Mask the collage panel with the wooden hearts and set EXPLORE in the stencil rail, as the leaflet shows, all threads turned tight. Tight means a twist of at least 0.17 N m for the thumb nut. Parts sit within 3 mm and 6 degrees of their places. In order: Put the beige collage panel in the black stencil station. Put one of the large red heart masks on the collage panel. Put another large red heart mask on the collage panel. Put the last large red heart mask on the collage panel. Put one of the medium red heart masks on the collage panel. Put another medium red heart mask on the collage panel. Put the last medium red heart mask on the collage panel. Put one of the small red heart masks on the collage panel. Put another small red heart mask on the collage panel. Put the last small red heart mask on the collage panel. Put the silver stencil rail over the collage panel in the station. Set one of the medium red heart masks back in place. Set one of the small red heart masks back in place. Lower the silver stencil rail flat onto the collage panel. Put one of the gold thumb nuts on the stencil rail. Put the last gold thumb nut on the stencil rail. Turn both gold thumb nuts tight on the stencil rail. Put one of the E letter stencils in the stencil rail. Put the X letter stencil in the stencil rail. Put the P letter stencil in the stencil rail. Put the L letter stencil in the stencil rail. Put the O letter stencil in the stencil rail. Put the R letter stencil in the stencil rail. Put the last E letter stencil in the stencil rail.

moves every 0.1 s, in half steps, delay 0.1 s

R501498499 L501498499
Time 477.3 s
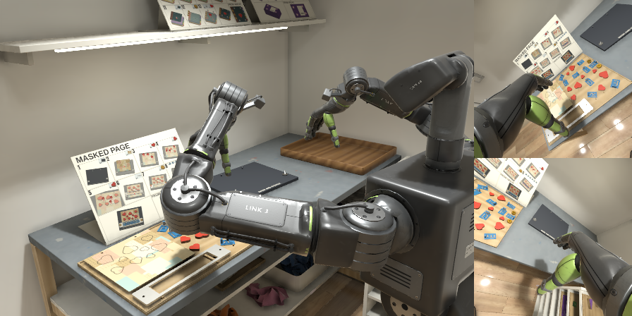C520 R562603570500600499439501579096t515488623i521606624m504606625r487607622l472604602e646588559 L479597509500600501563501422096t515512623i521394624m504394625r487393622l472396602e473585425

Lm500502500
Li498500500m500519499r500511501l500502501
Li496500500m500544485r500542494l502524507
Li495500500m501555462r502563467l506554496
Lm502540457r503550448l507560468
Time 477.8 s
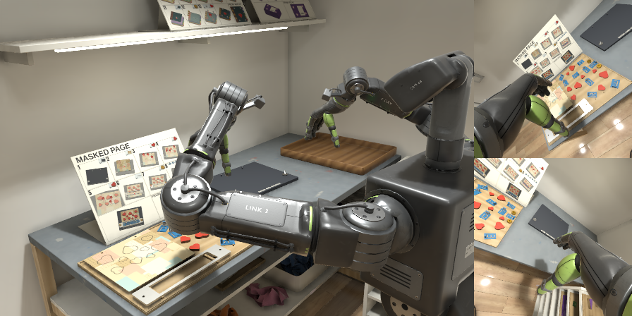C520 R562603570501600499439501579096t515488623i521606624m504606625r487607622l472604602e646588559 L479597509500600500563501422080t515512623i517394624m504440608r488439613l474424609e473585425

Li498500500m502517470l505538455
Ll501511465
Lm500501494l500500486
Lm500500495r500499495l500499494
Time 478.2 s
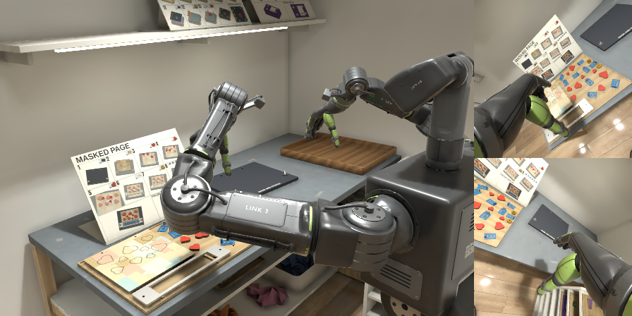C520 R562603570501600499439501579096t515488623i521606624m504606625r487607622l472604602e646588559 L479597509500600500563501422072t515512623i515395624m506457578r490461570l478462563e473585425

Rm500498500
Ri498500500m500481499r500489501l500498501
Ri496500500m500456485r500458494l502476507
Ri495500500m502445462r502437467l506446496
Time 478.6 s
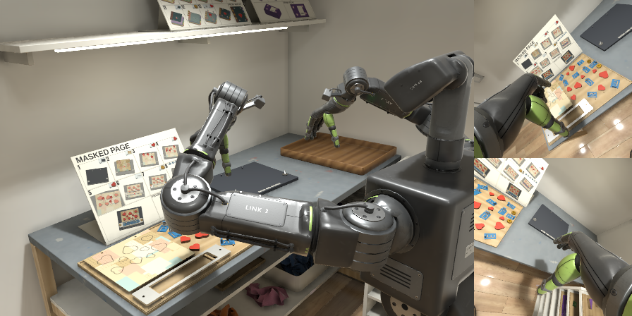C520 R562603570501600499439501579096t515488623i520606624m504593625r487599622l472602603e646588559 L479597509500600500563501422072t515512623i515394624m506457574r490460566l479461560e473585425

Rm502460457r503450448l507440468
Ri498500500m502483470l505463455
Rl501489465
Rm500499494l500500486
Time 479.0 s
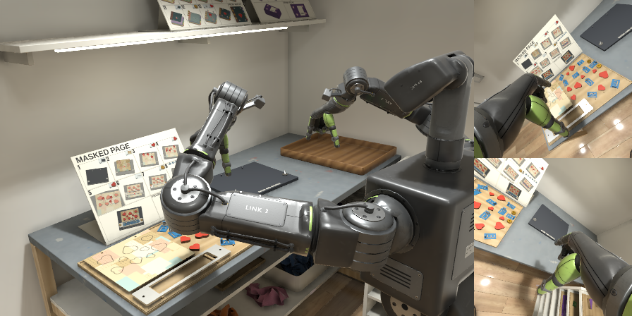C520 R562603570501600499439501579071t515488623i516605624m506544580r490539572l479538570e646588559 L479597509500600500563501422072t515512623i515394624m506457574r490460566l479461560e473585425

Rm500500495r500501495l500501494
R500498497
R500500494497500503500r500500498
R496502490493502504500r500500499
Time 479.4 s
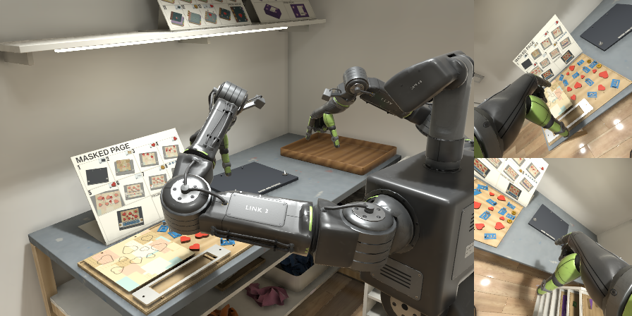C520 R562603570500600499439501579072t515488623i515606624m506543574r490540567l479539560e646588559 L479597509500600500563501422072t515512623i515394624m506457574r490460566l479461560e473585425

R494506484487504507500e500500500
R490508480483504508500e504496499
R487510474477506510500e507498499
R486512467471508513500e507500499
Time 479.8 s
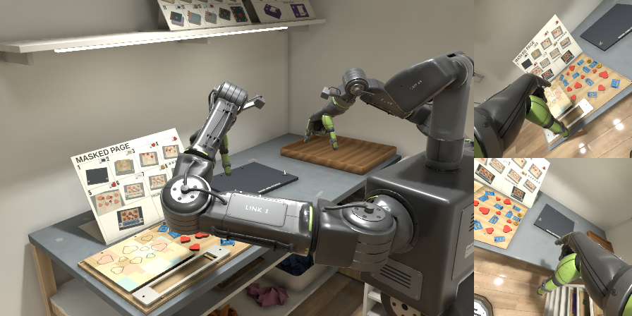C520 R559605565494599486441508580072t515488623i515606624m506543574r490540566l479539560e646588558 L479597509500600500563501422072t515512623i515394624m506457574r490460566l479461560e473585425

R483512461464512514500e506504500
R482510457457514515500e507502499
R481506452453516516500e511498498
R480502448447522516500e511498498
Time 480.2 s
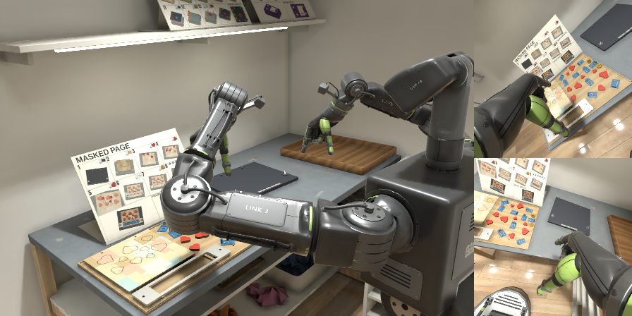C520 R555607557483591462447524581072t515488623i515606624m506543574r490540566l479539560e647588558 L479597509500600500563501422072t515512623i515394624m506457574r490460566l479461560e473585425

R478496447438526516500e507502499
R480492448431528514500e511502498
R479484451426534511500e511502498
R478474455420538508500e514504498
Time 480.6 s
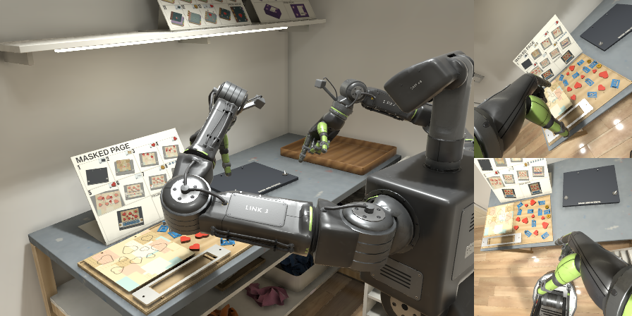C520 R549605543460557428461560569072t515488623i515606624m506543574r490540566l479539560e651588558 L479597509500600500563501422072t515512623i515394624m506457574r490460566l479461560e473585425

R478466461415540505500e511502498
R477460469407542502500e511504498
R477454478402542500500e519506497
R478450482404538502500e519508497
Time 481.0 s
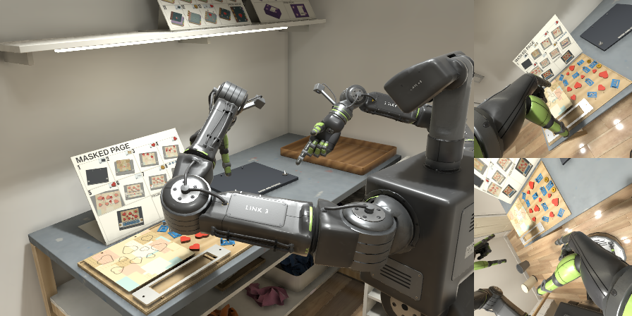C520 R543596536438510422474591533072t515488623i515606624m506543574r490540566l479539560e653589557 L479597509500600500563501422072t515512623i515394624m506457574r490460566l479461560e473585425

R482448481406532507500e523514495
R488450478413528518500e527524494
R494454481423526522500e531530493
R498458489430528521500e526524493
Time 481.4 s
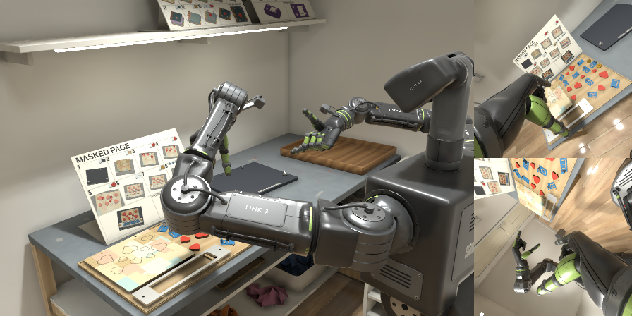C520 R538582533423455455465589469072t515488623i515606624m506543574r490540566l479539560e660593556 L479597509500600501563501422072t515512623i515394624m506457574r490460566l479461560e473585425

R498466507430532513500e521524494
R494470532422536501500e514514495 Le500498500
R489478556408540492500e507504496
R487486574394542486500
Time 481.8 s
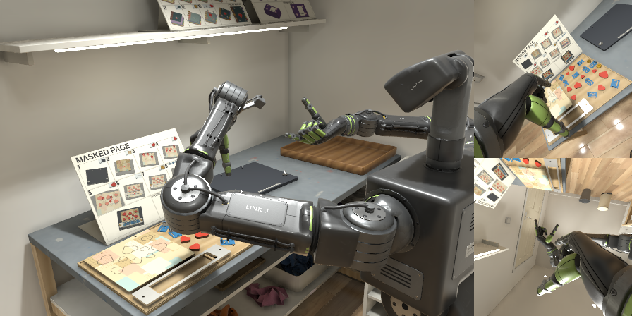C520 R536575542419443511450558436072t515488623i515606624m506543574r490540566l479539560e663595555 L479597509500600500563501422072t515512623i515394624m506457574r490460566l479461560e473585425

R491494582387540484500
R498506578385538487500
R504518567387538490500e491482502
R512530554389538491500e493476501
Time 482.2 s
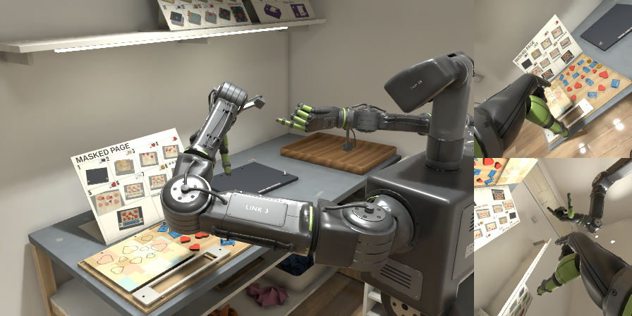C520 R535578560425480563435509425072t515488623i515606624m506543574r490540566l479539560e662593555 L479597509500600500563501422072t515512623i515394624m506457574r490460566l479461560e473585425

R519536542394540494500e493480501
R524544529400542494500e490480501
R529546517405544495500e490478501
R534546507411544495500e490484501
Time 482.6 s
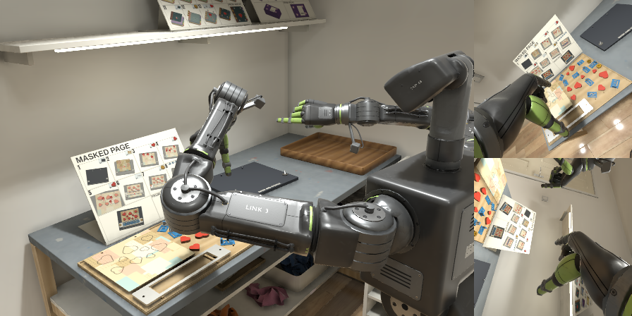C520 R540589569447541574416465459072t515488623i515606624m506543574r490540566l479539560e661588555 L479597509500600500563501422072t515512623i515394624m506457574r490460566l479461560e473585425

R538546497418544494500e492484500
R540542490427546494500e492482500
R540538485434546493500e492480500
R542534481441544492500e492484500
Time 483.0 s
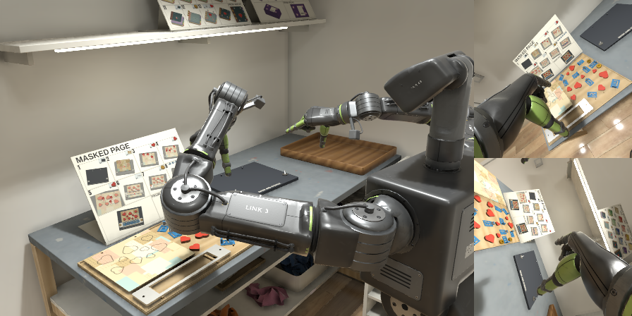C520 R551602567474584547410462520072t515488623i515606624m506543574r490540566l479539560e659584555 L479597509500600500563501422072t515512623i515394624m506457574r490460566l479461560e473585425

R542528481449542492500e496484498
R539522478455540492500e496484498
R538518476461538493500e493484498
R536516477468536492500e494488500
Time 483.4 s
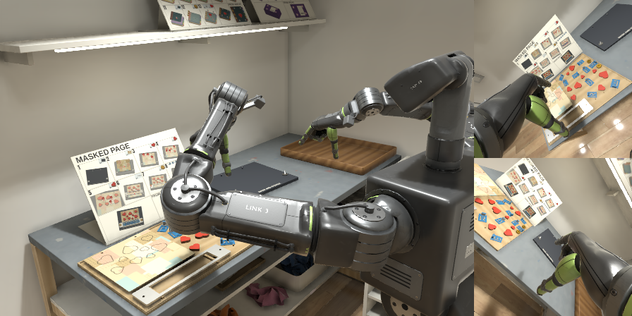C520 R559608562488597523418477553072t515488623i515606624m506543574r490540566l479539560e659581555 L479597509500600500563501422072t515512623i515394624m506457574r490460566l479461560e473585425

R533512480473530492500e496490498
R528508483478526491500e494490500
R523506487482522492500
R519502488487516495500
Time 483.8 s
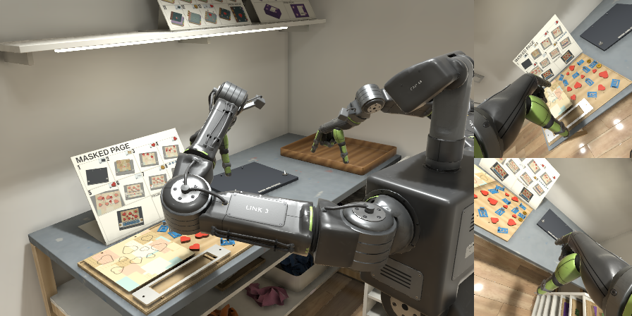C520 R566611558497600505432494573072t515488623i515606624m506543574r490540566l479539560e658579554 L479597509500600500563501422072t515512623i515394624m506457574r490460566l479461560e473585425

R515502489492512497500
R510500493496508496500
hold
R501498499500500500500
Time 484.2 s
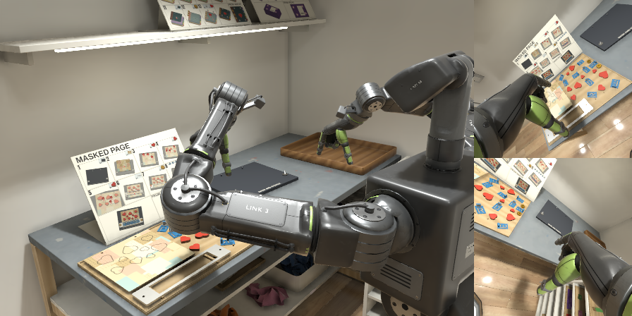C520 R569611556500600500438500578072t515488623i515606624m506543574r490540566l479539560e658578554 L479597509500600500563501422072t515512623i515394624m506457574r490460566l479461560e473585425

hold
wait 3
R500496497
hold
hold
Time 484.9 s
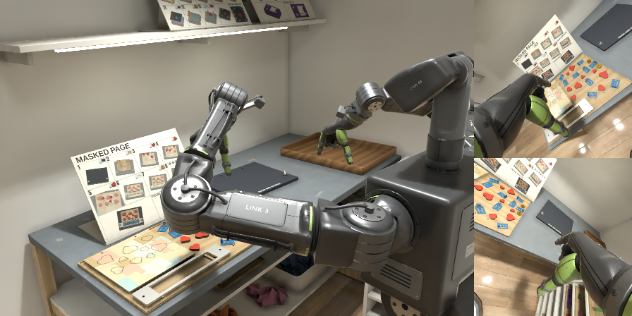C520 R568611556500600500438500578072t515488623i515606624m506543574r490540566l479539560e658578554 L479597509500600500563501422072t515512623i515394624m506457574r490460566l479461560e473585425

hold
R493504495t500509502i500491502 L495508494499504501500t500491502i500508502
R482510492501498501500t500512501i500489501 L488518492499508501500t500488501i500511501
R467516487501496501500t500513501i500487500 L478532491498514504500t500487501i500513501
R454522485503496503500t500509497i500488493 L469544487497520506500t500490498i500511494
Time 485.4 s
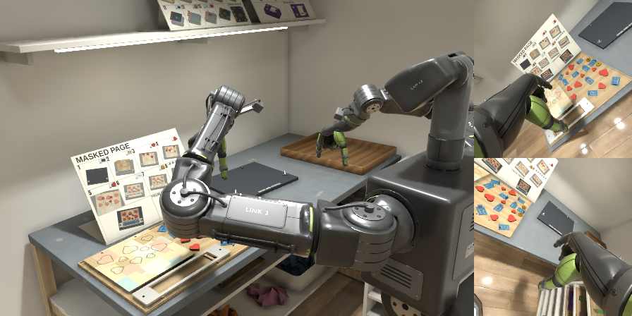C520 R566613555499600500437499577056t515498625i515595625m506543574r490540566l479539560e656578555 L478600508499600500559500419057t515502625i515405625m506457574r490460566l479461560e472586424

R433534483506494503500t500509492i500487485 L454566482494526508500t500490492i500512487
R416544479506492503500t500512484i500489484e422502512 L441584478494534511500t500488483i500512483
R403552477504490504500t501510485i500497492 L433598475495540513500t501491485i500504492
R396554476505490506500t500505491i500498496 L432602473497542514500t500497492i501503495
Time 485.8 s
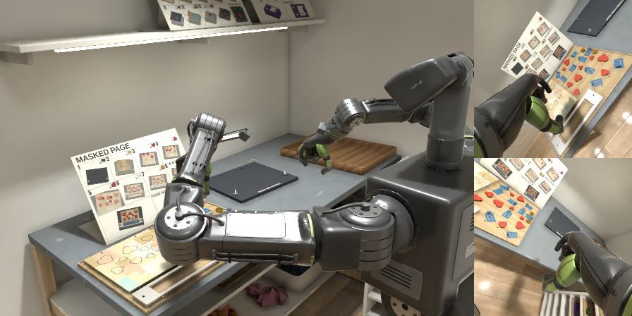C520 R547623551497600504432495573032t516514610i516578609m506543574r490540566l479539560e638580558 L464619503490599496536500407032t516486610i516421610m506457574r490460566l479461560e471597412

R394556473507490507500t499501499i500499499 L432602473497542514500t499499500i500501499
R395556474507490507500t500505500i501494497m500500498r500500498l500500498 L435602473498542515500t499494500i501507497m500500498r500500498l500499498
R396558476507490507500t500503500i500498500m500500499r500500499l500500499e404530487 L437598473499540514500t500497499i500501500m500499500r500500499l500499500e506526462
R396558476505490509500t501507497i501495498m500500498r500501498l500500498e405530479 L442590475501538513500t501493496i501505497m500500498r500500498l501499498
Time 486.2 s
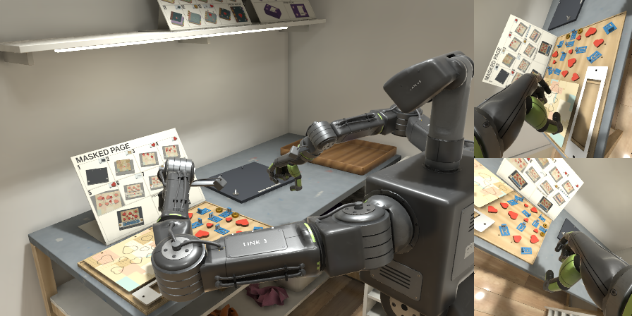C520 R523636546493599508427490568026t516518608i516575607m506543573r490540565l478539559e616586556 L449642498479598498506500400026t515482609i516426608m506456573r490460565l478461559e472604401

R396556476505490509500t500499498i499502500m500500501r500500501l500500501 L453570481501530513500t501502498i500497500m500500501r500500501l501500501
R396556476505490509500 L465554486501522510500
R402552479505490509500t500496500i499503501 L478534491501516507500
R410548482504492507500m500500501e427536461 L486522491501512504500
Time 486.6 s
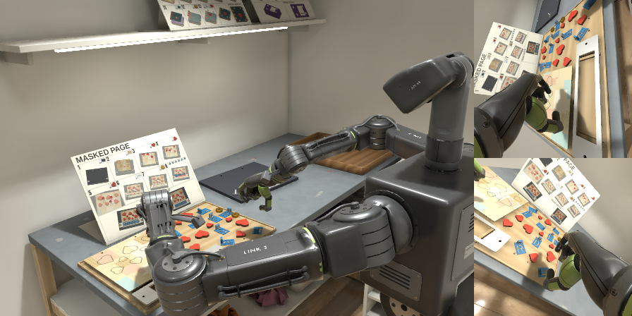C520 R503647541488599510423485562027t516518606i516576607m506543574r490540566l478539559e601592552 L440654495472596503489500401028t517483607i516423608m506456574r490460566l479461559e472608399

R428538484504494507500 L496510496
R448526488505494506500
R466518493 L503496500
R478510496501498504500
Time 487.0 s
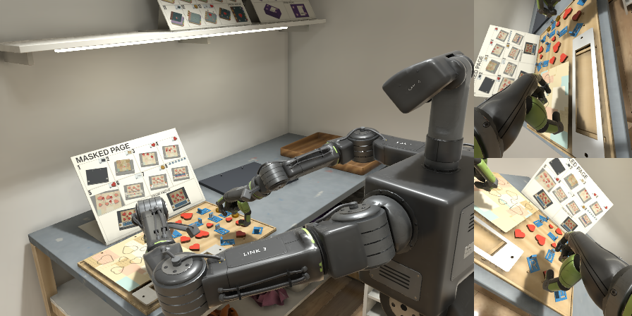C520 R487656537484598512421480558028t516517607i516577607m506543574r490540566l478539559e587600543 L439656494471596504485500401029t517483607i516423608m506456574r490460566l479461560e473609399

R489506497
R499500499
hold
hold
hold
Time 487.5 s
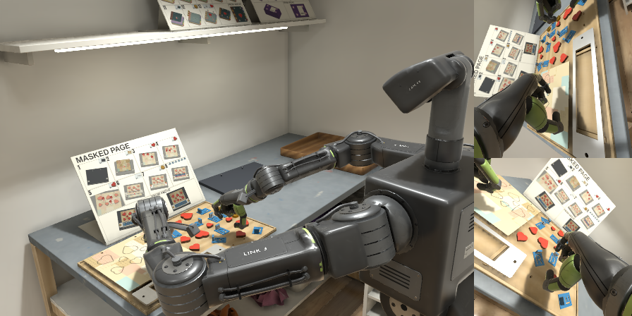C520 R486657537483598512421479557028t516517607i516577607m506543574r490540566l478539559e586601542 L439656494471596504485500401029t517483607i516423608m506456574r490460566l479461560e473609399

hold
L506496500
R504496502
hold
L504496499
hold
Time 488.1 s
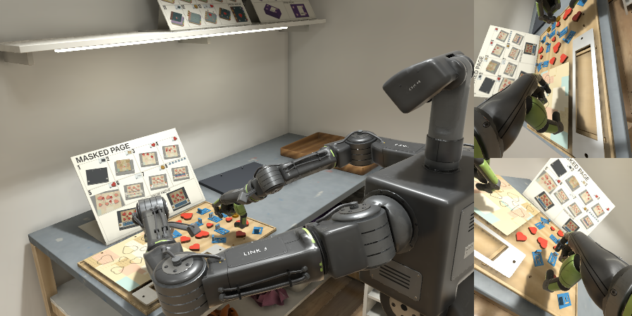C520 R486656537483598512421479557028t516517607i516577607m506543574r490540566l478539559e586601542 L439656494471596504485500401029t517483607i516423608m506456574r490460566l479461560e473609399

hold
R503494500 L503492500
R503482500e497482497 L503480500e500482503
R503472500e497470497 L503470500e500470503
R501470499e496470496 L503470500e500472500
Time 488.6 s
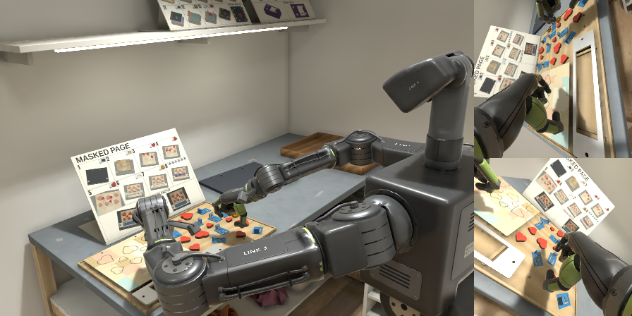C520 R486654537483598512421479557028t516517607i516577607m506543574r490540566l478539559e586597542 L439653494471596504485500401029t517483607i516423608m506456574r490460566l479461560e473605398

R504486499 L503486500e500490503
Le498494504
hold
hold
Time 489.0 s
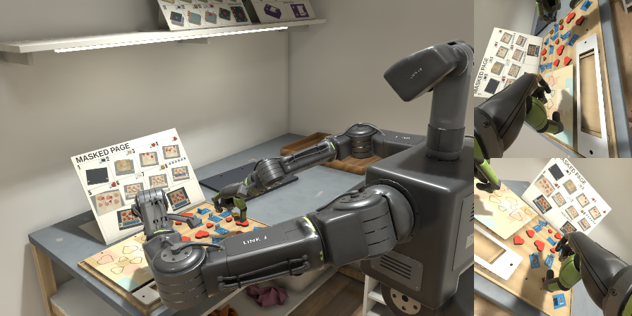C520 R486651537483598512421479557028t516517607i516577607m506543574r490540566l478539559e586595542 L439651494472596504485500401029t517483607i516423608m506456574r490460566l479461560e473603399

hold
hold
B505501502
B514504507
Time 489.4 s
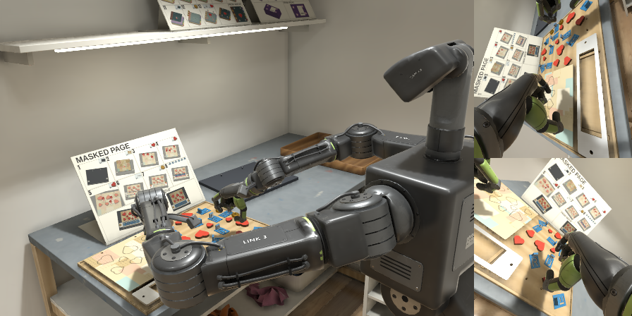C520 R486651537483598512421479557028t516517607i516577607m506543574r490540566l478539559e586595542 L439651494471596504485500401029t517483607i516423608m506456574r490460566l479461560e473603399

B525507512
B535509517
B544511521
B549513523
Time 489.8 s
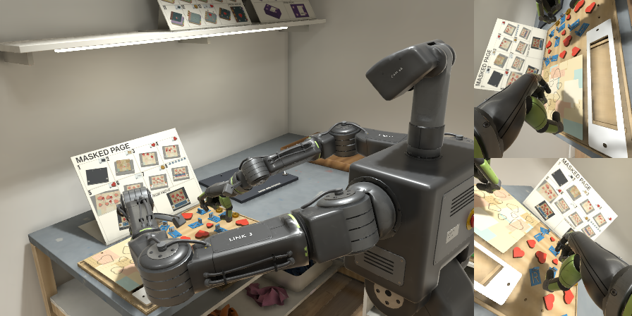C520 R472651539482598512418479554028t516517607i516577607m506543574r490540566l478539559e575595548 L427651495471596503489500401029t517483607i516423608m506456574r490460566l479461560e466603401

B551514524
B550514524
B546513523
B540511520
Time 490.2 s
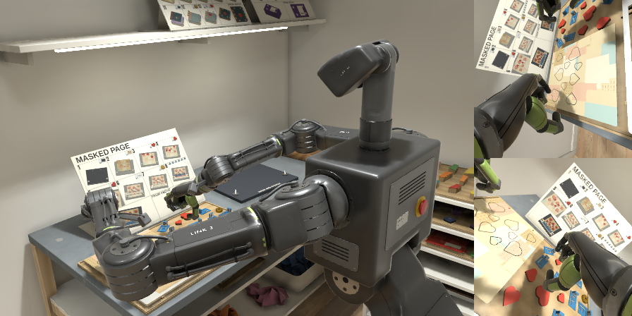C520 R443652544482598510414479547028t516517607i516577607m506543574r490540566l478539559e543595561 L402651496471596501497500400029t517483607i516423608m506456574r490460566l479461560e447603404

B532508515
B522505510
L507494499 B510502505
hold
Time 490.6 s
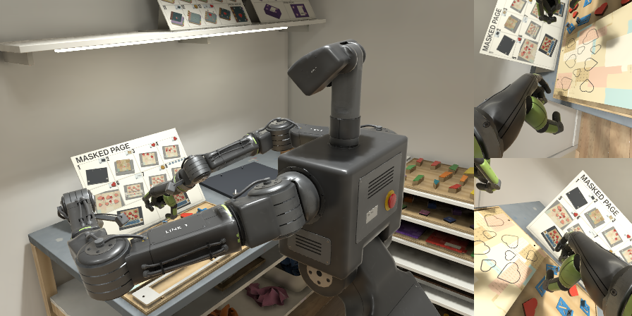C520 R432652545481598509413479544028t516517607i516577607m506543574r490540566l478539559e531595565 L392651496471596500501500400029t517483607i516423608m506456574r490460566l479461560e441603405

hold
hold
hold
hold
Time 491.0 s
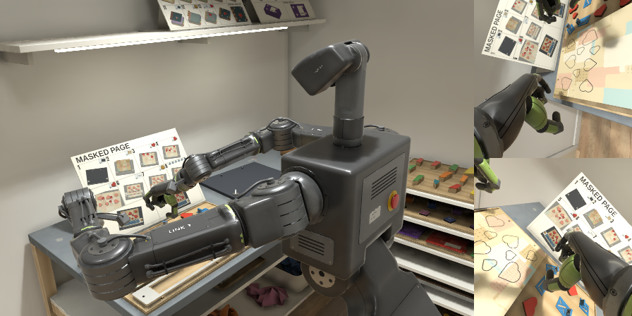C520 R433651544481598510413479544028t516517607i516577607m506543574r490540566l478539559e531595566 L393650495471596500501500400029t517483607i516423608m506456574r490460566l479461560e441603405

R500500500
hold
hold
hold
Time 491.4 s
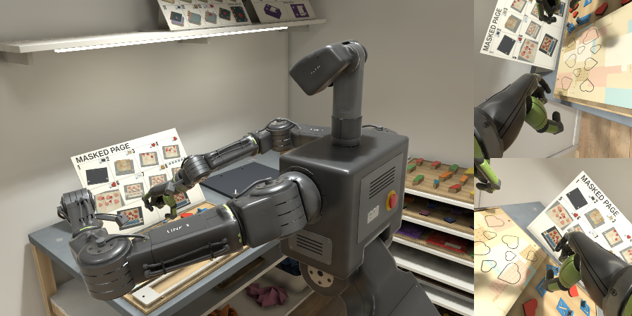C520 R432651544481598509413479544028t516517607i516577607m506543574r490540566l478539559e531595565 L393651495471596500501500400029t517483607i516423608m506456574r490460566l479461560e440603406

R503506500 L503506500
R503518500 L504516499
R504528499 L506526497
R504532499 L506532497
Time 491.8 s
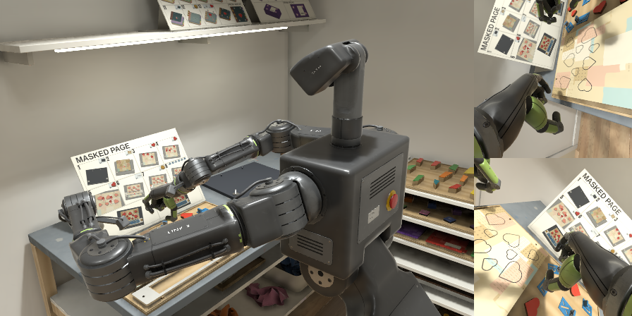C520 R432655544481598509413479544028t516517607i516577607m506543574r490540566l478539559e530597565 L393654495471596500501500400029t517483607i516423608m506456574r490460566l479461560e441604405

R507536499 L507534499500500503500
R506536500501500501500 L507534499
R506530500 L504526499
R504520499 L504520499
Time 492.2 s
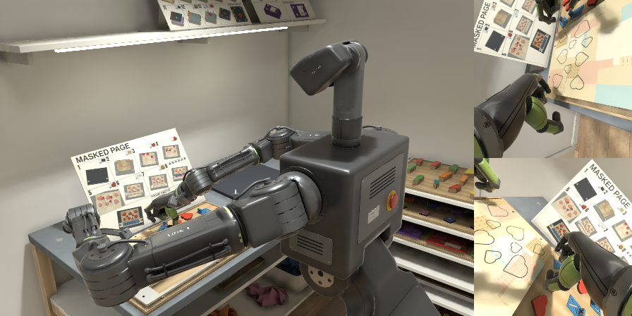C520 R433663544481598510413478544028t516517607i516577607m506543574r490540566l478539559e531602564 L394662494470595500501500400029t517483607i516423608m506456574r490460566l479461560e441607405

R504510499 L504508499500502500500
L504502499
hold
hold
Li504505503m499505499r500505498
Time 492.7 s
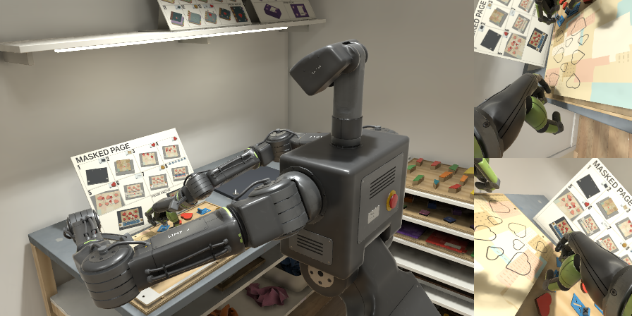C520 R433665544481598510413478544028t516517607i516577607m506543574r490540566l478539559e531604564 L394663494470595500500500400029t517483607i516423608m506456574r490460566l479461560e441607405

hold
Li504510497m500505500r500505499
Li503510496m500503502r500503502
Li502510496m500502503
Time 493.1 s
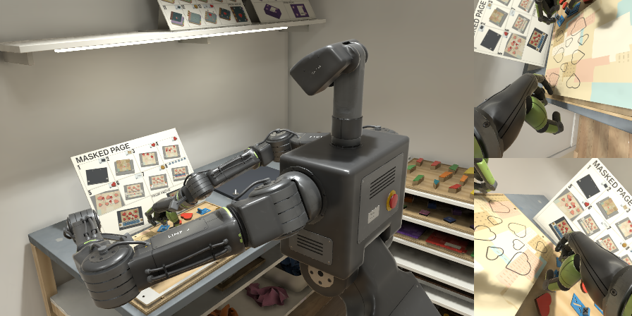C520 R433665544481598510413478544028t516517607i516577607m506543574r490540566l478539559e531604564 L394663494470595500500500400022t517483607i521431608m506462574r490465565l479461560e441607405

Li501509495m500502504r500501502
Li500509495m500502504
Li499508494m500502504
Li499508494m500501504
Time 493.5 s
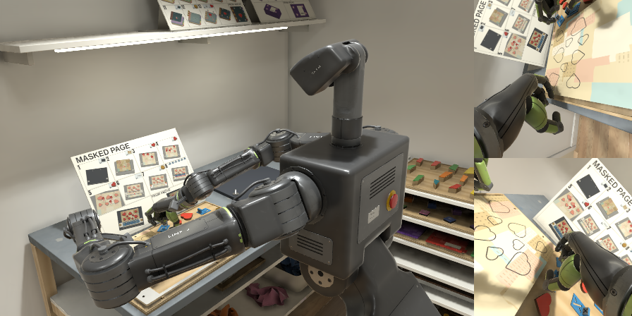C520 R433665544481598510413478544028t516517607i516577607m506543574r490540566l478539559e531603564 L394663494470595500500500400015t517483607i522443602m506465579r491467567l479461560e441607405

Li499507494m500501504
Li499507493m500501504
Li499506493
Ri504495503m500495499r500495499 Li499506493
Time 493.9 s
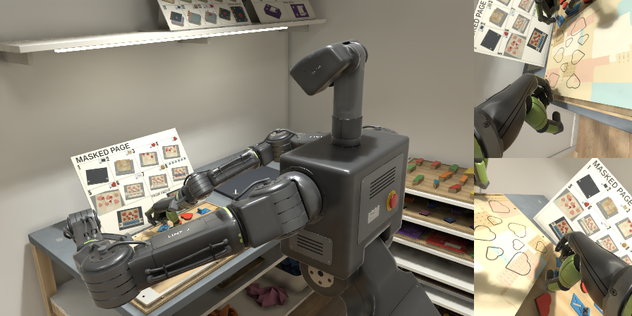C520 R433665544481598510413478544028t516517607i516577607m506543574r490540566l478539559e531603564 L394663494470595500500500400009t517483607i521453593m506466584r491467567l479461560e441607405

Li500505493
Ri504490497m500495500r500496499 Li500505494
Ri503490496m500497502r500497502 Li500505494
Ri502490496m500498503 Li499505495
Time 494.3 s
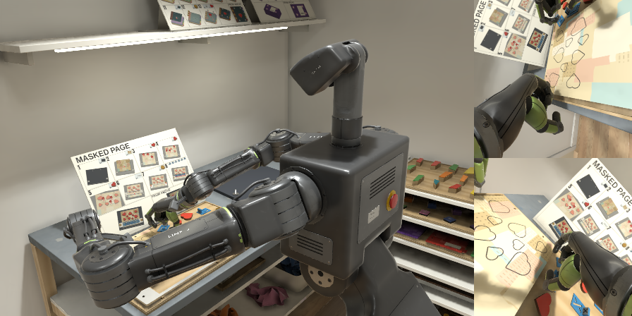C520 R433665544481598510413478544021t516517607i521568607m506538574r490535565l478539559e531603564 L394663494470595500500500400006t517483607i521459585m506467585r491467567l479461560e441607405

Ri501491495m500498504 Li499504495
Ri500491495m500498504 Li499504495
Ri500492494m500498504 Li500503496
Ri499492494m500499504
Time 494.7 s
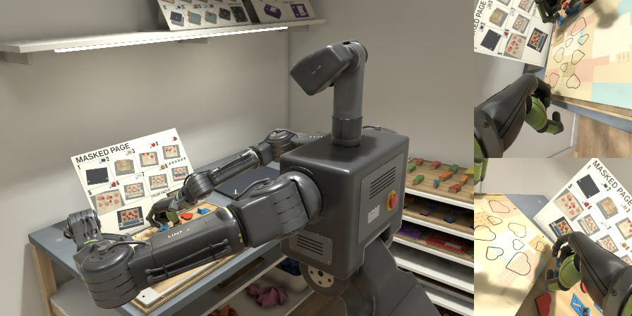C520 R433665544481598510413478544013t516517607i522556602m506535579r490533567l478539559e531603564 L394663494470595500500500400003t517483607i520465578m506467585r491467567l479461560e441607405

Ri499493493m500499504
Ri499493493m500499503
Ri499494493
Ri499495493
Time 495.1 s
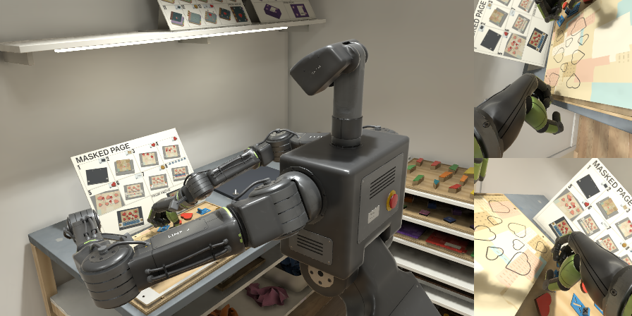C520 R433665544481598510413478544008t516517607i521547593m506533584r490533567l478539559e531603564 L394663494470595500500500400002t517483607i520466577m506467585r491467567l479461560e441607405

Ri500495493
R501504501i500495494 L500498500
R501512501i500495495e495502494 L499498499499500501500
R500518500501498499500i499495495 L499498499
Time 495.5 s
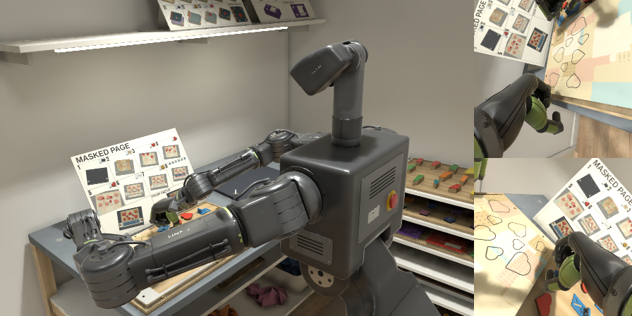C520 R433666544481598510413478544005t516517607i520540584m506533584r490533567l478539559e531604564 L393664494470595500500500400002t517483607i520466577m506467585r491467567l479461560e441607405

R501516499i499496495 L501500499
R503514500i499496495 L503500500
R503512500i500497496 L504502502
R503510500 L504502502
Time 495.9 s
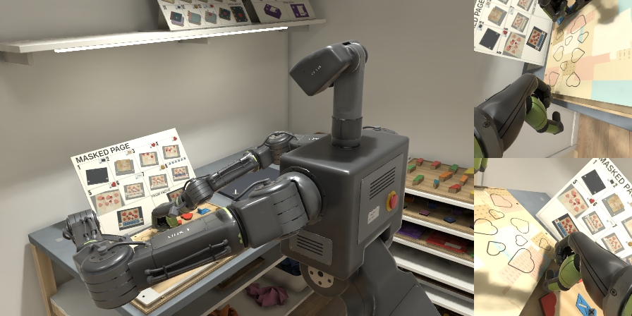C520 R433670544481598510412479543002t516517607i519534577m506533584r490533567l478539559e530606563 L393664494470595499500499400002t517483607i520466577m506467585r491467567l479461560e441607406

R503506500 L503502500
R500502497501496501500 L503502500
R499498493501492501500 L503502500
R498496491503486500500 L503502500
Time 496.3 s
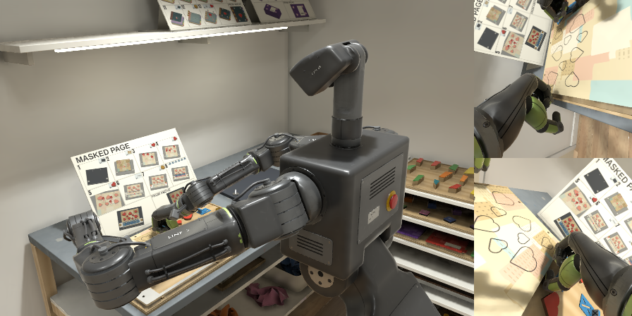C520 R432671544481598511412478541001t516517607i520533576m506533584r490533567l478539559e530606563 L393665494470595499500499400002t517483607i520466577m506467585r491467567l479461560e441608406

R495496488506480497500 L503502500
R492498486507476496500 L504504502
R494498481509472495500 L504504502
R494498481510472493500e486482488 L503504500
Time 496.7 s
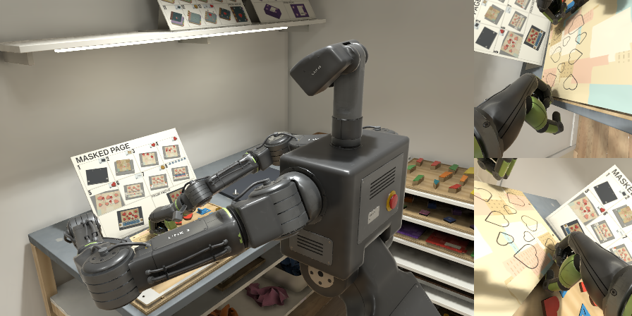C520 R431671541481598512406479526001t516517607i520533576m506533584r490533567l478539559e529605562 L393667494470595499500499400002t517483607i520466577m506467585r491467567l479461560e441608406

R494498481513472493500 L503504500
R494498479514472492500e489494485 L503504500
R497500479514474492500e489508485 L504504499
R498500480514478492500e492512486 L503502500
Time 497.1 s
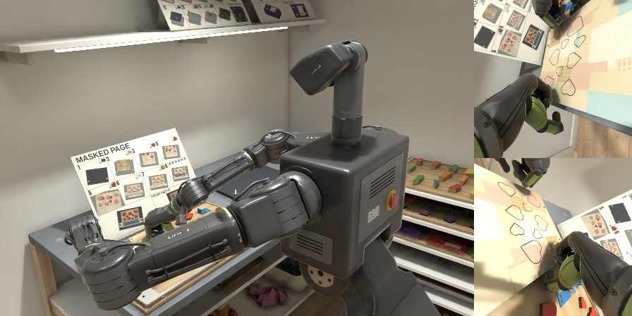C520 R429671537484597518401483504001t516517607i520533576m506533584r490533567l478539559e527603560 L393668494470595499500499400002t517483607i520466577m506467585r491467567l479461560e441609406

R499500482516480494500e492512486 L503502500
R499498484516484494500e491510484 L503502500
R500498489512488495500e489506485 L503502500
R502498493506492497500e495506491
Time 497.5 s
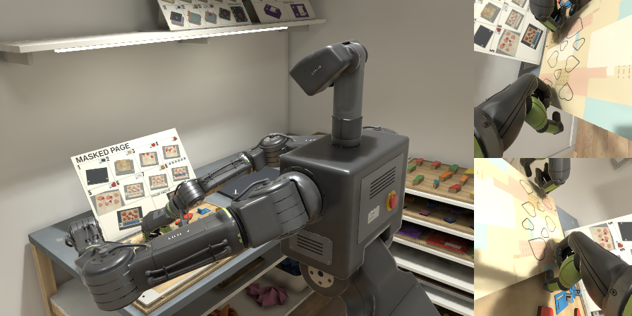C520 R428671533486595528401489487001t516517607i520533576m506533584r490533567l478539559e525605557 L393669494470595499500499400002t517483607i520466577m506467585r491467567l479461560e441609406

hold
hold
hold
R509498492500506500500 L503502500499504501500
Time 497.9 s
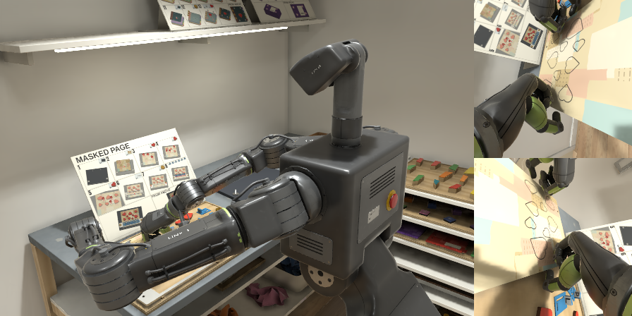C520 R428672533486595528402490486001t516517607i520533576m506533584r490533567l478539559e525605557 L393669494470595499500499400002t517483607i520466577m506467585r491467567l479461560e441609406

R515498486500510500500e499512496 L504506499496506501500
R513498488e500512497 L504510499494504500500
R507498496500502500500 L504508502493500501500
L503508503493500501500
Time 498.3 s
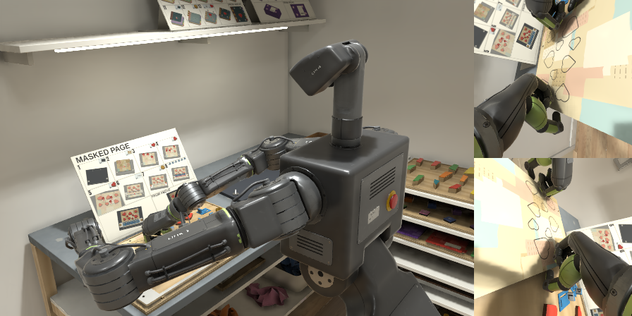C520 R430672531487595529401490490001t516517607i520533576m506533584r490533567l478539559e525607557 L393672494469595496497495400002t517483607i520466577m506467585r491467567l479461560e441610408

L504506502494498500500
L503504500
L503504500
R500498500 L503502500499500501500i499501499
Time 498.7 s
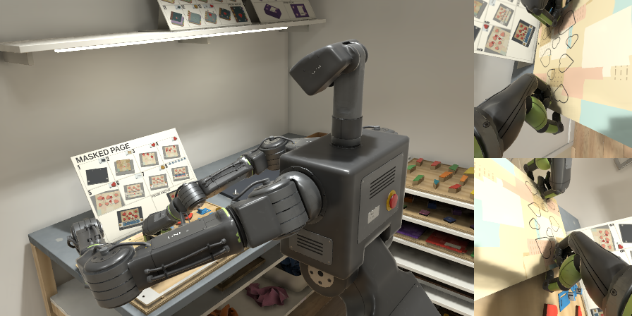C520 R430672531488595529401490490001t516517607i520533576m506533584r490533567l478539559e525607556 L394673494470595494498493400002t516483607i520466576m506467585r491467567l479461560e441610409

R496498501e498514491
R490498501e498520489 Li499501499
R490498501e496518487
R490496501e492512486
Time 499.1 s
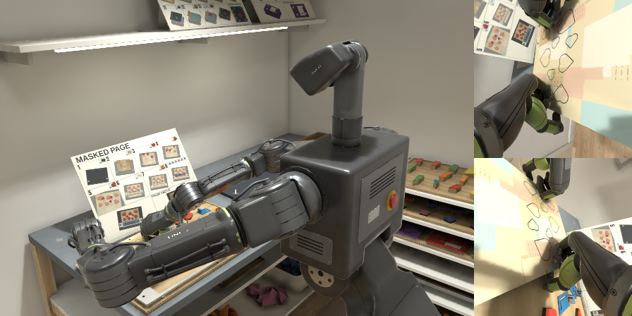C520 R428672531488595529401490490001t516517607i520533576m506533584r490533567l478539559e525609555 L393673495469595493498492400002t516484607i519467576m506467584r491467567l479461560e441610409

R489496502m499500501e491510484 Li501500501
R487496501m499500502e494512484 Li502499501
R492496500m499501503e495512486
L503500503503502500500
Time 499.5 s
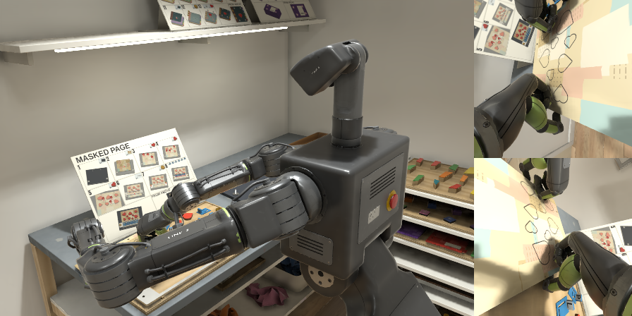C520 R425672532488595529401490490002t516516607i520533576m505533584r490533567l478539559e524612552 L393673494469595493498492400002t516484607i521467576m506467584r491467567l479461560e441610409

Rm501502503 L504498507507502499500
R501498499 L505496509510504499500
L507494510514506501500i498500500
L507492513518506499500
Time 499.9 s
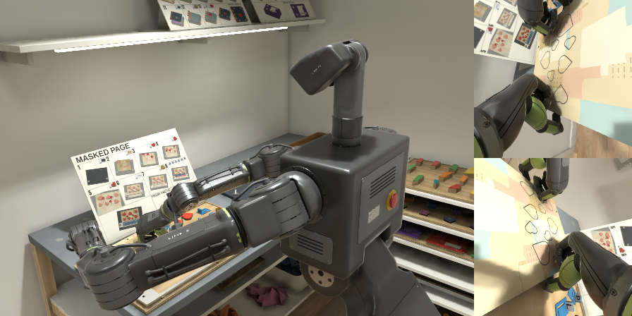C520 R425672532487595529401490490002t516516607i520533576m506533585r490533567l478539559e524612552 L393673495470595499496498400003t516484607i521467576m506467584r491467567l479461560e441611409

L507490513521506499500i499500500
L506490516
Rm500499499 L508490517506500500500
Rm499499498 L506490516
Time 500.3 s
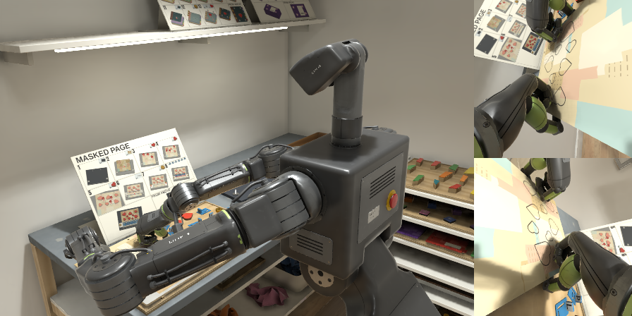C520 R425672532487595529401490490003t516516607i520533576m506534586r490533567l478539559e524612552 L394672498470595511492509401003t516484607i519467576m506467584r491467567l479461560e442612407

Rm499498497 L504490513m500499502
Rm499499498 L502490511m500499503
L504488507m500499504
R501490499m500501501 L504484504
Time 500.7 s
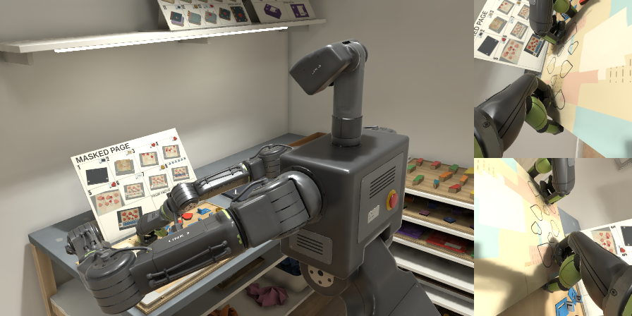C520 R425672532488595529401490490001t516516607i520533576m505532582r490533567l478539559e524612552 L394670501470595511493509401003t517484607i519467576m506467585r491467567l479461560e442612408

R501482499500500503500m501501502e500504500 L506482500503502500500
R501474499e503500503 L506476500
R503468497500498506500e505496509 L504470499504502499500m500501495
R503460500501498507500e505488512 L503460500507502499500m500501493
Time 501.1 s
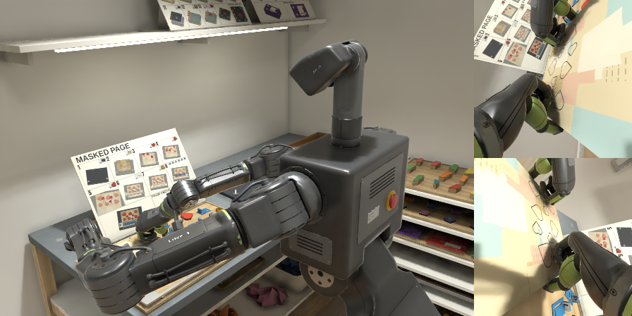C520 R425669532486595528401488490002t516516607i520533576m506533584r490533567l478539559e525613553 L394667501471595513492511401003t516484607i519467576m506466587r491467567l479461560e442612407

R504458499501498507500 L504458499507502502500m500502493
R503462500500500506500 L503462500507500502500m500500498
R503472500498500504500 L503470500m500500503
R503484500 L503482500m500499504
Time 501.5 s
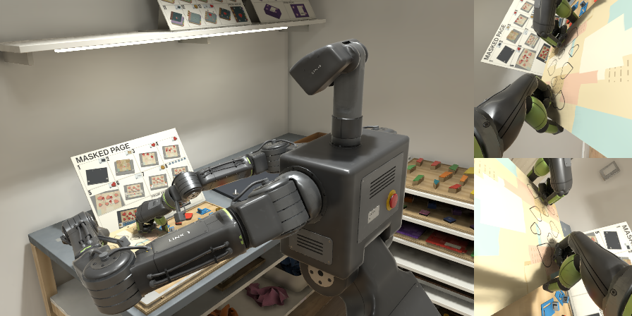C520 R425661532481594528402483489002t516517607i520533576m506533584r490533567l478539559e526610556 L394659501471594519491516402002t516484607i519467576m506468580r491467567l479461560e442610405

R503492500 L503492500500502500500
hold
L503498500500500500500m500500501
L504496502
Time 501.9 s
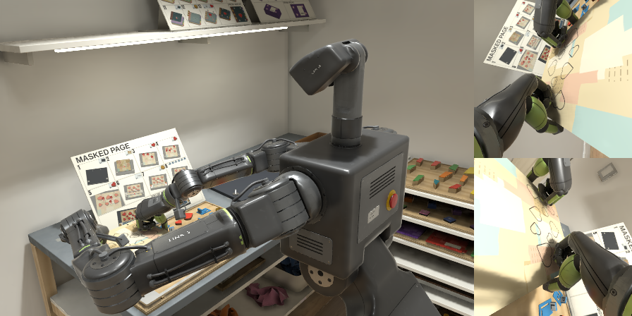C520 R425660532480594528402483488001t516517607i520533576m506533584r490533567l478539559e526610557 L394658501471594519490517402002t516484607i519467576m506467584r491467567l479461560e442609405

R508494503 L510492505
R515488508 L514488509
R521484514 L521484514
R528482518 L529482520e496488504
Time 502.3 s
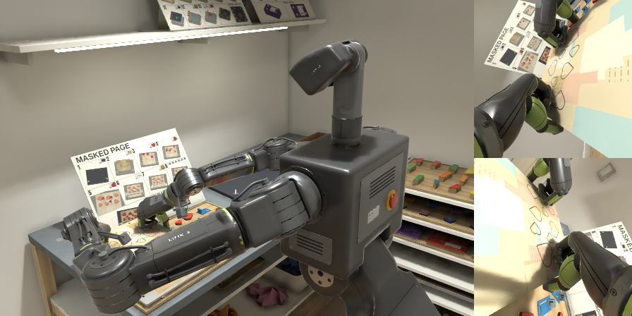C520 R426658533480594528402483488001t516517607i520533576m506533584r490533567l478539559e527609558 L396657502471594519490517402002t516484607i519467576m506467585r491467567l479461560e442609405

R540480529 L540480529
R551480538500498500500 L551478538500498500500
R558484545e549488550 L559482544
R560490548e553488549 L563488545
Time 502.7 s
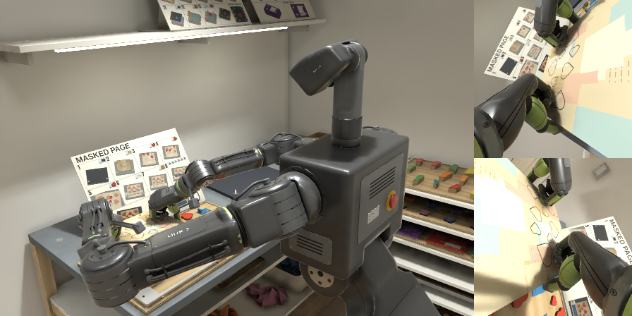C520 R437655541480594528402483487001t516517607i520533576m506533584r490533567l478539559e537607570 L406653510471594519491517402002t516484607i519467576m506467585r491467567l479461560e441607407

R562494547e556492546 L565492547
R562496547 L565496547499498501500
R562494547 L563496545
R562494547500498500500 L563494548
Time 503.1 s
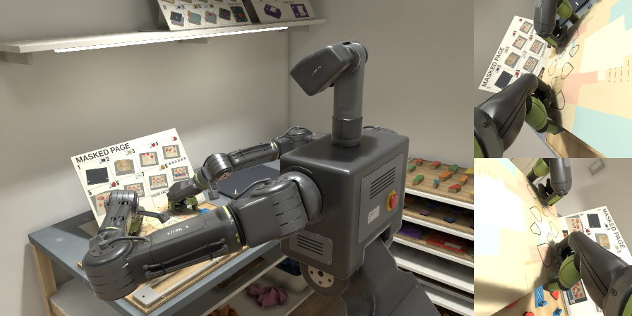C520 R448654550480594528402483487001t516517607i520533576m506533584r490533567l478539559e547607577 L418653519471594518491516402002t516484607i519467576m506467585r491467567l479461560e440608412

R562496547 L563494548
R562496549 L565496547500498500500
R560496548e565486527 L563496545
R562496547 L563494545
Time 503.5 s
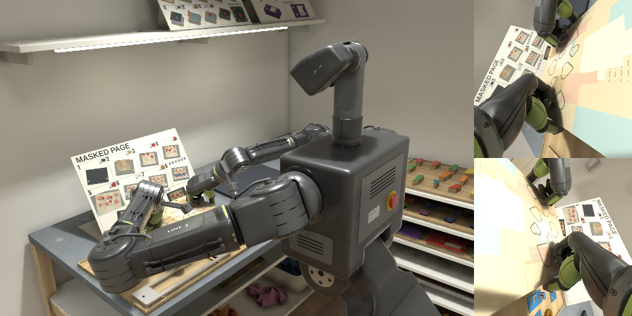C520 R461653561479594527403482486001t516517607i520533576m506533584r490533567l478539559e561606585 L431652529471594518492517402002t516484607i519467576m506467585r491467567l479461560e439611420

R562496547 L563494545
R562498547499498499500 L563496548
R560496545 L562496547
R559496546 L563496545500498500500e507508561
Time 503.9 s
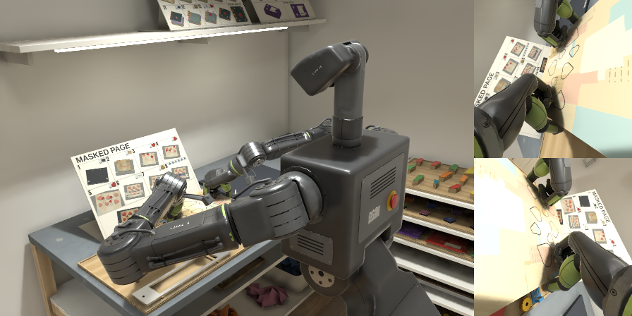C520 R475653573479594527403482486001t516517607i520533576m506533584r490533567l478539559e581603590 L446652541471594518492517402002t516484607i519467576m506467585r491467567l479461560e439616435

R558496545 L562496544
R555496542 L556494541
R547496533 L547496533
R534496526 L536496524
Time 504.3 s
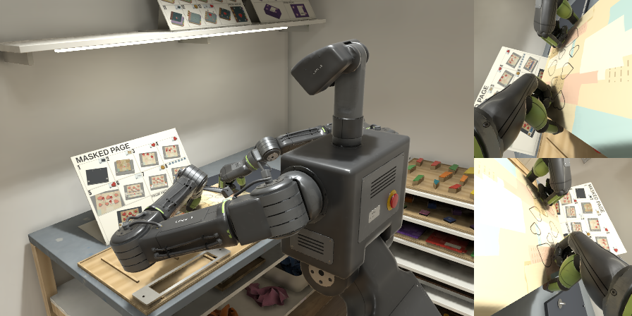C520 R487653582479594527403482486001t516517607i520533576m506533584r490533567l478539559e594601590 L458651550471594518493517402002t516484607i519467576m506467585r491467567l479461560e442618447

R523498517 L526496517
R518498511 L518498511
Re508490500 L510498505
R503496500
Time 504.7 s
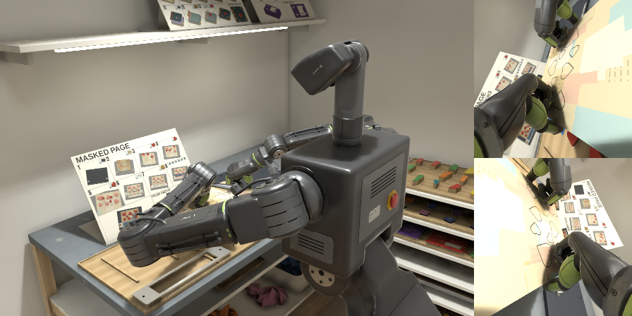C520 R491653585479594527403483486001t516517607i520533576m506533584r490533567l478539559e598599590 L462651553471594518493517402002t516484607i519467576m506467585r491467567l479461560e443619452

hold
hold
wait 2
R499498496 L499496496
R497498494500498500500
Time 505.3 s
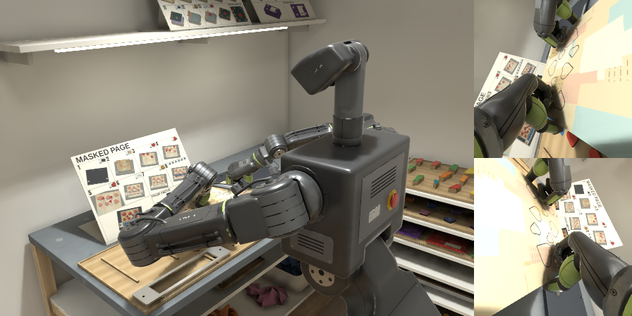C520 R491653585479594527403483486001t516517607i520533576m506533584r490533567l478539559e598599590 L462651553471594518493517402002t516484607i519467576m506467585r491467567l479461560e443619452

L497498497
hold
hold
hold
B502497499
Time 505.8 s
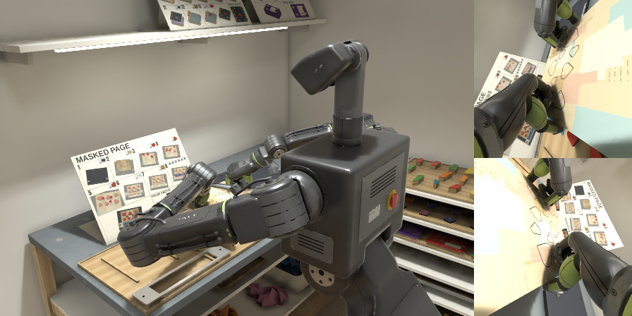C520 R491653585479594526403483485001t516517607i520533576m506533584r490533567l478539559e598599590 L461651553471594518493517402002t516484607i519467576m506467585r491467567l479461560e443619451

B509489495
B517478489
B525467484
B531458480
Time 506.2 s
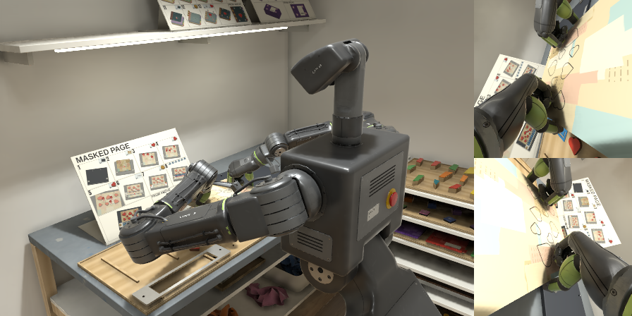C520 R493652590480594528402483486001t516517607i520533576m506533584r490533567l478539559e600599595 L463651559471594519492518402002t516484607i519467576m506467585r491467567l479461560e443619459

B535453478
B535453477
B533457479
B528464482
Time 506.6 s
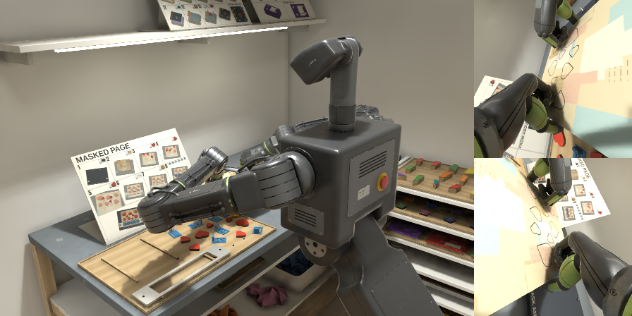C520 R506653624481594528402483493001t516517607i520533576m506533584r490533567l478539559e614599621 L474651595472594520485516403002t516484607i519467576m506467585r491467567l479461560e447619498

B521473487
B512484492
hold
hold
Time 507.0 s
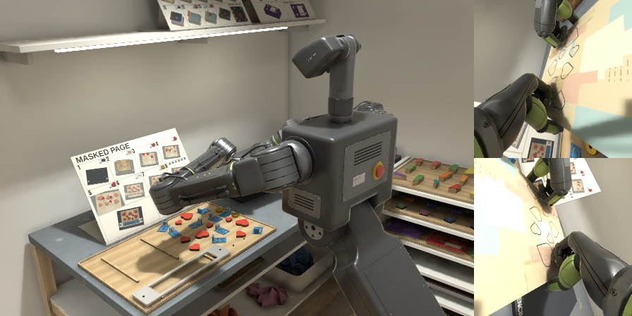C520 R512653639482594528402482497001t516517607i520533576m506533584r490533567l478539559e620599630 L479651610473594521481516403002t516484607i519467576m506467585r491467567l479461560e448619510

hold
hold
hold
hold
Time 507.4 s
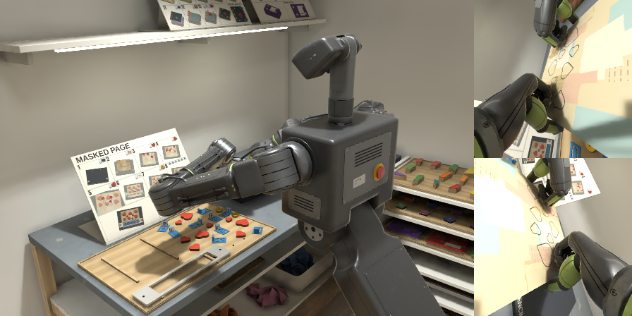C520 R512652637482594529402483497001t516517607i520533576m506533584r490533567l478539559e619599629 L479651609473594522481517403002t516484607i519467576m506467585r491467567l479461560e449619510

hold
hold
L500496494
hold
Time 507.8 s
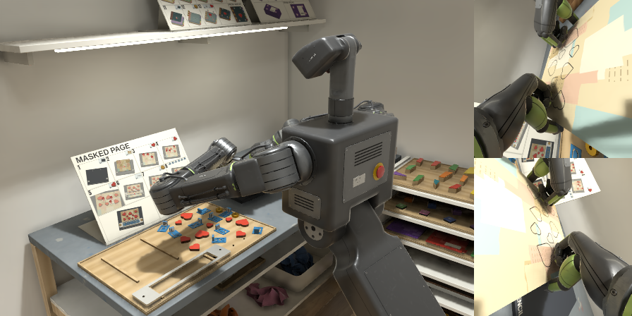C520 R512653638482594529402483497001t516517607i520533576m506533584r490533567l478539559e619599629 L479651609473594521481517403002t516484607i519467576m506467585r491467567l479461560e449619510

hold
R500498506 L501500507
R502498514 L501500516
R502498523 L502498523
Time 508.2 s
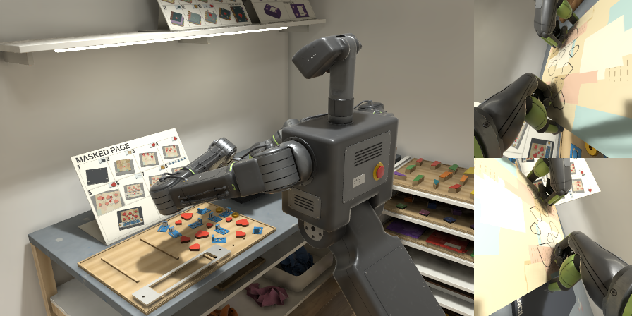C520 R512653638482594529402483497001t516517607i520533576m506533584r490533567l478539559e620599629 L479651610473594521481517403002t516484607i519467576m506467585r491467567l479461560e449619512

R503500533 L504498531
R502500547 L505500547
R503500560 L506500560
R503500568 L506500568
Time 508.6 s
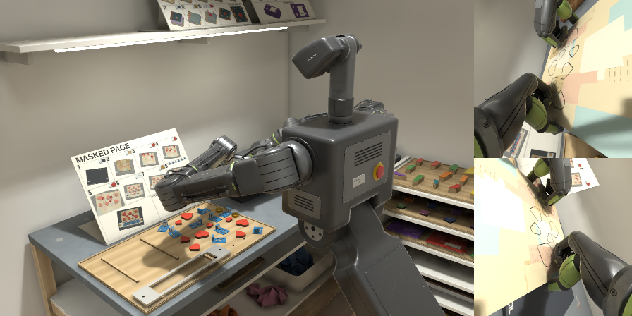C520 R513653646483594529402483497001t516517607i520533576m506533584r490533567l478539559e619598629 L480652617473594521481517403002t516484607i519467576m506467585r491467567l479461560e452618517

R504500570 L505500571
R505500571 L505502571503498500500
R503502571 L507504570
R503510565500498500500 L506508565
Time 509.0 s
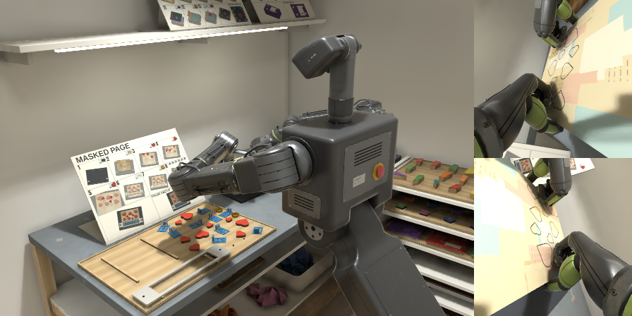C520 R514654662483594529402483497001t516517607i520533576m506533584r490533567l478539559e617597630 L480653633473594521482517403002t516484607i519467576m506467585r491467567l479461560e460617530

R505518558 L505516558
R501522543 L504522543
R500522527 L505522526
R501518513 L502518511
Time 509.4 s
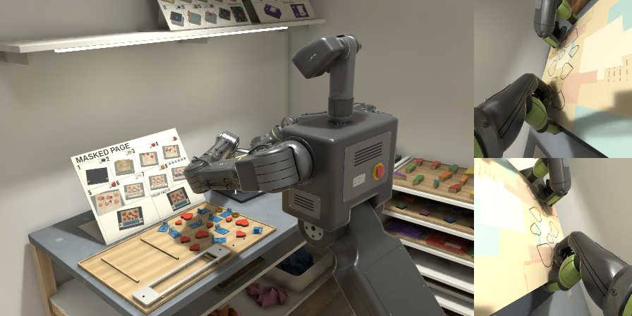C520 R514658675482594528402483496001t516517607i520533576m506533584r490533567l478539559e612601630 L481656646473594521482517403002t516484607i519467576m506467585r491467567l479461560e469616539

R500512506 L501512507
R500506500 L500506503500498500500
hold
hold
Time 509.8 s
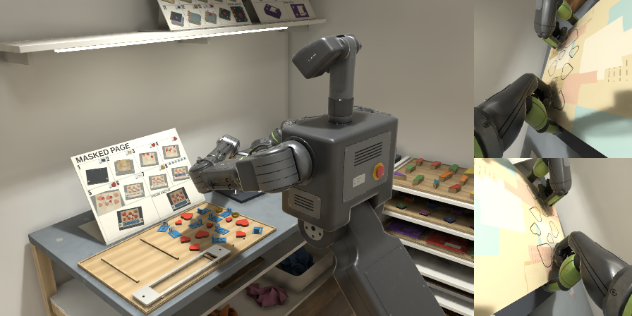C520 R514662677482594528402483496001t516517607i520533576m506533584r490533567l478539559e611604630 L481660649473594521483517403002t516484607i519467576m506467585r491467567l479461560e472618541

hold
R499500496501500499500 L502500496
R500506494500500497500 L503506494499498499500
R500512494497498497500 L502512493497498497500
R502514496496498496500 L505514493494498497500
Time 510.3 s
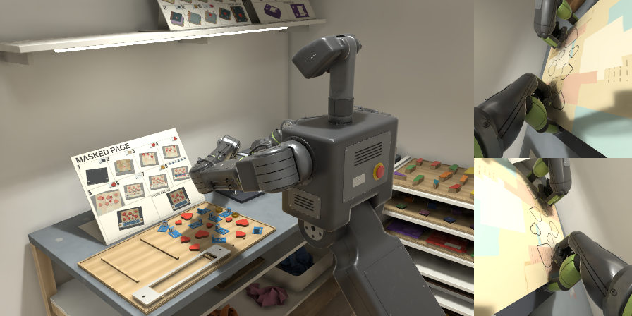C520 R515663677483595528401484495001t516517607i520533576m506533584r490533567l478539559e610605630 L482661649474594520483516403002t516484607i519467576m506467585r491467567l479461560e472618541

R502516496496498496500e487500501 L503518494496496498500
R502516496e490502501 L503518494497498497500
R500514497500500497500 L503516494499498499500
R500512497 L500512497e506498503
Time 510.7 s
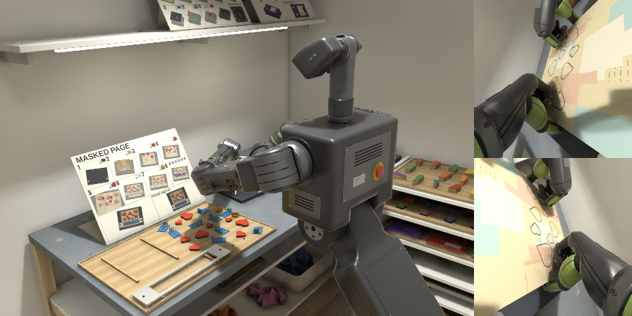C520 R515668677485596525401486494001t516517607i520533576m506533584r490533567l478539559e608605630 L482666648475595518485514402002t516484607i519467576m506467585r491467567l479461560e474620541

R500510497 L500508497
R499506496 L497504497
hold
hold
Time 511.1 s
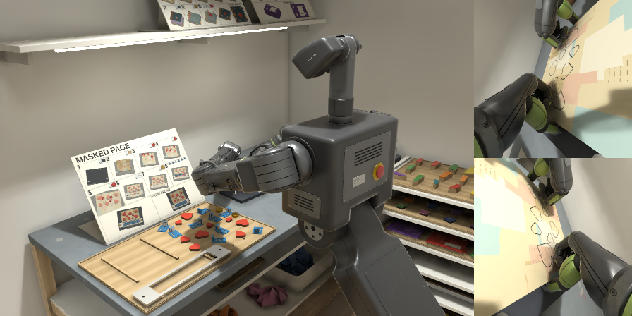C520 R515670677486596525401487494001t516517607i520533576m506533584r490533567l478539559e608606630 L482668648475595517486514402002t516484607i519467576m506467585r491467567l479461560e474620542

hold
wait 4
R500498497499500499500 L500496497499500499500
R500498497496500496500 L500498497496500496500
R500498497496500496500 L501498499496500496500
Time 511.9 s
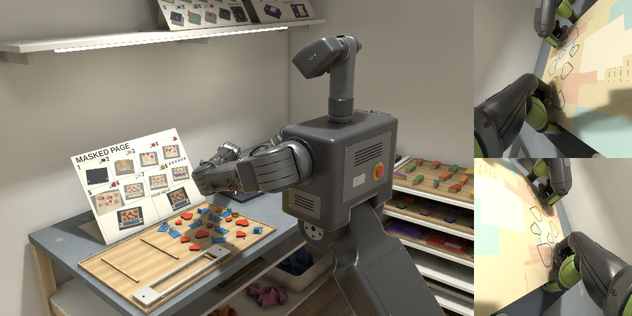C520 R515670677486596524401487494001t516517607i520533576m506533584r490533567l478539559e607606630 L482668648476596517486513402002t516484607i519467576m506467585r491467567l479461560e474620542

R500496497496500496500 L500498497496500496500e505486512
R500498497496500496500 L500498497494500497500e505482512
R499496499496500496500 L500498497494500497500e507484510
L500496497497500497500
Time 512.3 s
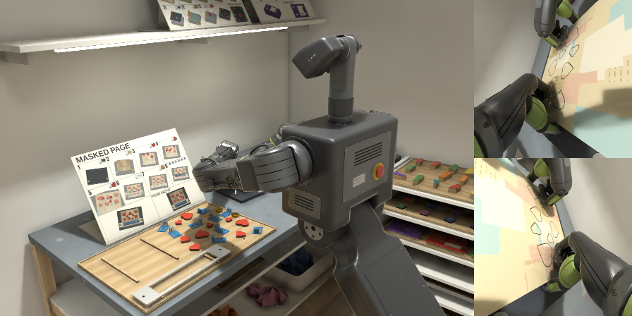C520 R515670677489597521401490495001t516517607i520533576m506533584r490533567l478539559e606606630 L482668648479597513486511402002t516484607i519467576m506467585r491467567l479461560e474617543

R499496496 L500496497
hold
hold
R503496500 L497496494m500499500
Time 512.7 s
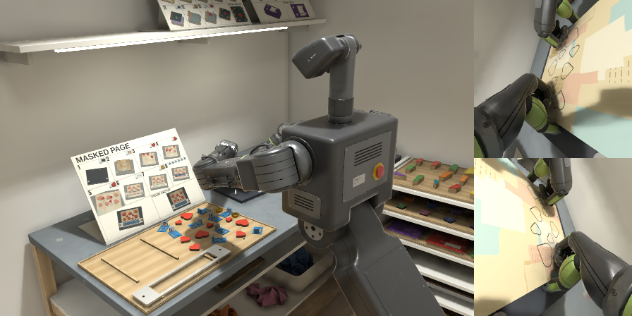C520 R515670677490597520401491495001t516517607i520533576m506533584r490533567l478539559e605606631 L482668648480597512486510401002t516484607i519467576m506467584r491467567l479461560e474616543

R506496503 L495498491
R508498503m499501501 L493498490
R508498503 L493498490
R510496505 L491496490m500501500
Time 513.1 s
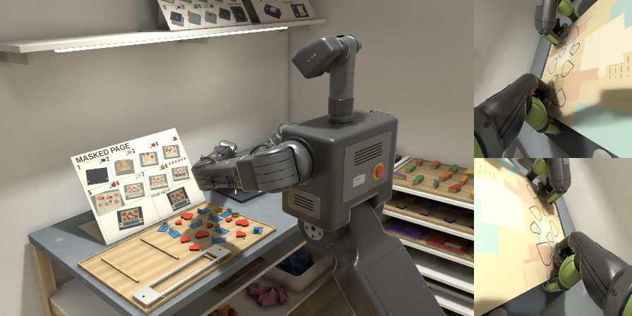C520 R516670678490597520401491495002t516517607i520533576m505533585r490533567l478539559e605606630 L481668647480597512486510401002t517484607i519467576m506466584r491467567l479461560e473617542

R508496506m501500499 L491496490
R507496505 L493498490
R506496503 L495498491
R507496502m500499500 L493498490
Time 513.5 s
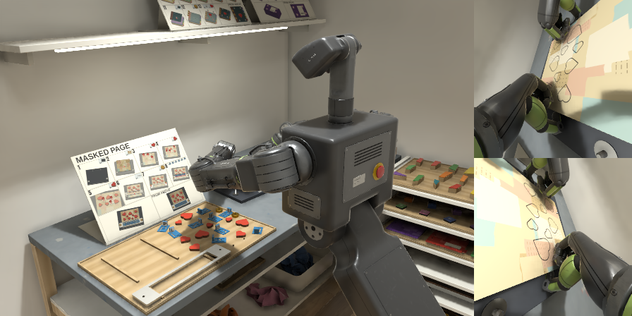C520 R518670679490597520401491495002t516517607i520533576m506534584r490533567l478539559e606607630 L480668645480597512486510401002t517484607i519467576m506467584r491467567l479461560e471617541

R507496502 L493496490
R504492502 L496492493
R503486500 L499486496
R501478499 L499478496
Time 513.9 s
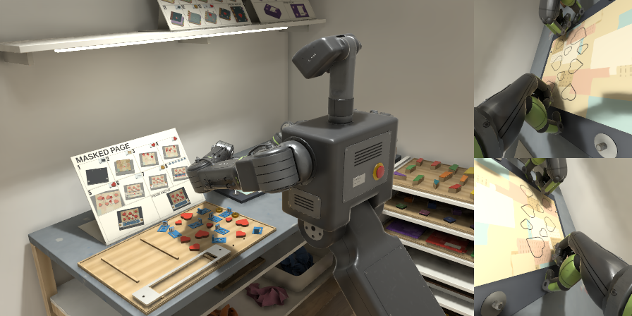C520 R519670680490597520401491495001t516517607i520533576m506533584r490533567l478539559e606606630 L479668644480597512486510401002t517483607i519467576m506467584r491467567l479461560e470617540

R503472497 L497474494
R503468497 L497468494
R504466499 L497466494
R503470500 L497470494
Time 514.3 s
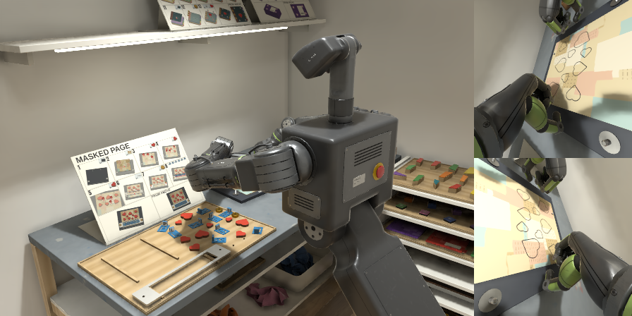C520 R520664681490597520401491495001t516517607i520533576m506533584r490533567l478539559e608604631 L478662644480597512486510401002t517483607i519467576m506467584r491467567l479461560e468614539

R501476499 L497476494
R500486497
hold
L500498497
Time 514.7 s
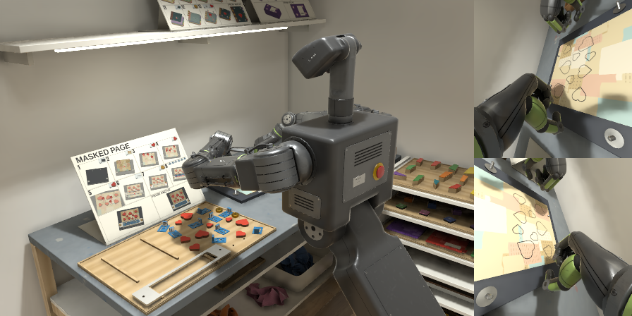C520 R520660681490597520401491495001t516517607i520533576m506533584r490533567l478539559e608602631 L478658643480597512486510401002t517483607i519467576m506467584r491467567l479461560e467613539

hold
hold
Re494486503
Re494476503
Re494474503
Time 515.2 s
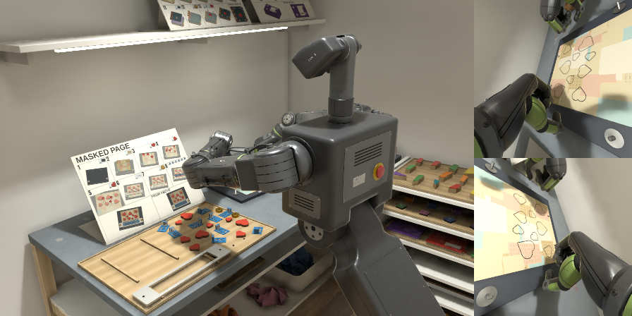C520 R520660681490597520401491495001t516517607i520533576m506533584r490533567l478539559e608600631 L478658643480597512486509401002t517483607i519467576m506467584r491467567l479461560e467613539

Re490480504
Re493482501
L500496497
hold
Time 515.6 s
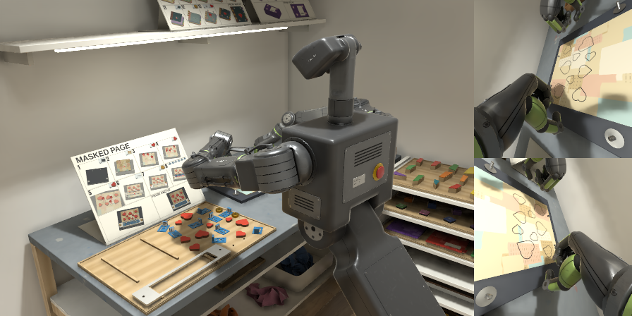C520 R520660681490597521401491495001t516517607i520533576m506533584r490533567l478539559e607596632 L478659643480597512486509401002t516483607i519467576m506467584r491467567l479461560e467613539

hold
hold
R498498486499504499500t500503500i501502505m500503497r500505499 L498496486
R496498472499508499500t500502500i500523526m500510491r500506500 L493496471499500499500e481496482
R493496457499512499500t500499500i498539529 L488494454
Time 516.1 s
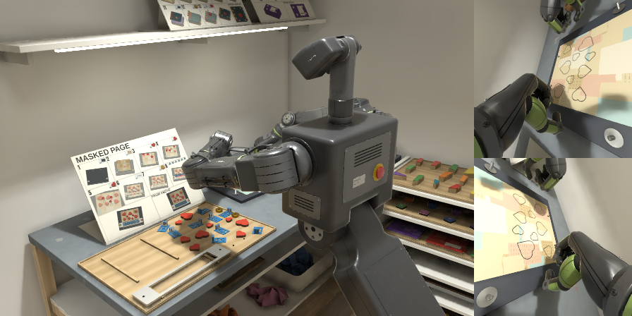C520 R520661680491598520400491496001t516517607i520534577m506533583r490534567l478539559e607595632 L478658643480597512486510401002t516483607i519467576m506467584r491467567l479461560e466613539

R491496446497516500500i496535520r500503500 L484492444499500499500
R489498434496520498500i496522507m500502498 L480492434497500497500
R486498429496522498500i498510502 L475490428499500496500
R483498423496524498500e490462498 L474492424499500496500
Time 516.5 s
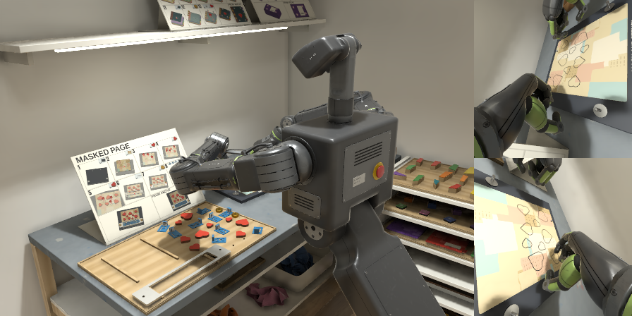C520 R518660668494598519401492509027t516517607i517574607m506543575r490540567l478539559e609585631 L474657629481598511486509401002t517483607i519467576m506467584r491467567l479461560e455614526

R485498419496524498500i499503500e497494500 L471492421496498496500
R485498416494526500500e501518501 L469490419496498496500
R485498416494528500500e494524503 L467488416496500496500
R480498401494532500500e476520503 L457490403496500496500
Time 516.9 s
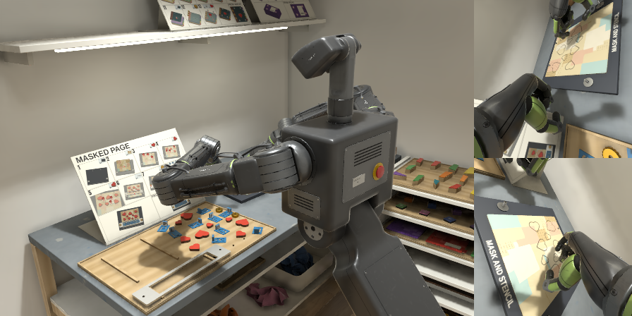C520 R515660652498599517403493525029t516517607i516578607m506543574r490540567l478539559e610585631 L468656615484598510487508401002t516483607i519467576m506467584r491467567l479461560e449614514

R475498384494536500500 L450488389497500494500e463482395
R474498374494540500500 L443488381496498493500
R473496376494540503500 L438484383496498493500
R477502377493540501500 L436488385496500493500
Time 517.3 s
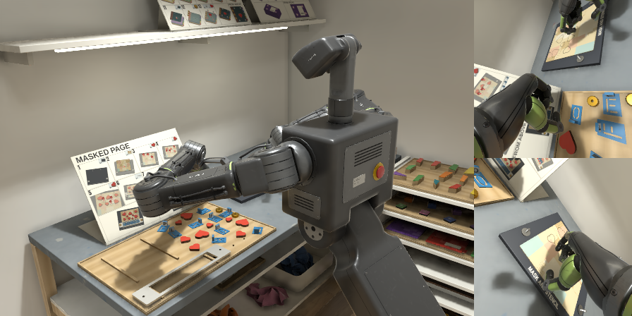C520 R509660625501599512415495552029t516517607i516578607m506543574r490540567l478539559e597590632 L457653589488599507489506401002t517483607i519467576m506467584r491467567l479461560e440610485

R477500377493540501500 L434486390496500493500
R477500377493540501500 L431486389495500494500
R478500379493540501500e371514461 L428486392495498494500
R478498379494538503500e369510446 L427486394497498494500
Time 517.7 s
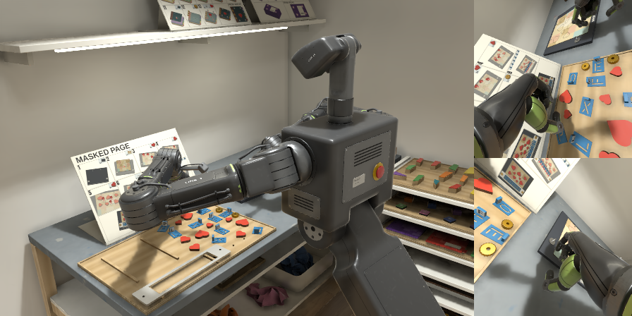C520 R504661598502600506434497575029t516517607i516578607m506543574r490540567l478539559e572595626 L442651564492600504489504401002t517483607i519467576m506467584r491467567l479461560e442604461

R480498380497538503500e375526432 L425486398497498494500e523466419
R481502385494538503500e389536423 L426486402496500496500
R482508397496534504500e404532419 L430486412496500496500
R488520424497524503500e438542438 L445492431496500496500
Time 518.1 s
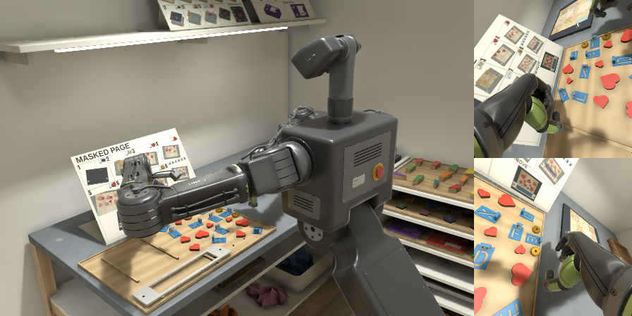C520 R499661572501600502458499591029t516517607i516578607m506543574r490540567l478539559e548601611 L426648542496600502490502400002t517483607i519467576m506467584r491467567l479461560e447597445

R494528452499516501500e468556456 L460492450497498497500
R499530479499508501500e491552476 L475492466
R503526494e502534490 L484494477499500499500
R504514502e504516499 L492496488
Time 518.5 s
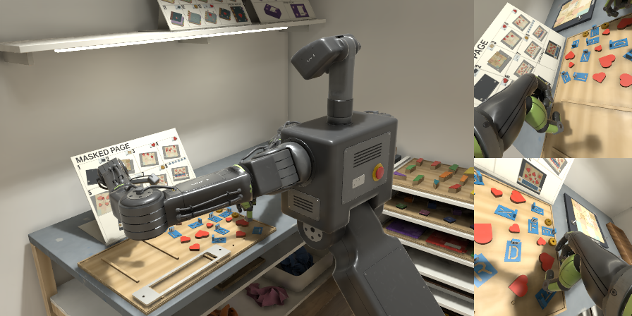C520 R497667563500600501467499595029t516517607i516578607m506543574r490540567l478539559e544611604 L418647532498600501491501400002t517483607i519467576m506467584r491467567l479461560e449596442

hold
hold
hold
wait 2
R504498502 L506496503
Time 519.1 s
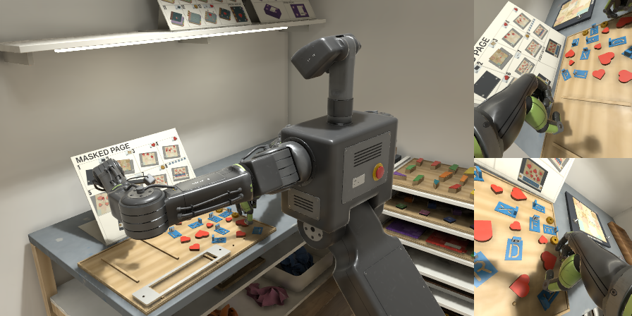C520 R498668563500600501467499594029t516517607i516578607m506543574r490540567l478539559e544612605 L417647531499600501491501400002t517483607i519467576m506467584r491467567l479461560e449596442

hold
R504498502
hold
hold
R501508501e502514496
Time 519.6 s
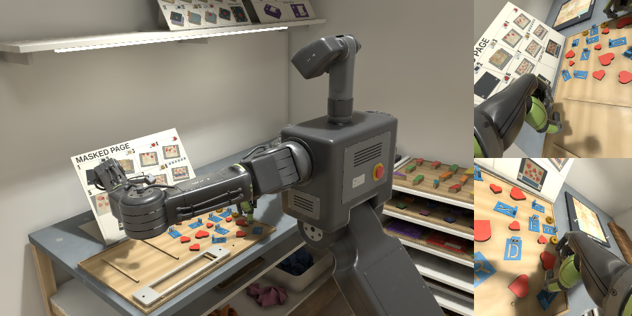C520 R498668563500600501467499594029t516517607i516578607m506543574r490540567l478539559e545612605 L417647531499600501491501400002t516483607i519467576m506467584r491467567l479461560e449596442

R503516503500498500500e506522497
R503520503e509526498
R501520501500498500500e507524496
R503516500e506522495
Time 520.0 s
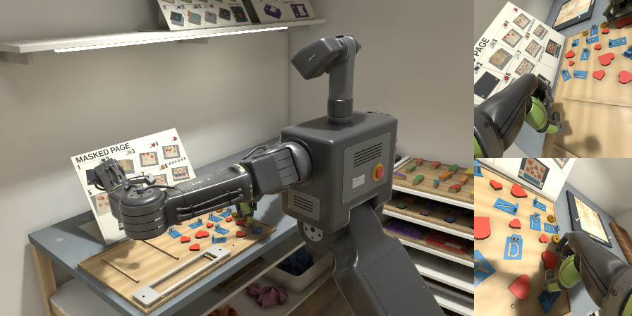C520 R498672564500600501466499594029t516517607i516578607m506543574r490540567l478539559e547617605 L417647531499600501491501400002t517483607i519467576m506467584r491467567l479461560e449596442

R503512500e506522495
R503508500
Ri500499500
Rt500498501
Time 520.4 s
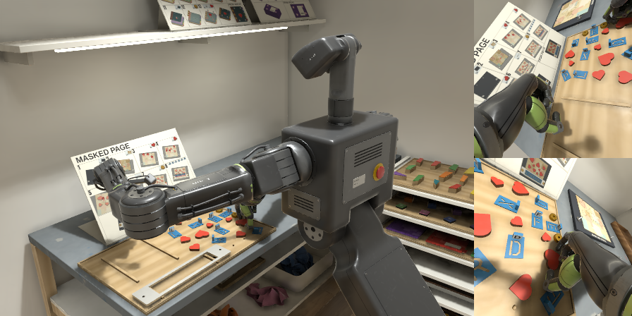C520 R498673564500600501466499594028t516517606i516578607m506543574r490540567l478539559e547619604 L417647531499600501491501400002t517483607i519467576m506467584r491467567l479461560e449596442

hold
Rt501504500i501495500 L503498500
Rt501505500
Ri500495501
Rt501505500i500496501
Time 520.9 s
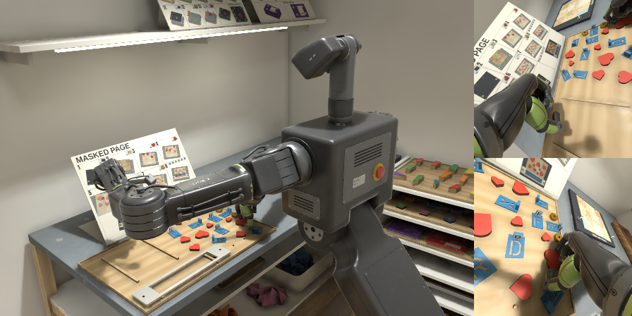C520 R498673564500600500466500594024t516519606i517573607m506543574r490540567l478539559e548619604 L418647531499600501491501400002t517483607i519467576m506467584r491467567l479461560e449596442

Rt501500500i500500501
Rt500502500i500498500m500500499r500500498l501500499
Rt500503500m501500497r500500497l501500497
Ri500497500
Rt500503500m500500497r500500497l500500497
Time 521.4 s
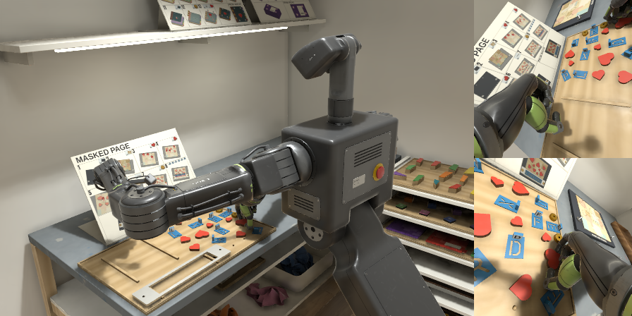C520 R498673564499600501466499594023t516520606i517572607m506543572r490540564l479539558e548619604 L417647531499600501491501400002t517483607i519467576m506467584r491467567l479461560e449596442

Rt501504500i501496500m500500497r500500497
Rm500500497l500500498
Rm500500497r500500497l501501498
hold
Rm500500497r499501498l500501498
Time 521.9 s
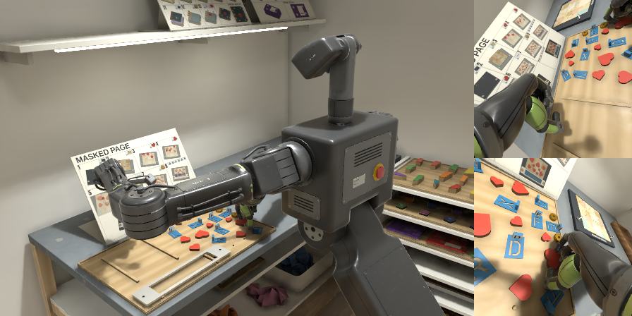C520 R498673564499600501466499594022t516521606i517572607m506543568r491540560l479540554e548619604 L418647531499600501491501400002t517483607i519467576m506467584r491467567l479461560e449596442

hold
hold
Ri500496499m500501499r500501499l500501499e490484498
Re483460502
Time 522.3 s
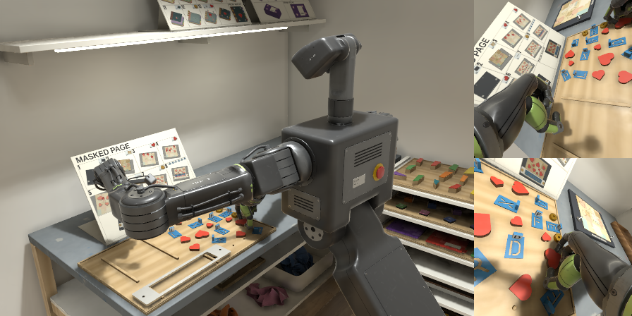C520 R498673564499600501466499594022t516521606i517572607m506544565r490541559l478541552e547618604 L418647531499600501491501400002t517483607i519467576m506467584r491467567l479461560e449596442

Re479454498
Rt500503500r500501499e483462496
hold
hold
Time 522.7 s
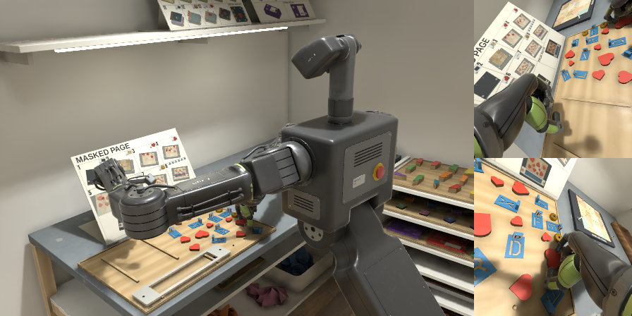C520 R498673564500600501466499594022t516521606i517572607m506544565r490542558l478542552e544611605 L417647531499600501491501400002t517483607i519467576m506467584r491467567l479461560e449596442

hold
R503496500
R504482502e501502501 L504498499
R506462503501496499500e507504507
R511450509500492500500e512488516
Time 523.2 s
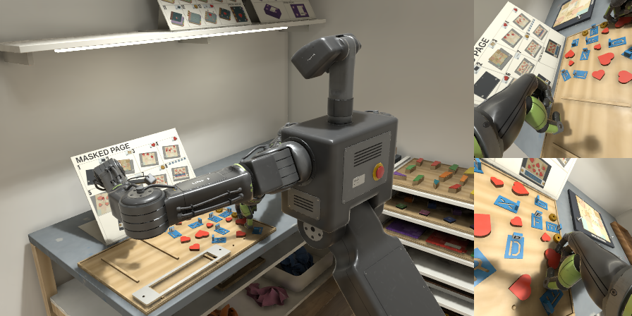C520 R498671564500600501465499594022t516521607i517572607m506544565r490542557l478542552e545610606 L418647531499600501491501400002t516483607i519467576m506467584r491467567l479461560e449596441

R526450528500476500500e531452542
R542458548500460500500e560438565
R554474562500450500500e593442580
R558488566500444500500e618458579
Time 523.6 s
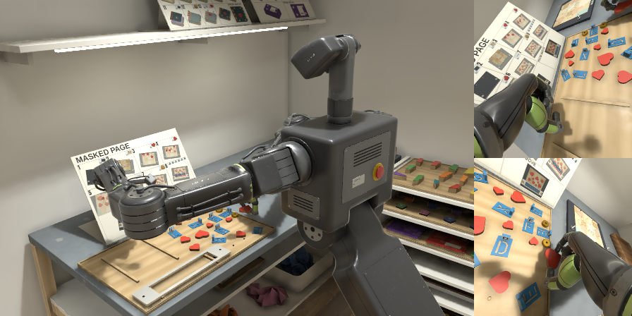C520 R504662572500600501446499584022t516521607i517572607m506544565r490542557l478542552e558599619 L418647531499600501491501400002t516483607i519467576m506467584r491467567l479461560e449596441

R560494565500442500500e640476570
R561496563499442499500e653476555
R562496562499442499500e660464538
R561496561499442501500
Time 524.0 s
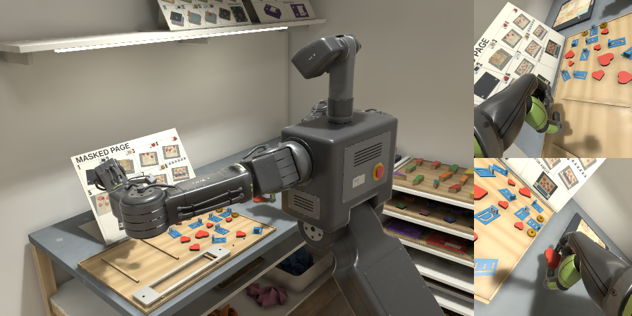C520 R515661584500600501418500558022t516521607i517572607m506544565r490542557l478542552e581595629 L418647531499600501491501400002t516483607i519467576m506467584r491467567l479461560e449596441

R563494559499442501500
R564494558499444499500
R557496553499448499500e613464478
R552496548499452501500e585464474
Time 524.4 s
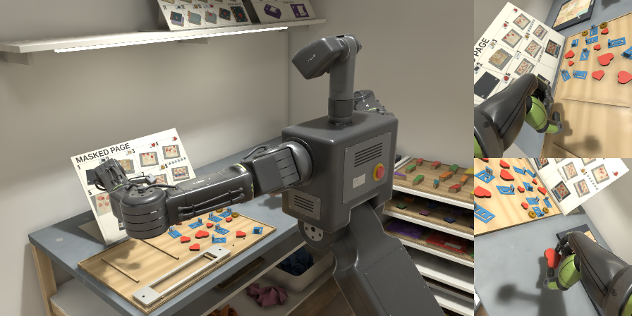C520 R530660599501600501401501514022t516521607i517572607m506544565r490542557l478542552e621586629 L418647531499600501491501400002t516483607i519467576m506467584r491467567l479461560e449596441

R546496542499456501500
R544496539499460501500
R542496537500462500500
R542496537500462500500e542518483
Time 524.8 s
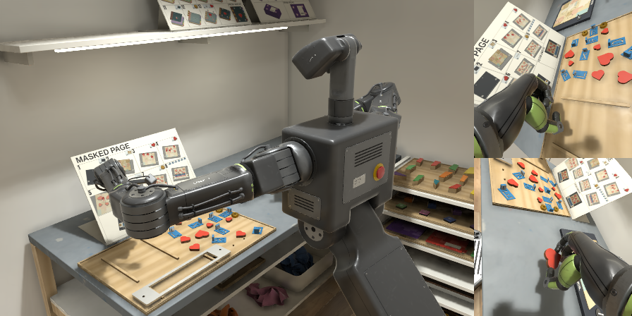C520 R540660609500600500401500483022t516521607i517572607m506544565r490542557l478542552e633581625 L418647531499600501491501400002t517483607i519467576m506467584r491467567l479461560e449596441

R546496539500458500500e546542482
R553496540500454500500e543542482
R562496544500448500500
R566494548500444500500
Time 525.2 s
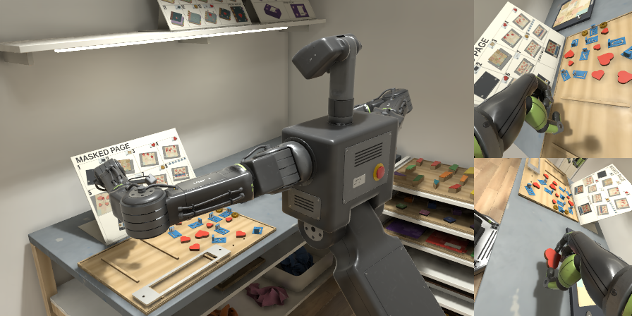C520 R548659616500600500410500457022t516521607i517572607m506544565r490542557l478542552e640588622 L418647531499600501491501400002t516483607i519467576m506467584r491467567l479461560e449596441

R567496550500442500500
R569496551500440500500
R570496550500440500500
R572496548501440499500
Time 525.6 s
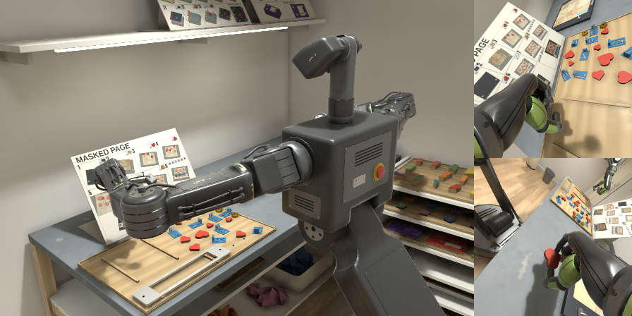C520 R563658627499600500435499424022t516521607i517572607m506544565r490542557l478542552e642590620 L418647531499600501491501400002t516483607i519467576m506467584r491467567l479461560e449596441

R574496548501442499500
R576498547500442497500e481492509
R574498546502440496500e478490512
R574498546503440497500e484496509
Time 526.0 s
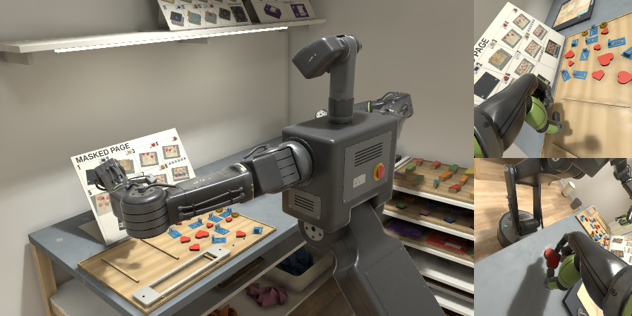C520 R579658638499600499472499404022t516521607i517572607m506544565r490542557l478542552e640589622 L418647531499600501491501400002t516483607i519467576m506467584r491467567l479461560e449596441

R573498541501442499500e487496507
R571498538501446499500e490494507
R558496534503456497500e494494503
R546498526502466496500e496496501
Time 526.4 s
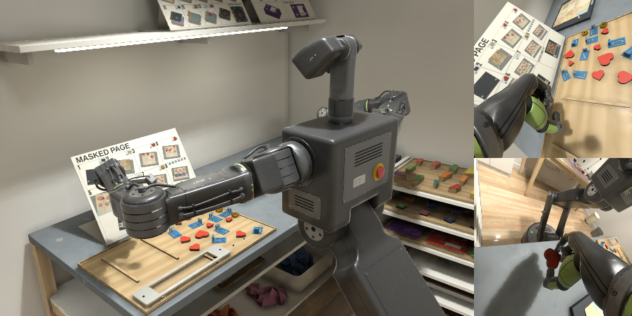C520 R594657647498600499514499401022t516521607i517572607m506544565r490542557l478542552e638589623 L418647531499600501491501400002t516483607i519467576m506467584r491467567l479461560e449596441

R532498517502476496500e497494500
R522496512503482497500
R514498506
R506500500501496499500
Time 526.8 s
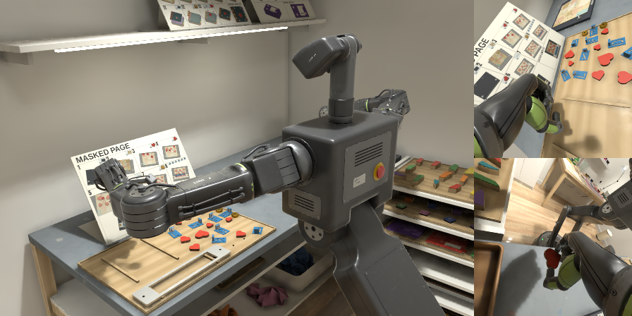C520 R602657652500600499534500406022t516521607i517572607m506544565r490542557l478542552e638587623 L418647531499600501491501400002t517483607i519467576m506467584r491467567l479461560e449596441

hold
Rt499503499
hold
hold
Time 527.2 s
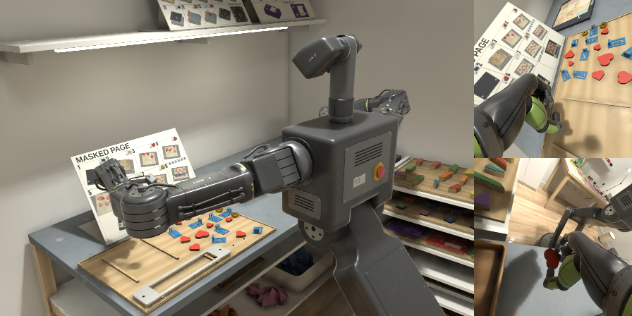C520 R602657652500600500535500406022t516521607i517572607m506544565r490542557l478542552e638588623 L418647531499600501491501400002t517483607i519467576m506467584r491467567l479461560e449596441

hold
R500498497 L500498497
hold
hold
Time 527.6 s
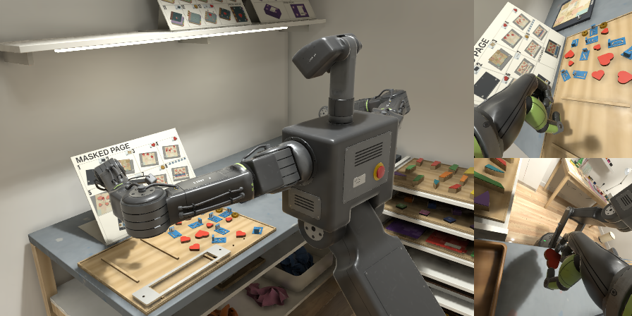C520 R602657652500600500535500406022t515521606i517572607m506544565r490542557l478542552e638588623 L418647531499600501491501400002t516483607i519467576m506467584r491467567l479461560e449596441

hold
B500499504
B501496514
B502493528
B503490540
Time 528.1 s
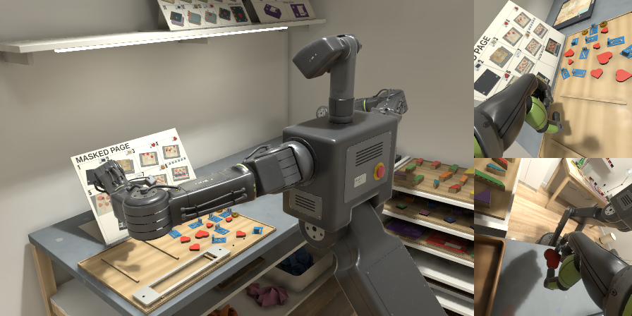C520 R597657654500600500539500408022t515521606i517572607m506544565r490542557l478542552e634588627 L418647525499600501495501400002t517483607i519467576m506467584r491467567l479461560e453596438

R501500501 B503487551
B504485560
B505483568
B505482573
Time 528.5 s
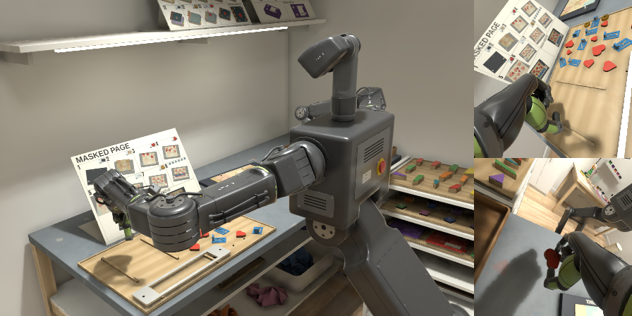C520 R578657662500600500552500415022t515521606i517572607m506544565r490542557l478542552e621588638 L420647508499600501510501400002t516483607i519467576m506467584r491467567l479461560e465596428

B505482576
B505482575
B505482573
B505483569
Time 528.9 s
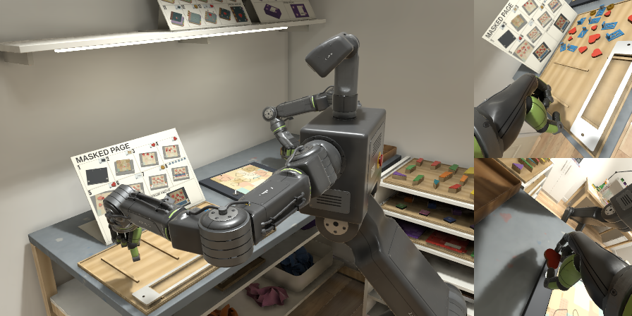C520 R544657668500600500572500430022t515521606i517572607m506544565r490542557l478542552e589588657 L430647480499600500535501406002t517483607i519467576m506467584r491467567l479461560e496596413

B504484563
B504487553
B503489543
B502492531
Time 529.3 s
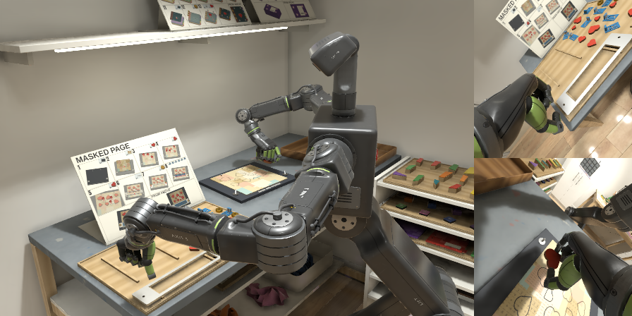C520 R522657668501600500582500443022t515521606i517572607m506544565r490542557l478542552e567588664 L440647463499600500550501413002t516483607i519467576m506467584r491467567l479461560e517596408

B501496518
hold
hold
hold
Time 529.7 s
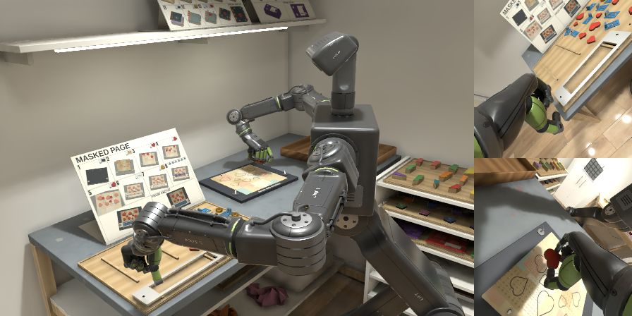C520 R517657667501600500584500446022t515521606i517572607m506544565r490542557l478542552e563588665 L442647460499600500552501415002t517483607i519467576m506467584r491467567l479461560e521596407

hold
hold
R503506500
R501512499
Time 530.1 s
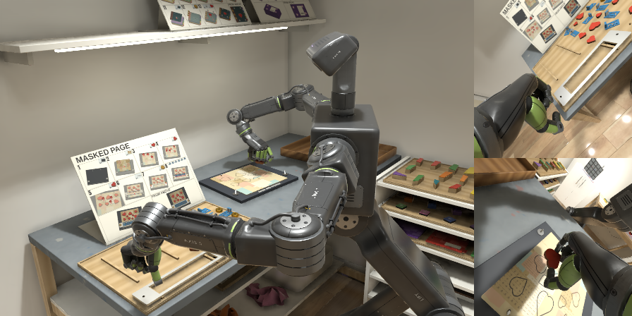C520 R517658667500600500584500446022t515521606i517572607m506544565r490542557l478542552e563588665 L442647460499600500552501415002t517483607i519467576m506467584r491467567l479461560e520596407

R501520499
R501526499
R501530499
R501530499
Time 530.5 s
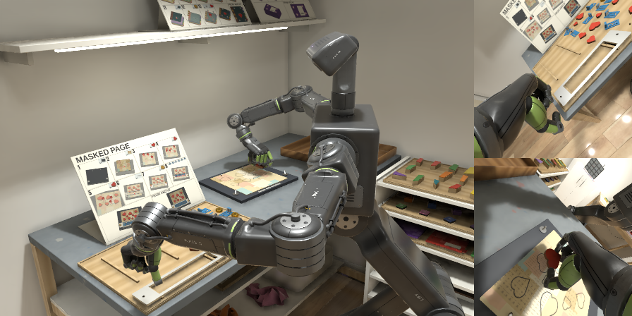C520 R517663667500600500584500446022t515521606i517572607m506544565r490542557l478542552e562589665 L442647460499600500552501415002t517483607i519467576m506467584r491467567l479461560e520596407

R501526499
R501518499
R501508499
hold
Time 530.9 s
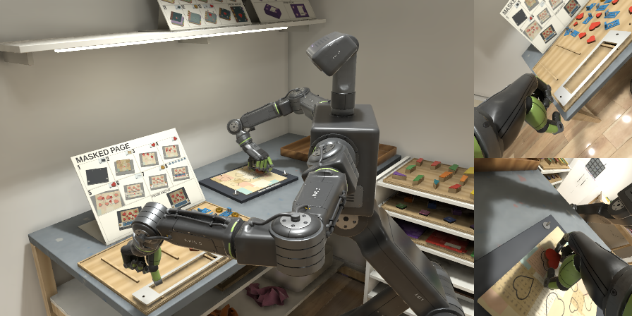C520 R517668667500600500584500446022t515521606i517572607m506544565r490542557l478542552e560591665 L442647460499600500552501415002t517483607i519467576m506467584r491467567l479461560e520596407

hold
hold
R501502501
R500508503499502501500
R500510503
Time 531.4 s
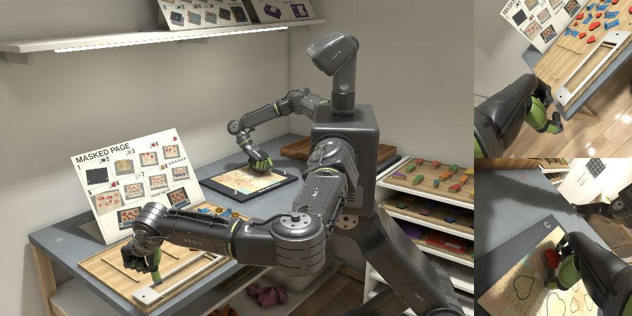C520 R517669667500600500584500446022t515521606i517572607m506544565r490542557l478542552e560591665 L442647460499600500552501415002t517483607i519467576m506467584r491467567l479461560e520596407

R499508501
R500504500
hold
hold
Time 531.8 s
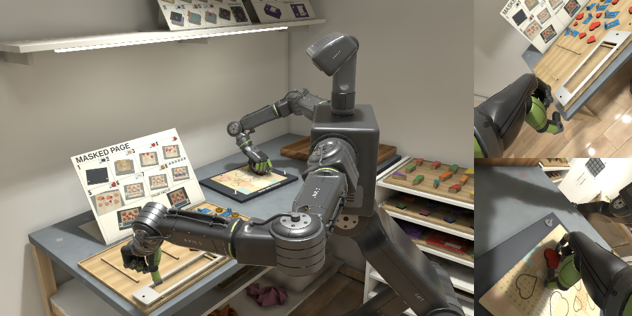C520 R517670667500600500584500445022t515521606i517572607m506544565r490542557l478542552e559592665 L442647460499600500552501415002t517483607i519467576m506467584r491467567l479461560e520596407

Rt500502500i500498500
Rt501500500i500499500
Rt500498500i500502500
Rt498496500i500504500
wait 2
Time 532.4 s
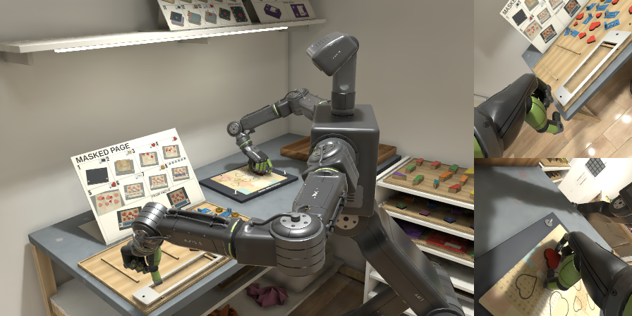C520 R517670667500600500584500445025t515519606i517574607m506544565r490542557l478542552e559592665 L442647460499600500552501415002t517483607i519467576m506467584r491467567l479461560e520596407

Rt501499500
R501498499t501499500i499501500
R501494499
R503488500t501499500
R503478500m500499504r500499502l500499502
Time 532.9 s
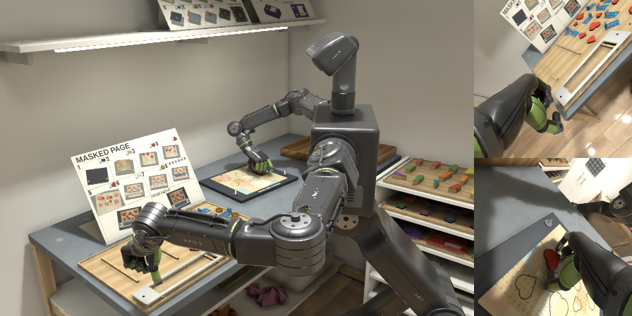C520 R517670667500600500584500445029t515517607i516577607m506544565r490542557l478542552e559591665 L442647460499600500552501415002t517483607i519467576m506467584r491467567l479461560e520596407

R502468496m500500506r500499504l500500503
R495464483t501500500m500499507l500498505
R487462463500498500500m500500505l500500503
R474468437m500500503r500500502l500500502e480486496
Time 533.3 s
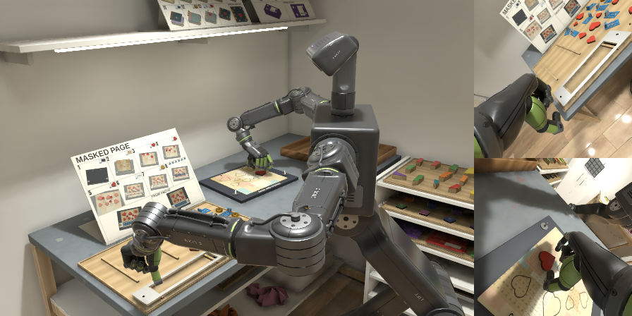C520 R516664665500600500584500445029t515517607i516577607m506544570r490541561l478541555e561590665 L442647460499600500552501415002t517483607i519467576m506467584r491467567l479461560e520596407

R460482409500496500500i500500501m500500502r500500502l500500502e462486491
R452494392500496500500r500500502e447490486
R452498386500496500500r500500502e437494482
R452496386500496500500r500500502l501500501e433498477
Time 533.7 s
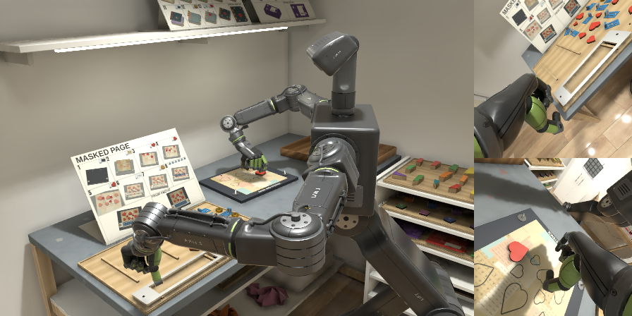C520 R507660644500600500585500448028t516517607i516577608m506543574r490541563l478540558e551587662 L442647460499600500552501415002t517483607i519467576m506467584r491467567l479461560e520596407

R454498388499496499500e426496470
R452498386r500499501l501499501
R451496388499496501500r500499501
R451498388499496501500e419504450
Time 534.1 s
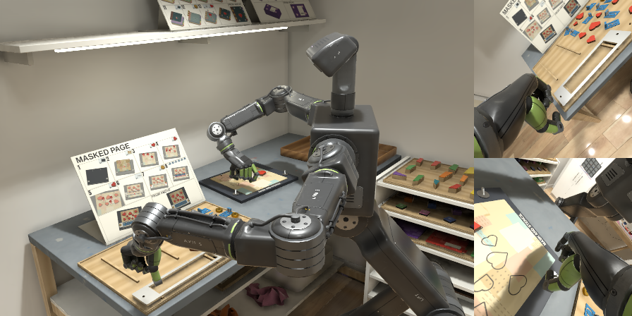C520 R496660619501600500587500450028t516517607i516577608m506543574r490540565l479539559e534587654 L442647460499600500552501415002t516483607i519467576m506467584r491467567l479461560e521596407

R451500388499496501500e420502443
R451498388499496501500e421504434
R452498389499496501500e427504429
R452496389499496501500e427510420
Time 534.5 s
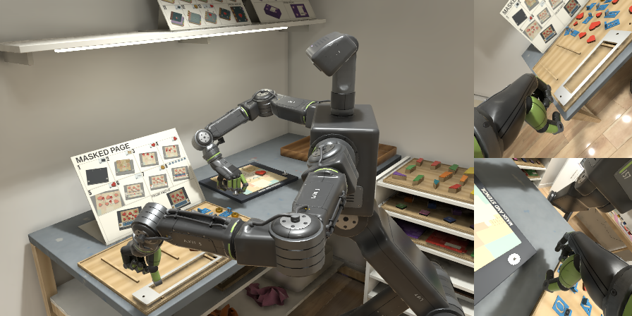C520 R487660598500600500588500453028t516517607i516577608m506543574r490540566l479539560e521587644 L442647460499600500552501415002t517483607i519467576m506467584r491467567l479461560e521596407

R452498389500496500500e433512412 Le500500500
R450498389500496503500e435512402
R451500390500496503500e445516399
R452496392499496501500e452514392
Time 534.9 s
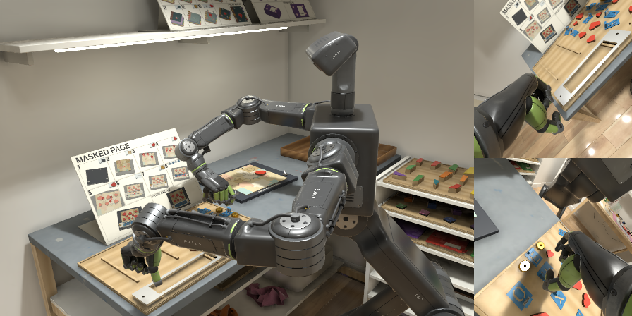C520 R474660570500600500590500456028t516517607i516577608m506543574r490540566l479539560e503590619 L442647460499600500552501415002t517483607i519467576m506467584r491467567l479461560e521595407

R459504399e461518389
R465510418500498503500
R477524445500498503500
R488530473
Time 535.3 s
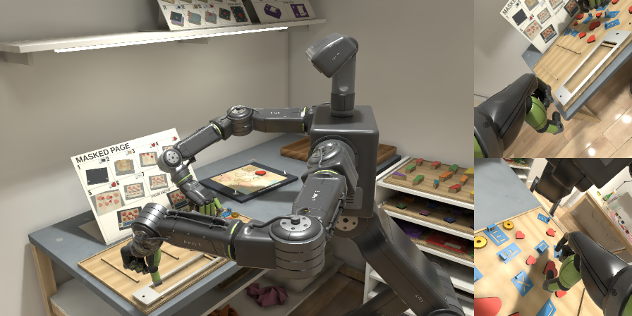C520 R466662549500600500591500458028t516517607i516577608m506543574r490540566l479539560e497595599 L442647459499600500552501415002t517483607i519467576m506467584r491467567l479461560e521596407

R498530491e501536483
R503520500e500528494
R503508503
hold
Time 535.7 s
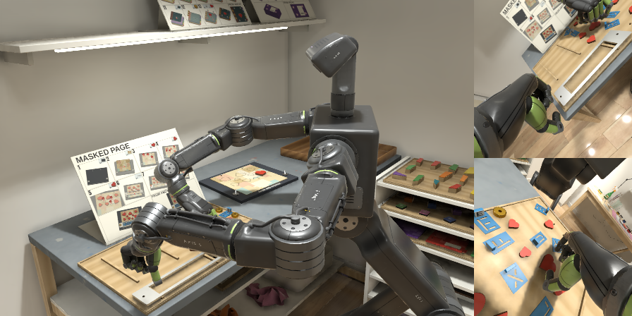C520 R465668547500600500591500458028t516517607i516577608m506543574r490540566l479539560e497600597 L442647460499600500552501415002t516483607i519467576m506467584r491467567l479461560e521596407

hold
R503506500t500499500i500501499
R504516502
R504520502500498500500i500501500e503524492
R503520500e505526490
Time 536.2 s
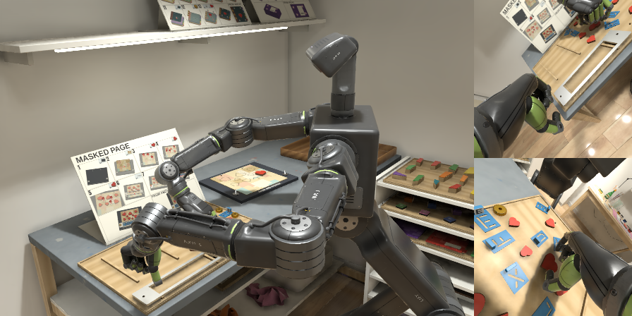C520 R465670547500600500591500458029t516516607i516578607m506543574r490540566l479539560e498603596 L442647460499600500552501415002t517483607i519467576m506467584r491467567l479461560e521596407

R503516500e503522492
R503512503e503518494
hold
hold
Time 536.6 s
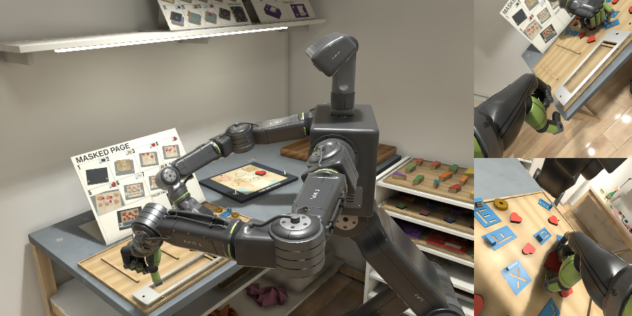C520 R465673547500600500591500459030t516516607i516578607m506543574r490540566l479539560e498606596 L442647460499600500552501415002t517483607i519467576m506467584r491467567l479461560e521596407

hold
hold
Rt501504500i501495500
hold
Rt501505499i500495500
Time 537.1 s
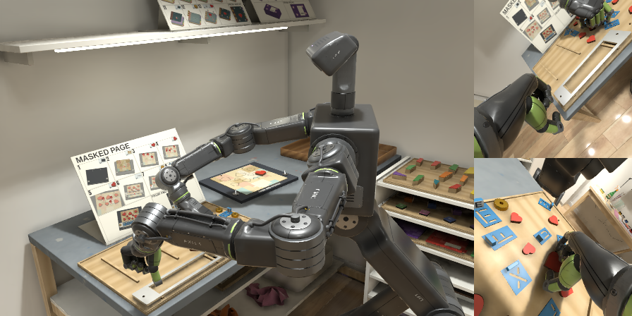C520 R465673547500600500591500459027t516517607i517576607m506543574r490540566l479539560e498606596 L442647460499600500552501415002t516483607i519467576m506467584r491467567l479461560e521595407

Rt501504500i500495501
Rt500502500i500498500
R501502501t499500500
Rt500502499i501497499m500500497r500500497l500500497
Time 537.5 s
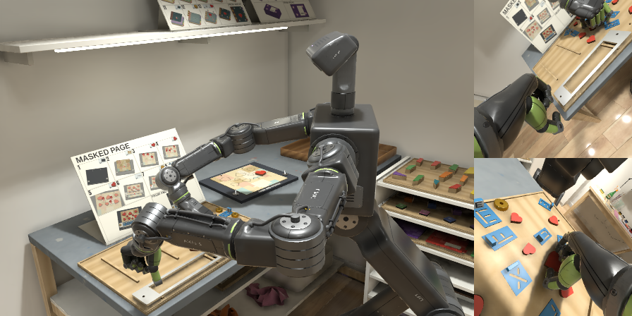C520 R465673547500600500591500459023t517520607i517573607m506543574r490540566l479539560e498606596 L442647460499600500552501415002t517483607i519467576m506467584r491467567l479461560e521595407

hold
Rt500503500i500496500m500500497r500500497l501500497
Rt500503500m500500497r500500497l501501498
hold
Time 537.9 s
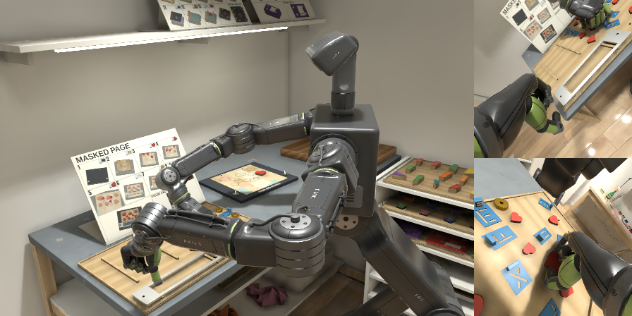C520 R465673547500600500591500459022t516521606i517573607m506543571r490540563l479539557e498606595 L442647460499600500552501415002t517483607i519467576m506467584r491467567l479461560e521595407

Rt500504499i500496499m500500497r500500497l500500498
hold
Rm500500497r500501498l500500498
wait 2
R501492501m500501498r499501499l500501499
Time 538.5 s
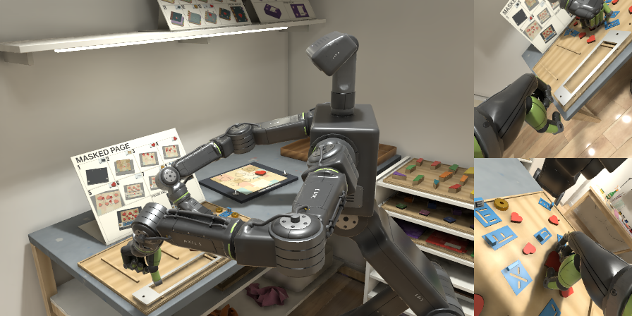C520 R465673547500600500591500459022t516521606i517572607m506543566r490541559l479540553e498606596 L442647460499600500552501415002t517483607i519467576m506467584r491467567l479461560e521595407

R501482501
R500468503e501494507
R501458507500504500500e502490517
R506450527500516500500e505484547
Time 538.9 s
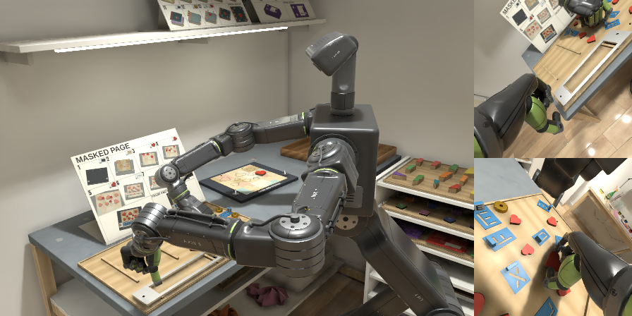C520 R465670547500600500591500459022t516521606i517572607m506544564r490541558l478541552e498605597 L442647460499600500552501415002t516483607i519467576m506467584r491467567l479461560e521596407

R509450549499528501500e516482580
R512466573499542501500e528486605
R516484588499554499500e540490615
R519494594499558499500
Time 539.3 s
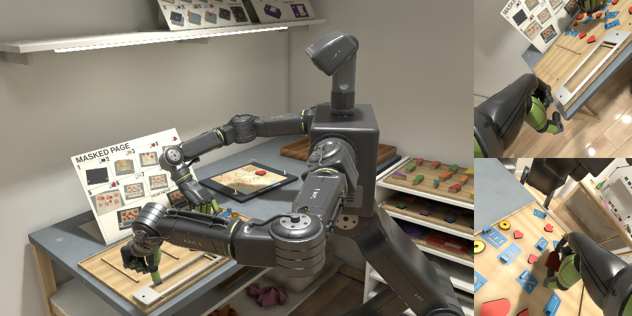C520 R466661556499600500581501441022t516521606i517572607m506544564r490541558l478541552e501602613 L442647460499600500552501415002t516483607i519467576m506467584r491467567l479461560e521595407

R519496594499558499500
R516498594499558499500
R516500594500558500500
R516500594500558500500e579490580
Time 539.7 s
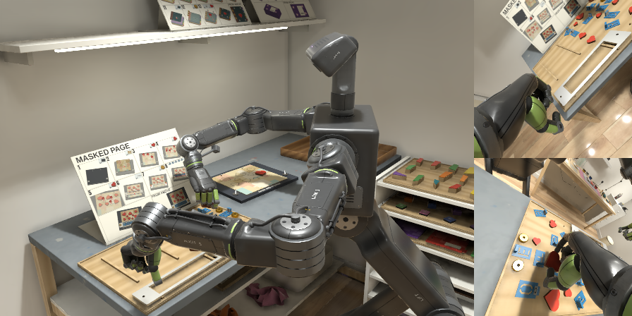C520 R469661577500600500548500412022t516521606i517572607m506544564r490541558l478541552e515601637 L442647460499600500552501415002t516483607i519467576m506467584r491467567l479461560e521596407

R516498594500556500500e581486570
R516496594500556500500e584492562
R516498594500558500500e585492555
R516500594500558500500e583490546
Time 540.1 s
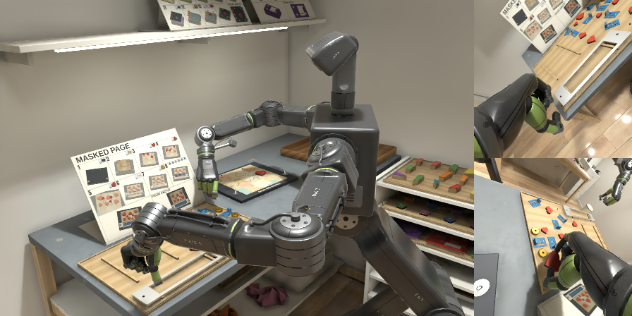C520 R472661600500600500501500400022t516521606i517572607m506544564r490541558l478541552e537599656 L442647460499600500552501415002t517483607i519467576m506467584r491467567l479461560e521596407

R516498594500558500500e585490539
R516498594500556500500e581488532
R516498594500556500500
R516498594500558500500
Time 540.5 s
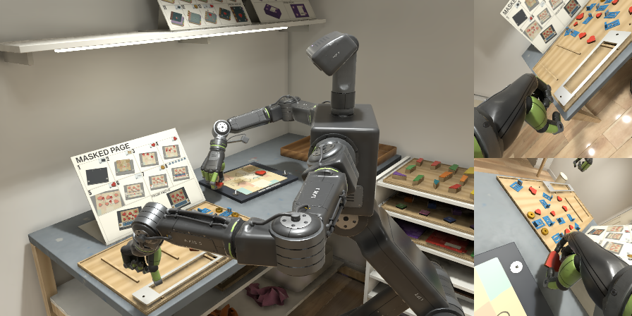C520 R475661620500600500459500409022t516521606i517572607m506544564r490541558l478541552e555597663 L442647460499600500552501415002t517483607i519467576m506467584r491467567l479461560e521596407

R514498593500558500500
R514500593501556501500
R514500593501556501500
R513504585500552500500
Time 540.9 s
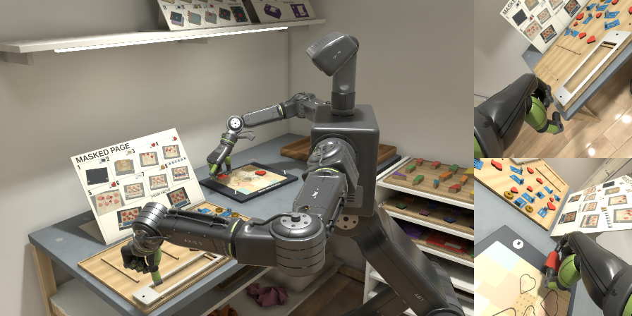C520 R478661638500600500428500431022t516521606i517572607m506544564r490541558l478541552e566596666 L442647460499600500552501415002t517483607i519467576m506467584r491467567l479461560e521596407

R512510573500544500500
R509520551500532500500
R504528531501520501500
R502528514
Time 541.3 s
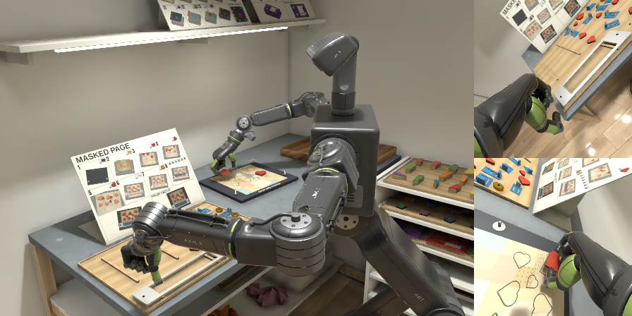C520 R480663654500600500409500458022t516521606i517572607m506544564r490541558l478541552e573595666 L442647460499600500552501415002t517483607i519467576m506467584r491467567l479461560e520596407

R500522503501502499500
R499510499
R501502499
hold
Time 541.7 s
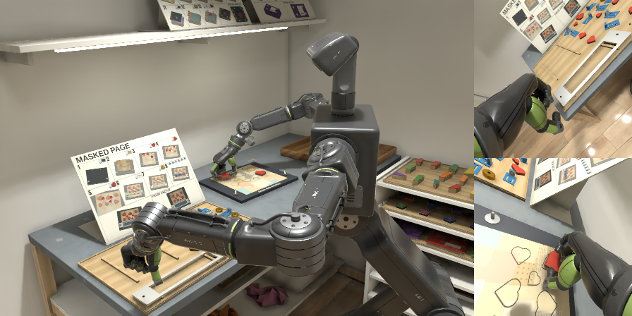C520 R480668656500600501408501462022t516521606i517573607m506544564r490541558l478541552e572596666 L442647460499600500552501415002t517483607i519467576m506467584r491467567l479461560e520596407

hold
R501504501
R503508503500502500500
R503510503
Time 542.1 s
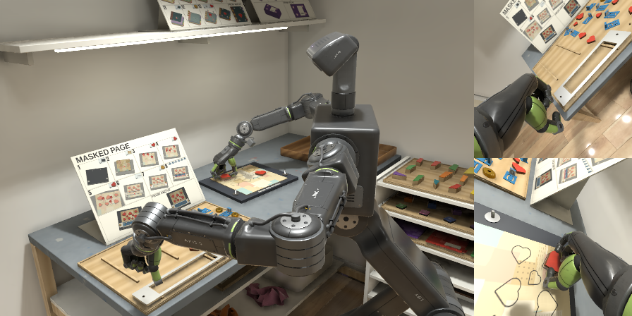C520 R480669656500600501408501462022t516521606i517572607m506544564r490541558l478541552e572597666 L442647460499600500552501415002t517483607i519467576m506467584r491467567l479461560e520596407

R501508501
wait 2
Rt500502500i500497500r500501499
Rt500501500i500499500r500501500
Rt500499500i500501500r500499500
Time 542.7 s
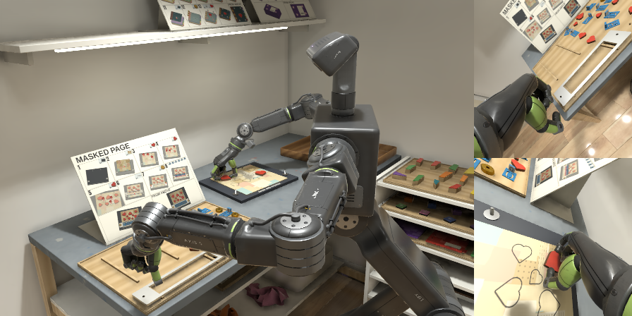C520 R480671656500600501407501462022t516521606i517572607m506544564r490542557l478541552e572597666 L442647460499600500552501415002t517483607i519467576m506467584r491467567l479461560e520596407

Rt499497500i500503500r500499500
Rt498496500i500503500
hold
hold
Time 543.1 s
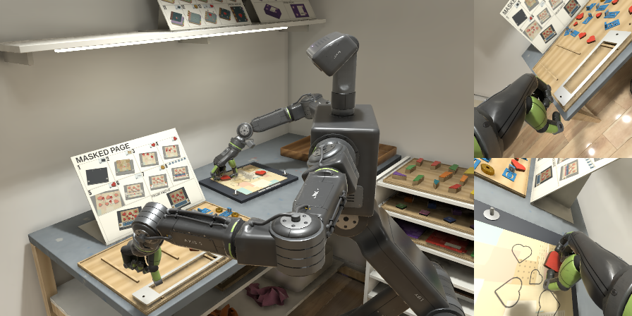C520 R480671656500600501407501462028t514517606i517576607m506544564r490541558l478541552e572597666 L442647460499600500552501415002t517483607i519467576m506467584r491467567l479461560e520596407

Rt501499500
R503498500t502499500
R503492500
R503484500
R500474500m500499503r500500502l500500502
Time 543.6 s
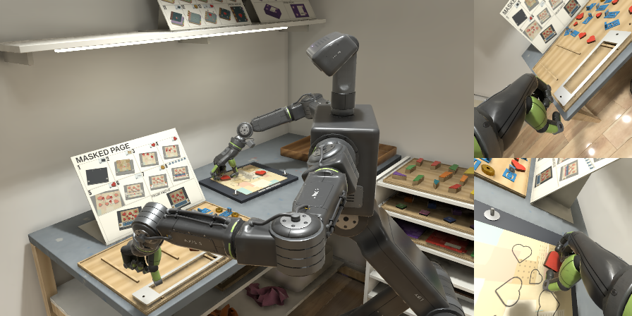C520 R480670656501600501407501462028t516517607i517576607m506544564r490541558l478541552e572597666 L442647460499600500552501415002t517483607i519467576m506467584r491467567l479461560e520596407

R500466497501502501500i500501500m500500506l500499504
R496452490500510500500m500499507r500499506l500499503
R488438481500518500500m500500506e506480503
R477428466500532500500m500500504r500500504l500500502
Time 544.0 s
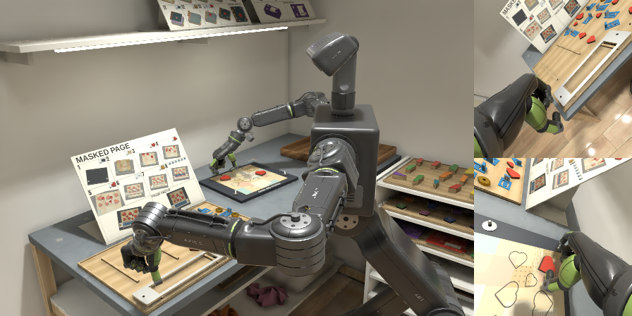C520 R478660654500600501405501469028t516517607i517577607m506543571r490540563l478540556e574594666 L442647460499600500552501415002t517483607i519467576m506467584r491467567l479461560e520596407

R468422453500546500500r500500502
R463422447500554500500r500500502
R460422447500556500500m500500501l501500502
R458422446499556501500
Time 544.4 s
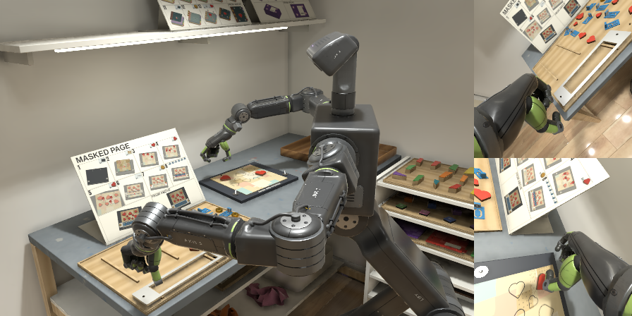C520 R472645645500600501400500501029t516517607i517577607m506544573r490540565l478540557e570591666 L442647460499600500552501415002t516483607i519467576m506467584r491467567l479461560e520596407

R461424446499556501500
R465428450500552500500l500499501
R468434453500546500500e422464477
R475448464500536500500
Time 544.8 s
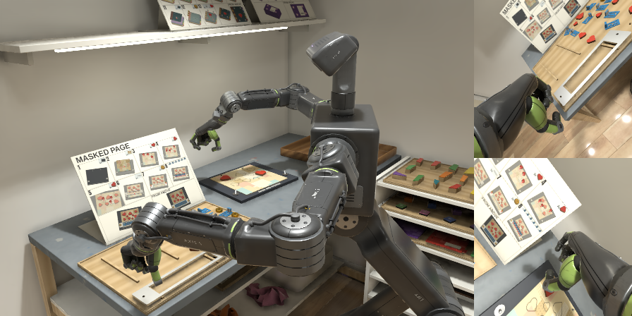C520 R462628633500600501410499543029t516517607i517577607m506544574r490540566l478539559e551585662 L442647460499600500552501415002t517483607i519467576m506467584r491467567l479461560e520596407

R483462475500528500500
R489474483500520500500
R493480487500512500500
R497488494500506500500
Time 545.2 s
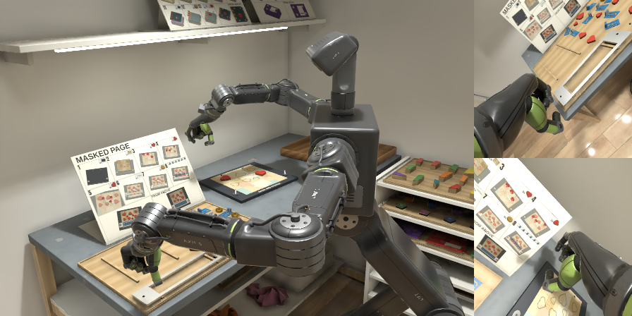C520 R459622628500600501417499556029t516517607i517577607m506544574r490540566l478539560e544581659 L442647460499600500552501415002t516483607i519467576m506467584r491467567l479461560e521596407

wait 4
R503500503
hold
hold
hold
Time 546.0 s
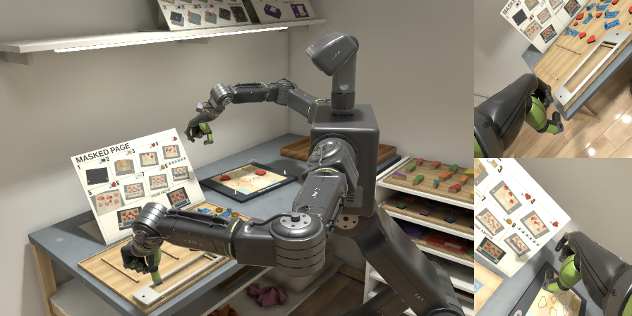C520 R459621628500600501418499557029t516517607i517577607m506544574r490540566l478539560e542581658 L442647460499600500552501415002t516483607i519467576m506467584r491467567l479461560e521596407

B497503500
B489512500
R504496499 B478523501
B470531501
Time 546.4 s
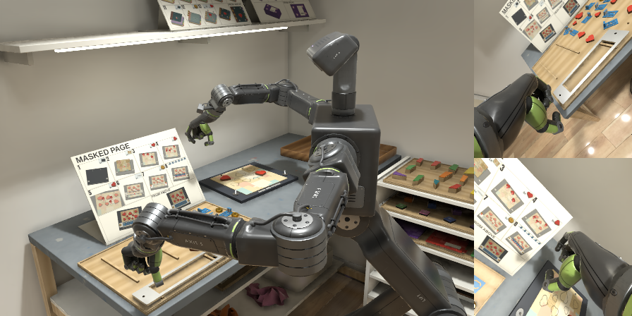C520 R460622626500600500418500557029t516517607i517577607m506544574r490540566l478539560e544581656 L444647457499600499552500415002t517483607i519467576m506467584r491467567l479461560e522596404

B468533501
B473529501
B483519500
hold
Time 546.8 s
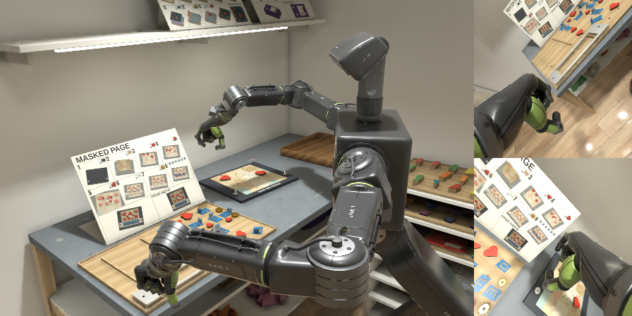C520 R471620607499600502418498557029t516517607i517577607m506544574r490540566l478539560e553581640 L455647438498600501553502415002t517483607i519467576m506467584r491467567l479461560e532595389

hold
hold
hold
hold
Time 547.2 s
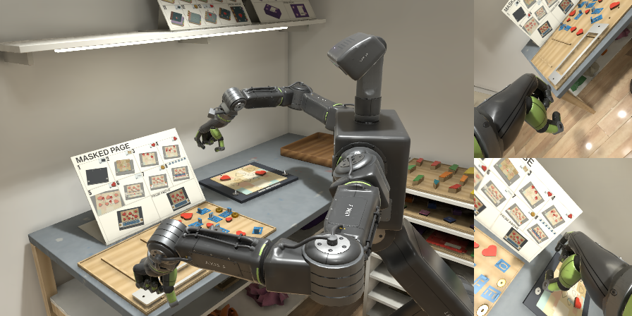C520 R469622609500600500418500557029t516517607i517577607m506544574r490540566l478539560e554581638 L453647441499600500552500415002t517483607i519467576m506467584r491467567l479461560e532596387

hold
hold
hold
hold
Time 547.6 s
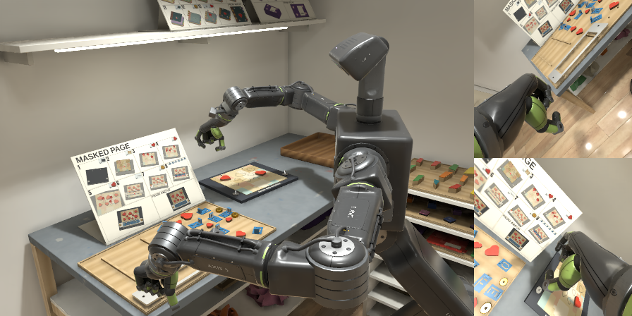C520 R470621607500600501418499557029t516517607i517577607m506544574r490540566l478539560e554581638 L454647439499600500553501415002t517483607i519467576m506467584r491467567l479461560e533596387

hold
R500504494500506500500i499501500
R496512490500512500500
R489522483500516500500
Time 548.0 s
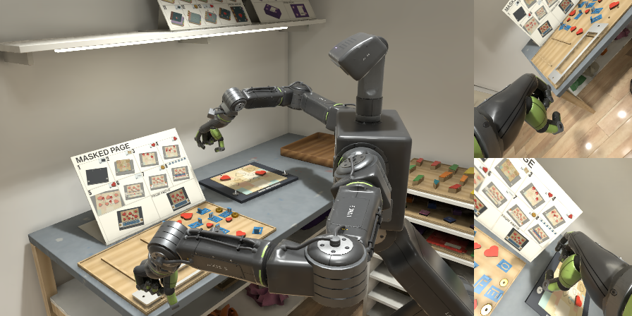C520 R469623607500600501421500561029t516517607i516578607m506544574r490540566l478539560e552581637 L454647439499600500552501415002t517483607i519467576m506467584r491467567l479461560e533596387

R484532477500524500500
R477548466500536500500
R469560458501544501500
R464568449501552501500
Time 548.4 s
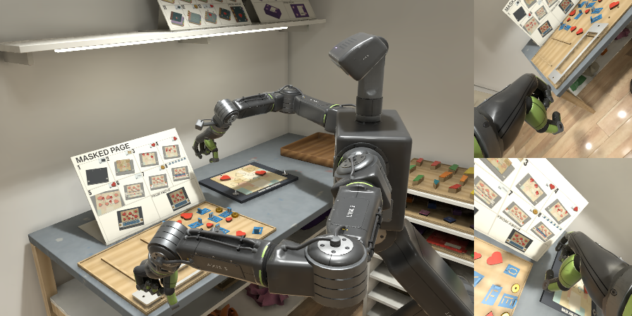C520 R465631601500600501435500576029t516517607i516578607m506544574r490540566l478539560e544583633 L454647439499600500553501415002t516483607i519467576m506467584r491467567l479461560e533596387

R460574445500556500500e409530418
R460576445500556500500
R460574445500556500500
R464576449500554500500
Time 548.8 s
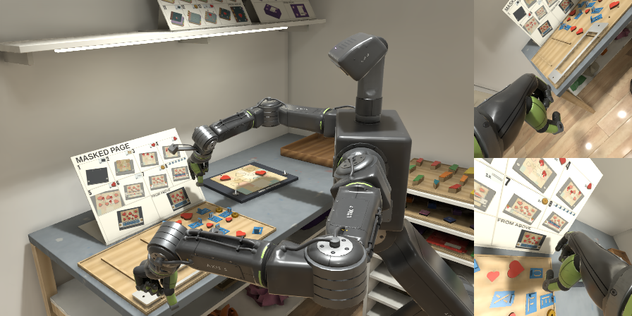C520 R456647589501600501470499595029t516517607i516578607m506544574r490540566l478539560e525589616 L454647439499600500552501415002t517483607i519467576m506467584r491467567l479461560e533596387

R467574455501548501500
R477564469501534501500
R489552483500520503500
R497538494
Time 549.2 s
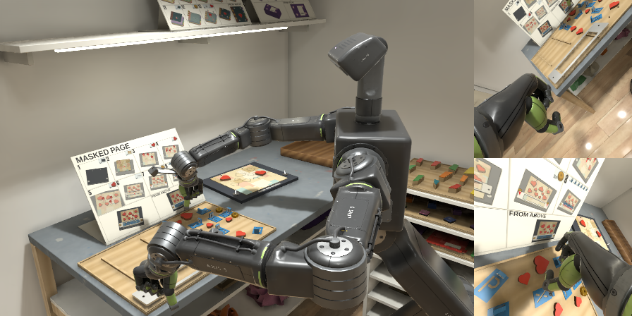C520 R450664580501600501502499600029t516517607i516578607m506544574r490540566l478539560e513602594 L454647439499600500552501415002t517483607i519467576m506467584r491467567l479461560e533596387

R501526499
R503512503
R503504503500500500500
hold
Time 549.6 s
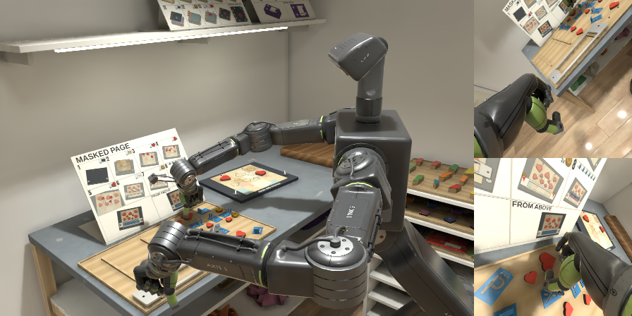C520 R450668580500600501503499600029t516517607i516578607m506544574r490540566l478539560e513605593 L454647439499600500552501415002t516483607i519467576m506467584r491467567l479461560e533596387

hold
hold
hold
R501496501
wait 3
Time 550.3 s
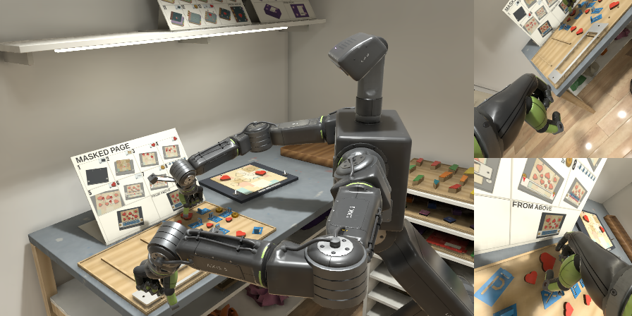C520 R450668579500600501503499600029t516517607i516578607m506544574r490540566l478539560e513604592 L454647439499600500552501415002t517483607i519467576m506467584r491467567l479461560e533596387

R503506500
R503514500500498500500
R503520500e499504493
R503518500
R503514500
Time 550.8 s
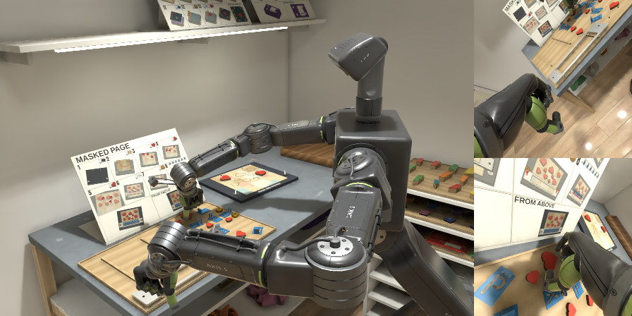C520 R450671579501600501502499600029t516517607i516578607m506544574r490540566l478539560e513605592 L454647439499600500552501415002t517483607i519467576m506467584r491467567l479461560e533596387

R503512500
hold
Rt500499500
hold
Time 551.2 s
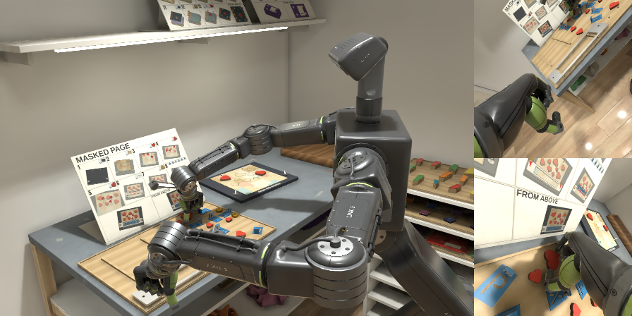C520 R450673579500600501502499600029t516517607i516578607m506544574r490540566l478539560e513606591 L454647439499600500552501415002t516483607i519467576m506467584r491467567l479461560e533595387

Rt500498501
Rt501504500i501495501
Rt501505500
Rt501506499i501495500
Ri500495500
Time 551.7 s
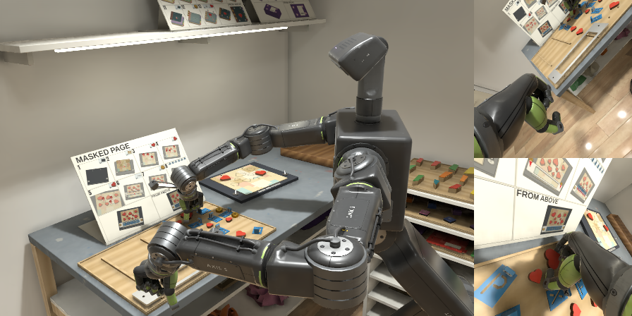C520 R450673579500600501502499600023t517520607i517574608m506544574r490540566l478539560e513606591 L454647439499600500552501415002t517483607i519467576m506467584r491467567l479461560e533596387

Rt500499500i500498500
Rt499501499i500496499m500500497r500501498l501501498
Rr500500497
Rt500504499m500500497r500500497l501501497
Ri501496500m500500497r500500497
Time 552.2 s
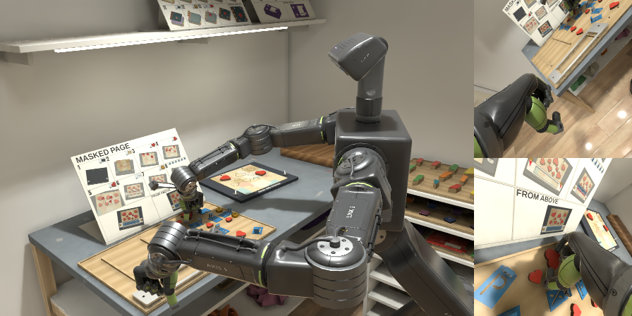C520 R450673579500600501502499600022t516521606i517573607m506544571r490540564l479540558e513606591 L454647439499600500552501415002t516483607i519467576m506467584r491467567l479461560e533596387

Rm500500497r500500497l500500498
Rm500500497r500500497l500500498
hold
Rm500500497r500501497l500501498
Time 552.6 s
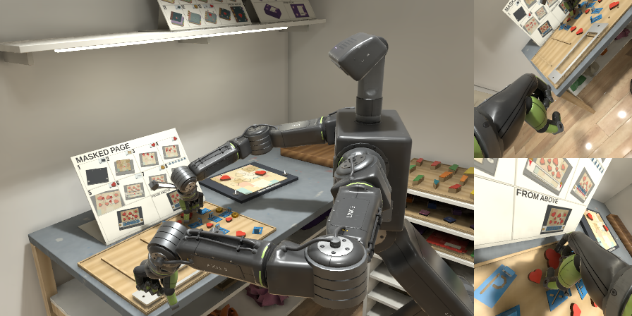C520 R450673579500600501502499600022t516521606i517573607m506544568r490540560l479540555e513606591 L454647439499600500552501415002t517483607i519467576m506467584r491467567l479461560e533596387

hold
hold
R501492501
R501482501m500501499r500501499l500500499
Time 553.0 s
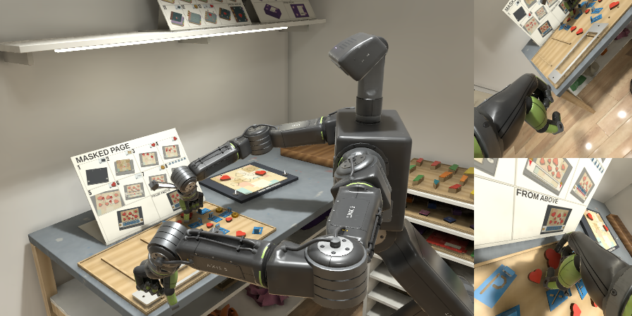C520 R450673579500600501502499600022t516521606i517573607m506544565r490541558l478541553e513606591 L454647439499600500552501415002t516483607i519467576m506467584r491467567l479461560e533596387

R503468503
R505458506500496500500
R522450524500486500500
R541450544499476499500
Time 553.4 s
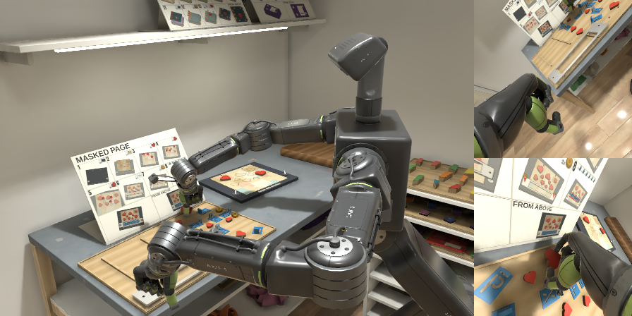C520 R450666580501600502500498600022t516521606i517573608m506545565r490542557l478541552e513604593 L454647439499600500552501415002t517483607i519467576m506467584r491467567l479461560e533596387

R561466572497464500500e560470616
R575486591500452500500e588472631
R581496600500446500500e608476629
R579500601499446499500e622482616
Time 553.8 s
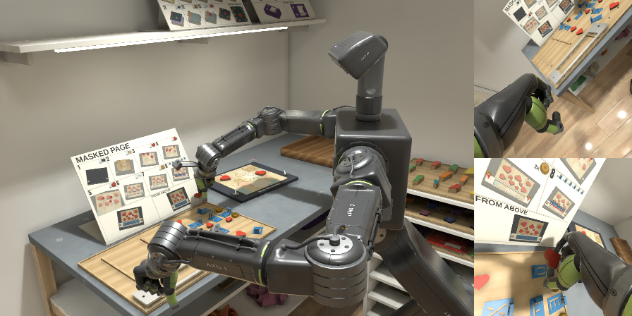C520 R463661596500600501470499595022t516521606i517573608m506545565r490542557l478541552e526597617 L454647439499600500552501415002t516483607i519467576m506467584r491467567l479461560e533595387

R575498602499446499500e630486598
R569496605499444499500e640486581
R565500609499444499500e646490564
R560498613499446501500e645492546
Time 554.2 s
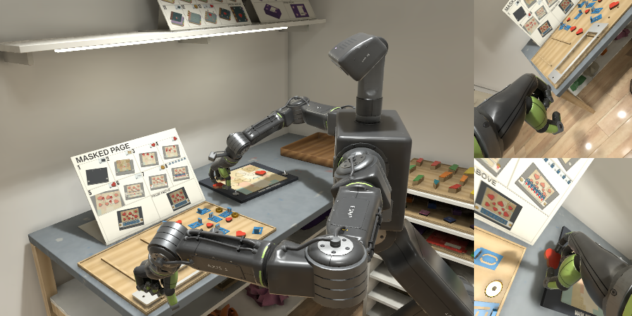C520 R479661619501600501434500575022t516521606i517573608m506545565r490542557l478541552e554594639 L454647439499600500553501415002t517483607i519467576m506467584r491467567l479461560e533596387

R556498614499446501500e635496528
R550498614500446500500e614498515
R541498606500450500500t501503500i500495498e583496508
R533498595500456500500
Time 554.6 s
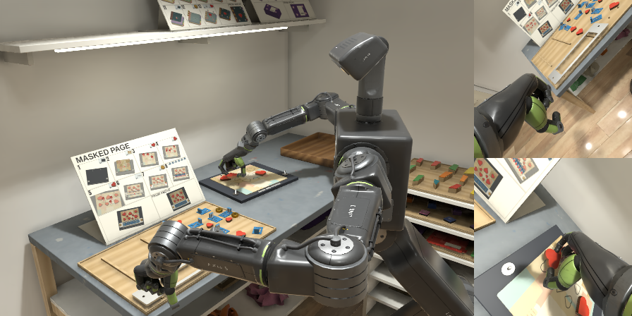C520 R490661644501600501410501543022t516521606i517573608m506545565r490542557l478541552e583593646 L454647440499600500552501415002t517483607i519467576m506467584r491467567l479461560e533596387

R527498589501458501500
R525504586501460501500
R522510580501464501500
R513518559501474501500
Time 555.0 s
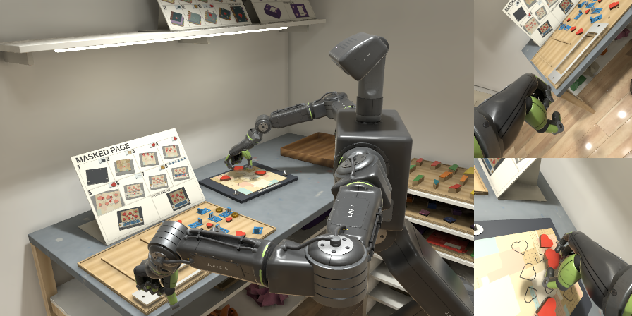C520 R496662665501600501401501512023t517521607i517572607m506545565r490542557l478541552e590593646 L454647440499600500552501415002t517483607i519467576m506467584r491467567l479461560e532596387

R506526533501484501500
R502526511
R501520501
R500510497
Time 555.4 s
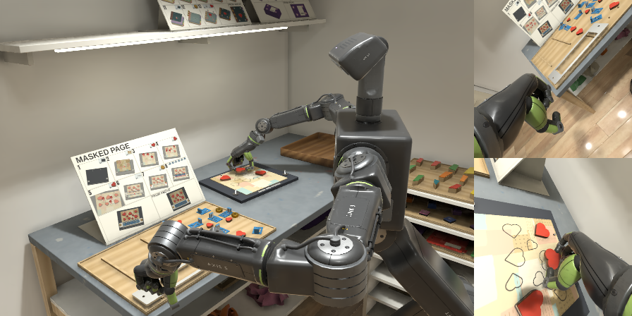C520 R497668670500600501400500505023t517521607i517572607m506545565r490542557l478541552e588594646 L454647440499600500552501415002t516483607i519467576m506467584r491467567l479461560e532596387

hold
hold
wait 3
R500498497
hold
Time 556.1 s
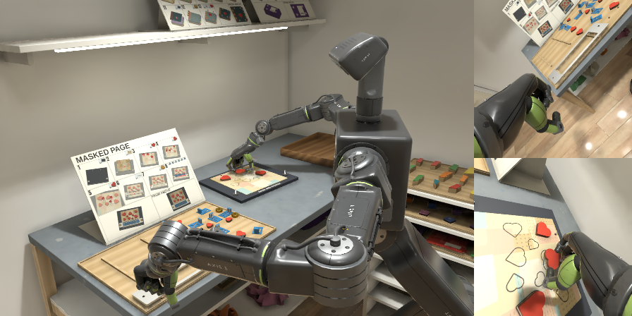C520 R497668670500600501400500505023t517521607i517572607m506545565r490542557l478541552e588594646 L454647440499600500552501415002t517483607i519467576m506467584r491467567l479461560e532596387

hold
hold
R501504499
R503510497
R503510497
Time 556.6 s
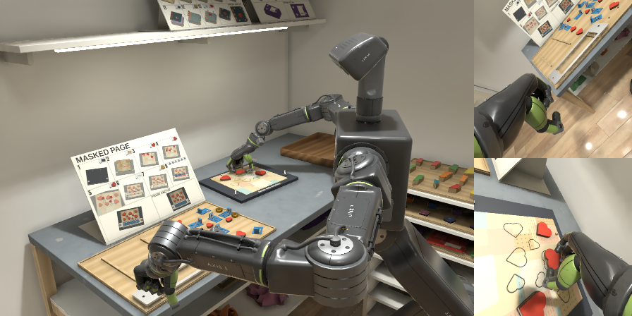C520 R497670669500600502400500505023t517521607i517572607m506545565r490542557l478541552e587594646 L454647440499600500552501415002t517483607i519467576m506467584r491467567l479461560e532596387

R501508499
hold
hold
hold
Rt499502500i500498500 Lt501497500i502482523m501490490r500495500
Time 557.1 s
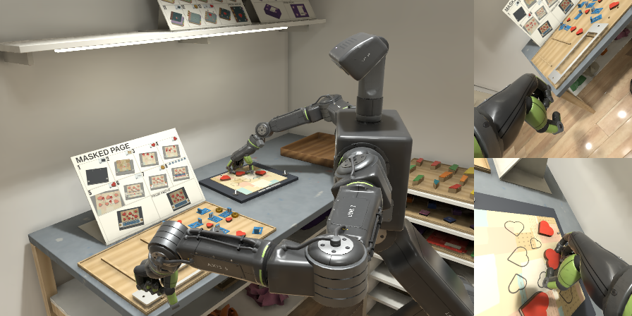C520 R497671669500600502400500505023t517521607i517572607m506545565r490542557l478541552e587595646 L454647440499600500552501415002t517483607i519467576m506467584r491467567l479461560e532596387

Rt500500501i500499500 Li498463530
Rt500498500i500502500 Lt500498500i498467524m500492494r500495500
Rt498496500i499504500 Li496477510m500497499r500498500
Li497490503
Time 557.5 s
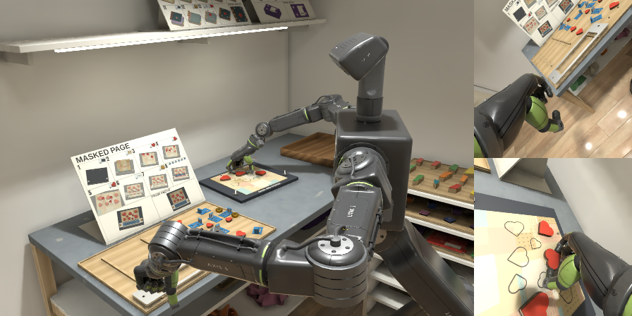C520 R496670669500600502400500505024t517520607i517573607m506545565r490542557l478541552e587595646 L454647439499600500552501415021t517481607i519433606m506457575r491461567l479461560e532596387

Lr499499499
Rt501498500i500502500
Rt502498500
Rt502497500
hold
R503496500 L503498503
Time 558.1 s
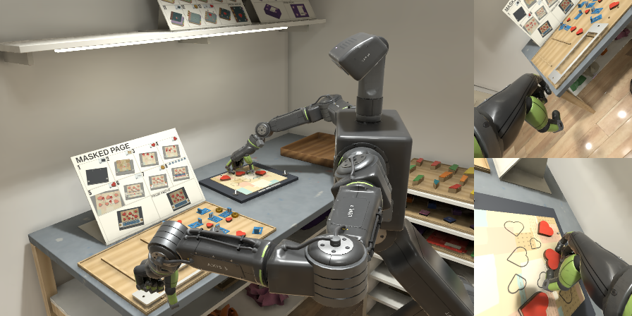C520 R496670669500600502400500505029t516517607i516577607m506545565r490542557l478541552e587595646 L454647440499600500552501415025t517481607i516426608m506456575r490460566l479461560e532596387

R504490499 L504500510500502500500
R504478499t501498500 L508500520
R503466497t499500500m500499504r500500502l500500502 L513502529500504500500
R502454487t499501499m500500506r500497504l500500503 L517504542500506500500
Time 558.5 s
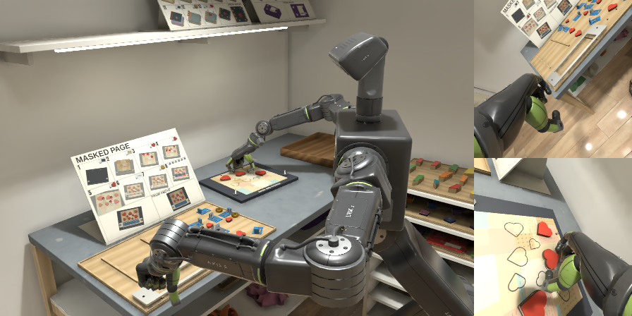C520 R497668669500600501400500505031t517515607i516577607m506545565r490542557l478541552e588594646 L455647443499600500551501414025t517481607i516426608m506456575r490460566l479461560e532596387

R505440473500502500500m500500506r500499506l500499503 L523506558500508500500
R511430449500504500500m500500505 L532508579500510500500
R516424423500506500500m500499504r500501503l500500502 L542510599500514500500
R518420407499508499500r500500502 L548510611500516500500
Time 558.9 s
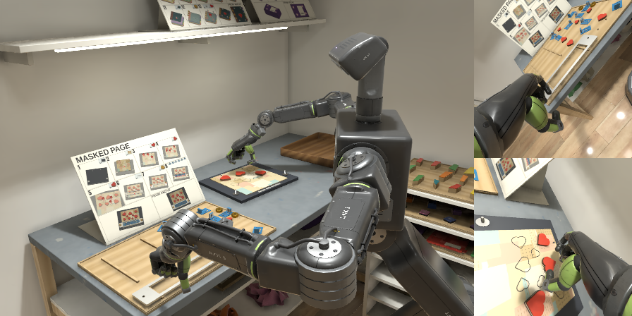C520 R498655661500600502400500507029t516517607i516577607m506544572r490541563l478540556e594592646 L460649458499600500545500411025t517481607i516426608m506456575r490460566l479461560e529598389

R518420402499508499500r500500502l501500502 L546512615501516501500
R518420399500508500500 L546512615501516501500e446524539
R518420399500506500500r500500501l501499502 L547512617500516500500e440526547
R518422402499506499500 L547510617500516500500e435526557
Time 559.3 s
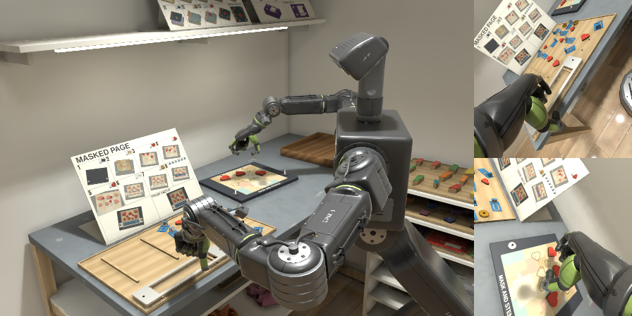C520 R502638640499600502401499513028t516517607i516577607m506543574r490541565l479540558e602591645 L470652483498600500534500406025t517481607i516426608m506456575r490460566l479461560e519603395

R517422400499508499500 L547512617500516500500e435534568
R517424400499506499500 L547512617500516500500e436536578
R517428406499506499500 L547512617503516500500e440532585
R516438420499506499500 L546512615501516501500
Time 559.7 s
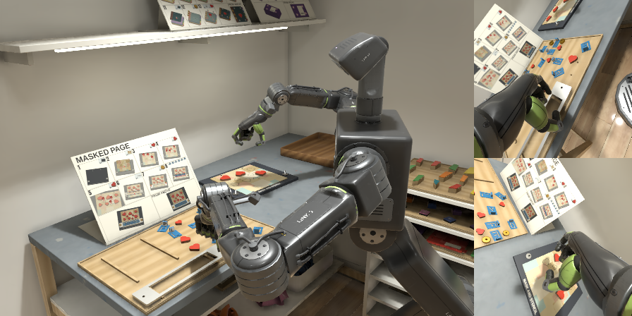C520 R506619617499600502402499519028t516517607i516577607m506543574r490541566l479539559e597589646 L481656512499600500521500402025t517481607i516426608m506456575r490460566l479461560e501612415

R513452437 L546510615500516500500
R509466454499502499500 L548512611500516500500
R507474469e479480498 L545514605501516501500
R506482480 L537522585501512501500
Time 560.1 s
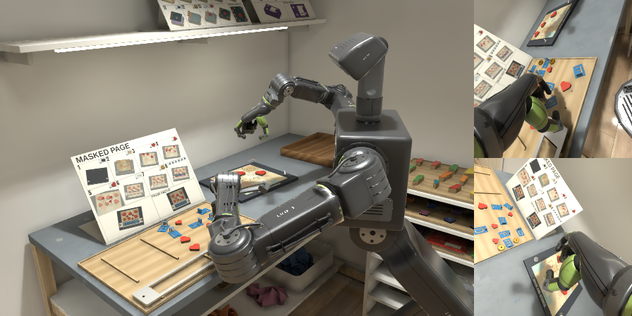C520 R508611607500600501402499522028t516517607i516577607m506543574r490541566l479539559e591585646 L490659537499600500509500400025t517481607i516426608m506456575r490460566l479461560e492618437

R503490489 L524530556501508501500
L513532529
L504528510
L500520500
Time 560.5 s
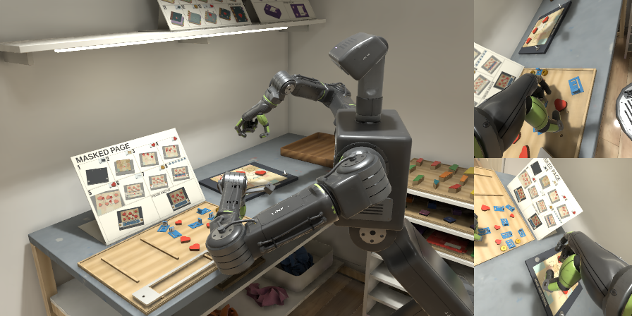C520 R508610606500600501402500522028t516517607i516577607m506543574r490541566l479539559e590584646 L493666545498600500505500400025t517481607i516426608m506456575r490460566l479461560e491622446

hold
L500500497
hold
hold
hold
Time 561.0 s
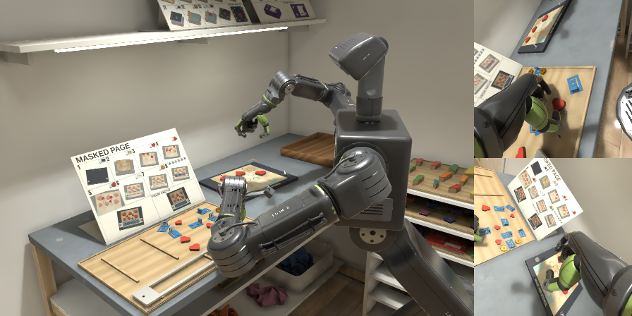C520 R508610606500600501402500522028t516517607i516577607m506543574r490541566l479539559e590584646 L493667545498600500505500400025t517481607i516426608m506456575r490460566l479461560e492623446

hold
R502498496 L500498497
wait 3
L501506499
L500516500
L500522500
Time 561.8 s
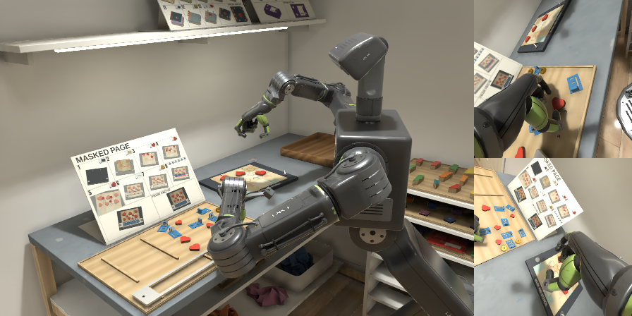C520 R508611606500600501402500522028t516517607i516577607m506543574r490541566l479539559e590584646 L493669545498600500505500400025t517481607i516426608m506456575r490460566l479461560e492624446

L500520500
L500516500501498501500
L501512499
L502508496500500500500i500499500
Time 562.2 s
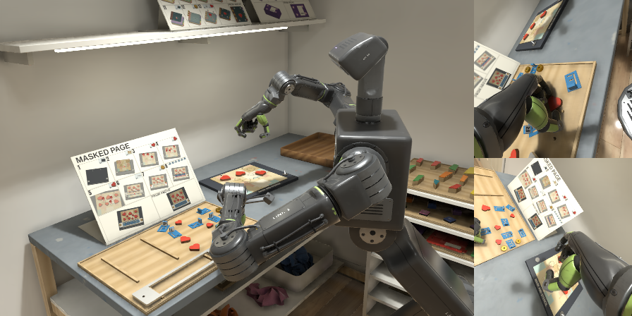C520 R508611606500600501402500522028t516517607i516577607m506543574r490541566l479539559e590584646 L493672546498600501506501400024t517481607i517427607m506456575r490460566l479461560e493625446

hold
R500498497 Li500498501
hold
Lt500496500i500504501
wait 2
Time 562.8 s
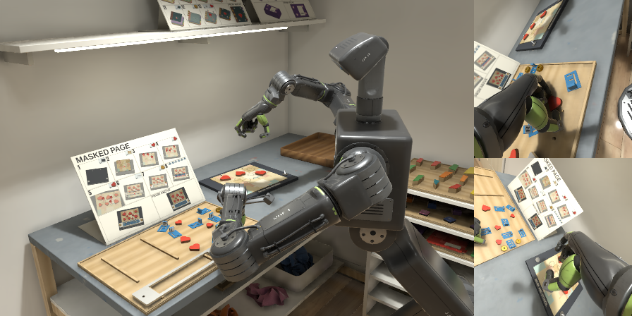C520 R508610605500600501402500522028t516517607i516577607m506543574r490541566l479539559e590584646 L493672546498600501506501400024t517480606i517427607m506456575r490460566l479461560e493626446

L502506496t500496501i500504501
Li500504501
Li501504501
Li500502500
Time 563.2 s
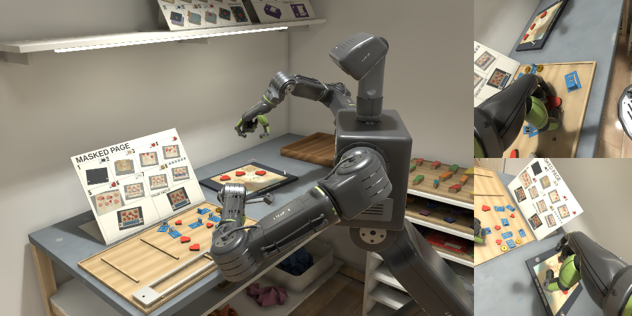C520 R508610605500600501402500522028t516517607i516577607m506543574r490541566l479539559e590584646 L493672546498600501506501400017t516476606i517432607m506456575r490460566l479461560e493626446

Lt500500499m500500499r500499499l500500499
Lt500498499i500503499m500500497r500500497l500500497
hold
Lt501497500i501504500m500500497r500500497l501500497
Lm500500497r500500497
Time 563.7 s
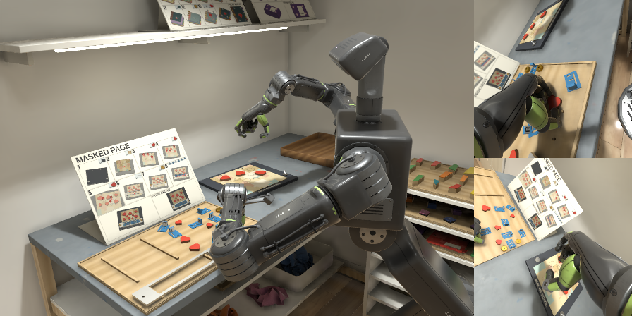C520 R508610605500600501402500522028t516517607i516577607m506543574r490541566l479539559e590584646 L493672546498600501506501400016t516475606i517433607m506456572r490460564l479461557e493626446

Lm500500497r500500497l500500498
Lm500500497r500500497l500500498
hold
Li500504499m500500497r500499498l500499498
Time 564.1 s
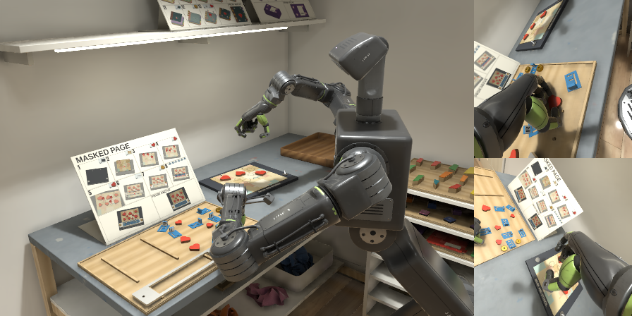C520 R508610605500600501402500522028t516517607i516577607m506543574r490541566l479539559e590584646 L493672546498600501506501400015t517475606i518433607m506456568r490461560l479460554e493626446

hold
hold
L502494496m500499498r500499499l500499499
L502480496
L500460497501498499500
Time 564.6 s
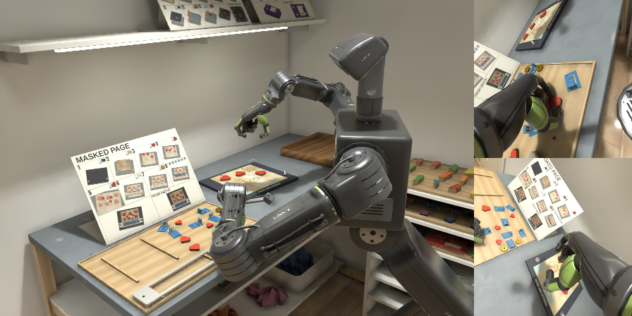C520 R508611605500600501402500522028t516517607i516577607m506543574r490541566l479539559e590584646 L493672545498600500506500400016t517474607i517433607m507456565r490459558l478459552e493625446

L497444497501494499500r500498499
L490422495501482501500e484462501
L482406495500466500500e481454506
L473404495500454500500
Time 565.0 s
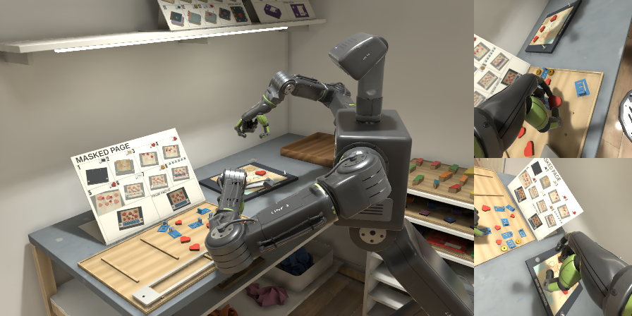C520 R508610605500600501402500522028t516517607i516577607m506543574r490541566l479539559e590584646 L491658545498600501516501401016t517475607i517433607m507455564r490457557l478459552e491620445

L471410494500446500500
L469412496500444500500
L469414496500444500500
L472420496500446500500
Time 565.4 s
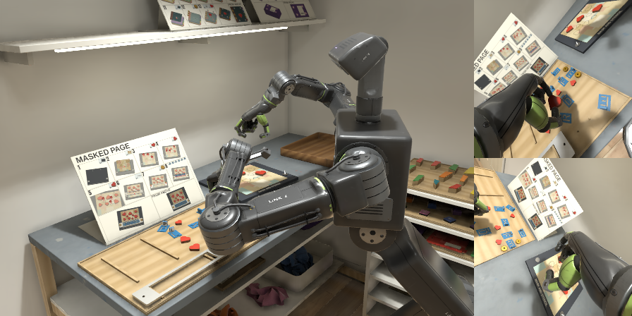C520 R508611605500600501402500522028t516517607i516577607m506543574r490541566l479539559e590584646 L483636544498600501557502418016t517475607i517433607m507455564r490457557l478459552e486609451

L475426496500452500500
L479440495499462501500
L485454495497472500500
L490468495500480500500
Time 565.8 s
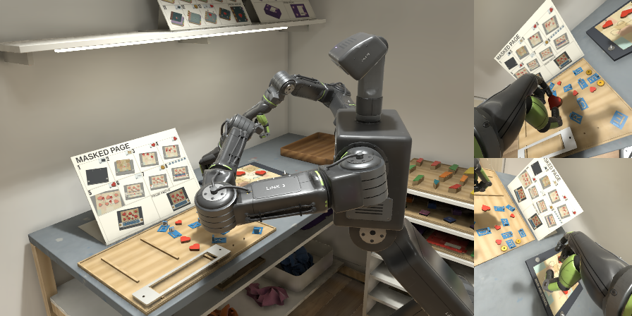C520 R508611606500600501402500522028t516517607i516577607m506543574r490541566l479539559e590584646 L479624544498600500578502437016t517475607i517433607m507455564r490457557l478459552e484602456

L493476495500486500500
hold
hold
hold
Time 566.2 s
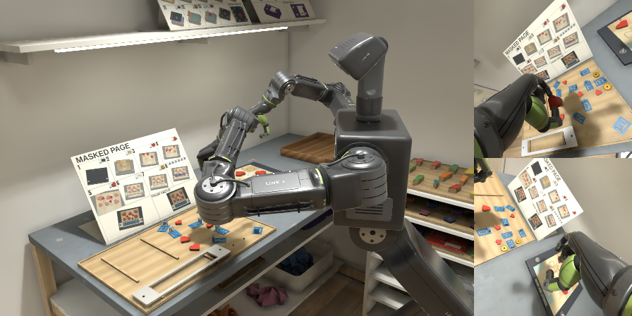C520 R508610605500600501402500522028t516517607i516577607m506543574r490541566l479539559e590584646 L477620543498600500583501444016t517475607i517433607m507455564r490457557l478459552e484598459

hold
Lt499498499
B501495496
B502486488
L503498503 B503475480
B503466472
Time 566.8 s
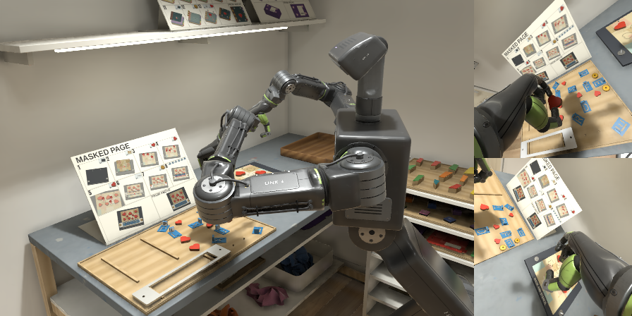C520 R509610608500600501403500523028t516517607i516577607m506543574r490541566l479539559e592584648 L478620546498600500582502442016t517474607i517433607m507455564r490457557l478459552e483599463

B504458466
B505452460
B505447456
B505444454
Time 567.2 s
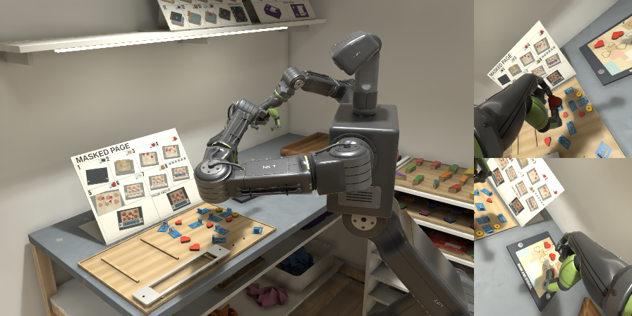C520 R524611637500600501406500534028t516517607i516577607m506543574r490541566l479539559e614584669 L486620580498600500574501433016t517474607i517433607m507455564r490457557l478459552e481598500

B505443453
B505444454
B505446456
B505451460
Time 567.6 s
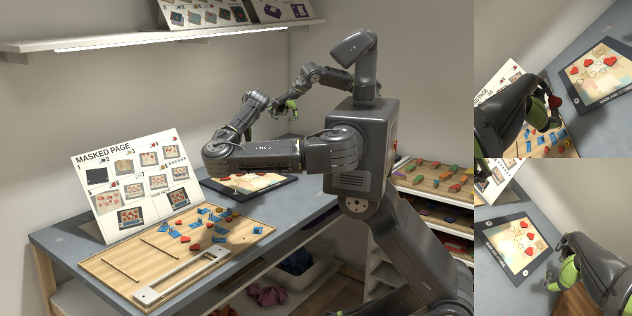C520 R547611669500600501412500547028t516517607i516577607m506543574r490541566l479539559e639584688 L501620618498600500564501424016t517474607i517433607m507455564r490457557l478459552e485598538

B504458465
B504466471
B503474479
B502484487
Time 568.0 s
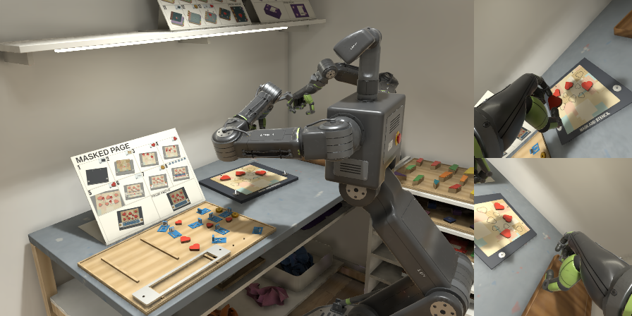C520 R564611688500600501416500555028t516517607i516577607m506543574r490541566l479539559e654584696 L513620641498600500557501418016t517474607i517433607m507455564r490457557l478459552e489599558

hold
hold
hold
hold
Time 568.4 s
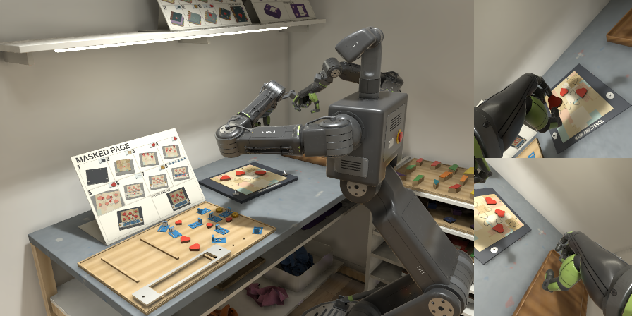C520 R568610692500600501418500557028t516517607i516577607m506543574r490541566l479539559e658584699 L516620646498600500555501417016t517474607i517433607m507455564r490457557l478459552e490599564

hold
hold
hold
hold
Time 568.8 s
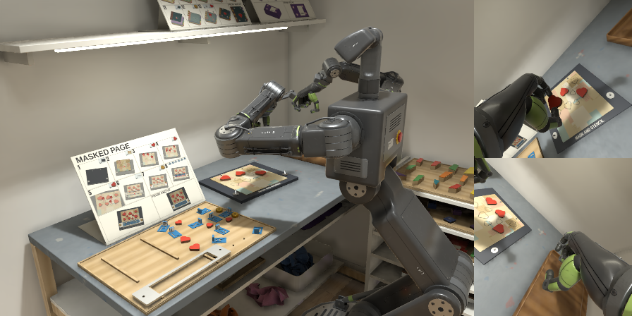C520 R568611692500600501418500557028t516517607i516577607m506543574r490541566l479539559e659584699 L516620646498600500555501417016t517474607i517433607m507455564r490457557l478459552e490598565

L499498496
L499504499500496500500
R501498499 L497512500500492500500
L493520501500486500500
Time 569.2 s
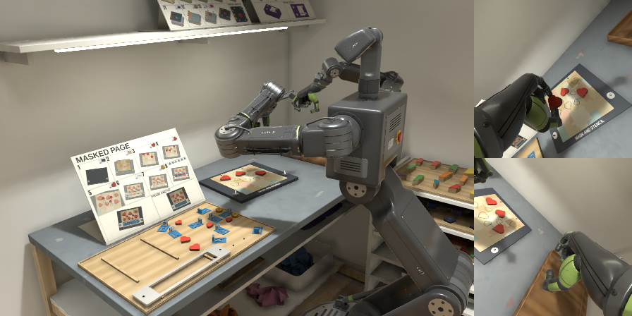C520 R568610692500600501418500557028t516517607i516577607m506543574r490541566l479539559e659584699 L516621646498600500556501417016t517474607i517433607m507455564r490457557l478459552e490599565

L489526500500480500500
L484538501500472500500
L479554503500462500500
L473568506501452501500
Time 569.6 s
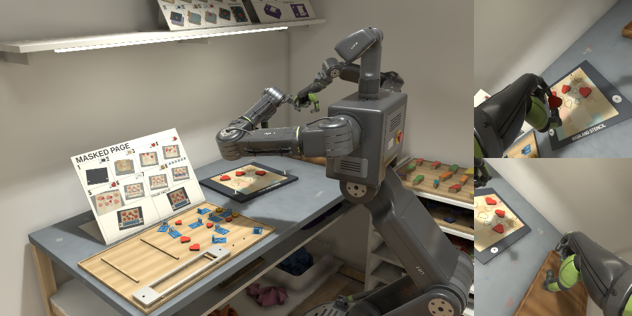C520 R568611692500600501418500557028t516517607i516577607m506543574r490541566l479539559e659584699 L513629647499600500571501429016t517474607i517433607m507455564r490457557l478459552e492604567

L469578507501444501500e515524522
L470582509500442500500e513502526
L469582507500442500500e517500533
L470580506501446501500e521522529
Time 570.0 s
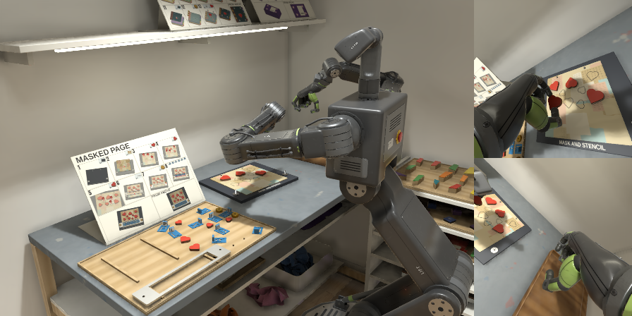C520 R568611692500600501418500557028t516517607i516577607m506543574r490541566l479539559e659584699 L507644649499600500591501459016t517474607i517433607m507455564r490457557l478459552e494606571

L476576503501454501500e526536528
L484564501501470501500
L492550500501482501500
L496536498
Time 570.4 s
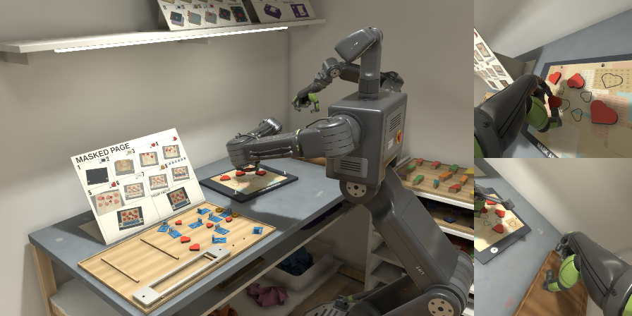C520 R568611692500600501418500557028t516517607i516577607m506543574r490541566l479539559e659584699 L502661650499600500600501491016t517474607i517433607m507455564r490457557l478459552e499612577

L499524499
L500510497
hold
hold
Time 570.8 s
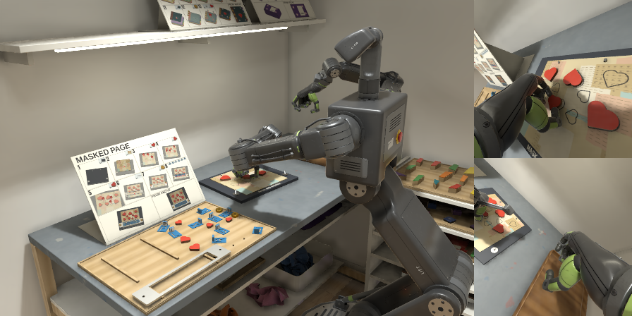C520 R568611692500600501418500557028t516517607i516577607m506543574r490541566l479539559e659584699 L501667650498600500600502494016t517474607i517433607m507455564r490457557l478459552e500616577

L502504496501496499500
L502508496500492497500
L502510496
L503508497500498500500
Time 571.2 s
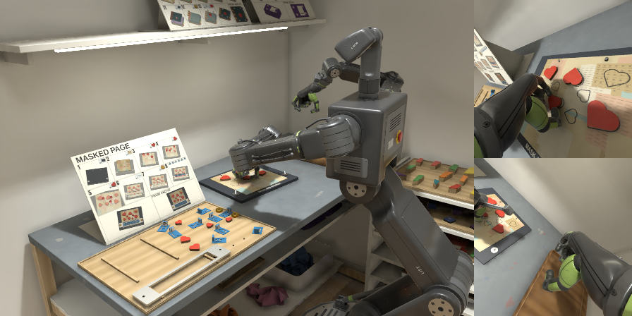C520 R568611692500600501418500557028t516517607i516577607m506543574r490541566l479539559e659584699 L501668650499600500600501498016t517474607i517433607m507455564r490457557l478459552e501617577

L501506499500498500500
hold
L500498497
hold
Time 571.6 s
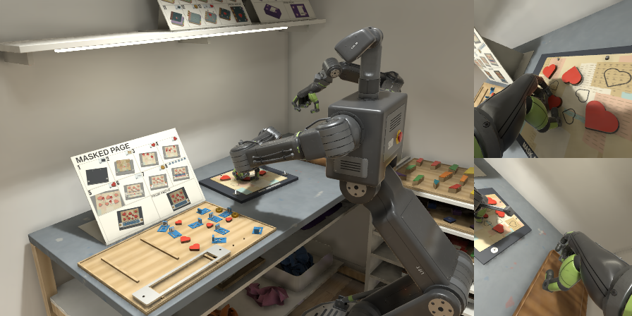C520 R568611692500600501418500557028t516517607i516577607m506543574r490541566l479539559e659584699 L501669650500600500600500499016t517474607i517433607m507455564r490457557l478459552e501617577

Li501503499
Lt500499500i500501500
Lt500501500i500499500
Lt499504500i499497500
Li499496500
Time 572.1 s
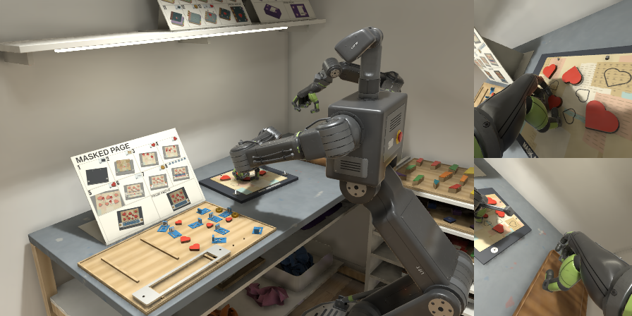C520 R568611692500600501418500557028t516517607i516577607m506543574r490541566l479539559e659584699 L501669650500600500600500499018t516476607i517431607m507455564r490457557l478459552e501617577

Lt500503500
Lt500501500i500498500
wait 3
L500496497
L500490497
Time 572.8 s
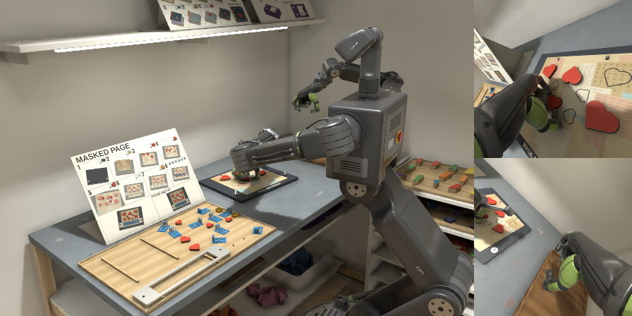C520 R568611692500600501418500557028t516517607i516577607m506543574r490541566l479539559e659584699 L501669650500600500600500499022t516479607i517428607m507455564r490457557l478459552e501617577

L502484496m500501502r500501502l500501501
L502474496m500501505r500500503
L500466492500504500500t501500500m500501507r500502506l501502503
L491460473500510500500m500500506r500500504l501501506
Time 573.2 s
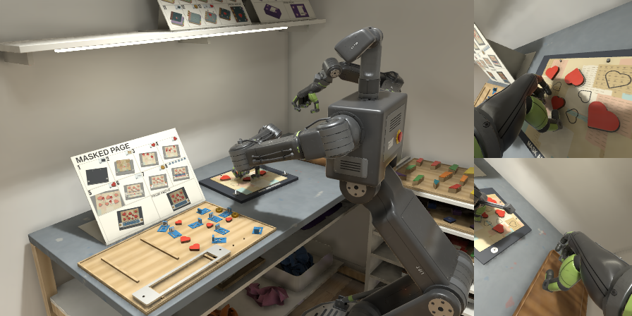C520 R568611692500600501418500557028t516517607i516577607m506543574r490541566l479539559e659584699 L501664649500600500600500497022t516479607i517428607m507456569r490458560l478460553e500615577

L482464448500518500500m500500505r499500503e460476445
L471476418500530500500r500500502e447478404
L462488394500538500500l500500502e446482370
L458496384500542500500r500501501e456484348
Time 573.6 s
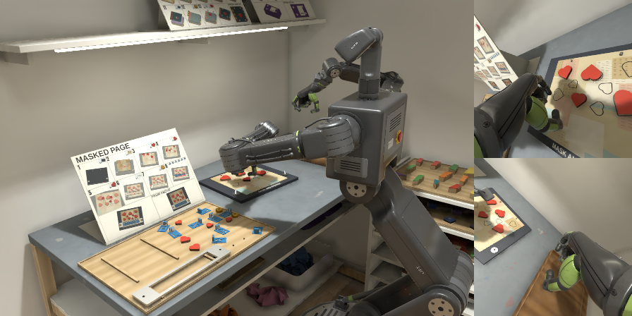C520 R568610692500600501418500557028t516517607i516577607m506543574r490541566l479539559e659584699 L497659637499600500598501481022t517479607i517428607m507457574r490459564l479461559e493612565

L460500382500542500500r500501501e471480339
L460500382499542499500r500501501e489474331
L460500382499542499500r500500501e509470329
L457498382501544499500r500500501e531466327
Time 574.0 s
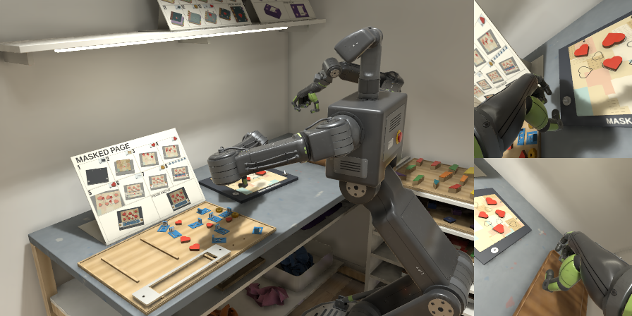C520 R568611692500600501418500557028t516517607i516577607m506543574r490541566l479539559e659584699 L487660608499600500585501447022t517479607i517428607m506456574r490460565l478461560e487606521

L456498381501544499500
L457498379500542500500
L460500382500542500500
L461500389500540500500
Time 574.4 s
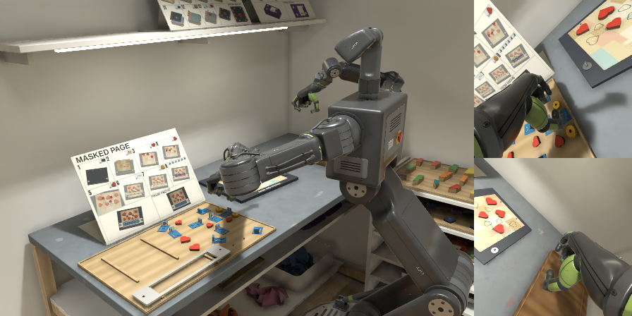C520 R568610692500600501418500557028t516517607i516577607m506543574r490541566l479539559e659584699 L478660582499600500564501423022t517479607i517428607m507456574r490460566l479461560e501598489

L462498396500540500500
L462498399500538500500
L465498402500536500500
L465500402500536500500
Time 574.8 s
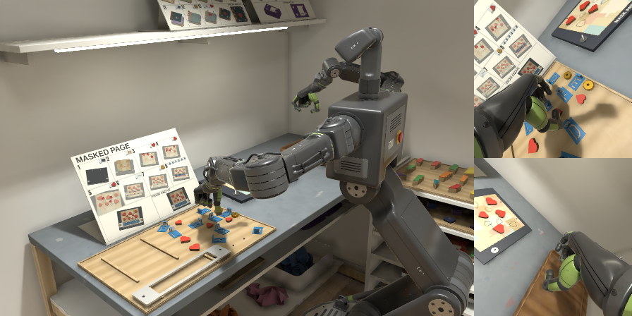C520 R568610692500600501418500557028t516517607i516577607m506543574r490541566l479539559e659584699 L470660560499600500540500408022t517479607i517428607m506456574r490460566l479461560e515593474

L466500401500538500500
L466500401500540500500
L466500404500540500500
L467506408501538501500
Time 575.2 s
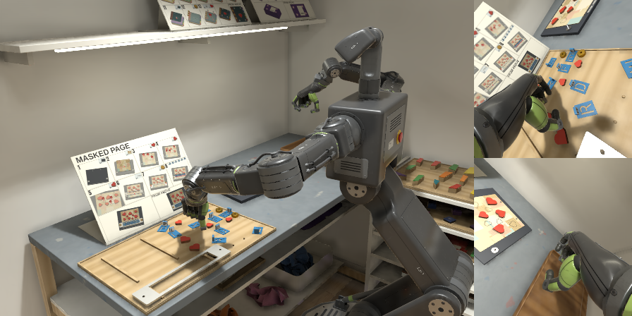C520 R568610691500600501418499557028t516517607i516577607m506543574r490541566l479539559e659584699 L464660541499600500517500401022t517479607i517428607m506456574r490460566l479461560e519591471

L476518430501528501500
L486528458500518500500
L495530483
L500526494
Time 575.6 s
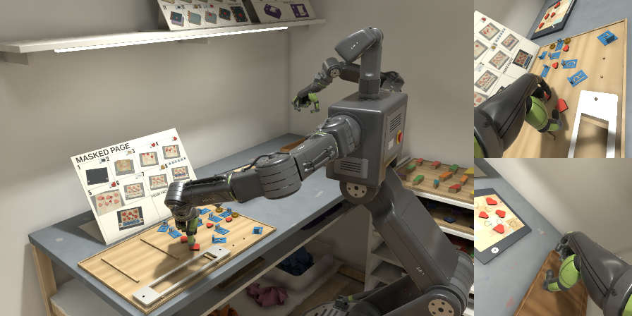C520 R568610691500600501418500557028t516517607i516577607m506543574r490541566l479539559e659584699 L459665528499600501499501400022t517479607i517428607m506456574r490460566l479461560e518592472

L501514499
hold
L501498501
hold
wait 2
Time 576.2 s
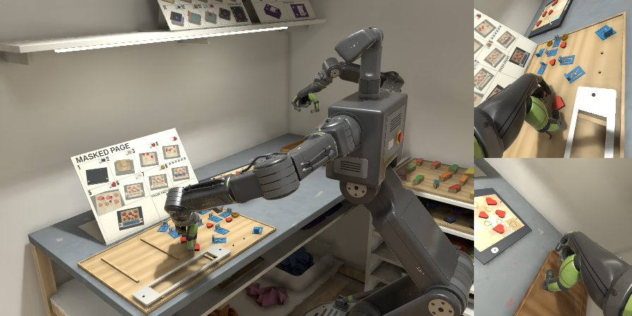C520 R568610691500600501418500557028t516517607i516577607m506543574r490541566l479539559e659584699 L459667527499600501499501400022t517479607i517428607m506456574r490460566l479461560e517592472

L503498503
L501498504
hold
hold
L501498501
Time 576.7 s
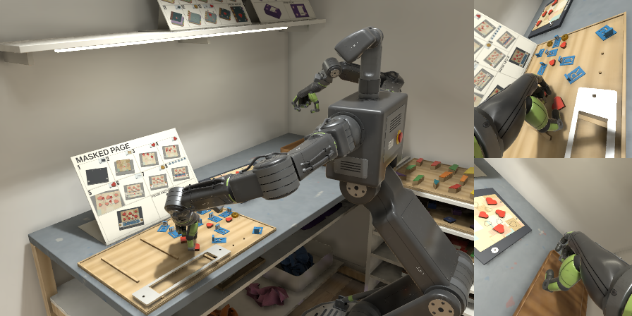C520 R568610691500600501418500557028t516517607i516577607m506543574r490541566l479539559e659584699 L459667528499600501499501400022t517479607i517428607m506456574r490460566l479461560e517592472

hold
L504502502i500499501
L506510500
L506516500
L504518502499498501500
L504516502
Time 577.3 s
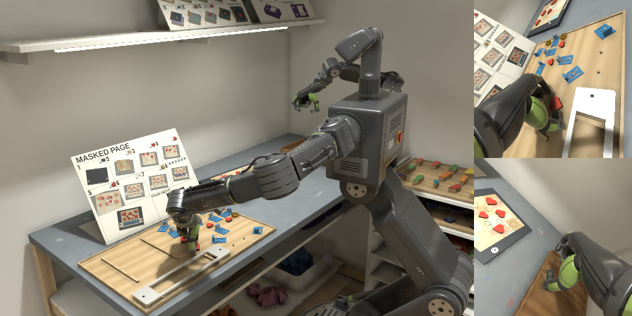C520 R568610691500600501418500557028t516517607i516577607m506543574r490541566l479539559e659584699 L460670528499600501499501400022t517479607i517427608m506456574r490460566l479461560e517592473

L504514502
L501508501
hold
L501506499i499499501
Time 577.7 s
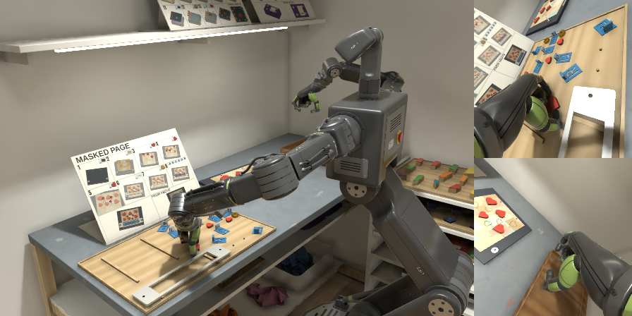C520 R568610692500600501418499557028t516517607i516577607m506543574r490541566l479539559e659584699 L460672528498600501500501400022t517479606i517428607m506456574r490460566l479461560e517592473

Lt500501500
Li499498501
Lt500495500i500504501
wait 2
Lt501498500i501504501
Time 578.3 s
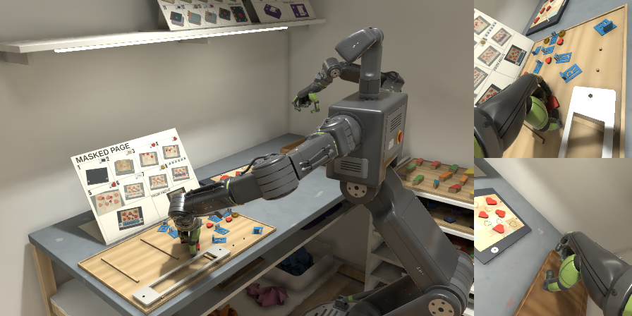C520 R568610692500600501418499557028t516517607i516577607m506543574r490541566l479539559e659584699 L460672529498600501500501400017t517475606i517431607m506456574r490460566l479461560e516593473

Lt500502500i500501500
Lt500499499i500503499m500500498r500500498l500500498
Lm500500497r500500497l501500497
Lt500497500i500503500m500500497r500500497
Lm500500497r500500497l501499497
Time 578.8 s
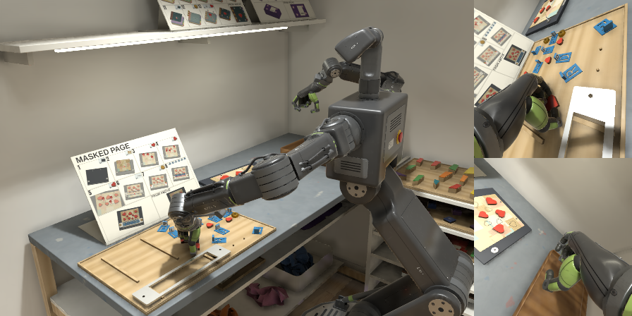C520 R568610692500600501418500557028t516517607i516577607m506543574r490541566l479539559e659584699 L460672529498600501500501400016t517475605i517432606m507456571r490460564l479461558e516593473

Li500504500m500500497r500500497
L501504499
Lm500500497r500500497l500500498
hold
Lt501497500m500500497r500499498l500500498
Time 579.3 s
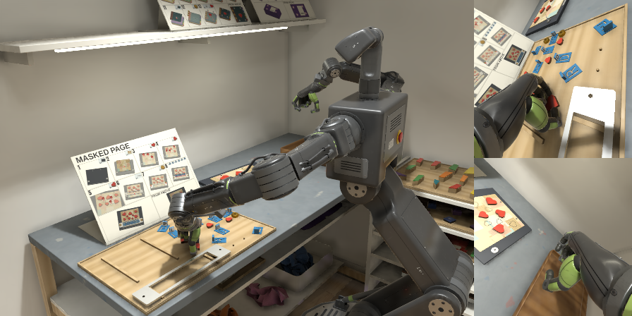C520 R568610692500600501418499557028t516517607i516577607m506543574r490541566l479539559e659584699 L460672529498600500500500400015t516474606i517432607m507456567r490460560l479460554e516593473

hold
L501500499
L500492497m500499499r499499499l500499499
L499480499
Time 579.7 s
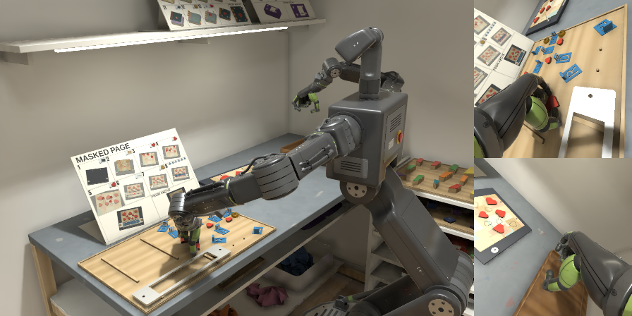C520 R568610692500600501418500557028t516517607i516577607m506543574r490541566l479539559e659584699 L460672528498600500500500400016t517474607i517432607m507456565r490459558l479459553e517592473

L500464503
L504454516501494499500
L510448540501484499500
L517454569500474500500
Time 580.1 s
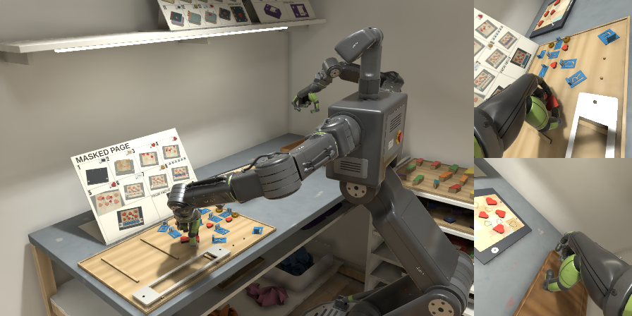C520 R568610691500600501418500557028t516517607i516577607m506543574r490541566l479539559e659584699 L461665530499600501503501400016t517475607i517432607m507455564r490458558l478459552e518591472

L526474596497466500500
L531492607499460499500
L531498607500460500500
L530498603500460500500
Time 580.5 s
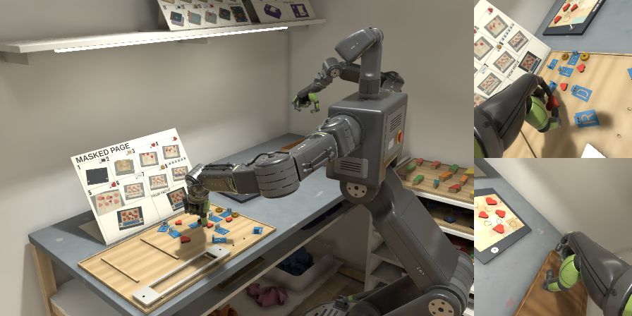C520 R568610692500600501418500557028t516517607i516577607m506543574r490541566l479539559e659584699 L466660554499600499532499405016t517475607i517432607m507455564r490458557l478459552e516592473

L528498599501462499500
L527496597503462500500e448516547
L528496602501460501500e439516564
L528496613500456503500
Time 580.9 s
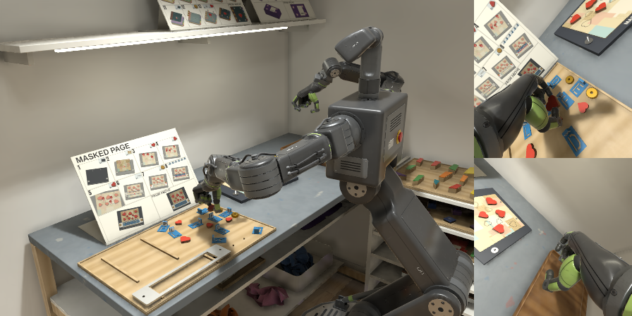C520 R568610692500600501418499557028t516517607i516577607m506543574r490541566l479539559e659584699 L472660576499600500557500418016t517475607i517432607m507455564r490458557l478459552e505596484

L532498620500454500500
L533496622500452500500
L533498622500452500500
L534498623501452501500e455528667
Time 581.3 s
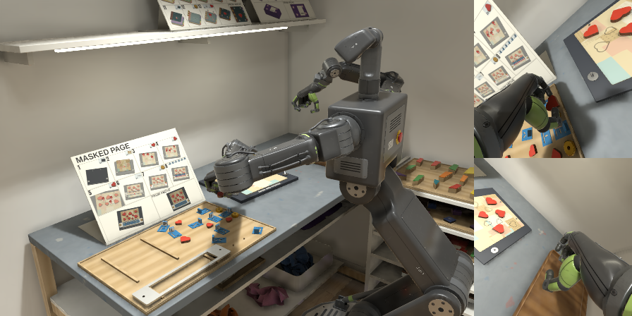C520 R568610692500600501418500557028t516517607i516577607m506543574r490541566l479539559e659584699 L478660599500600499579500438016t517475607i517432607m507455564r490458557l478459552e493602503

L536498622501454501500
L536496622499454501500
L536500616500456500500
L532504603500460500500
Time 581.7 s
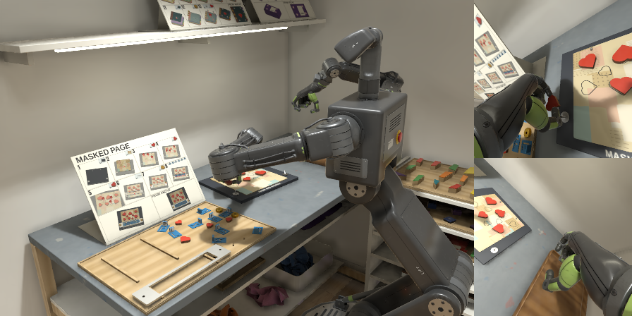C520 R568611692500600501418500557028t516517607i516577607m506543574r490541566l479539559e659584699 L485660626500600500595500469016t517475607i517432607m507455564r490458557l478459552e486608540

L525510583500466500500e533512616
L516522553501478501500
L507528526501490501500
L501526507500496500500
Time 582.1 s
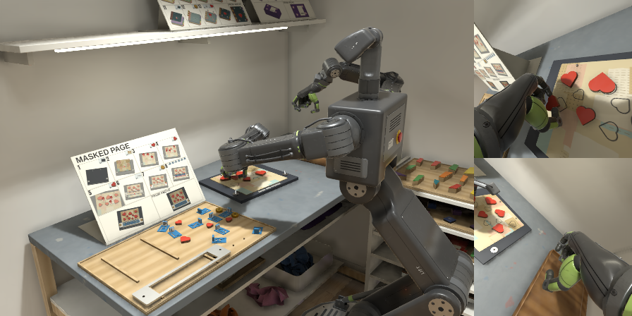C520 R568611692500600501418500557028t516517607i516577607m506543574r490541566l479539559e659584699 L489664642500600500600500491016t517475607i517432607m507455564r490458557l478459552e493612566

L500518500
L499508499501500501500
hold
hold
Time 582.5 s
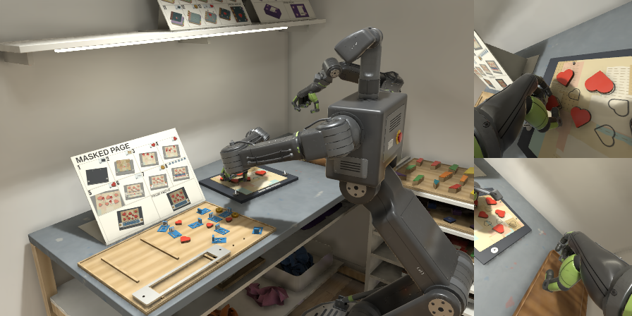C520 R568611692500600501418500557028t516517607i516577607m506543574r490541566l479539559e659584699 L489667642499600500600501491016t517475607i517432607m507455564r490458557l478459552e494614566

hold
hold
Lt499497498r500499500
L500498494
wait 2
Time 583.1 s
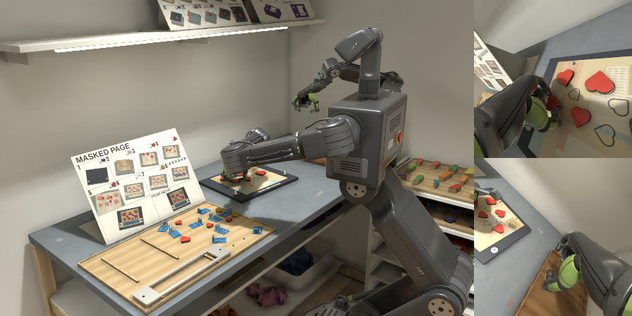C520 R568611692500600501418500557028t516517607i516577607m506543574r490541566l479539559e659584699 L489667642499600500600501491016t516474606i517432607m507455564r490458558l478459552e494614566

hold
L502504496
L502510496
L500510497
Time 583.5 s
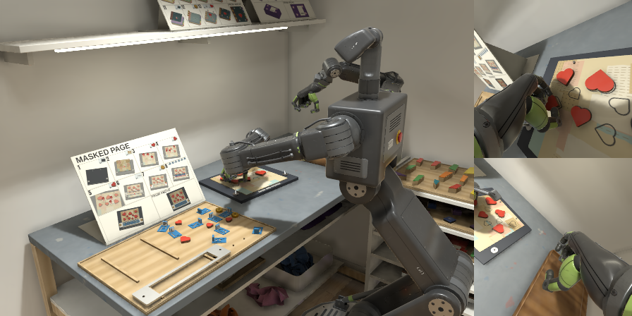C520 R568611692500600501418500557028t516517607i516577607m506543574r490541566l479539559e659584699 L489668642499600500600501491016t516474606i517432607m507455564r490458558l478459552e494614566

L501506499
L501502499
hold
L500500497
hold
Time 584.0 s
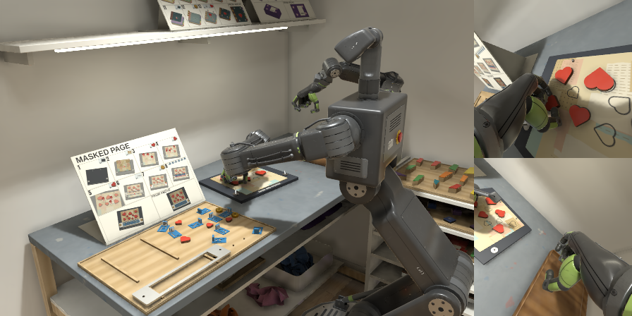C520 R568611692500600501418500557028t516517607i516577607m506543574r490541566l479539559e659584699 L489669642499600500600501491016t516474606i517432607m507455564r490458558l478459552e494615566

Lt500498499
Lt500499500i500501500
Lt500501500i500499500
Lt500504501i500497500
Li499496500
Lt499503500
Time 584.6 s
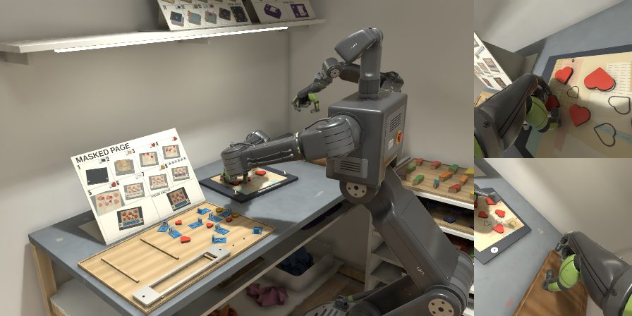C520 R568611692500600501418500557028t516517607i516577607m506543574r490541566l479539559e659584699 L489669642499600500600501491018t516476606i517431607m507455564r490458558l478459552e494615566

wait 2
Lt500501500
L501498499i500499501
L501496499t500501500
L500490497
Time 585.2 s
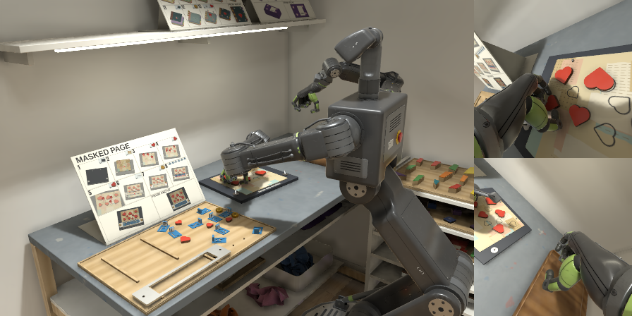C520 R568611692500600501418500557028t516517607i516577607m506543574r490541566l479539559e659584699 L489669642499600500600501491022t516479606i517428607m507455564r490458558l478459552e494615566

L500484497
L502474496500502500500m500501503r500500502l500501502
L500466492500506500500t501500500m500500506r500500503l501502503
L492462477501516499500m500501507r500502506l501502503e480472469
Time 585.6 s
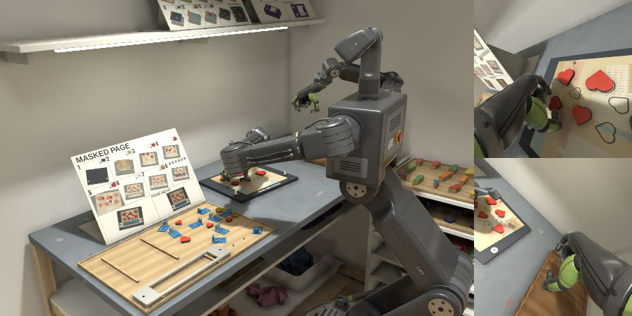C520 R568611692500600501418500557028t516517607i516577607m506543574r490541566l479539559e659584699 L490664641499600500599501489022t516479606i517428608m507456567r490458559l478460554e493613565

L486464461501528499500m500500506r500501504l501502503
L480476443500542500500m500500504l500501503
L476490430500552500500r500500502
L472496425500556500500r500501503
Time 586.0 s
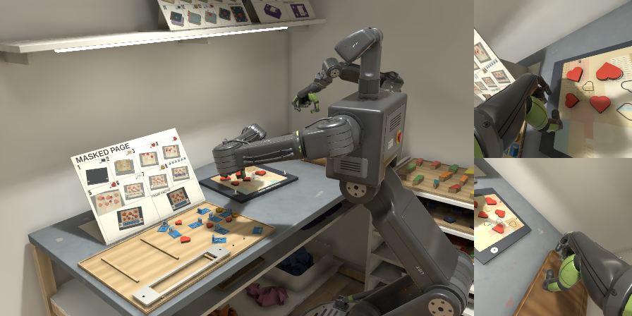C520 R568611692500600501418500557028t516517607i516577607m506543574r490541566l479539559e659584699 L486659630499600500592501461022t517479606i517428608m507456573r490459564l479462558e487608546

L472498425500556497500r500500502l501500501
L472498425500558497500m500500501r500500501l501500501
L472498425500558500500e511472382
L474500424500558500500l500499501
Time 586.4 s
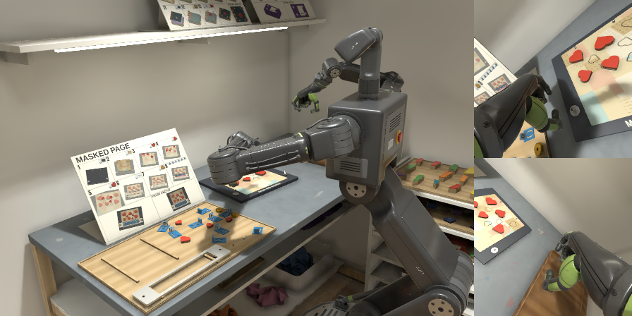C520 R568610692500600501418500557028t516517607i516577607m506543574r490541566l479539559e659584699 L480659614499600499567500426022t517479606i517428608m507456574r490459566l479462559e487604520

L472500425501558499500
L472500425501556499500
L472498428500554500500
L473496430500554500500
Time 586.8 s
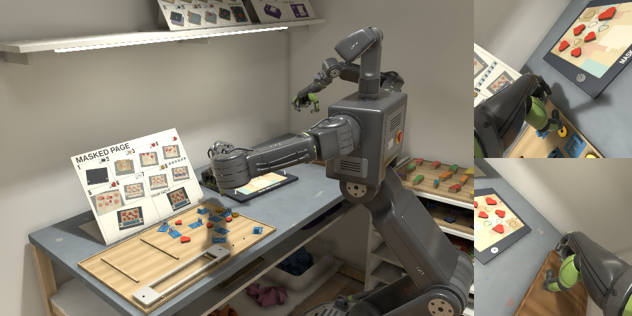C520 R568611692500600501418500557028t516517607i516577607m506543574r490541566l479539559e659584699 L475660600500600500536500407022t517479606i517428608m507456574r490459566l479461559e491600505

L473498430500556500500
L473498430500558500500
L475498428500558500500
L475498428501558499500
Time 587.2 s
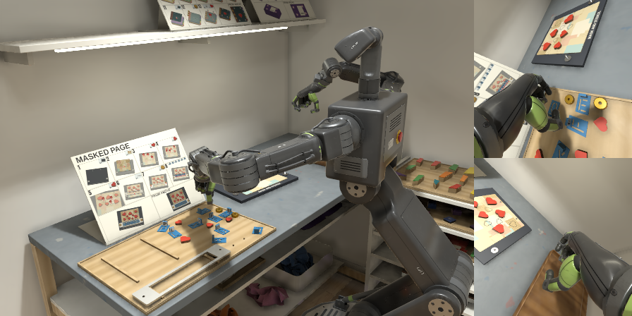C520 R568610692500600501418500557028t516517607i516577607m506543574r490541566l479539559e659584699 L469660585499600499495499400022t517479606i517428608m507456574r490459566l479461559e496598496

L473498427501558499500
L475498428500560500500
L475498428500560500500
L475500428500560500500
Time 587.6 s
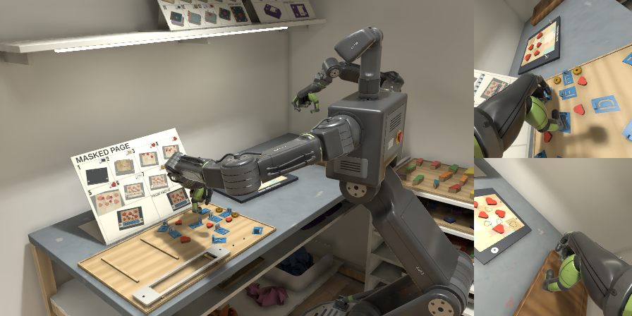C520 R568610692500600501418500557028t516517607i516577607m506543574r490541566l479539559e659584699 L462659567499600501449500414022t517479606i517428608m507456574r490459566l479461559e497599495

L473500427500558500500e486498523
L473500427499558501500
L473498427499558501500
L476502430499556501500
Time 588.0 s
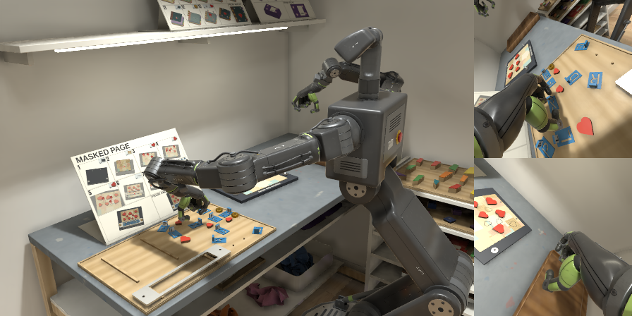C520 R568610692500600501418500557028t516517607i516577607m506543574r490541566l479539559e659584699 L457660553499600502421501439022t517479606i517428608m507456574r490459566l479461559e495599498

L479506435499554501500
L484516450497542500500
L489528464496530501500
L495532480497518503500
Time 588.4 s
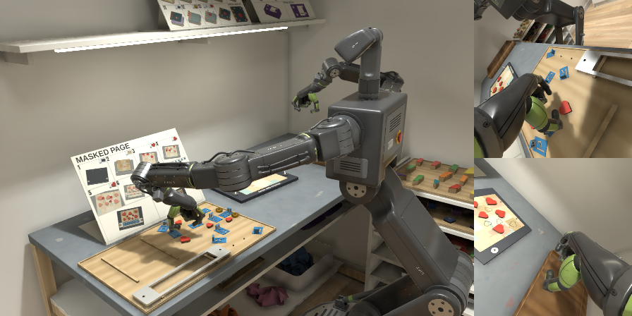C520 R568610692500600501418500557028t516517607i516577607m506543574r490541566l479539559e659584699 L452662541500600503405501469022t517479606i517428608m507456574r490459566l479461559e492601504

L500526492
L503516497
hold
hold
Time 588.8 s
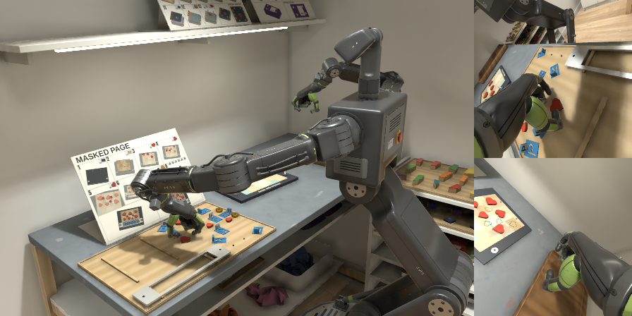C520 R568610692500600501418500557028t516517607i516577607m506543574r490541566l479539559e659584699 L452668539499600502404500474022t517479606i517428608m507456574r490459566l479461559e492603506

hold
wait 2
L503496503
hold
hold
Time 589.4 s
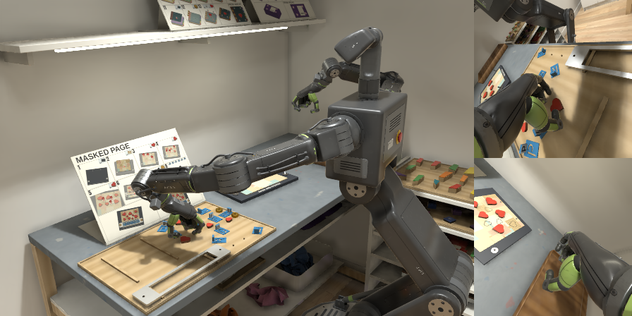C520 R568610692500600501418500557028t516517607i516577607m506543574r490541566l479539559e659584699 L452667539499600502404499474022t517479606i517428608m507456574r490459566l479461559e492603506

hold
L501508499t500502500i500498500
L501516499499502499500
L501518499499504499500
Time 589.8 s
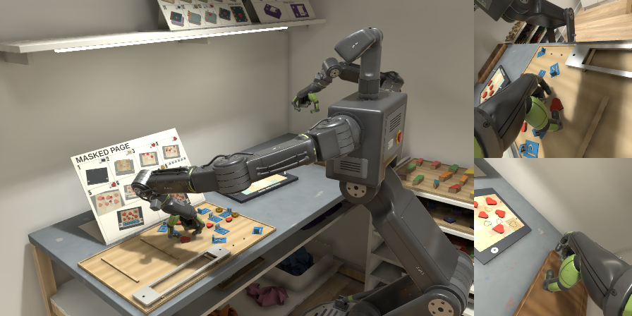C520 R568610692500600501418500557028t516517607i516577607m506543574r490541566l479539559e659584699 L452669539499600501403500474024t517480606i517427608m507456574r490459566l479461559e492603506

L501516499
L501514499
L501510499
L501506499
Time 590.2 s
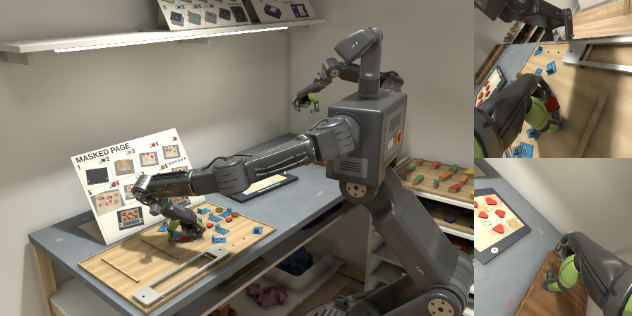C520 R568610692500600501418500557028t516517607i516577607m506543574r490541566l479539559e659584699 L452672539500600501403500475025t517481606i517426607m507456574r490459566l479461559e491605508

Li499500501
hold
Li499499501
Lt500496500i500504501
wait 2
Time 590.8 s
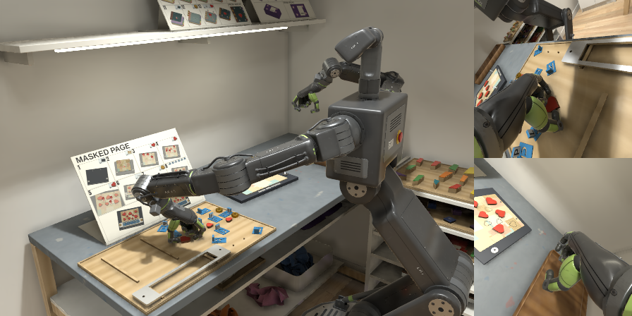C520 R568610692500600501418500557028t516517607i516577607m506543574r490541566l479539559e659584699 L452672539500600501403500475024t516480606i517426607m507456574r490459566l479461559e491605508

Li500504501
Lt501497501i501504501
Li501504501
Lt501497501i500504501
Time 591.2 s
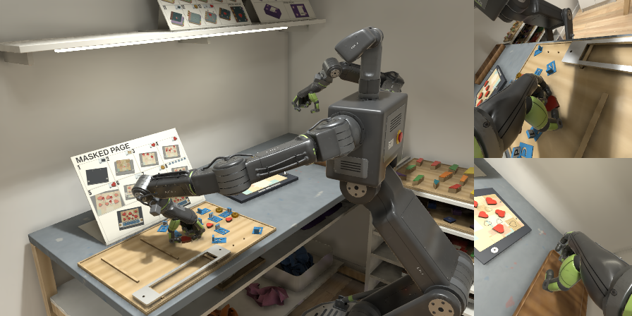C520 R568610692500600501418500557028t516517607i516577607m506543574r490541566l479539559e659584699 L452672539500600501403500475018t517477606i517432607m507456574r490459566l479461559e491605508

Lt500501500i499500500
Lt500498499i500502499m500500498r500500498l500500499
Lt500497499m500500497r500500497l501500497
Li500503500m500500497
Lm500500497r500500497l501499497
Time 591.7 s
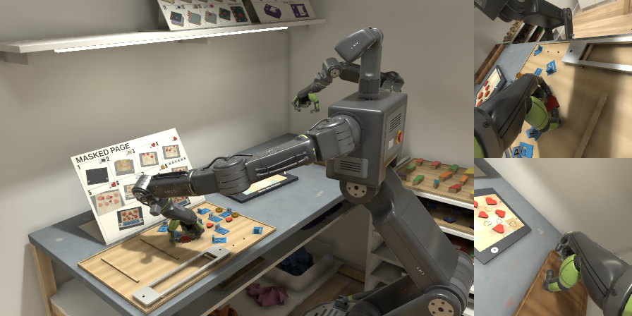C520 R568610692500600501418500557028t516517607i516577607m506543574r490541566l479539559e659584699 L452672539500600501403500475016t517475606i517433606m507456573r490459564l479461558e491605508

Lm500500497r500500497
Lt500498500m500500497l500500498
Lm500500497r500500497l500500498
hold
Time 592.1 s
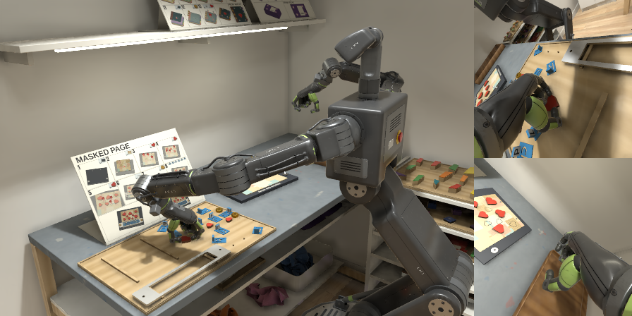C520 R568610692500600501418500557028t516517607i516577607m506543574r490541566l479539559e659584699 L452672539500600501403500475016t517475606i517433607m507456569r490459561l479460555e491605508

Lm500500497r500499498l500499498
hold
hold
Lr500499499
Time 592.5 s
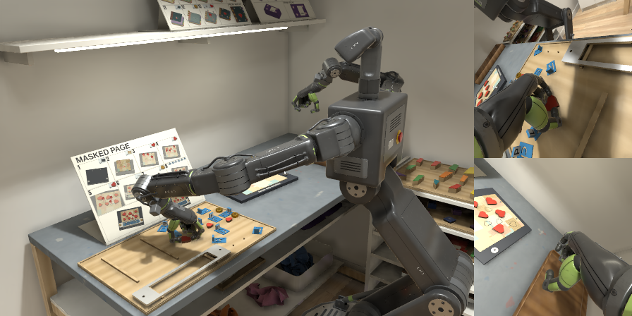C520 R568610692500600501418500557028t516517607i516577607m506543574r490541566l479539559e659584699 L452672539500600501403500475016t517475606i517433607m507456565r490459558l478459552e491605508

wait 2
L500496500e499492501
L500486500
L500472500
L501460504
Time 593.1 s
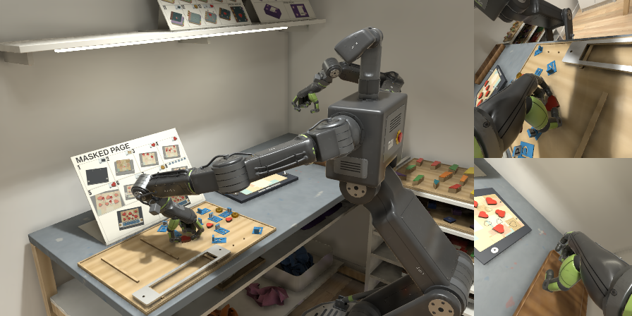C520 R568611692500600501418500557028t516517607i516577607m506543574r490541566l479539559e659584699 L452671540500600501403500475016t517475607i517433608m507456565r490458558l478459552e491603508

L510450523500496500500
L521448549500492500500
L532464579500486500500
L542484602500482500500e497498511
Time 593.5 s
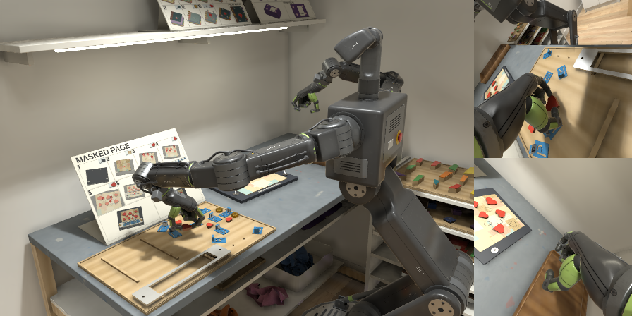C520 R568610692500600501418500557028t516517607i516577607m506543574r490541566l479539559e659584699 L454662545500600501404500473016t517475607i517433608m507456565r490458558l478459552e491601506

L549494612500480500500e492496518
L549496615501478499500i501504499m500499499
L549498615501478499500
L550496617503480500500
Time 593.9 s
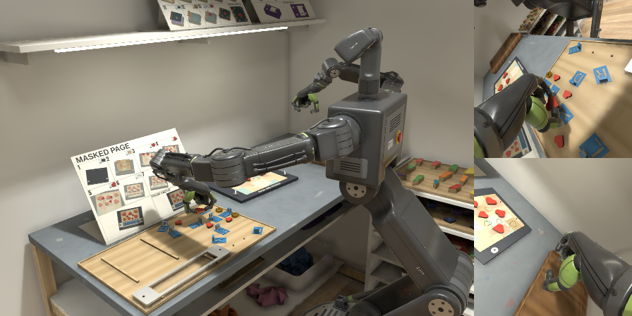C520 R568611692500600501418500557028t516517607i516577607m506543574r490541566l479539559e659585699 L463660568500600500409500459016t517475607i517433608m507456565r490458558l478459552e490601510

L549498615501480501500
L548498614500478500500e489504551
L549498615501478499500e489502559
L549498615503480500500e492504562
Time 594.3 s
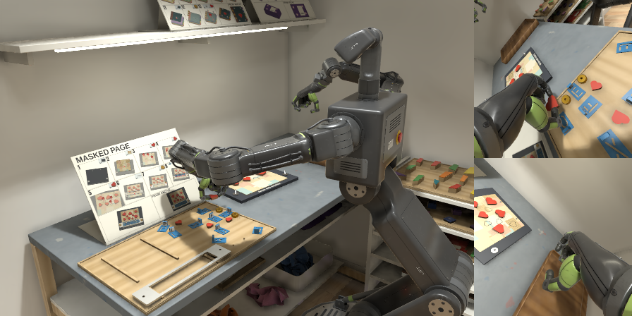C520 R568610692500600501418500557028t516517607i516577607m506543574r490541566l479539559e659584699 L474660597500600500418500443016t517475607i518433608m507455564r490458558l478459552e486602523

L548498614501480501500e493502569
L548498614501480501500
L548498614501480501500
L548498614501478501500
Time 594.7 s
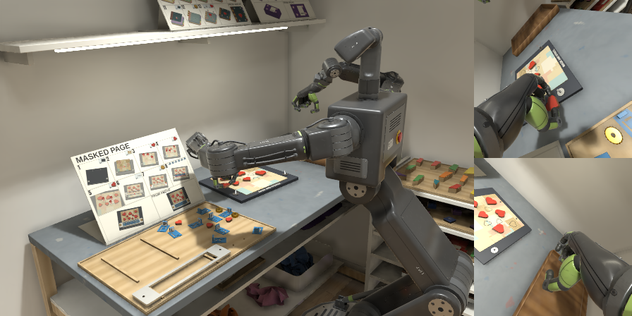C520 R568611692500600501418500557028t516517607i516577607m506543574r490541566l479539559e659584699 L484660622499600500427500432016t517475607i518433608m507455564r490458558l478459552e486603540

L548498614501478501500e511500585
L546498612501480501500e516494591
L546498612501480501500e523492593
L548498614501478501500e531494596
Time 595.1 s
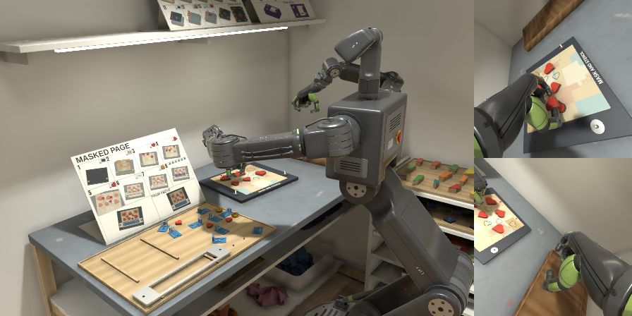C520 R568610692500600501418500557028t516517607i516577607m506543574r490541566l479539559e659584699 L493659644499600500437500423016t517475607i518433608m507455564r490458558l478459552e488603554

L546498612501478501500e540496599
L545498611501480501500e550496598
L540504599501482501500e555502593
L533510584501484501500e557508580
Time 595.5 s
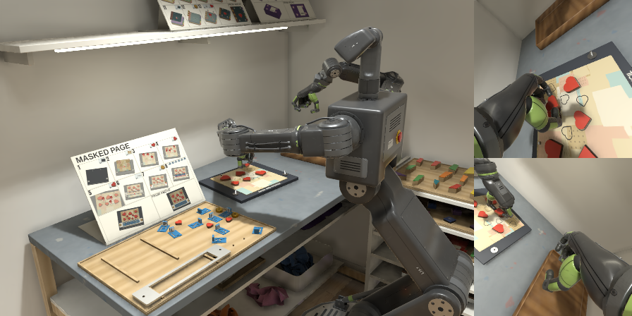C520 R568611692500600501418500557028t516517607i516577607m506543574r490541566l479539559e659584699 L503659669500600500450500414016t517475607i518433608m507455564r490458558l478459552e496602576

L522520556503490503500e546512556
L511528530503494503500
L502528511
L499522501
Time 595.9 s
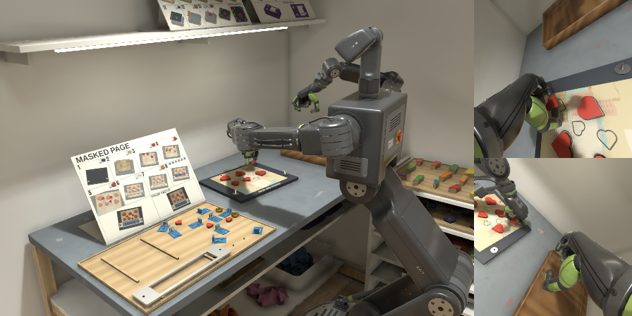C520 R568611692500600501418500557028t516517607i516577607m506543574r490541566l479539559e659584699 L508664683499600500457500410016t517475607i518433608m507455564r490458558l478459552e505604588

hold
L500502497
hold
hold
hold
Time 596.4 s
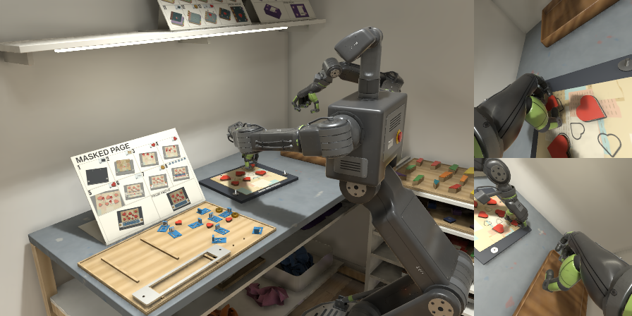C520 R568611692500600501418500557028t516517607i516577607m506543574r490541566l479539559e659584699 L508667683498600501457500410016t517475607i518433608m507455564r490458558l478459552e507606589

hold
L499498496
L497498494
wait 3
L503502494
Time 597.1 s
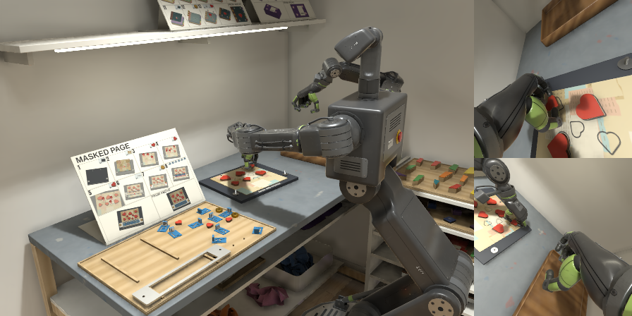C520 R568611692500600501418500557028t516517607i516577607m506543574r490541566l479539559e659584699 L507667683498600501457500410016t517475607i518433608m507455564r490458558l478459552e506606589

L502508493500502500500
L500510492
L500506494
hold
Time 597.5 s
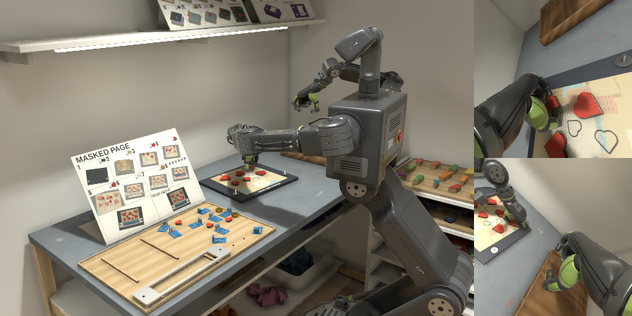C520 R568611692500600501418500557028t516517607i516577607m506543574r490541566l479539559e659584699 L507669682498600501456500410016t517475607i518433608m507455564r490458558l478459552e506607588

hold
Li500503499
Lt500499500i500501500
Lt500501500i500499500
Lt500504500i500497500
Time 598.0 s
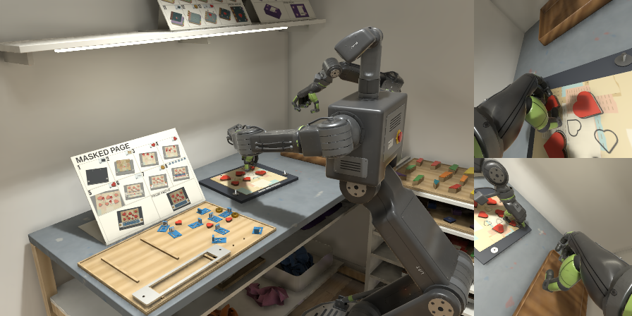C520 R568611692500600501418500557028t516517607i516577607m506543574r490541566l479539559e659584699 L507669682498600501456500410016t517475607i517433608m507455564r490458558l478459552e506608588

Lt500504500i500496500
hold
hold
Li499498501
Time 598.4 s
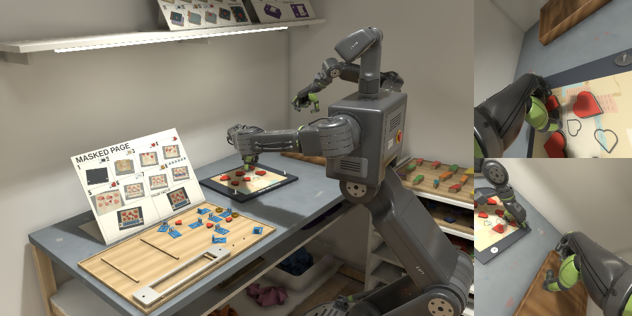C520 R568611692500600501418500557028t516517607i516577607m506543574r490541566l479539559e659584699 L507669682498600501456500410022t517479607i518429607m507455564r490458558l478459552e506608588

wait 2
Li500498500
L502492496
L502482496
L500470494m500501503r500500502l500500502
L498462489500494500500i500501500m500501505r500503503l500500503
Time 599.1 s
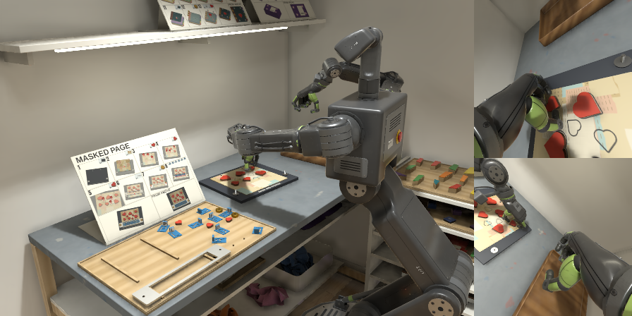C520 R568611692500600501418500557028t516517607i516577607m506543574r490541566l479539559e659584699 L508667682498600501456500410023t517479607i517427608m507455564r490458558l478459552e505606588

L491460470500482500500m500501507r500503504l500501503
L482466448500468500500m500500506r500502504e447452440
L473478427499454499500m500500504r500500502l500500502e444440424
L470490414499446499500m500500503r500500502l500500502
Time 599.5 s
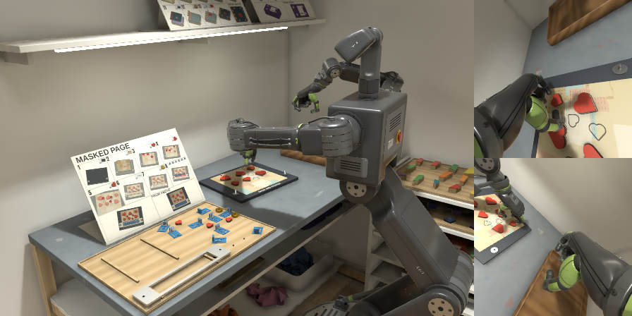C520 R568611692500600501418500557028t516517607i516577607m506543574r490541566l479539559e659584699 L505660674498600500473500404022t517479607i517428608m507456572r490461562l478460556e495596575

L470496408500442497500r500500502
L470498408500440497500l500500502
L466500409499440499500t500500499r500499502l501501502
L463500412500440500500
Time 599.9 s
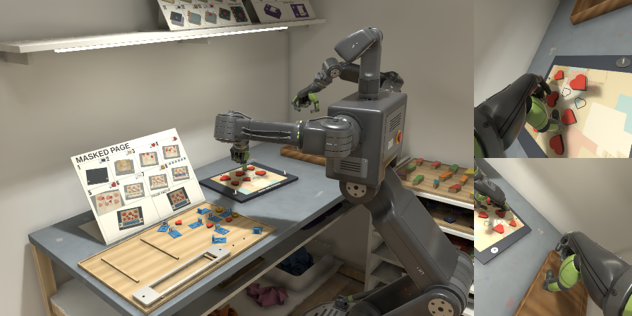C520 R568610692500600501418500557028t516517607i516577607m506543574r490541566l479539559e659584699 L499659657499600500510500400022t517479607i517428608m507456574r490461564l478460558e489587562

L461498413500440500500
L458498413499440499500
L457498415499440499500e492500444
L457500415499440499500
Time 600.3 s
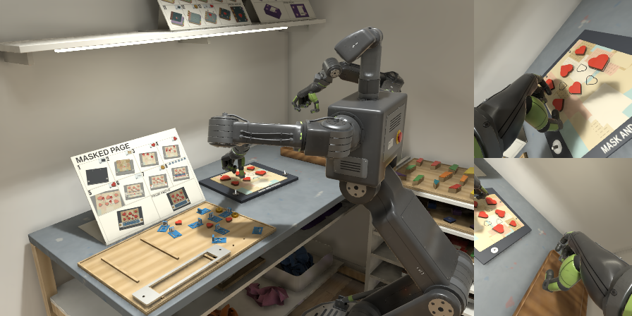C520 R568611692500600501418500557028t516517607i516577607m506543574r490541566l479539559e659584699 L491659638499600500552501414022t517479606i517428608m507456574r490460566l479461559e485587547

L455500416497440500500
L454500417497440500500
L451500417499440501500e500500462
L451498417499440501500
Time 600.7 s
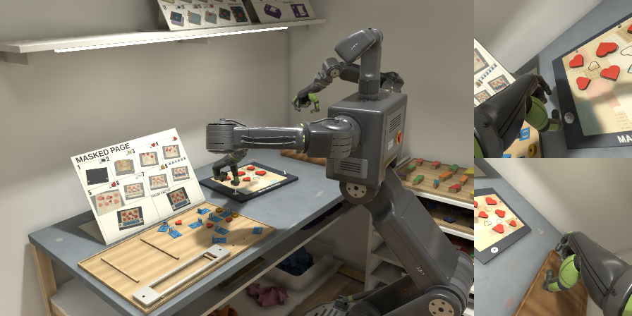C520 R568611692500600501418500557028t516517607i516577607m506543574r490541566l479539559e659584699 L481659621500600500584500445022t517479606i517428608m507456574r490460566l479461559e485588535

L450498419499438499500
L450500419499440499500
L445500420497440500500e503498470
L444498421497440500500
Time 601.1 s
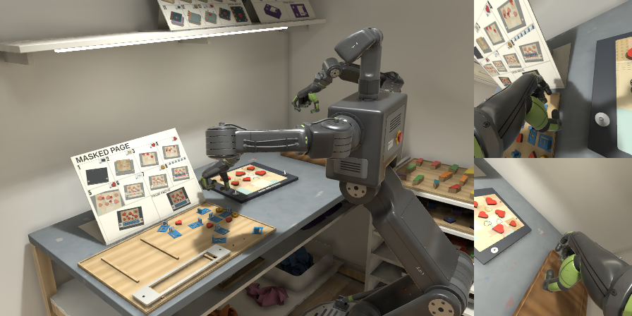C520 R568611692500600501418500557028t516517607i516577607m506543574r490541566l479539559e659584699 L471659603500600501599500487022t517479606i517428608m507456574r490460566l479461559e485588527

L444498424500440500500
L444500424500440500500
L441498424499442501500e504502480
L442500425497442500500e502500490
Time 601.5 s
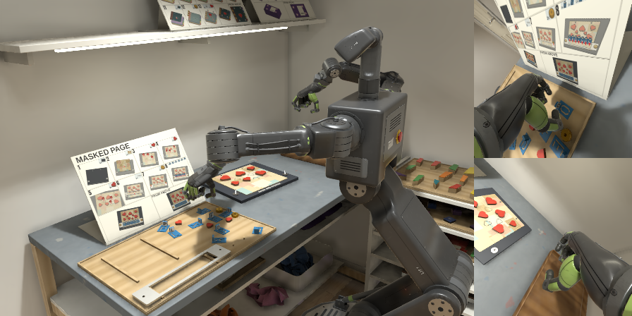C520 R568611692500600501418500557028t516517607i516577607m506543574r490541566l479539559e659584699 L457659584500600501593500537022t517479606i517428608m507456574r490460566l479461559e486589520

L444502430497444500500e502500493
L447506437500448500500
L458516452500460500500
L473526468499474501500
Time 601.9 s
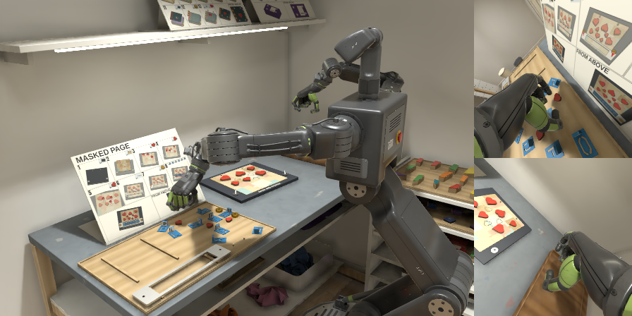C520 R568611692500600501418500557028t516517607i516577607m506543574r490541566l479539559e659584699 L446660571500600500574499568022t517479606i517428608m507456574r490460566l479461559e487590519

L487530482499486501500
L499526493
L503514497
hold
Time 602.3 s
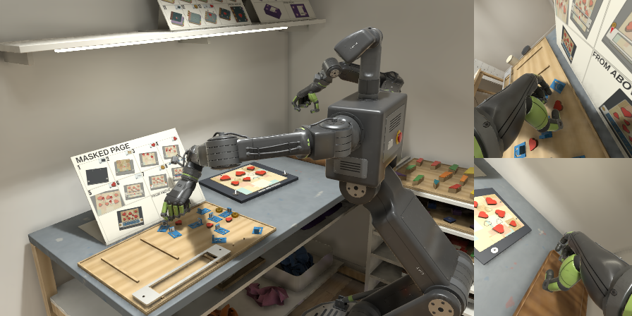C520 R568611692500600501418500557028t516517607i516577607m506543574r490541566l479539559e659584699 L442667567501600500564500577022t517479606i517428608m507456574r490460566l479461559e486593520

hold
hold
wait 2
L500496503
hold
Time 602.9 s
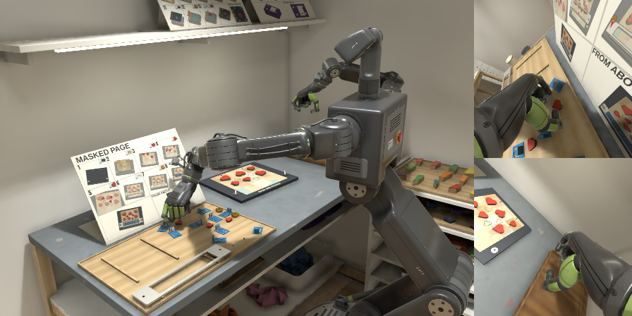C520 R568611692500600501418500557028t516517607i516577607m506543574r490541566l479539559e659584699 L442667567500600500564500577022t517479606i517428608m507456574r490460566l479461559e486593520

hold
hold
L501508499t500499500i500502500
L503516500t500496500i500504499m500500497r500499498l500500498
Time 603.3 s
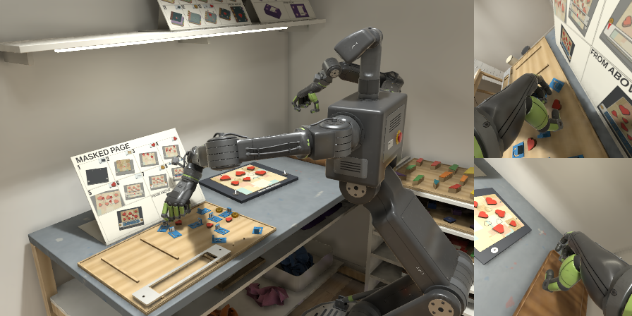C520 R568610692500600501418500557028t516517607i516577607m506543574r490541566l479539559e659584699 L442668567500600500564500577022t517479606i517428608m507456574r490460566l479461559e486594521

L503520500t500499500i500501500m499500500r499500500l500500501
L503518500i500499500m500500501r500500501l500500501
L501516499
L500510500
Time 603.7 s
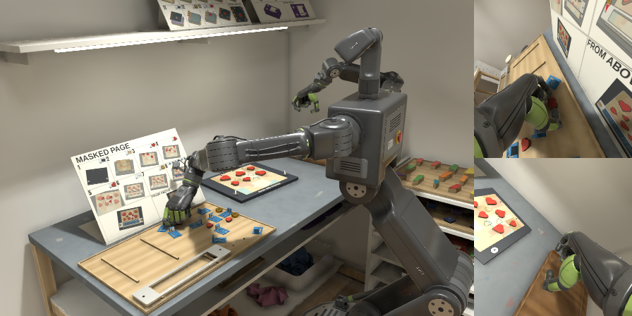C520 R568611692500600501418500557028t516517607i516577607m506543574r490541566l479539559e659584699 L442672567500600500564500577020t517477606i517429607m506456574r490460566l479461560e486595521

L501506499
hold
Lt500500501i499499502
Li499498502
Lt501496501i500503502
Lt501495500i500504501
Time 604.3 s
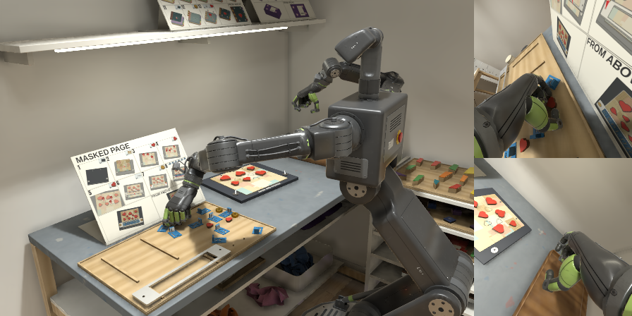C520 R568611692500600501418500557028t516517607i516577607m506543574r490541566l479539559e659584699 L442672567500600500564500577019t516477606i517430607m507456574r490460566l479461560e486596522

hold
L503506500i500505501
Lt500498500
Li500504501
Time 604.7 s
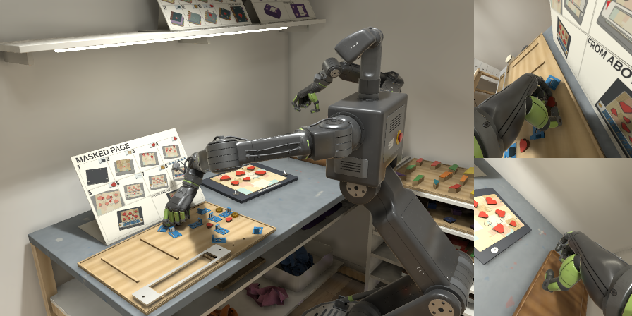C520 R568611692500600501418500557028t516517607i516577607m506543574r490541566l479539559e659584699 L442672567500600500564500577013t517473606i517434607m507456574r490460566l479461560e486596522

Lt500501500i500501500
Lt500499499i500502499m500500497r500500497l500500498
Ll501500497
Lt500497500i500503500m500500497r500500497
Lm500500497r500500497l501499497
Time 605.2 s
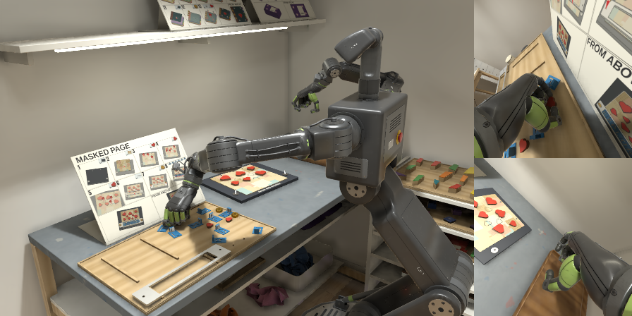C520 R568611692500600501418500557028t516517607i516577607m506543574r490541566l479539559e659584699 L442672567500600500564500577012t517472605i518435606m507456572r491460564l479461558e486596522

Li500504500m500500497
Lt501497499m500500497r500500497l500500498
Lm500500497r499500497l500500498
hold
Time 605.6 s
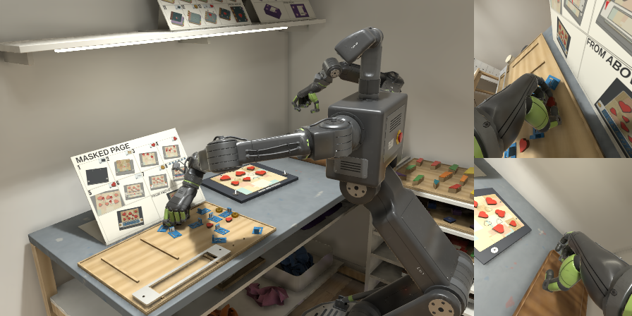C520 R568610692500600501418500557028t516517607i516577607m506543574r490541566l479539559e659584699 L442672567500600500564500577011t517471606i518435607m507456568r491460560l479460555e486596522

Li501504499m500500497r500499498l500499498
hold
hold
L503496500m500499499r499499499l500499499
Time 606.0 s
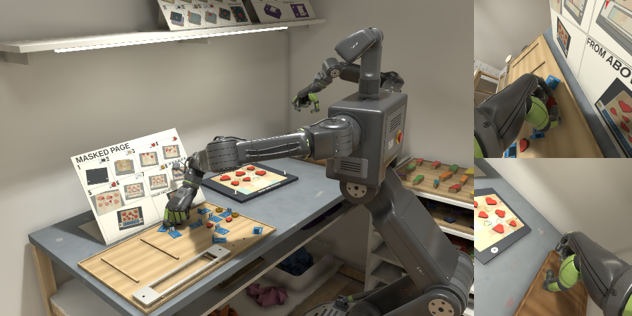C520 R568610692500600501418500557028t516517607i516577607m506543574r490541566l479539559e659584699 L442672567500600500564500577011t518471606i518435607m507456565r490459558l479459553e486596522

L501486501
L499472501
L504460504500502500500e500478494
L518450519500512500500e499470496
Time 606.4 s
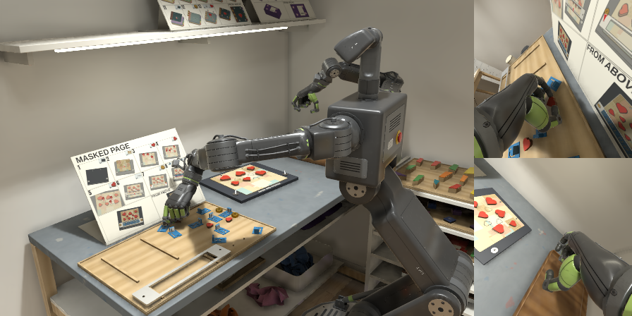C520 R568611692500600501418500557028t516517607i516577607m506543574r490541566l479539559e659584699 L442668568500600500564500576011t518471606i518435607m507455564r490458557l478459552e486595521

L532450538500522500500
L553464563500536500500
L569484584500548500500
L577494595500554500500e494496541
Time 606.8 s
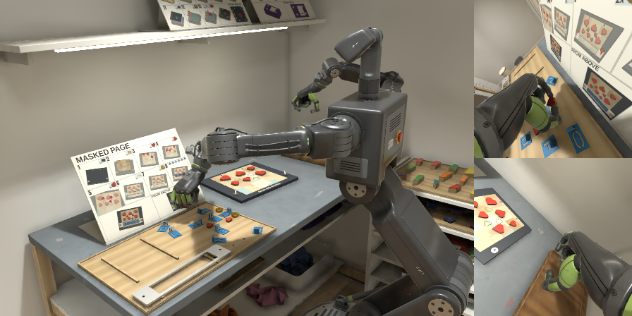C520 R568610692500600501418500557028t516517607i516577607m506543574r490541566l479539559e659584699 L452660581500600500582500557011t518471606i518435607m507455564r490458557l478459552e486590524

L578498597500554500500e495492551
L579498595500554500500e495494551
L580498593500556500500e498498554
L578496594501556499500e500492559
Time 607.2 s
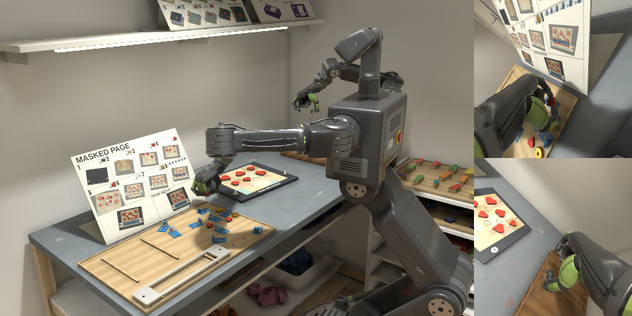C520 R568610692500600501418500557028t516517607i516577607m506543574r490541566l479539559e659584699 L467660600499600499597501525011t518471606i518435607m507455564r490458557l478459552e485589532

L578502594501554499500
L578496594501554499500
L578498594501554499500e510502567
L577498592501554499500e513496567
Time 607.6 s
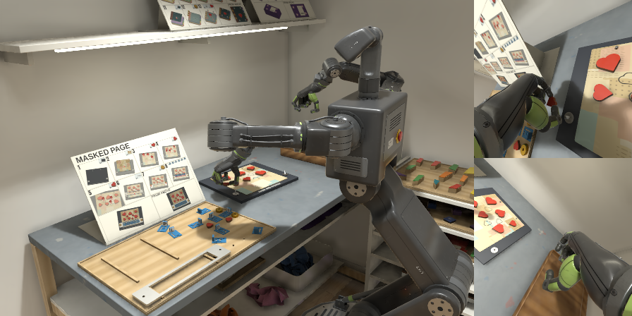C520 R568611692500600501418500557028t516517607i516577607m506543574r490541566l479539559e659584699 L484660621500600499599500483011t518471606i518435607m507455564r490458557l478459552e485589546

L577496592500554500500e516498567
L578494594503554500500e520500569
L577500590503554500500e523504566
L567504582503548500500e522504556
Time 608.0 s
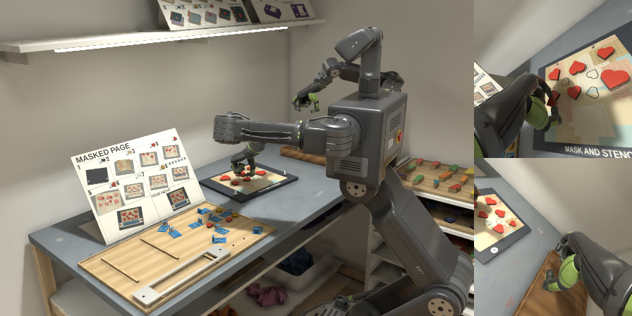C520 R568611692500600501418500557028t516517607i516577607m506543574r490541566l479539559e659584699 L503660645499600499581500441011t518471606i518435607m507455564r490458557l478459552e490588565

L557510568501540499500
L538518547501528499500
L520526525503516500500
L507528507
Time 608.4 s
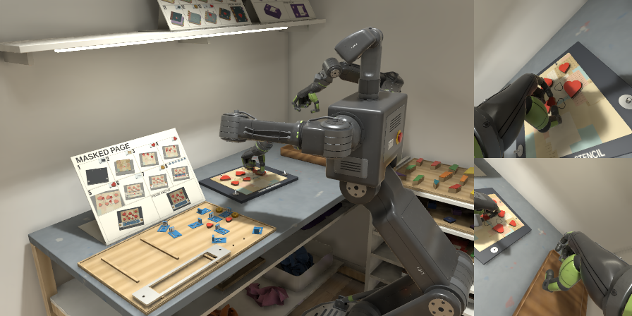C520 R568611692500600501418500557028t516517607i516577607m506543574r490541566l479539559e659584699 L511664656499600500566500425011t518471606i518435607m507455564r490458557l478459552e493592573

L500520500
L499510499
hold
hold
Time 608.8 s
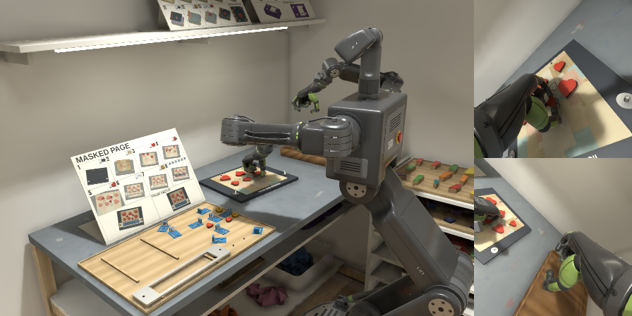C520 R568611692500600501418500557028t516517607i516577607m506543574r490541566l479539559e659584699 L511667657499600500565501424011t518471606i518435607m507455564r490458557l478459552e494594573

hold
L500498497
hold
L500500494
hold
L500498497
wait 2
L503502497500504500500t499498499i500505498r500499500
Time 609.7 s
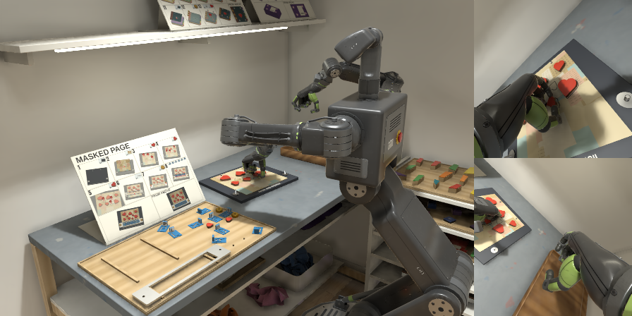C520 R568611692500600501418500557028t516517607i516577607m506543574r490541566l479539559e659584699 L511667656499600500566501424011t518471606i518435607m507455564r490458557l478459552e494594573

L503508497500506500500
L502510496500504500500
L502508496500502500500
hold
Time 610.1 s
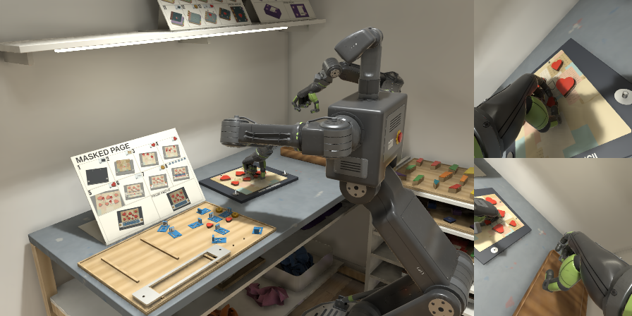C520 R568611692500600501418500557028t516517607i516577607m506543574r490541566l479539559e659584699 L512669656499600500563501423011t517471606i518435607m507455564r490458557l478459552e494595573

hold
Lt500499499i501504499
Lt500499500i500501500
Lt500501500i500499500
Lt500503500i500497500
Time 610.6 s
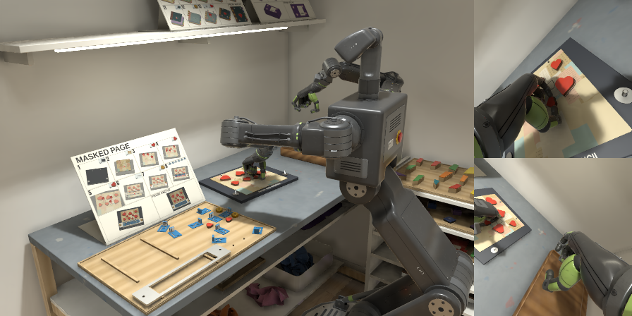C520 R568611692500600501418500557028t516517607i516577607m506543574r490541566l479539559e659584699 L512669656499600500563501422011t517471606i518435607m507455564r490458557l478459552e493595573

Lt500504500i500496500
hold
Lt499502500
Li499498501
hold
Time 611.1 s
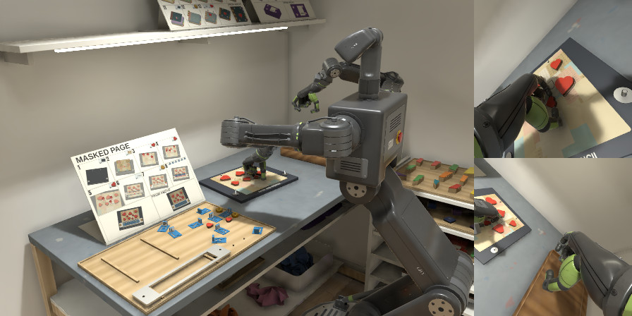C520 R568611692500600501418500557028t516517607i516577607m506543574r490541566l479539559e659584699 L512669656499600500563501422017t517475606i517432607m507455564r490458557l478459552e493595573

Lt500501501
L499498499
L500492497
L500484497
L502472496m500501502r500501502l500501501
L498466489500504500500m500501505r500502503l500500503e493474493
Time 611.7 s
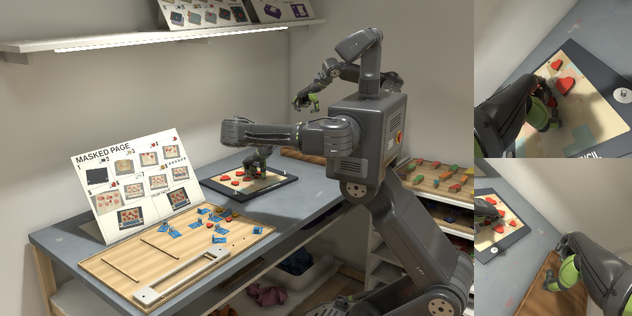C520 R568611692500600501418500557028t516517607i516577607m506543574r490541566l479539559e659584699 L512667656499600500563501422018t517476607i517430608m507455564r490458557l478459552e493594572

L489462470500510500500m500501507r500502504l500500504e484464468
L475464447500518500500m500500506r500502504l500501503
L461476419500528500500m500500505l500501502
L451492396500536500500r500500502l500500502
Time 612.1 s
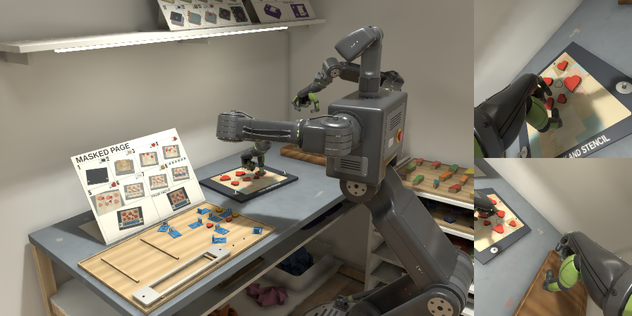C520 R568610692500600501418499557028t516517607i516577607m506543574r490541566l479539559e659583699 L510661650499600500557501418018t517476607i517430608m507457571r490460562l478459556e490588565

L448496387500540500500r500500502l501500502e476478362
L448498385500542500500e492472364
L450498389499540499500r500500502e504470371
L449498392499538499500l500501501e515468383
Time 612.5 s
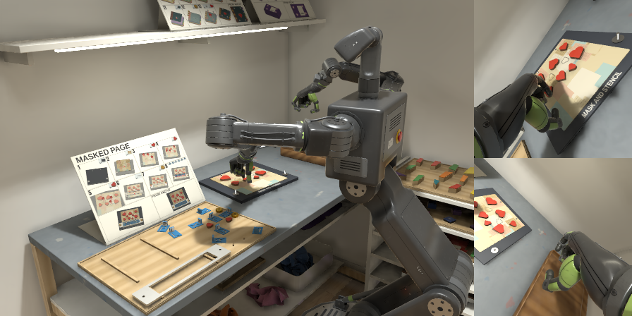C520 R568611692500600501418500557028t516517607i516577607m506543574r490541566l479539559e659584699 L499660627498600500531501405018t517476607i517430608m507457574r490461564l478460558e485584536

L453498402499536499500r500499501e520470406
L460498415500532500500
L461498422500528500500l501500501e522514423
L460500418500530500500e528550409
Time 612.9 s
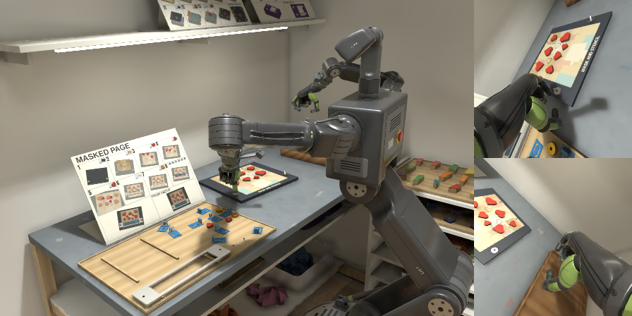C520 R568610692500600501418499557028t516517607i516577607m506543574r490541566l479539559e659584699 L489660606499600501505501400018t517476607i517430608m507457574r490460566l478461559e489578514

L460500409499534499500e534560409
L458498401499536499500
L452498395500540500500
L451500393500540500500
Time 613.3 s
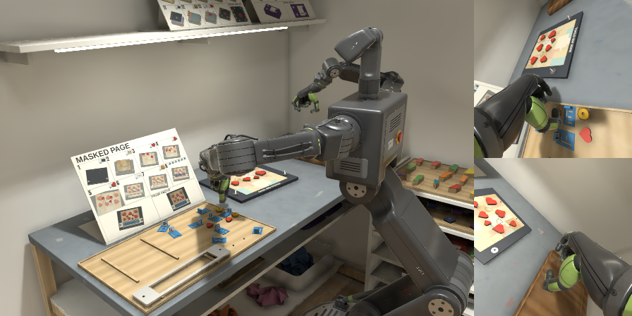C520 R568610692500600501418500557028t516517607i516577607m506543574r490541566l479539559e659584699 L479660584499600501479501402018t517476607i517430608m507457574r490460566l479461560e498590493

L453502399500538500500
L462512418500532500500
L474526442499524501500
L487530468499514501500
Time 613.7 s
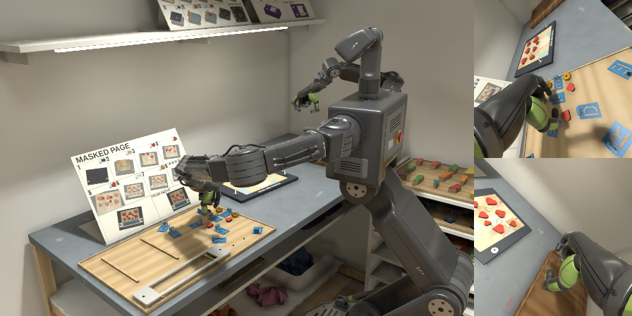C520 R568610692500600501418500557028t516517607i516577607m506543574r490541566l479539559e659584699 L470662564499600502455501411018t517476607i517430608m507457574r490460566l479461560e501592488

L498528489
L501520499
L501508499
hold
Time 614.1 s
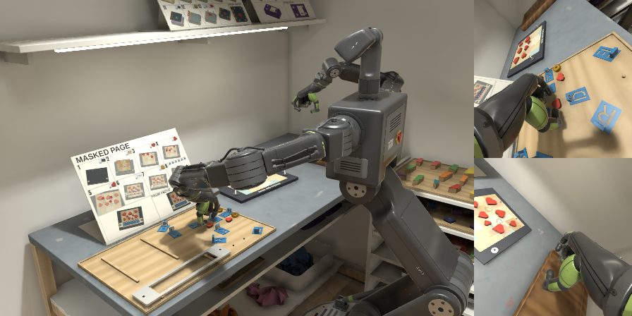C520 R568610692500600501418500557028t516517607i516577607m506543574r490541566l479539559e659584699 L469667561499600502451501413018t517476607i517430608m507457574r490460566l479461560e500593489

hold
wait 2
L501498501
L503498503
hold
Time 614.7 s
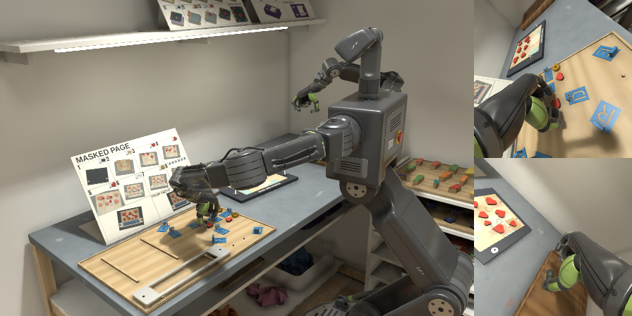C520 R568610692500600501418500557028t516517607i516577607m506543574r490541566l479539559e659584699 L469668561499600501452501413018t517476607i517430608m507457574r490460566l479461560e500593489

L501498501
hold
hold
L501508499t500499500i500501500e496496504
L501516499500502500500t500496499i500503499m500500499r500500499l500500499
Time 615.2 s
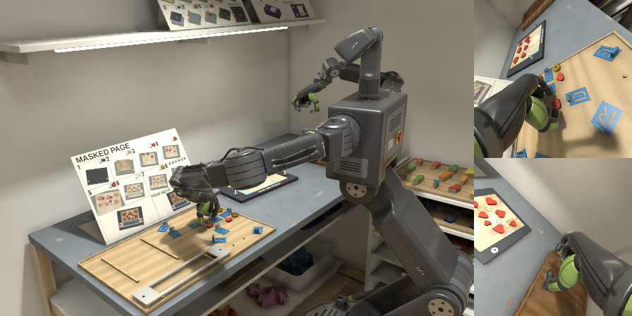C520 R568610692500600501418500557028t516517607i516577607m506543574r490541566l479539559e659584699 L469668561499600501452501413018t517476607i517430608m507457574r490460566l479461560e500593490

L501518499t500499500i500501500m500500501r500500501l500501500
L503518500r500500501
L501514501l500500501
L500510500
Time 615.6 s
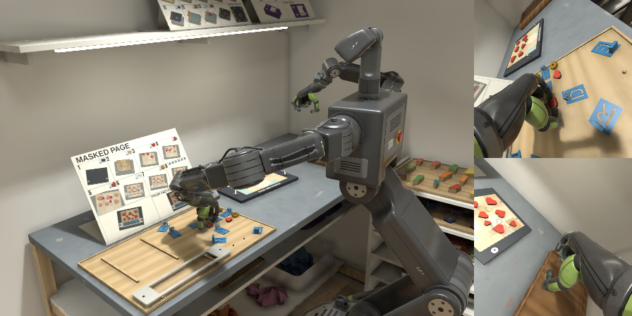C520 R568610692500600501418500557028t516517607i516577607m506543574r490541566l479539559e659584699 L469672561499600501451501413015t517474607i517432607m507457574r490460566l479461559e499594491

L501506499
Lr500500499
hold
Li500499501
Lt500495500i500504501
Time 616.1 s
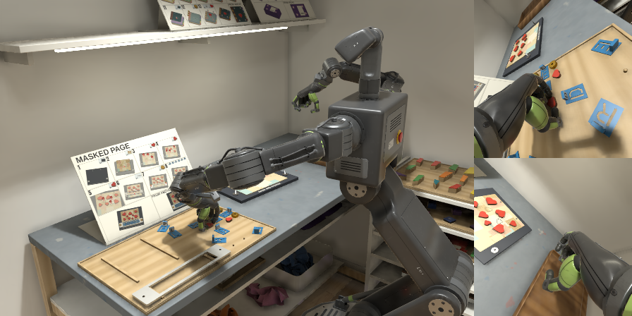C520 R568610692500600501418499557028t516517607i516577607m506543574r490541566l479539559e659584699 L469672561499600501451501413016t517475606i517432607m507457575r490460566l479461560e499594491

hold
hold
Li501504501
Lt500502501i500500501
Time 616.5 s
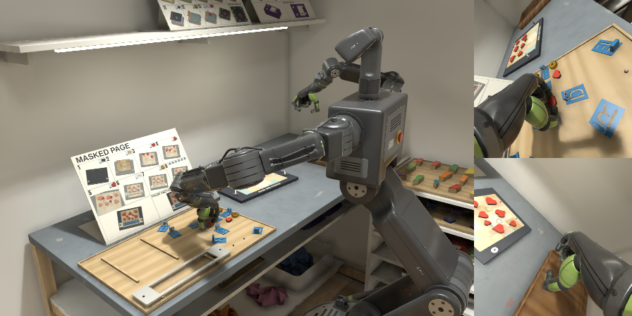C520 R568610692500600501418500557028t516517607i516577607m506543574r490541566l479539559e659584699 L469672562499600502451501413010t517471606i518435607m507457575r490460566l479461560e499594491

Lt500501500i500501500m500500499l500500499
Lt500499499i500502499m500500497r500500497l501500497
hold
Lt501497500i501503500m500500497r500500497l501500497
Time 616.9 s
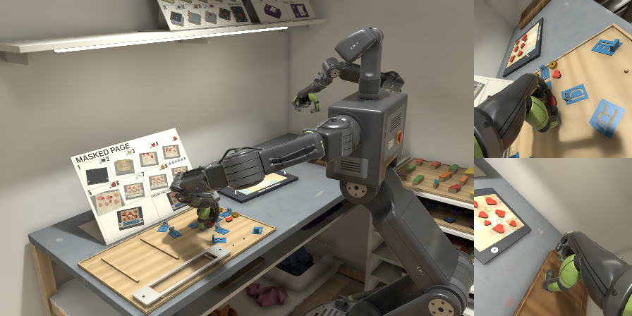C520 R568610692500600501418500557028t516517607i516577607m506543574r490541566l479539559e659584699 L469672562499600502451501413010t517471605i518436607m507456573r490460564l479461558e499594491

Lt501498500m500500497r500500497l500500497
hold
Lt500498500i500504500m500500497r500500497l500499498
hold
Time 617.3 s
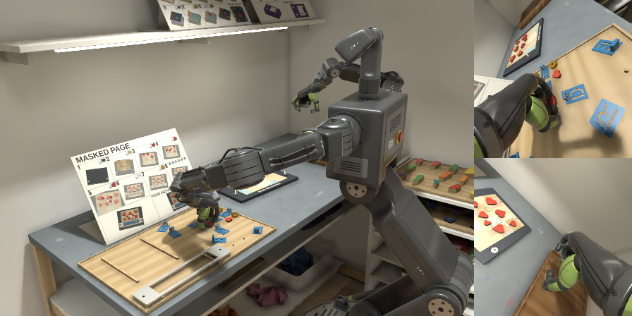C520 R568610692500600501418500557028t516517607i516577607m506543574r490541566l479539559e659584699 L469672562499600502451501413009t517470606i518436607m507456569r490460561l479461555e499594491

Lm500500497r500499498l500499498
hold
Lt501497499m500499497r500499499l500499499
hold
Lr500499499
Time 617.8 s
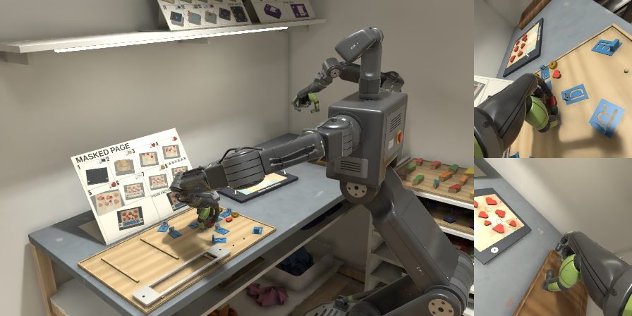C520 R568610692500600501418500557028t516517607i516577607m506543574r490541566l479539559e659584699 L469672562499600502451501413009t517470606i518437607m507456565r490459558l478459553e499594491

L499498496
L499488496
L499474499
L501460504
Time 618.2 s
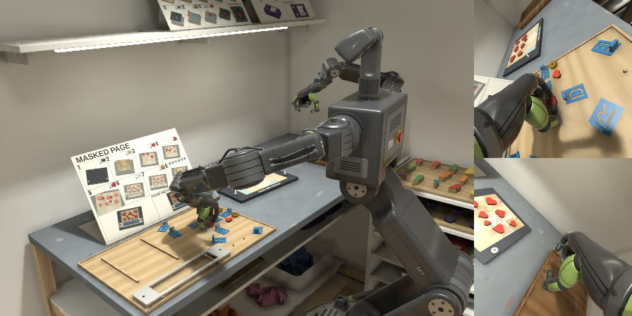C520 R568611692500600501418500557028t516517607i516577607m506543574r490541566l479539559e659584699 L469672561499600501451501413009t518470606i518437608m507455564r490458558l478459553e499594491

L508452523500502500500
L514450547500506500500
L521464579499508501500e471486543
L527482603499510501500e462488565
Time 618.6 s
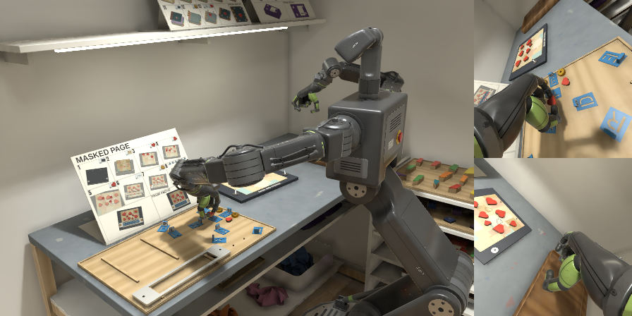C520 R568610691500600501418500557028t516517607i516577607m506543574r490541566l479539559e659584699 L471661568499600501448501414009t518470606i518437608m507455564r490458558l478459553e497591494

L530494616500512500500e460492583
L532498617500512500500e461494590
L533496616500512500500i501505498e466498593
L533496616500512500500e472502602
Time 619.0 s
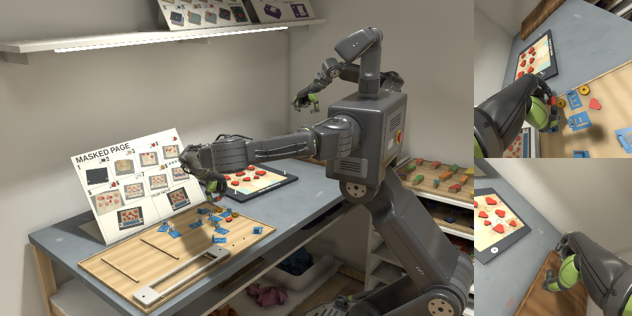C520 R568611692500600501418500557028t516517607i516577607m506543574r490541566l479539559e659584699 L477660594499600500441500419009t518470606i518437608m507455564r490458558l478459553e488590514

L533498616503512500500e478502607
L533498616503512500500e487504607
L532496615501512501500e494508614
L532496615500510500500e504508616
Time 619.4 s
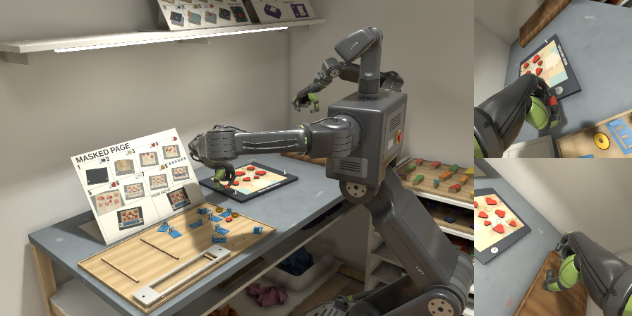C520 R568611692500600501418500557028t516517607i516577607m506543574r490541566l479539559e659584699 L482660616499600501435500424009t518470606i518437608m507455564r490458558l478459553e485590532

L533496616501510501500e515512620
L532498612501512501500e525514616
L528504599501510501500
L522510583501508501500
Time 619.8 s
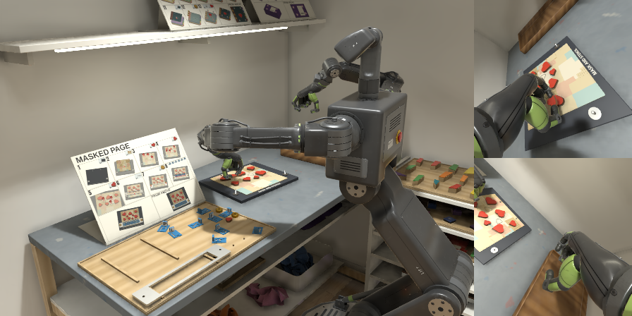C520 R568610692500600501418500557028t516517607i516577607m506543574r490541566l479539559e659584699 L489660642499600500428500430009t518470606i518437608m507455564r490458558l478459553e487593557

L515522554501506501500
L507526529
L502524509
L500518500
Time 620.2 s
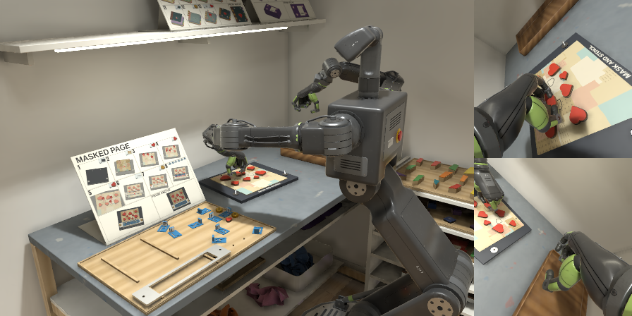C520 R568611692500600501418500557028t516517607i516577607m506543574r490541566l479539559e659583699 L492664655499600500425499433009t518470606i518437608m507455564r490458558l478459553e494598572

L500510497
Lt499498499
hold
L500498497
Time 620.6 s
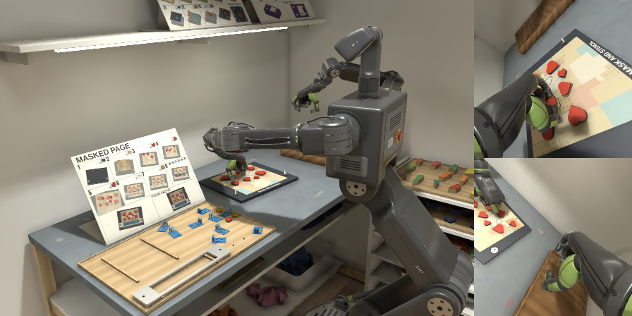C520 R568611692500600501418500557028t516517607i516577607m506543574r490541566l479539559e659583699 L492667655499600501426499433009t518470606i518437608m507455564r490458558l478459553e494600573

L500498497501502499500
L499504496501504499500
L497508494500506500500
L496510496
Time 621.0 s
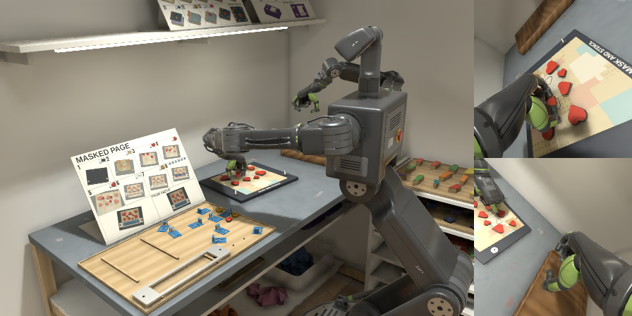C520 R568611692500600501418500557028t516517607i516577607m506543574r490541566l479539559e659583699 L492668655499600501424500435009t517470606i518437608m507455564r490458558l478459553e495601574

L497508497
hold
hold
Lt500499500i500502499
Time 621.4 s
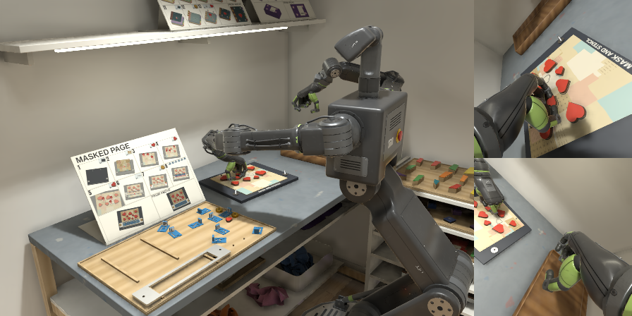C520 R568611692500600501418500557028t516517607i516577607m506543574r490541566l479539559e659583699 L491669655499600501423500436009t517470606i518437608m507455564r490458558l478459553e495602574

Lt500501500i500501500
L500500497t500502500i500498500
Lt500505501i500496500
hold
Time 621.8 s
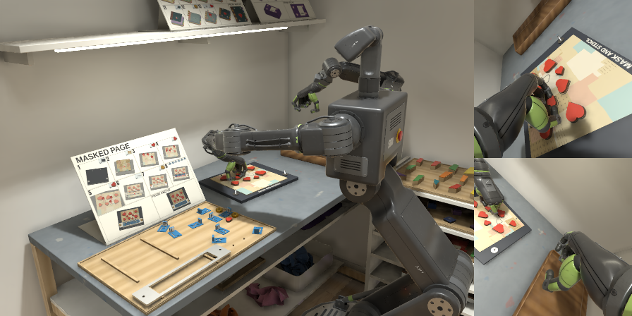C520 R568611692500600501418500557028t516517607i516577607m506543574r490541566l479539559e659583699 L491669655499600501423500436010t517471606i518437607m507455564r490458558l478459553e495602574

Lt500503500
Li499498501
Lt499502500
hold
Li500498501
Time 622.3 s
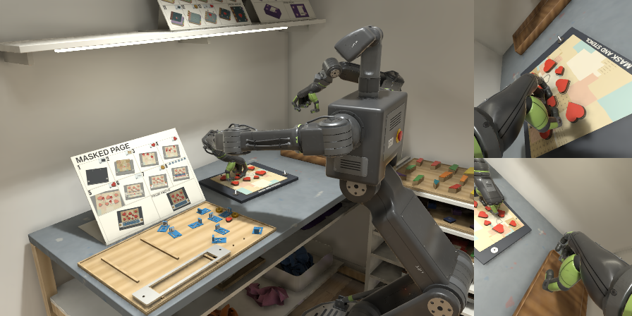C520 R568611692500600501418500557028t516517607i516577607m506543574r490541566l479539559e659583699 L491669655499600501423500436016t516475606i517433607m507455564r490458558l478459553e495602574

L500496497
L501490499
L503480497t500499500
L502468496t501499500m500501503r500500502l500500502e493480495
L499462482501494499500m500500506r500501504e481472477
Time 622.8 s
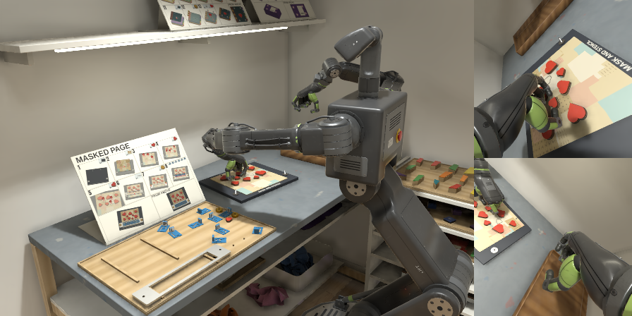C520 R568611692500600501418500557028t516517607i516577607m506543574r490541566l479539559e659583699 L492667655499600501423500436017t516475606i517432608m507455564r490458558l478459553e495601574

L497462462501486499500m500500506l501502503e470466446
L493468433500478500500m500500506l501502503e463460412
L490482403500468500500r500500502l500500503e460462382
Re501496499 L487492385500460500500l500500503e469462366
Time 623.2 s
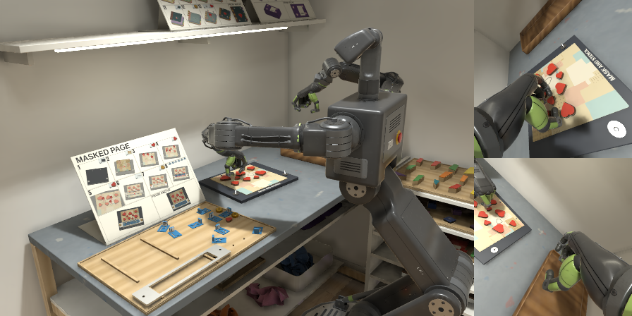C520 R568610692500600501418500557028t516517607i516577607m506543574r490541566l479539559e659584699 L490660642498600501435500424016t517474606i517432608m507456573r490459562l479460557e487591555

L490498376499458499500m499500501r500500502e483466363
L491498378499458499500r500500502e497464372
L490498379500458500500m500500501r500500502l500501501e510464374
L488500378500458500500
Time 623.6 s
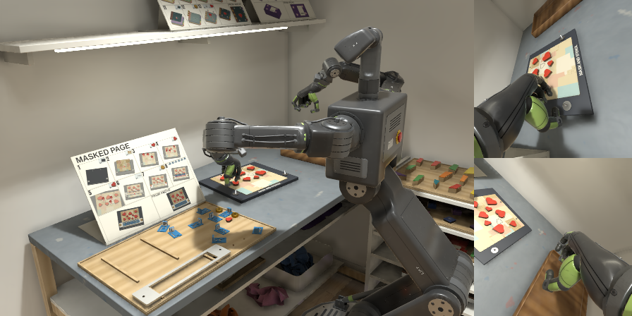C520 R568610692500600501418500557028t516517607i516577607m506543574r490541566l479539559e659584698 L488660619498600501459500409016t517474606i517431608m506456574r490459564l479461559e485585532

L490500379500458497500r500501501e533498367
L490498379499460499500e545520363
L490498379499458499500e559536367
L488500383499460499500
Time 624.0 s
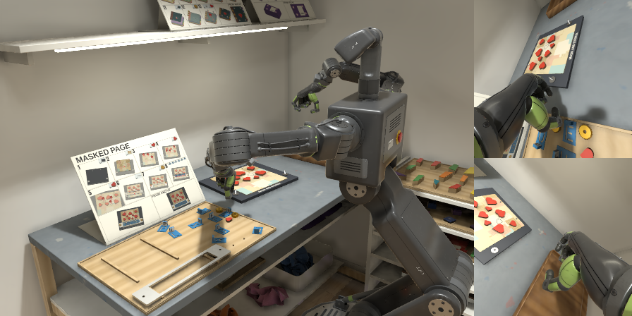C520 R568611692500600501418500557028t516517607i516577607m506543574r490541566l479539559e659584699 L486660590499600501493501400016t517474606i517431608m506456574r490460566l478461560e496586496

L489506391497462500500
L494514413499470501500
L497524443500480500500
L497530470499490499500
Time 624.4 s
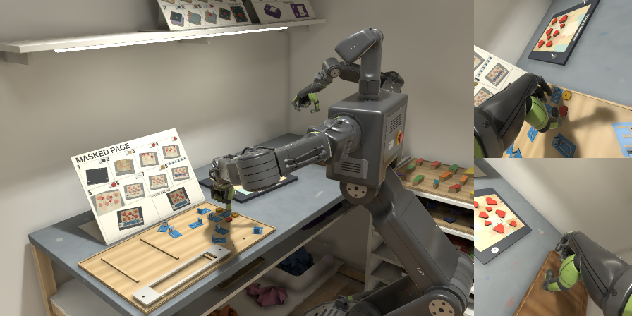C520 R568610691500600501418499557028t516517607i516577607m506543574r490541566l479539559e659584699 L484662572499600501515502401016t517474606i517431608m506456574r490460566l478461559e507591481

L499528490
L501520499
hold
hold
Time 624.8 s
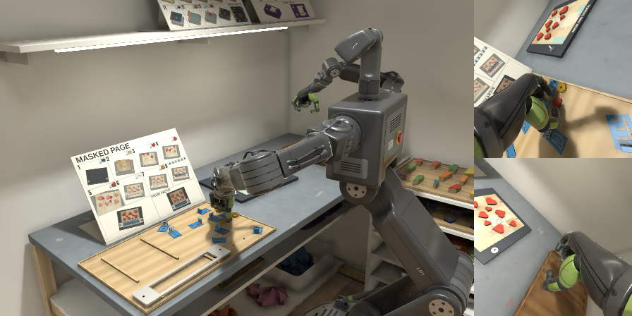C520 R568610692500600501418500557028t516517607i516577607m506543574r490541566l479539559e659584699 L484667570499600500517501402016t517474606i517431608m506456574r490460566l478461559e509592479

hold
L501508501t500502500i500499500
L501518501
L500520500
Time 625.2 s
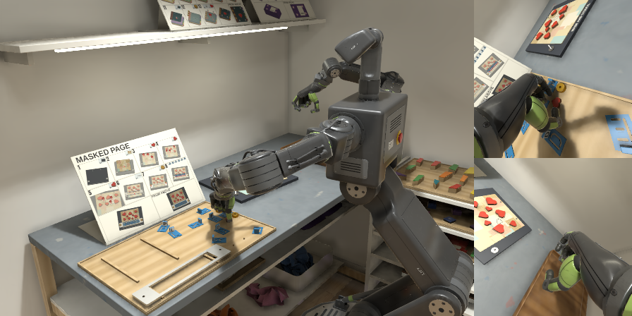C520 R568610692500600501418500557028t516517607i516577607m506543574r490541566l479539559e659584699 L484669570499600501517501402017t517475606i517431608m506456574r490460566l478461559e509592479

L500518500
L500516500
L500510500
L501508499
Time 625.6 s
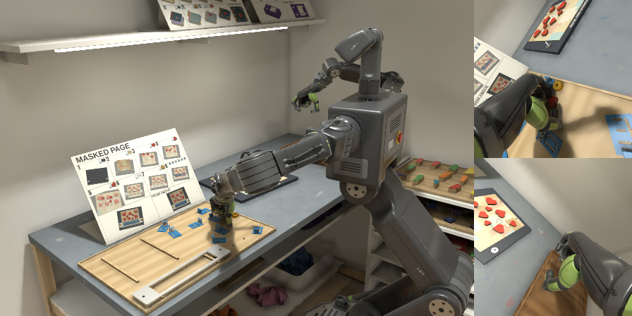C520 R568610692500600501418499557028t516517607i516577607m506543574r490541566l479539559e659584699 L484672570499600501517501402018t517476606i518431607m506456574r490460566l478461559e507592481

Li499498501
hold
Lt500500501i499497501
Lt501496501i500503502
Li500504501
L500506497t501495500
Li500504500
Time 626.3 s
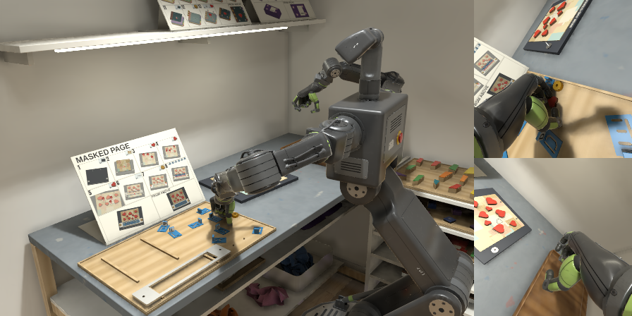C520 R568610692500600501418499557028t516517607i516577607m506543574r490541566l479539559e659584699 L484672570499600501517501402015t517474606i517433607m506456574r490460566l478461559e507592481

Li500504501
Lt500498501i500504501
Lt500502500i500500501
Lt500499499i500501499m500500499r500499499l501499499
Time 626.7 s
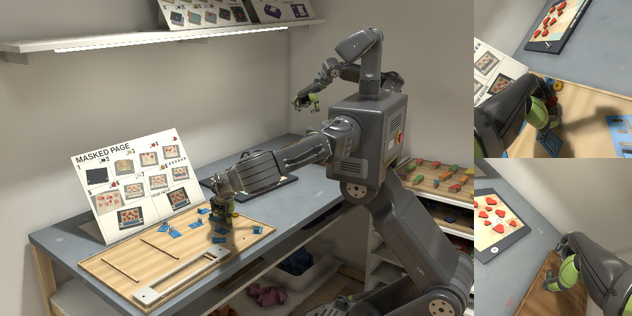C520 R568610692500600501418500557028t516517607i516577607m506543574r490541566l479539559e659584699 L484672570499600501517501402010t518471606i518437607m506456574r490460566l478461559e507592481

Lt500498499i500502499m500500497r500500497l501500497
Lt500497499l501500497
Li500503500m500500497r500500497l500500497
Lt500498500m500500497r500500497l500500497
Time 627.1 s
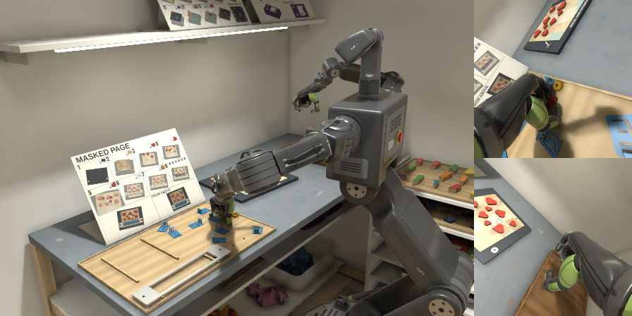C520 R568610692500600501418500557028t516517607i516577607m506543574r490541566l479539559e659584699 L484672570499600501517501402009t518470605i518437606m507456572r491460563l479461557e507593481

Lm500500497
Lm500500497r500500497l500499498
hold
Lm500500497r499499498l500499499
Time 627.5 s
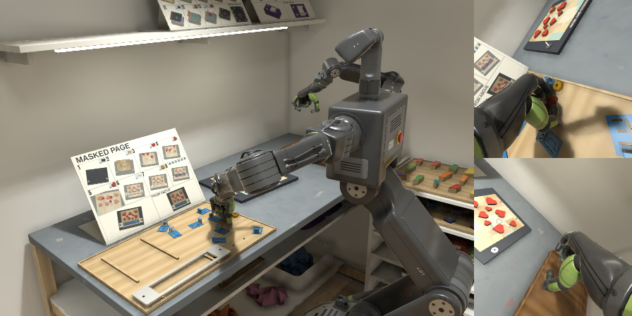C520 R568610692500600501418499557028t516517607i516577607m506543574r490541566l479539559e659584699 L484672570499600501517501402009t518470606i518436607m507456567r491460559l479460554e507593481

hold
hold
L500496497m500499499r500498499l500499499
L500486497
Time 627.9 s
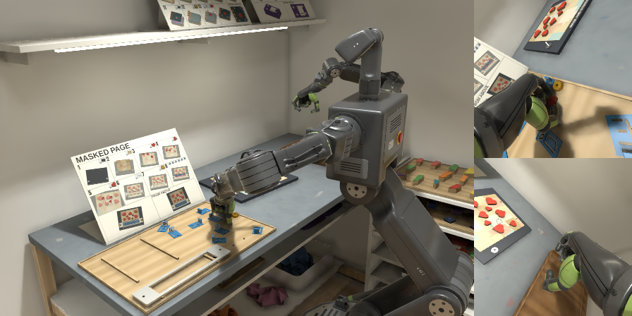C520 R568610692500600501418500557028t516517607i516577607m506543574r490541566l479539559e659584699 L484672570499600501517501402009t518470606i518436607m507456565r490459558l478459553e507593481

L500472500t500498499i501505499
L500460506500502500500
L505452526500508500500
L512450551500514500500
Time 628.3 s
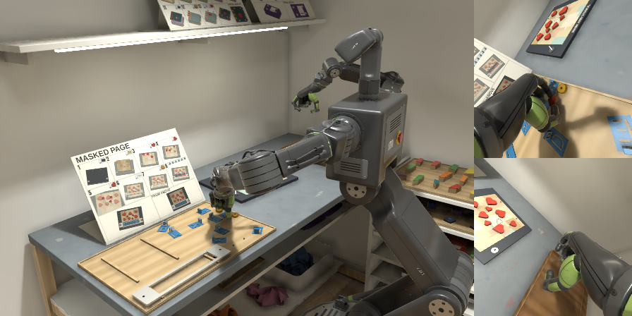C520 R568610691500600501418500557028t516517607i516577607m506543574r490541566l479539559e659584699 L484665572499600501515501401009t518470606i518437608m507455565r490458557l478459552e508592480

L520466584500524500500
L527486609500530500500
L529496620500534500500
L529496620500534500500
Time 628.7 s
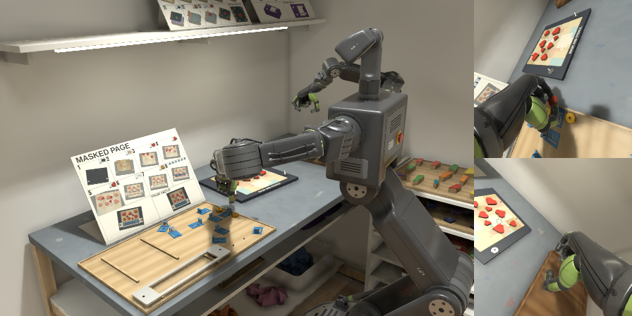C520 R568610692500600501418500557028t516517607i516577607m506543574r490541566l479539559e659584699 L488660590499600500497500400009t518470606i518437608m507455565r490458557l478459552e498589492

L529496620501534501500
L530498619501534501500
L530498619501534501500
L530496619503534500500
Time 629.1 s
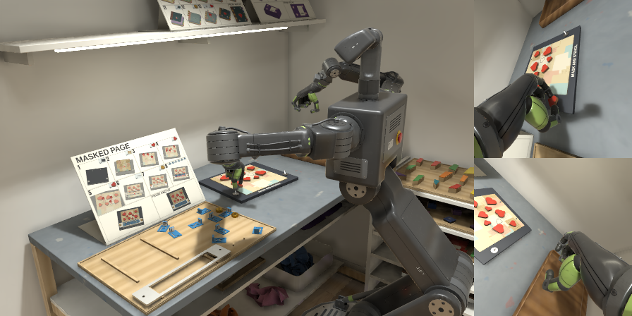C520 R568611692500600501418500557028t516517607i516577607m506543574r490541566l479539559e659584699 L495660620499600500468500405009t518470606i518437608m507455565r490458557l478459552e485590526

L530496619503534500500e497522627
L530498619500534500500e510524632
L530496619501534501500e523528634
L529498614503534500500e535530630
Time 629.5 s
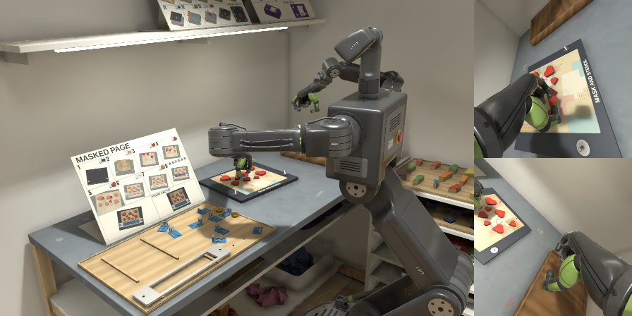C520 R568610692500600501418500557028t516517607i516577607m506543574r490541566l479539559e659584699 L500660643499600500448500415009t518470606i518437608m507455565r490458557l478459552e485594548

L525502604503530500500
L520508587501524501500
L515518557501516501500
L507526529501510501500
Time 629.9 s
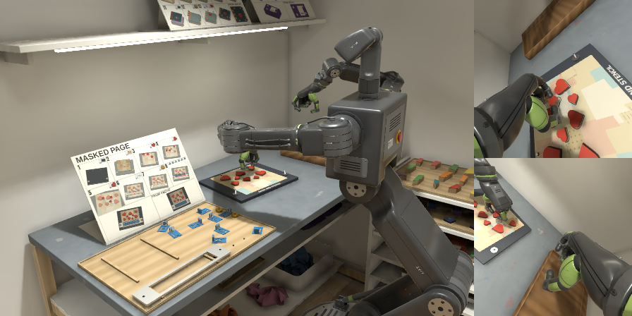C520 R568611692500600501418500557028t516517607i516577607m506543574r490541566l479539559e659584699 L506662666500600500430500428009t518470606i518437608m507455565r490458557l478459552e497602578

L501528510
L499520501
L499510499
L499502499
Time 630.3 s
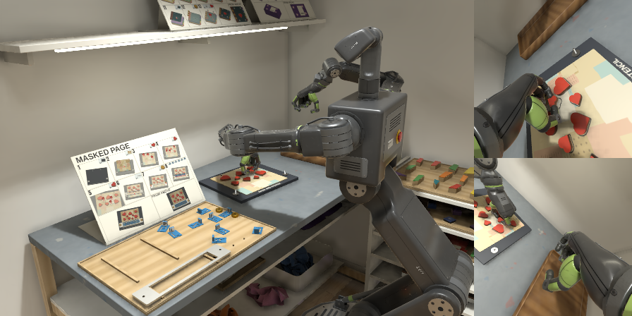C520 R568611692500600501418500557028t516517607i516577607m506543574r490541566l479539559e659584699 L506667667499600501429500430009t518470606i518437608m507455565r490458557l478459552e499605580

hold
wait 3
L499496496
L500496494
hold
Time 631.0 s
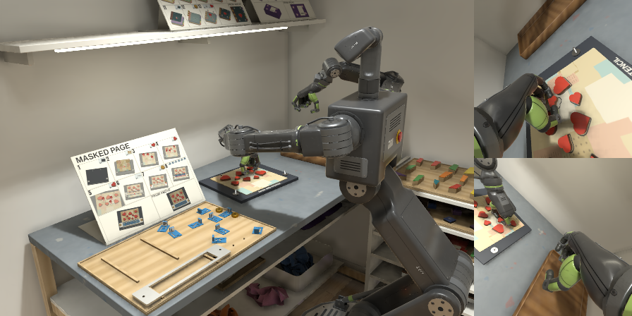C520 R568611692500600501418500557028t516517607i516577607m506543574r490541566l479539559e659584699 L506667667499600501429500430009t518470606i518437608m507455565r490458557l478459552e499605580

hold
L500498497
hold
L499500496500498500500i501505497
L500506494500492500500
L502510493500492500500
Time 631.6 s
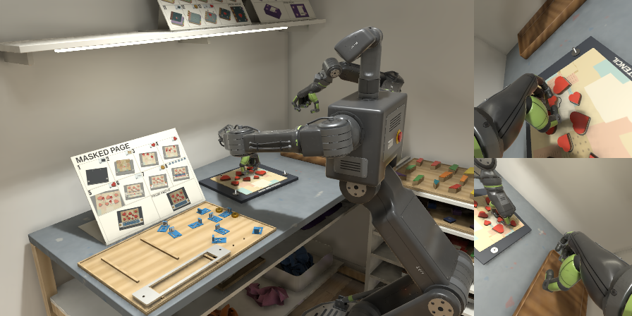C520 R568611692500600501418500557028t516517607i516577607m506543574r490541566l479539559e659584699 L505668667499600501430500429009t518470606i518437608m507455565r490458557l478459552e499605579

L500510494501494499500
L500506494
L500502497
hold
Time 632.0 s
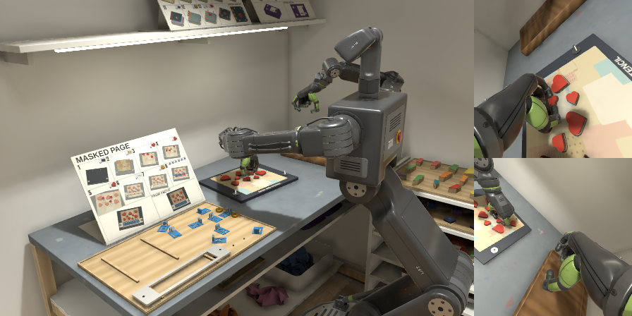C520 R568611692500600501418500557028t516517607i516577607m506543574r490541566l479539559e659584699 L505669666499600501433501426009t518470606i518437607m507455565r490458557l478459552e498606578

hold
Lt500498500i500504499
Lt500499500i500501500
Lt500501500i500499500
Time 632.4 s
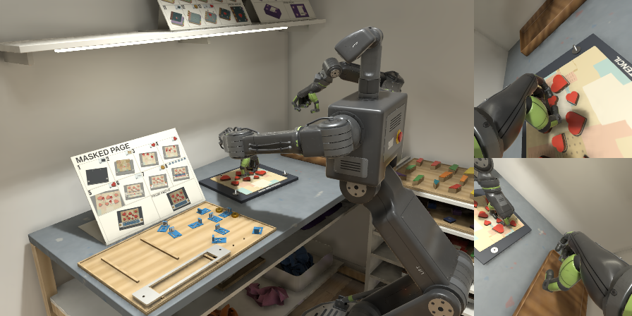C520 R568611692500600501418500557028t516517607i516577607m506543574r490541566l479539559e659584699 L505669667500600501433501426009t518470606i518437607m507455565r490458557l478459552e498606578

Lt500504501i500497500
Lt500504500i500496500
hold
hold
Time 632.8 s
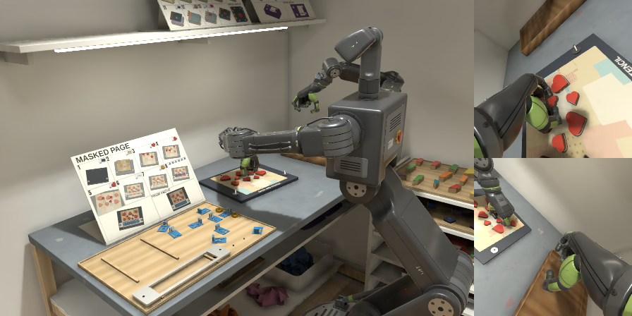C520 R568611692500600501418500557028t516517607i516577607m506543574r490541566l479539559e659584699 L505669667499600501433501426013t518473606i518434607m507455565r490458557l478459552e498606578

Lt500502500
Lt499502501
hold
L502498496i499498501
L500492497
L500484497
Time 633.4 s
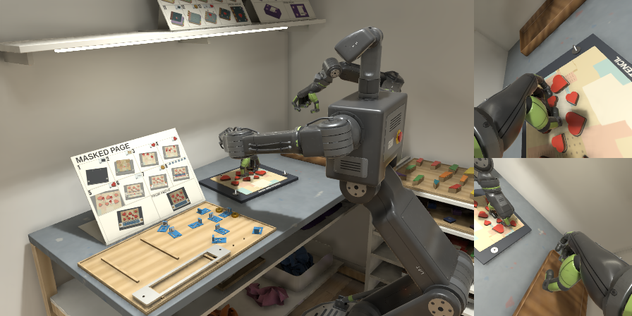C520 R568611692500600501418500557028t516517607i516577607m506543574r490541566l479539559e659584699 L505669666499600501433500426016t517475607i517432608m507455565r490458557l478459552e498606578

L500472497m500501502r500501502l500501501e496480501
L500462497i500501500m500501505r500502503e494472500
L500454497t500499500m500500506r500503504l501503503
L500452497m500500506r500502504l501501505
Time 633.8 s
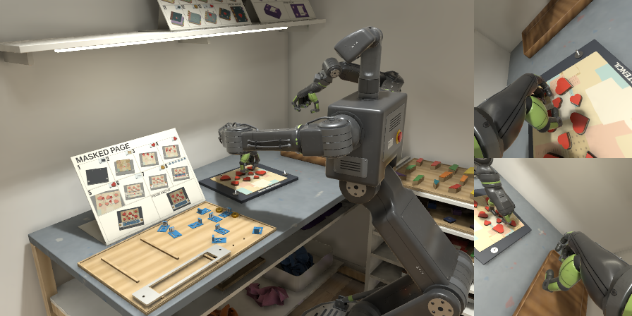C520 R568611692500600501418500557028t516517607i516577607m506543574r490541566l479539559e659584699 L505663666499600501433500426016t517475607i517432608m507456568r490459560l478460553e497602577

L500456497m500500504r500500502
L500466497m500501503r500500502
L500482497r500500502l500500502
Lr500500502
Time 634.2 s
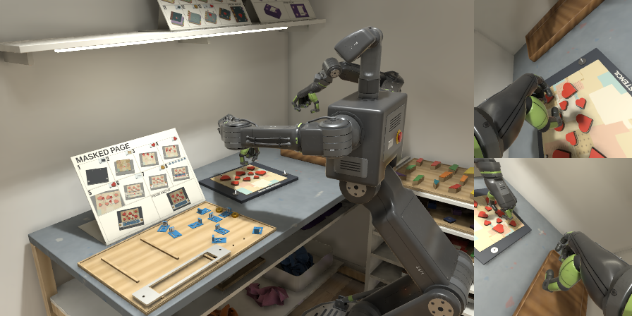C520 R568611692500600501418500557028t516517607i516577607m506543574r490541566l479539559e659584699 L505655666499600501433501426015t517474607i517432608m507457574r490461564l479461558e496598577

Lr500500502
hold
Li500499501r500499501
Lt501503504i499496506m499500505
Lt501512513i500484515m499498521
Lt500525517i502472516m498478542
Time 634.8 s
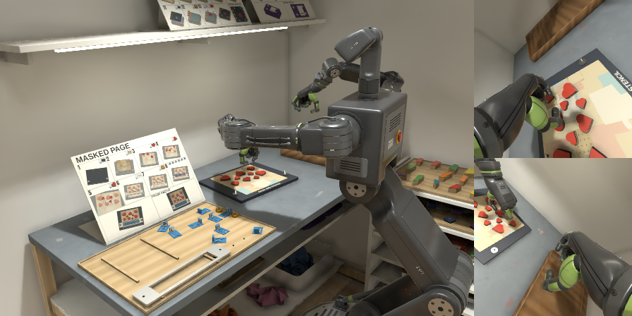C520 R568611692500600501418500557028t516517607i516577607m506543574r490541566l479539559e659584699 L505655666499600501433500426018t518476609i517429612m506457577r490460566l479461559e496598577

Lt499531512i505471509m500445544
Lt500524503i505483501m501447527
Lt498512499i505492499m502461507
Lt498506499i503496499m501483500
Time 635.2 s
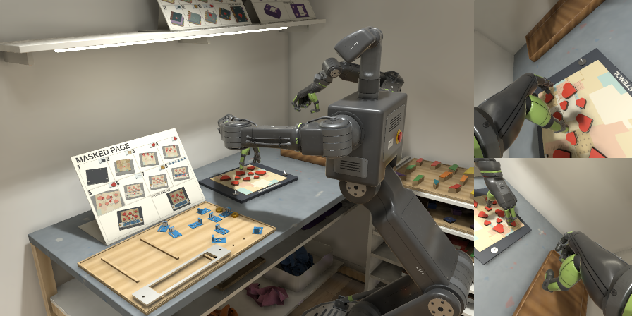C520 R568611692500600501418500557028t516517607i516577607m506543574r490541566l479539559e659584699 L505655666499600501433500426092t518508624i521398625m506405626r490460566l479461559e496598577

hold
hold
L496496487500498500500t500495501i500505501m500505499
L491496476500494500500t500488501i500512501m500511499
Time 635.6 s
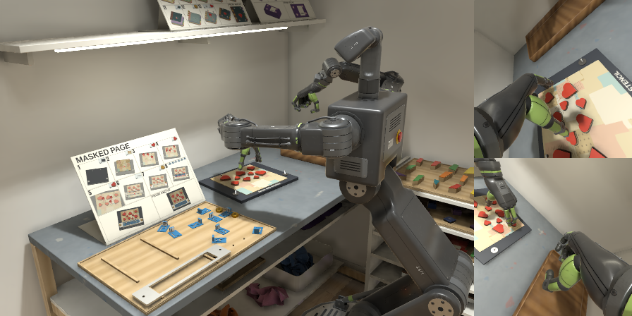C520 R568611692500600501418500557028t516517607i516577607m506543574r490541566l479539559e659584699 L505655666499600501433500426096t515511623i524396625m506396626r490460566l479461559e495597576

L483496464501490499500t500486501i500513501m500511500
L478498452501486499500t499494500i500504500m500506500e474488451
L466498431500480500500t499496500i500504500m500505500
L457498412500476500500t500496500m500503500
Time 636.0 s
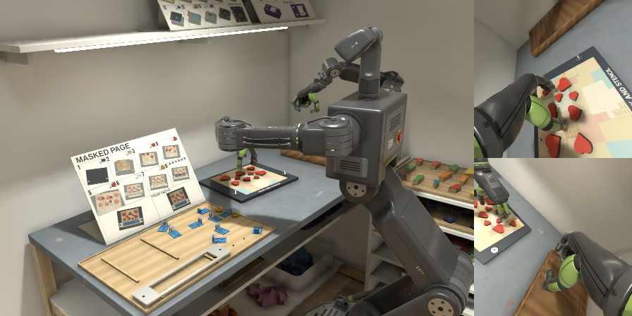C520 R568611692500600501418500557028t516517607i516577607m506543574r490541566l479539559e659584699 L500655655499600501442501419077t515499624i524407626m506407625r490460566l479461559e489595563

L449498397500472500500t500498500
L447498392500470500500m500501500e478480387
L445498390499470499500t500501500e488478386
L445498390499470499500e499482387
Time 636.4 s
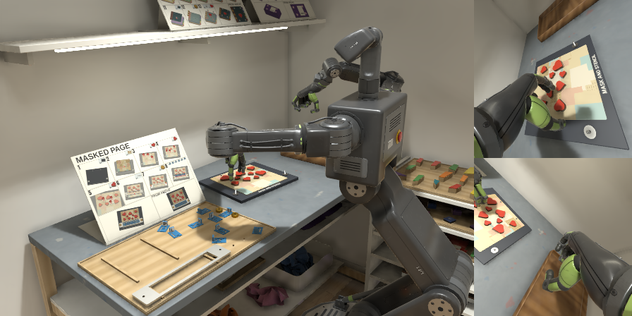C520 R568611692500600501418500557028t516517607i516577607m506543574r490541566l479539559e659584699 L489655633499600502461501408073t515497624i523409626m506409625r490460566l479461559e485591538

L444500389500468500500
L444500389500468500500
L444500389499468499500
L444498389497470500500e530492402
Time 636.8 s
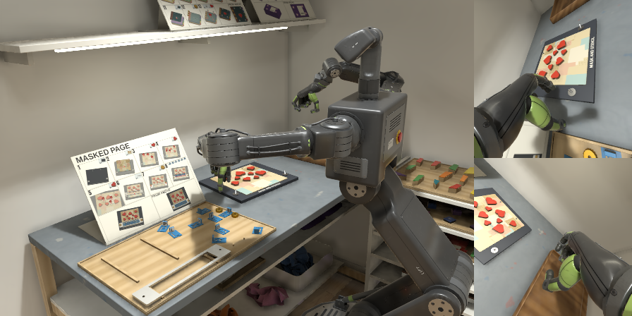C520 R568611692500600501418500557028t516517607i516577607m506543574r490541566l479539559e659584698 L478655612499600502481502402073t515497624i523409626m506409625r490460566l479461559e486590520

L445498390499470501500e534496409
L444498391500468500500e539500415
L445500390499468499500e542502421
L445498390499470499500
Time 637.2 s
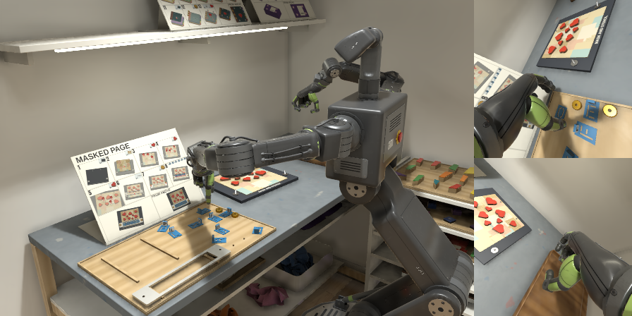C520 R568610692500600501418500557028t516517607i516577607m506543574r490541566l479539559e659584699 L465656585499600501508501400073t515497624i523409626m506409625r490460566l479461559e496590495

L445498390499470501500
L445500390499468501500
L445500390500468500500
L447498392500470500500
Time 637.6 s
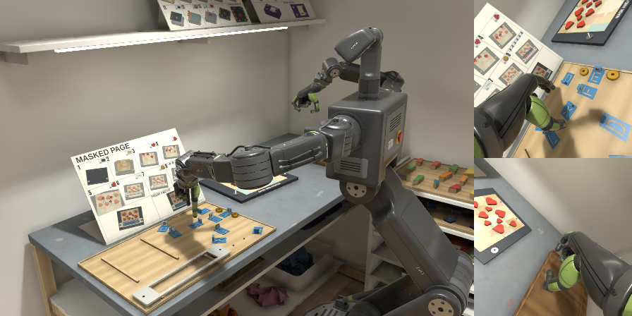C520 R568610692500600501418500557028t516517607i516577607m506543574r490541566l479539559e659584699 L454656564499600501528501404073t515497624i523409626m506409625r490460566l479461559e504591485

L449498397497472500500
L454498409499474501500
L463500428500478500500
L474500445500484500500
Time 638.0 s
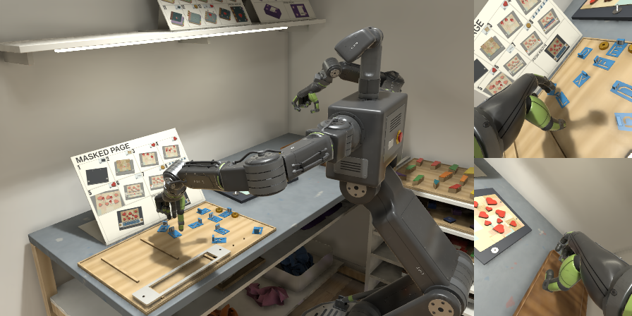C520 R568610691500600501418500557028t516517607i516577607m506543574r490541566l479539559e659584699 L443656541499600501549501413073t515497624i523410626m506409625r490460566l479461559e512592476

L482498462499488501500
L488498475499492501500
L495498488
hold
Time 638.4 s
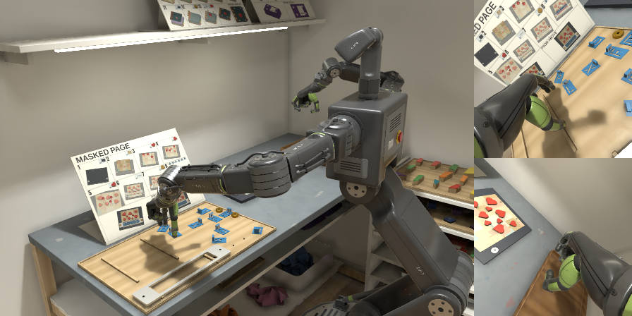C520 R568610692500600501418500557028t516517607i516577607m506543574r490541566l479539559e659584699 L440656535499600500554501416073t515497624i523410626m506409625r490460566l479461559e514592475

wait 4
L503498503
hold
L503498503
L501498501
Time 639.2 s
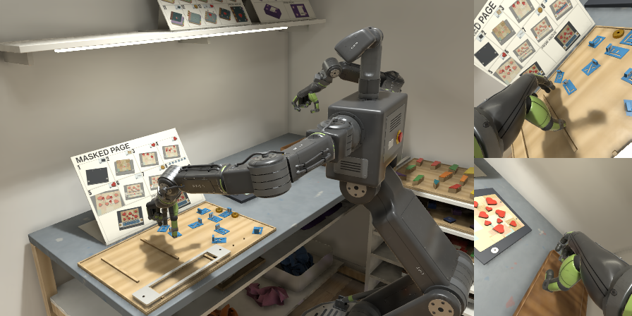C520 R568610692500600501418500557028t516517607i516577607m506543574r490541566l479539559e659584699 L440656535499600500554501416073t515497624i523410626m506409625r490460566l479461559e514592475

hold
B500500503
B500500514
B500500532
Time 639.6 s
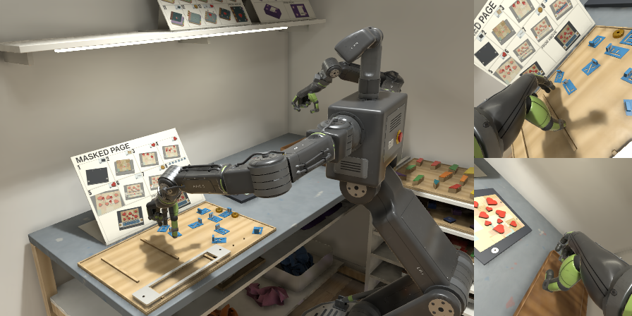C520 R567610691500600501417500556028t516517607i516577607m506543574r490541566l479539559e659584699 L440656534499600500554501416073t515497624i523409626m506409625r490460566l479461559e514592475

B500500548
B499499558
B499499560
B500500554
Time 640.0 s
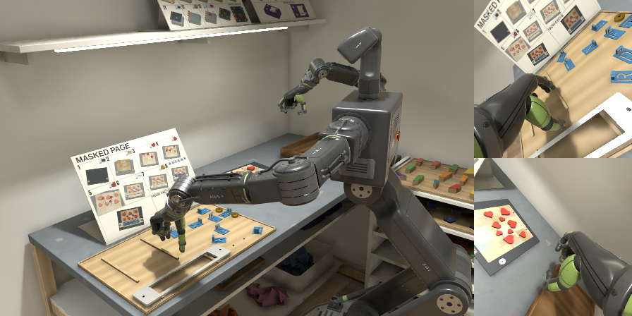C520 R550610685500600501410500543028t516517607i516577607m506543574r490541566l479539559e643584705 L449656510499600500566501425073t515497624i523410626m506409625r490460566l479461559e528592464

B500500542
B500500525
hold
hold
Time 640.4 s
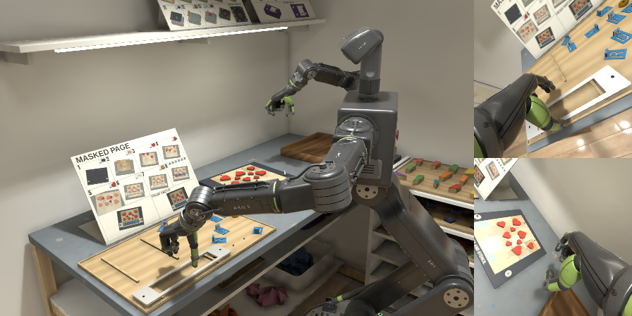C520 R539610678500600501406500533028t516517607i516577607m506543574r490541566l479539559e625584709 L457656494498600500574501433073t515497624i523410626m506409625r490460566l479461559e543592455

hold
hold
hold
L501508501
L503520503
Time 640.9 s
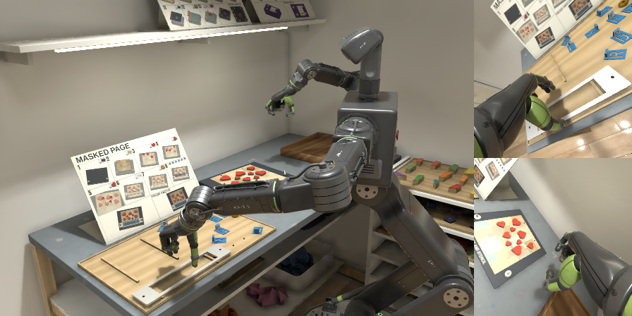C520 R539610678500600501406500534028t516517607i516577607m506543574r490541566l479539559e626584709 L456656495498600500574501432073t515497624i523410626m506409625r490460566l479461559e543592455

L501524504
L500520503
L501512501
hold
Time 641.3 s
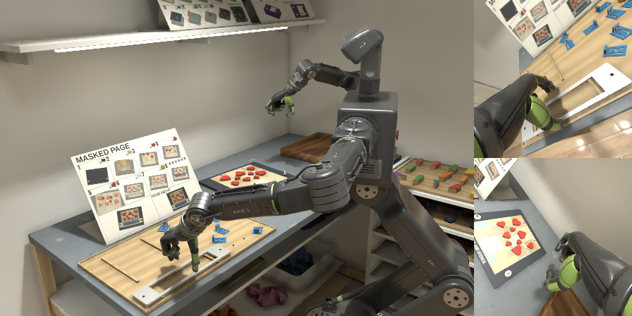C520 R539610678500600501406500534028t516517607i516577607m506543574r490541566l479539559e626584709 L456661495499600500574501432073t515497624i523410626m506409625r490460566l479461559e542593456

L501498501
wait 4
L500496500
hold
L500498500
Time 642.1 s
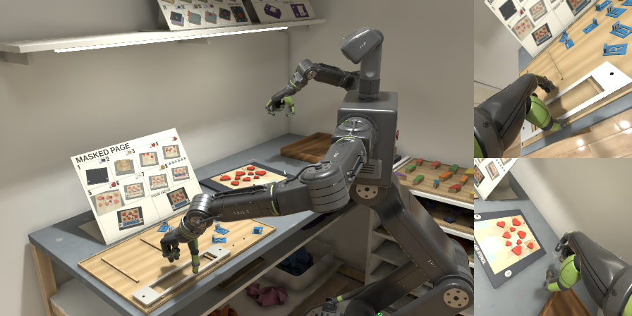C520 R539610678500600501406500534028t516517607i516577607m506543574r490541566l479539559e626584709 L456661495499600500574501432073t515497624i523410626m506409625r490460566l479461559e541593456

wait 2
L501506499
L501516499
L501518499
L501516501
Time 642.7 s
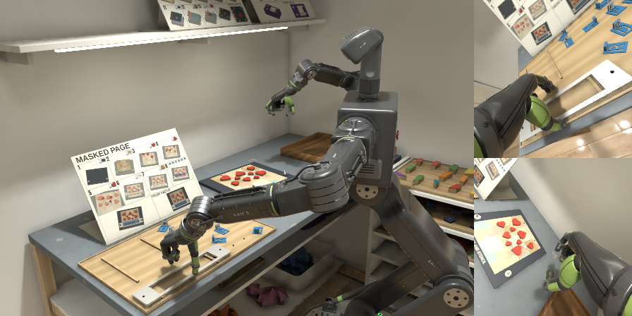C520 R539610678500600501406500534028t516517607i516577607m506543574r490541566l479539559e626584709 L456663495499600500574501432073t515497624i523410626m506409625r490460566l479461559e541593456

L498512504
L497506506
L495502507
L494502508
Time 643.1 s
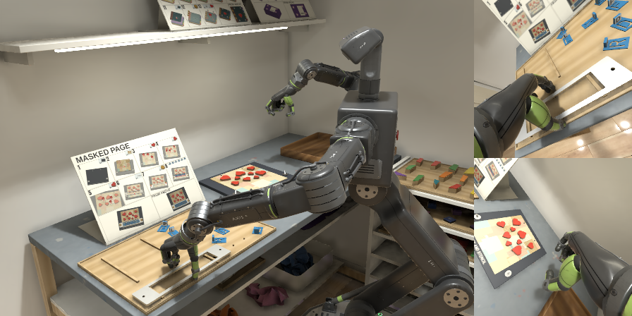C520 R539610678500600501406500534028t516517607i516577607m506543574r490541566l479539559e626584709 L456666495499600500574501432073t515497624i523410626m506409625r490460566l479461559e539593457

L493504507
L496506504
L498508504t500496500
L500508503500500500500t500494501
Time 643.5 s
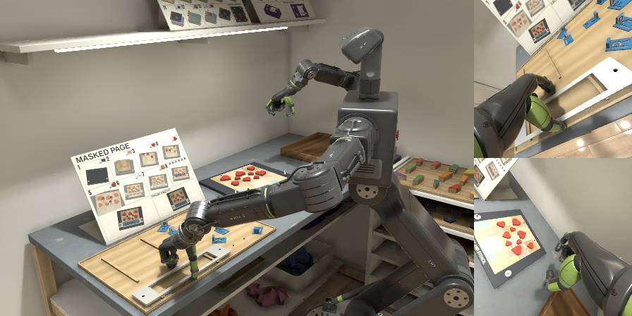C520 R540610679500600501406499534028t516517607i516577607m506543574r490541566l479539559e626584709 L454667496499600500574501433078t515502624i523410626m506409625r490460566l479461559e538593458

Lt500493501
Lt500492501
Lt500491501
Lt500490501
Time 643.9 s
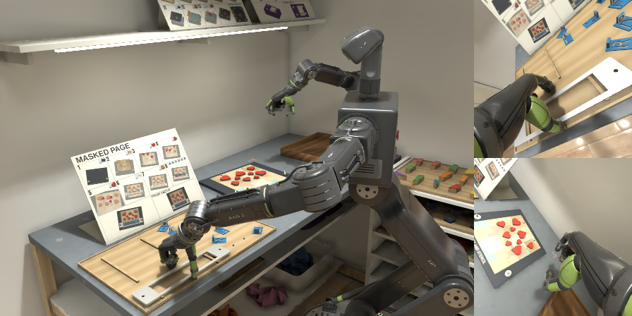C520 R540610679500600501406499534028t516517607i516577607m506543574r490541566l479539559e626584709 L454667497499600499574500433078t515502624i523410626m506409625r490460566l479461559e537593458

Lt500494501i500504500m500505500
Lt500497501
Li500504500m500505500
Lt500498500i500504500m500505500
Lt500499500i500504500m500505500
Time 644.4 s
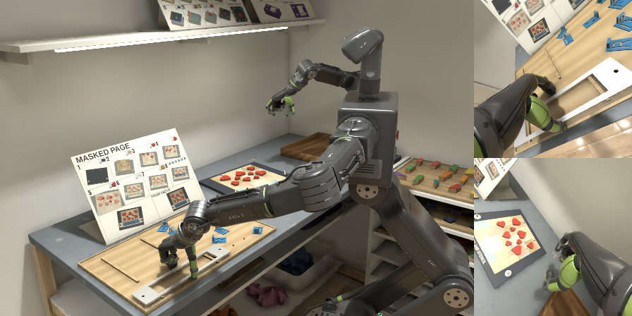C520 R540610679500600501406499534028t516517607i516577607m506543574r490541566l479539559e626584709 L454667497499600499574500433073t515503624i523415626m506415625r490460566l479461559e537593458

Li500504500m500505500
Li500504500m500505500
Li500505500m500505500
Li500505500m500505500
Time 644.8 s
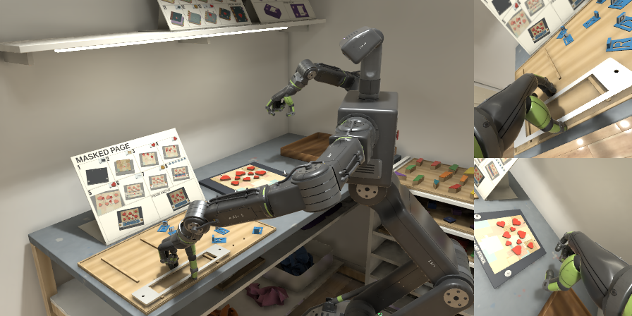C520 R540610679500600501406499534028t516517607i516577607m506543574r490541566l479539559e626584709 L454667497499600499574500433068t515504624i523420626m506422625r490460566l479461559e537593458

Li500505500m500505500
Li500505500m500505500
Li500505500m500505500
Li500505500m501500500
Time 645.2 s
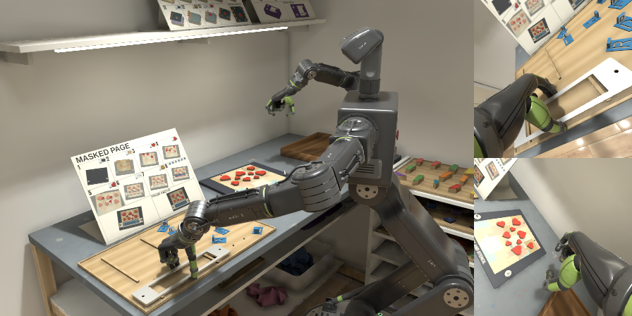C520 R540610679500600501406500534028t516517607i516577607m506543574r490541566l479539559e626584709 L454667497499600499574500433063t515504624i523426626m506427625r490460566l479461559e537593458

Li500506500m500499500
Lt500493501i500501499m500502499
Lt500488501i500503499m500505499r500500498l500500498
Lt500487502m500505499r500500497l501500497
Li500504499
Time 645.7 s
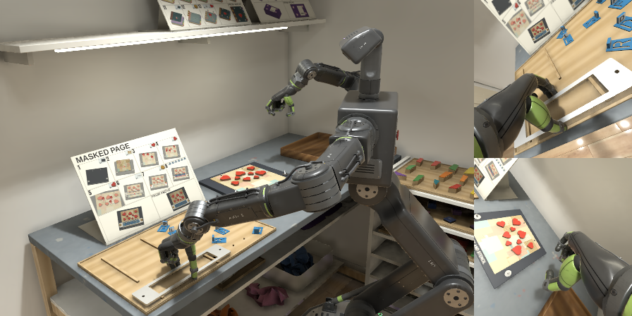C520 R540610679500600501406499534028t516517607i516577607m506543574r490541566l479539559e626584709 L454667497499600499574500433061t515503624i524427625m506428625r490460565l478461558e537593458

Lt501488501r500500497l501499497
Lr500500497
Ll500500498
Lr500500497l500500498
hold
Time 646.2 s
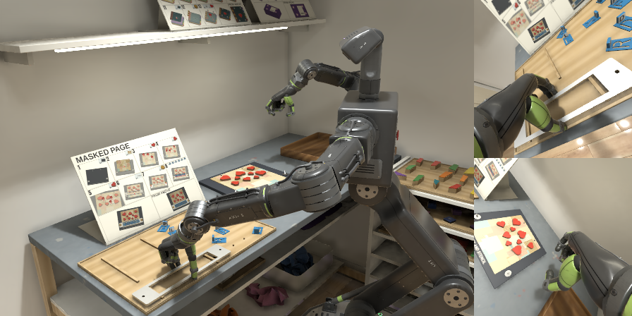C520 R540610679500600501406499534028t516517607i516577607m506543574r490541566l479539559e626584709 L454667497499600499574500433060t515503624i524428625m506428625r490460560l479460554e537593458

Lr500499497l500499498
hold
hold
Lr499499499l500499499
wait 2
R500498506500498500500 L501500499r500499499
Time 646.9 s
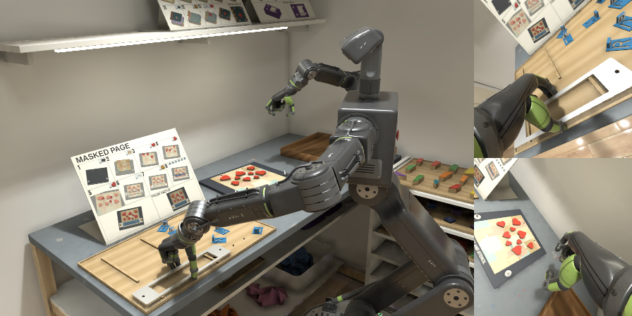C520 R540610679500600501406499534028t516517607i516577607m506543574r490541566l479539559e626584709 L454667497499600499574500433060t515503624i524428625m506428625r490458557l478458551e537593458

R499500514500494500500 L501492499
R500500524500490500500 L500478500
R503498533500486500500 L501464507
R504498548500480500500 L509454524
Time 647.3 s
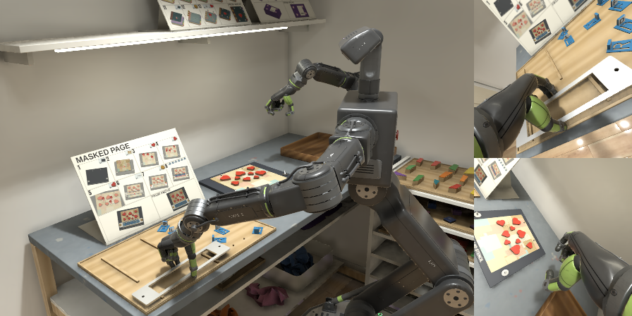C520 R539611682500600501404500528028t516517607i516577607m506543574r490541566l479539559e628585708 L454665497499600499574500433060t515502624i524427625m506427625r490458556l478458551e538593458

R503500565499474501500 L518450543
R506500589499464501500 L532462574500502500500
R507498611500454500500 L545480602
R506498622500448500500 L553492617500504500500
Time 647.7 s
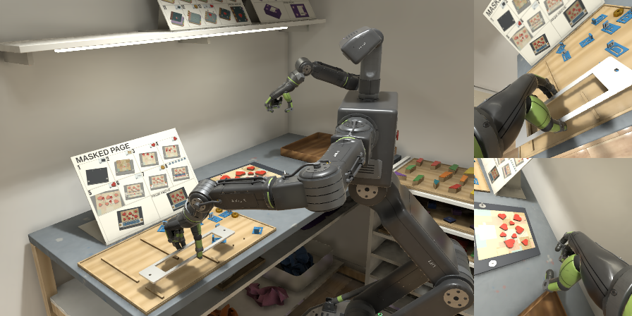C520 R540611698500600500400500506028t516517607i516577607m506543574r490541566l479539559e634588707 L459656509499600500573501432060t515502624i524427625m506427625r490458556l478458551e540592457

R503498622501448501500 L553498620
R503498606501456501500 L552498618501502499500
R504498584501464501500 L552498618501502499500e451496529
R503498560503474500500 L553498617500504500500e443494536
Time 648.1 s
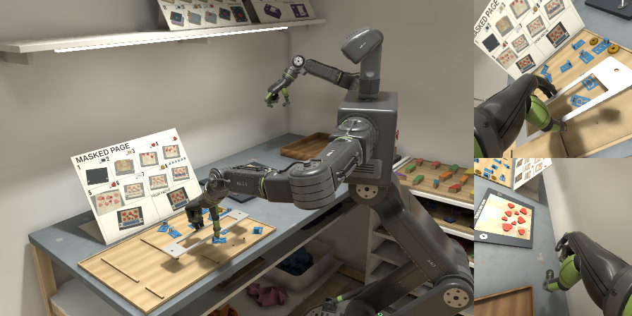C520 R541611723500600500404500471028t516517607i516577607m506543574r490541566l479539559e630587708 L470656535499600500572501430060t515502624i524427625m506427625r490458556l478458551e535593459

R501498543503482500500 L553496617e436496548
R502500528503488500500 L555498616501502499500
R502498520501492499500 L555496616501502499500
R502498509500494500500 L556498617500502500500
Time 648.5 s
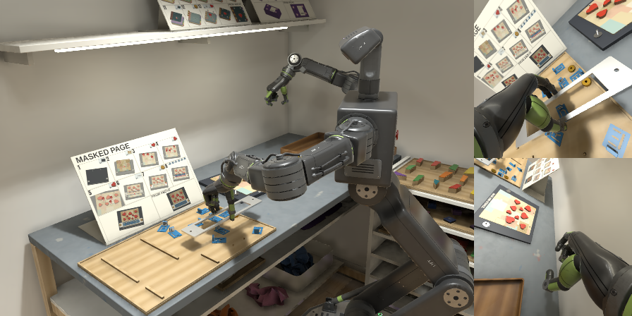C520 R541611731500600501409500459028t516517607i516577607m506543574r490541566l479539559e624586709 L481656561499600500570501429060t515502624i524427625m506427625r490458556l478458551e522592469

L553496617500502500500
L553496617501504499500e433510610
L555496616e441508619
L555498616501502501500e449506625
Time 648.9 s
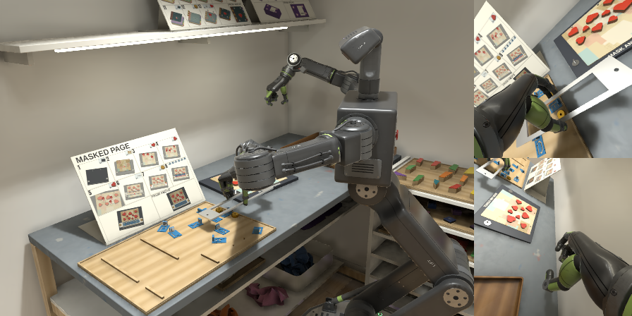C520 R541611732500600500410500457028t516517607i516577607m506543574r490541566l479539559e623585709 L492656587499600500568500427060t515502624i524427625m506427625r490458556l478458551e506595490

L555498616501502501500
L555496616501504501500
L555494616
L553496614500504500500e500508636
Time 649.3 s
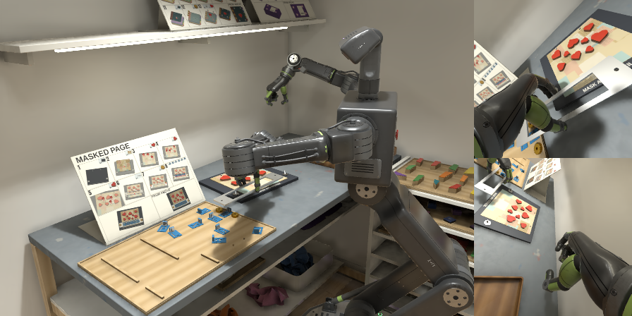C520 R541611732500600500409500458028t516517607i516577607m506543574r490541566l479539559e623585709 L505656616498600500567501426060t515502624i524427625m506427625r490458556l478458551e497598525

L553498611e510504629
L545498597e518506611
R502496496 L538502579503502500500e520506587
L525508553
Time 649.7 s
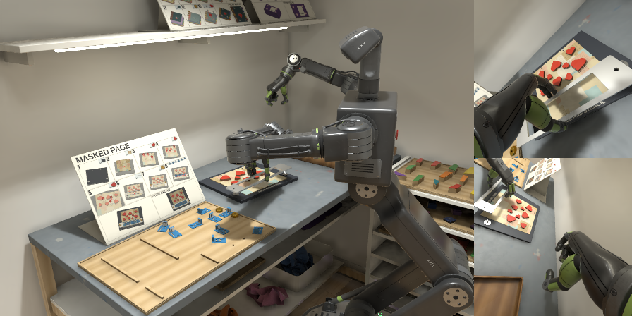C520 R541611733500600500409500458028t516517607i516577607m506543574r490541566l479539559e623585709 L514656638499600500566500425060t515502624i524427625m506427625r490458556l478458551e500599549

L516512532
L507516513
L501514504
L499508499500500500500
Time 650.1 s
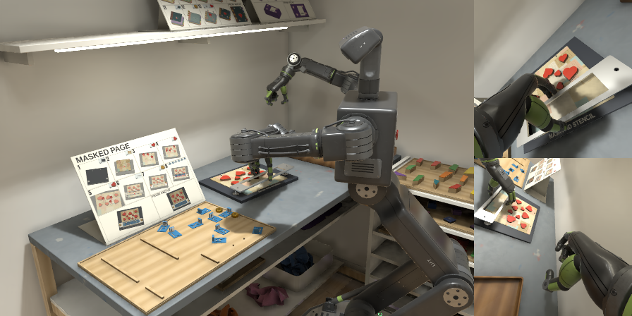C520 R541611732500600500409500458028t516517607i516577607m506543574r490541566l479539559e623585709 L516660643499600500565501424060t515502624i524427625m506427625r490458556l478458551e501601554

hold
hold
L503496497
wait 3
L502496496
hold
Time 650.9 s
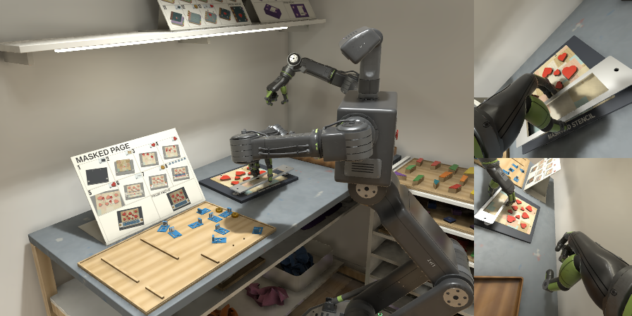C520 R541611732500600500409500458028t516517607i516577607m506543574r490541566l479539559e623585709 L516660643499600500565501424060t515502624i524427625m506427625r490458556l478458551e501602554

hold
hold
L493500501496500501500t500490501i499505500m500506498
L487500507493500501500
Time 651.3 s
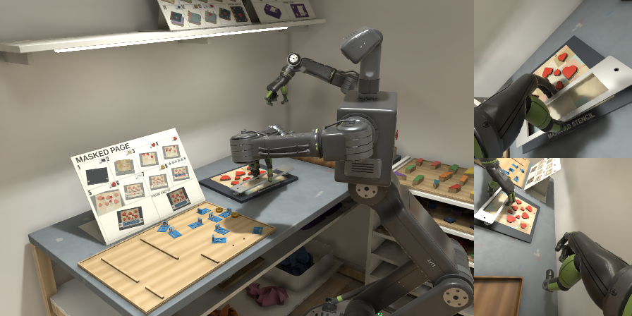C520 R541611732500600500409500458028t516517607i516577607m506543574r490541566l479539559e623585709 L516660643498600499565500424060t515502624i524427625m506427625r490458556l478458551e502601554

L491502505
L497502500499500501500
L500502497
L500502497
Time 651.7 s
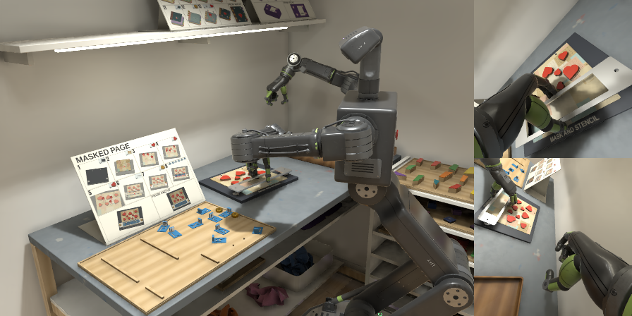C520 R541611732500600500409500458028t516517607i516577607m506543574r490541566l479539559e623585709 L514661643498600496565499424060t515502624i524427626m507428625r490458556l478458551e502601555

L500502497
L502502496
L502504496
L500506497
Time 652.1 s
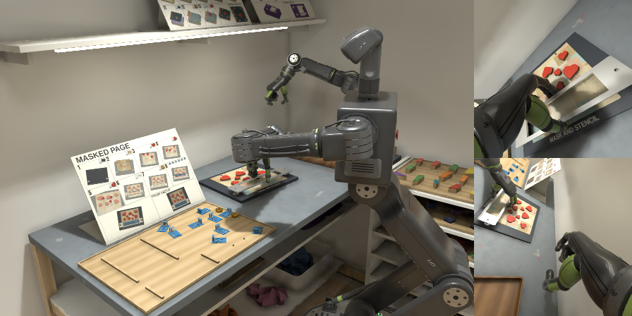C520 R541611732500600500409500458028t516517607i516577607m506543574r490541566l479539559e623585709 L514662643498600497565499424060t515502624i524427626m507428625r490458556l478458551e502602555

hold
L502504496
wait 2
L503508497
L503512497m500504499
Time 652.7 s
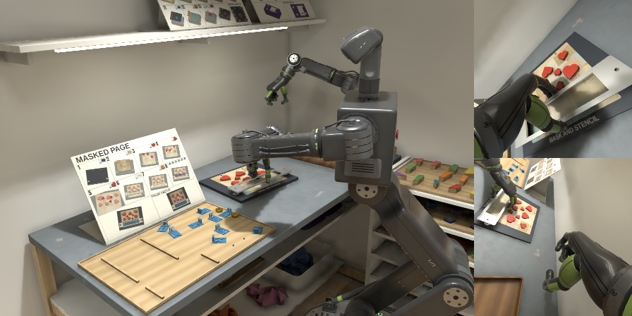C520 R541611732500600500409500458028t516517607i516577607m506543574r490541566l479539559e623585709 L514662644498600496565499424060t515503624i524428626m507428625r490458556l478458551e502602556

L501510499t500489501m500504499
L501506499t499493500i500504499m500503500
L503506497t500493500i500504499
L502508496t500493500i500504500m500503501r500499500
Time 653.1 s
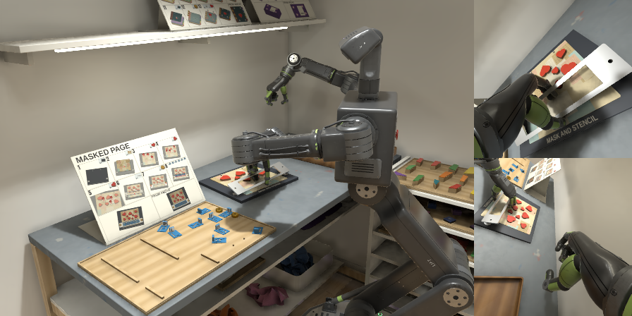C520 R541611732500600500409500458028t516517607i516577607m506543574r490541566l479539559e623585709 L514665644498600496565499424045t515493625i523433625m506434624r490458556l478458551e503604556

Lt500493500i500504500m500504500
L502506496t500492500i500505500
Lt500491499i500506499m500504499
Lm500503500
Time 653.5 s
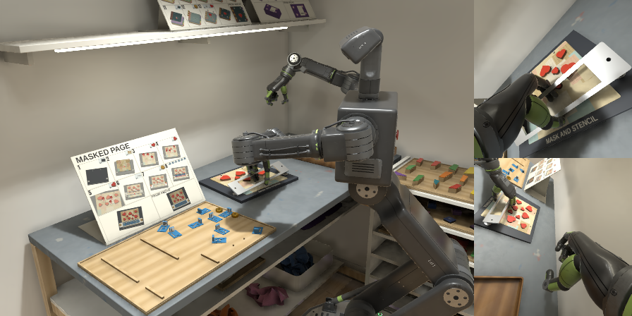C520 R541611732500600500409500458028t516517607i516577607m506543574r490541566l479539559e623585709 L514665644497600497565500424041t515491625i523434625m506438624r490457556l478458551e503604556

L501498499500500500500i500506499
hold
hold
hold
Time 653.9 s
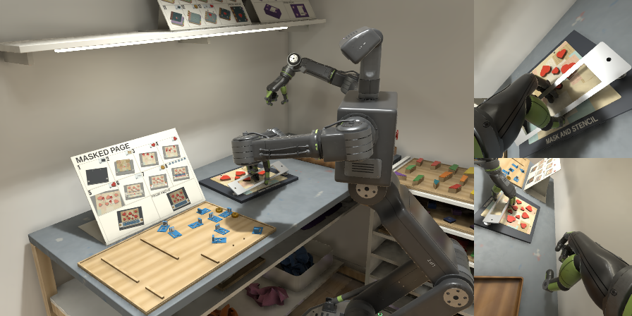C520 R541611732500600500409500458028t516517607i516577607m506543574r490541566l479539559e623585709 L514665644497600497566500425038t515491624i524436625m506440624r490457556l478458551e503604556

hold
L500494497
L500490497
L500486497
L503488497500502500500
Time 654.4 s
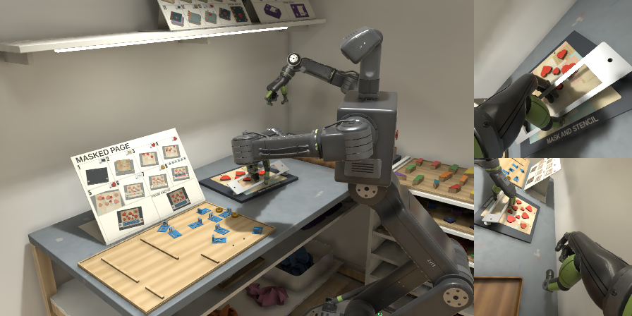C520 R541611732500600500409500458028t516517607i516577607m506543574r490541566l479539559e623585709 L514663644497600497566499425038t515491624i524437625m506440624r490457556l478458551e502603556

L503488497t501491500
L500488497
L500486497
L500488497501502499500
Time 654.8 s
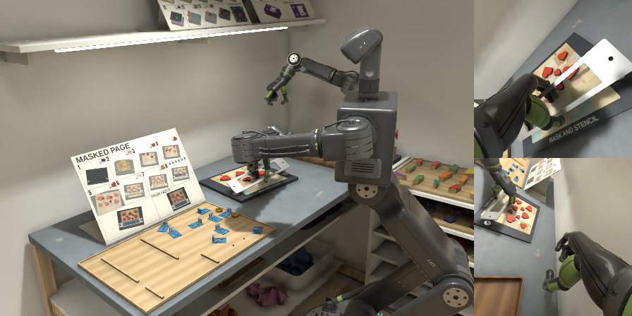C520 R541611732500600500409500458028t516517607i516577607m506543574r490541566l479539559e623585709 L514661644497600497565499424036t515489624i524437625m506440624r490457556l478458551e502602555

L500488497
L500488497
hold
Lt501489499i499507499m500504499
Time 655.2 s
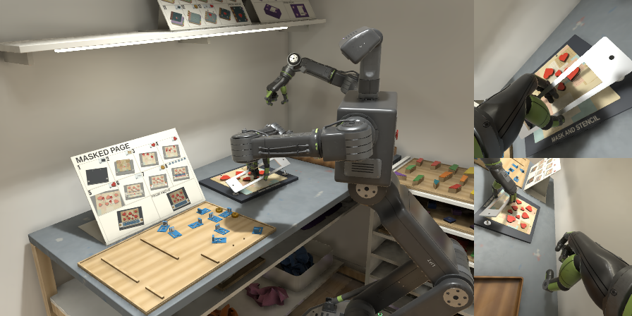C520 R541611732500600500409500458028t516517607i516577607m506543574r490541566l479539559e623585709 L514660644498600497565499424035t515488625i524438625m506440624r490457556l478458551e502601555

hold
hold
L503490497
L503480497
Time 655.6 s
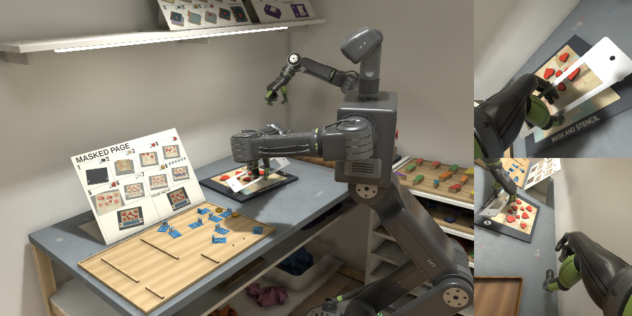C520 R541611732500600500409500458028t516517607i516577607m506543574r490541566l479539559e623585709 L514659643498600497565499424032t515488625i524439625m506444623r490457556l478458551e502601555

L500470497
L499462493499500499500
L492450480
L486446461t500491499i500505500m500503501e487464468
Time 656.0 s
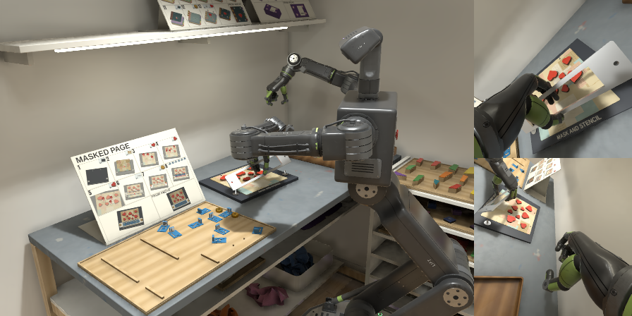C520 R541611732500600500409500458028t516517607i516577607m506543574r490541566l479539559e623585709 L514651642498600497565499424021t516480624i523444624m506444623r490457556l478458551e501597553

L474460437500498503500t499495499i500504500m500505500e483470445
L465480415500496503500t499496500i500504500e481482423
L468496421499498501500t499496501i501501501m500502501r500503510l501503509
L483498455i501501501m500501502
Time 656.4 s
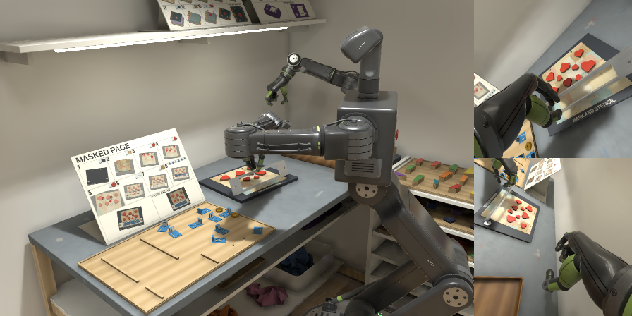C520 R541611732500600500409500458028t516517607i516577607m506543574r490541566l479539559e623585709 L507646627497600497566500425011t515474624i523448624m506449624r490458558l479460553e497593538

Lt500496501i500502501
Lt500494500
Lt500493500
Lt500493500
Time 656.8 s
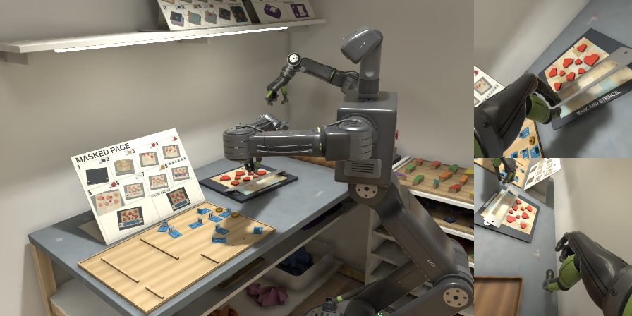C520 R541611733500600500409500458028t516517607i516577607m506543574r490541566l479539559e623585709 L507646626497600496566499425003t515468624i523450625m506449625r490460566l479461560e497592537

Lt500494500
Li500498500m500498500
L504500504497500497500t500508500i501485501m500485500
L509504519495500494500i500486501
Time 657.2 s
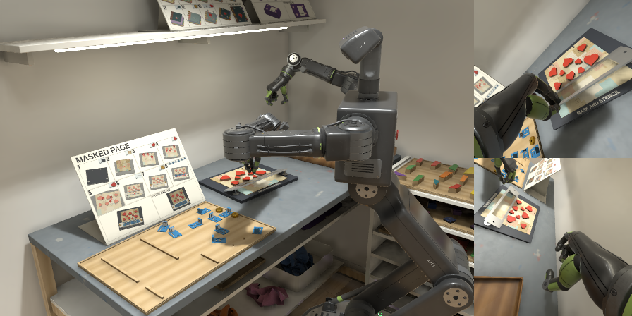C520 R541611732500600500409500458028t516517607i516577607m506543574r490541566l479539559e623585709 L507646625497600496566499425000t515463624i523449625m506448625r490460566l479461560e497592537

L514508533491500490500i500488500
L518512543487500482500i500496499
L520514552484500479500
L522516553484500479500
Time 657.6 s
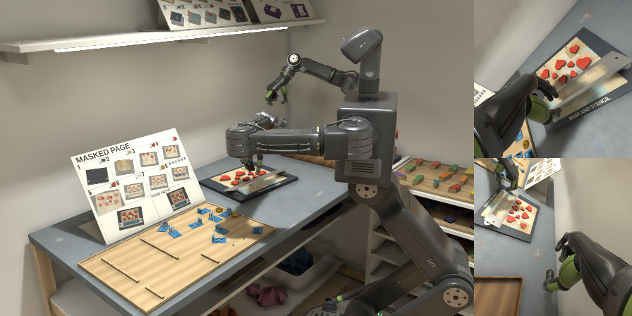C520 R541611732500600500409500458028t516517607i516577607m506543574r490541566l479539559e623585709 L510649633507599487565485425022t515471624i524435625m507435625r490460566l479461560e498593546

L521522543486500485500
L517526525491500490500
L512526508
L506520497500500497500
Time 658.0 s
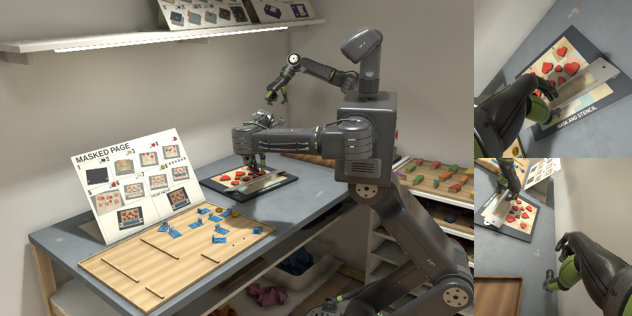C520 R541611732500600500409500458028t516517607i516577607m506543574r490541566l479539559e623585709 L514654641518596478563471427022t515472624i524435625m507434625r490460566l479461560e503596558

L503512494
L502504496
hold
L501498499
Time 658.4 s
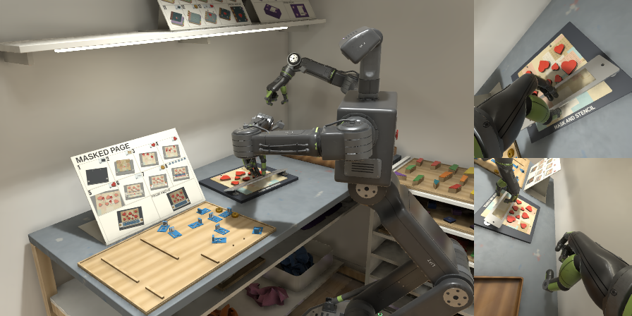C520 R541611732500600500409500458028t516517607i516577607m506543574r490541566l479539559e623585709 L515657641519596478562471427022t515472624i524435625m507434625r490460566l479461560e503599559

hold
L502502496
L503508494e501496504
L503512494501500501500e500498500
L503512494e501508501
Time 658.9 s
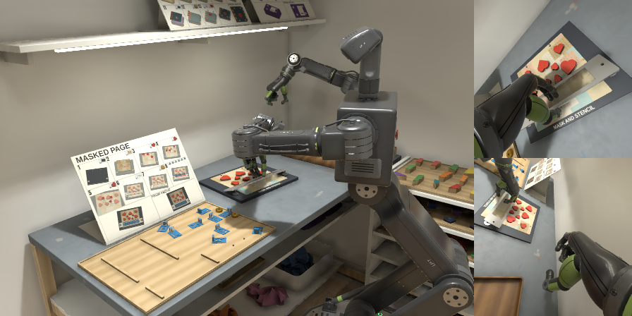C520 R541611732500600500409500458028t516517607i516577607m506543574r490541566l479539559e623585709 L515658641518596478562471427022t515472624i524435625m507434625r490460566l479461560e503598558

L505512493e501510501
L503508494
L502504496
hold
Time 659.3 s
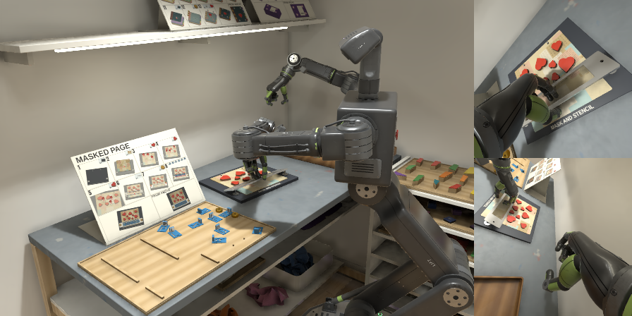C520 R541611732500600500409500458028t516517607i516577607m506543574r490541566l479539559e623585709 L516661640518596478563472427022t515472624i524435625m507434625r490460566l479461560e503600558

hold
Lt500498500m500501500
Lt500494500i500504500m500505500
hold
Lt500495500i500504500m500505500
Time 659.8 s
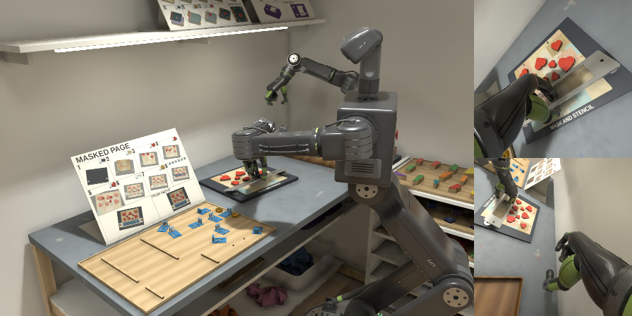C520 R541611732500600500409500458028t516517607i516577607m506543574r490541566l479539559e623585709 L516661640518596478563472427014t516467624i524438625m507438625r490460566l479461560e503600558

Lt499495500i500504500m500505500
Lt499495500i500504500m500505500
Lt500495500i500505500m500505500
Lt500500499i500505500m500500499
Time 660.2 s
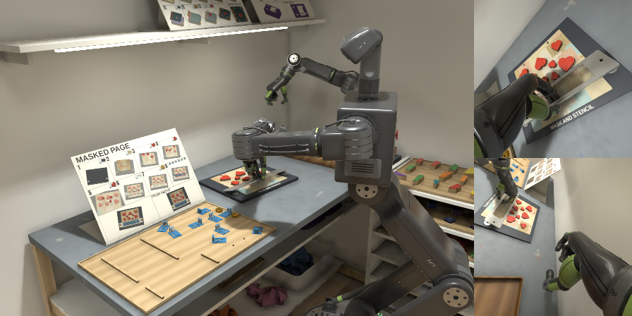C520 R541611732500600500409500458028t516517607i516577607m506543574r490541566l479539559e623585709 L516661640518596478563472427007t515464625i524442625m507442626r490460566l479461560e503600558

Lt501493498i499502499m499504498l500499499
Lt501484494i498505497m499507496r500500497l500500498
Lt502476491i498509496m499511495l501500497
Lt502476490i498510496m499511495r500500497l501500497
Lr500500497
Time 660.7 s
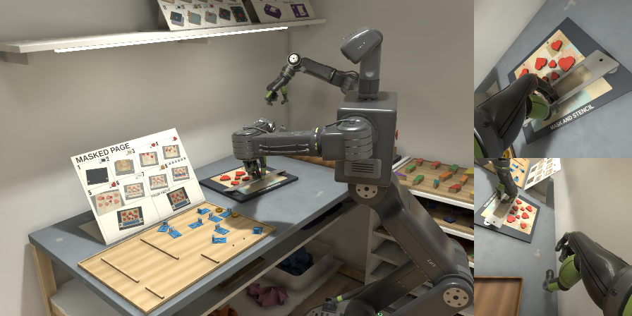C520 R541611732500600500409500458028t516517607i516577607m506543574r490541566l479539559e623585709 L516661640518596478562472427004t515462624i524443625m506443625r490460564l479461557e503600558

Lt502478491r500500497l500500497
Lm500512494r500500497
Lr500500497l500500498
Lr500499497l500499498
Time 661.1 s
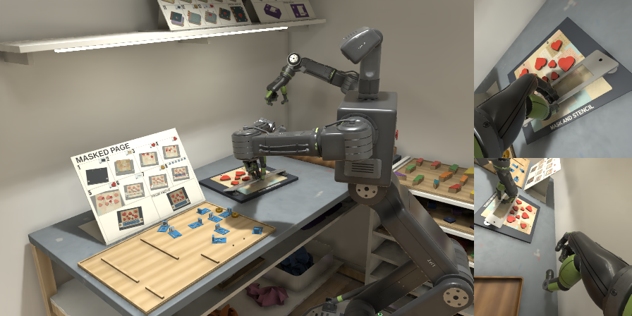C520 R541611732500600500409500458028t516517607i516577607m506543574r490541566l479539559e623585709 L516661640518596478562472427004t515462624i523443625m505443625r490460560l479461555e503600558

hold
hold
Lr500499498l500499499
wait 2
L503494494501500501500r499498499l500499499
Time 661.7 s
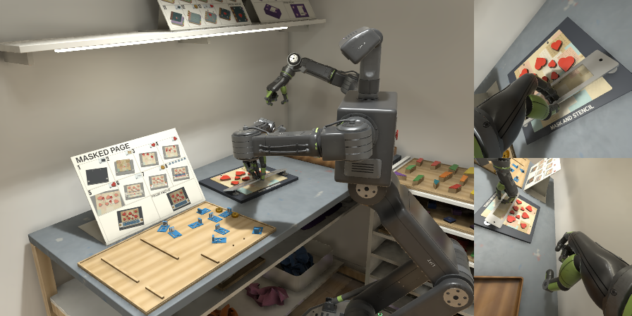C520 R541611732500600500409500458028t516517607i516577607m506543574r490541566l479539559e623585709 L516661640518596478563472427004t515462624i523443625m506443625r490459557l478459552e503600558

L505492493
L507490490504500504500
L509488489508500509500
L510486488512500510500
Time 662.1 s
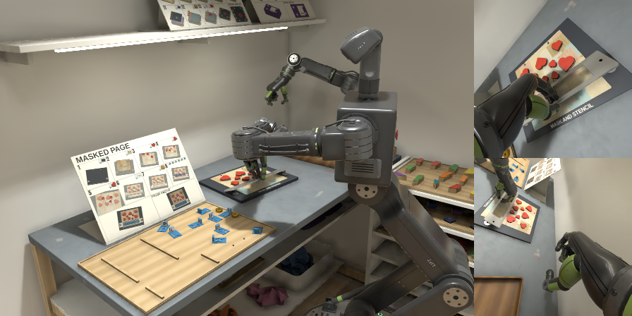C520 R541611732500600500409500458028t516517607i516577607m506543574r490541566l479539559e623585709 L516660639516597480563474427004t515462624i523443625m506443625r490457556l478458551e502599557

L510488488515500511500
L507492490511500509500
hold
hold
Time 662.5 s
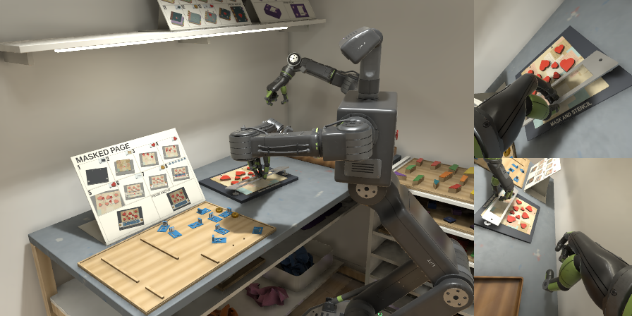C520 R541611732500600500409500458028t516517607i516577607m506543574r490541566l479539559e623585709 L518658638509599489564485425004t515462624i523443625m506443625r490457556l478458551e501599553

hold
hold
hold
L502494496501500501500
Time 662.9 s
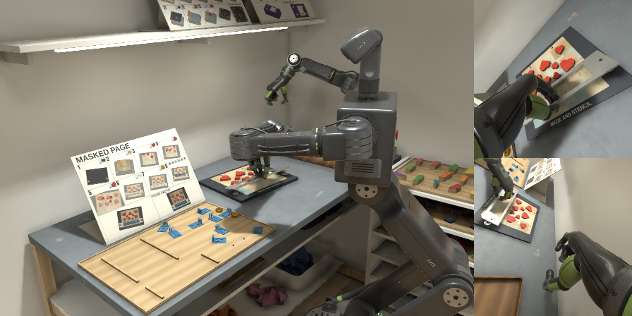C520 R541611732500600500409500458028t516517607i516577607m506543574r490541566l479539559e623585709 L518658638509599489565486425004t515462624i523443625m506443625r490457556l478458551e501599553

L503492494503500503500
L503488494506500503500
L506484492507500505500
L506478486510502507500
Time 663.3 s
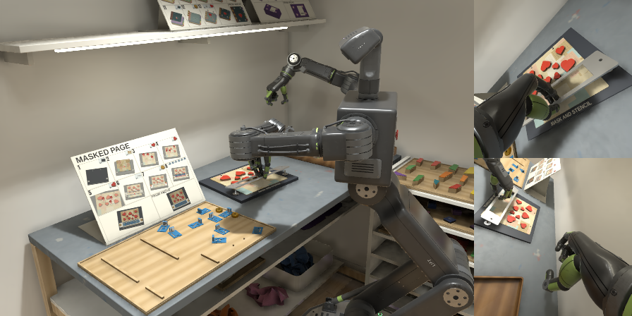C520 R541611732500600500409500458028t516517607i516577607m506543574r490541566l479539559e623585709 L518657637507599491565489425004t515462624i523443625m506443625r490457556l478458551e500598552

L504474475512502510500
L492474450512500510500
L481478426511498509500e482490421
L468486412508498506500e486488407
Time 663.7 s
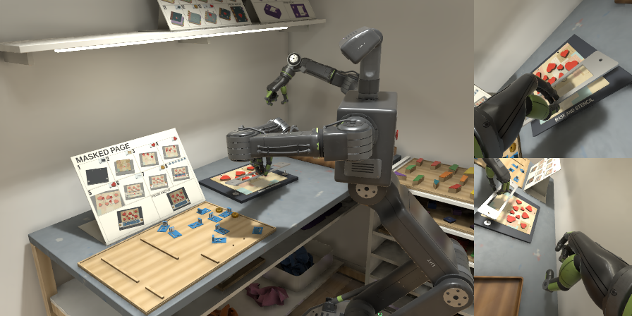C520 R541611732500600500409500458028t516517607i516577607m506543574r490541566l479539559e623585709 L517652630500600499565500424004t515462624i523443625m506443625r490457556l478458551e497597540

L463494406e492490399
L460498406501498501500e499496395
L461500408e507498396
L461498408500498500500e516494396
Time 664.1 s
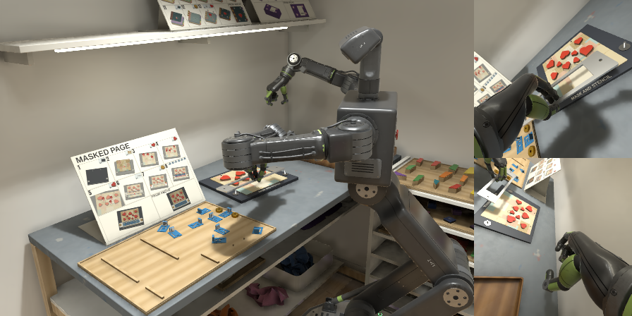C520 R541611732500600500409500458028t516517607i516577607m506543574r490541566l479539559e623585709 L509651610497600503566504425004t515462624i523443625m506443625r490457556l478458551e497595517

L462498405501498501500e524490391
L460498406501498501500
L461498408501498501500
L461496408501496501500
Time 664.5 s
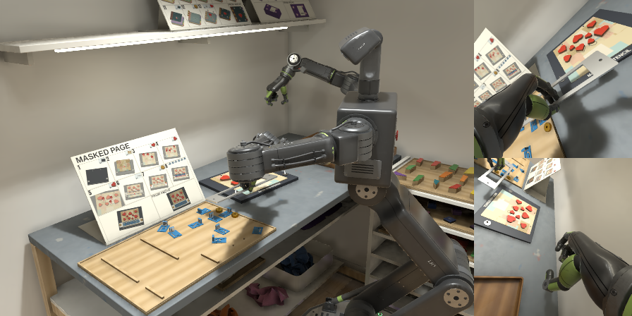C520 R541611732500600500409500458028t516517607i516577607m506543574r490541566l479539559e622586709 L501651590496600503567505426004t515462624i523443625m506443625r490457556l478458551e504594493

L462498405
L460498406501498501500e565490408
L461498408501498501500e567488419
L461498408501498501500e570492428
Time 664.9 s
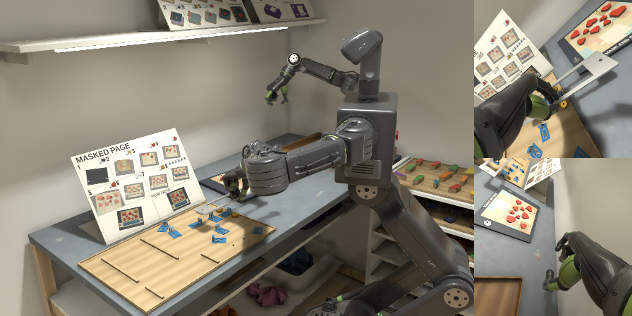C520 R541611732500600500409500458028t516517607i516577607m506543574r490541566l479539559e622586709 L493651573495600504568506427004t515462624i523443625m506443625r490457556l478458551e515593477

L460498406501498501500e572496434
L460498406501498501500e570498444
L460498406501498501500
L460498406501498501500
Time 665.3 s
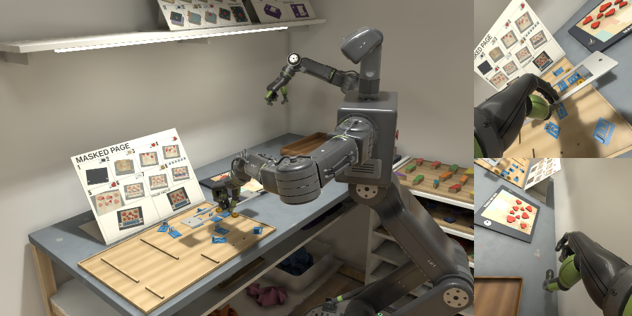C520 R541611732500600500409500458028t516517607i516577607m506543574r490541566l479539559e623585709 L485651553494600505569507428004t515462624i523443625m506443625r490457556l478458551e530592462

L460498406501498501500t501479492i498511496
L461498408501498501500
L461498408501498501500
L461498408501498501500
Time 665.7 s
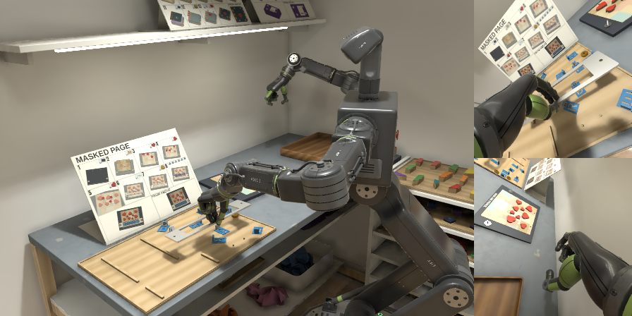C520 R541611732500600500409500458028t516517607i516577607m506543574r490541566l479539559e623585709 L475651530494600506570509430004t514462624i523443625m506443625r490457556l478458551e545592454

L460498409501498501500
L460498409501498501500
L461498408500498503500
L461502408500498503500
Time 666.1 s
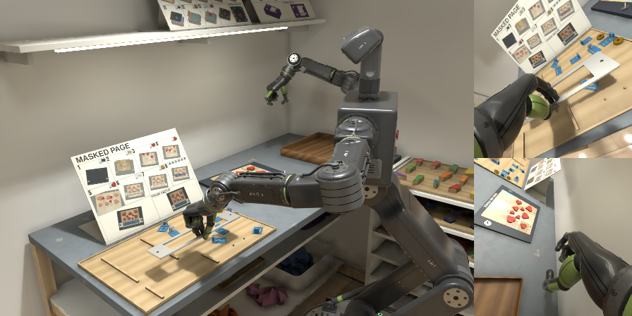C520 R541611732500600500409500458028t516517607i516577607m506543574r490541566l479539559e623585709 L466651510493599507572510431004t514462624i523443625m506443625r490457556l478458551e550592453

L464510414501498501500
L472530434501498501500
L479548457
L491550478
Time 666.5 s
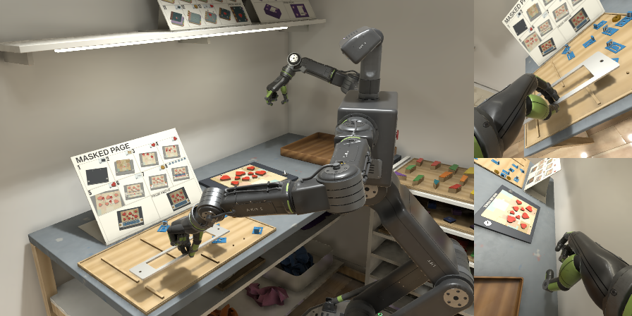C520 R541611732500600500409500458028t516517607i516577607m506543574r490541566l479539559e623585709 L460655495492599508573512432004t514462624i523443625m506443625r490457556l478458551e549592453

L499540493
L501526499
L501518501
hold
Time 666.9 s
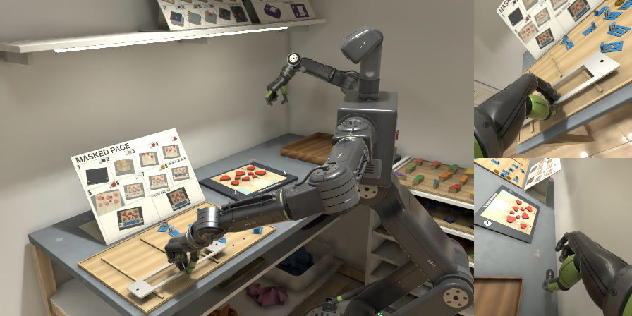C520 R541611732500600500409500458028t516517607i516577607m506543574r490541566l479539559e623585709 L458664492491599508572512432004t514462624i523443625m506443625r490457556l478458551e546593454

hold
hold
hold
hold
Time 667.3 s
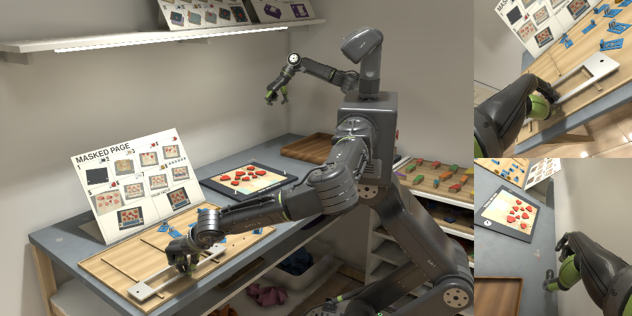C520 R541611732500600500409500458028t516517607i516577607m506543574r490541566l479539559e623585709 L458665492491599508573511432004t514462624i523443625m506443625r490457556l478458551e545593454

L501498501
hold
L501498501
hold
hold
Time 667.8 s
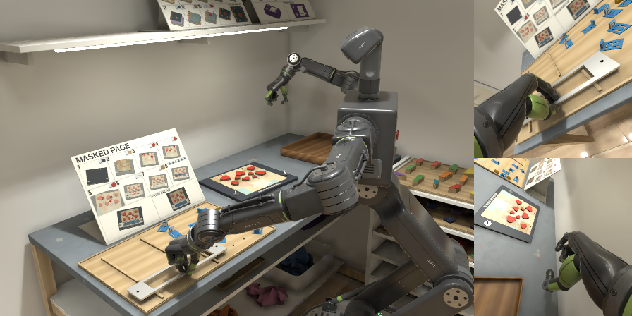C520 R541611732500600500409500458028t516517607i516577607m506543574r490541566l479539559e623585709 L458665493491599508573511432004t514462624i523443625m506443625r490457556l478458551e545593454

L501502501501500501500
L501506499
L501506499501500501500
L501504499
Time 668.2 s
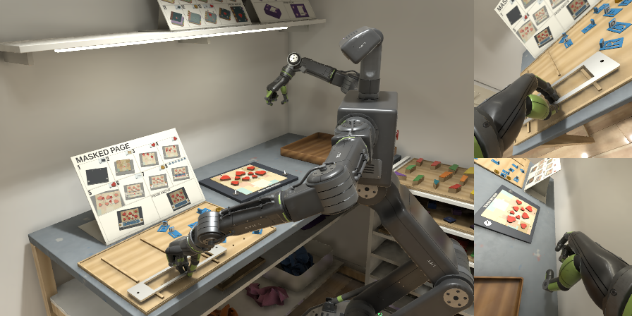C520 R541611732500600500409500458028t516517607i516577607m506543574r490541566l479539559e623585709 L458667493491599508573512432004t514462624i523443625m506443625r490457556l478458551e545593454

L503502500501500501500
hold
L501502499
hold
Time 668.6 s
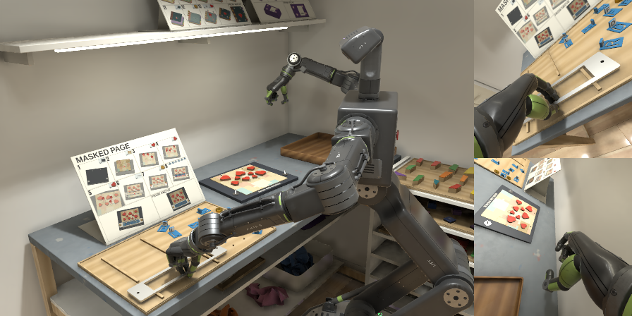C520 R541611732500600500409500458028t516517607i516577607m506543574r490541566l479539559e623585709 L458667493490599509572513432004t514462624i523443625m506443625r490457556l478458551e545593454

hold
Ri500500501
Rt500498504i499503506
Rt503491512i498512514
Rt500482516i499522515
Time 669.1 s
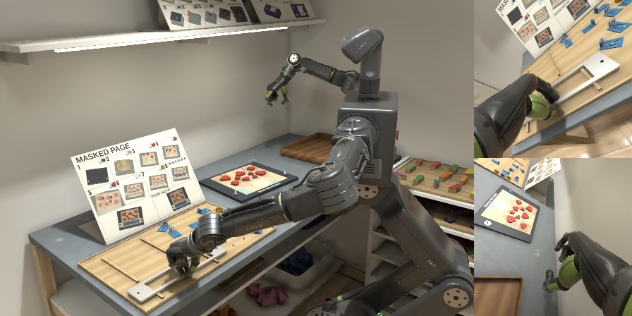C520 R541611732500600500409500458031t517515609i516580612m506543574r490541566l479539559e623585709 L458667493490599509572513432004t514461624i523443625m506443625r490457556l478458551e545593454

Rt498477512i500523509
Rt498481504 Lt503479491i498511495
hold
Rt499496499
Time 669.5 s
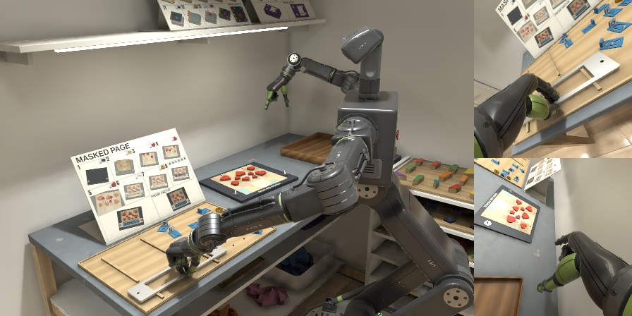C520 R541611732500600500409500458069t516491624i515605624m506543574r490541566l479539559e623585709 L458667493490599509572513432004t514461624i523443625m506443625r490457556l478458551e545593454

hold
Rt499499500
hold
hold
R498504491500496500500t500512502i500488502
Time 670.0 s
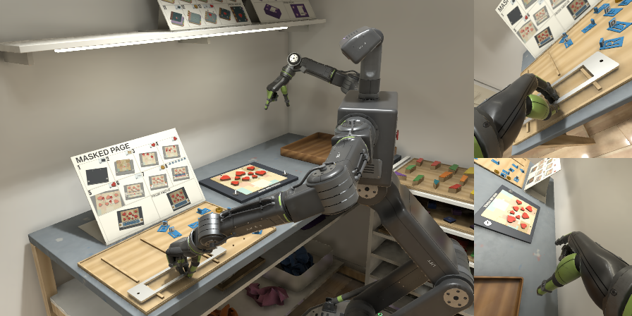C520 R541611732500600500409500458072t515488623i515605624m506543574r490541566l479539559e623585709 L458667493490599509572513432004t514461624i523443625m506443625r490457556l478458551e545593454

R494510481500494500500i500483502
R489514470500490500500t500512501i500485501
R482520460500486500500t500510500i500490500
R473530444500478500500t500509500i500490500
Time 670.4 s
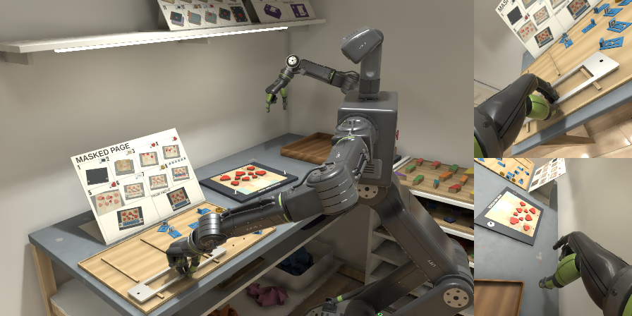C520 R538614726500600500413500451047t515503625i515587626m506543574r490541566l479539559e622586709 L458667493490599509572513432004t514461624i523443625m506443625r490457556l478458551e545593454

R465540426500472500500t500509500i500490500
R458546413500468500500t500509500i500490500
R454550406500466500500t500508500i500495500
R453552405500466500500t500509500i500497500
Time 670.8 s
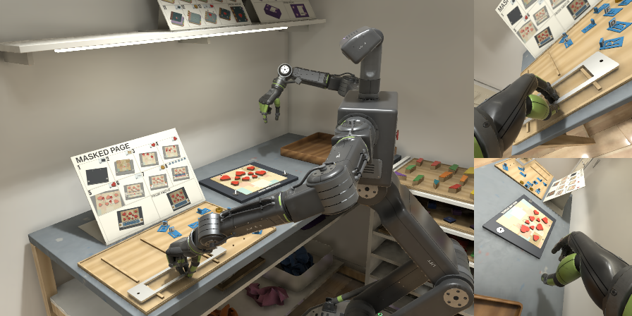C520 R530624708500600501427501432030t515514625i515575626m506543574r490541566l479539559e617587710 L458667493490599509572513432004t514461624i523443625m506443625r490457556l478458551e545593454

R453552405499464501500t500501499i500494499e450500499
R453552405499464501500t500501500i500499500
R454550406500466500500t500502499i500497499
R454552406500464500500t501508499i501494499m500500498r500500498l500500498
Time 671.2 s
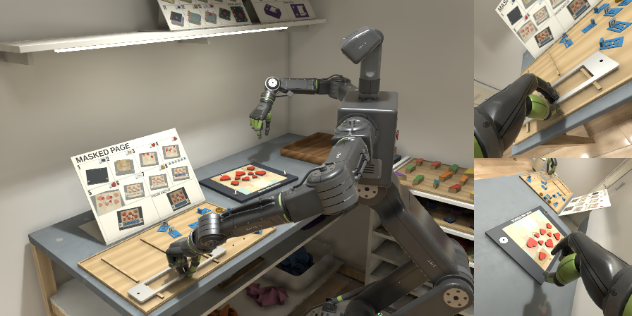C520 R520636687500600501447501415026t515517625i515572625m506543574r490541566l479539559e604589709 L458667493490599509572513432004t515461624i523443625m506443625r490457556l478458551e545593454

R454552406499464501500t500503500i500501500m500500501r500499500l500500501
R453552405499466501500m500500501r500500501 Lt502480492
R454552406501466501500e413516474
R458548413501468501500e421516470
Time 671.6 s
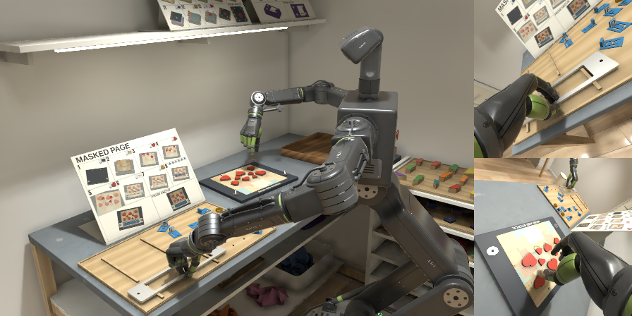C520 R511647669500600500468500405022t515520624i515573625m507543574r490540566l479539560e590592707 L458667493490599509572513432004t515461624i523443625m506443625r490457556l478458551e545593454

R462546423499472501500e426518467
R474540442499478501500e443524471
R485534463500486500500e464520479
R494526481500492500500
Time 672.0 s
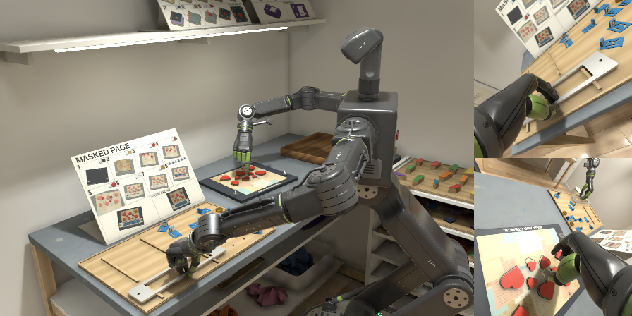C520 R503657653500600500488500401023t515520624i515573625m507543574r490541566l479539560e573597699 L458667492490599509572513432004t515461624i523443625m506443625r490457556l478458551e545593454

R500524492
R501512499
hold
hold
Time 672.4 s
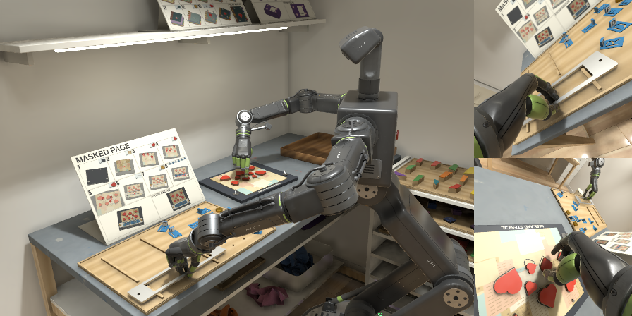C520 R503661652500600500490500401023t515520624i515573625m507543574r490541566l479539560e572599698 L458667492490599509573513432004t515461624i523442625m506443625r490457556l478458551e545593454

hold
hold
R504498502
R504498504
Lt500480492
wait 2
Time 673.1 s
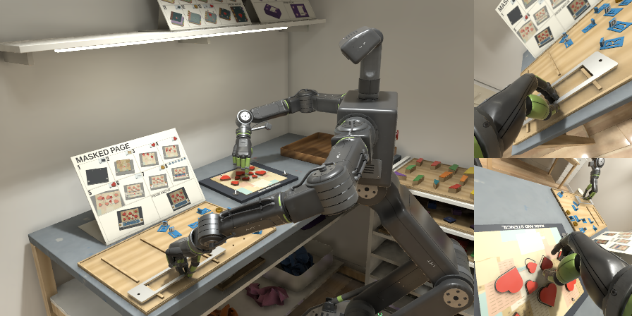C520 R503661653500600500490500401023t515520625i515573625m507543574r490541566l479539560e572599698 L458667492490599509572513432004t515461624i523442625m506443625r490457556l478458551e545593454

R501508501500502503500 L501500501
R501516501500504503500 L501498501
R503518500500504500500
R503514500
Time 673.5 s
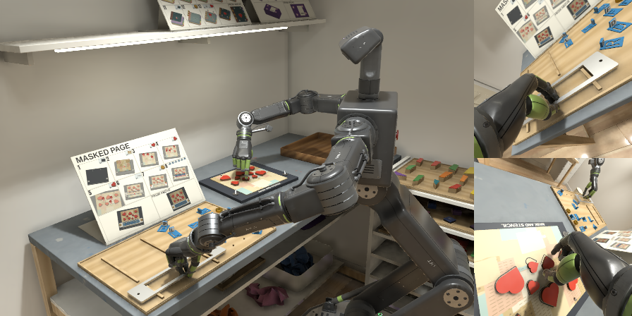C520 R503664653500600500488500401023t515520625i515573625m507543574r490541566l479539560e573600698 L458667493491599509573513432004t515461624i523443625m506443625r490457556l478458551e545593454

R501510501
R501508501
hold
hold
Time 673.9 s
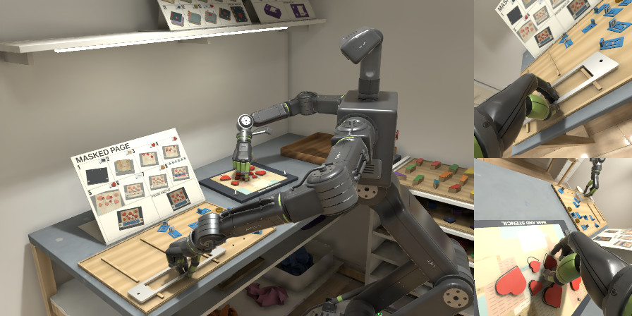C520 R503666653500600500487500401023t515520624i515573625m507543574r490541566l479539560e572601698 L458667493490599509572513432004t515461624i523443625m506443625r490457556l478458551e545593454

hold
Rt500506500i500495500
hold
Rt500505500i500495500
Rt500505500i500495500
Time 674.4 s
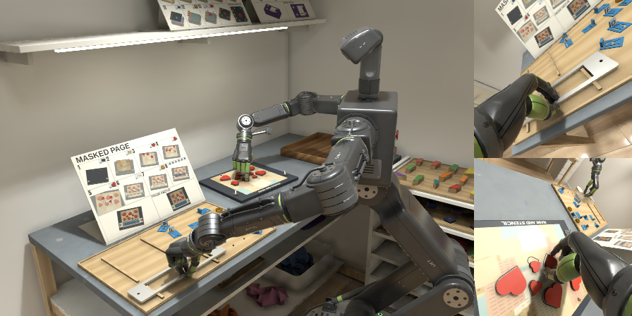C520 R503666653500600500487500401016t515525625i515569625m507543574r490541566l479539560e572601698 L458667493490599509572513432004t515461624i523443625m506443625r490457556l478458551e545593454

Rt500501500i500499500
Rt500505499i500495499m500500498r500500498l500500498
Rm500500497r500500497
Rt500507498i501493498m500500497l501500497
Rm500500497r500500497
Rm500500497r500500497l500500498
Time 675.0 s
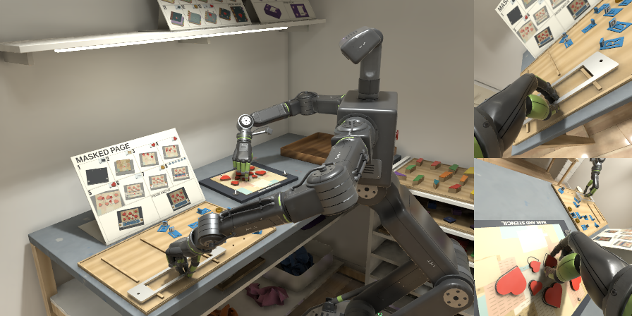C520 R503666653500600500487500401014t515527624i515568625m507543571r490540564l479539557e572601698 L458667493490599509572513432004t515461624i523443625m506443625r490457556l478458551e545593454

Rm500500497l500500498
Rm500500497r499501497l500500498
hold
hold
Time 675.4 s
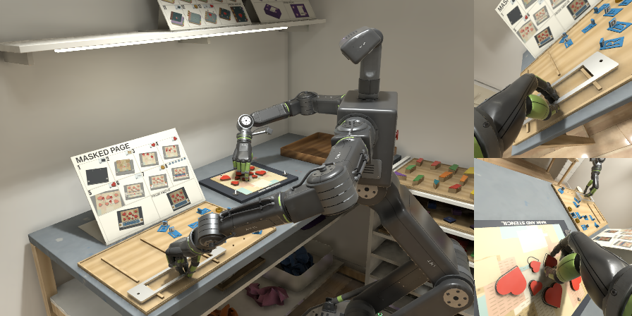C520 R503666653500600500487500401014t515527624i515567625m507543567r490541560l479540555e572601698 L458667493490599509573513432004t515461624i523443625m506443625r490457556l478458551e545593454

R503498500m500501499r500501499l500501499
R504498499500498500500
R506498497500496500500
R506500497500496500500
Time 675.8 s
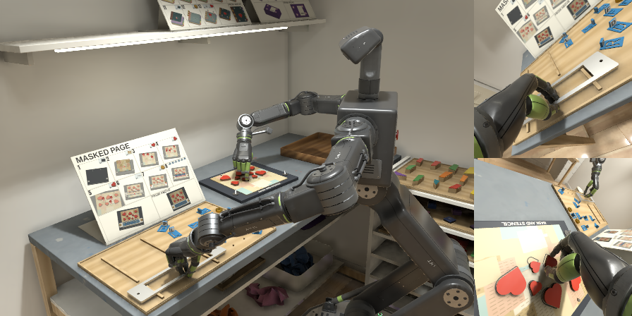C520 R503665652500600500488500401011t515529624i516565624m507544566r490542559l478540554e572601698 L458667493490599509572513432004t515461624i523443625m506443625r490457556l478458551e545593454

hold
R504504502500498500500i500498500
hold
hold
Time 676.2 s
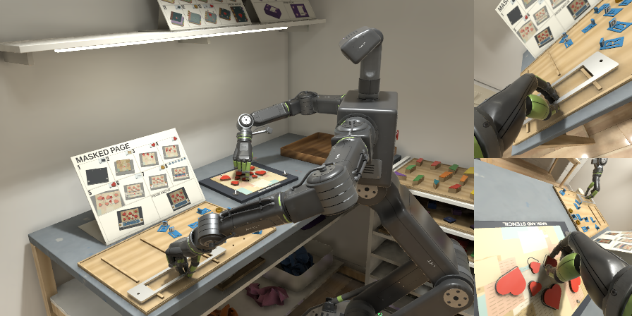C520 R503665652499600500490500401007t515532623i516563624m507544566r490542559l478541554e572601698 L458667493490599509572513432004t515461624i523443625m506443625r490457556l478458551e545593454

R504504499500510500500
R506504497500520500500
R509504498500524500500
R509504498499522499500e518492511
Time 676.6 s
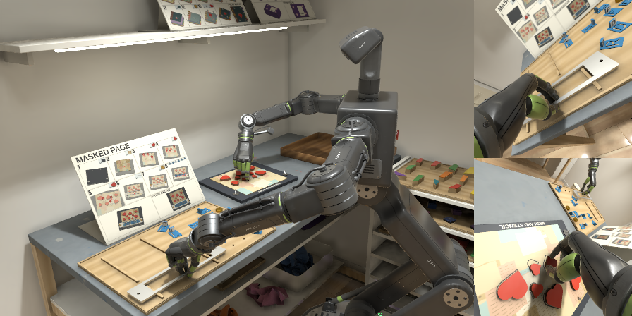C520 R503665652499600501481500402007t514531623i516562624m507544566r490542559l478541554e574601699 L458667493490599509572513432004t514461624i523443625m506443625r490457556l478458551e545593454

R507504499499514499500
R504504499
R504504499500500500500
hold
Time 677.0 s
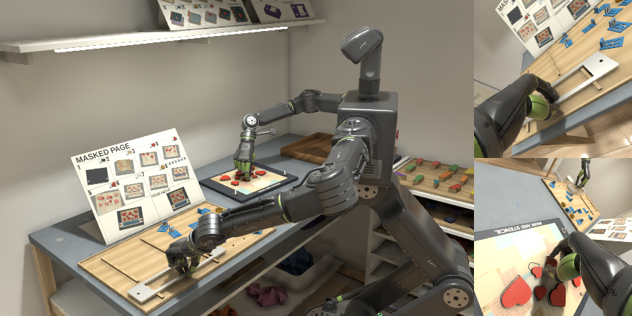C520 R504665651499600501473500404007t514531623i516562624m507544566r490542559l478541554e576600700 L458667493490599509572513432004t514461624i523443625m506443625r490457556l478458551e545593454

hold
R503500500t502499501i500502501m500500502r500499502l501500501
R503498500t501495501i499506501m499501503r500500502l501498503
R503494500t501492501i499508501m499499507r500497504l501498504
R503490500t501491501i499507501r500498504
R503486500m500499504l500500502 Lt500481493
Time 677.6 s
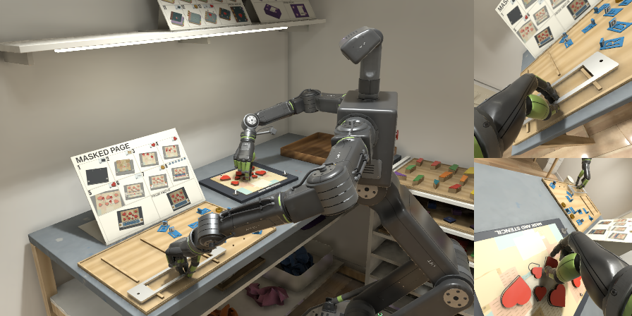C520 R504664651500600501473500404015t515526624i515568625m506544571r490540562l479539557e576599700 L458667493490599509573513432004t514461624i523443625m506443625r490457556l478458551e545593454

R503482500t500498500i500501500m500500502r500500502
R504478502500502500500l500500501
R504478502500508500500r500501501l500500501
R504484504500522500500r500501501
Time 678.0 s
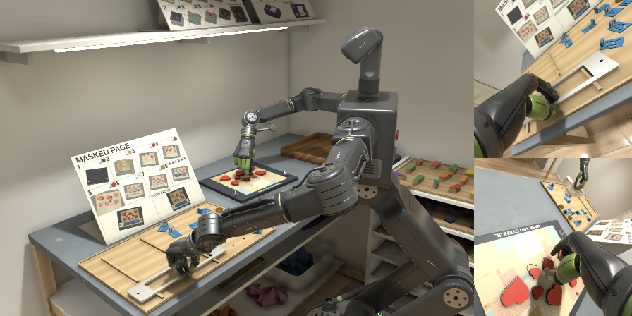C520 R504661651500600500471500404019t515523624i515571625m506543574r490539565l479539559e577598701 L458667493490599509573513432004t514462624i523443625m506443625r490457556l478458551e545593454

R505494506500536500500
R508498506500548500500
R510498507499558501500e537474517
R509498510499562501500
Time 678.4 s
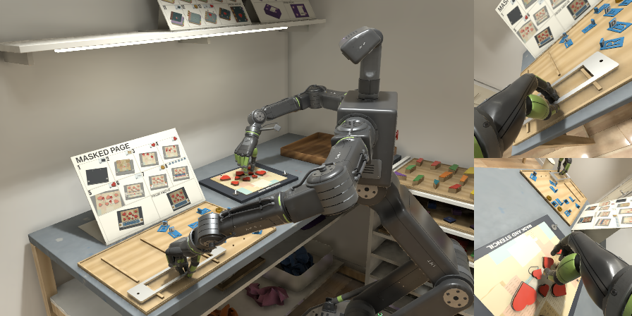C520 R505659653499600501440500420019t515523624i515571625m506543574r490540566l478539559e584594705 L458667493490599509573513432004t514462624i523443625m506443625r490457556l478458551e545593454

R508498509500564500500
R510498507500564500500
R510498507500564500500
R508500509500564500500
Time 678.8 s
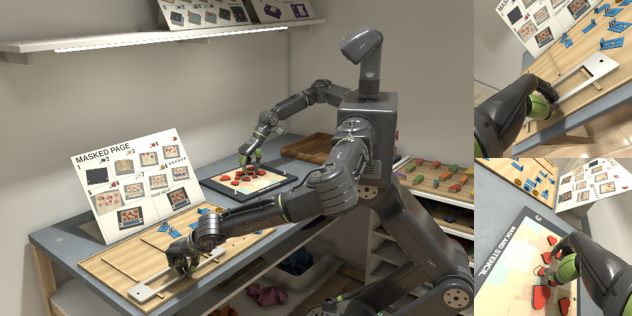C520 R507659654500600501413500451019t515523624i515571625m506543574r490540566l478539559e589590706 L458667493490599509573513432004t514462624i523443625m506443625r490457556l478458551e545593454

R508500509500564500500
R508498509499564501500
R507496510500564503500
R507498510500564500500
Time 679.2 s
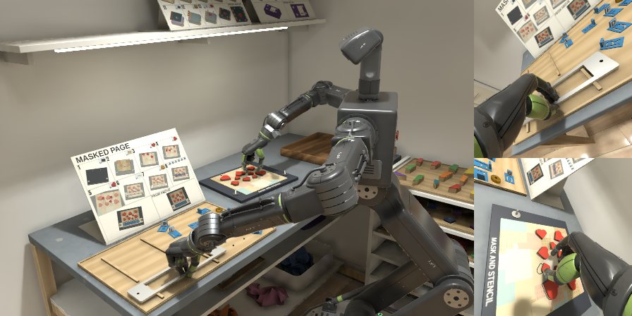C520 R509659656499600501400499502019t515523624i515571625m506543574r490540566l478539559e589593706 L458667493490599509573513432004t514462624i523443625m506443625r490457556l478458551e545593454

R508498509500564500500
R508498509500560500500
R507500507500554500500e461502484
R505500506501542499500e467498487
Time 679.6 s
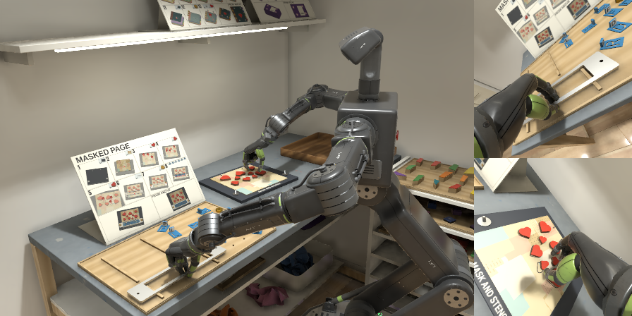C520 R510659658500600500409499541019t515523624i515571625m506543574r490540566l478539559e585595705 L458667493490599509573513432004t514462624i523443625m506443625r490457556l478458551e545593454

R504500504501532499500
R506504503500520500500
R504508502500510500500
R503506500500504500500
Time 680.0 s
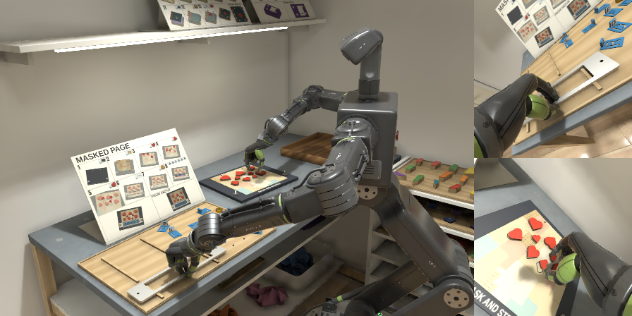C520 R511660659500600501419499559019t515523624i515571625m506543574r490540566l478539559e579596702 L458667493490599509573513432004t514462624i523443625m506443625r490457556l478458551e545593454

R501502501
hold
hold
R503510500500502500500i500499500
R501520499501504499500
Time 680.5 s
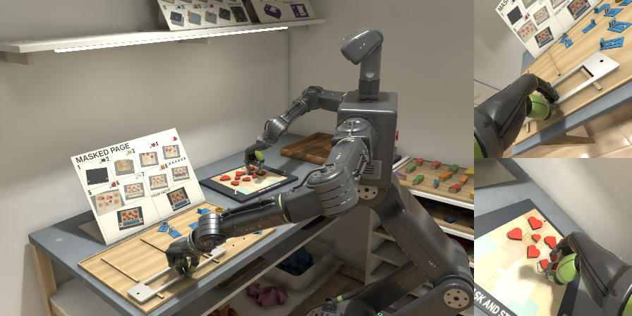C520 R510661659500600501420499560019t515523624i515571625m506543574r490540566l478539559e579596702 L458667493490599509573513432004t514462624i523443625m506443625r490457556l478458551e545593454

R500522500
R500518500
R501514499
R501510499
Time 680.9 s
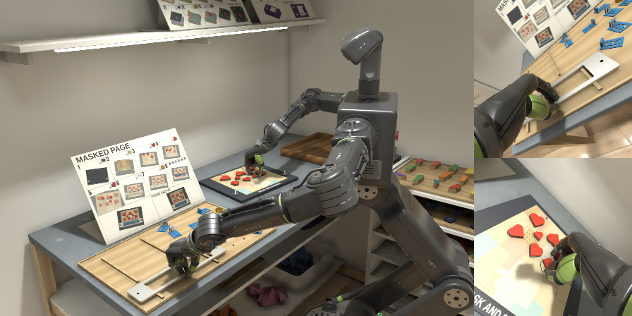C520 R510665659501600502421500561019t515523624i515570625m506543574r490540566l478539559e577599701 L458667493490599509573513432004t514462624i523443625m506443625r490457556l478458551e545593454

R503506500i500501500
hold
Rt501501501
Rt501502500i500497500m500500499
Rt501505499i501494499m500500497r500500498l501501498
Rt501505499i500494499r500500497
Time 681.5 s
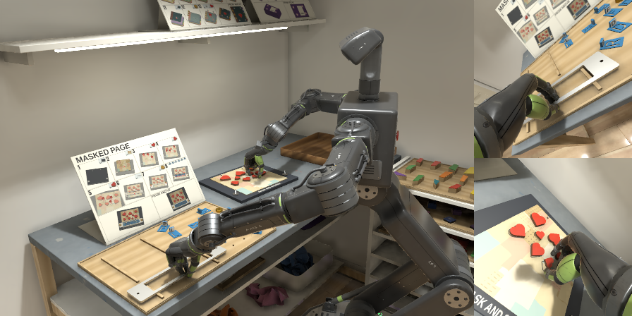C520 R510666658500600502421499561018t514524624i515570625m506543574r490540566l479539559e577599701 L458667493490599509572513432004t514462624i523443625m506443625r490457556l478458551e545593454

R503504503i500495499m500500497r500500497l501500497
Rm500500497r500500497l500500498
Rt501504500i500498500m500500497r500500497l500500498
Ri500498500m500500497l500501498
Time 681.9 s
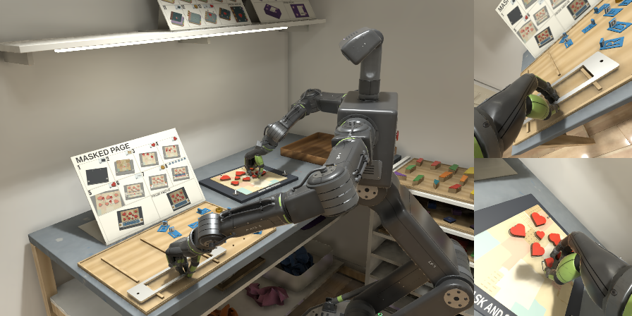C520 R510666658501600501421500561013t515526624i516564624m506543569r490540562l479539556e577599701 L458667493490599509573513432004t514462624i523443625m506443625r490457556l478458551e545593454

Ri500498500r500501498
Rt500505499i500497499m500501498l500501499
hold
Rr499501499l500500499
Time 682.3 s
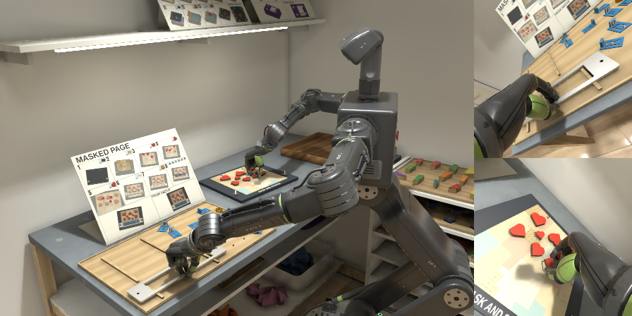C520 R510666658501600501421500561012t515526624i516563624m506544566r490541560l479541554e577599701 L458667493490599509572513432004t514462624i523443625m506443625r490457556l478458551e545593454

hold
Ri500498500
hold
hold
Rt501505499
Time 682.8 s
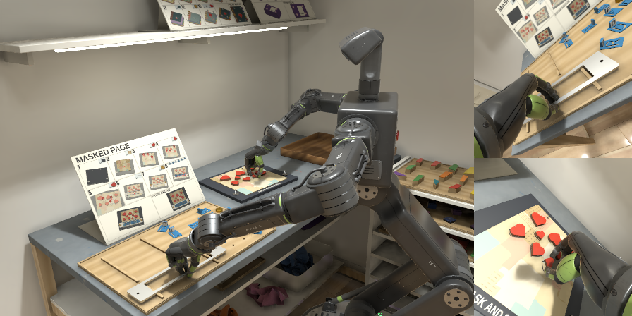C520 R510666658501600501421500561012t515527624i515563625m506544566r490542559l478540553e577599701 L458667493490599509573513432004t514462624i523443625m506443625r490457556l478458551e545593454

hold
R503502503
hold
R503500503
R501500501500502500500
R503500500500508500500
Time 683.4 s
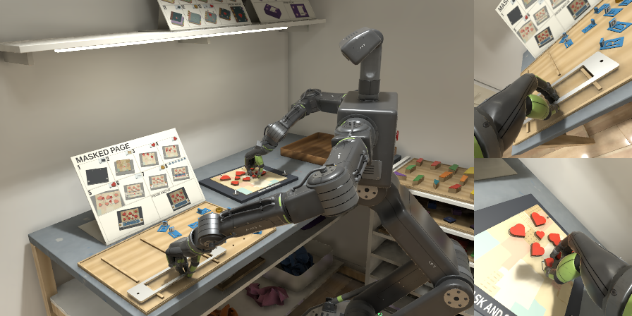C520 R510666658500600502421499561012t515527624i515564625m506544566r490542559l478540553e577599701 L458667493490599509573513432004t514462624i523443625m506443625r490457556l478458551e545593454

R506500497500514500500
R507500496500516500500t500504500i501496499
R506500495500516500500
R506500495500514500500
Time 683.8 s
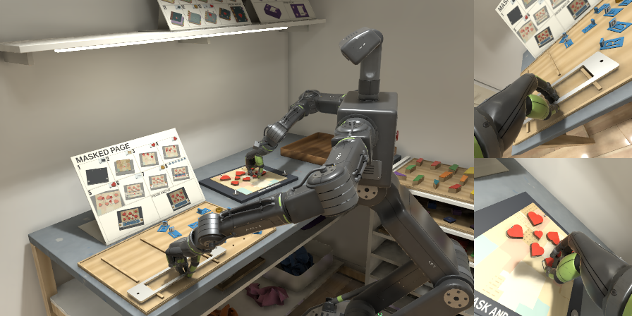C520 R511666657500600502428499570011t515528624i516564625m506544566r490542559l478540553e574600699 L458667493490599509573513432004t514462624i523443625m506443625r490457556l478458551e545593454

R506502497500514500500
R506502497500512500500
R504502496500508500500
R503502497500504500500
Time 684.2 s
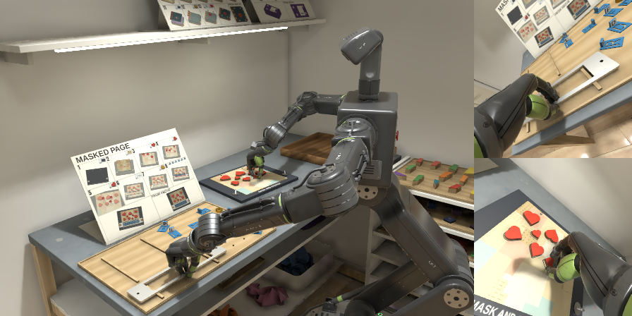C520 R512666657500600501434499575011t514529624i516565625m506544566r490542559l478540553e573601698 L458667493490599509573513432004t514462624i523443625m506443625r490457556l478458551e545593454

R503502500
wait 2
R503502500500502500500
R504502499500504500500
R504502499500504500500
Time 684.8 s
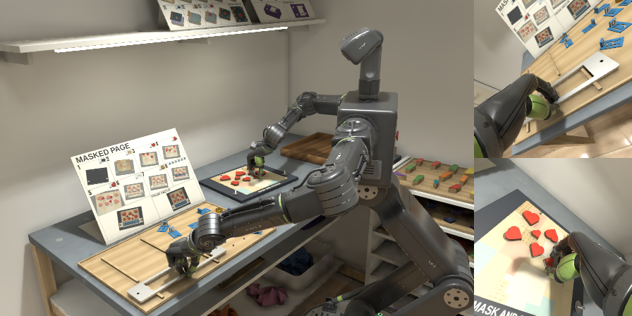C520 R512666657500600501436499577011t514529624i516565625m506544566r490542559l478540553e572601698 L458667493490599509573513432004t514462624i523443625m506443625r490457556l478458551e545593454

R504502499500504500500
R504502499
hold
hold
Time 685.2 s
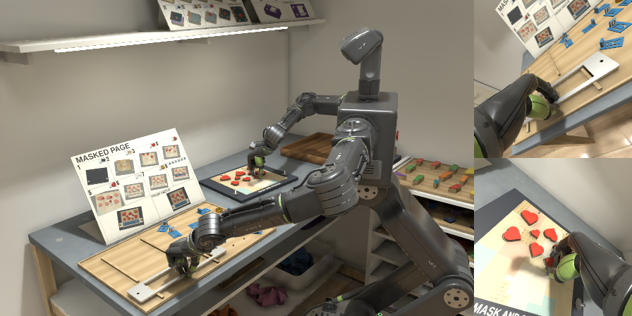C520 R512666656500600502438499578010t514529624i516565625m506544566r490542559l478540553e571602697 L458667493490599509573513432004t514462624i523443625m506443625r490457556l478458551e545593454

Rt501501500i500497500
Rt499500500i500499500
Rt500498500i500502500
Rt500496500i500504500
Ri500503500
Rt500497500 Lt502481492i499510496m499513493
Ri500502500
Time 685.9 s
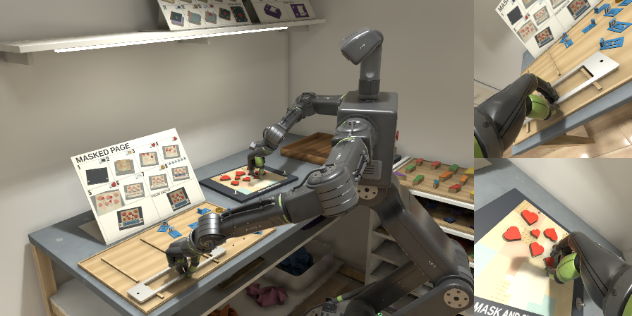C520 R512666656500600502438499578014t514527623i516567625m506544566r490542559l478540553e571602697 L458667492490599509573513432004t514462624i524443625m506443625r490457556l478458551e545593454

Rt500497500
Rt500497501i500502500
Ri500502500
R501496501t500497501
R501490501i500500501e497486500
R501480501i500499500e499482501
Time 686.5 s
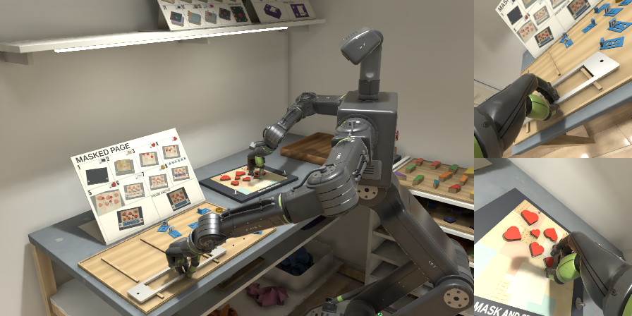C520 R512665656501600501438499578018t514524624i516569625m506544566r490542559l478540553e571601697 L458667492490599509572513432004t514462624i524443625m506443625r490457556l478458551e545593454

R501470504500498500500i500499500m500499504r500500502l500499502
R509464519500496500500t501500500i500501500m500500505r500500503l501498503
R517458539500492500500i499501500m500500506r500500504l501498503
R525464566500486500500i499501500m500500502l501499503
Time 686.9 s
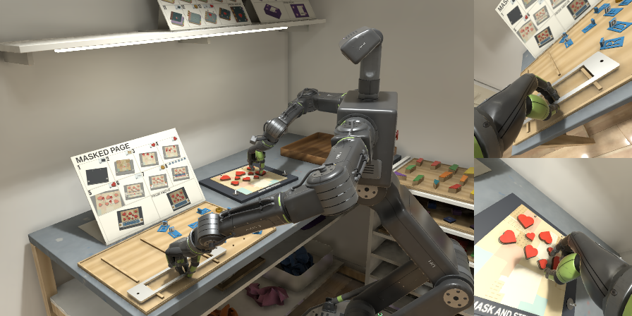C520 R513659659501600502436499577018t514523624i516569625m506544570r490541561l478539556e573598699 L458667492490599509572513432004t514462624i524443625m506443625r490457556l478458551e545593454

R537476594500480500500m500500502r500500502
R545482608499478501500m500500502r500500502
R548486614499476501500l500500501e640482529
R546486615500476500500
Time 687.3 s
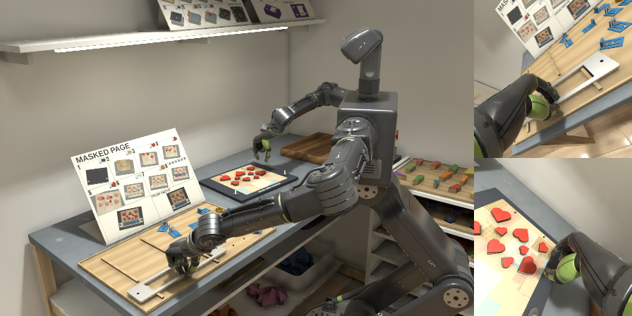C520 R522654682501600501424499565018t515524624i515570625m506543573r490541564l479538558e604593709 L458667493490599509572513432004t514462624i524443625m506443625r490457556l478458551e545593454

R546486615500476500500m500500501r500499501l500501501
R548486614500476500500
R547486617500476500500r500499501
R545486614500476500500
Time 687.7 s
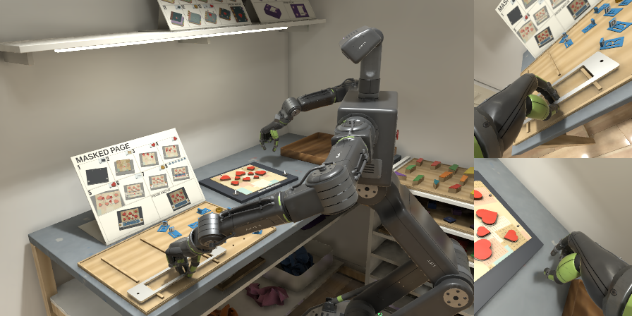C520 R531652704501600501415500552018t515524624i515570625m506543574r490540565l478539559e623592709 L458667493490599509572513432004t514462624i524443625m506443625r490457556l478458551e545593454

R542486605501478501500
R536490589501480501500
R528492569500484500500
R519494550500490500500
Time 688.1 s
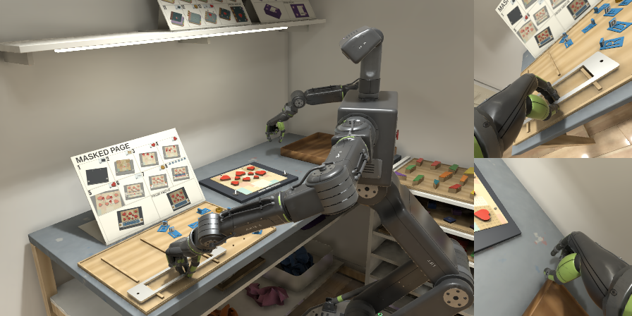C520 R539649727500600501407500538018t515524624i515570625m506543574r490540566l478539559e637591707 L458667493490599509572513432004t514462624i524443625m506443625r490457556l478458551e545593454

R513494535500494500500
R509496522501496499500
hold
hold
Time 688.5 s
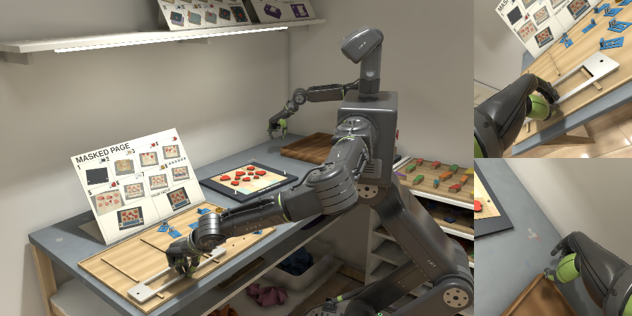C520 R541648732501600501406500535018t515524624i515570625m506543574r490540566l478539559e637591706 L458667493490599509572513432004t514462624i524443625m506443625r490457556l478458551e545593454

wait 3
R500500500
hold
hold
R501500499
Lt503480493i497511496m500512494
hold
L503492500
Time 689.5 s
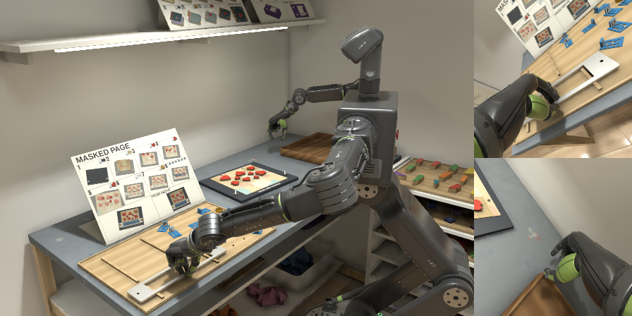C520 R541649732501600502406500535018t515524624i515570625m506543574r490540566l478539559e637591706 L458667493490599509572513432004t514462624i524443625m506443625r490457556l478458551e545593454

L503484500
R501498501 L500472500
L500464500
L503452506
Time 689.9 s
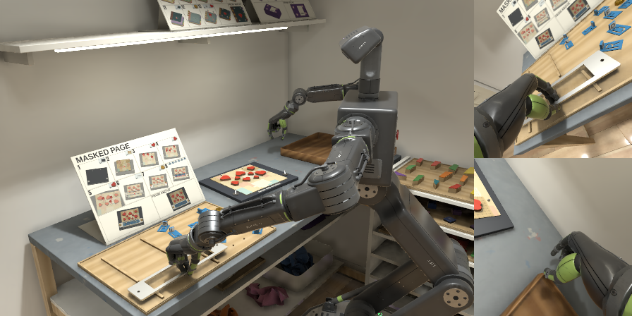C520 R541649732501600502406500535018t515524624i515570625m506543574r490540566l478539559e637591706 L459664493490599509572513432004t515462625i523443625m508443625r490457556l478458551e546592454

L506442516
L518446540
L531460566500502500500
L539478584
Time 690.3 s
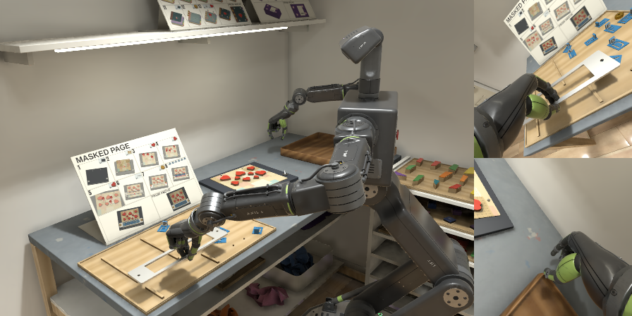C520 R541649732501600502406500535018t515524624i515570625m506543574r490540566l478539559e637591706 L460654497490599509573513432004t515462625i523443625m508443625r490457556l478458551e550591453

L541490590501502501500
L540496591501502501500
L541500590501502499500
L540498591501502499500
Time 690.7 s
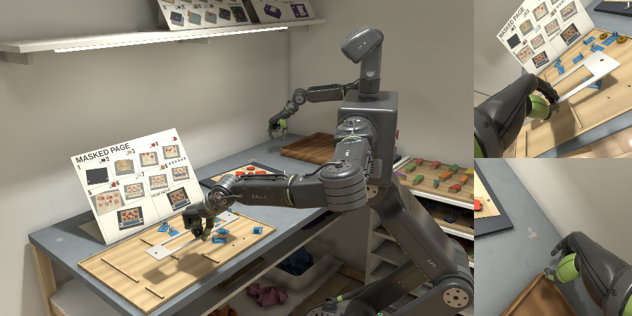C520 R541649732501600502406500535018t515524624i515570625m506543574r490540566l478539559e637591706 L470651518490599509571514431004t515462625i523443625m508443625r490457556l478458551e549591453

L540498591
L541498590500502500500
L541498590
L541498590
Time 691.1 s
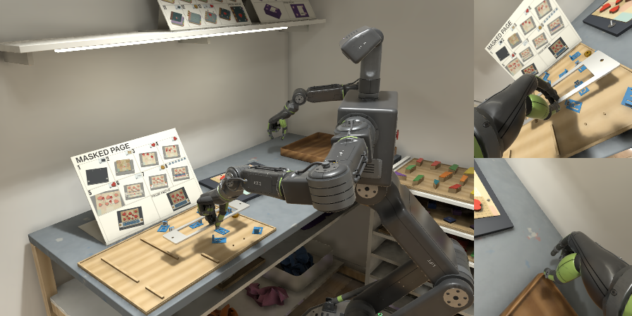C520 R541649732501600502406500535018t515524624i515570625m506543574r490540566l478539559e637591706 L478651538490599509570513430004t515462625i523443625m508443625r490457556l478458551e541592456

L541498590503502500500
L540498588e437506538
L540498588500502500500
L540496588
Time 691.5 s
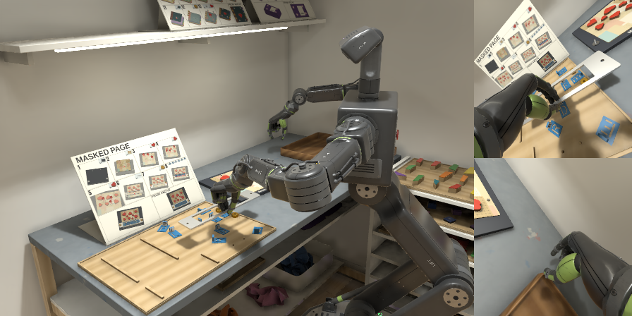C520 R541649732501600502406500535018t515524624i515570625m506543574r490540566l478539559e637591706 L487651558490599510569514429004t515462625i523443625m508443625r490457556l478458551e527594465

L541500590500502500500
L541498590
L543498588500502500500
L543496588e435514595
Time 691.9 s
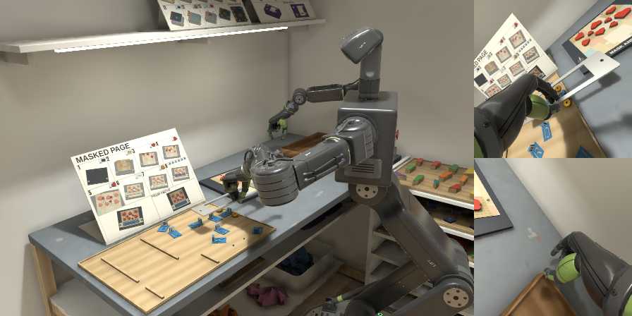C520 R541649732501600502406500535018t515524624i515570625m506543574r490540566l478539559e637591706 L496651577490599509568514428004t515462625i523443625m508443625r490457556l478458551e512599481

L541498590500502500500
L540498588
L542498587501502501500
L542496587501502501500e469514608
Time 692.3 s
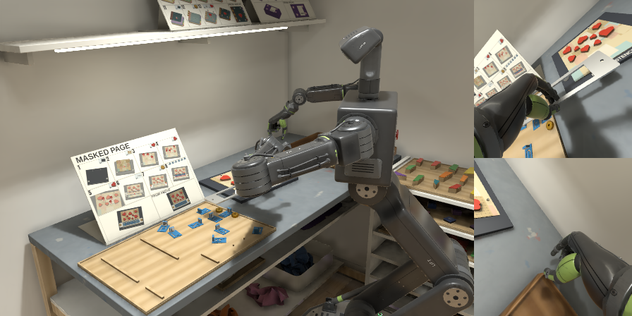C520 R541649733501600502406500535018t515524624i515570625m506543574r490540566l478539559e637591706 L503651595491599509568513427004t515462625i523443625m508443625r490457556l478458551e503602498

L542496587e477510611
L542496587500502500500e487508613
L543498588e495508610
L542498587503502500500e505508606
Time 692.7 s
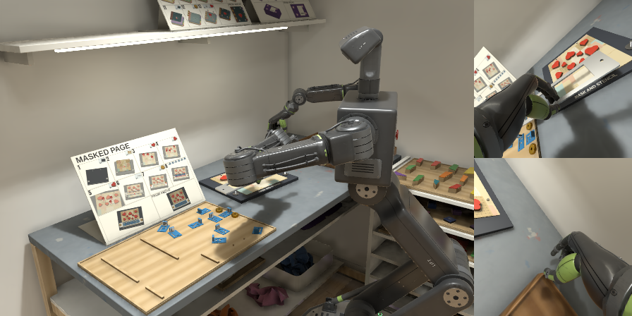C520 R541649733501600502406500535018t515524624i515570625m506543574r490540566l478539559e637592706 L512651615491599509567513427004t515462625i523443625m508443625r490457556l478458551e498605523

L542500584503502500500
L535512568
L525524551501502501500
L513530526
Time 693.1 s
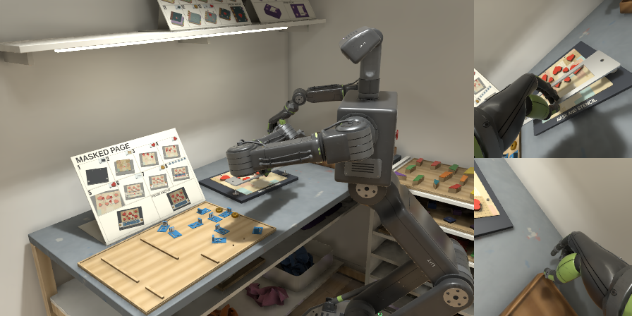C520 R541649733501600501406500535018t515524624i515570625m506543574r490540566l478539559e637591706 L520653633491599510566513426004t515462625i523443625m508443625r490457556l478458551e500607544

L507528507
L501522499
L500516497
hold
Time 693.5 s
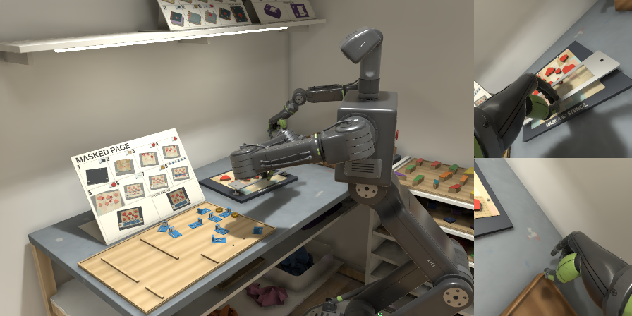C520 R541649732501600502406500535018t515524624i515570625m506543574r490540566l478539559e637591706 L521659637491599510565514425004t515462625i523443625m508443625r490457556l478458551e502612547

hold
hold
hold
Lt502479491i499509496m498512494
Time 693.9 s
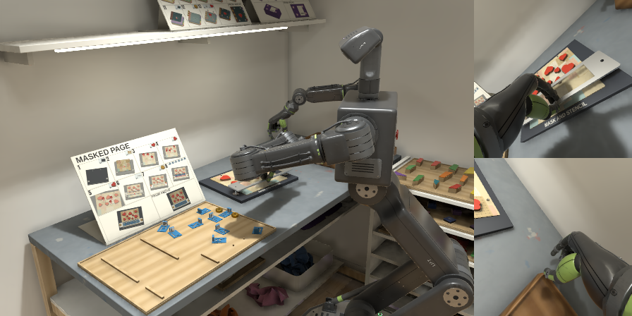C520 R541649733501600501406500535018t515524624i515570625m506543574r490540566l478539559e637591706 L521660637490599510565514425004t515462625i523443625m508443625r490457556l478458551e502612547

L500498494
hold
hold
hold
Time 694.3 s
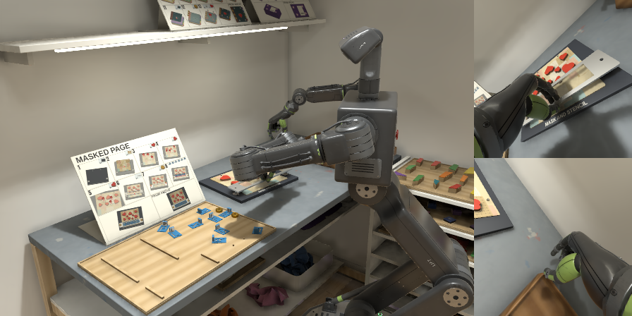C520 R541649733501600502406500535018t515524624i515570625m506543574r490540566l478539559e637591706 L521660636490599510565514425004t515462624i524443625m507443625r490457556l478458551e502612547

L501498499497500500500
L500500497494500500500e501490513
L500502497496500501500e501492510
L500502497e502496509
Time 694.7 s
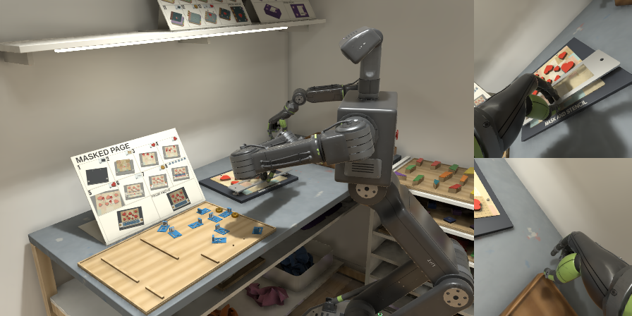C520 R541649733501600501406500535018t515524624i515570625m506543574r490540566l478539559e637591706 L521661636490599507565512425004t515462624i524443625m507443625r490457556l478458551e502611548

L500502497
L500502497
L500502497
L501502499
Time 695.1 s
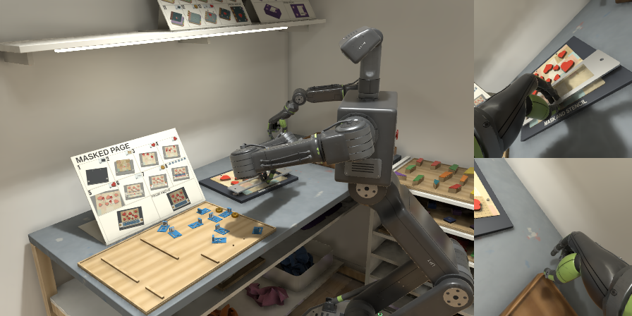C520 R541649733501600502406500535018t515524624i515570625m506543574r490540566l478539559e637591706 L521662636490599507565512425004t515462624i524443625m507443625r490457556l478458551e502612548

L501502499
hold
L500502497
hold
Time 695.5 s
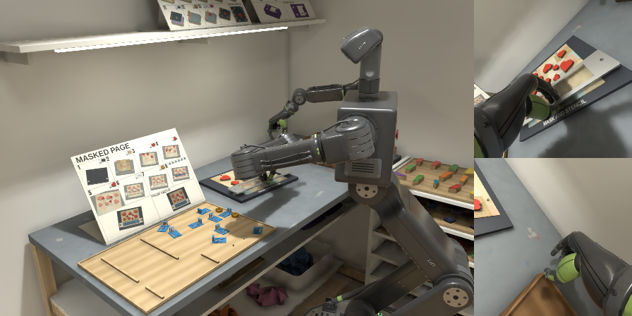C520 R541649733501600501406500535018t515524624i515570625m506543574r490540566l478539559e637591706 L521663636490599507565512425004t515462624i524443625m507443625r490457556l478458551e502612548

hold
hold
L503500497
L503504497
L501506499
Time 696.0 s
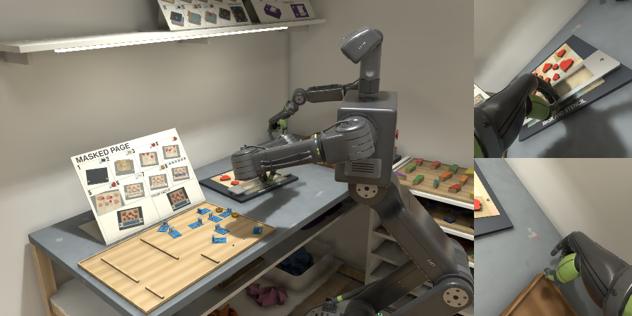C520 R541649733501600501406500535018t515524624i515570625m506543574r490540566l478539559e637591706 L521664636490599507565512425004t515462624i524443625m507443625r490457556l478458551e502612548

L500504497
L500502497
L500504497
hold
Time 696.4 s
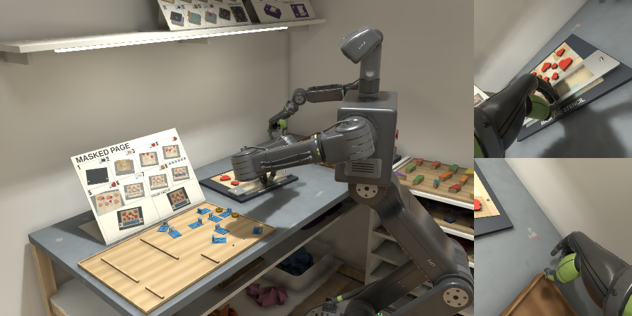C520 R541649732501600502406500535018t515524624i515570625m506543574r490540566l478539559e637591706 L521665636490599508565512425004t515462624i524443625m507443625r490457556l478458551e502613548

hold
Lt502485495i498507498m499510496
Lt501495498i499503499m499503498
Lt500501500i500499500m500499500
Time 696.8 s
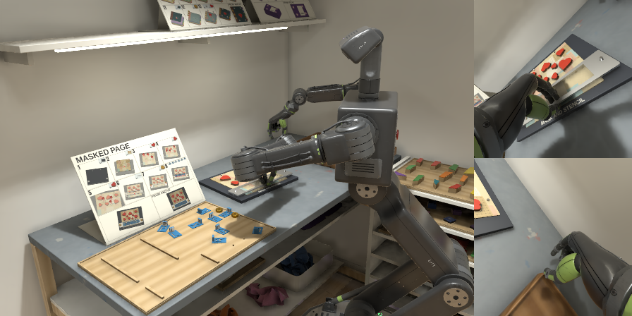C520 R541649733501600502406500535018t515524624i515570625m506543574r490540566l478539559e637591706 L521665636490599507565512425004t515462624i524442625m507443626r490457556l478458551e502613548

Lt500503500i500497500m500497500
Lt500505500i500496499m500496499
Lt500509501i500493500m500494500r500502504l500502504
Lt500510501i500497501m500496500r500501504l500501503
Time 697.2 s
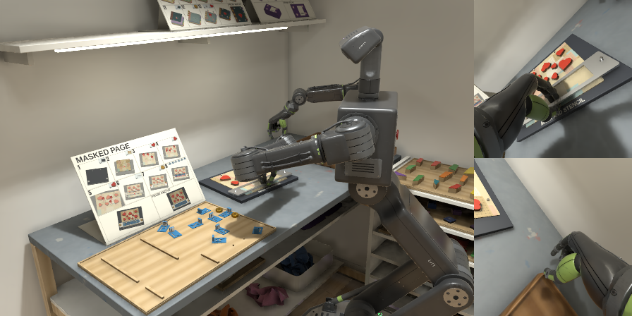C520 R541649733501600502406500535018t515524624i515570625m506543574r490540566l478539559e637591706 L521665636490599508565512425010t515464623i524439625m507439625r490457556l478458551e502613548

Lt500509501i500499501r500502507l501502505
Lt500509501r500501504l501500503
Lt500508501r500500503l500500503
L502500496r500500502l500500502
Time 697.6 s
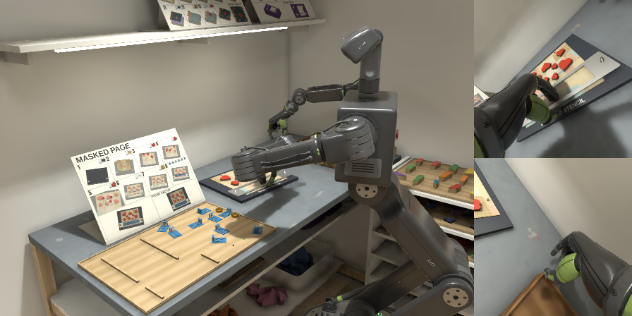C520 R541649733501600501406500535018t515524624i515570625m506543574r490540566l478539559e637591706 L521665636490599508565512425019t515469623i524436626m507436625r490459563l478460556e502613548

Lt500507502r500500502
L502500496r500500502l501500501
Lr500500502l501500501
Lt500504501
Lr500501501l500501501
Lt500503501
L503500497
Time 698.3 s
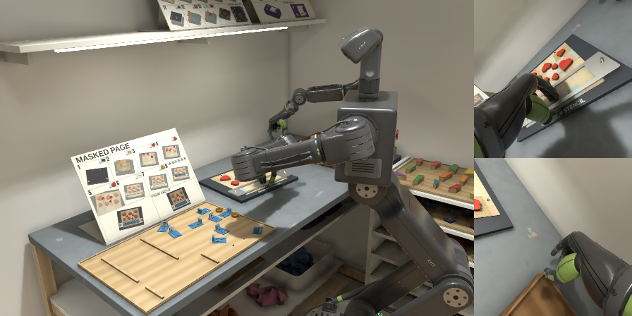C520 R541649733501600502406500535018t515524624i515570625m506543574r490540566l478539559e637591706 L521665636490599508565512425021t515472625i524436626m507436625r490460566l479461559e502613548

L502492496
L502480496t500502500
L500468497t500499500
L501462499t500496499
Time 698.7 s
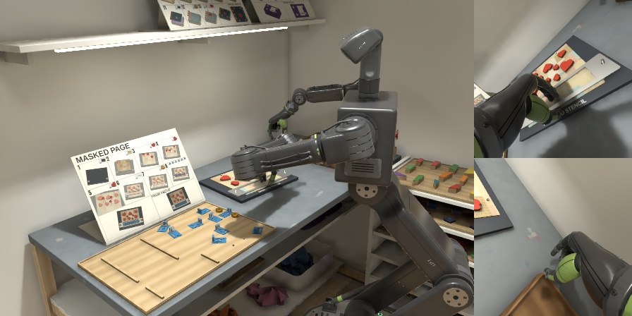C520 R541649733501600501406500535018t515524624i515570625m506543574r490540566l478539559e637591706 L521661636490599507565512425023t515474625i524436626m507436625r490460566l478461560e502612548

L501464499
L501472499
L501484499
hold
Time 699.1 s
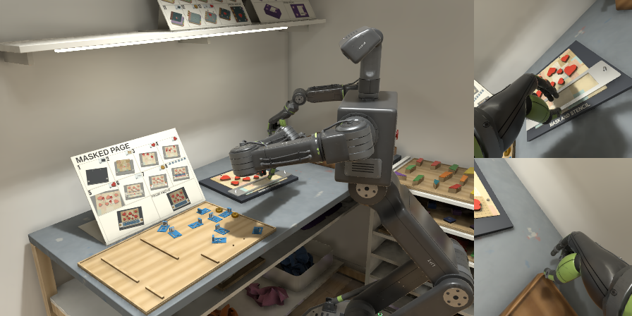C520 R541649733501600502406500535018t515524624i515570625m506543574r490540566l478539559e637591706 L521656636490599508565512425020t515471624i524436626m507436625r490460566l478461560e501609548

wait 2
Lt500504501i499494501m499504497
Lt500517502i498480502m498515485
Lt500530501i496469501m499520468
Lt500534498i493468497m500513461
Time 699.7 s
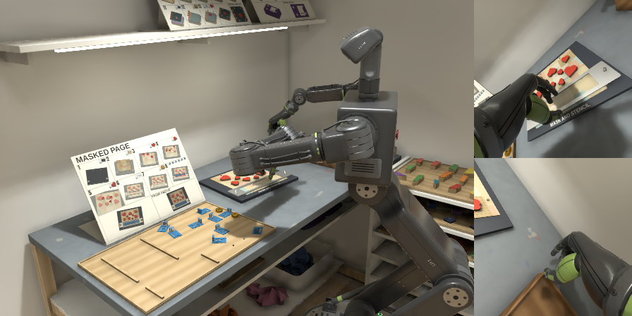C520 R541649733501600502406500535018t515524624i515570625m506543574r490540566l478539559e637591706 L521656636490599507565512425038t515487627i522416628m505452608r490460566l478461560e501609548

Lt500526497i494478496m501505467
Li495489497m501500483
Lm501500493
Lt500502500
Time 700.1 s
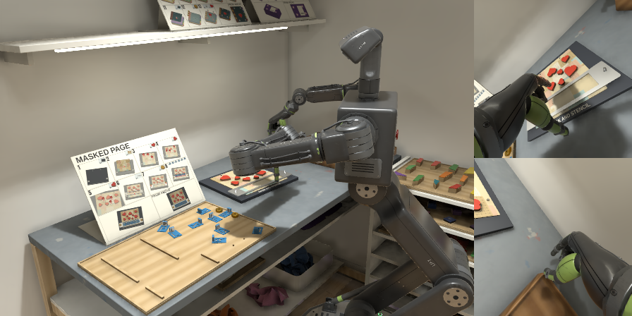C520 R541649733501600502406500535018t515524624i515570625m506543574r490540566l478539559e637591706 L521656636490599507565512425071t515511623i516394624m506456576r490460566l478461560e501609548

hold
hold
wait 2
L492498488500502500500t500484501i500511501e495492488
L483498478500504500500t500483500i500512501e491488476
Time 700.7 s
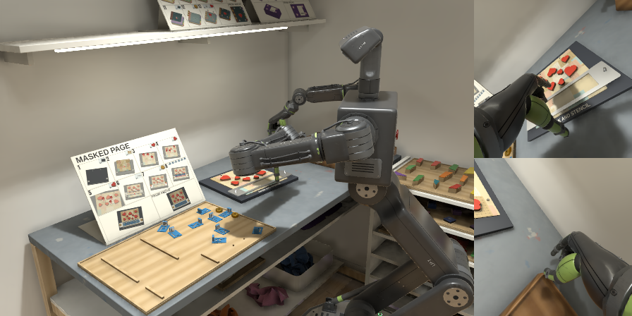C520 R541649733501600501406500535018t515524624i515570625m506543574r490540566l478539559e637591706 L520656636490599507565512425067t515509624i515398625m507456575r490460566l478461560e501608547

L472500466499508499500t500486497i500512499
L462502456499510499500t500491492i500512489
L445502440497514497500t501489485i501513483
L427504423496516496500t501490486i501511485e489478391
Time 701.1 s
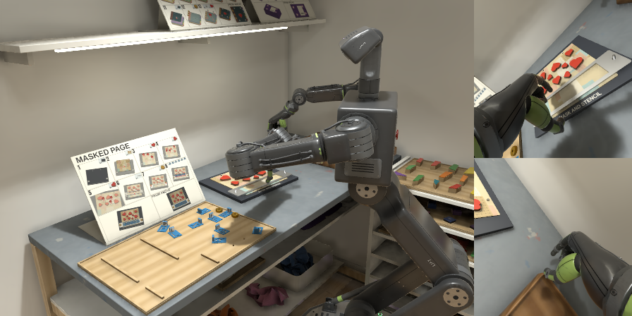C520 R541649733501600501406500535018t515524624i515570625m506543574r490540566l478539559e637591706 L514656628491599507560511421041t515491619i515416619m507456575r490460566l478461560e499607539

L415504413496520496500t501489491i501510493e497470378
L410506408496522496500t499497498i499500501m500500499r500500499e506466383
L409506407496522496500t500490497i501508497m500500497r500500498l501499498
L410506408496520496500t500499499i501504498m500500499r500499500l501500500
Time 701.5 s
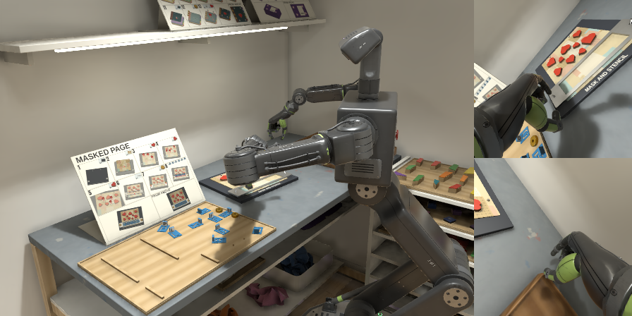C520 R541649732501600502406500535018t515524624i515570625m506543574r490540566l478539559e637592706 L493658607496600504546505411024t516480607i516426609m507456574r490460565l479461559e499599508

L415508413494520497500t501494498i502510496m500501498r500499498l500500499
L421512420496518498500t500503500i500501500m500500501r500500501l500500501
L442522439496514498500t500497499i500504499m500500499r500500499l500500499
L465530459497510500500t500501501i499495502m500500502r500500501l500500501
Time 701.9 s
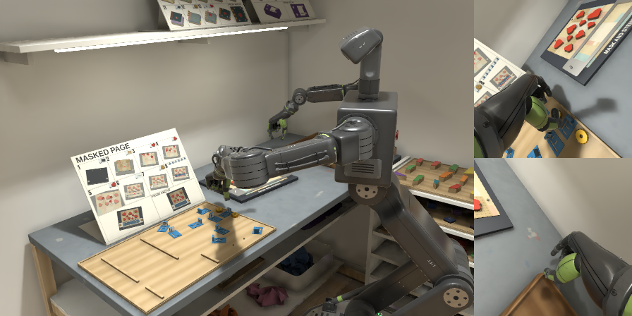C520 R541649733501600502406500535018t515524624i515570625m506543574r490540566l478539559e637592706 L478660592498600501536502407018t516477606i517433606m507456573r490460565l479461559e503596497

L485532478r500500501e503506494
L498528491
L503514497t500501500
L503504497
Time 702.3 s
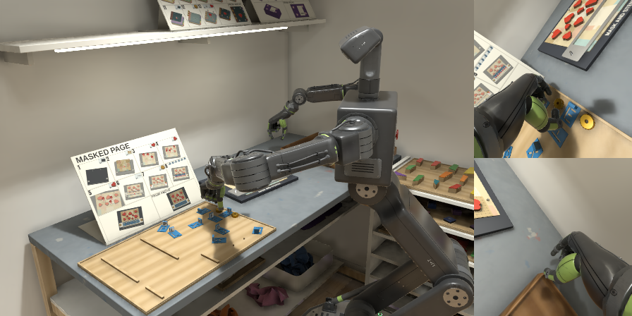C520 R541649733501600501406500535018t515524624i515570625m506543574r490540566l478539559e637591706 L475667588498600500532501405020t516477607i517429608m507457574r490460566l478461560e504598495

hold
hold
L501508499
L503516500
L503520500
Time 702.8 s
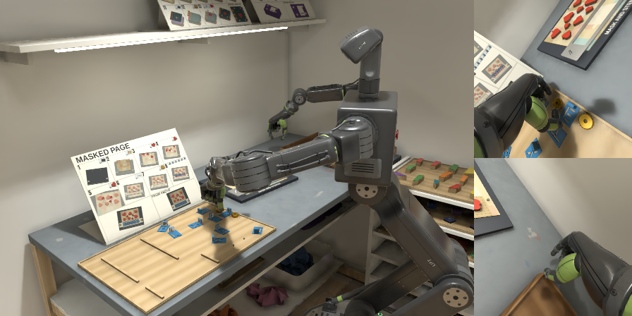C520 R541649732501600502406500535018t515524624i515570625m506543574r490540566l478539559e637591706 L475668588498600500533501405020t516477606i517429608m507457574r490460566l478461560e504599495

L501518499
L501514499
L501510499
L501508499
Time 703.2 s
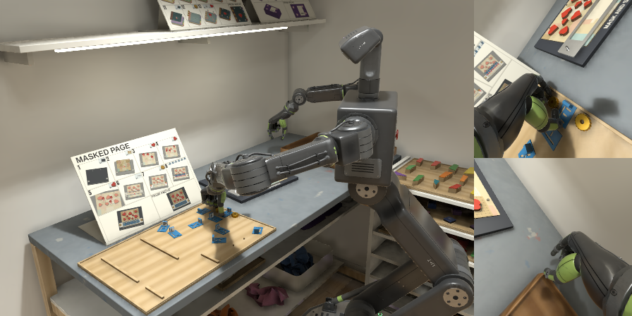C520 R541649733501600502406500535018t515524624i515570625m506543574r490540566l478539559e637591706 L475672588498600500533501405020t516477606i517429608m507457574r490460566l478461560e504601496

hold
hold
L502506496t501501502
hold
Lt501502502
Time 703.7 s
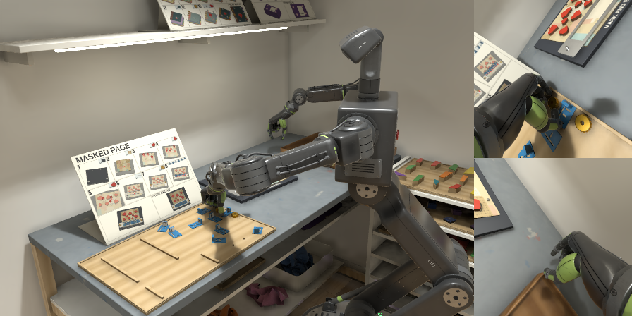C520 R541649733501600501406500535018t515524624i515570625m506543574r490540566l478539559e637591706 L475672589498600500532501405020t516477605i517429608m507457574r490460566l478461560e503601496

Lt501496501i500505500
hold
L502504496i501505500
Li501505500
Lt501498501i501505500
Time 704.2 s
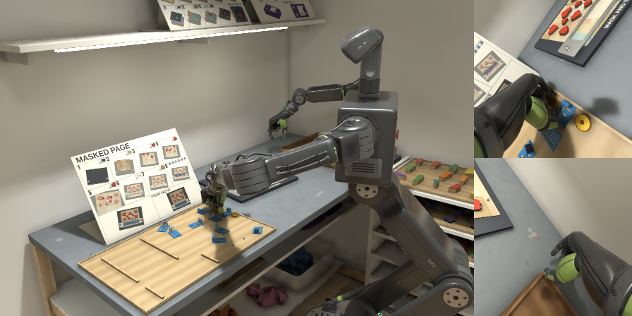C520 R541649732501600502406500535018t515524624i515570625m506543574r490540566l478539559e637591706 L475672588498600500533501405014t517474606i517433608m507457574r490460566l478461560e503601496

Li500505500
Lt500501500i500501499m500500499
Lt500498499i500502498m500500497r500500497l501499498
hold
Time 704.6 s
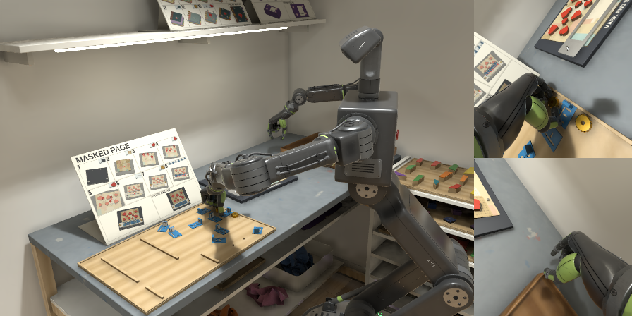C520 R541649733501600501406500535018t515524624i515570625m506543574r490540566l478539559e637591706 L475672588498600500532501405012t517473606i518437608m507456574r490460566l478461559e503601496

Lt501497500i501504499m500500497r500500497l501500497
Lt500498500m500500497r500500497l500500498
Lm500500497l500500498
Lm500500497r500500497l500500498
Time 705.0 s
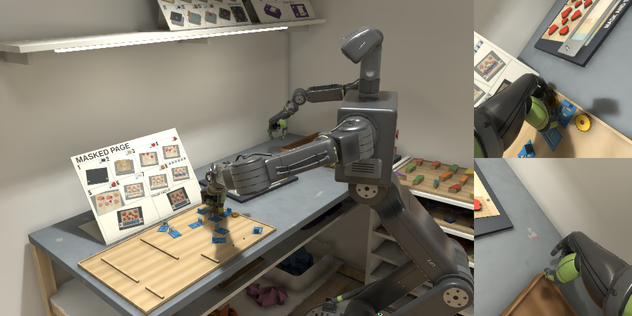C520 R541649733501600502406500535018t515524624i515570625m506543574r490540566l478539559e637591706 L475672588498600500533501405011t518472606i518436607m507456570r490460562l479460556e503601496

hold
Lm500500497r500499497l500499498
L503500497
L503494497
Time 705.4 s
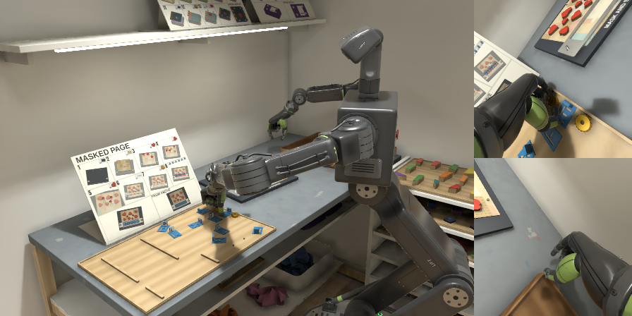C520 R541649733501600502406500535018t515524624i515570625m506543574r490540566l478539559e637591706 L475672588498600500533501405010t517471606i518436608m507456566r490459559l478460554e503601496

L502484496m500499499r500499499l500499499
L500470497
L503458503
L512450522
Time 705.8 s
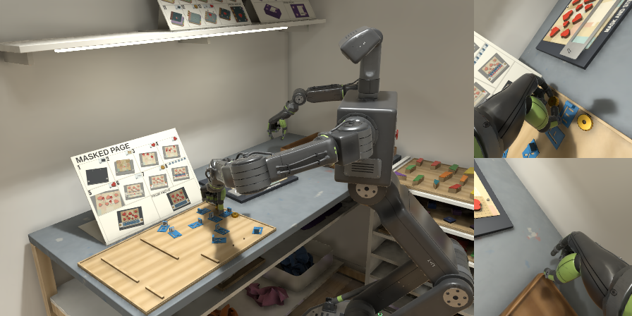C520 R541649733501600502406500535018t515524624i515570625m506543574r490540566l478539559e637591706 L475668588498600500533501405011t517471606i518436608m507455565r490458558l478459553e504600496

L522450545e486478529
L538466574e478484556
L551484594e474496584
L553496593e478504588
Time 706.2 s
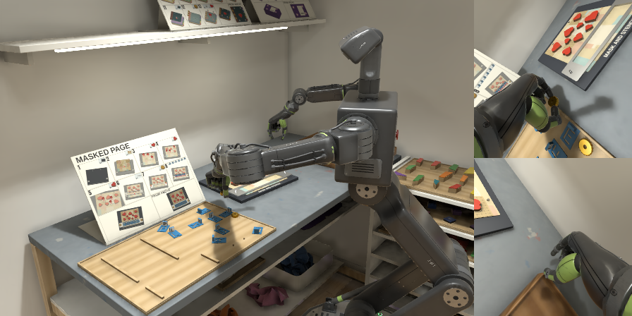C520 R541649732501600502406500535018t515524624i515570625m506543574r490540566l478539559e637591706 L481660601498600500532501405011t517471606i518436608m507455565r490458558l478458552e501596502

L543500580500500500500
L533506559
L522510539
L512512519
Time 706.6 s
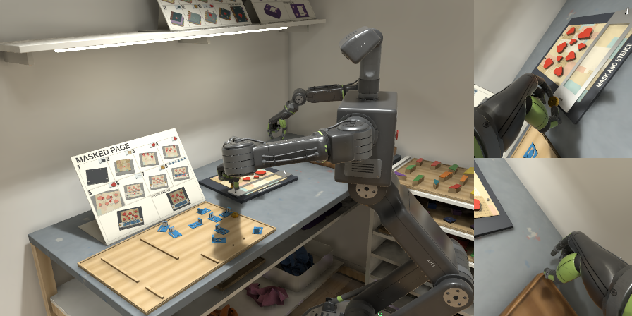C520 R541649733501600501406500535018t515524624i515570625m506543574r490540566l478539559e637591706 L489661618498600500532500405011t517471606i518436608m507455565r490458558l478458552e497598520

L505514506
L501510501
hold
hold
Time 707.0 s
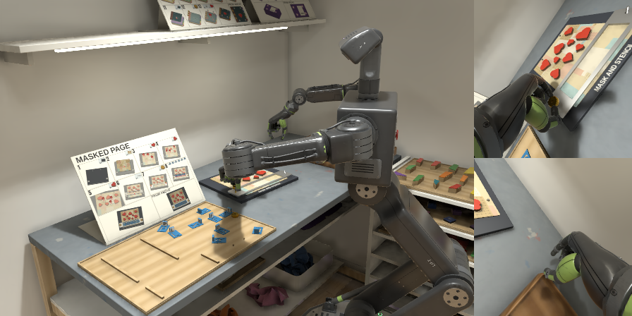C520 R541649733501600502406500535018t515524624i515570625m506543574r490540566l478539559e637591706 L490664619498600500532501405011t517471606i518436608m507455565r490458558l478458552e497600521

hold
L499500496
L497502494
L497502494
L499502496
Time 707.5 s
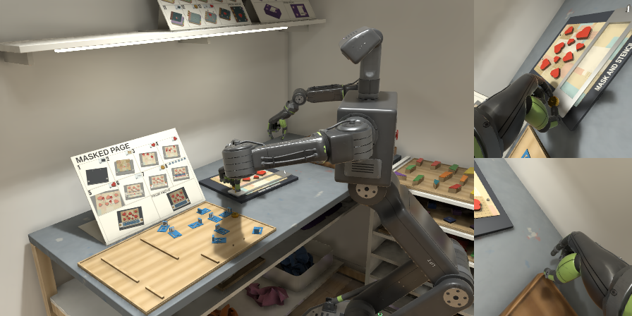C520 R541649733501600502406500535018t515524624i515570625m506543574r490540566l478539559e637591706 L489664619498600500532501405011t517471606i518436608m507455565r490458558l478458552e497600521

L500502497
L501502499
L503502500
L501502501
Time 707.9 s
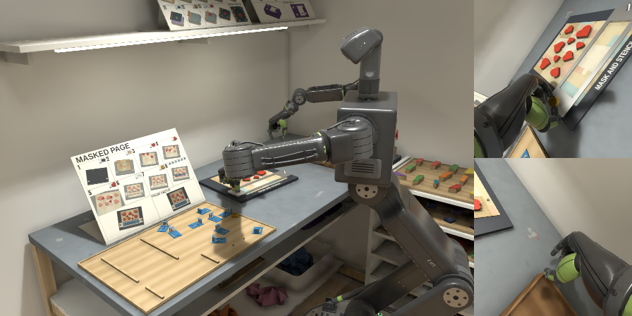C520 R541649733501600502406500535018t515524624i515570625m506543574r490540566l478539559e637591706 L489665619498600500532501405011t517471606i518436608m507455565r490458558l478458552e497600521

L500500500
hold
L500500497
hold
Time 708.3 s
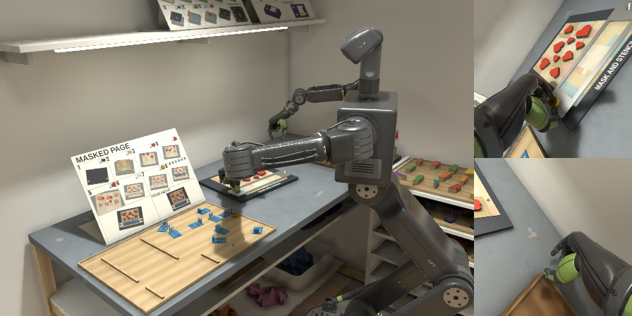C520 R541649732501600502406500535018t515524624i515570625m506543574r490540566l478539559e637591706 L489665619498600500532501405011t517472606i518436608m507455565r490458558l478458552e497601521

L500500497
hold
hold
L501500499
L501502499
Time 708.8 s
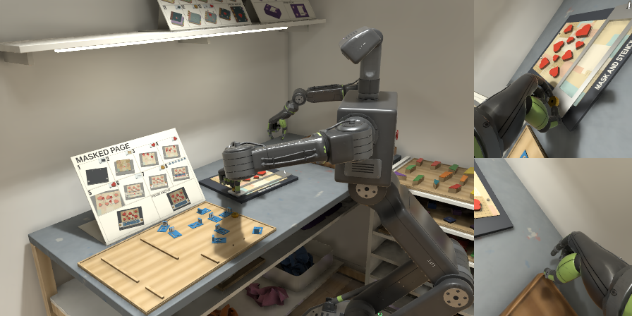C520 R541649733501600502406500535018t515524624i515570625m506543574r490540566l478539559e637591706 L489666619498600500532501405011t517472606i518436608m507455565r490458558l478458552e497601521

L500504497
L500502497
hold
hold
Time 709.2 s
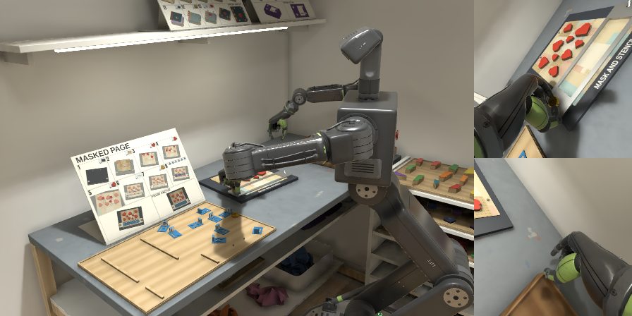C520 R541649733501600502406500535018t515524624i515570625m506543574r490540566l478539559e637591706 L489667619498600500532501405011t518472606i518437608m507455565r490458558l478458552e497601521

Rt500499500i500502500
Rt500491502i499511502
Rt500479502i499523502
Rt500473500i500526500
Rt500474497i501523496
hold
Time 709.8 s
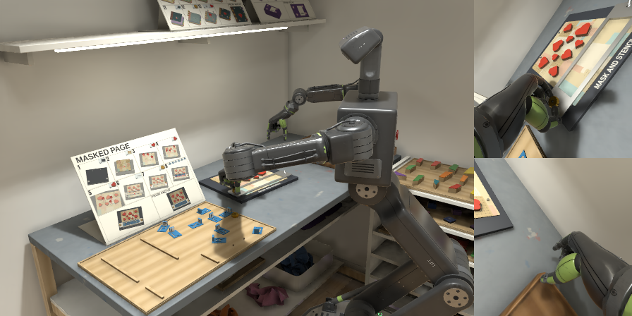C520 R541649733501600502406500535049t515504627i514593627m506543574r490540566l478539559e637591706 L489667619498600500532501405011t518472606i518437608m507455565r490458558l478458552e497601521

hold
hold
hold
Rt501515501i500488502 Lt499499499i500502499
Rt501517500 Lt499500500i500501500
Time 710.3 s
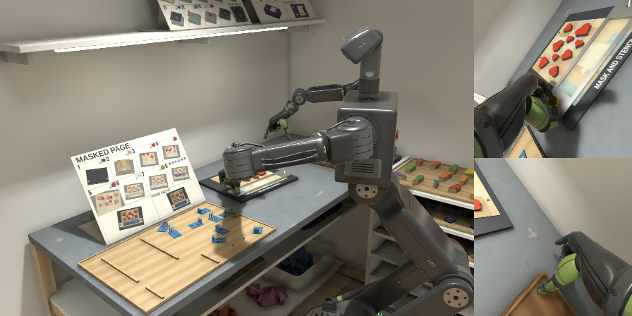C520 R541649733501600502406500535071t515489623i515605624m506543574r490540566l478539559e637591706 L489667619498600500532501405011t518472606i518437608m507455565r490458558l478458552e497601521

Rt500514497i500487500 Lt500502500i500498500
Rt500510491i500489492 Lt500504501i500496500
Rt500511484i500489486 Lt499507500i499492499m500501502r500500502l500500501
Rt501510486i501489484 Lt499506500m500501505r500501504l500502504
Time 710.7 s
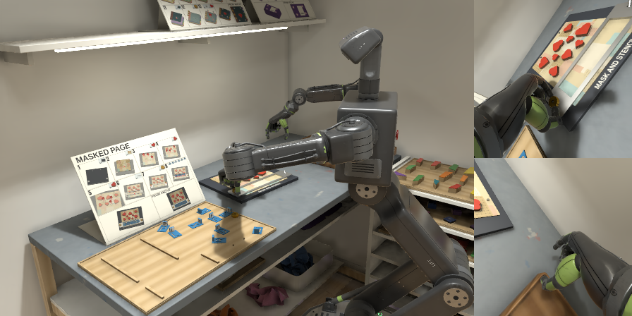C520 R541649733501600501406500535040t515509618i515585621m506543574r490540566l478539559e637591706 L489667619498600500532501405016t518475607i518433608m507455565r490458558l478458553e497601521

Rt501511491i501490490 Lt499502500i499496500m500500506l500501503
Rt500503497i501494496 Lt500499500m500500506r500500504l501502503
Rt500505499 Lr500499503l501501503
Rt499500500i500498499 Li500501500m500500503r500500502
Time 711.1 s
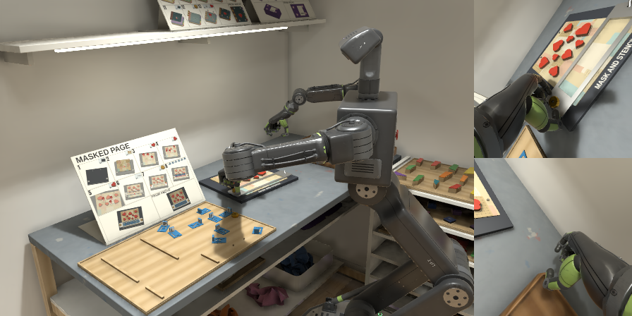C520 R541649733501600502406500535024t517520607i516574608m506543574r490540566l478539559e637591706 L489667619498600500532501405022t517479607i517428608m507456571r490459562l478460556e497601521

Rt500502500i500497499m500500497r500500498l501500498 Lr500500502
Rt500498500i500499500m499500500r500500501l501500500 Ll500500501
Rt500501499i500497499m500500499r500500499l500500499 Lr500501501l500500501
Rt500499500i500499500m500500501r500500501l500500501 Lr500501501
Rt500502500i500497500m500500499r500501498l500500499
Rt501501501i500501501m500500501r500500501l500500501
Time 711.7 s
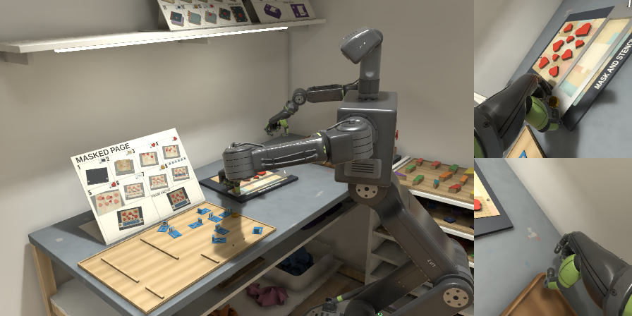C520 R541649733501600502406500535020t516521606i517570607m506543573r490540565l479539558e637591706 L489667619498600500532501405020t517478607i517429608m507456574r490460566l479461559e497601521

hold
R500496497
R499496493500498500500 L501494499
R499498487 L503488497
R498500477500496500500 L503478497
R494500470500494500500 L504470496
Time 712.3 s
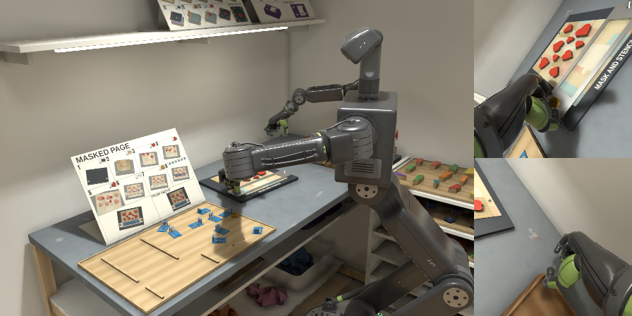C520 R541649731501600501406500534020t517522607i517571608m506543574r490540566l478539559e637591706 L490665619498600500532501405020t517478607i517429608m507456574r490460566l479461559e497600521

R489500456501490501500 L509458492
R483502440501486501500 L513444482e499466484
R475504420500482500500 L522426471500498500500e500452473
R467506400500478500500e473504509 L531408463500496500500
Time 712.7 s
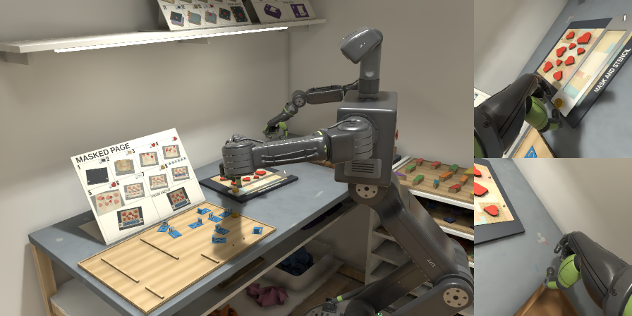C520 R538650723500600502404500527021t517522607i517571608m506543574r490540566l478539559e637591707 L491657617498600500532501405020t517478607i517429608m507456574r490460566l479461559e497596519

R464506387500476500500e463502510 L539398454
R461504384500474500500e454496512 L540388452500498500500
R463508382500472500500e444500513 L542394451499496499500
R461506381500474500500e434500511 L542392451
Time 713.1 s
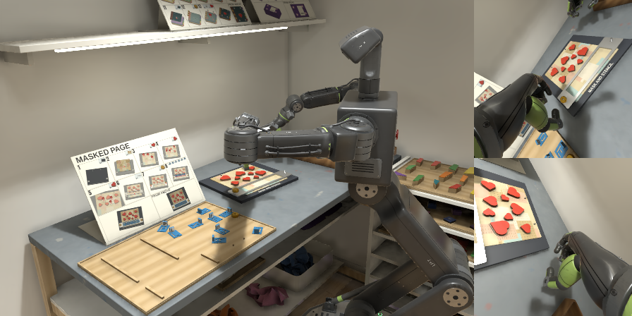C520 R529652696500600502400500507021t517522607i517571608m506543574r490540566l478539559e626592709 L500633607498600501535501406020t517478607i517429608m507456574r490460566l479461559e500580507

R461506381500474500500e427502510 L542392451499498499500
R463508382500474500500e418502505 L542390451499498499500
R463506382500474500500e411500500 L543390449499496499500
R463506382499474501500 L542390448
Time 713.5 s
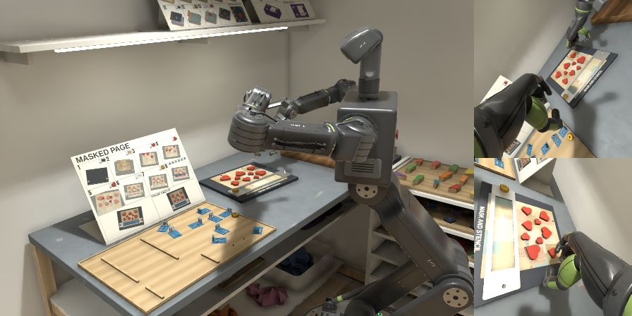C520 R522654674500600502401500489021t517522607i517571608m506543574r490540566l478539559e613592710 L507613598498600500537501407020t517478607i517429608m507456574r490460566l479461559e504572500

R461508381499472501500 L540390449499498499500
R460508382500472500500 L542390451499498499500
R461506384500474500500e392504469 L542394454499496499500
R464506384499474501500 L539400456
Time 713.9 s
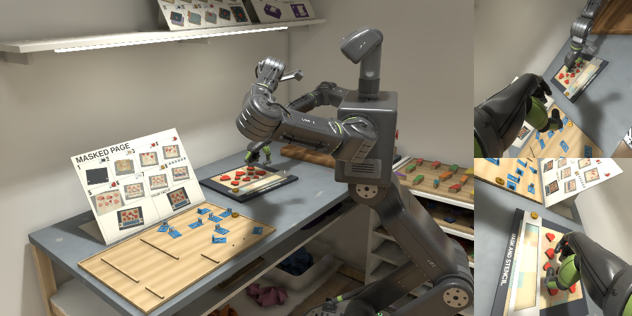C520 R513656649500600502405500469021t517522607i517571608m506543574r490540566l478539559e591594707 L516590588498600500539501408020t517478607i517429608m507456574r490460566l479461559e510562493

R462506385499474501500 L534414463500498500500
R461508384500474500500 L528434471
R461506384500474500500 L519454480
R461506384499474501500e410506425 L513468485
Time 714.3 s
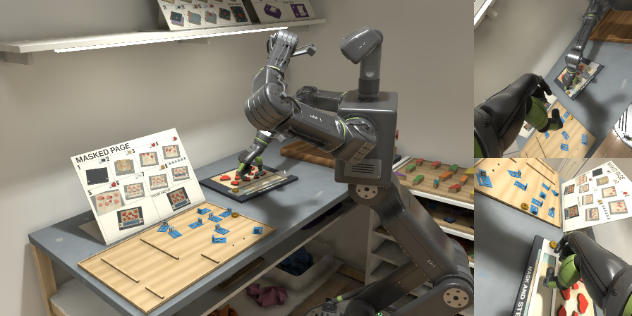C520 R504658623500600501413501451021t517522607i517571608m506543574r490540566l478539559e569595696 L523573580498600500541501409020t517478607i517429608m507456574r490460566l479461559e515555491

R461508384499474501500e417504421 L510478491
R462508385500474503500e423508413
R466510390501474501500e433512412
R466508395499476501500e443512411
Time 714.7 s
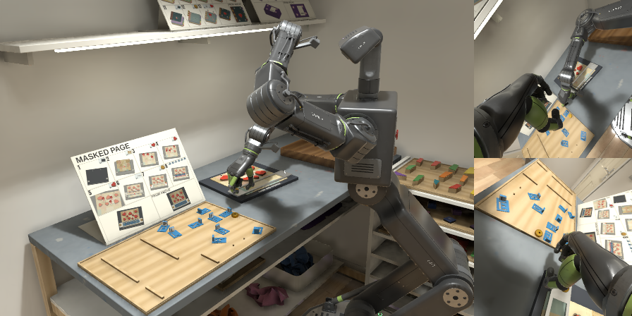C520 R495660594500600502426501433021t517522607i517571608m506543574r490540566l478539559e547597674 L525568577498600500541501409020t517478607i517429608m507456574r490460566l479461559e516553490

R472518417499482501500e459518426
R483526445499488501500e475522447 L503496503500498500500
R494532473499494501500e489522470
R500528492 L504498504500500500500
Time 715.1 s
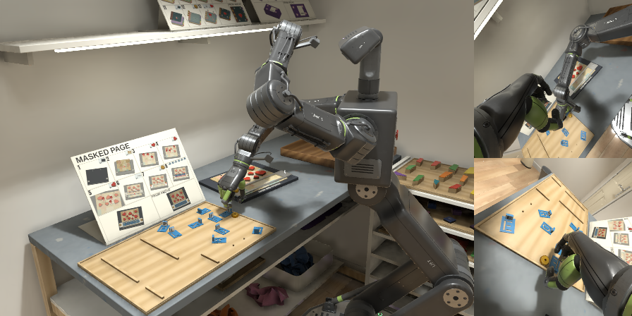C520 R490665578500600501435501424021t517522607i517571608m506543574r490540566l478539559e541601662 L525568577498600500542501409020t517478607i517429608m507456574r490460566l479461559e517553490

R503520500
hold
hold
hold
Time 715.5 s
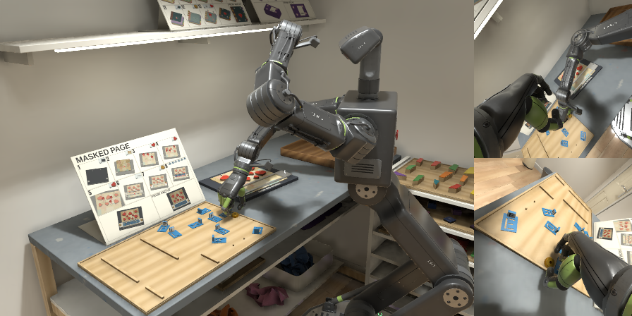C520 R490669577499600501435500424021t517522607i517571608m506543574r490540566l478539559e541603661 L525568578498600500542501409020t517478607i517429608m507456574r490460566l479461559e516553490

hold
hold
R503496503 L505498506
R504496504
hold
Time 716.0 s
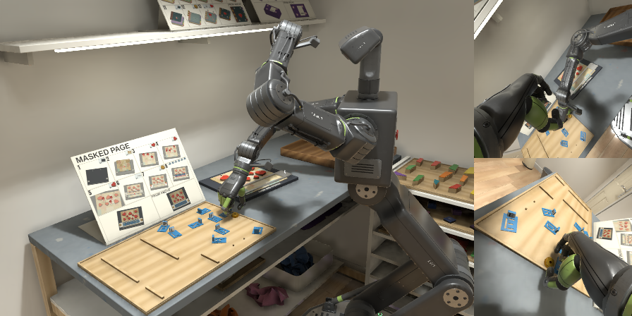C520 R490669578499600501435500424021t517522607i517571608m506543574r490540566l478539559e541603661 L525568578498600500542501409020t517478607i517429608m507456574r490460566l479461559e516553491

hold
hold
R500506500500498500500
R501514501
R501518501
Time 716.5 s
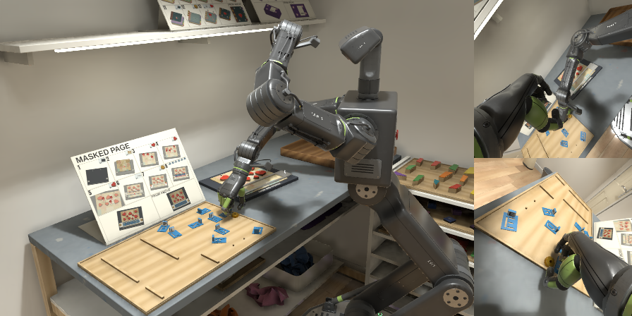C520 R490670578499600501435500424021t517522607i517571608m506543574r490540566l478539559e541603662 L525568578498600500542501409020t517478607i517429608m507456574r490460566l479461559e516553491

R501518501
R503514500
R503512500
hold
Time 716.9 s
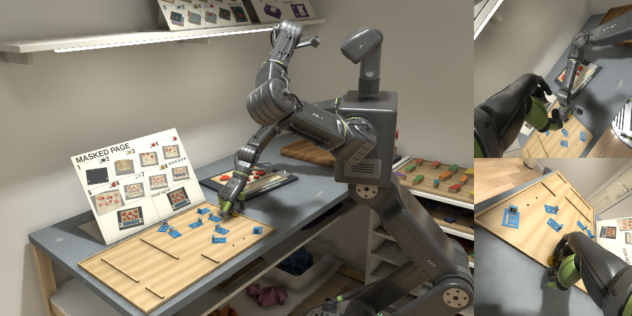C520 R490673578499600501435500424020t516522606i517571608m506543574r490540566l478539559e541605661 L526568578498600500542501409020t517478607i517429608m507456574r490460566l479461559e516553491

R501510501
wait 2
R501506501t501504502i501495500
R501504501
Ri501495500
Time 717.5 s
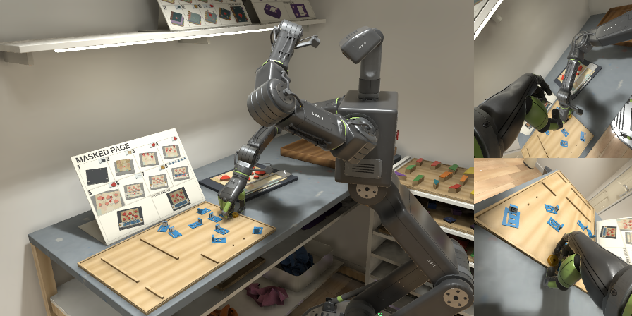C520 R490673578499600501435500424019t516523605i517570608m506543574r490540566l478539559e541606661 L525568578498600500542501409020t517478607i517429608m507456574r490460566l479461559e516553491

Ri500495500
Ri500495500
Rt500503501i500495500
Rt501504501i501495500
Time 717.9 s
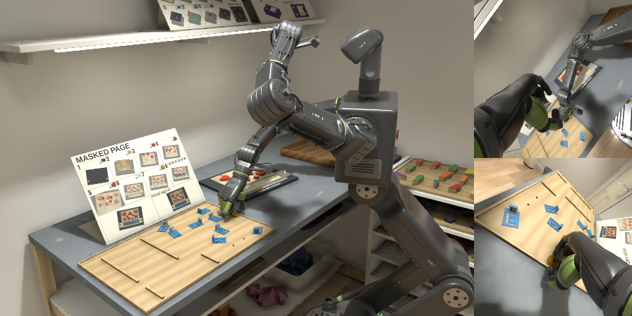C520 R490673578499600501435500424013t517525606i518563608m506543574r490540566l478539559e541605661 L525568578498600500542501409020t517478607i517429608m507456574r490460566l479461559e516553491

Rt500500501i500498499
Rt501502500i501497498m500500498r500500498l501500499
Ri500496497m500500497r500500497l501500497
Rt501504500i501495498m500500497r500500497
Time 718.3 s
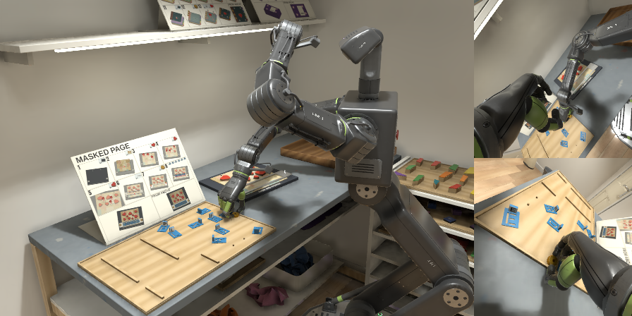C520 R490673578499600501435500424011t517527606i518562608m506543573r490540565l479539559e541605661 L525568578498600500542501409020t517478607i517429608m507456574r490460566l479461559e516553491

Rt500503500m500500497r500500497l501500497
Rm500500497r500500497
Rm500500497r500500497l500500498
hold
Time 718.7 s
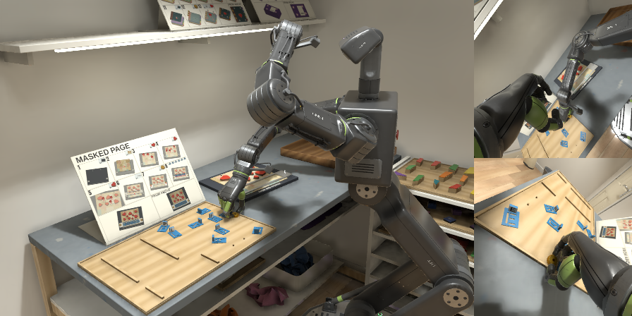C520 R490672578499600501435500424010t518528606i518563609m506543568r490540561l479539555e541605661 L525568578498600500542501409020t517478607i517429608m507456574r490460566l479461559e516553491

R503498500m500500497r500501498l500501498
R503488500
R503474503
R505460509m500501498r500501499l500501499
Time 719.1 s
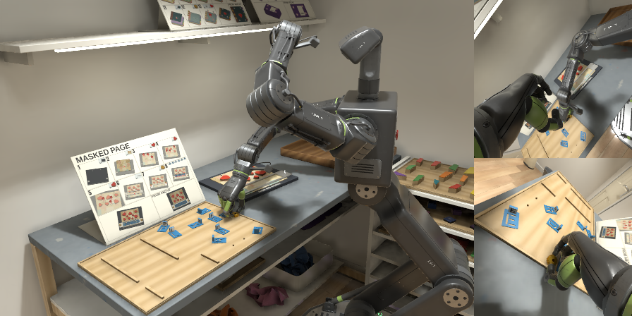C520 R490671578499600501435500424010t518528607i518563609m506544566r490541559l479540553e541605661 L525568578498600500542501409020t517478607i517429608m507456574r490460566l479461559e516553491

R517452525
R531452545e519466548
R545466573r499501499e538468574
R560486595 Le504498496
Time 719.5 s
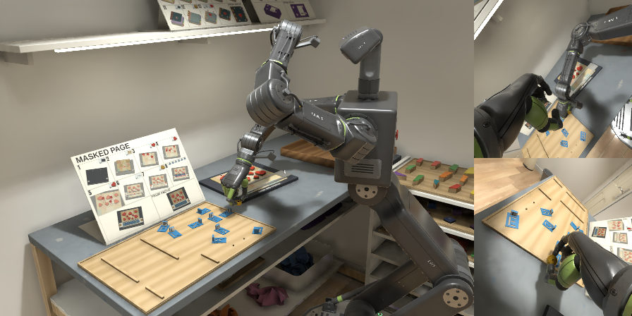C520 R494662585499600501435500424010t518528607i518563609m506545564r490541558l478541553e544599668 L525568578498600500542501409020t517478607i517429608m507456574r490460566l479461559e516553491

R566496605
R568496606
R569500605
R568498603
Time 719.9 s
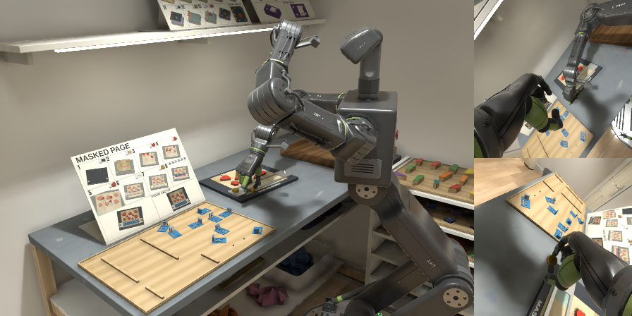C520 R507661608499600501435500424010t518528607i518563609m506545564r490542558l478541552e559597688 L525568578498600500542501409020t517478607i517429608m507456574r490460566l479461559e517553490

R568498603e605486567
R568498603e611484559
R568500603e615484549
R568502603
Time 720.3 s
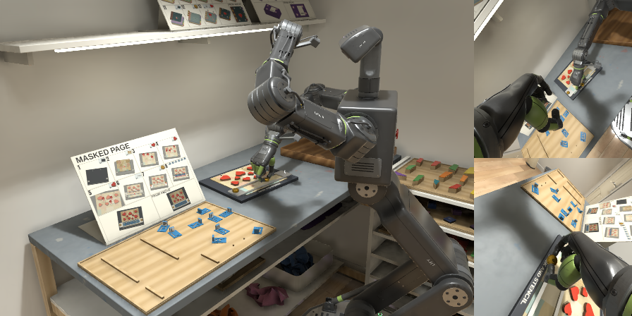C520 R522661630499600501435500424010t518528607i518563609m506545564r490542558l478541552e581594703 L525568578498600500542501409020t517478607i517429608m507456574r490460566l479461559e517552490

R565496603
R565498600
R558500590
R549502577
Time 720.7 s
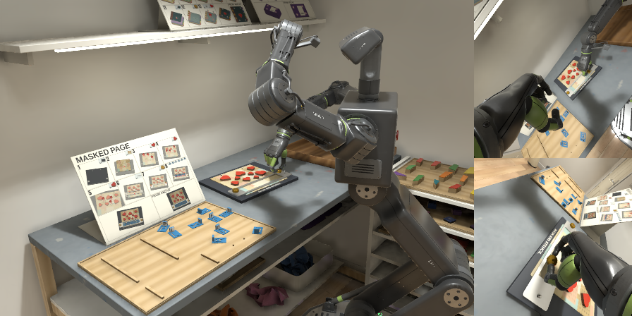C520 R537661655499600501435500424010t518528607i518563609m506545564r490542558l478541552e614593710 L526568579498600500542501409020t517478607i517429608m507456574r490460566l479461559e517553490

R536506560
R524510541
R512514522
R504516510
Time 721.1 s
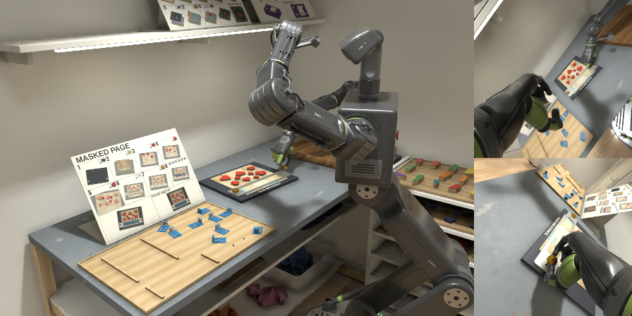C520 R543663665499600501435500424010t518528607i518563609m506545564r490542558l478541552e624594709 L526568579498600500542501409020t517478607i517429608m507456574r490460566l479461559e517553490

R501510501
hold
R500498497
hold
Rt499502498
hold
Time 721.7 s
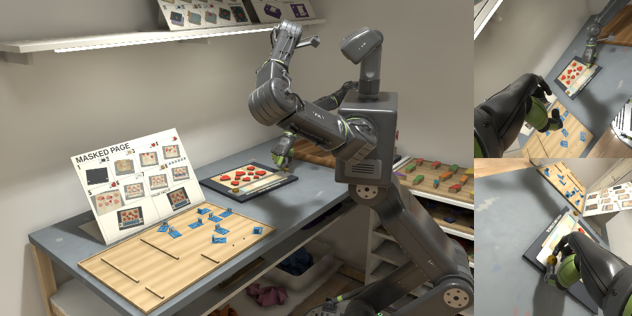C520 R543665665500600501435501424010t518528607i518563609m506545564r490542558l478541552e624594709 L526568579498600500542501409020t517478607i517429608m507456574r490460566l479461559e517553490

R500498497
R499498496
R499498496
hold
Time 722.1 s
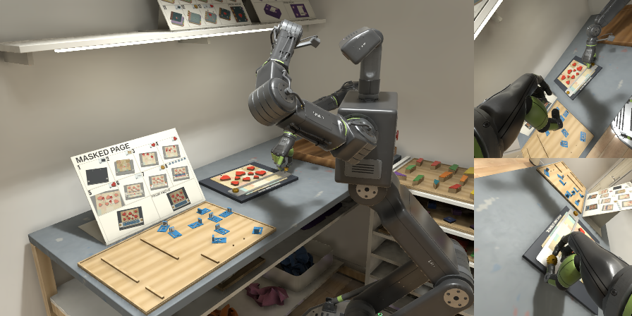C520 R543665665500600501435501424010t517528606i518563609m506545564r490542558l478541552e623594709 L526568579498600500542501409020t517478607i517429608m507456574r490460566l479461559e517553490

hold
R499498499
R497500500497500500500
R499502501
R500504500
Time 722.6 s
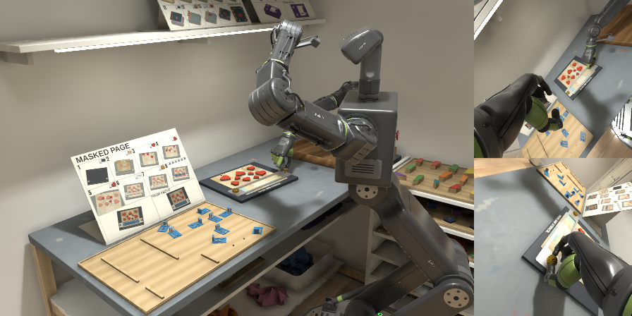C520 R542665665500600500435500424010t517528606i518563609m506545564r490542558l478541552e623594709 L526568579498600500542501409020t517478607i517429608m507456574r490460566l479461559e517553490

hold
R500504500
R499506499
R499506496
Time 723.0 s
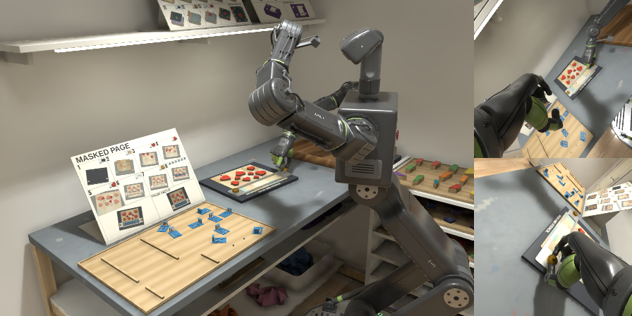C520 R542666665499600500435500424010t518529606i518563609m506545564r490542558l478541552e622594710 L526568578498600500542501409020t517478607i517429608m507456574r490460566l479461559e517553490

hold
R501506499
hold
hold
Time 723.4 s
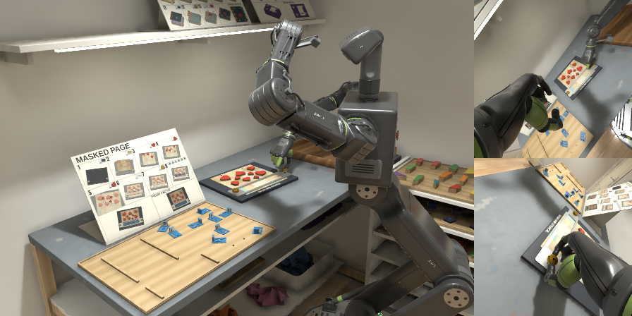C520 R542666665499600500435499424010t517528606i518563608m506545564r490542558l478541552e622594710 L526568578498600500542501409020t517478607i517429608m507456574r490460566l479461559e517553490

R503506500501500499500
hold
hold
R500504497
R499502496t498501500
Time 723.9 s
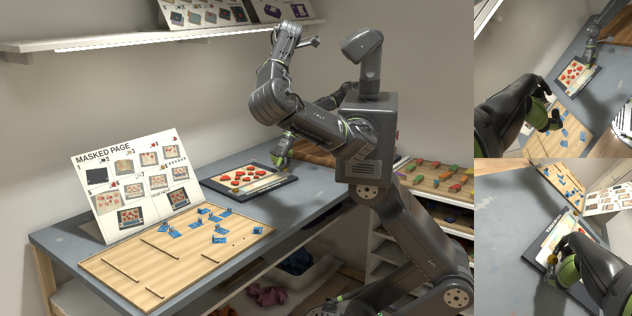C520 R542666665499600500435500424010t517529606i518563608m506545564r490542558l478541552e622594710 L526568578498600500542501409020t517478607i517429608m507456574r490460566l479461559e517553490

R502502496
hold
R504502499
hold
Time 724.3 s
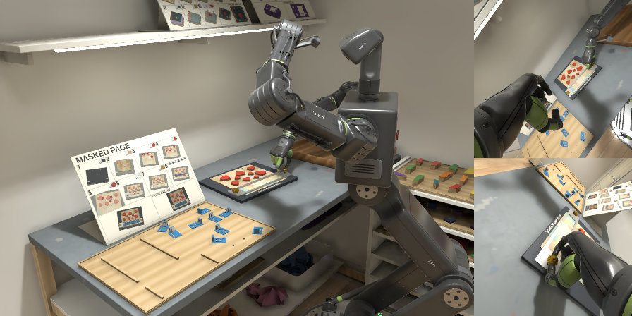C520 R542666664500600500435500424010t516528606i518563608m506545564r490542558l478541552e622594710 L526568578498600500542501409020t517478607i517429608m507456574r490460566l479461559e517553490

R506502500
R506502503
hold
R503502503
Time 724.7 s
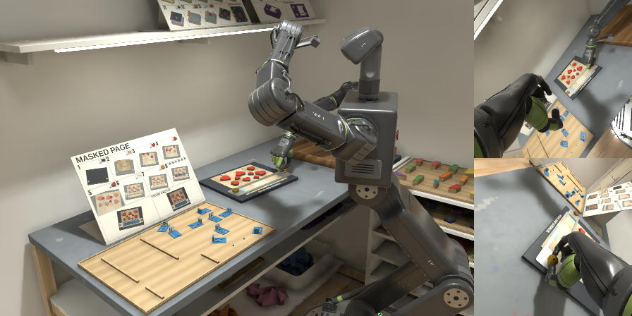C520 R542666665500600500435500424010t516528606i518563608m506545564r490542558l478541552e623594709 L526568578498600500542501409020t517478607i517429608m507456574r490460566l479461559e517553490

R500502503
hold
R499502501
R497502500
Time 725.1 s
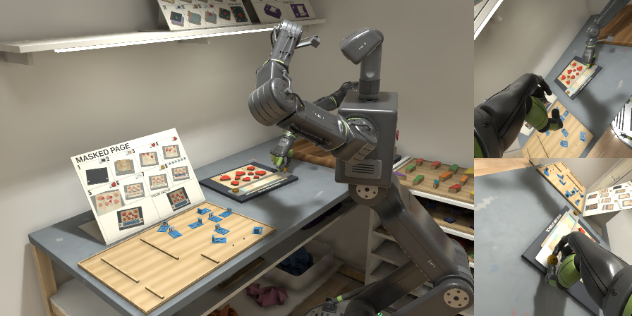C520 R542666665500600501435500424010t516528606i518563608m506545564r490542558l478541552e622594709 L526568578498600500542501409020t517478607i517429608m507456574r490460566l479461559e517553490

R497502497
R500502494t501502499
hold
R504502496
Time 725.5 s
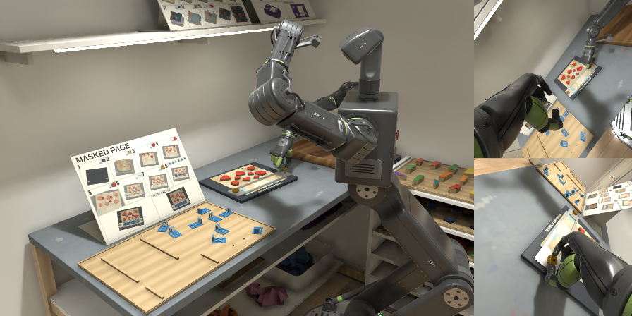C520 R541666665500600501435500424010t516528606i518563608m506545564r490542558l478541552e622594710 L526568579498600500542501409020t517478607i517429608m507456574r490460566l479461559e517553490

hold
hold
hold
R500502492
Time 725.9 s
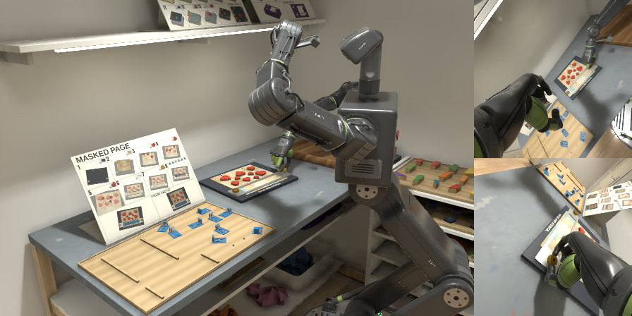C520 R542666665499600501435500424010t516528606i518563608m506545564r490542558l478541552e622594710 L526568579498600500542501409020t517478607i517429608m507456574r490460566l479461559e517553490

R499500490
R500500489
R503502489
R506502492
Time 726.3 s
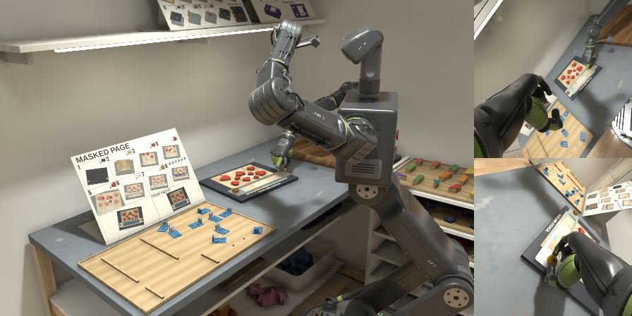C520 R542666665500600501435500424011t516528607i518562608m506545564r490542558l478541552e622594710 L526568579498600500542501409020t517478607i517429608m507456574r490460566l479461559e517553490

R506502495
R506502497
R506502500
R504502502
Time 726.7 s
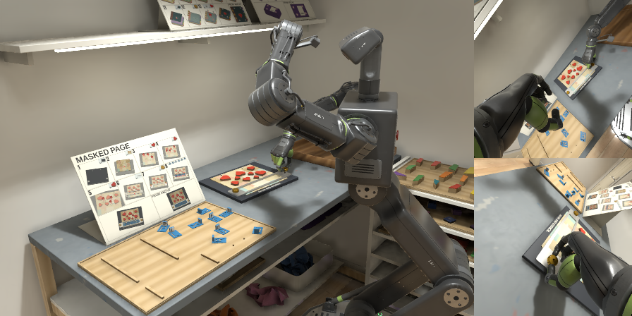C520 R542666665499600500435500424011t516528607i518563608m506545564r490542558l478541552e623594709 L525568578498600500542501409020t517478607i517429608m507456574r490460566l479461559e517553490

R500500503
R497498503
R496498501
R496498498
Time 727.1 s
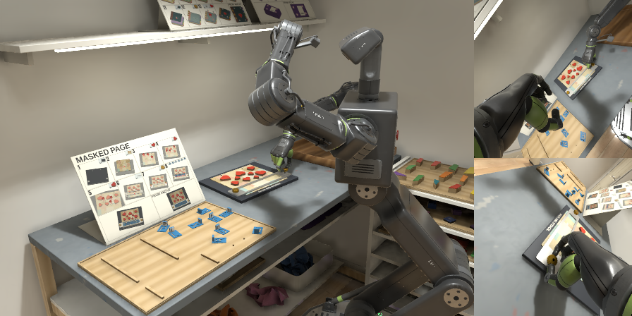C520 R542666666500600500435500424010t517528607i518563609m506545564r490542558l478541552e622594709 L526568578498600500542501409020t517478607i517429608m507456574r490460566l479461559e517553490

R494496497
R495496494e491492502
R496498493
R500498494
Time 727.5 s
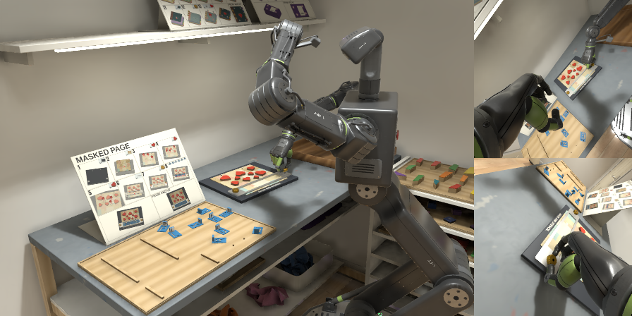C520 R541666665500600501435500424011t518528607i518562608m506545564r490542558l478541552e621593710 L526568579498600500541501409020t517478607i517429608m507456574r490460566l479461559e517553490

R503498494
R503498494
hold
hold
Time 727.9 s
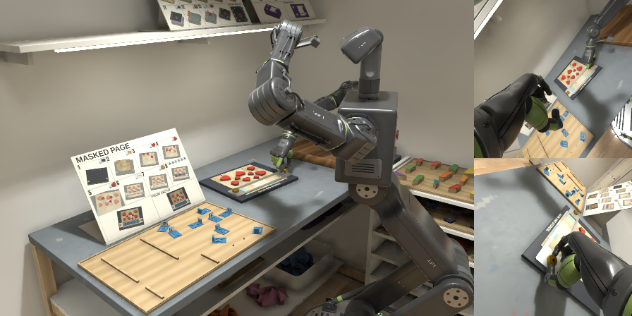C520 R542666665500600501435500424010t517528607i518562608m506545564r490542558l478541552e622593710 L526568579498600500542501409020t517478607i517429608m507456574r490460566l479461559e517553490

R502502496t500503497i500496498
R502506496
R502506496
R499504496
R499502496
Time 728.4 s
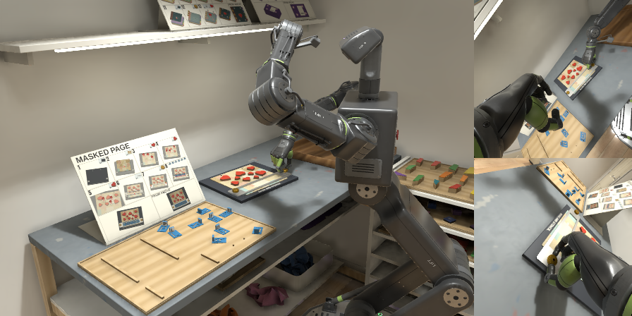C520 R542667665500600500435500424010t517528606i518563608m506545564r490542558l478541552e622594710 L526568579498600500542501409020t517478607i517429608m507456574r490460566l479461559e517553490

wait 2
Rt500502499i501497499
Rt500501500i500499500
Rt500499500i500501500
Rt499496501i499503500
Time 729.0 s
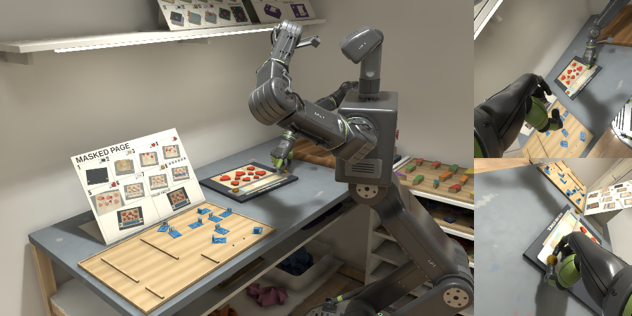C520 R542668665500600500435500424012t517527607i518563609m506545564r490542558l478541552e622594710 L526568579498600500542501409020t517478607i517429608m507456574r490460566l479461559e517553490

Rt499495500i499505499
Rt499493499i499508499m500499505r500498503l500498502
Rm500500506r501497504l501498503
Rt500500499m500500506r500499506l501498503
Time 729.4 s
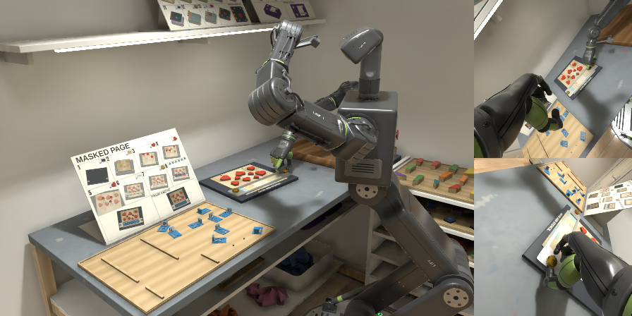C520 R542668665500600500435500424021t516521607i517570608m506544567r490541559l478540554e621594710 L525568578498600500542501409020t517478607i517429608m507456574r490460566l479461559e517553490

Rt500502500m500500505l501499503
Rm500499504r500501503
R501496499r500500502l500500502
R501490499r500500502 L497504500500498500500
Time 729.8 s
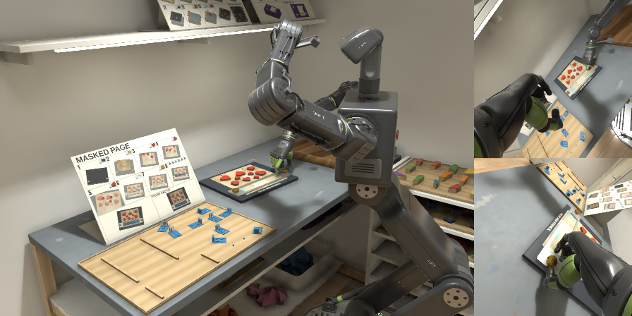C520 R542668665500600500435500424021t516522606i517572607m506543573r490540565l479538557e621594710 L526568579498600500542501409020t517478607i517429608m507456574r490460566l479461559e517553490

R501484499l500500501 L494512503500496500500
R501476499500498500500l500500501 L491522505500494500500
R500470497500492500500 L487530507500492500500
R497470494500484500500l500501501 L481542509500486500500
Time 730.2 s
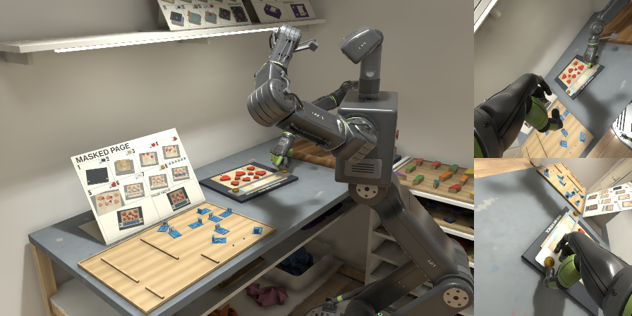C520 R542664665500600500436500423020t516522606i517572607m506543574r490540566l478538559e622593710 L524572580498600500545500411020t517478607i517429608m507456574r490460566l479461559e516553491

R495474491500474500500 L474556516501482501500
R489482488500460500500 L464578523501476501500
R486488488500450500500 L458596528500472500500
R485492487500448500500l501500500 L453604529500470500500e476520524
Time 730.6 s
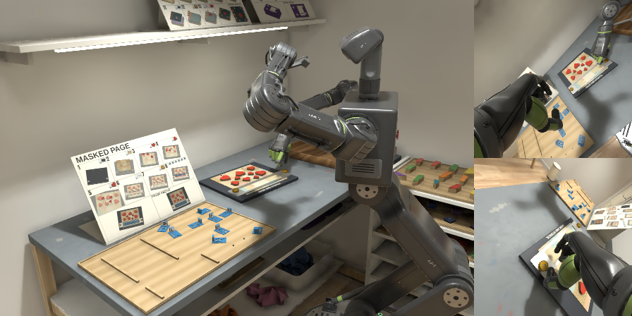C520 R540659663499600500461500408020t516522606i517572607m506543574r490540566l478539560e615593710 L516589585498600499560500420020t517478607i517429608m507456574r490460566l479461559e512558493

R486492485500446500500 L453606529501468501500e475520531
R486490485500446500500 L455606531501468501500e470526541
R486490485500446500500 L455606531501468501500
R486492485501446499500e430498489 L455606531501466501500
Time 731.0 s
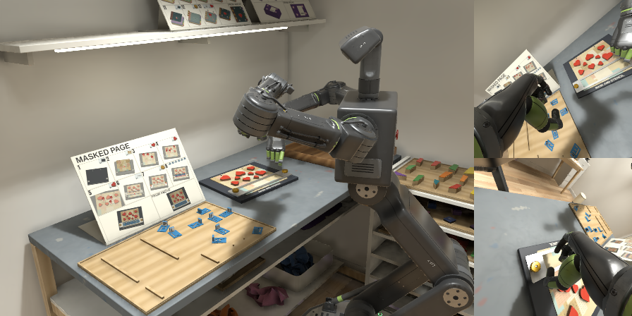C520 R536658660499600500501500400020t516522606i517572607m506543574r490540566l479539559e601593709 L505612592499600499577500436020t517478607i517429608m507456574r490460566l479461559e506564502

R486492485501446499500e433496486 L453604529501466501500
R488492487500448500500e436496483 L452606531501468501500
R489492488500454500500 L453606529501468501500
R492494491500466500500 L458598528501470501500
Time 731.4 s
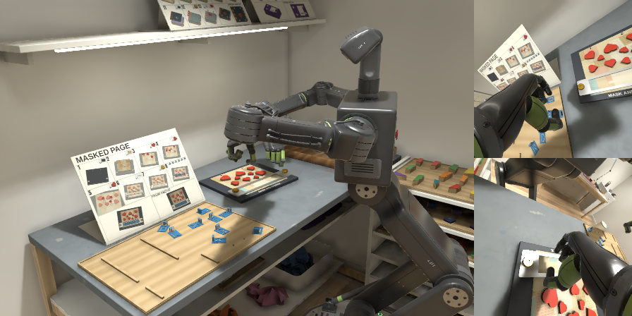C520 R533657657500600499538500408020t516522606i517572607m506543574r490540566l479539559e588593706 L495636599499600500590500457020t517478607i517429608m507456574r490460566l479461559e499574515

R495494491500474500500 L462588527500472503500
R499496493501482501500 L468570521500478503500e491538549
R499496496503488500500 L475550515501484501500
R500498497501494499500 L484534509501488501500
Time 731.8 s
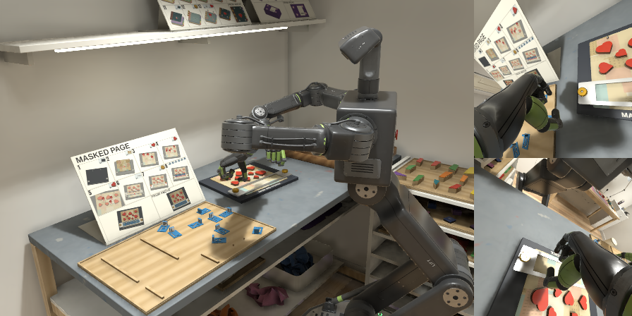C520 R533656656499600500551500414020t516522606i517572607m506543574r490540566l479539559e584593704 L488651604499600499596501471020t517478607i517429608m507456574r490460566l479461559e497582523

R500498497 L490524504501492501500
L494510503501496501500
L499502499500498500500
hold
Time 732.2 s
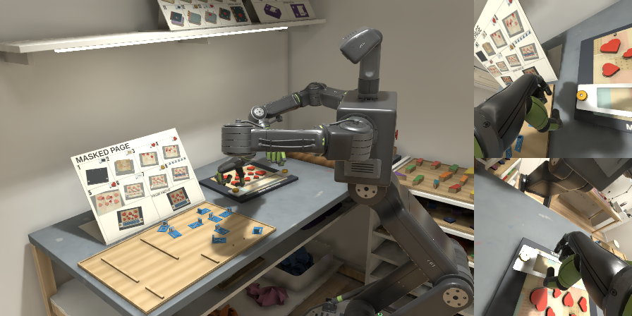C520 R532656656500600500552500415020t516522606i517572607m506543574r490540566l479539559e583593704 L486655605499600500597501476020t517478607i517429608m507456574r490460566l479461559e496586526

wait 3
L500496497
L499496496
hold
hold
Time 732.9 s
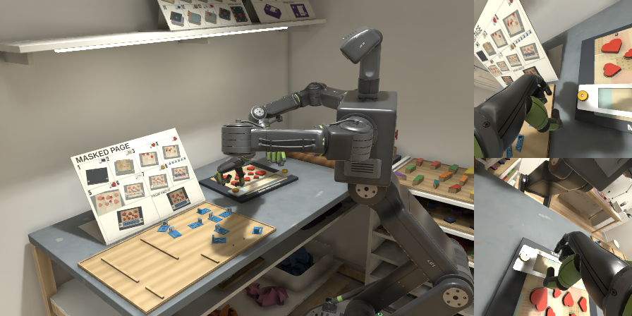C520 R532656656500600500552500415020t516522606i517572607m506543574r490540566l479539559e583593704 L486655604499600500597501476020t517478607i517429608m507456574r490460566l479461559e496586526

hold
B500500496
B500501482
B500501466
B500501457
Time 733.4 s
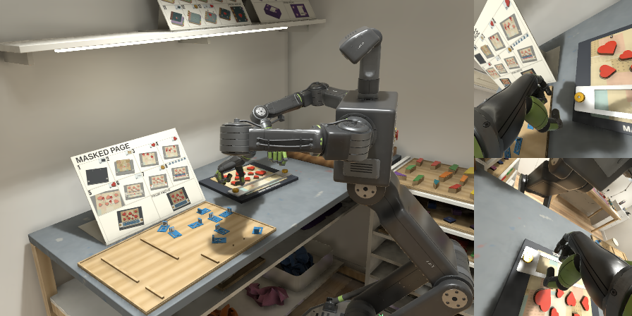C520 R535656658500600500549500413020t516522606i517572607m506543574r490540566l479539559e585593704 L487655608499600500596501473020t517478607i517429608m507456574r490460566l479461559e495586528

B500501461
B500501476
hold
hold
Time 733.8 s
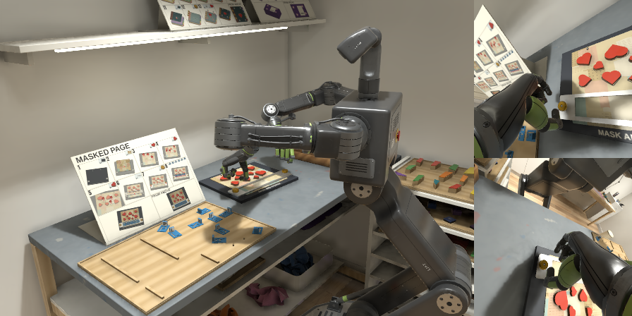C520 R543656664500600500541500409020t516522606i517572607m506543574r490540566l479539559e599593705 L490655619499600500593501464020t517478607i517429608m507456574r490460566l479461559e491586540

hold
hold
hold
R501506499 L501506499
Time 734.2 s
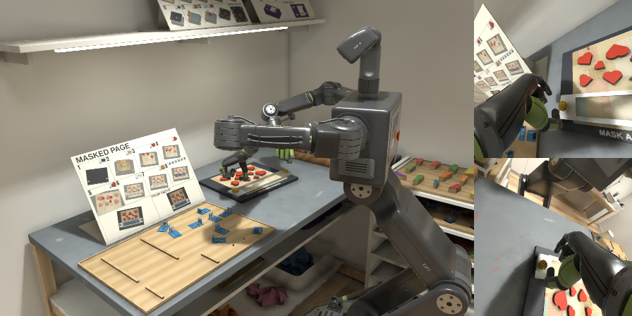C520 R543656664500600500541500409020t516522606i517572607m506543574r490540566l479539559e599593705 L490655619499600500593501464020t517478607i517429608m507456574r490460566l479461559e491586539

R501514499 L501516499
R501522499 L500524497
R501526499500498500500 L499526499
R500524497 L500524497
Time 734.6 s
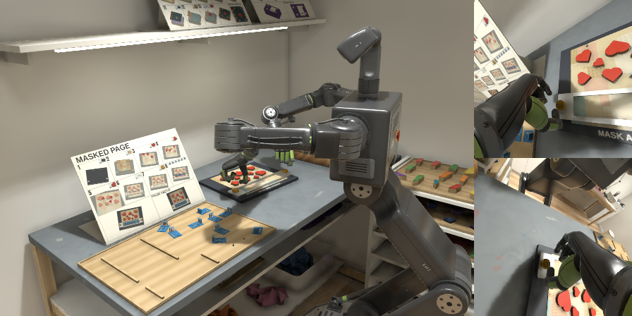C520 R543660664500600500541500409020t516522606i517572607m506543574r490540566l479539559e599594705 L490659619499600500593501464020t517478607i517429608m507456574r490460566l479461559e491588540

R499518499 L501518499
R501508499 L501510499
R501500499499500501500
hold
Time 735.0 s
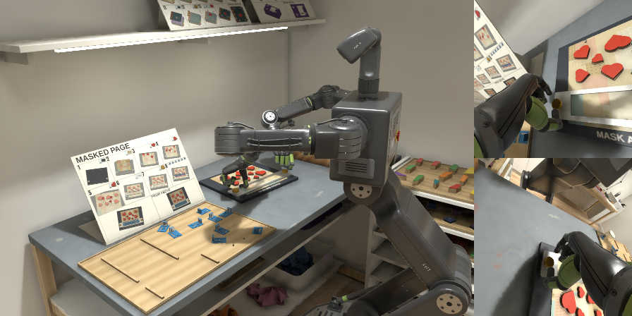C520 R543664664500600499542499409020t516522606i517572607m506543574r490540566l479539559e598596705 L490663619499600500593501464020t517478607i517429608m507456574r490460566l479461559e491591540

hold
hold
Le500510497
Le499518493
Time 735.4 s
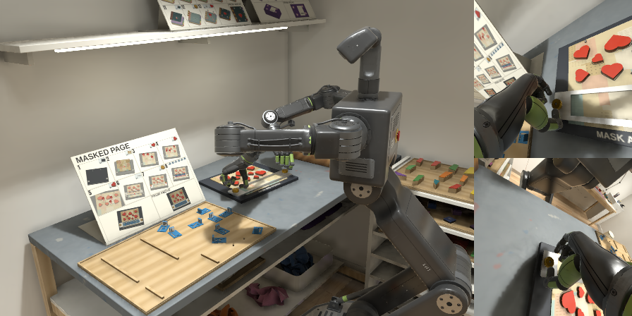C520 R543664664500600499542499409020t516522606i517572607m506543574r490540566l479539559e598596705 L490663619499600500593501464020t517478607i517429608m507456574r490460566l479461559e491592540

Re500498500
hold
hold
hold
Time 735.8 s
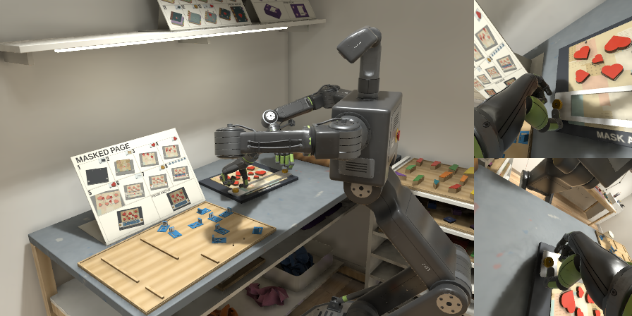C520 R543664664500600499542499409020t516522606i517572607m506543574r490540566l479539559e598596705 L490663619499600500593501464020t517478607i517429608m507456574r490460566l479461559e491593540

hold
R501500499500474500500 L503498497500474500500
R503502497503446500500t500503499i500497499m500500499r500500499l500500499 L503500497501446499500
R500502497503434500500t500501500i500499500m500500501r501500500l500499500e444498481 L501504499501434499500
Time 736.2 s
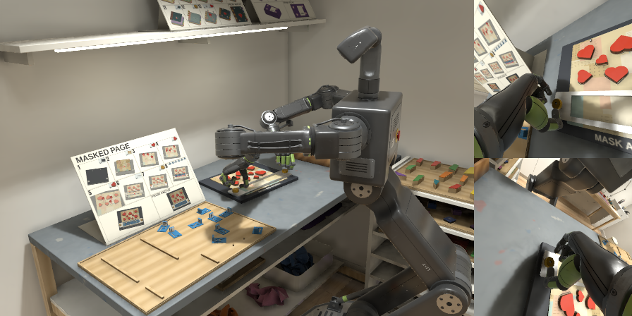C520 R543664664500600499559500419020t516522606i517571607m506543573r490540566l479539559e594597703 L490663619499600500598501483020t517478607i517429608m507456574r490460566l479461559e491595544

R500504497500436500500r500500501 L500506497500436500500
R501508499500448500500r500500501l500500501 L503508497499448501500
R501512499501464499500 L503510497499464501500
R501512499501482499500 L503514497500482500500
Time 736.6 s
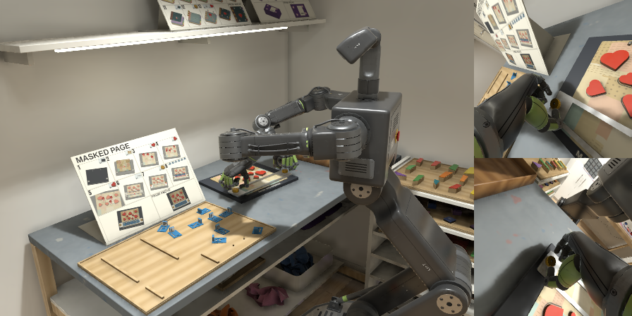C520 R543666664500600499584500445019t516523606i517571607m506543574r490540567l479539560e587597700 L490665619499600500598501519020t517478607i517429608m507456574r490460566l479461559e493599552

R503512497 L500512497
L500506497
L501502499500500500500
R500498497
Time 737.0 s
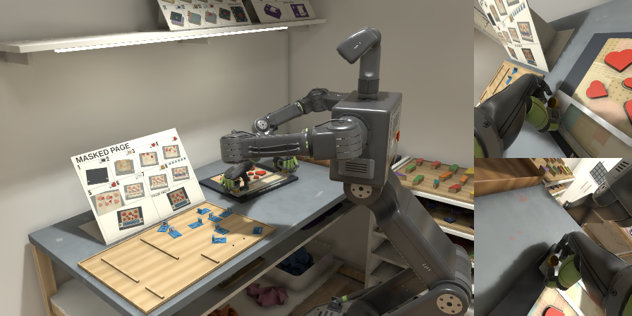C520 R543668664501600499586499449019t516523606i517571607m506543575r490540567l479539560e585598699 L490667618500600500597500524020t517478607i517429608m507456574r490460566l479461559e494601553

hold
Rt501505500i501495500 Lt500495500i500505500
R500498500
R500496500501502501500i501495500 L501498499500502500500i501505500
R501496499501504501500i500497500 L501498499500504500500i500503500
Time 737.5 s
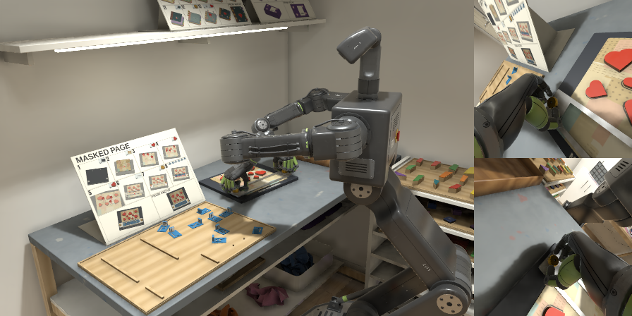C520 R543668664501600500586499449014t517526606i518567607m506543575r490540567l479539560e585598699 L490667619500600500597500524015t517474607i517432608m507456574r490460566l479461559e494601554

R501498499500506500500t500501500 L499498499500506500500t500502499i500501499
R501498499500510500500t500498499r500500499 L499498499500510500500t500500499i500503499m500500498r500500498l500500499
R500498497500520500500t500501499i500497499m500500498r500500498l500500498e508496503 L500498497500518500500t501497498i501505498m500500497r500500497l501500497e495488488
R500498497500550500500t500504498i501495497m500500497r500500497l501500497 L500498497501550501500t501494498i501506498m500500497
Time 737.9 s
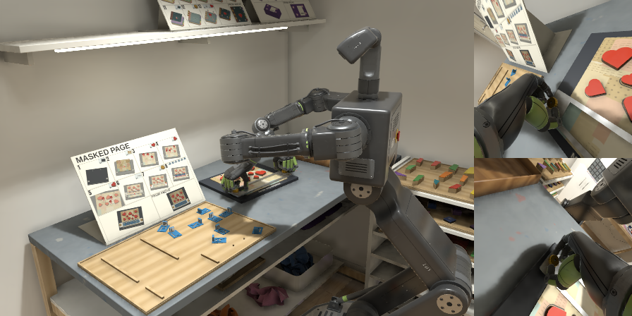C520 R543668665500600500584500445012t517527606i518565608m506543575r490540566l479539560e586598700 L490667619500600500598500519014t517474606i518435607m507456574r490460565l479461559e494601553

R499498499501584501500i501495498m500500497r500500497 L499496499501584501500t501494498i501505498m500500497r500500497l501499497
R499498499501600501500t501505499i501493498m500500497r500500497l501501497e575500526 L499496499500600500500i501506498m500500497r500500497e482472419
R499498499499602501500m500500497r500500497 L497498500500602500500t499495498m500500497l500500498
R499498499499602501500m500500497r500500497l500500498 L497498500500602500500i501505498m500500497r500500497l500500498e493470428
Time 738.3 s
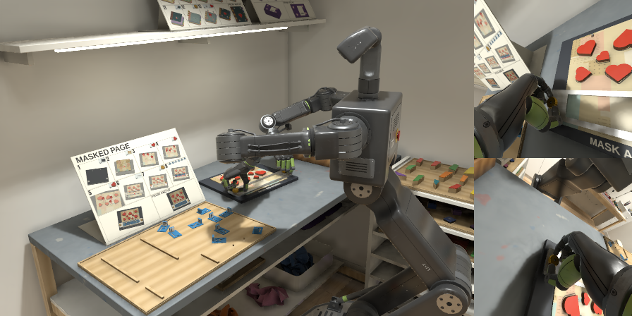C520 R543668665500600501535501406010t517528606i518564607m506543570r490540562l479540556e601598705 L490667619499600499591500458011t519472606i518437607m507456569r491460561l479460555e491595537

R499500499500602500500t500504498i501494498m500500497r500500497l500500498 L497498500503600500500t499497498m500500497l500500498
R499500499500592500500t500503498i501495498m500500497l500500498e576488509 L497498500501590499500i501504499m500500497r499499497l500499498e502464458
R499500499499580501500t499502499i500496499m500500497r500501498l500501498 L500500500500580500500t498498499i500503499r499499499e502450490
R499500499500568503500t499501499i500497499m500501498 L500498500500572500500t498499499r499498500
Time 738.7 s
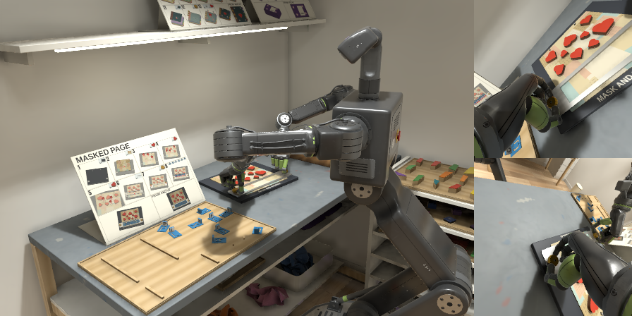C520 R543668665500600501472501404010t518529606i518564608m506543567r490540559l479540554e614597707 L490667619499600499549500413011t519472606i518436608m507456566r490460558l479460553e490589528

R499498499501554501500t499500499i500498499m500501500r499502500l500501500 L499498501503558500500t498500499i500503499m500500501r500499501l500500501e505448520
R499498499500544500500m500500502r499501501l500500502 L496498501503544500500m500500502
R499500499500540500500m500500503r500500502 L496496501503538500500m500500503r500500502l500500502e499512499
R500500497500540500500t500502499i501497499 L499496501500538500500t499498499e495552477
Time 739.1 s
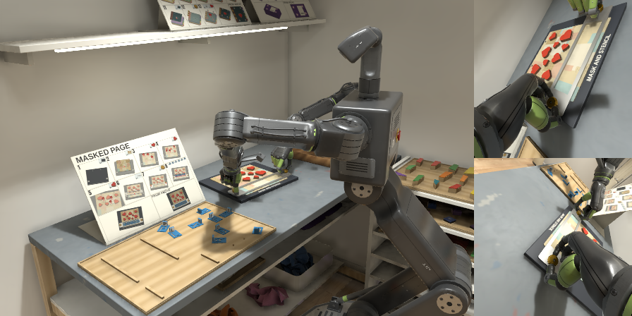C520 R542668665500600501435500424011t518528606i518563608m506544566r490542559l478541553e623595708 L490667619498600500506500400012t518473606i518437608m507456566r490458559l478459553e491579532

R500498497501542501500t500503499i501496499m500501500e517498498 L500498500500540500500t499497499m499500500r500500501l501500500e495576477
R500498497500548500500t500504499m500501498r500501498l500500498 L500498500501550499500m500500499r500500499e499586482
R500498497500558500500m500500497l500501498e517512498 L501496501501560499500e503588503
R501500499501564499500t500502499i500497499r500501498 L501498501501564499500t498499498e505574520
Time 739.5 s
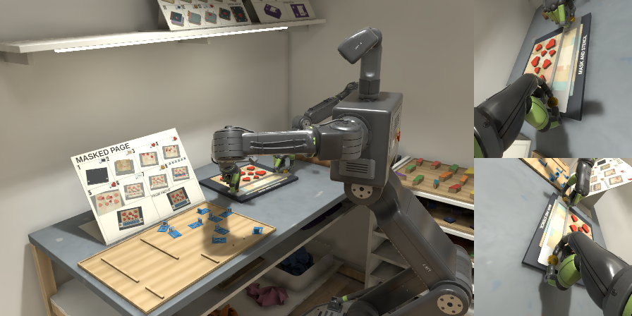C520 R542668665500600501411500454011t517528607i518563608m506545566r490542559l478541554e629595707 L490667619498600500469500405011t518472607i518437608m506456567r490458560l479459554e491597527

R500500500501568499500i500498499 L501498501501568499500i500502499m500500501l500500501
R500498500501572501500t500501499m500500501r500500501l501499501 L503496500499572499500t498500499m500500502r500500501
R499498499501578501500t500500499i500498499m500500503r500499502l501499502 L503496500499578499500t498499499r500500502
R499498499501590501500r500499503l501499502 L503498500500590500500t499497499i501504498m499500500r500500501
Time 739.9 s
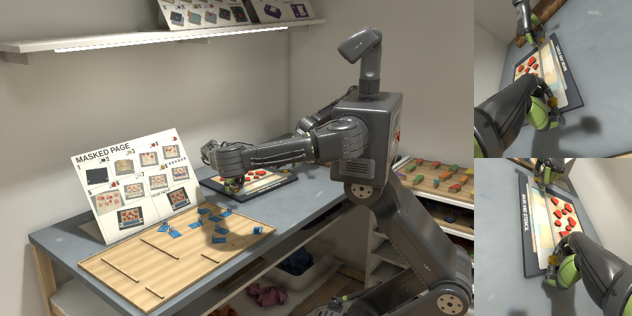C520 R543668665500600501400500504011t517528607i518564608m506544566r490542559l478541553e627600707 L490667620498600501426499432012t517473606i518437608m507456568r490458560l478459554e492605538

R499498501501600501500m500500503l500499502 L503498500500598500500m500500498r500500499l500500499e518500606
R499498501503602500500t500502499l500500501 L504496499499602499500t499497499i501505498m500500497r500499497l500499498
R500496500501594499500t500503498i500497499m500500499r500500499l500500499 L504496499499594499500i501504499e531486602
R500496500501558499500t501504498m500500497r499501498l500501498 L504496499499556499500t499498499m500499498
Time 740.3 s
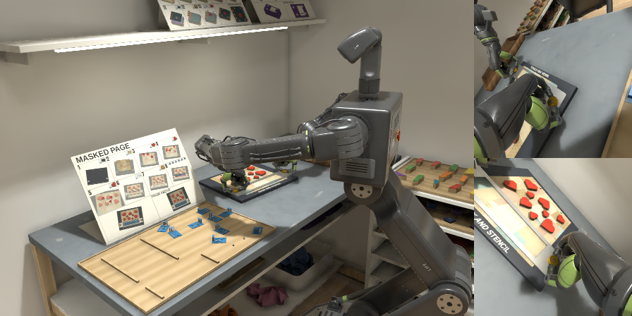C520 R543668665500600501421499562011t517527607i518563607m506544569r490541561l479540555e614607706 L490667619499600502401499488011t517472606i518436608m506456566r490458559l478459554e495605554

Rr500501497 L503496500500520500500t499499499
Lt499500499i500503498m500500501l501501500
Rt500502498r500500499 Li500503499m500501502r500501501l501501501
Rt500501499i500498499 L501498499497498500500i500502499
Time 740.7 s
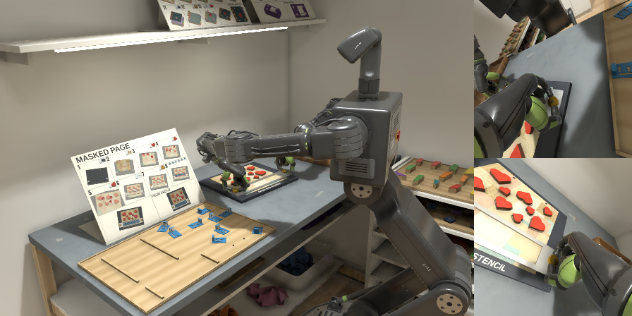C520 R543668665500600501439499579010t517528607i518563608m506544566r490542558l478541553e606611704 L491667620499600502401499514011t517472606i518436608m506456565r490458558l479459553e497604561

R497498500501494499500i500499500 L502498496497494500500t500499500i500501500m500500499r500500501l500499500
R499498499501480499500t500499500i500501500 L502498496500480500500t500501500i500499500m500499498r500499499
R499498499501446499500t500496501i500504500 L500498497500448500500t500503501i500496500
R499500499500416497500t500495500i500505500 L500500497500416500500t500505502i500495500e474502415
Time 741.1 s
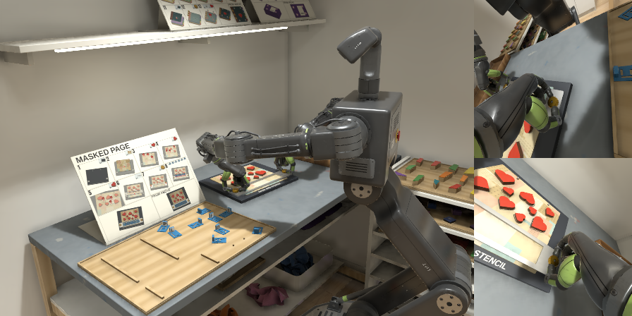C520 R542668665500600501430499572012t517527607i518564608m506544566r490542558l478541553e611609705 L491667620499600501400499502013t517473607i518435608m506456565r490458558l478459553e495604556

R501498499501402499500i499504500 L500498497501402501500t500504500
R501498499500402500500 L499496499503402500500t500501499i500497500m500501504r500500502l500501502
R503498497500410500500t500501500i500502500m500500504r500500502l500500502e554458502 L499496499501412499500m500501507r499500503l500500503e488490419
R501498499500420500500i500501500m500500506r500500504l500500503 L499498499501420499500i499499500m500501507r500502506l500502504
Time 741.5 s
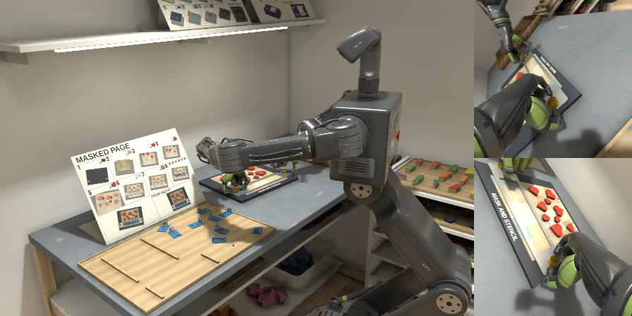C520 R542668665500600501401500510019t517523607i517569608m506544566r490542558l478541553e627600707 L490667620498600500422499437019t517477607i518430608m506456567r490458559l478459554e491603536

R500498500500426500500m500500506 L497498497503426500500m500500505l500501503
R500498500500432500500m500500504r500500503 L499498496503432500500m500500503r500500502l500500502e496464457
R501498499500434500500l500500502 L500498497500436500500r500500502l500500502
R501498499500438500500r500500502 L500498497500438500500e496442490
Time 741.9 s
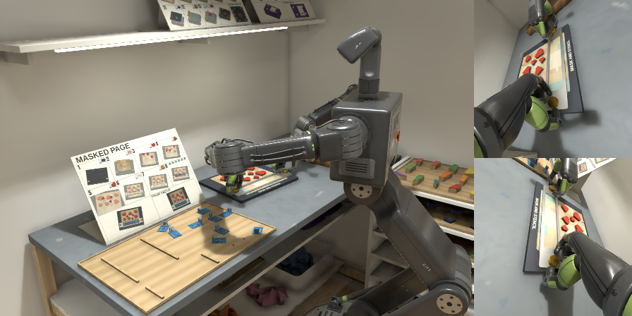C520 R542668665500600502407501463018t517524607i517570608m506544573r490542562l478541556e628596707 L490667620498600500460500408018t517476607i517430608m506457573r490459564l478460557e491598528

R500498497499444501500m500500501 L500498497501444501500
R500496497499450501500r500499501 L500496497503450500500l501501501e501444510
R500496497500452500500r500499501l501499501 L501498499501452499500
R502498496500450500500 L500500497499450499500
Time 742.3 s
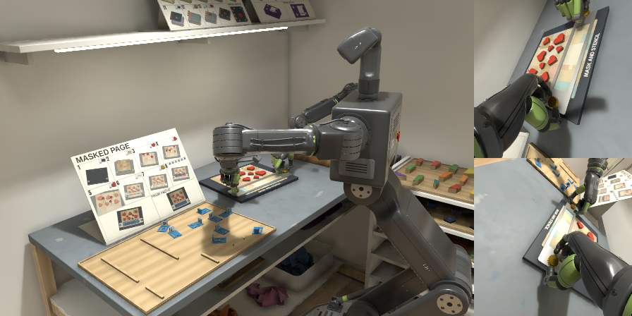C520 R542668665499600501430500429018t517524607i517570608m506544574r490542564l478541558e625595708 L490667619498600500500501400018t517476606i517430608m506457574r490459565l478460559e490586527

R502498496500442500500r500499501 L502500496499442499500
R502498496500434500500l500499501 L500498497500432500500
R502498496501424499500 L499496499501424501500
R501498499501414499500 L499496499501414501500e500536533
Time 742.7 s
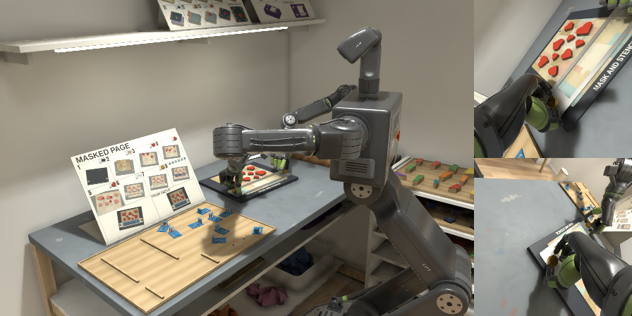C520 R542668664499600500466500406018t517524607i517570608m506544574r490540566l479539559e617597708 L490667619499600499542500409018t517476606i517430608m506457574r490459566l479461560e490589527

R501498499500404500500 L500498497501404501500
R501498499500400500500 L500498497501400501500e505526574
R503498497501400499500e415498478 L502500496500400500500
R504498499501402499500 L502498496497400500500
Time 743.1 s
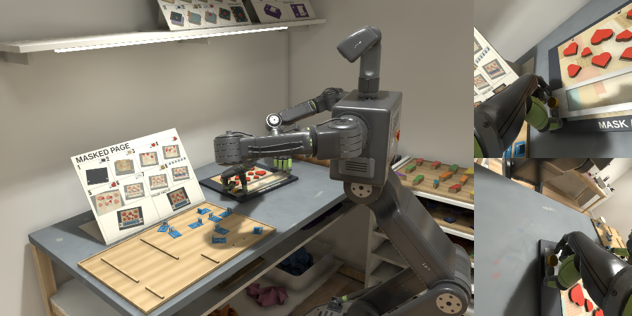C520 R543668664499600499534500406018t517524607i517570608m506544574r490540566l478539560e600600705 L490667619499600501590501456018t517476606i517430608m506457574r490459566l479461560e491597537

R501496499501416499500 L504498496497414500500
R500500500503454500500 L504500496499452501500
L503498497
hold
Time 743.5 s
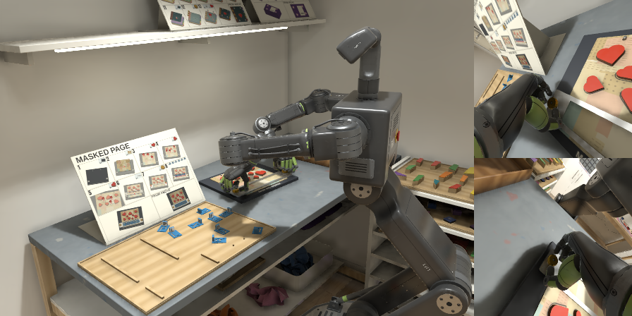C520 R543668664500600499579500439018t517524607i517570608m506544574r490540566l478539560e587599700 L490667618499600500599501513018t517476607i517430608m506457574r490459566l479461560e493602551

hold
R501498499t500505500i500495500 L501498499500502497500t500495500i500505500
hold
R503496497500504500500 Li500505500
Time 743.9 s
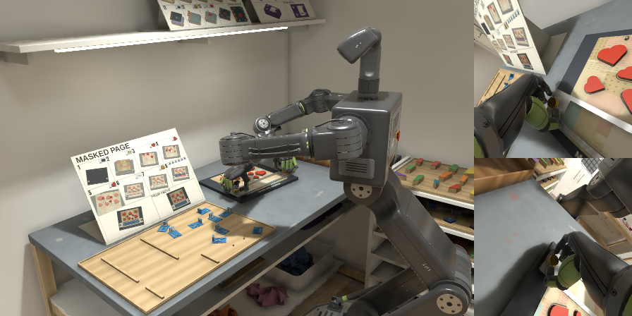C520 R543668664500600500579500439016t517525607i517569608m506544574r490540566l478539560e587599700 L490667619499600500599501512017t517475607i517431608m506457574r490459566l479461560e493602551

R503496497500506500500t500501500i500498500 L500498497500504500500t500500499i500501499
R501498499500510500500t500500499i500498499 L500500497500510500500t500498498i500502498m500500498r500500498l500500498
R500498497500520500500t501502498i501496498m500500497r500500498l501501498 L500500497500520500500t501496498i501504498m500500497r500500497l501500497e495488486
R500498497500552500500t501504497i501494497r500500497e531496513 L499498499500552500500i501504498m500500497
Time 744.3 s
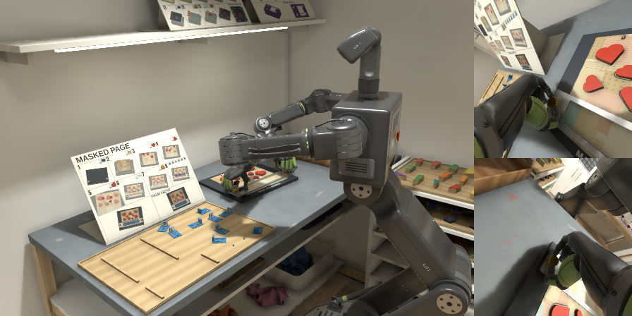C520 R543668664500600500577500436012t517527607i517565608m506544574r490540566l478539560e588599701 L490667619500600500600500508013t517473606i518435607m506457573r490459565l479461559e493602550

R500498497500584500500m500500497r500500497l501501497 L499498499500584500500t500494499i501505499m500500497r500500497l501499497
R500498497501598501500t500505498i501494498m500500497r500500497 L499498499500598500500m500500497r500500497
R500498497501602501500t500505499m500500497r500500497l500500498 L499498499501602501500m500500497l500500498e491472419
R500498497500604500500t500504499i501495499m500500497r500500497l500500498e590488518 L499498499503604500500m500500497r500500497l500500498
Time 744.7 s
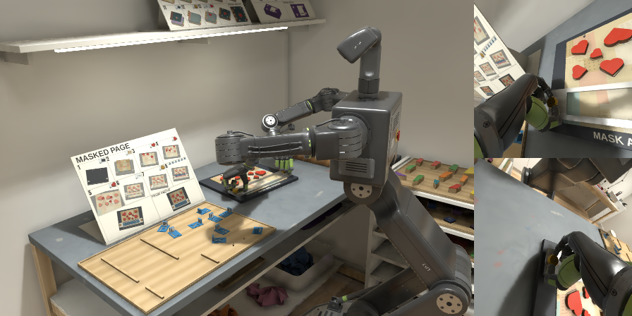C520 R543668664500600501533501406010t517528606i518563607m506544570r490540562l479540556e600599705 L490667619500600499590500457011t518472606i518437607m506456569r490459561l479460555e491597538

R499498499499600501500m500500497r500500497l500500498 L497498500501600499500t499496498m500500497l500500498
R500498497499582501500t500503498i500496499m500500497l500501498 L497498500500582500500i500503499m500500497r500499497l500499498
R500498497499562501500t500502499i500497499m500501498r500501498l500501498 L499498499501562501500t499498499m500499498e501452499
R500498497500552500500t500501499i500498499m500501500r500502500l500500499 L499500499501554499500i500502499r499498499
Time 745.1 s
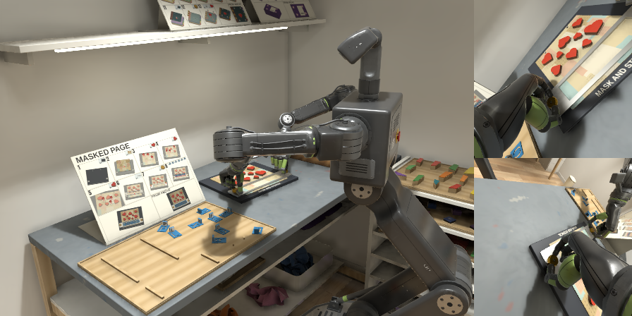C520 R543668665500600501459500409010t517528607i518563608m506544566r490540559l478541554e619597708 L490667619499600499536500407010t518471607i518436607m506456565r490459558l479460553e490587528

R500498497501550501500m500500502r500501501l500499501 L497500500501552499500t499499499m500500501r499499501l500500501
R500500497501548501500t500500499i500499499m500499503r500500503l501499503 L499498501503548500500i500502499m500500503r500500502l500500502
R500498497500544500500i500499500m500499504r500499503 L499498501501544501500r500501502e497528494
R499498499500544500500r500499503l501500502 L499498501500542500500m500500502e497560481
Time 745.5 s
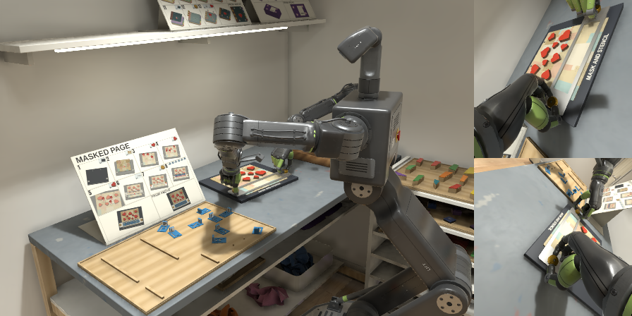C520 R543668665500600501429500430011t517528607i518564608m506544568r490541560l479540555e625595708 L490667619498600500499500400011t518472607i518436607m506456566r490458559l478460554e490584529

R499498499500544500500t501502499i500497499l500500501e516498499 L499498501501544499500e501574483
R501498499500546500500m500500499r500501499 L501498501501548499500e502576490
R501498499501554501500l500500499 L501496501501554499500t498497498i500503499m500500499e504576510
R500500497503562500500 L503496500501562499500i500502499r500499499e506568524
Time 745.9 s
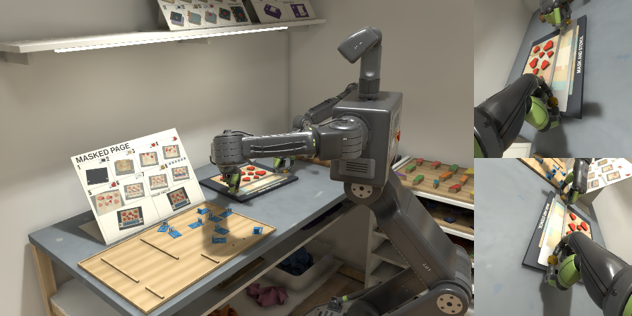C520 R542668665500600501412500453010t517528607i518563608m506543570r490541562l479540556e628595707 L490667619498600500471500404011t519472607i518436607m506456567r490459560l478460554e490595527

R500498497501566499500t500501499i500498499 L503496500501566499500t498498498l501500499
R501498499500574500500 L503496500500574500500
R500496500501582501500m500500501r499499501l500500501 L504496502500582500500
R500496500501592501500 L504496502500590500500
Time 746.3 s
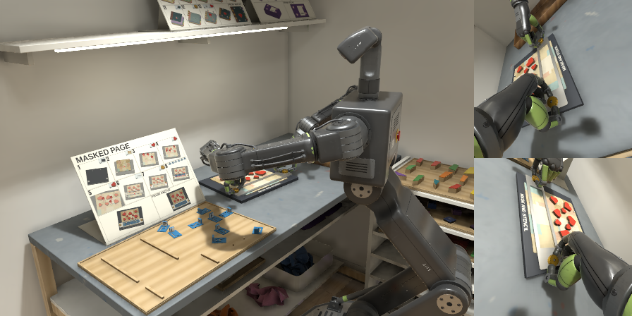C520 R543668665501600501400501500010t517528607i518564608m506543569r491541561l479540555e628599707 L490668619498600501429500429011t518471606i518436607m506456567r490458559l479459553e492605534

R499496499501598501500t501501499 L503496500499598499500t499498498i501503499
R500496500503602500500 L504496499499602499500t499497498m500500499e528486613
R500496500503602500500m500500499r500501499l501500499 L504494499500602500500r500500499
R500496500503574500500 L504494499499574501500m500500499l500499499
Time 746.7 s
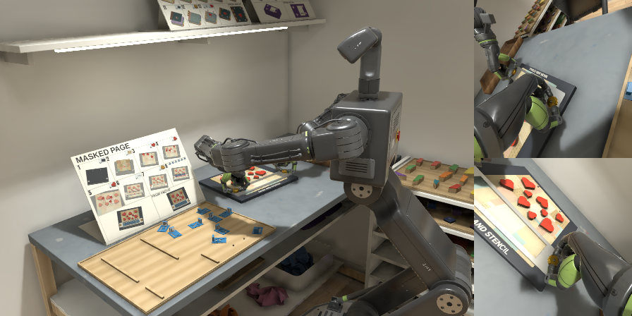C520 R543668665500600500424500565011t517528607i518564608m506543570r490541562l478540556e612607706 L490668619499600501400500492011t518471606i518436607m506456566r490458559l479460553e495606555

L504494499499532501500m500500499
R500496500503508497500
Lt498498499i500503500
Li500502500m500500501
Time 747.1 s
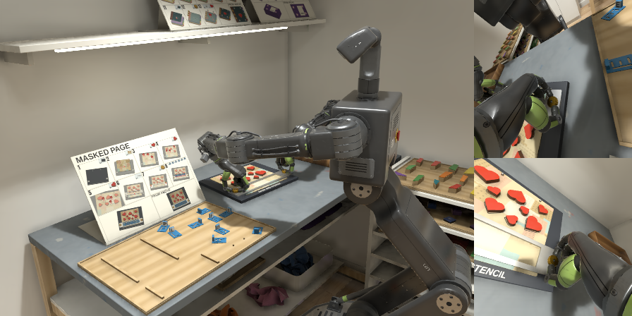C520 R543668665500600501449499586011t517528607i518563608m506543569r490541561l479540555e603613703 L491667619499600501403499525010t518471607i518436607m506456565r490458558l478459552e499605564

Lt498499499r500500501l500500501
R500498500500496497500t500501500i500499500 L501496499500496500500t499499499i500501499
R499498499499488499500t500499500i500501500 L500498497500490500500t500500499i500499500m500500499r500500499l500500499
R499498499499460499500t500497501i500503500e535474514 L500500497500460500500t500503500i500497499r500500499l500500499e486498464
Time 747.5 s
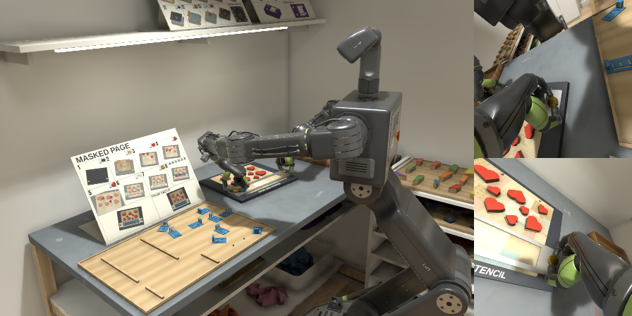C520 R543668665500600501447499585011t517528607i518563608m506543569r490541561l479540555e604612703 L491667619499600501403499522011t518472607i518436608m506456566r490458559l478459553e498605563

R500498500501424499500t500495500i500505500 L501498499500424500500t500505500i500496499
R501498499501404499500 L500498497500402500500i500496500
R502498496501396499500 L500498497500396500500m500500503r500500502l500500502e475502396
R500498497500402500500t500501500i499502500m500500502r500500502l500500502 L500498497501404499500t499500500i499499501m500500506r500501504l500500503
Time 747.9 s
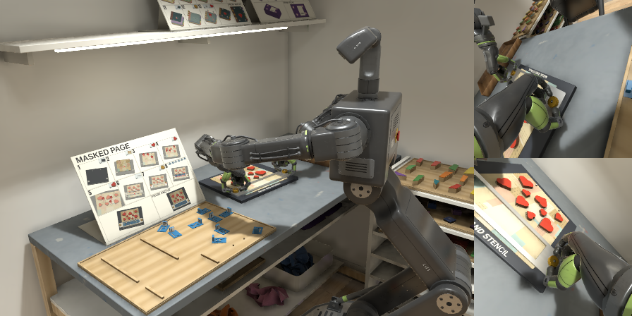C520 R542668665501600501415500552018t517523607i518568608m506543569r490541561l479540555e616606706 L490667620499600500403499476017t518476607i518432607m506456565r490458558l478459552e494605550

R501498499500412500500m500500504r500499503e551458502 L499496499501414499500m500500506r500501503l501502505
R503500500500418500500t500501499m500500504r500499503 L499498499501420499500m500500505l500501503e493482428
R500498500499426501500m500500503r500500502l500500502 L499498499503428500500m500500504r500500502
R500498500497434500500r500500502 L500498497503434500500l500500502e496466457
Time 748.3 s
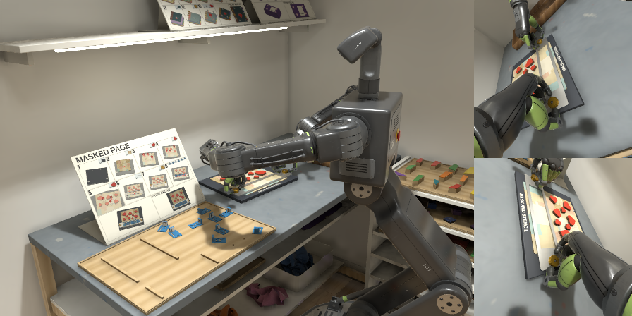C520 R543668665501600502401501487018t517524607i517570608m506543572r490540564l479540557e628597707 L490667620499600500438499421018t517476607i517431608m506456571r490459561l478460557e491603532

R499496499499438499500 L500498497500436500500r500500502
R499496499500442500500m500500501 L499498496500440500500r500500502
R500498497500446500500l501499501 L500498497500446500500r500500502e497454494
R503498497500448500500 L500498497500448500500r500500502e498450507
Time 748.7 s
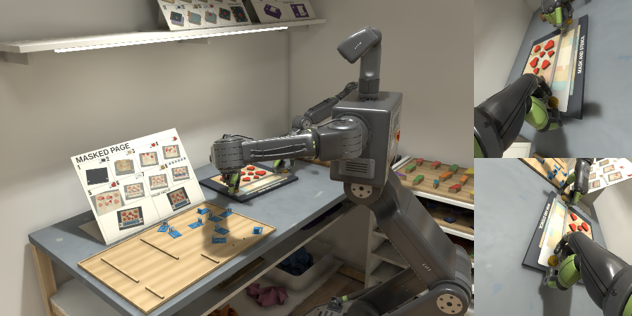C520 R542668665500600501417501444018t517524606i517570608m506543574r490540566l478540559e626594708 L490667619499600500482500402018t517476607i517431608m506456574r490459564l478460559e490595526

R502496496499446501500e479516501 L503498497500448500500l501501501
R500498497499442501500 L503498497501444499500r500501501
R504500496500438500500 L502502496500438500500
R500494497501436501500 L497494497501436501500
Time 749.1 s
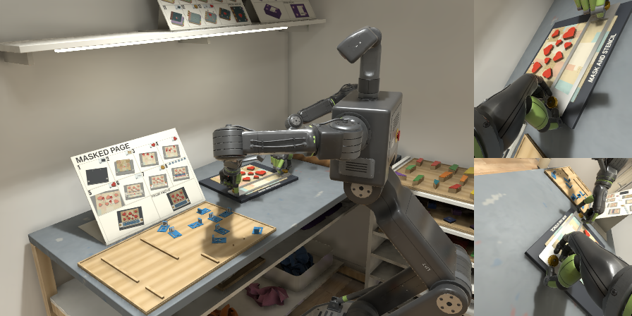C520 R543669665500600500446500416018t517524606i517570608m506543574r490540566l479539560e621597708 L490668619499600500521500402018t517476607i517431608m506456574r490459566l479461560e490590526

R500498497501426499500 L499498499501424501500e499528520
R500500497501410499500 L500498497500408500500
R501498499500400500500 L501498499500400500500
R503498497500398500500 L500498497500396500500e507528578
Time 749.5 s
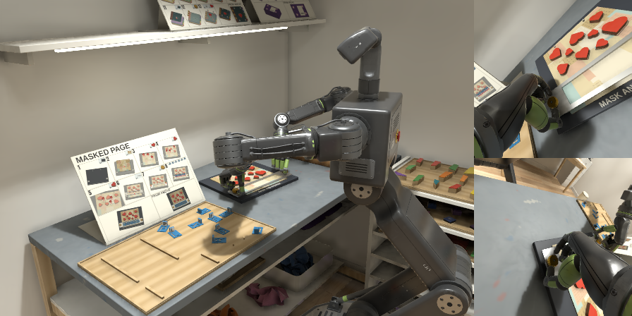C520 R543668664499600501500501400018t517524606i517570608m506543574r490540566l479539560e608599707 L490667619499600500570500429018t517476607i517431608m506456574r490460566l479461560e490596530

R504498499501396499500 L502498496499396501500
R503498500501396499500e411490471 L503498497499396501500
R501498499501424499500 L504500496499424501500
R500496500503466500500 L504498496497464500500
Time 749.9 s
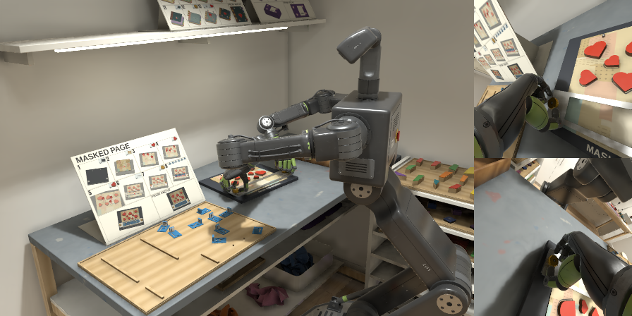C520 R543668664500600499575499434018t517524606i517570608m506543574r490540566l479539560e588599701 L490667619499600501600501505018t517476607i517431608m506456574r490460566l479461560e493604549

R501498499503492500500
hold
hold
hold
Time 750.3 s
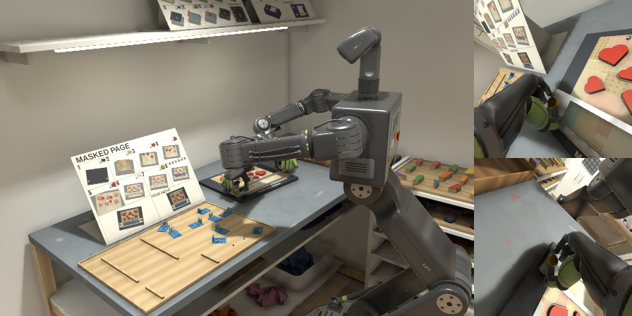C520 R543668664500600500580500440018t517524606i517570608m506543574r490540566l479539560e587599700 L490667618499600500599501514018t517476607i517431608m506456574r490460566l479461560e494604550

Rt501505500i501495500 L499500499t501495500i501505500
R501498499500502500500 L499500499501502499500
R501498499500504500500i501495500 L500498500501504499500t500497500
R501498499500506500500t500498500i500499500 L499498499500506500500t500499499i500500499
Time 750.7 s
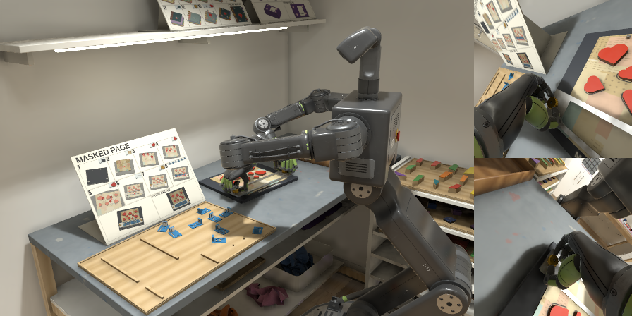C520 R543668664500600500580500439013t517527606i518566608m506543574r490540566l479539560e587599700 L490667619500600500599500513014t517474607i518434608m506456574r490460566l479461560e494605550

R501498499500510500500t500500499i500498499m500500499r500500499l500500499 L499498499500510500500t500497498i500502498m500500497r500500498l500500498
R500498497500520500500t500501499i500498498m500500497r500500497l500500497 L500498497500518500500t500495498i500503498r500500497l501500497
R500498497501550501500t500502499i500497499e533496513 L499498499501550501500t500495498m500500497r500500497e488478460
R500498497501582501500m500500497r500500497l501500497 L497498497501584501500m500500497r500500497l501499497
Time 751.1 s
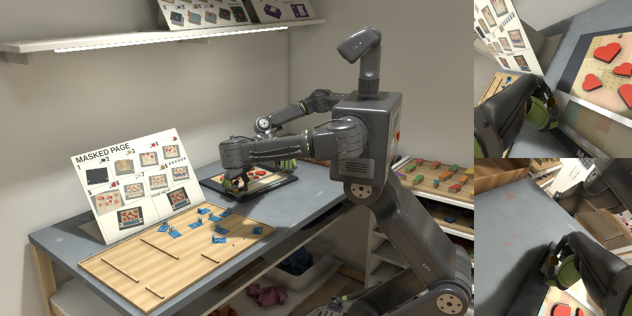C520 R543668664500600500571500429012t517527606i518564607m506543572r490540564l479539558e591599702 L490667619500600500600500500012t517472606i518436606m507456571r490460564l479461557e492602546

R500496497500600500500t500502500m500500497r500500497l501501498 L497498497500600500500t500493498i501505499m500500497r500500497
R497498497500602500500t500503500i500497499m500500497l501501498e584496521 L497498497500602500500m500500497r500500497l500500498e489470420
R499498499500602500500i501496499m500500497r500500497l500501498 L497498497501602499500m500500497r500500497l500500498
R499498499499600501500t501503499m500500497l500500498 L497498497501600499500t499495498i500503499m500500497l500500498
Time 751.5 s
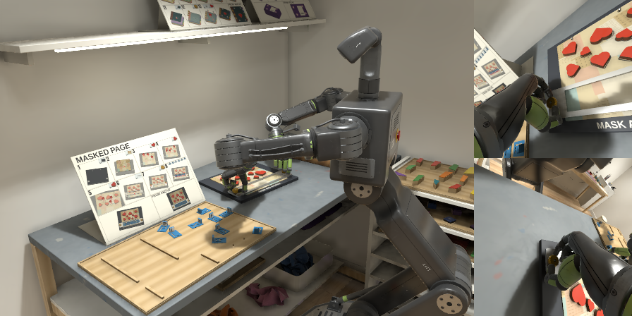C520 R543668664500600501515501401010t517528606i518564607m506543569r490540561l479540555e604599706 L490667619499600499581500441011t519472607i518437607m507456568r491460560l479460555e491598534

R499498499500582503500t500502499i500497499m500500497r500501498l500501498 L499498499503584500500m500500497r500499498l500499498e498458472
R500498497500564503500t500501499m500501498 L499498499503566500500t498497498i500502499
R500498497500556500500t500500499i500498499m500501500l500501500 L499498499501558499500t498498499r499498499l500499499
R500498497500554500500m500500501r500501501l500500501 L499498499500554500500t498499499i500501500m500500501r499499501l500500501e501460513
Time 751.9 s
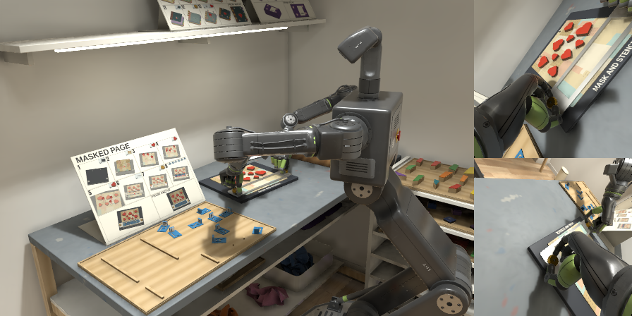C520 R543668665499600501450500413010t517528607i518564608m506544565r490541559l479541553e621597708 L491668619499600500526500403010t519471607i518436607m507456564r491459558l479460552e490588527

R499498499500550500500i500499499m500500502l500499502 L497498500501550501500m500500503l500500502e501486510
R499498499500548500500m500500502r500500502e521490499 L496498501501548501500r500500502e500532494
R501498499500548500500 L499496501501548499500m500500502e499564487
R500498497501548501500t500502499i500498499 L500496500501550499500e502572493
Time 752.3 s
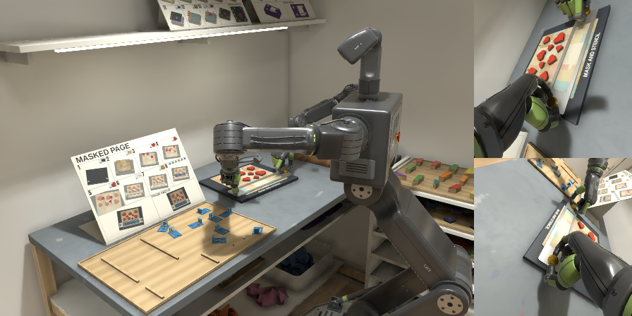C520 R542668665500600501422500438011t517527606i518564607m506544568r490541560l478540555e627595707 L490667619498600500489500401011t519472607i518436608m507456567r490459559l478459554e490591526

R500500497501554499500t500503499i500497499m500500499r500500499l500501499 L503498500501556499500e506576500
R501498499500560500500m500500498r500501498 L503496500501560499500r500500501e508574520
R501498499500564500500t501504498i501496499m500500497r500501497l500501498 L503498500501564499500m500500501
R501498499501572499500m500500497l500501498 L503498500500572500500l501500501
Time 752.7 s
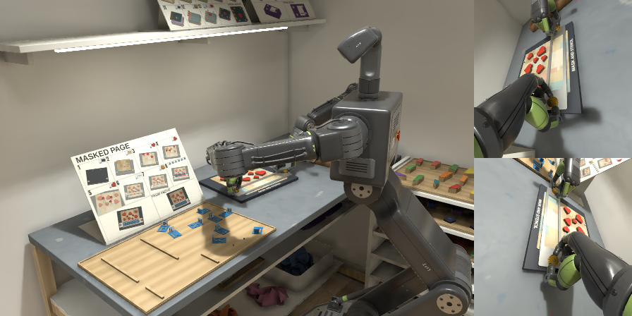C520 R543668665500600501403500474011t517528606i518564607m506544566r490542559l478541554e629597707 L490667619498600501450500414011t518472607i518436608m507456568r490459560l478459554e492605529

R500498500503582500500t501503499i501496499r499501498 L503498500500580500500
R499498499501588501500t500502499i500497499m500501499 L504498499499588499500
R499498499501596501500t500501499 L504496499499596499500
R500498500503602500500i500498499m500500501r500499501l501499501 L504496499500602500500e522488610
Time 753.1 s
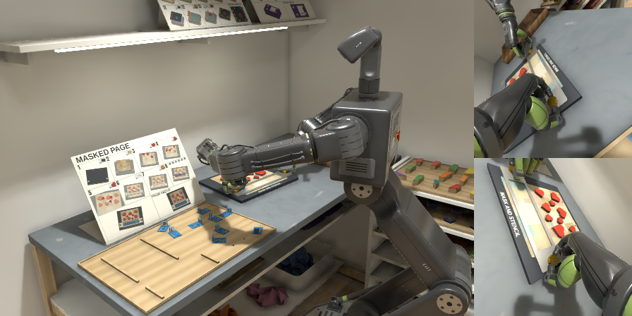C520 R543668665500600501403500526011t517528607i518564608m506544564r490543557l478542552e624601707 L490668619499600501413499450011t518471607i518436608m507456568r490459561l479460555e493608541

R499498501501604499500t500500499m500499502r500499502 L504498499500604500500e529478614
R500496500501584499500i500499500m500499503r500499503l501499502 L504496499500584500500
R500496500504546499500t501501499m500500503 L504496499500544500500i501503498
Rt501502498i500498499 L503496497499514501500
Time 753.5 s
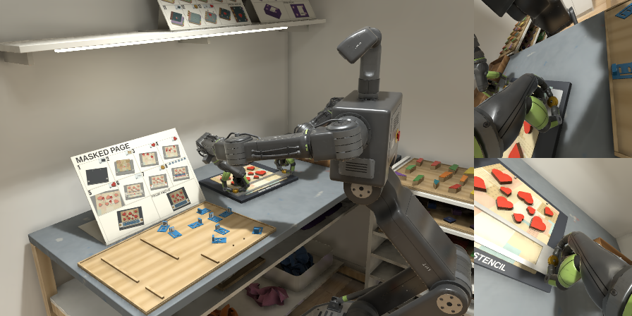C520 R543668665499600500446499584011t517527607i518563608m506544566r490542559l479540554e603612703 L491667619500600502402499521011t518471607i518435608m507456568r490459561l479460555e498605563

Rt501503498 L503496497
Rm500500499r500500499
hold
Rt500501499 Li500502499
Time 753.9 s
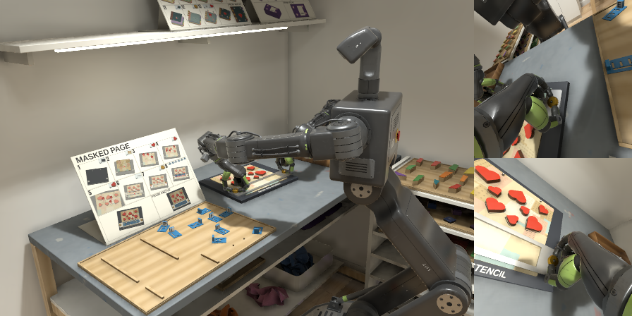C520 R543668665500600501448499585011t517528607i518563608m506544567r490542560l479540554e603612703 L491667619499600501403499524011t518472607i518436607m507456568r490459561l479460555e498605563

R500498500500494497500i500499500m500500501 L501498499500496500500t499500500i500501500
R500498500499484499500t500499500i500501500r500500501 L500498497500486500500t500501500i500499500
R500498500499454499500t500497500i500503500 L500498497500452500500t500503501i500497500
R500500500500420497500t500495501i500505500 L500500497500418500500t500504500i500496500e472506420
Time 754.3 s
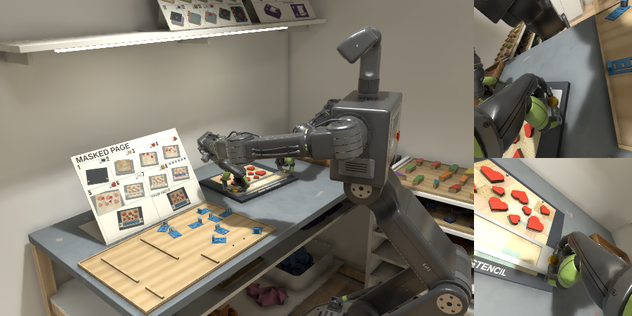C520 R543668665500600500440499580012t517527607i518564608m506544568r490541560l479540554e608610705 L491667619499600501401499515012t518473607i518435607m507456568r490459561l479460555e497606559

R500498500501400499500 L500500497501400499500
R501498499501396499500t499498500 L500498497501398499500t499502499i499498500m500500502r500500502l500500502e476502397
R501498499500404500500t500501499m500500502r500500502l500500502e568456503 L500496497501406499500i499499500m500500504r500501503
R501500499500414500500i499501500m500499504l500499504 L499496499501414499500m500500504r500501503
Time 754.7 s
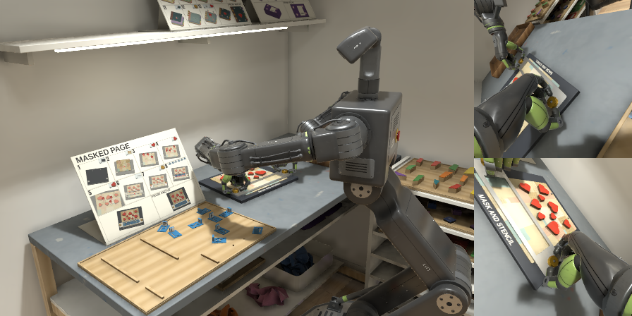C520 R542668665501600502402501521019t516523607i518569608m506544568r490541560l479540554e625601707 L490668619499600500416499446018t517476607i517431607m507456570r490459562l479460556e492606538

R501498499500422500500m500499505r500500502 L499498499503420500500i500499500m500500503r500501503l500500502
R501498499499430501500r500500502l501499503e507474502 L499498499503428500500m500500502r500500502e497476446
R500498500497434500500m500500502r500500502 L500498497501436499500l500501501e496460460
R500498500500438500500r500500502 L500498497500438500500r500500501l500501501
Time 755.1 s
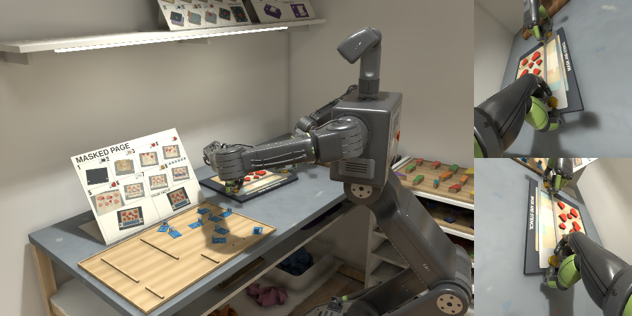C520 R543668665500600502404501471017t517524606i517569608m506543573r490541563l478539558e629596707 L490668620499600500453500412018t517476606i517430607m507456573r490460565l479460558e491603528

R500498497500442500500m500500501l500500501 L500498497500440500500
R500498497500444500500r500499501 L500498497500444500500
R500498497500444500500r500499501 L500498497500446500500e497458503
R502498496500442500500e473520500 L500498497500444500500
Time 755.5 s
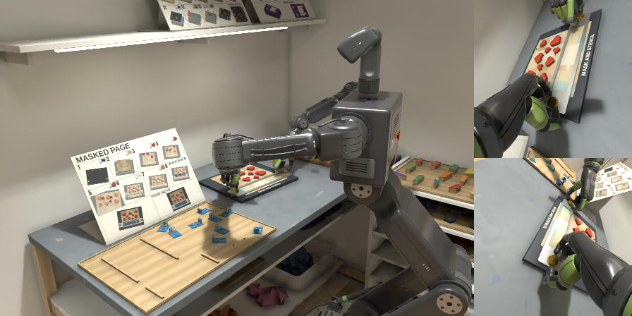C520 R542668665500600501429501429017t517524606i517570608m506543574r490541565l479539560e623594708 L490668619499600500500500400019t517476606i517430607m507456574r490460566l478461559e490592525

R502498496500438500500 L502498496500440500500
R503498497499436499500 L500498497500434500500
R502496496500430500500 L499496499501428501500
R502498496500416500500 L499498499501416501500
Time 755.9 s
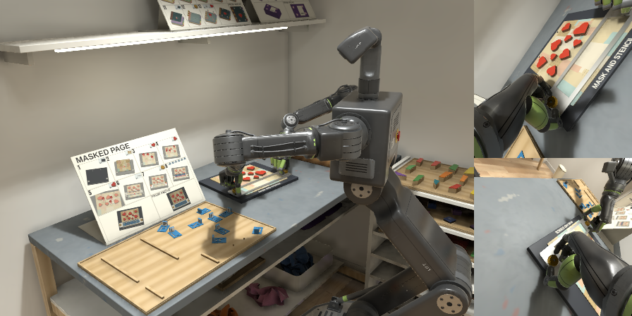C520 R543668665500600501462501407017t517524606i517570608m506543574r490540566l479539560e617598708 L490668619499600499538500408019t517476606i517430607m507456574r490460566l478461559e490594525

R501498499500404500500 L500498497500404500500
R501498499500398500500 L500498497500398500500e505530574
R501498499501396499500 L503498497500396500500
R501498499501396499500e412496472 L503498497499396501500e515528587
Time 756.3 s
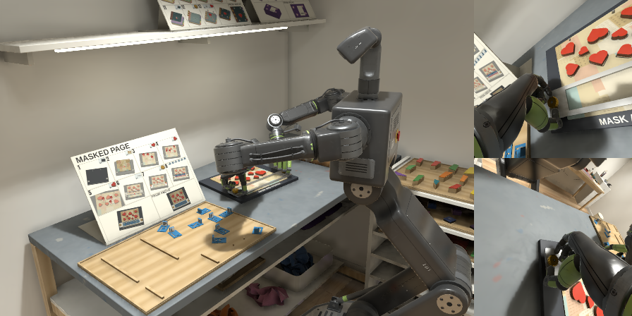C520 R543668664499600499538500408017t517524606i517570608m506543574r490540566l479539560e597601704 L490667619500600500592501461019t517476606i517430607m507456574r490460566l478461559e492603539

R501498499501408499500e420484473 L504498496499404501500
R501498499503444500500 L504498496499442501500
hold
hold
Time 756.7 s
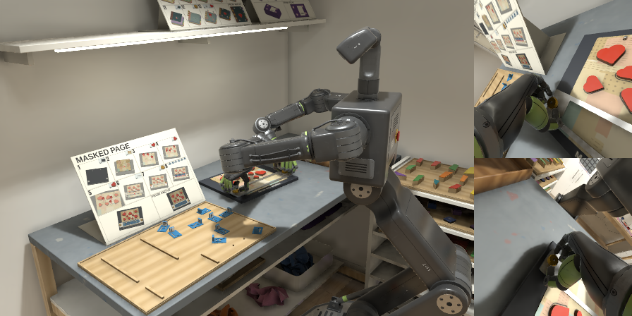C520 R543668664500600499580500441017t517524606i517570608m506543574r490540566l479539560e587599700 L490667619499600500599501514019t517476606i517430607m507456574r490460566l478461559e494607550

L501498499499500499500
hold
hold
R500498500t501505500i501495500 Lt500495500i500505500
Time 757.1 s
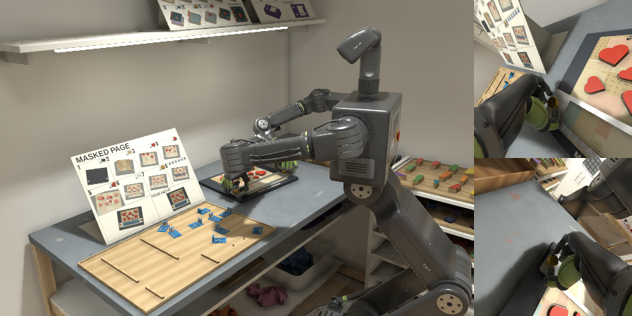C520 R543668664500600500580500440017t517524606i517570608m506543574r490540566l479539560e587599700 L490667619499600500599501515019t517476606i517430607m507456574r490460566l478461559e494607550

R501496501500502500500 L499498499500502500500
R503496500500504500500 L499498499501504499500t501496500i501505500
R501498499500506500500t500502500i500498500 L499498499500506500500t500501500i500500499
R500498497500510500500t500498499 L500498497500510500500t500498499i500501499m500500499r500500498l501500499
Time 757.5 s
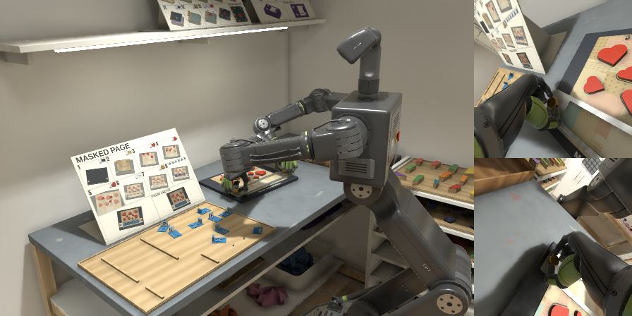C520 R543668665500600500579500439011t518528607i518565608m506543574r490540566l479539560e587599700 L490667619500600500599500513013t517474607i517435608m507456574r490460566l478461559e494607550

R500498497500520500500t499500499i500497499m500500498r500500499l500500498 L500498497500520500500t500496498i500503498m500500497r500500497l501500497
R500498497500550500500t500500499m500500497r500500497l501500497 L499500499500550500500t501495498r500500497e488482457
R500498497501582501500t500502500i501496499m500500497 L499498499500582500500t501494498i501505499m500500497r500500497l500500497
R497498497501600501500i501496499m500500497r500500497l501501497e577498525 L497498497500598500500t500494498m500500497r500500497e485470416
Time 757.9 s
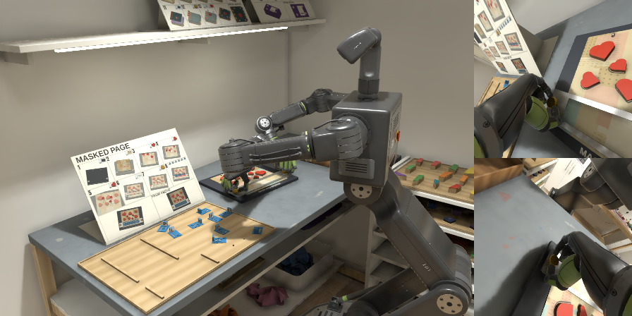C520 R543668665500600500559500420011t517528606i518564608m506543572r490540564l479539558e595599703 L490668619500600499599500485011t518473606i518437606m507456571r490460563l479461556e492604541

R497498497500604500500t501503499i501496498m500500497r500500497 L497498497503604500500m500500497r500500497l500499498
R499498499500602500500i500496498m500500497l500500498 L499498499503604500500t499494498i501505499m500500497r500500497l501499498e495468426
R499498499499598501500t500501499i500497499m500500497r500501497l500500498 L499500499500600500500i501504499m500500497l500499498
R499498499499584501500m500501498r500501498l500501499 L499500499501586499500t498496498i500504499m500500497r500499497l500499498e498458472
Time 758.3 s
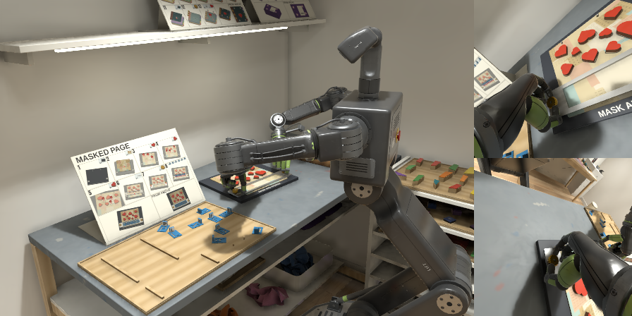C520 R543668665500600501497501400010t518529606i518564608m506543568r490540561l479540555e609599707 L490667619499600499568500427011t519472607i518437607m507456568r490460560l479460554e491599529

R499498499499570501500r500501500 L499500499503570500500t498497498i500503499m500500497e498454491
R499498499501562501500m500500501 L499500499503562500500m500499498
R499498499501558501500l500500501e535486500 L497498500500558500500t498498499i500502499m500499500r499499500
R499498499500554500500 L497498500500552500500t498499499m500500502r499499501l500501501
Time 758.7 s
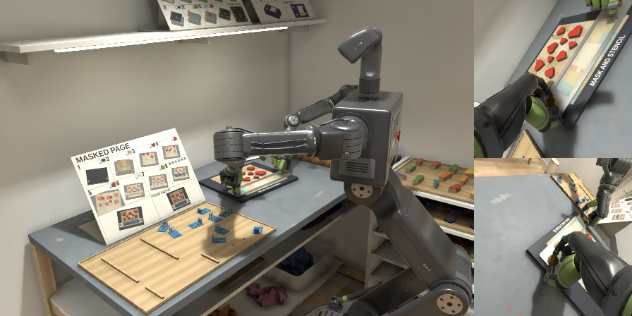C520 R543668665500600501440501420010t518528606i518564608m506544567r490541560l479541554e623596708 L491668619499600500513500401011t519471606i518436607m507455564r490459557l479459552e490588527

R499498499500552500500 L496498501501550499500m500501503r500499502l500501502e500540494
R499498499500550500500 L499498501501552499500m500501503r500500502e502570487
R499498499500554500500 L500498500501556499500r500500502e504578502
R500500500500560500500 L501498501501560499500r500500501e508572512
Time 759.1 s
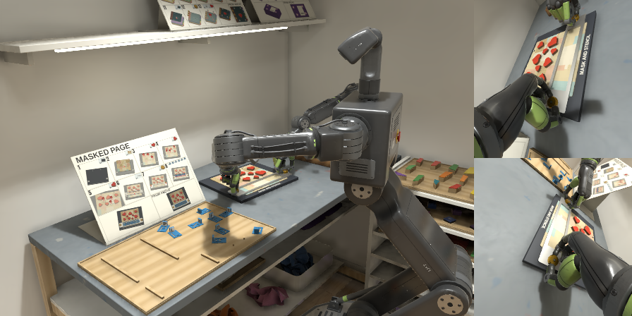C520 R543668665500600501417500445010t518528606i518563608m506544568r490541560l478540555e627596707 L490668619498600500480500402011t518472607i518436607m507456567r490458559l478460554e490595526

R501500499501564499500 L503498500501564499500t498498499i500503499m500500499
R500498500501568499500 L503498500501568499500r500500499
R500498500500576500500 L501498501500578500500i501503499
R500498500501584501500 L503498500500586500500l500500499
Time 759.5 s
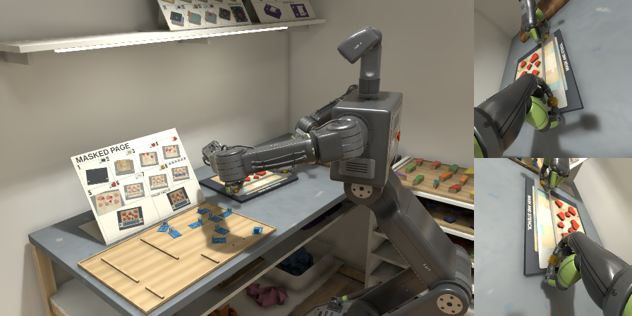C520 R543668665501600501401501488011t518528606i518563608m506544568r490541560l478540555e628598707 L490668619499600501438500421011t518472607i518436607m507456567r490458560l478460554e492606531

R499498501503594500500 L503498500500592500500e513500594
R499498501503600500500 L503498500500598500500
R500498503503604500500 L504498499500602500500l501500500e526486612
R501498501501598499500t499501499i500499499m500500501r500500501 L504498499499598499500t499499499i500503499l501500501
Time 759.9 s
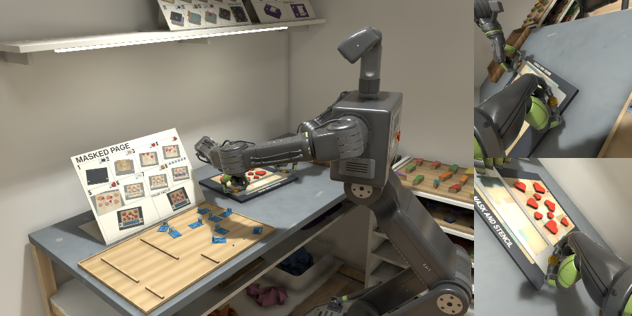C520 R543668665500600501420499560011t518528606i518563608m506544568r490541560l478540555e611608706 L490668619499600502401499486010t517471607i518436607m507456567r490459559l478460553e496606556

R501496501501562499500 L503496500499562499500m500500501r500500501
hold
R501498501503504497500t500502499 L503498497499504501500
Rt501503498i501498499m500500499r500500499
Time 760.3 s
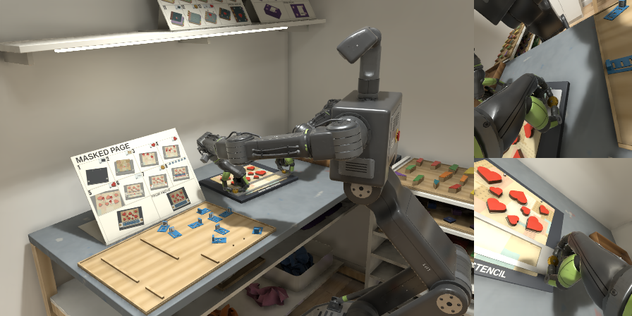C520 R543668665499600500447499585011t517527607i518563607m506544569r490541561l478540555e603612703 L491668619500600501403500523011t517471607i518436607m507456567r490459560l479460554e499605563

Ri500498500 Li500502499
R501498501500494497500t500501500i500499500 L501498499500494500500t500499500i500501500
R500498500500482497500t499498500i499501500m500500501r500500501 L501498499500482500500t500501500i500499500
R500500500501448499500t499496501i500503499m500500501 L500498497500448500500t500503500i500497500e479500451
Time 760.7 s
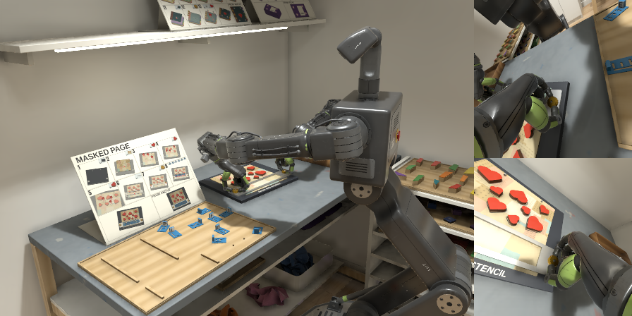C520 R543668665500600501444500583011t517527607i518563608m506544568r490541560l478540555e605611704 L491668619499600501402499520011t518472607i518436608m507456567r490459560l479460554e498606562

R500500500501416499500t499495500i499504500 L501500499500416500500t500505501i500496500
R501498499501400499500e597448517 L500498497500400500500t500504500
R503498497501398499500i500502500 L500496497501398499500t499502500i499498500m500500501r500500501l500500501
R503498497499406499500t501501499i500503500m500500502r500500502l500500502 L500496497503406500500t499500499m500500503r500500502l500500502e484494406
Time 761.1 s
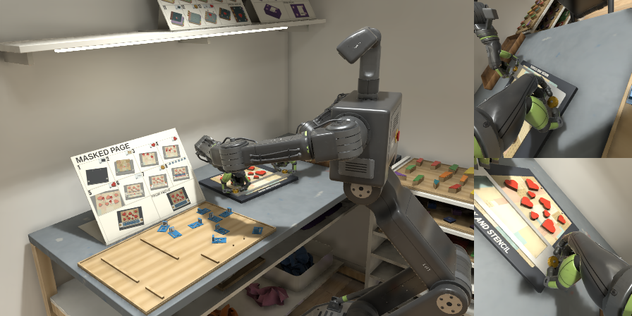C520 R542668665500600501411500545018t516522607i517567608m506544569r490541561l478540555e618604707 L491668620499600500405499469017t517476607i518432608m507456567r490459560l479460554e493606548

R501500499499416499500t501502499m500500504 L499498499503416500500i500499500m500500505
R500500500500424500500m500500504 L499498499501424499500i500499500r500500502l500500502
R500498500500430500500m500500503r500500502l500500502e504474502 L499498499501432499500m500500503r500500502e495470453
R501498499500436500500 L499498499501436501500r500500502l500500502
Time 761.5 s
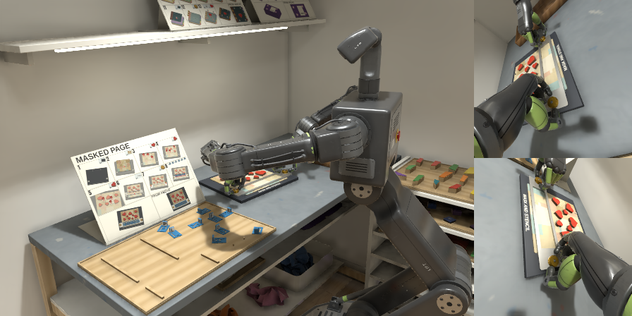C520 R542669665500600502403501476018t517524606i517570608m506543573r490541563l478540557e628596707 L490668620499600500448500414018t517476606i517430608m507456572r490459563l478460557e491602529

R501498499499438501500m500500501 L499496496501438501500m500500501r500500502
R500498497497442500500r500499501l500499501 L502498496501442499500
R500496497500444500500 L500498497501444499500r500501501l500500501e497456497
R500498497500446500500r500499501l501499501 L500498497500446500500r500501501
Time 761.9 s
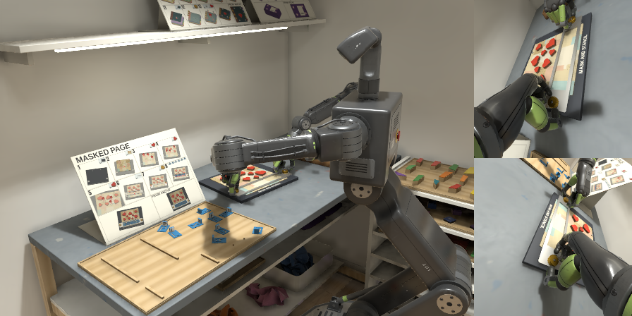C520 R542668665500600501423501436018t517524606i517570608m506543574r490541565l478540559e625595708 L490668619499600500490500400018t517476606i517430608m507456574r490459565l478460558e490593525

R503498497500444500500 L503496497500446500500m500500501
R502496496500438500500e463522498 L503498497500440500500l501501501
R502498496500434500500 L500500497500434500500r500500501
R502500496500428500500 L497498500500426500500
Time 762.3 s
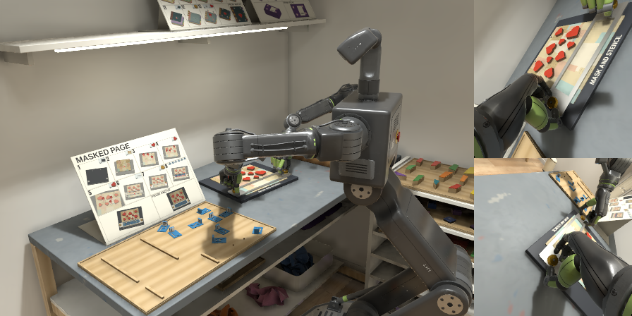C520 R542668665500600501457500410018t517524606i517570608m506543574r490540566l479539559e617599707 L490668619499600500533500405018t517476606i517430608m507457574r490460566l479461559e490594525

R501500499500416500500 L499498499500414500500
R501498499500404500500e413506488 L500496497501402501500e502532555
R501498499501398499500 L500498497501396501500
R501496499501396499500 L500498497500396500500e511528585
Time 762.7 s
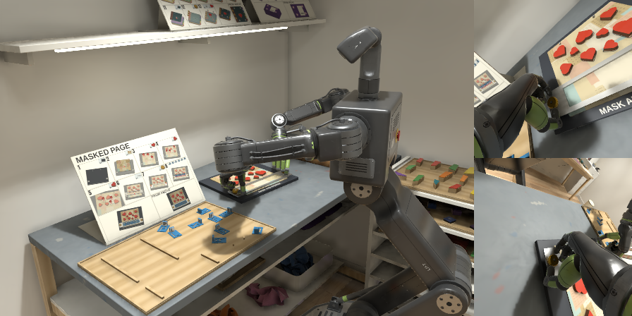C520 R543669664499600500512500401018t517524606i517570608m506543574r490540566l479539559e606600706 L490668619500600500578500438018t517476606i517430608m507457574r490460566l479461560e491599531

R503496497501396499500e416494474 L502498496497396500500
R503498500503406500500e423488473 L504498496497406500500
R501498499503444500500 L506498497499444501500
R501498499501482499500 L503498497499480501500
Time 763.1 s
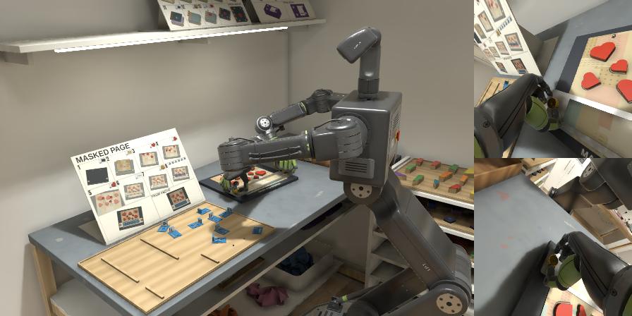C520 R543668664500600499576499435018t517524606i517570608m506543574r490540566l479539559e588600701 L490667619500600501600500507018t516476606i517430608m507457574r490460566l479461560e493605548

hold
R501498499
hold
Rt501501500i500499500 Lt501499500i500501500
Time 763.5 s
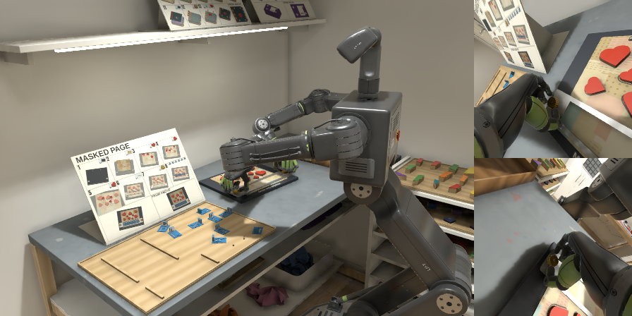C520 R543668664501600499581499441018t517524606i517570608m506543574r490540566l479539559e587599700 L490667619499600500599501516018t516476606i517430608m507457574r490460566l479461560e494606551

Rt501505500i500495500 Lt501495500i500505500
R500498500501502501500 L501498499500502497500
Ri500496500
R501498499501504501500t500502500 L500498497500504500500t500500499i500500499m500500499r500500499
R501498499500508500500t499498500i500499500 L500498497501508501500t500498498i500502498m500500497r500500497l500500498
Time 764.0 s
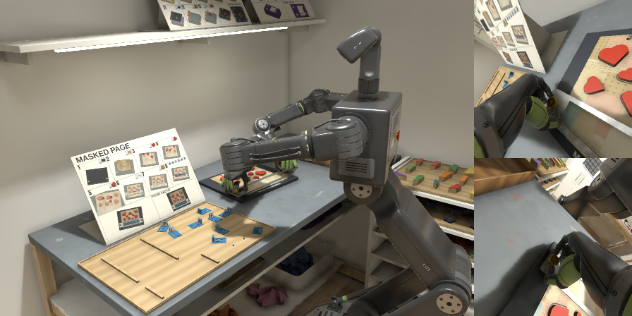C520 R543668665500600500581500441011t518528606i517566608m506543574r490540566l479539559e587599700 L490667619500600500599500515013t517473607i517435608m507457574r490460566l479461560e494606550

R501498499500512500500t500499499i501497499l500500499 L499498499500512500500
R500498497500538500500t500501499m500500497r500500497l500500497 L499498499500538500500t500498499i500502500m500500497r500500497l501500497
R500498497500574500500t500501500e550500519 L497498497500572500500t500498500m500500497r500500497
R499498499500596500500t500502500i500496499m500500497r500500497l500500497 L497498497500594500500i500502500m500500497r500500497l500500498
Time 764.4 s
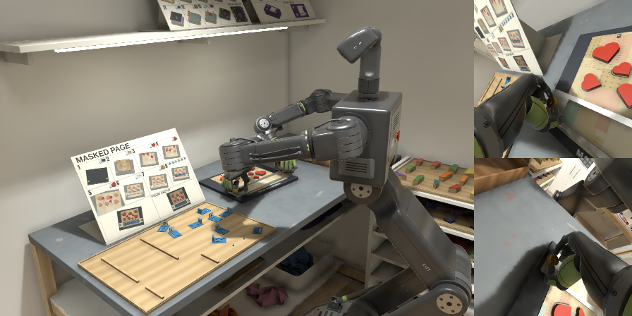C520 R543669665500600500571500430011t517528606i518565608m506543573r490540565l479539558e590600701 L490668619500600500600500500011t518472606i518436606m507456571r490460563l479461557e493605547

R497498497501602501500m500500497r500500497 L497498497501602501500t499497499m500500497r500500497l500500498e487466417
R497498497501602501500t500502499m500500497l501501498e583492519 L499498496503602500500t498496498i500503499m500500497r500500497l500500498
R497498497499602501500t500502499m500500497r500500497l501501498 L497498497501602499500m500500497l501499498
R497498497499592501500i501496498m500500497l500501498 L497500497500592500500m500500497r500499498l501499498e499466457
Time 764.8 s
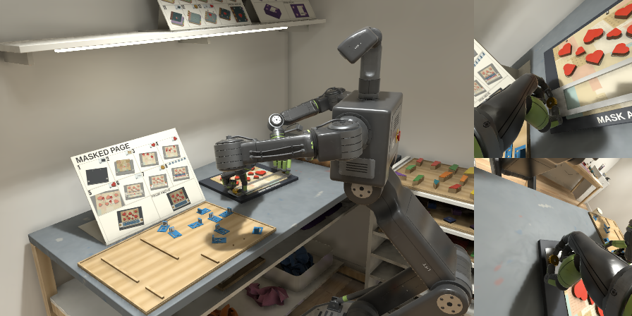C520 R543669665500600501505501400010t517528606i518564608m507544569r491540561l479539555e606599706 L490668619499600499575500434011t519472606i518436607m507456567r490460560l479461555e491599531

R499498499499576501500m500500497r499501498 L497498497503576500500m500500497r500499498l500499498e498454480
R499498499500564503500i500497499m500501498l500501499 L496500498501566499500m500499498
R499498499501560501500t499501499i500498499m500501500r499502500 L496498498501562499500t498498498r499499499l500499499
R499498499500556500500 L496498498501556501500i500503499l500499499
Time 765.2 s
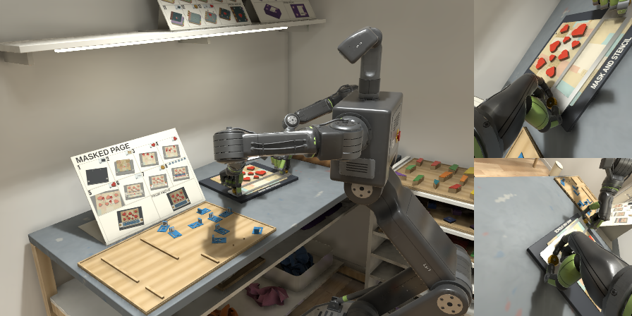C520 R543669665499600501443501418010t518529606i518564608m507544565r490541558l478541553e623597708 L491668619499600499519499402011t519471606i518436607m507456564r491459557l479459552e490588527

R499498499500552500500m500500502l500499501 L494498500501550501500t498498499r499498500
R499498499500550500500r500500501 L496498501501548499500m500500501r500499500
R499498499500550500500i501497499 L497498503501552499500e502572496
R499498499500556500500t500502499m500500499l501500500 L499498501501558499500i500502499l500500501e506588497
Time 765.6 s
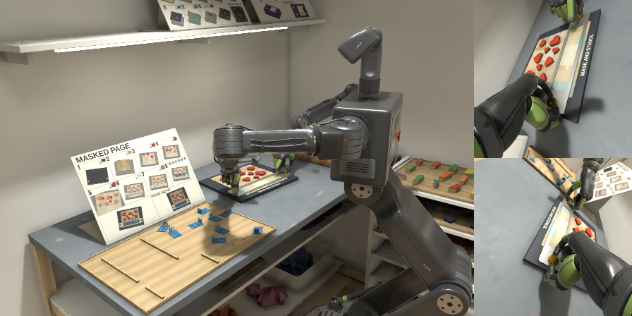C520 R543668665500600501416500445011t517528606i518564607m506544567r490542559l478540554e628596707 L491668619499600500481499402011t519472607i518436607m507455564r490458557l478459551e490595527

R499498499500562500500r500500499 L499498501501562499500t497498498e508576517
R499498499500566500500 L499498501501566499500i500501499m500500501r500500501
R500498500501572499500 L500498503501572499500l501501501
R499498501501578499500i500498499 L501498501501578499500m500500501
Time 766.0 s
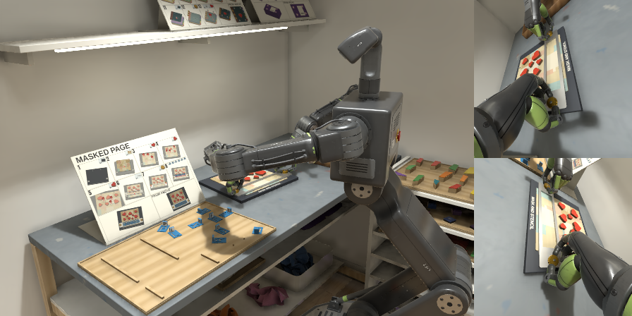C520 R543668665500600501402500482011t517528607i518564608m507544566r490542559l479540554e629598707 L491668619499600500444499417011t519472607i518436607m507455565r490458557l478459552e491605530

R499498501501586501500t500501498m500500501 L501498501500586500500t498497498i501503499
R499498501501596501500r500500501 L503498503500596500500t498496498i501504498m500500499r500500499l500499499
R499498501501602499500i500499500l500500501e401542490 L504496502500602500500i501505498m500500498e522490610
R500498503501604499500i500498500m500500501 L504496502500602500500r500499498e529478612
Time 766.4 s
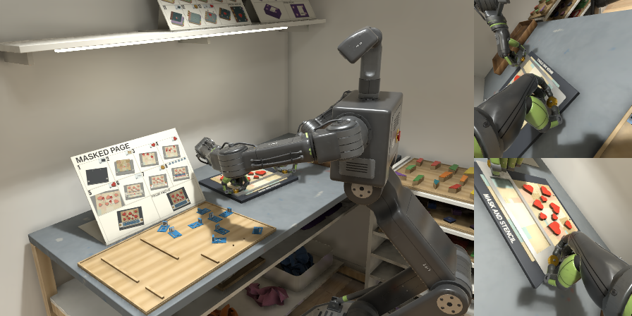C520 R543668665500600500410500543011t517528606i518564607m507544567r490542559l479540554e620605707 L490668619499600501406499467011t518471606i518436607m507455565r490458558l479459553e494608547

R500496503504580499500t501503498i500497499m500499500 L504496502500580500500l500500499
R501496501504540499500m500500499r500500499l500501499 L504496502500540500500
Ri500498499m500500498r500501498
Rt500502498
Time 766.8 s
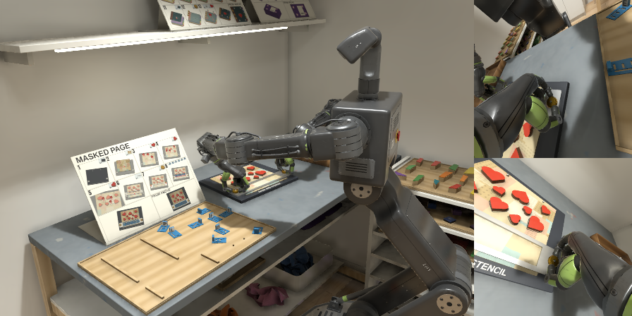C520 R543668665499600501446499584011t517528607i518563608m507544566r490542559l478541554e604612703 L490668619499600501402499521011t518471606i518435607m507455563r490457556l478459551e498605563

Ri500499499l501500500
R500498503500498497500t500501499m500500501r500499500 L504496502500498500500t499498499i500502499
R501498501500492497500t500501500i500499500m500500501l500500501 L503496500500492500500t499500500i500501500
R501498501500466497500t500498500i500502500l499500500 L503496500500468500500t500502500i500498500
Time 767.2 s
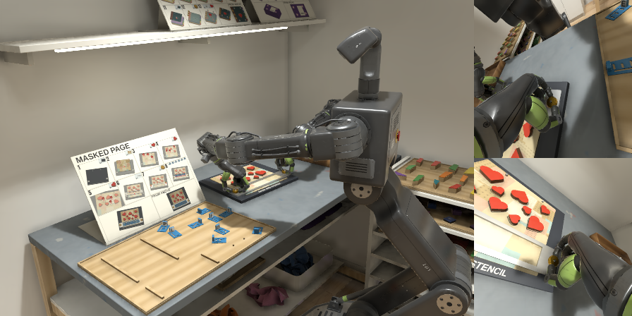C520 R543668665500600501444499583011t517527607i518563608m507544566r490542559l478541553e604612704 L490668619499600501402499518011t518471606i518435607m507455563r490457556l478459551e498605562

R500498500500430497500t499496500i499505500 L503498503500430500500t500505500i500496500e477504437
R500498500501406499500t499495501 L503498500500404500500
R501500499501396499500t499497500 L500498497501398499500m500500501r500501501l500500501
R503500497500400500500i500501500e579456506 L499498496501402499500t499501500i499499500m500501505r500502503e483498402
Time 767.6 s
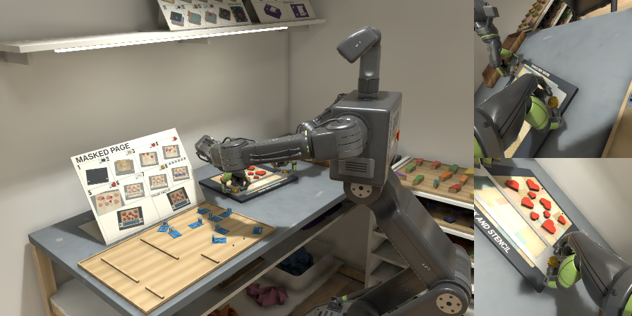C520 R542668665500600501410500544018t517523607i517568608m506544566r490541558l477541553e616606706 L491668620498600500406498466018t518476606i518432607m507455563r490457556l478459551e494606550

R503498497500412500500t501501499i500502500m500500503r500500502l501500502 L500498497501412499500t499500500m500501507r500503504l501502505
R503498500500420500500m500499505r500500504e527466500 L500498497501420499500i499499501m500501507r500501506l500501503
R501500501499426499500i500501500m500500506l501498503 L499498499501428499500m500500505r500501505l501502504
R500498500499434499500t500501500r500501503l501498503 L499498499503434500500m500500504r500500504l501502503e495462462
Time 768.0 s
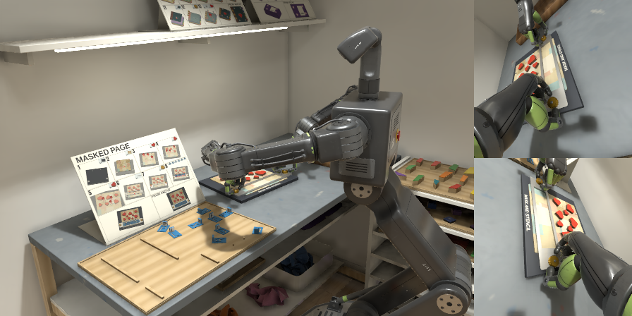C520 R542669665500600502403501474018t517523607i517570608m506543571r490541562l478540556e628596707 L490668620499600500450499413018t517476606i517431608m507457572r490460563l478460556e491604529

R501498499500438500500m500500503r500500502l501499503 L500498497501436501500l501501503
R501498499500440500500r500500502 L499498496500440500500r500500502
R501498499500442500500l500500502 L500498497501444499500
R500498497500444500500r500499501 L502498496500444500500l500500501e499458501
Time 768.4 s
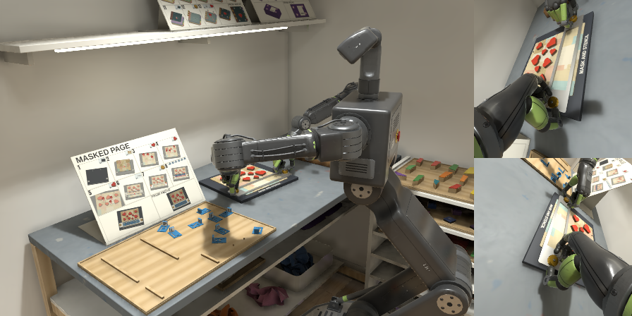C520 R542669665500600502424501435018t517524607i517570608m506543574r490541564l479539559e625595708 L490668619499600500492500400018t517476606i517430608m507457574r490460566l479461558e490594525

R502498496500444500500r500499501 L502498496500444500500
R502498496499440501500r500499501 L501498499500440500500
R502498496497432500500 L501500499500434500500
R500498497499428499500 L499498499501428501500
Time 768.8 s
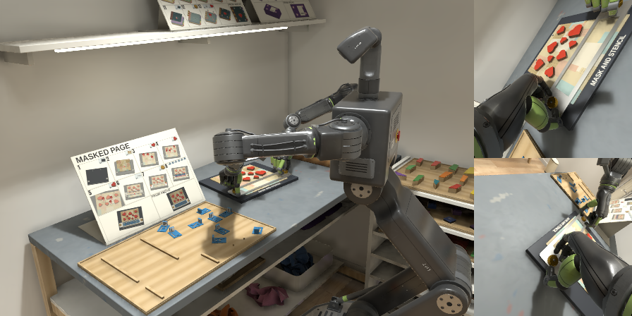C520 R542669665499600501454500411017t517524607i517570608m506543574r490540565l479539560e620596708 L490668619499600499530500405018t517476606i517431608m507457574r490460566l479461559e490592525

R500498497501418499500 L497498497501418501500e500530527
R503498497501406501500 L500498497500404500500
R501498499500398500500 L501498499500398500500
R501498499501398499500e408502476 L503498497500396500500e508530580
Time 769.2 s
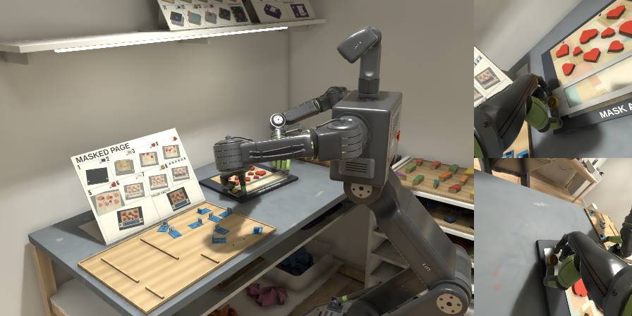C520 R543669664499600500517500401017t517524607i517570608m506543574r490540566l479539560e606598706 L490668619500600500582500442018t517476606i517430608m507457574r490460566l479461559e491599531

R503498497501398499500 L502498496500396500500
R503498500501400499500e422494471 L502498496499398501500e520528587
R501498499501430499500 L504498496497430500500
R501498499503472500500 L506498497497472500500
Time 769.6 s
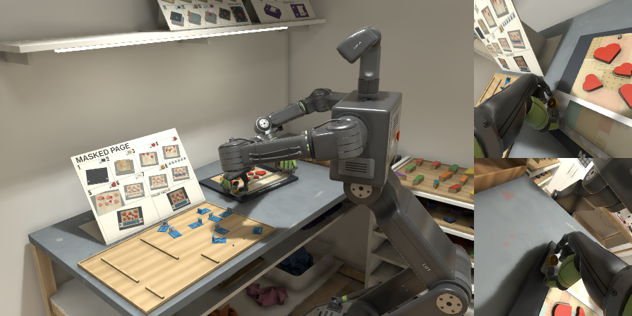C520 R543668664500600499578499438017t517524607i517570608m506543574r490540566l479539560e589599701 L490667619499600501599501512018t517476606i517430608m507457574r490460566l479461559e493606548

R501498499
hold
Rt500503500i500496500 Lt500496500i501504500
Rt500505500i500495500 Lt500495500i501505500
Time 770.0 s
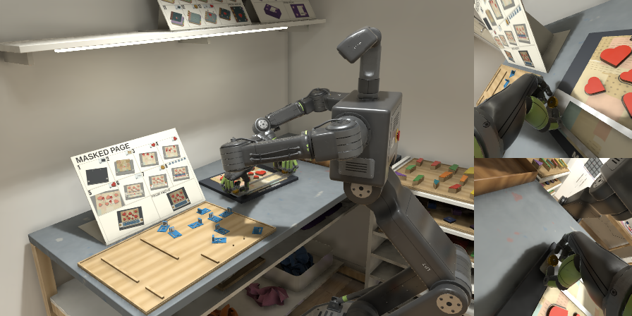C520 R543668664500600500582500442017t517524607i517570608m506543574r490540566l479539560e586598700 L490667619499600500598501518018t517476606i517431608m507457574r490460566l479461559e494607551

R501498501i500495500 L500498500500502500500
R503496500500502500500i500497500 L500498500501504499500t500501500i500501500
R501496499500504500500t500498499i500499499 L500498497501504499500t500499499i500502499m500500499r500500499
R500498497500510500500t500500498i500497498m500500499r500500499l500500499 L500498497500508500500t500497498i500504498m500500497r500500497l500499498
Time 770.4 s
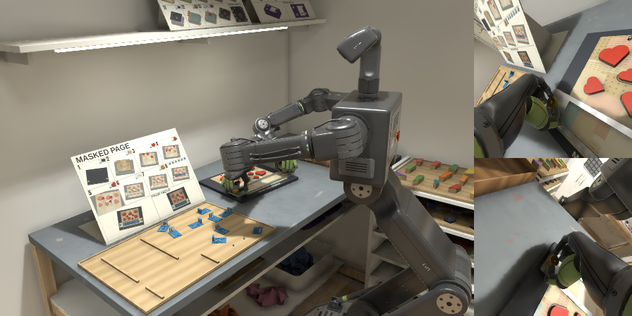C520 R543668665500600500581500441011t517528607i517565608m507543574r490540566l479539560e587598700 L490668619500600500599500516013t517474607i518435608m507457574r490460566l479461559e494606550

R500498497501516501500t500500499m500500497r500500497l501500497 L500498497500516500500t501495498i501505498l501500497
R500498497501544501500t500501500 L499498499500544500500i501504498m500500497r500500497l501499497
R500498497500578500500t500501500i500497499m500500497r500500497l501500497e554500521 L499498499500578500500t500494498i501506498m500500497r500500497l501499497e483474437
R500498497500598500500t500502499i500497499m500500497r500500497 L499498499500598500500m500500497r500500497
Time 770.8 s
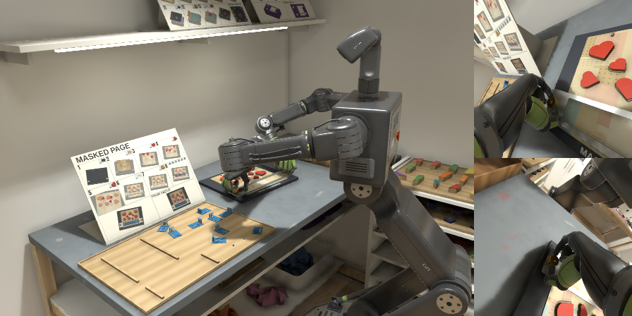C520 R543668665500600501564500423011t517528606i518564607m507543571r490540563l479539557e590599702 L490668619500600499600500491011t518472606i518437607m507457571r490460562l479461556e493605547

R497498497499602501500t501503499i501496499m500500497l500500498 L499498499500602500500t499495498i501505498m500500497r500500497l500500498e488472416
R497498497499604501500i501495499m500500497r500501497l500500498 L499498499503602500500t499496499i501504499m500500497r500500497l500500498e493468425
R499498499500602500500i500496499m500500497l500501498 L499500499503602500500t499497499m500500497r500499498
R499498499500588500500t499500500i500498500 L499500499501590499500t499498499i500503499m500499498l500499499
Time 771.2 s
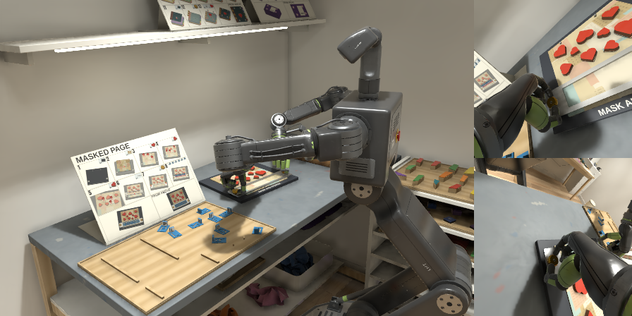C520 R543668665500600501484501401010t518528606i518564607m507543567r490541559l479539554e612598707 L490668619499600499559500419010t518471607i518436608m507457566r491460558l479460553e490597527

R499498499500574503500m500501499r499501500l500501499e558486504 L500498500500574500500t499499499i500502499m500499500r499498500l500499500e499454487
R499498499500566503500m500501501l500501500 L500498500500566500500t499500499m500500502r499499501l500500501
R499498499500560500500r500500501l500500501 L499498499501560499500m500500503r500500503l500501502
R500500497500554500500 L497498500501554499500i500501500m500500503r500501503l500501503
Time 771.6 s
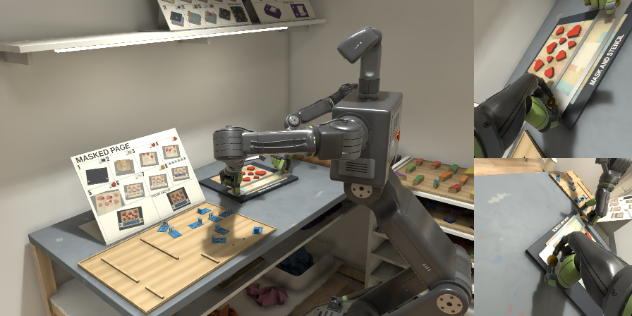C520 R542668665500600501438501422011t517528606i518564608m507544567r490541559l478541554e622596708 L490668619499600499512499401011t518472606i518436608m507456567r490459559l478460554e490588527

R501498499500550500500 L499498501501550499500t499498499i501502499
R500498497500550500500 L500498500501550499500t499497499i501503499l501500500
R500500497500554500500 L501498501501554499500m500500499r500499499e503574492
R501498499500558500500 L501498501501560499500m500500498r500499498l500499498e507592502
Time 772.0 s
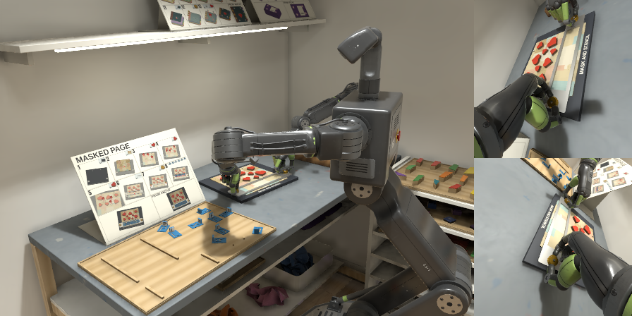C520 R543668665500600501413500451011t517527607i518563608m507544567r490541560l478540554e627595707 L490668619498600500474499403011t518472607i518437608m507456569r490459561l479460555e490596526

R500498500500562500500 L503498500501562499500
R500500500501568499500 L503498500500566500500t499499499i500502499
R500500500503574500500 L503498500500574500500m500500501r500500501l501500501
R500498500501580501500 L503498500499580499500i500502499
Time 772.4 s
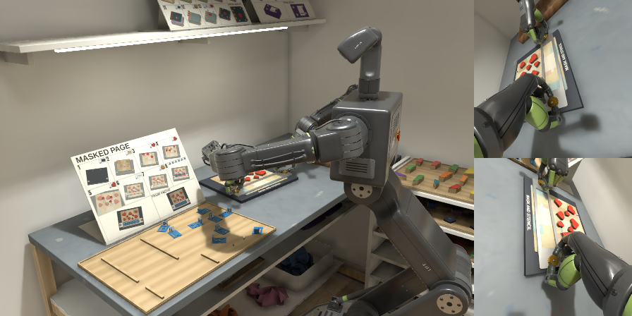C520 R543668665501600501400501498011t517528607i518563608m507544567r490541560l478540554e627598707 L490668619498600501431499428011t518472607i518436608m507456567r490458560l478459554e492606534

R500498503501590501500t501502499 L504498499499588499500m500500502r500501502l501501502
R500498503501600501500 L504498499500598500500t498499499
R501498501503604500500 L504498499500602500500i500503499e525490610
R501498501501600499500e392542480 L504498499497600500500r500500499
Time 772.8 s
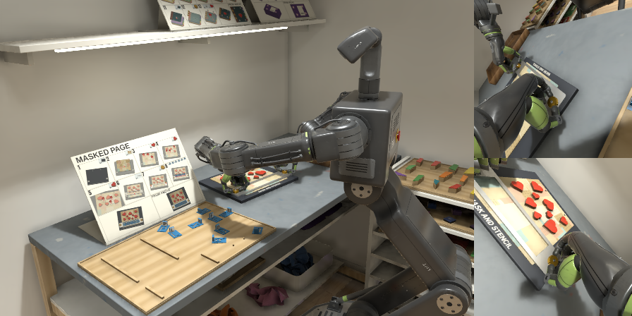C520 R543668665500600500417499556011t517528607i518563608m507544567r490541560l478540554e618605707 L490668619499600502402499480011t518472606i518436608m507456569r490459562l479460556e494607548

R500498500501568499500t500501498i500499499 L503496497497570500500t499498499m500500499l500499499
R500496500503530497500m500499501r500500501 Lr500499498
R501496501503508497500t500501499m500499502l501500501 Lm500500498
Rt500502499 Lt499499499l500500499
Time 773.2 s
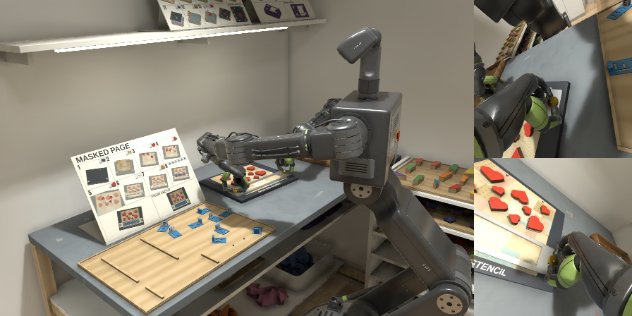C520 R543668665500600501445499584011t517527606i518564608m507544568r490541560l478540554e603611704 L491668619500600501402499519011t517471606i518436608m507456568r490459560l479460555e498605562

Rt500504498i500497499m500500499r500500499l500500499
Rm500500497r500501498l500501498 Lm500500501r500500501
Rt500503498 L504498499t499499499l500500501
Rt500502498i500498499m500501498r499501498 L504498499500502500500i500502499m500500502
Lt499499499r500501501
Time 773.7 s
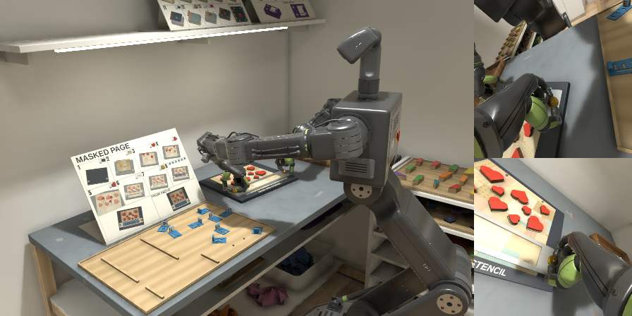C520 R543668665500600501445499584010t517528607i518563608m507544566r490542559l479541553e603611704 L491668619499600501402499519011t517472607i518436608m507456568r490458561l478460555e498605563

Rr499500500 Ll501501501
Rt500501499i500499500m500500501r500500501l500499501
Rm500500502 Li500503499
R501498501501498499500m500500501 L504498499500498500500i500502499
R500498500501492499500t500501500i500500499m500500499r500500499l500501499 L503498497500492500500t500499500i500501500
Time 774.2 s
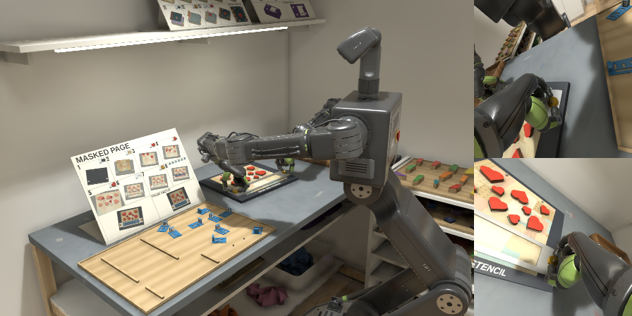C520 R543668665500600501445499583011t517528607i518564608m507544567r490542559l478540554e603611704 L491668619499600501402499520011t517472607i518436608m507456569r490459562l479461556e498605563

R500500500499474499500t500498500i500502500 L503498497500474500500t500502500i500498500e490498477
R500500500499438499500t500496500i500504500 L503498497500438500500t500504500i500496500
R501500501500410497500t499495501i499504500 L501500499500410500500t499505501i499495500
R501498499501398499500t499497500 L500498497500398500500t499503500e475502396
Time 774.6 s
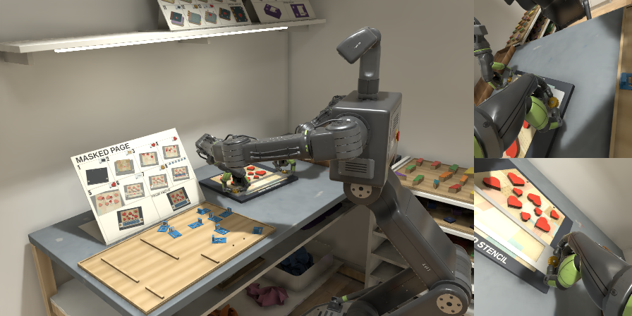C520 R542668665500600501422500562016t517525607i518567608m507544565r490542558l478541553e610608705 L491668619499600500401499488016t517475607i518434608m507456569r490459562l479461556e496605556

R503498497500400500500t500500499i500502500m500500502r500500502l501500501 L497496497503400500500
R501498499500408500500i500502500m500499505r500500503l501499503e555460501 L497498497503408500500t500499499i500498500m500500501r500500501
R500500500500418500500m500500506r500500504l500499503 L499498499501418499500i500499500m500500503r500500502l500500502
R500498500500426500500m500500506r500500503l501498505 L499496499501426499500m500500503e495478442
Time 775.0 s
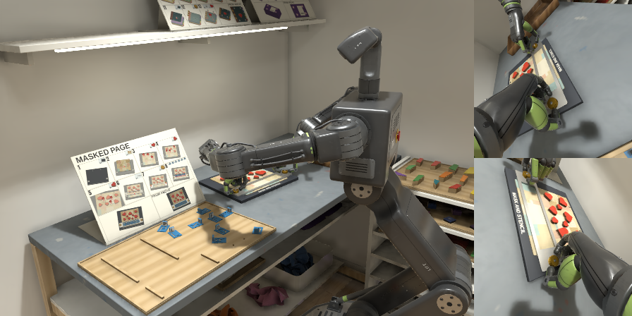C520 R542669665501600502401501489018t517524606i517570608m507544570r490542561l478540555e628598707 L491668620499600500437499422019t516476607i517430608m507456570r490460563l479461556e491605532

R500498500500432500500l501498503 L499498499503432500500m500500503r500500502e495462459
R500496500499436501500r500500502l501499503 L499498499501436501500r500500502l500500502
R501498499497440500500m500500501 L499498496500438500500
R500498497500442500500r500500502 L500498497500442500500e498452491
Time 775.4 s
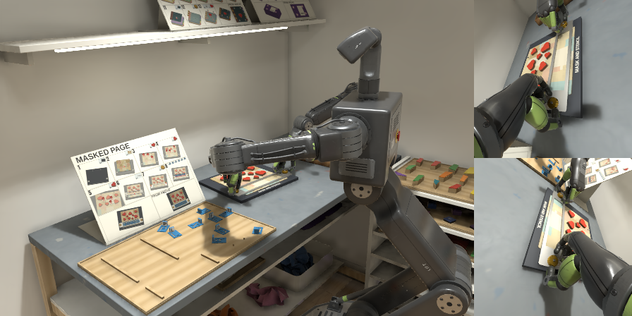C520 R542668665500600501414501449018t517524606i517570608m507544573r490542564l479539559e628595707 L490668620498600500475499403018t516476606i517430608m507456573r490460565l479461559e491598526

R500498497500444500500r500499501 L500498497501446499500m500500501r500500501
R500496497500446500500r500499501 L502498496501448499500e499476501
R502498496500444500500e473520500 L502500496500444500500
R502496496500436500500r500499501 L500498497500436500500
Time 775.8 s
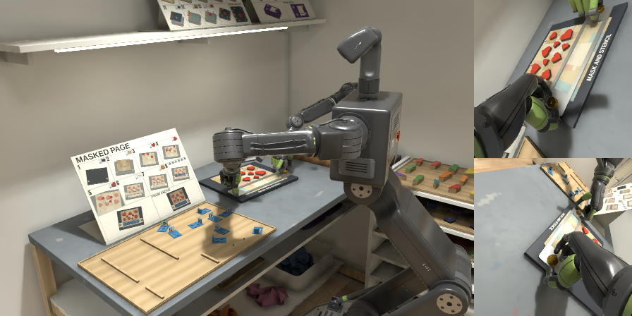C520 R542668665500600501446501416018t517524606i517570608m507544574r490541565l479539560e621596708 L490668619499600500521500402018t516476606i517430608m507456574r490460566l479461559e490591525

R503498497499430499500 L500498497500430500500
R500498497500422500500 L499498499500420500500e500534524
R502500496500410500500 L499498499500408500500
R501498499500400500500e410506485 L500498497501400501500e504530567
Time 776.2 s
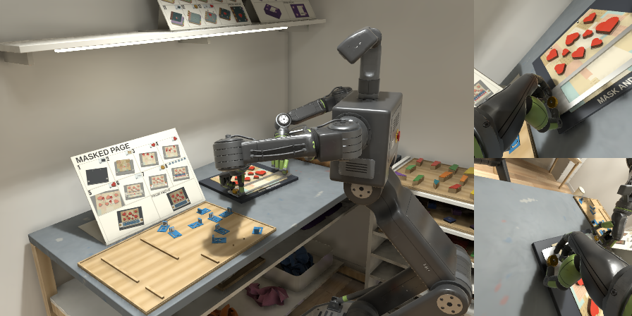C520 R543669664500600500502500400018t517524606i517570608m507544574r490540566l479539560e608600706 L490668619500600500572500431018t516476606i517430608m507456574r490460566l479461559e491599530

R503498500501396499500 L502498496499396501500
R501498499501396499500 L503498497499396501500
R503498497501398499500e416490471 L503498497499396501500e519530589
R501498499503420500500 L504498496497418500500
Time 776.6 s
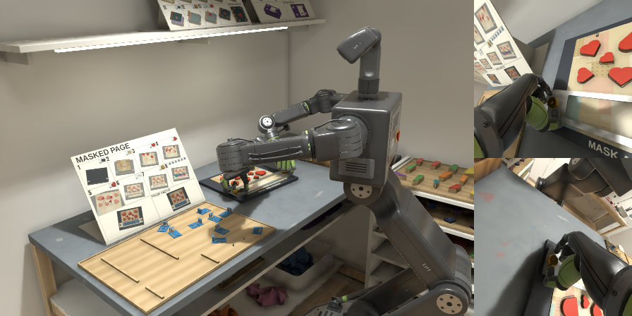C520 R543669664500600499564499423018t517524606i517570608m507544574r490540566l479539560e594601703 L490668619499600501600501491018t516476606i517430608m507456574r490460566l479461559e492604542

R500496500503460500500 L504498496497460500500
hold
L501498499
L501498499500500500500
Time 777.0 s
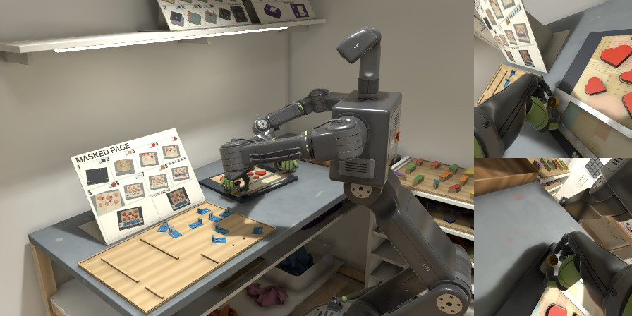C520 R543668664500600500582500443018t517524606i517570608m507544574r490540566l479539560e586599700 L490668618499600500598501518018t516476606i517430608m507456574r490460566l479461559e494607551

hold
R501498499
hold
hold
R503498497 L499498499
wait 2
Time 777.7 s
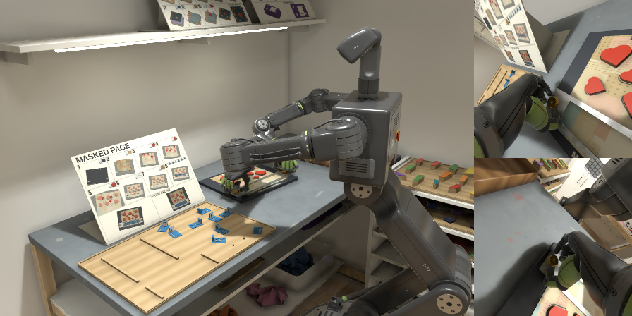C520 R543668664500600500582500443018t517524606i517570608m507544574r490540566l479539560e586599700 L490668619499600500598501518018t516476606i517430608m507456574r490460566l479461559e494607551

hold
R503498500t500505500i500495500 Lt501495500i501505500
R503498500500502500500 L500498497501502499500
R501498499500504500500i500495500 L500498497501504499500
R501498499500506500500t500498500i500499500 L499498499500506500500t500501499i500500499
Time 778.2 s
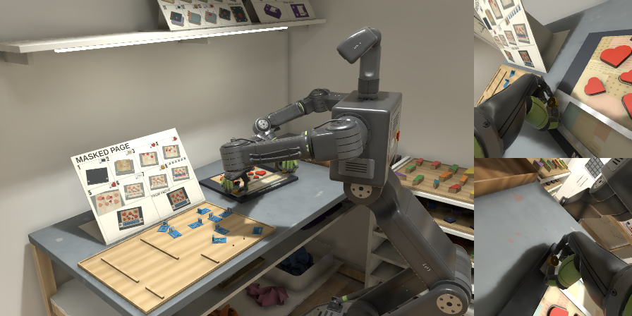C520 R543668665500600500582500442013t517527606i517566608m507544574r490540566l479539560e587599700 L490668619500600500599500517013t517473607i518435608m507456574r490460566l479461559e494607550

R501498499500510500500t500500499i500498499m500500499r500500499l500500499 L499498499500510500500t500498498i500502498m500500498r500500498l500500499
R500498497501520501500t501503498i501497498m500500497r500500497l500500497e510494505 L500498497500520500500t500495498i500504498m500500497r500500497l501500497
R500498497501550501500t501506498i501494498l501500497 L500498497500550500500m500500497
R500496497500584500500m500500497r500500497 L499498499500582500500t501494498i501505499m500500497r500500497l501499497e482468433
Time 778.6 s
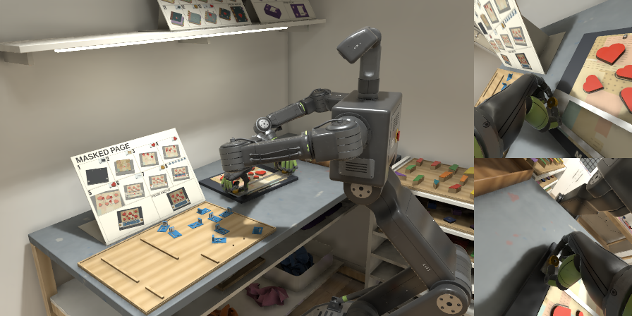C520 R543669665500600500576500436012t517527606i518564607m507544573r490540565l479539558e588599701 L490668619500600500600500508012t517473606i518436606m507456572r491459564l479461558e494606549

R499498496499600501500t501505499i501494498m500500497r500500497l501501497 L499498499501600501500t500494498m500500497r499500497
R497498497499602501500m500500497e583496522 L499498499501602501500m500500497l500500498
R497498497500602500500m500500497r500500497l500500498 L499498499501602499500m500500497r500500497l500500498
R497498497500598500500i500495498m500500497r500501497l500500498 L499498499501600499500t499496498m500500497l500500498e497466438
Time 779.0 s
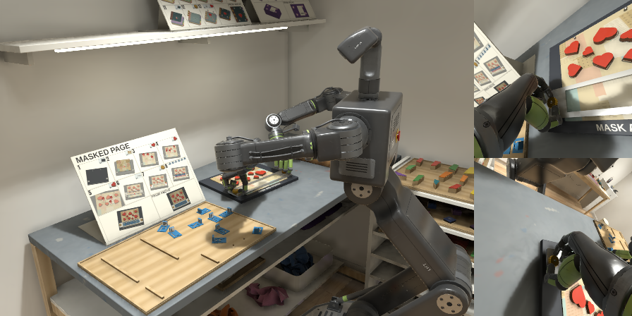C520 R543668665500600501509501400010t518529606i518564608m507544568r490540561l479540555e608598707 L490668619499600499578500437011t518472606i518436607m507456568r490460561l479460555e491599530

R497498497500586503500t499503499m500500497l500500498 L499500499501588499500i501504499m500500497r500499497l500499498
R499498499500572503500i500496499m500500497r500501498l500501498e554488502 L500500500500574500500t498497499i500503499m500500497l500499498e496452490
R497498500499564501500t499502499i501497499m500501499r500501499l500501499 L500500500501566499500t498498499l500499499
R497500500500560500500t499501499m500500501r500501500l500501500 L500498500501558499500t499499499i500502499m500500501r500499500
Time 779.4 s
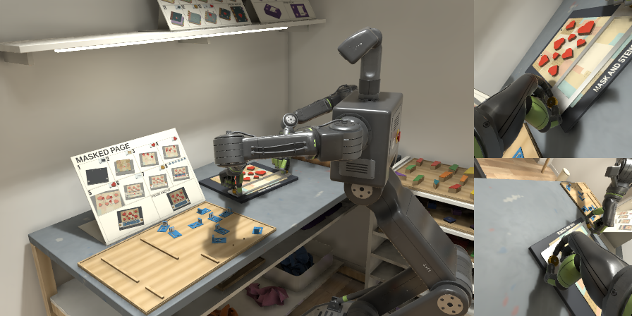C520 R543668665500600501450501413010t518529607i518564608m507544564r490541558l479540552e621596708 L490668619499600499526499404011t518471607i518436607m507456564r490459557l478459552e490589526

R499500499500554500500m500500502r500501501l500500502 L497498500501552501500r500499501l500500501
R499500499500550500500t499500499i500498499m500499503r500500502 L499498501501550501500m500500503r500500502l501501502
R500498500500550500500t499501499r500500503l501500502 L499498501501550499500t498499499r500500502e500554494
R500498500500554500500i500497499m500500502 L501498501500554497500t498498499i500503499e503580494
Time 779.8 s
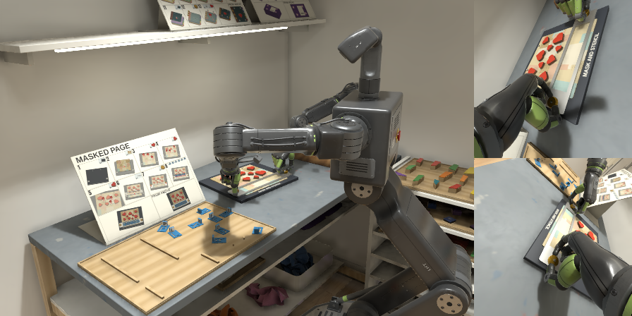C520 R543668665500600501423500436010t518528606i518564608m507544566r490542559l478540554e626595708 L490668619498600500492500400011t519472607i518436607m507456566r490458558l478459553e490588527

R500498500500560500500t499503499i500496499 L503498500501560499500e507584505
R500500500500562500500m500501499r499500498l500500499 L503498500501564499500
R501500501501568499500m500500498 L503498500500570500500m500500499
R501500501501576499500m500500498 L503498500500576500500
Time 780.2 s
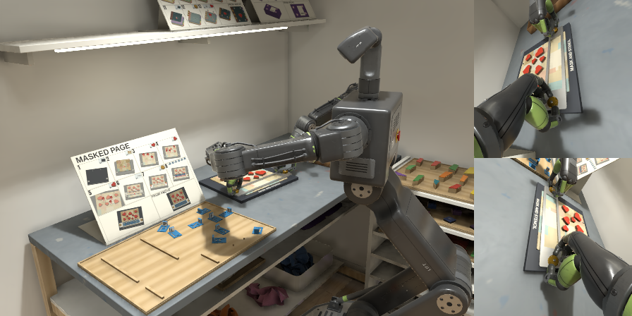C520 R543668665500600501404500473011t517528606i518564608m507544568r490542560l479541554e629596707 L490668619498600501451500413011t518472607i518436607m507456567r490458560l479460554e491603528

R500500503501584501500t500502499 L503498500499582499500i500502499
R500498503501592501500t500501499i501497499 L503498500499590499500t498499499m500500501
R500498503501598501500m500500501r500500501l500500501 L504498499500598500500
R500498503501602501500m500500502 L504498499500604500500l500500501e527488609
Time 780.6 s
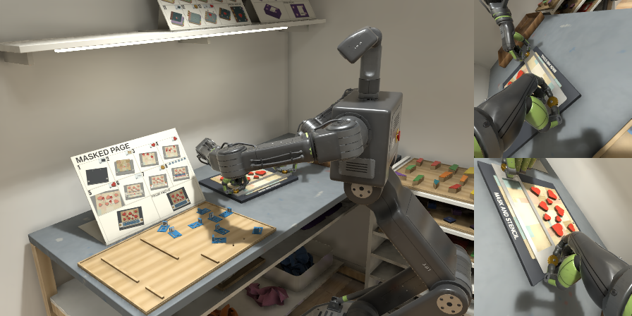C520 R543668665500600501409500542010t517528607i518564608m507544566r490541559l478541554e617605707 L490668619499600501407499464011t518471607i518436607m507456567r490458560l479460554e494607549

R501498501501596499500t500501499i500498499r500500502l501499502e398540480 L504496499499598499500t499499499i500503499
R501498501501562499500m500500502 L504496499499560499500t500498499i501504499l500500499
Ri500499499m500500502r500499502 L504496499497522500500m500500499r500500499
Rl500500501 L503498497499504501500t499498499
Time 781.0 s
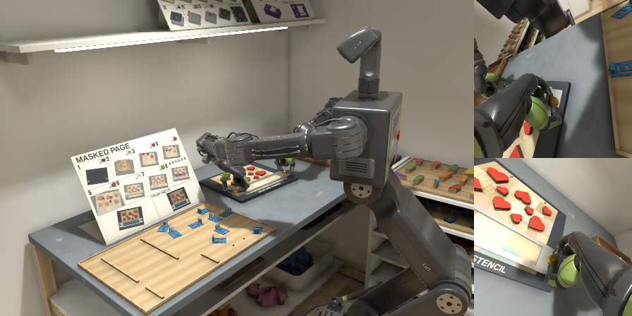C520 R543668665500600501445499583011t517528607i518563608m507544569r490541561l479540555e604611704 L490668619500600502402500519011t517471606i518436607m507456567r490458560l479460554e498605562

Ri500498499r500500501 Lt499499499i500502499
Ri500498500
R501500501500494497500t500501500i500499500 L503498497500494500500t500500499i500501500
R503500500500482497500t500499500i500501500r500500499l500500499 L504498499500482500500t500501500i500499500
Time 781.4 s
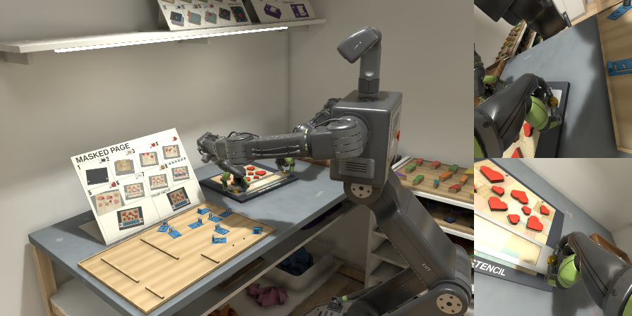C520 R543668665500600501445499583011t517528607i518563608m507544570r490541562l478540556e604610704 L491668619499600501402499519011t517472607i518436607m507456566r490458559l479460553e498605562

R500500500500450497500t500496501i500504500 L501498499500450500500t500503501i500497500e481500458
R500500500499416499500t499495500i500505500 L500498500500416500500t500505501i500495500
R501498499500398500500 L500498497500398500500
R502498496500396500500t499499499i499503500r500500501l501500500e590452507 L500496497501396499500t500502499m500500502r500500502l500500501e478500393
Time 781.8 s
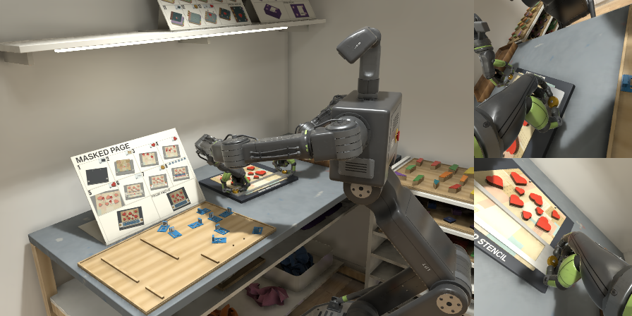C520 R542668665501600501420500560016t517524608i518567608m507544570r490541561l478540555e614606706 L491668620499600500401499484016t517475607i518433608m507456566r490458559l479460553e495605553

R502498496500404500500t500501499m500500502r500500502l501500502 L497496497501406499500t500500499
R500498497499416501500m500500503l501499502e538464500 L497498497503418500500m500500504l500501503
R500498497499424501500m500500503r500500502l500499502 L499498499503424500500m500500505r500500502l500501504
R499496499499430501500m500500502r500500502l500500502 L499496499503430500500r499500503l500501504e495464453
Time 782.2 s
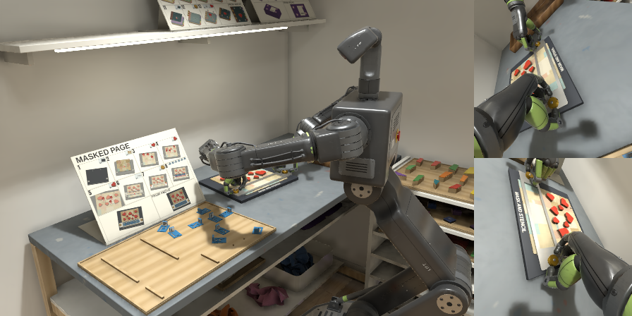C520 R543669665501600502400501493018t517523606i517570608m507544571r490541563l479539557e628598707 L490668620499600500435499424019t517477607i518431608m507456569r490459561l478460555e491605533

R499496499499434501500m500500502r500500502 L499498499500436500500i499499500m499500503l500500502
R499498499499438501500 L499498496500438500500r500500502l501500502
R501498499500442500500l500500501 L500498497500440500500r500500502
R500496497500444500500 L500498497500444500500e497452503
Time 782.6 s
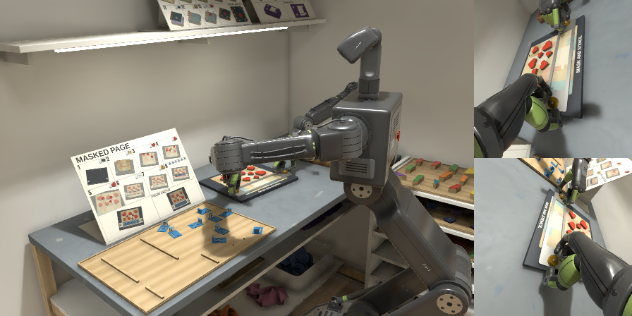C520 R543669665500600501418501442018t517524606i517570608m507544574r490541565l478539559e626594708 L490668619498600500484500401019t517477606i517430608m506456574r490459564l479461559e490594525

R500496497500446500500e473512500 L502498496500448500500r500501501
R502498496500444500500 L503498497501446499500r500501501
R503498494499436499500e465524500 L503500497501436499500
R500496497500430500500 L499498499500428500500
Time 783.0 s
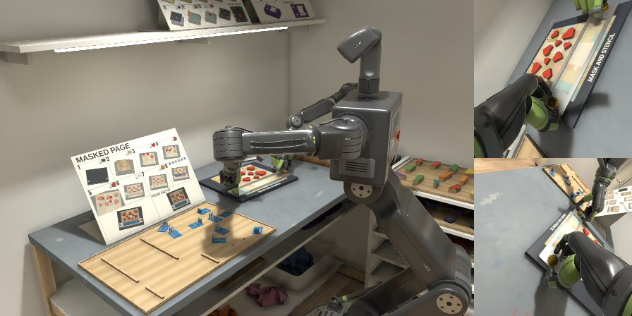C520 R543669665500600501444501417018t517524606i517570608m507544574r490541565l478539560e621596708 L490668619499600500519500402019t517477606i517430608m506456574r490459565l479461560e490590525

R501498499500422500500 L497496497501422501500
R501498499500410500500 L499496499501410501500e501530543
R503498497500402500500 L500498497500400500500
R501498499501398499500e407502479 L500498497499396501500e506530581
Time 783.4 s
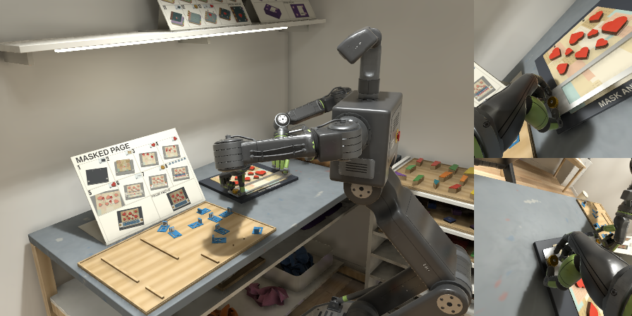C520 R543668665500600500499500400018t517524606i517570608m507544574r490541565l478539560e609600707 L490668619500600500570500429019t517477606i517430608m506456574r490460566l479461560e490598529

R501500499501396499500 L502500496499396501500
R501498499501396499500e412488472 L503498497499396501500e519526591
R503498497501412499500 L504498496497412500500
R501496499503452500500 L504498496497452500500
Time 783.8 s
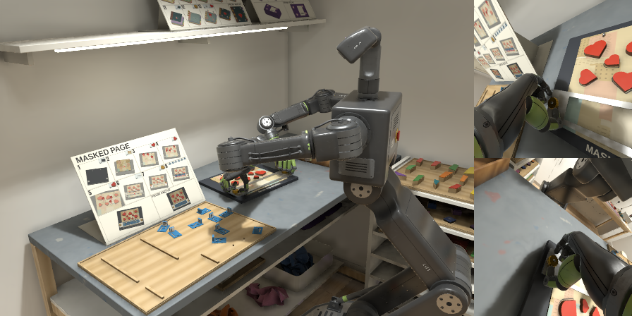C520 R543669664500600499569499428018t517524606i517570608m507544574r490541565l478539560e590599702 L490668619499600501600501498019t517477606i517430608m506456574r490460566l479461560e493604546

hold
L501498499500498500500
L501498499
hold
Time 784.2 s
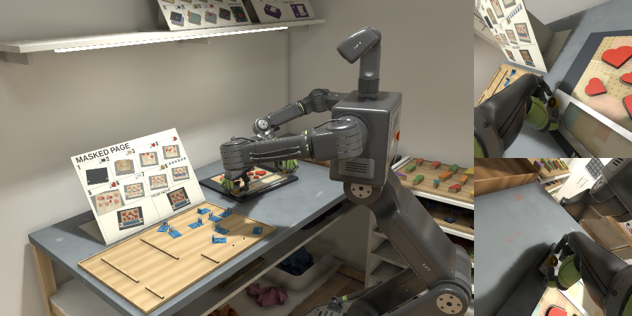C520 R543668664500600500583500444018t517524606i517570608m507544574r490541565l478539560e586599700 L490667619499600500598501520019t517477606i517430608m506456574r490460566l479461560e494606551

hold
R500498500t500504500i500496500 Lt500496500i500503500
Rt501505500i501495500 L500498497500502500500t500495500i500505500
R501498499500502500500i501495500 L500498497500504500500
R501498499500506500500 L500498497500506500500t500500499i500501500
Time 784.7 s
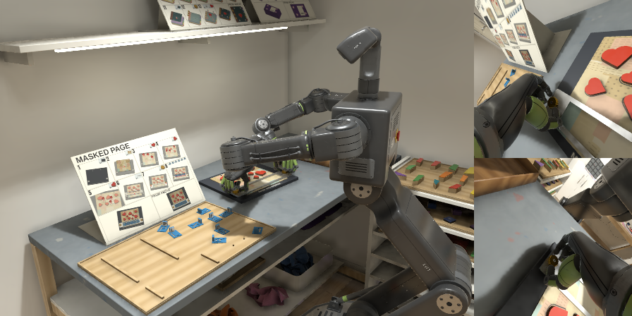C520 R543668665500600500583500444014t517527606i517567608m507544574r490541565l478539560e586599700 L490668619499600500598501519015t517474607i517432608m506456574r490460566l479461560e494606551

R501498499500510500500t500498499 L499498499500510500500t500500499i500501499l500500499
R501498499500520500500t500501499i500497498m500500498r500500499l501500499 L499498499501520499500t500497498i501503498m501500497r500500497l500500498
R500498497500552500500t500503498i501495497m500500497r500500497l501500497e535496514 L499498499501550499500t500495499i501505498l501500497
R499498496501584501500t500504499m500500497 L499498499500582500500t500496499m500500497r500500497
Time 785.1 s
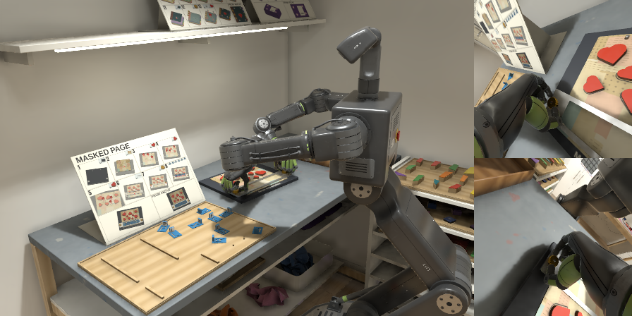C520 R543668665500600500574500433011t517527606i518564607m507544573r490541565l479539559e590599702 L490668619500600500600500505012t517473606i518436606m506456572r490460564l479461558e493604547

R499498496501598501500t501505499i501494498m500500497r500500497l501500497 L499496499500598500500t500494498i500505499m500500497r500500497l501499497e484470420
R500498497499602501500m500500497r500500497l501501498e587498524 L500498497501604501500t500493498m500500497
R499498499499602501500m500500497l501501498 L499498499503604500500i501505499m500500497r500500497l500500498
R499500499500600500500t500504498m500500497r500500497l500500498 L499498499501600499500m500500497r500499497l500500498e497466438
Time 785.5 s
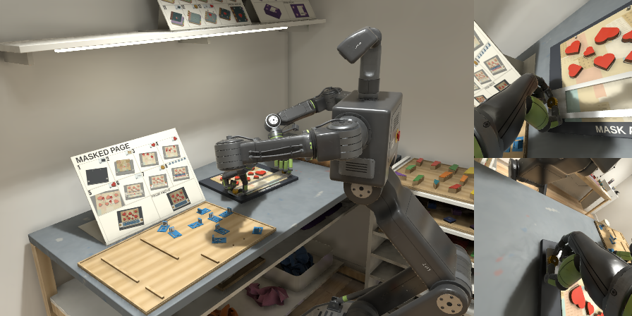C520 R543668665500600501520501402010t518529606i518564607m507544570r490541561l479539556e603598706 L490668619499600499584500446011t518472606i518437607m506456568r490460561l479460555e491600534

R499500499500588500500t499503498i500495498m500500497l500500498 L499498499500588500500t499495498i501504499m500500497l500500498e499460466
R499500499499574501500t499502499i500495499m500500497r500501497l500500498 L499500499500574500500t499496498m500500497r500499497l500499498e498450489
R499500499499566501500i500496499m500500497l500501498 L499500499501566499500t498498498i500503499m500499498r500499498
R499500499500558500500t499501499l500501499 L499498499501560499500t498498499i500503499m500499500l500499499
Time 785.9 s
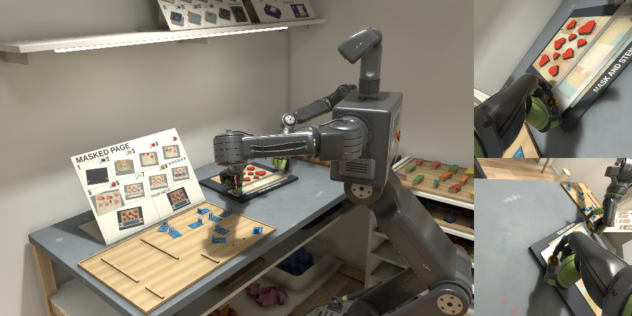C520 R543668665500600501450500413010t518529606i518564608m507544565r490541558l479540553e621596708 L490668619499600499528499404010t519471607i518436607m506456564r490459557l479460552e490589527

R499500499501552501500i501497499m500500501r500501500l500501500 L497498500503552500500t498499499i500502499m500500501r500499501l500500501
R500500500501550501500t499500499m500500502r500500502l500500502 L497498500503548500500m500500502r500500502
R500500500500548500500m500500503e517498498 L499498501500548500500m500501502e500554492
R500500500501552499500i500497499r500500502 L500498503500554500500l501500501e503582492
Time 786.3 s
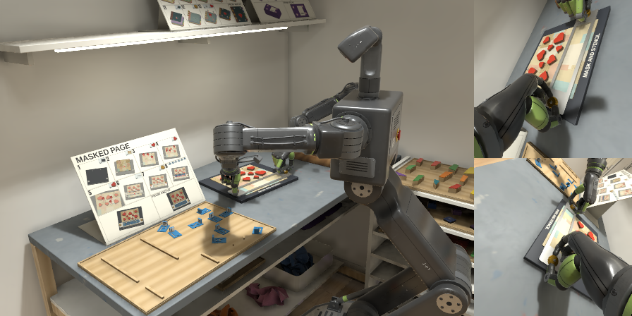C520 R543668665499600501423500436010t518528606i518564608m507544565r490542558l478541553e626595708 L490668619498600500494500400011t518471607i518436607m506456565r490458558l478459553e490588527

R500498500501560499500t500502500 L501498501501560499500t499498498i501503499m500500501e505582506
R500498500500564500500t500503499i500496498 L501498501501564499500t499497498
R501500501500568500500m500500498r500500499l500500499 L503498500501570499500m500500499
R501498501500574500500r500501498 L503496500501576499500i500504499r500500499l500500499
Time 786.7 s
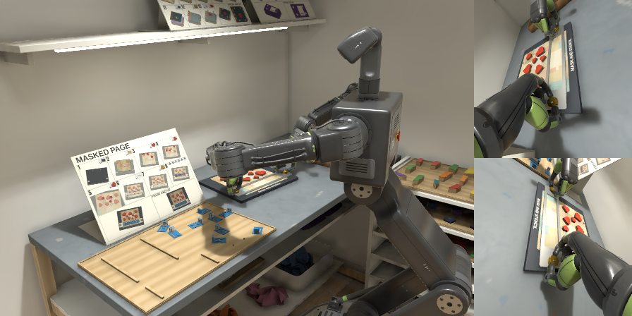C520 R543668665500600501404501473010t518528606i518564608m507544567r490542560l478541554e629596707 L490668619498600500453499412011t518471606i518436607m506456567r490458559l479459554e491603528

R500498503501582501500t499501499 L503498500499582499500m500500498
R500498503501592501500i501496499 L503498500500590500500t498498499i500504499
R500498503501600501500m500500501r500499501 L503498500500598500500
R501498501501602501500l501500501 L504498499500602500500t498499499i500503499m500500501e525490610
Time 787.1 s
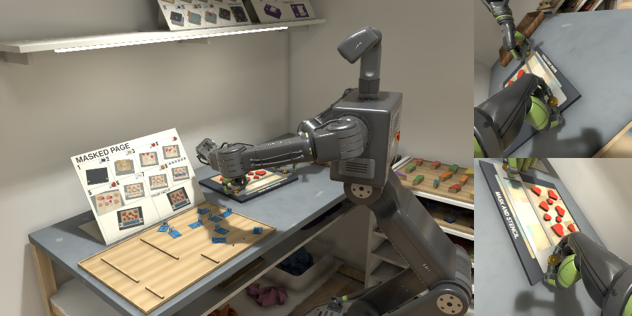C520 R543668665501600501409500541010t518528606i518564608m507544565r490543558l478541553e617604707 L490668619499600501407499463010t518471606i518436607m506456565r490458558l479459553e494607548

R501498501501596501500 L504498499499598499500i501503499
R500498500500560500500i500497499m500500501 L504496502497562500500m500500502r500500501l500500501
R500498500501522499500i500498499r499500501
Rt501501499m500500502l500500501 L504496499500504500500
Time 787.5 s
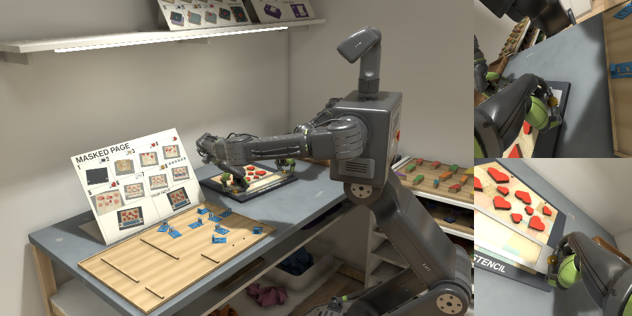C520 R543668665500600501443499582011t517528607i518563608m507544567r490541559l479541554e604611704 L490668619499600501401499517011t518471606i518436608m506456566r490458559l478459553e498605562

Rr500500501
Ri500499499 L504498499500500500500t499499499i500502499
R500500500499494499500t500501500i500499500m500500499 L503498497500494500500t500499500i500501500e496494498
R500500500499482499500t500499500i500501500r500500499l500500499 L501498499500482500500t500501500i500499500
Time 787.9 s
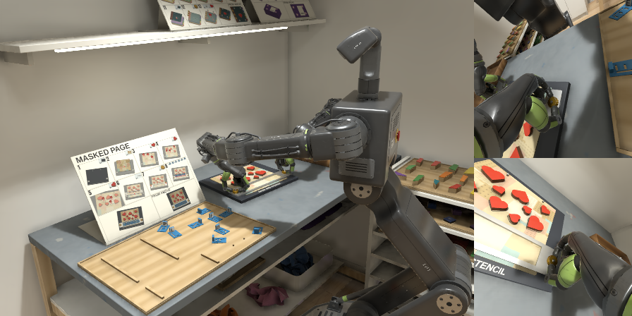C520 R543668665500600502444499583011t517528607i518563608m507544568r490541560l478540555e604611704 L491668619499600501402499517011t517472607i518436608m506456567r490458559l478459554e498605562

R500500500499448499500t499497500i499503500e552470515 L501498499499448501500t500503501i500496500
R500500500499414499500t499495501i500505500 L501500499500416500500t500504500i500495500
R500498497500398500500i500504500 L500498497500400500500
R502498496500398500500t499498499 L500496497501398499500e479498397
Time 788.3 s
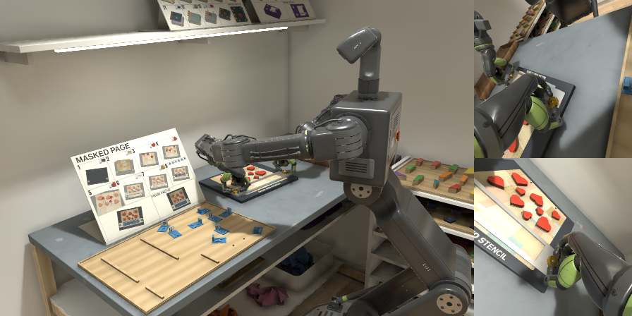C520 R543668666501600501419500558016t517524607i517566608m507544567r490541559l478540554e614606706 L491668620499600500402499482016t517475607i518432608m506456567r490458559l478459554e494605552

R502498496500406500500t500501499i499502500m500500503r500500502l500500502e559454503 L499496499503408500500m500500502r500501502l500500501
R500498497499416501500m500500505r500500503 L497498497503420500500i499500500m500501504r500501504l500500502
R499496499497424500500t501501500m500500505r500500503 L497498497501426499500t499500499m500500505r500501505
R499496499497432500500m500500504l500500502 L499498499501432499500m500500505r500500504l500500502e496470455
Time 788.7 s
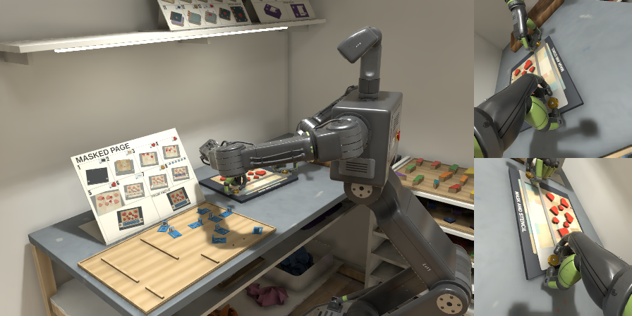C520 R543669665501600502401501486018t516524607i517570608m507544571r490541562l478540556e628596707 L490668619499600500441499419018t518476607i517431608m506457570r490459562l478459555e491603530

R499496499497436503500r500500502 L499498499501436501500
R500496497499438501500r500500502l500500502 L500498497501438501500r500500502l500500502
R500496497499440501500 L500498497500440500500m500500501e498454491
R500498497499442501500r500500502 L500498497500444500500l501502503e499466496
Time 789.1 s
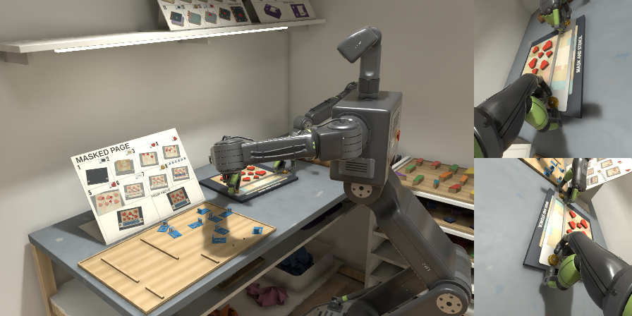C520 R543669665501600501418501442018t517524607i517570608m507544574r490541564l478540558e626594708 L490668619498600500484500401018t517476606i517431608m506456574r490460566l478459557e490594525

R500498497500444500500r500499501 L503498497500444500500
R502496496500440500500r500499501l501499501e467524500 L504500496499440499500l500501501e505552485
R502496496500426500500l501499502 L500498497500428500500e509590483
R502500496500414500500l501499501 L495500494501414501500
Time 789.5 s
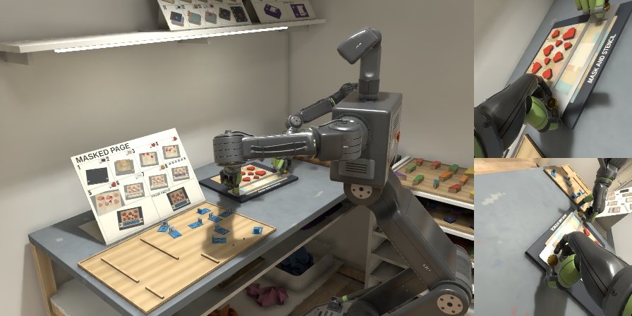C520 R543668665500600501451501413018t517524607i517570608m507544574r490540566l478540559e618597708 L491668619499600499528499404018t517476606i517431608m506456574r490460566l479461559e491601523

R500498497500406500500 L496498498501404501500
R501498499500406500500 L499498499501402501500
R501498499500436500500 L501498499501434501500l501500500
R501498499
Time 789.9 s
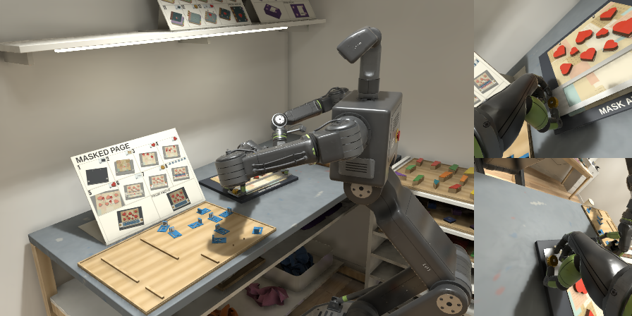C520 R543669664500600500516500401018t517524607i517570608m507544574r490540566l479539559e604600706 L490668619499600501581501442018t517476606i517431608m506456574r490460566l478461559e493610530

L502498496497496500500
L502498496
R500498497500500500500
L500498500500500500500
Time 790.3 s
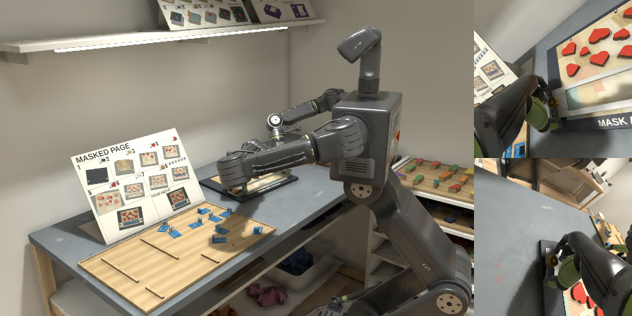C520 R543669664500600500520500402018t517524607i517570608m507544574r490540566l479539559e604600706 L490667619499600500584501446018t517476606i517431608m506456574r491460566l479461559e493610531

hold
L500498497
R501498499t501505500i501495500 Lt501495500i501505500
R503498500 L500498497500502500500
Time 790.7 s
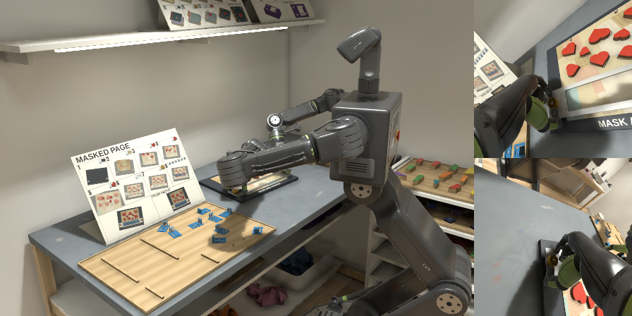C520 R543669664500600500520500402017t517525607i517569608m507544574r490540566l479539559e603600706 L490667619499600500584501446016t517475606i517432608m506456574r491460566l479461559e493610531

R503498500501502501500i501495500e501492501 Li501505500
R503498500500504500500t500499500i501495500 L499498499500504500500t500502500i500505500
R501496499500508500500t500497500i500498500 L499498499500506500500i500505500
R501498499500512500500t500502498i500496498m500500499r500500499 L499498499500512500500t500499499i500502499
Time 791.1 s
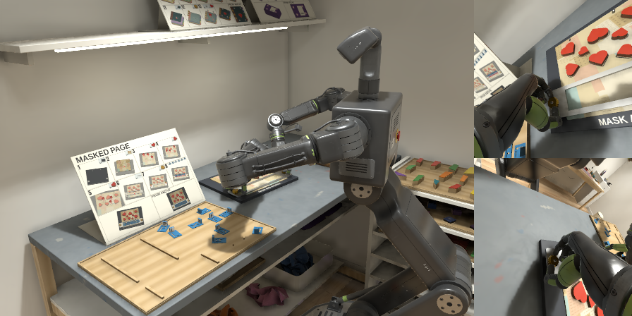C520 R543669665500600500518500402012t517527607i518564608m507544574r490540566l479539559e604599706 L490667619499600500583500444013t517474606i518437608m506456574r491460566l479461559e492610531

R500498500500526500500t500508496i501492495m500500497r500500497l500500497 L501498499500526500500t500490497i501507496m500500498r500500498l500500499
R500498500500550500500t501513495i502488493 L503498500500548500500t501483494i502512493m500500497r500500497l500500497e496478469
R499498499501566501500t501514495i503485492m500500497r500500497l501500497 L501498499501566499500t501482493i503514492m500500497
R499498499501572501500t501512495i503487493m500500497r500500497l501501498 L500498500501572499500t501482492i503517490m500500497r500500497l501500497
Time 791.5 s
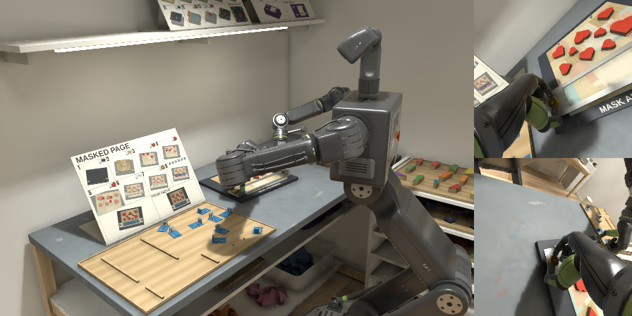C520 R543669665500600500491500400011t517528606i518564608m507544571r490540563l479539557e609599707 L490667619499600499565500424011t518472606i518438608m506456572r491460564l479461557e492608527

R497498500500574500500t501510496i502488494m500500497l501501498 L503500500500574500500t501482491i504518490m500500497r499500497
R497498500500572500500t501506497i501492496m500500497r500500497l500500498e551486502 L504500502500572500500m500500497l501499498
R497498500499560501500i501491496m500500497l500500498 L504500502503560500500m500500497r500500497l500500498
R499498499499534501500t501505497i501493496m500500497r500501497l500500498 L500500500503532500500e499486501
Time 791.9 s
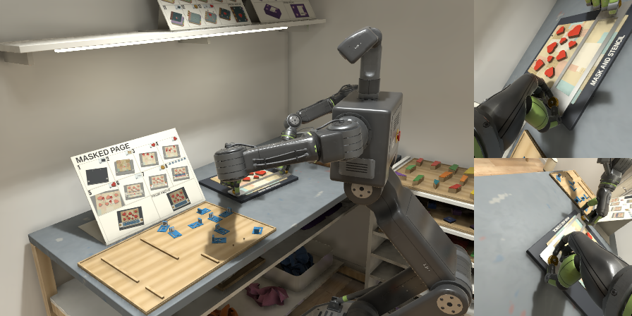C520 R543668665500600501442501419010t517529606i518564608m507544567r490540560l479540554e621597708 L490667619499600499518499402010t518472607i518437609m507456568r490460561l479460555e491602522

Rt502507497i501492496m500500497l500501498 Lm500500497r500499497l500500498
Rt502509496i501490495
Rt502511495i502488494m500501498r499501498l500501499 Lm500500497r500499498l500499499
R501498499500506500500t503513493i503486492l500501499 L503500500500506500500
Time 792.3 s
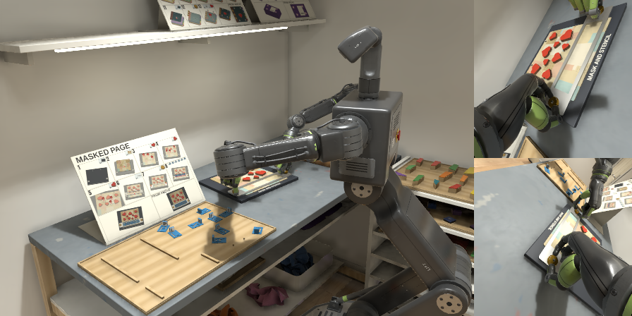C520 R543668665500600501434500424010t516529607i518563608m507544564r491541557l479541552e624596708 L490667619499600500509500400010t519471607i517437609m507456565r490459558l479460552e491600522

R501498499500520500500t503515492i503485491r499501499 L503500500500520500500
R501500499500532500500t503514493i502485492r500502499 L503500500500532500500i504519488m500499499r499499499l500499499
R502498496500538500500 L503500500500538500500
R500498497500532500500t504515492 L503500500500532500500
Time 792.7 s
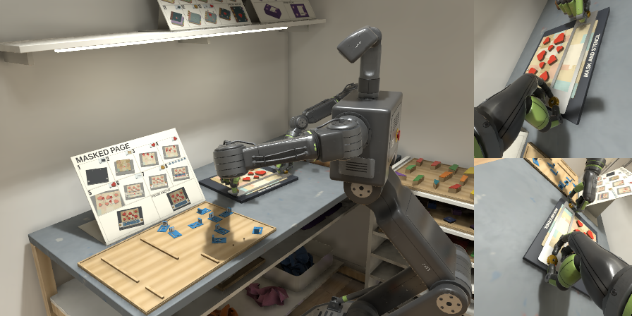C520 R543668665500600501420500439010t516529607i520563608m507545563r490543556l478542551e627596707 L490667619499600500490500401011t520472607i518437609m507455563r490458557l478459551e491600523

R500498497500518500500t504515492i501485491 L506500500501518501500r500499499l500499500
hold
hold
hold
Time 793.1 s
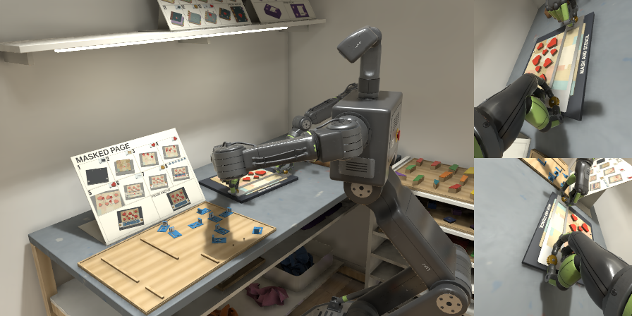C520 R542668665500600501416500446010t516529607i521563608m507545563r490543556l478542551e628596707 L490667619498600501483500402011t521472607i518437609m507455563r490457556l478458551e491601523

R502500496500516500500 L504500499499516499500
R502500496500532500500 L506500500499532499500t497482491
R502500496500536500500 L506500500500538500500
R500500497500534500500 L506500500500536500500
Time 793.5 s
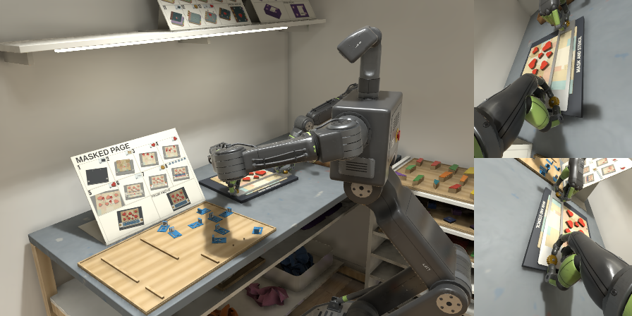C520 R543668665499600501409500459010t516529607i522563608m507545563r490543556l478542551e629596707 L490667619499600500469500405011t521472607i518437609m507455563r490457556l478458551e491602525

R500498497500524500500t505515492 L504500499500524500500e499506517
hold
hold
hold
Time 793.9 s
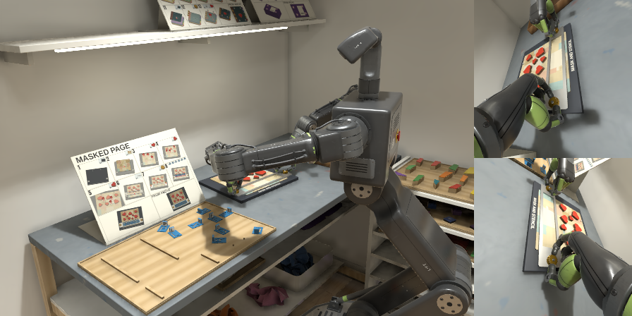C520 R543668665499600501404500471010t516529607i522563608m507545563r490543556l478542551e630597707 L490667620499600501457500410011t521472607i518437609m507455563r490457556l478458551e491604527

R499500496501508499500t506515491 L504500499500508500500
R497500494500516497500 L504500499500516500500t495482491
R497500494499518499500 L504500499499520499500
R497500494500518500500 L504500499500520500500
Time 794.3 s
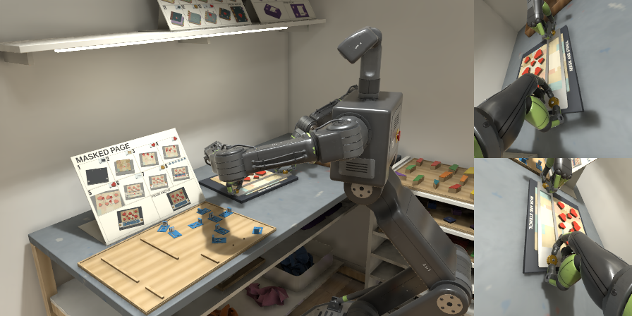C520 R543668665500600501402500478010t516529607i522563608m507545563r490543556l478542551e629598707 L490667620499600501451500413011t521472607i518438609m507455563r490457556l478458551e491604528

hold
Rt507516491i499485492
L503500500499502499500
hold
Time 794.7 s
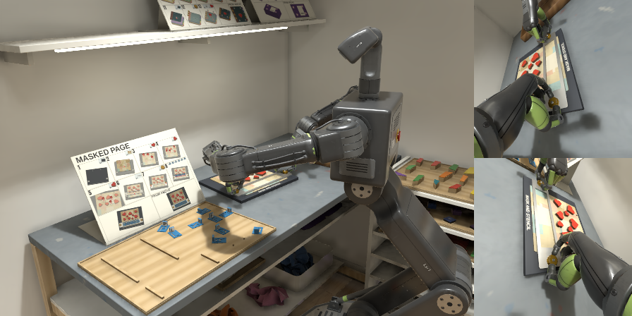C520 R543668665500600501401500484010t516529607i519563608m507545563r490543556l478542551e629598707 L490667620499600501445500416011t521472607i518438609m507455563r490457556l478458551e492605529

hold
R496500498500512500500i503486493 L501500499500512500500
R496500498500524500500 L501500499500524500500t494482490
R497500497500528500500e484502501 L501500499500528500500
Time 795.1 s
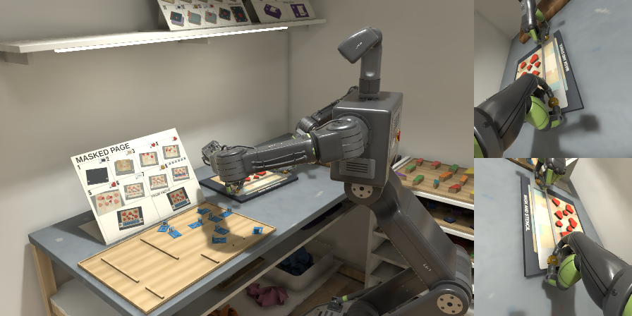C520 R543668665500600501401500490010t516529607i519563608m507545563r490543556l478542551e629599707 L490667620499600501441500420011t521472607i518438609m507455563r490457556l478458551e492606530

R497500497500526500500 L501500499500528500500
R496498496500518500500t508516491i501485492 L501500499499518499500
hold
L501500499500504500500
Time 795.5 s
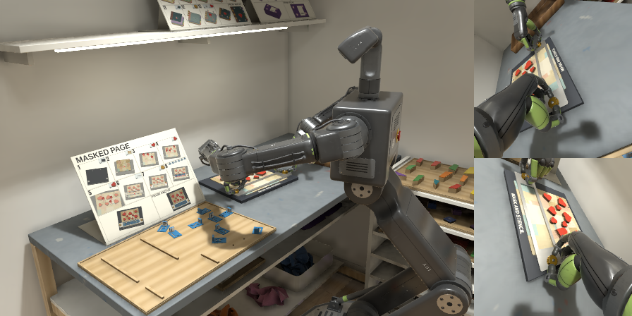C520 R543668665500600500400500504010t516529607i520563608m507545563r490543556l478542551e628599707 L490667620500600501430500429011t521472607i518438609m507455563r490457556l478458551e492607534

hold
hold
R496500496501512499500 L501500499499512501500
R496500496501524499500 L503500500499524501500
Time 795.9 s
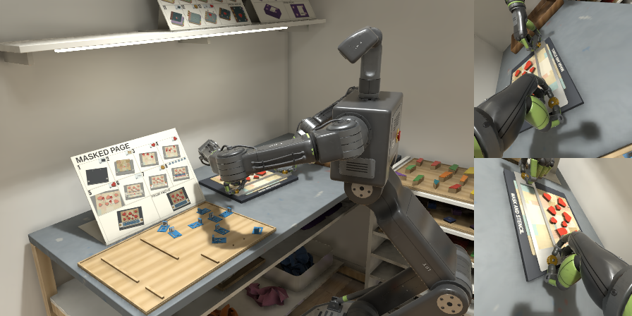C520 R543668665500600501400500507010t516529607i520563608m507545563r490543556l478542551e627600707 L490667620499600501427500431011t521472607i518438609m507455563r490457556l478458551e492607535

R496500496500528500500 L503500500500530500500
R496500496500526500500 L501500499500528500500t492482490e503500527
R496500496500518500500 L501500499500518500500
hold
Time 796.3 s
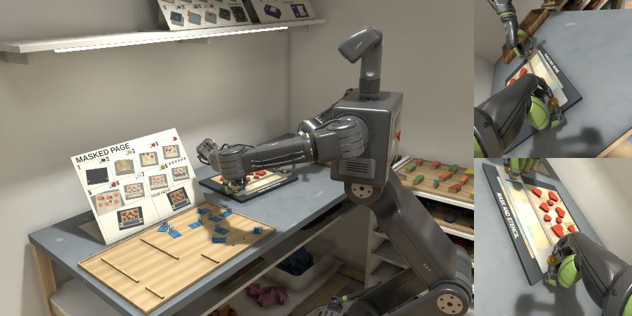C520 R543668665499600500403499523010t516529607i520563608m507545563r490543556l478542551e624601707 L491667619499600501417500444011t521472607i518438609m507455563r490457556l478458551e492607539

R494500497501504499500t509517490 L500500500500504500500
hold
hold
Rt507513493i500488494 Lt497487494i502515491
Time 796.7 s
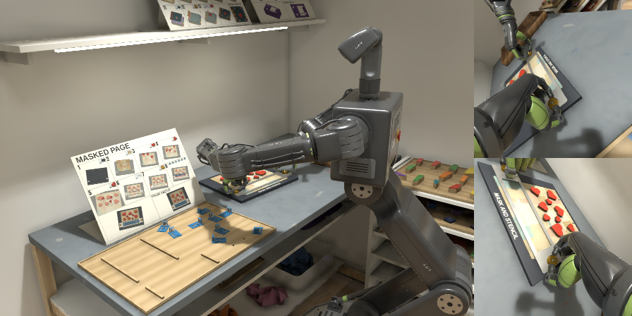C520 R543668665500600501403500524010t516529607i520563608m507545563r490543556l478542551e624602707 L491667619499600501417500445011t521472607i518438609m507455563r490457556l478458551e492607540

Rt503505498i500496498 Lt497495498i501506498
Rt500499500i500501500 Lt500501500i500499500
Rt500497500i501503500 Lt500504501i500497500
Rt500494500i500506500 Lt499506500i500494500
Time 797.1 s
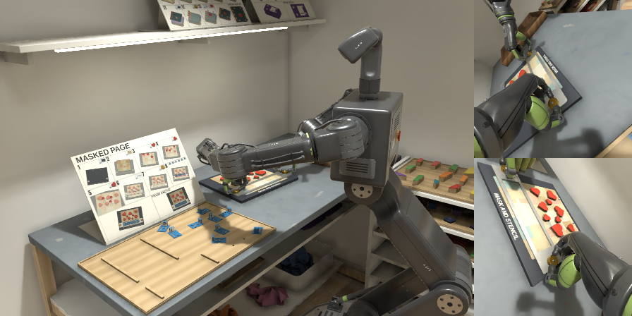C520 R542668665500600501403500525012t515527607i519564608m507545563r490543556l478542551e624602707 L491667620499600501416500445013t522474608i518436609m507455563r490457556l478458551e492607540

Rt501494500i499506500m500499505r500498504l500498504 Lt497506499i500491499m500501505r500500503l501502502
R500498497t502496500i498504500m500499506l500499503 Lt496502498i499495499m500501506r500501504l500501503
Rt502498499m500500506r500498507l501498506 Lt497499499m500500506r500502507l501502505
Rt501502499m500500506r500500504 Lm500500506r500501504
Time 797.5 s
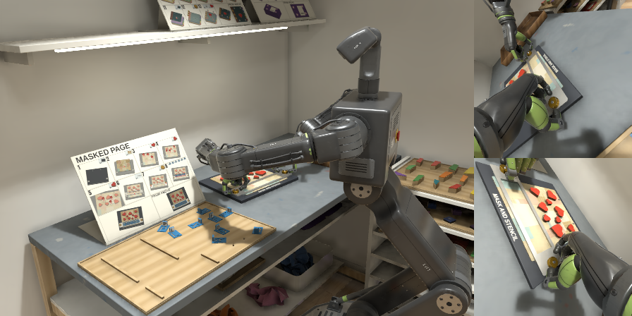C520 R542668665500600501403500525021t516521607i518570608m507544569r490541560l478540555e623602707 L490668620499600501416500446020t518478606i517429608m507456568r490459560l478460554e492607540

Ri499500500m500500505r500500504l500500503 Lm500500505r500499503l500500502
Rl500500502 Lm500500504r500500502l500500502
Rr500500502l500500502 Lr500500502
Ll500500502
Rm499500501r500499501 Lr500501501
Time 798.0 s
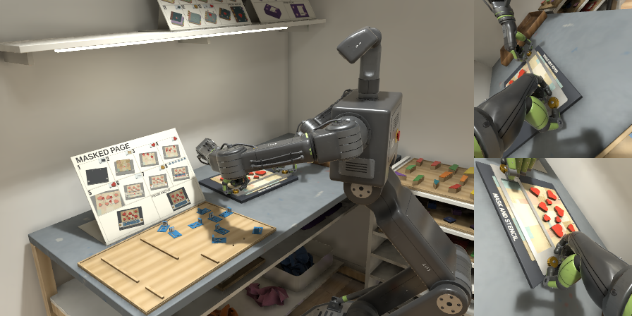C520 R542668665500600501403500525018t517523606i517570608m507544573r490541565l478539559e623602707 L490668620499600501416500446019t517477607i517429608m507456574r490459564l478461558e492607540

Rr500499501 Lr500501501
Lr500501501
Ll501501501
hold
L501490499
L501480499
L501470499
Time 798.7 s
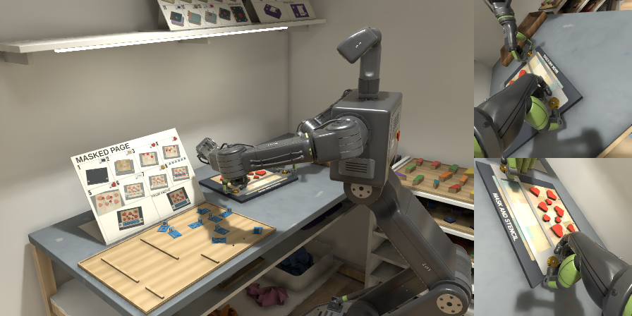C520 R542668665500600501403500525018t517524606i517570608m506544574r490540566l478539559e623602707 L491666620499600501416500446019t517477607i517429608m507456574r490460566l479461560e492607540

L500464497
L500462497
L500462497e496476498
L501470499
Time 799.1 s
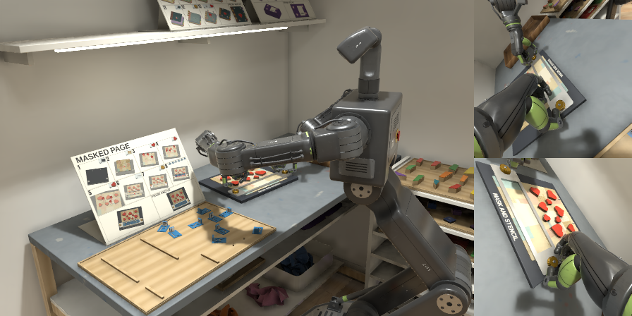C520 R542668665500600501403500525018t517524606i517570608m506544574r490540566l478539559e623602707 L491658620499600501416500446019t517477607i517429608m507456574r490460566l479461560e491603539

L501476499
L503486497
hold
hold
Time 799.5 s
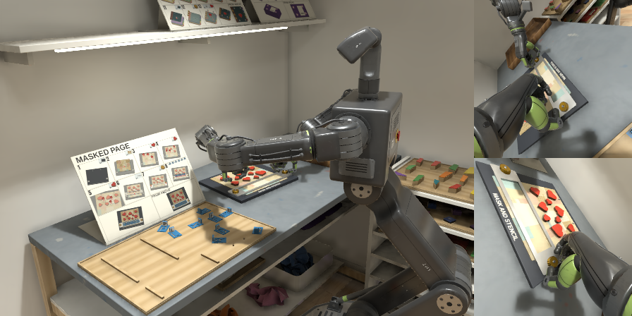C520 R542668665500600501403500525018t517524606i517570608m506544574r490540566l478539559e623602707 L491655620499600501416500446019t517477607i517429608m507456574r490460566l479461560e491601539

hold
Lt500500501i500499502
Lt500505508i498492510
Lt502517516i498479516
Lt500528515i499473513
Lt500529507i501479505
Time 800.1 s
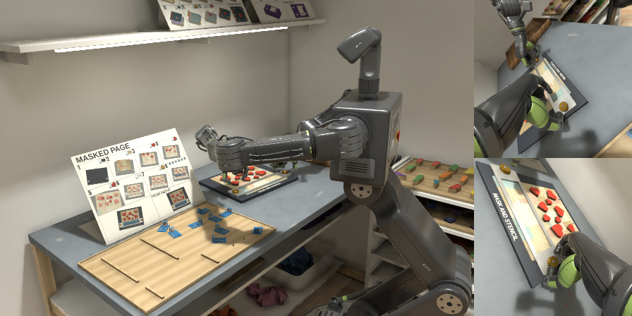C520 R542668665500600501403500525018t517524606i517570608m506544574r490540566l478539559e623602707 L491655620499600501416500446047t519493622i514407624m507456574r490460566l479461560e491601539

Lt498518501
Lt497507499i500494499
Lt498503499
hold
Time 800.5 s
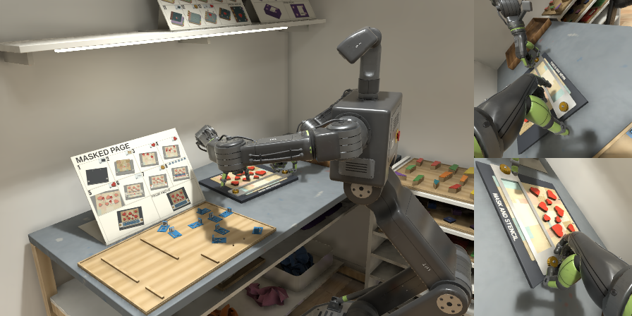C520 R542668665500600501403500525018t517524606i517570608m506544574r490540566l478539559e623602707 L491655620499600501416500446070t516511623i515395624m507456574r490460566l479461560e491601539

hold
hold
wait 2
R501488499 L499498487500498500500t499496502i500502501
R501478499 L497496476500496500500t500482502i500511502
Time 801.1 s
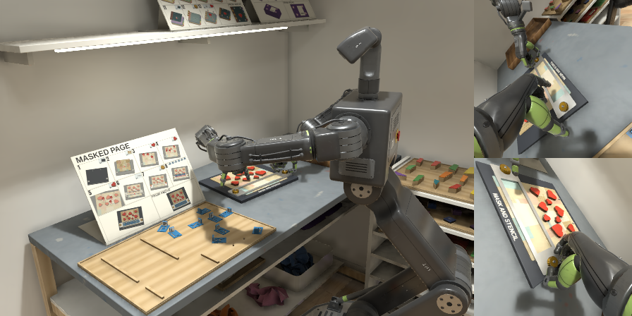C520 R542668665500600501403500525018t517524606i517570608m506544574r490540566l478539559e623602707 L491655619499600501416500445072t515512623i515395624m507456574r490460566l479461560e491601538

R503466500500496500500 L495496462500492500500i500511502
R504456504500492500500 L492498450500488500500t500487500i500513500
R509444516500484500500 L489500429500484500500t500490500i500511500
R519432529501474499500 L485500410500480500500t500487500i500510500e505492408
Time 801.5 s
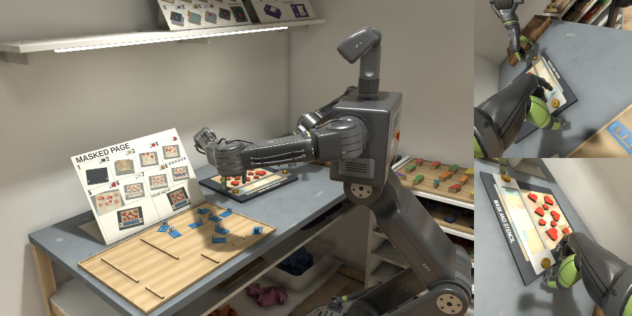C520 R543659667500600501402500519018t517524606i517570608m506544574r490540566l478539559e629597707 L489655609499600501421500438044t515493624i515412625m507456574r490460566l479461560e491601526

R526420544500464497500 L483500402500478500500t500486500i500512500
R530412551499456499500 L483502404500480500500t500489500i500511500
R529418549499456501500 L488510424500484500500t500491500i500511500
R525430545499460501500 L492518447499488499500t500492500i500512500
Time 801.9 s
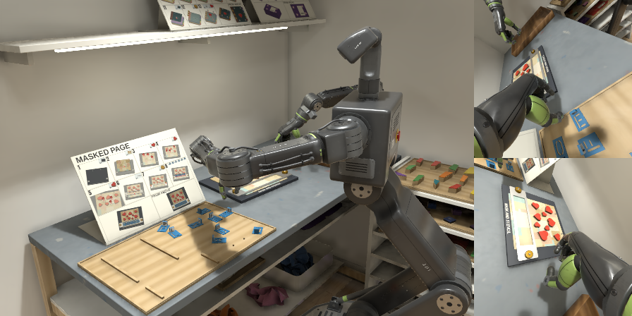C520 R549641677500600501401500490018t517524606i517570608m506544574r490540566l478539559e645591704 L486656589498600501431500427022t515478625i515425626m507456574r490460566l479461560e495600506

R520446536500470500500 L497524473t500500499i500504500
R513458526500478500500 L500524492t500492498i501511498m500500499r500500499l500500499
R511470517500484500500 L501514499t500496500i500505500m499500500r500500501l500499500
R508478512501488499500 Lt500498500l500500501
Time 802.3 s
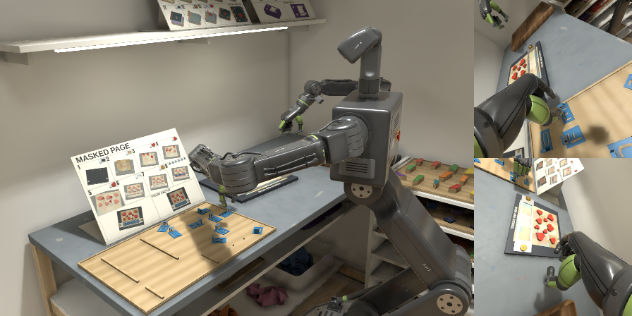C520 R552632684499600501404500472018t517524606i517570608m506544574r490540566l478539559e649590702 L485661586499600500433500426010t515471624i516437625m506456573r490460566l479461559e496602503

R507488505 Lt500499501m500500501r500500501l500500501
R503496500500498500500 Lt501490498i502511497m500500499r500500498l500500499
Lt500498500i500501499m500500501r500500499l500500499
Li499498500
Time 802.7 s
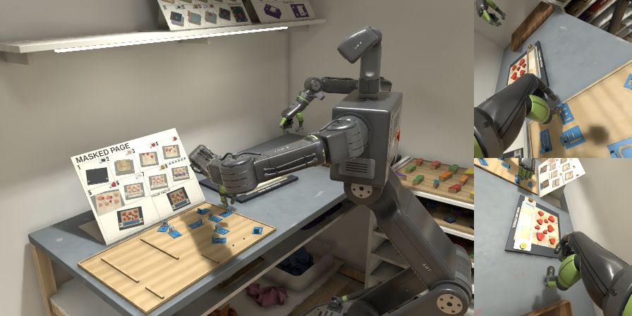C520 R552631685500600501405500469018t517524606i517570608m506544574r490540566l478539560e649590702 L485661586499600500433500426002t516466623i517442624m506456573r490460565l478461559e496602503

L500500497t499504501m500500501r500500501
L501510499501498501500
L503520500
L503520500
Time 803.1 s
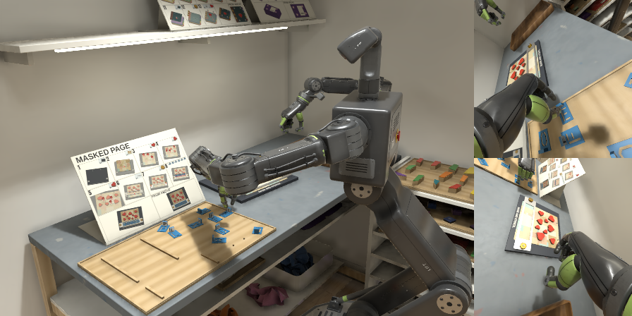C520 R552631685500600501405500469018t517524606i517570608m506544574r490540566l478539559e649590702 L485663586499600500434500425008t515469624i515438625m506456575r490460566l478461559e496603503

L500516500e498500504
hold
L501500499
L501498499
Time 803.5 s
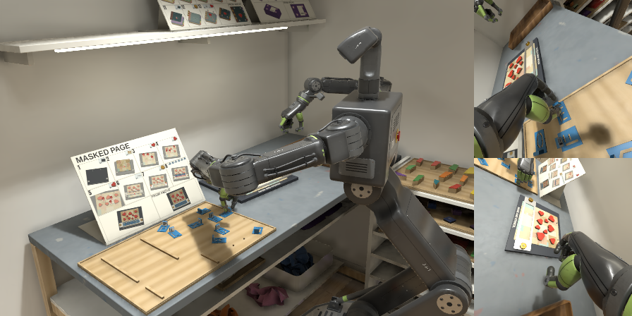C520 R552631685500600501405500469018t517524606i517570608m506544574r490540566l478539559e649590702 L485666586499600501434500425008t515469624i515438625m506456575r490460566l478461559e496603503

hold
Lt500495500i500504500
hold
Lt500495500i500504500
Lt500495500i500504500
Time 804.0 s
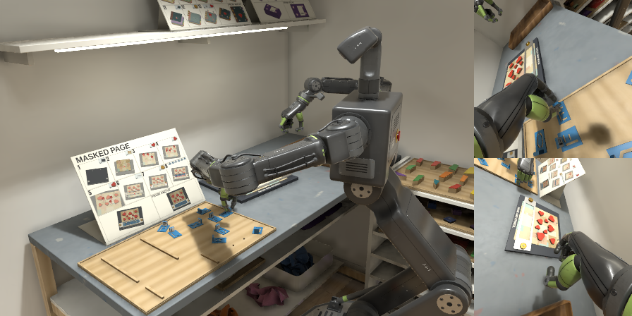C520 R552631685500600501405500469018t517524606i517570608m506544574r490540566l478539559e649590702 L485666586499600501434500425001t515465624i516441625m506456575r490460566l478461559e496603503

Lt500496500i500504500
Lt500496500i501504500
Lt500501500i500504500
Lt501495498i501504498m500500499r500500499
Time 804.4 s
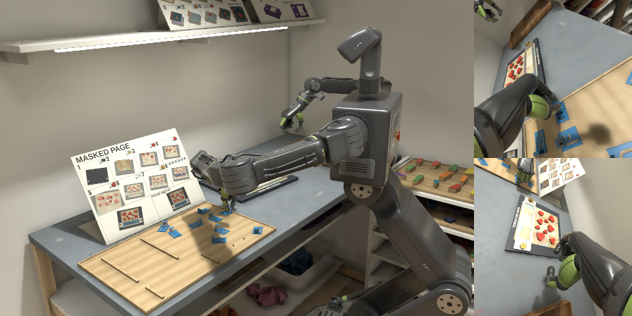C520 R552631685500600501405500469018t517524606i517570608m506544574r490540566l478539559e649590702 L485666586499600501434500425000t515463625i516444626m506456575r490460566l478461559e496603503

L501498499t501491497i501507497m500500497r500500497l501500498
L501492499i501505498
L500482500i501506498m500500497r500500497l501499497
L500470500500498500500m500500497r500500497
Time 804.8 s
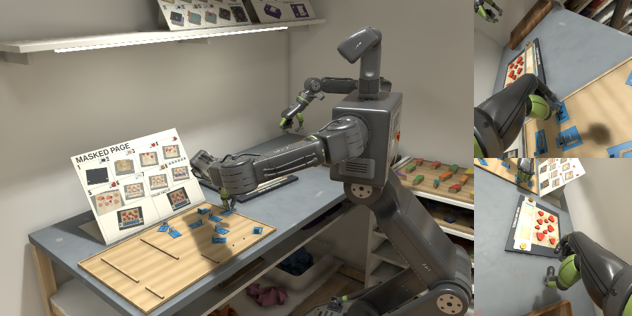C520 R552631685500600501405500469018t517524606i517570608m506544574r490540566l478539559e649590702 L485665586499600501434499425000t515462624i516445625m506456572r490460564l479461557e496603503

L500464503501496499500i501507498m500500497r500500497l500500498
L504462513503486497500m500500497r500500497l500500498
L507462526504474496500
L511472542507460496500m500500497r500499498l500499498
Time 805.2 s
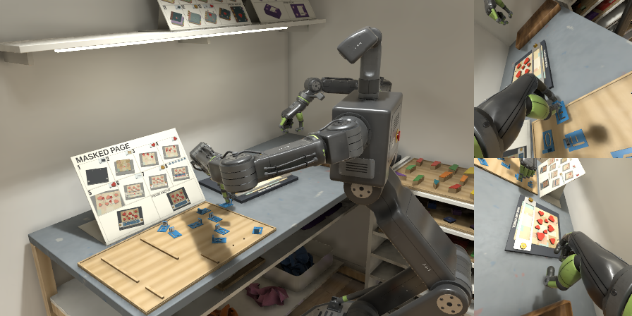C520 R552631685500600501405500469018t517524606i517570608m506544574r490540566l478539559e649590702 L486658588500600502440501420000t515461624i516445626m506456568r490460560l479460554e496601503

L515486552509450495500
L517496557512446495500e500492497
L517500557511444498500m500500498r499499499l500499499
L516500553511446498500
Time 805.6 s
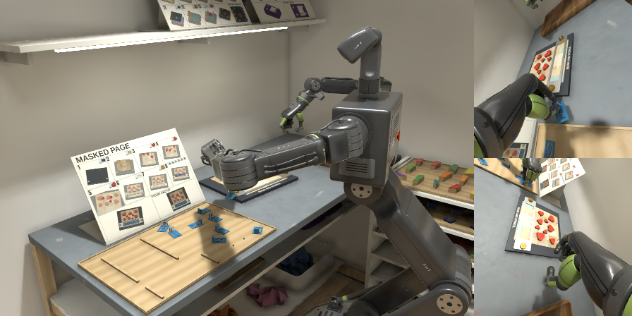C520 R552631685500600501405500470018t517524606i517570608m506544574r490540566l478539559e649590702 L488655600501600509473509404000t515461624i516445626m506456566r490459559l479459553e496599502

L518500552511450498500
L519498550511452500500e496526520
L520498552511452503500e499556523
L519500550511448503500r500499499e501570537
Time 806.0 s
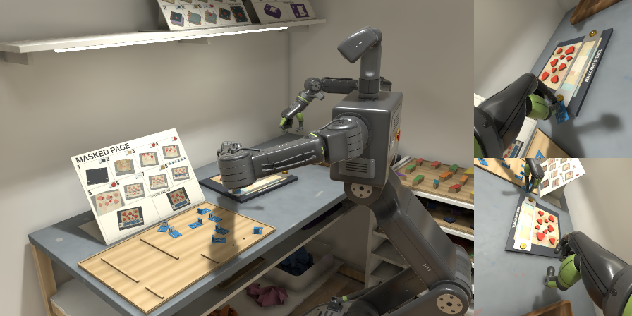C520 R552631685500600501405500469018t517524606i517570608m506544574r490540566l478539559e649590702 L492655612497599516509517402000t515461624i516445626m506456565r490459558l478458552e495600505

L517498555511446503500
L517498555513446505500
L518500552511450506500
L515500543508458506500
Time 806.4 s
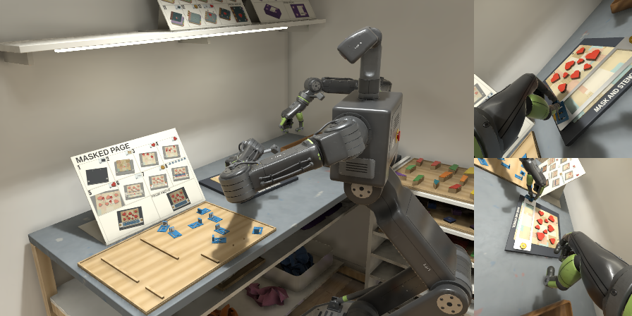C520 R552631685500600501405500470018t517524606i517570608m506544574r490540566l478539559e649590702 L495655624487597522545525414000t515461624i516445626m506456565r490458557l478458552e495614516

L509502530507468505500
L506506519504478504500
L504512510501488501500
L503512503501494501500
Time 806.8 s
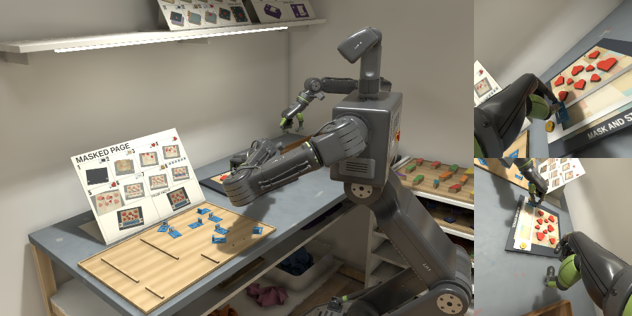C520 R552631685500600501405500469018t517524606i517570608m506544574r490540566l478539559e649590702 L497656631480595523561530427000t515461624i516445626m506456565r490458557l478458552e497623528

hold
hold
hold
L503506494504494502500
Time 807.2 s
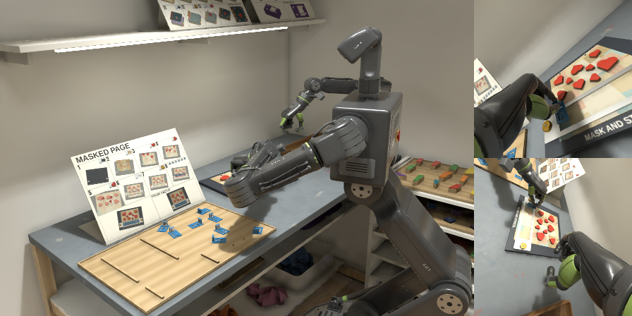C520 R552631685500600501405500469018t517524606i517570608m506544574r490540566l478539559e649590702 L496658631479595523562531428000t515461624i516445626m506456565r490458557l478458552e498625529

L506514489510488502500
L507516490508490500500
L505514493e504506499
L505508493
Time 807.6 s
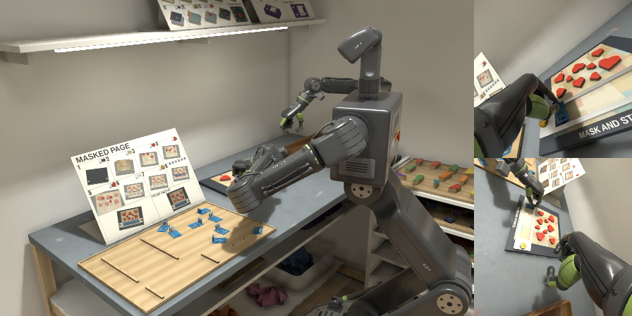C520 R552631685500600501405500469018t517524606i517570608m506544574r490540566l478539559e649590702 L498661630477594526566535433000t515461624i516445626m506456565r490458557l478458552e500628528

L505502490
L505504493493500495500
L499504499488500490500
L496504501486500488500t500495498
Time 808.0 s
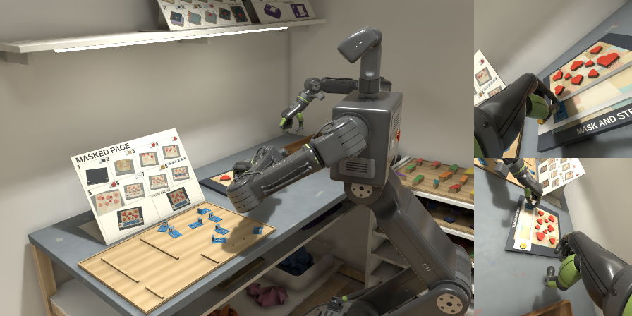C520 R552631685500600501405500470018t517524606i517570608m506544574r490540566l478539559e649590702 L498662630479595523567531432000t515460624i516444626m506456565r490458557l478458552e499628528

L497504503486500488500
L497504503488500490500
L497502503489500491500
L499498499492500494500
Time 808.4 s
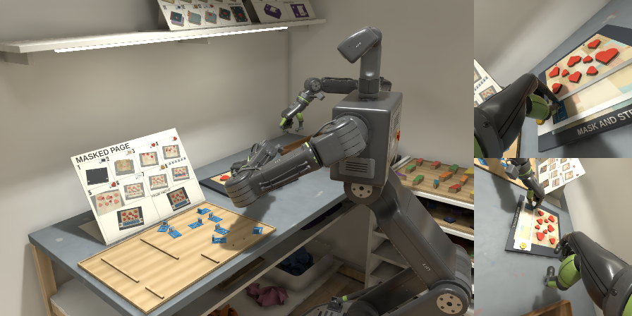C520 R552631685500600501405500469018t517524606i517570608m506544574r490540566l478539559e649590702 L497663630487598514569519430000t515461624i516444626m506456565r490458557l478458552e498625532

L500498497
hold
hold
L501500499
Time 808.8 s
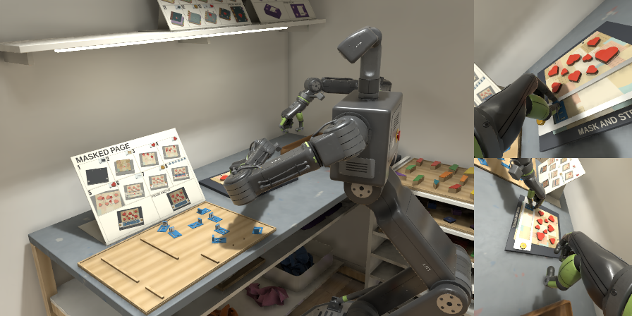C520 R552631685500600501405500469018t517524606i517570608m506544574r490540566l478539559e649590702 L497663630489599512569516430000t515461624i516445626m506456564r490458557l478458552e498624533

L501502499
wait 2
L500500497t502494498i501508497
L499498496
L497498494500502500500
L495498491500504500500
L495498491
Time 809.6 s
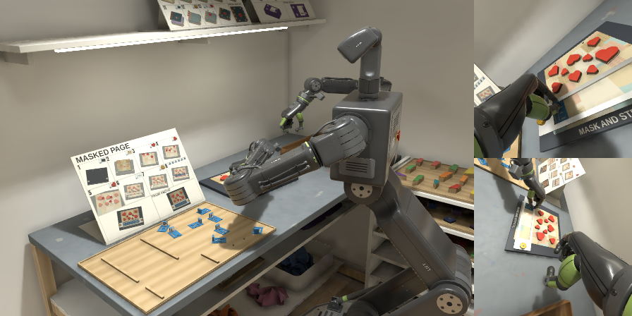C520 R552631685500600501405500470018t517524606i517570608m506544574r490540566l478539559e649590702 L497663630489599512569516429000t515461624i516445625m506456565r490458557l478458552e498624533

L496498493
L499500496
L500500497500498500500
hold
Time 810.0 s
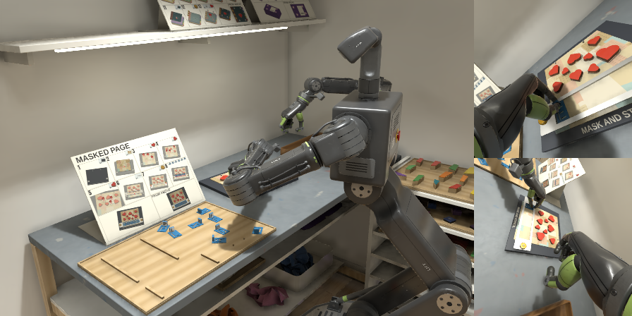C520 R552631685500600501405500469018t517524606i517570608m506544574r490540566l478539559e649590702 L496664630489599512568516429000t516461624i516445625m506456565r490458557l478458552e498624532

hold
Lt500495499i501506498
Lt500498500i500502500
Lt500501500i500499500
Lt500503500i500497500
Lt500505499i499495499
Lt499507500i499494499m500501504r500501504l500501502
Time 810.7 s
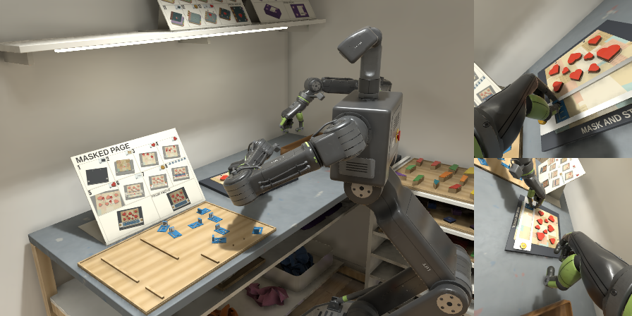C520 R552631685500600501405500469018t517524606i517570608m506544574r490540566l478539559e649590702 L496664629489599511569516429000t516463624i516442626m506456564r490458557l478458552e498624532

Lt499508501m500501505l501503503
Lt499507501i500498500m500500503l500501503
Lt499507501i500500501m500500502r500500502l500500502
Lm500500502r500500502l500500502
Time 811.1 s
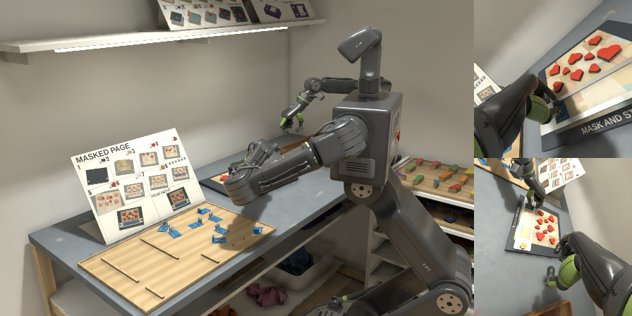C520 R552631685500600501405500469018t517524606i517570608m506544574r490540566l478539559e649590702 L496663629489599511569516429006t515468624i515437625m506457569r490459561l478460555e498624532

L503498497t499505501r500500502
L503492497t499505501m500500502r500500502l500500502
L502486496m500500502r500500502l501500502
L499474496501502501500t500500501m500500502r500500502
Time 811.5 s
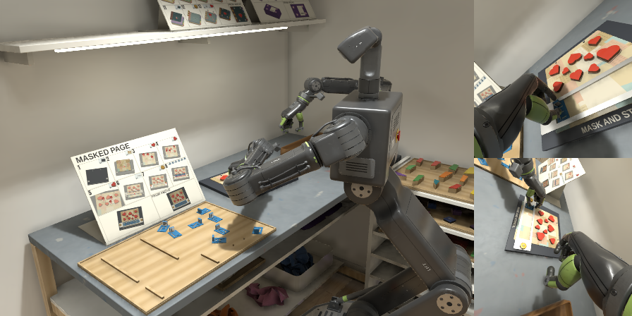C520 R552631685500600501405500469018t517524606i517570608m506544574r490540566l478539559e649590702 L496662629489599511569516429011t514473625i515438626m506457571r490459564l478460558e497624532

L496466490500506500500t501496500m500500502l501500501
L488468478499516499500m500500502r500501501l500500501e487468468
L479474462497528497500r500501501e487460441
L468482445497540497500t500498500e492458418
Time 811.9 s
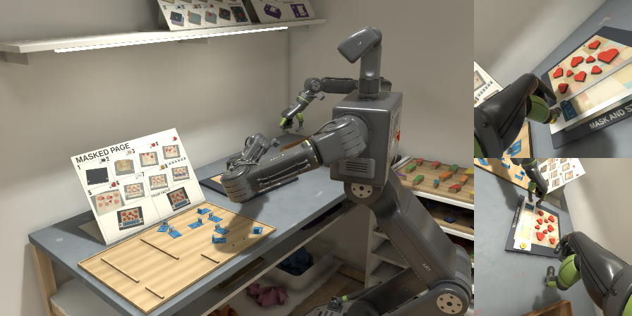C520 R552631685500600501405500469018t517524606i517570608m506544574r490540566l478539559e649590702 L494656625491599511560514421008t515470625i515438626m506457574r490460566l478461559e495618525

L462490435497550497500e500456405
L458496427496554498500
L456496426496556498500
R501498499 L456498429496554498500
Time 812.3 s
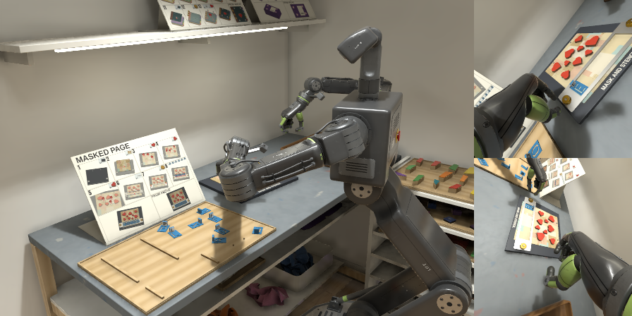C520 R552631685500600501405500469018t517524606i517570608m506544574r490540566l478539559e649590702 L485655610497599510525510404006t515469625i515438626m506457574r490460566l478461559e496608506

L456498432496554498500
L458498430496554498500
L458496427497556500500
L461498428496558501500
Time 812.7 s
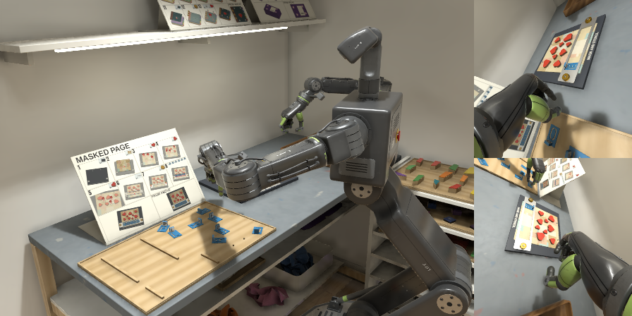C520 R552631685500600501405500470018t517524606i517570608m506544574r490540566l478539559e649590702 L477655597500600507491507401006t515468625i515438626m506457574r490460566l478461559e498605500

L461498428496558501500
L461498430496558501500
L461498430494556503500
L463500433496554504500
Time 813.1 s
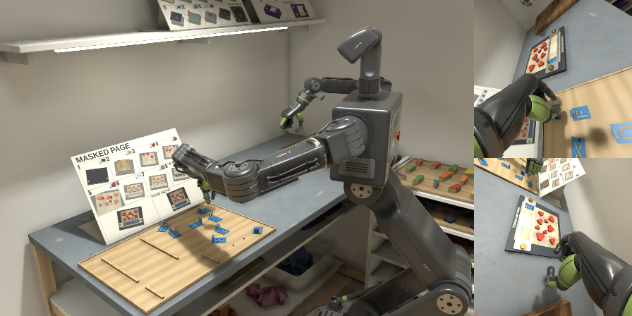C520 R552631685500600501405500469018t517524606i517570608m506544574r490540566l478539559e649590702 L468655581501600504451504413006t515468625i515438626m506457574r490460566l478461559e498606501

L466504439496550504500
L474510451496540504500
L483516464497528503500e491498522
L492522480497516503500e494496514
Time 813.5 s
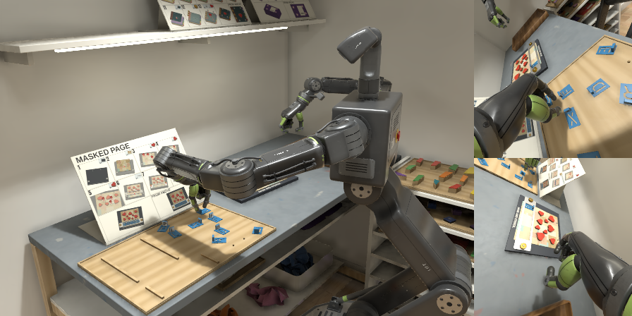C520 R552631685500600501405500469018t517524606i517570608m506544574r490540566l478539559e649590702 L461657569500600502426501433006t515468625i515438626m506457574r490460566l478461559e496606506

L498524491e497504508
L502516496499502501500
hold
hold
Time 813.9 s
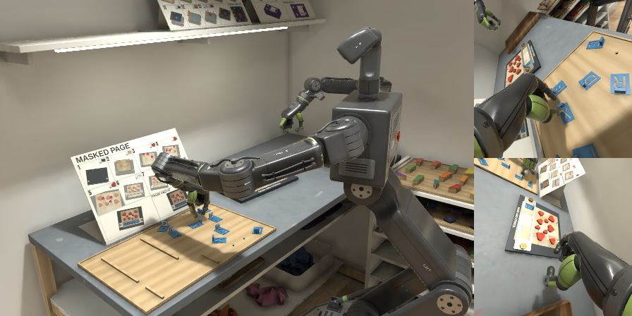C520 R552631685500600501405500470018t517524606i517570608m506544574r490540566l478539559e649590702 L461661568499600501422500437006t515468625i515438626m506457574r490460566l478461559e495607507

hold
L501508499t500501500i500499500
L503520500
L503522500
L501518499
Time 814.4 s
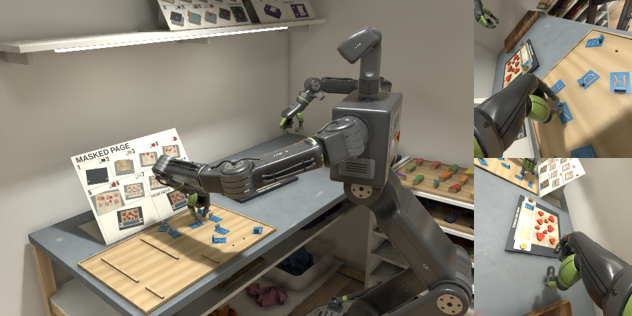C520 R552631685500600501405500470018t517524606i517570608m506544574r490540566l478539559e649590702 L461664568499600501422500437007t515469625i516437626m506457574r490460566l478461559e495607508

L501508499
hold
hold
L501498499
Lt500494500i500506500
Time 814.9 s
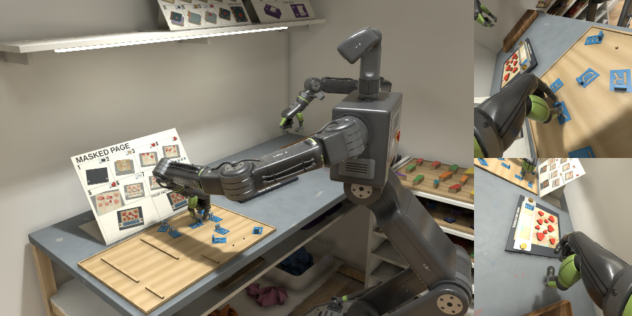C520 R552631685500600501405500469018t517524606i517570608m506544574r490540566l478539559e649590702 L461666568499600501422500437008t515469625i516437626m506457574r490460566l478461559e496609508

hold
Lt500494500i501507500
Lt500494500i501507500
Lt500494500i501506500
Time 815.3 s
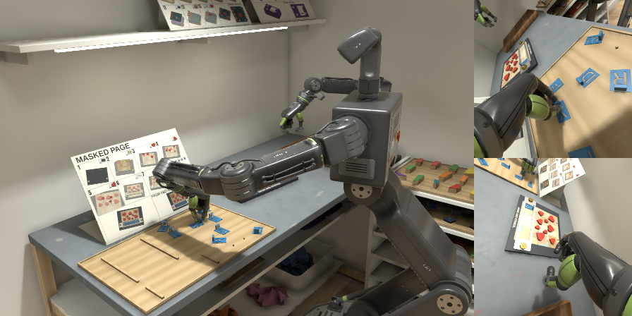C520 R552631685500600501405500469018t517524606i517570608m506544574r490540566l478539559e649590702 L461666568499600501422500437000t515463625i516444626m506457574r490460566l478461559e496609508

Lt500497499i500504499
Lt500493497i501508497m500500499r500500499l501500499
Lt501492496i502509496m500500497r500500497l501500497
L501498499t501490497i502510497
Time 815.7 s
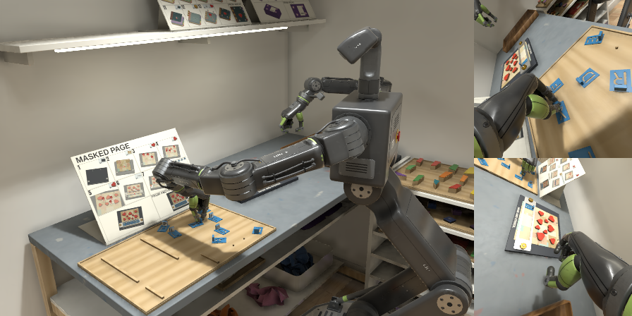C520 R552631685500600501405500470018t517524606i517570608m506544574r490540566l478539559e649590702 L461666568499600501422500437000t515462625i516446626m506457573r490460565l479461558e496609508

L500490500m500500497r500500497l500500497
L500482500m500500497r500500497l500500498
L500472500
L503466503500498500500m500500497r500500497l500499498
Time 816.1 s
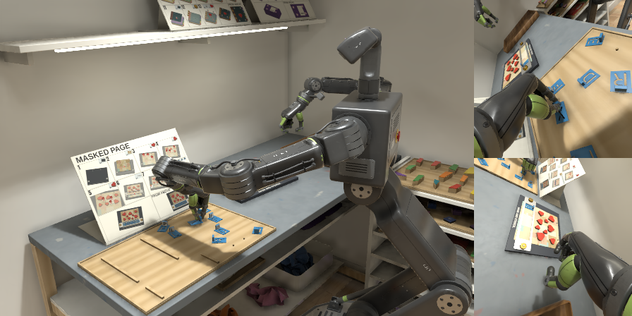C520 R552631685500600501405500469018t517524606i517570608m506544574r490540566l478539559e649590702 L460663568499600501422500437000t515462625i517446626m507457569r490460561l479460555e495607508

L512462519501488499500
L521462535503476494500t502491497m500500497r500499498l500499498
L535472552506462495500
L545484567507450493500e511502471
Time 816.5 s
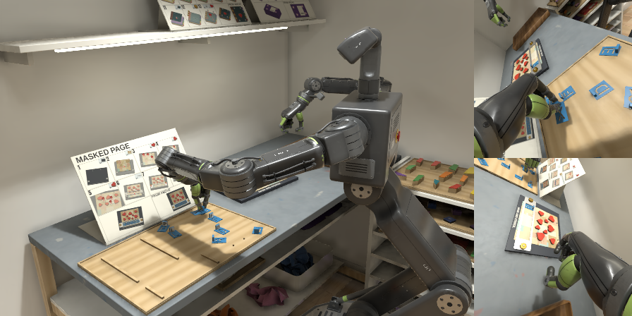C520 R552631685500600501405500469018t517524606i517570608m506544574r490540566l478539559e649590702 L465656575501600503434503425000t515462625i517446626m507457566r490460559l478459553e496606505

L552494577509446495500m500499499r500499499e513500469
L553498579509444495500
L552502577510444496500
L552500577511444498500
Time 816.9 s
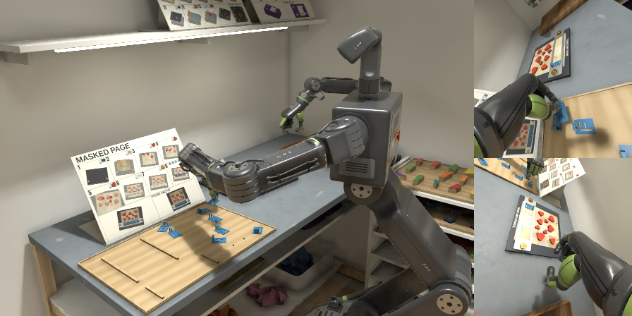C520 R552631685500600501405500470018t517524606i517570608m506544574r490540566l478539559e649590702 L475655593502600510470510405000t515462625i517446626m507456565r490459558l478459553e498607500

L551500573511448498500
L548500567511452500500
L547500566510454502500
L548498567510454502500e494532535
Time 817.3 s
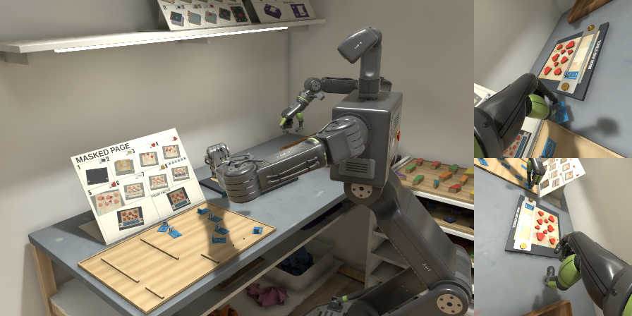C520 R552631685500600501405500469018t517524606i517570608m506544574r490540566l478539559e649590702 L485655608497599517506517402000t515462625i517446626m507456565r490459558l478459553e497607502

L549498569510452502500e498556551
L551500573511448503500
L551498576511446503500
L547498569510450505500
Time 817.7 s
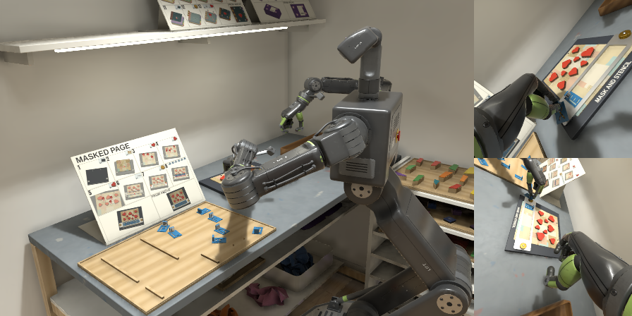C520 R552631685500600501405500469018t517524606i517570608m506544574r490540566l478539559e649590702 L494655623490597521536523410000t515462625i517446626m507456565r490459558l478459553e497617512

L539498557508458506500
L528502542507468505500
L520506528503478503500
L512510516501486501500
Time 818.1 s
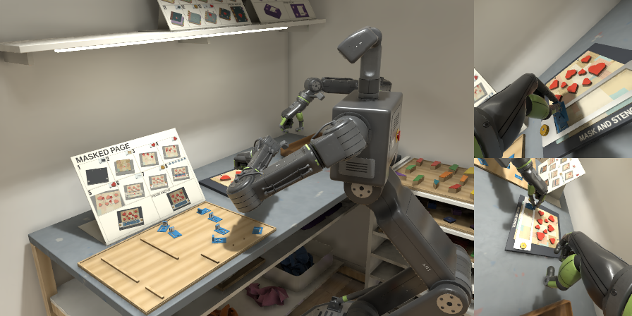C520 R552631685500600501405500470018t517524606i517570608m506544574r490540566l478539559e649590702 L502656635481595523560530426000t515462625i517446626m507456565r490459558l478459553e501630534

L507512507
L501508501500498503500
hold
hold
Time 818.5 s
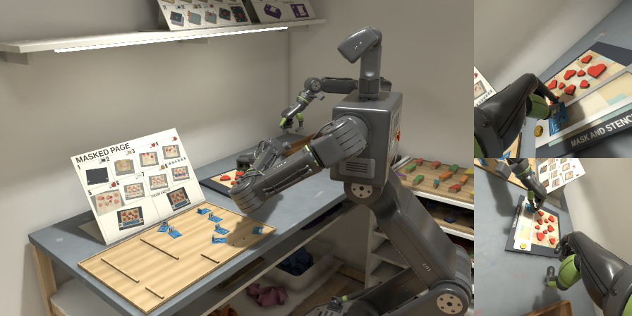C520 R552631685500600501405500469018t517524606i517570608m506544574r490540566l478539559e649590702 L502658636479595522562531428000t515462625i517446626m507456565r490459558l478459553e502632536

L503506494504484499500
L505514493506472497500t503491498r500499499e515522519
L505516493503478497500
L503512494
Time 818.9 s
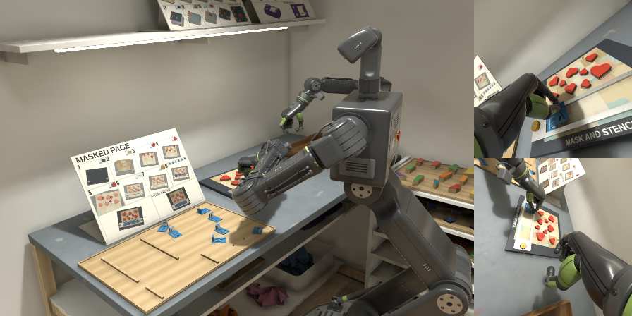C520 R552631685500600501405500469018t517524606i517570608m506544574r490540566l478539559e649590702 L503660636477595522571532437000t516462625i517446626m507456565r490458557l478459553e504635538

L505508493
L506504489
L505504493496500496500
L500504500489500491500
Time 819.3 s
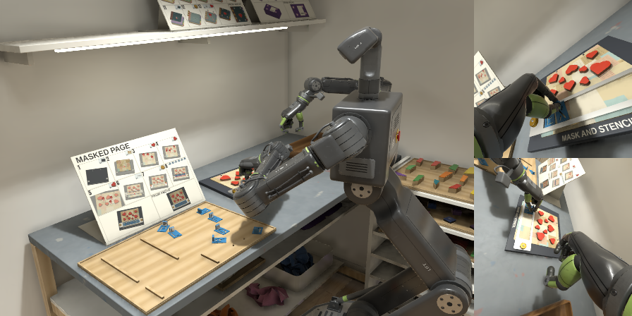C520 R552631685500600501405500470018t517524606i517570608m506544574r490540566l478539559e649590702 L503662635478595521572530438000t516460625i517444627m507456565r490458557l478459553e504636538

L497506503486500488500
L496504501486500488500
L496502501488500490500
L496502501489500491500
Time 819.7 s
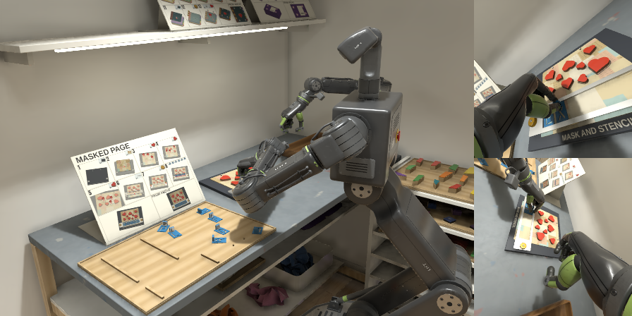C520 R552631685500600501405500469018t517524606i517570608m506544574r490540566l478539559e649590702 L503663635487598511574517435000t516461625i517445627m507456565r490458557l478459553e504634542

L497502500492500494500
L500502500497500497500
hold
hold
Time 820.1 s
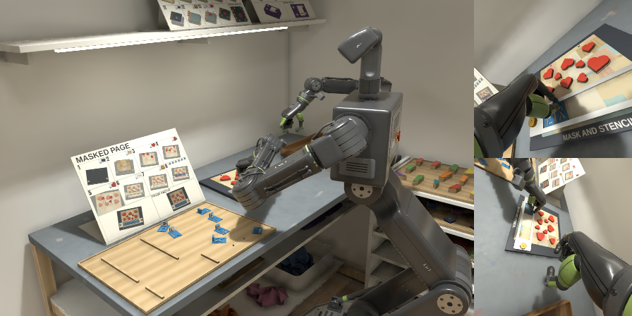C520 R552631685500600501405500469018t517524606i517570608m506544574r490540566l478539559e649590702 L503663636490599508575513435000t516461625i517445627m507456565r490458557l478459553e504633543

L499500499
L497498497
L496498496500502500500
L493498493500504500500
L493498493
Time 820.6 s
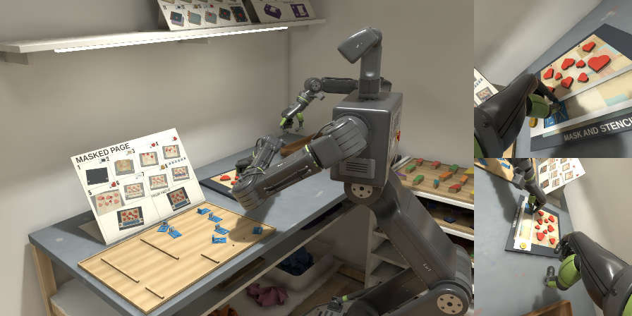C520 R552631685500600501405500469018t517524606i517570608m506544574r490540566l478539559e649590702 L502663635490599508574513434000t516461625i517445627m507456565r490458557l478459553e503633543

hold
L500500497
L500500497501498501500
hold
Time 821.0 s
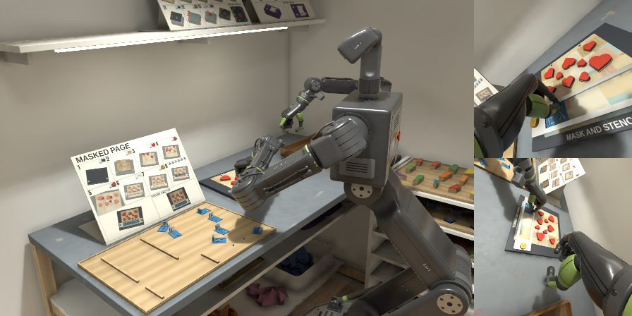C520 R552631685500600501405500469018t517524606i517570608m506544574r490540566l478539559e649590702 L501663635490599508574513434000t516461625i517445626m507456565r490458557l478459553e503633542

hold
Lt501493498i500508497
Lt500498499i500503499
Lt500501500i500499500
Lt500503500i500497500
Lt501505500i500495500
L501498499t500509499i499491499m500501503r500501504l500500502
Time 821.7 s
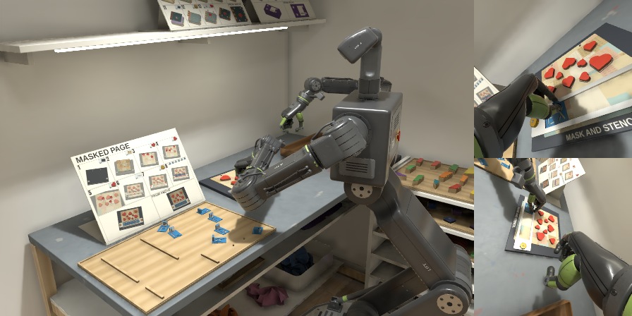C520 R552631685500600501405500470018t517524606i517570608m506544574r490540566l478539559e649590702 L501663635489599508574513434000t515463625i516444626m507456565r490458557l478459553e503633542

Lt500507499i499494499m500502504
Lt499505499m500500507l501502505
Lt499500500i499500500m500500505r500500502
Lt500498500i500501500m500499504r500500502l500501504
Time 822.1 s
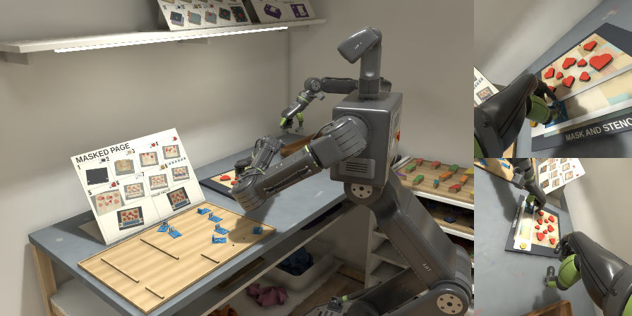C520 R552631685500600501405500469018t517524606i517570608m506544574r490540566l478539559e649590702 L501663635489599508574513434009t515471624i516437625m507457569r490459561l478460555e503633542

L500496497r500500502l500500502
L500490497m500500502r500500502
L502482496t500499500r500500502
L499472493499502499500l500500501e489482500
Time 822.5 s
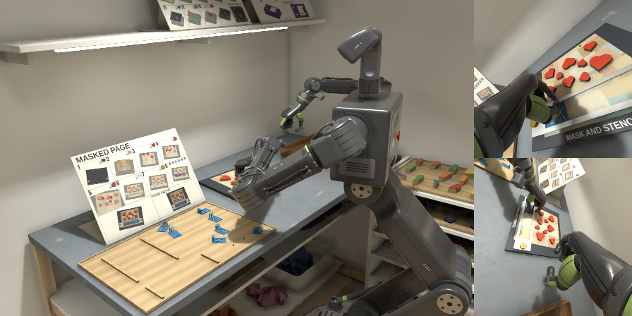C520 R552631685500600501405500469018t517524606i517570608m506544574r490540566l478539559e649590702 L501663635489599508574513434008t515469624i516437625m507457573r490459564l479461559e503633542

L491466487499506499500r500500502e485476489
L470468468499512499500r500501501e481474458
L450476448499520499500e479472427
L428486428497530497500e482466397
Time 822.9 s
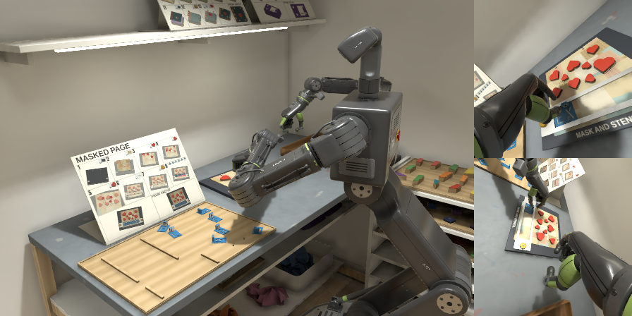C520 R552631685500600501405500469018t517524606i517570608m506544574r490540566l478539559e649590702 L497656630491599507569512429007t515469624i516437625m507457574r490460566l478461560e499627533

L413494414497536497500e489460382
L406498410497538497500
L405498408497538497500
L406496410497538497500
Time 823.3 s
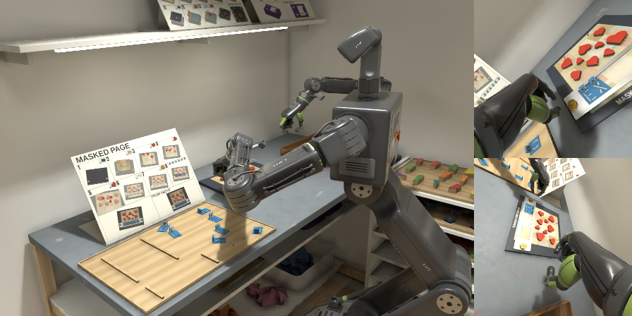C520 R552631685500600501405500469018t517524606i517570608m506544574r490540566l478539559e649590702 L479655612495600506549508413007t515469624i516437625m507457574r490460566l478461560e498618510

L406498410497540497500
L406498410496540498500
L406496410497540500500
L409498410497540500500
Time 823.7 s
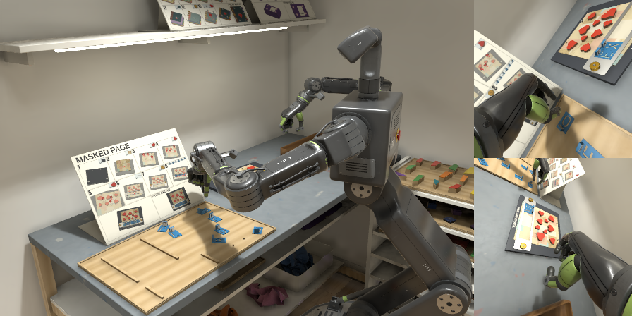C520 R552631685500600501405500470018t517524606i517570608m506544574r490540566l478539559e649590702 L458655592498600504522505403007t515469624i516437625m507457574r490460566l478461560e499613501

L410500411497540500500
L417500419496536501500
L424500426496534501500
L440506438496528501500
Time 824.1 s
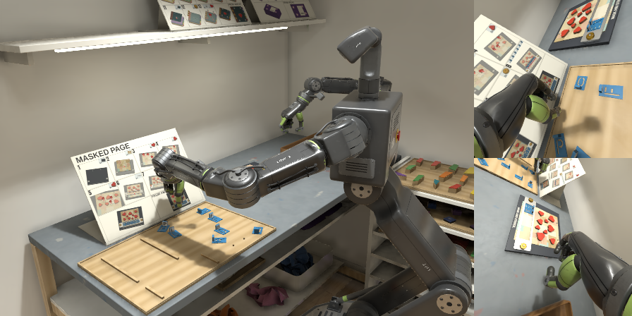C520 R552631685500600501405500469018t517524606i517570608m506544574r490540566l478539559e649590702 L439655574499600502495502400007t515469624i516437625m507457574r490460566l478461560e496611509

L457514453496520501500
L477522472496512501500
L493524487
L500518494
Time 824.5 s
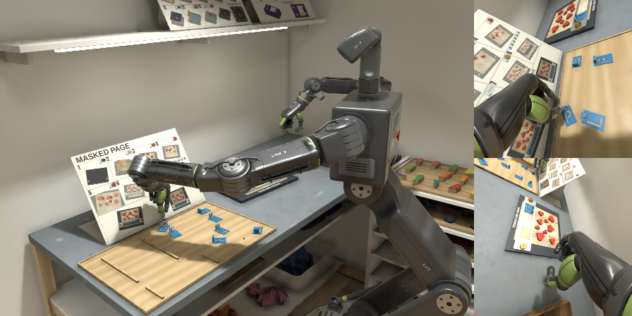C520 R552631685500600501405500470018t517524606i517570608m506544574r490540566l478539559e649590702 L431659565500600501481501402007t515469624i516437625m507457574r490460566l478461560e493609518

L500506497499500501500
hold
hold
hold
hold
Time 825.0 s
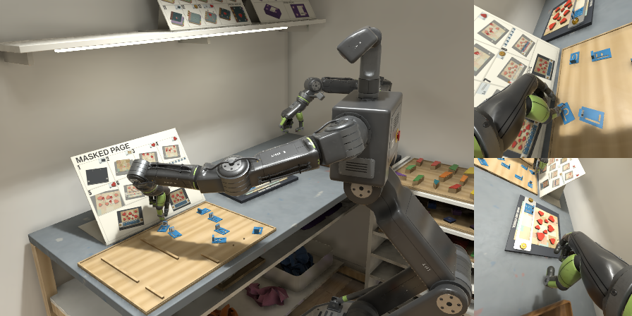C520 R552631685500600501405500470018t517524606i517570608m506544574r490540566l478539559e649590702 L431661565499600500481500402007t515469624i516437625m507457574r490460566l478461560e493609519

hold
L503498500
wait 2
L504508499t500501500i500499500
L504520499501500501500
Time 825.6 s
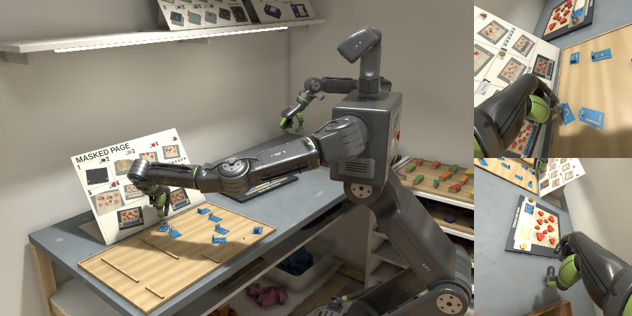C520 R552631685500600501405500470018t517524606i517570608m506544574r490540566l478539559e649590702 L431661565499600500481500402007t515469624i516437625m507457574r490460566l478461560e493610519

L504522499
L503516497
L503508500
hold
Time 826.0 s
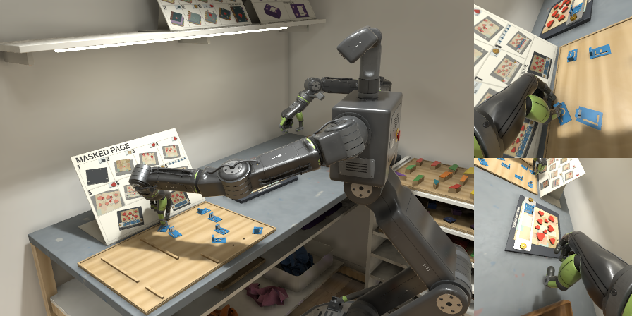C520 R552631685500600501405500469018t517524606i517570608m506544574r490540566l478539559e649590702 L431665565499600501481500402008t515470624i516437625m507457574r490460566l478461560e494612518

L501498499
hold
Lt500496500i500505500
hold
Lt500496500i500505500
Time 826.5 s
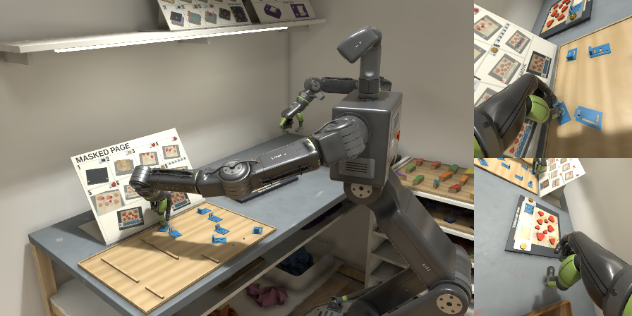C520 R552631685500600501405500469018t517524606i517570608m506544574r490540566l478539559e649590702 L431666565498600501481500402004t515467624i516440626m507457574r490460566l478461560e494612519

Lt500496500i501505500
Lt500496500i501505500
Lt500496500i501505500
Li500504500
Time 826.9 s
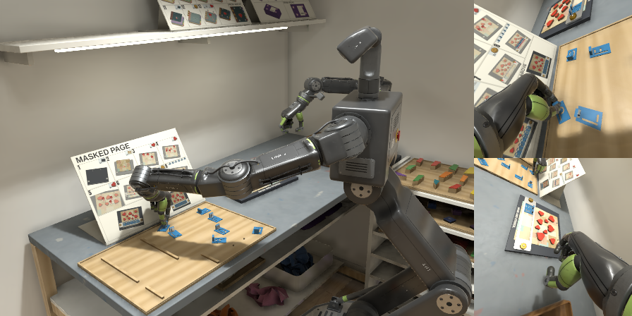C520 R552631685500600501405500469018t517524606i517570608m506544574r490540566l478539559e649590702 L431665565498600501481500402000t515463625i516445626m507457574r490460566l478461560e494612519

Lt500497499i500505498m500500499l501500499
L501496499t500493497i501508496m500500497r500500497l501500497
L501490499i501507497
L500482500t501491498i502508498m500500497r500500497l501500497
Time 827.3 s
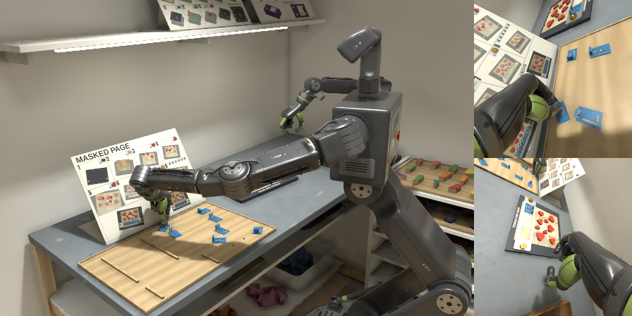C520 R552631685500600501405500470018t517524606i517570608m506544574r490540566l478539559e649590702 L431665565499600501481500402000t515463624i516446625m507457572r490460564l479461558e494612519

L501472501i501508498m500500497r500500497l500500497
L505464506500498500500m500500497
L522458521503492500500i501509497m500500497r500500497l500500498e503492462
L539458537504486499500
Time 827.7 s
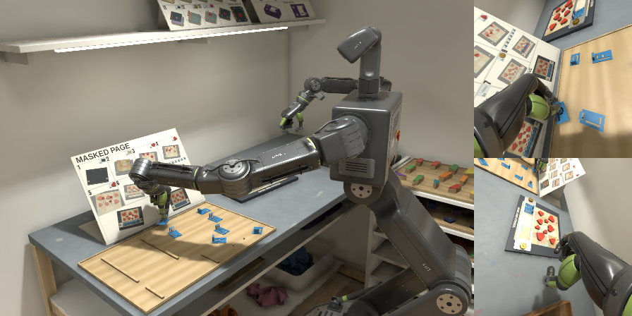C520 R552631685500600501405500469018t517524606i517570608m506544574r490540566l478539559e649590702 L432659566498600501483500402000t515462625i516446626m507457569r491460561l479461555e494610517

L561474555507480499500m500500497r499499498l500499498
L579488571510476499500
L590498580510472499500
L591498585511470500500m500499499r500498499l500499499
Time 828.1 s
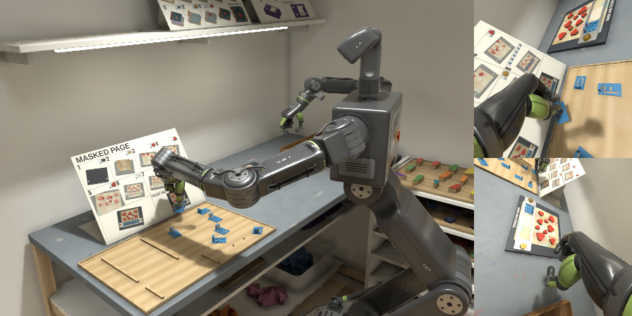C520 R552630685500600501405500470018t517524606i517570608m506544574r490540566l478539559e649590702 L446655580498600506498505400000t515462625i516446626m507457565r490459558l479460553e498612505

L594498588511470500500e511506479
L597498588513470499500
L595498586511468500500
L595500586511468500500
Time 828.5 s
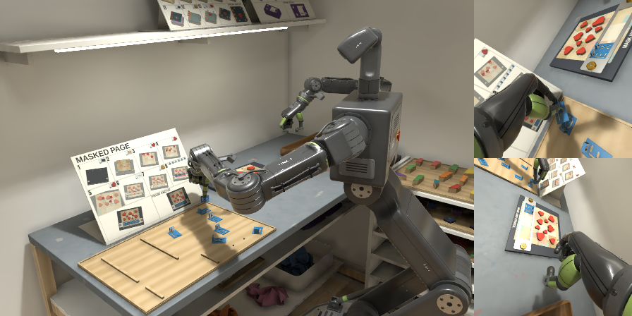C520 R552631685500600501405500469018t517524606i517570608m506544574r490540566l478539559e649590702 L466655599495599513521513403000t515462625i516446626m507456565r490458557l478459552e500614500

L595500586510470502500
L595500586511470503500
L594498588510468505500
L593496586510468505500
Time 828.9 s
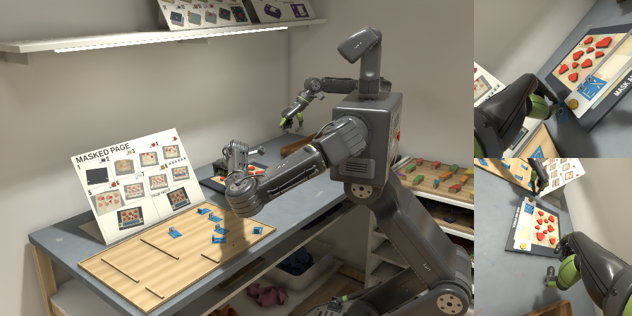C520 R552631685500600501405500469018t517524606i517570608m506544574r490540566l478539560e649590702 L486655619490598519541521411000t515462625i516446626m507456565r490458557l478459552e500622510

L586496579510470505500
L578498570508474506500
L561500555505478506500
L544504539504484504500
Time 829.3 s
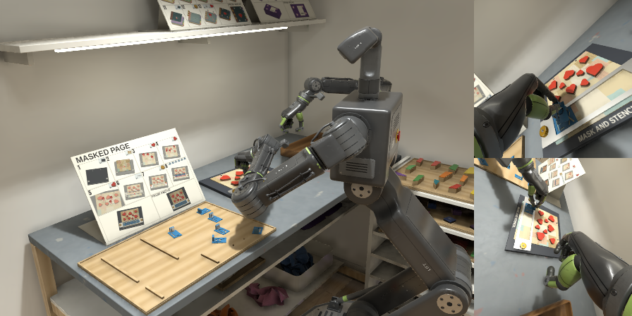C520 R552631685500600501405500470018t517524606i517570608m506544574r490540566l478539559e649590702 L505655637481596522559529424000t515462625i516446626m507456565r490458557l478459552e505637537

L524508524503492503500
L514512512501496501500
L506510503501498501500
hold
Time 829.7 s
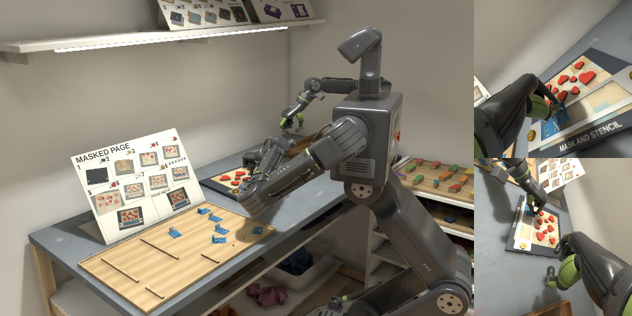C520 R552631685500600501405500469018t517524606i517570608m506544574r490540566l478539559e649590702 L508658641479595522562531428000t515462625i516446626m507456565r490458557l478459552e508640543

hold
hold
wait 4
L500504494501490499500
L502512493503482497500
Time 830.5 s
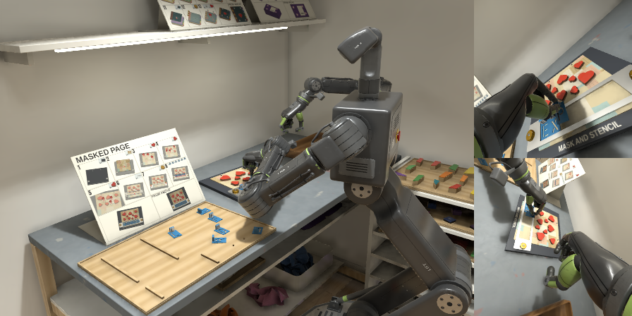C520 R552631685500600501405500469018t517524606i517570608m506544574r490540566l478539559e649590702 L508658641479595522562531428000t515462625i516446626m507456565r490458557l478459552e508640543

L503514494503486497500
L503514494e504504499
L506510492
L506504489
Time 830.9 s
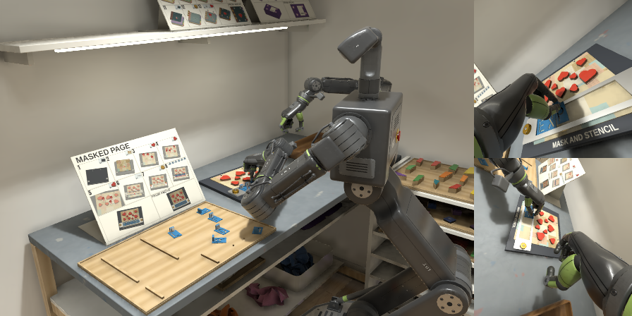C520 R552631685500600501405500470018t517524606i517570608m506544574r490540566l478539559e649590702 L508661641479595522569531434000t515462625i516446626m507456565r490458557l478459552e510642543

L503502494494500497500
L499502501489500491500
L497504503486500488500
L496504501486500488500
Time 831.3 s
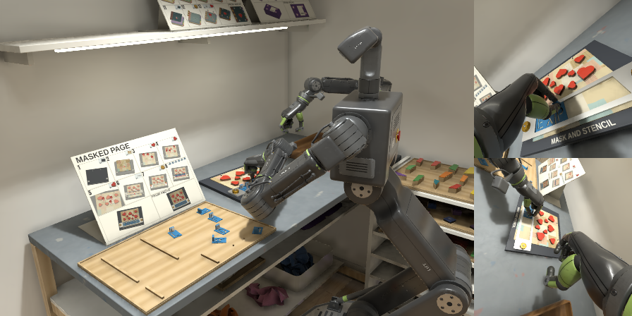C520 R552631685500600501405500469018t517524606i517570608m506544574r490540566l478539559e649590702 L509662640483597517570524433000t515461624i516445626m507456565r490458557l478459552e510641545

L497502503488500490500
L497502503489500491500
hold
L499500499499500499500
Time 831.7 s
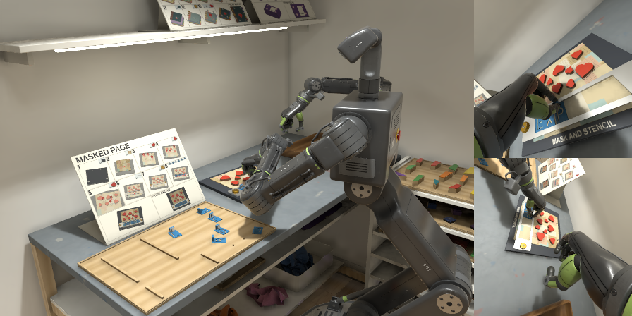C520 R552631685500600501405500469018t517524606i517570608m506544574r490540566l478539559e649590702 L508663641489599509571514431000t515461624i516445626m507456565r490458557l478459552e509640548

hold
hold
L499498499t502493498
L499498499500500500500
L497498497500502500500
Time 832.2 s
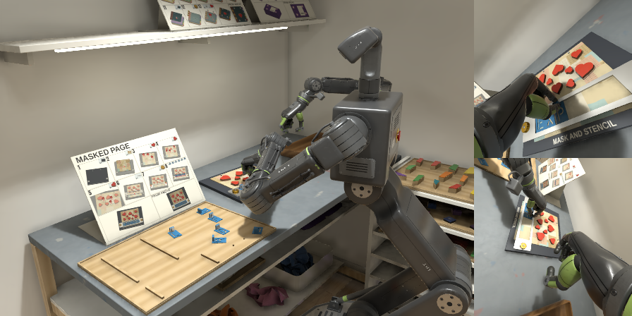C520 R552631685500600501405500469018t517524606i517570608m506544574r490540566l478539559e649590702 L508663641490599508571513431000t515462625i516445626m507456565r490458557l478459552e509639548

L496498496
L496498496500502500500
L497498494
hold
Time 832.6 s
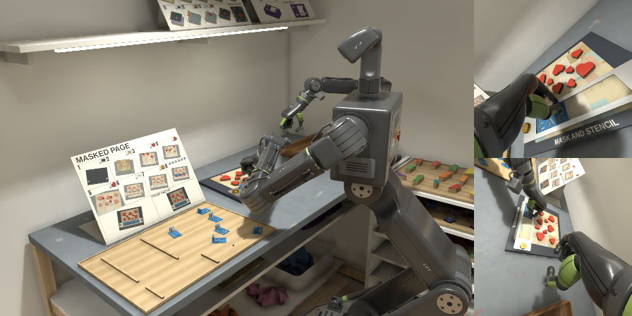C520 R552631685500600501405500469018t517524606i517570608m506544574r490540566l478539559e649590702 L507663640490599508570512430000t515462625i516446626m507456565r490458557l478459552e509639548

L501500499
L501500499500498500500
hold
hold
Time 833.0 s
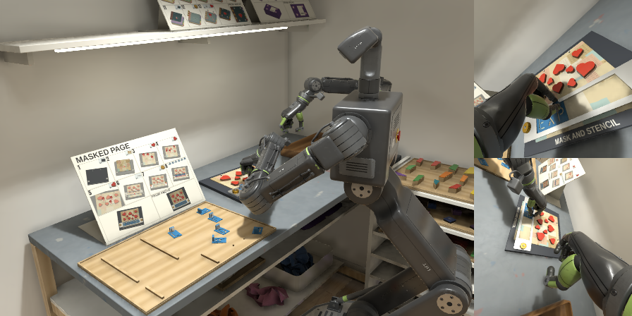C520 R552631685500600501405500469018t517524606i517570608m506544574r490540566l478539559e649590702 L507663640490599508571512430000t515462625i516446626m507456565r490458557l478459552e509639548

Lt502494498i501507498
Lt500498499i500502499
L501498499t500501500i500499500
Lt500503500i500497500
Lt500505500i499495500
Lt500508500i499492499m500501503r500502503l500501503
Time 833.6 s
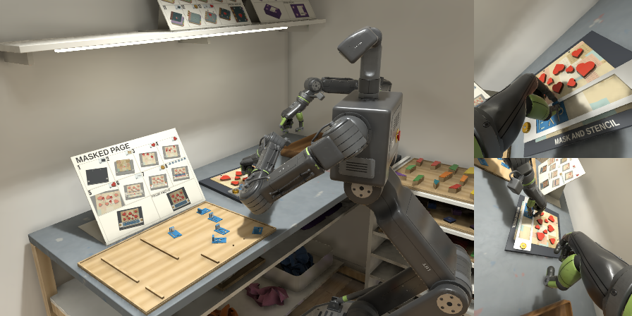C520 R552631685500600501405500469018t517524606i517570608m506544574r490540566l478539559e649590702 L507663640491599507571512430000t515464625i516443626m507456565r490458557l478459552e509639548

Lt500504500i499494499m500502504r500503504
Li500497500m499501507r500501506
Lr500500505l501502503
Lm500499504l501502503
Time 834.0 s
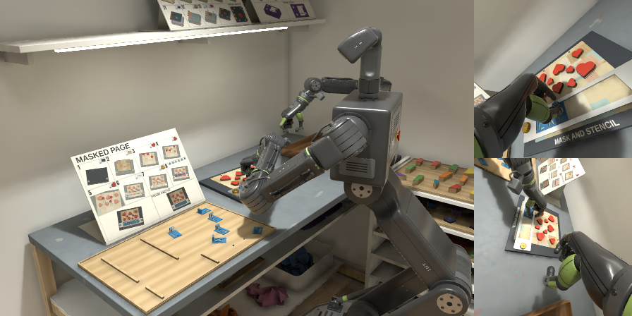C520 R552631685500600501405500469018t517524606i517570608m506544574r490540566l478539559e649590702 L507663640490599508571512430008t515469625i516437626m506457571r490460564l478461556e509639548

L500496497r500500502
L502490496m500499502l500500502
L502482496r500500501
L499474493l500499501
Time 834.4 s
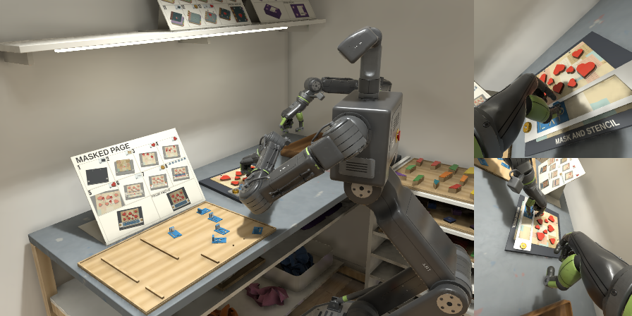C520 R552631685500600501405500469018t517524606i517570608m506544574r490540566l478539559e649590702 L507661640490599508571512430008t515469625i516437626m506456574r490460566l479462559e509639548

L492468486l500499501
L475470466500502500500e479482471
L458476446499504499500e474480445
L438486424497504497500e475482417
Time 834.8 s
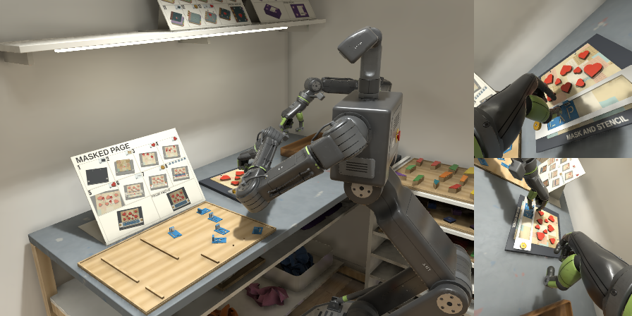C520 R552631685500600501405500470018t517524606i517570608m506544574r490540566l478539559e649590702 L504656635490599508570512430008t515469625i516437626m506456574r490460566l478461559e506636545

L425494409499504496500e480482396
L421498402499506496500e486478388
L419498400497506497500e493472389
L419498400497506497500e502466395
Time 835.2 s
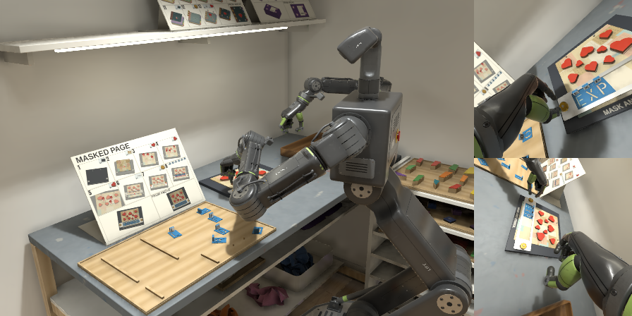C520 R552631685500600501405500469018t517524606i517570608m506544574r490540566l478539559e649590702 L486655613494600506567509426008t515469625i516437626m506456574r490460566l478461559e502630518

L419498400497504497500e509464400
L419498400499504499500
L419498400497506497500
L419498400497506497500
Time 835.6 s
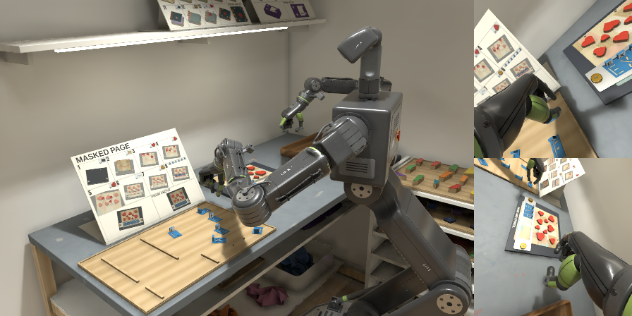C520 R552631685500600501405500470018t517524606i517570608m506544574r490540566l478539559e649590702 L468655592496600504564506424008t515469625i516437626m506456574r490460566l478461559e505623498

L418498402499504499500
L419498400497504500500
L421498402496506498500
L425500406497506497500
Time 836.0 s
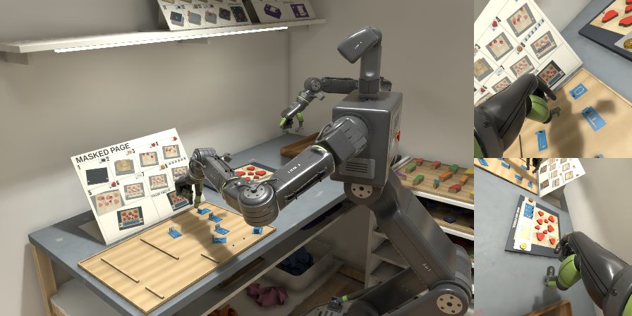C520 R552631685500600501405500470018t517524606i517570608m506544574r490540566l478539559e649590702 L453655573497600502562504422008t515469625i516437626m506456574r490460566l478461559e508617489

L430502415499504499500
L446508433497504500500
L465516453
L483522475
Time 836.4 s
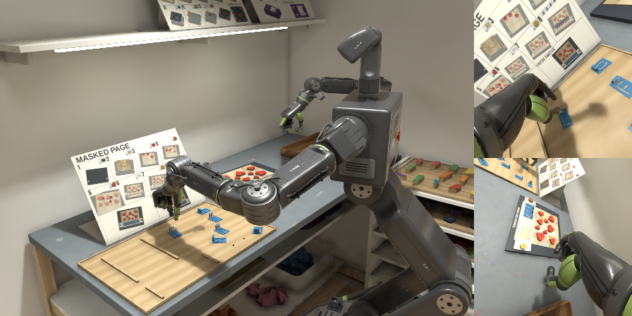C520 R552631685500600501405500469018t517524606i517570608m506544574r490540566l478539559e649590702 L439657555499600500559501419008t515469625i516437626m506456574r490460566l478461559e509614486

L496524490
L503514497
hold
hold
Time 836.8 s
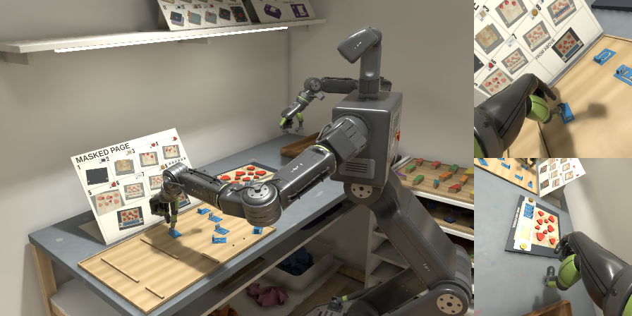C520 R552631685500600501405500469018t517524606i517570608m506544574r490540566l478539559e649590702 L438661554499600500559501419008t515469625i516437626m506456574r490460566l478461559e509615486

hold
hold
hold
L501498501
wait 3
L503508500t500501500
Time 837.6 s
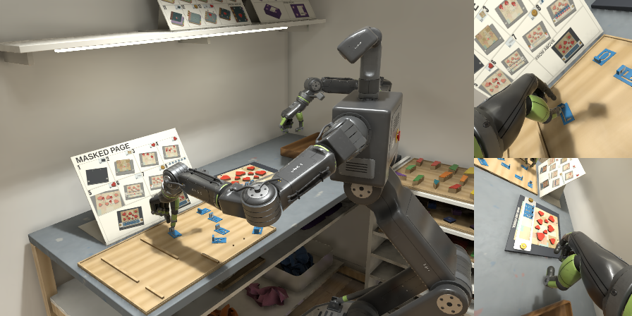C520 R552631685500600501405500469018t517524606i517570608m506544574r490540566l478539559e649590702 L438661554499600500559501419008t515469625i516437626m506456574r490460566l478461559e509616486

L501520501499500499500
L501524501
L501518499
hold
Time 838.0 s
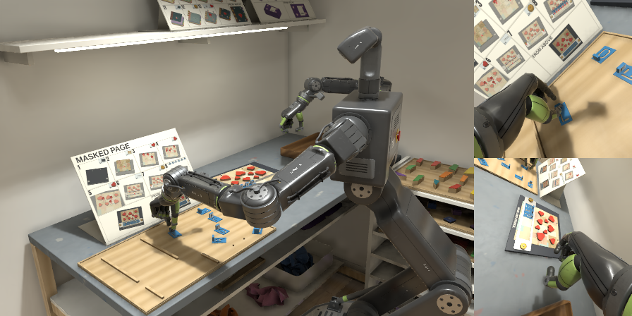C520 R552631685500600501405500469018t517524606i517570608m506544574r490540566l478539559e649590702 L438665554499600500559500419009t515470625i516437626m506456574r490460566l478461559e509617487

L501502499
hold
hold
Lt500494500i500506500
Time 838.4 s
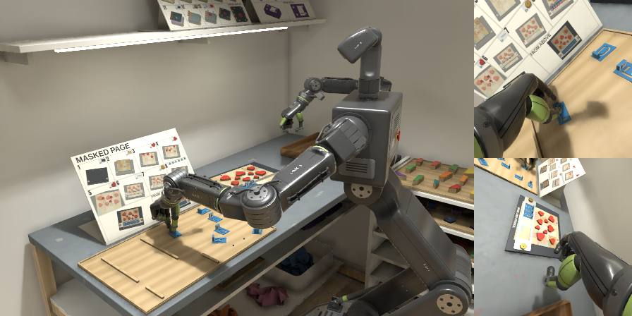C520 R552631685500600501405500469018t517524606i517570608m506544574r490540566l478539559e649590702 L438666554499600500559500419009t515470625i516437626m506456574r490460566l478461559e509617487

hold
Lt500494500i501507500
Lt500495500i501507500
Lt500495500i501506499
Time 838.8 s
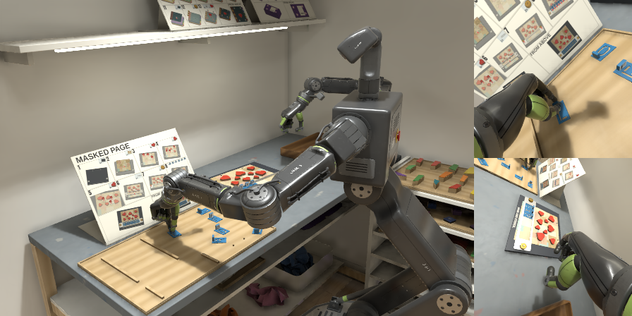C520 R552631685500600501405500469018t517524606i517570608m506544574r490540566l478539559e649590702 L438666554499600499559500419000t515464625i516444626m506456574r490460566l478461559e509617487

Lt500499499i500503499
Lt501494498i501506498m500500499r500500499l501500499
Lt501492497i501509497m500500497r500500497l501500497
L501496499i501508497
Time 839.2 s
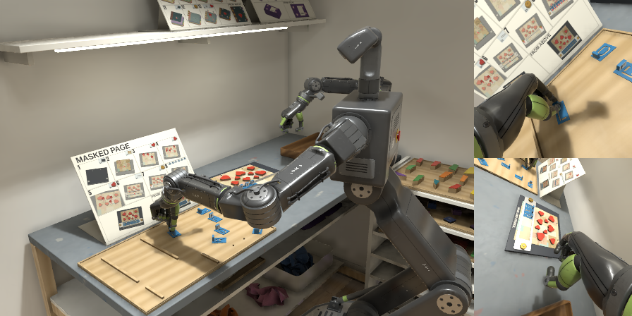C520 R552631685500600501405500469018t517524606i517570608m506544574r490540566l478539559e649590702 L438666554499600499559500419000t515463624i516446626m506456573r490460565l479461558e509617487

L501490499m500500497r500500497l501500497
L501480501m500500497r500500497l500500498
L501470501m500500497r500500497l500500498
L505464506e496482496
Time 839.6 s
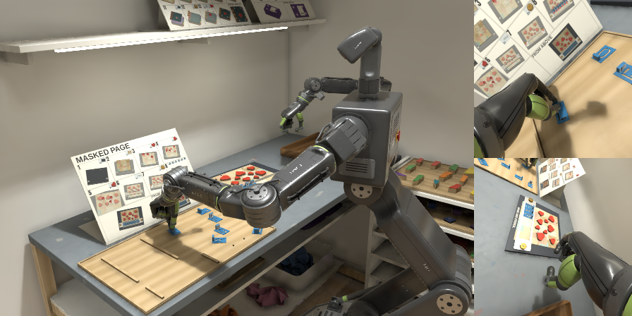C520 R552631685500600501405500469018t517524606i517570608m506544574r490540566l478539559e649590702 L438663555499600500559500419000t515463624i516446626m506456569r490460561l479461555e509617487

L517460522503500500500m500500497r500499497l500499498
L535460541504500502500
L557472565504500504500
L574486584505498506500m500500498r499499499l500499499
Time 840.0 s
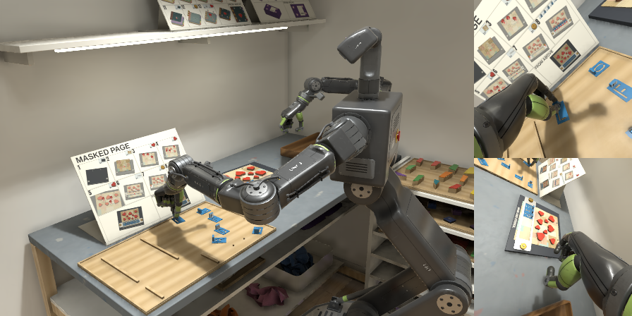C520 R552631685500600501405500469018t517524606i517570608m506544574r490540566l478539559e649590702 L443655561498600501559502420000t515463624i516446626m506456566r490459558l479460553e508614486

L582496593508498506500
L584498594510498505500
L585500593510498505500
L584498594508498506500
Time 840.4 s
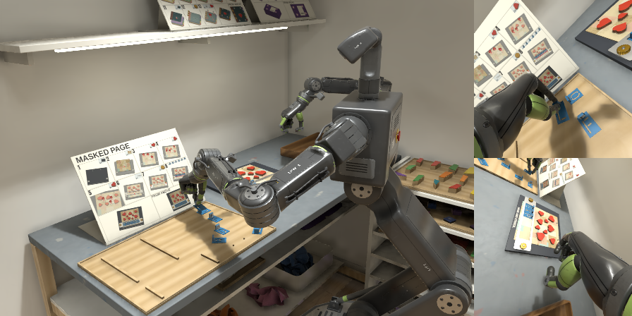C520 R552631685500600501405500469018t517524606i517570608m506544574r490540566l478539559e649590702 L460655582494600507560509421000t515463624i516446626m506456565r490458558l478459552e508618489

L584498594507496505500
L584498594507496505500
L584498594508498506500
L582498593507498507500
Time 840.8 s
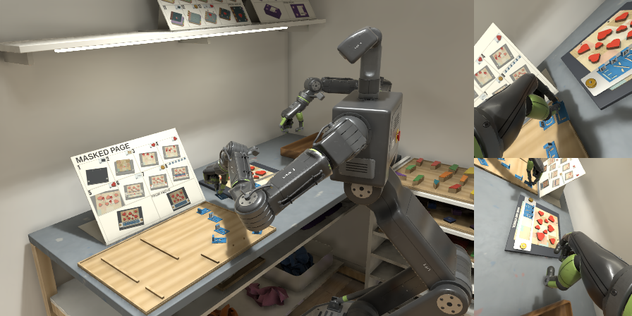C520 R552631685500600501405500469018t517524606i517570608m506544574r490540566l478539559e649590702 L477655603489599512561516423000t515463624i516446626m506456565r490458558l478459552e506627501

L584498591507498507500e497540595
L585498593508498506500
L582498593508498506500
L581500591507498505500
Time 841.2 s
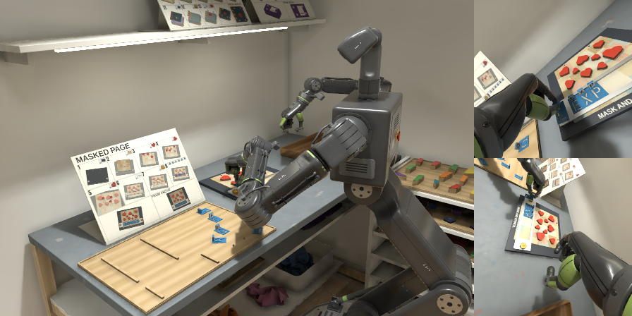C520 R552631685500600501405500469018t517524606i517570608m506544574r490540566l478539559e649590702 L497655626484597518562525425000t515463624i516446626m506456565r490458558l478459552e506639528

L574500581505498506500
L565498571505498506500e525514586
L549500553504498504500
L534504537503500503500
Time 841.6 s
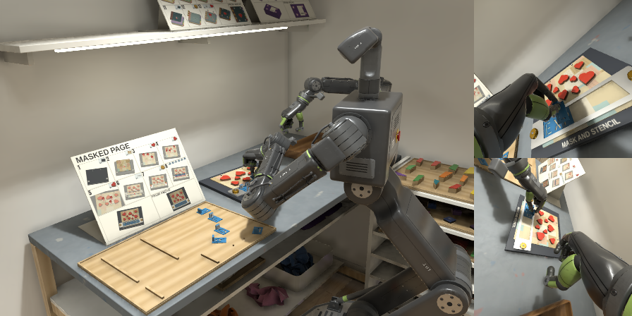C520 R552631685500600501405500470018t517524606i517570608m506544574r490540566l478539559e649590702 L510655642480596521562529427000t515463624i516446626m506456565r490458558l478459552e511643543

L520510522504500502500
L511512512
hold
L501502499
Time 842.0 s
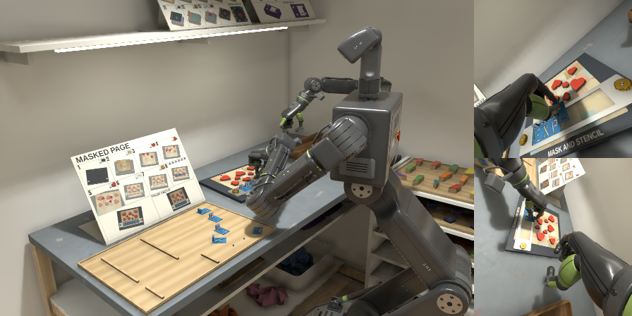C520 R552631685500600501405500469018t517524606i517570608m506544574r490540566l478539559e649590702 L514658646479595523562531428000t515463624i516446626m506456565r490458558l478459552e514644549

hold
hold
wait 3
L499498496
hold
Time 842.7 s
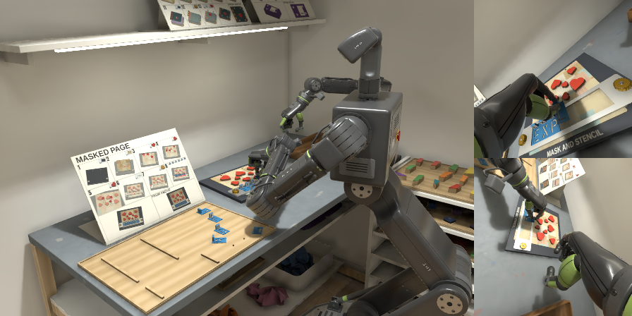C520 R552631685500600501405500469018t517524606i517570608m506544574r490540566l478539559e649590702 L514658646479595523562531428000t515463624i516446626m506456565r490458558l478459552e514645549

hold
hold
L504504496501492499500
L506510495501486499500
L506514495501488499500
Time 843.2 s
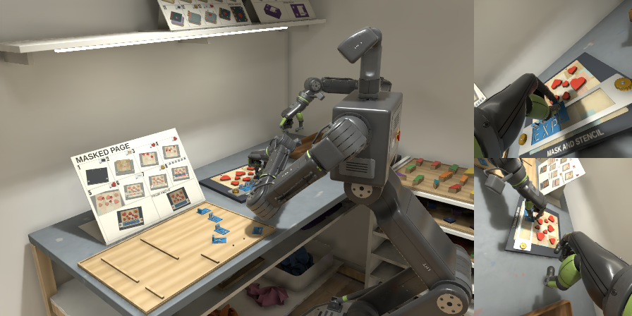C520 R552631685500600501405500469018t517524606i517570608m506544574r490540566l478539559e649590702 L514659646479595523565531430000t515463624i516446626m506456565r490458558l478459552e516646549

L503512494500496500500
L506508492
L506504489499500499500
L503502494495500494500
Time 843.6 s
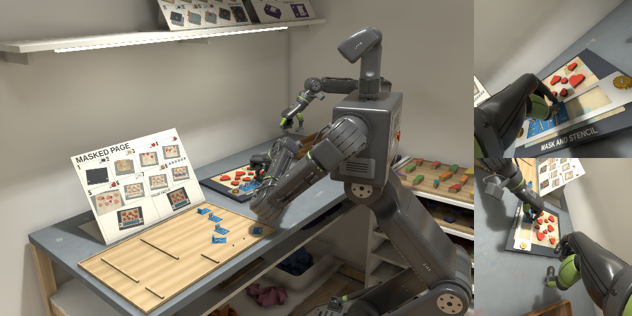C520 R552631685500600501405500470018t517524606i517570608m506544574r490540566l478539559e649590702 L515661645479595522567531432000t515463624i516446626m506456565r490458558l478459552e517647549

L497504500489500491500
L497504503488500490500
L497504503488500490500
L497502503488500490500
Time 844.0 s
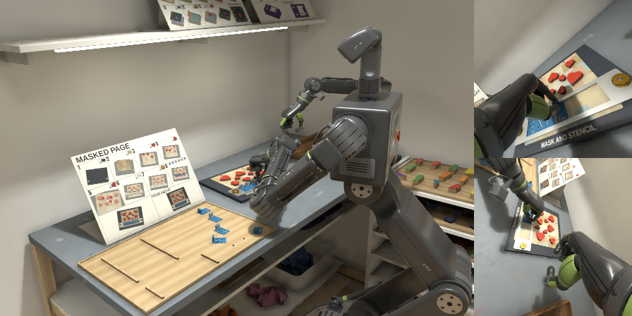C520 R552631685500600501405500469018t517524606i517570608m506544574r490540566l478539559e649590702 L514663645485598515569521431000t515462624i516445626m506456565r490458558l478459552e516646552

L497502503488500490500e494484520
hold
L499498499
L500498497500500500500
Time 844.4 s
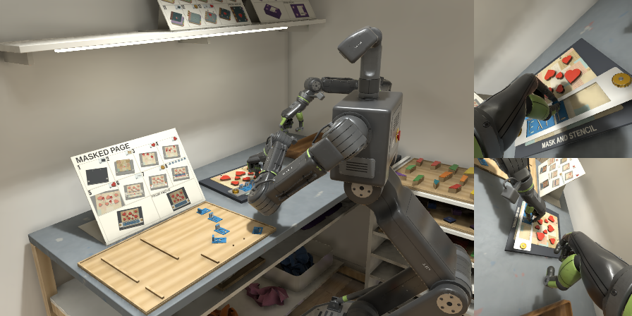C520 R552631685500600501405500469018t517524606i517570608m506544574r490540566l478539559e649590702 L514663646491599508570512430000t515462624i516445626m506456565r490458558l478459552e516644554

hold
hold
hold
L500500497
hold
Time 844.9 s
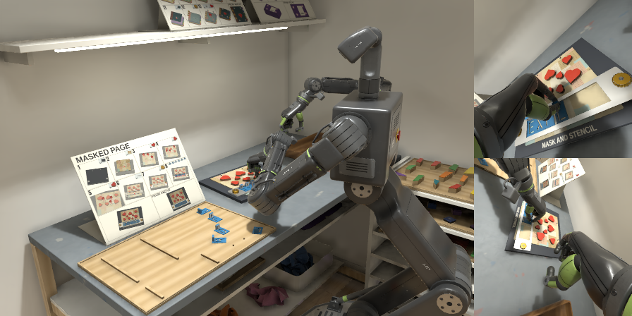C520 R552631685500600501405500469018t517524606i517570608m506544574r490540566l478539559e649590702 L514663646491599508570512430000t515462624i516445626m506456565r490458558l478459552e515644554

hold
L500498497
L497498497
L495496494500502500500
L493496493500504500500
L496498493
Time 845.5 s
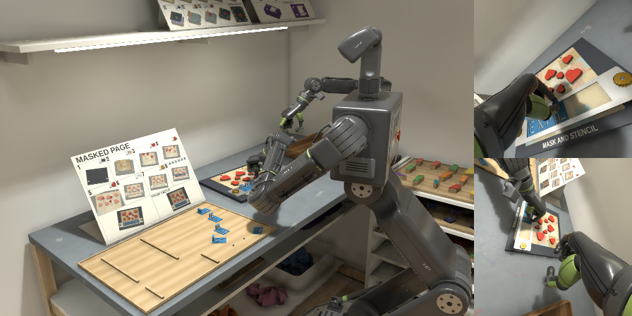C520 R552631685500600501405500470018t517524606i517570608m506544574r490540566l478539559e649590702 L513663645491599508569512429000t515462624i516445626m506456565r490458558l478459552e515644553

L497498494
hold
L500498497500498500500
hold
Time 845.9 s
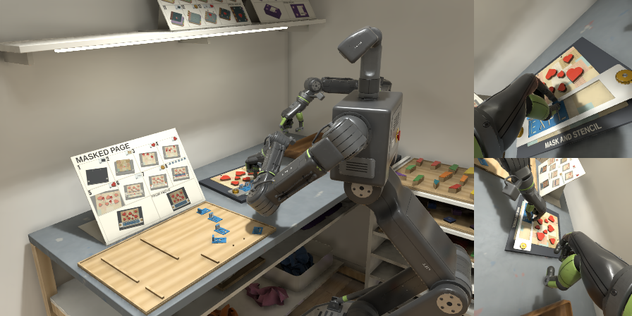C520 R552631685500600501405500469018t517524606i517570608m506544574r490540566l478539559e649590702 L513663645491599508569512428000t515462624i516445626m506456565r490458558l478459552e515644553

hold
Le487488501
L501498499e465462500
Le450442499
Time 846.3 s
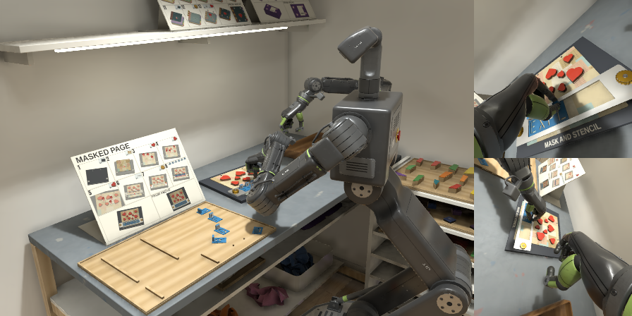C520 R552631685500600501405500470018t517524606i517570608m506544574r490540566l478539559e649590702 L513663645491599508569512429000t515462624i516445626m506456565r490458558l478459552e514643553

Le450432502
L500498497e456428505
Le460426507
Le466424510
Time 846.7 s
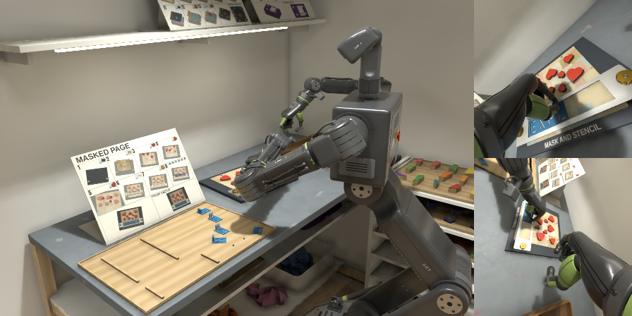C520 R552631685500600501405500469018t517524606i517570608m506544574r490540566l478539559e649590702 L513663645491599508569512429000t515462624i516445626m506456565r490458558l478459552e503629553

Le471420513
Le479420519
Le485422519
Le491420522
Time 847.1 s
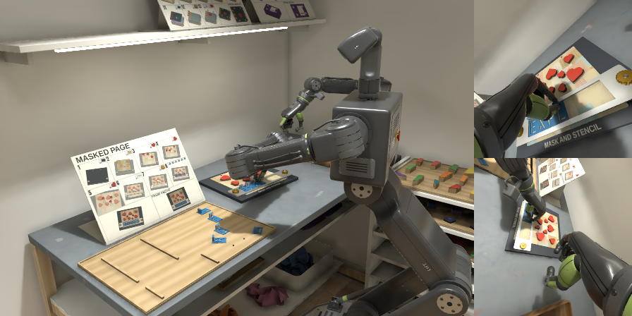C520 R552631685500600501405500469018t517524606i517570608m506544574r490540566l478539559e649590702 L513663645491599508569512429000t515462624i516446626m506456565r490458558l478459552e496608557

L500498497500500500500e495436518
hold
hold
Lt500494499i501508498r500499499
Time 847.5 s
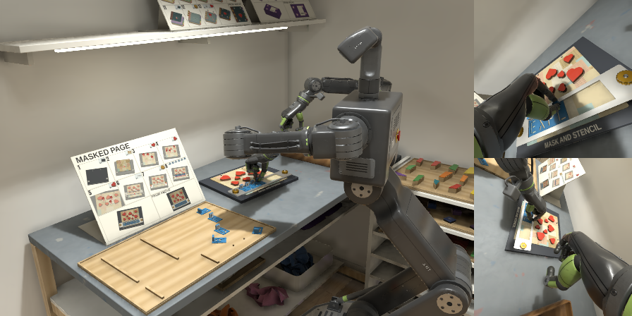C520 R552631685500600501405500470018t517524606i517570608m506544574r490540566l478539559e649590702 L513663645491599508569512429000t515462624i516446626m506456565r490458558l478459552e496600559

Lt500498499i500503499r500499500
Lt500501500i500499500r500501500
Lt500503500i500497500r500501500
Lt500504500i499495500
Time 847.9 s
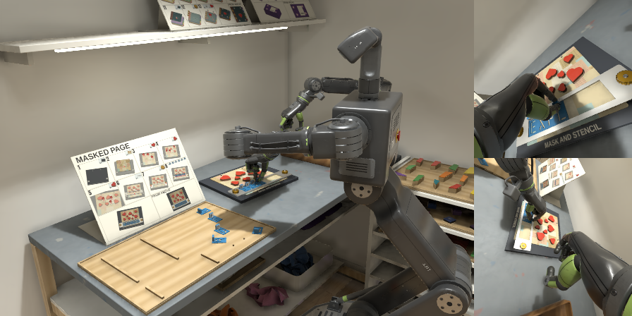C520 R552631685500600501405500469018t517524606i517570608m506544574r490540566l478539559e649590702 L513663645491599508569512429000t515463624i516445626m506456565r490459558l478459552e496600559

Lt500507500i499492499m500501503r500500502l500501502
L500498497t500504500i499492499m500501505l501502503
Li499496500m500500504r500501506l501501505
Li500499500m500500502
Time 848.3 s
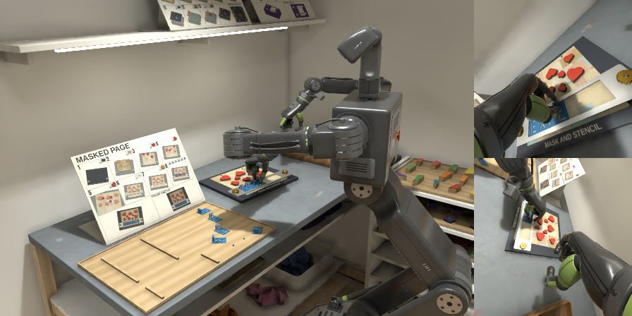C520 R552631685500600501405500469018t517524606i517570608m506544574r490540566l478539559e649590702 L512664645491599508569512429007t515468624i515437625m506457568r490459560l478461555e496600559

Li500501500m500500502r500500504l500500504
Lm500500502r500500502l500500502
L500492497m500500502r500500502
L502484496m500500502
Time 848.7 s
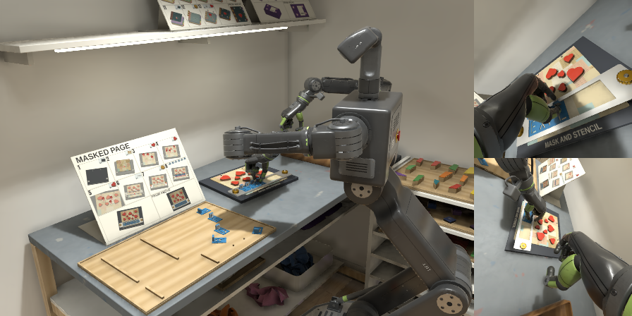C520 R552631685500600501405500469018t517524606i517570608m506544574r490540566l478539559e649590702 L513663645491599508569512429007t515469624i515437625m506457571r490460565l478461559e496600559

L499472493500498500500m500500502
L495466488500494500500m500500502
L480468475499482499500m500500502
L463474460499468499500e492484483
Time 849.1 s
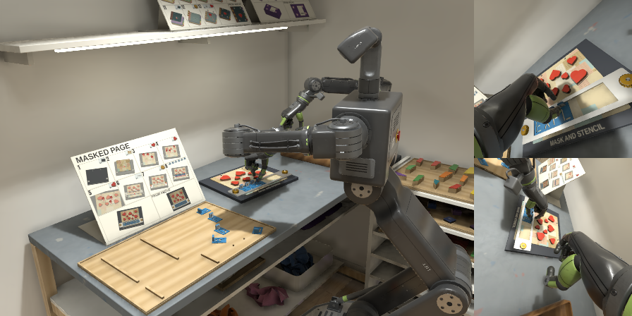C520 R552631685500600501405500469018t517524606i517570608m506544574r490540566l478539559e649590702 L512659643491599508571512430007t515469624i515437625m507457573r490460566l478461559e495597558

L447484443499456499500e491488476
L436492431499446496500e489498464
L430494423499442496500e490500463
L428498422497440497500
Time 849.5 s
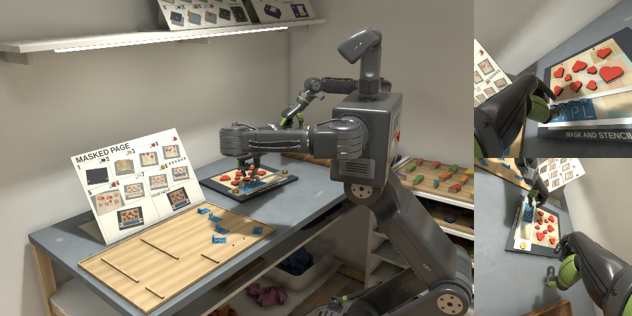C520 R552630685500600501405500470018t517524606i517570608m506544574r490540566l478539559e649590702 L501655632491600504589510455007t515469624i515437625m507457574r490460566l478461559e493595551

L430500423497440497500
L430500423499442496500
L430498423499442496500e494500464
L430498423499440496500
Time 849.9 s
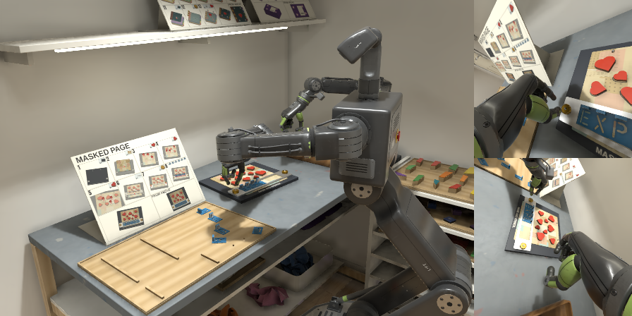C520 R552631685500600501405500469018t517524606i517570608m506544574r490540566l478539559e649590702 L486655615494600500600506498007t515469624i515437625m507457574r490460566l478461559e491597542

L428498425500440497500
L430498423500442497500
L431500425502444496500e499500466
L435502429503446497500e498484477
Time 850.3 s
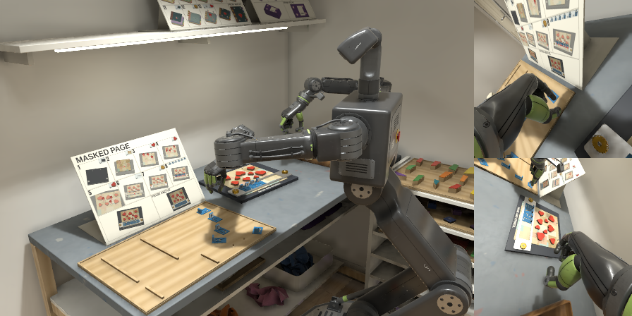C520 R552631685500600501405500470018t517524606i517570608m506544574r490540566l478539559e649590702 L469655597498600499589502546007t515469624i515437625m507457574r490460566l478461559e490598533

L449506441501456499500e499484484
L462514456500468500500e500498489
L478522474500480500500
L493524487
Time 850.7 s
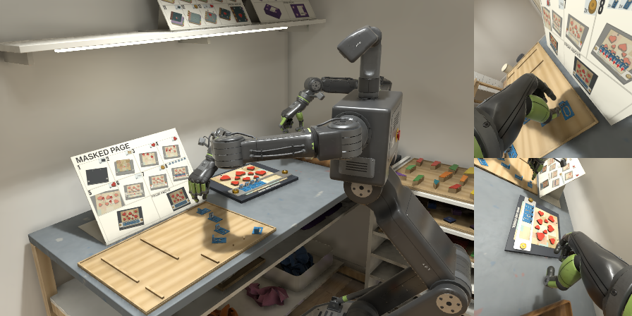C520 R552631685500600501405500470018t517524606i517570608m506544574r490540566l478539559e649590702 L459658586500600500571501570007t515469624i515437625m507457574r490460566l478461559e490597530

L500514494
hold
hold
L501510499t500501500
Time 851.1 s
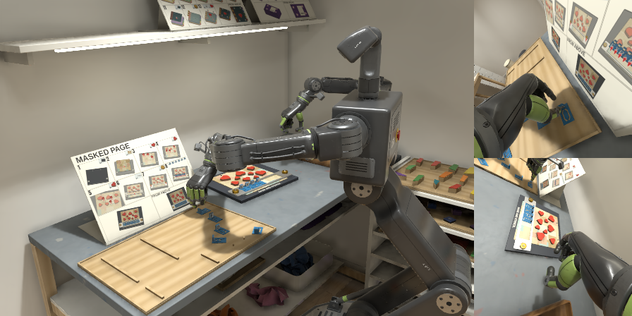C520 R552631685500600501405500469018t517524606i517570608m506544574r490540566l478539559e649590702 L458661585500600500570500572007t515469624i515437625m507457574r490460566l478461559e491598530

L500522497501504499500
L500524497
L500516497
L501508499
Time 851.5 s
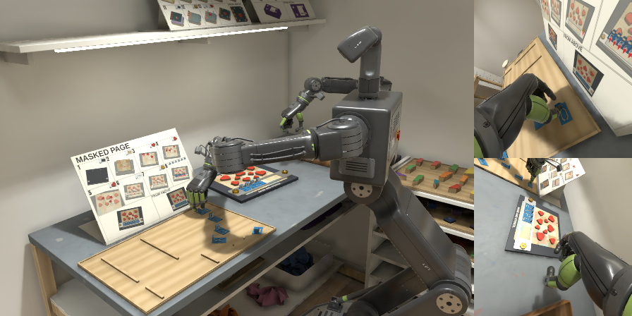C520 R552631685500600501405500470018t517524606i517570608m506544574r490540566l478539559e649590702 L458664585500600500571500570008t515470624i515437625m507457574r490460566l478461559e491600530

hold
hold
hold
Lt500495500i500504500
hold
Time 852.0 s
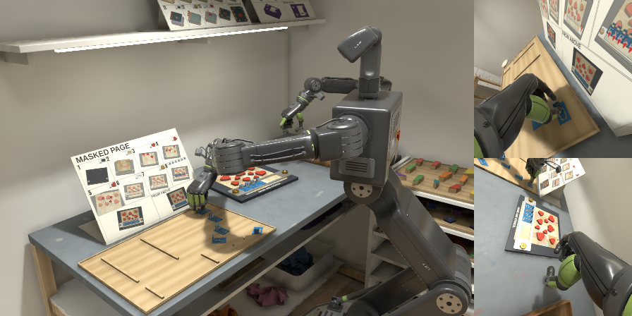C520 R552631685500600501405500469018t517524606i517570608m506544574r490540566l478539559e649590702 L458666585500600500571500570007t515469624i515438625m507457574r490460566l478461559e491601530

Lt500495500i500504500
Lt500495500i500504500
Lt500496500i500504500
Lt500496500i501504500
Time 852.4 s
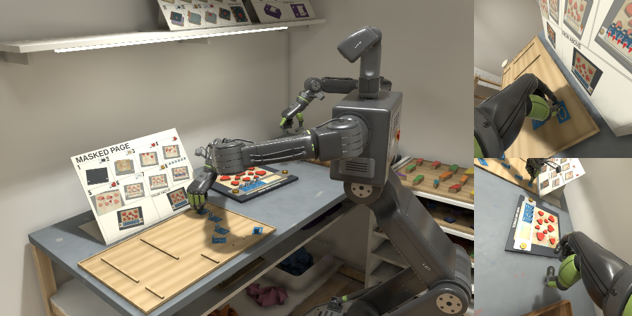C520 R552631685500600501405500469018t517524606i517570608m506544574r490540566l478539559e649590702 L458666585500600500571500570000t515463625i516443626m507457574r490460566l478461559e491601530

hold
Lt501496499i501504499
Lt501493497i501507497m500500497r500500497l500500498
Ll501500497
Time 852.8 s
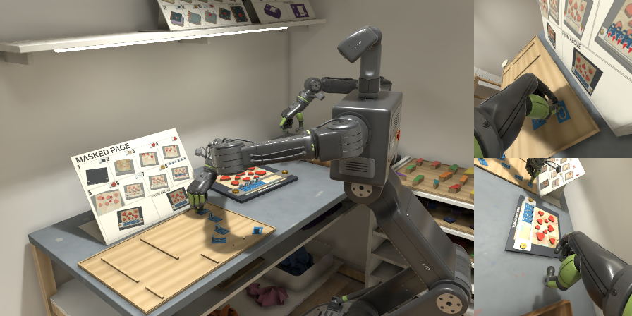C520 R552631685500600501405500469018t517524606i517570608m506544574r490540566l478539559e649590702 L458666585500600500571500570000t515462625i516444626m507457574r490460566l478461559e491601530

L500496497t500492498i501508498m500500497r500500497
L500488497m500500497r500500497l501499498
L500476500m500500497l500500498
L501468501m500500497r500500497l500500498
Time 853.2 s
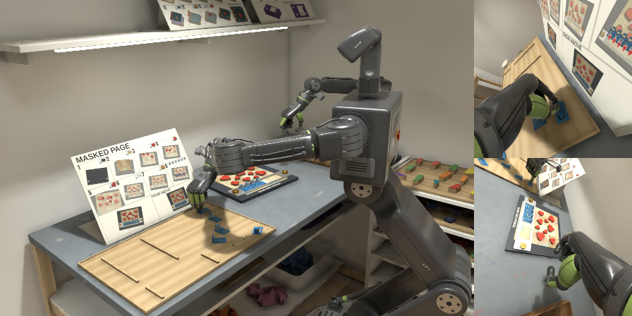C520 R552631685500600501405500469018t517524606i517570608m506544574r490540566l478539559e649590702 L458663585500600500571500570000t515461625i516445626m507457569r490460561l479460555e491600530

L511464512499508501500
L526460525497520503500t501492497m500500497r500499498l500499498
L543466544497534506500e498474521
L561480561495546507500
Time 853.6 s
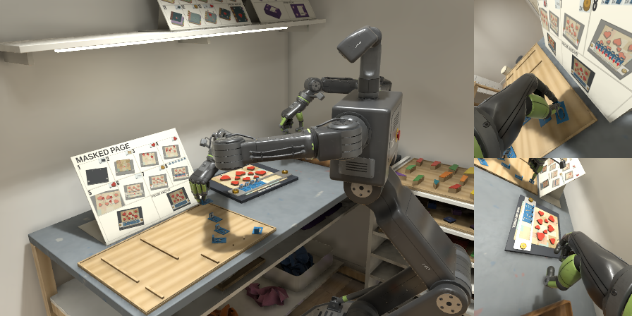C520 R552631685500600501405500469018t517524606i517570608m506544574r490540566l478539559e649590702 L461656589499600499578502563000t515461625i516445626m507457566r490459559l478460553e490597531

L573492571494552508500t502492498i501508497m500499499r500499499l500499499
L575496575495554510500
L576500574498556510500e506492551
L576500574498556510500
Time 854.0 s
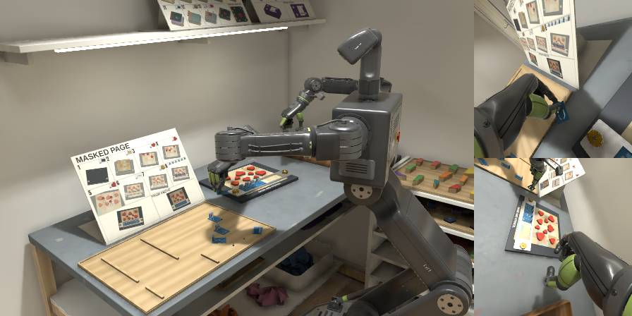C520 R552631685500600501405500470018t517524606i517570608m506544574r490540566l478539560e649590702 L478655607490599497597511523000t515461625i516445626m507456565r490458558l478458552e491594542

L576498574500556508500
L576500574501556510500
L575498573502556511500e513496550
L576498571504556510500e515492549
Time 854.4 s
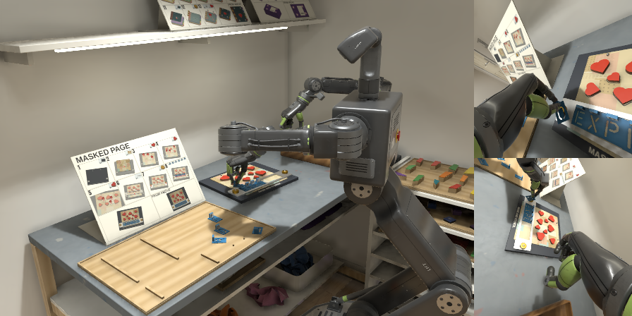C520 R552631685500600501405500469018t517524606i517570608m506544574r490540566l478539559e649590702 L492655622482598501597518486000t515461625i516445626m507456565r490458558l478458552e493594550

L575498573505556509500e514494542
L573498571505556509500e515498540
L569498567505554509500e515494537
Re500502500 L563500559507548507500e513498529
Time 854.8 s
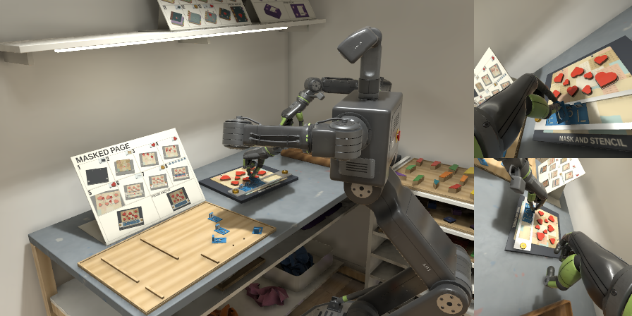C520 R552631685500600501405500469018t517524606i517570608m506544574r490540566l478539559e649590702 L508655639478597512582525448000t515461625i516445626m507456565r490458558l478458552e496592560

L550500549507538505500e512500525
L535502535506528503500e509502519
Re500496500 L523506522504518502500e504508510
L514510512503512500500
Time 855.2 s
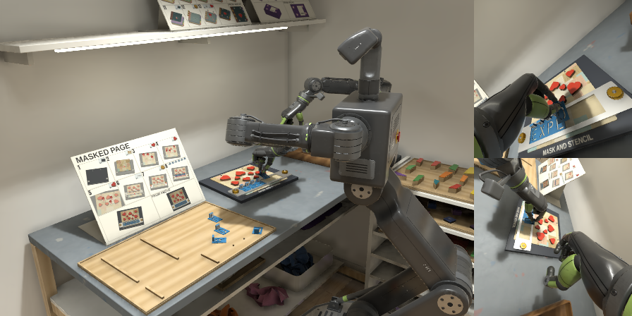C520 R552631685500600501405500469018t517524606i517570608m506544574r490540566l478539559e649590702 L519656650479595521564530429000t515461625i516445626m507456565r490458558l478458552e498592566

L505508506
L501506499500502500500
hold
hold
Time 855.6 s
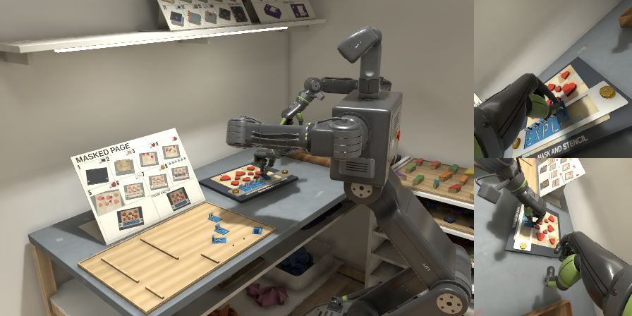C520 R552631685500600501405500469018t517524606i517570608m506544574r490540566l478539559e649590702 L519658651479595522562531428000t515461625i516445626m507456565r490458558l478458552e499593566

hold
L503506497503494500500
L506514495504488502500
L507518493
L506514495501496501500
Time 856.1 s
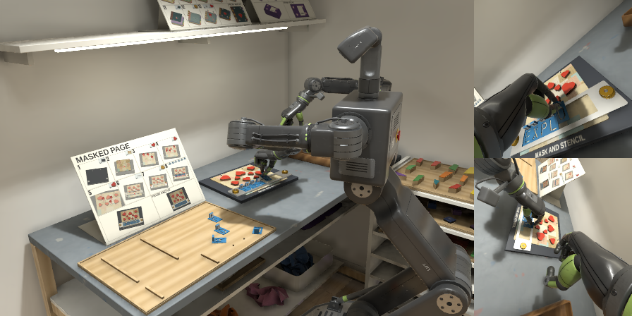C520 R552631685500600501405500470018t517524606i517570608m506544574r490540566l478539559e649590702 L520660651478595523565532431000t515461625i516445626m507456565r490458558l478458552e499597568

L505508493
L507504490500500500500
L503502494495500494500
L499502499489500491500
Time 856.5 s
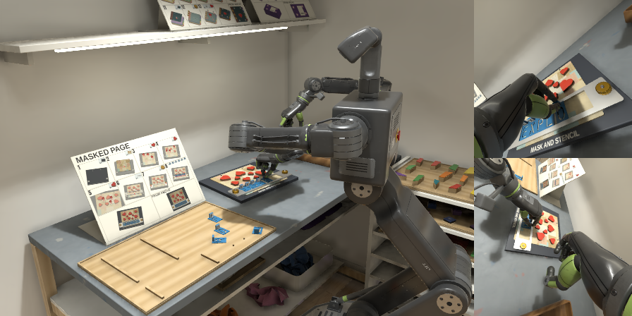C520 R552631685500600501405500470018t517524606i517570608m506544574r490540566l478539559e649590702 L521662650477595523566532432000t515460624i516443626m507456565r490458558l478458552e500598568

L496502501488500490500t501495498r500499499e500486503
L496504501488500490500
L497504503488500490500
L497500503488500490500
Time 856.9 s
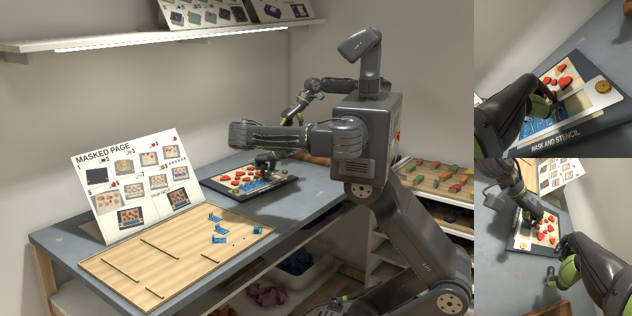C520 R552631685500600501405500469018t517524606i517570608m506544574r490540566l478539559e649590702 L520663650485598513568520429000t515460624i516444626m507456565r490458557l478458552e500596569

L499500501
hold
hold
L500498497
L497498497
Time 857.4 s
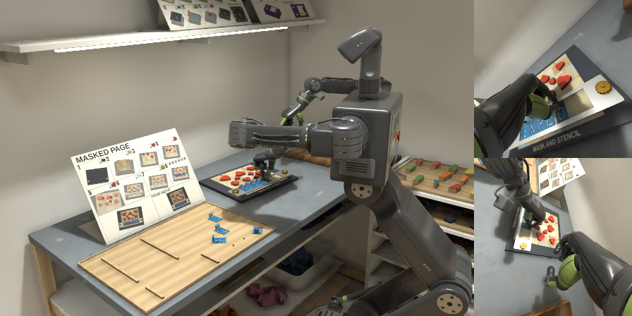C520 R552631685500600501405500469018t517524606i517570608m506544574r490540566l478539559e649590702 L520663651489599509569514429000t515461624i516445626m507456565r490457557l478458552e500595569

L495498494500502500500
L493498493500504500500
L495498491
L496498493
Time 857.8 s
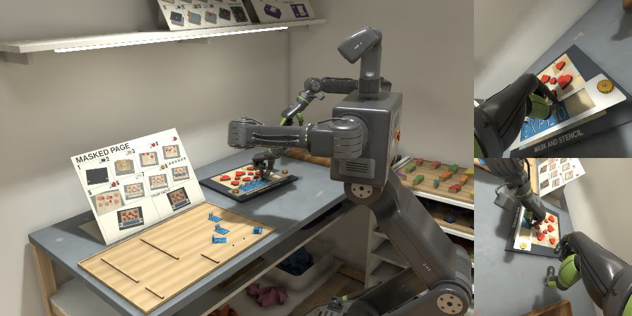C520 R552631685500600501405500469018t517524606i517570608m506544574r490540566l478539559e649590702 L519663650489599509567514428000t515461624i516445626m507456565r490457557l478458552e499595567

hold
L500500497500498500500
hold
hold
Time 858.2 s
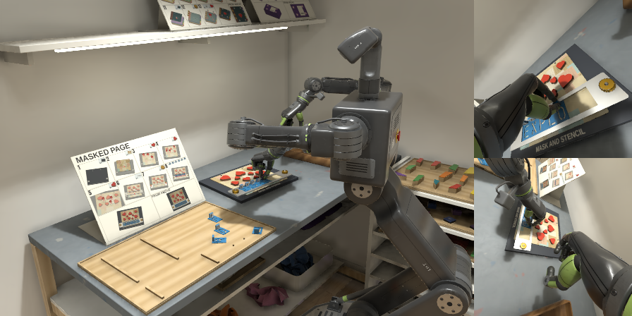C520 R552631685500600501405500469018t517524606i517570608m506544574r490540566l478539559e649590702 L519663650489599509568514428000t516461624i516445626m507456565r490457557l478458552e499595567

Lt501494498i501506498
Lt500498499i500502499
Lt500501500i500499500
L500498497t500503500i500497500
Lt500505500i499495500
Lt500507500i499493500m500501503r500500503l500501502
Lt499505500i499496500m500502504r500500504l501503503
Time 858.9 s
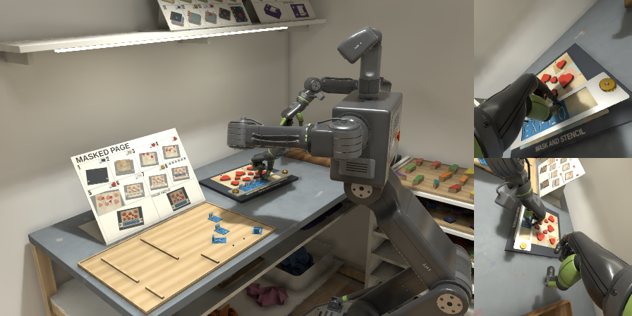C520 R552631685500600501405500469018t517524606i517570608m506544574r490540566l478539559e649590702 L518663649489599509568514428004t515466624i515439626m507456566r490458558l478459552e499595567

Lt500502500m500503505r500501503l500501503
Lm500501504r500501502l500500502
Lr500500502l500500502
L500496497m500499502r500500502
L500490497r500500502l500500502
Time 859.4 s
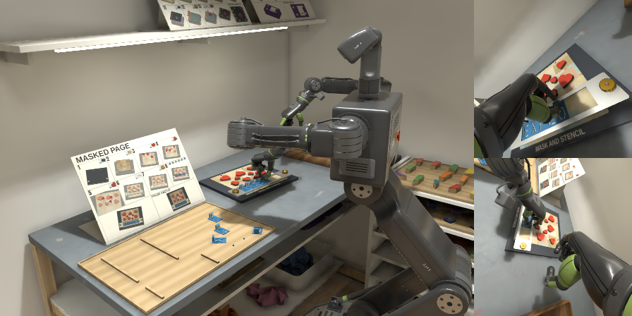C520 R552631685500600501405500469018t517524606i517570608m506544574r490540566l478539559e649590702 L518663649489599509568514428006t515468624i515437626m507458571r490458562l478460556e499595567

L502482496m499499502r500500502
L502474493l501500502e499482499
L496470484500498500500r500501502e495476491
L486470464500492500500m500499501e488476475
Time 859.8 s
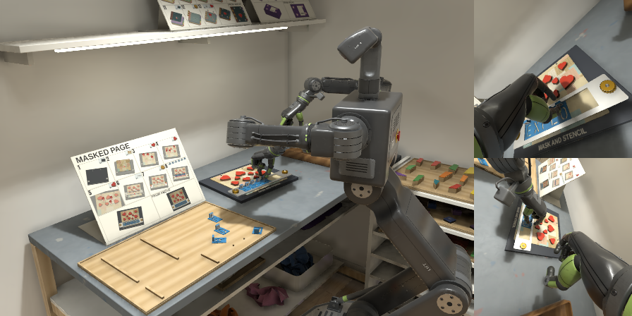C520 R552631685500600501405500469018t517524606i517570608m506544574r490540566l478539559e649590702 L519660649489599509568514428006t515468624i515437626m506457573r490458564l478460558e498593566

L476476441500488497500l500500501e482482457
L464484416499482496500r500501501e473484432
L455494395497478497500e472492417
L451498385497476497500e476496406
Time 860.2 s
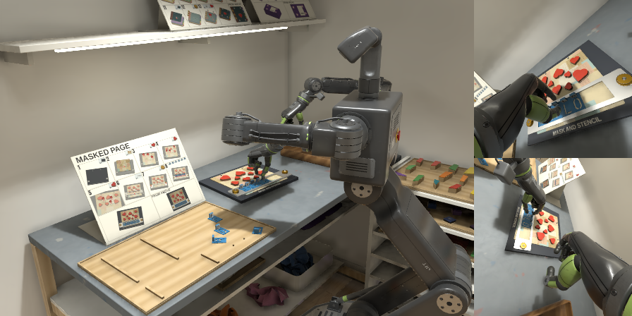C520 R552631685500600501405500469018t517524606i517570608m506544574r490540566l478539559e649590702 L512655634490599508576512436007t515468624i515437626m506456574r490460566l479461560e493588551

L453498383497476497500e480492399
L451498385497476497500e489494396
L451498385497476497500e497492394
L451500385496476496500e505494387
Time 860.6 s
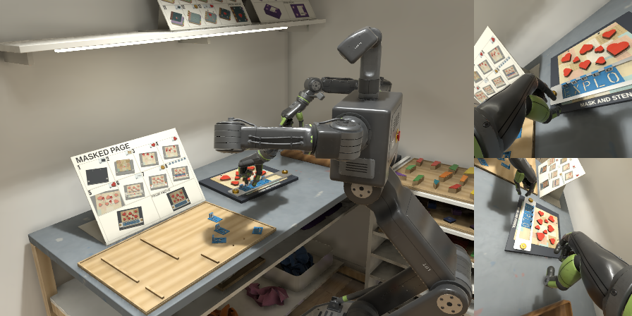C520 R552630685500600501405500469018t517524606i517570608m506544574r490540566l478539559e649590702 L503655612491599505585510448007t515468624i515437626m506456574r490460566l479461560e490587534

L451498385496476496500e514492382
L450500383497476497500e525496379
L451500385497476497500e535498378
L451498385499476496500e548498380
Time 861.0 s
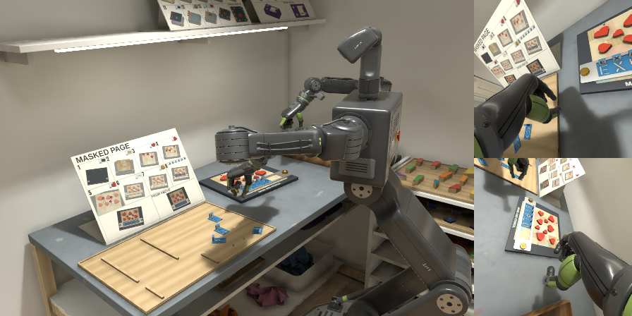C520 R552631685500600501405500470018t517524606i517570608m506544574r490540566l478539559e649590702 L493655587493600502593507464007t515468624i515437626m506456574r490460566l479461560e494586508

L453498383499476496500
L451498385499476496500
L451500385499476496500
L455498392499478499500
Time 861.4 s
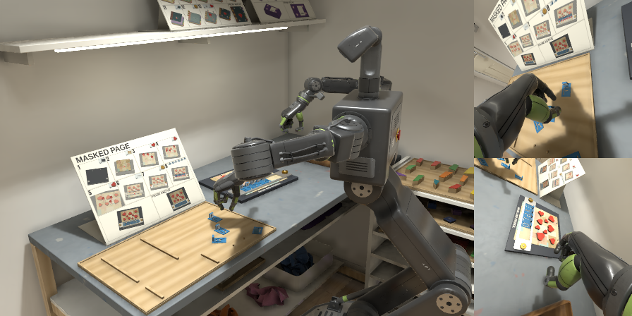C520 R552631685500600501405500469018t517524606i517570608m506544574r490540566l478539559e649589702 L481655559497600501599503484007t515468624i515437626m506456574r490460566l479461560e511588478

L459502402499480499500
L468510424500484497500
L478518447500488497500
L490522471
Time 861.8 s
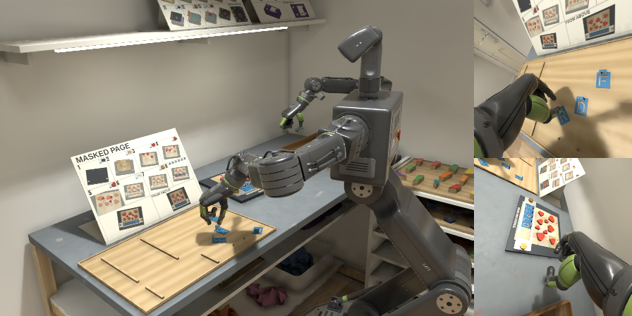C520 R552630685500600501405500470018t517524606i517570608m506544574r490540566l478539559e649589702 L473657540499600501600501497007t515468624i515437626m506456574r490460566l479461560e522590468

L498522491
L501514499
hold
hold
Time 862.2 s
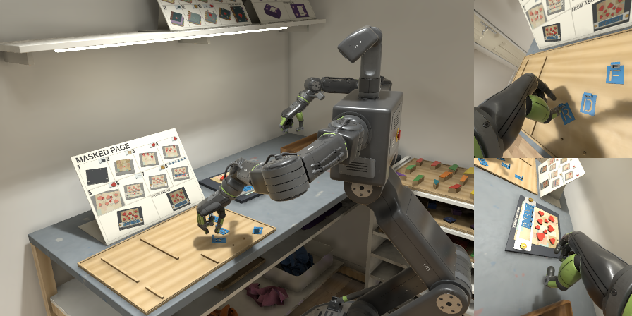C520 R552630685500600501405500470018t517524606i517570608m506544574r490540566l478539559e649589702 L473661538500600500600500499007t515468624i515437626m506456574r490460566l479461560e522591467

hold
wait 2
L500500503
hold
hold
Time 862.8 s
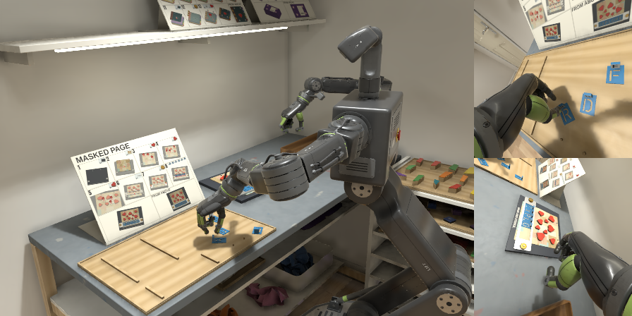C520 R552630685500600501405500469018t517524606i517570608m506544574r490540566l478539559e649589702 L473661538499600500600501499007t515468624i515437626m506456574r490460566l479461560e522591468

L501498501
hold
L500500500t500501500i500499500
L500510500
L503520500
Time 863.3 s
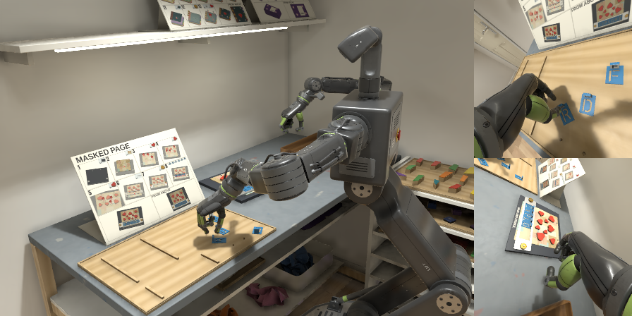C520 R552630685500600501405500469018t517524606i517570608m506544574r490540566l478539559e649589702 L473661538499600500600501499007t515469624i515437626m506456574r490460566l479461560e521591468

L501522499
L500516500
L500508500
L500502500
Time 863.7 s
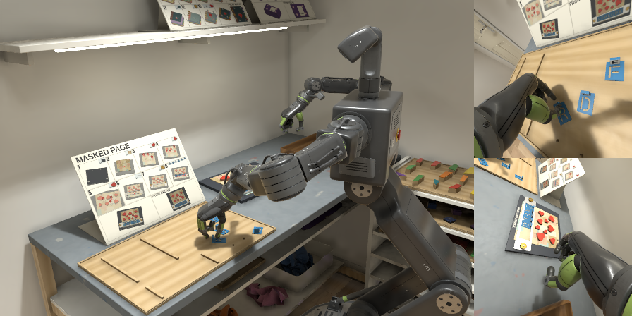C520 R552630685500600501405500469018t517524606i517570608m506544574r490540566l478539559e649589702 L473666538500600500600500499008t515469624i515437626m506456574r490460566l479461560e520592469

hold
hold
Lt500495500i501506500
hold
Lt500495500i501506500
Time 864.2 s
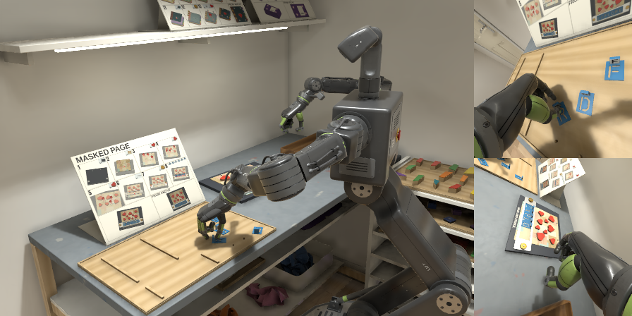C520 R552630685500600501405500469018t517524606i517570608m506544574r490540566l478539559e649589702 L473666538500600500600500499007t515468624i516438626m506456574r490460566l479461560e520592469

Lt500496500i500506500
Lt500496500i500506500
Lt500496500i501506499
Lt500497499i501505498
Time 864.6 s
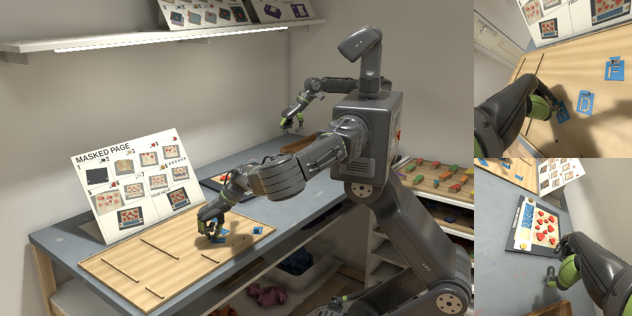C520 R552630685500600501405500469018t517524606i517570608m506544574r490540566l478539559e649589702 L473666538499600500600501499000t515463625i516445626m506456574r490460566l479461560e520592469

Lt500493497i501508497m500500497r500500498l500500498
L500496500t501492497r500500497
L500488500t501491497i501508497m500500497l501500497
L500478500t501492498m500500497r500500497
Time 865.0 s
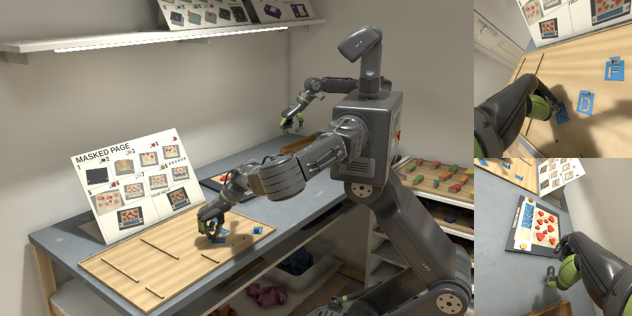C520 R552630685500600501405500469018t517524606i517570608m506544574r490540566l478539559e649589702 L473666538500600500600500499000t515463624i516446626m506456572r490460564l478461558e520592469

L500468503m500500497r500500497l501499498
L506462516499502501500m500500497r500500497l500500498
L514460533500506503500
Re500502500 L529466561501512504500m500500497r500499497l500500498e466486528
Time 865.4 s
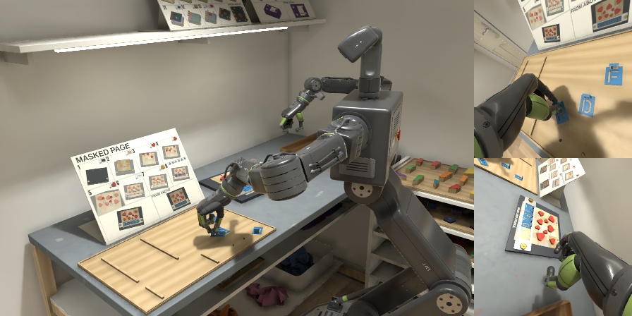C520 R552630685500600501405500469018t517524606i517570608m506544574r490540566l478539559e649589702 L473659541499600500600501498000t515463624i516446626m506456568r491460561l479460555e520590469

L540480588500518506500e443482553
L548492605500522508500e426482579
L553498611500524508500m500499499r499499499l500499499
L553500611501524507500
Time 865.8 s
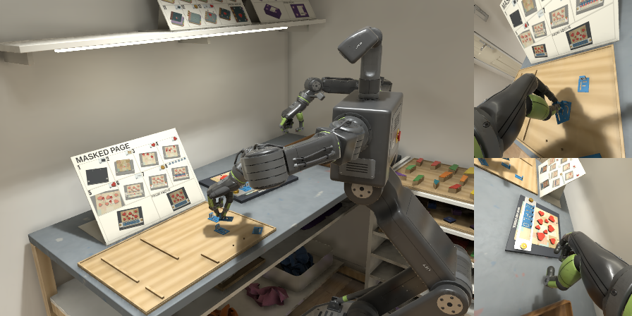C520 R552631685500600501405500470018t517524606i517570608m506544574r490540566l478539559e649590702 L480655557494600500599506486000t515462624i516446626m506456566r491459558l479460553e509588479

L553500611504524507500
L553498611504524507500e447502622
L555498610504524507500e456498627
L553498608504524507500e471504628
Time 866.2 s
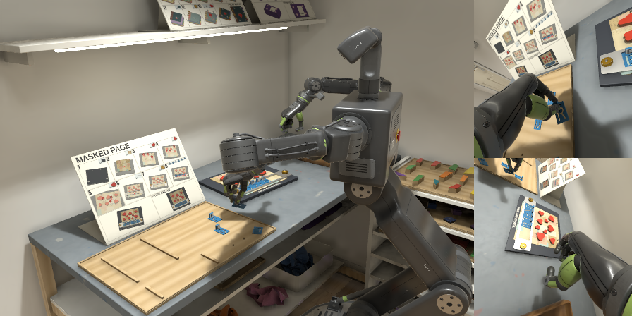C520 R552631685500600501405500469018t517524606i517570608m506544574r490540566l478539559e649590702 L491655582489599503594512469000t515462624i516446626m506455565r490459558l478459553e495587503

L553500608504524507500e482512625
L553500608504522507500e489514618
L553496608505522509500e499514615
L555498607507524507500e508512609
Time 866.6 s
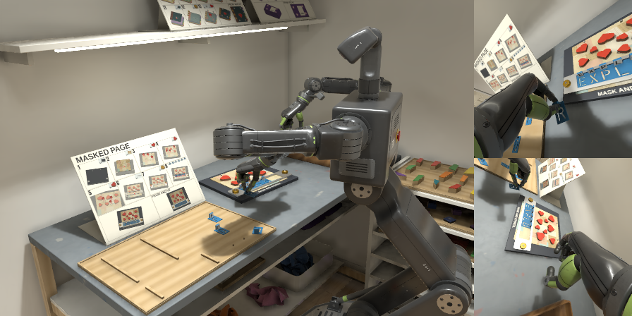C520 R552630685500600501405500470018t517524606i517570608m506544574r490540566l478539559e649590702 L502655606484598507587518453000t515462624i516446626m506455565r490459558l478459553e490589531

L552498607507524507500e517508604
L552498607505524506500e526510599
L552500607505524506500e529512590
L549496601508522506500e533508584
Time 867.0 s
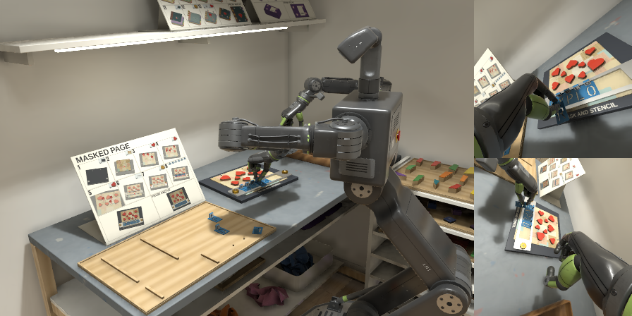C520 R552631685500600501405500470018t517524606i517570608m506544574r490540566l478539559e649590702 L514656631481597514576524440000t515462624i516446626m506455565r490459558l478459553e494591554

L543498588507520505500
L534500569506516503500
L525502551506512503500
L514506533503508503500
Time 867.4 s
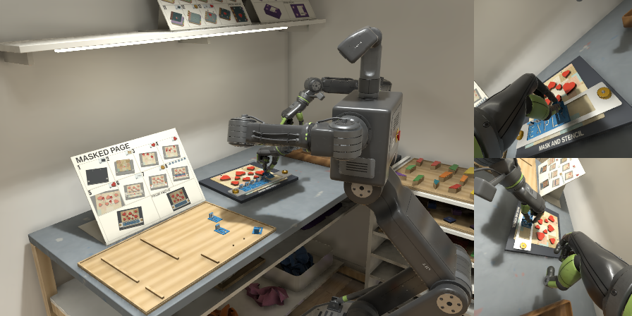C520 R552631685500600501405500469018t517524606i517570608m506544574r490540566l478539559e649590702 L523656651480596520566529430000t515463624i516446626m506455565r490459558l478459553e500593569

L508510517501506501500
L503508506e507500510
L500504500e503496506
Re500500500 Le503500503
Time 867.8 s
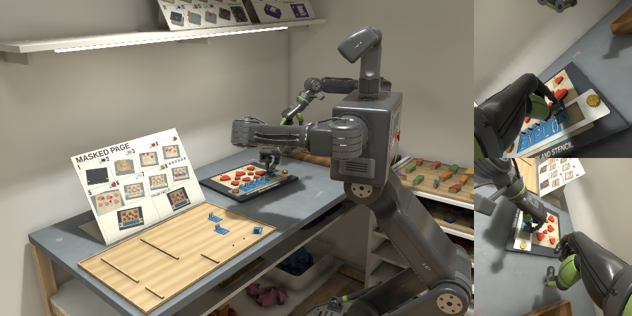C520 R552631685500600501405500469018t517524606i517570608m506544574r490540566l478539559e649590702 L525658656479595522562530428000t515463624i516446626m506455565r490459558l478459553e502595573

hold
hold
hold
hold
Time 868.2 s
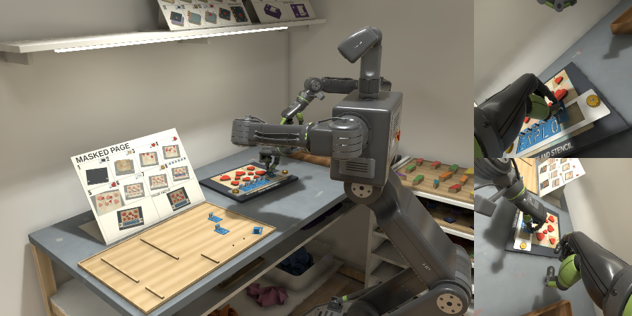C520 R552631685500600501405500469018t517524606i517570608m506544574r490540566l478539559e649590702 L525658657479595522562530428000t515463624i516446626m506455565r490459558l478459553e502595573

hold
L500496494t502492498i501508498r500499499l500500499
hold
hold
hold
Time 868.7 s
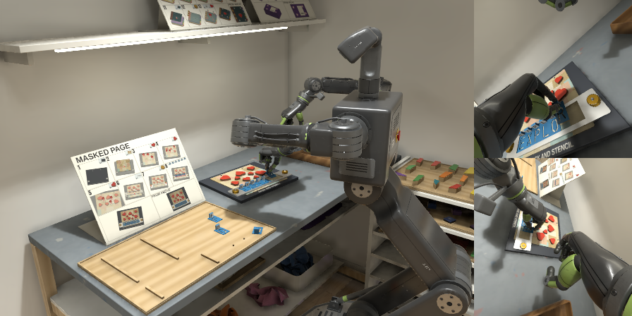C520 R552631685500600501405500469018t517524606i517570608m506544574r490540566l478539559e649590702 L525658656479595522562530428000t515462625i516446626m506455565r490458557l478459552e502595572

L506504497501492501500
L507512496501488501500e511534512
L507514496501490501500e508540506
L503514494e503534497
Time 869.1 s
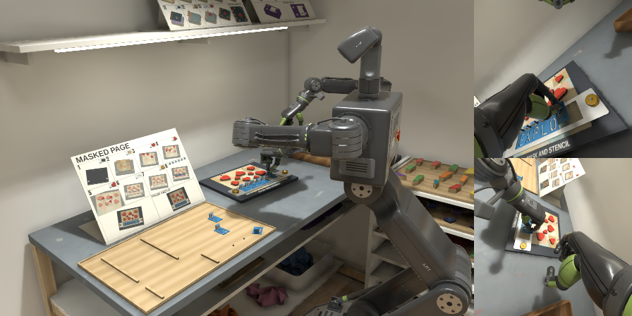C520 R552631685500600501405500469018t517524606i517570608m506544574r490540566l478539559e649590702 L525659656478595522565531431000t515462625i516446626m506455565r490458557l478459552e503598574

L506508492e502528496
L507504490e499522493
L503502494495500494500e499512496
L499502499489500491500e499510496
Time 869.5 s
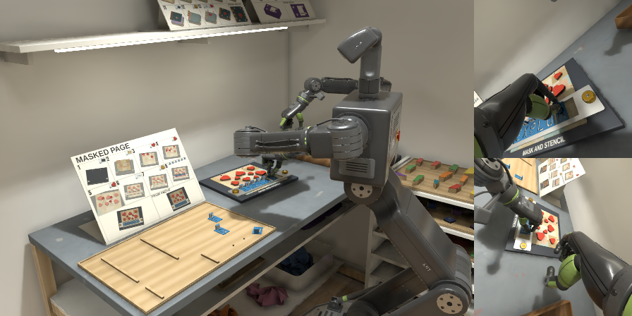C520 R552631685500600501405500469018t517524606i517570608m506544574r490540566l478539559e649590702 L527661655478595521566531432000t516461624i516445626m506455565r490458557l478459552e503605573

L496504501486500488500
L497504503486500488500
L497504503488500490500
L497502503489500491500
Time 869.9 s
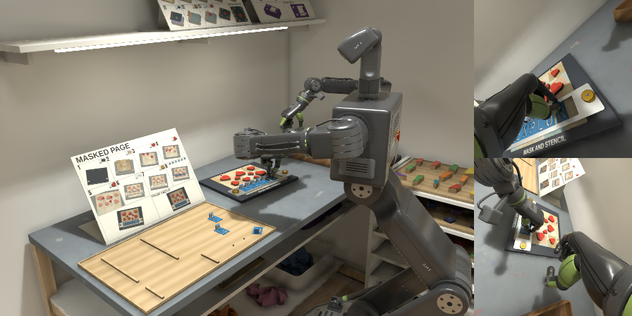C520 R552631685500600501405500470018t517524606i517570608m506544574r490540566l478539559e649590702 L526663655485598513569520430000t516461624i516445626m506455565r490458557l478459552e503605572

L497500500495500494500
hold
hold
hold
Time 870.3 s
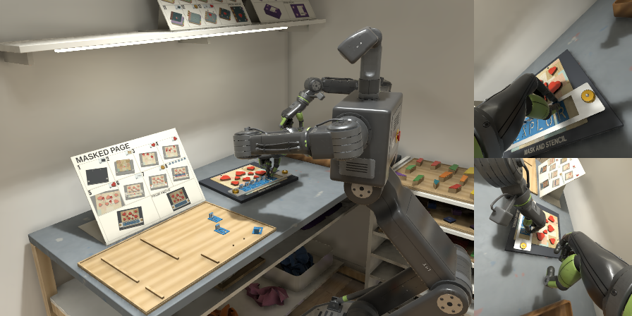C520 R552631685500600501405500469018t517524606i517570608m506544574r490540566l478539559e649590702 L526663656489599508569513429000t516462624i516445626m506455565r490458557l478459552e503605573

L500500497
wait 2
L499498499
L497496497
L495496494500502500500
L492496491500504500500
L493498493
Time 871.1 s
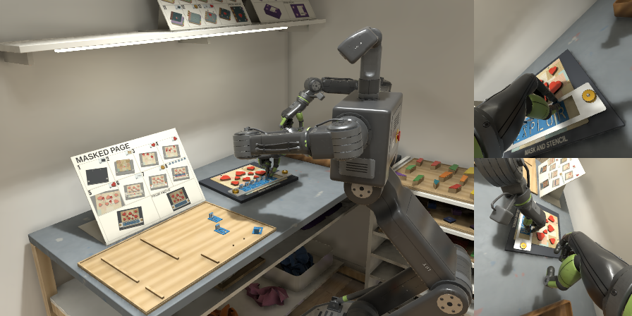C520 R552631685500600501405500469018t517524606i517570608m506544574r490540566l478539559e649590702 L525663655489599508569513429000t516462624i516445626m506455565r490458557l478459552e503605572

L497498494
hold
hold
L500500497500498500500
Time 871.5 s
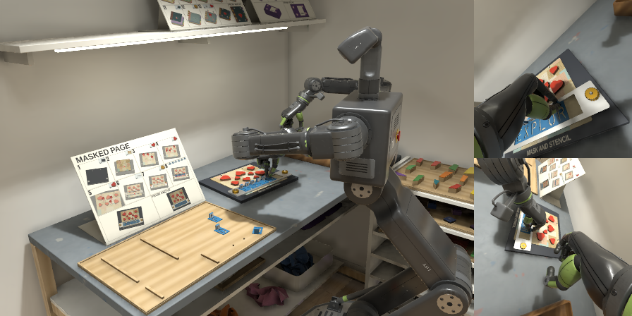C520 R552631685500600501405500469018t517524606i517570608m506544574r490540566l478539559e649590702 L524663655490599508568513428000t516462625i516445626m506455565r490458557l478459552e502605571

hold
hold
hold
Lt500497499i501505499
Lt500501500i500501500
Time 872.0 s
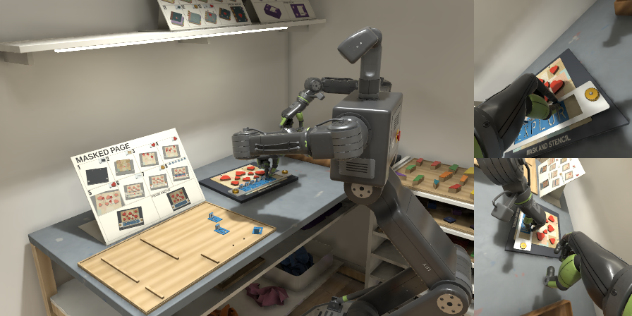C520 R552631685500600501405500470018t517524606i517570608m506544574r490540566l478539559e649590702 L524663655490599508569513428000t516462625i516445626m506455565r490458557l478459552e502605571

L500498497t500502500i500498500
Lt500504500i499495500
Lt500508500i499489499m500501502r500500502l500500502
Lt499508499i498487498m500501505
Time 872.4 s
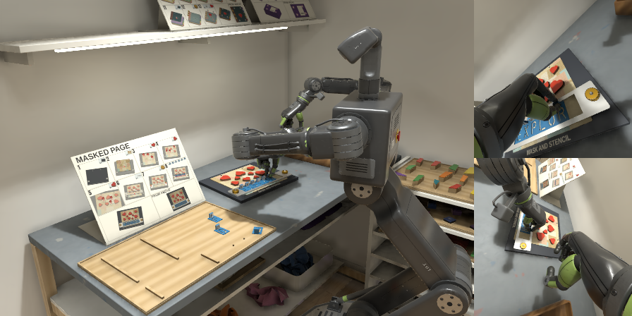C520 R552631685500600501405500469018t517524606i517570608m506544574r490540566l478539559e649590702 L524663655490599508569513428001t516465625i516444627m506455565r490458557l478459552e502605571

Lt499503500i499493498m500502505r500502506l501502505
Lt500499500i500499500m500501504r500501504
Lt500498500i500503500m500501503r500500504l500500503
Lm500500502r500500502l500500502
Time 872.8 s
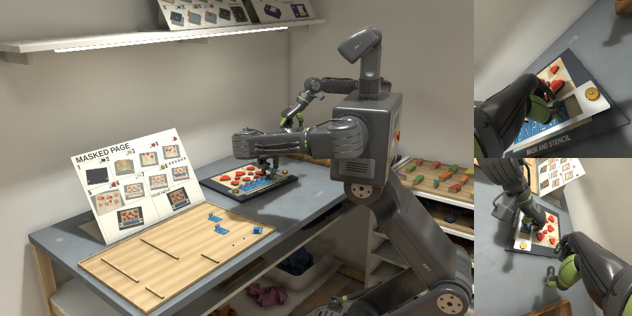C520 R552631685500600501405500469018t517524606i517570608m506544574r490540566l478539559e649590702 L524663655490599508569513428009t515470624i515435626m506457571r490459562l479461557e502605571

L500492497i500502500m500500502r500500502
L500486497m500499502r500500502
L500478494r500500502l501500501
L500472492500498500500r500501501
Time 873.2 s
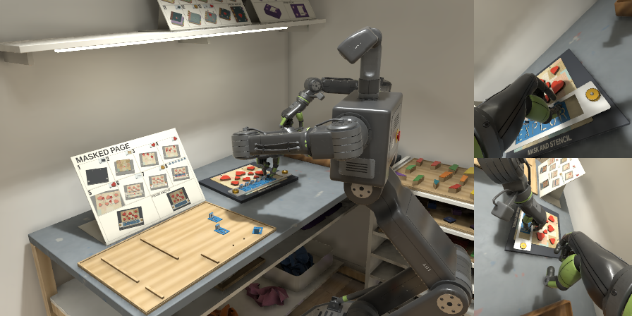C520 R552631685500600501405500469018t517524606i517570608m506544574r490540566l478539559e649590702 L524662655490599508569513428007t515469624i515437626m506457573r490459565l478461559e502604570

L494470476500492500500m500500501e492480491
L486472453499486499500e484480477
L479478427499478499500e478488461
L470490402499468496500e473498444
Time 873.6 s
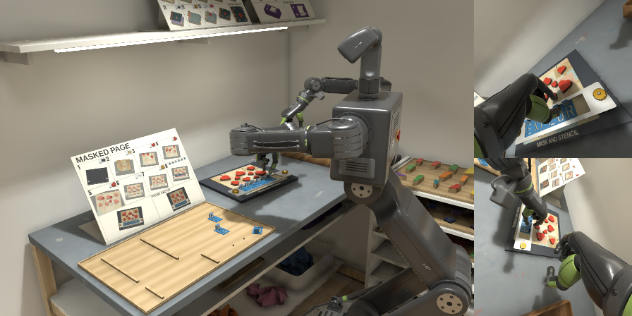C520 R552631685500600501405500469018t517524606i517570608m506544574r490540566l478539559e649590702 L523656650489599507572513432007t515469624i515438626m507457574r490460566l479461559e500601568

L465496388499464496500e473500435
L463500382497462497500
L462500385497462497500
L466500392496464496500
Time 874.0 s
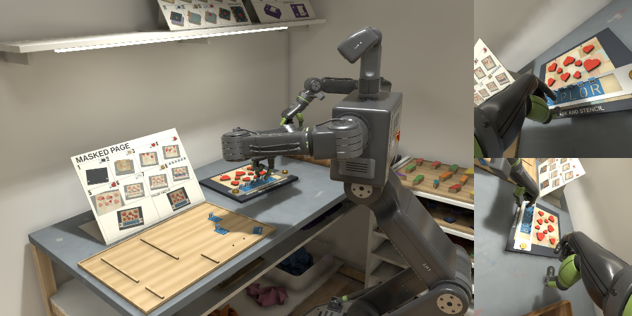C520 R552631685500600501405500469018t517524606i517570608m506544574r490540566l478539559e649590702 L515655624491599504589510456007t515469624i515438626m507457574r490460566l479461559e493602549

L473500408497470497500e489504437
L479498430499478499500e494498452
L485498448499484499500e497500464
L490500463499488499500e497500473
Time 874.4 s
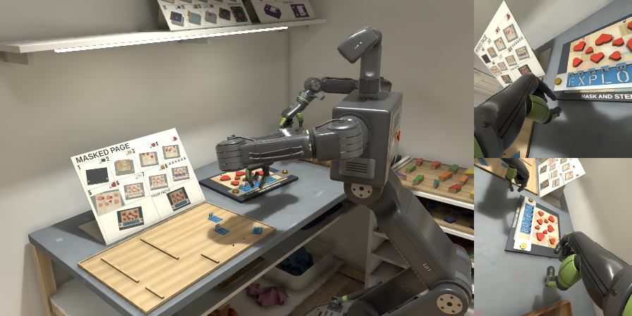C520 R552631685500600501405500469018t517524606i517570608m506544574r490540566l478539559e649590702 L509655606492600502596508474007t515469624i515438626m507457574r490460566l479461559e491602537

L494500476499492499500
L498498489
hold
hold
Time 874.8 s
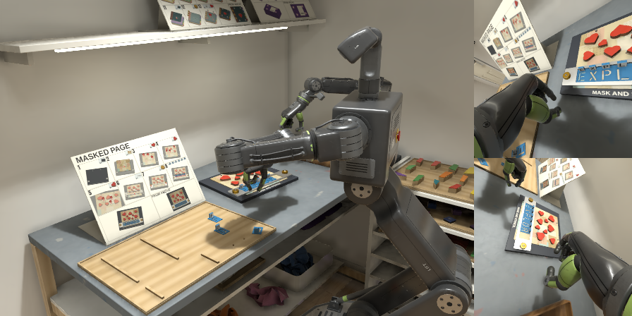C520 R552631685500600501405500470018t517524606i517570608m506544574r490540566l478539559e649590702 L508655602493600501597507479007t515469624i515438626m507457574r490460566l479461559e491602535

hold
R500488503500504500500 L500496497t500501500i500499500
R498480510500510500500 L500494497
R496470520500516500500
R496458528500522500500
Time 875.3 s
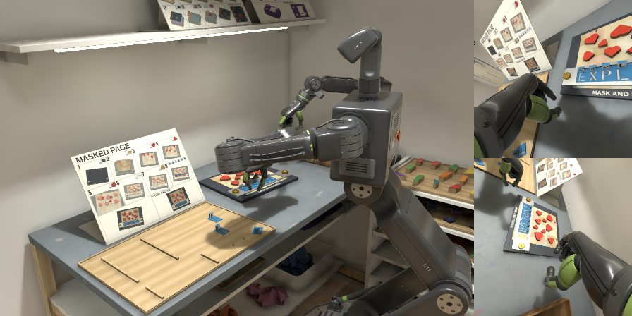C520 R552628687500600501403500474018t517524606i517570608m506544574r490540566l478539559e649590702 L508655602493600501597507479008t515470624i515437626m507457574r490460566l479461559e491602535

R495442539500530500500 L501498499
R495426551500540500500
R493414561501548499500
R492408565501550499500
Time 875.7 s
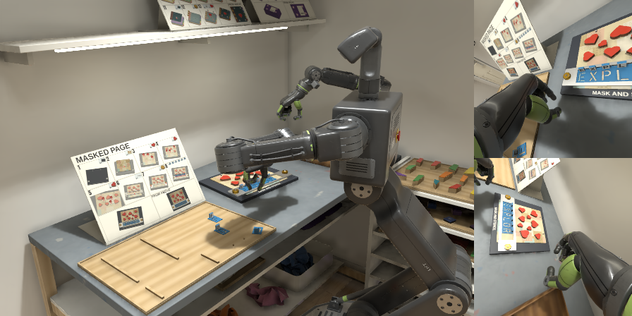C520 R551617696500600500400500495018t517524606i517570608m506544574r490540566l478539559e647589703 L508655602493600501597507479008t515470624i515437626m507457574r490460566l479461559e491602535

R492410562501548499500e464474508
R492418556501544501500
R495434545503536500500
R497452532501526499500
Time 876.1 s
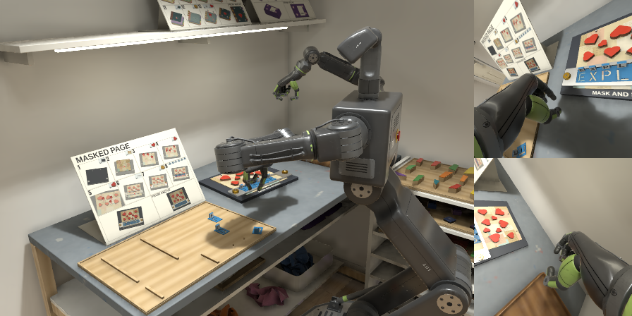C520 R549597711500600501406500534018t517524606i517570608m506544574r490540566l478539559e638583705 L508655602493600501597507479008t515470624i515437626m507457574r490460566l479461559e491602535

R496466522501518499500
R497476514501512501500
R498486504501508501500
R501492499
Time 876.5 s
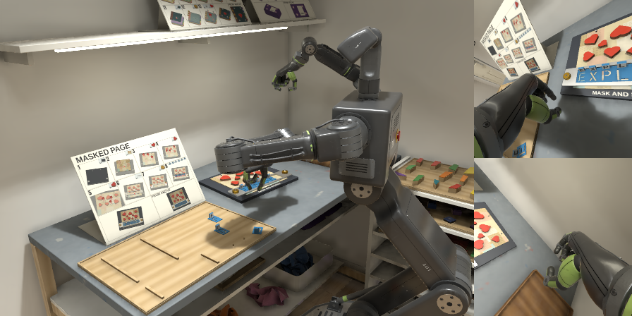C520 R548591716500600501411500545018t517524606i517570608m506544574r490540566l478539559e635581706 L508655602493600501597507479008t515470624i515437626m507457574r490460566l479461559e491602535

hold
hold
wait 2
R499498496
hold
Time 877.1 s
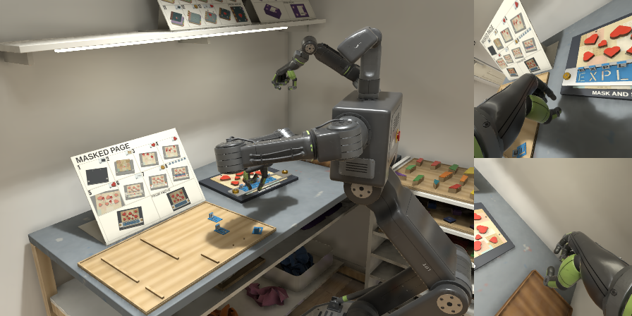C520 R548590716500600501411500546018t517524606i517570608m506544574r490540566l478539559e635581706 L508655602493600501597507479008t515470624i515437626m507457574r490460566l479461559e491602535

hold
hold
B498503495
B493511482
B487523464
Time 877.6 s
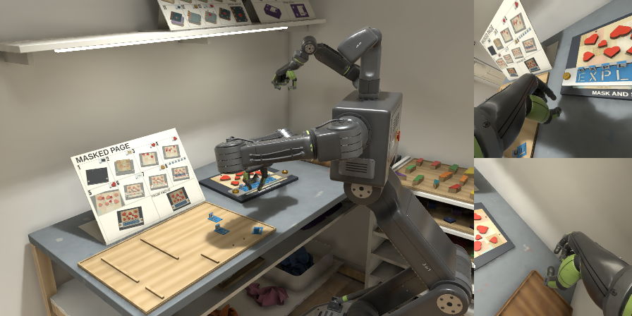C520 R548591716500600501411500546018t517524606i517570608m506544574r490540566l478539559e635581705 L508655603493600501597507478008t515470624i515437626m507457574r490460566l479461559e491602535

B483533450
B480539441
B479540440
B481536446
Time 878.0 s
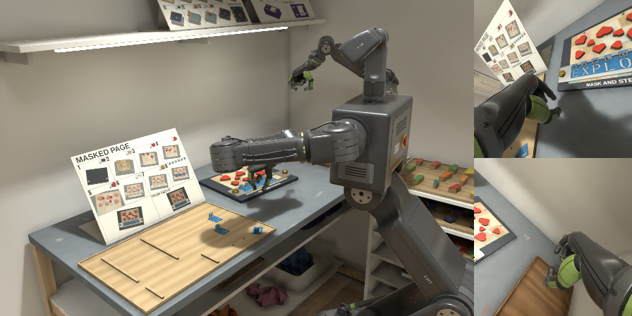C520 R568590707500600501418500558018t517524606i517570608m506544574r490540566l478539560e653581685 L513654600493600502593507465008t515470624i515437626m507457574r490460566l479461559e486602536

B486526460
B492514477
hold
hold
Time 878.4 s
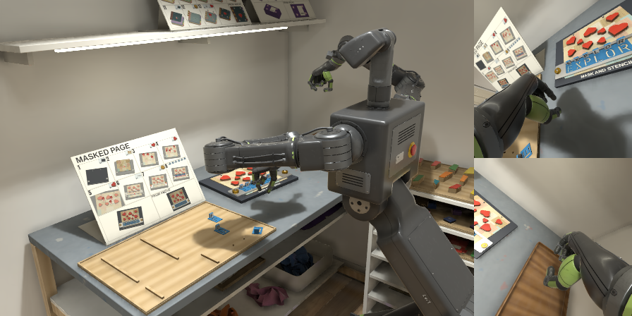C520 R584590696500600502426499568018t517524606i517570608m506544574r490540566l478539559e666581665 L517654597494600503588507454008t515470624i515437626m507457574r490460566l479461559e482602538

R501502504
hold
hold
hold
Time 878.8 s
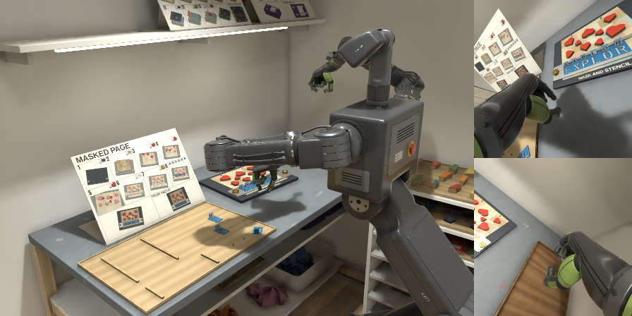C520 R585591698501600501426500568018t517524606i517570608m506544574r490540566l478539560e666581665 L517655599494600502588507454008t515470624i515437626m507457574r490460566l479461559e482602538

hold
hold
hold
hold
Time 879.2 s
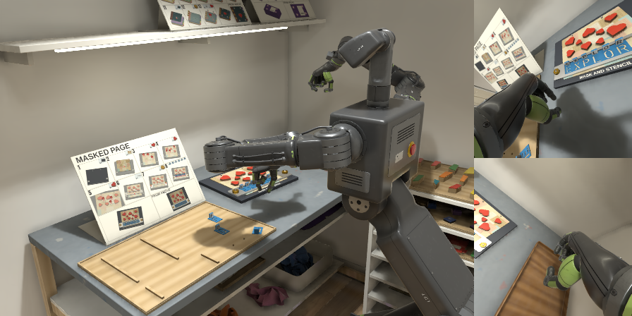C520 R585590697501600501426500568018t517524606i517570608m506544574r490540566l478539560e666581665 L517655598494600503588507454008t515470624i515437626m507457574r490460566l479461559e482602538

L492498491500496500500e497494494
L481498485500490500500e492482488
L470498479500486500500e491478481
L460498474500480500500e488482473
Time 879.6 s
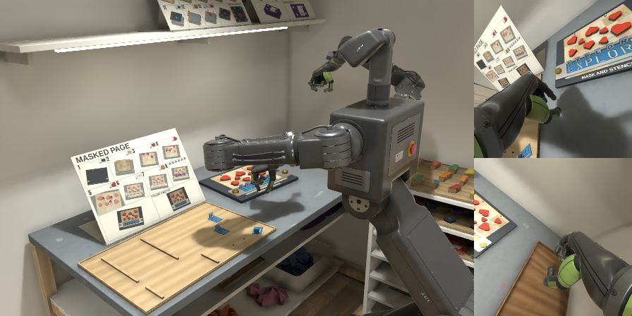C520 R585591697501600501426500568018t517524606i517570608m506544574r490540566l478539560e666581665 L514655597494600502590507458008t515470624i515437626m507457574r490460566l479461559e481599536

L443498468500472497500e486488456
L427500456500466497500
L412498448500458497500
L405500444499454499500
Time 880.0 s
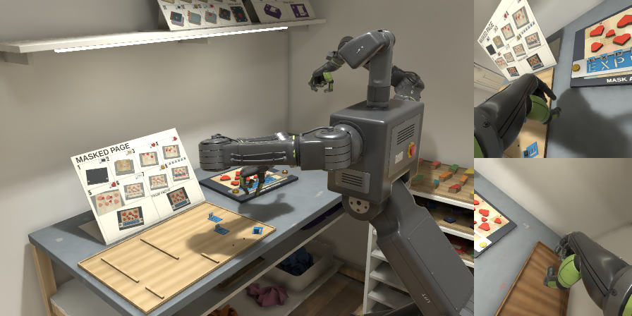C520 R585590697501600501426500568018t517524606i517570608m506544574r490540566l478539560e666581665 L503655590495600501597505475009t515470624i515437626m506457574r490460566l479461559e479598527

L409500448499456499500e494494437
L420498454500462500500e498490450
L436498463500470500500
L453500470500476500500
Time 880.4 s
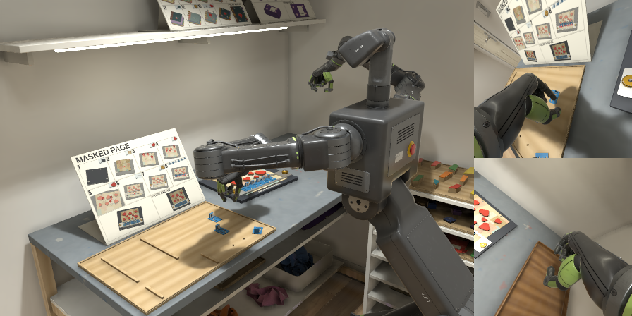C520 R585590697501600501426500568018t517524606i517570608m506544574r490540566l478539560e666581665 L484655580496600500600504507009t515470624i515437626m507457574r490460566l479461559e478597514

L468498477500484500500
L479498484500490500500
L489498491500494500500
hold
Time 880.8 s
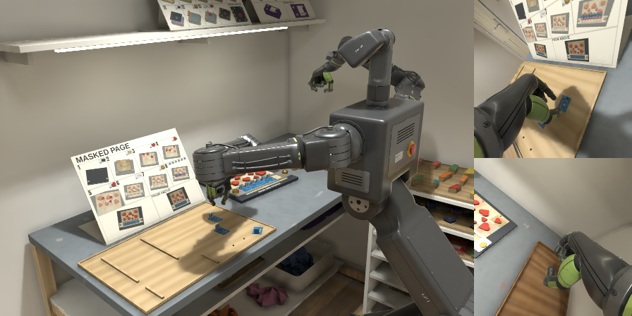C520 R585590697501600501426500568018t517524606i517570608m506544574r490540566l478539559e666581665 L476655575497600499598503520009t515470624i515437626m507457574r490460566l479461559e478597509

hold
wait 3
L501500499
hold
hold
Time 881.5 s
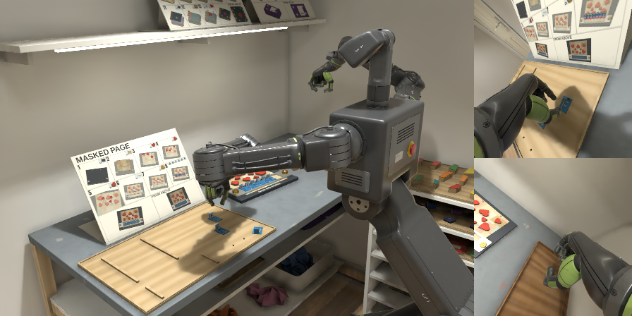C520 R585590697501600501426500568018t517524606i517570608m506544574r490540566l478539560e666581665 L475655574497600499598503521009t515470624i515437626m507457574r490460566l479461559e478597509

hold
Rt501500502i500501502
Rt501495508i498508510
Rt502482516i498521516
Rt499471515i499528513
Rt500472508i501522505
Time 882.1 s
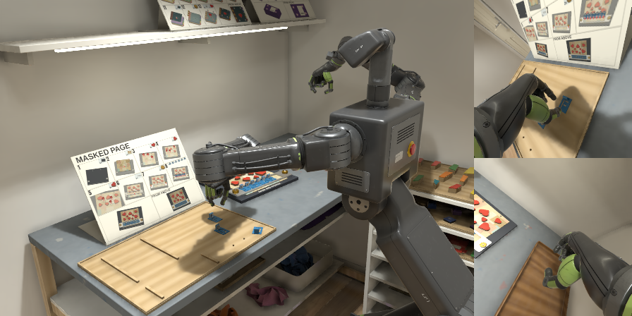C520 R585590697501600501426500568038t518512620i514587623m506544574r490540566l478539560e666581665 L476655574497600499598503521009t515470624i515437626m507457574r490460566l479461559e478597509

Rt498482501i501510500
Rt498493499i500505499
Rt498497499
Ri500502499
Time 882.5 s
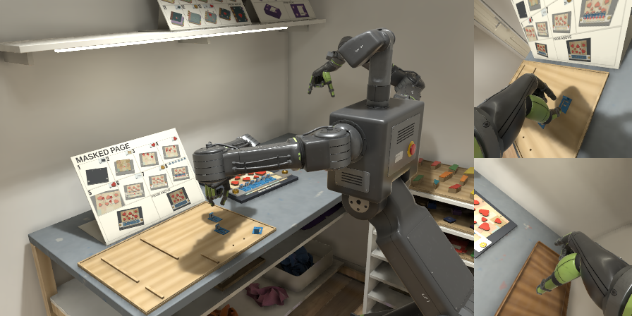C520 R585590697501600501426500568071t516489623i515604624m506544574r490540566l478539560e666581665 L476655574497600499598503521009t515470624i515437626m507457574r490460566l479461559e478597509

R498500491500498500500t499512501i500488501 L497498494500502500500
R494504481500494500500t500512501i500488501 L491496487500506500500
R487510468500488500500t500513500i500488500 L481494479501512499500
R481514455500484500500t500511500i500489500 L473494471501520499500
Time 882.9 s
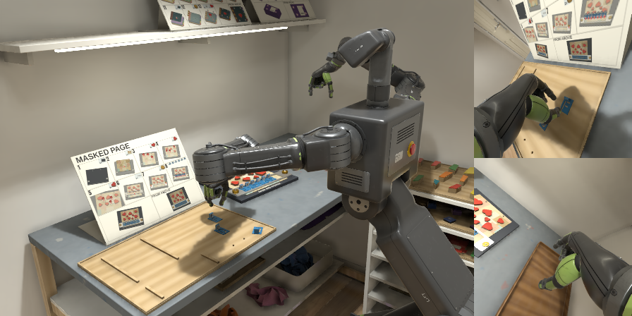C520 R583592694501600501423500564052t515500624i515591625m506544574r490540566l478539560e666581665 L473655572497600499599503517009t515470624i515437626m507457574r490460566l479461559e478596504

R470522438500476500500t500513500i500488500 L462492459500526500500
R460532418500468500500t500514500i500488500 L447490445500534500500
R450540402500462500500t500512500i500488500 L436486434501542499500
R446542394500458500500t500510500i500488500 L425484425501550499500
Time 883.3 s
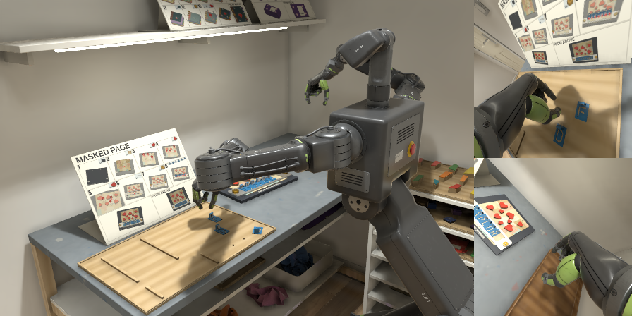C520 R576598681501600501413500549031t515514624i515578626m506544574r490540566l478539559e666582665 L465653563498600499600502496009t515470624i515437626m507457574r490460566l479461559e481594490

R445544390500456500500t500509500i500488500 L418484420501554499500
R445546390499456501500t500509500i500494500e467498514 L417484419501554499500
R447546392499456501500t500506500i500497500e457492515 L423482422501550499500
R446544394500456500500t501506499i501490498m500500499r500500499l500500499e443496520 L429482429501546501500
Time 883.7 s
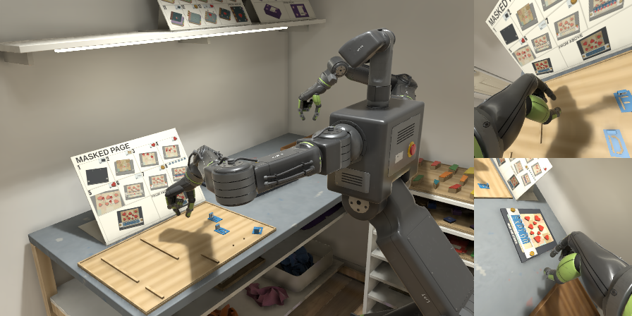C520 R564608657500600501402500518014t515526624i515566626m506544574r490540566l478539560e660583668 L448650546499600500591501458009t515470624i515437626m507457574r490460566l479461559e494592466

R446546394500456500500t500503500i500497500m501500500r500500501l501500500 L442486442501540501500
R445546396499456501500t500508498i500492498m500500499r500500499 L455490457500530500500
R445546396499456501500t501517495i502485494m500500497r500500497l500500498 L470492470500522500500
R446546394499456501500t499500501i499503501m500500501r500500501l500500501 L480492478499516501500
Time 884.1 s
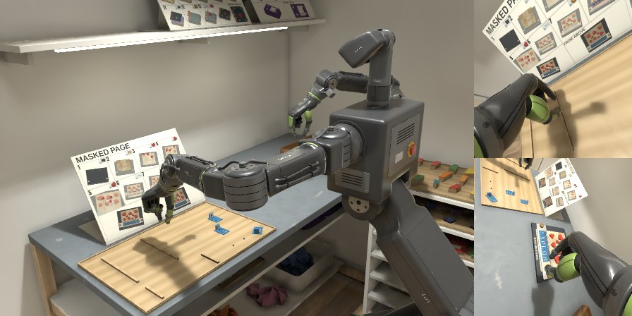C520 R550619631500600502402500481000t516536622i517555623m506544573r490540565l479539559e639583673 L435648534500600501576501435009t515470624i515437626m507457574r490460566l479461559e500591458

R448544393499458501500r500500501l500500501e391508502 L489496485499510501500
R446544394500458500500i498510503m500500502r500500502
R448544396500456500500
R448546396499456501500 L503496500
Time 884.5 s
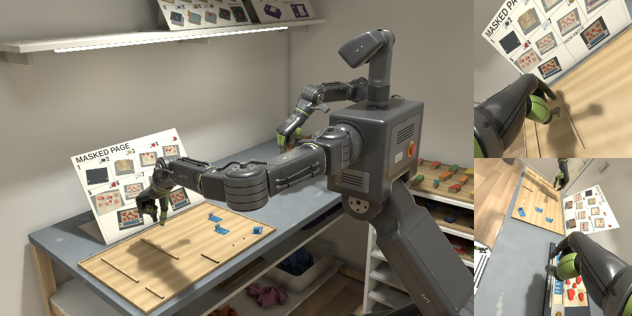C520 R538629607500600501413501450007t514531625i515562625m506544575r490540566l479539560e614586672 L434648532499600500573501431009t515470624i515437626m507457574r490460566l479461559e500592458

R445544396499456501500t501499500i500501500
R446544394499456501500e383524453
R446544394499458501500
R445546396500458503500
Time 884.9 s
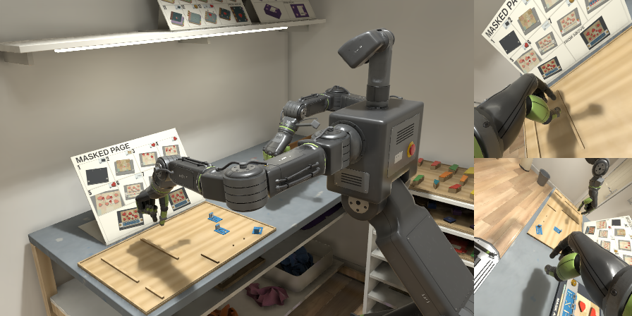C520 R526640583500600501434500425008t515530625i515563625m506544575r490540566l479539560e589592662 L434648532499600500573501431009t515470624i515437626m507457574r490460566l479461559e500592458

R445544396500456503500
R445544396500456500500
R448544399500458500500
R452544403500460503500
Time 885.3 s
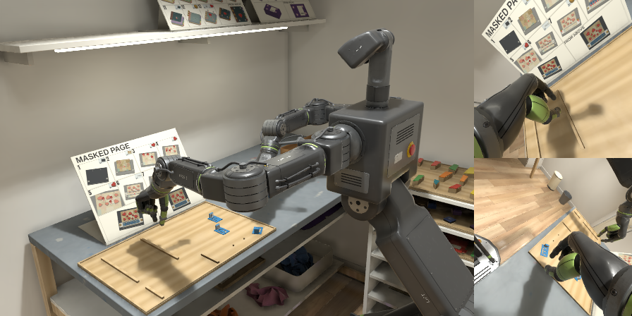C520 R515650560500600501462501407008t515530625i515563625m506544575r490540566l479539560e569601642 L433648532499600500573501431009t515470624i515437626m507457574r490460566l479461559e500592458

R458542419500468503500e447534407
R471538442499476501500e463522428
R484534468499486501500e481522452
R495530488e494524476
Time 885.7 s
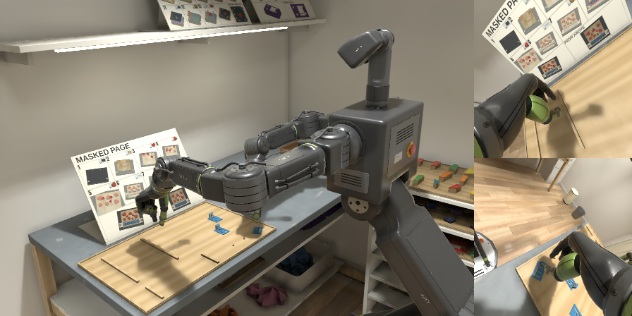C520 R508659546500600500481500402008t515530625i515563625m506544575r490540566l479539560e561608627 L434648532499600500573501431009t515470624i515437626m507457574r490460566l479461559e500592458

R500520497e499512490
hold
hold
hold
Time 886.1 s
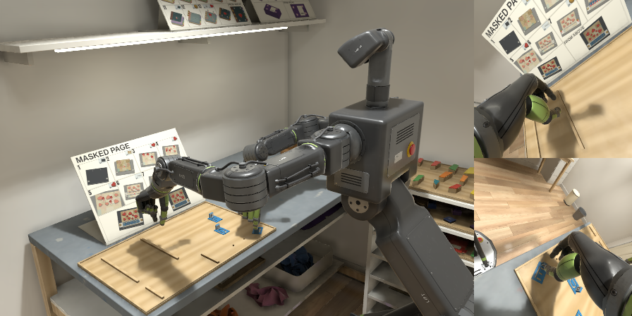C520 R507662546499600500481500402008t515530625i515563625m506544575r490540566l479539560e561609626 L434648532499600500573501431009t515470624i515437626m507457574r490460566l479461559e500591458

hold
R504498502500498500500
R504498504 L504496502
hold
L504496502
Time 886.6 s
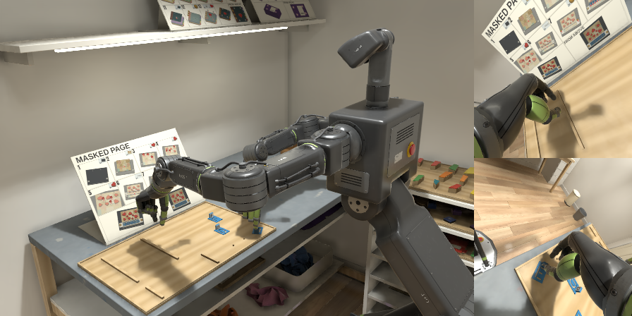C520 R507662546499600500482500402008t515530625i515563625m506544575r490540566l479539560e561609626 L434648532499600500573501431009t515470624i515437626m507457574r490460566l479461559e500591458

hold
hold
R503508500500502500500
R503520500
R503522500
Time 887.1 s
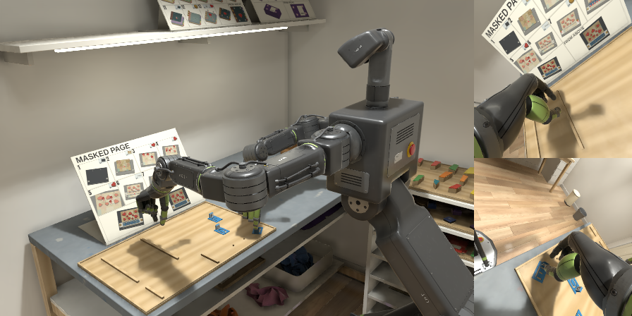C520 R508663546500600500481500402008t515530625i515563625m506544575r490540566l479539560e561610626 L434647532499600500573501431009t515470624i515437626m507457574r490460566l479461559e500591458

R501516499
R501508499
hold
hold
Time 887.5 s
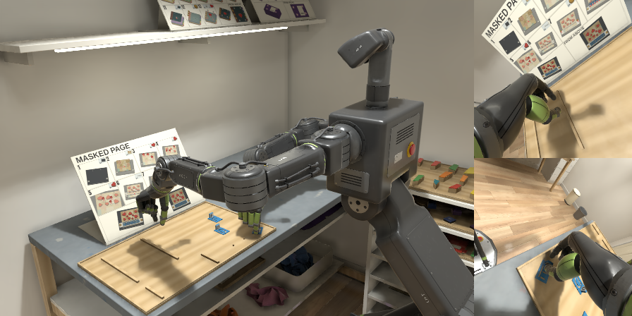C520 R507667546500600500481500402008t515530625i515563625m506544575r490540566l479539560e561612625 L434647532499600500573501431009t515470624i515437626m507457574r490460566l479461559e500591458

hold
Rt500506500i501495500
hold
Rt499506500i500495500
Rt500506500i500495500
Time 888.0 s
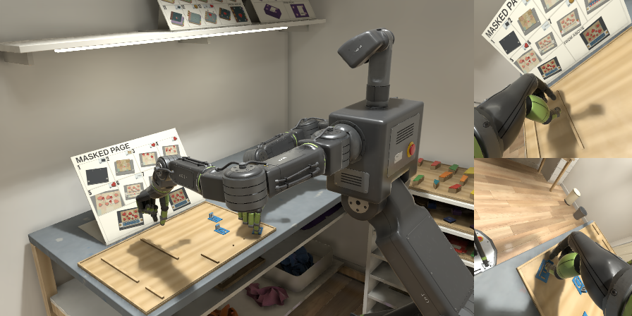C520 R508667546500600500481500402001t515535625i516559626m506544574r490540566l479539560e561612625 L434647532499600500573501431009t515470624i515437626m507457574r490460566l479461559e500591458

Rt500505500i500495500
Rt500506500i501494500
Rt500505498i501495498m500500499r500500499l500500499
Rt501508496i502492496m500500497r500500497l500500497
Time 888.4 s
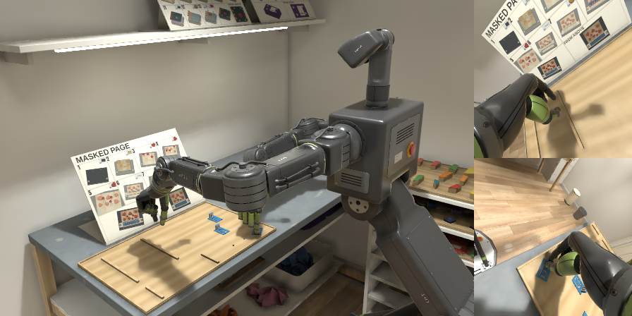C520 R508666546499600500481500402000t515538626i516556627m506544574r490540566l479539560e561612625 L434647532499600500573501431009t515470624i515437626m507457574r490460566l479461559e500591458

R503494500
R503486500t501510497i501490497m500500497r500500497l501500497
R501474501500502500500m500500497r500500497l501501498
R501466504m500500497r500500497l501501498
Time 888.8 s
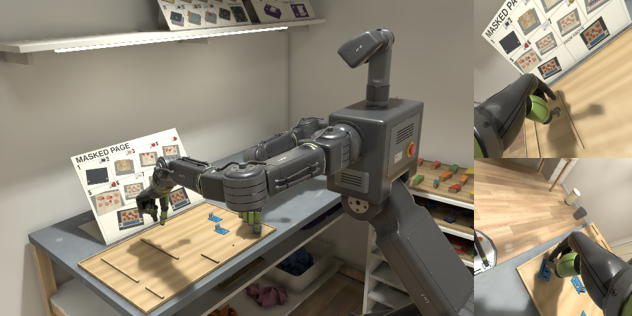C520 R507664546500600500480500402000t515539625i516555626m506544570r490540562l479540556e561611626 L434647532499600500573501431009t515470624i515437626m507457574r490460566l479461559e500591458

R506460519499510501500m500500497r500500497l500500498
R512460543497524503500
R517468571494538503500t502510497m500500497r500501498l500501498
R520482593494550503500e556476590
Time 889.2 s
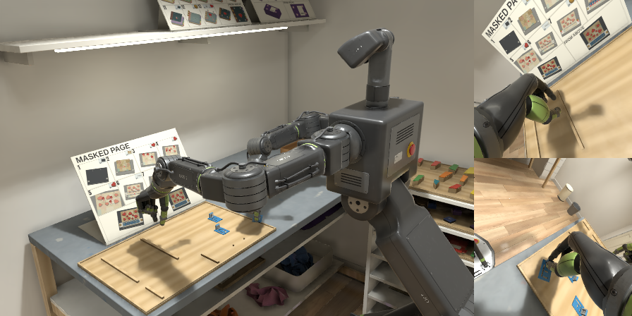C520 R508657553498600499468498405000t514539625i516555626m506544567r490540559l479540554e563607632 L434648532499600500573501431009t515470624i515437626m507457574r490460566l479461559e500591458

R524494603494558503500
R525498602493560504500m500500498r499501499
R525498602491558505500
R525498602494558505500
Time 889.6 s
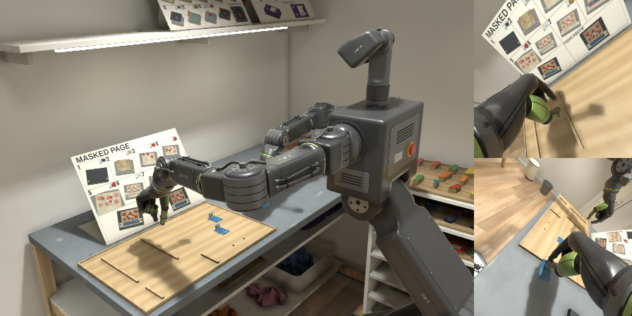C520 R513656577493600494428491431000t515539625i516555626m506544564r490541558l479541553e583604656 L434647533499600500573501431009t515470624i515437626m507457574r490460566l479461559e500591458

R525498604495560507500
R524498603495560507500
R524498603497560508500
R524500603498560507500
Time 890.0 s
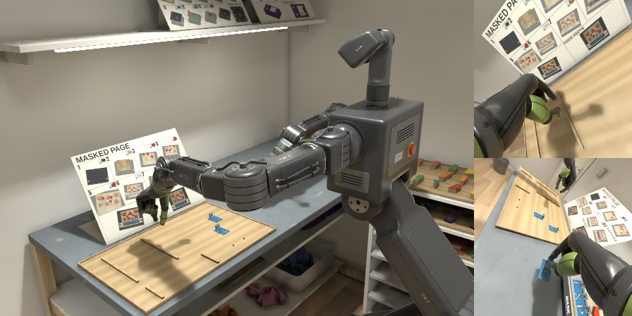C520 R518656600485599496406485469000t515539625i516555626m506544564r490541558l479541553e601609666 L434647532499600500573501431009t515470624i515437626m507457574r490460566l479461559e500591458

R524500603498560507500
R524498603501560507500
R523498601501558507500e551514508
R523500601502558509500e539508505
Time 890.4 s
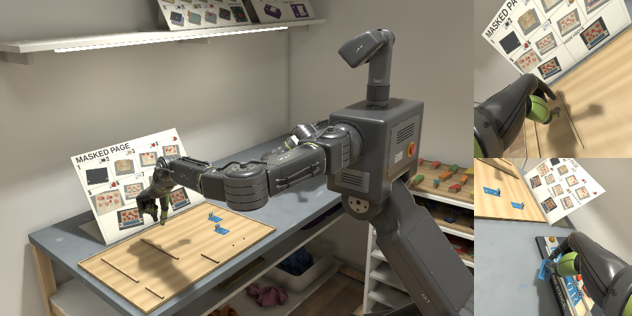C520 R522656620480598502402480507000t515539625i516555626m506544564r490541558l479541553e613614668 L434647532499600500573501431009t515470624i515437626m507457574r490460566l479461559e500591458

R523498601504560507500
R524498600504560507500
R521500597504558507500
R520502590505552506500
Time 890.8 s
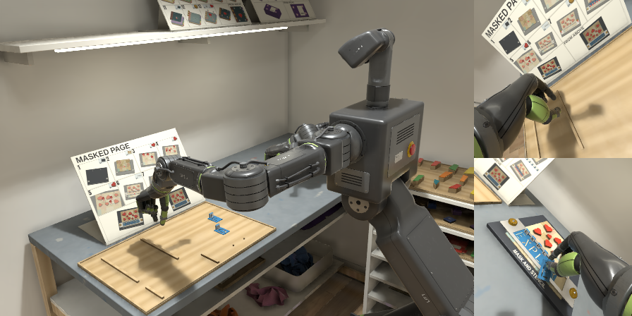C520 R526656643477596513416474548000t515539625i516555626m506544564r490541558l479541553e621616669 L434647532499600500573501431009t515470624i515437626m507457574r490460566l479461559e500591458

R515502573504544504500
R512504554504532502500
R507506537503522500500e494500500
R503510521501512501500
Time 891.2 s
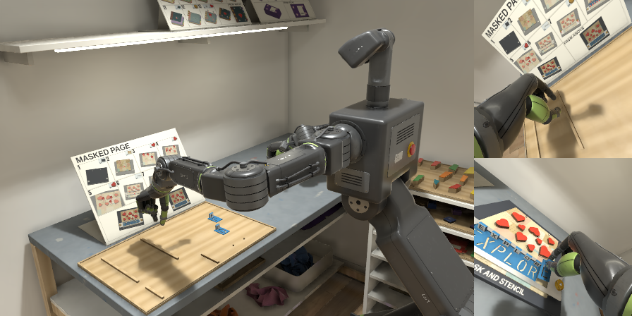C520 R529657658480595522435470570000t515539625i516555626m506544564r490541558l479541553e623618668 L434647532499600500573501431009t515470624i515437626m507457574r490460566l479461559e500591458

R504510510501506501500
R504506502
hold
hold
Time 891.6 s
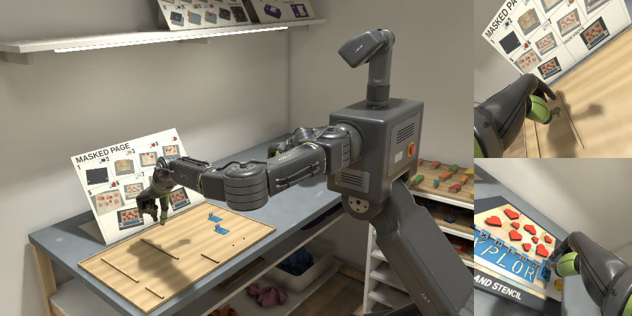C520 R529658660480595524437469572000t515539625i516555626m506544564r490541558l479541553e623619668 L434647532499600500573501431009t515470624i515437626m507457574r490460566l479461559e500591458

hold
R503506497494510503500
R506514495491520505500
R506518495
R504514496499506501500
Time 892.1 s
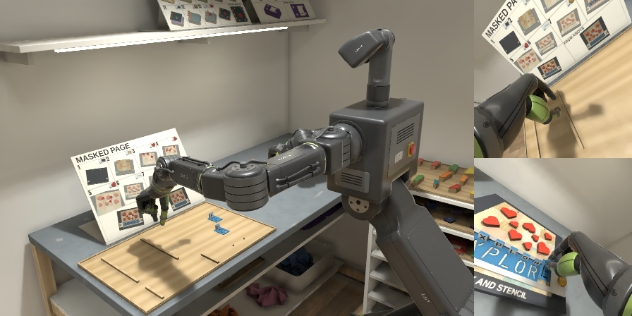C520 R530661659480596522444471578000t515539625i516555626m506544564r490541558l479541553e621622667 L434648532499600500573501431009t515470624i515437626m507457574r490460566l479461559e500591458

R507508496
R509502495
R506502497493500495500t503509498r500501499
R501504501488500490500
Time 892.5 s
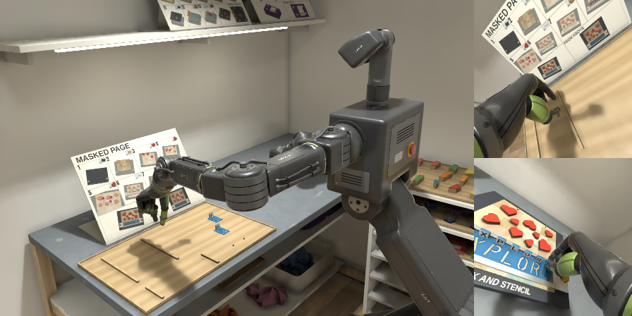C520 R531663658482596520445473579000t515540625i516556626m506544564r490542558l479541553e621622666 L434647532499600500573501431009t515470624i515437626m507457574r490460566l479461559e500591458

R498504504486498488500
R498502504488498490500
R497502506488500490500
R497502506489500491500e487488504
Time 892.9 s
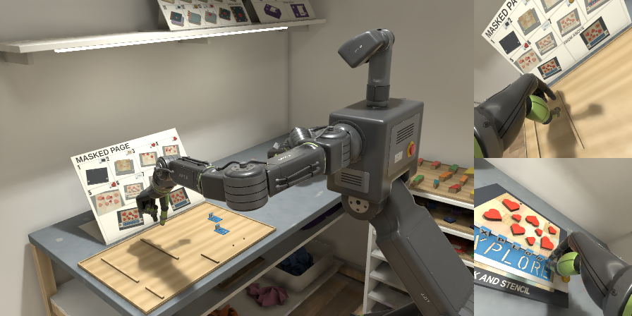C520 R530664658489599512443484581000t515540625i516556626m506544564r490542557l479541553e620621667 L434647532499600500573501431009t515470624i515437626m507457574r490460566l479461559e500591458

R500500503493500495500
R501500501
hold
R503500500500500500500
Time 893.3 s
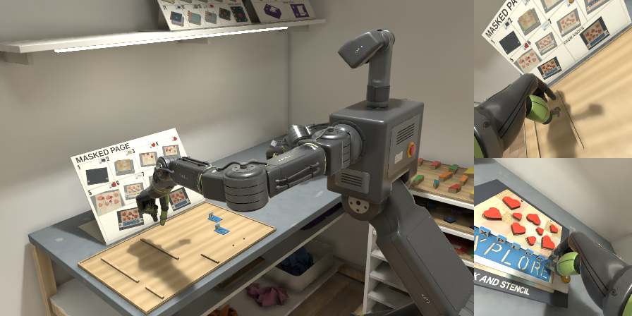C520 R530664659492599507443490581000t515540625i516556626m506544564r490542557l479541553e619619667 L434647532499600500573501431009t515470624i515437626m507457574r490460566l479461559e500592458

hold
R501496501
R501494501
R504494502
R506494503
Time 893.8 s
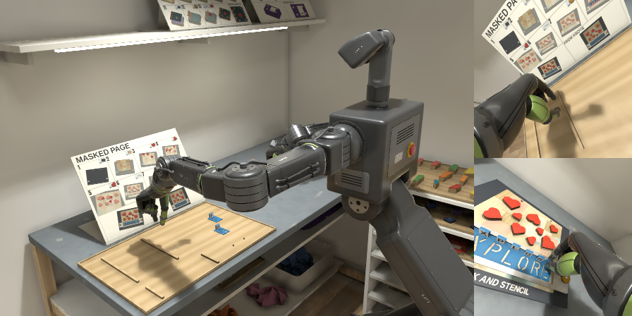C520 R530664659492599507443490581000t515539625i516556626m506544564r490542557l479541553e619619667 L434647532499600500573501431009t515470624i515437626m507457574r490460566l479461559e500592458

R508496506
R511498509
hold
R504502502
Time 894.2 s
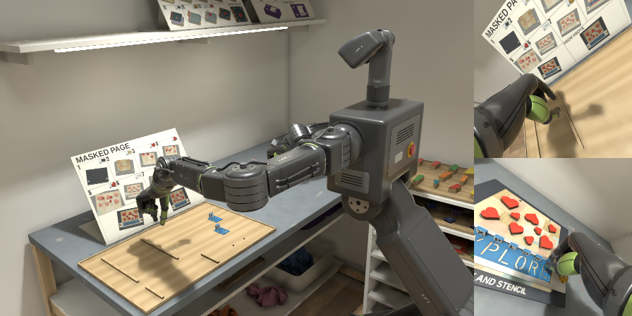C520 R531663660492599507443490581000t515539625i516556626m506544564r490542557l479541553e620619668 L434647532499600500573501431009t515470624i515437626m507457574r490460566l479461559e500592458

hold
R501504499
hold
R501502499
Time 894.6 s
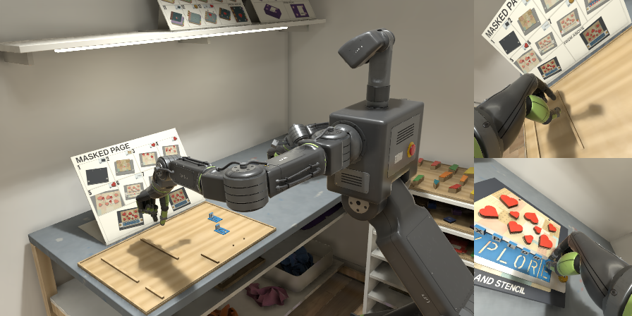C520 R531664660492599507443490581000t515539625i516556626m506544564r490542557l479541553e620619668 L434647532499600500573501431009t515470624i515437626m507457574r490460566l479461559e500592458

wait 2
Rt501507498i501492498
Rt500502499i500497499
Rt500499500i500501500
Rt501497500i500503500
R503498500t500495500i499505500
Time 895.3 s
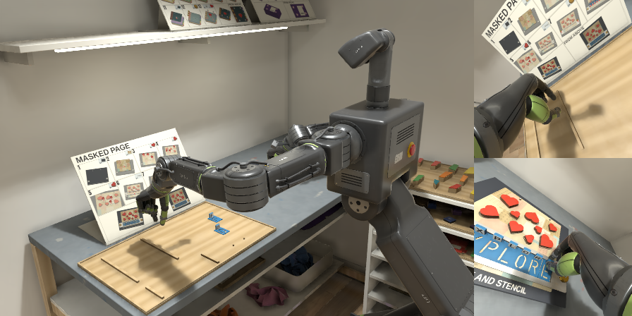C520 R531664660492599507443490581000t515538625i516557626m506544564r490542557l479541553e620620668 L434647532499600500573501431009t515470624i515437626m507457574r490460566l479461559e500592458

Rt500491499i499508499m500498503r500499504l500498502
Rt500494499i499505499m500499507l501498503
Ri500502499l500499505
Rt501500500m500500504r500500502l500500504
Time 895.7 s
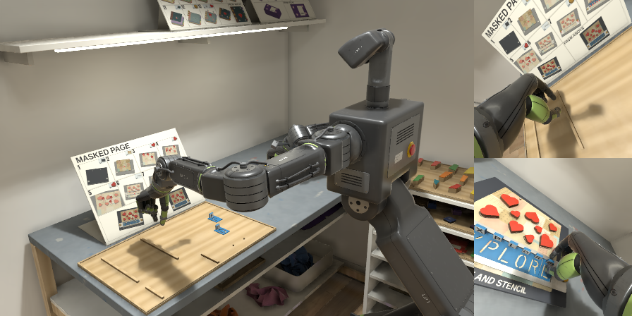C520 R531664660492599507443490581007t515531624i515564625m506543569r490541561l479539555e620620668 L434647532499600500573501431009t515470624i515437626m507457574r490460566l479461559e500592458

Rt500501500i500499500m500500502r500500502
R501496501m500500502r500500502l500500502
R501492501m500500502r500500502
R503486500r500500502l501500501
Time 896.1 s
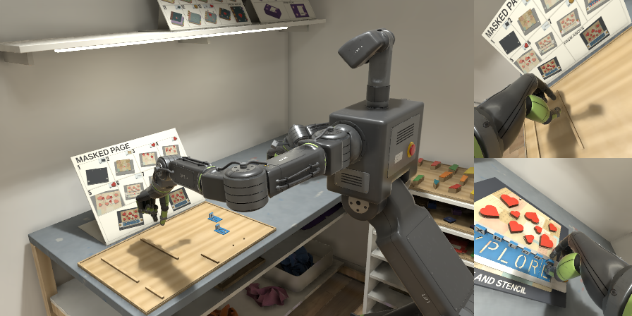C520 R531664660492599507443490581006t515531624i515563625m507543572r490541563l478539559e620619668 L434647532499600500573501431009t515470624i515437626m507457574r490460566l479461559e500592458

R504478502m500501502
R505470506r500500501
R514462515499500499500r500499501
R527456527497500497500
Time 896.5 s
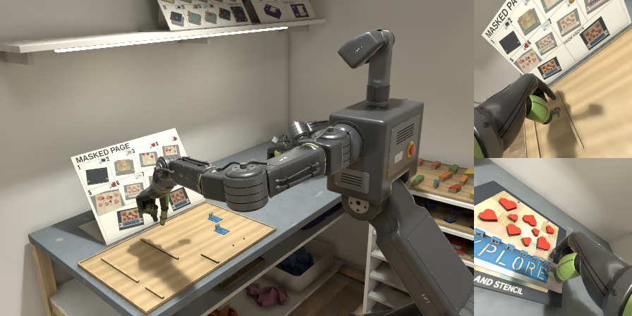C520 R531659661492599507443490581007t515531624i515563625m507543574r490541565l479539559e621617669 L434647532499600500573501431009t515470624i515437626m507457574r490460566l479461559e500592458

R545454546496500496500
R557452559495500494500e560456515
R560454562495500494500
R556458558495500494500
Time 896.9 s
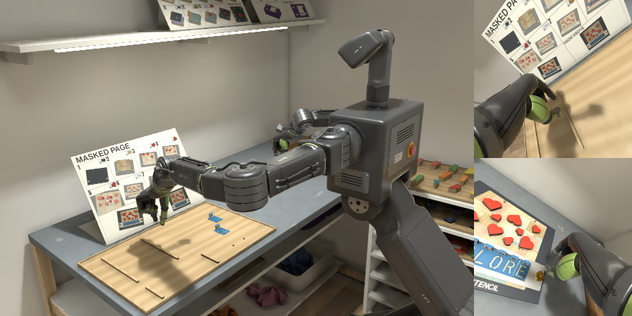C520 R540651670496600504443494582007t515531624i515563625m507543574r490540566l479539559e630611671 L434647532499600500573501431009t515470624i515437626m507457574r490460566l479461559e500592458

R546468547496500496500
R532476535497500497500
R523482525499500496500
R518486516
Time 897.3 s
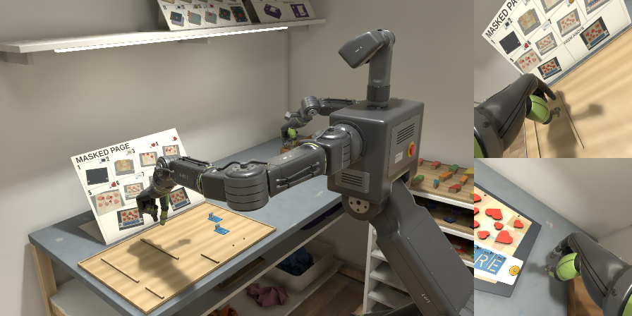C520 R550643681499600501442499582007t515531624i515563625m507543574r490540566l479539559e641605672 L434647532499600500573501431009t515470624i515437626m507457574r490460566l479461559e500592458

R511492509
hold
R503498500
hold
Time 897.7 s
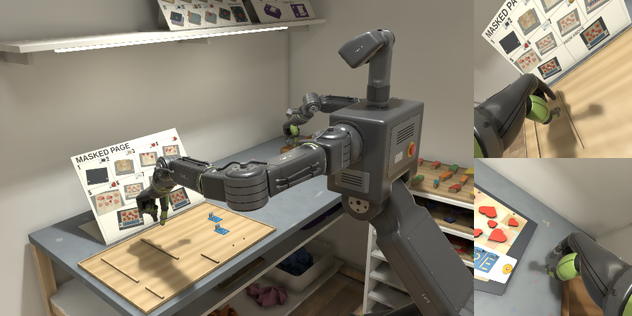C520 R551642682500600501442499582007t515531624i515563625m507543574r490540566l479539559e642604672 L434647532499600500573501431009t515470624i515437626m507457574r490460566l479461559e500592458

hold
hold
hold
hold
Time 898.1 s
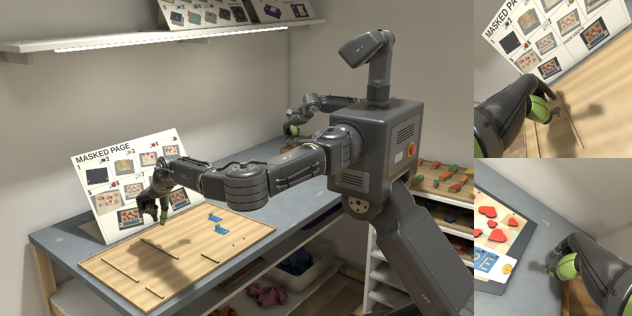C520 R551642682501600501442499582007t515531624i515563625m507543574r490540566l479539559e642604672 L434647533499600500573501431009t515470624i515437626m507457574r490460566l479461559e500592458

hold
hold
hold
hold
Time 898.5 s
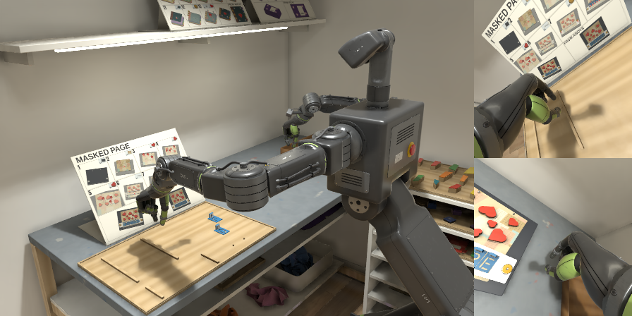C520 R551642682501600501442499582007t515531624i515563625m507543574r490540566l479539559e642604672 L434647533499600500573501431009t515470624i515437626m507457574r490460566l479461559e500592458

done
